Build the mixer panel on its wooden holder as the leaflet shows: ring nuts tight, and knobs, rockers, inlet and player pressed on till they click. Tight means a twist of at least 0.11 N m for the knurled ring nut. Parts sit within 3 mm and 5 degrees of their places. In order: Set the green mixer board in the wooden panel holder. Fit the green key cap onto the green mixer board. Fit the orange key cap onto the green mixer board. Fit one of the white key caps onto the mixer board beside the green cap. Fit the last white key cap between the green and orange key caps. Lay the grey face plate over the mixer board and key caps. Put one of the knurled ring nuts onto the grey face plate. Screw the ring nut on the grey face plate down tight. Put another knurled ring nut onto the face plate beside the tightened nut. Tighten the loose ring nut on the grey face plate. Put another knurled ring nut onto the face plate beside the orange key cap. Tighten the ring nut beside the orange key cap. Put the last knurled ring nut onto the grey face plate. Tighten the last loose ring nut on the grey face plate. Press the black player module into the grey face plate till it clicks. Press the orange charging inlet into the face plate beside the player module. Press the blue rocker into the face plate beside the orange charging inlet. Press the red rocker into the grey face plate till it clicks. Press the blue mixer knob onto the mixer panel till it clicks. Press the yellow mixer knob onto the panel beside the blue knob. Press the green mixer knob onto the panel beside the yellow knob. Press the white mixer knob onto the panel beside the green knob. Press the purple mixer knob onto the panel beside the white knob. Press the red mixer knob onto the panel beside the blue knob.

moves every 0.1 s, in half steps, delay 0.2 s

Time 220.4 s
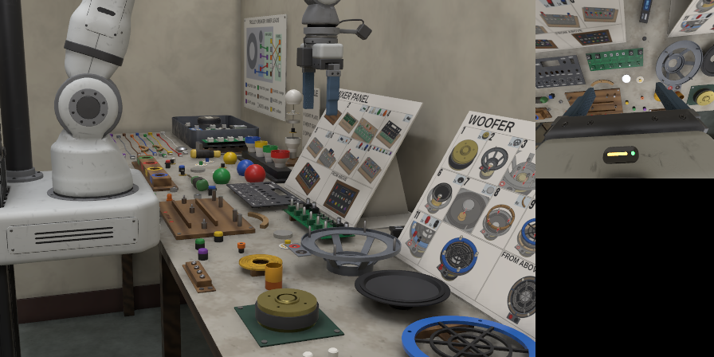C512 R527533565501600500531500405110e446431547

hold
R511508498
R526520496
R528548497
R518580499
R506592499
R502588499500500500500
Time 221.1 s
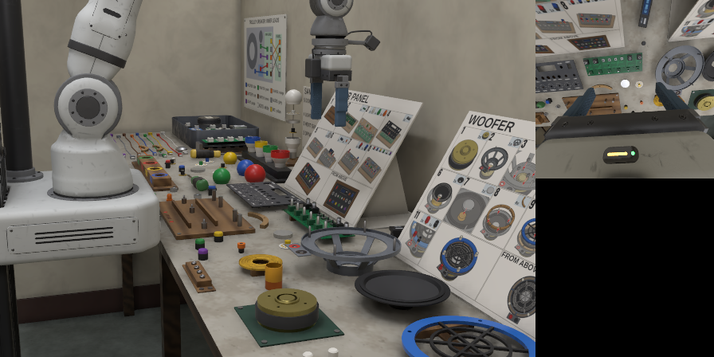C512 R532547565500600500531500405110e455434549

R500572500
R500552500500500500500
R497532499
hold
hold
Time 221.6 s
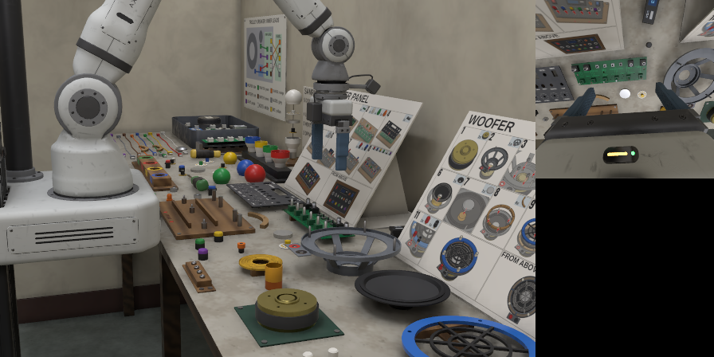C512 R532562565500600500531500405110e465439551

hold
hold
B499500501
B493500506
B484500516
B473499530
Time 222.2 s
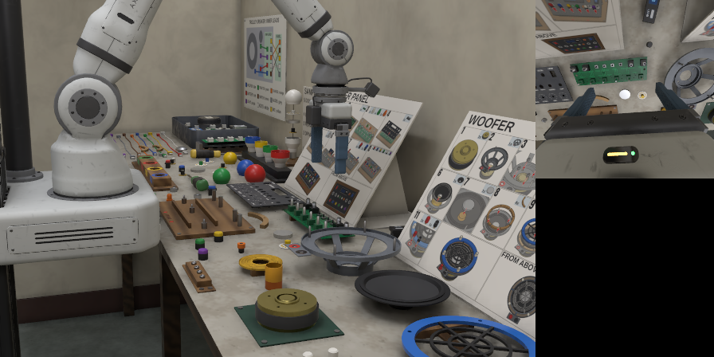C512 R531562565500600500531500405110e464439550

R497498502 B463499542
B456500551
B450499562
B447498572
R497498499 B446499577
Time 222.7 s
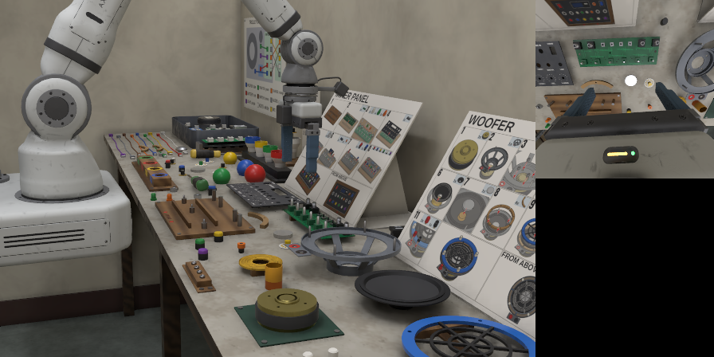C512 R511562568500600500539500408110e443439548

B448499579
B452498580
B460498575
B469498567
B478497553
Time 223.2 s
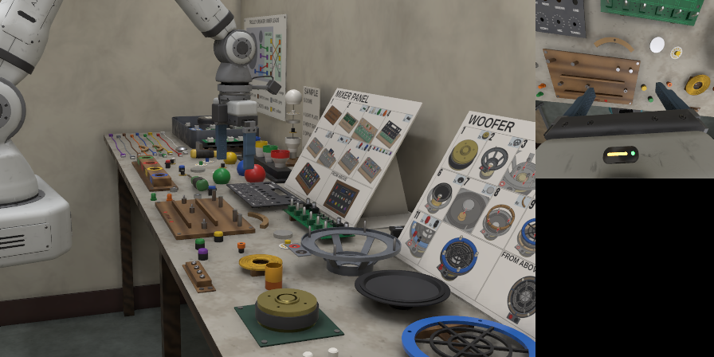C512 R478561574500600500553500415110e415439544

B489496537
hold
R504502502
R502500496
hold
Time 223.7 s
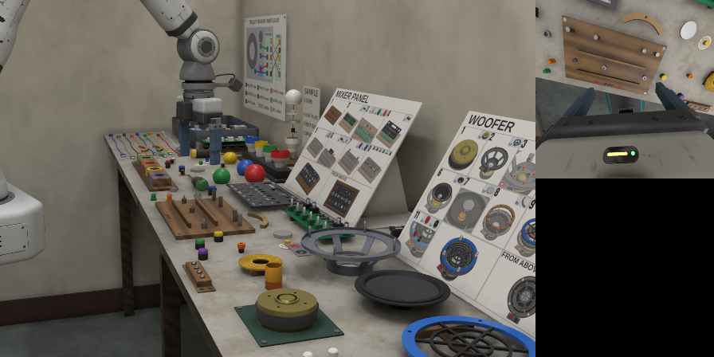C512 R466562582500600500562500421110e408439546

hold
hold
hold
R520502498500498500476 B500500500
R542506496500494500500
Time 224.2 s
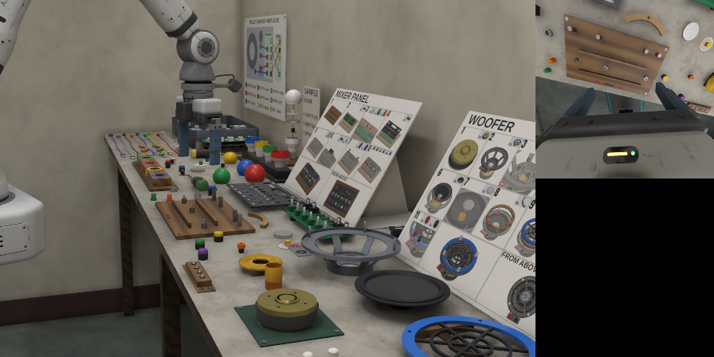C512 R465562582500600500562500422110e407439546

R558510496500484500500
R561510493500472500500
R561510493500466500500
R561510493500464500500
R560510495500464500500
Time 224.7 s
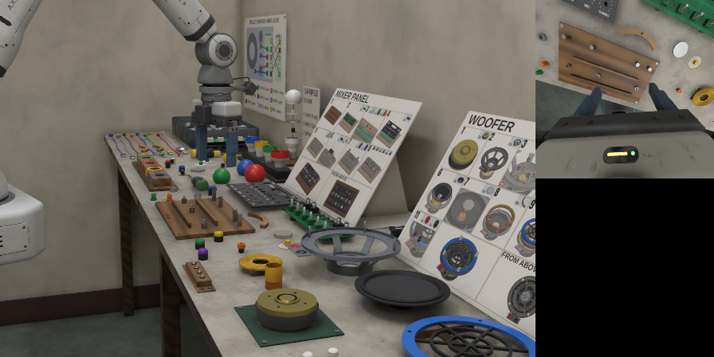C512 R478564581500600500574500432086e417445547

R560508495502464499500
R562508495502464499500
R561510493499466498500
R561510493499466498500
R560510495500464500500
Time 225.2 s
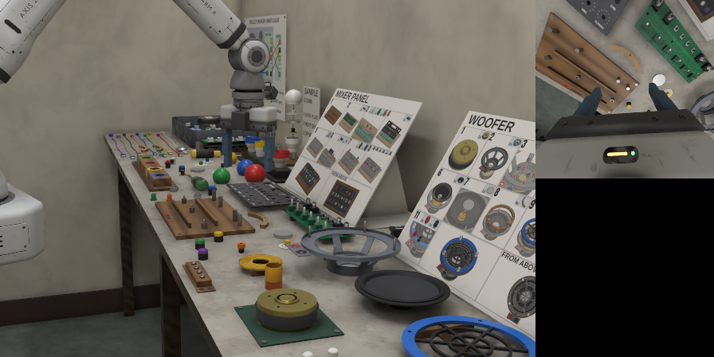C512 R496567579500600500593500464086e428452548

R560510495500464500500
R560510495502466499500
R560508495502466499500
R560508492500466500500
R561512493499464498500
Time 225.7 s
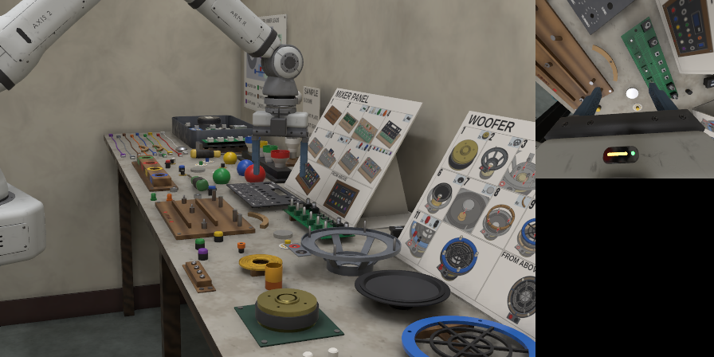C512 R513569577499600500600501497086e439462549

R558516496501464497500
R546524496502468499500
R535532496500474500500
R518536499500482500500
R505534501500490500500
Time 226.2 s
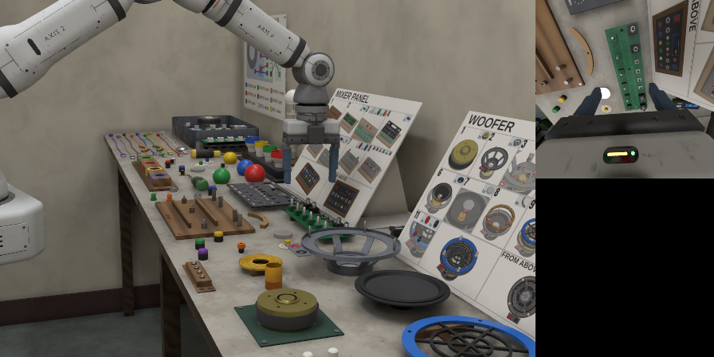C512 R526574576500600500597500525086e448474549

R500520500
hold
hold
hold
R500512500
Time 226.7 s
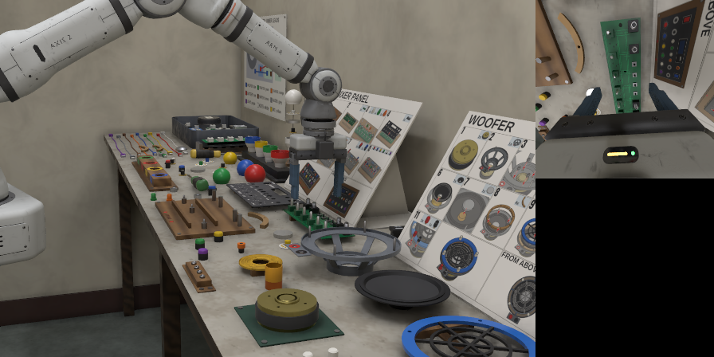C512 R527580576499600500595501532086e450477550

R501526497
R501540497
R501548497
R502546499501500497500
R500540500
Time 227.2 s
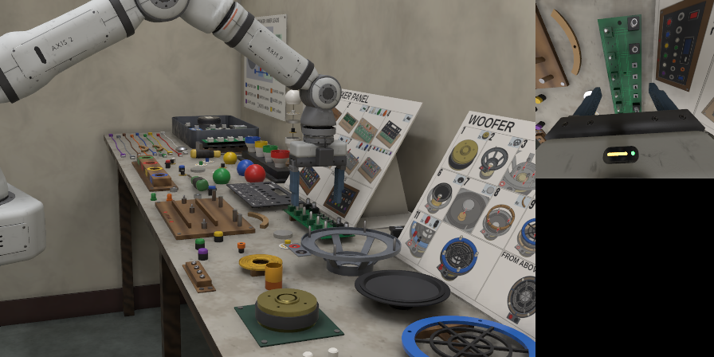C512 R527586575499600500595501531086e452481550

R500528500
R500518500
R500508500
hold
hold
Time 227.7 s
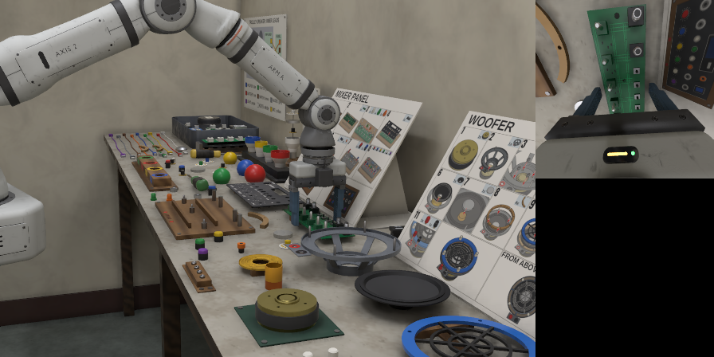C512 R528595575501600500595500531086e454484551

R500500500500500500460
R499500498500500500460
R499500498500500500460
R500498500500500500460
R500500500500500500490
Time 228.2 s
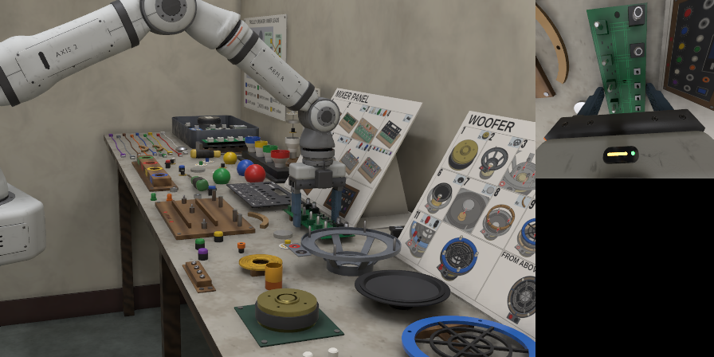C512 R527595575501600500595499531072e454484551

R500500500500500500490
R500488500500500500490
R500466500
R489440502
R471424506
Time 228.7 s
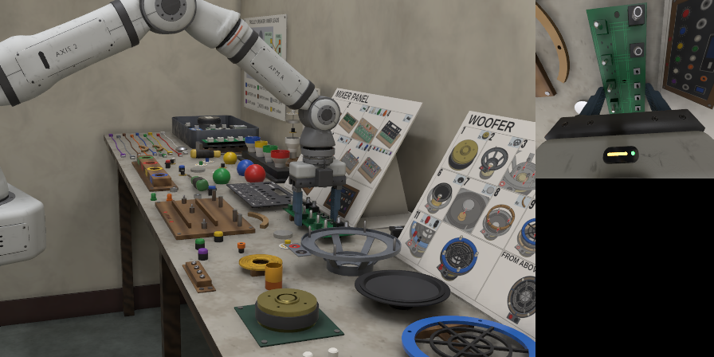C512 R528592575501600500595499531071e453483550

R444432512
R417464517
R400490520
R397498522
R396498521
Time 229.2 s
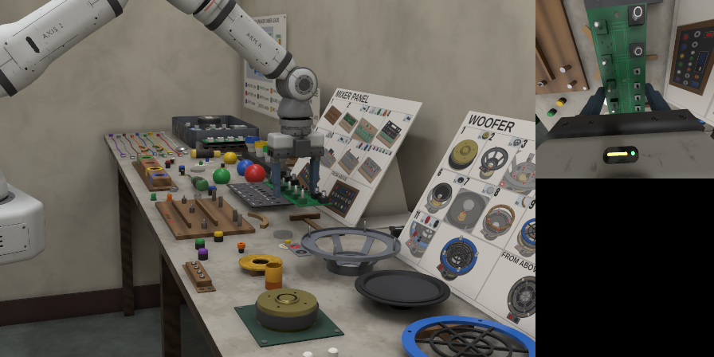C512 R508579580501600500595499531071e440465551

R396498521
R397498522
R398500521
R397500520
R396500521
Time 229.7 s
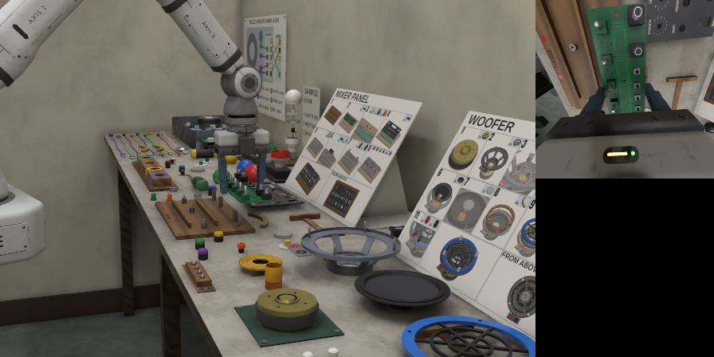C512 R483579585501600500595499531071e426453554

R407510521
R428526515
R456536508
R481536504
R497524502
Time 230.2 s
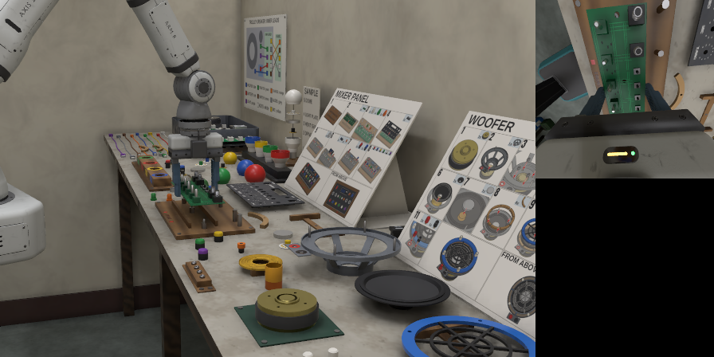C512 R460585590501600500595499531071e418449558

R500510500
hold
hold
hold
R501502502
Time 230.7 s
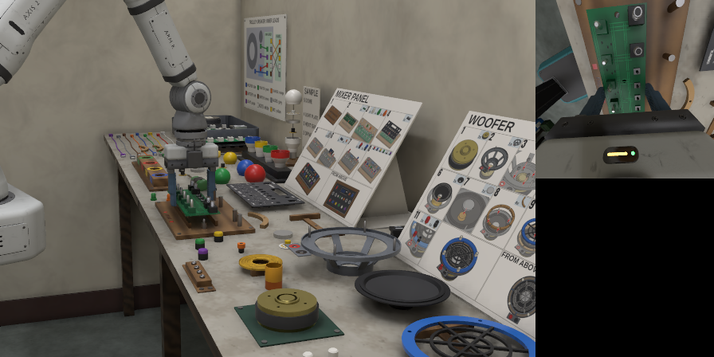C512 R460588590500600500595499531071e419451560

R504506502
R504508502
R503508501
R500508500
R500508500
R500506500
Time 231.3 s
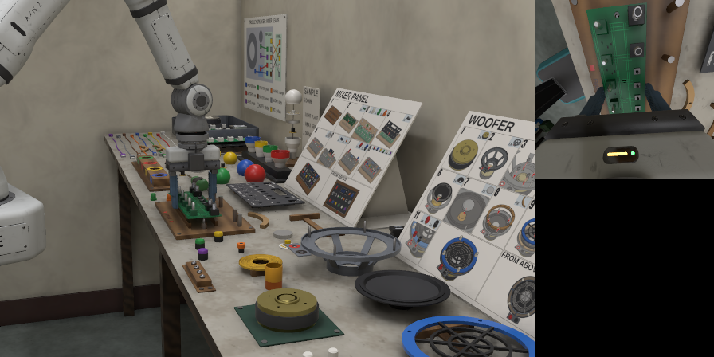C512 R461589590500600500595499532071e421452561

R500506500
R500508500
R500508500
R500506500
hold
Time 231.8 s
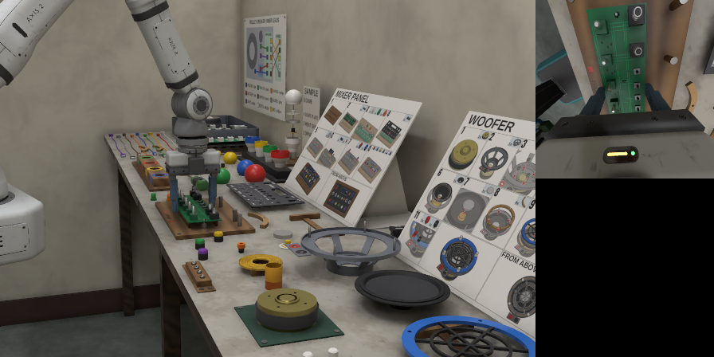C512 R461592590500600500595500531071e422454562

hold
R500502500500500500511
hold
hold
hold
R499494498
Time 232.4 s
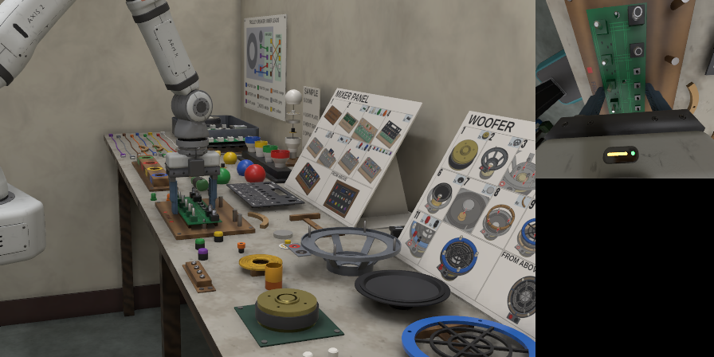C512 R461593590500600500595500531082e422454562

R499480498
R500468500
R500458500
R500462500
R500478500
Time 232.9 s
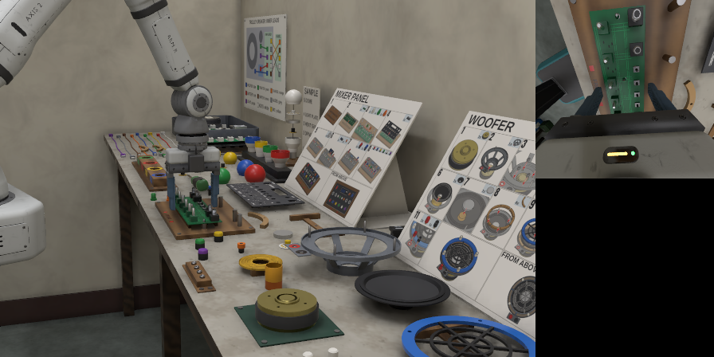C512 R461588590501600500595499531082e419450559

hold
hold
hold
R498478501500500500460
R496454505500502500460
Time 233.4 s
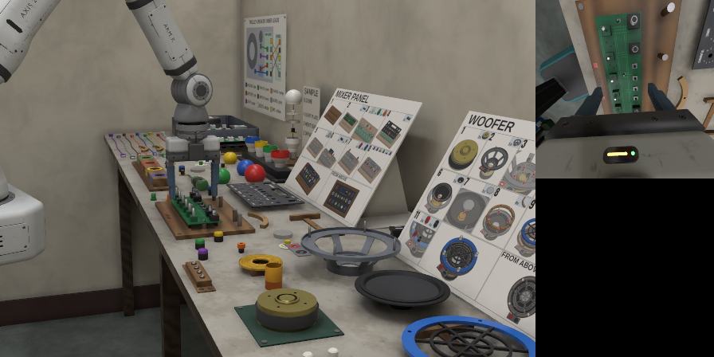C512 R461584590500600500595499531082e417449558

R480442526500506500460
R463446550500510500460
R449468570500512500460
R442490582500512500467
R438500586498512501500
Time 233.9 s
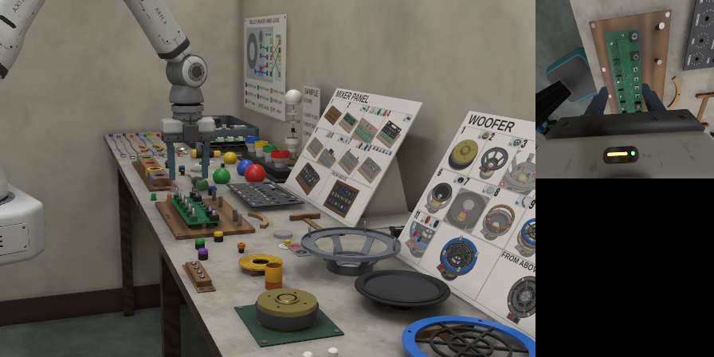C512 R454571600501600500597499525047e408444558

R438502586500512500500
R437500585501512502500
R438502584501512502500
R448514576500510500500
R457526561500508500500
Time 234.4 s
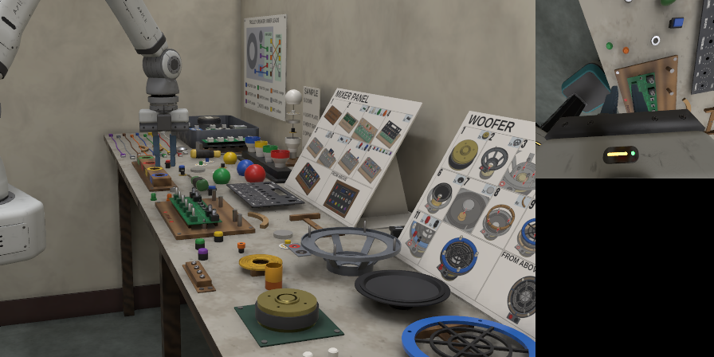C512 R439572622500600500599500515023e400447570

R474534534503506501500
R491536512503504501500
R498524501
hold
hold
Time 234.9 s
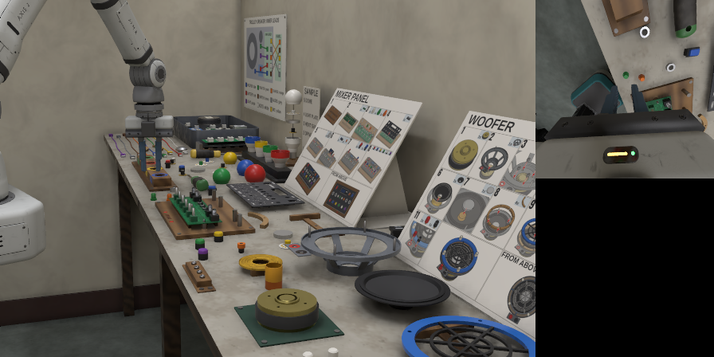C512 R431580633500600500600500509023e400452578

hold
R504512502
R505528504
R503540505
R502546503
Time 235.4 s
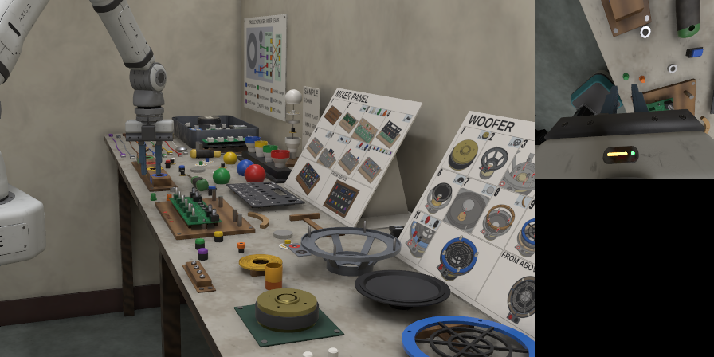C512 R431583633500600500600500509023e401454580

R502546503
R501540502
R500528500
R499518498
hold
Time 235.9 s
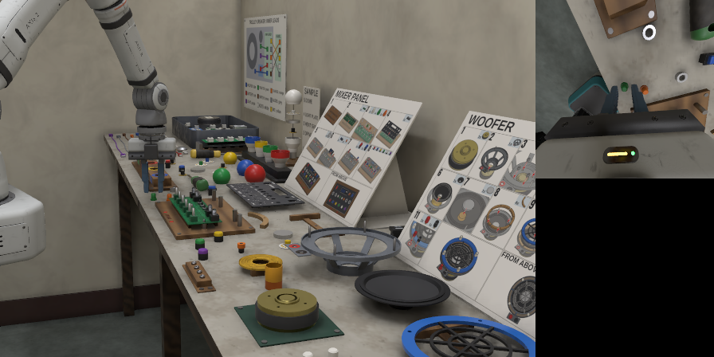C512 R432594634500600500600500509023e404460585

R500502500
hold
R500500500
R500500500500500500477
hold
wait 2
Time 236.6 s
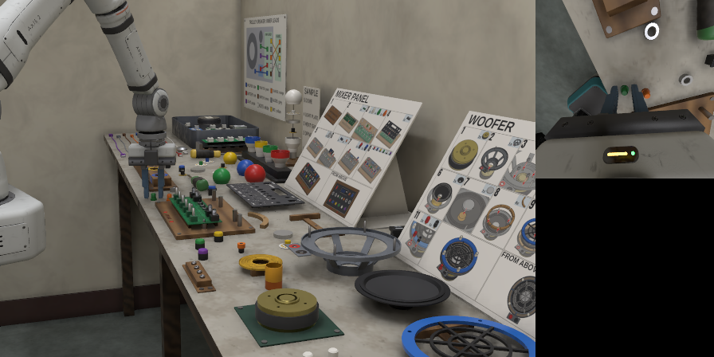C512 R432595634500600500600500509021e404461586

hold
hold
R500496500
R500476500
R500450500
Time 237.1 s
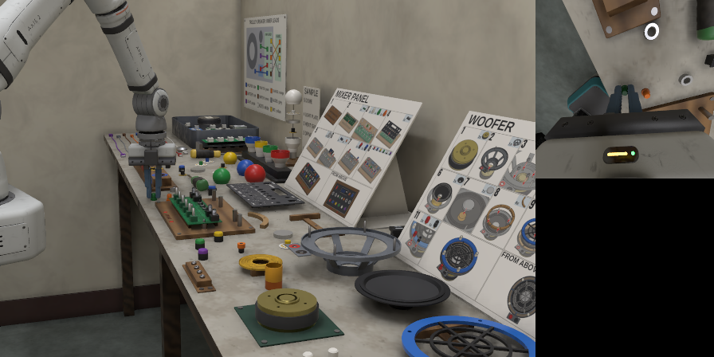C512 R432595634500600500600500509011e404461586

R501420497
R507404491498498501500
R527418467
R550444444500498500500
R567472425500496500500
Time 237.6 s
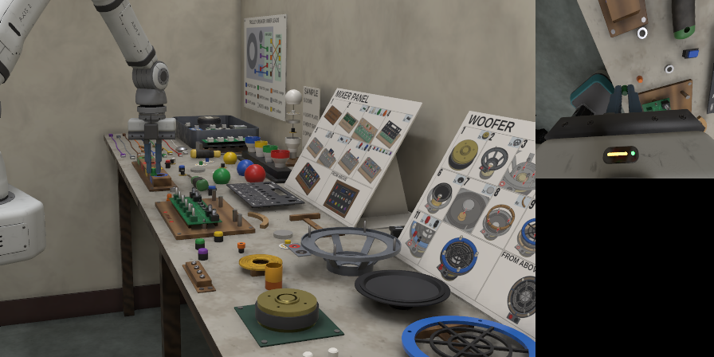C512 R434575631500600500600500510011e400450575

R572492417
R573500416
R573500416500498500500
R573502416
R571512420499498498500
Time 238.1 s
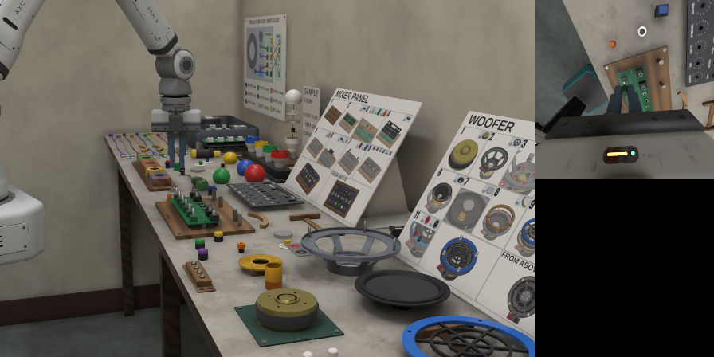C512 R455571606500600501599500513011e408446562

R551536441499496498500
R531556465
R512554486
R504538495
R500520500
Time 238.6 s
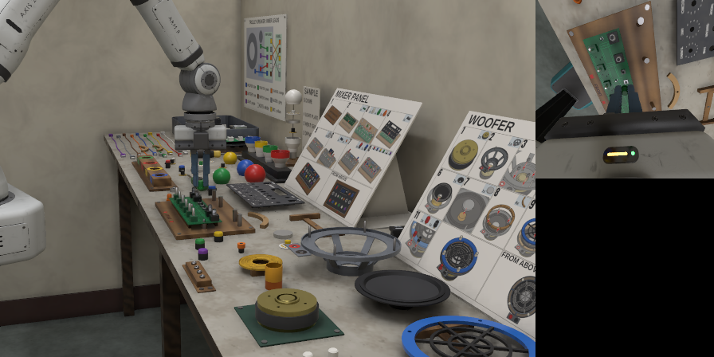C512 R465581595500600500599500514011e418450560

hold
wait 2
R500502500
R500506500
R500508500
R500508500
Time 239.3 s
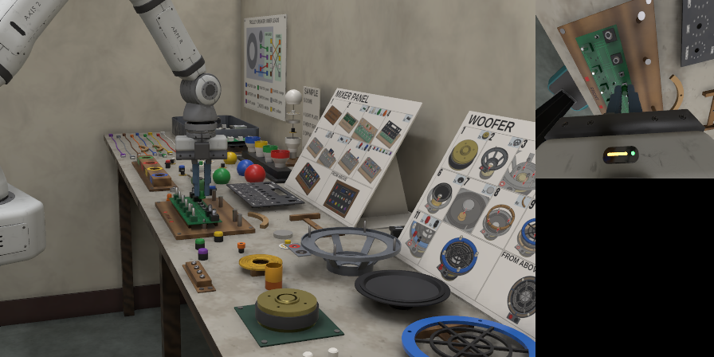C512 R465584595500600500599500514011e420452561

R500508500
R500508500
R500508500
R500508500
R500506500
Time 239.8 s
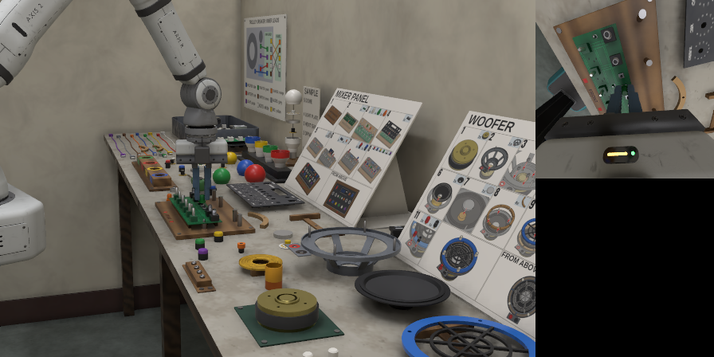C512 R465587595500600500599500514011e421453562

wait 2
R499500498
hold
R500500500500500500510
R500500500500500500508
hold
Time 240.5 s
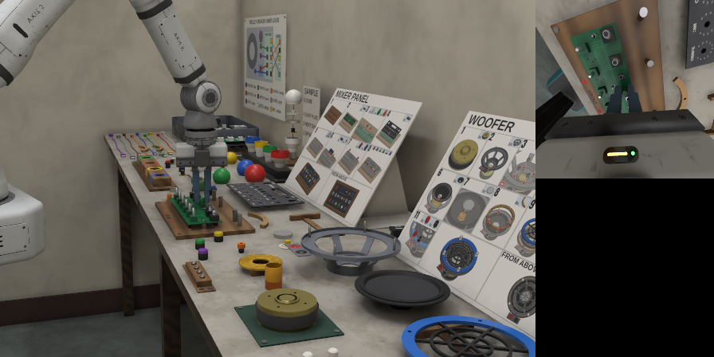C512 R465588595500600500599500514011e421454562

hold
R500488500
R500468500
R496444505500504500500
R489424516500508500500
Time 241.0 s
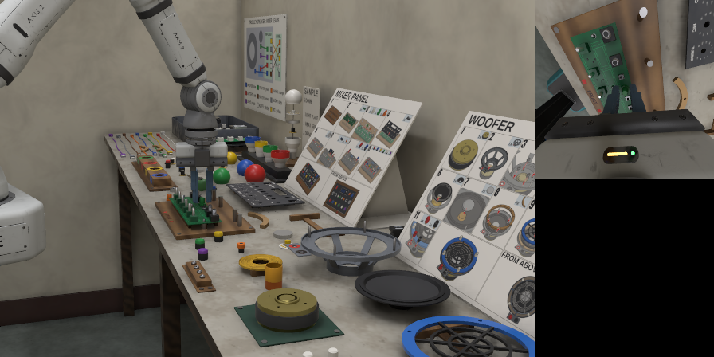C512 R465586595500600500599500514019e420452561

R473432537500510500500
R457460561500512500500
R448486576498512501500
R444498582498512501500
R444500582500512500500
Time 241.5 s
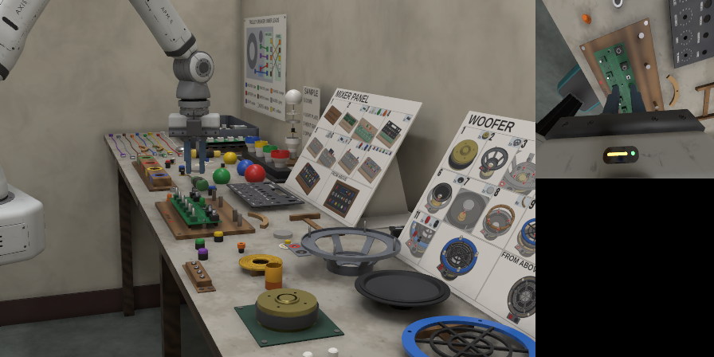C512 R457571607500600500600500505019e410446562

R443500581500512500500
R448508573501510502500
R456522563501510502500
R470532544502508499500
R485536521502504499500
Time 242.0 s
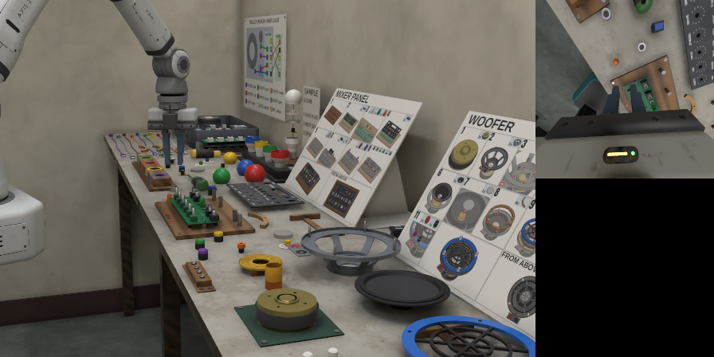C512 R444573627500600499600500495019e404451573

R495530503
hold
hold
R500500500
hold
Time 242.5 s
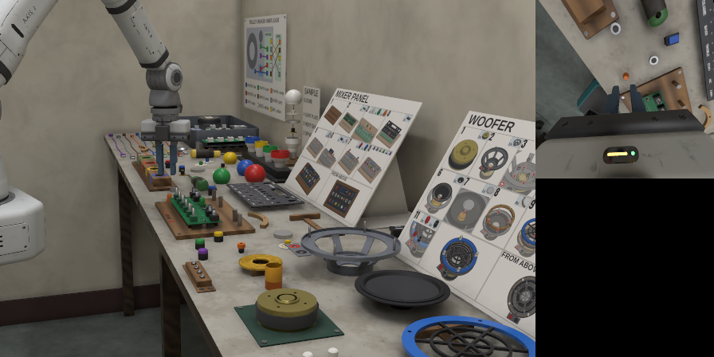C512 R441580631500600500600500492019e405454577

R501506502500500500504
R504518502
R504532502
R504544502
R502548503
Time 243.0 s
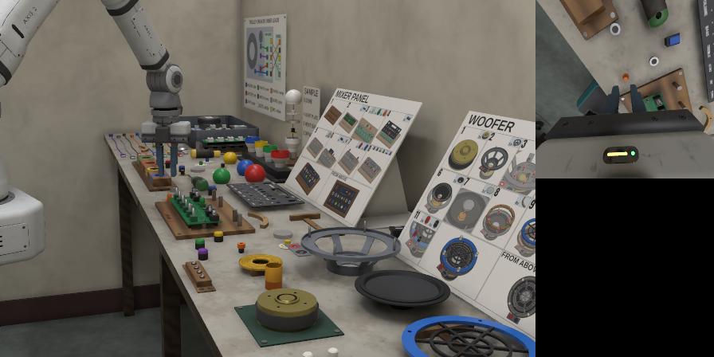C512 R441582631500600500600500492023e406456579

R501544502
R500534500
R500522500
R500512500
hold
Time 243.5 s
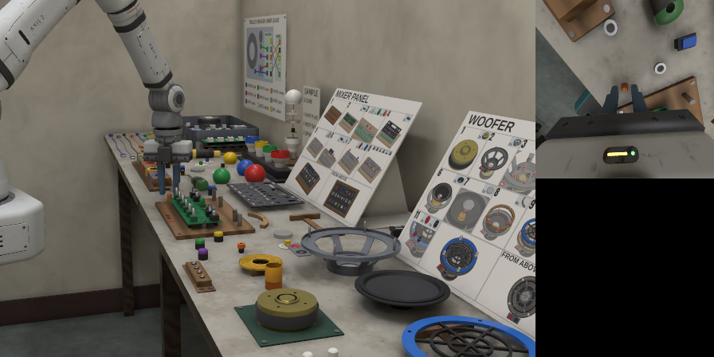C512 R442594632500600500600500492023e409462584

hold
hold
R500500500500500500477
hold
hold
hold
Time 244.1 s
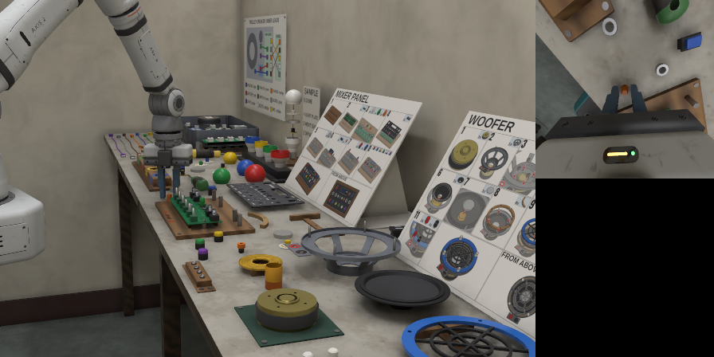C512 R442595632500600500600500492012e409462584

hold
hold
R500488500
R500466500
R500440500
R502416499
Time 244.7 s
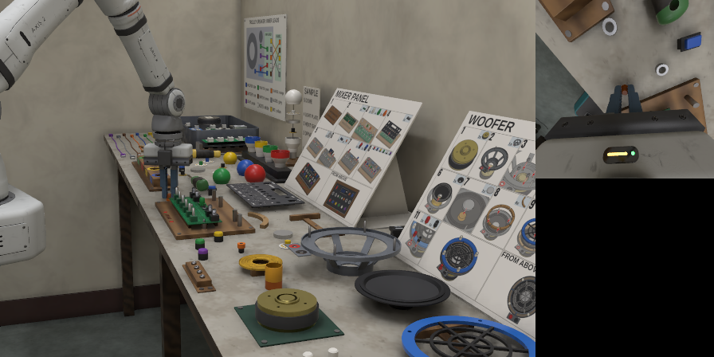C512 R442593632500600500600500492011e409461583

R509412483500498500500
R522424459
R538452435499498503500
R546480421
R551496414500498500500
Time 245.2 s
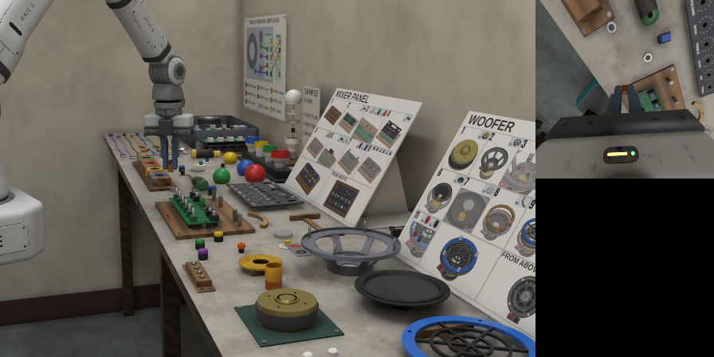C512 R445573626500600501600500493011e405449570

R551498411499498498500
R551500411499498498500
R550500412
R550504412498498501500
R551508414
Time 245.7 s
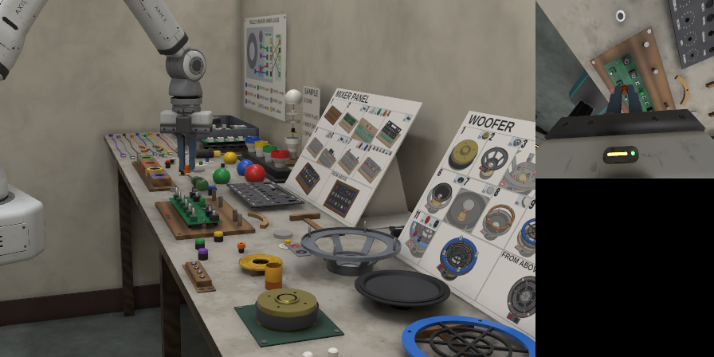C512 R459572602500600501600500495011e411445558

R541526429500498500500
R524548455499498498500
R511556479499498498500
R504544495
R502526499
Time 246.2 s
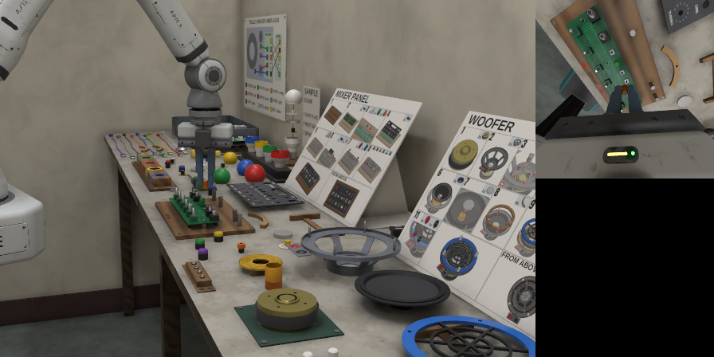C512 R469580584500600500600500497011e420449553

hold
R500502500
hold
hold
R498500501
R497504499
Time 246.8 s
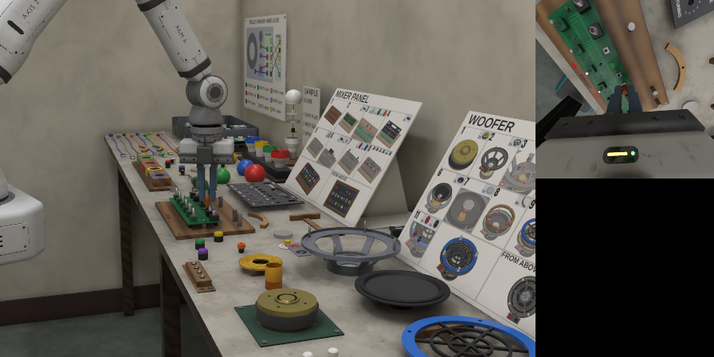C512 R469584584500600500600500497011e422450555

R499508498
R500508500
R500508500
R500508500
R500510500
R500510500
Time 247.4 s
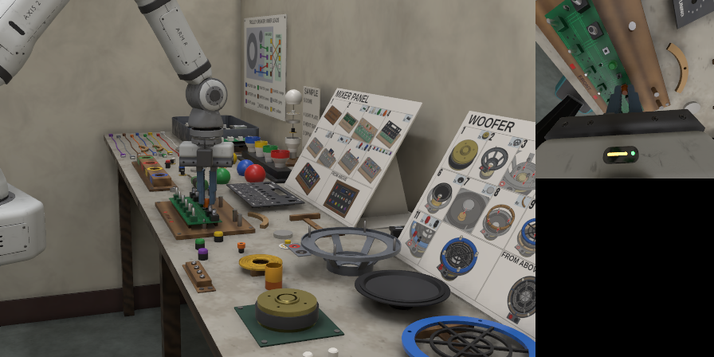C512 R469586584500600500600500497011e423452555

hold
hold
R500500500
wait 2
R500500500499500498510
R500500500499500498508
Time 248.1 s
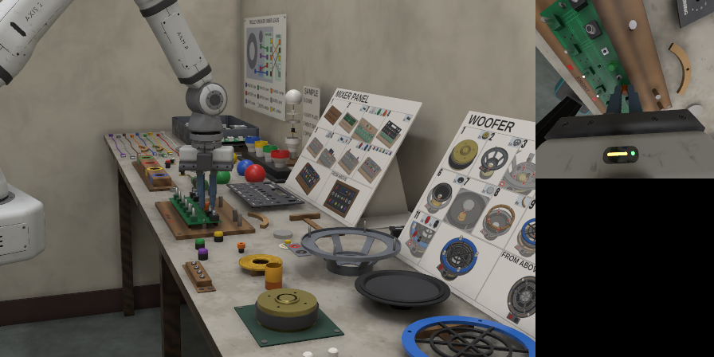C512 R469588584500600500600500497011e424452556

R499500498500500500500
hold
R500488500
R500468500
R500444500500508500500
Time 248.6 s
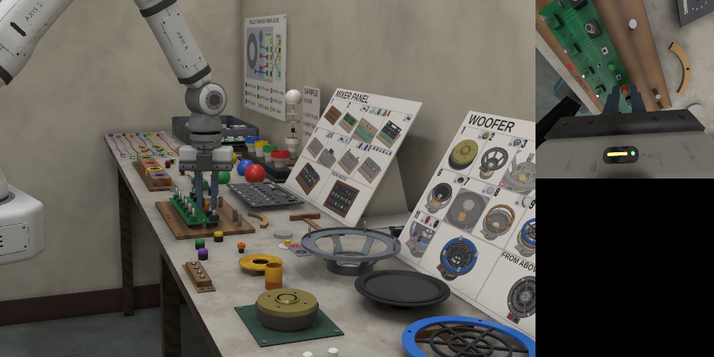C512 R469586584500600500600500497019e423452556

R500422500500520500500
R499410494500528500500
R497410479500530500500
R494430455500530500500
R492462428500530500500
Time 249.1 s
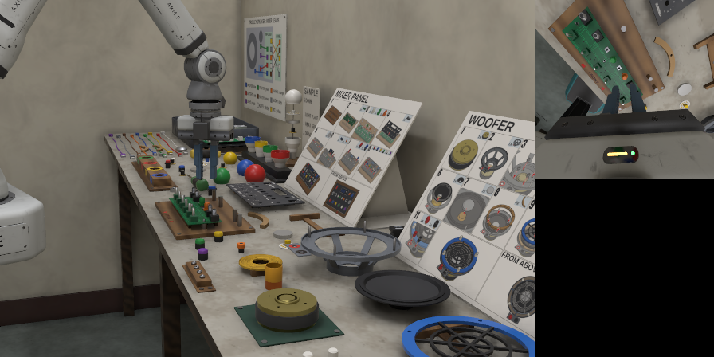C512 R469564580501600500597499476019e412442548

R491488412500530500500
R492498405500528500500
R489500408498528501500
R490498417498526501500
R493500430500520500500
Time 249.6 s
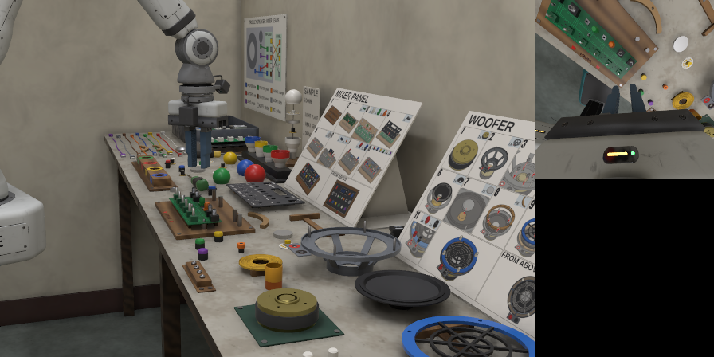C512 R466561559501600500588500453019e405436535

R494500448500510500500
R497500467498504501500
R499500487
hold
hold
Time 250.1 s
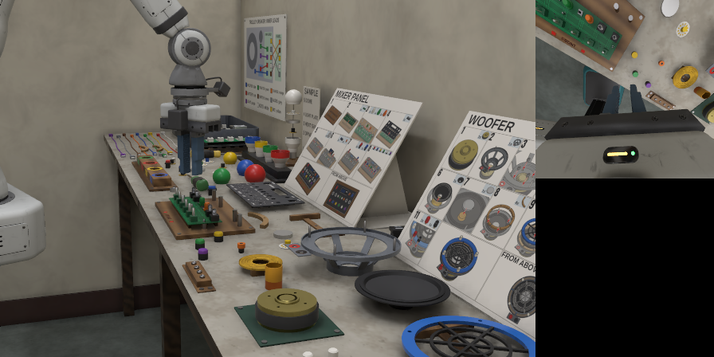C512 R465561547500600500583500444019e404434530

B500500502
B500500509
B500500520
B500500535
R498500501 B500500548
R499500503 B500501561
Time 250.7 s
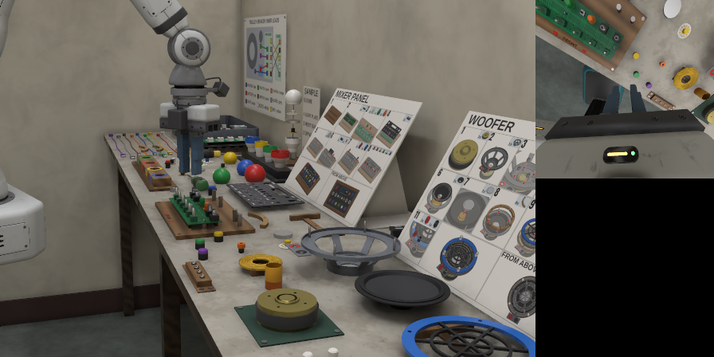C512 R464561550500600500585500447019e403434532

B501501573
R499500503 B501502585
R498500501500498500500 B501502596
B502504603
R499500503 B501504609
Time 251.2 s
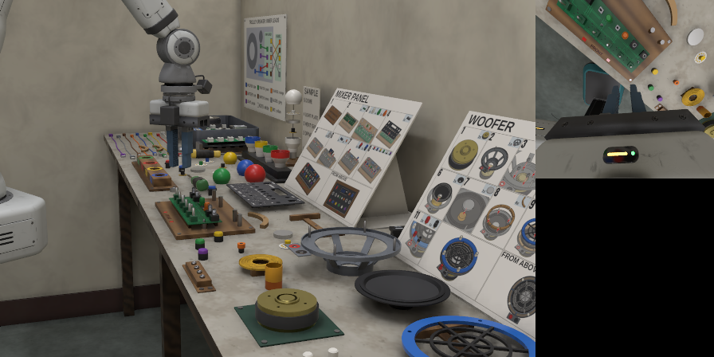C512 R453561571500600500594500467019e399434539

B500504614
B501507613
B502510608
R499502505 B500508608
B500510606
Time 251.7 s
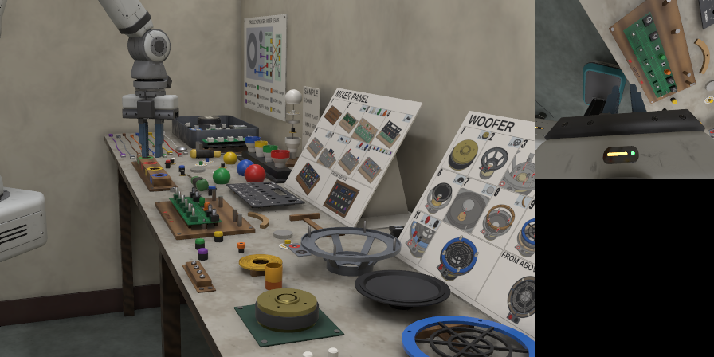C512 R434562596500600500600500493019e390434550

B502514593
B500513585
B499512579
R504498495 B500516564
B499516554
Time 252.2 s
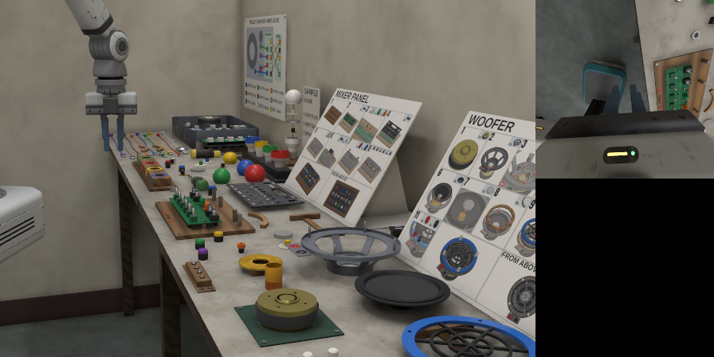C512 R408561614500600500597500523019e379434558

R503500498 B498516547
B498518533
B498519518
R500500500500502500500 B498518510
B501519505
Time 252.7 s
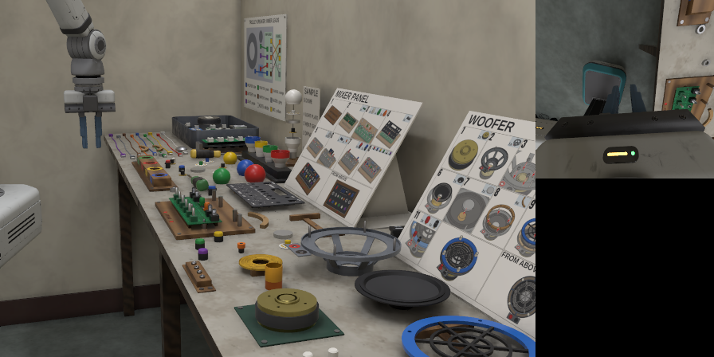C512 R398561620500600500594500533019e374434561

R500500500 B506519501
B510519495
R503502501 B514518487
B519518484
B523518483
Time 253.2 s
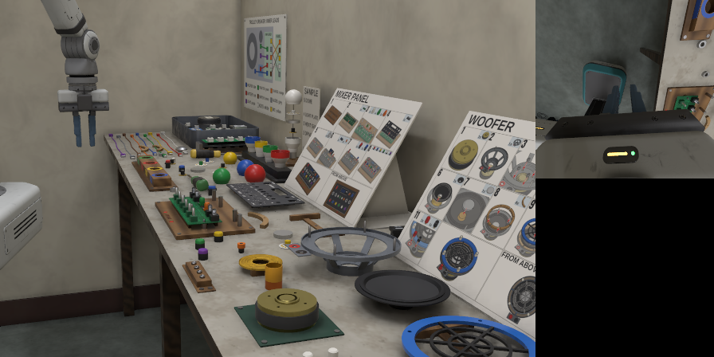C512 R394561627500600500593500536019e372434567

B526517482
B529517482
B533516483
B537516483
B540515482
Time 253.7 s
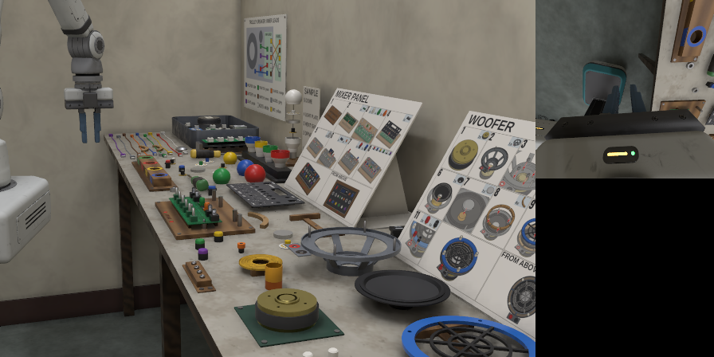C512 R392561646500600500593500536019e371434584

R501500502 B542514482
B544514482
B547513482
B549512483
B550511483
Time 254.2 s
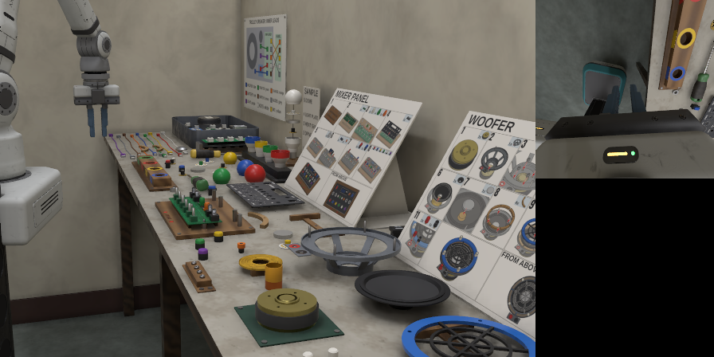C512 R391561669500600500593500536019e369434610

B551511482
B552510482
B553509482
B553509482
B552508482
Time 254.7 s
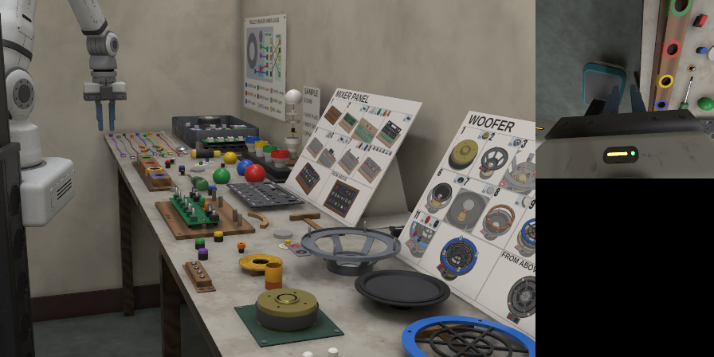C512 R389561699500600500593500536019e368434639

B551507482
B550506483
B549506483
B548505482
B546505482
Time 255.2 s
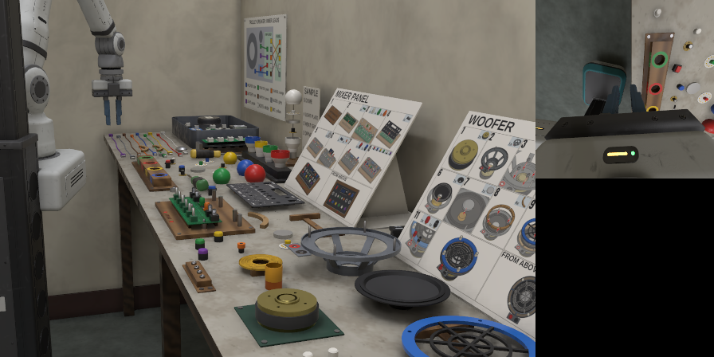C512 R387562731500600500593500537019e366434668

B543504482
B540503482
B538503482
B535502482
B531502482
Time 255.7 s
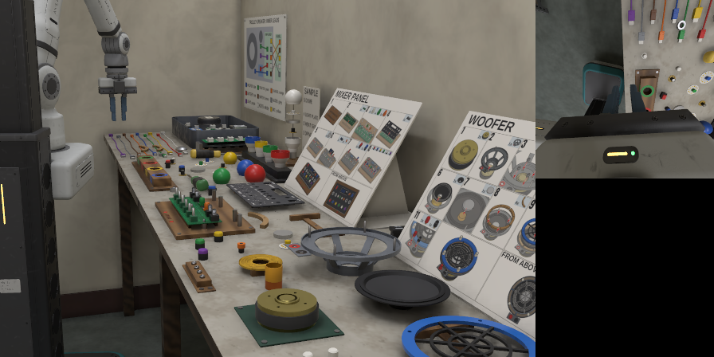C512 R386561751500600500593500537019e364434692

B527502483
B524501483
B520501483
B516501483
B512501484
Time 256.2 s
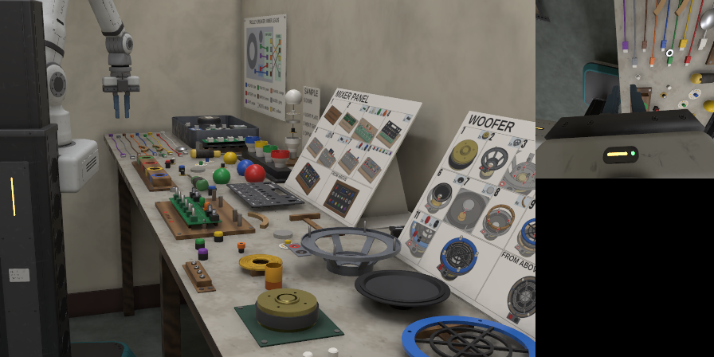C512 R385562766500600500593500536019e363434706

B507500486
hold
hold
hold
hold
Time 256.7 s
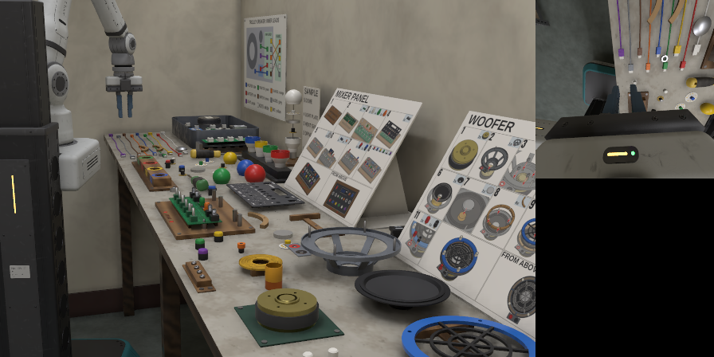C512 R386561769500600500594500535019e364434709

hold
hold
R513506487500500500504 B500500500
R528516474500504500500
R539530465500514500500
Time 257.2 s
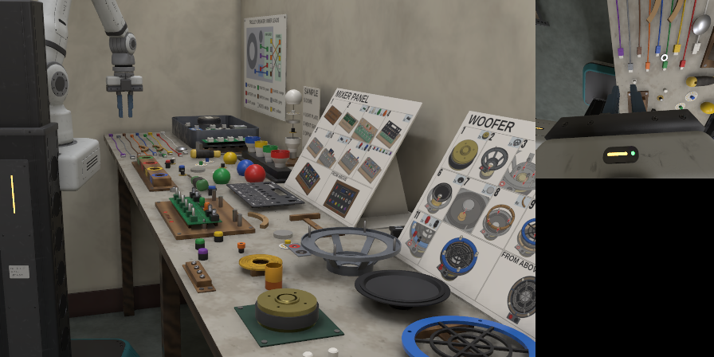C512 R388562767500600500594500534019e364434709

R540544462500524500500
R530554473499528498500
R517558485499526498500
R507550496499518498500
R502538499500508500500
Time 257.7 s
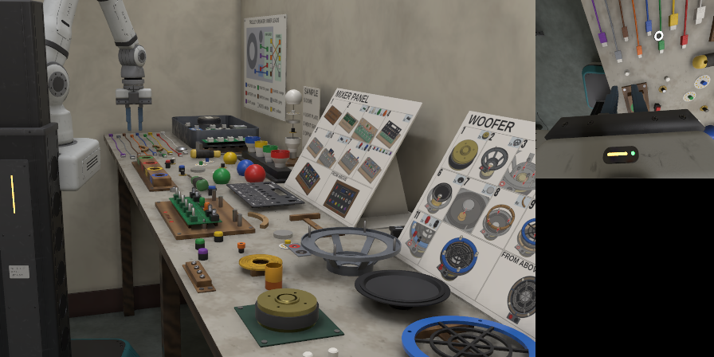C512 R396574760500600500599500515023e371438715

R499520498
hold
hold
R500500500
R500502500
R501512502
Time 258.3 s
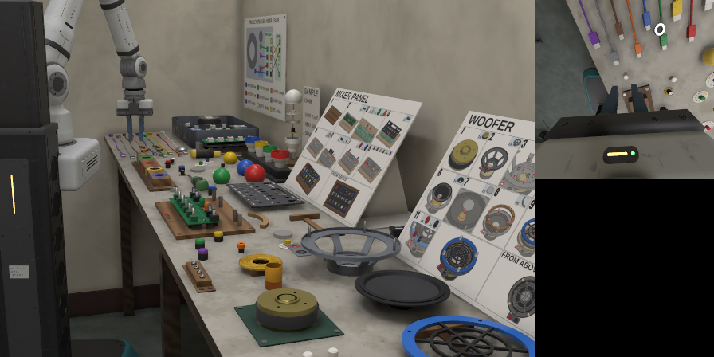C512 R396579760500600500599500512023e374440719

R502526503
R504540507
R503546505
R502544503
R501538502
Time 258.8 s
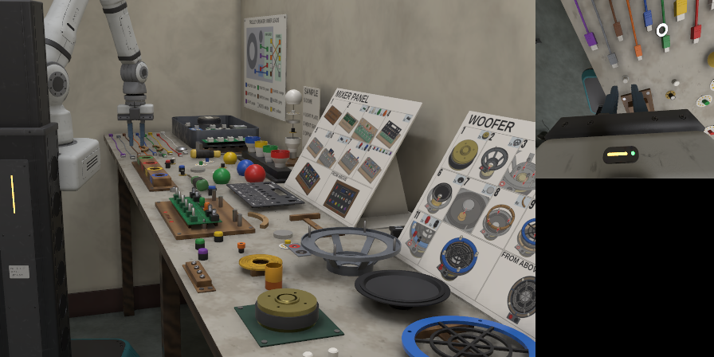C512 R397586761500600500599500512023e377445725

R500528500
R500518500
R500508500
hold
hold
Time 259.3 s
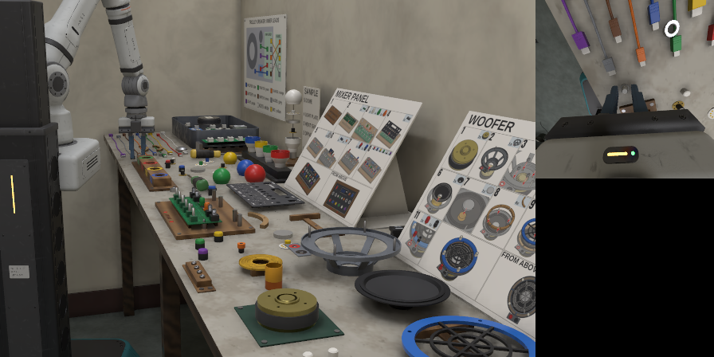C512 R397594761500600500599500512023e380449731

R502500499500500500477
hold
hold
hold
hold
hold
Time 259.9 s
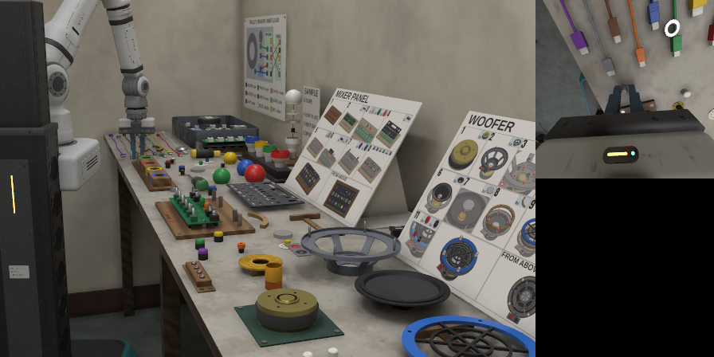C512 R397594761500600500599500512011e380449730

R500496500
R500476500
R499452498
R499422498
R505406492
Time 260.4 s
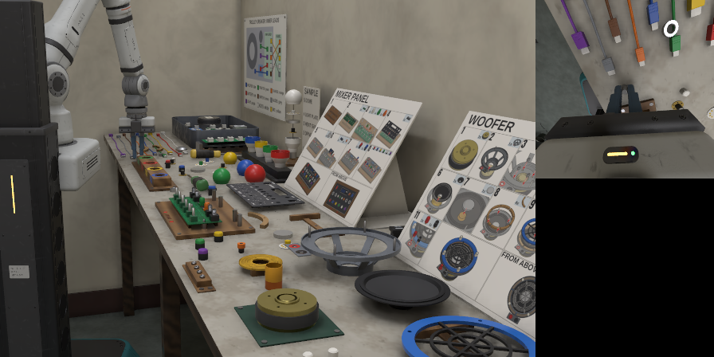C512 R397591761500600500599500512011e378446727

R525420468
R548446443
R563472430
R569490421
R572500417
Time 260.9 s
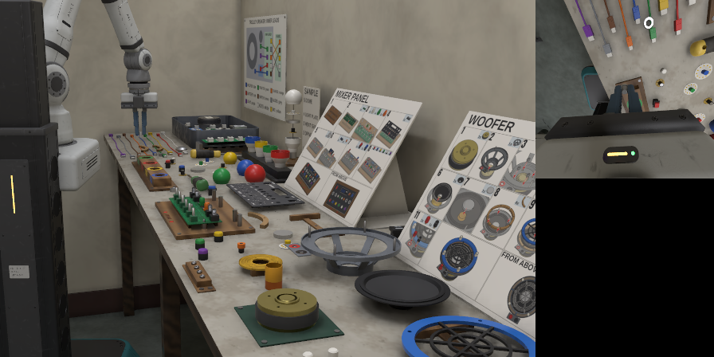C512 R404572753500600500599500512011e374436708

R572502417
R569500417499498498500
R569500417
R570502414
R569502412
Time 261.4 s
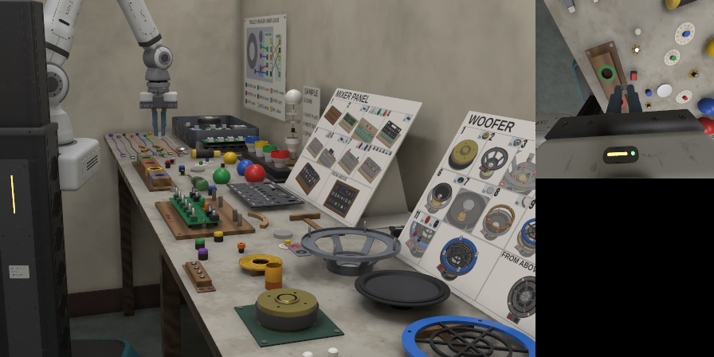C512 R423571730500600501599500512011e382435698

R567502413
R565500414
R563500411
R558500407
R546502402
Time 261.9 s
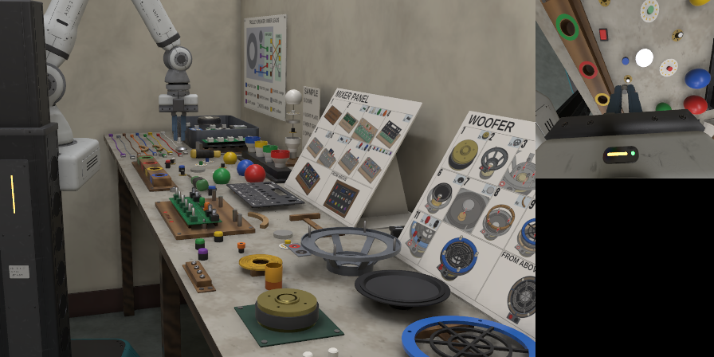C512 R442571704500600500599499512011e390436688

R537502398
R528500395500498500500
R525500394
R525502394
R525502394
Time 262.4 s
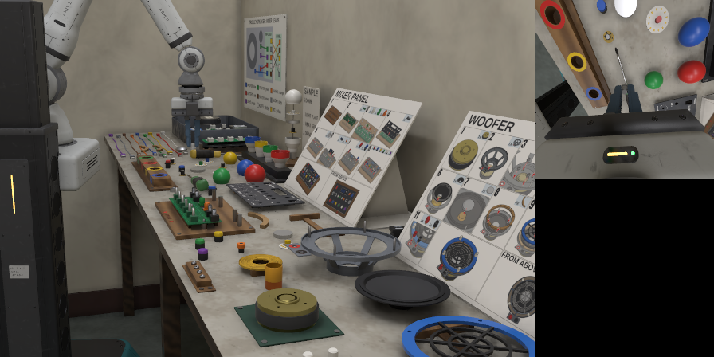C512 R451571679500600501599499513011e395438676

R524502392
R521502392
R519502391
R517500392
R514500391
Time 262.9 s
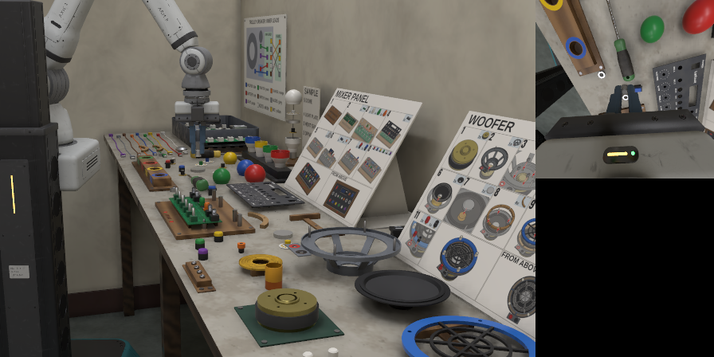C512 R457571647501600501599499513011e399441663

R514502391
R514502391
R515500393499498498500
R515504393
R514510398
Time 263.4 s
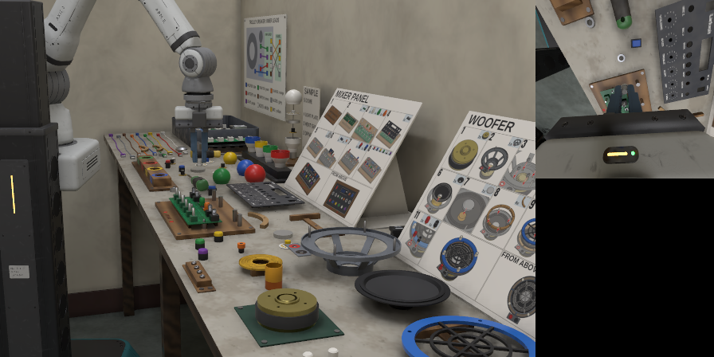C512 R460571621501600501599499513011e403446649

R510532424
R507552454
R504552479
R501536495
R500518500
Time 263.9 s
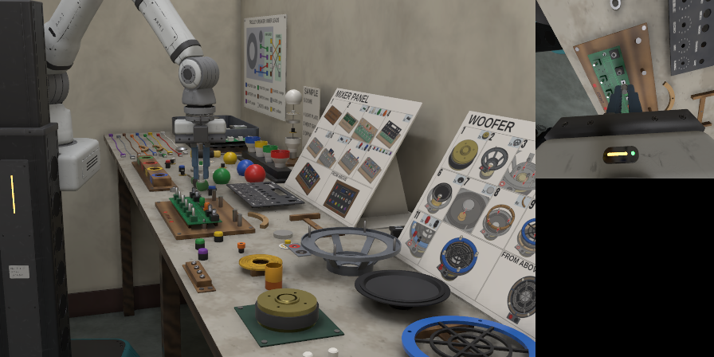C512 R463579601501600501599499514011e409455637

hold
hold
hold
R497500499
R495502499
R492504498498500501500
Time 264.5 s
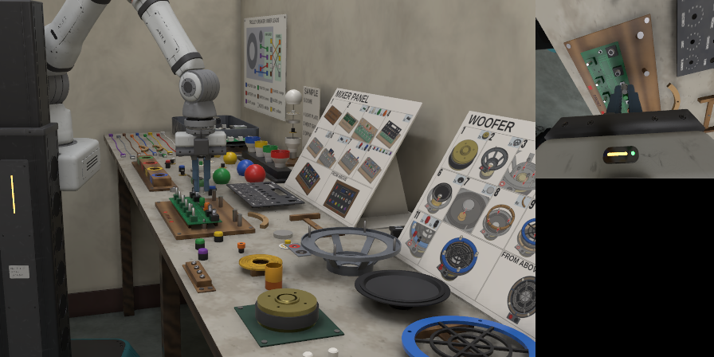C512 R463583600501600500599499514011e410456636

R493506497
R497510499
R500510500
R501508502
R500508500
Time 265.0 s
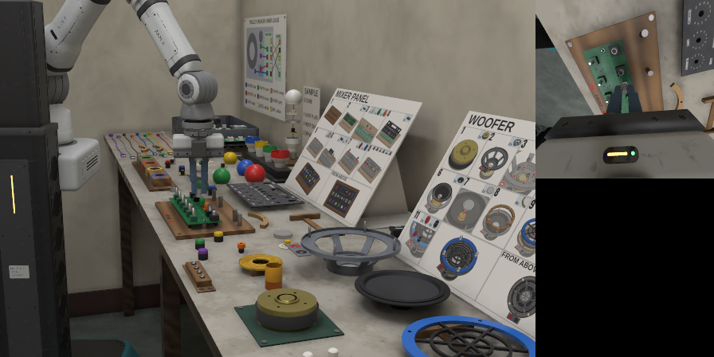C512 R462585600501600499599499514011e410457636

R500510500
R500510500
R500508500
hold
R500502500
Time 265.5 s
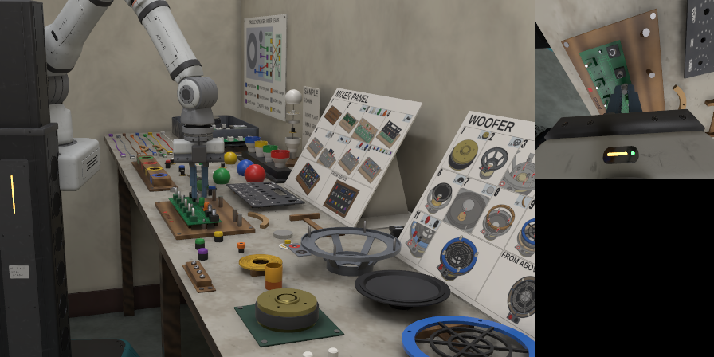C512 R462587600501600499599499514011e411458635

hold
hold
R498500501500500500510
R498500501500500500508
hold
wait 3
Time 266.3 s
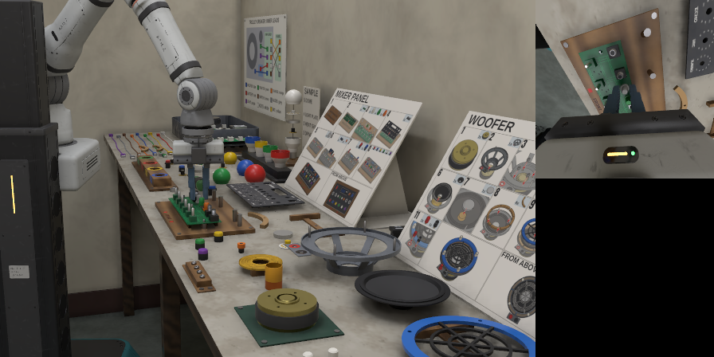C512 R461587600501600499599499514019e411458635

R501490502
R501470502500502500500
R501452502503510501500
R501442506505522501500
R508444516505532501500
R515452533504534500500
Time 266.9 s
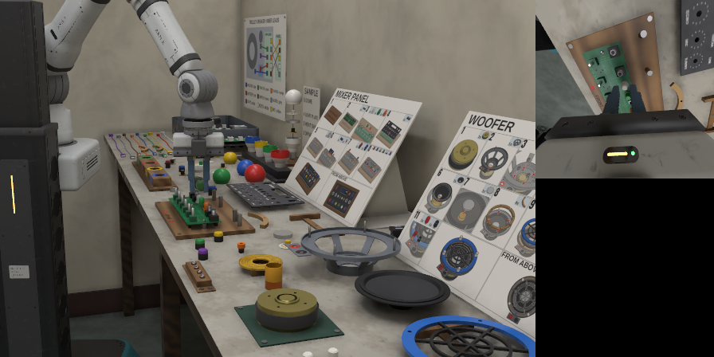C512 R462578600500600501600500506019e408454637

R519468547506536499500
R522486557506536499500
R526496559506536499500
R527500561506536499500
R526500559506534499500
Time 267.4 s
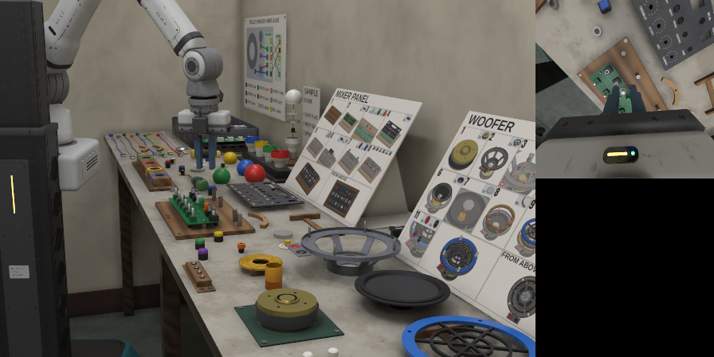C512 R466571611502600505597499476019e406450644

R526500559506534499500
R527500561507536496500
R527500561507536496500
R526500559505534497500
R526500559505534497500
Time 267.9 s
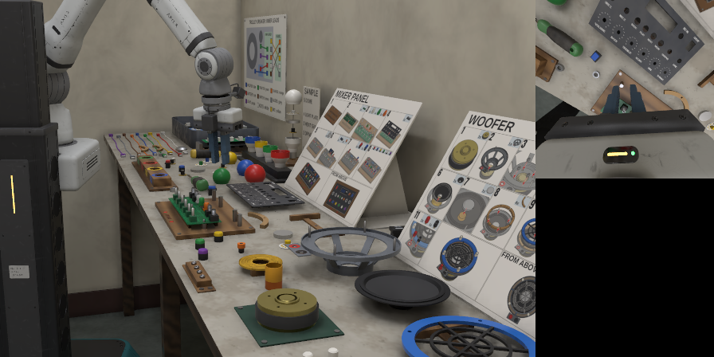C512 R475571629508599510581499442019e408449651

R526498559504536495500
R528498558504536495500
R528500558504534495500
R526500559504534495500
R526498559503536493500
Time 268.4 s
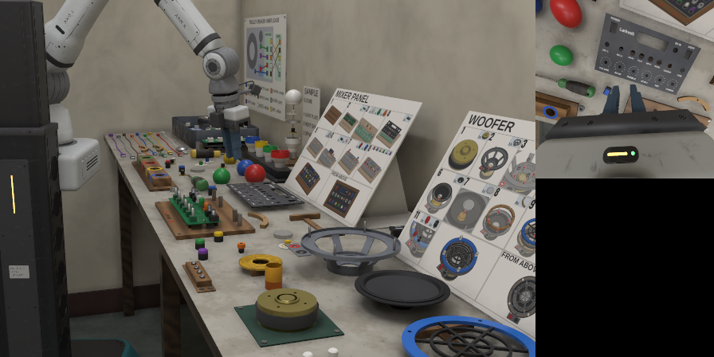C512 R482571645515598510558499418019e410448658

R528498558503536493500
R528500558503536493500
R528500558503536493500
R527500556501534495500
R527500556501534495500
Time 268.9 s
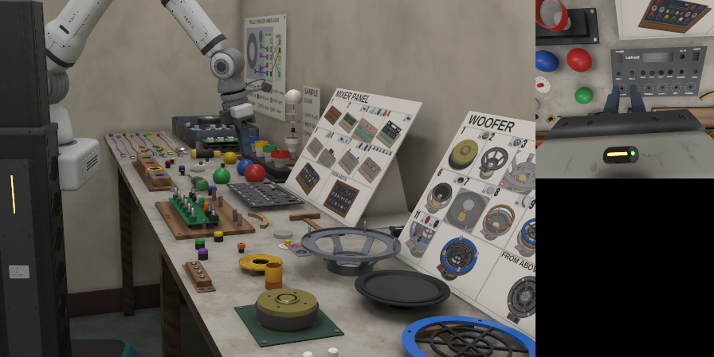C512 R490571661524597506527499404019e411448667

R528500555501536495500
R528498555500536493500
R532498553500536493500
R536500548500536493500
R554500543500530496500
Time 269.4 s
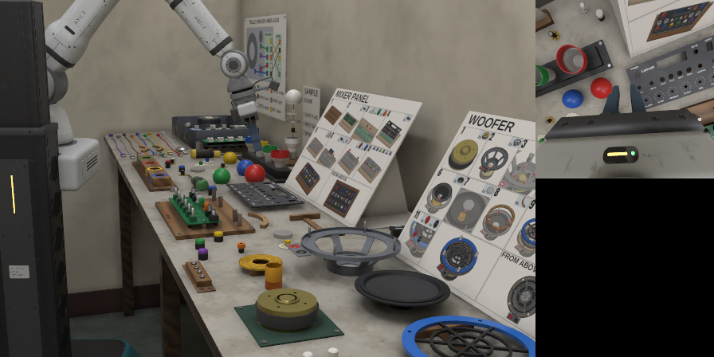C512 R497571675529596499498499400019e414449677

R576500541501516497500
R595500541
R602500537500500500500
R602500534
R604500533
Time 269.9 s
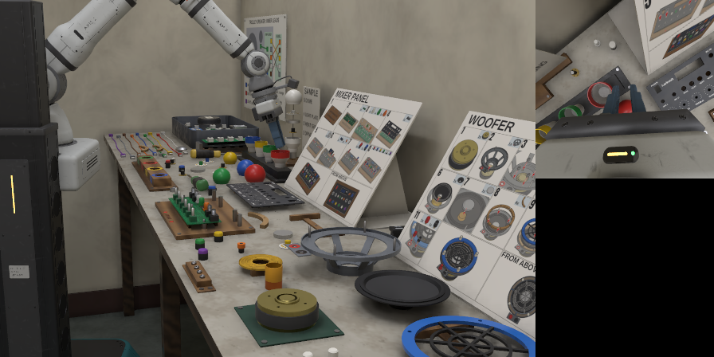C512 R516571686531595494481500402019e426461684

R598506532
R585518528
R562530521
R531538509
R508532502
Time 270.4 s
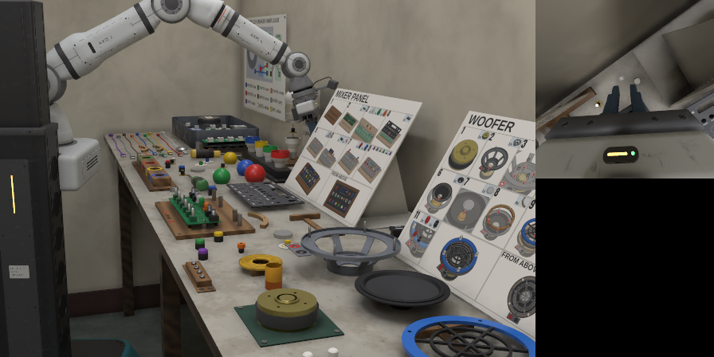C512 R543575695530595493481499402019e440482688

R499516498
hold
hold
hold
R501510497500508500504
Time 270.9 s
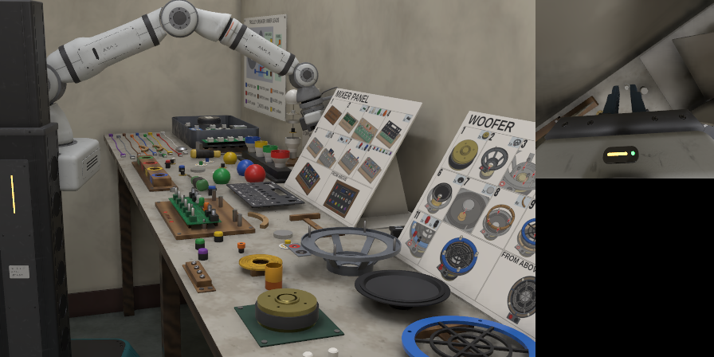C512 R544579695531595494481500402019e441485688

R500524496500514500500
R500538496500516500500
R500546496500516500500
R499544498500512500500
R499540498
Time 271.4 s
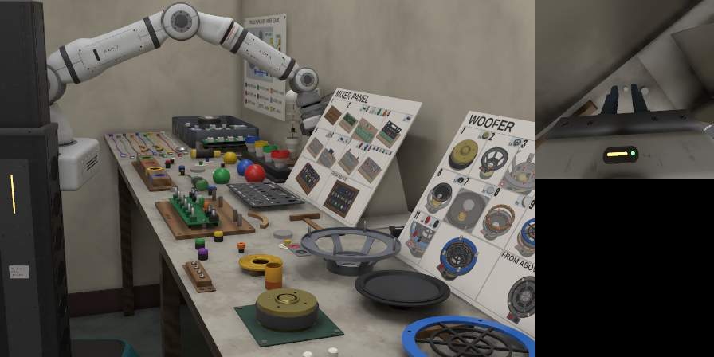C512 R544585694530595491471500404023e443490689

R500528500
R500518500
R500508500
hold
hold
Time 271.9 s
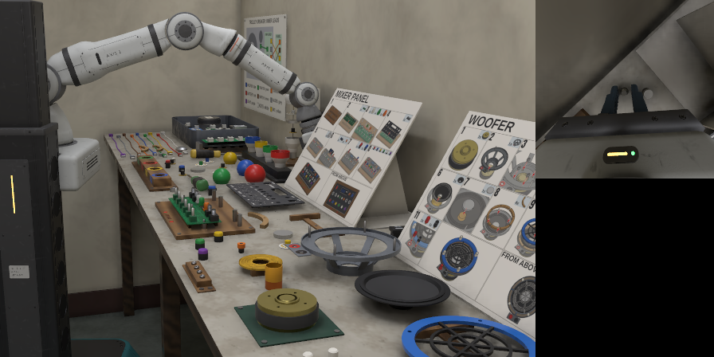C512 R544593694530595490468500405023e445494689

R500498500500500500477
hold
hold
R500500500
hold
hold
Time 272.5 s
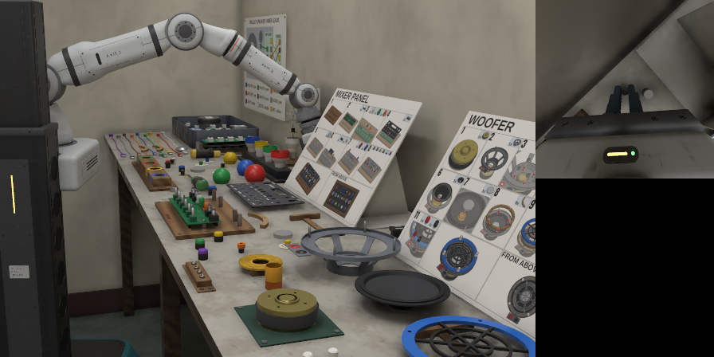C512 R544593694530595490468500405011e445494689

R500496500
R500478500
R500452500
R497424499
R489408497
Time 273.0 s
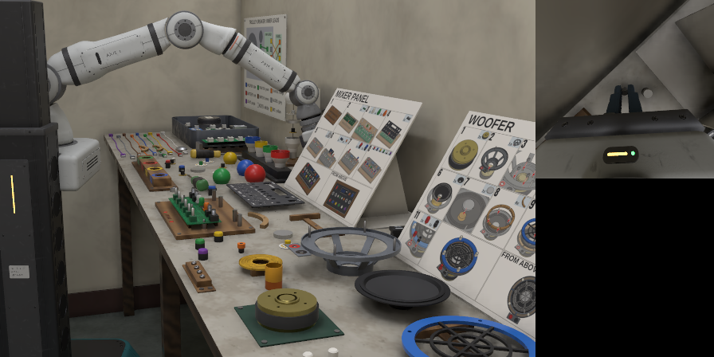C512 R544588694530595490468500405011e444491689

R460420487
R430446477
R410472470
R402490468
R398500466
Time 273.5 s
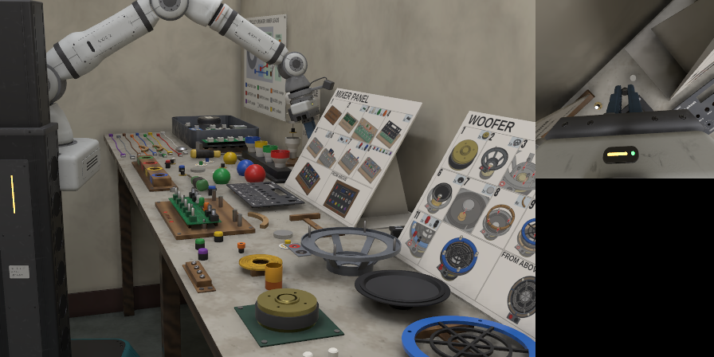C512 R530571690531595490468500405011e432469686

R400500465
R402500461
R406500452500502500500
R422500432500508500500
R442500416498514501500
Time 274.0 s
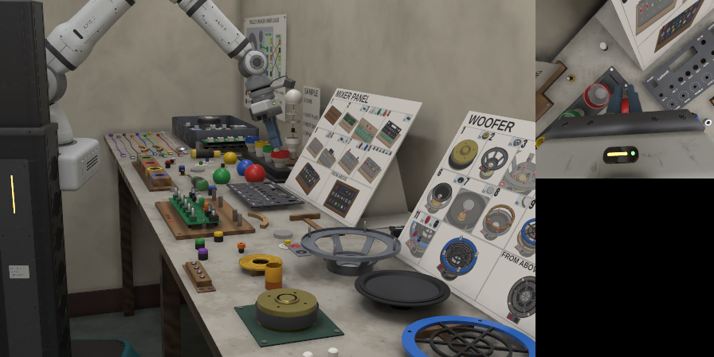C512 R503571679531595490467500405011e417452681

R457502405499518503500
R461500400501518502500
R464498398500518500500
R464500398498516501500
R464500398498516501500
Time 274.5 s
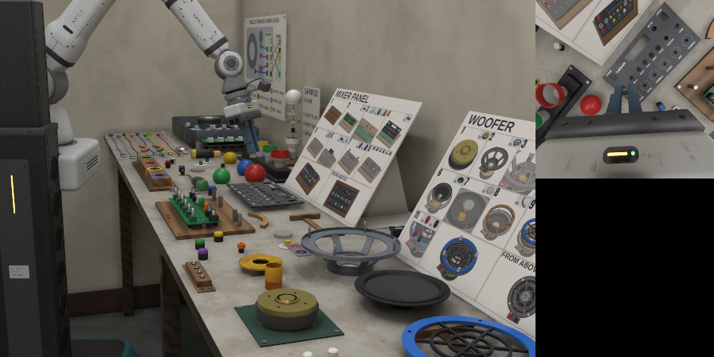C512 R489571651528595485452501412011e411447669

R464498398500518500500
R464498398500518500500
R464500398498518501500
R464500398498518501500
R463500399500516500500
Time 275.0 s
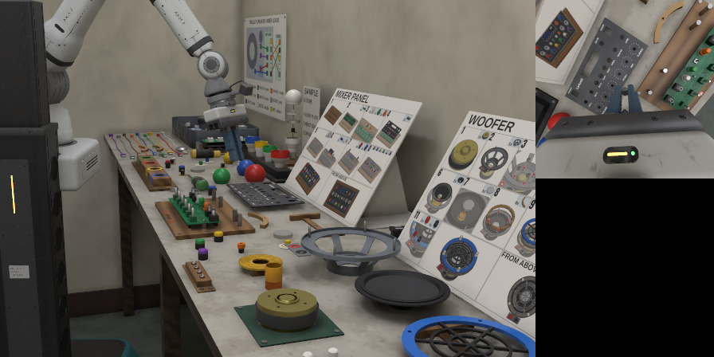C512 R479571623525595481438500421011e406446657

R464500401500516500500
R465500400498518501500
R465502400498518501500
R466510404499516498500
R474534429499514498500
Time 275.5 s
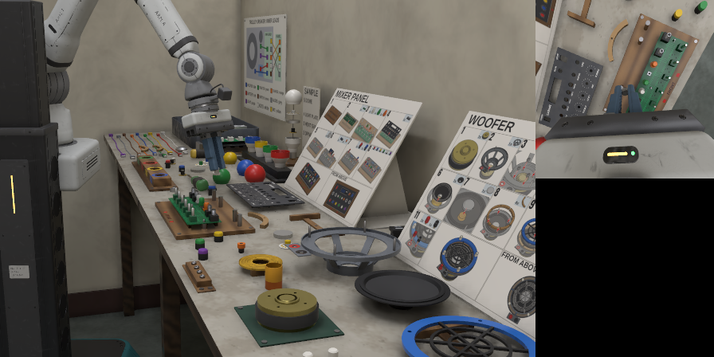C512 R469571595522595477427500432011e403447645

R486554457498514501500
R494552483
R500536496
R498516501
hold
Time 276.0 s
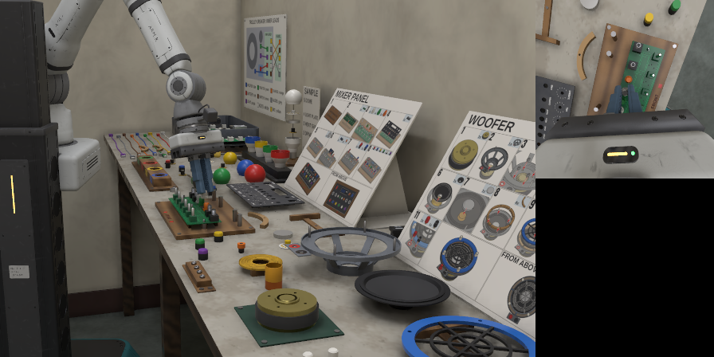C512 R466583587520595475422500438011e407454636

R500500500
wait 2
R500502500
R500506500
R500508500
R500508500
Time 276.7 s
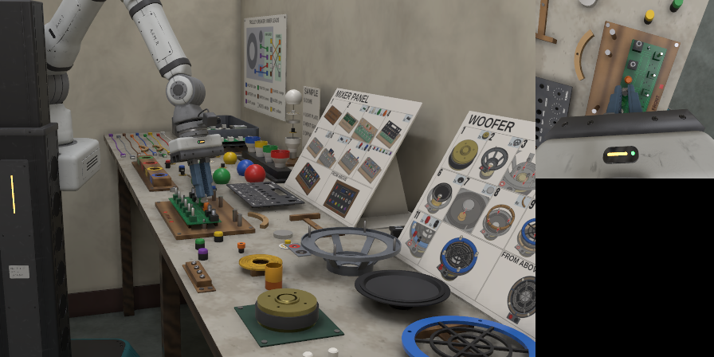C512 R466583587520595475422500438011e408455636

R500510500
R500510500
R500510500
R499510498
R499506498497500499500
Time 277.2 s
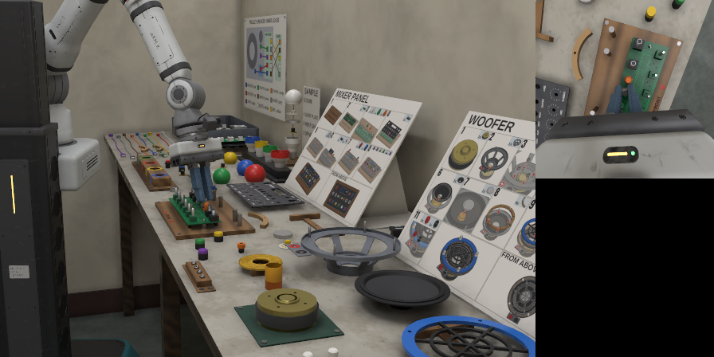C512 R466586587520595475422500438011e409456635

hold
hold
hold
R500500500
R500500500500500500500
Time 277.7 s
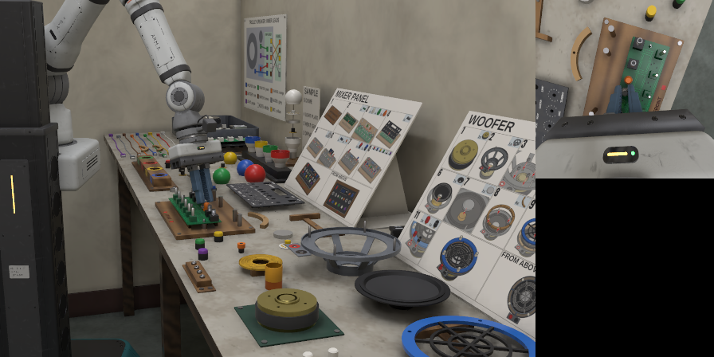C512 R466586587520594474422500437011e409456635

hold
hold
R500500500500500500510
R500500500500500500508
hold
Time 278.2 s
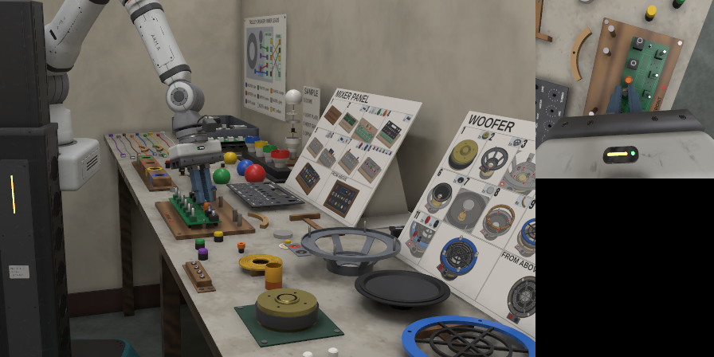C512 R466586587520594474422500437011e409456635

hold
R500496500
R500486500
R500472500
R500460500
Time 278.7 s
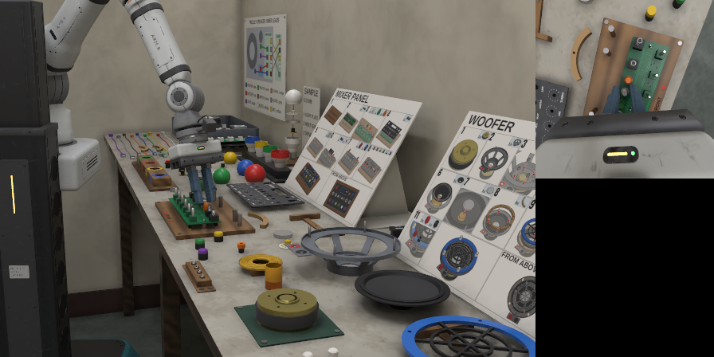C512 R466585587520594474422500437019e409455635

R500460500
R500478500501500502500
R500494500
hold
hold
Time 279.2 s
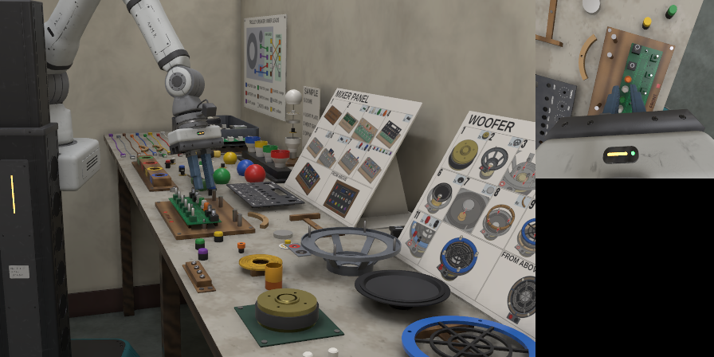C512 R466578587520595475422500437019e405452638

R503478505500500500540
R509460515501502502540
R525464546507508503540
R544480576511516507540
R553494592513520511540
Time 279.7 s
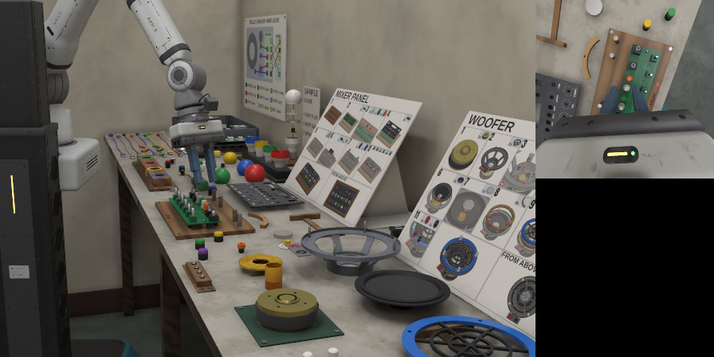C512 R468573590519595475421500439035e404449642

R554498594513518511540
R552500595514518508540
R552500595516518507538
R555502595516518507500
R554502594516518507500
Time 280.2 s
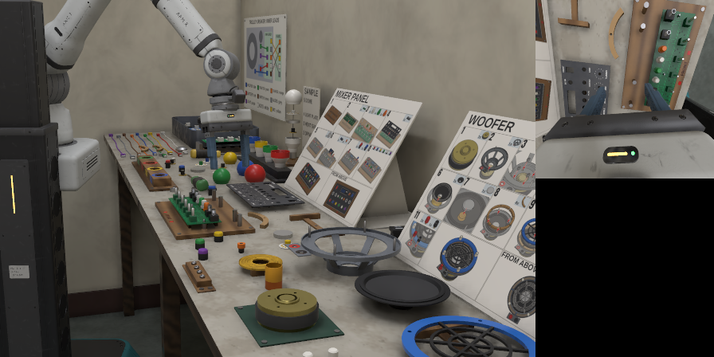C512 R483571617506599487411500455084e414453651

R548514583515518505500
R538526568514516503500
R521536539511510503500
R508536514
R501524502
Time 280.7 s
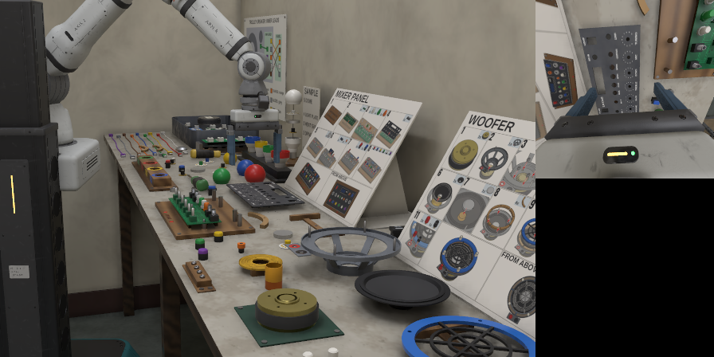C512 R494575636501600498405500468104e423460657

hold
hold
hold
R499512498
R498528497
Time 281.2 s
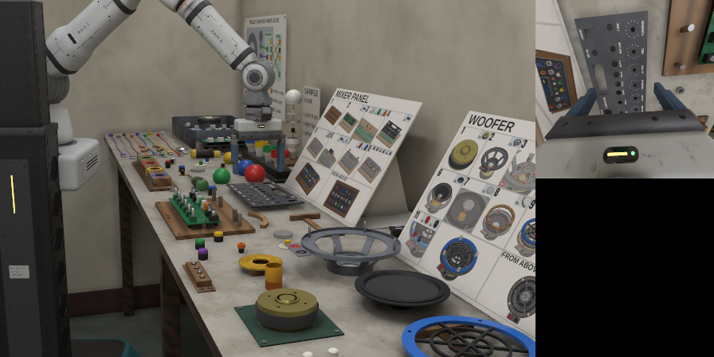C512 R495579637500600499405500468104e425462656

R498542497
R499546498
R499544498
R499540498
R500530500
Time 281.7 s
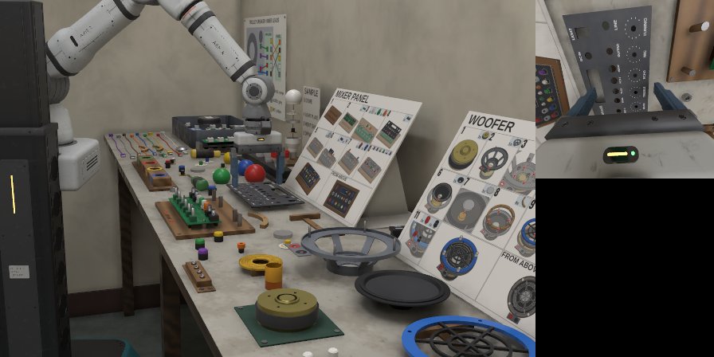C512 R494591636500600499405500468104e429467655

R500518500
R500508500
hold
hold
hold
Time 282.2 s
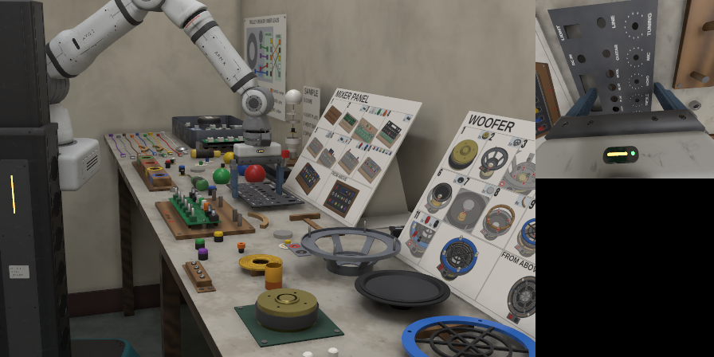C512 R494595636500600499405500468104e431470654

R500498500500500500460
R500500500500500500460
R500500500500500500460
hold
R498498501500500500460
R498500501500500500490
R501488502500500500490
R501468502500500500490
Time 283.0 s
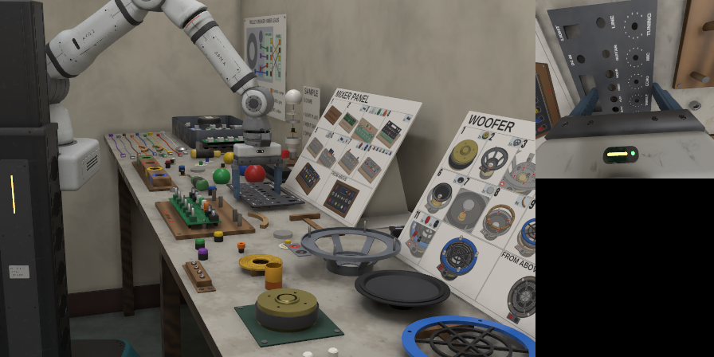C512 R494595636501600499405500468095e431470654

R495444491
R484426477
R467436457
R452466436
R443490425
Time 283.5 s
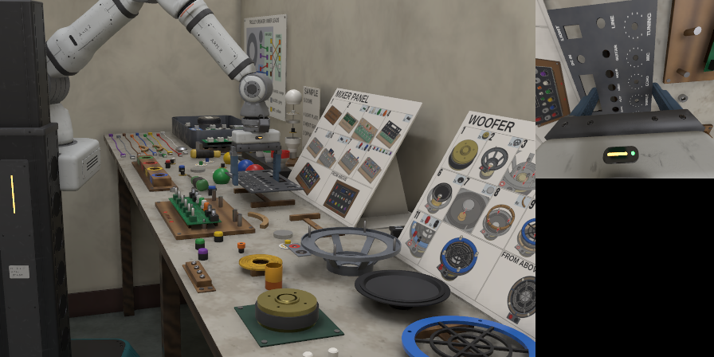C512 R492582633501600499405501468095e423461653

R440498419
R440498419
R440498419
R442498418
R442500418
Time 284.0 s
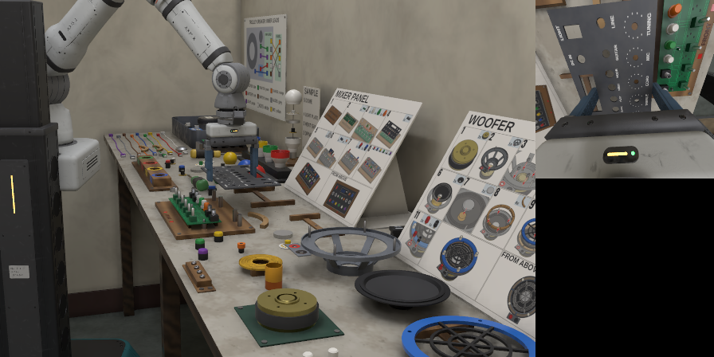C512 R476579612501600499405501468095e414457642

R445500424
R451502434
R463508450
R479518473
R491516489
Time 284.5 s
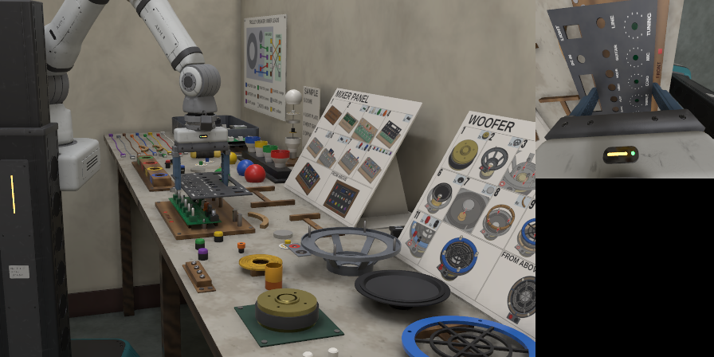C512 R461580592501600499405500468095e408457632

R496508498
hold
hold
hold
R501500502
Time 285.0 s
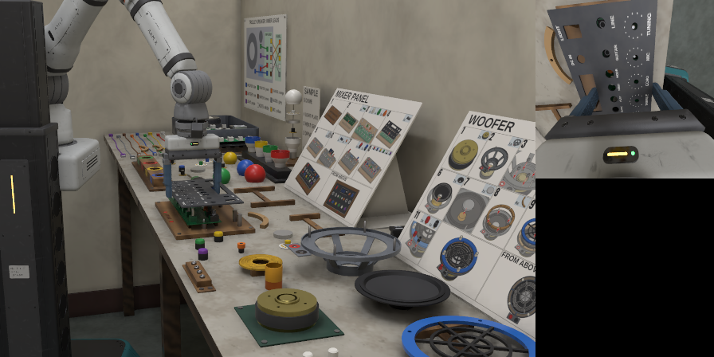C512 R459583589500600499405500468095e408458631

R501504502
R502508499
R502510499
R500508500
R500508500
R500508500
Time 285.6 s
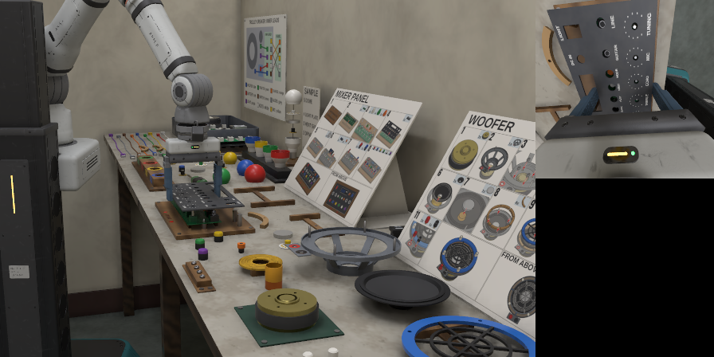C512 R460585589500600499405500468095e409459630

R500508500
R498508501
R498510501
R500510500
R500510500
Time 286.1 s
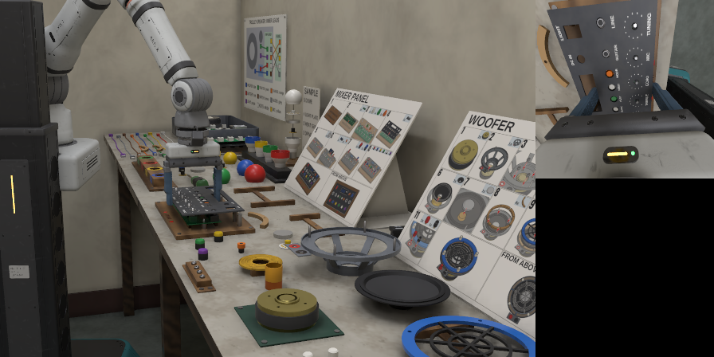C512 R459588589500600499405500468095e410460630

R500506500
hold
hold
R500500500
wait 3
R500500500500500500510
R500500500500500500507
hold
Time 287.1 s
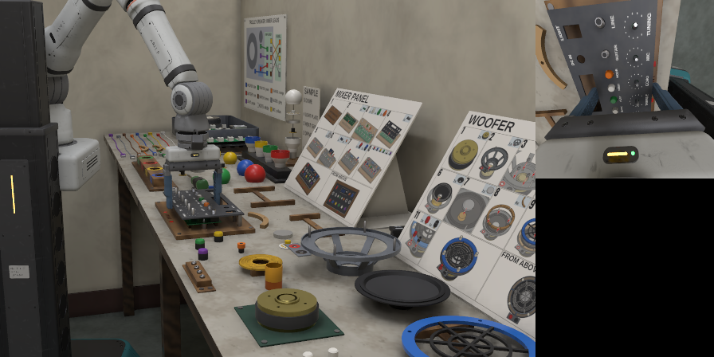C512 R459589589500600499405500468096e411461629

hold
R501494502
R501484502
R501472502
R498460501
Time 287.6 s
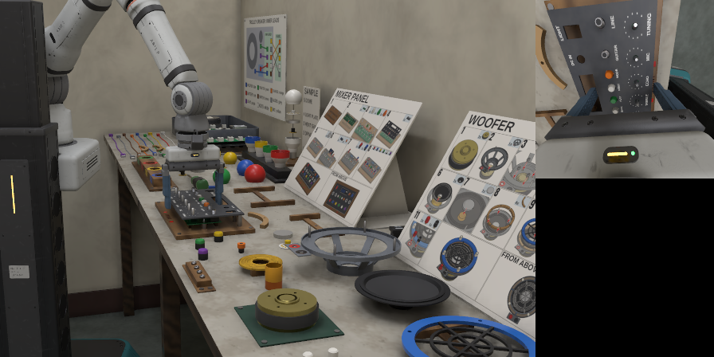C512 R459588589500600499405500468102e410460630

R498460501
R500476500
hold
hold
hold
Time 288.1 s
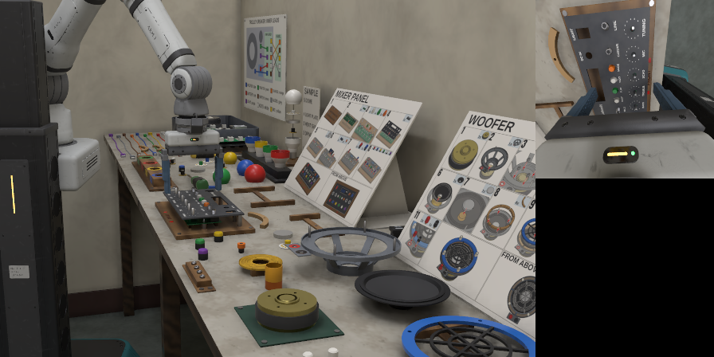C512 R459580589500600499405500468102e407456632

R499478503500500500460
R497456511500500500460
R488456547500498500460
R478470583500496500460
R475486602500494500460
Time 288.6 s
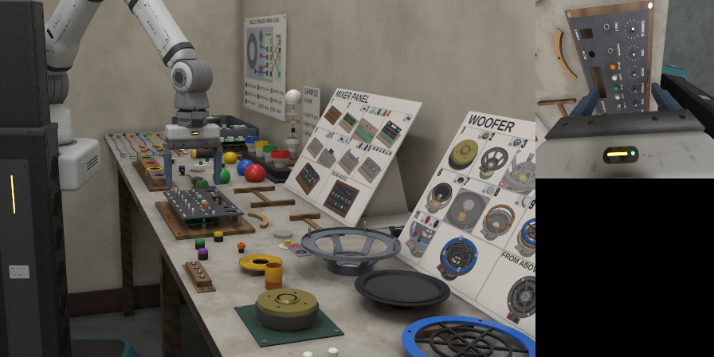C512 R458573593500600499405500468081e404452636

R474494604500494500460
R472500605501494502466
R473500607501494502500
R473500607501494502500
R472500605502494499500
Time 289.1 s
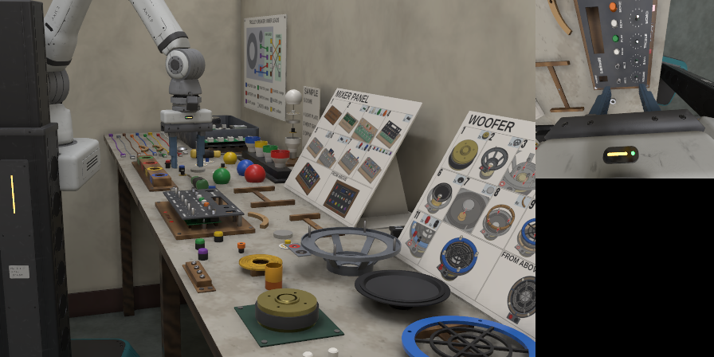C512 R451572622500600498407500463036e398442651

R472500605502494499500
R472500605500494500500
R473500607501494502500
R473500607503496501500
R475500606502496499500
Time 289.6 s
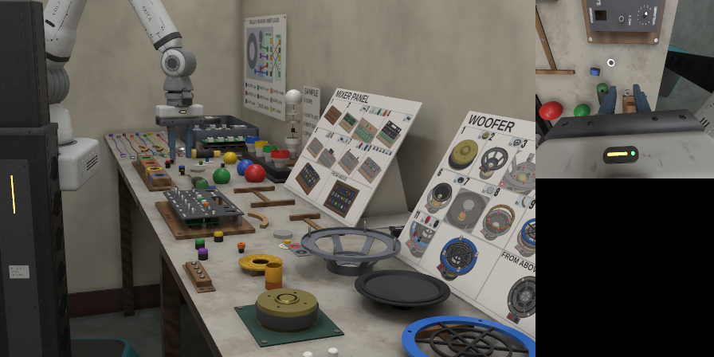C512 R444572651500600498410499457029e392437665

R473500607500494500500
R475498606501494502500
R475500606503494501500
R473500607503494501500
R473500607502494499500
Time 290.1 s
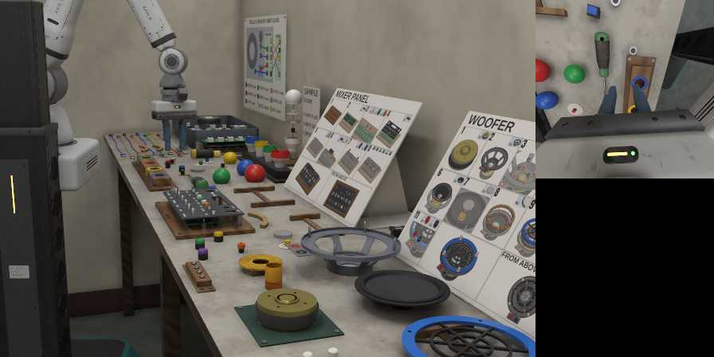C512 R437572680500600498412500453029e387434678

R473500607502494499500
R475500606501494502500
R476500608501494502500
R474500609503494501500
R474500609503494501500
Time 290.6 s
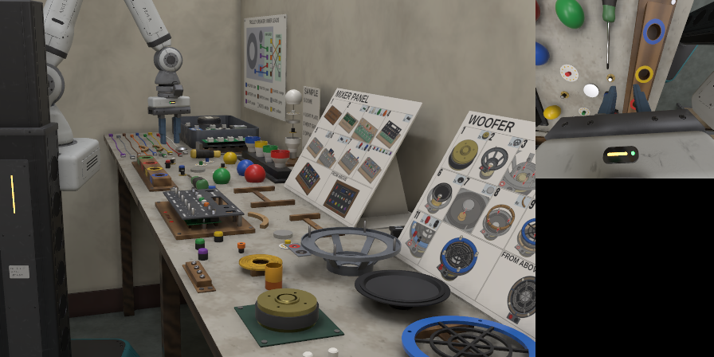C512 R430572709500600498415499448029e384434690

R476500608
R476500608501496502500
R474500609501494502500
R474500609502494499500
R474500609502494499500
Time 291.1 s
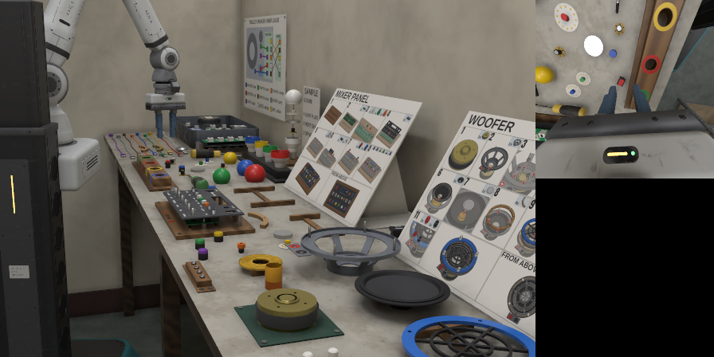C512 R423572738500600498417499444029e383437704

R474500609501494502500
R477500609501494502500
R477500609503494501500
R475502606503494501500
R478512595
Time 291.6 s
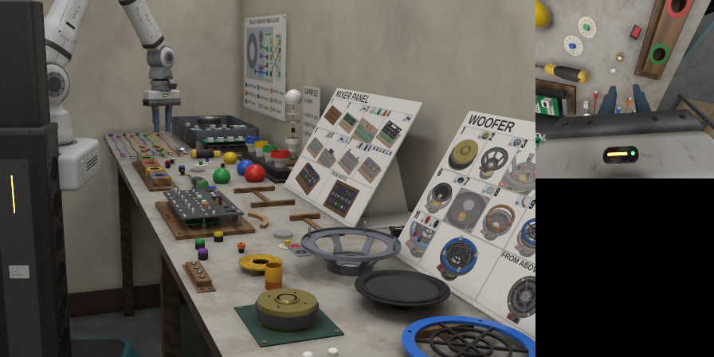C512 R416572767501600499421499439029e381442718

R482526579500496500500
R490536546500496500500
R496538516
R501522502
R502508499
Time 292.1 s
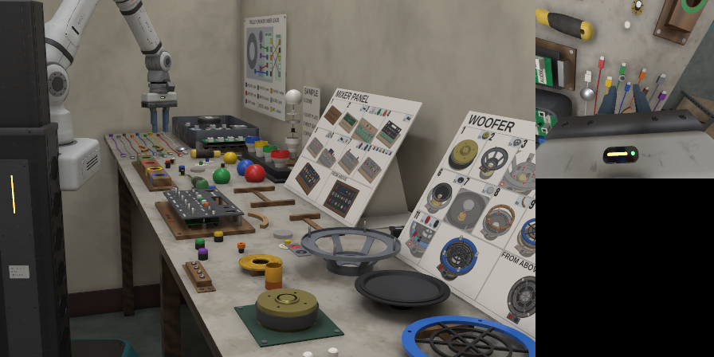C512 R412578784500600498423499436029e381450731

hold
hold
R501512502
R505528504
R506544506
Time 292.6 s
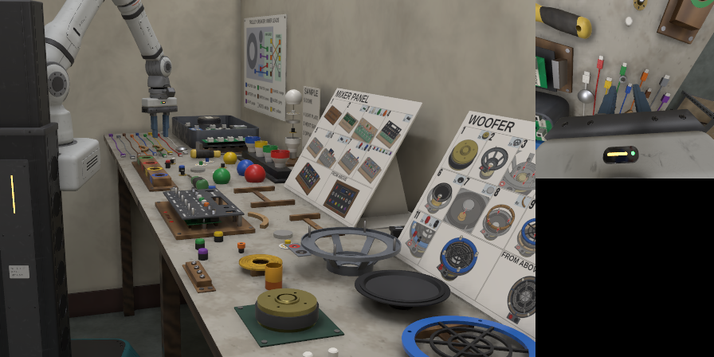C512 R412580784500600499423500436029e382451732

R505550504
R503548501
R501542502
R500532500
R500520500
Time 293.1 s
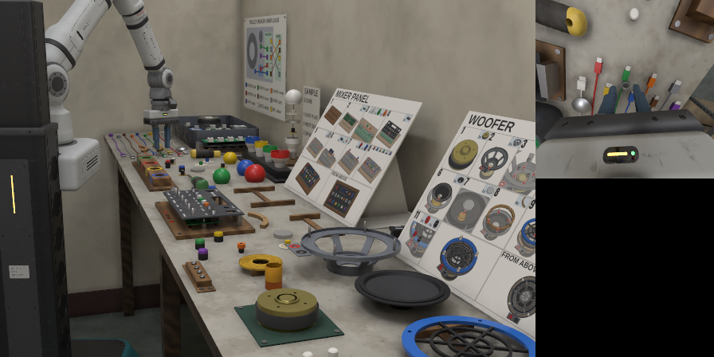C512 R413593785500600499423499436029e386459739

R500512500
hold
hold
R499504498499500503494
R499500498
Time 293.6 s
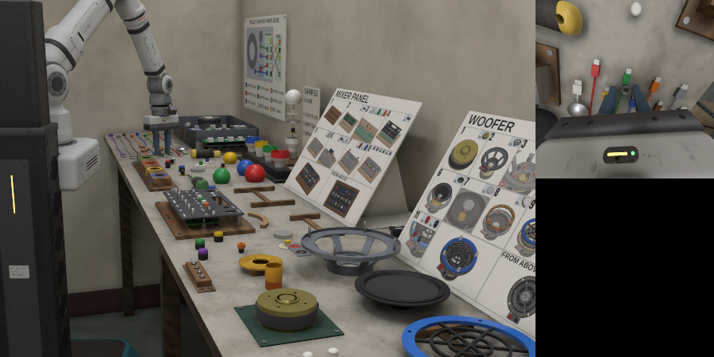C512 R413595785501600500423501436029e386459739

R499498498
hold
hold
hold
hold
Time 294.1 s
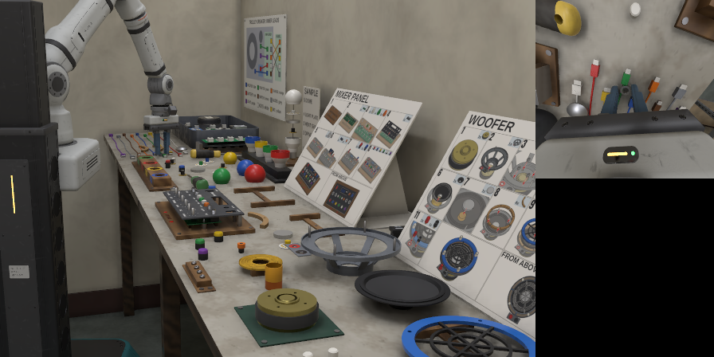C512 R413594784500600499423499436023e386459739

R500502500
R500506500
R500508500
R500506500
hold
hold
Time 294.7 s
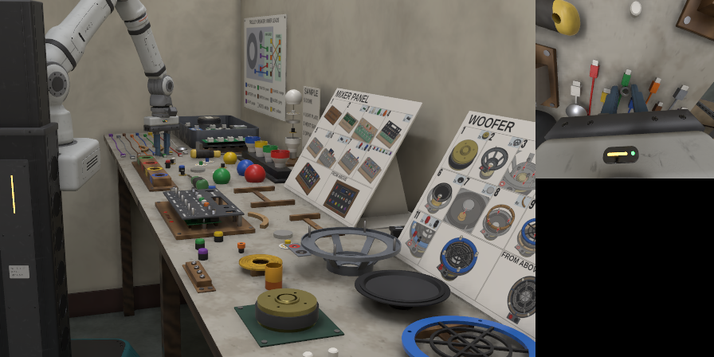C512 R413596785500600499423499436023e387460740

hold
R500500500500498500477
hold
R499500498500500500500
hold
R500500500
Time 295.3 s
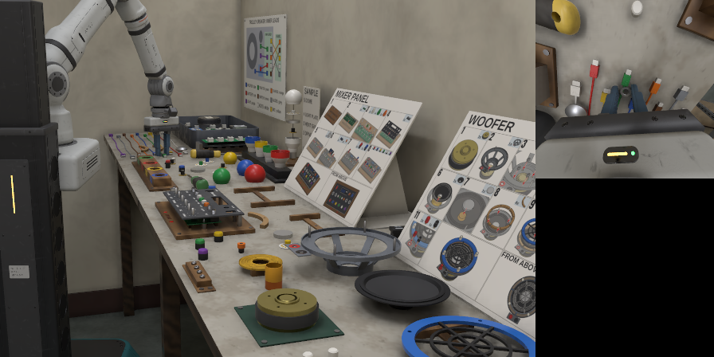C512 R413596784500600499423500436018e387460740

hold
R500488500
R500466500
R500438500500496500500
R499414498500488500500
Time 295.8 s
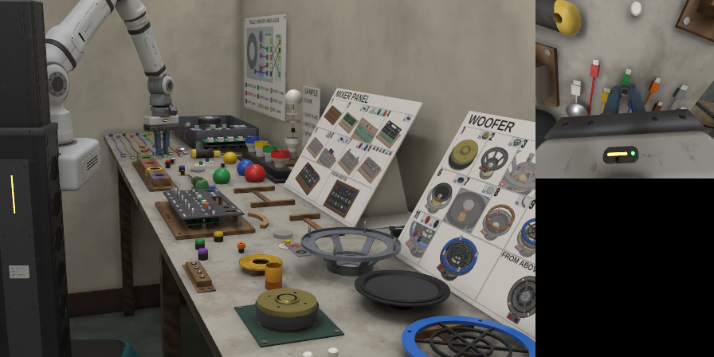C512 R413593785500600499423500436018e386458738

R503408482500482500500
R510420454498480501500
R520446428498480501500
R525478410500480500500
R526496400500480500500
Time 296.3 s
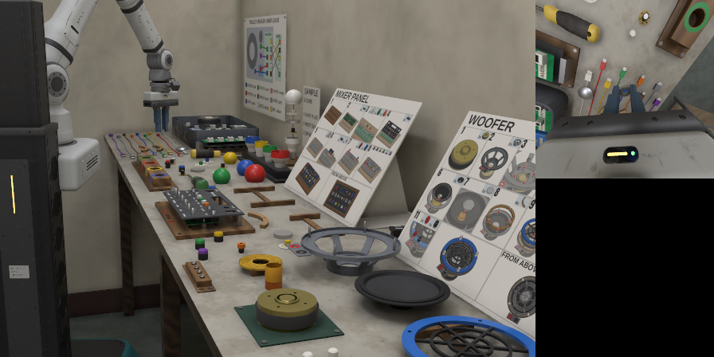C512 R415572776500600499434500425018e381445723

R527500397498480501500
R527500397498480501500
R527500397500482500500
R528500399499482498500
R527500397497480499500
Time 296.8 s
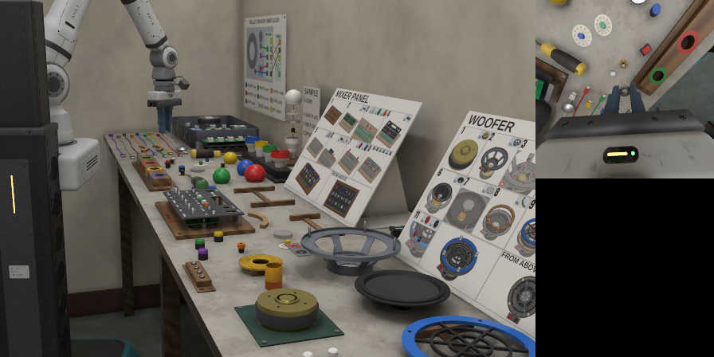C512 R423572745500600500451500413018e383439708

R527500397498480501500
R529500396500480500500
R530500398499480498500
R528500399497480499500
R528500399498482501500
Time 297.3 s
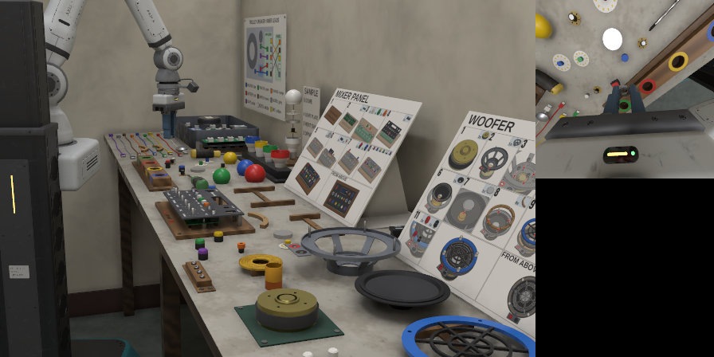C512 R430572717500600500468500405018e385435695

R529500396500482500500
R529498396499480498500
R528498399497480499500
R528500399497480499500
R530502398500480500500
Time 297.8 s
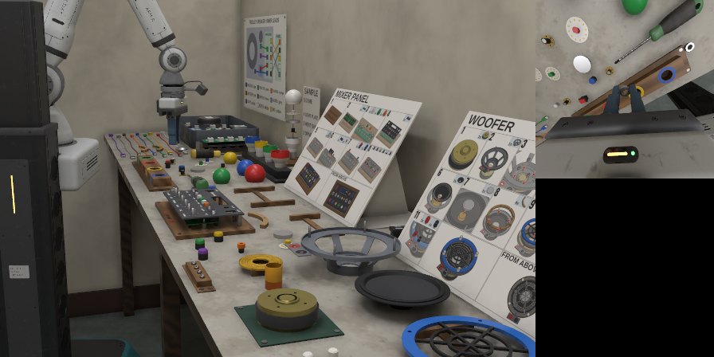C512 R437571689500600500486500401018e387434683

R529500396500480500500
R529500396497482499500
R530500398497482499500
R532500397498480501500
R531500395498480501500
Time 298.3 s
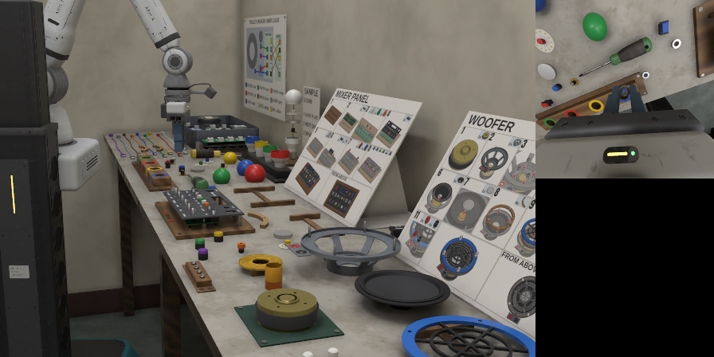C512 R444572664500600500503500400018e392436671

R529500396499480498500
R530500398499480498500
R532500397498480501500
R532500397498482501500
R529502396499482498500
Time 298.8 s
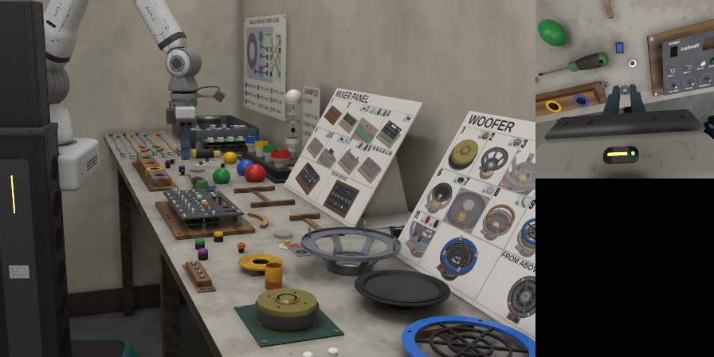C512 R451572636500600500522500402018e397440658

R524516411499482498500
R519540438498482501500
R513550464498488501500
R505542485
R501526497499498498500
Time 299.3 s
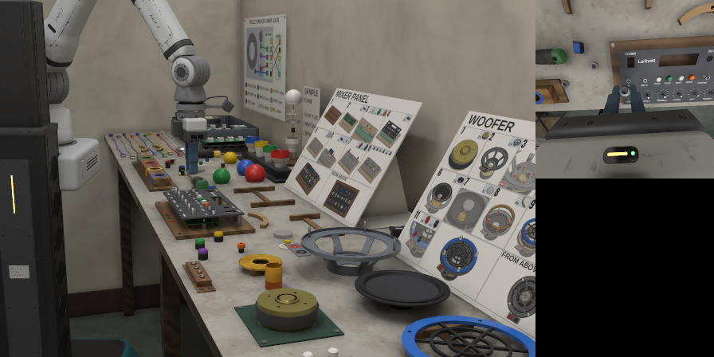C512 R456579616500600500537500407018e405448646

hold
R501502502
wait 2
R501502502
R503504501
R503506501
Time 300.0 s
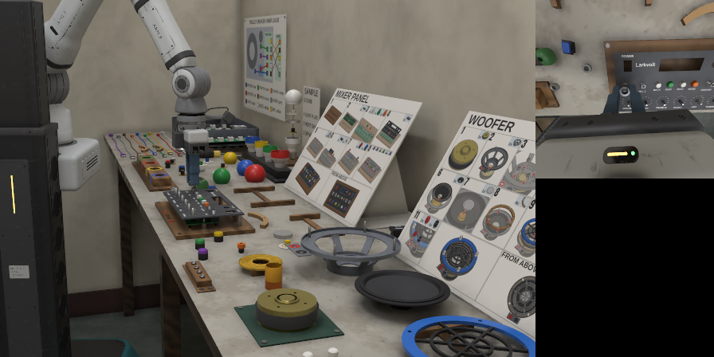C512 R457582616500600499537499407018e407450645

R503508501
R500510500
R500510500
R500510500
R500510500
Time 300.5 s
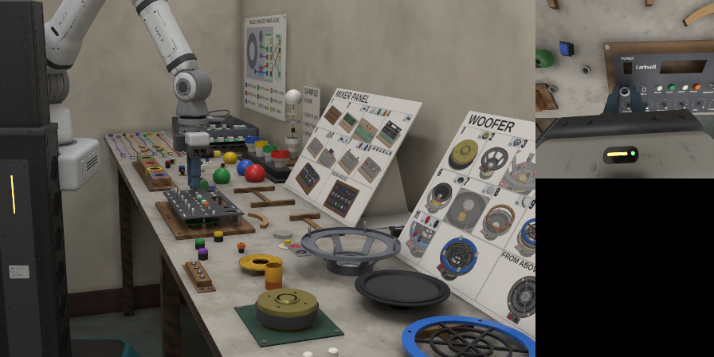C512 R457584616500600499537499407018e408451644

R500506500
hold
hold
R500506500500542500500
R500506500500584500500
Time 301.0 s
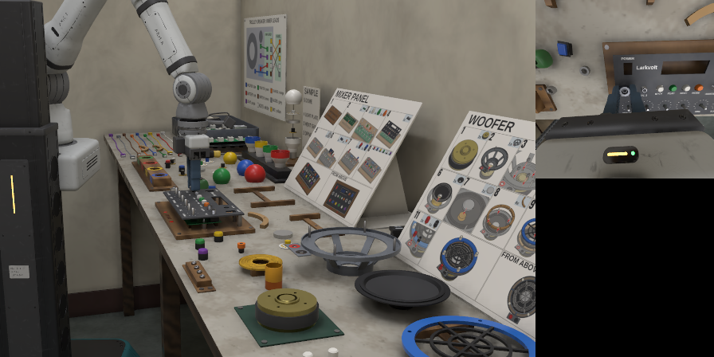C512 R457585616500600499534499406018e409452644

R500506500500600500500
R500506500500600500500
R500504500500600500500
R501504502500602500500
R501504502500602500500
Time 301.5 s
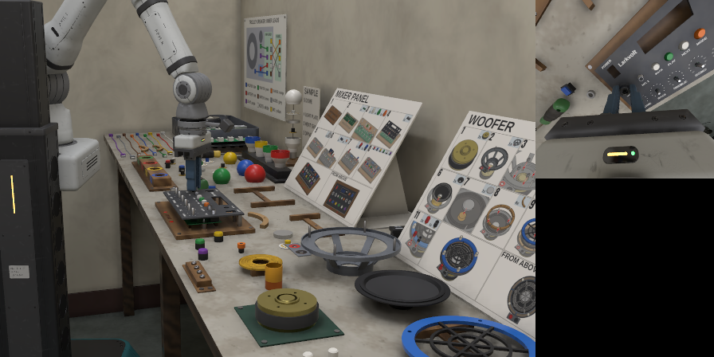C512 R457585615500600499446500416018e409452644

R501504502500602500500
R500504500500602500500
R501504502500600500500
R501504502500600500500
R501502502500602500500
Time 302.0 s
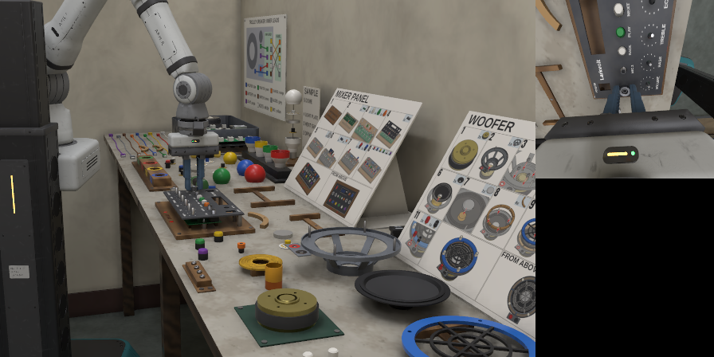C512 R457585615500600500401500485018e409452643

R501502502500602500500
R501502502499602498500
R501502502499602498500
R501502502500600500500
R501502502500600500500
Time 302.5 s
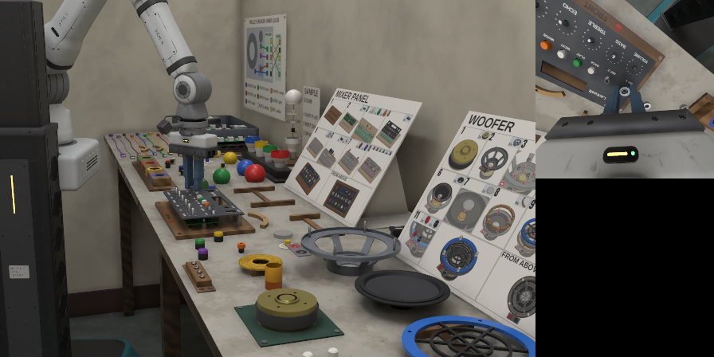C512 R457585615500600499430500571018e409452644

R503502501500602500500
R503502501500602500500
R503500501499594498500
R503500501499560498500
hold
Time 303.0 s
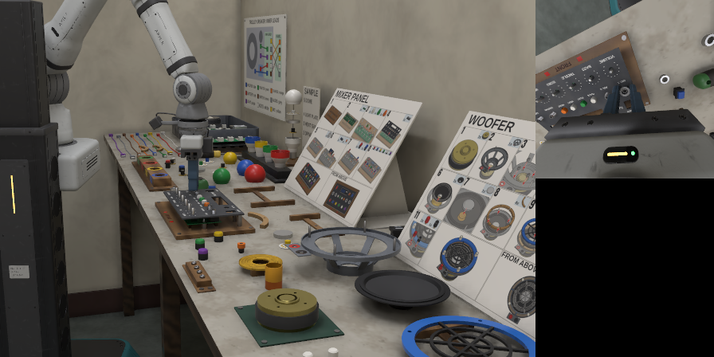C512 R457585616500600500520500598018e409452644

R502500499500504500500
hold
hold
R503500501500500500510
R503500501500500500505
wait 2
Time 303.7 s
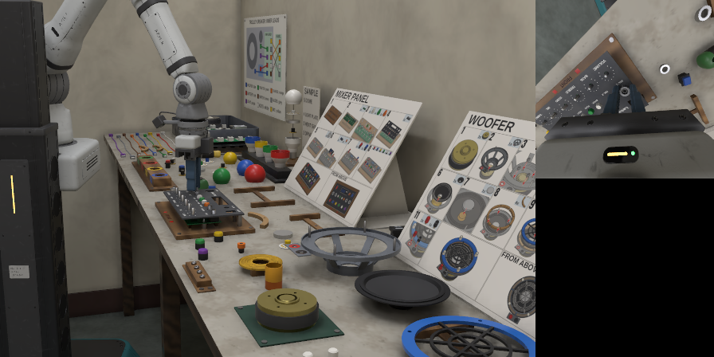C512 R457585616500600500524500597018e409452644

hold
hold
hold
hold
R500500500500494500500
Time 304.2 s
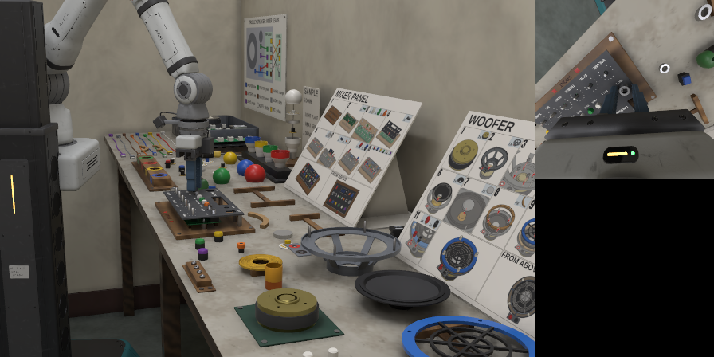C512 R457585616500600500524500597023e409452644

R500500500500456500500
R500500500500414500500
R498500501500394500500
R498500501500390500500
R500500500500390500500
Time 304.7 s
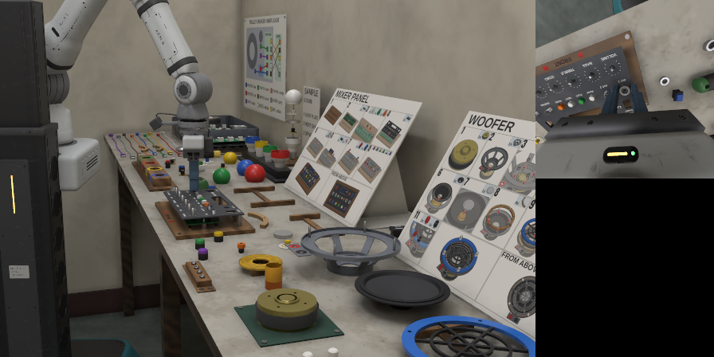C512 R457585616500600499471501596023e409452644

R500500500500392500500
R500500500501392502500
R500500500501390502500
R500500500502390499500
R500500500502392499500
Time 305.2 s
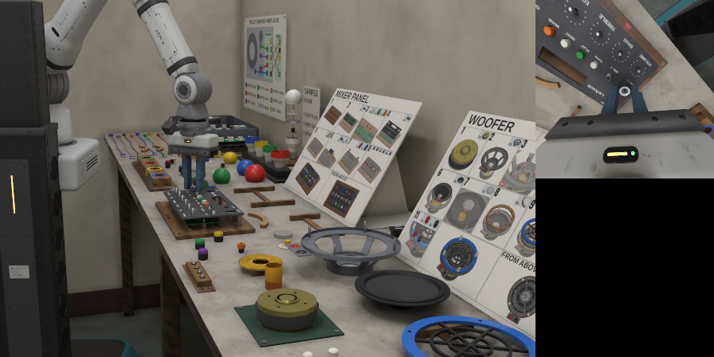C512 R457586616500600499401500514023e409452644

R500498500500392500500
R500500500501390502500
R500500500501390502500
R500500500500392500500
R500500500500392500500
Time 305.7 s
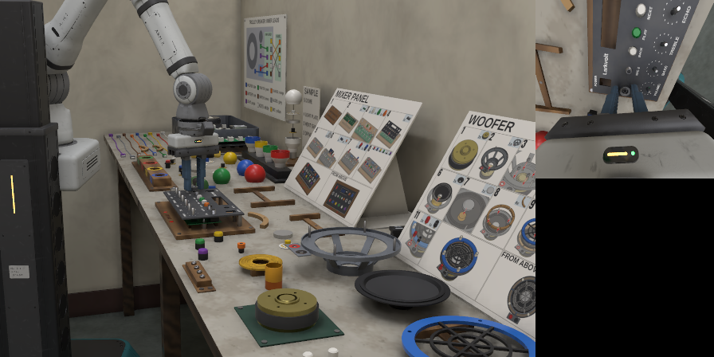C512 R457586615500600500429500429023e409452643

R500500500500392500500
R500500500500390500500
R498498501500390500500
R498498501500392500500
R500500500500392500500
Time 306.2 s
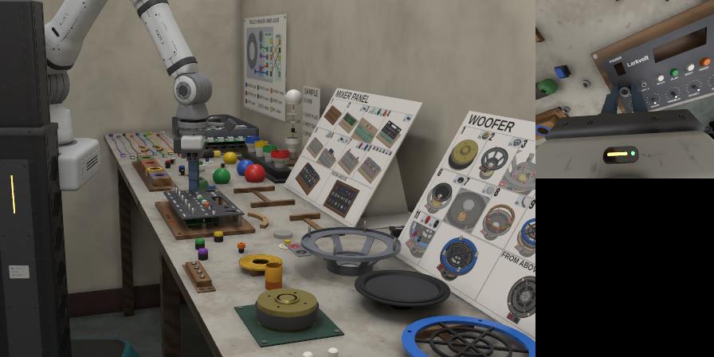C512 R457585616500600499533499406023e409452644

R500500500501390502500
R500500500501390502500
R501500502500392500500
R500500500502392499500
R500500500502390499500
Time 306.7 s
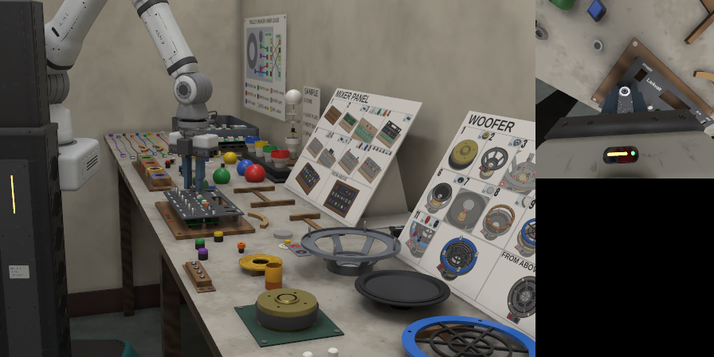C512 R457585616500600499598500480023e409452644

R500500500500392500500
R500500500500392500500
R500500500500398500500
R500500500500436500500
R501498502500478500500
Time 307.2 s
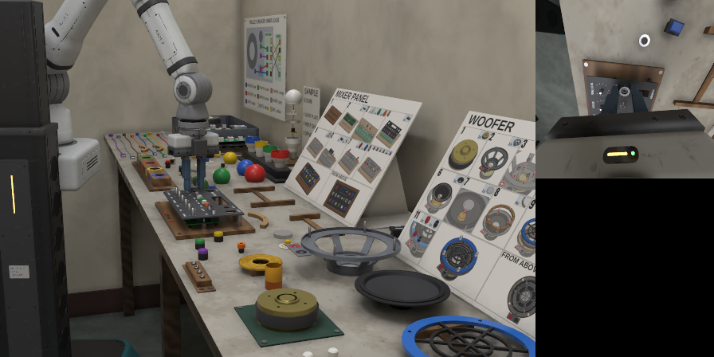C512 R457586615500600499573500569023e409452643

hold
R500500500
R500500500500500500493
hold
hold
R500500500
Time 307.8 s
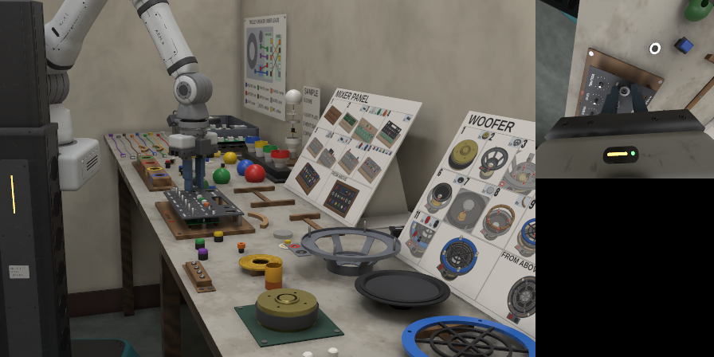C512 R457585616500600500570501572018e409452644

R500500500500508500500
R500500500500546500500
R500500500500586500500
R500500500500606500500
R500500500500608500500
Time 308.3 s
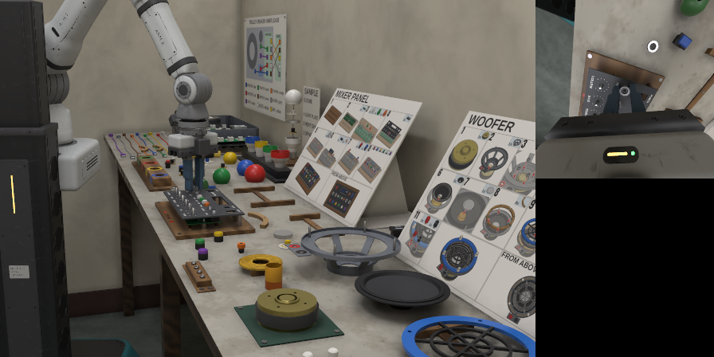C512 R457585616500600500589500545018e409452643

R500500500498608501500
R500500500498610501500
R501500502500610500500
R501500502500608500500
R501500502498608501500
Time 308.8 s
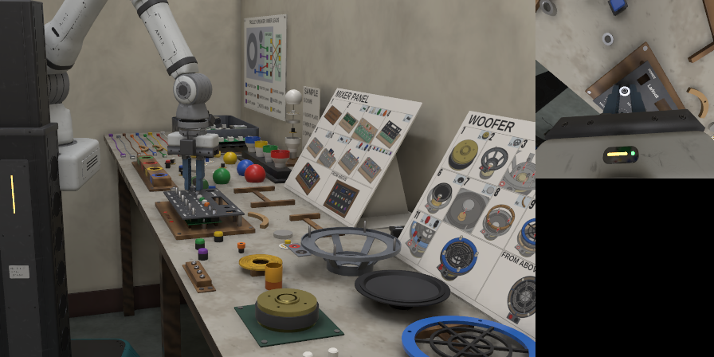C512 R457586615500600500585500447018e409452643

R501500502498610501500
R501500502499610498500
R502500499499608498500
R502500499500608500500
R502500499500610500500
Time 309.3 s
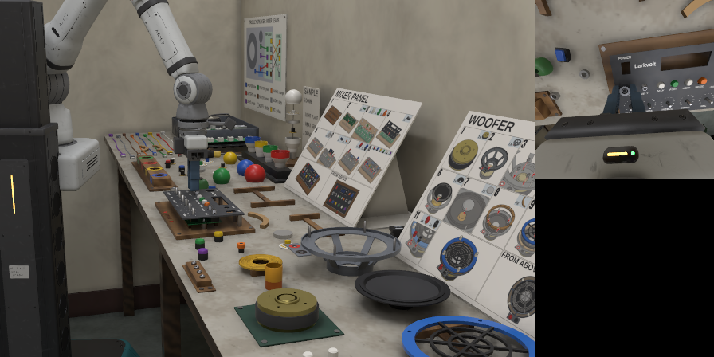C512 R457586616500600499499499400018e409452644

R500500500499610498500
R502500499499608498500
R502500499500608500500
R500500500500610500500
R500500500500610500500
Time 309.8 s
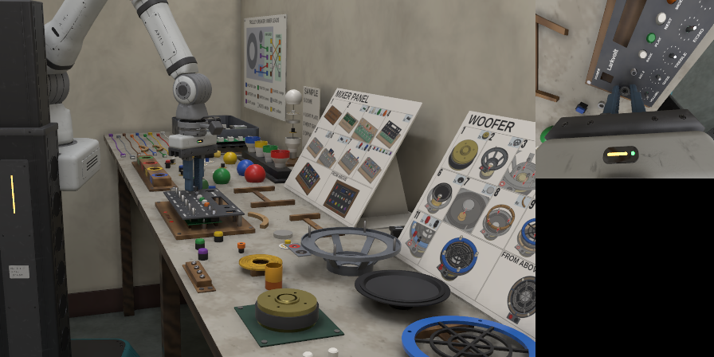C512 R457586616500600500419500441018e409452643

R500500500500608500500
R500500500497608499500
R500500500497610499500
R500500500500610500500
R500500500500608500500
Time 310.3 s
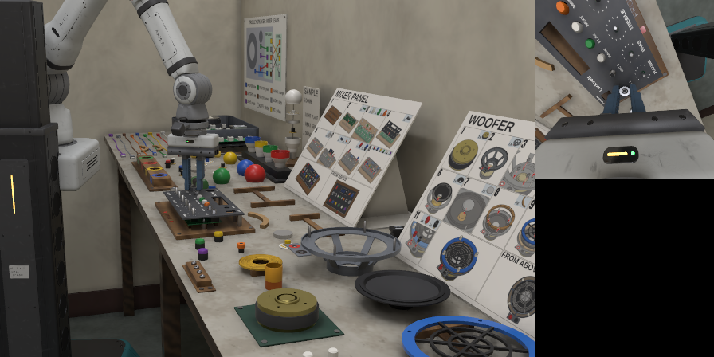C512 R457586616500600499412500548018e409452644

R500500500500608500500
R500500500500610500500
R500500500500610500500
R500500500497602499500
R500500500498562501500
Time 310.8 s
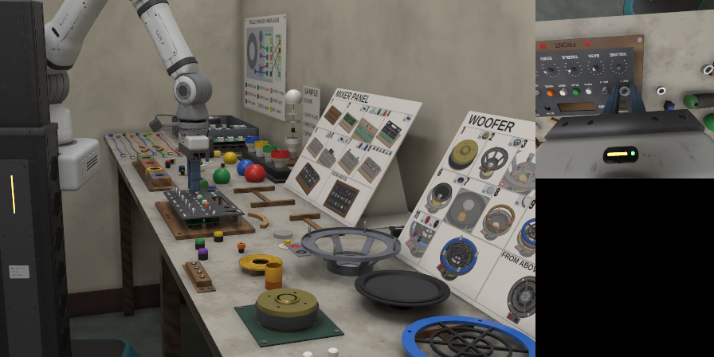C512 R457586616500600500486500599018e409452643

R500500500500522500500
hold
hold
R500500500500500500504
hold
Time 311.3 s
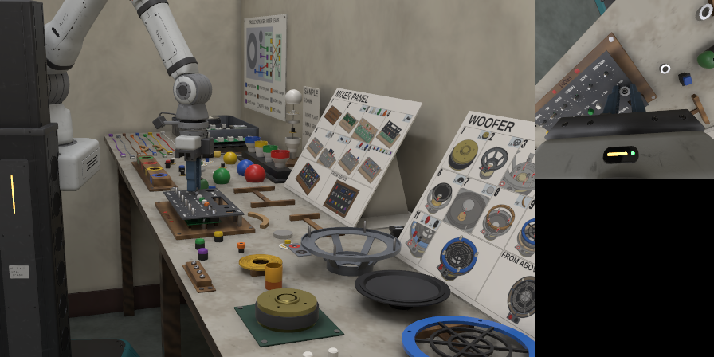C512 R457586615500600500524500597018e409452643

hold
hold
R501500502500474500500
R501500502500432500500
R500500500500402500500
R500500500500392500500
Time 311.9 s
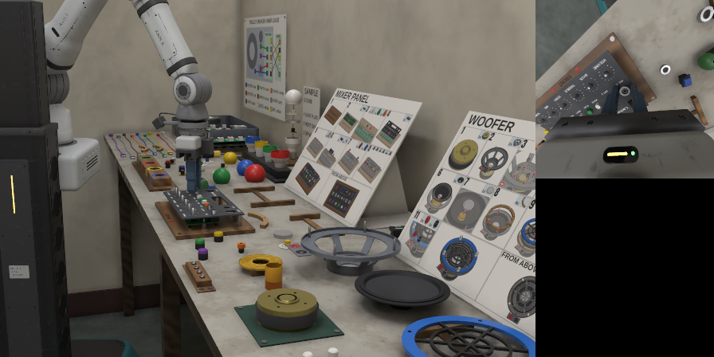C512 R457586616500600500501500600022e409452643

R500500500500390500500
R500500500500390500500
R498498501501392502500
R498498501501392502500
R500500500502390499500
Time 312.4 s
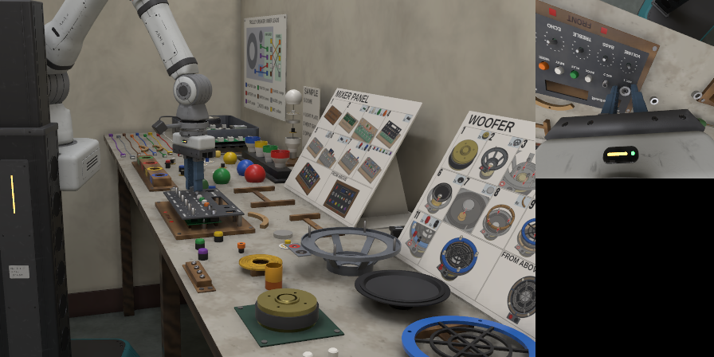C512 R457586616500600499421501561022e409452644

R500500500502390499500
R500500500500392500500
R500500500500392500500
R500500500501390502500
R500500500501390502500
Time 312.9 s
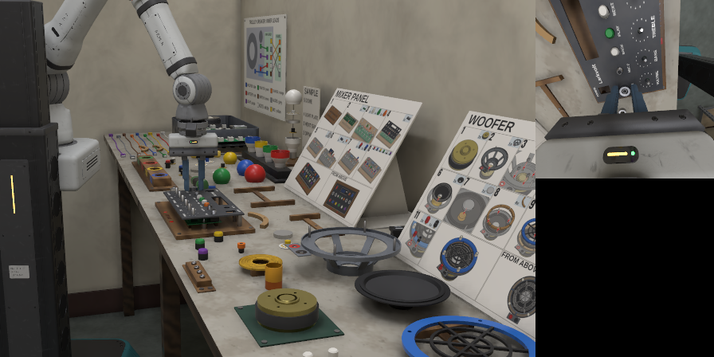C512 R457586616500600500411500454022e409452643

R501500502500392500500
R500500500500392500500
R500498500500390500500
R500500500500390500500
R500500500500392500500
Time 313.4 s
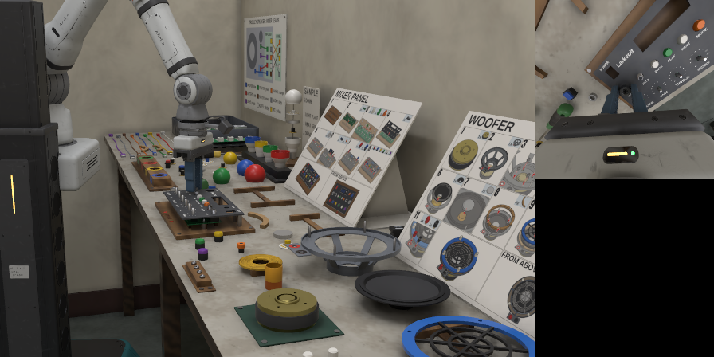C512 R457586616500600500493500400022e409452643

R500500500500392500500
R500500500500390500500
R500500500500390500500
R500498500501392502500
R500498500501392502500
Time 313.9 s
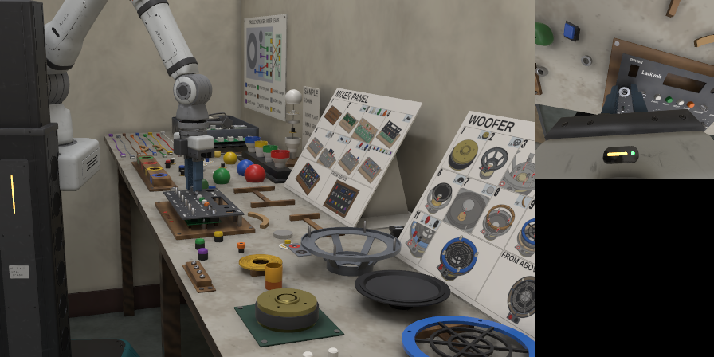C512 R457586616500600499582499443022e409452643

R500500500502390499500
R498500501502390499500
R498500501500392500500
R501500502500392500500
R500500500500416500500
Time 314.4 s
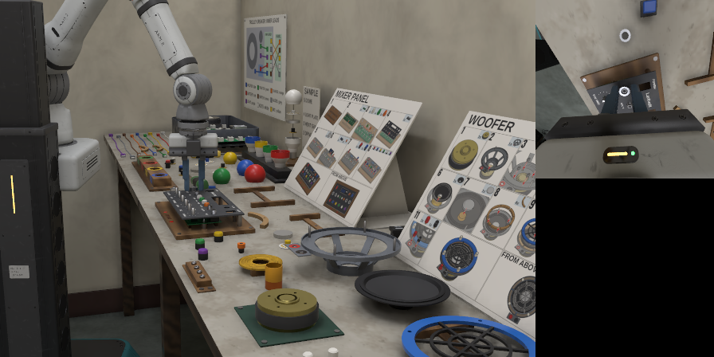C512 R457586616500600500591500541022e409452643

R500500500500458500500
hold
hold
hold
R500500500500500500493
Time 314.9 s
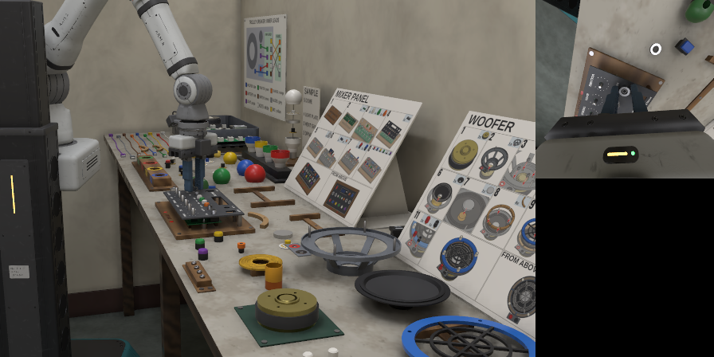C512 R457586616500600499569500572022e409452643

hold
hold
hold
R500498500500526500500
R500498500500570500500
R500500500500598500500
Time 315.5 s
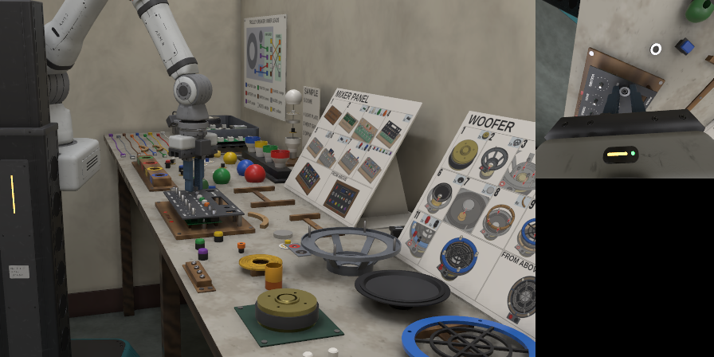C512 R457586616500600500574500567018e409452643

R500500500499608498500
R500500500498610501500
R500500500498608501500
R500500500500608500500
R500500500500610500500
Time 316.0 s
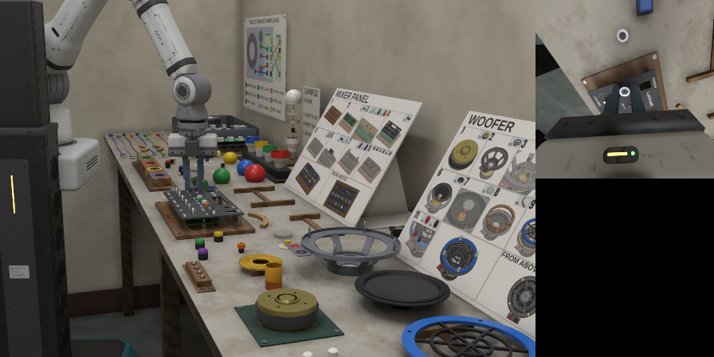C512 R457586616500600499597500476018e409452643

R500500500500610500500
R500500500500610500500
R500500500500610500500
R500500500498608501500
R500500500498608501500
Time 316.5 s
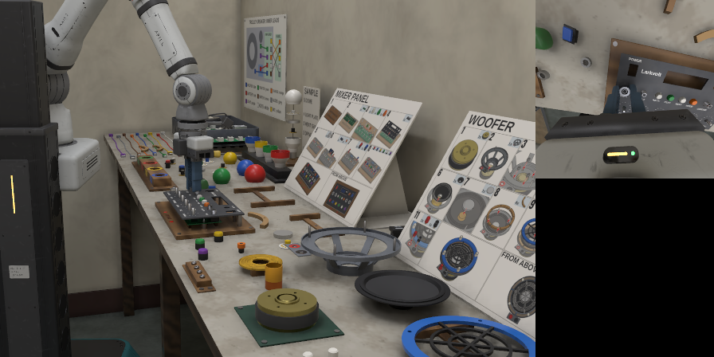C512 R457586616500600500529500404018e409452643

R500500500500610500500
R500500500500610500500
R500500500500608500500
R500500500500608500500
R500500500498610501500
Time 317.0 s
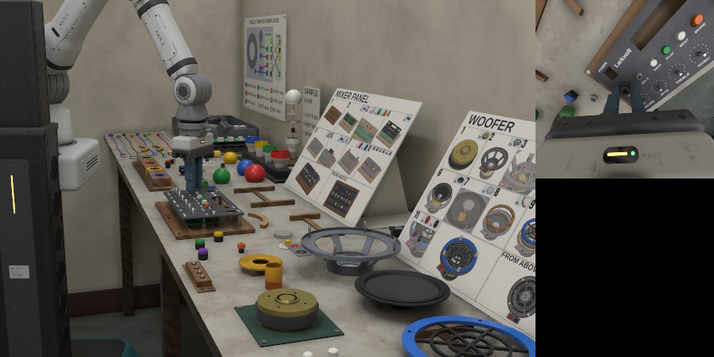C512 R457586616500600500441500419018e409452643

R500500500498610501500
R500500500499608498500
R500500500499608498500
R500500500500610500500
R500500500500610500500
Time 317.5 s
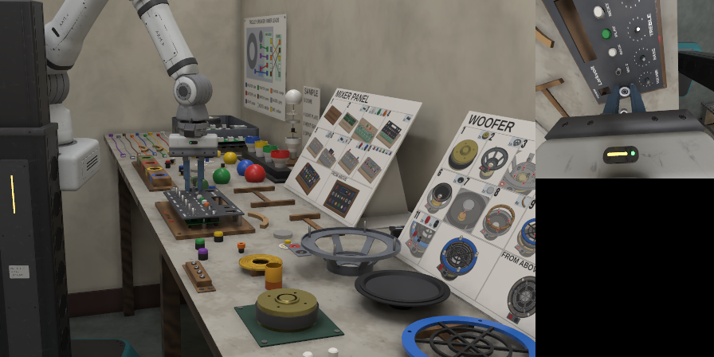C512 R457586616500600500400500508018e409452643

R500500500498610501500
R500500500498610501500
R500500500500608500500
R500500500499608498500
R500500500497610499500
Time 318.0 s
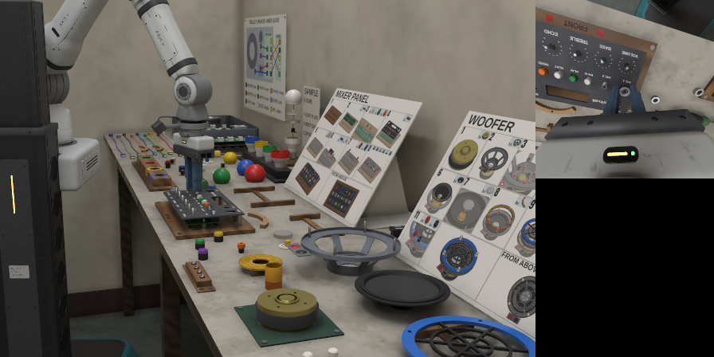C512 R457586616500600500456500590018e409452643

R500500500500586500500
R500500500500540500500
R500500500500510500500
hold
hold
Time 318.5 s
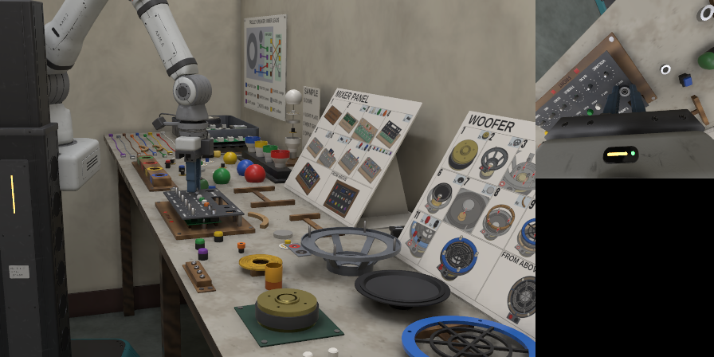C512 R457586616500600500524500597018e409452643

R500500500500498500504
hold
hold
hold
R501500502500476500500
R501498502500432500500
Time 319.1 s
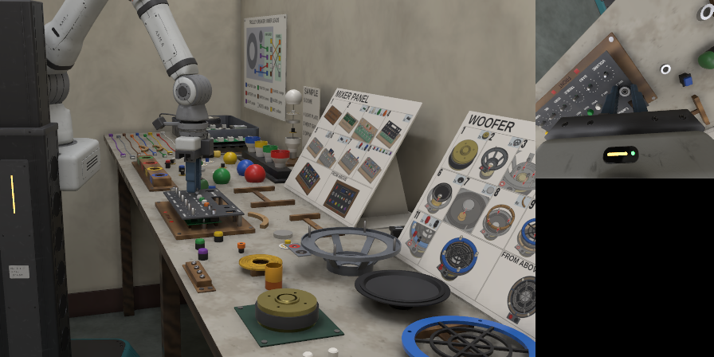C512 R457586615500600500524500597022e409452643

R500498500500402500500
R500500500500392500500
R500500500500392500500
R500500500500392500500
R500500500500390500500
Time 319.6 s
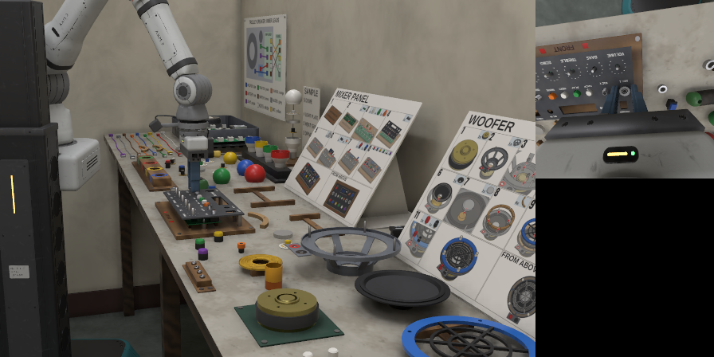C512 R457586616500600499443501582022e409452643

R500500500501390502500
R500500500501390502500
R500500500500392500500
R498500501502392499500
R498498501501390502500
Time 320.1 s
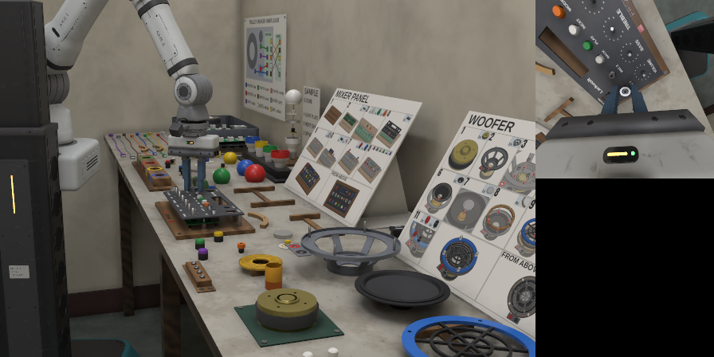C512 R457586615500600499400500494022e409452643

R500498500500390500500
R500500500500392500500
R500500500500392500500
R500500500501390502500
R500500500501390502500
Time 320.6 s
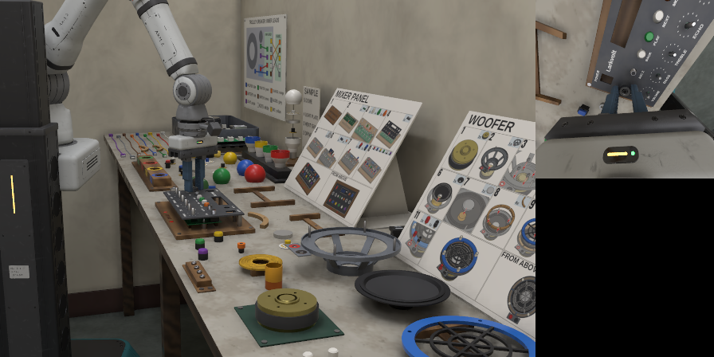C512 R457586616500600499454500411022e409452643

R500500500500392500500
R500500500500392500500
R500500500500390500500
R501500502502390499500
R500498500500392500500
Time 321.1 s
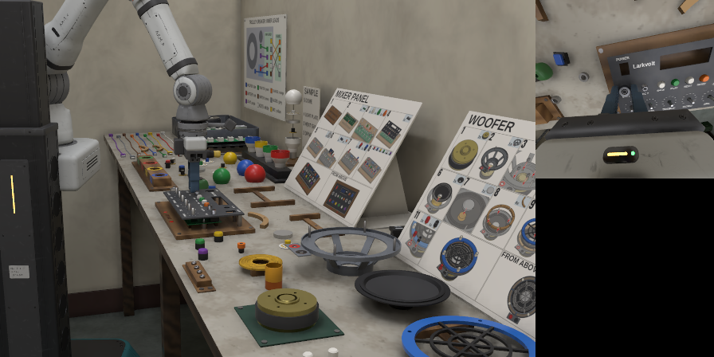C512 R457586615500600499543499410022e409452643

R500498500500392500500
R500500500500390500500
R500500500500390500500
R498500501500390500500
R500500500500392500500
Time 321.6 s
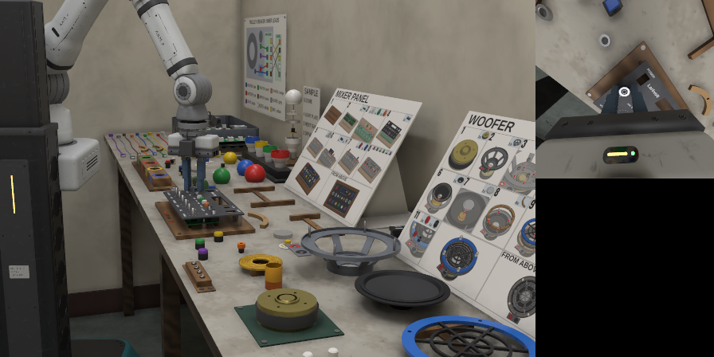C512 R457586615500600499600500501022e409452643

R500500500501392502500
R500500500501416502500
R500500500500458500500
hold
hold
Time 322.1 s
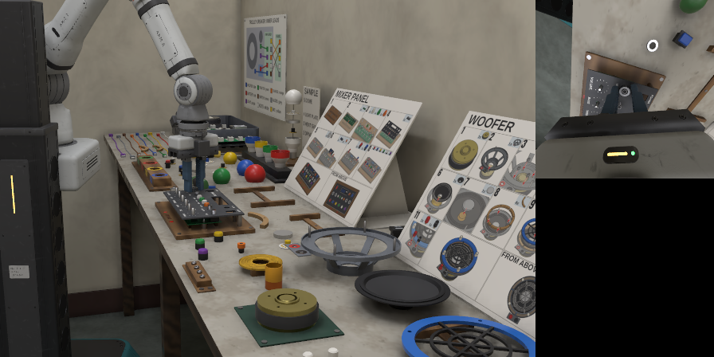C512 R457586615500600499569501572022e410452643

R501498502500502500478
hold
R500500500
hold
hold
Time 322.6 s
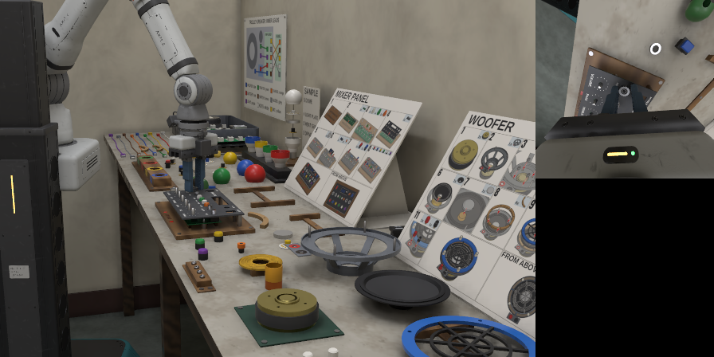C512 R457586616500600499569501572019e409452643

hold
R500500500500506500500
R500500500500546500500
R500500500500588500500
R500500500500606500500
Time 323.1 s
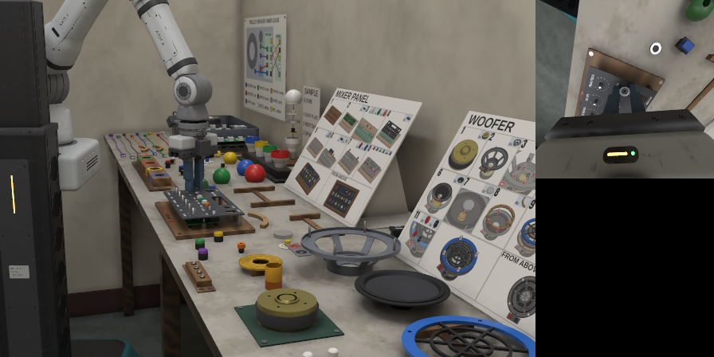C512 R457586616500600500574500568018e409452643

R500500500500608500500
R500500500500610500500
R501500502498610501500
R501502502498610501500
R500502500500610500500
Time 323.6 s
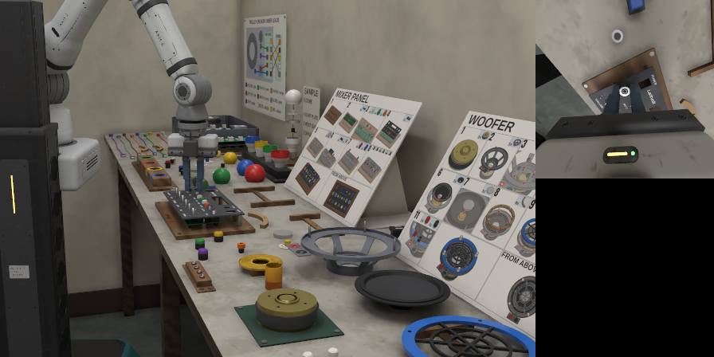C512 R457586615500600500594500465018e409452643

R500502500499610498500
R500502500500610500500
R501502502500610500500
R501502502500610500500
R500502500500608500500
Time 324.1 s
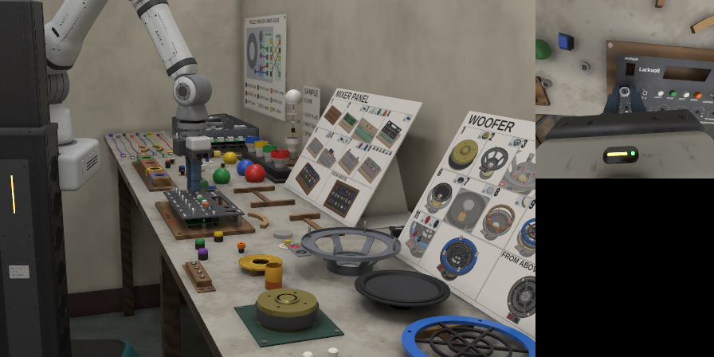C512 R457586616500600500528500404018e409452643

R500502500500608500500
R500502500498610501500
R500502500498610501500
R500502500500610500500
R500502500500610500500
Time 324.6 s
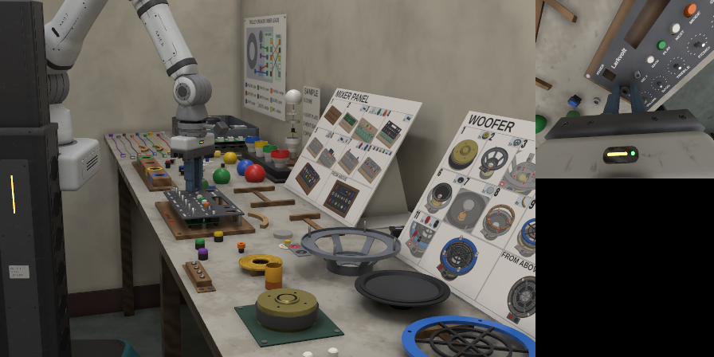C512 R457586616500600500425500434018e409452643

R500502500500610500500
R500502500500602500500
R500502500500566500500
R500500500500484500500
hold
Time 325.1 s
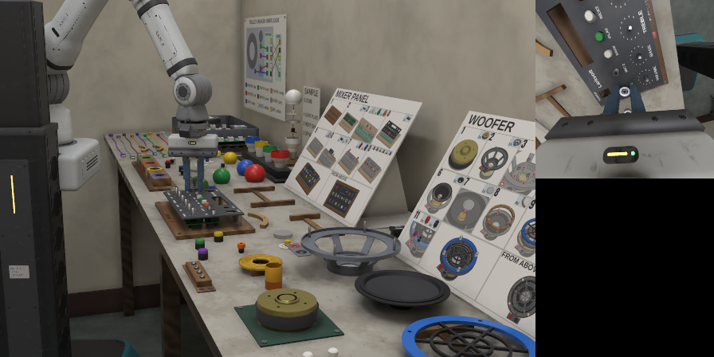C512 R457586616500600500401500514018e409452643

hold
hold
hold
R500500500500516500500
R500500500500530500500
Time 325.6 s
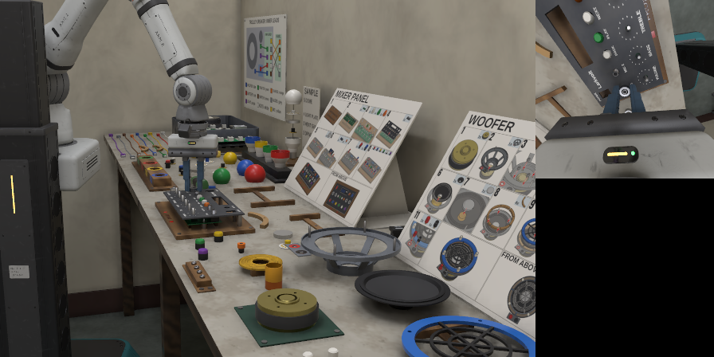C512 R457586615500600500400500501018e409452643

R500500500500524500500
hold
hold
R500500500500502500510
R500500500500502500505
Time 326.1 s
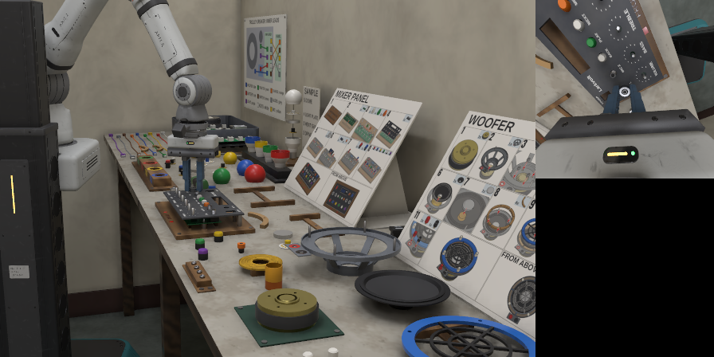C512 R457586615500600500401500516018e409452643

hold
hold
R501494502
R501476502500498500500
R500452504
R499434526500496500500
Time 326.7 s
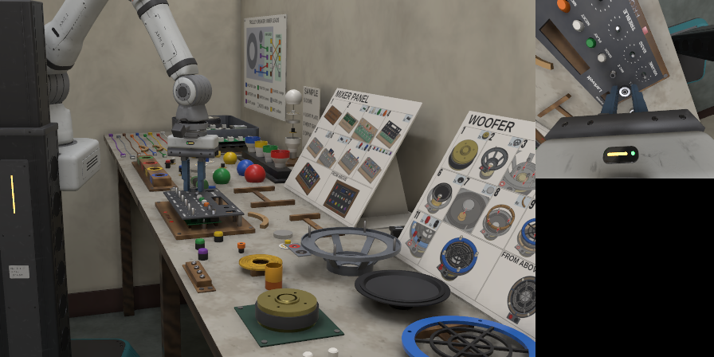C512 R457585616500600500401500516023e408451644

R502430555500494500500
R505454583500494500500
R508484603500494500500
R509500609501492502500
R509500611501492502500
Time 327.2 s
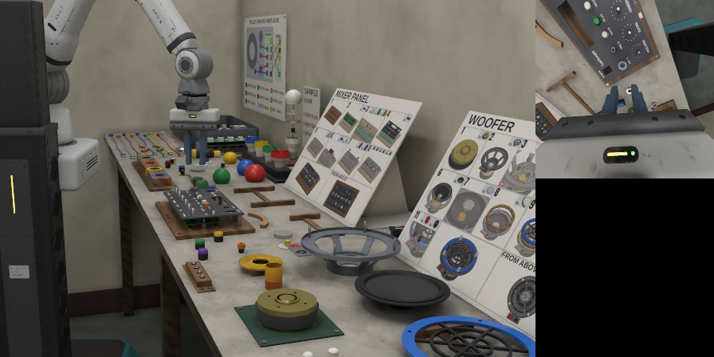C512 R458571632500600500401501511023e401443656

R507500613500494500500
R507502613500494500500
R509500611500494500500
R509500611502494499500
R509500611502494499500
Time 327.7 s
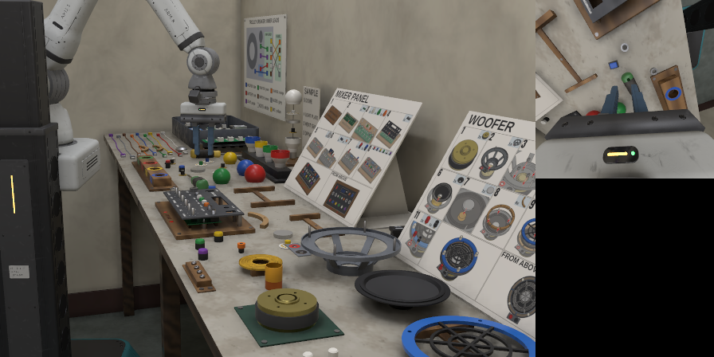C512 R461571663500600499400500504023e402441670

R509500611500492500500
R509502611501492502500
R509502611503494501500
R509500611502494499500
R509500611502492499500
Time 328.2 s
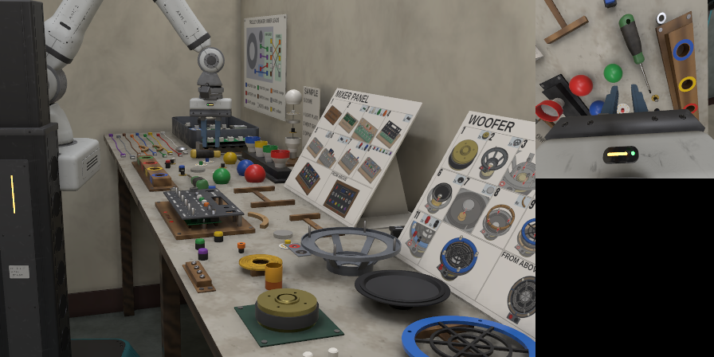C512 R463571693500600499400500498023e403442684

R509500611502492499500
R510500610500494500500
R509500611501494502500
R510500613503494501500
R509500611502494499500
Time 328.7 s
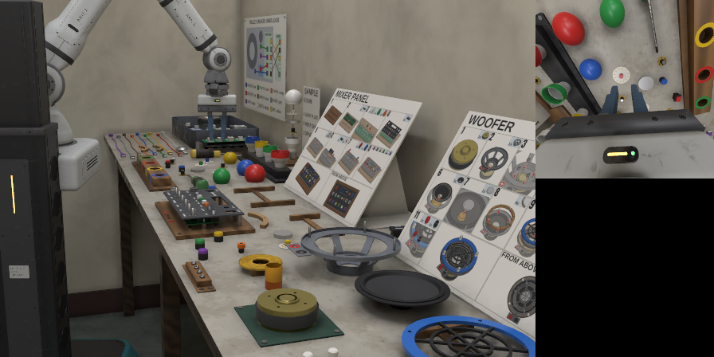C512 R465571721500600499400500492023e405447699

R509500611500492500500
R509500611500492500500
R510502610502494499500
R514500608502494499500
R523500605500494500500
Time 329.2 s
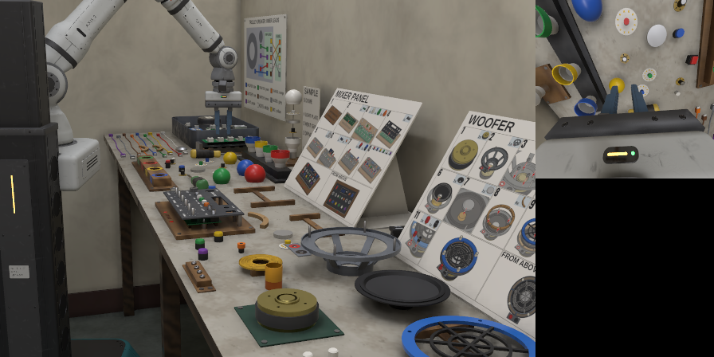C512 R468571751500600499401500486023e408455714

R551500586500496500500
R582500563503496501500
R601500544
R604504538502500499500
R594514532
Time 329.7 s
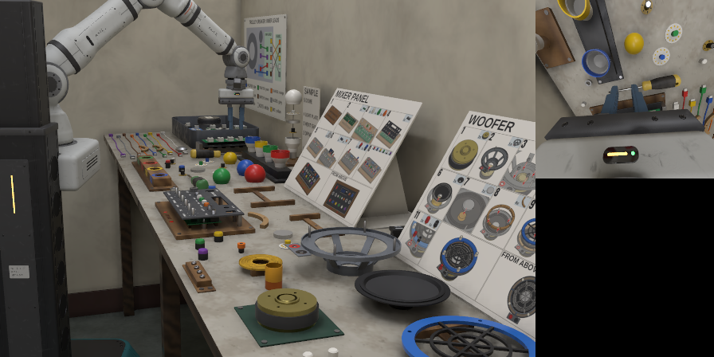C512 R485571775499600499402499481023e417472726

R577526524
R547536512
R518538503
R503522501
R500508500
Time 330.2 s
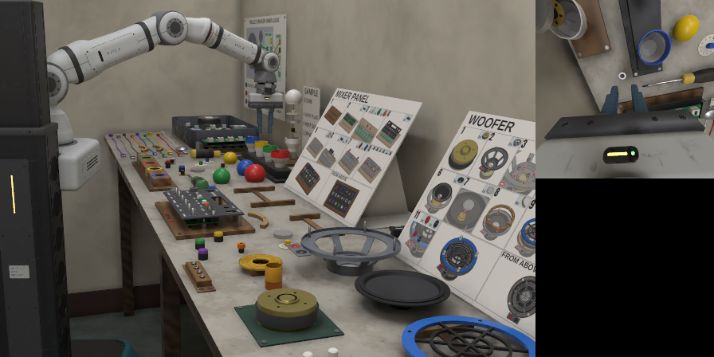C512 R501578781500600499402499482023e428494730

R500500500
hold
R500500500500502500506
R502504499500510500500
R502508499500518500500
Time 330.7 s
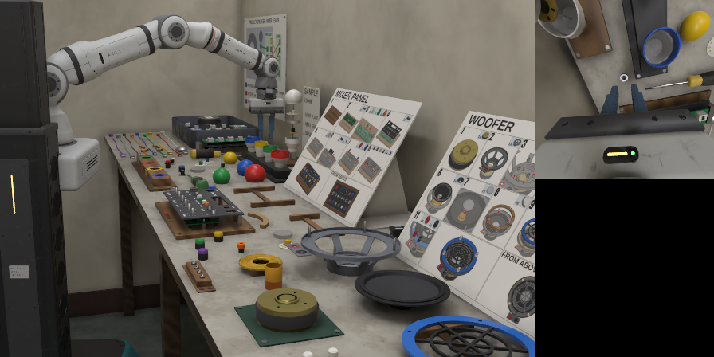C512 R501580781500600500401500483023e428494730

R502514499500526500500
R502518499500534500500
R502520499500536500500
R503520498500536500500
R503524498500536500500
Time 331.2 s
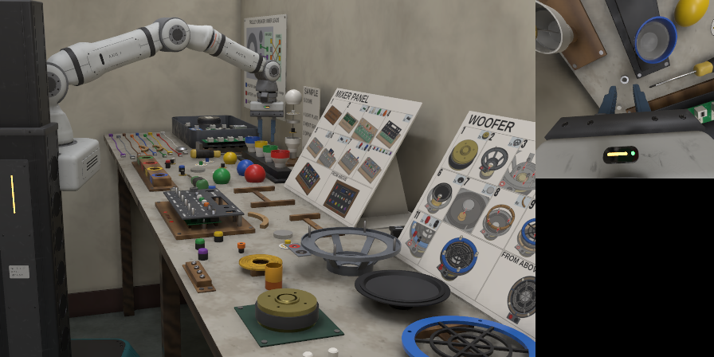C512 R502584780500600500401500511029e429496731

R502528499499534498500
R500538500499524498500
R500542500500512500500
R502536499500506500500
R502524499500502500500
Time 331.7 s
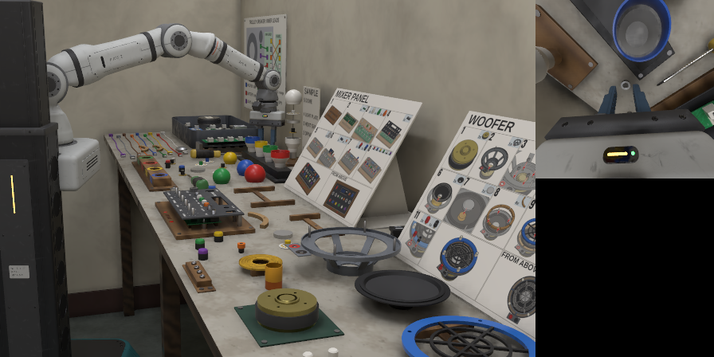C512 R502594780500600499406500533029e430501731

R500510500
hold
hold
R500500500500500500471
hold
hold
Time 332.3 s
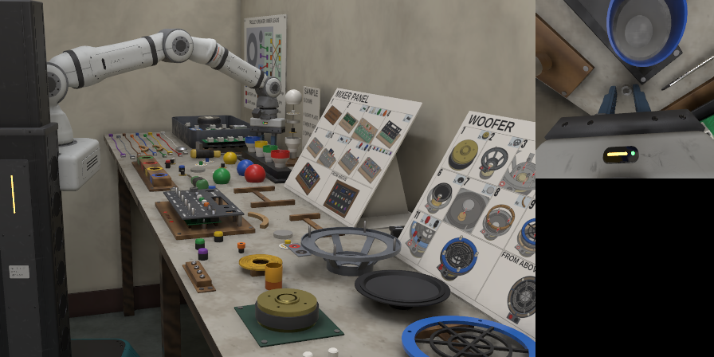C512 R502596780500600499406500534026e431504732

R500498500
R500494500
R500476500
R500450500
R497418499
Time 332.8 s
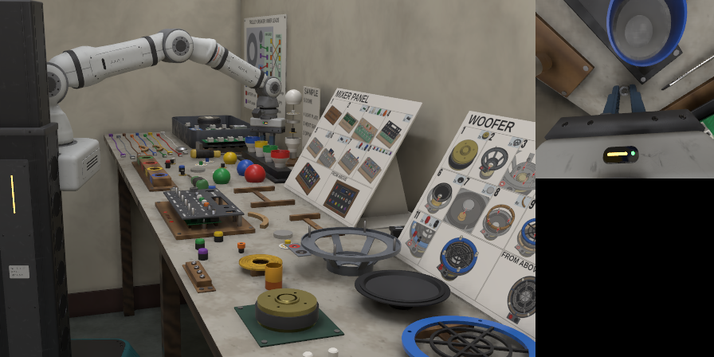C512 R502595780500600499406500534018e430502731

R492402498
R465412488
R433438477
R407466469
R397488464
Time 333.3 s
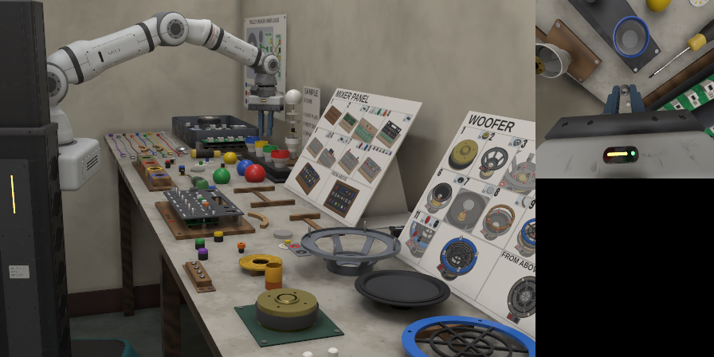C512 R495573778500600500406500534018e423482728

R400500457
R408500448499496503500
R434500430499482503500
R463500415500470500500
R484500407500464500500
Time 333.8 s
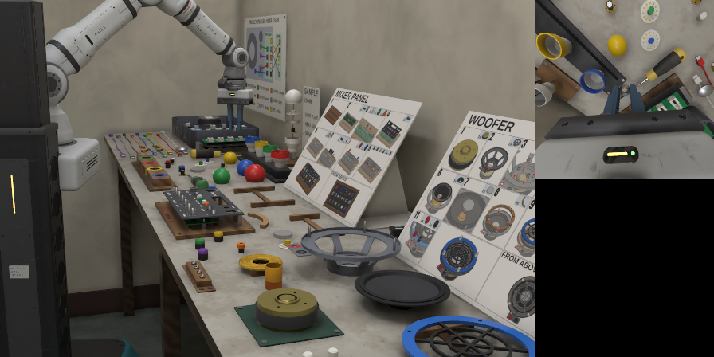C512 R471571767500600500405500531018e409459720

R493498404498462501500
R495500403498462501500
R495500403501462502500
R496498404500464500500
R496498404498464501500
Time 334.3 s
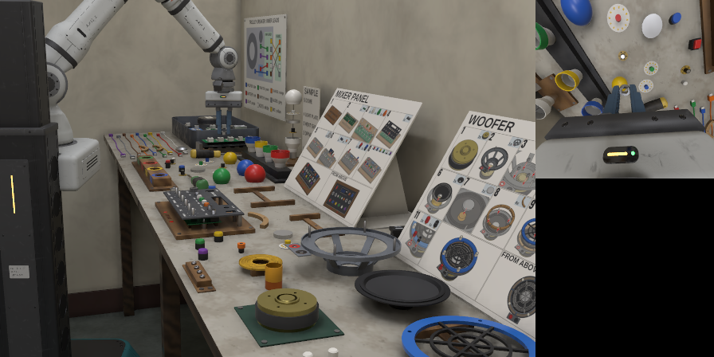C512 R467572739500600500400500493018e407450706

R493500404498462501500
R495500403500462500500
R496500404500464500500
R495500405498464501500
R495500405498462501500
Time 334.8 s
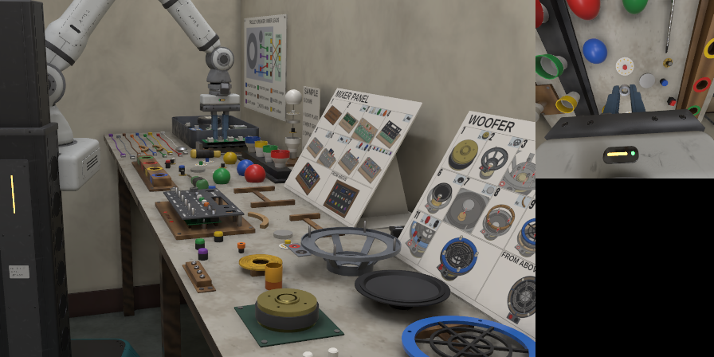C512 R466571715500600500407500462018e405445693

R495500405500462500500
R495500403500462500500
R495498403500462500500
R495498405498464501500
R495500405498464501500
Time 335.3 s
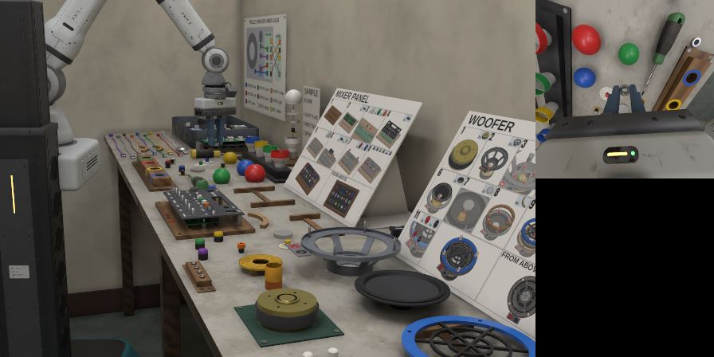C512 R464571689500600500426500432018e403442680

R495502405500462500500
R496500404500462500500
R496498404497462499500
R496500404497462499500
R496500404500464500500
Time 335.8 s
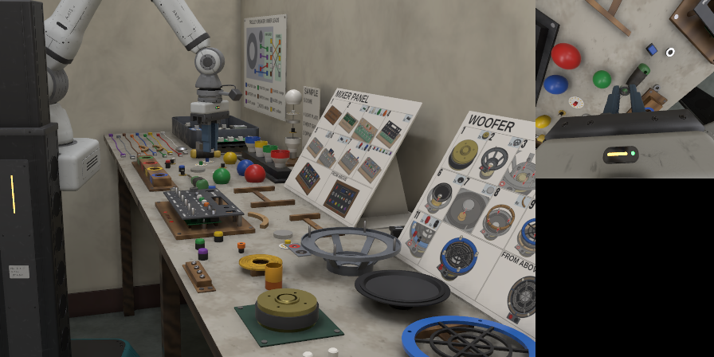C512 R463571662500600500454500411018e403442669

R495500403500464500500
R493500404498462501500
R495498405498462501500
R495498405500462500500
R496500404500462500500
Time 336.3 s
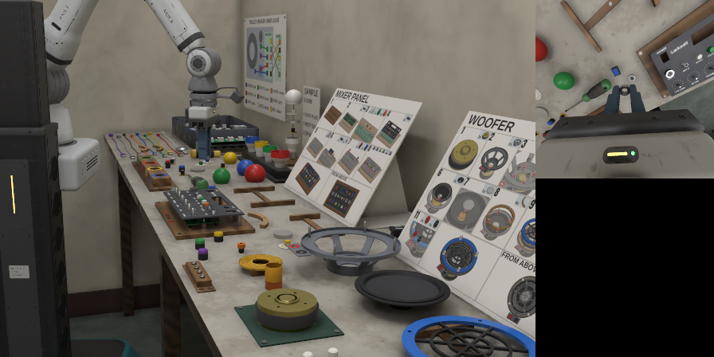C512 R461571633500600500491500400018e403444656

R496504404499464498500
R497508409497464499500
R496526430498466501500
R498544457500472500500
R500546481500484500500
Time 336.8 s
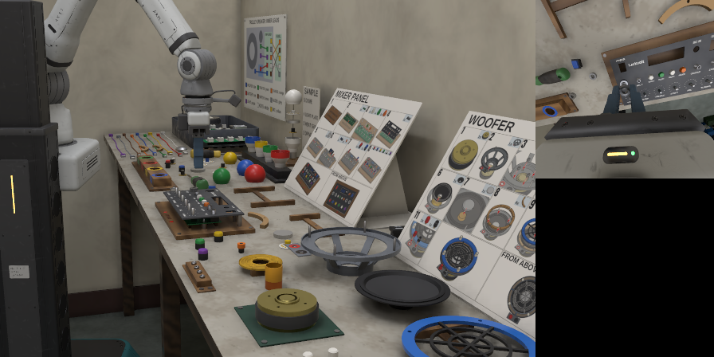C512 R460573611500600500523500403018e404449644

R500536493497494499500
R500518500497498499500
R499506503
hold
hold
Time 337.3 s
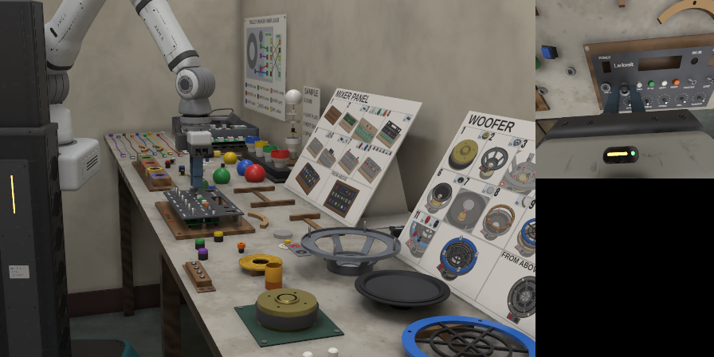C512 R460582607500600499533499406018e408453640

hold
R500502500
R500506500
R500510500
R500510500
R500508500
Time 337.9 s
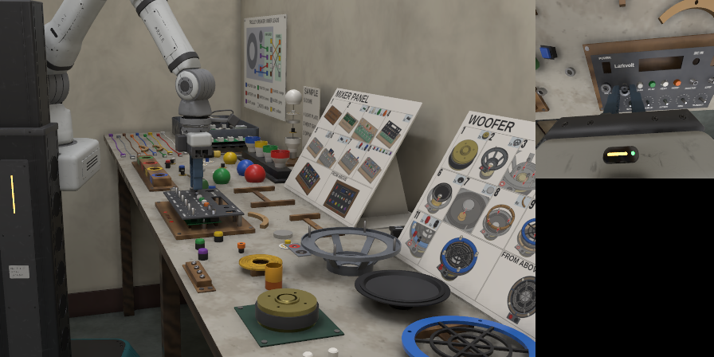C512 R459583607500600499533499406018e409453640

R500508500
R500510500
R500512500
R500506500
R500502500502500499500
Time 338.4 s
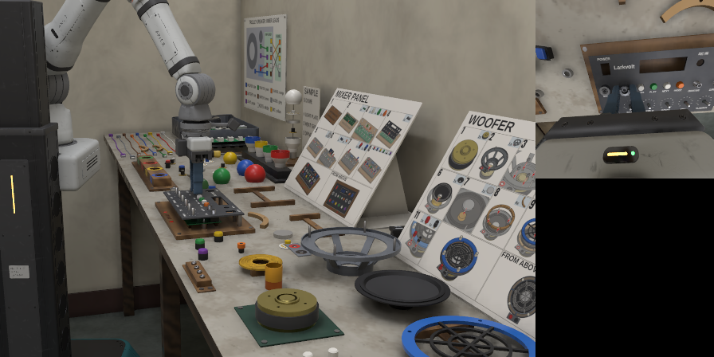C512 R459586607500600499533499406018e410455639

hold
R500502500500500500500
hold
hold
R500502500500542500500
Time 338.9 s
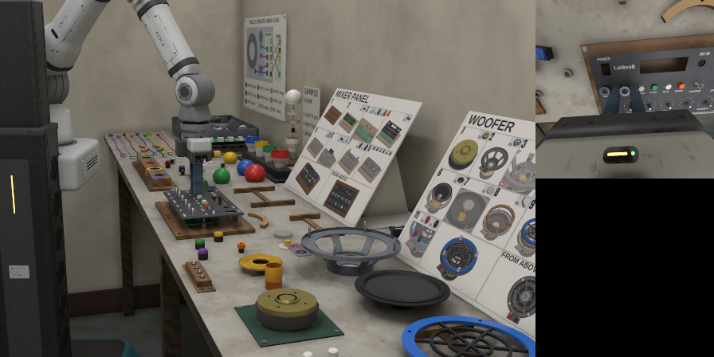C512 R459586607500600500533500406018e410455639

R500502500500584500500
R500502500500600500500
R500502500500602500500
R500502500500602500500
R499502498498602501500
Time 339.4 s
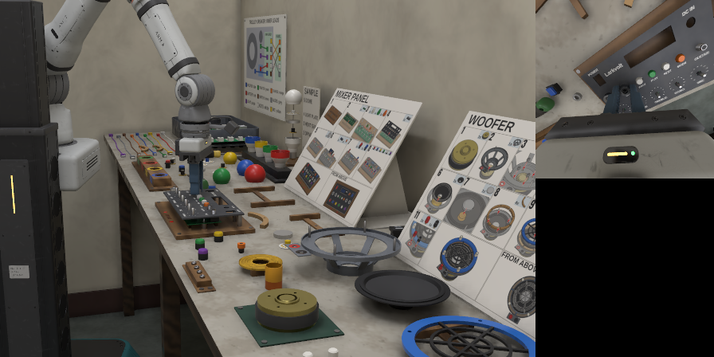C512 R459586607500600500466500406018e410455639

R499502498498602501500
R501502497500600500500
R499502498500600500500
R499502498498602501500
R499500498498602501500
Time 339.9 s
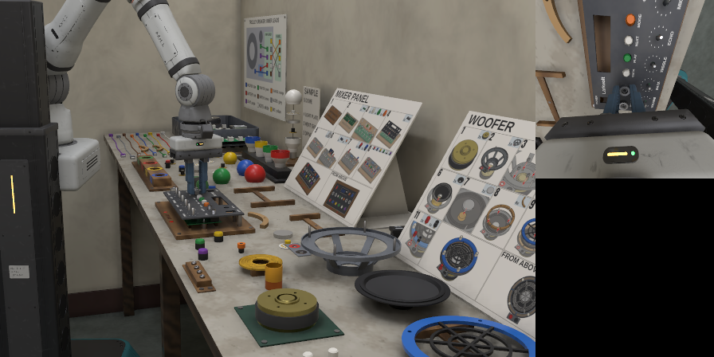C512 R459586607500600500404500472018e410455639

R499500498500602500500
R499500498500602500500
R499500498498602501500
R499500498498602501500
R499500498500600500500
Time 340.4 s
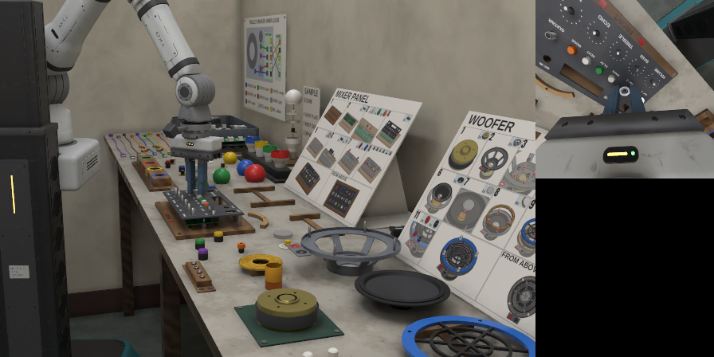C512 R460586607500600500427500569018e410455639

R499500498500600500500
R499500498498602501500
R499500498498602501500
R499500498498594501500
R497500499500558500500
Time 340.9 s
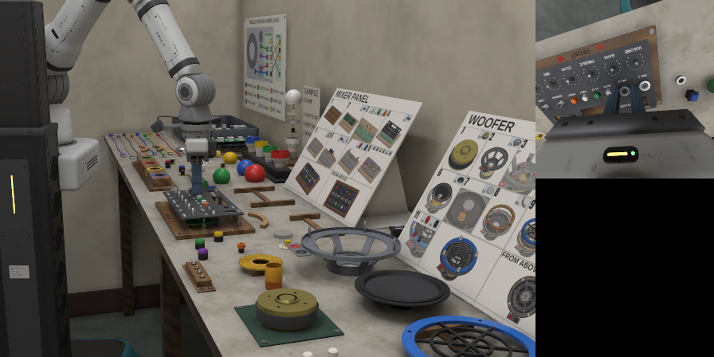C512 R460586607500600500513500599018e410455639

R498500501500520500500
hold
hold
R498500501500500500510
R498500501500500500505
hold
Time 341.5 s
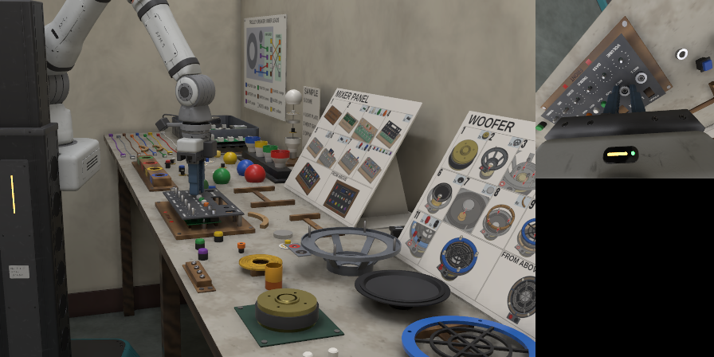C512 R460586607500600500530500595018e410455639

hold
R502498499500492500500
R502498499500454500500
R500500500500414500500
R498500501500394500500
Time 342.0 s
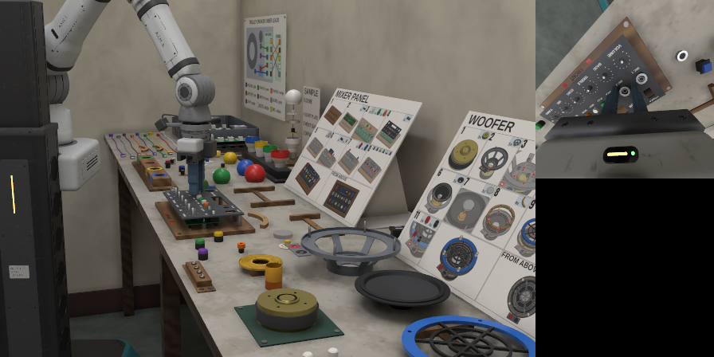C512 R460586607500600500515500599023e410455639

R500500500500392500500
R500500500500392500500
R500500500500390500500
R500500500500390500500
R500498500500390500500
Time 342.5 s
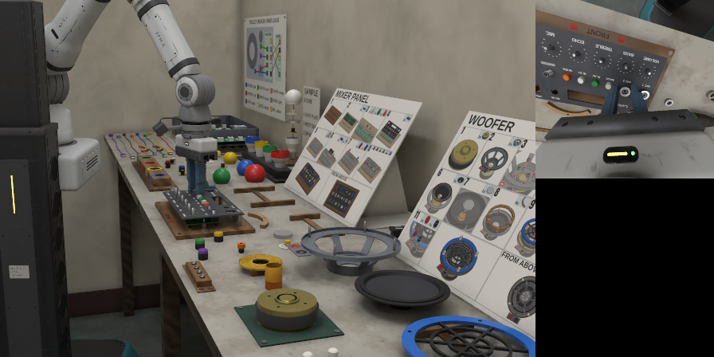C512 R459586607500600499418500557023e410455639

R500498500500392500500
R500500500501392502500
R500500500501390502500
R501500502502390499500
R500500500502392499500
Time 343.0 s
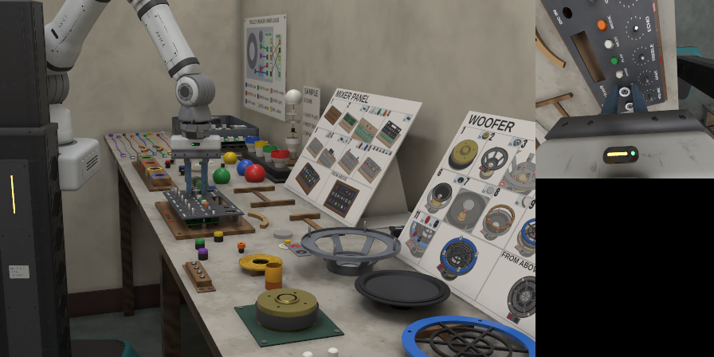C512 R459586607500600499405500469023e410455639

R500500500500392500500
R500500500500390500500
R498500501500390500500
R500498500500392500500
R500498500500392500500
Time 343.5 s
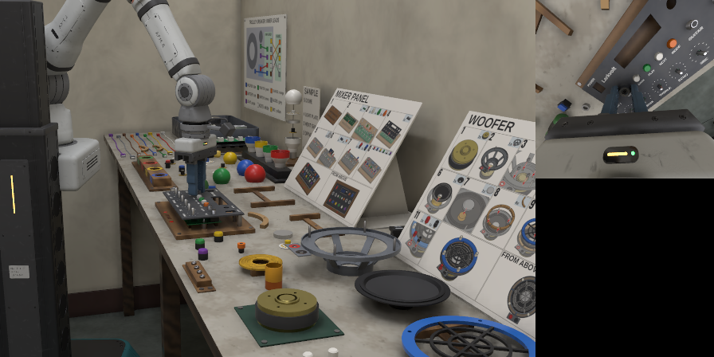C512 R459586607500600500478500403023e410455639

R500500500500390500500
R500500500500390500500
R500500500500392500500
R501500502500392500500
R500500500500390500500
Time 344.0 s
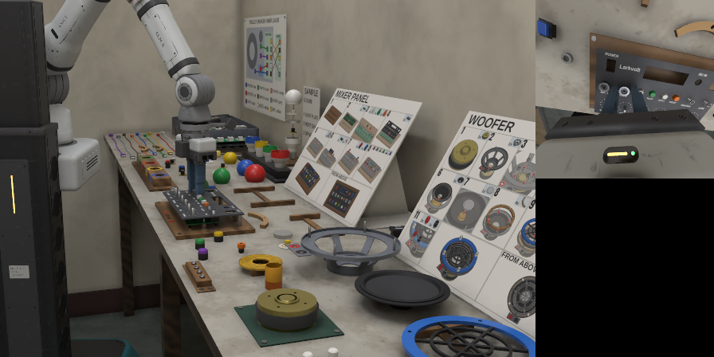C512 R459586607500600500578500438023e410455639

R500500500500390500500
R500500500500392500500
R500500500500392500500
R500500500500392500500
R500498500500398500500
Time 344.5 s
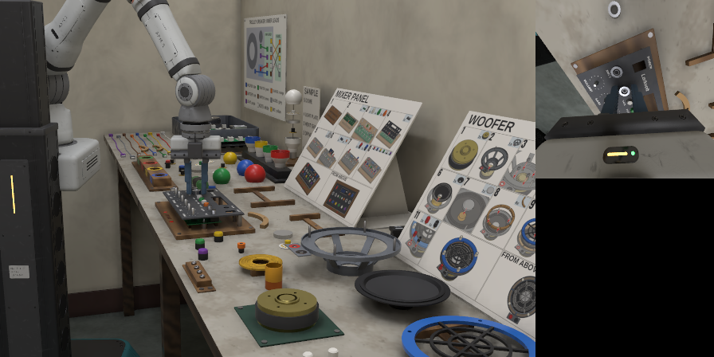C512 R459586607500600500597500525023e410455639

R498498501500436500500
R498500501500478500500
R500500500
hold
R500500500500500500493
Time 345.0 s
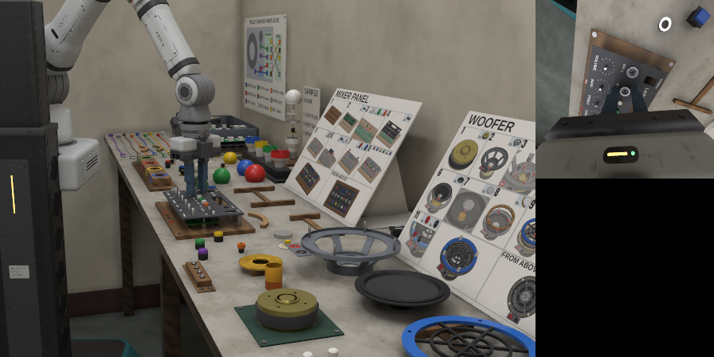C512 R459586607500600499574500568023e410455639

hold
hold
hold
R500500500500508500500
R500500500500546500500
R500500500500586500500
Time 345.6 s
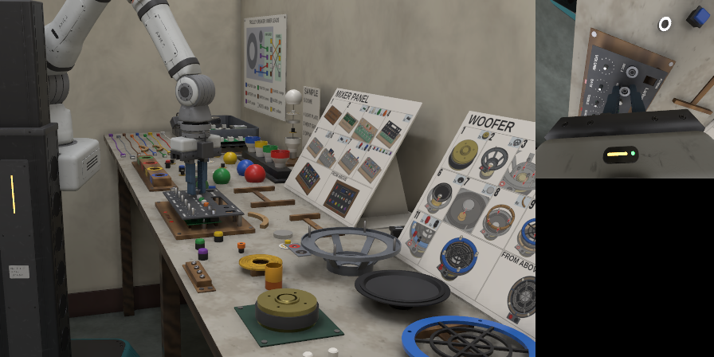C512 R459586607500600499574500567018e410455639

R500500500500604500500
R500500500500608500500
R500500500500610500500
R500500500500610500500
R500500500500610500500
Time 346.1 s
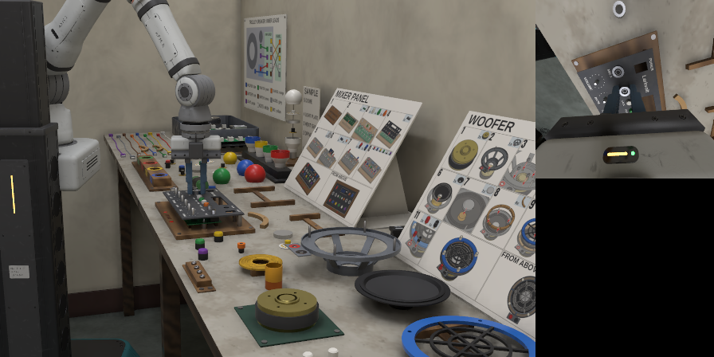C512 R459586607500600500598500480018e410455639

R500500500498610501500
R500500500498608501500
R500500500500608500500
R500500500500610500500
R500500500500610500500
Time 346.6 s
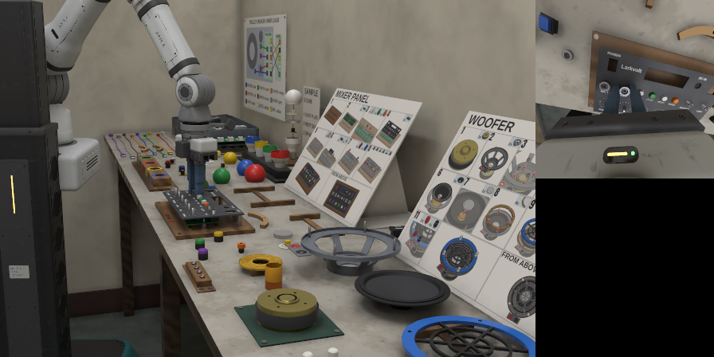C512 R459586607500600500534500406018e410455639

R500500500500608500500
R500500500498608501500
R502500499498608501500
R502500499500610500500
R500500500499610498500
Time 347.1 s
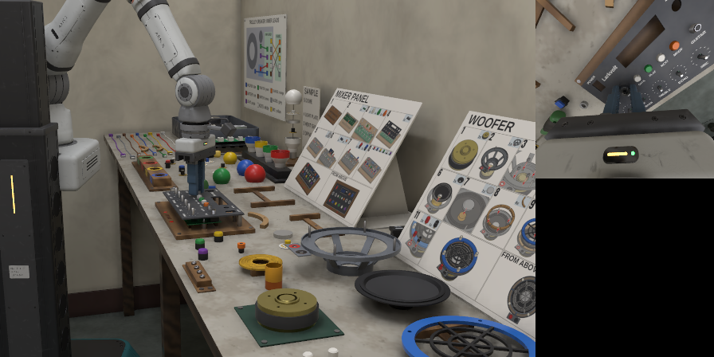C512 R459586607500600500445500416018e410455639

R499500498499608498500
R499500498500608500500
R500500500500610500500
R500500500498610501500
R500500500498608501500
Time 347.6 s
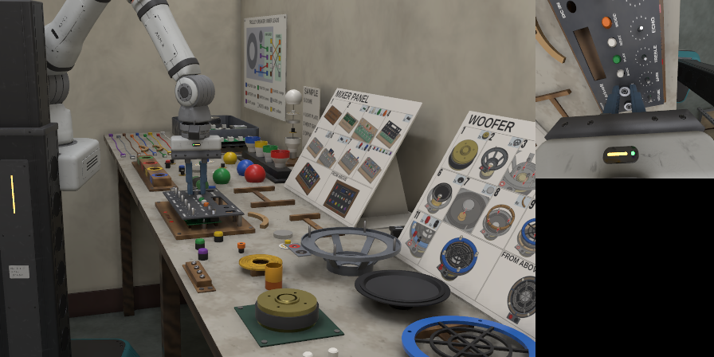C512 R459586607500600500400500504018e410455639

R500500500500608500500
R500500500500610500500
R500500500500610500500
R500500500498608501500
R500500500498608501500
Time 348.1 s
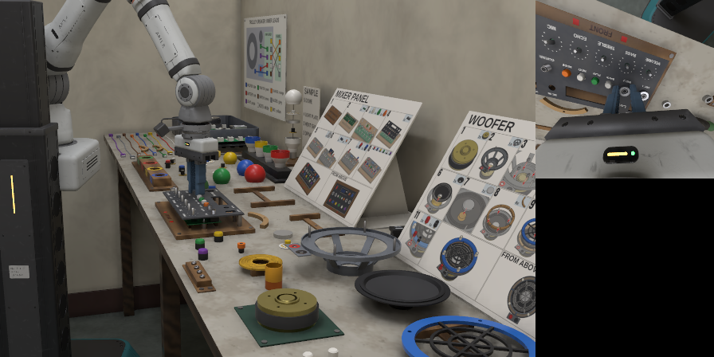C512 R459586607500600500461500592018e410455639

R500500500500602500500
R500500500499564498500
hold
R500500500500504500500
hold
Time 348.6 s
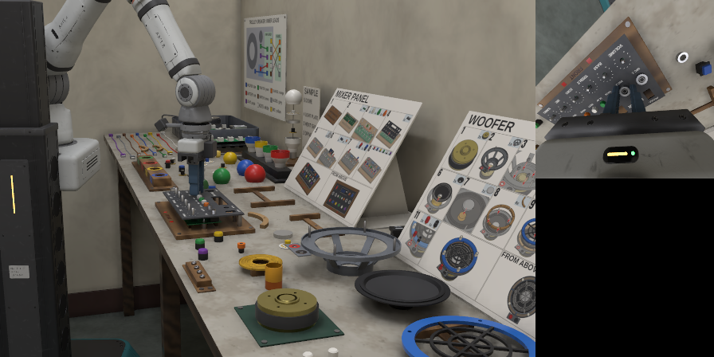C512 R459586607500600500528500596018e410455639

hold
R500500500500498500504
hold
hold
hold
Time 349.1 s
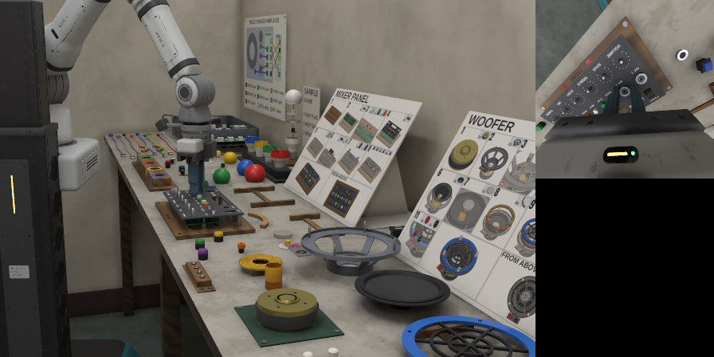C512 R459586607500600500528500596022e410455639

R500500500500494500500
R500500500500456500500
R500500500500414500500
R500500500500394500500
R500500500500390500500
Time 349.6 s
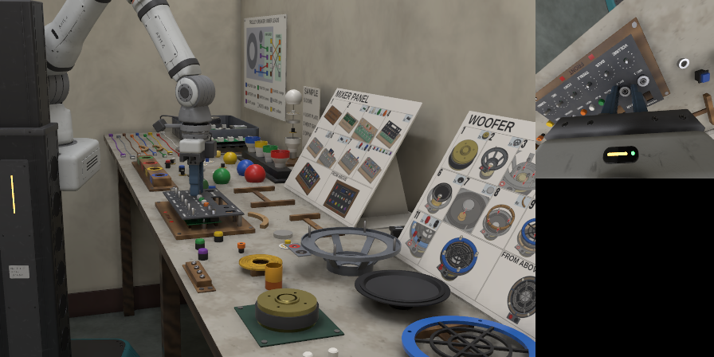C512 R459586607500600500496500600022e410455639

R500498500500390500500
R498498501500392500500
R498500501500392500500
R500500500500390500500
R502500499501390502500
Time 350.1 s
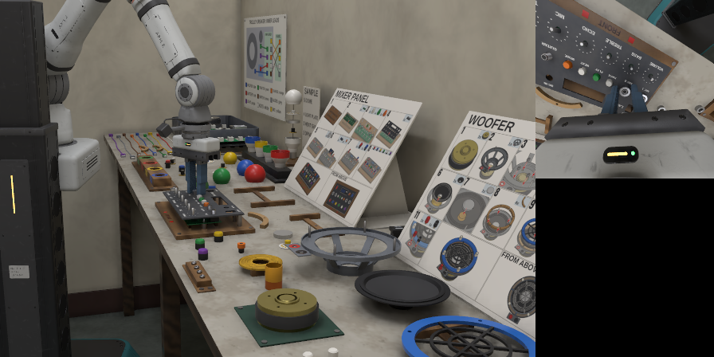C512 R459586607500600499408501539022e410455639

R500500500501392502500
R500500500502392499500
R500500500502390499500
R500498500500390500500
R501500502500392500500
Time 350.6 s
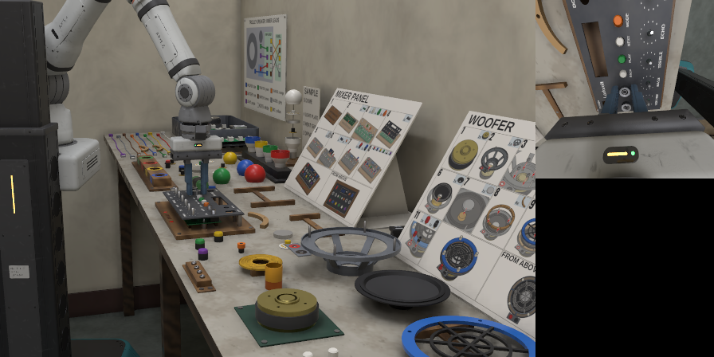C512 R459586607500600500419500441022e410455639

R501500502500392500500
R500500500500392500500
R500498500500390500500
R498498501500390500500
R500500500500392500500
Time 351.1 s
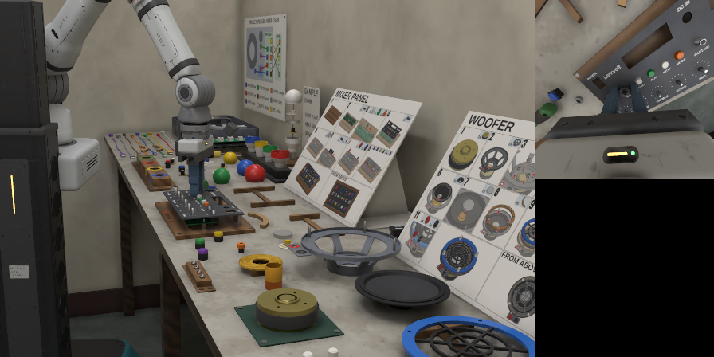C512 R460586607500600500498500400022e410455639

R500500500500392500500
R500500500500390500500
R500500500500390500500
R500500500500392500500
R500500500500392500500
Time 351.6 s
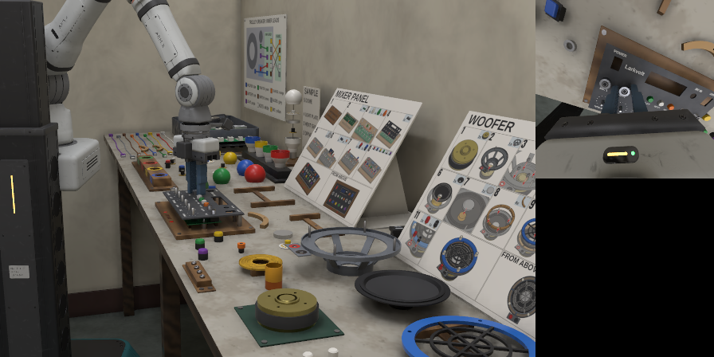C512 R460586607500600500590500456022e410455639

R500500500500390500500
R500500500500390500500
R500500500500392500500
R498498501500400500500
R498498501500436500500
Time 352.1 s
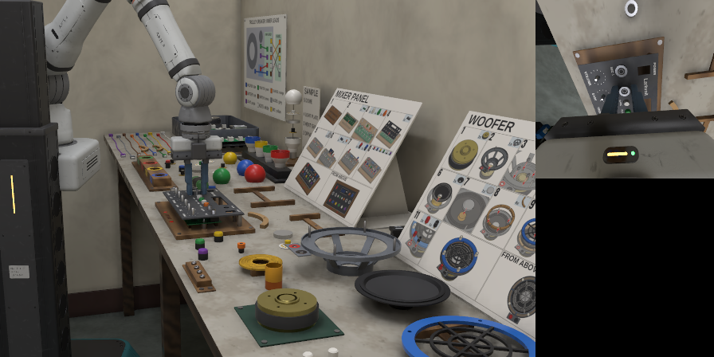C512 R460586607500600500589500545022e410455639

R500500500
hold
hold
R500498500500500500493
hold
hold
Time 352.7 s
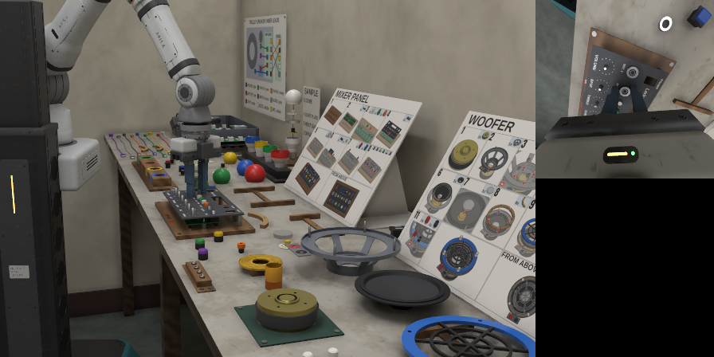C512 R459586607500600499573500568022e410455639

R500500500
R500500500500508500500
R500500500500546500500
R500500500500586500500
R500500500500606500500
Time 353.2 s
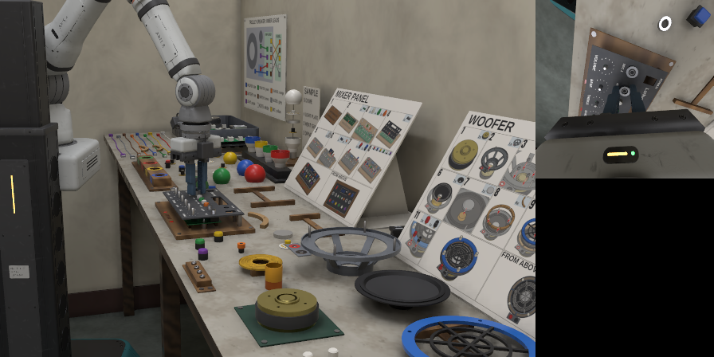C512 R459586607500600500582500557018e410455639

R500500500500610500500
R500500500500608500500
R500500500500608500500
R500500500500610500500
R500500500498610501500
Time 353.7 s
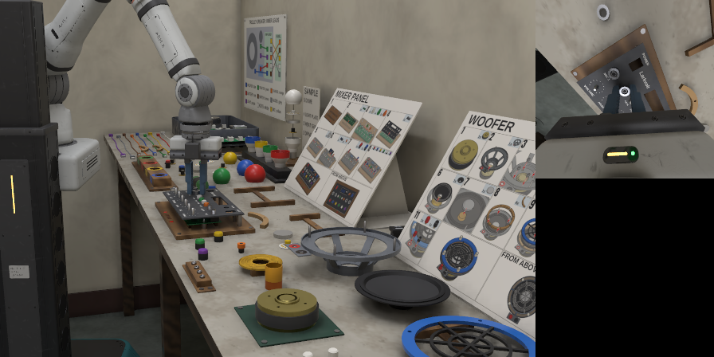C512 R459586607500600500596500471018e410455639

R500500500498608501500
R500500500500608500500
R500500500500610500500
R500500500500610500500
R502500499500610500500
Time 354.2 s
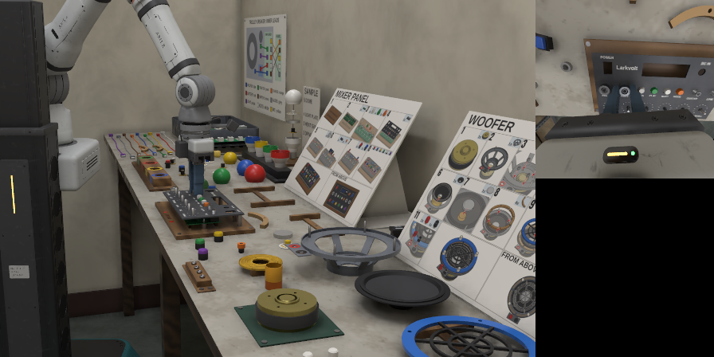C512 R459586607500600500514500401018e410455639

R502500499498610501500
R502500499498608501500
R502500499499608498500
R499500498499610498500
R499500498500610500500
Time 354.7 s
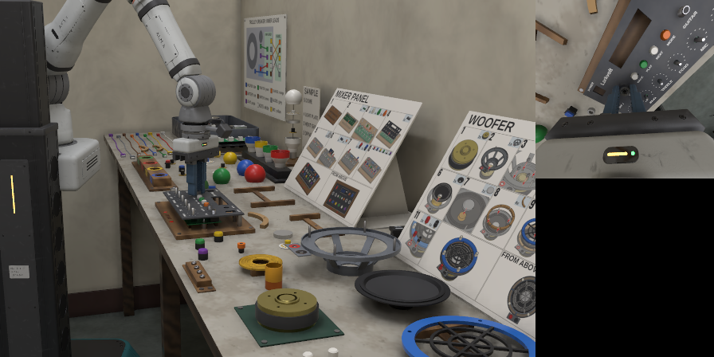C512 R459586607500600500422500437018e410455639

R499500498500608500500
R502502499498608501500
R500502500498610501500
R500502500500610500500
R499502498500608500500
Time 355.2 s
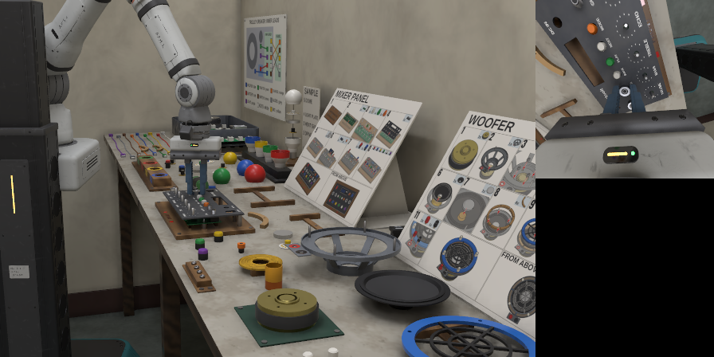C512 R459586607500600500406500534018e410455639

R499502498498608501500
R499502498498610501500
R500502500500610500500
R500502500500610500500
R500502500498602501500
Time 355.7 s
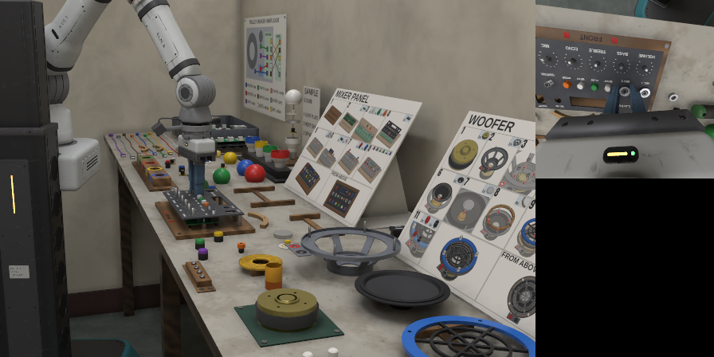C512 R459586607500600500471500596018e410455639

R500502500498562501500
R500500500500522500500
hold
hold
R500500500500500500504
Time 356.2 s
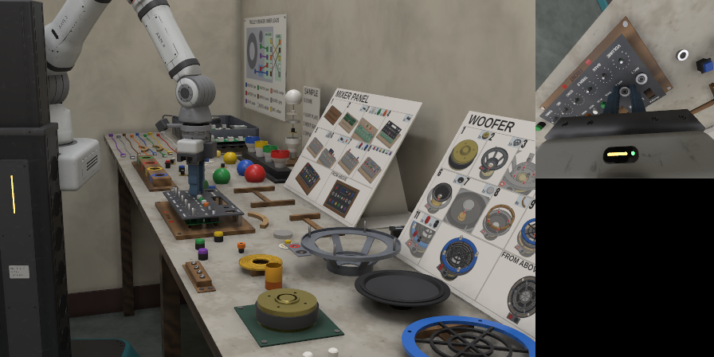C512 R459586607500600500529500596018e410455639

hold
hold
hold
R500500500500492500500
R500500500500454500500
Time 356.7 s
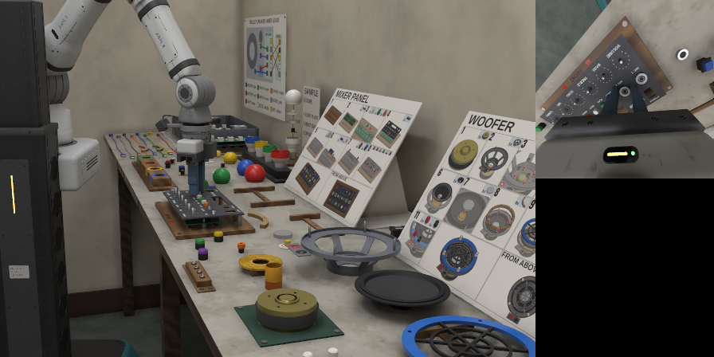C512 R459586607500600500529500596022e410455639

R500500500500412500500
R500500500500394500500
R498500501500392500500
R498500501500392500500
R500500500502390499500
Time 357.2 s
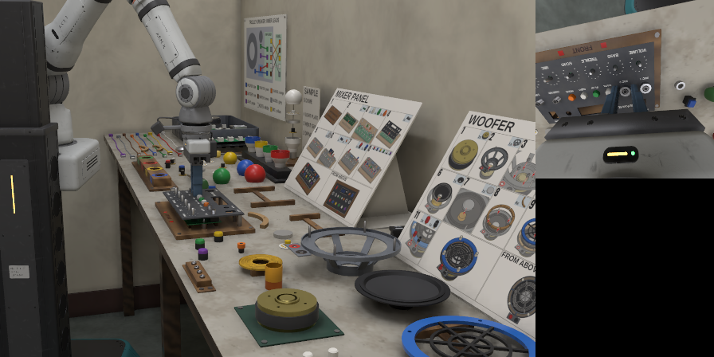C512 R459586607500600500457500590022e410455639

R502500499502390499500
R500500500500392500500
R501498502500392500500
R501498502500390500500
R500500500500390500500
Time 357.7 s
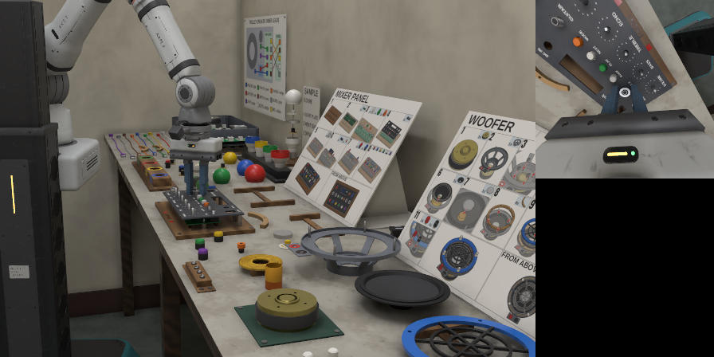C512 R460586607500600500400500499022e410455639

R500500500500392500500
R500500500500392500500
R500500500501392502500
R500500500501390502500
R500500500502390499500
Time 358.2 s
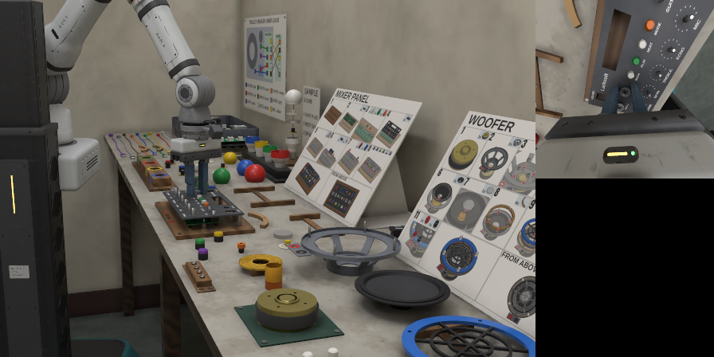C512 R459586607500600499440500420022e410455639

R498500501502392499500
R500498500500392500500
R500498500500390500500
R500500500500390500500
R500500500500392500500
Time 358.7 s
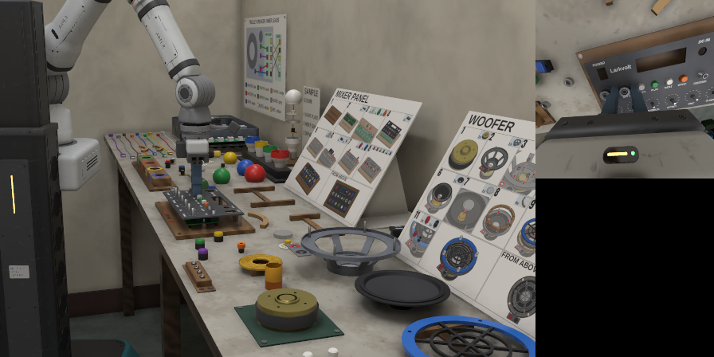C512 R460586607500600500538500408022e410455639

R500500500500392500500
R500500500500392500500
R500500500500390500500
R500500500500390500500
R500500500500392500500
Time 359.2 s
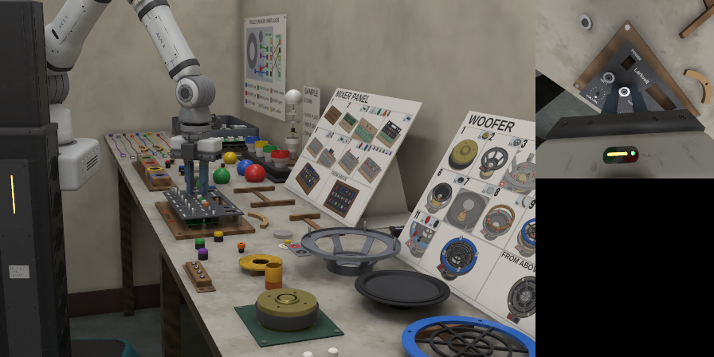C512 R459586607500600500599500485022e410455639

R498500501502392499500
R498500501502398499500
R500498500500436500500
hold
hold
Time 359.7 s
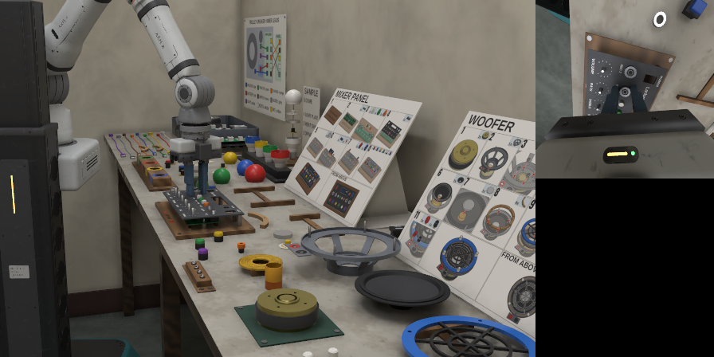C512 R459586607500600500574500568022e410455639

R500500500500500500500
hold
R500500500500500500478
hold
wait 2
R500500500500508500500
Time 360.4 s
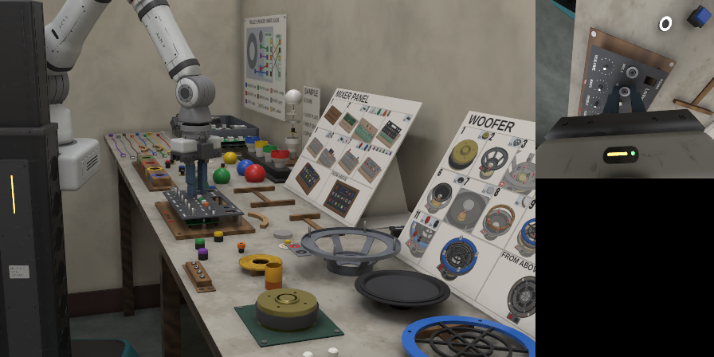C512 R459586607500600500573500568018e410455639

R500500500500546500500
R500500500500586500500
R500500500500606500500
R500500500500608500500
R500500500498608501500
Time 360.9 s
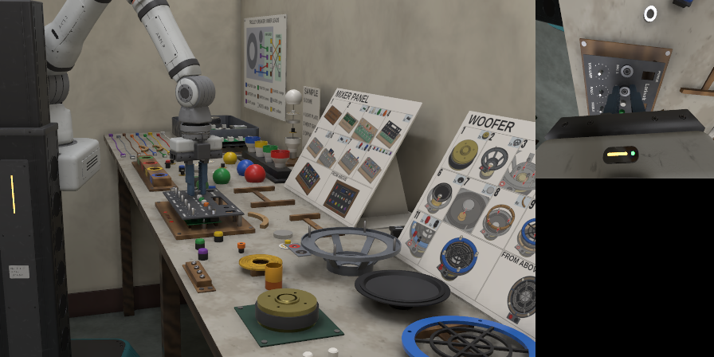C512 R459586607500600500598500520018e410455639

R500500500498610501500
R500500500500610500500
R500500500500610500500
R500500500500610500500
R500500500498608501500
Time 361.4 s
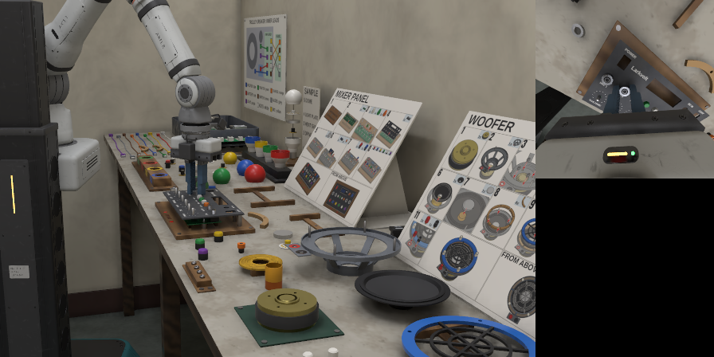C512 R459586607500600500575500434018e410455639

R500500500498608501500
R500500500500610500500
R500500500500610500500
R500500500500608500500
R502500499498608501500
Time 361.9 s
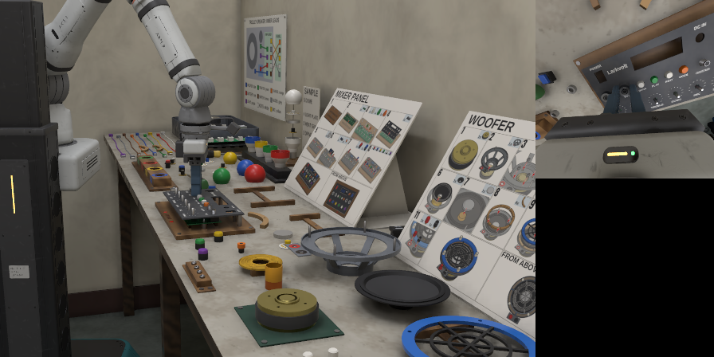C512 R459586607500600500472500404018e410455639

R502500499498610501500
R502500499497610499500
R499500498497610499500
R499500498500608500500
R499500498500602500500
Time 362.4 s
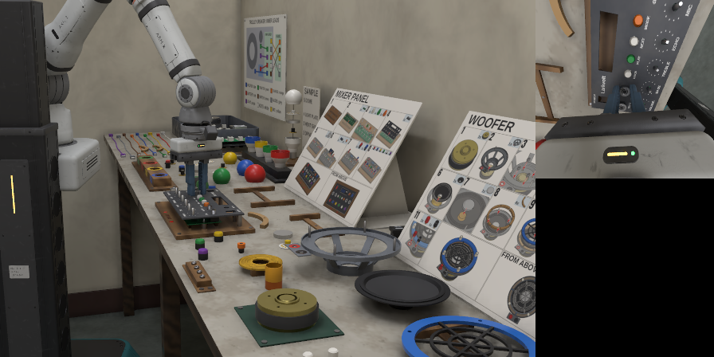C512 R460587607500600500407500464018e410455639

R499500498500566500500
R499500503500466500500
hold
hold
hold
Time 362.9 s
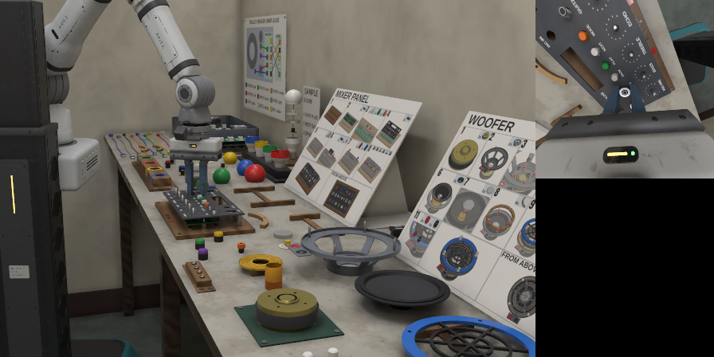C512 R459587607500600500400500497018e410455639

hold
R500500500500518500500
R500500500500532500500
R500500500500524500500
hold
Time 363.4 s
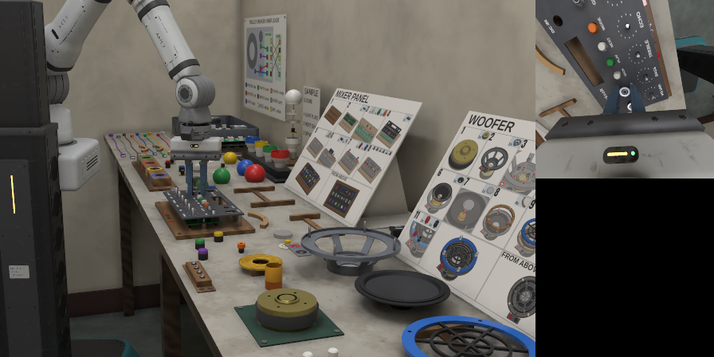C512 R460587607500600500401500511018e410455639

hold
R500500500500500500510
R500500500500500500505
hold
hold
R500496500
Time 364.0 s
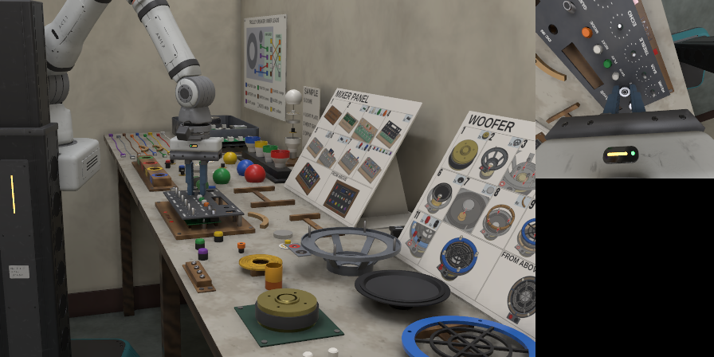C512 R460587607500600500401500512023e410455639

R500480500
R500458500
R500432500
R500416500
R499416503
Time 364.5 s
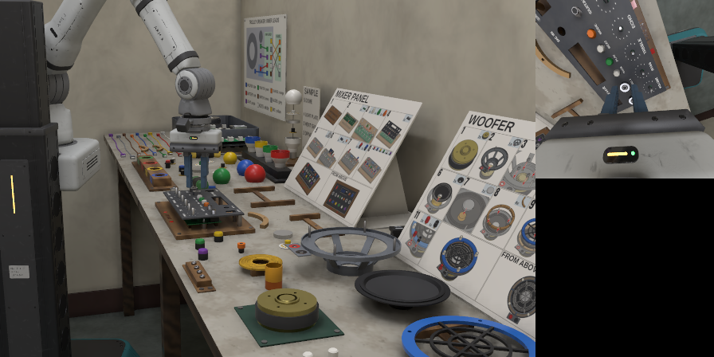C512 R460575607500600500401500512023e406451641

R498428508
R496452516
R495474522
R496490516
hold
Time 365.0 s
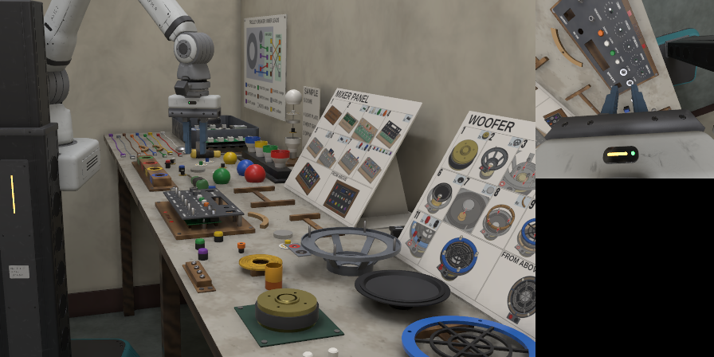C512 R459562610500600500401500512023e398443647

hold
hold
B499500500
B496500502
B492500504
B489500507
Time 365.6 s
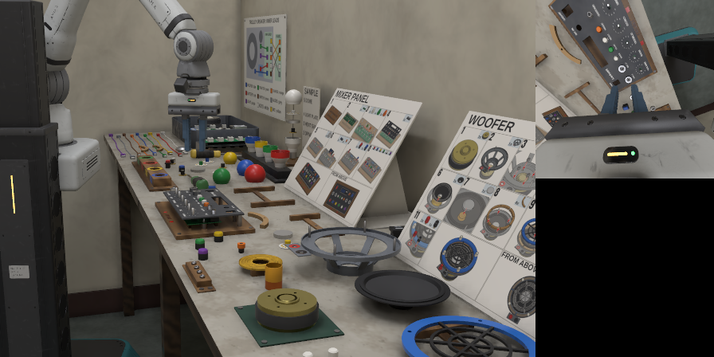C512 R459561610500600500401500512023e398443647

B485500511
B480499514
B476499516
B472499517
B469499518
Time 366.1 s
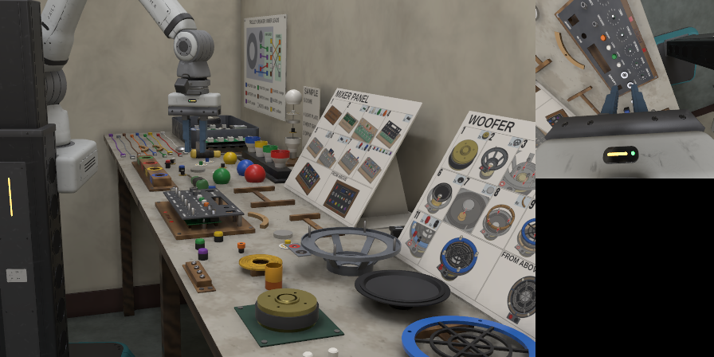C512 R460561603500600500400500509023e398443639

B466498520
B463498521
B460497521
B457497521
B455496521
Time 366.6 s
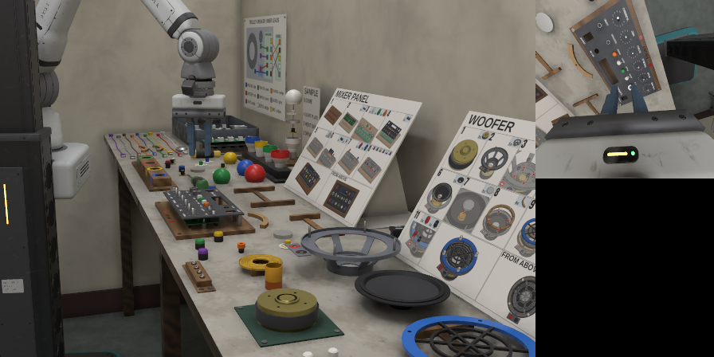C512 R464561593500600500400500503023e400443623

B453496521
B451496519
B450495517
B450495517
B450494517
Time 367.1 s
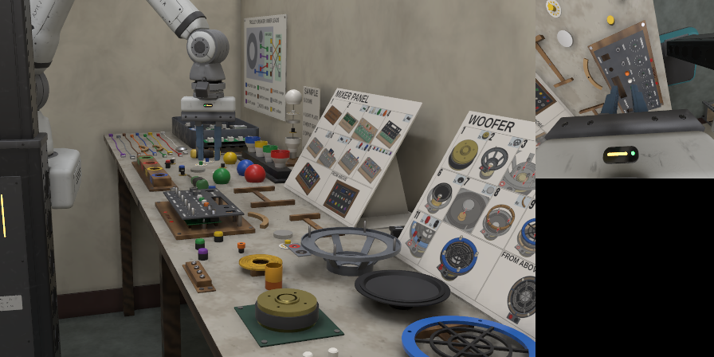C512 R472561577500600500400500493023e405443602

B449494516
B448493517
B449493517
B450493516
B451492514
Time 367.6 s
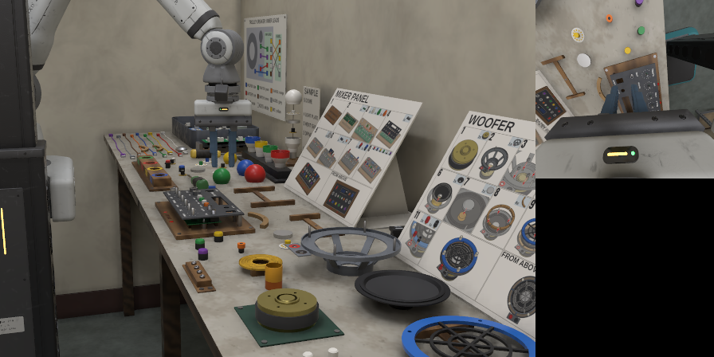C512 R481561560500600500401500483023e412443579

B452492514
B453491513
B456491512
B458491509
B460490507
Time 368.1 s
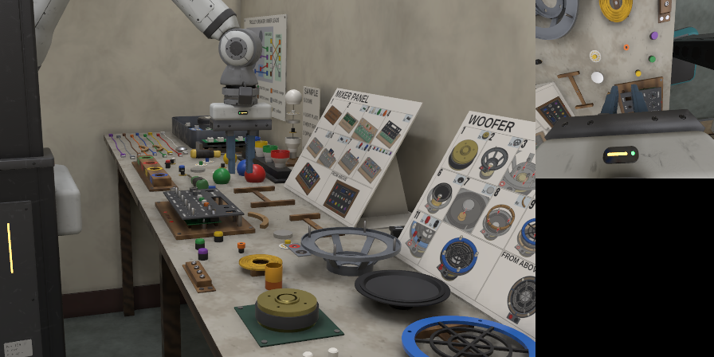C512 R490562547500600500403500476023e420443558

B463490507
B466489505
B468489502
B471488500
B475488498
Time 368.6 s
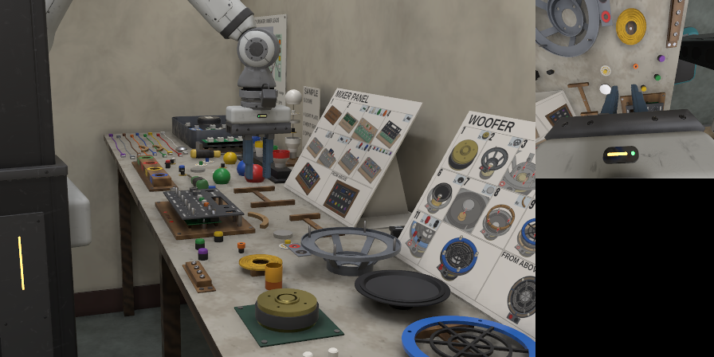C512 R498561536500600500405500468023e427443543

B479488495
B482487493
B486487490
B490487489
hold
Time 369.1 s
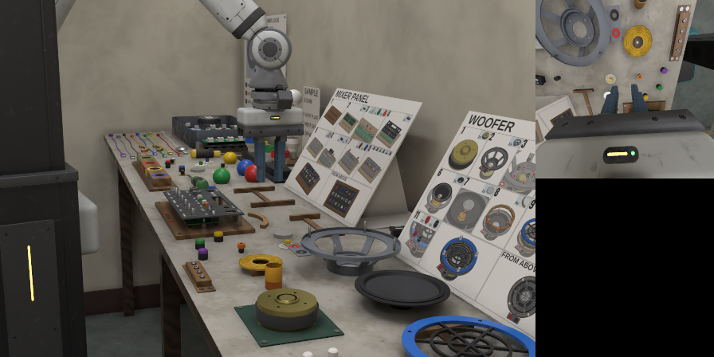C512 R502562531500600500406500465023e431443536

B493487485
B485487481
B476488469
B468489453
R501500497 B462491438
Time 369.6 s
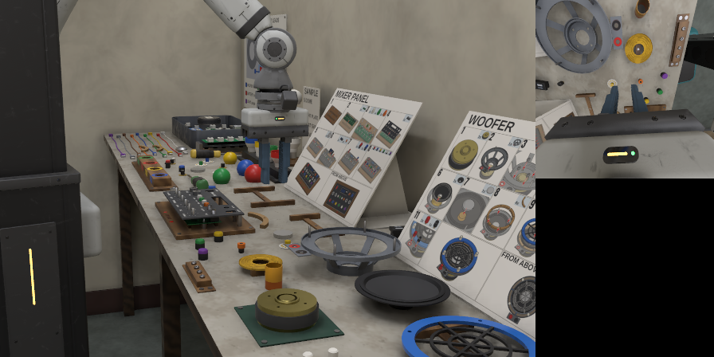C512 R506561524500600500406500466023e434443530

B461493429
R501500497500502500500 B464494427
B471495432
B481497445
hold
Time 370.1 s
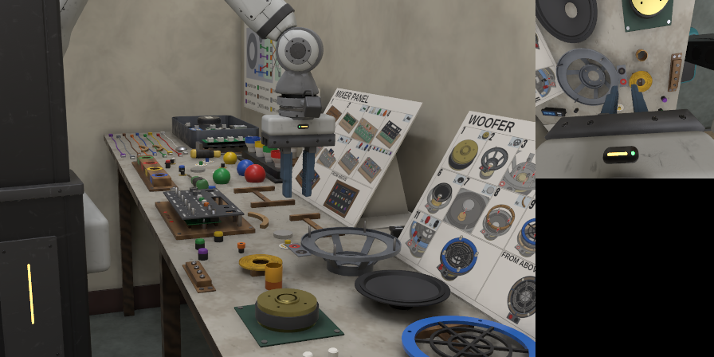C512 R514562498500600500403500476023e445443509

hold
hold
R499500503498498501500
hold
R499498503500500500500
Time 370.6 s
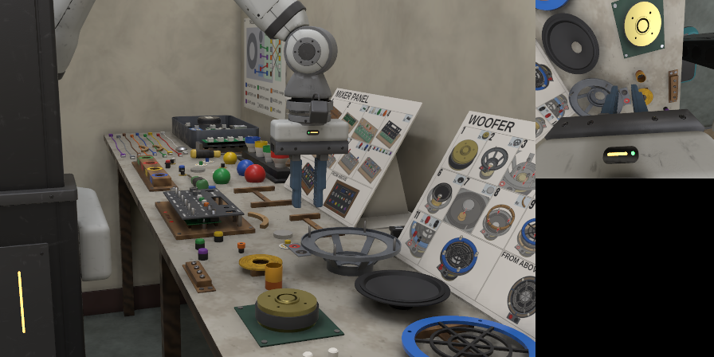C512 R516562487500600500401500483023e447443505

hold
hold
hold
hold
R490500522500496500506 B500500500
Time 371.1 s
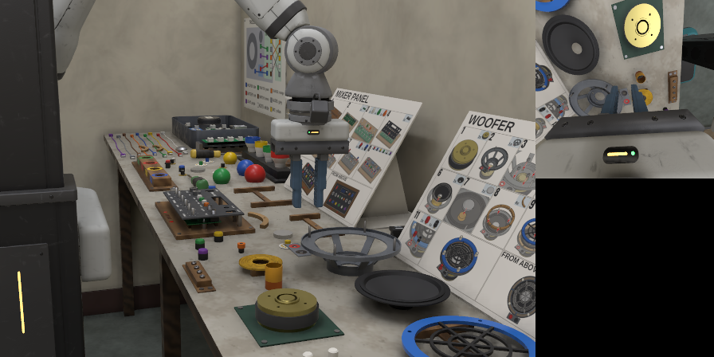C512 R516561487500600500401500483023e447443505

R480502545500492500500
R473502560500480500500
R469504565500470500500
R467504566500464500500
R469504565500462500500
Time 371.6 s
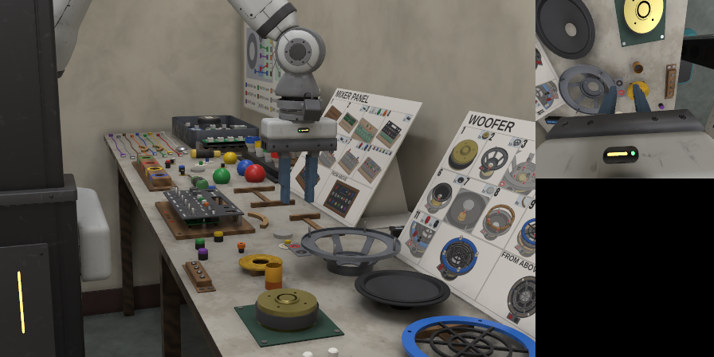C512 R510562500500600499406500466029e443440510

R469504565501464502500
R469504565501464502500
R472502566502462499500
R471502564502462499500
R469504565501464502500
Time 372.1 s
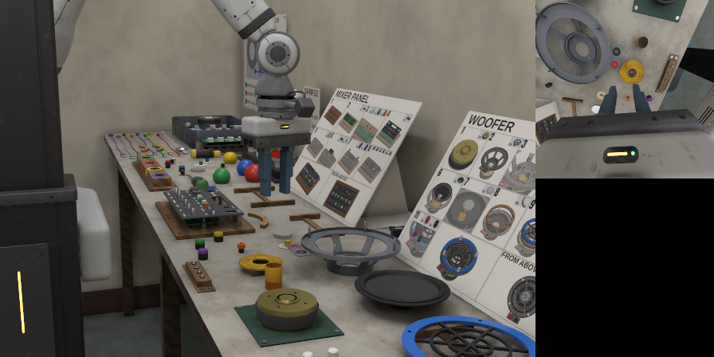C512 R503563517500600499421500438029e438437518

R469504565501464502500
R470504567500462500500
R469504565500462500500
R471504564501462502500
R471504564501464502500
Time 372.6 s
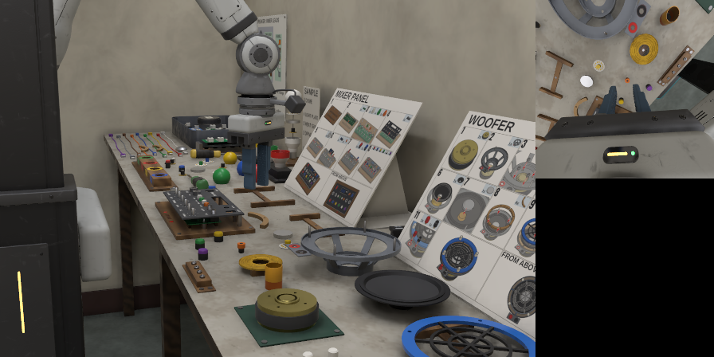C512 R494564537500600499451499413029e434436525

R471502564503464501500
R469502565503462501500
R469504565500462500500
R470504567500464500500
R472504566501464502500
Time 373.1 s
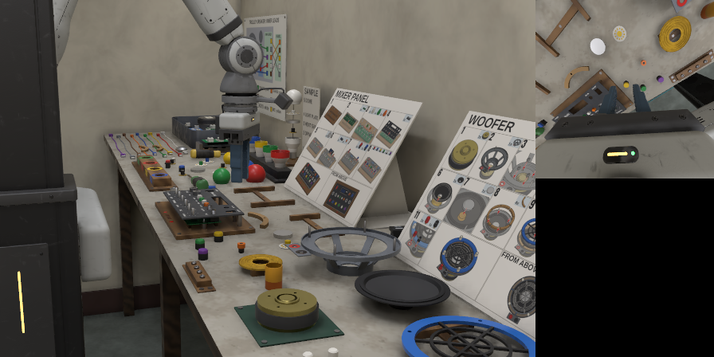C512 R486565554500600499484499401029e430435532

R471504564501464502500
R471504564503462501500
R469504565502462499500
R469504565500464500500
R469504565501464502500
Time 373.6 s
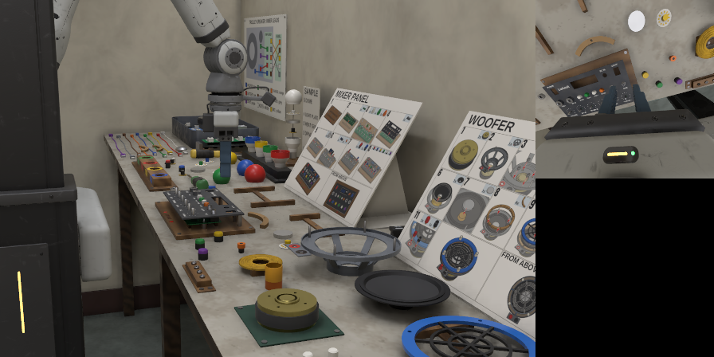C512 R477566572500600499519499402029e428436539

R471504564501462502500
R471502564501462502500
R472504566501464502500
R472504566502464499500
R471504564502462499500
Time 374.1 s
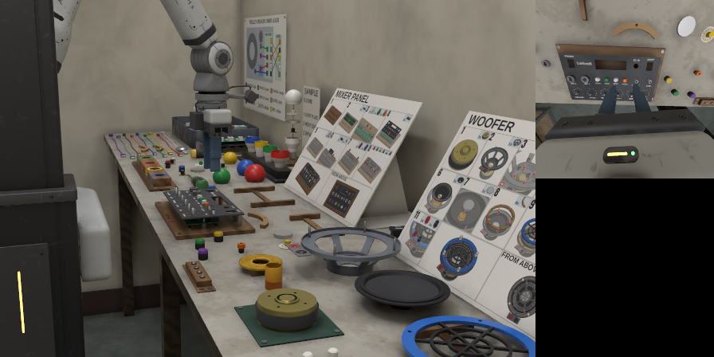C512 R470568590500600499552499415029e426438548

R469502565501462502500
R469502565501464502500
R469504565501464502500
R471504564500462500500
R472504566500462500500
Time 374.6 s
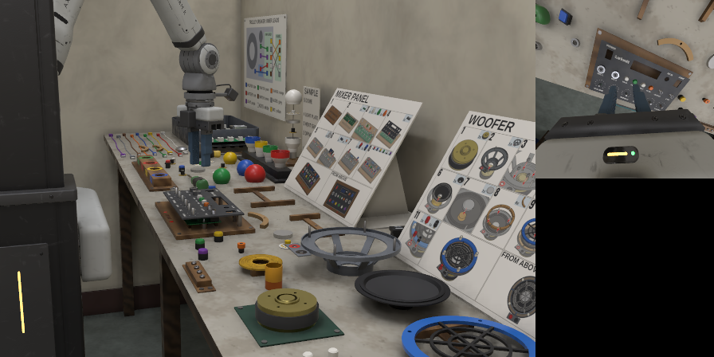C512 R462568606500600499576500435029e424441557

R470504567503464501500
R469504565503464501500
R471502564501462502500
R471504564500462500500
R471504564500464500500
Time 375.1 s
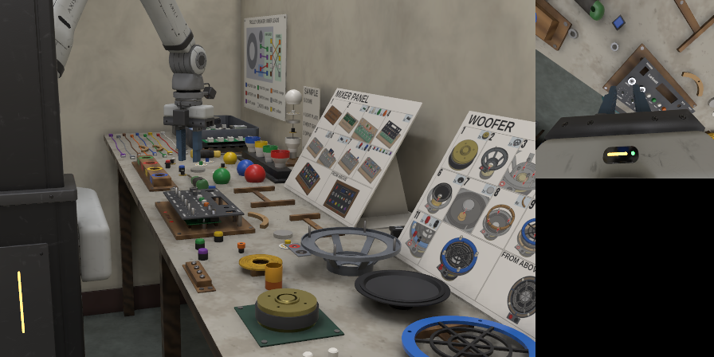C512 R454569624500600499594500466029e422445567

R469504565501464502500
R470504567501464502500
R471504564500462500500
R471504564502462499500
R470506562503464501500
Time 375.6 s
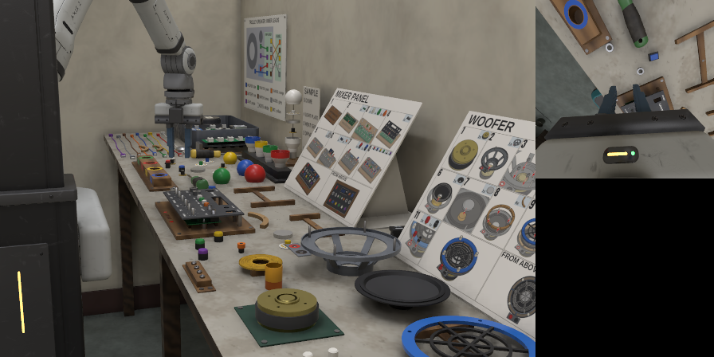C512 R445571644500600499600500505029e419451578

R476518554501466502500
R483530541500470500500
R490536522500480500500
R495534508
R500520500503498501500
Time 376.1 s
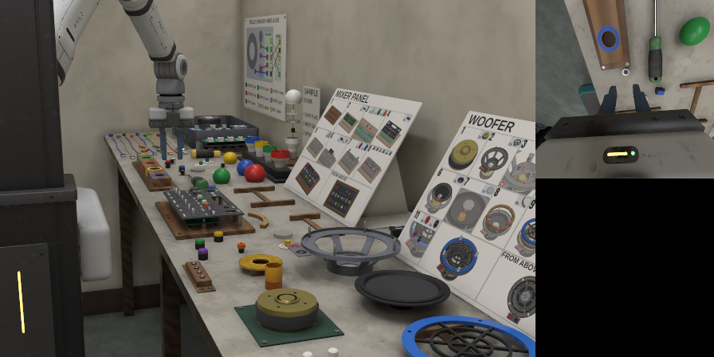C512 R440577655500600499596500529029e417459587

R500506500
R502500499500500500500
hold
R500500500
R499502498
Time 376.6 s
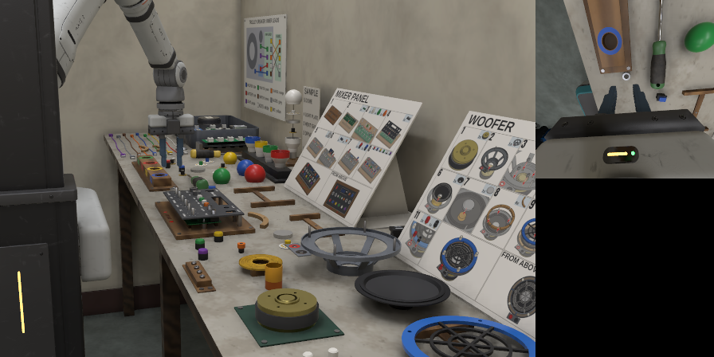C512 R441579655500600500595500530029e417460588

R500514500
R502528503
R504542507
R506550506
R504550502
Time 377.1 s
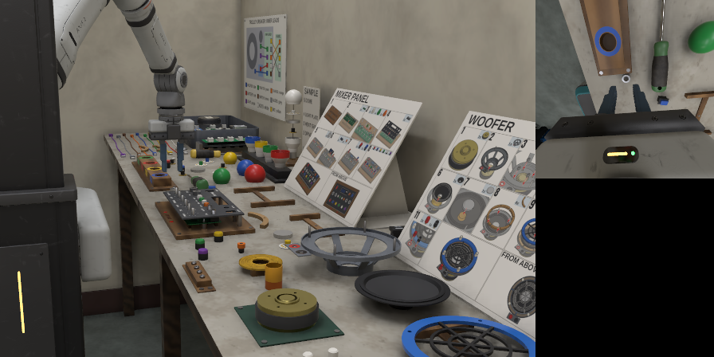C512 R441585656500600500595500530029e418464591

R501542502
R500530500
R500520500
R500508500
hold
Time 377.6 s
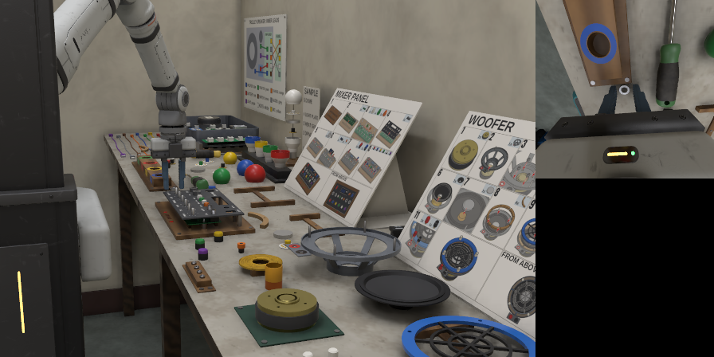C512 R441595656500600500595500530029e420470595

R499500498
hold
R500500500500500500471
hold
hold
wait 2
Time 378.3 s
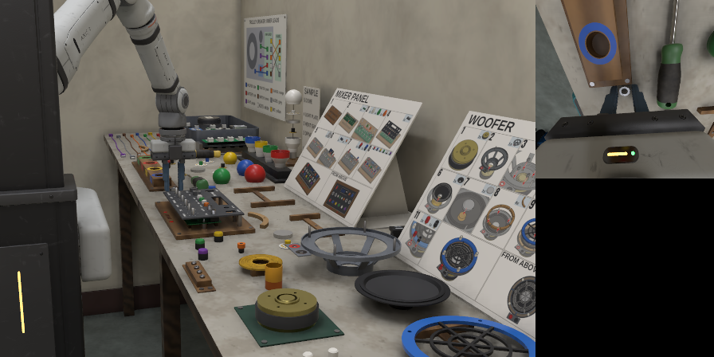C512 R441596656500600500595500530018e420470596

hold
R500496500
R500476500
R500452500
R501422497
R503404493
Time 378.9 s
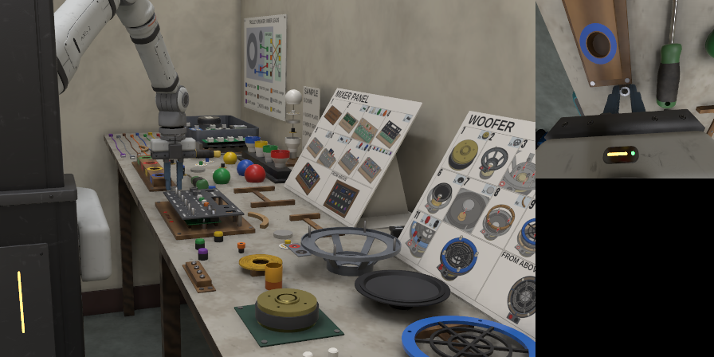C512 R441592656500600500595500530018e419467593

R511412468
R523436437
R530466414500502500500
R536488404
R537500398
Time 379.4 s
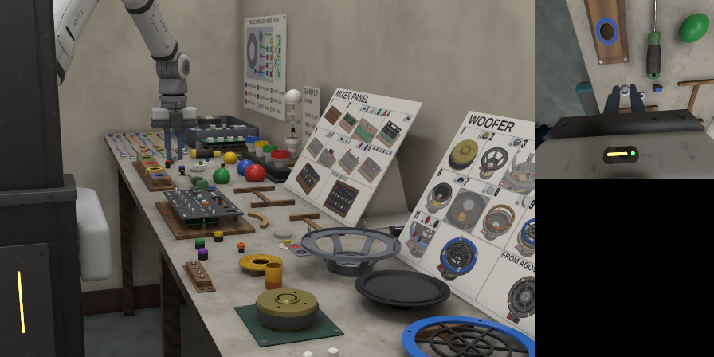C512 R446571644500600500596500530018e419452579

R537500398
R537498398
R537498398
R536500397
R536500397
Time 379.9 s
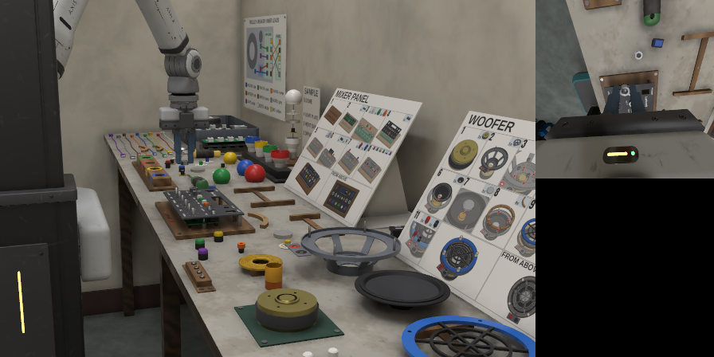C512 R454571619500600500596500529018e422443564

R537500398498502501500
R537500398
R538500400
R535504402499500498500
R527522421
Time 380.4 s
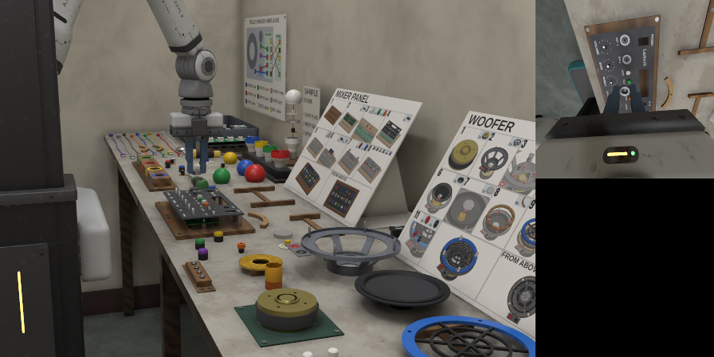C512 R464571591499600500596501528018e426438550

R520540444
R512542474
R505534492
R500518500
R500506500
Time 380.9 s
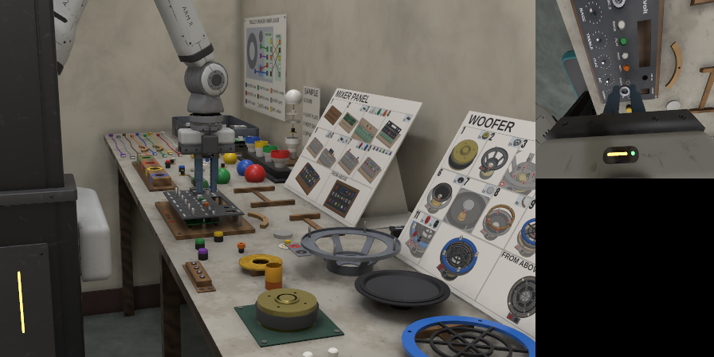C512 R470580576500600500596500528018e433440548

hold
hold
hold
R504502502
R508504505
R508506505
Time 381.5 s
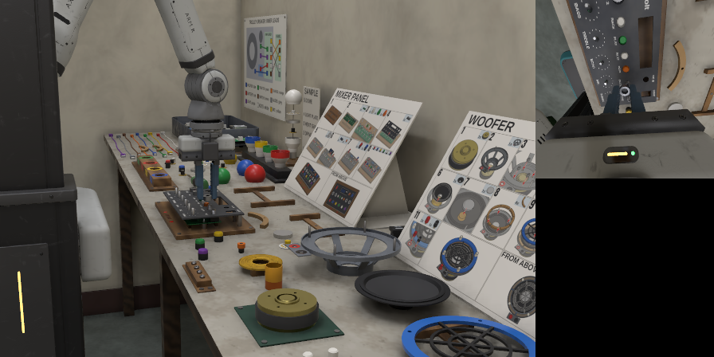C512 R470581576500600500596500529018e434441549

R504506502
R501508502
R501508502
R500508500
R499510498
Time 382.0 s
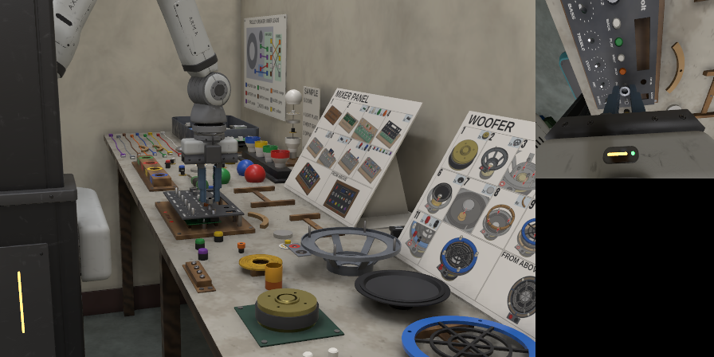C512 R471583577500600500596500528018e436442550

R499510498
R500508500
R500506500
R500504500
R500502500
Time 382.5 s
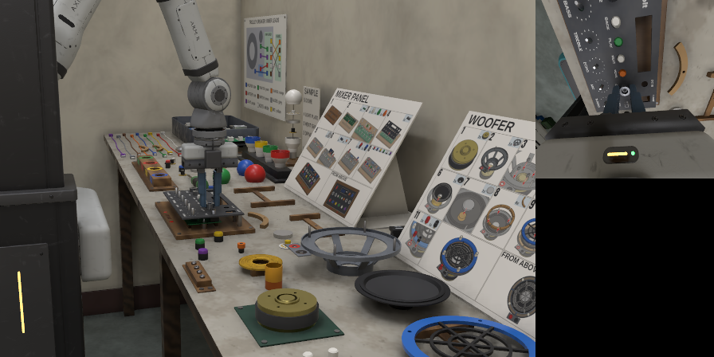C512 R471585576500600500596500529018e437443551

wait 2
R500502500500546500500
R500502500500590500500
R500502500500608500500
R500502500500610500500
R500502500497610499500
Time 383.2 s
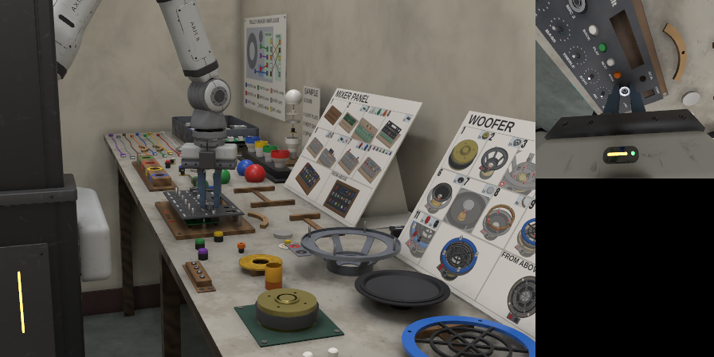C512 R471585576500600500594500466018e437443551

R500502500497610499500
R500500500500610500500
R500500500500608500500
R500500500499608498500
R500500500499608498500
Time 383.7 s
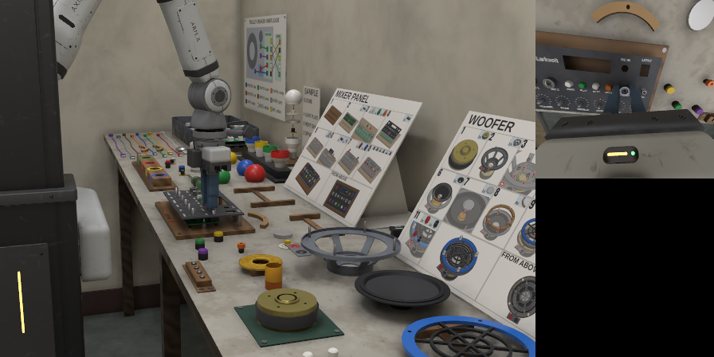C512 R471585576500600500530500405018e437444551

R500500500500608500500
R500500500500608500500
R500500500497608499500
R500500500497608499500
R500500500500608500500
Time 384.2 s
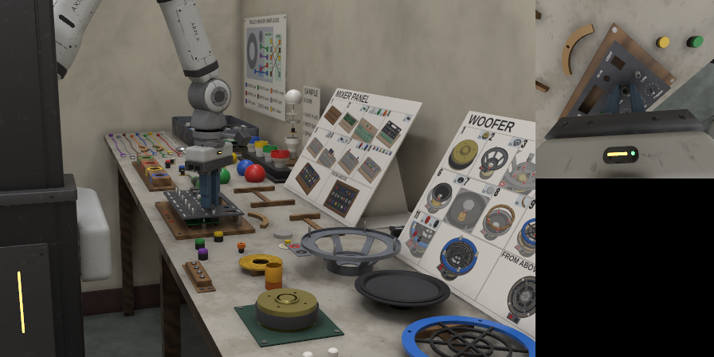C512 R471585576500600500435500424018e437444551

R500500500500608500500
R500500500499608498500
R500500500499608498500
R500498500499608498500
R500498500499602498500
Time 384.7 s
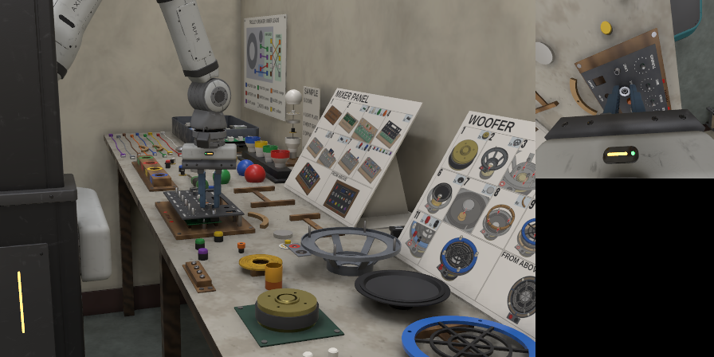C512 R471585576500600500401500516018e437444551

R500500500500564500500
R500500500500522500500
hold
hold
R500500500500500500510
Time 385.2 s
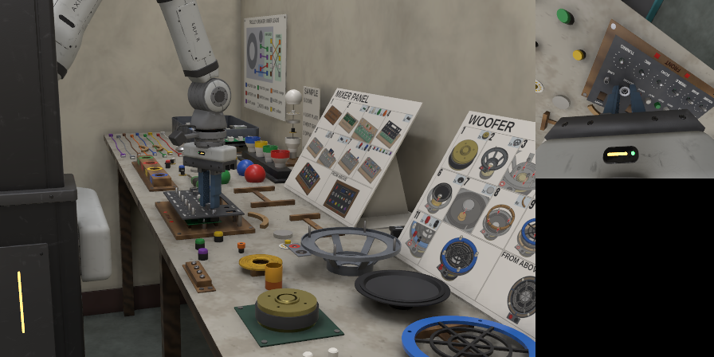C512 R471585576500600500420500560018e437444551

R500500500500500500505
hold
hold
hold
hold
R500498500500494500500
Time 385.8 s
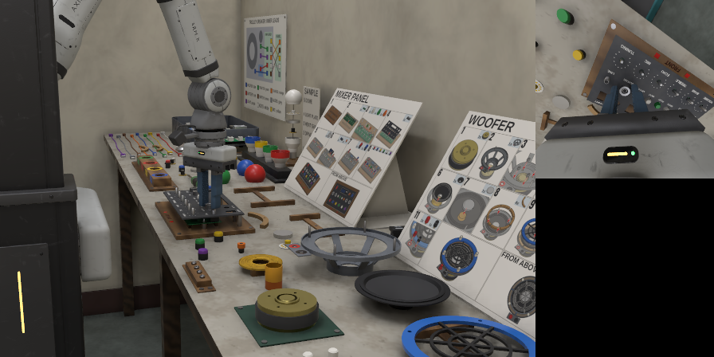C512 R471585576500600500420500560023e437444551

R500498500500456500500
R500500500500414500500
R500500500500394500500
R500500500501390502500
R500500500501390502500
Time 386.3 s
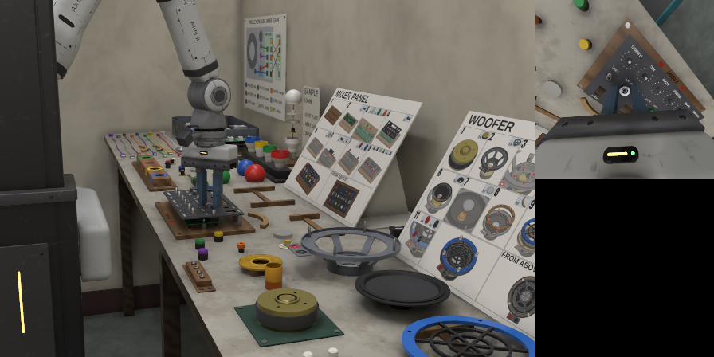C512 R471585576500600500401500511023e437443551

R500500500501392502500
R500500500500392500500
R500500500500392500500
R500500500501392502500
R500500500501390502500
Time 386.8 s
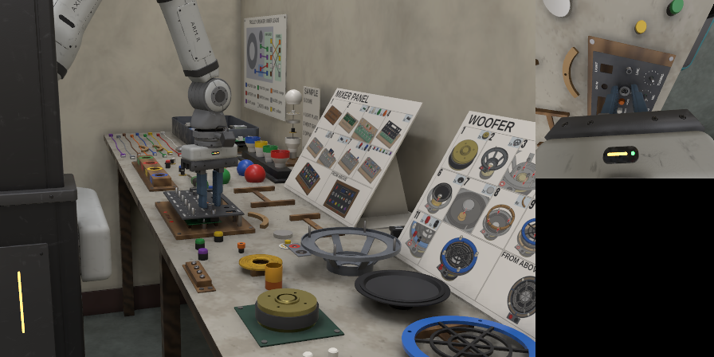C512 R471585576500600500431500428023e437444551

R500500500501390502500
R500500500500392500500
R500500500502392499500
R500498500501390502500
R500498500501390502500
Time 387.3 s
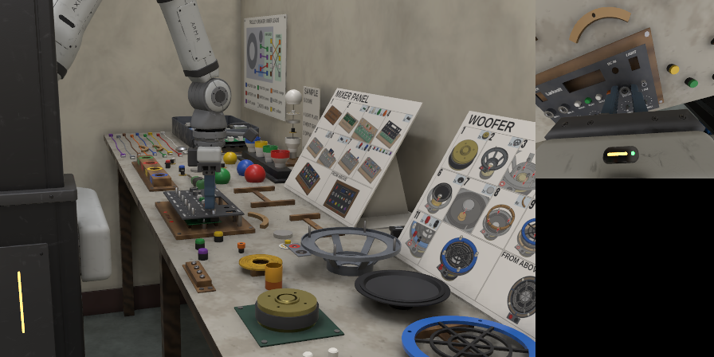C512 R471585576500600500526500403023e437444551

R500500500500392500500
R500500500500392500500
R500500500501392502500
R500500500501390502500
R500500500500390500500
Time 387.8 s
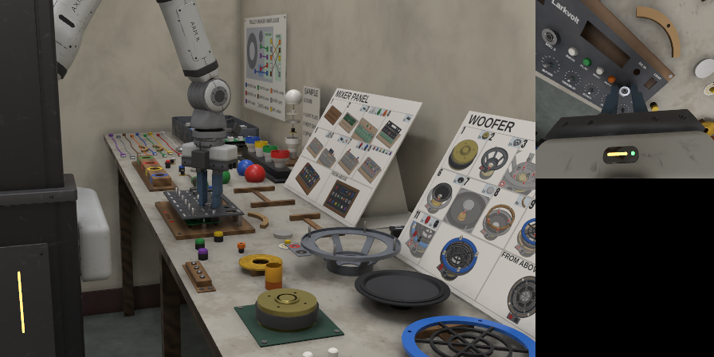C512 R471585577500600500596500473023e437444551

R500500500502392499500
R500500500503392501500
R500500500500392500500
R500500500500390500500
R500500500500390500500
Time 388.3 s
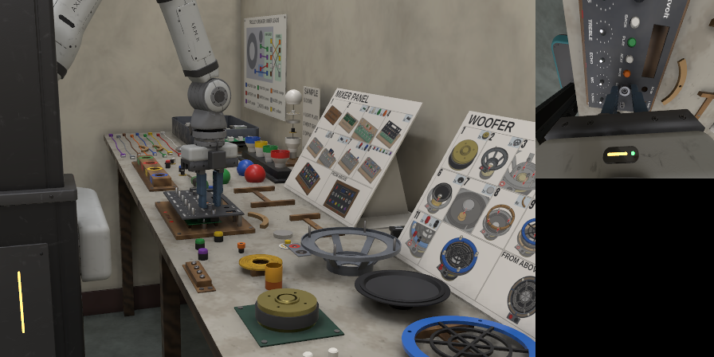C512 R471585576500600500573500568023e437444551

R500498500501392502500
R500498500501392502500
R500500500502398499500
R500500500502436499500
R500500500500478500500
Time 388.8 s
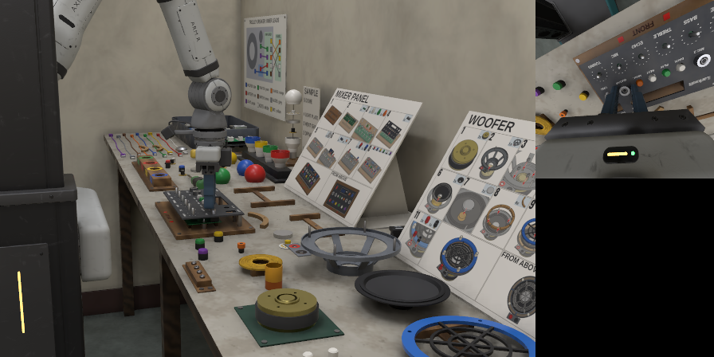C512 R471585577500600500472500596023e437444551

hold
hold
R499500498500500500493
hold
hold
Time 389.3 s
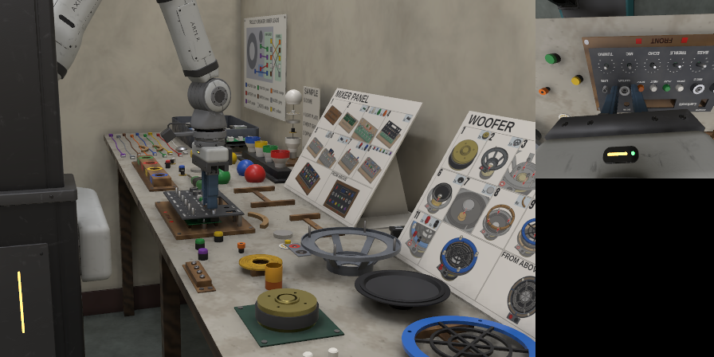C512 R471585577500600500462500593023e437444551

hold
R500500500500508500500
R500500500500546500500
R500500500500586500500
R500500500500606500500
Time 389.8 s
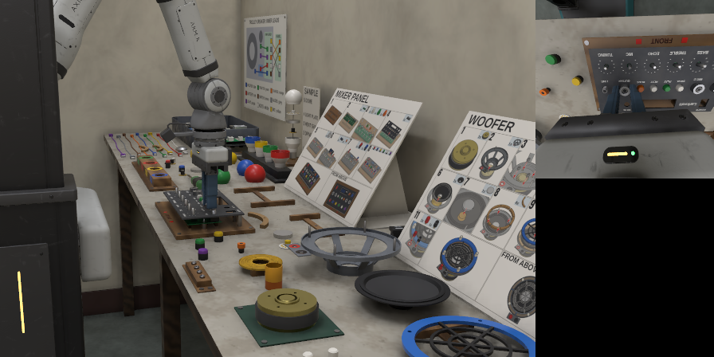C512 R471585576500600500468500595018e437444551

R500500500500610500500
R500500500498608501500
R500500500497608499500
R500500500499610498500
R500500500500610500500
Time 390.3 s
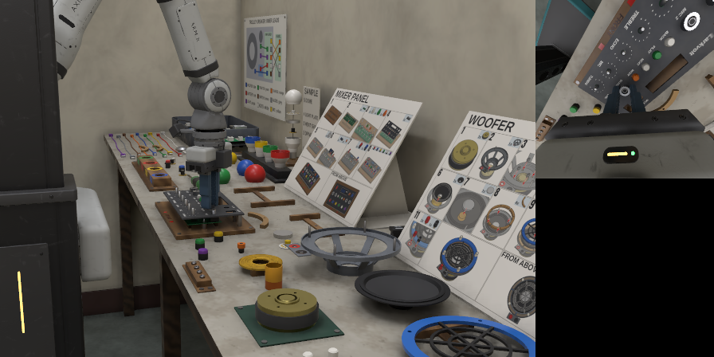C512 R471585576499600500562500579018e437444551

R500500500500608500500
R500500500497608499500
R500500500497610499500
R500500500500610500500
R500500500500608500500
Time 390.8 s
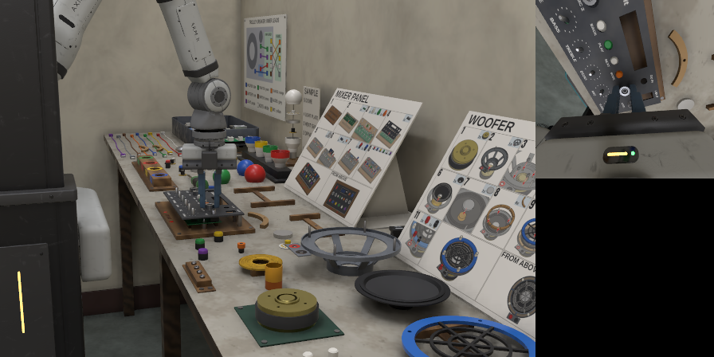C512 R471585576500600499597500478018e437444551

R500500500500608500500
R500500500499610498500
R500500500499610498500
R500500500500608500500
R500500500500608500500
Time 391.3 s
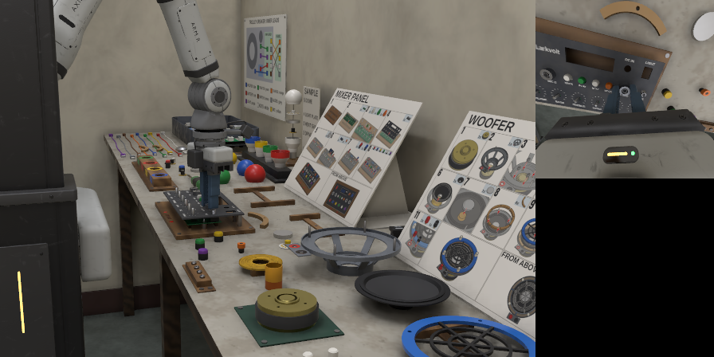C512 R471585576500600500541500409018e437444551

R500500500500610500500
R500500500500610500500
R500500500499608498500
R500500500497608499500
R500500500500610500500
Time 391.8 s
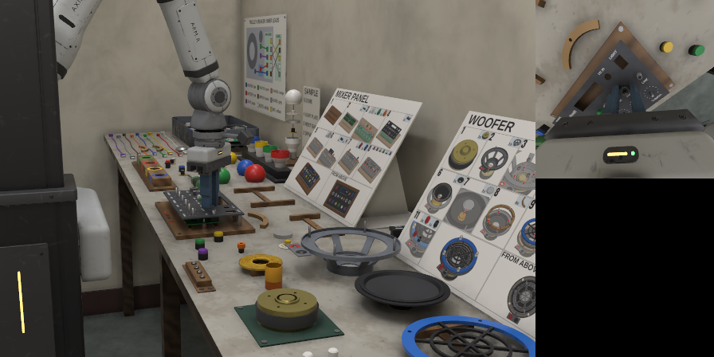C512 R471585576500600500443500418018e438444551

R500500500500610500500
R500500500500608500500
R500500500499608498500
R500500500499610498500
R500500500500602500500
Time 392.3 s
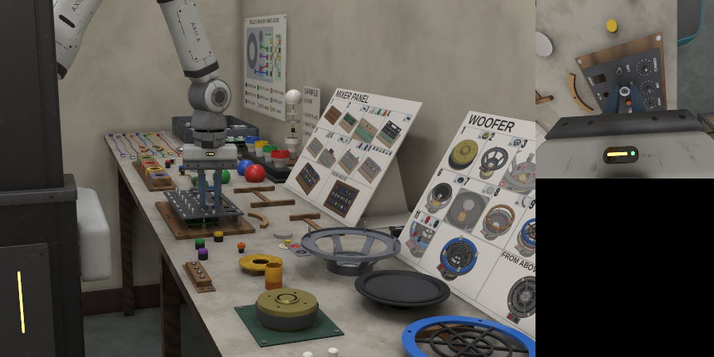C512 R471586576500600500400500506018e438444551

R500500500500564500500
hold
hold
hold
R500500500500500500504
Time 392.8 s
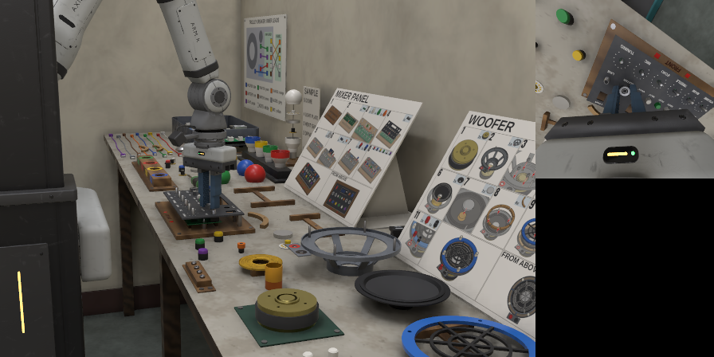C512 R471586576500600500420500561018e438444551

hold
hold
hold
R500500500500476500500
R500500500500432500500
R500500500500400500500
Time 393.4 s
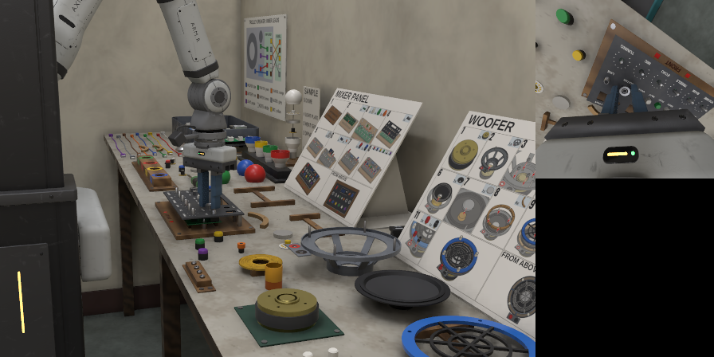C512 R471586576500600500413500549022e438444551

R500500500500392500500
R500500500501392502500
R500500500501392502500
R500498500500390500500
R500498500500390500500
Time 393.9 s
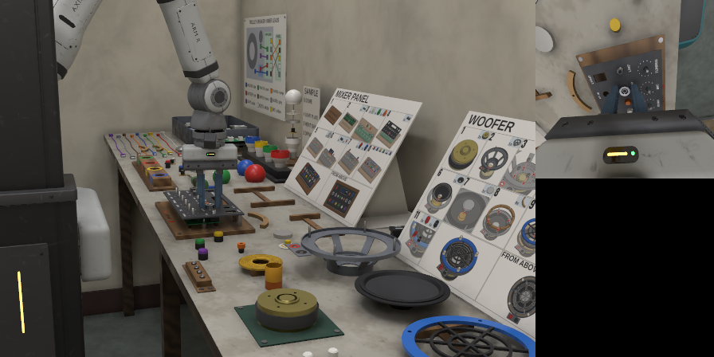C512 R471586576500600500412500452022e438444551

R500500500501392502500
R500500500501392502500
R500500500501390502500
R500500500500390500500
R500500500500392500500
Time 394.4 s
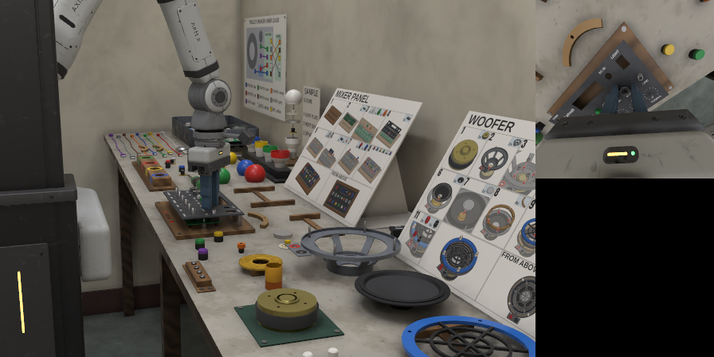C512 R471586576500600500486500401022e438444551

R500500500501392502500
R500500500501390502500
R500500500500390500500
R500500500502392499500
R500498500501392502500
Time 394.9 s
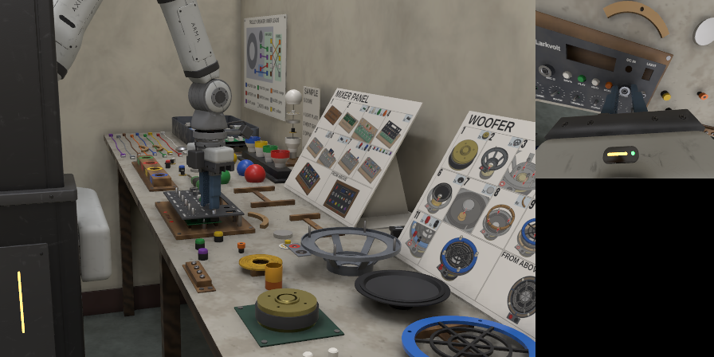C512 R471586576500600500578500437022e438444552

R500498500501392502500
R500500500500390500500
R500500500502390499500
R500500500500392500500
R500500500500392500500
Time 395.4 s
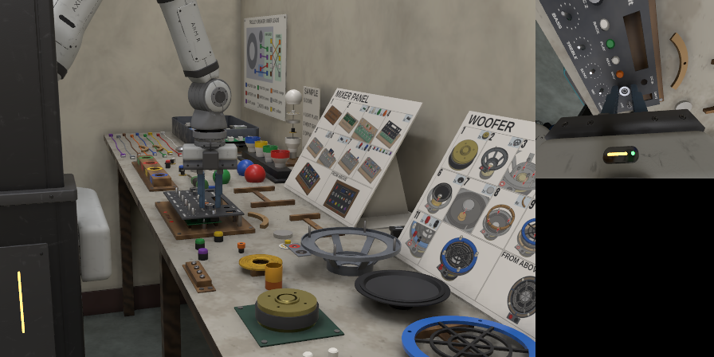C512 R471586576500600500590500543022e438444551

R500500500501390502500
R500500500501390502500
R500500500500392500500
R500500500502392499500
R500500500503392501500
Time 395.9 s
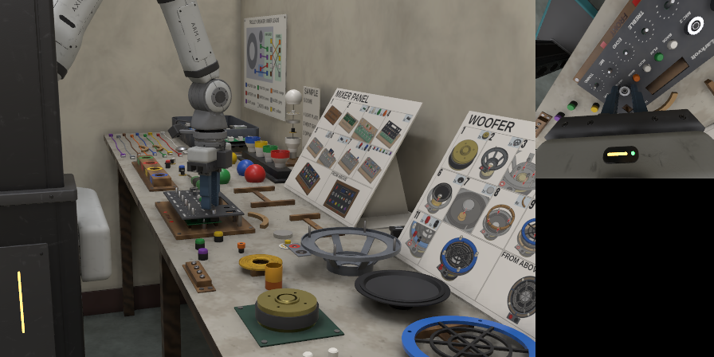C512 R471586576500600499520501598022e438444552

R500500500501416502500
R500500500500458500500
hold
hold
hold
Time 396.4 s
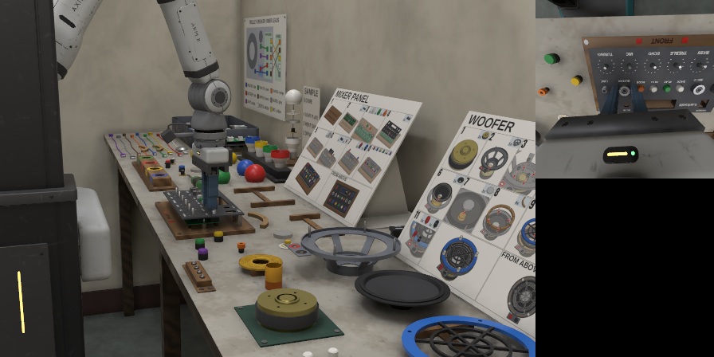C512 R471586576500600500462500592022e438444551

R500500500500502500493
hold
hold
hold
R500498500500524500500
R500500500500568500500
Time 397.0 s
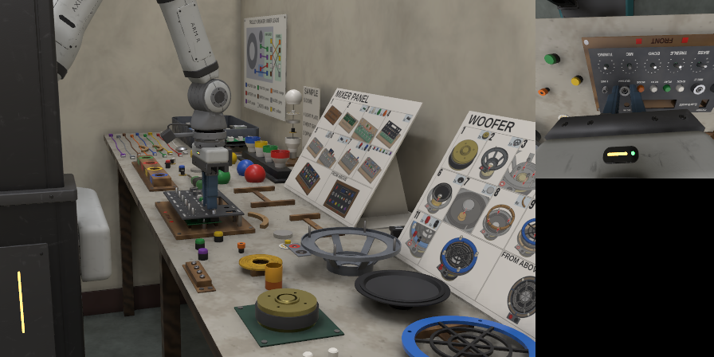C512 R471586576500600500462500593018e438444551

R500500500500598500500
R500500500498608501500
R500500500497610499500
R500500500499610498500
R498500501500608500500
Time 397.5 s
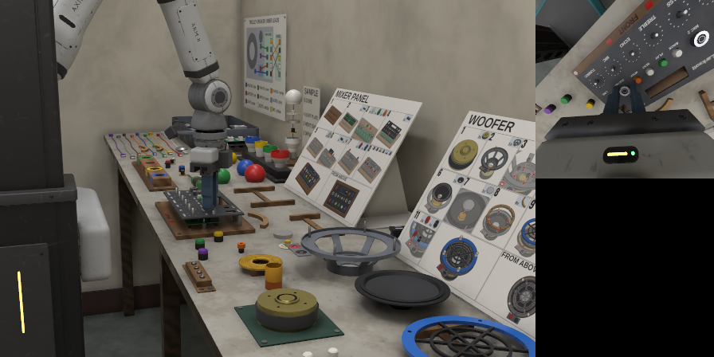C512 R471586576500600500544500590018e438444552

R500500500500608500500
R500500500498610501500
R500500500498610501500
R500500500499610498500
R500500500499608498500
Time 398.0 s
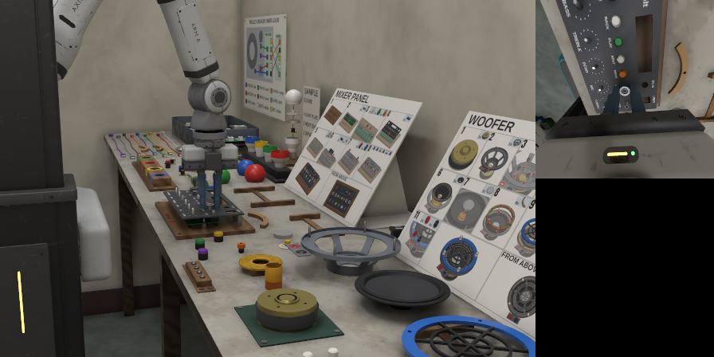C512 R471586576500600500600500498018e438444552

R500500500500608500500
R500500500500610500500
R500500500498610501500
R500500500498610501500
R500500500499610498500
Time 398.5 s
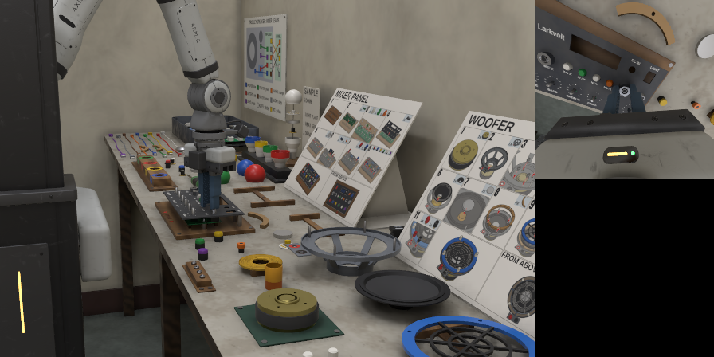C512 R471586576500600500558500419018e438444552

R500500500499608498500
R500500500500608500500
R500500500500610500500
R500500500499610498500
R500500500497610499500
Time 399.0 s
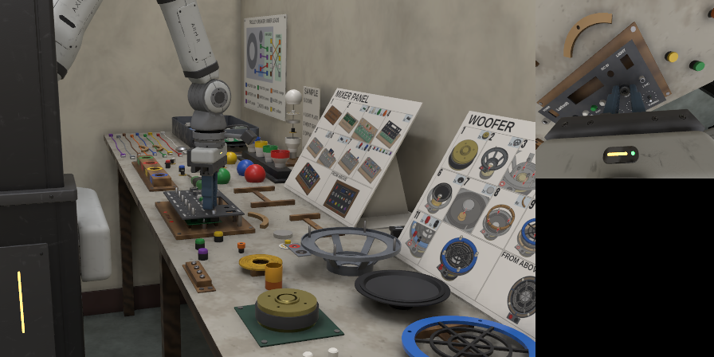C512 R471586577500600500451500413018e438444552

R500500500500610500500
R500500500500608500500
R500500500500608500500
R500500500499610498500
R500500500499610498500
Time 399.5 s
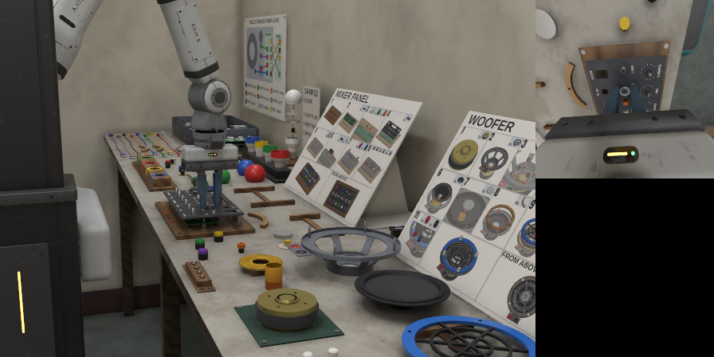C512 R471586577500600500400500497018e438444552

R500500500500608500500
R500500500500584500500
R500500500498542501500
hold
hold
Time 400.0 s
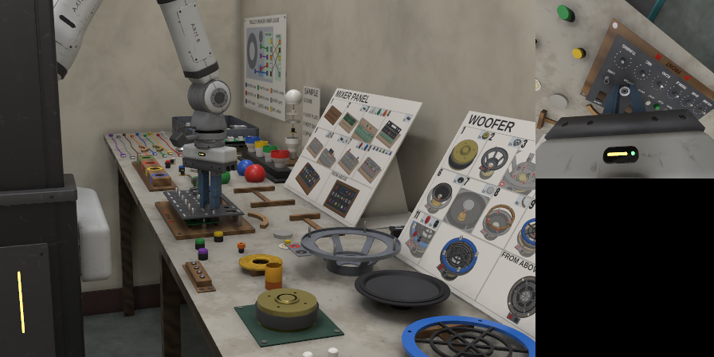C512 R471586576500600500421500561018e438444552

R500500500500500500504
hold
hold
hold
R500500500502492499500
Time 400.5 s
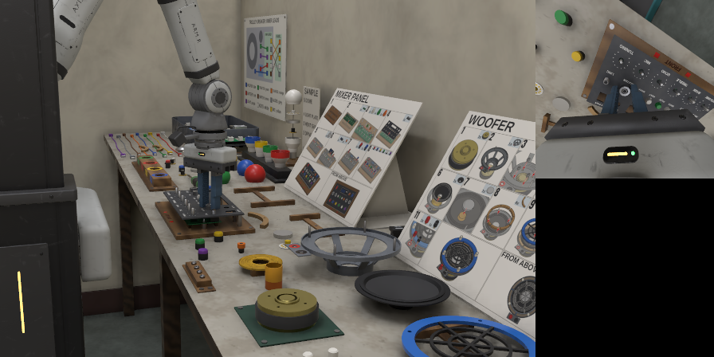C512 R471586576499600500422500562022e438444552

R500500500502456499500
R500498500500418500500
R500498500500400500500
R500500500500398500500
R499500498501398502500
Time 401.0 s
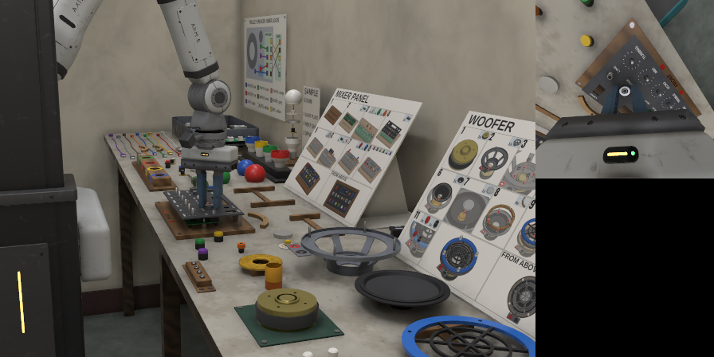C512 R471586577500600500401500515022e438444552

R500500500501398502500
R500500500500398500500
R500500500500396500500
R500500500501396502500
R500500500501398502500
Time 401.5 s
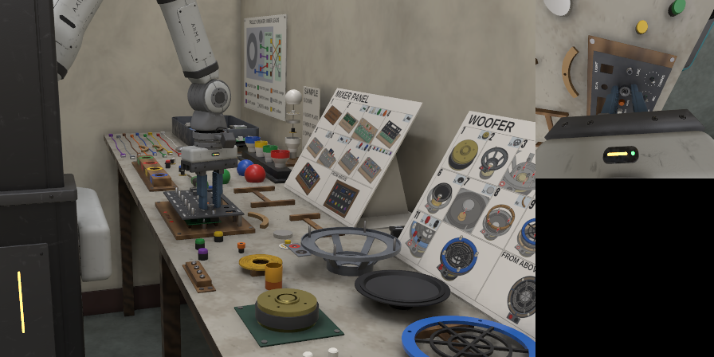C512 R471586576500600500431500427022e438444552

R500500500500398500500
R500500500500398500500
R500500500501398502500
R500500500501398502500
R500500500501398502500
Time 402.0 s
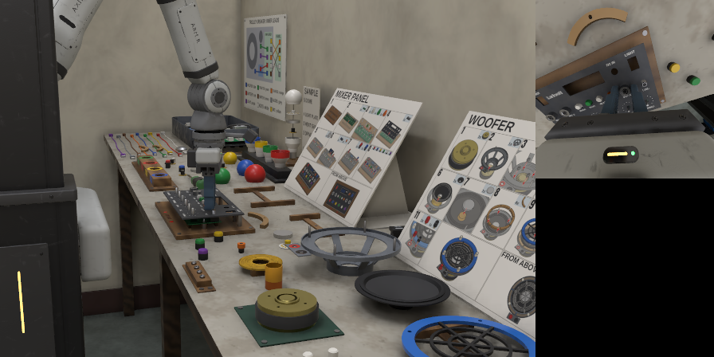C512 R471586576500600500530500405022e438444552

R500500500500396500500
R500498500502396499500
R500498500501398502500
R500500500500398500500
R500500500500398500500
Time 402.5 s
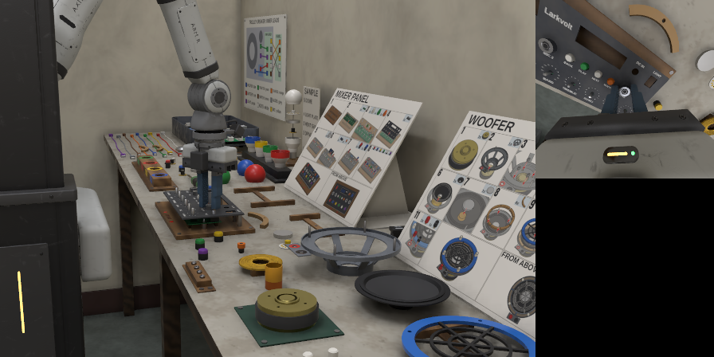C512 R471586576499600500596500471022e438444552

R500500500500398500500
R500500500501398502500
R500500500501396502500
R500500500500404500500
R500500500502440499500
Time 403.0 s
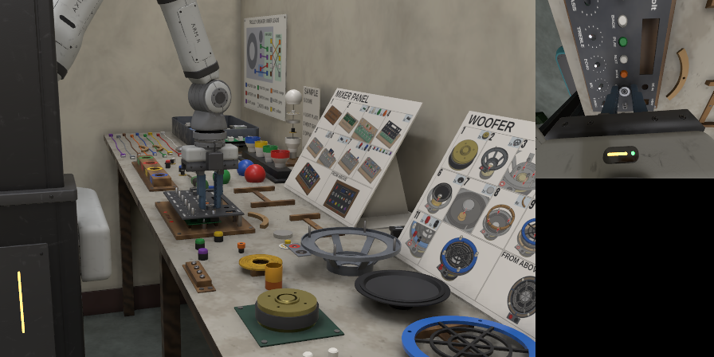C512 R471586576500600500578501562022e438444552

hold
R500498500500498500500
hold
R500500500
R500500500500500500478
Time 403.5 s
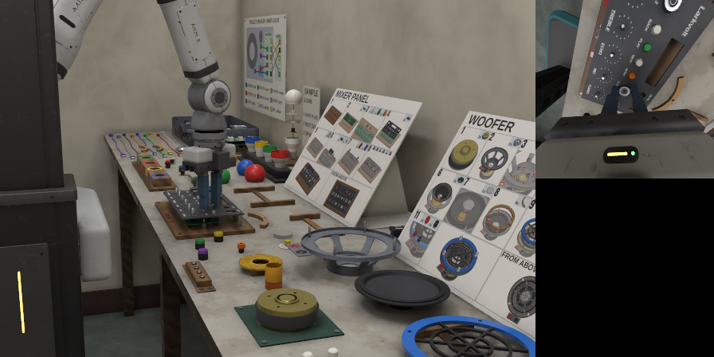C512 R471586577500600500567500575022e438444552

hold
hold
hold
R500500500500506500500
R500500500500542500500
R500500500500580500500
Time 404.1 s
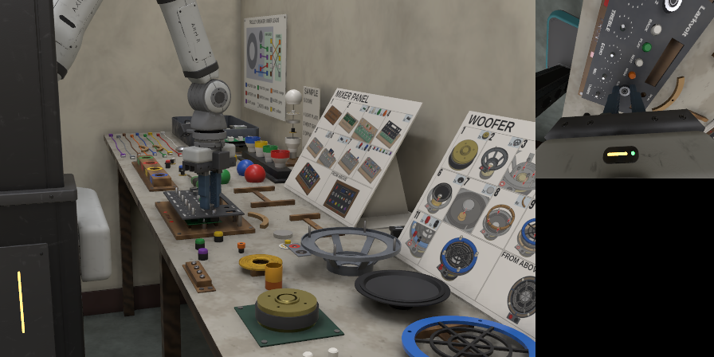C512 R471586577500600500568500574018e438444552

R500500500500596500500
R500500500500598500500
R500500500497598499500
R500500500497598499500
R500500500500600500500
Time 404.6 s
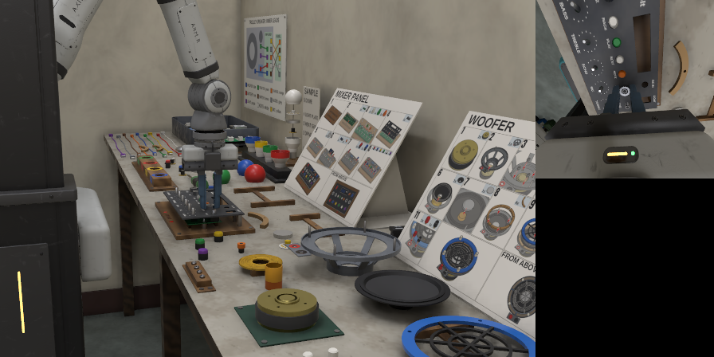C512 R471586577500600500600500507018e438444552

R500500500500600500500
R500500500499600498500
R500500500499600498500
R500500500500598500500
R500500500500598500500
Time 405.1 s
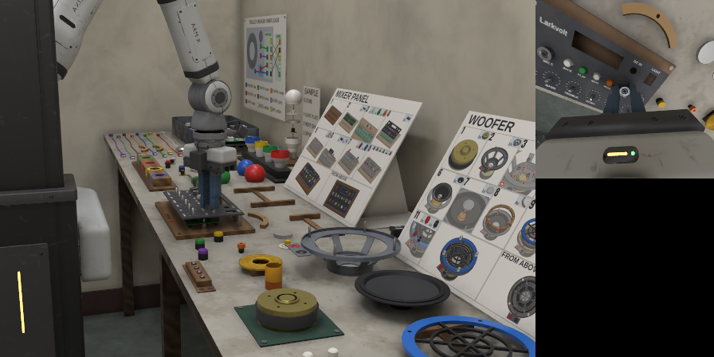C512 R471586577500600500565500424018e438444552

R500500500499600498500
R500500500499600498500
R500500500498598501500
R500500500498598501500
R500500500500600500500
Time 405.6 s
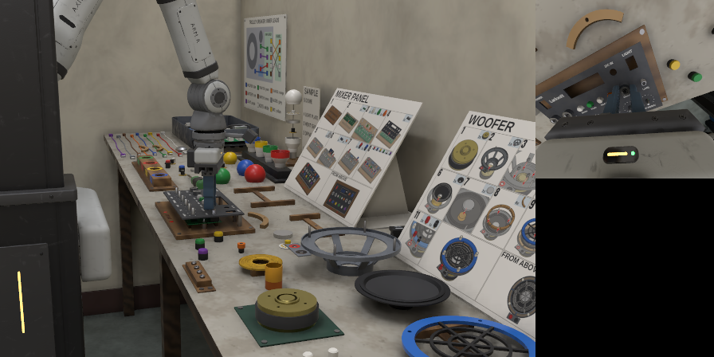C512 R471586577500600500469500405018e438444552

R500502500499600498500
R500502500499600498500
R500502500500592500500
R500502500500558500500
R500500500500522500500
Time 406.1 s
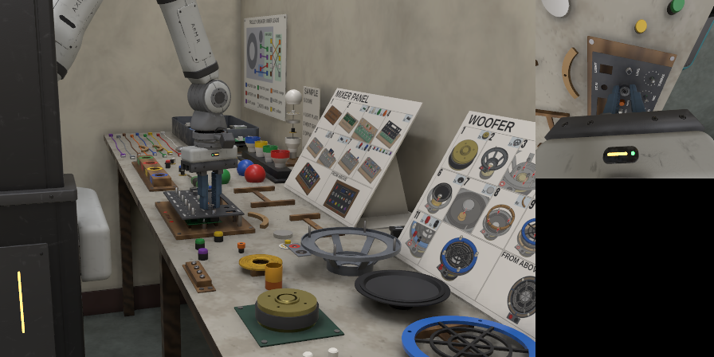C512 R471586577500600500406500467018e438444552

hold
hold
R500500500500512500500
R500500500500524500500
R500500500500530500500
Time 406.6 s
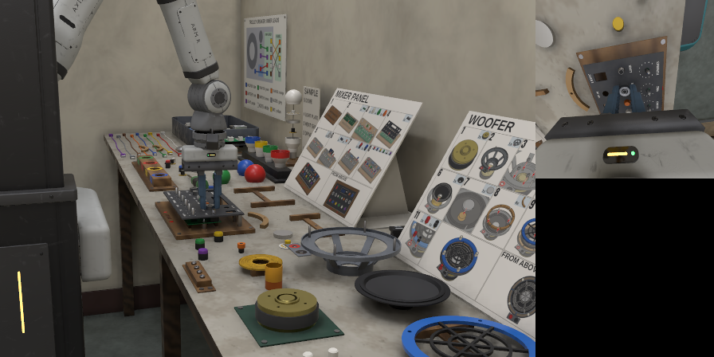C512 R471586577500600500402500479018e438444552

R500500500500528500500
R500500500500518500500
hold
hold
R500500500500500500510
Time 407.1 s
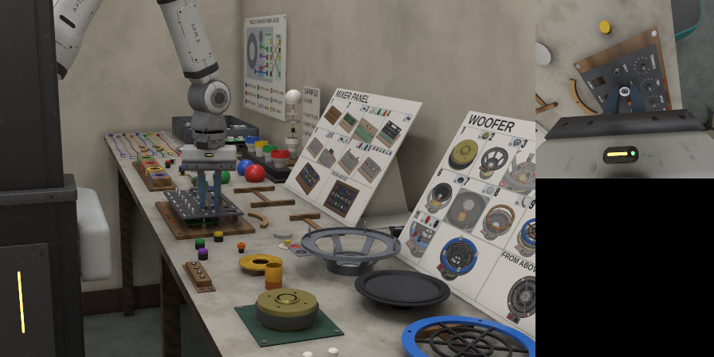C512 R471586577500600500400500498018e438444552

R500500500500500500505
hold
hold
R500496500
R500478500
R500460500500496500500
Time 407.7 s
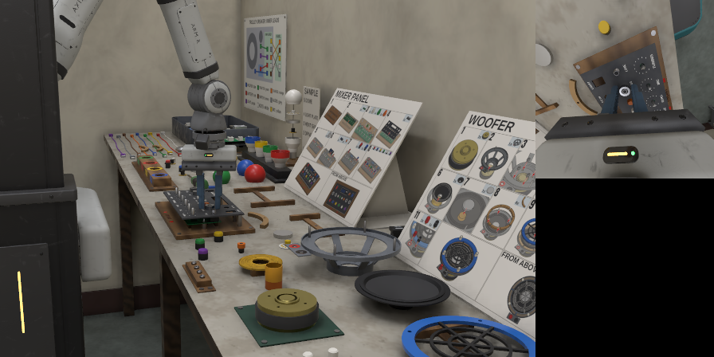C512 R471586577500600500400500498023e438444552

R499450503500482500500
R497450511500470500500
R494458525500466500500
R490468538500464500500
R491482547498464501500
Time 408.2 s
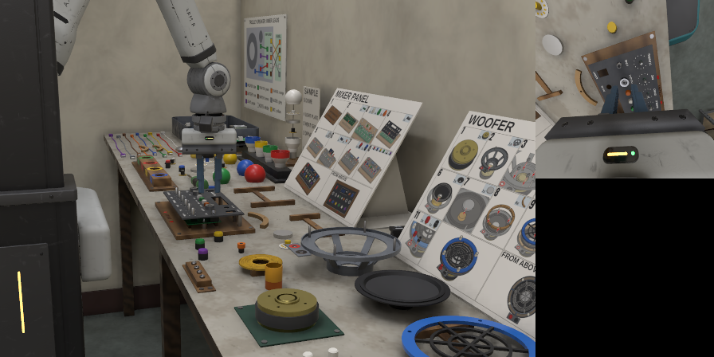C512 R471575578500600500402500482023e429438547

R489494551498464501500
R488500554500464500500
R488500554503464501500
R487500552501466502500
R489500551500466500500
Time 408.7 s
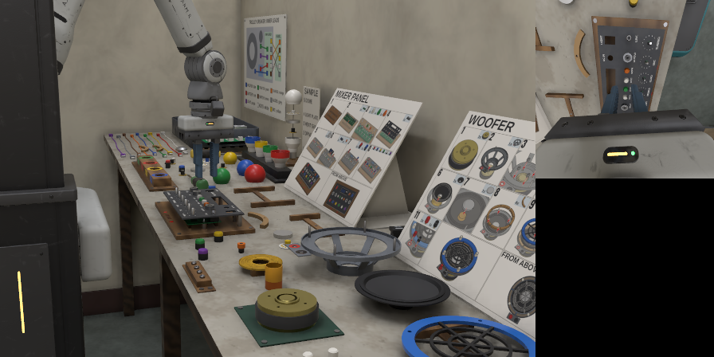C512 R468572592500600499413500450023e427440552

R488500554500464500500
R487500552501464502500
R490500553501464502500
R490500553502464499500
R487500552502466499500
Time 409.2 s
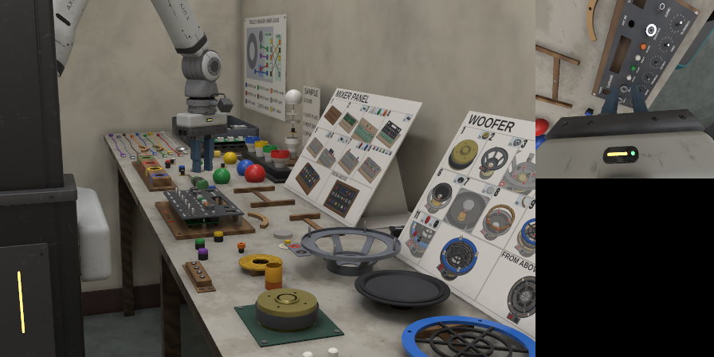C512 R464572607500600499437499422023e427443560

R487498552501466502500
R488500554501464502500
R490500553500464500500
R487500552500464500500
R487500552500464500500
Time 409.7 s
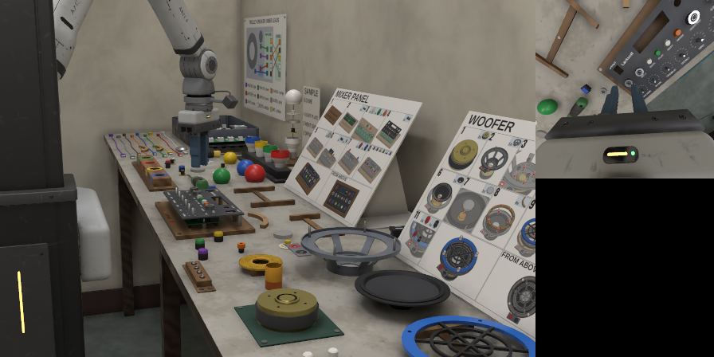C512 R461572621500600500464500407023e426447568

R489502551500466500500
R490508550501466502500
R491518540503468501500
R492526530502472499500
R496530516500480500500
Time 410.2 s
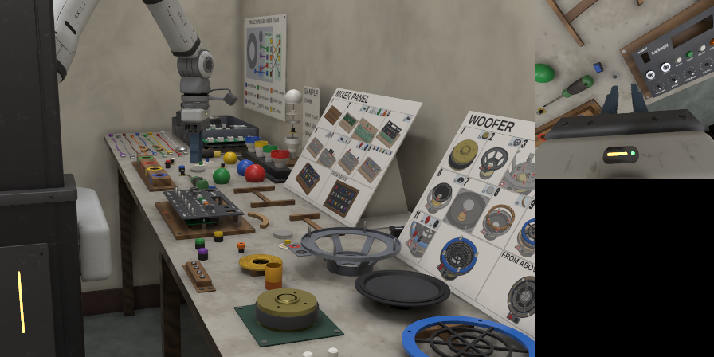C512 R458574635500600500499500400023e425452576

R499532505500490500500
R502520499
hold
R500500500
R500500500
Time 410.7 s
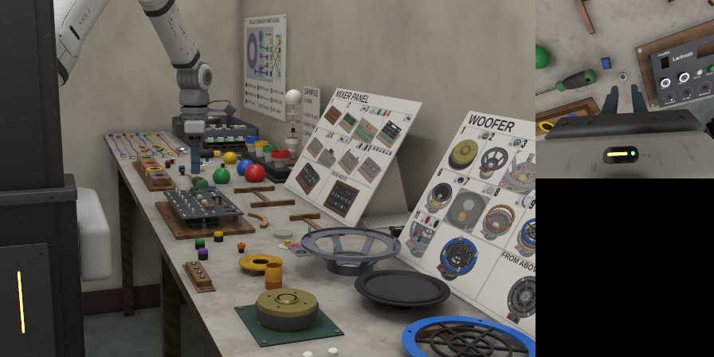C512 R458580637500600500509500400023e426455579

R500502500500500500506
R501512502
R502528503
R503542505
R505550504
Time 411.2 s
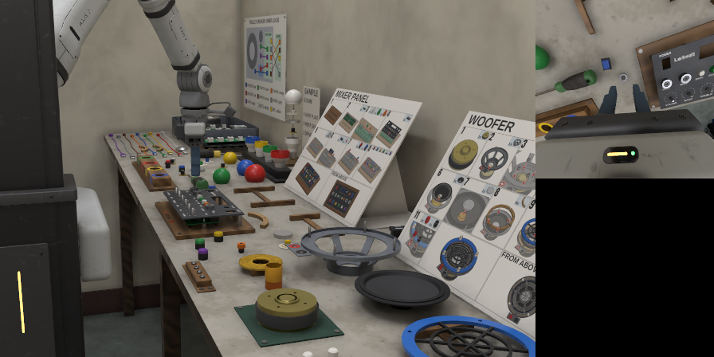C512 R458584638500600500509500400029e427457581

R504548502
R501542502
R500530500
R499520498
hold
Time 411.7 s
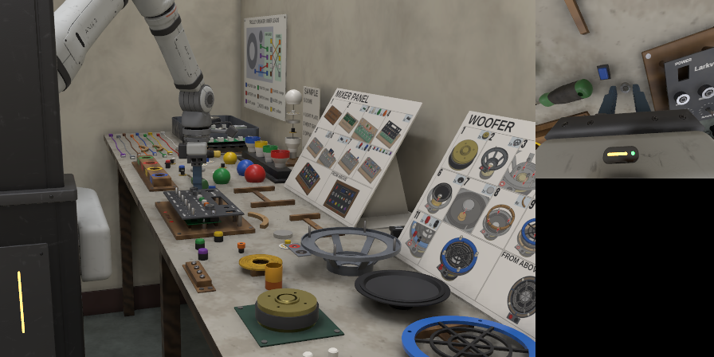C512 R459595639500600500509500400029e430464587

R499502498
hold
R500500500
R500500500500500500471
hold
hold
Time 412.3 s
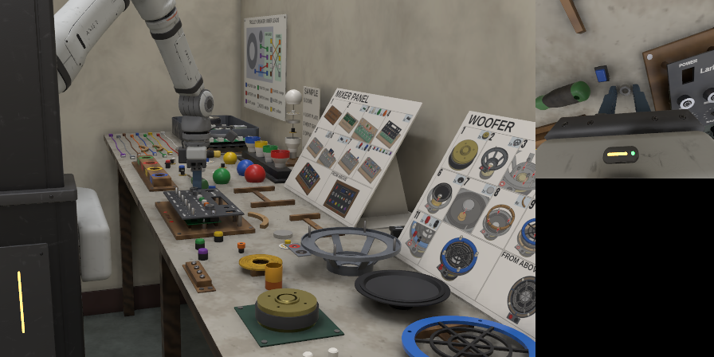C512 R458596638500600500509500400022e430465587

hold
R500496500
R500476500501498502500
R500454500501494502500
R500432500500484500500
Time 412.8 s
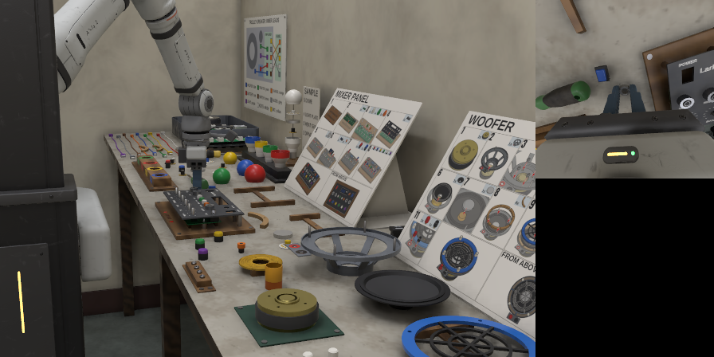C512 R458594639500600500509500400018e430463586

R501422497500470500500
R503420486500464500500
R508430467500464500500
R514454445500464500500
R516480425498464501500
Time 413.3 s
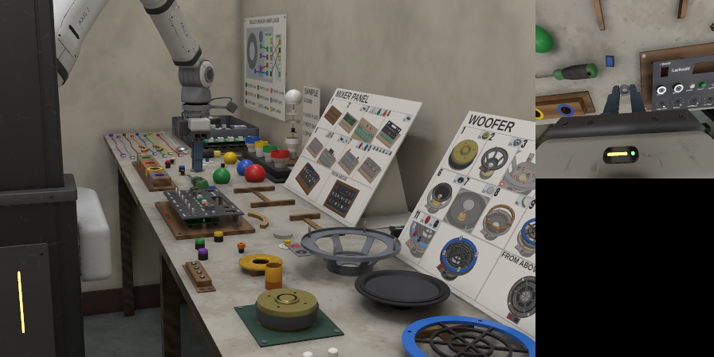C512 R460573634500600501538501407018e426452576

R518494417498464501500
R518498417500464500500
R518500417500462500500
R521500418500462500500
R521500418500464500500
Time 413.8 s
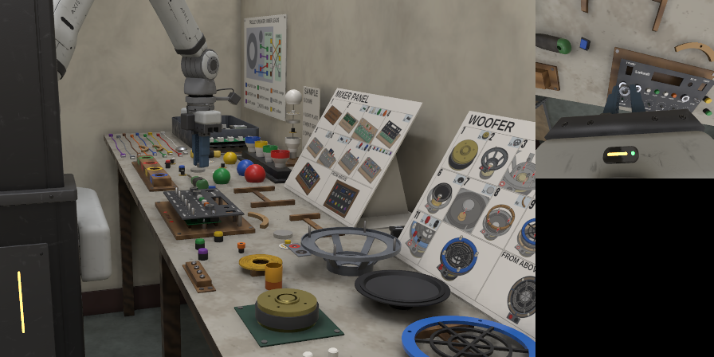C512 R464572613499600501565501424018e427444563

R518500417499464498500
R518500417499464498500
R518498417498464501500
R520500416498464501500
R518500417500464500500
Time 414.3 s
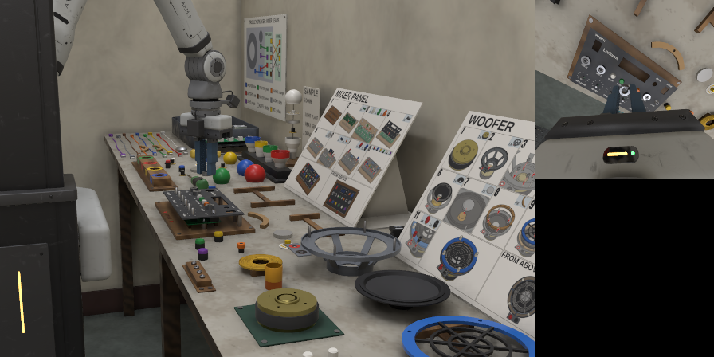C512 R469572591499600501587501450018e428439551

R518504417500462500500
R518510421499464498500
R513528441499468498500
R507542465500472500500
R503544486498482501500
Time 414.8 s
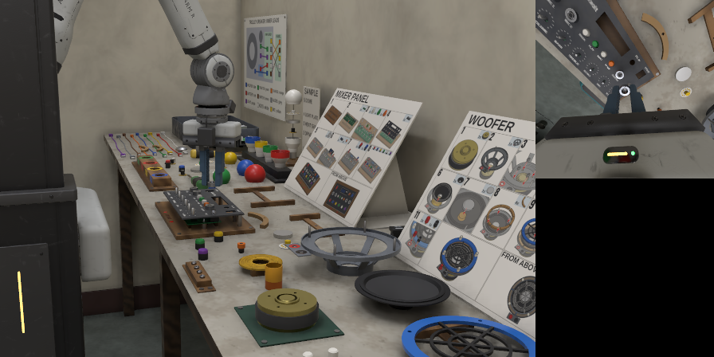C512 R473575570500600501598500481018e431438542

R502534496
R500518500
hold
hold
hold
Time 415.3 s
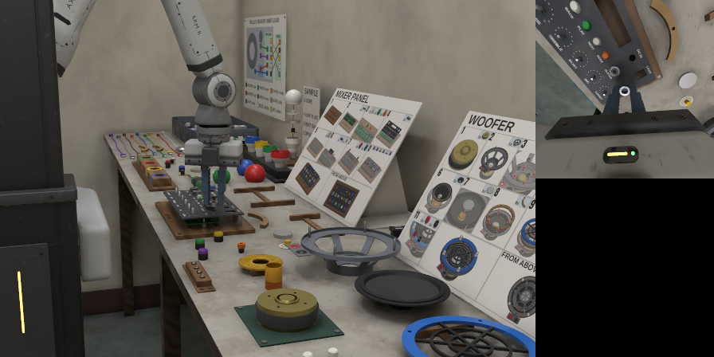C512 R474582568499600500599501489018e437441545

R500500500
R499504498499500498500
R499506498
R500508500
R500508500
R500510500
R500510500
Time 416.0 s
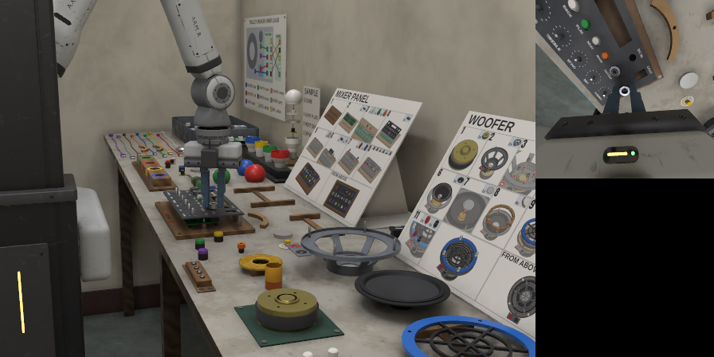C512 R474584568500600499599500489018e438442546

R500510500
R500506500
hold
hold
R500504500502542499500
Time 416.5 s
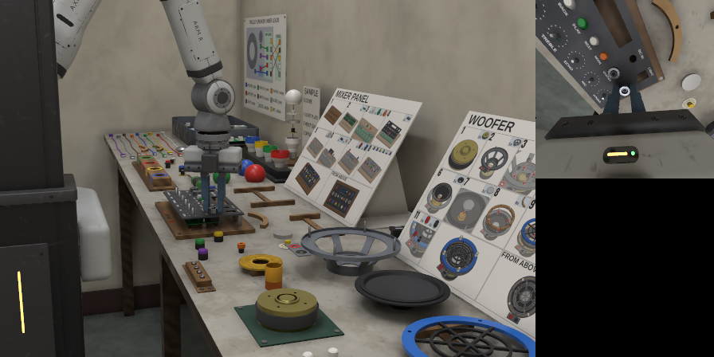C512 R474585568500600499599500489018e439443547

R500504500502584499500
R500502500500598500500
R500502500498600501500
R500502500500602500500
R500502500499602498500
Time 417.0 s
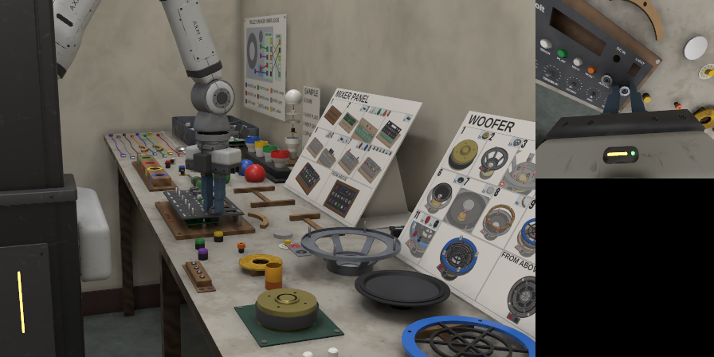C512 R474585568500600500564500423018e439443547

R500502500499600498500
R500502500500600500500
R500502500500600500500
R502502499500602500500
R502502499500602500500
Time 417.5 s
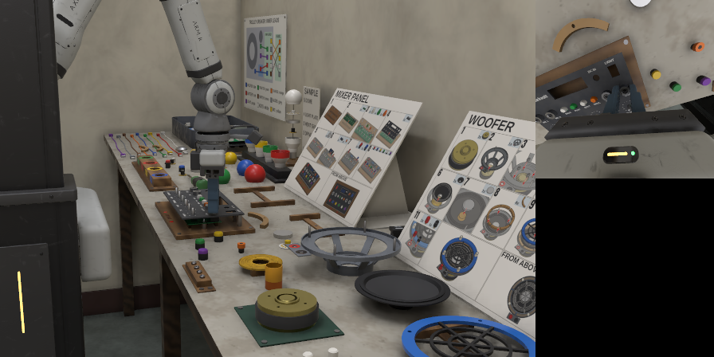C512 R474585568500600500476500403018e439443547

R500502500499602498500
R500502500499600498500
R500502500500600500500
R500500500500600500500
R500500500500600500500
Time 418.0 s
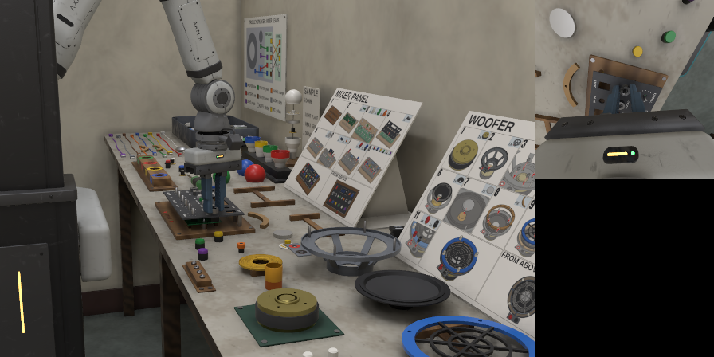C512 R474585568500600500407500462018e439443547

R500500500500600500500
R500500500499600498500
R500500500499600498500
R500500500499592498500
R500500500499558498500
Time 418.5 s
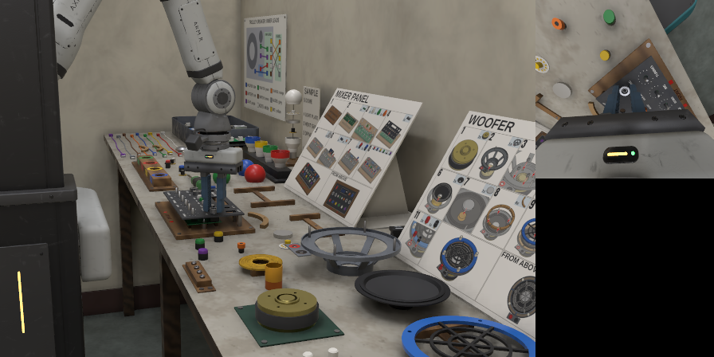C512 R474585568500600500415500552018e439443547

hold
hold
R500500500500500500500
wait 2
R500500500500500500510
R500500500500500500505
hold
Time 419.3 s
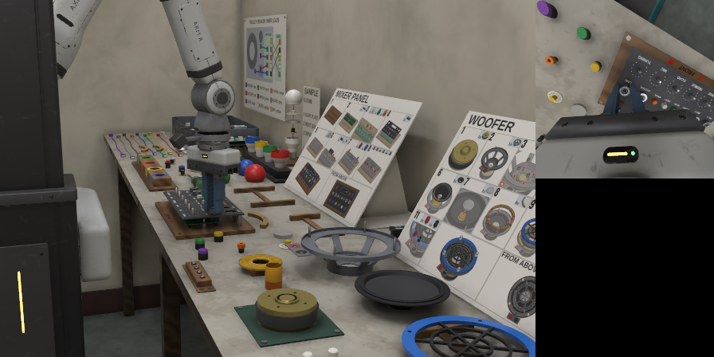C512 R474585568500600500425500566018e439443547

hold
R500500500500492500500
R500500500500454500500
R500500500500414500500
R500500500500396500500
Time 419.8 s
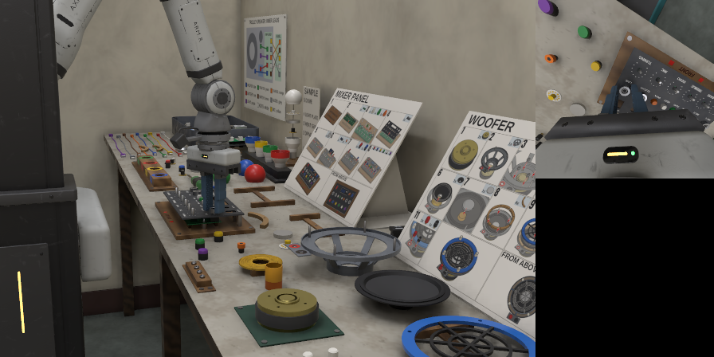C512 R474586568500600500416501554023e439443547

R500500500501392502500
R499500498501390502500
R500500500500390500500
R500498500500392500500
R500498500500392500500
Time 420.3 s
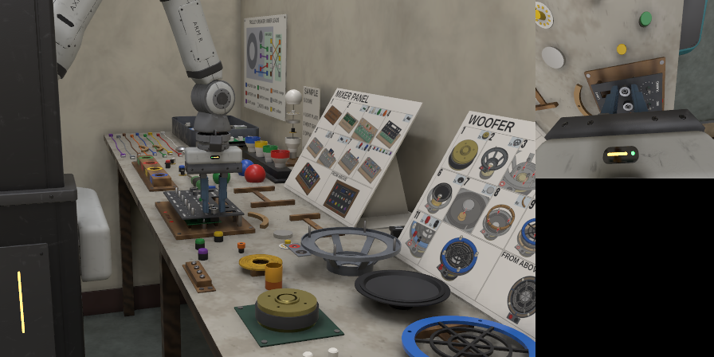C512 R474586568501600500409501458023e439443547

R500500500500392500500
R500500500498390501500
R500500500499390503500
R500500500501392502500
R500500500500392500500
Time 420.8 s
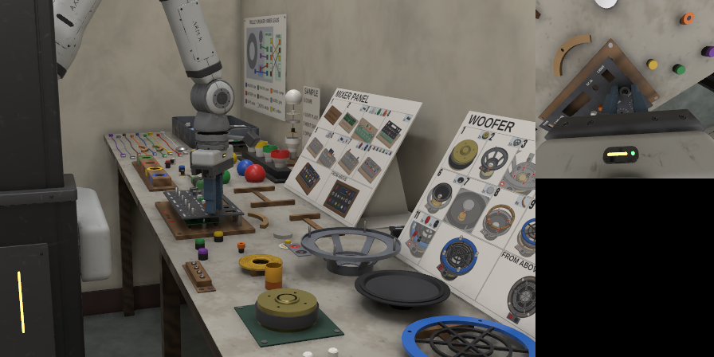C512 R474585568500600500499500400023e439443547

R500500500500390500500
R500500500500390500500
R500500500500392500500
R500500500500392500500
R500500500500390500500
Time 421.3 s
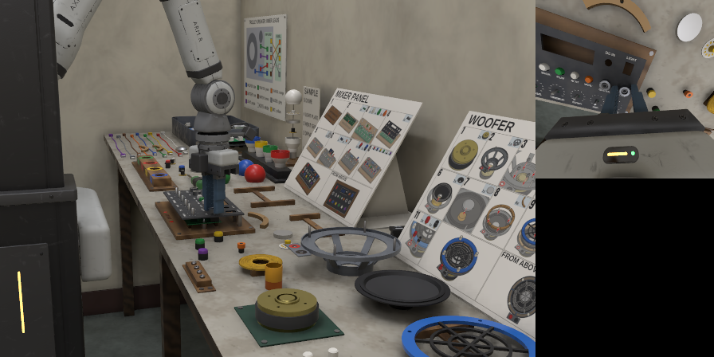C512 R474586568501600500585499447023e439443547

R500500500498390501500
R500498500498392501500
R500500500501392502500
R500500500501392502500
R500500500500392500500
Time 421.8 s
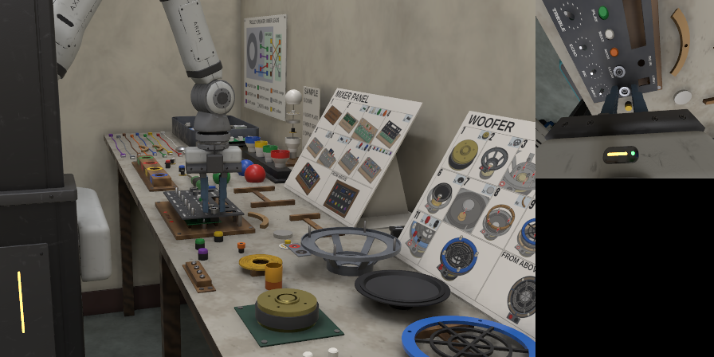C512 R474586568500600500589500546023e439443547

R500500500500390500500
R500500500500390500500
R500498500500392500500
R500498500501392502500
R500500500501398502500
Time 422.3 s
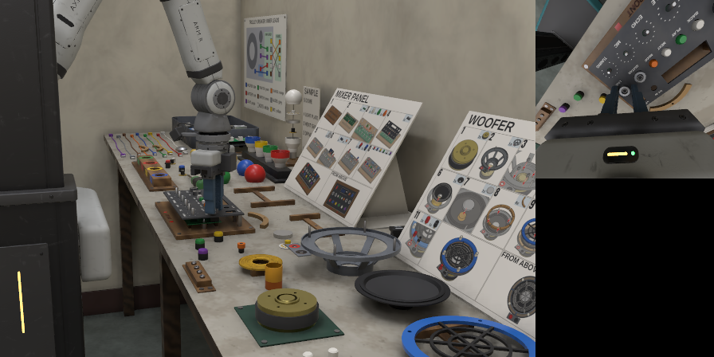C512 R474585568500600499507500600023e439443547

R500500500500436500500
R500500500500478500500
hold
R500500500500500500500
hold
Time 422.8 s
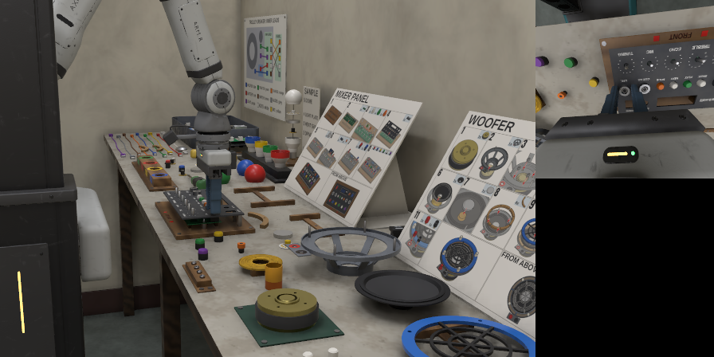C512 R474586568500600500469500595023e439443547

R500500500500500500493
hold
hold
hold
R500500500500508500500
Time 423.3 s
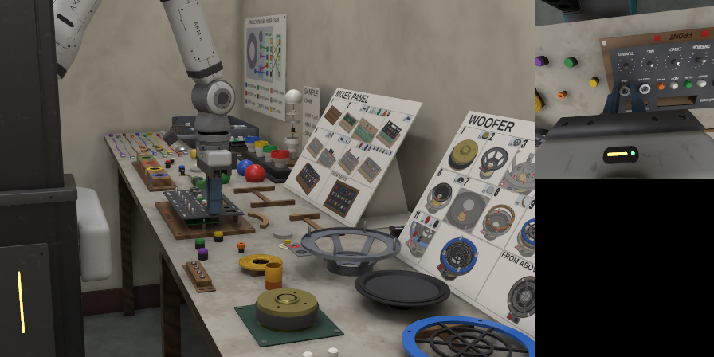C512 R474586568500600500469500595019e439443547

R500500500500546500500
R500500500500586500500
R500500500499606498500
R500500500499610498500
R500500500500610500500
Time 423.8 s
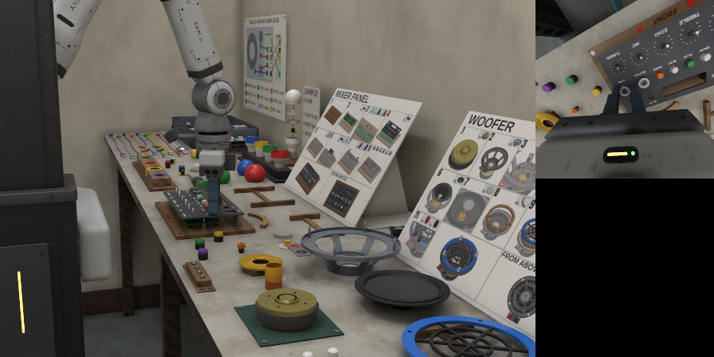C512 R474586568500600500532500595018e439443547

R500500500500608500500
R500500500499608498500
R500500500499610498500
R500500500500610500500
R500500500500610500500
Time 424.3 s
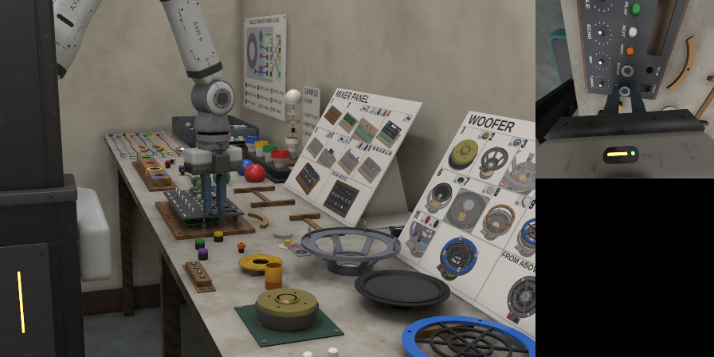C512 R474586568500600500598500521018e439443547

R500500500500610500500
R500500500500608500500
R500500500499608498500
R500500500499610498500
R500500500500610500500
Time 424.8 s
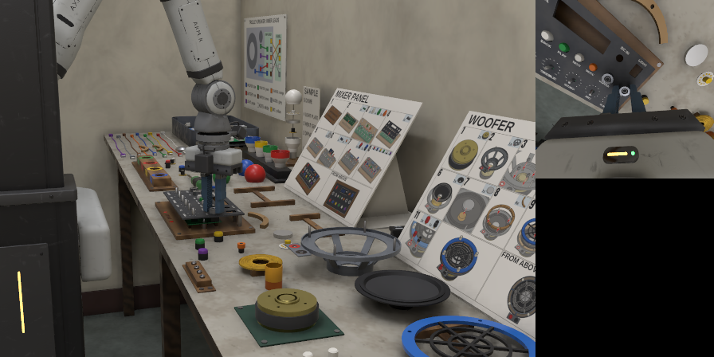C512 R474586568500600500576499435018e439443547

R500500500500610500500
R500500500500608500500
R500500500499608498500
R500500500499610498500
R500500500500610500500
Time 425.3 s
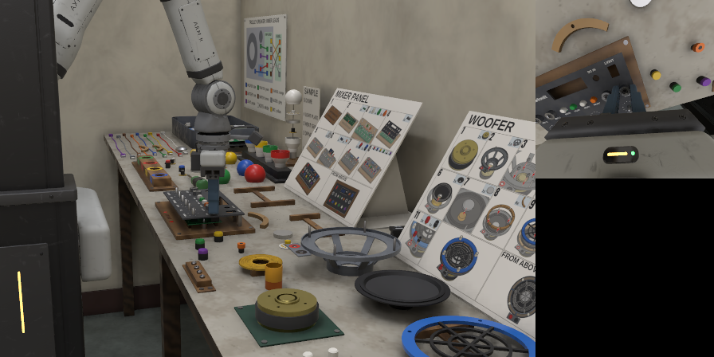C512 R474586568500600499484499401018e439443547

R500500500502610499500
R500500500499608498500
R500500500500608500500
R500500500500610500500
R500500500499610498500
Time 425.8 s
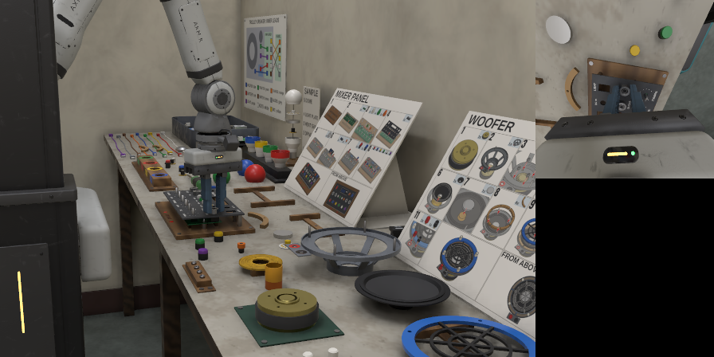C512 R474586568500600500407500463018e440443547

R500500500499608498500
R500500500500608500500
R500500500500602500500
R500500500499564498500
R500500500499524498500
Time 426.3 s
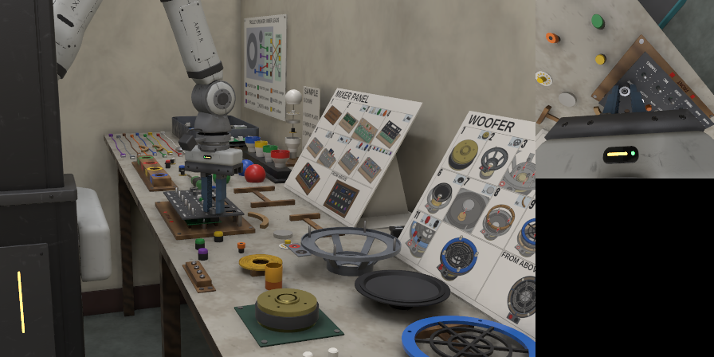C512 R474586568500600500423500564019e440443547

hold
hold
R500500500500498500504
hold
hold
hold
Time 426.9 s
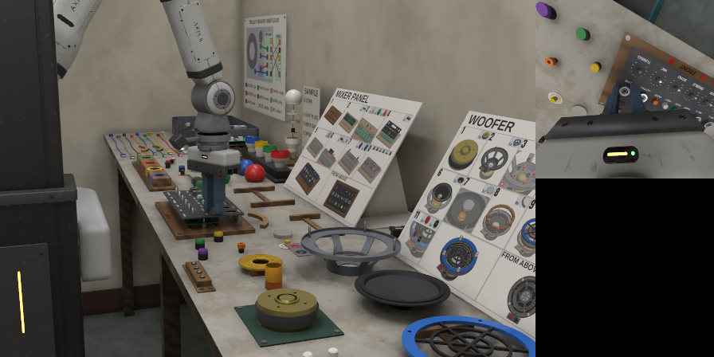C512 R474586568500600499426501567020e440443547

R500500500500492500500
R500500500500454500500
R500500500501414502500
R500500500501396502500
R500500500500392500500
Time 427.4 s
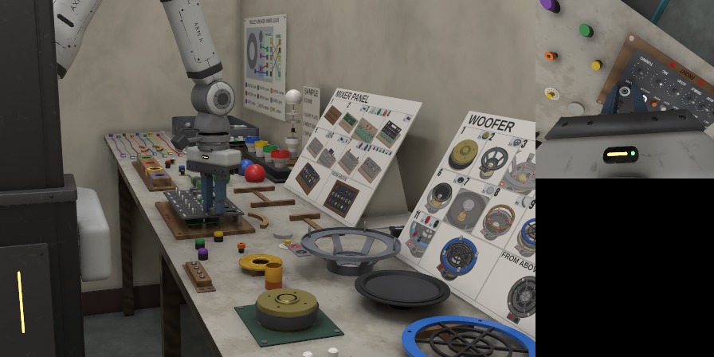C512 R474586568500600500408500539022e440443547

R500500500500390500500
R500498500501390502500
R499498498501390502500
R500500500500390500500
R500500500500390500500
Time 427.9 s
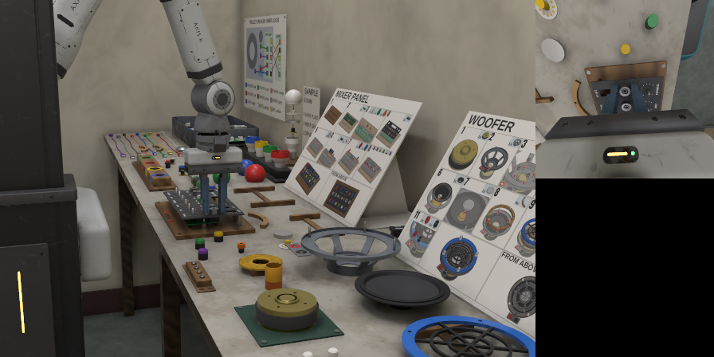C512 R474586568500600500414500450022e440443547

R500500500500390500500
R500500500501390502500
R500500500499390503500
R500500500500392500500
R500500500500392500500
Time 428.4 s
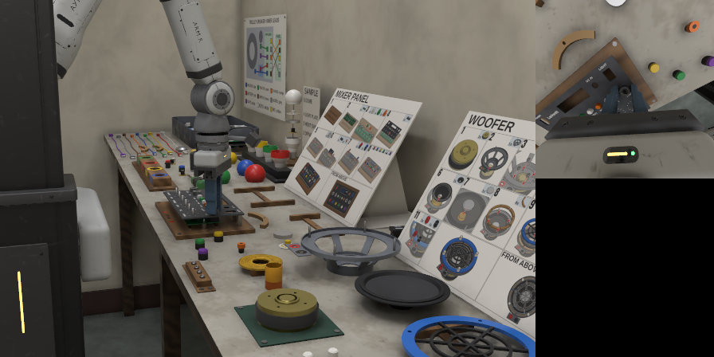C512 R474586568500600500510500400022e440443547

R500500500500390500500
R500500500500390500500
R500500500500390500500
R500498500500390500500
R500500500500392500500
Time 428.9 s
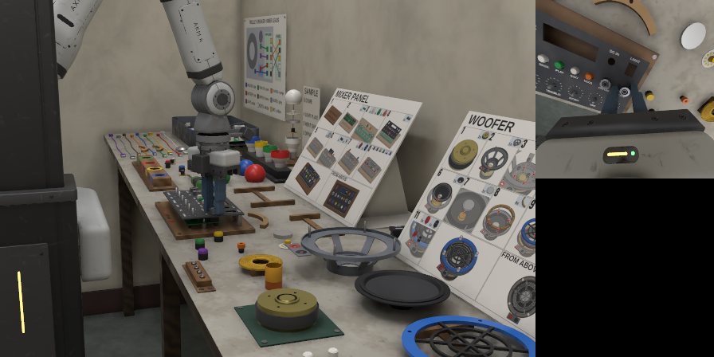C512 R474586568501600500590499457022e440443547

R500500500498392501500
R500500500498390501500
R500500500501390502500
R500500500501390502500
R500498500500390500500
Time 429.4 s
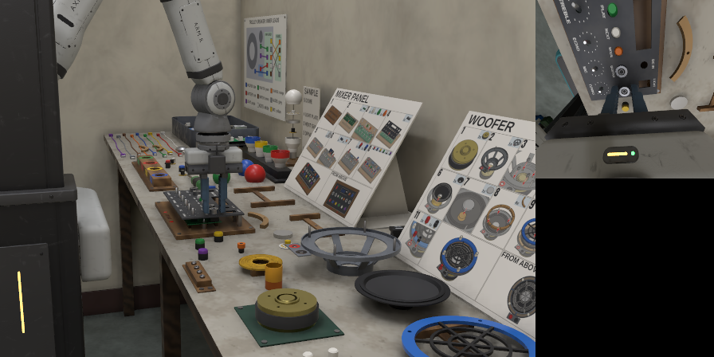C512 R474586568500600500583500555022e440443547

R498498501500390500500
R500500500500392500500
R500500500501392502500
R500500500501398502500
R500500500500436500500
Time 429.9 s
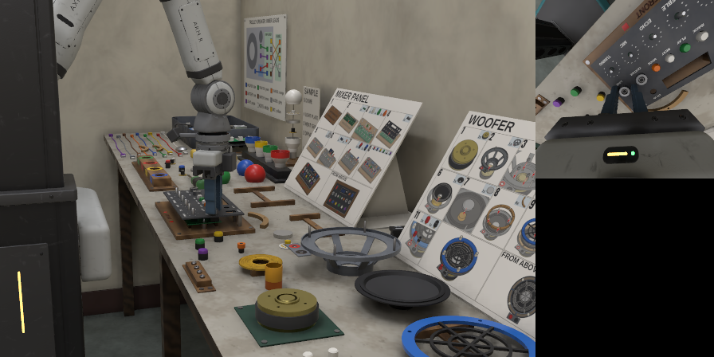C512 R474586568500600500495500600022e440443547

R500500500500478500500
R500500500500496500500
hold
R500500500500500500493
hold
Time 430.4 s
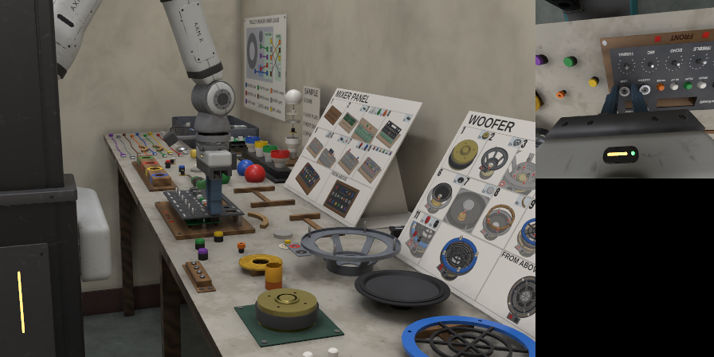C512 R474586568500600499467501594022e440443547

hold
hold
R500500500500508500500
R500500500500546500500
R500500500500588500500
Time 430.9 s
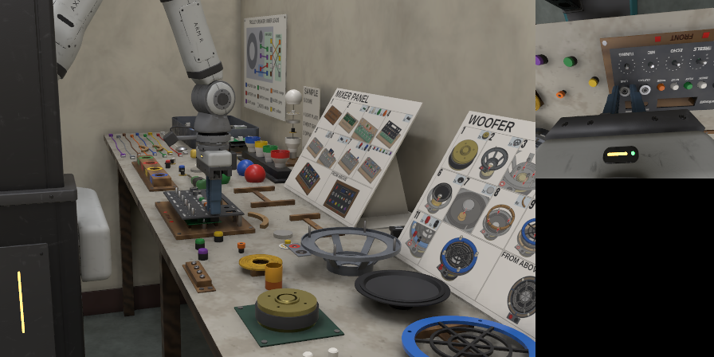C512 R474586568500600500469501595018e440443547

R500500500499606498500
R500500500499608498500
R500500500500610500500
R500500500500610500500
R500500500499610498500
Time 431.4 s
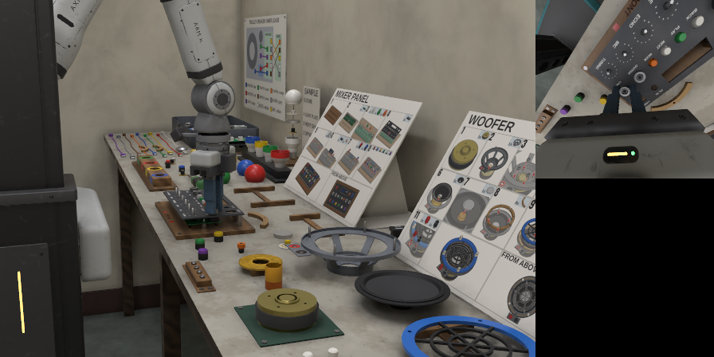C512 R474586568500600500566500575018e440443547

R500500500499610498500
R500500500500610500500
R500500500500610500500
R500500500499608498500
R500500500499608498500
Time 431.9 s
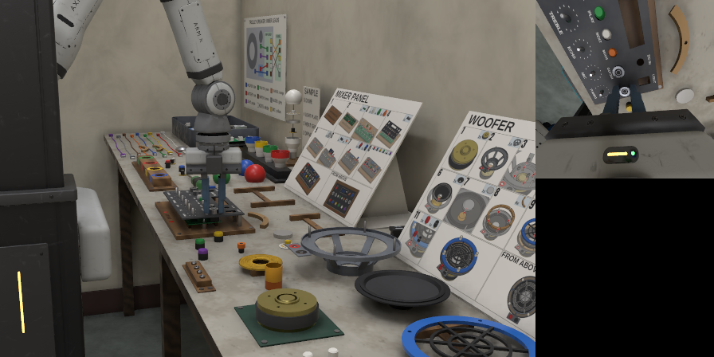C512 R474586568500600500598500482018e440443547

R500500500500610500500
R500500500500610500500
R500500500500610500500
R500500500500610500500
R500500500499610498500
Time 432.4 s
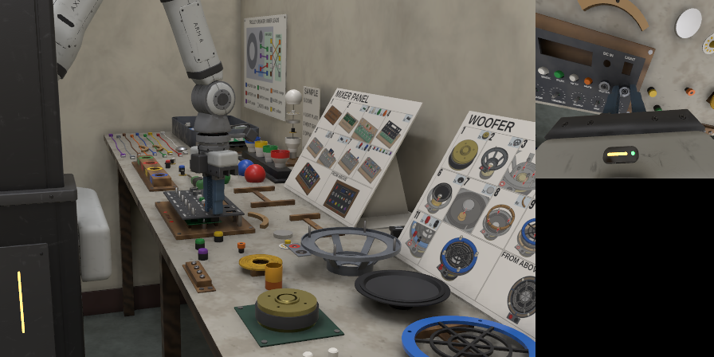C512 R474586568500600500535500406018e440443547

R500500500499610498500
R500500500500608500500
R500500500500608500500
R500500500499610498500
R500500500499610498500
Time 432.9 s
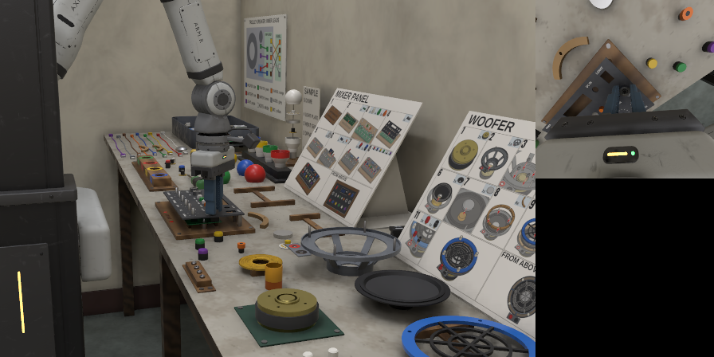C512 R474586568500600500438500422018e440443547

R500500500502610499500
R500500500502610499500
R500500500499610498500
R500500500499610498500
R500500500500608500500
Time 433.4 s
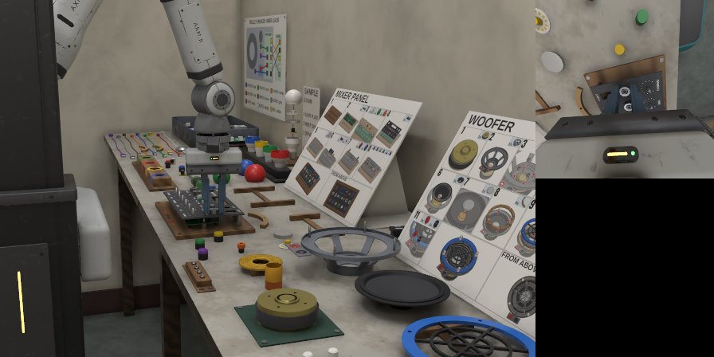C512 R474586568500600500401501514018e440443547

R500500500500602500500
R500500500500564500500
R500500500500522500500
hold
hold
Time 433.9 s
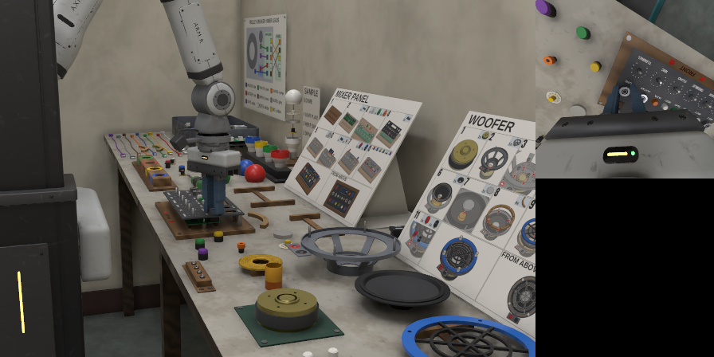C512 R474586568500600500426500567018e440443547

R500500500500500500504
hold
hold
hold
R500500500500476500500
R500500500500432500500
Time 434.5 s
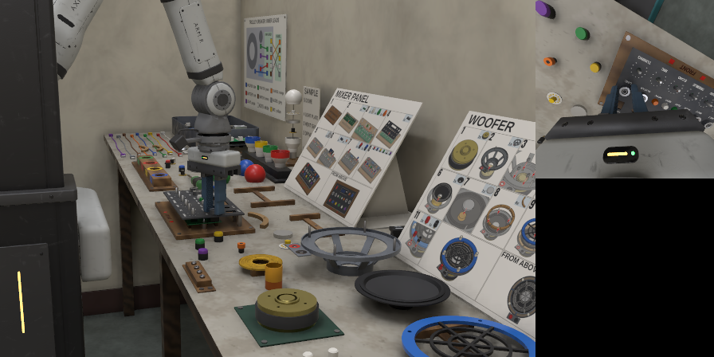C512 R474586568500600500424500565022e440443547

R500500500500400500500
R500500500500392500500
R500500500500392500500
R500498500501390502500
R500498500501390502500
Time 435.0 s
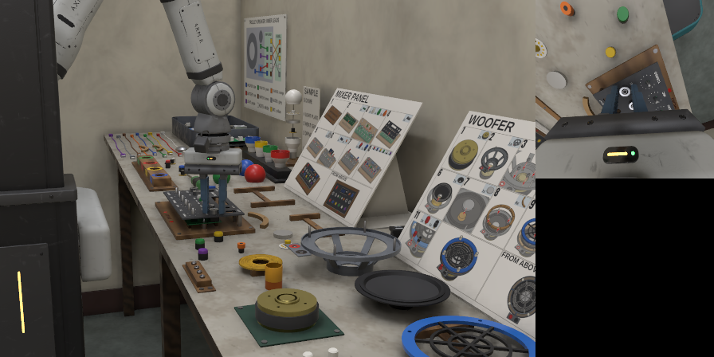C512 R474586568501600500401501489022e440443547

R500500500500392500500
R500500500500392500500
R498500501500390500500
R500500500500390500500
R499500498498392501500
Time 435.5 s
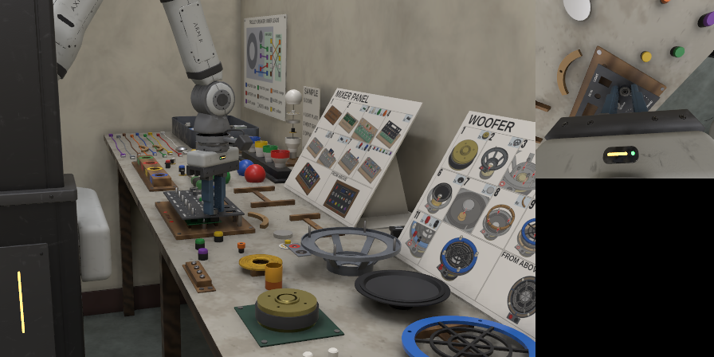C512 R474586568501600500468500405022e440443547

R500500500498392501500
R500500500501390502500
R500500500501390502500
R500500500500392500500
R500500500500392500500
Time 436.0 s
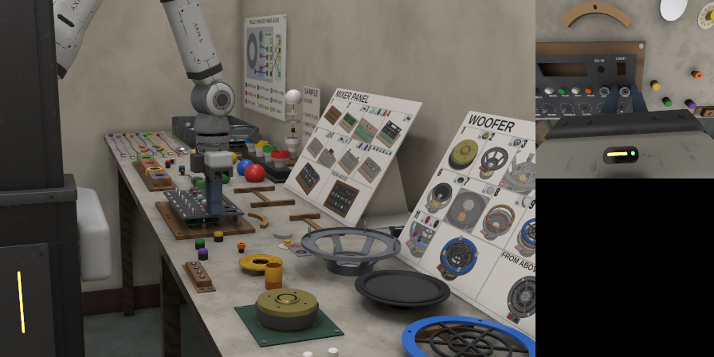C512 R474586568500600500565500424022e440443547

R500498500500392500500
R500498500500390500500
R500500500500390500500
R500500500500392500500
R500500500498392501500
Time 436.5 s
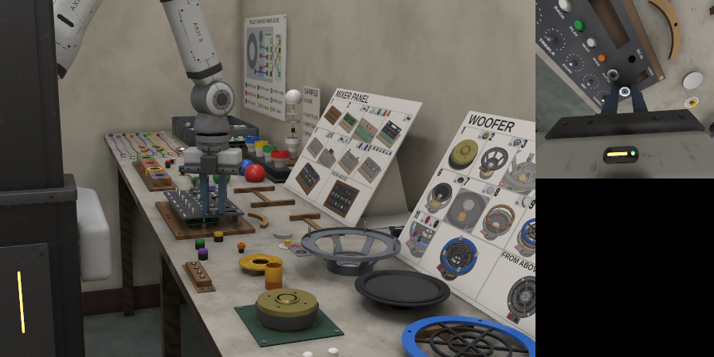C512 R474586568501600500600499506022e440443547

R500500500498390501500
R500500500501390502500
R500500500501392502500
R500500500500392500500
R500500500500392500500
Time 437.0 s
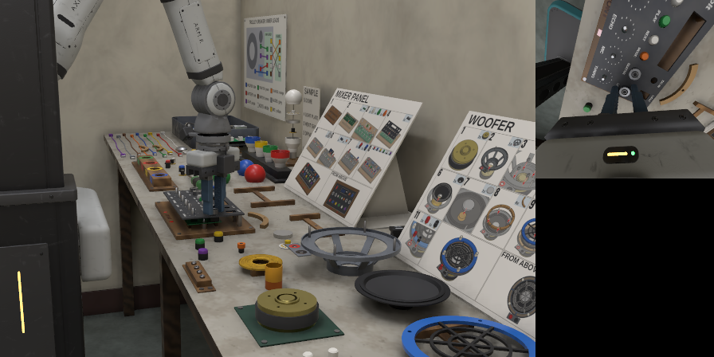C512 R474586568500600500538500593022e440443547

R500500500500390500500
R500498500501414502500
R500498500501460502500
R500500500
hold
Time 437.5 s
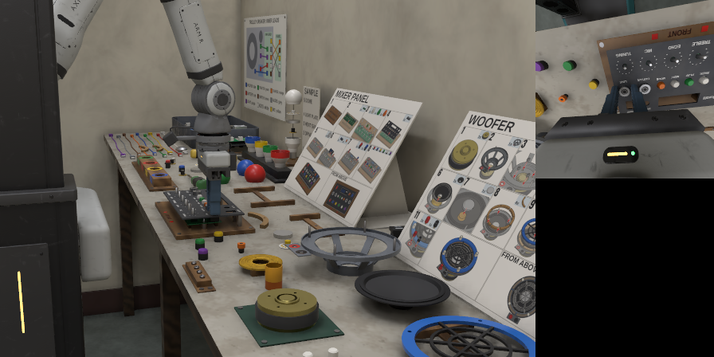C512 R474586568500600500470500595022e440443547

hold
R500500500500500500478
hold
hold
hold
hold
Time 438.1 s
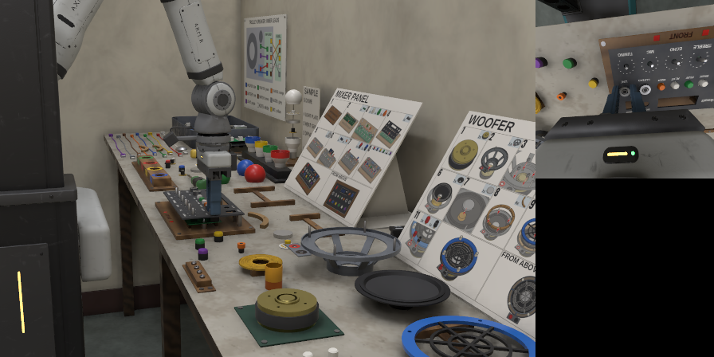C512 R474586568500600500470500595018e440443547

hold
R500500500499524498500
R500500500499568498500
R500500500500598500500
R500500500500608500500
R500500500499610498500
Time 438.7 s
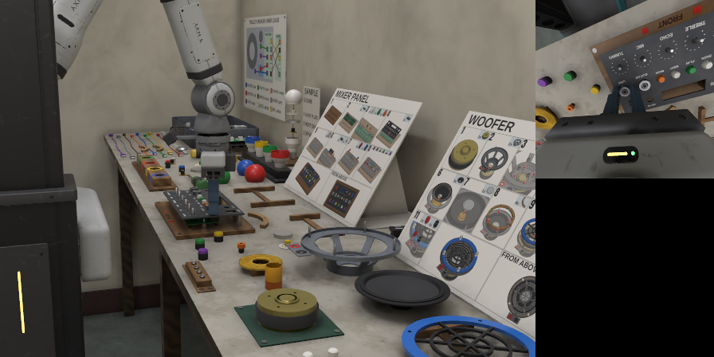C512 R474586568500600500513500599018e440443547

R500500500499610498500
R500500500500610500500
R500500500500610500500
R500500500500610500500
R500500500499610498500
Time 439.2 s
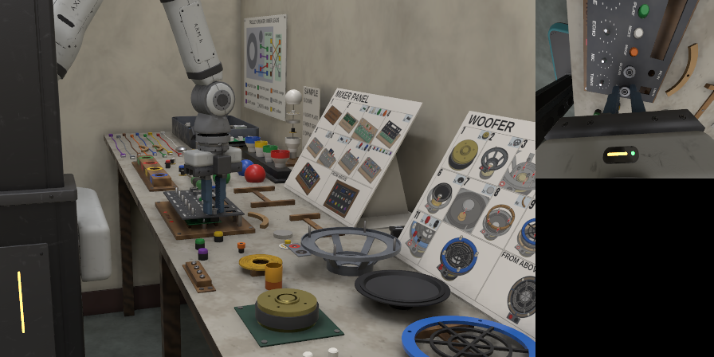C512 R474586568500600500595500530018e440443547

R500500500499610498500
R500500500500608500500
R500500500500608500500
R500500500500610500500
R500500500499610498500
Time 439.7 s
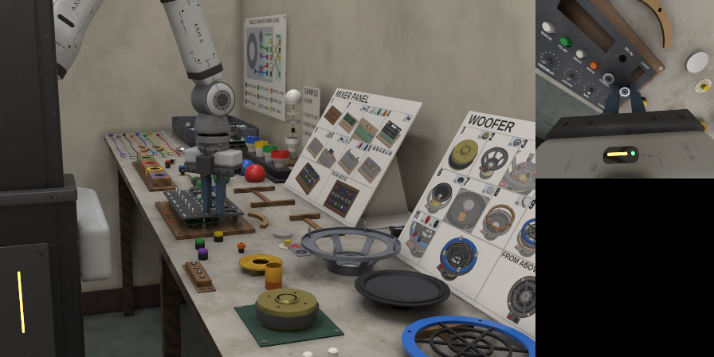C512 R474586568500600500575500434018e440443547

R500500500499610498500
R500500500499610498500
R500500500500610500500
R500500500500608500500
R500500500499608498500
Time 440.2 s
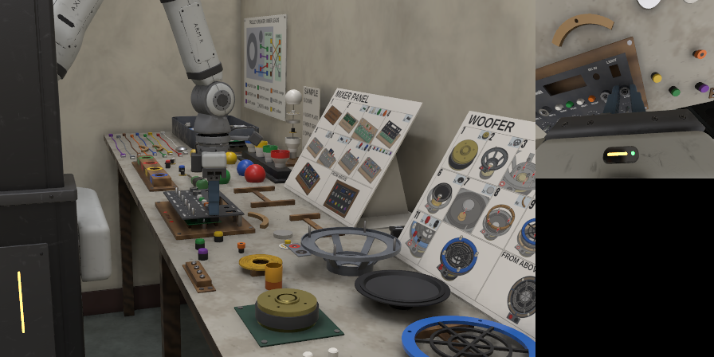C512 R474586568500600500481500402018e440443547

R500500500499586498500
R500500500500542500500
hold
R500500500500502500500
hold
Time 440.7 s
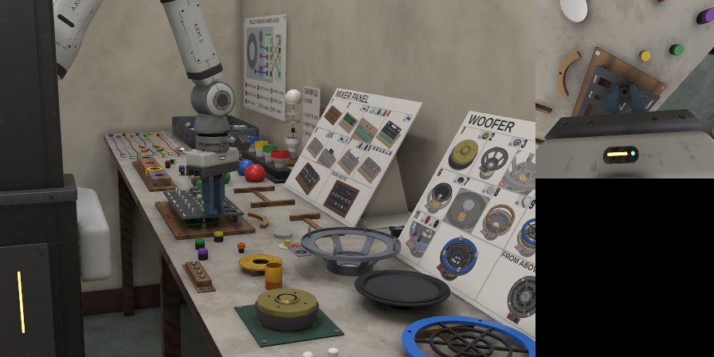C512 R474586568500600500438500422018e440443547

hold
R500500500500502500510
R500500500500502500505
R500500500500500500500
hold
R500488500
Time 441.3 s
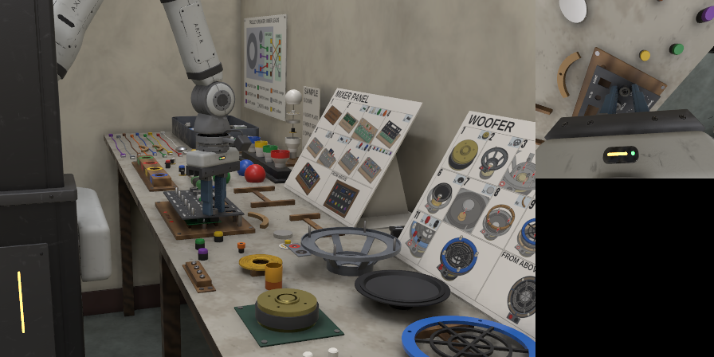C512 R474586568500600500437500422023e440443547

R500466500500498500500
R511444496500490500500
R535430488500480500500
R563440481500474500500
R587470474500472500500
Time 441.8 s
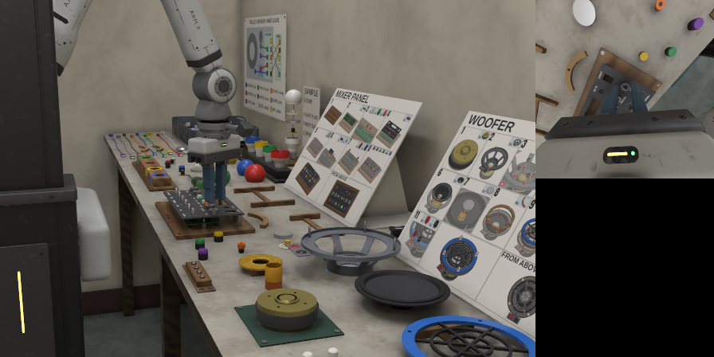C512 R479574566501600500446500416023e434439542

R602494472500472500500
R606500471500472500500
R604500471500472500500
R603500469500470500500
R604500468499470498500
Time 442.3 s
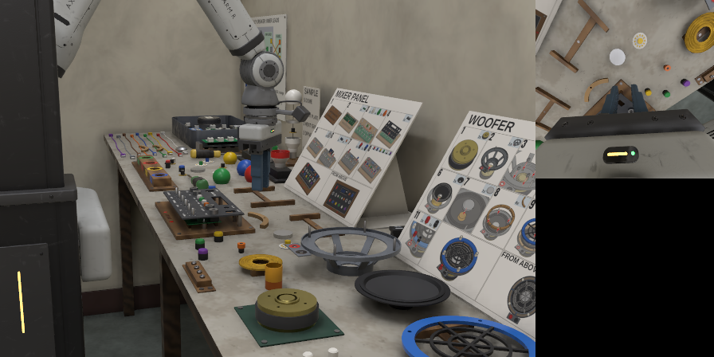C512 R506572558500600500470500405023e445443537

R604500468499472498500
R604500471500472500500
R605500472500472500500
R605500481499474498500
R606500497499476498500
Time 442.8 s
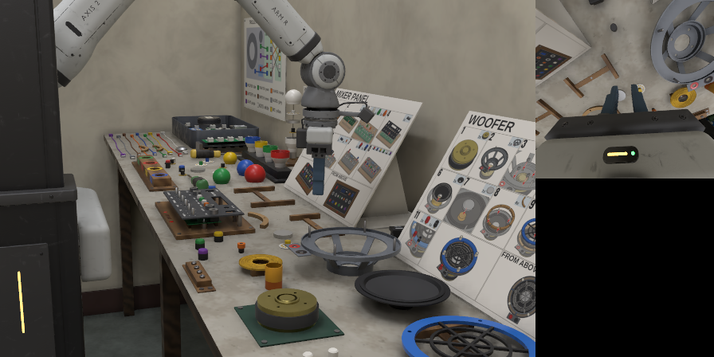C512 R532572550499600500495500400023e461455534

R602500514499484498500
R592502522501492497500
R574500523
R556500520
R533500513500502500500
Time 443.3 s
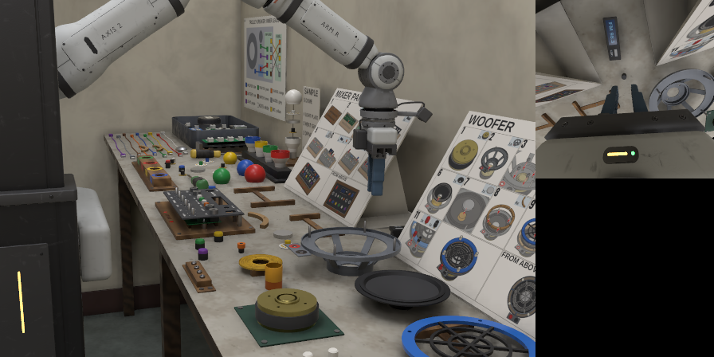C512 R559572553500600500508500400023e476471536

R513500506
hold
hold
hold
R521500504500500500516
R540502509
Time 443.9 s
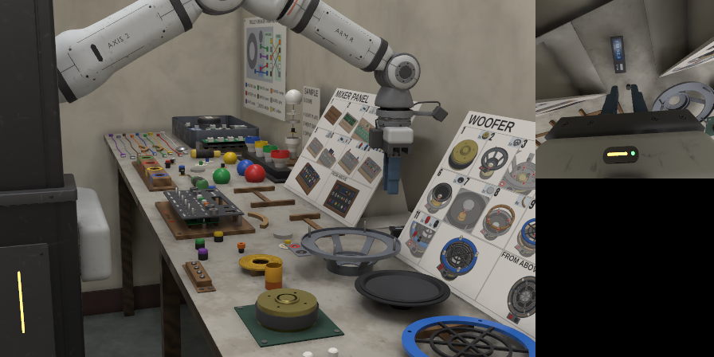C512 R562572554500600500507500400023e478476537

R552516513
R552530517
R536552513
R515570505
R503570501
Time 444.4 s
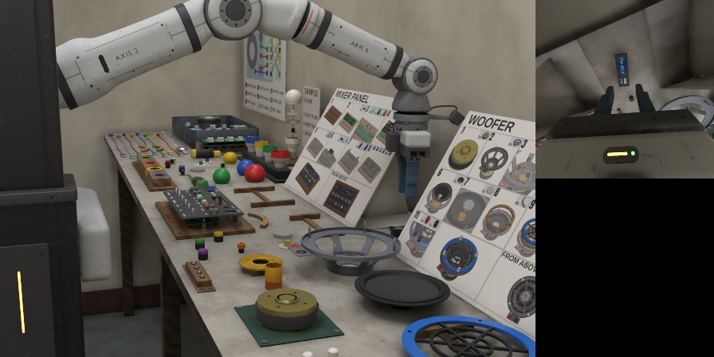C512 R573576557500600500507500400039e486493539

R500558500
R500540500
R500526500
hold
hold
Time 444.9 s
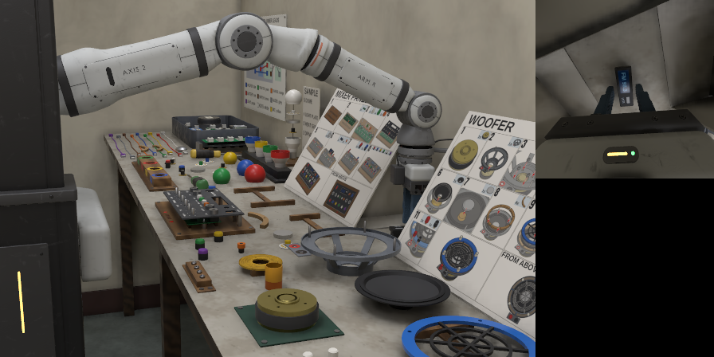C512 R574592558500600500507500400039e489501540

R500500500
hold
R500500500500498500461
hold
hold
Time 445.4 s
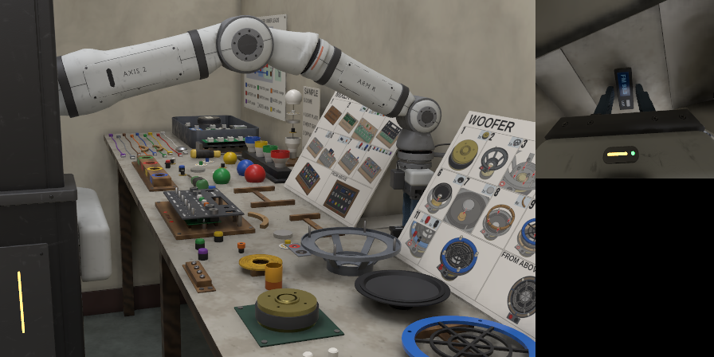C512 R574593558500600500507500400039e489501540

hold
hold
hold
R500496500
R500476500500502500500
R500452500
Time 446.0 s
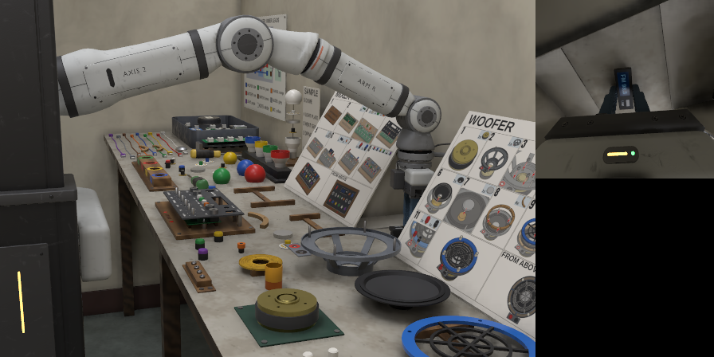C512 R574592558500600500508500400027e489501540

R495422499
R483408494
R453424484
R419456474
R401482466
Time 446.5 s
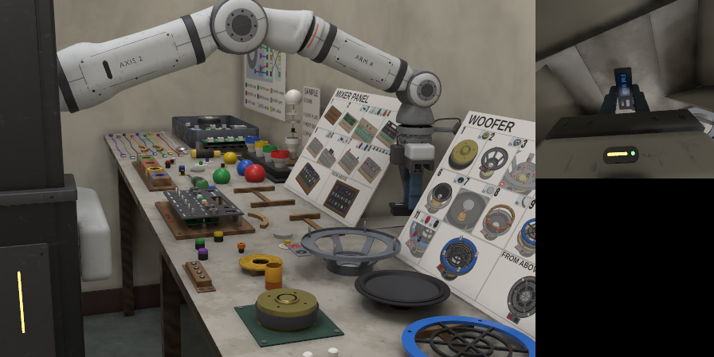C512 R569574556501600500507500400027e483485538

R396494467
R398500475500496500500
R406500487498490501500
R420498503499478503500
R439500518499468503500
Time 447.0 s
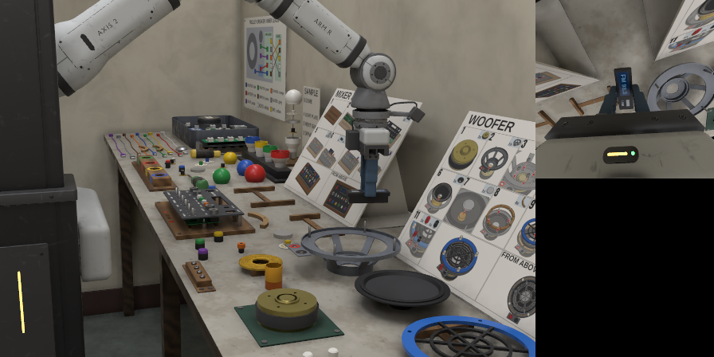C512 R545572549501600500509500400027e467460534

R448500526500464500500
R450500533500464500500
R451500534501464502500
R452500536501464502500
R452500536500464500500
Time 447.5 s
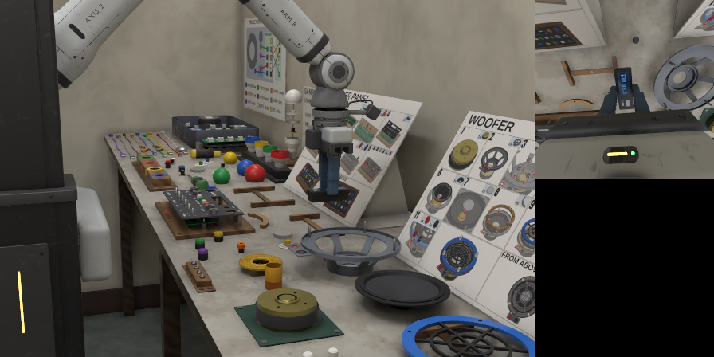C512 R527572556501600500542500409027e458453537

R451498534500464500500
R451500534500464500500
R453500535500464500500
R452500533498464501500
R452498533500464500500
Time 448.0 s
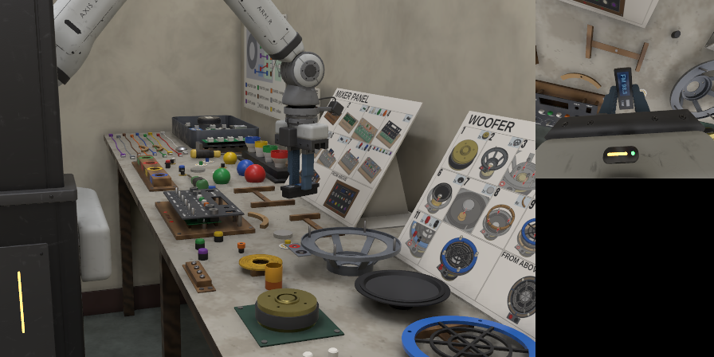C512 R514572566501600500570499429027e451448542

R451498534501462502500
R451500534501464502500
R453500535500464500500
R452500536500464500500
R451500534500464500500
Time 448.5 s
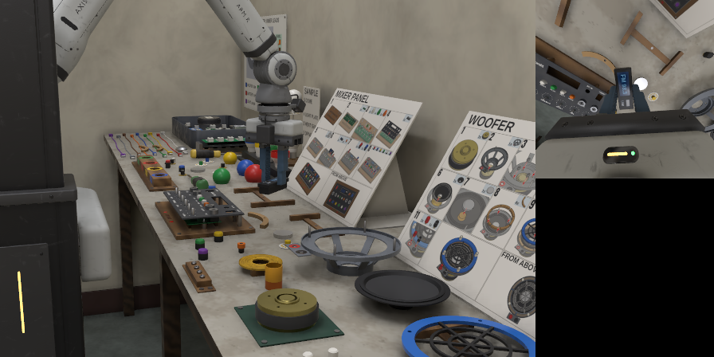C512 R502572575501600500589499454027e444445546

R452500533501464502500
R452498533501464502500
R452500536500464500500
R451500534500464500500
R452500533500464500500
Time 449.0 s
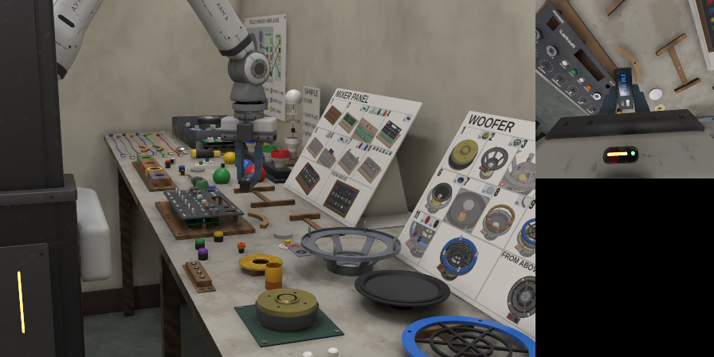C512 R488572585501600500599499490027e437443550

R452504533500464500500
R454510532499464503500
R466522525499468503500
R480532514500472500500
R491534508502482499500
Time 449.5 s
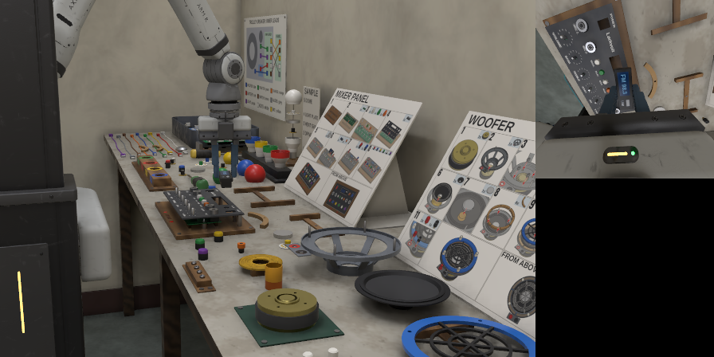C512 R476573594500600499598500521027e433443555

R497530502
R500518500
hold
hold
hold
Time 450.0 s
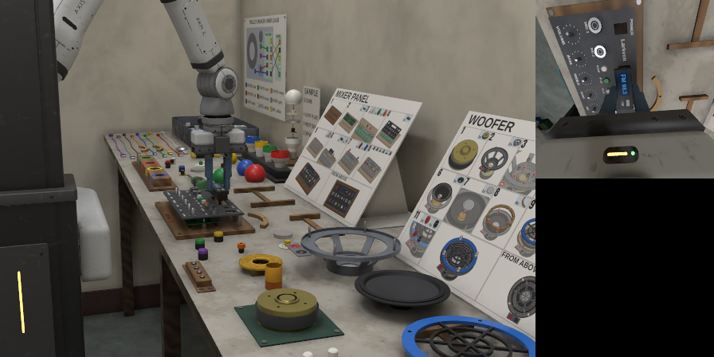C512 R475581595501600500595499531027e435446558

R502504499498500501500
R503508501
R503510501
R502510499
R500510500
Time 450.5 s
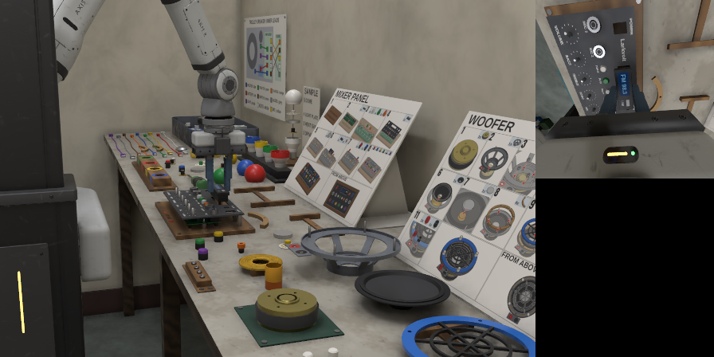C512 R475582595500600499595500531027e436447559

R500510500
R500510500
R500510500
R500512500
R500514500
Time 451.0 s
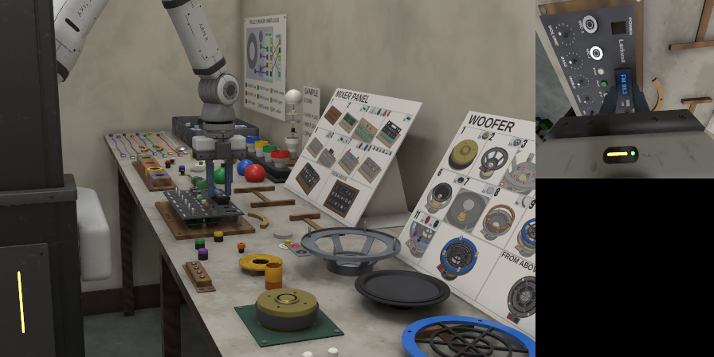C512 R475584595500600499595500531027e438448560

R500514500
R500516500
R500520500
R500520500
R500500500
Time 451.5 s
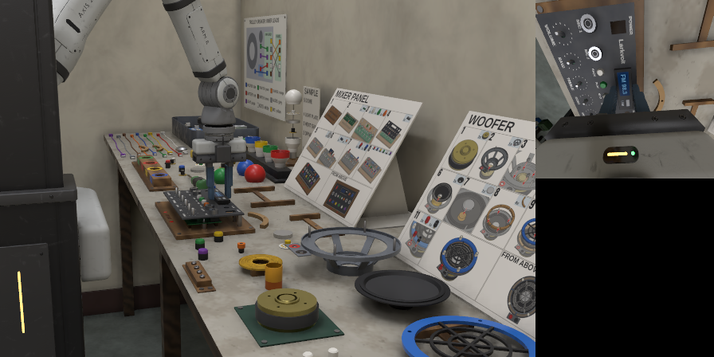C512 R475586595500600499595500531027e439449561

hold
hold
hold
hold
hold
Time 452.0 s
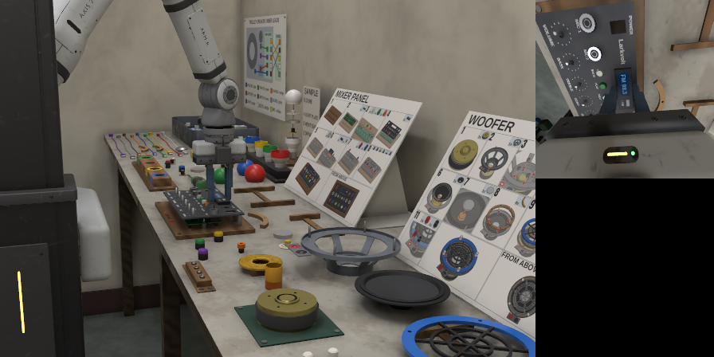C512 R475586595500600499595500531027e439449561

R500500500500498500510
R500500500500498500508
hold
hold
R500496500
R500476500500502500500
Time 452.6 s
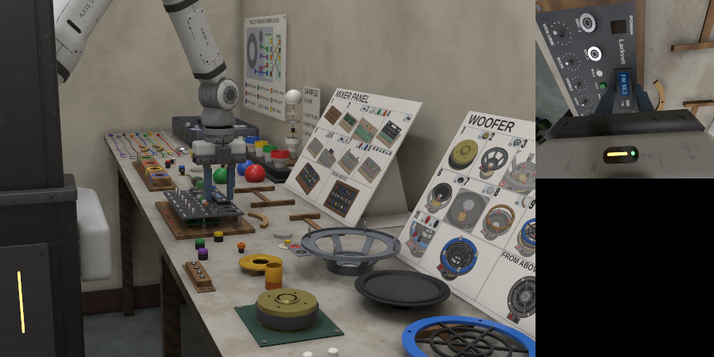C512 R475586595500600499595500532035e439449561

R500454496
R506436475500504500500
R512432451500508500500
R519454423500510500500
R523482402500510500500
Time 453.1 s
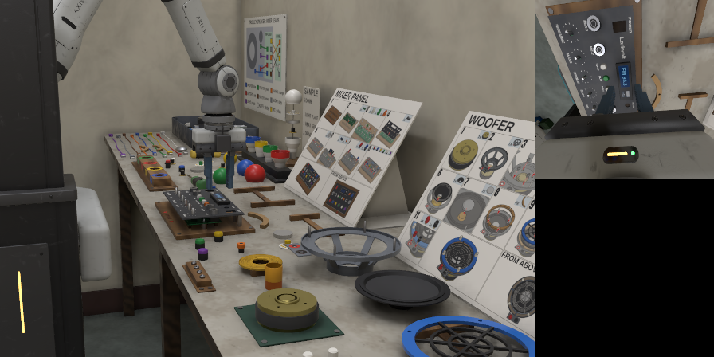C512 R476576591501600499596500529035e433442552

R525498394499510503500
R525500394499510503500
R525500394500510500500
R525500394499508498500
R525502394499508498500
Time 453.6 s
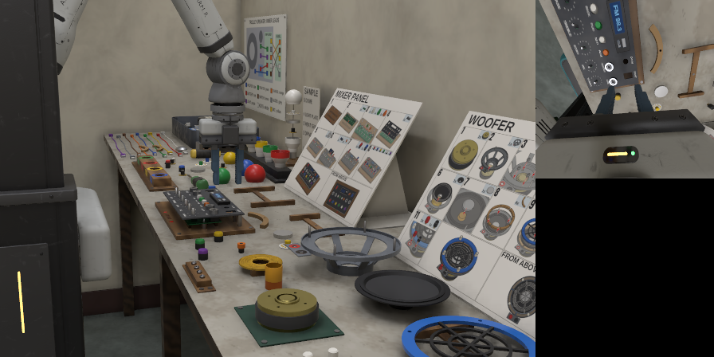C512 R483571562499600500598501519035e434438537

R524504397500510500500
R523514407498510501500
R519526423498508501500
R513536455
R504538484
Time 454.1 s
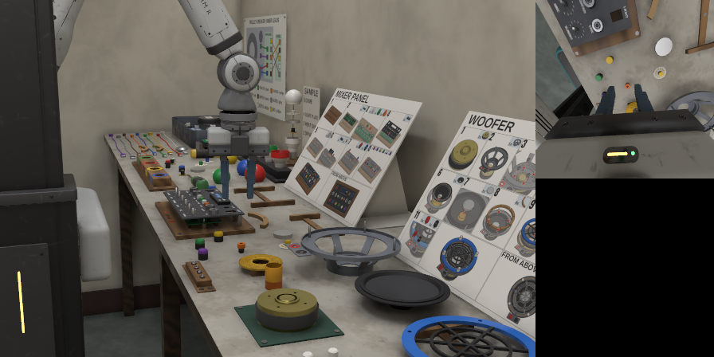C512 R488573538499600501599501511035e438438526

R502524499499500498500
hold
hold
R498514501500500500490
R498528501
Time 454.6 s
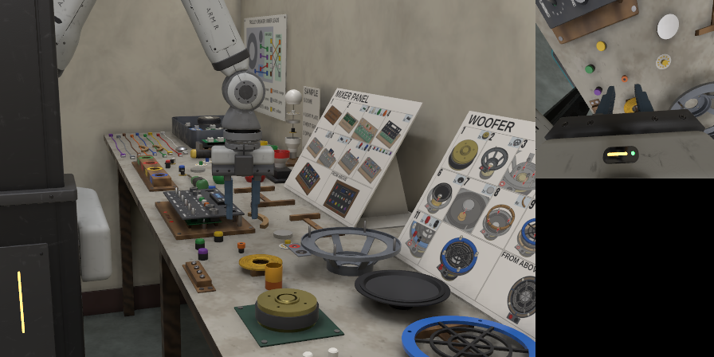C512 R489579534500600500599500510035e443440526

R498538501
R501542502
R501542502
R500536500
R500526500
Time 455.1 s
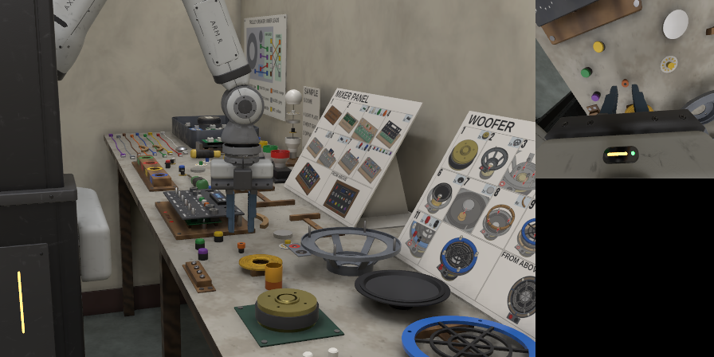C512 R489588534499600500599501510025e451446528

R500516500
R500508500
hold
hold
R500500500500500500475
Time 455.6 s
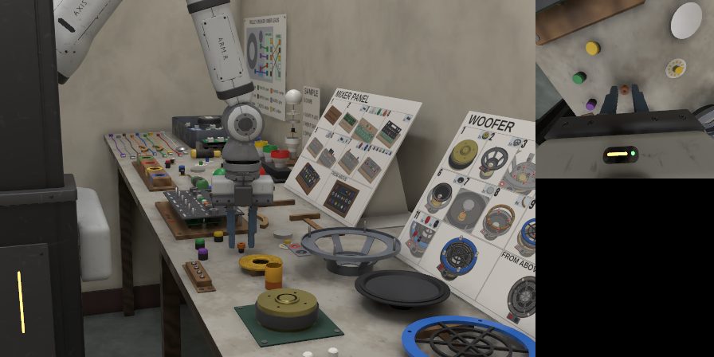C512 R489593534500600500599500510025e455448529

hold
hold
hold
hold
hold
R500496500
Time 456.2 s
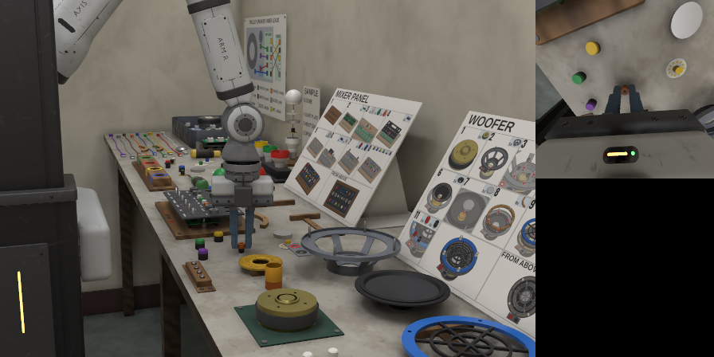C512 R489594534499600500599500510014e455448529

R500478500
R498454501
R497426502
R498412508500498500500
R493422535
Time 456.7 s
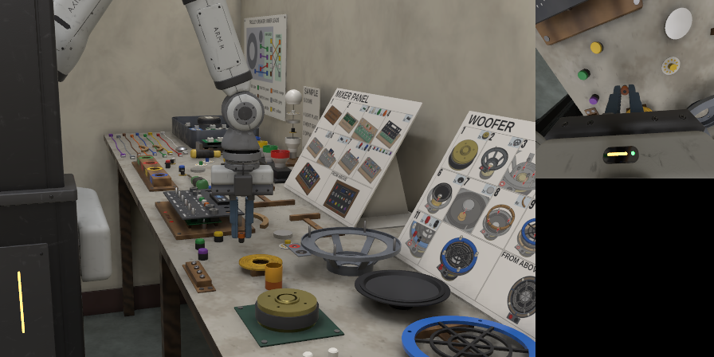C512 R489581535500600501599500510014e447443527

R486444567498498501500
R482472590
R480492598500498500500
R481500600
R481502600503498501500
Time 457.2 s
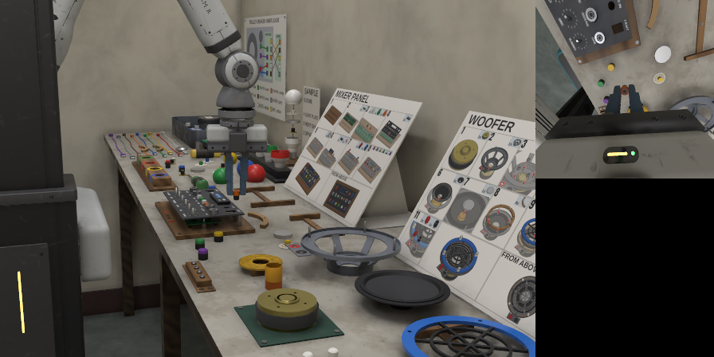C512 R485571555500600499599500512014e434437534

R479504601
R481510597501498502500
R486530574
R491550547
R496548524
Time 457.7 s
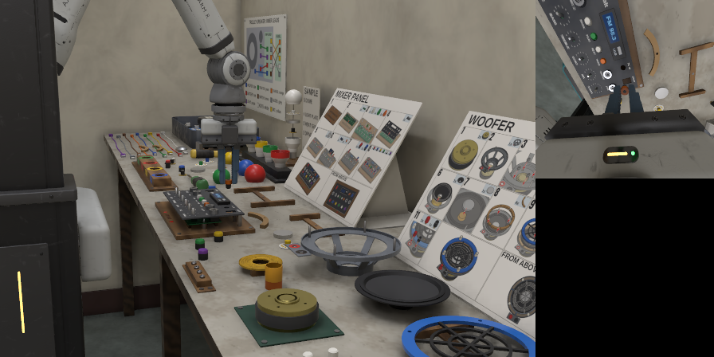C512 R480576578499600499599501514014e435441546

R498536508502500499500
R500518500
hold
hold
hold
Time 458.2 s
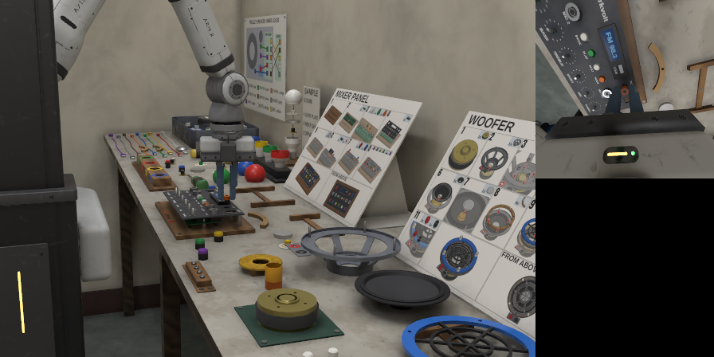C512 R480582580500600500599500514014e440445551

R500502500
R499506498
R499508498
R499508498
R500508500
R500510500
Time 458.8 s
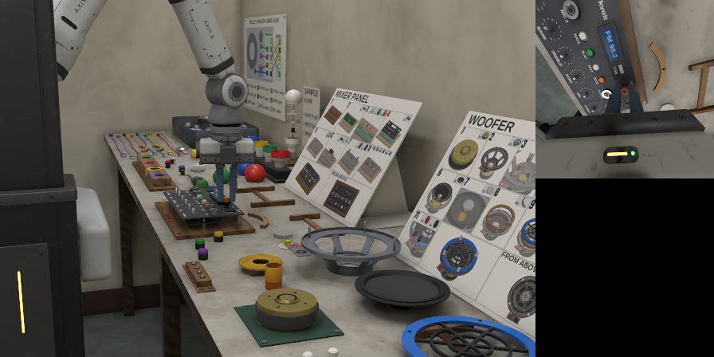C512 R480584580500600500599500514014e440445552

R500510500
R500508500
R500508500
R500508500
R500508500
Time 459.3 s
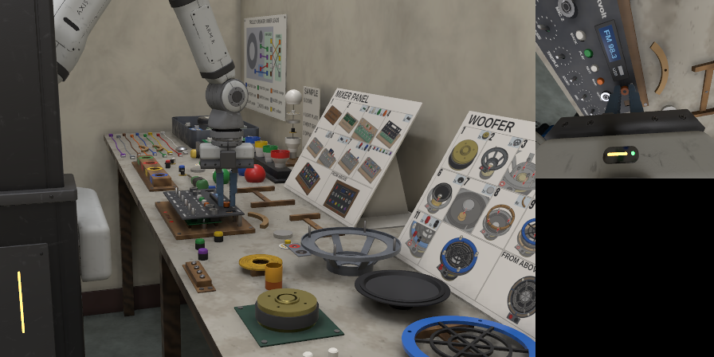C512 R480586580500600500599500514014e442447553

R500510500
R500514500
R500518500
R501500502
R500500500
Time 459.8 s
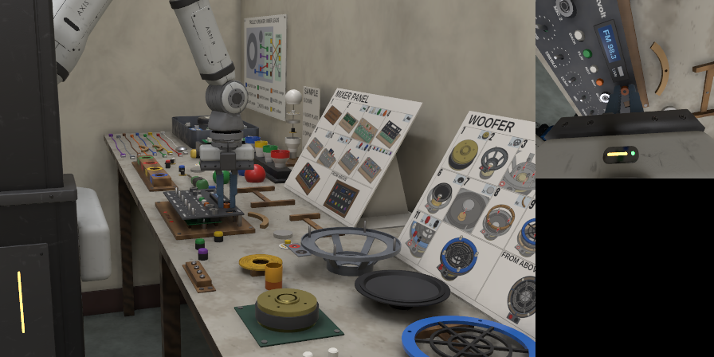C512 R480587580500600500599500514014e442447553

R500500500
hold
hold
hold
R500500500500500500510
R500500500500500500508
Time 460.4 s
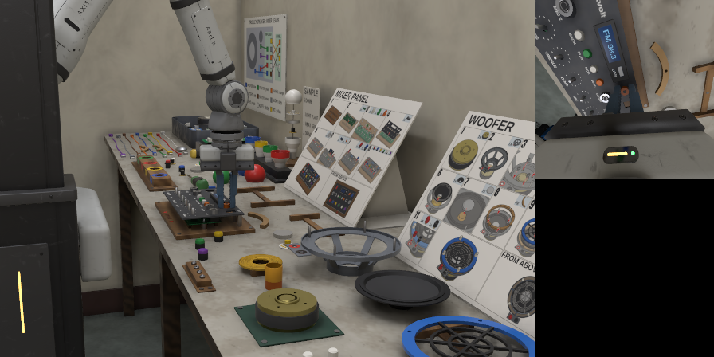C512 R480587580500600500599500514014e442447553

hold
hold
R500498500
R500484500
R500464500
R496442512
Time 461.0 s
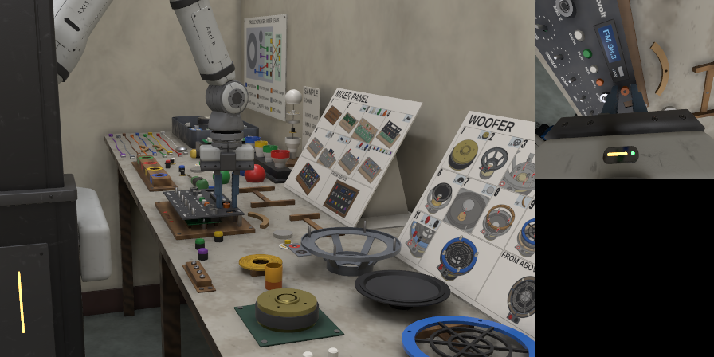C512 R480586580500600500599500514022e441446553

R493428532
R487442559
R481474581
R479494597
R478500599
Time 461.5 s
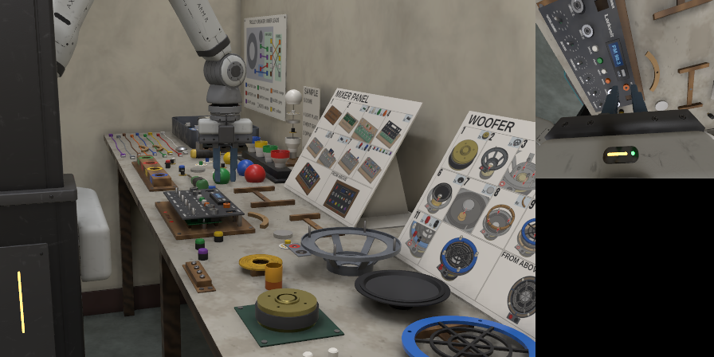C512 R478572589500600500599500514022e432442552

R477500598
R480500598
R480500598500502500500
R480502598
R478502599
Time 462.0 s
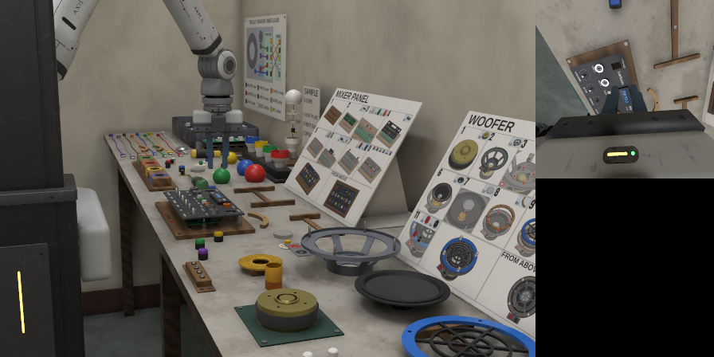C512 R472571616500600500599500514022e431448566

R477500598
R481510588
R484524575
R491534547
R495536519
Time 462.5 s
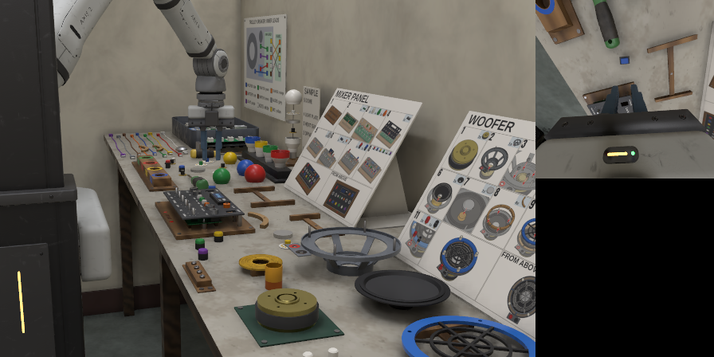C512 R466574644500600499599500513022e430458581

R499526503
hold
R500502500502500499500
hold
R501500497500500500506
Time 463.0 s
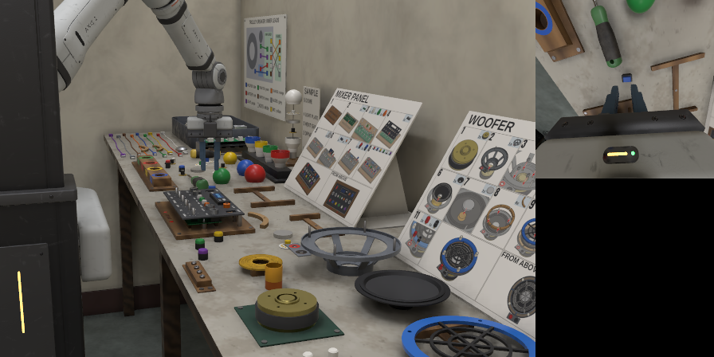C512 R466580646500600500599500513022e430462584

R503506501
R504516502
R505528504
R505538504
R504540502
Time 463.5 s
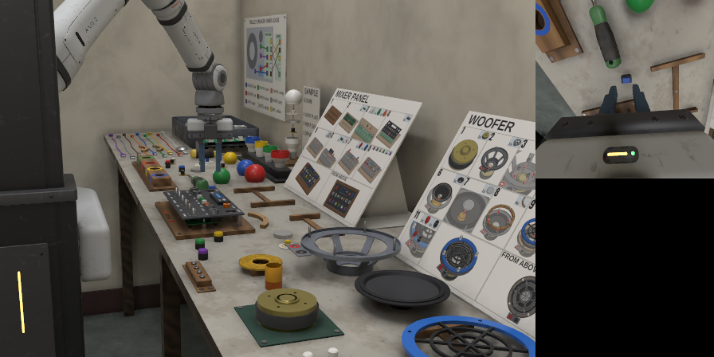C512 R466582647500600500599500513028e431464585

R503536501
R500526500
R500516500
R500508500
hold
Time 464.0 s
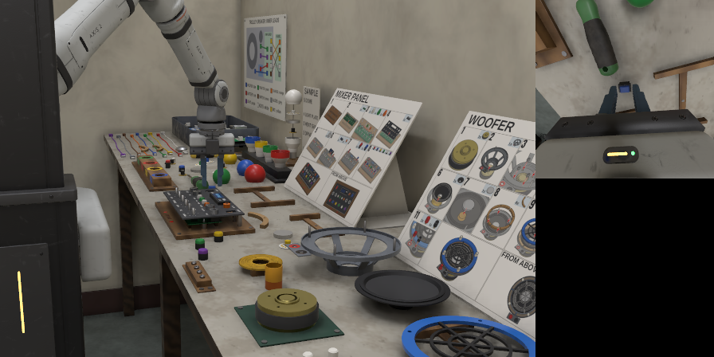C512 R467592647500600500599500513028e433468589

R500500500
hold
R500500500500500500472
hold
hold
hold
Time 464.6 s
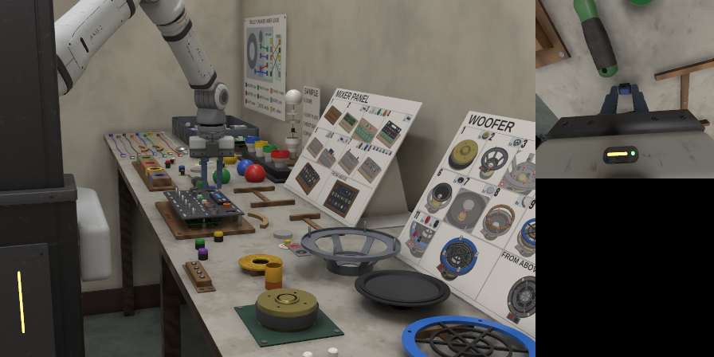C512 R467592647500600500599500513018e433469589

hold
R500484500
R499460498
R500432496500498500500
R503410489500494500500
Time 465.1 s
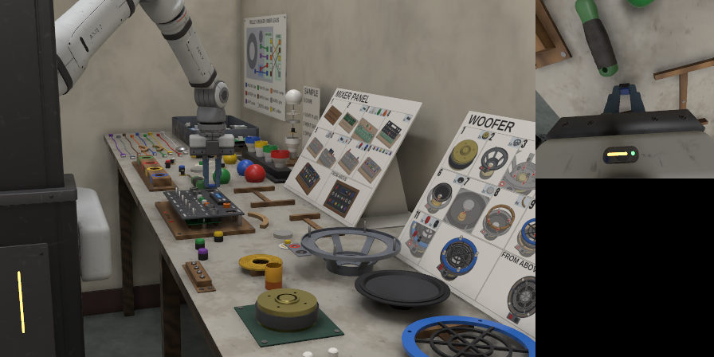C512 R467586647500600500599500513017e433466587

R508420463500494500500
R515448428500494500500
R521476406500494500500
R523492398498494501500
R522500396498494501500
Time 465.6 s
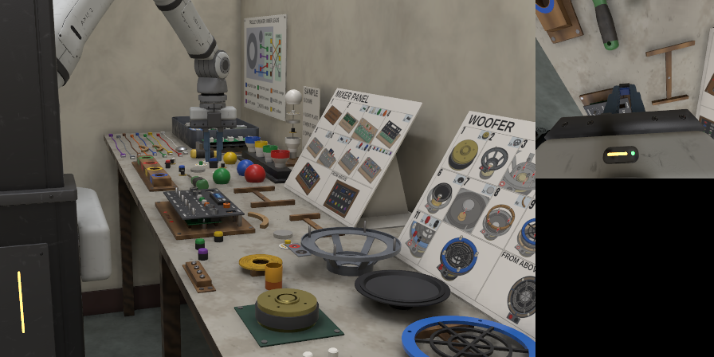C512 R470572633500600501598499518017e430453574

R522500396498494501500
R522500393500492500500
R523500395499492498500
R522498396499494498500
R522498396498494501500
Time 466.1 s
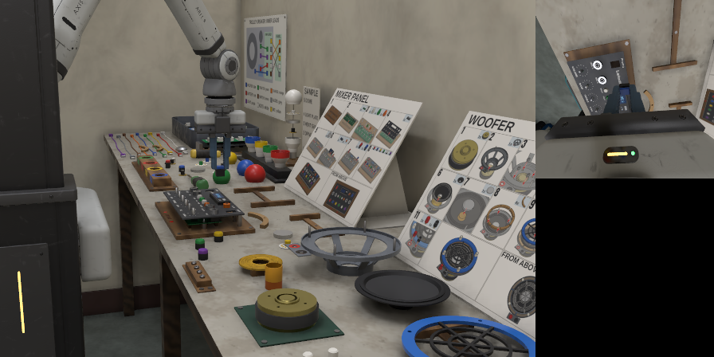C512 R476571602500600501597500525017e432444559

R523500395498494501500
R524502397499494498500
R519514412499494498500
R513532432498494501500
R510540462
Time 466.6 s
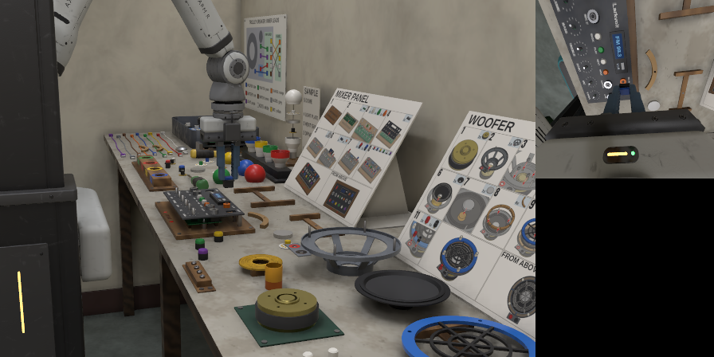C512 R482574575500600501595500531017e434440545

R505536485
R501522497
R498510501
hold
hold
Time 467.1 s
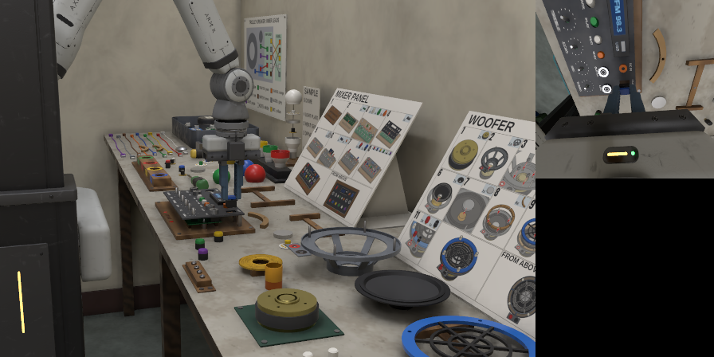C512 R483580572500600500595500532017e440443546

hold
R500502500
R500506500502498499500
R500508500
R500510500500498500500
R501510502
R501510502
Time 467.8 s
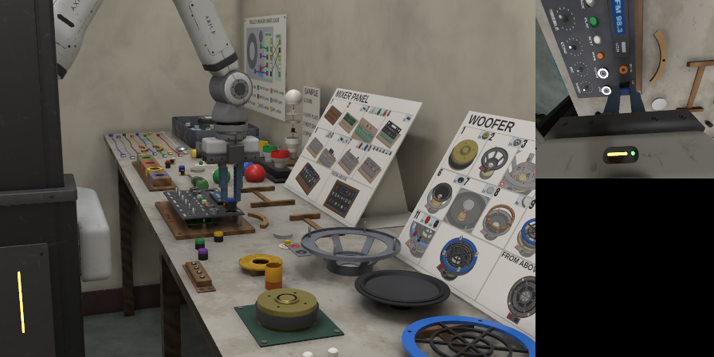C512 R482582572500600501594500533017e441444547

R500510500
R500510500
R500510500
R500510500
R500510500
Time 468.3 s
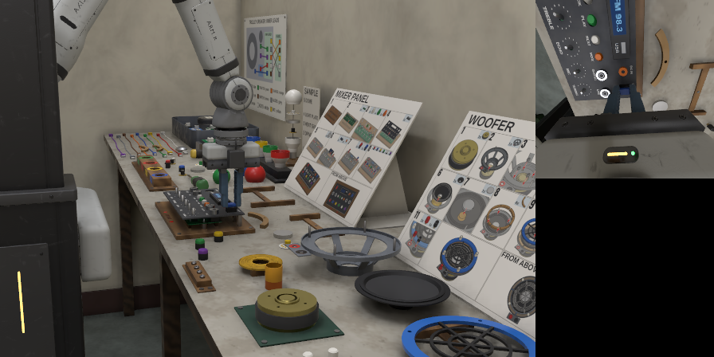C512 R483585572500600500594500533017e443445548

R500510500
R500512500
R500516500
R500518500
R500500500
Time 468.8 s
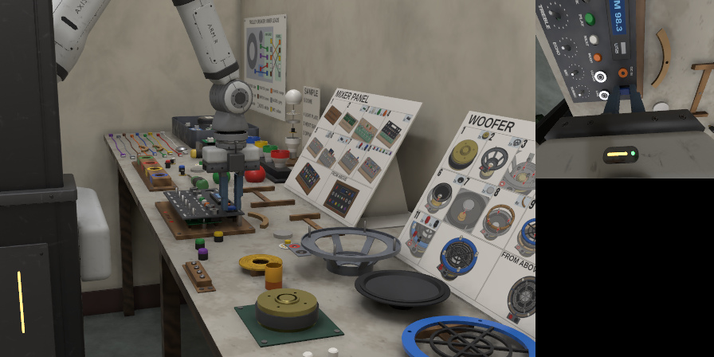C512 R483586572500600501594500533017e444446549

hold
hold
hold
hold
hold
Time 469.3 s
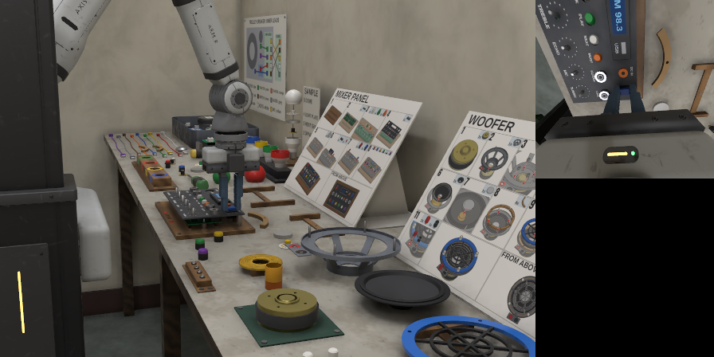C512 R483586572500600500594500533017e443446549

R500500500501500502510
R500500500501500502508
hold
hold
R500488500
R500468500
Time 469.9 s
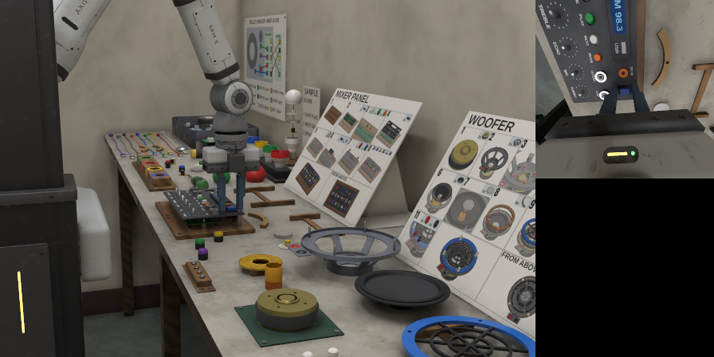C512 R483586572500600501594500533025e444446549

R500440500
R498412501
R490406506
R474420515497500499500
R464448526
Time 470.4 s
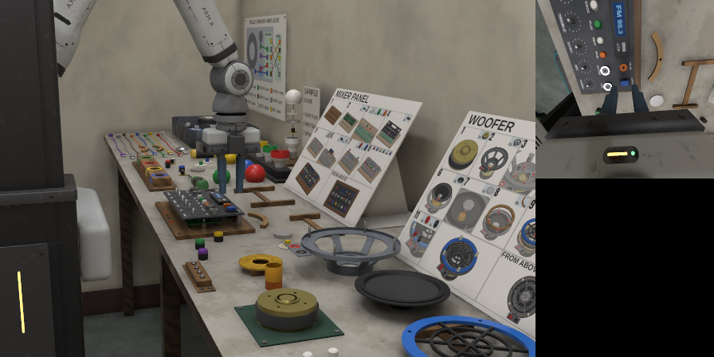C512 R482571573500600501594500533025e432438541

R461476528
R470494520
R485500509
hold
hold
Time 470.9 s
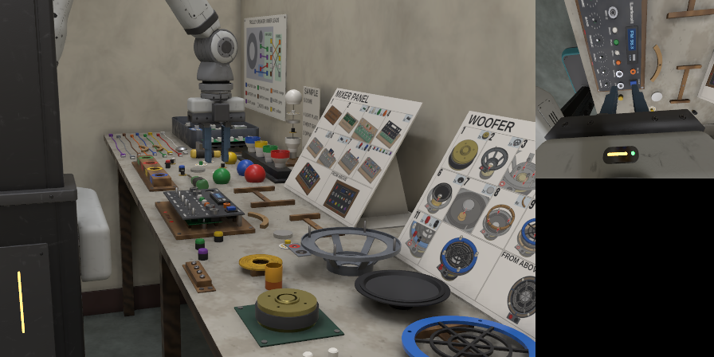C512 R474561578500600500594500533025e423434540

hold
B503500501
B508500502
B514500503
B520500505
B526500507
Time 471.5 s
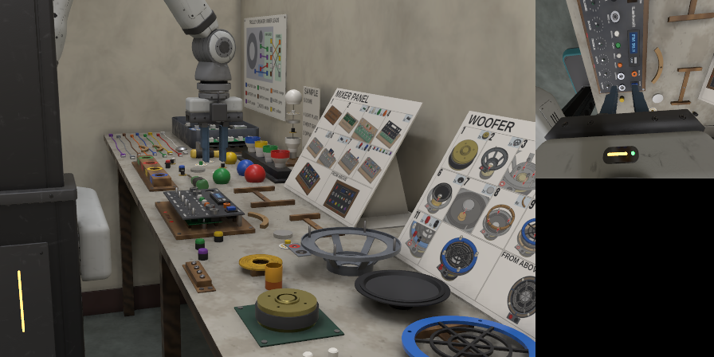C512 R473561580500600500594500533025e422434543

B531500510
B536501512
B541501514
B546501514
B549501515
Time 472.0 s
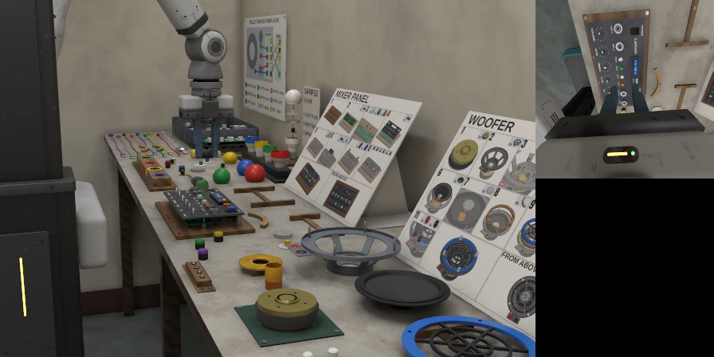C512 R465561600500600500594500535025e415434561

B552501515
B554501517
B556501517
B556501518
B557502518
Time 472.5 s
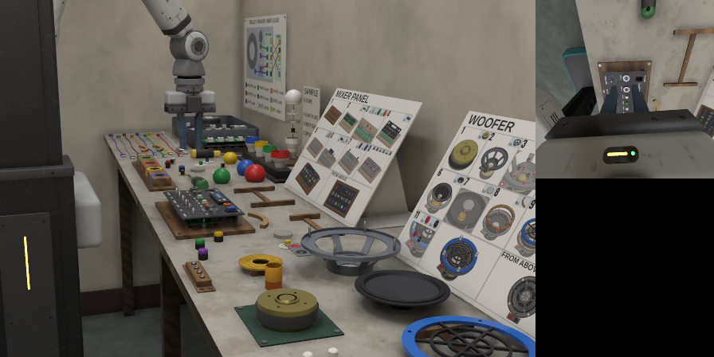C512 R452561629500600500593500538025e404434588

B557502518
B556502516
B553502515
R502500499 B550502513
B547503512
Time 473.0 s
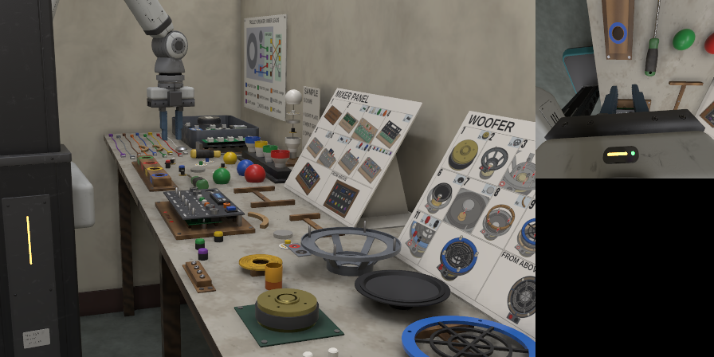C512 R438561657500600500591500542025e390434617

B544503511
B540503507
B534503503
B529503500
B524503497
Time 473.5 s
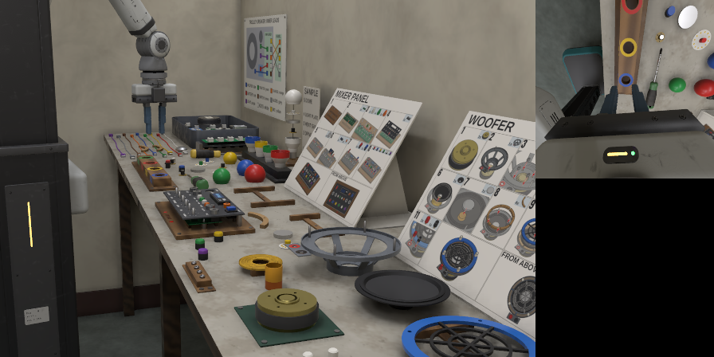C512 R422561684500600500588500547025e378434638

B518503495
B512503495
hold
B503503490
B505503479
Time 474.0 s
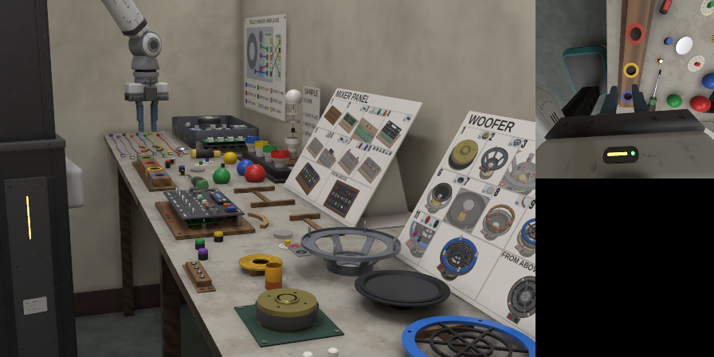C512 R418561692500600500588500547025e374434646

B508502462
B511502444
R502500499 B514502426
R502500499 B516501410
R502500499 B518501397
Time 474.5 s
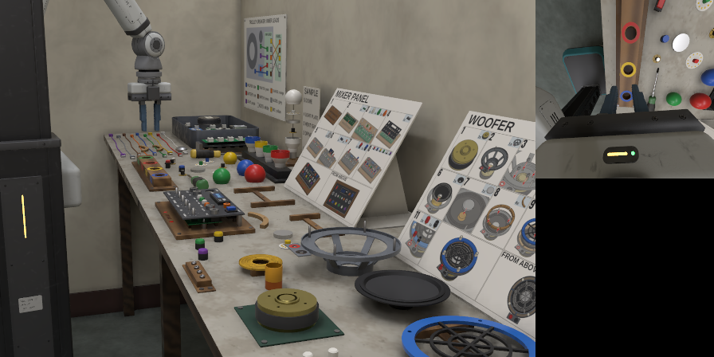C512 R423561690500600500592500540025e375434649

R501500497 B520500388
B520500385
B518501387
B516500392
B516497403
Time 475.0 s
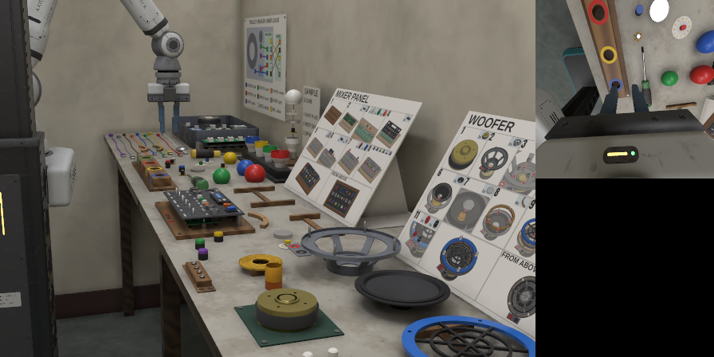C512 R438562679500600500599500515025e382434651

B512498419
R498500501 B507500437
B504497460
hold
R500502504
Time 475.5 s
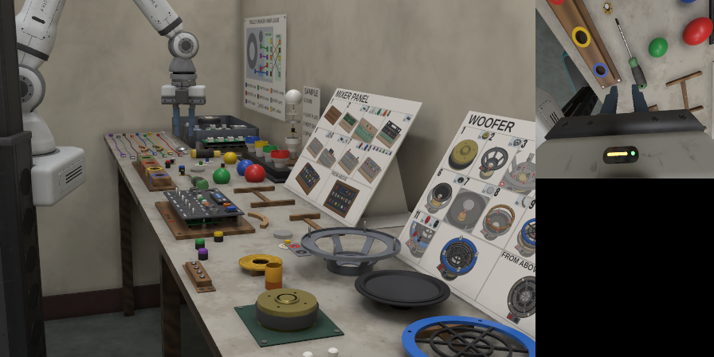C512 R447561667500600500600500496025e387434650

hold
hold
hold
hold
hold
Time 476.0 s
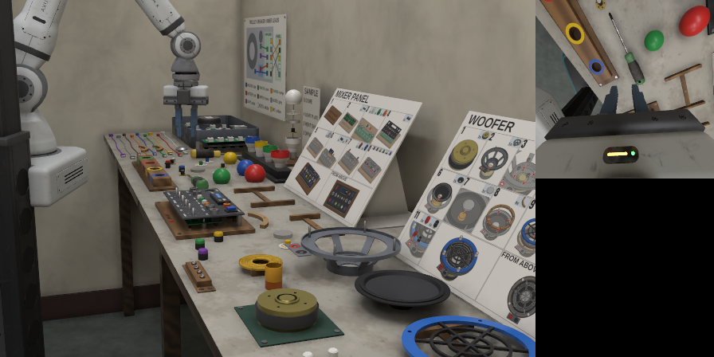C512 R448562666500600500600500494025e387434650

hold
hold
R498500504500500500503 B500500500
R492502521
R485506544
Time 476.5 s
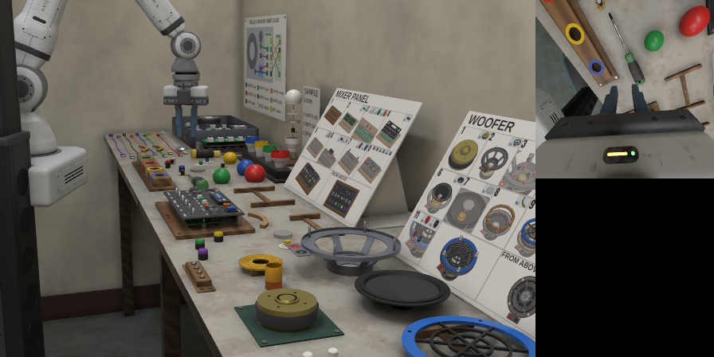C512 R448562666500600500600500494025e387434650

R475512571500498500500
R467514590500496500500
R465514598500494500500
R465514600
R465516600501496502500
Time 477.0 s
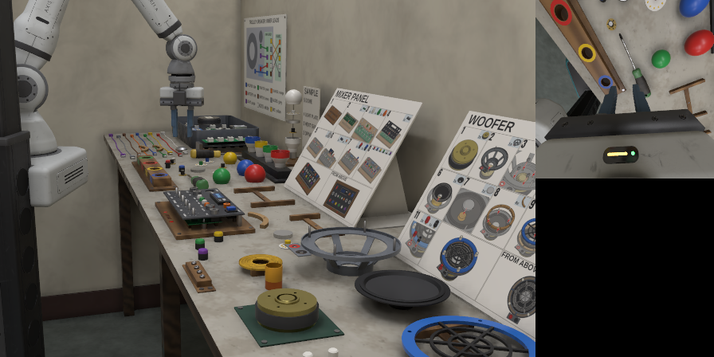C512 R442564683500600499600500496028e387436658

R465516600501494502500
R465516600
R464516599502496499500
R465514600502494499500
R465516598
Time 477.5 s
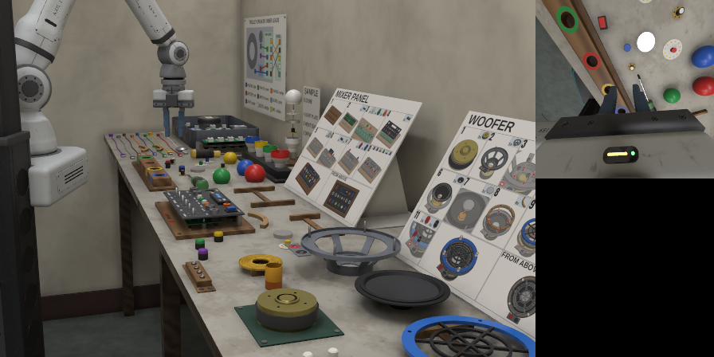C512 R432569713500600499600500501028e386440672

R468526587501496502500
R474536569501496502500
R487542540
R497540514
R500524500
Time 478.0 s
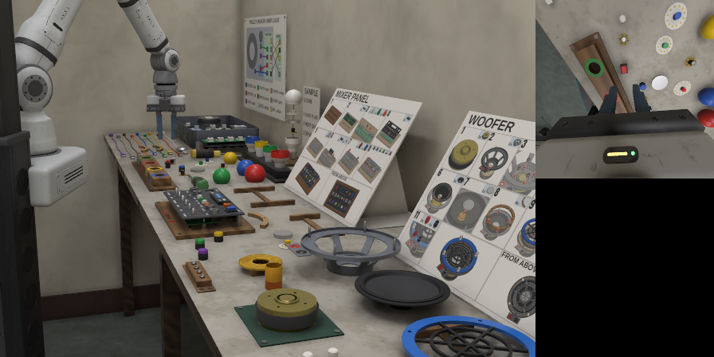C512 R425575733500600499600500504028e387447687

hold
hold
hold
hold
R502516503500498500500
R506534506
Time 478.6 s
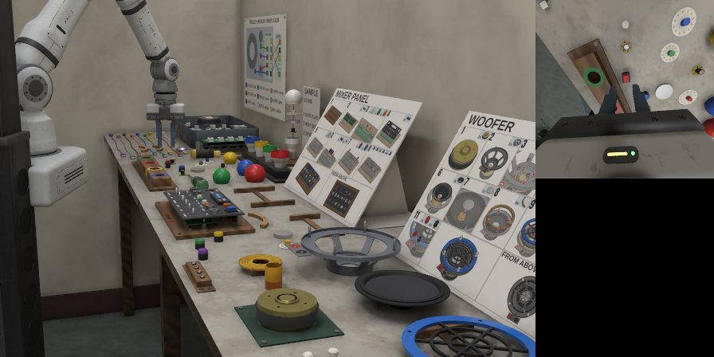C512 R425580733500600500600500504028e389448688

R506546506
R504546502
R500536500502500499500
R500524500
R500512500
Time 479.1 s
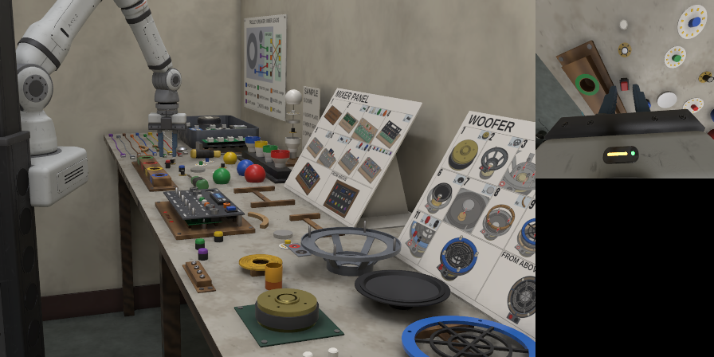C512 R426590734500600500600501505028e393454694

R500504500
hold
hold
R500498500500500500472
hold
hold
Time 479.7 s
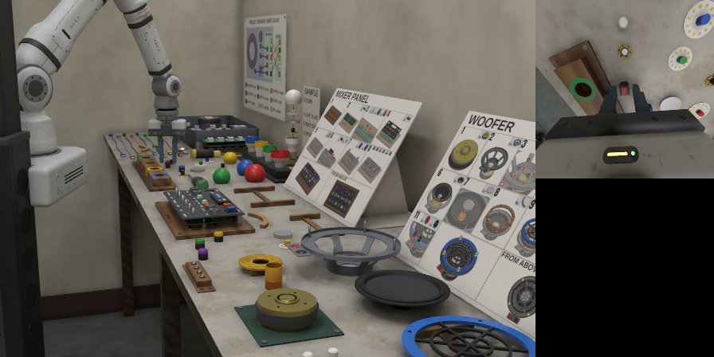C512 R425592734500600500600500505028e394455695

R500500500
hold
hold
R500496500
R500478500
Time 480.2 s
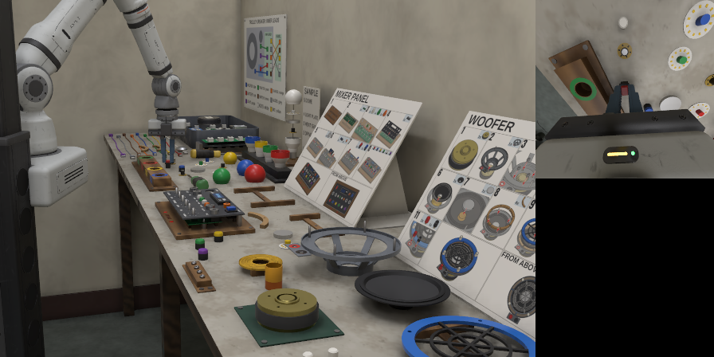C512 R425592734500600500600500505012e394455695

R500454500500504500500
R501424495500514500500
R504410484500524500500
R516428453500528500500
R528458422498528501500
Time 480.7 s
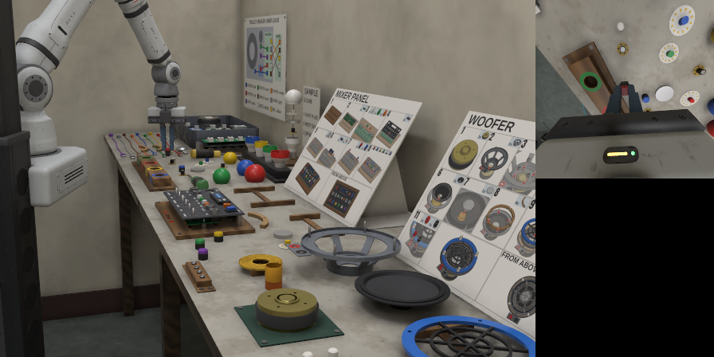C512 R426577733500600501600500495012e388447686

R537482406498528501500
R536494401500528500500
R535500400499530498500
R537500398497530499500
R538500400498528501500
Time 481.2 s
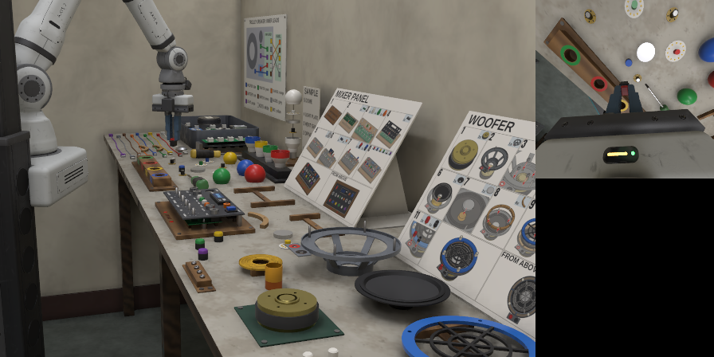C512 R436571706500600501594500466012e389440671

R538500400500528500500
R537500398499528498500
R537500398497528499500
R538500400497528499500
R538500400497530499500
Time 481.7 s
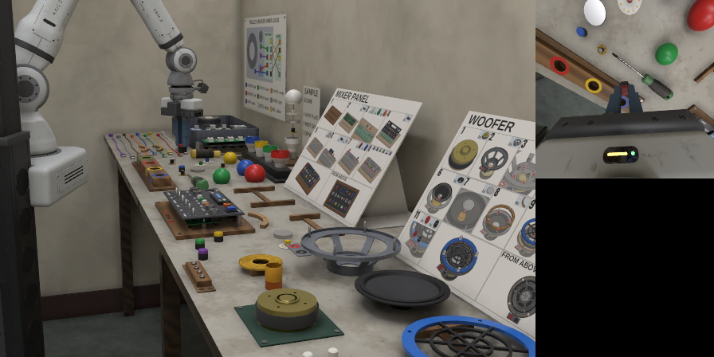C512 R445571681500600501583501444012e393438658

R538500400500530500500
R538500400500528500500
R540500399497528499500
R538500400497528499500
R538500400498528501500
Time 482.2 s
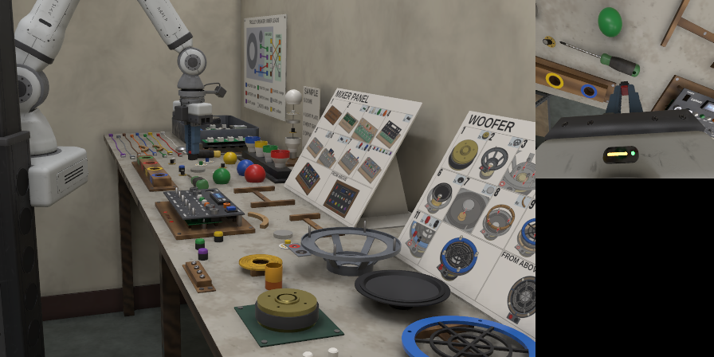C512 R455571653500600501565501424012e398439646

R540500399500528500500
R540500399499530498500
R536504404497528499500
R531518419497526499500
R524534439498522501500
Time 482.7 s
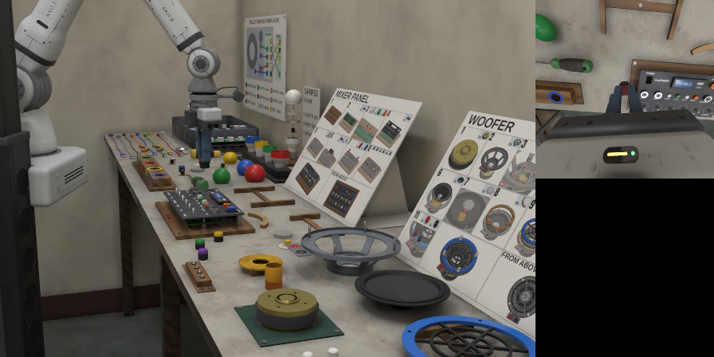C512 R464571626500600501542501409012e404442634

R513536467500512500500
R505532490499504498500
R500518500
hold
hold
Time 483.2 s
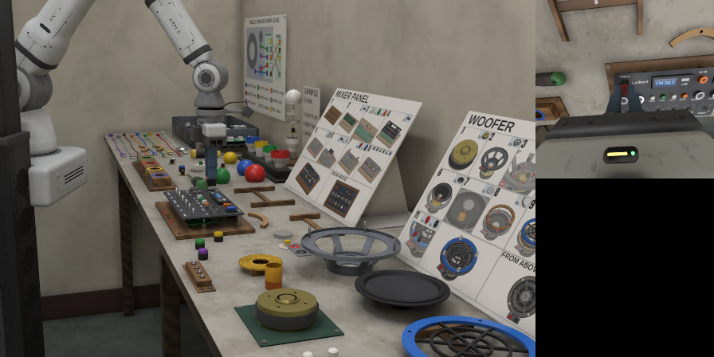C512 R468579618500600500532500405012e411448629

R500500500
R499502498503500501500
R498506497507498500500
R497508495507498500500
R497508499
R498508501
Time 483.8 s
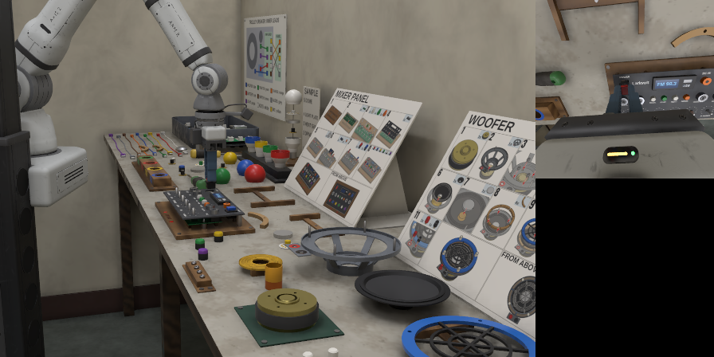C512 R467581617500600504533503406012e412448627

R500508500
R500508500
R500508500
R501510502
R501510502
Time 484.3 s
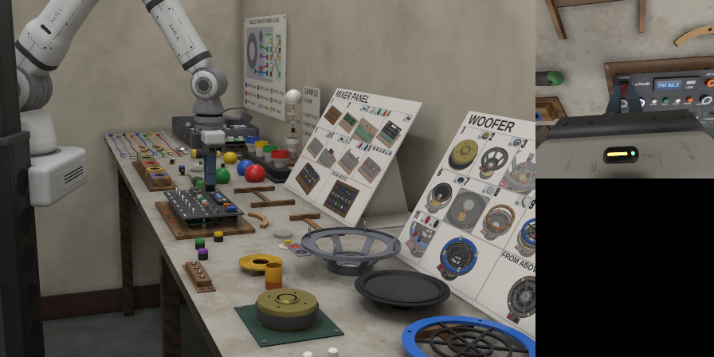C512 R467583617500600504533504406012e413449627

R500508500
R502508499
R502508499
R500510500
R501512502
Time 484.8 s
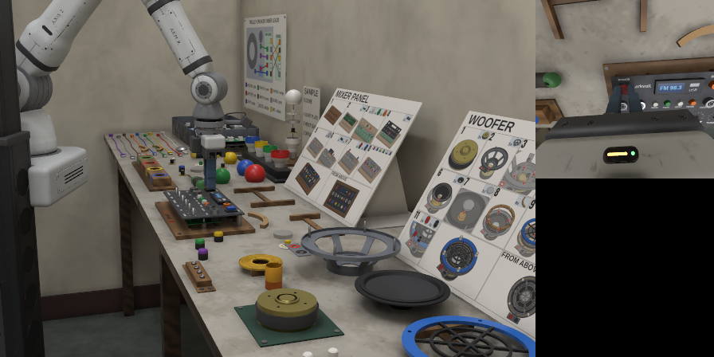C512 R467585617500600504533504406012e414451627

R501516502
hold
R502500499
hold
hold
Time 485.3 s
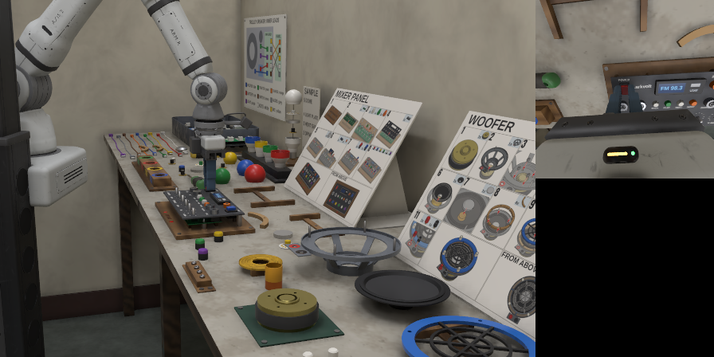C512 R467585617500600504533504406012e414451627

hold
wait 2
R501500502500500500513
hold
R501500502502498499500
hold
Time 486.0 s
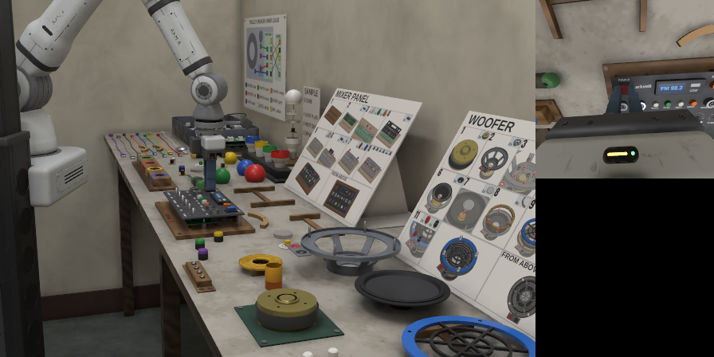C512 R467585617500600503533503406017e414451627

R500498500
R500480500
R499458503
R492440521
R484436547498496501500
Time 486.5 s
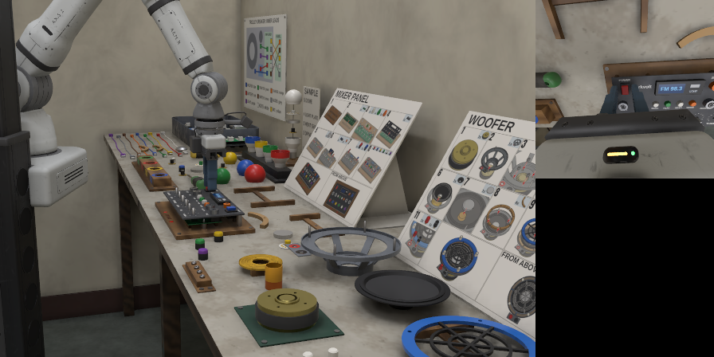C512 R467581617500600504534504406025e412448628

R477456574498494501500
R472482594500494500500
R471498599500494500500
R471500599500494500500
R470500602500494500500
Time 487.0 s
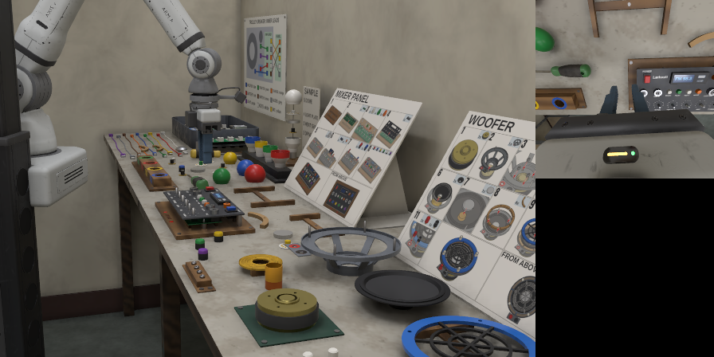C512 R462571635500600503538503407025e402441639

R470500602500494500500
R470500602500494500500
R469500600500496500500
R469500600500496500500
R470500602500494500500
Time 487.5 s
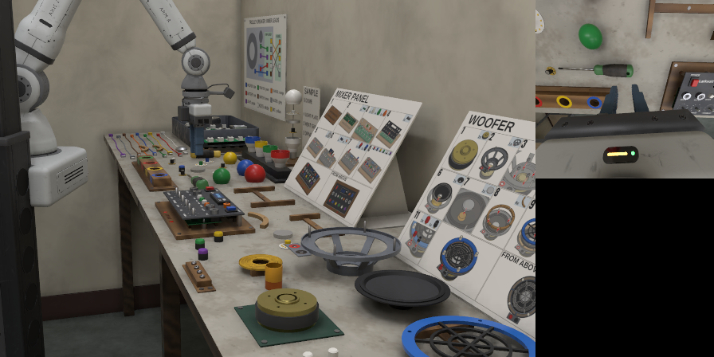C512 R453571665500600502543501410025e397439651

R470502602500494500500
R472502601500494500500
R472500601501494502500
R470500602501494502500
R470500602500494500500
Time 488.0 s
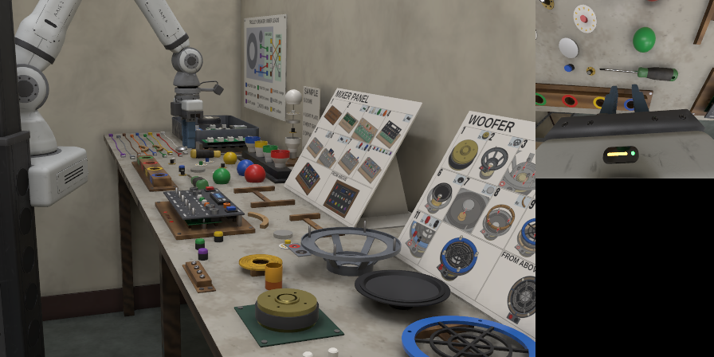C512 R446572690501600501547500412025e394440664

R471502599500494500500
R475512590500496500500
R480524575500496500500
R487534545
R496538516
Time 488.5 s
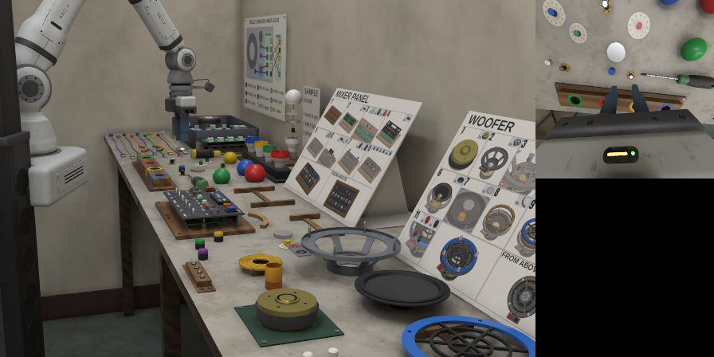C512 R438574718500600499552499414025e393444678

R501526502
hold
hold
hold
R501512502500500500503
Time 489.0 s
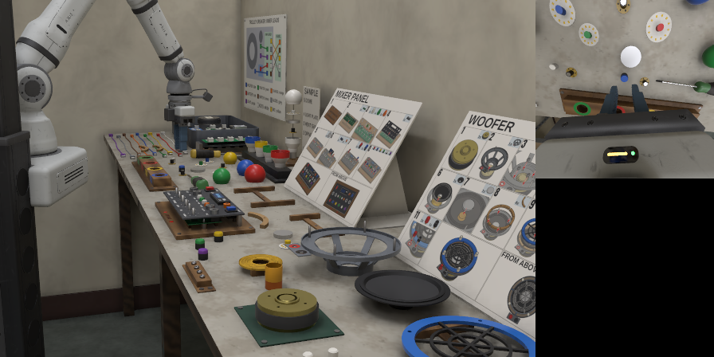C512 R437580720500600500552500415025e395447681

R501528502
R502540503
R504546502
R503544501
R500538500
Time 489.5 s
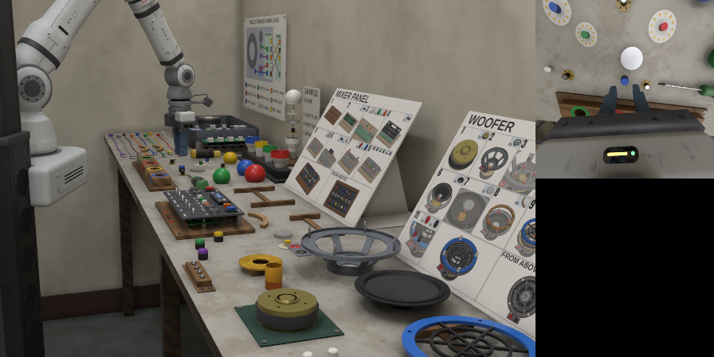C512 R438586720500600500552500415028e399452685

R500528500
R500520500
hold
hold
hold
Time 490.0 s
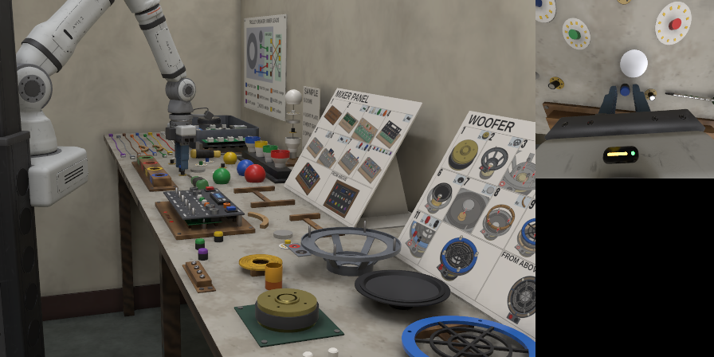C512 R438594721500600500552500415028e402456688

R499500498500500500472
hold
hold
hold
hold
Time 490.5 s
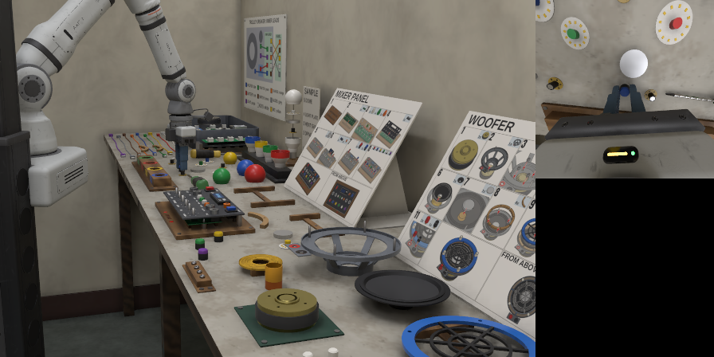C512 R438594720500600500552500415017e402456688

hold
R500488500
R500466500
R500438500
R499412498
R501410478
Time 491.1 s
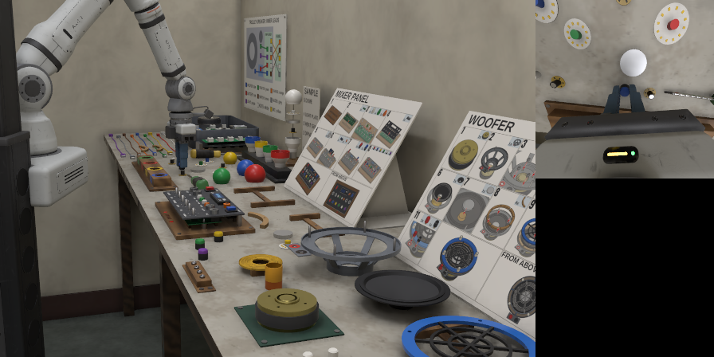C512 R438590720500600500552500415017e399452685

R506428448
R511456421
R512482404
R513496397
R513500394500502500500
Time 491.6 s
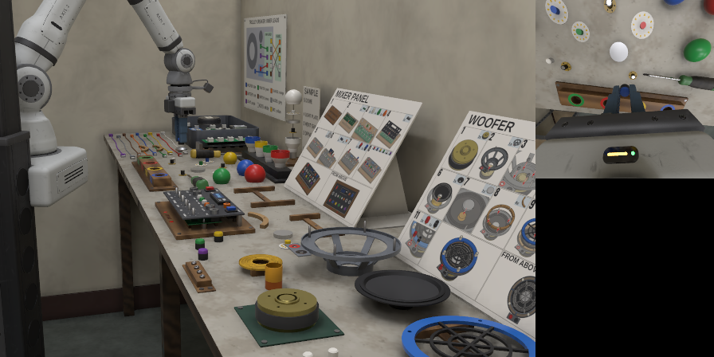C512 R440571705500600500552500415017e391441670

R513500394
R513500394
R514500396
R512502395
R512500395
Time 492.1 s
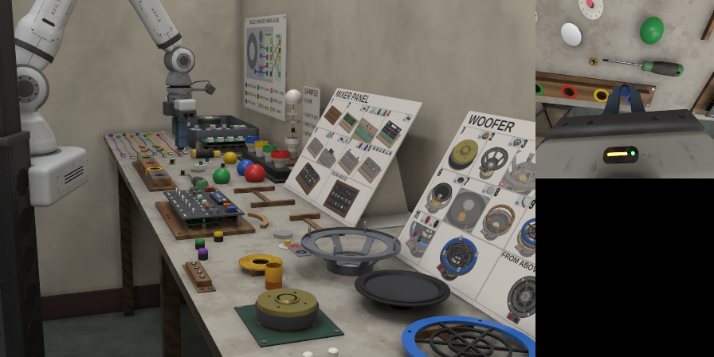C512 R443571679500600501551501414017e392437656

R514500396
R514500396
R513500394
R513500394498502501500
R515500393
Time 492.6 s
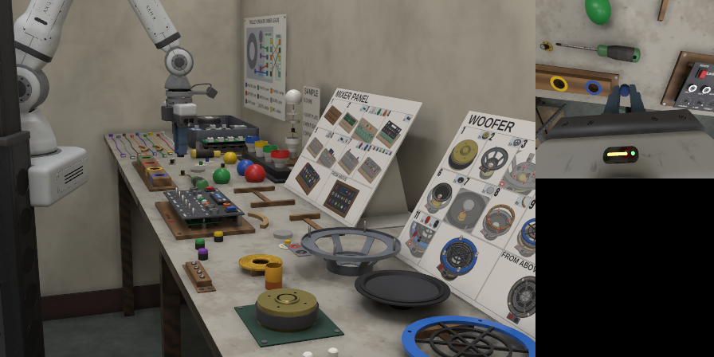C512 R446571647500600501551501414017e393436643

R516502395
R514502396
R514500396
R515500393
R514510403
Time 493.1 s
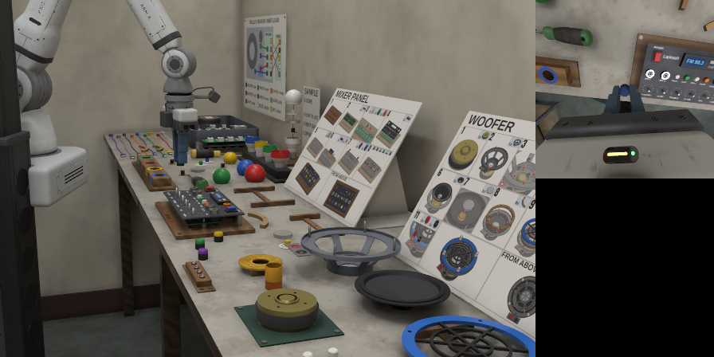C512 R449571622500600501551501414017e395438631

R512528423
R509538453
R505536481499502498500
R502526496
R500512500
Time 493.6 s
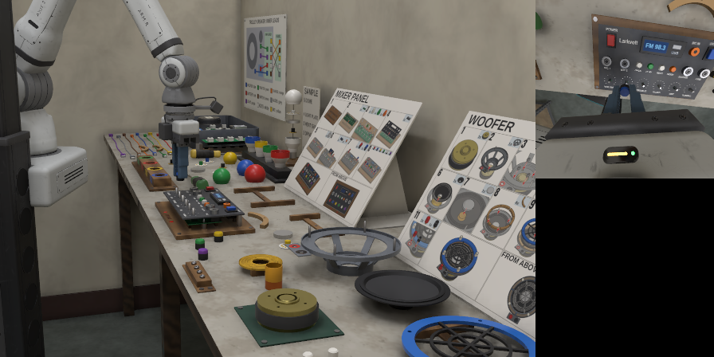C512 R452578602500600500550500413017e402443621

hold
hold
hold
R498502501
R496506500
R497510502
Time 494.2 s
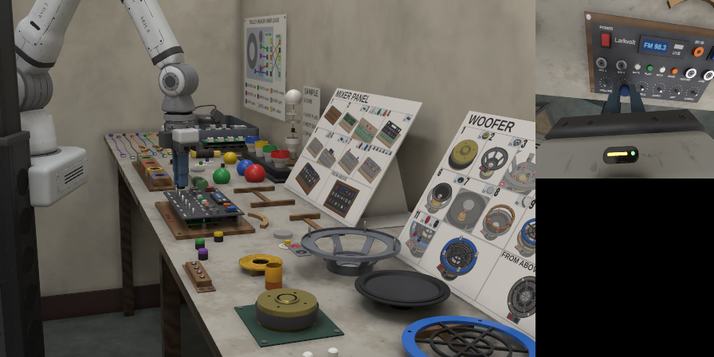C512 R452580602500600500550500413017e403444621

R500510500
R500510500
R500508500
R500508500
R502510499
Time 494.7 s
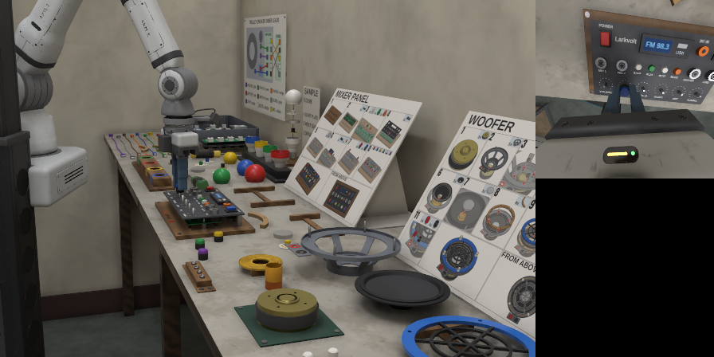C512 R451582602500600500550500413017e405445620

R502510499
R501510502
R501510502
R501512502
R503516501
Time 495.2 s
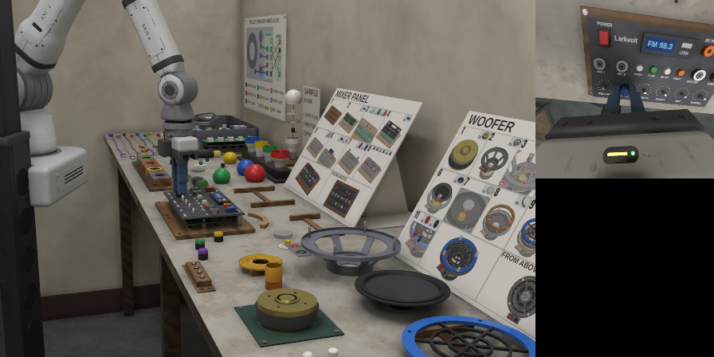C512 R451584602500600500550500413017e406446620

R503518501
R502500499
hold
hold
hold
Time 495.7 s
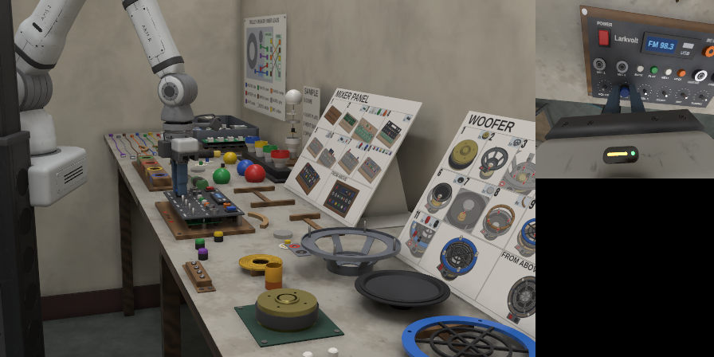C512 R451585602500600500550500413017e406446619

hold
hold
R502498499500500500510
R502498499500500500508
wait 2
R498494501
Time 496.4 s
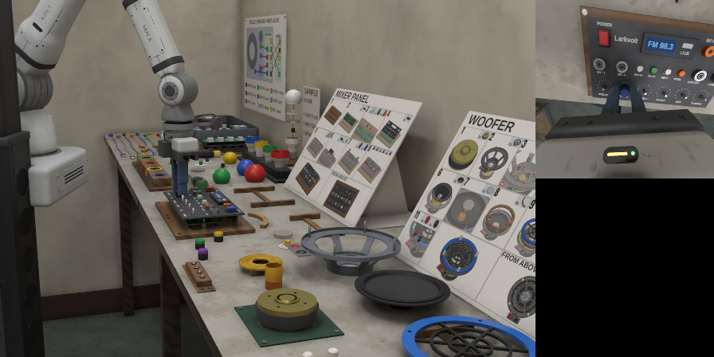C512 R451585602500600500550500413025e406446619

R498476501
R504454495
R513440476500506500500
R525442452500510500500
R538464431500510500500
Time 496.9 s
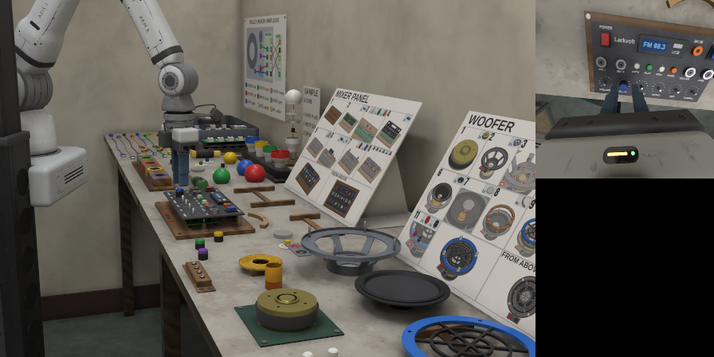C512 R452576600501600500548500412025e401442621

R546490417500510500500
R548502413500510500500
R548500413498510501500
R546500414498510501500
R547500411499510498500
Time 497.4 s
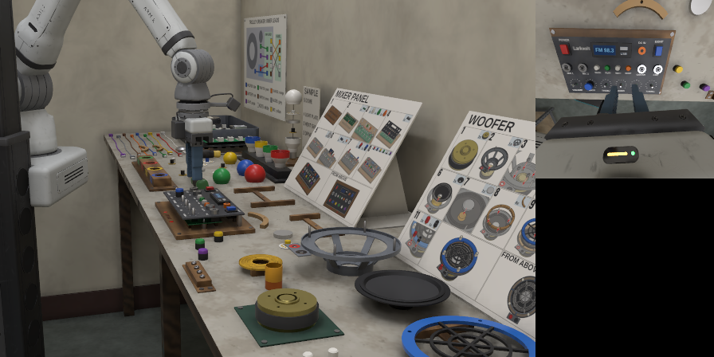C512 R465571575500600500539500408025e405448611

R547500411499510498500
R546504417499510498500
R539518430500510500500
R530530445500508500500
R515536470
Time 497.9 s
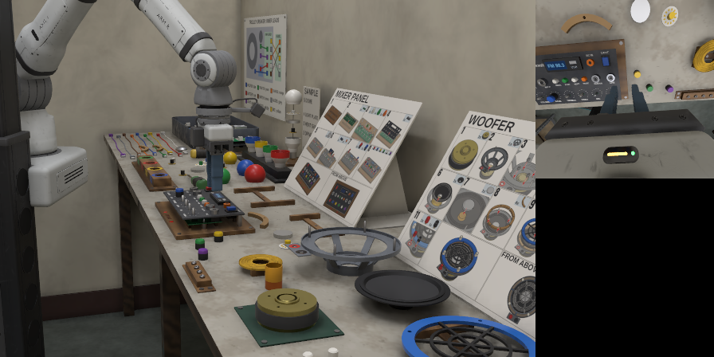C512 R477574554500600501530501405025e413460598

R505534492497502499500
R501518502
hold
hold
hold
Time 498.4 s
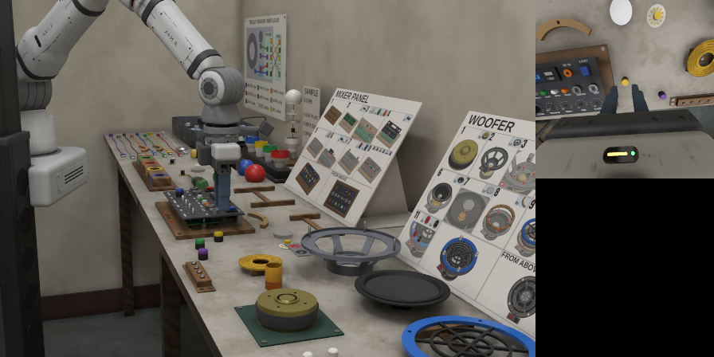C512 R478579551500600500529500404025e417466595

R500504500500490500503
R499508498500480500500
R497510499500472500500
R497510499500468500500
R497512499500466500500
R497514499500464500500
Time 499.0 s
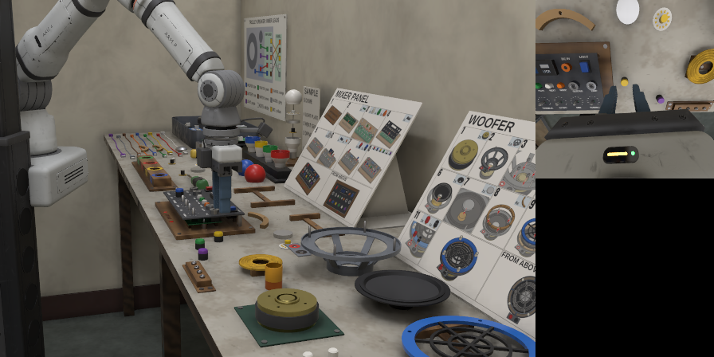C512 R477581551500600500547500412028e417466595

R497514499500464500500
R497514499500466500500
R496518500500466500500
R496524500500466500500
R497532499500476500500
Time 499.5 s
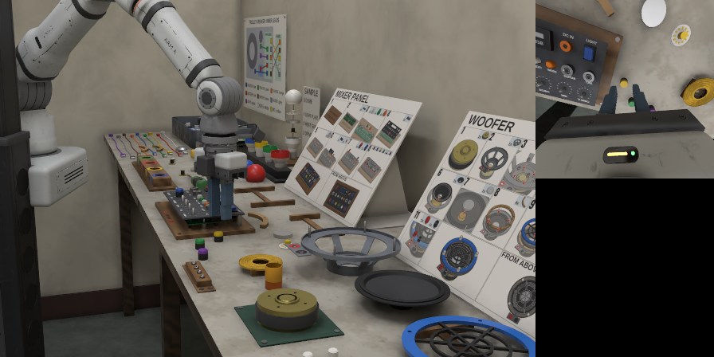C512 R477585551500600500571500429028e418468594

R499538498500486500500
R500534500
R500524500
hold
R500502500
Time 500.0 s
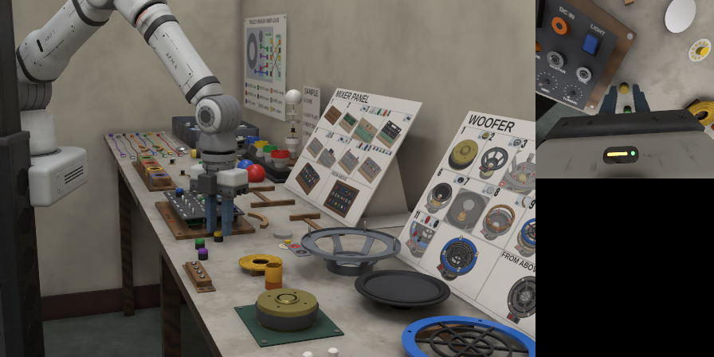C512 R476594551500600500581500442028e420473592

hold
hold
R500500500500500500472
hold
hold
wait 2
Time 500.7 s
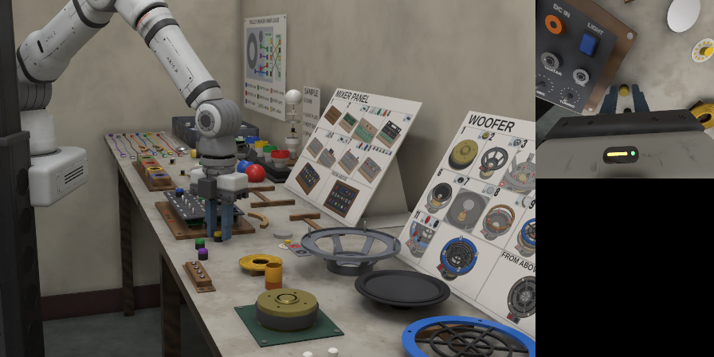C512 R476594551500600500581500442017e421473592

hold
R501488502
R501468502
R498440501
R498416501
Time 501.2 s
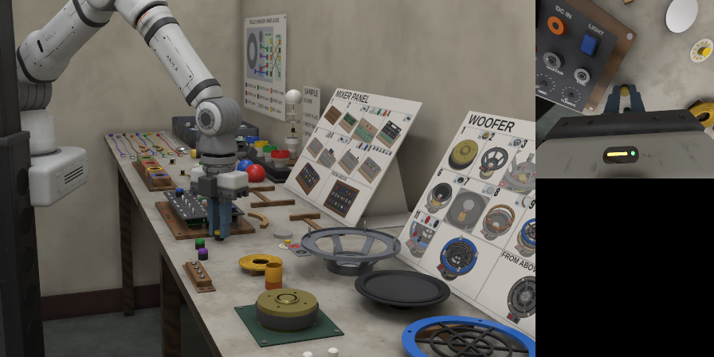C512 R476590551500600500581500441017e420471592

R490412515
R478426541500502500500
R466450567
R456478582
R453496589
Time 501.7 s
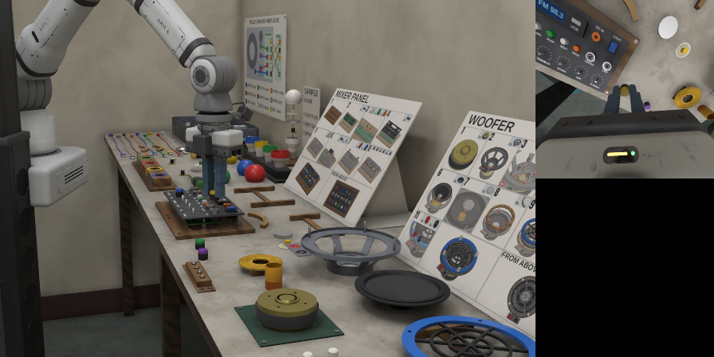C512 R471571561501600499581499441017e411456601

R451500590
R451500590503502501500
R451500590
R458510581
R466526564
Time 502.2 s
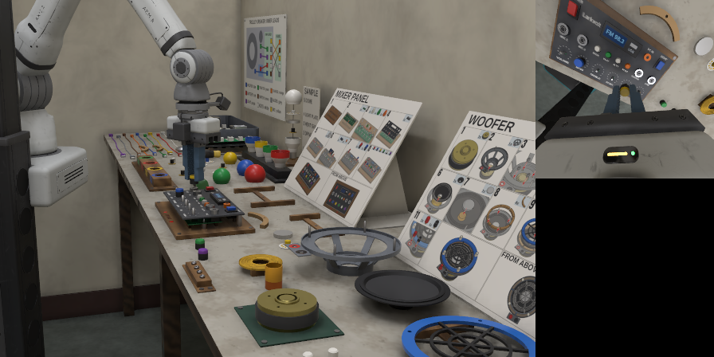C512 R458572586501600500580499440017e402445614

R478536541
R490534518500502500500
R498524504
R502510499500500500500
hold
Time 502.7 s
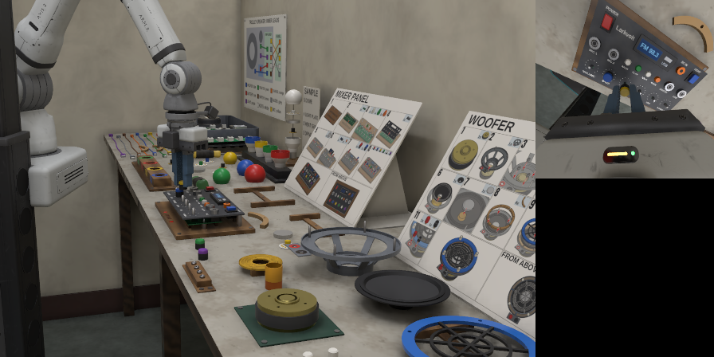C512 R454579593501600500579499439017e404445617

hold
hold
R499504498
R499508498498500501500
R500510500
R501508502
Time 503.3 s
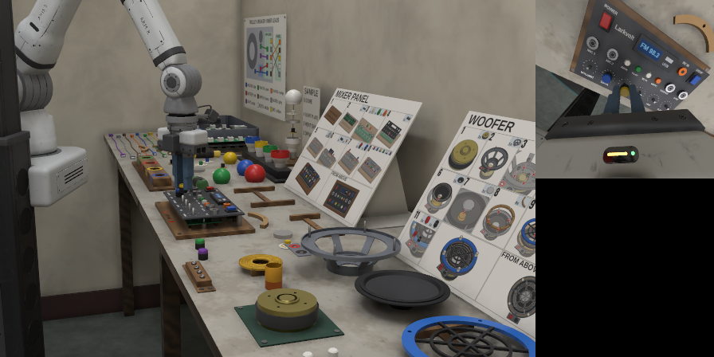C512 R454580593500600500580500440017e405446616

R500508500
R500510500
R500510500
R500510500
R500510500
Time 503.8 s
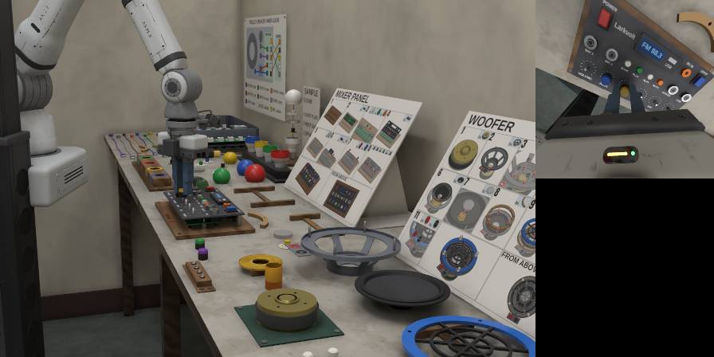C512 R454583593500600499580500439017e406447616

R500510500
R500510500
R500512500
R501516502
R503518501
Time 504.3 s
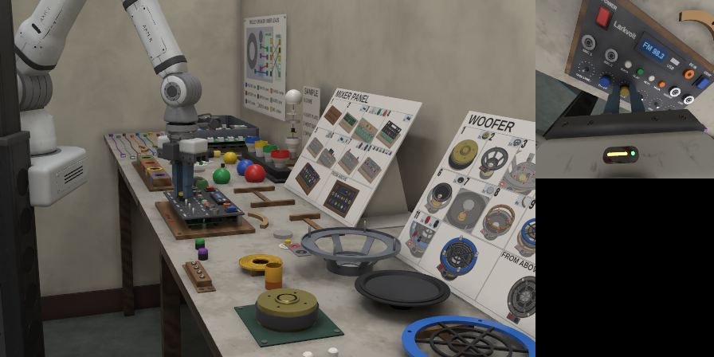C512 R454584593500600499580499440017e407448615

R502500499
hold
hold
hold
hold
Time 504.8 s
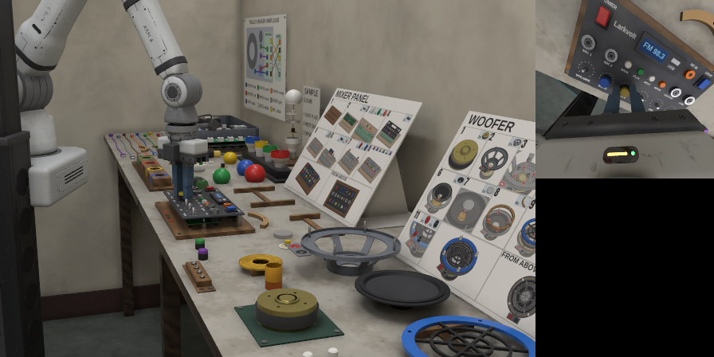C512 R454585593500600499580500440017e407448615

hold
R500498500500500500510
R500498500500500500508
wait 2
R500496500
R501480502
R501460497
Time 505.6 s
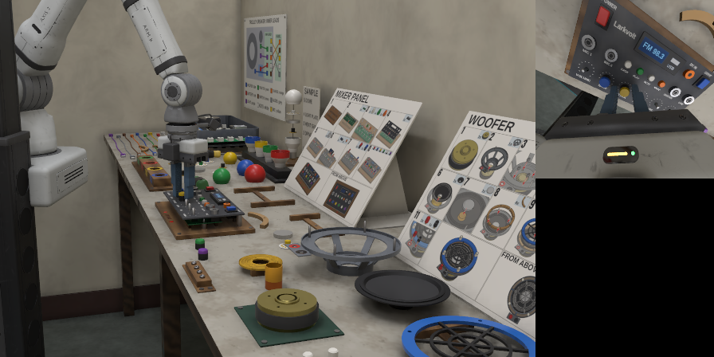C512 R454584593500600499580500440025e407448615

R505442478500504500500
R514438454500508500500
R522460431500510500500
R526486415500510500500
R529498408500510500500
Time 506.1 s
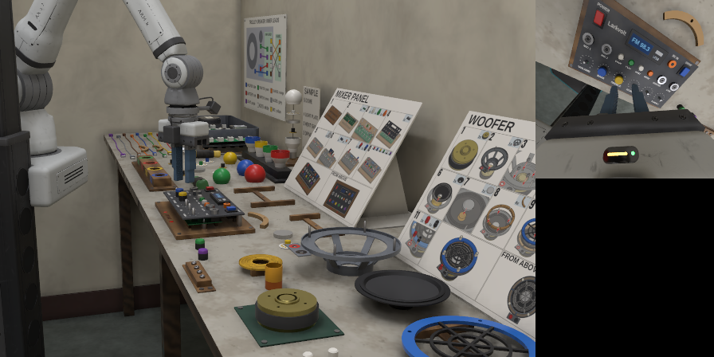C512 R457571584500600499577499436025e401444614

R528500406500510500500
R528500406500510500500
R528500406500510500500
R528500406498510501500
R527504409497510499500
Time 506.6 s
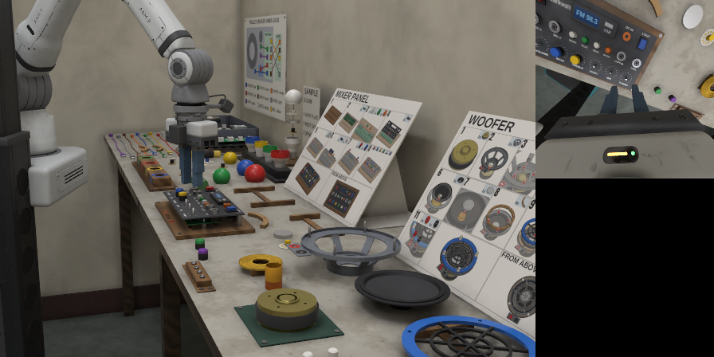C512 R464571558500600500570500429025e406453601

R525516422499510498500
R519528438500508500500
R511534463500506500500
R504534488
R501522502
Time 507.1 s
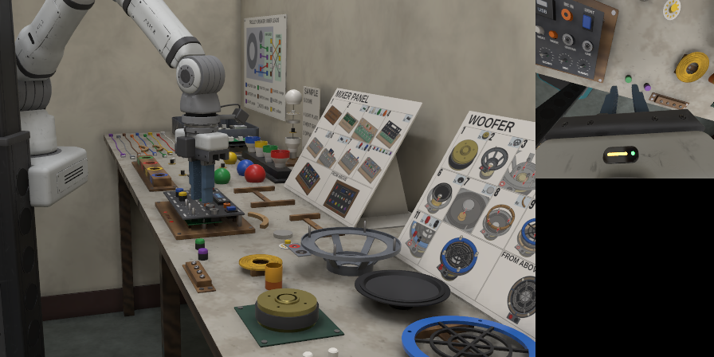C512 R469577539500600500564501423025e412465590

hold
hold
R500498500
R500502500500500500503
R497512499
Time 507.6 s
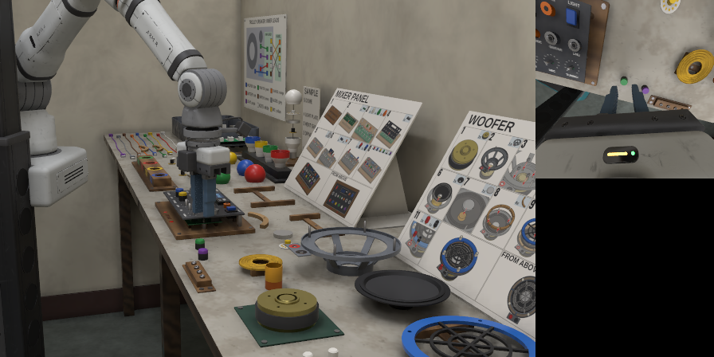C512 R470579539500600500564500423025e413466589

R495526499
R492538498
R492546498
R495546499
R499540498497500499500
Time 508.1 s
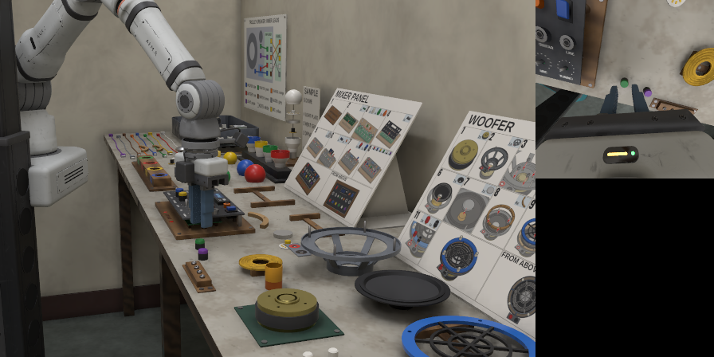C512 R468588539500600500564500423027e414470587

R500528500
R501518502
hold
R500502500
hold
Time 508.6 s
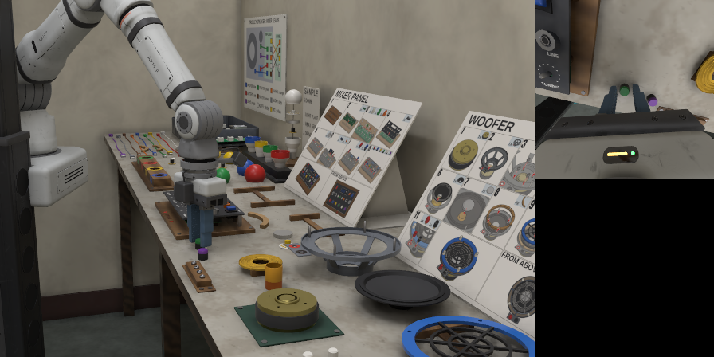C512 R468594539500600499564499423028e416473585

hold
R500500500500500500472
hold
hold
hold
hold
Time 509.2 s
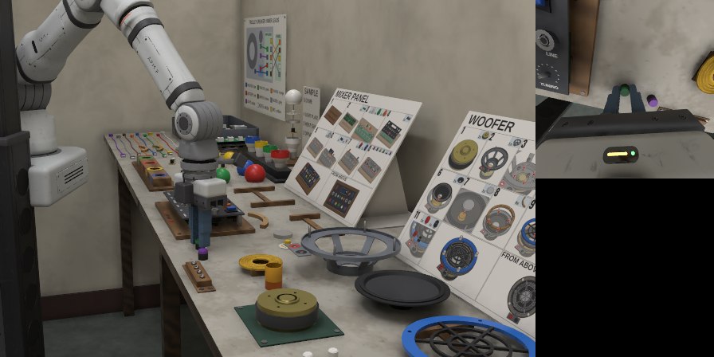C512 R468594539500600499564499423017e416473585

hold
R500488500
R500468500
R500442500
R499418503
R494412517500498500500
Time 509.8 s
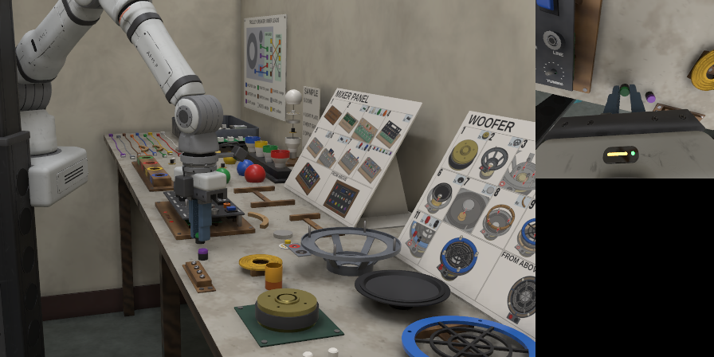C512 R468588539500600499564499423017e414470587

R489426544
R483452569
R478478588501498502500
R475494594
R476500596
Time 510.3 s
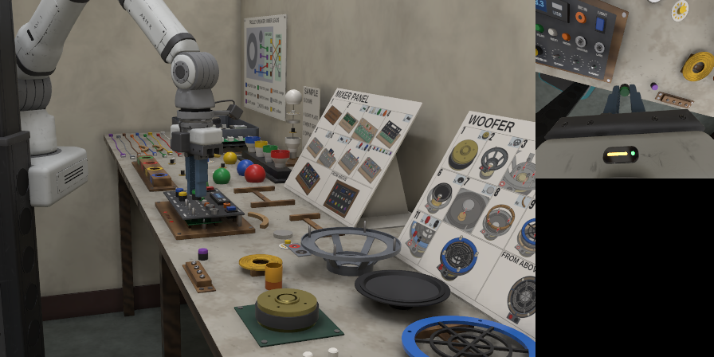C512 R465571552500600499565499424017e407455598

R477500598
R475500599
R477510586
R482526567503498501500
R489536544
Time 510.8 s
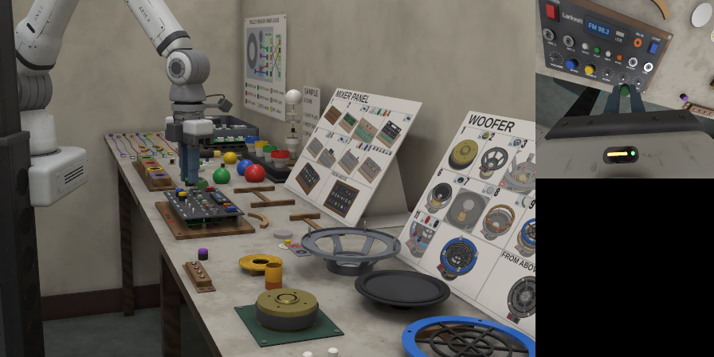C512 R458572578500600499565499424017e403446611

R495534519
R500522504
R500510500
hold
hold
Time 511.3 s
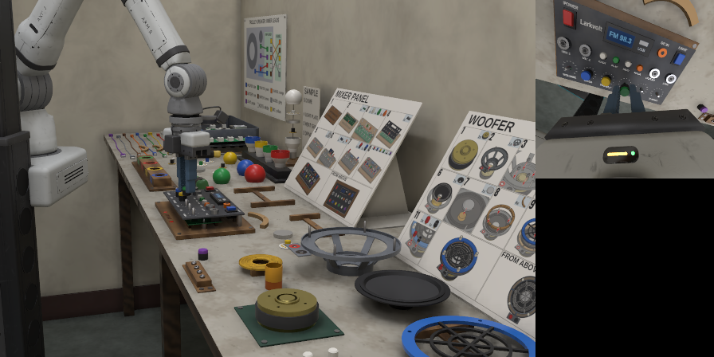C512 R457579584500600500566500425017e406448612

hold
R500502500
R499506498
R499508498
R500508500
R500510500
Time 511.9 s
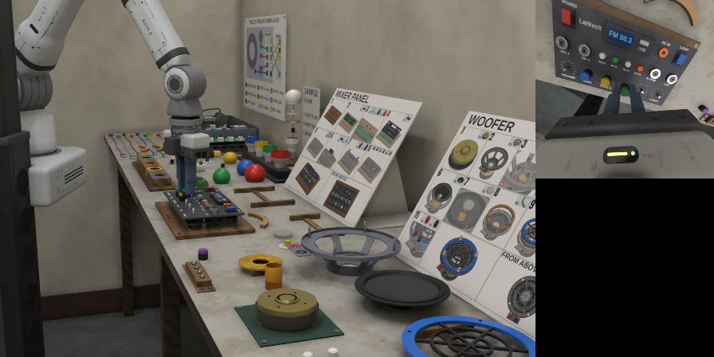C512 R457580584500600500566500425017e406449611

R500510500
R500510500
R500510500
R500510500
R500508500
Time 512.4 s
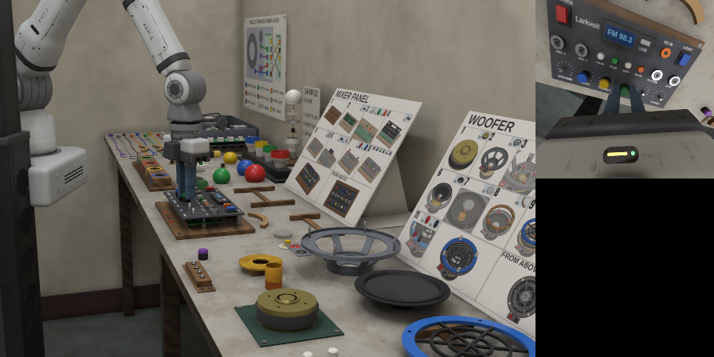C512 R457583584500600500566500425017e408450611

R500508500
R500510500
R500514500
R500516500
R502518499
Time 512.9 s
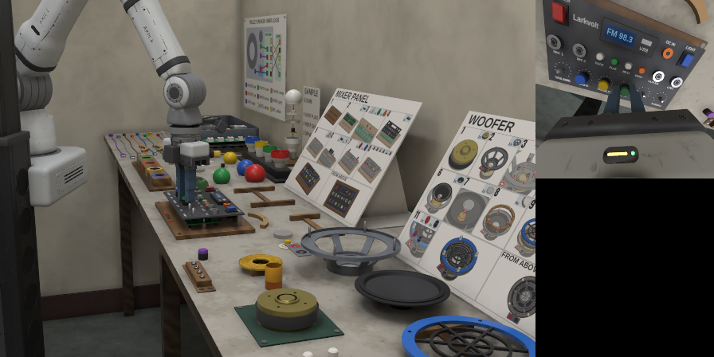C512 R457584584500600500566500425017e409451610

R502500499
hold
hold
hold
hold
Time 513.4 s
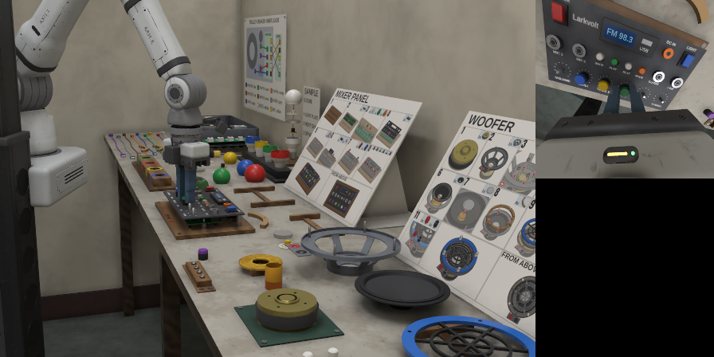C512 R457585584500600500566500425017e409451610

hold
R502498499499500498510
R502498499499500498508
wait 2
R498494501
R499474503
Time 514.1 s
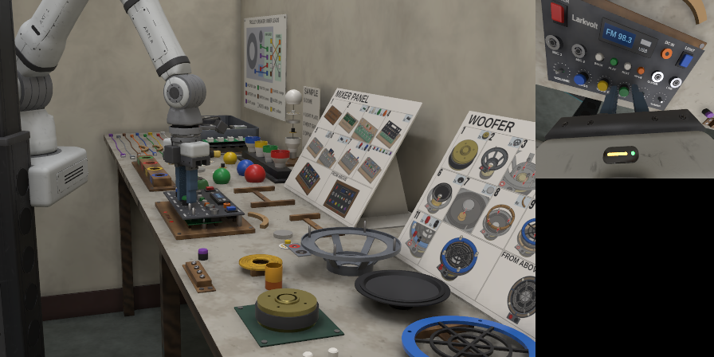C512 R457584583500600500566499425025e408451610

R502454508502506499500
R511442522504520495500
R520446542506530494500
R529466560506534494500
R534488573505536492500
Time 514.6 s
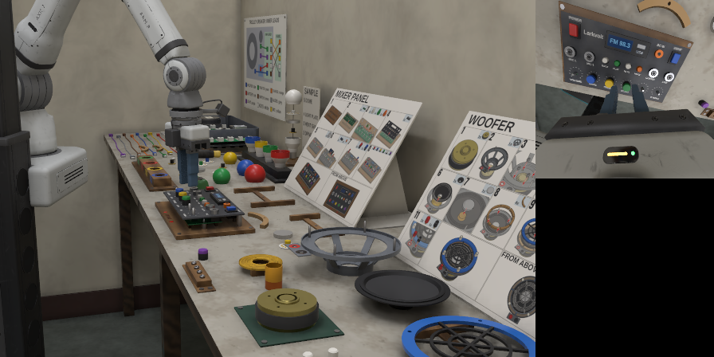C512 R460572590504600502553500415025e402445615

R537498578504536491500
R536500576504536491500
R538500575504536491500
R538500575504534491500
R536498576502534492500
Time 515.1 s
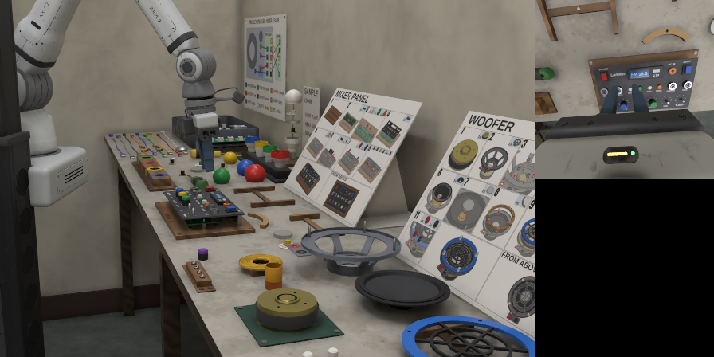C512 R469571608512599503525500403025e403443625

R536498576501536490500
R538500575501536490500
R537500573501534490500
R536500572498534489500
R536500572498536489500
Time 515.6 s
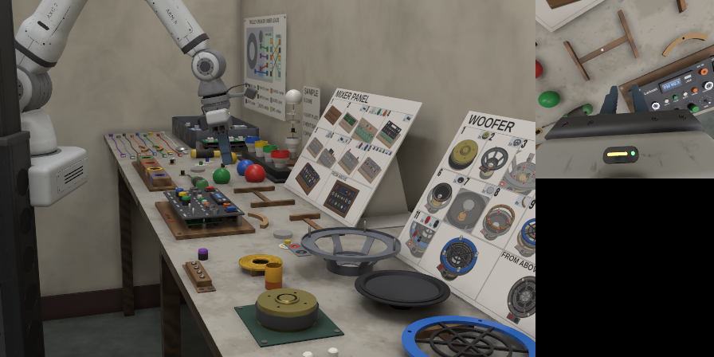C512 R481571631522598497489500401025e406444636

R537498573498536489500
R539498572498536489500
R536498572497536490500
R534500573498536492500
R537500573497536490500
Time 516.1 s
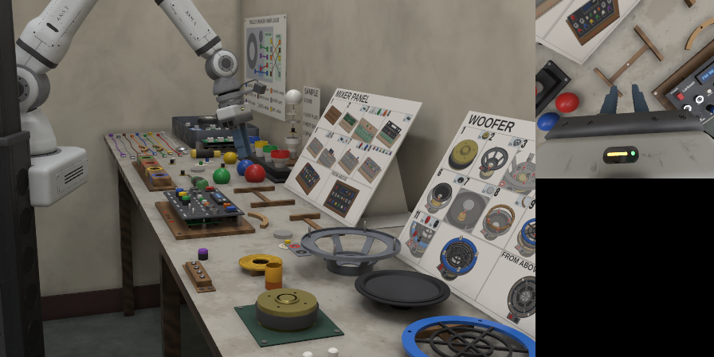C512 R491571651528595486457499410025e410447648

R536500572495536491500
R536498572495536491500
R541498569495534491500
R553498561496530493500
R570500554497524495500
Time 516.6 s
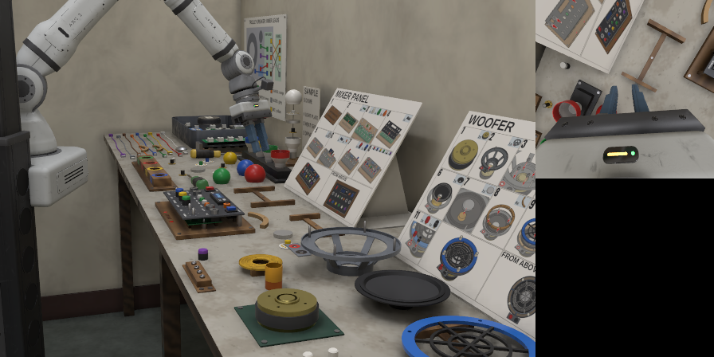C512 R500571668528592474432500427025e417455662

R588500545
R600500538
R604500533500500500500
R601504533
R590516530
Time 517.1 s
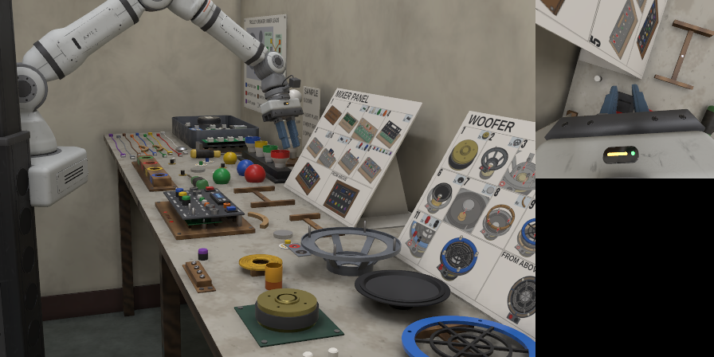C512 R524571680526591469424500435025e431474670

R569528522
R539536511
R514534503
R502520499
hold
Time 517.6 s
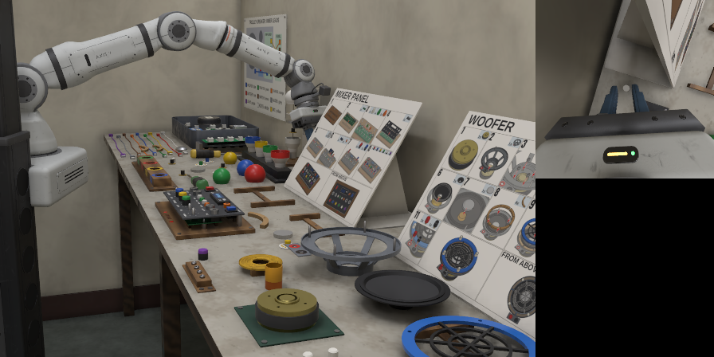C512 R539578685526591469424500435025e440495674

hold
hold
R499512498500506500503
R501526497500514500500
R502542496500518500500
R501546497500516500500
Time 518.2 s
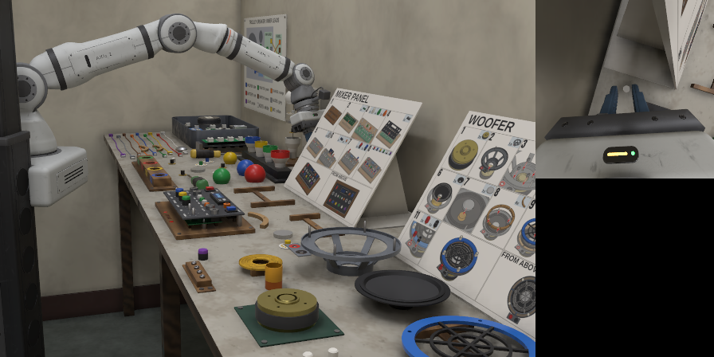C512 R539581685525591468422500437025e441498674

R501544497500510500500
R499538498
R499530498
R500518500
hold
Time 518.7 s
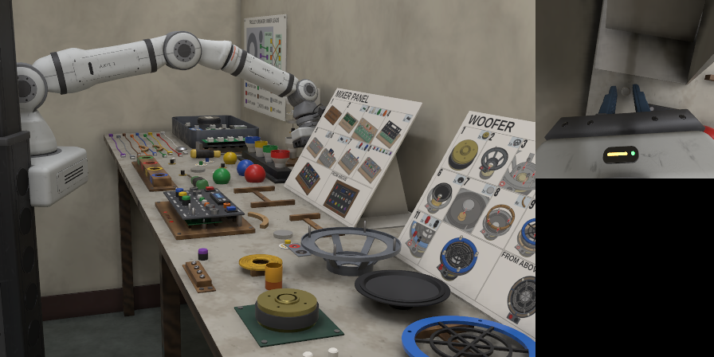C512 R539592684522591466416500445028e443507675

R500502500
hold
hold
R500500500500500500472
hold
hold
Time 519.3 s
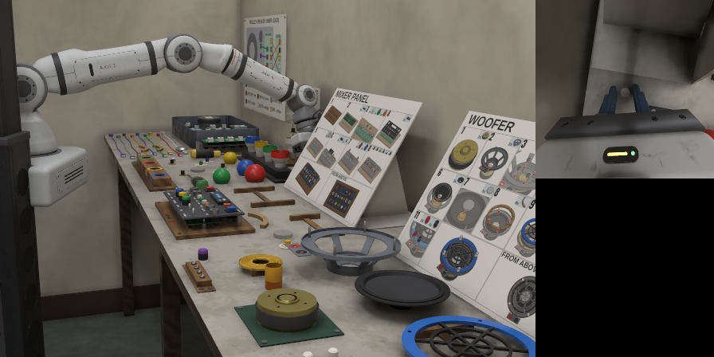C512 R539594684522591466416500445025e444508675

hold
hold
hold
R500486500
R500466500
R497438499
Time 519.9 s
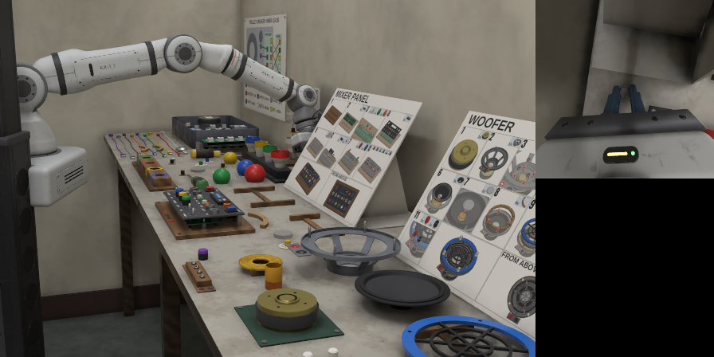C512 R539593684522591466416500445017e443507675

R497412499
R479408492
R448430483
R418458472
R404482469
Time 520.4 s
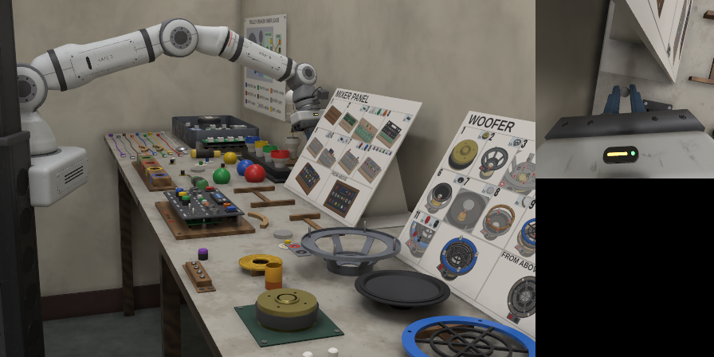C512 R534573682523591466417500445017e438488673

R401496466
R398500466
R402500456
R414500442
R430500426
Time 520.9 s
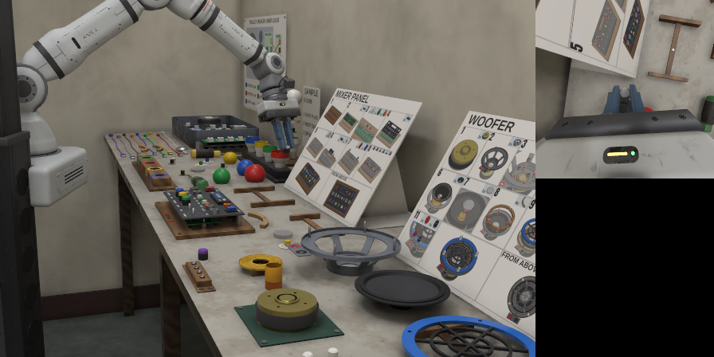C512 R509571674523591466417500445017e423462667

R445500409
R456500403500500500500
R459500401
R459500401
R459500401
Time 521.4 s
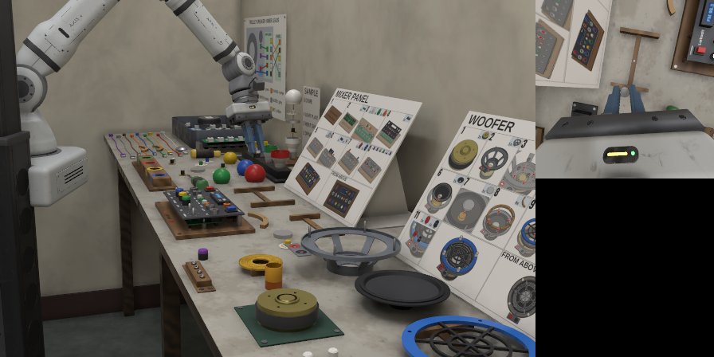C512 R492571649523591467417501445017e414451655

R462498402
R462498402
R459500401
R459500401
R459500401
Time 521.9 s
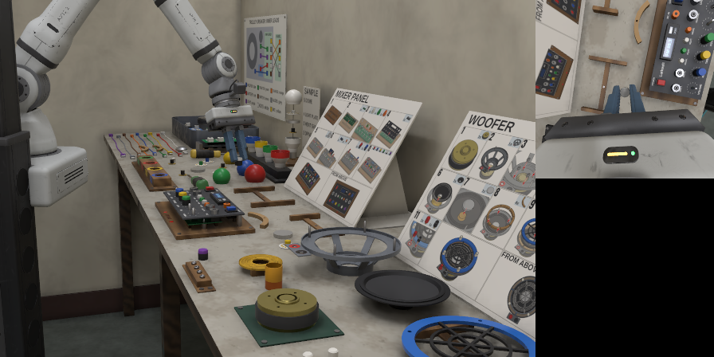C512 R481571622523591467417501445017e408445641

R460500403
R460500403
R459498401
R457498402
R460500403498498501500
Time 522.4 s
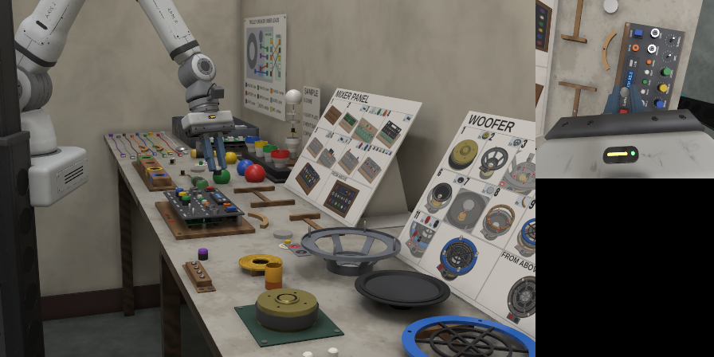C512 R469571595523591467417501445017e403442628

R464508412
R470524427
R481534453
R493534481
R500522496
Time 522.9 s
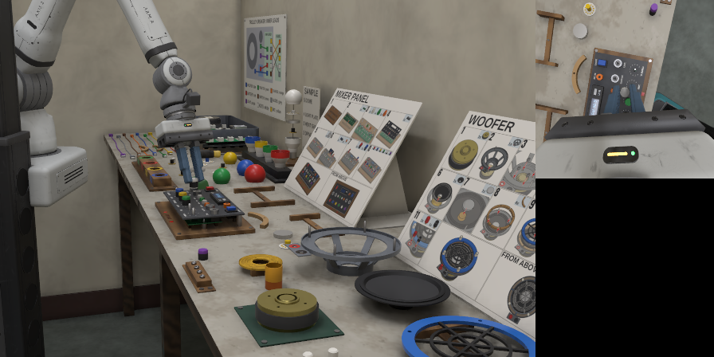C512 R461575575523591467417500444017e401444616

R500510500
hold
hold
hold
R501500502
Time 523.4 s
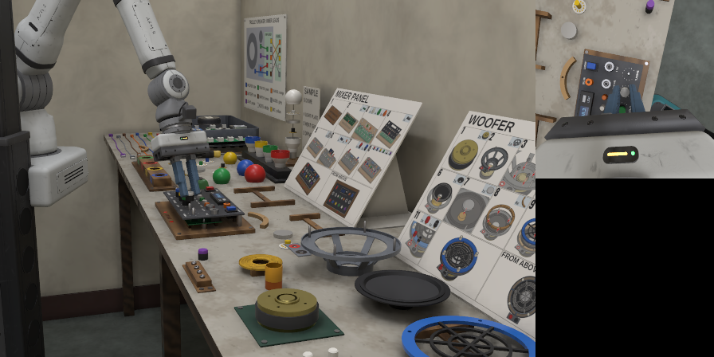C512 R460579574523591466417500444017e404446615

R499504503
R499506503
R499508503
R500510500
R500510500
R500508500
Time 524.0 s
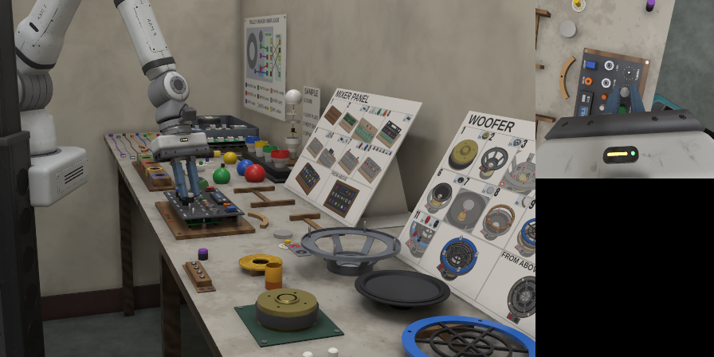C512 R460581574523591466417500444017e405446615

R500508500
R500508500
R500510500
R500510500
R500508500
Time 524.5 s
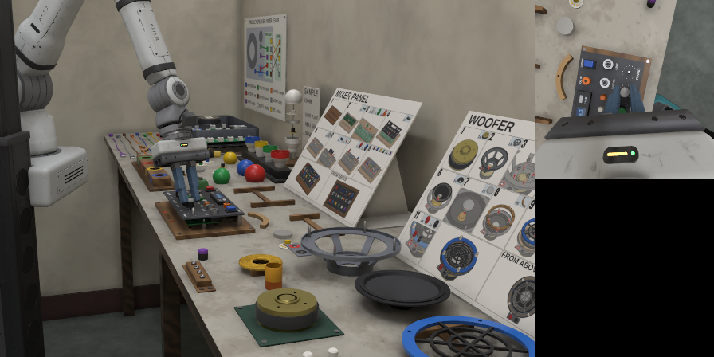C512 R460583574523591466417500444017e407448614

R500512500
R500516500
R500516500
R502500499500500500500
R500500500501500502500
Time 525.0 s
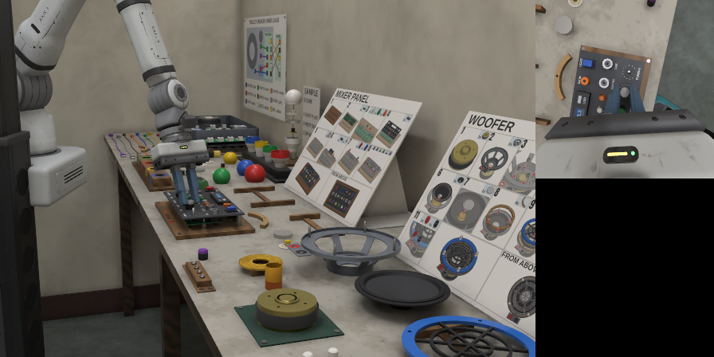C512 R460584574523591466417500444017e407448614

hold
hold
hold
hold
R500500500500500500510
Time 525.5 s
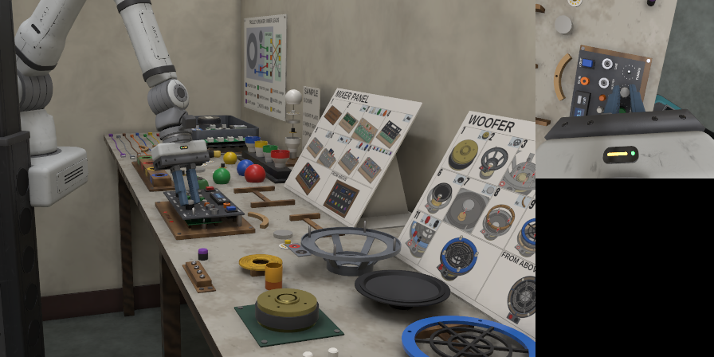C512 R460584574523591466417500444017e407448614

R500500500501500502508
hold
R500500500500500500500
R500498500
R498480501
R500460500501500502500
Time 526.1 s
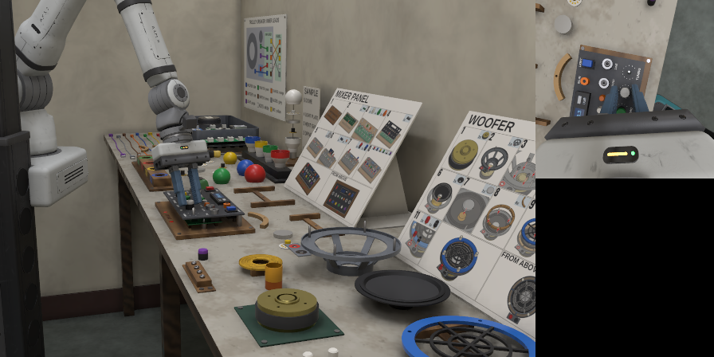C512 R460583574522591466417500444025e407448614

R501456490505498504500
R506464475509496507500
R508470467510494505500
R510470466510492505500
R516480446512492509500
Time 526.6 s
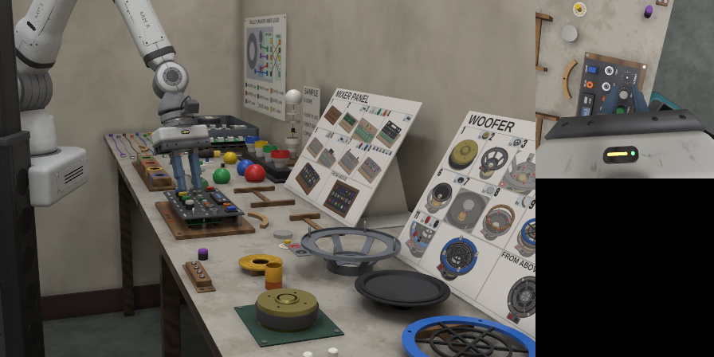C512 R461574569520594471419500442025e400444614

R524494420516490511500
R527502402518488515500
R527502397518488515500
R528500399515488514500
R526502400515488514500
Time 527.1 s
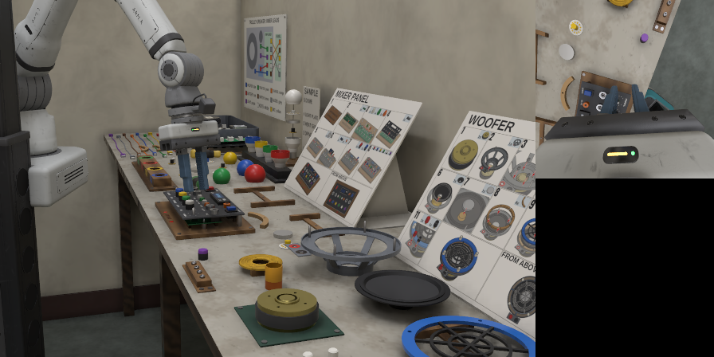C512 R467571545510599488425500434025e405453599

R524510408514488512500
R521522422512490512500
R512534451508494509500
R505540481503498505500
R501526497
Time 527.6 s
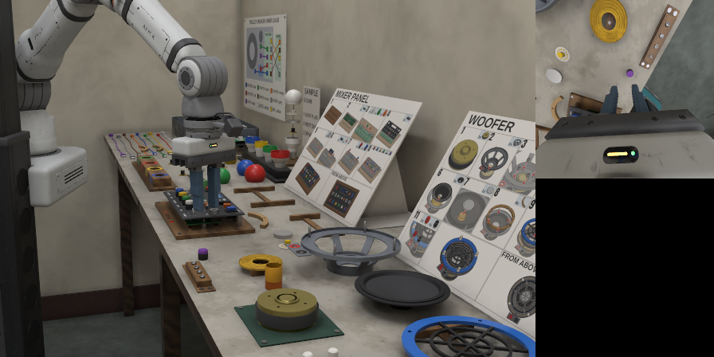C512 R472577525500600501431500428025e413473583

R501510502
hold
hold
R496512498500500500503
R493526497
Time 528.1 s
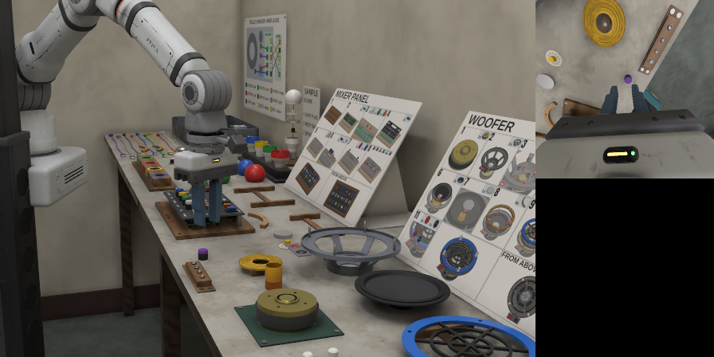C512 R472580525500600500431500428025e414475582

R491540496
R492546498
R495544499
R499540498
R500528500
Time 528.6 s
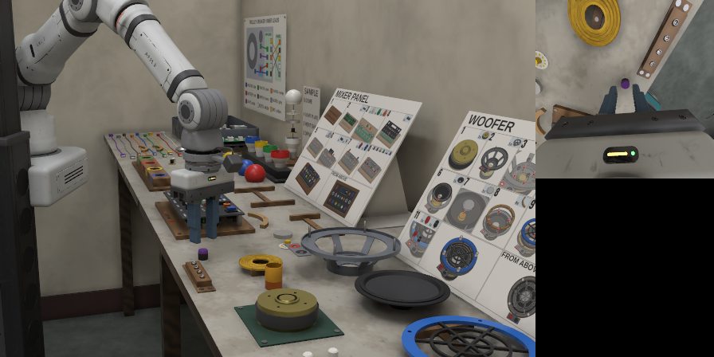C512 R470591524500600500431500428028e416480579

R500518500
R500508500
hold
hold
R498498501500500500472
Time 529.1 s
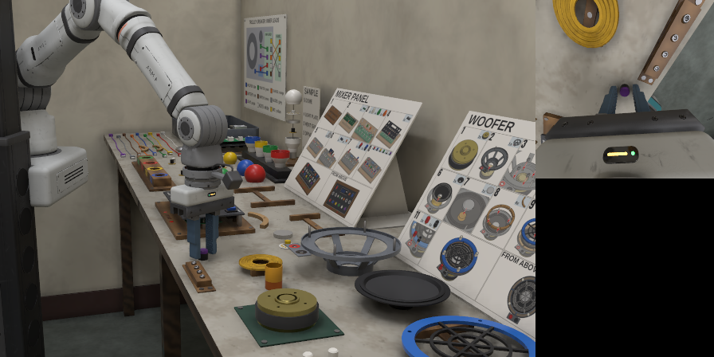C512 R470595524500600500431500428028e417483578

hold
R500500500
hold
R500496500
R500476500
R501450502
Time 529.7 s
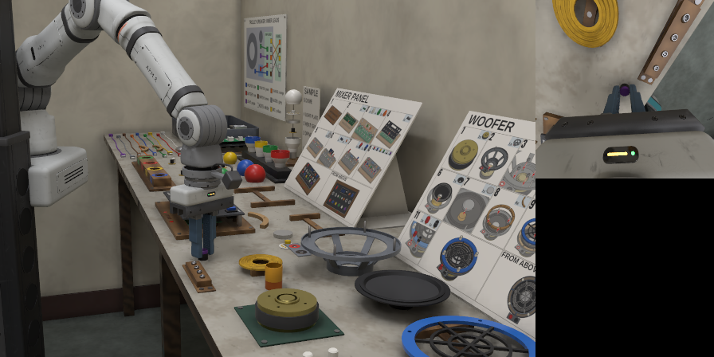C512 R470594524500600500431500428017e416482578

R499420503
R497404511
R491418543
R485446576
R481472597
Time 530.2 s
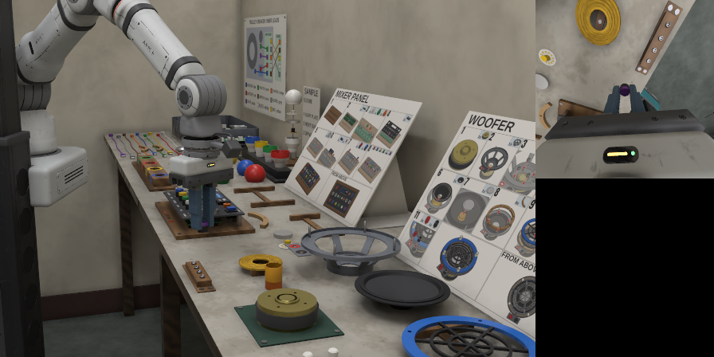C512 R470575528500600500431500428017e412469584

R478490607501502502500
R477500609
R478504607
R482516590
R486530569
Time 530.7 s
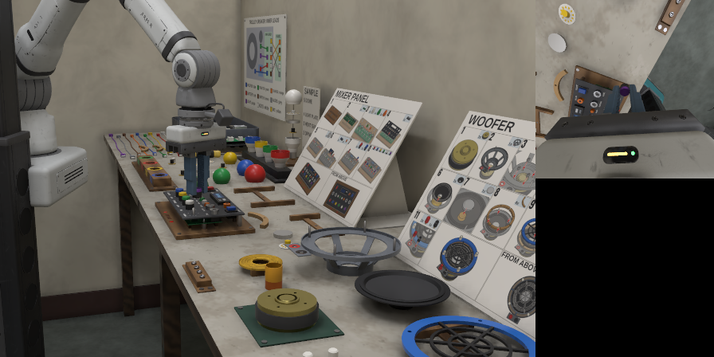C512 R465572553500600500430499428017e407454600

R493536539
R498532513
R500518500
hold
R500500500
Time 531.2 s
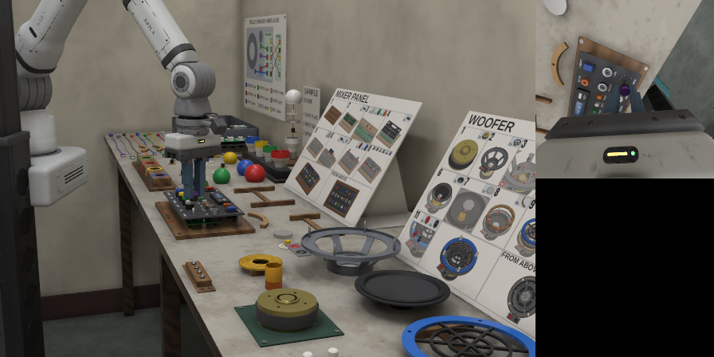C512 R462579566499600500430500428017e409454603

hold
hold
R499502498499500498500
R498506497
R499508498
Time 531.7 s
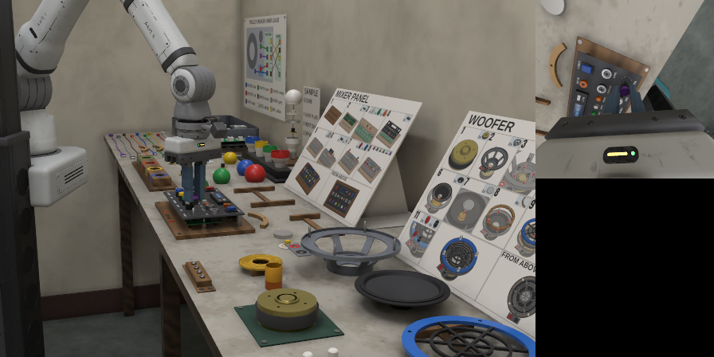C512 R462579566500600500430500428017e409454602

R500510500
R500510500
R500510500
R500510500
R500510500
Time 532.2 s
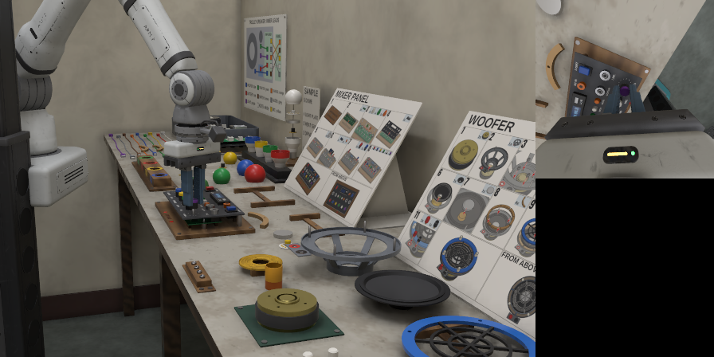C512 R462582565500600500430500428017e410455602

R500508500
R500508500
R500510500
R500510500
R500514500
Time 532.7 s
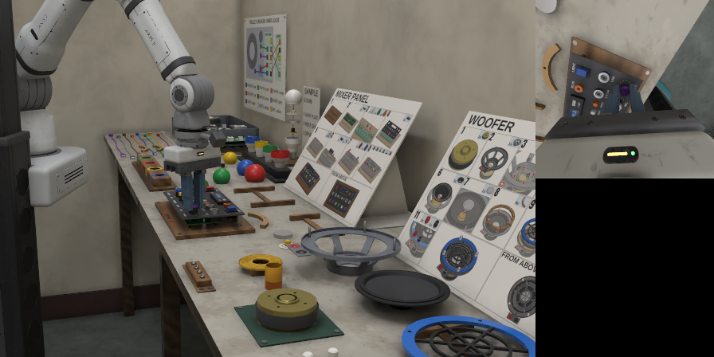C512 R462584565500600500430500428017e411457601

R500516500
R500518500
R502500499
hold
R500500500
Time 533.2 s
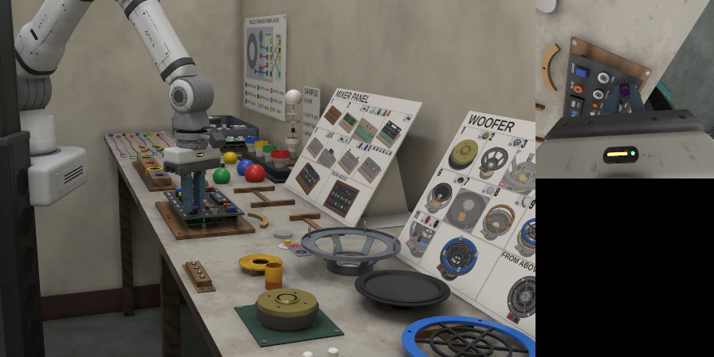C512 R462585565500600500430500429017e411457601

hold
hold
hold
R500500500500500500510
R500500500500500500508
hold
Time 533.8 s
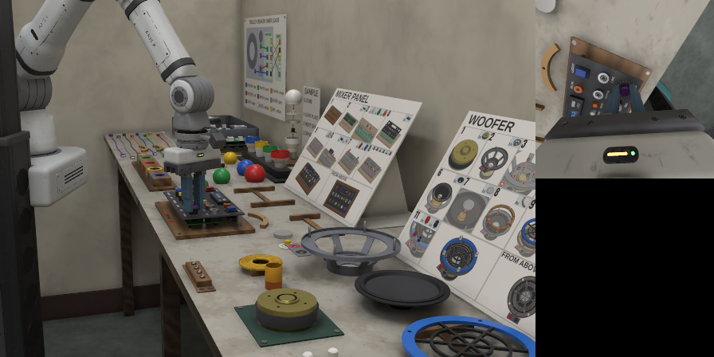C512 R462585565500600500430500429025e411457601

hold
R500498500
R500486500
R500468500
R500446500
R498428501
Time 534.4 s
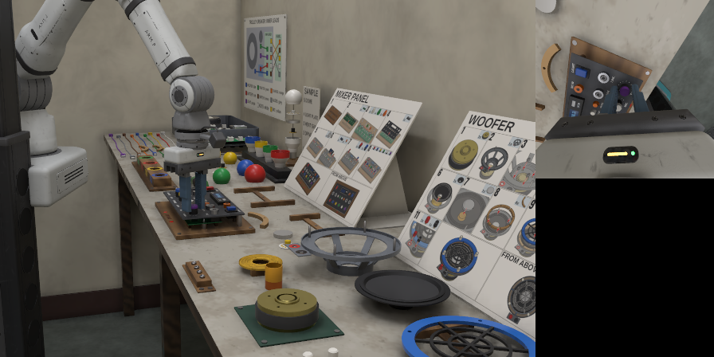C512 R462583565500600500430500428025e409455602

R500424500
R502430499
R506450499
R511468498
R511484498
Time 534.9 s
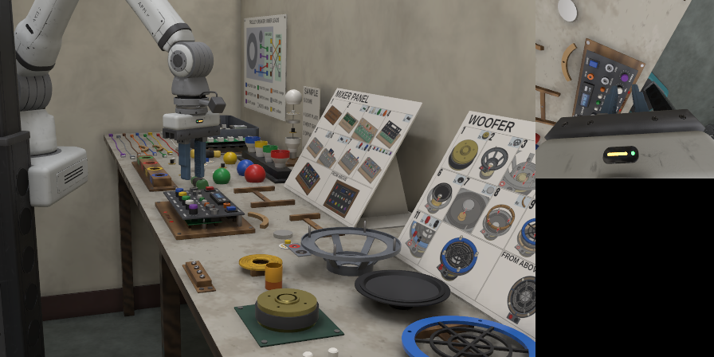C512 R463563565500600500430500428025e402447607

hold
R500500500
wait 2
B500500507
B500500520
B500500540
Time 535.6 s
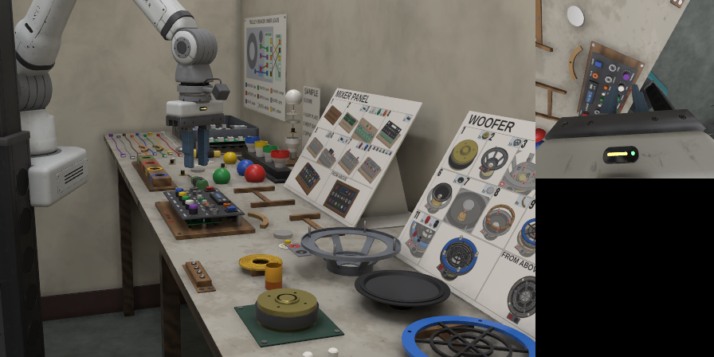C512 R464561565500600500430500428025e402447607

R500500504 B500499559
B499498574
R501500502 B499498585
B499496591
R501500502 B499494591
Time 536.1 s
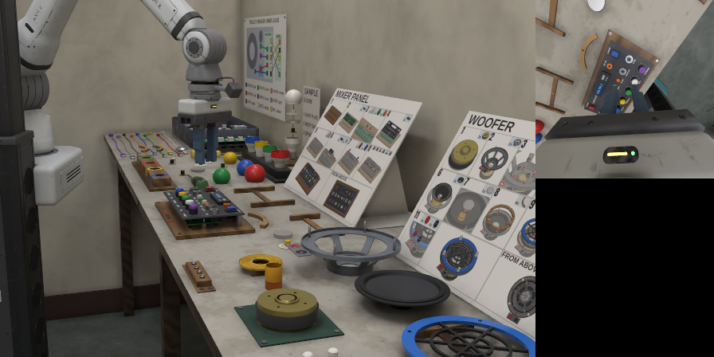C512 R470561584500600500442500419025e403447615

B499492583
B498490569
R502502496 B499489550
hold
R499498498 B501487511
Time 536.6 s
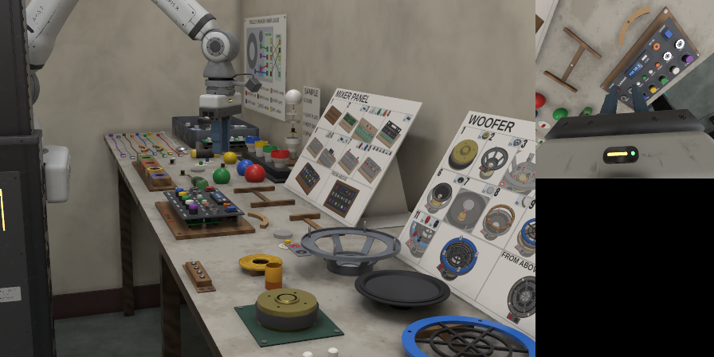C512 R475562609500600500461500408025e402447626

R500500496 B499486505
B496486503
B492485499
B489485496
B485485491
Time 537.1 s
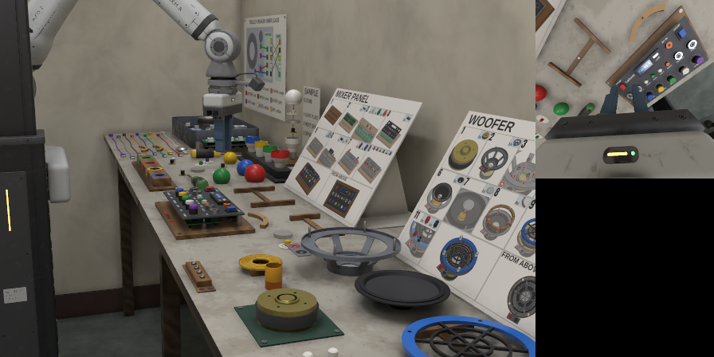C512 R476561611500600500464500407025e402447625

B482485488
B479485485
B476486483
B473486483
B470486482
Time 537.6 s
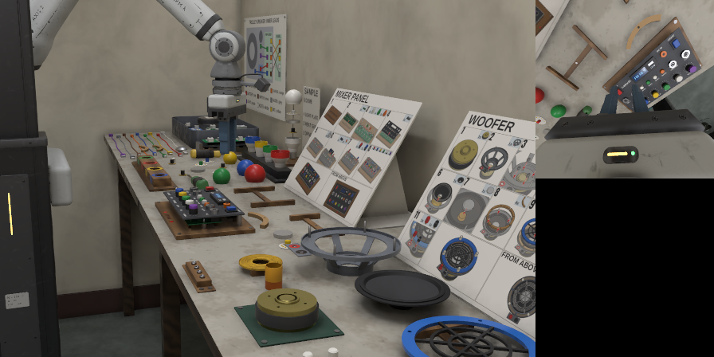C512 R480561603500600500466500406025e406447616

B468487482
B466487482
B464488482
B461488482
B459489482
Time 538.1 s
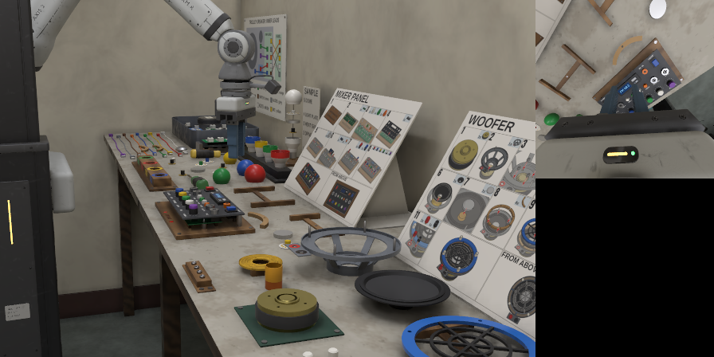C512 R485561589500600500466500406025e412447600

B458489482
B456490482
B454491482
B452491482
B451492482
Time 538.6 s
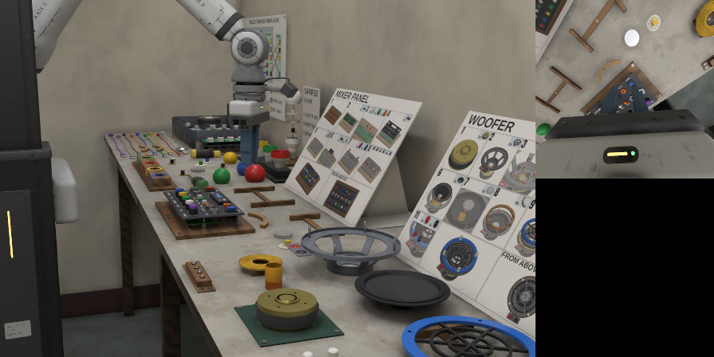C512 R493561568500600500466500406025e420447578

B450492482
B449493482
B448494482
B448494483
B447495483
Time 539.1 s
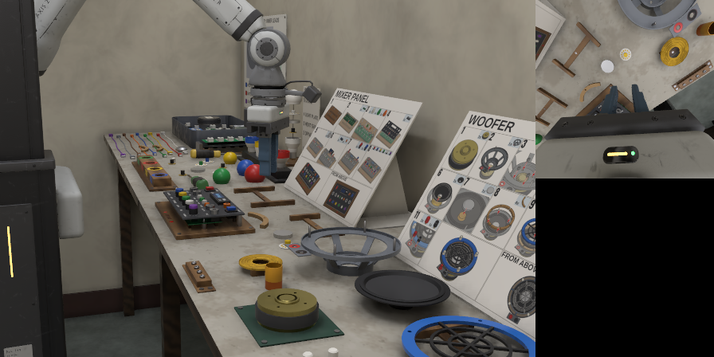C512 R503562543500600500466500406025e430447553

B446496483
B446497483
B447497483
B447498483
B447499484
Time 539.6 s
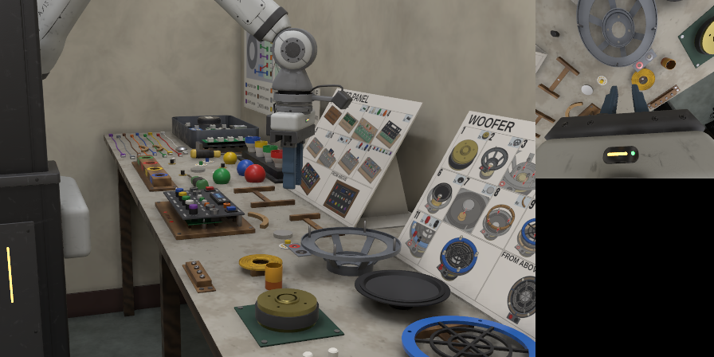C512 R515562513500600500466500406025e441447526

B447499484
B447500484
B448501484
B450501485
B451502486
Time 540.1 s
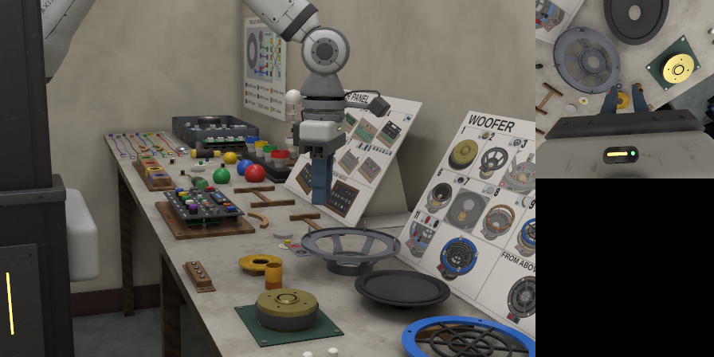C512 R525562486500600500466500406025e451447499

B452502487
B453503489
B454503491
B456504494
B458504497
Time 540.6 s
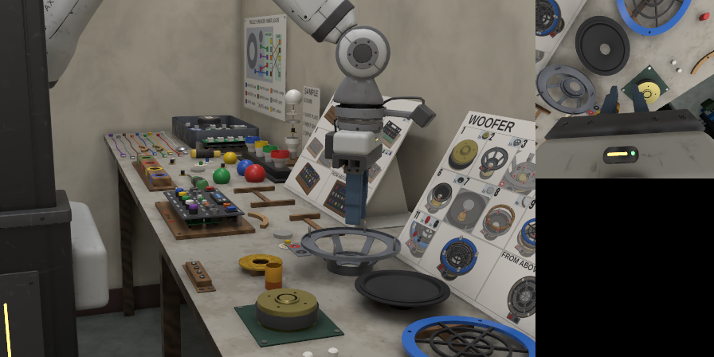C512 R534562462500600500465500406025e461447474

B460504500
B462504503
B464505506
B466505508
B468505511
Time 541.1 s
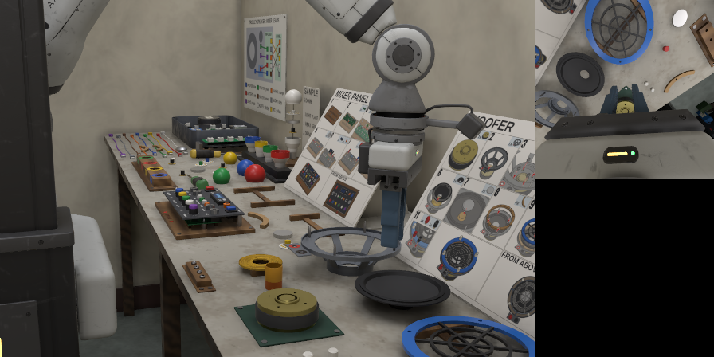C512 R542562437500600500462500407025e469447452

B471505513
B474505514
B476504515
B478504515
B481504515
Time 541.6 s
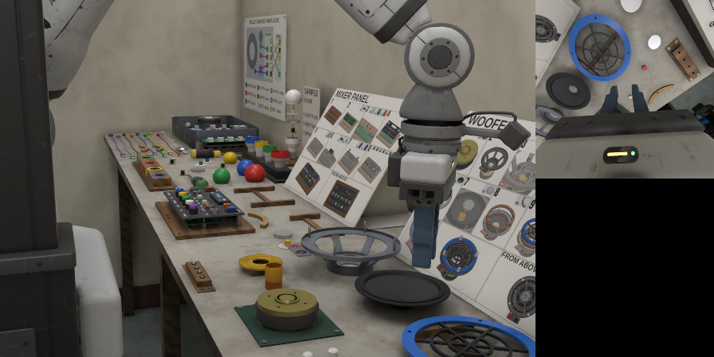C512 R547561421500600500462500408025e474447437

B484504515
B487504515
B490504515
B493503514
B496503512
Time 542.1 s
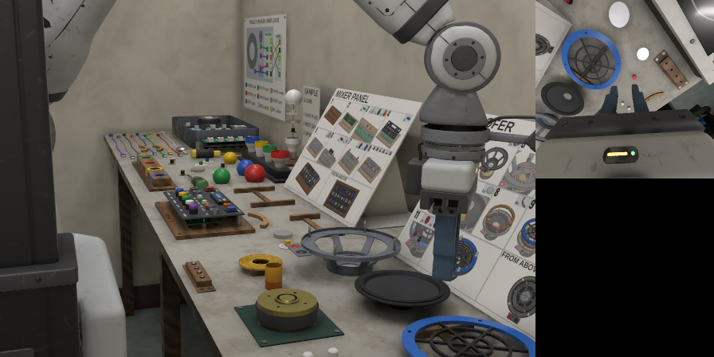C512 R550562414500600500462500407025e476447430

hold
hold
hold
hold
hold
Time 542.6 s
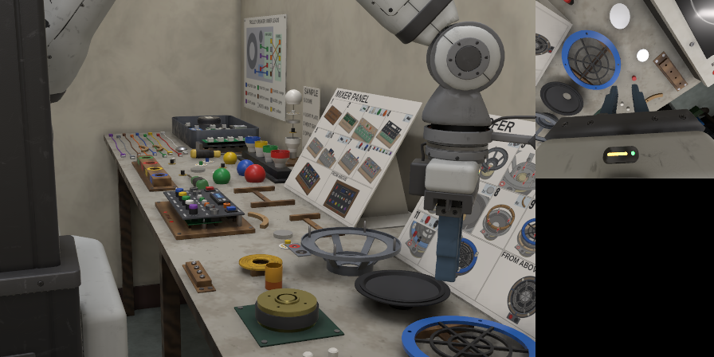C512 R550562415500600500464500407025e476447430

B500500500
hold
hold
B499500495
B496500481
R499500498 B492500461
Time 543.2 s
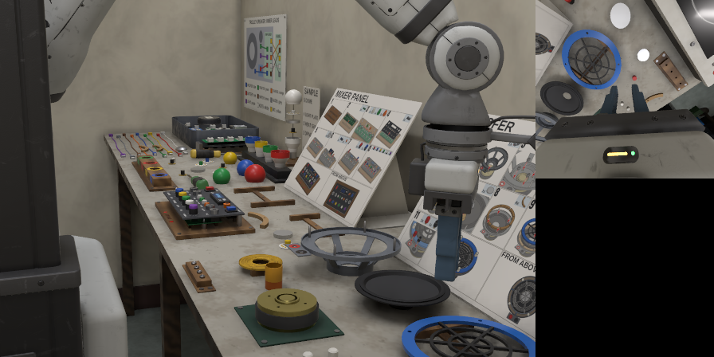C512 R550561415500600500464500407025e476447429

R500500496 B489501441
B487501428
R501500497 B487503427
B490504437
B494506454
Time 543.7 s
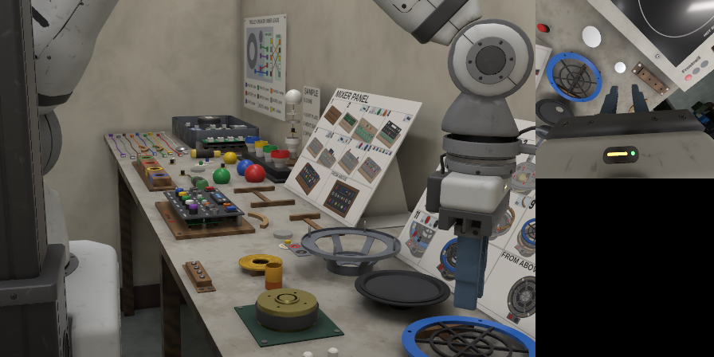C512 R549561389500600500450500414025e479447415

R500500504
hold
R500500504
hold
hold
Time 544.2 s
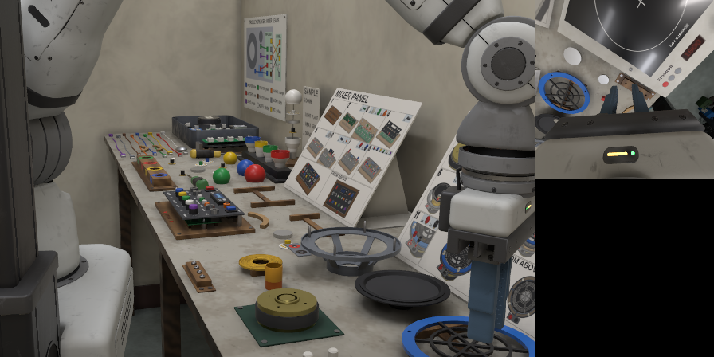C512 R548562379500600500444500417025e480447410

hold
R513504518500502500503 B500500500
R529508536501504502500
R546512557503516505500
R556516567506528506500
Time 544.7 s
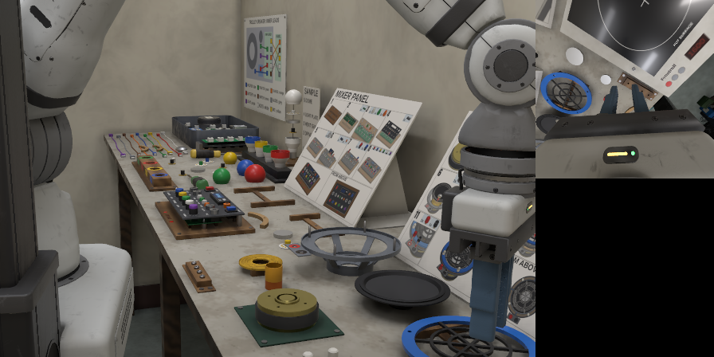C512 R551562384500600500442500418028e482449412

R559518574507532508500
R560518576508534509500
R559518574510534508500
R560518573510534505500
R560516576509534504500
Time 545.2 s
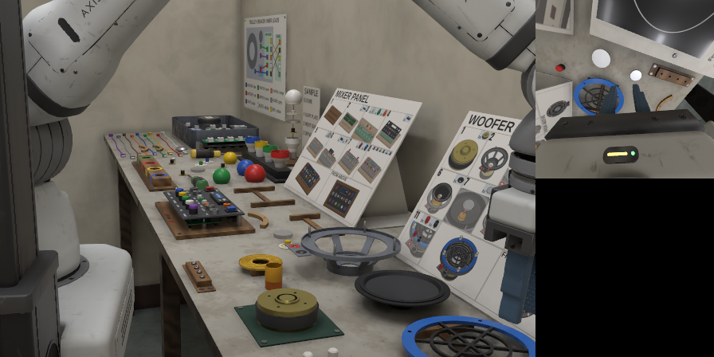C512 R567567403493599508421499439028e495458417

R560516573509534504500
R560514562509532504500
R560510550509526504500
R551504535507516500500
R540500520504508500500
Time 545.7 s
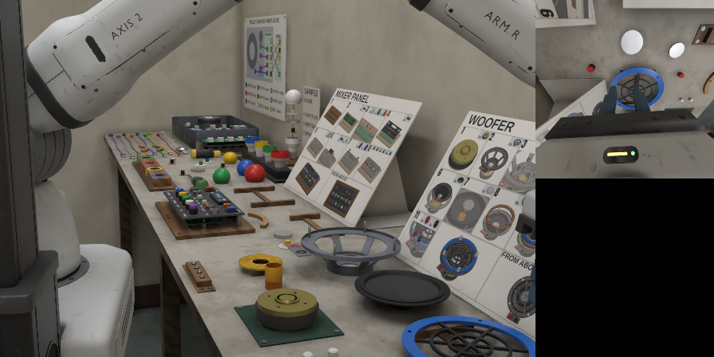C512 R585571421493598519406500466028e506471423

R523498507
hold
R500500500
hold
R500500500497502499500
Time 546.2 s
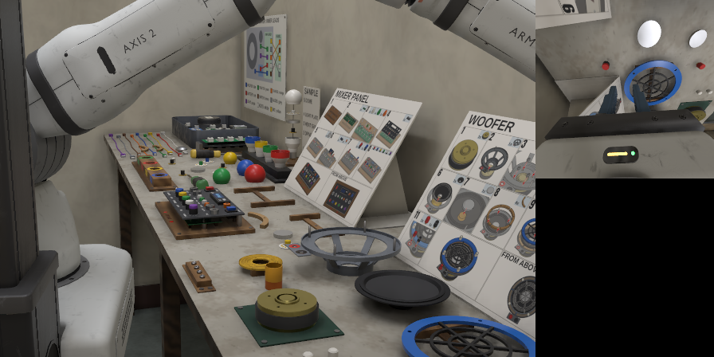C512 R589571423493598521405500468028e510475423

R507500500492504498500
R513500499485508495500
R522502498477512493500
R528502500472514491500
R540514509478510495500
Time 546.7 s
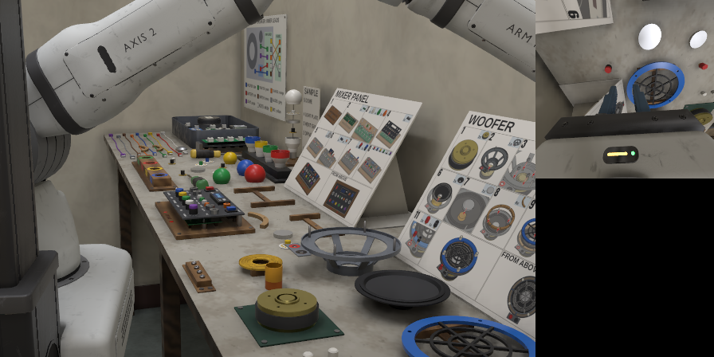C512 R593572423498600508403500475028e510475426

R549530515489504497500
R537558511495502499500
R516576504
R503578501
R500568500
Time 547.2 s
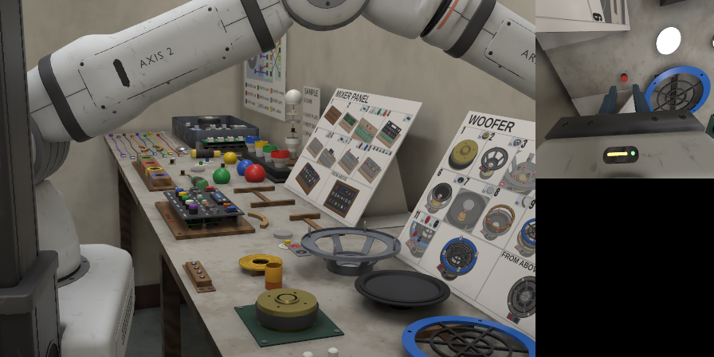C512 R601585425500600499402500479028e516486430

R500548500
R498528501
R500512500
hold
R500500500
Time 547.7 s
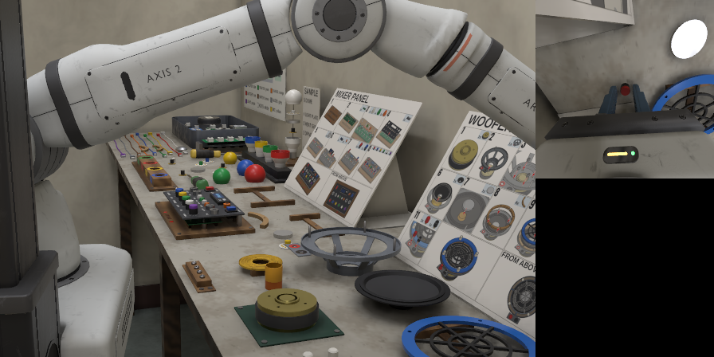C512 R601595425500600499402500479028e519492430

hold
R500498500500500500472
hold
hold
hold
hold
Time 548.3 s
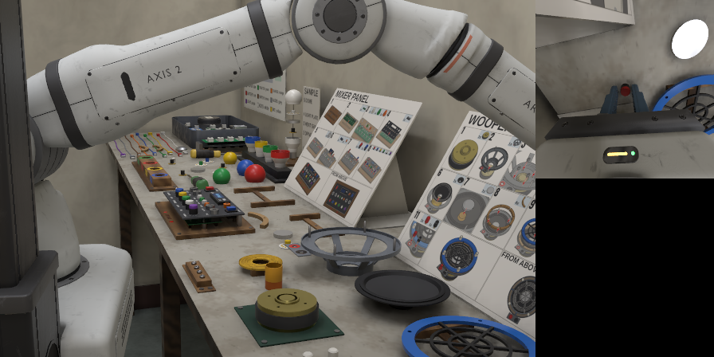C512 R601594425500600499402500479018e519492430

hold
R498496501
R498478501
R500452500
R499422498
R491406496
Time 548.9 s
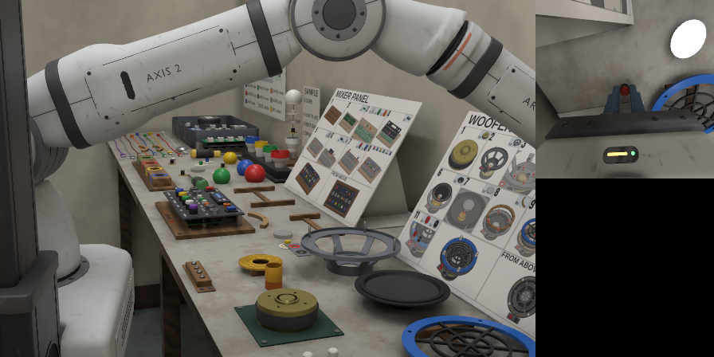C512 R601589425500600499402500478017e517489430

R462418488
R432442480
R410470486
R404490504
R412498536
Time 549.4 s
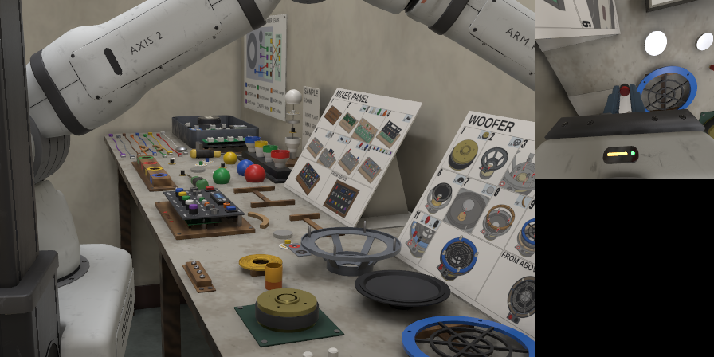C512 R591572422501600499402501478017e506469429

R425498569501498502500
R432500585
R436500587501498502500
R438500586500496500500
R439500588
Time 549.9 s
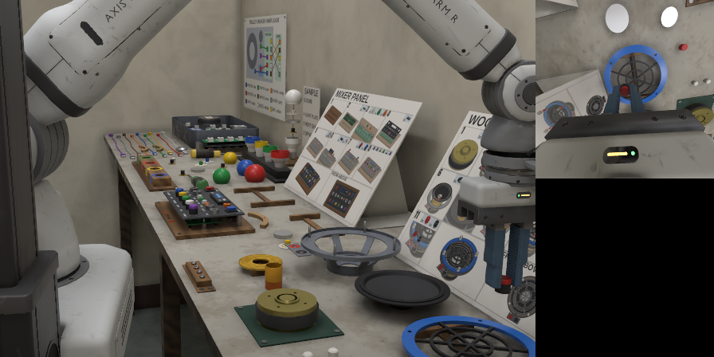C512 R569571437501600499403500477017e494455437

R437500589501498502500
R437500589501498502500
R438500586
R438498586500498500500
R438498586
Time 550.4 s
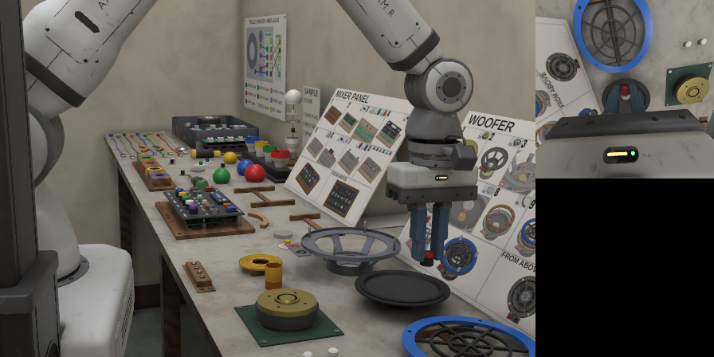C512 R551571463501600499403500475017e484449449

R438500586501496502500
R438500586
R439500588
R436500587500498500500
R439500588
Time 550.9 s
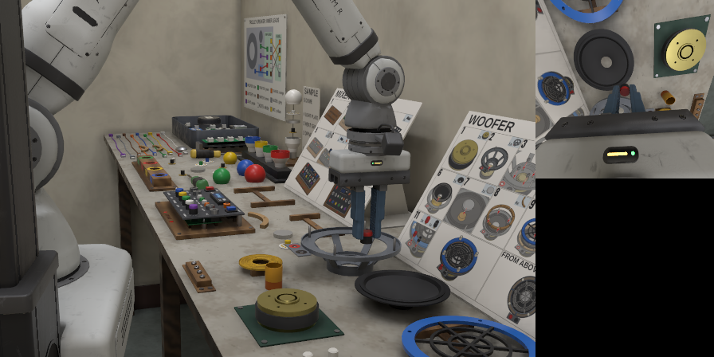C512 R534571487500600499404500473017e476445460

R438500586500498500500
R438500586501496502500
R438498586
R439498588
R439500588502498499500
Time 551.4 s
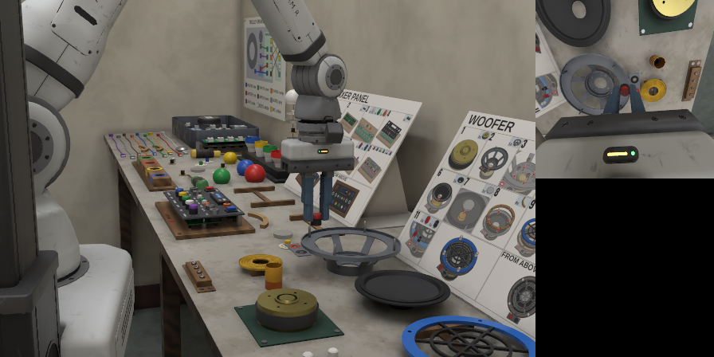C512 R518571509500600499404500470017e467445471

R439500588
R438500586501498502500
R438500586501496502500
R439500588
R439500588
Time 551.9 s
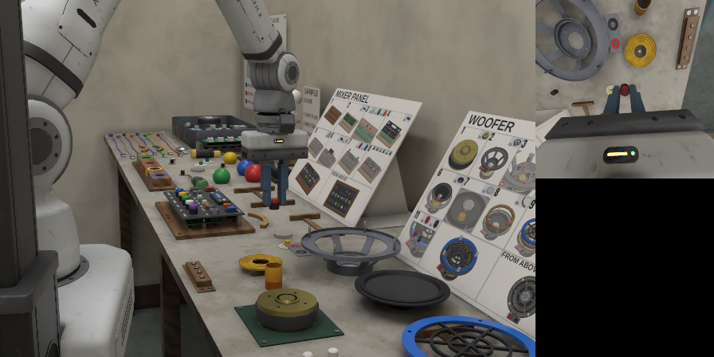C512 R500571536500600499405500468017e460447483

R438500586500498500500
R438500586
R438500586501498502500
R439500588501496502500
R439498588
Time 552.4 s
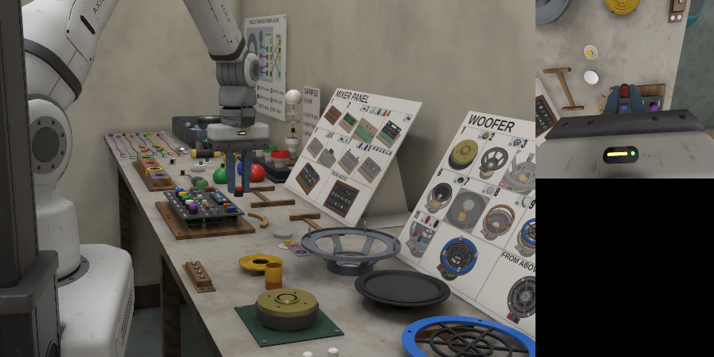C512 R483571560500600499406500467017e452453495

R436498587502498499500
R438500586
R438500586501498502500
R439500588501496502500
R439500588
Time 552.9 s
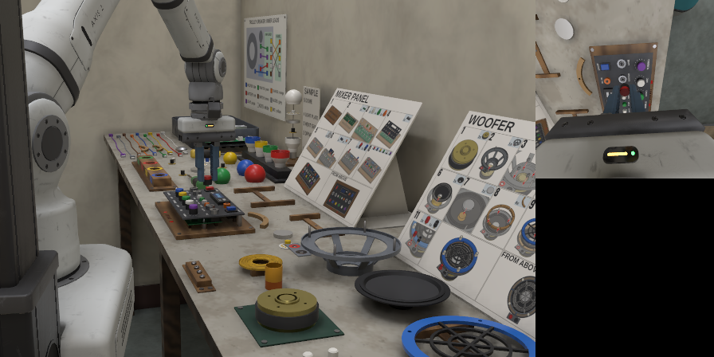C512 R468571581501600499406500465017e444463508

R438500586
R438504584500498500500
R448516573
R461532556502498499500
R480536528
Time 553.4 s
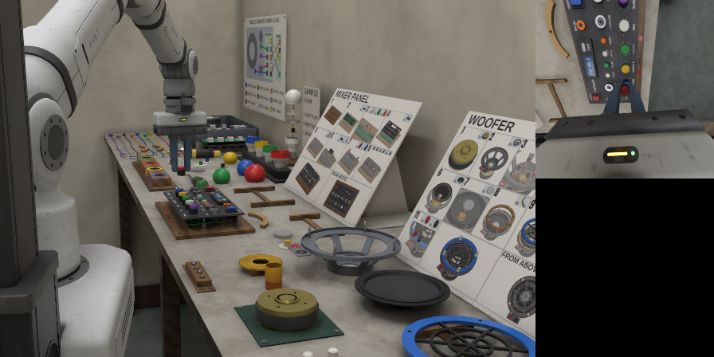C512 R450573607500600499407500463017e436480522

R495530508
R500516500
hold
R500500500
hold
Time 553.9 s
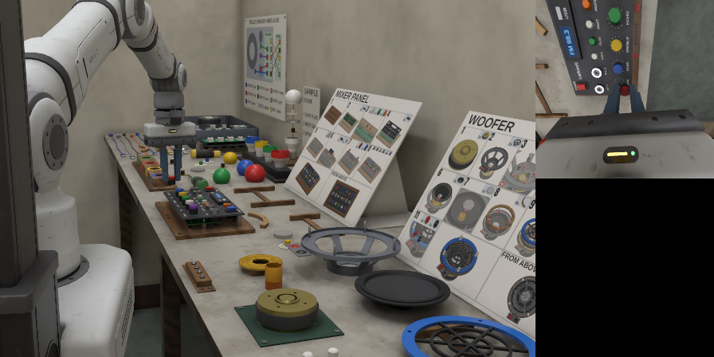C512 R447579611501600500407500462017e435486525

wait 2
R503500501
R507502503
R509502504503500501500
R510502505
R510502505502500499500
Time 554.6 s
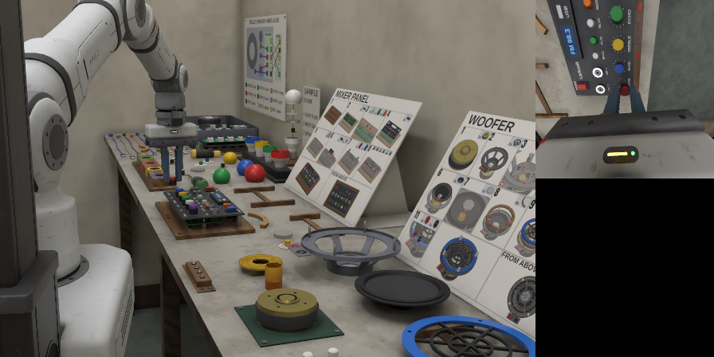C512 R449580611501600501408501462017e436487525

R508506502502500499500
R503506501
R502506499
R500508500
R500510500
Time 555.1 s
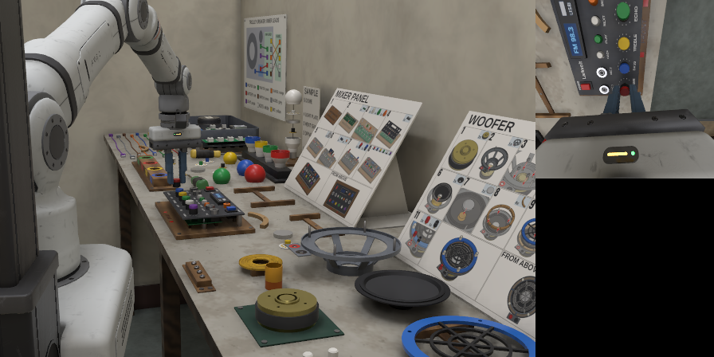C512 R450581612501600502408501462017e436488525

R500508500
R500510500
R500510500
R500508500
R500508500
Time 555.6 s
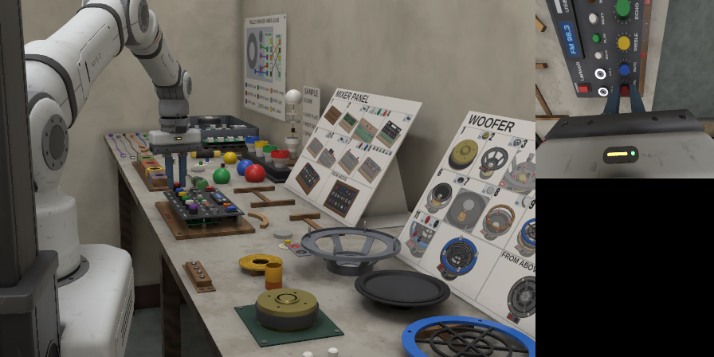C512 R450584612501600502408501462017e436489526

R502510499
R502512499
R502516499
R502518499
R502520499
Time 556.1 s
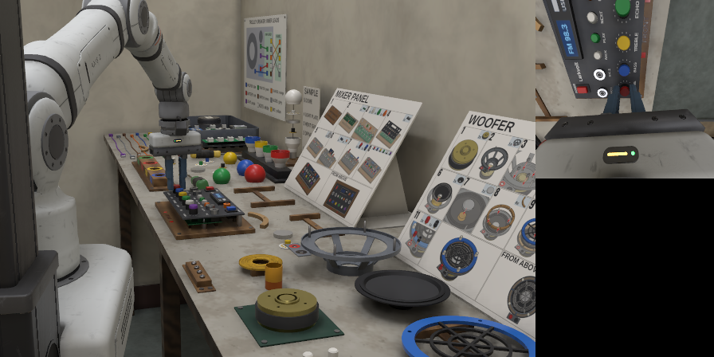C512 R450584612501600502408501462017e437490526

hold
hold
R500502500
hold
hold
hold
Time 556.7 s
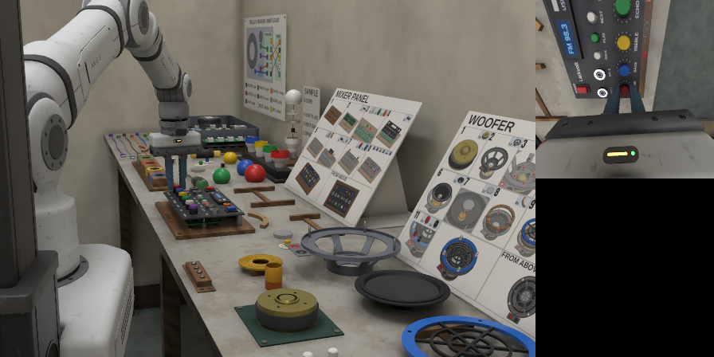C512 R450584612501600502408501462017e436490526

hold
hold
R501502497500500500510
R501502497500500500508
hold
hold
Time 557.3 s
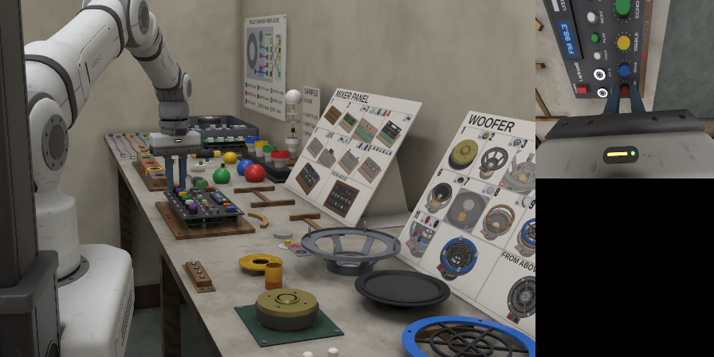C512 R450585612501600502408501462024e437490526

R500488500
R500468500
R499442498
R499418494
R498410485
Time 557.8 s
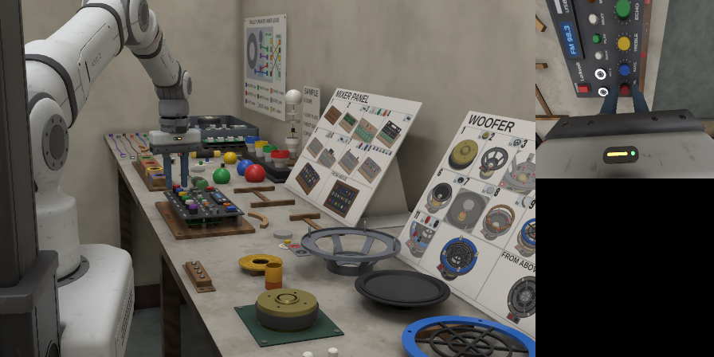C512 R450578612501600502408502462025e436486525

R496416474
R496434470
R495454473
R498472480
hold
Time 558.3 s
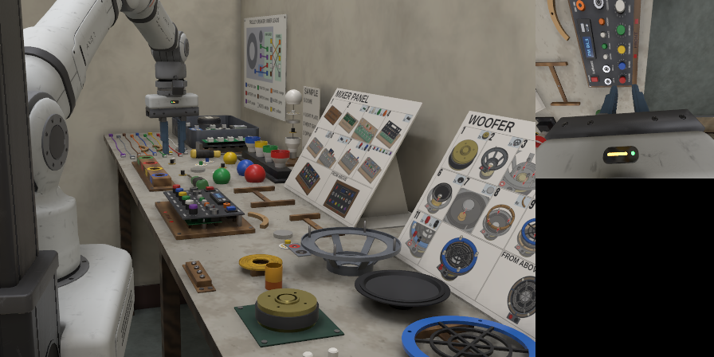C512 R449559606501600502408502462025e435472517

hold
hold
hold
hold
hold
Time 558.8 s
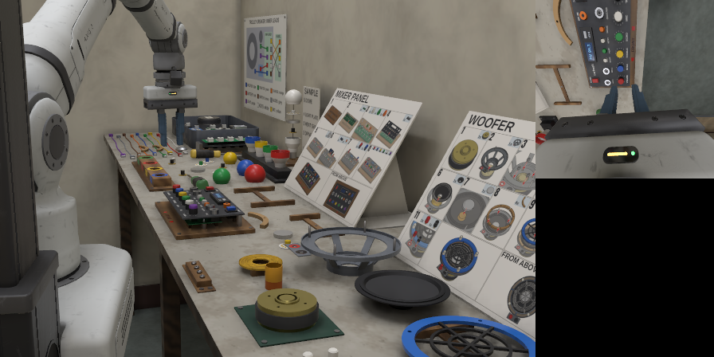C512 R449557605501600502408502462025e435471516

hold
hold
hold
hold
hold
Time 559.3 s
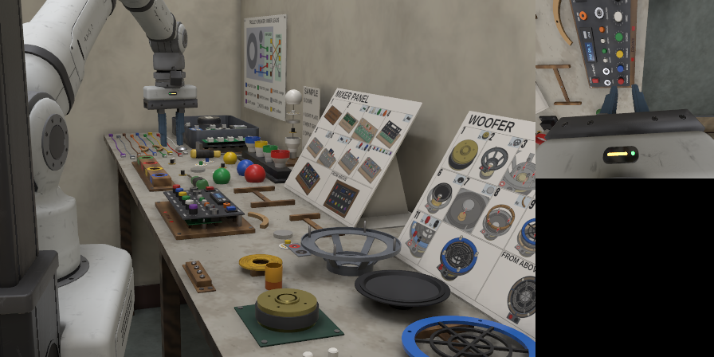C512 R449557605501600502408502462025e435471516

hold
hold
hold
hold
hold
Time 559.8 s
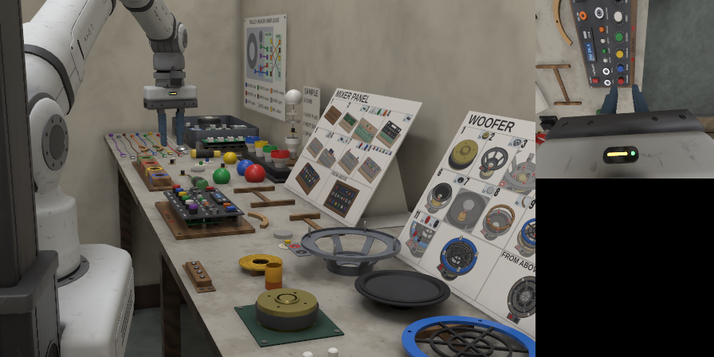C512 R449557605501600502408502462025e435471516

done
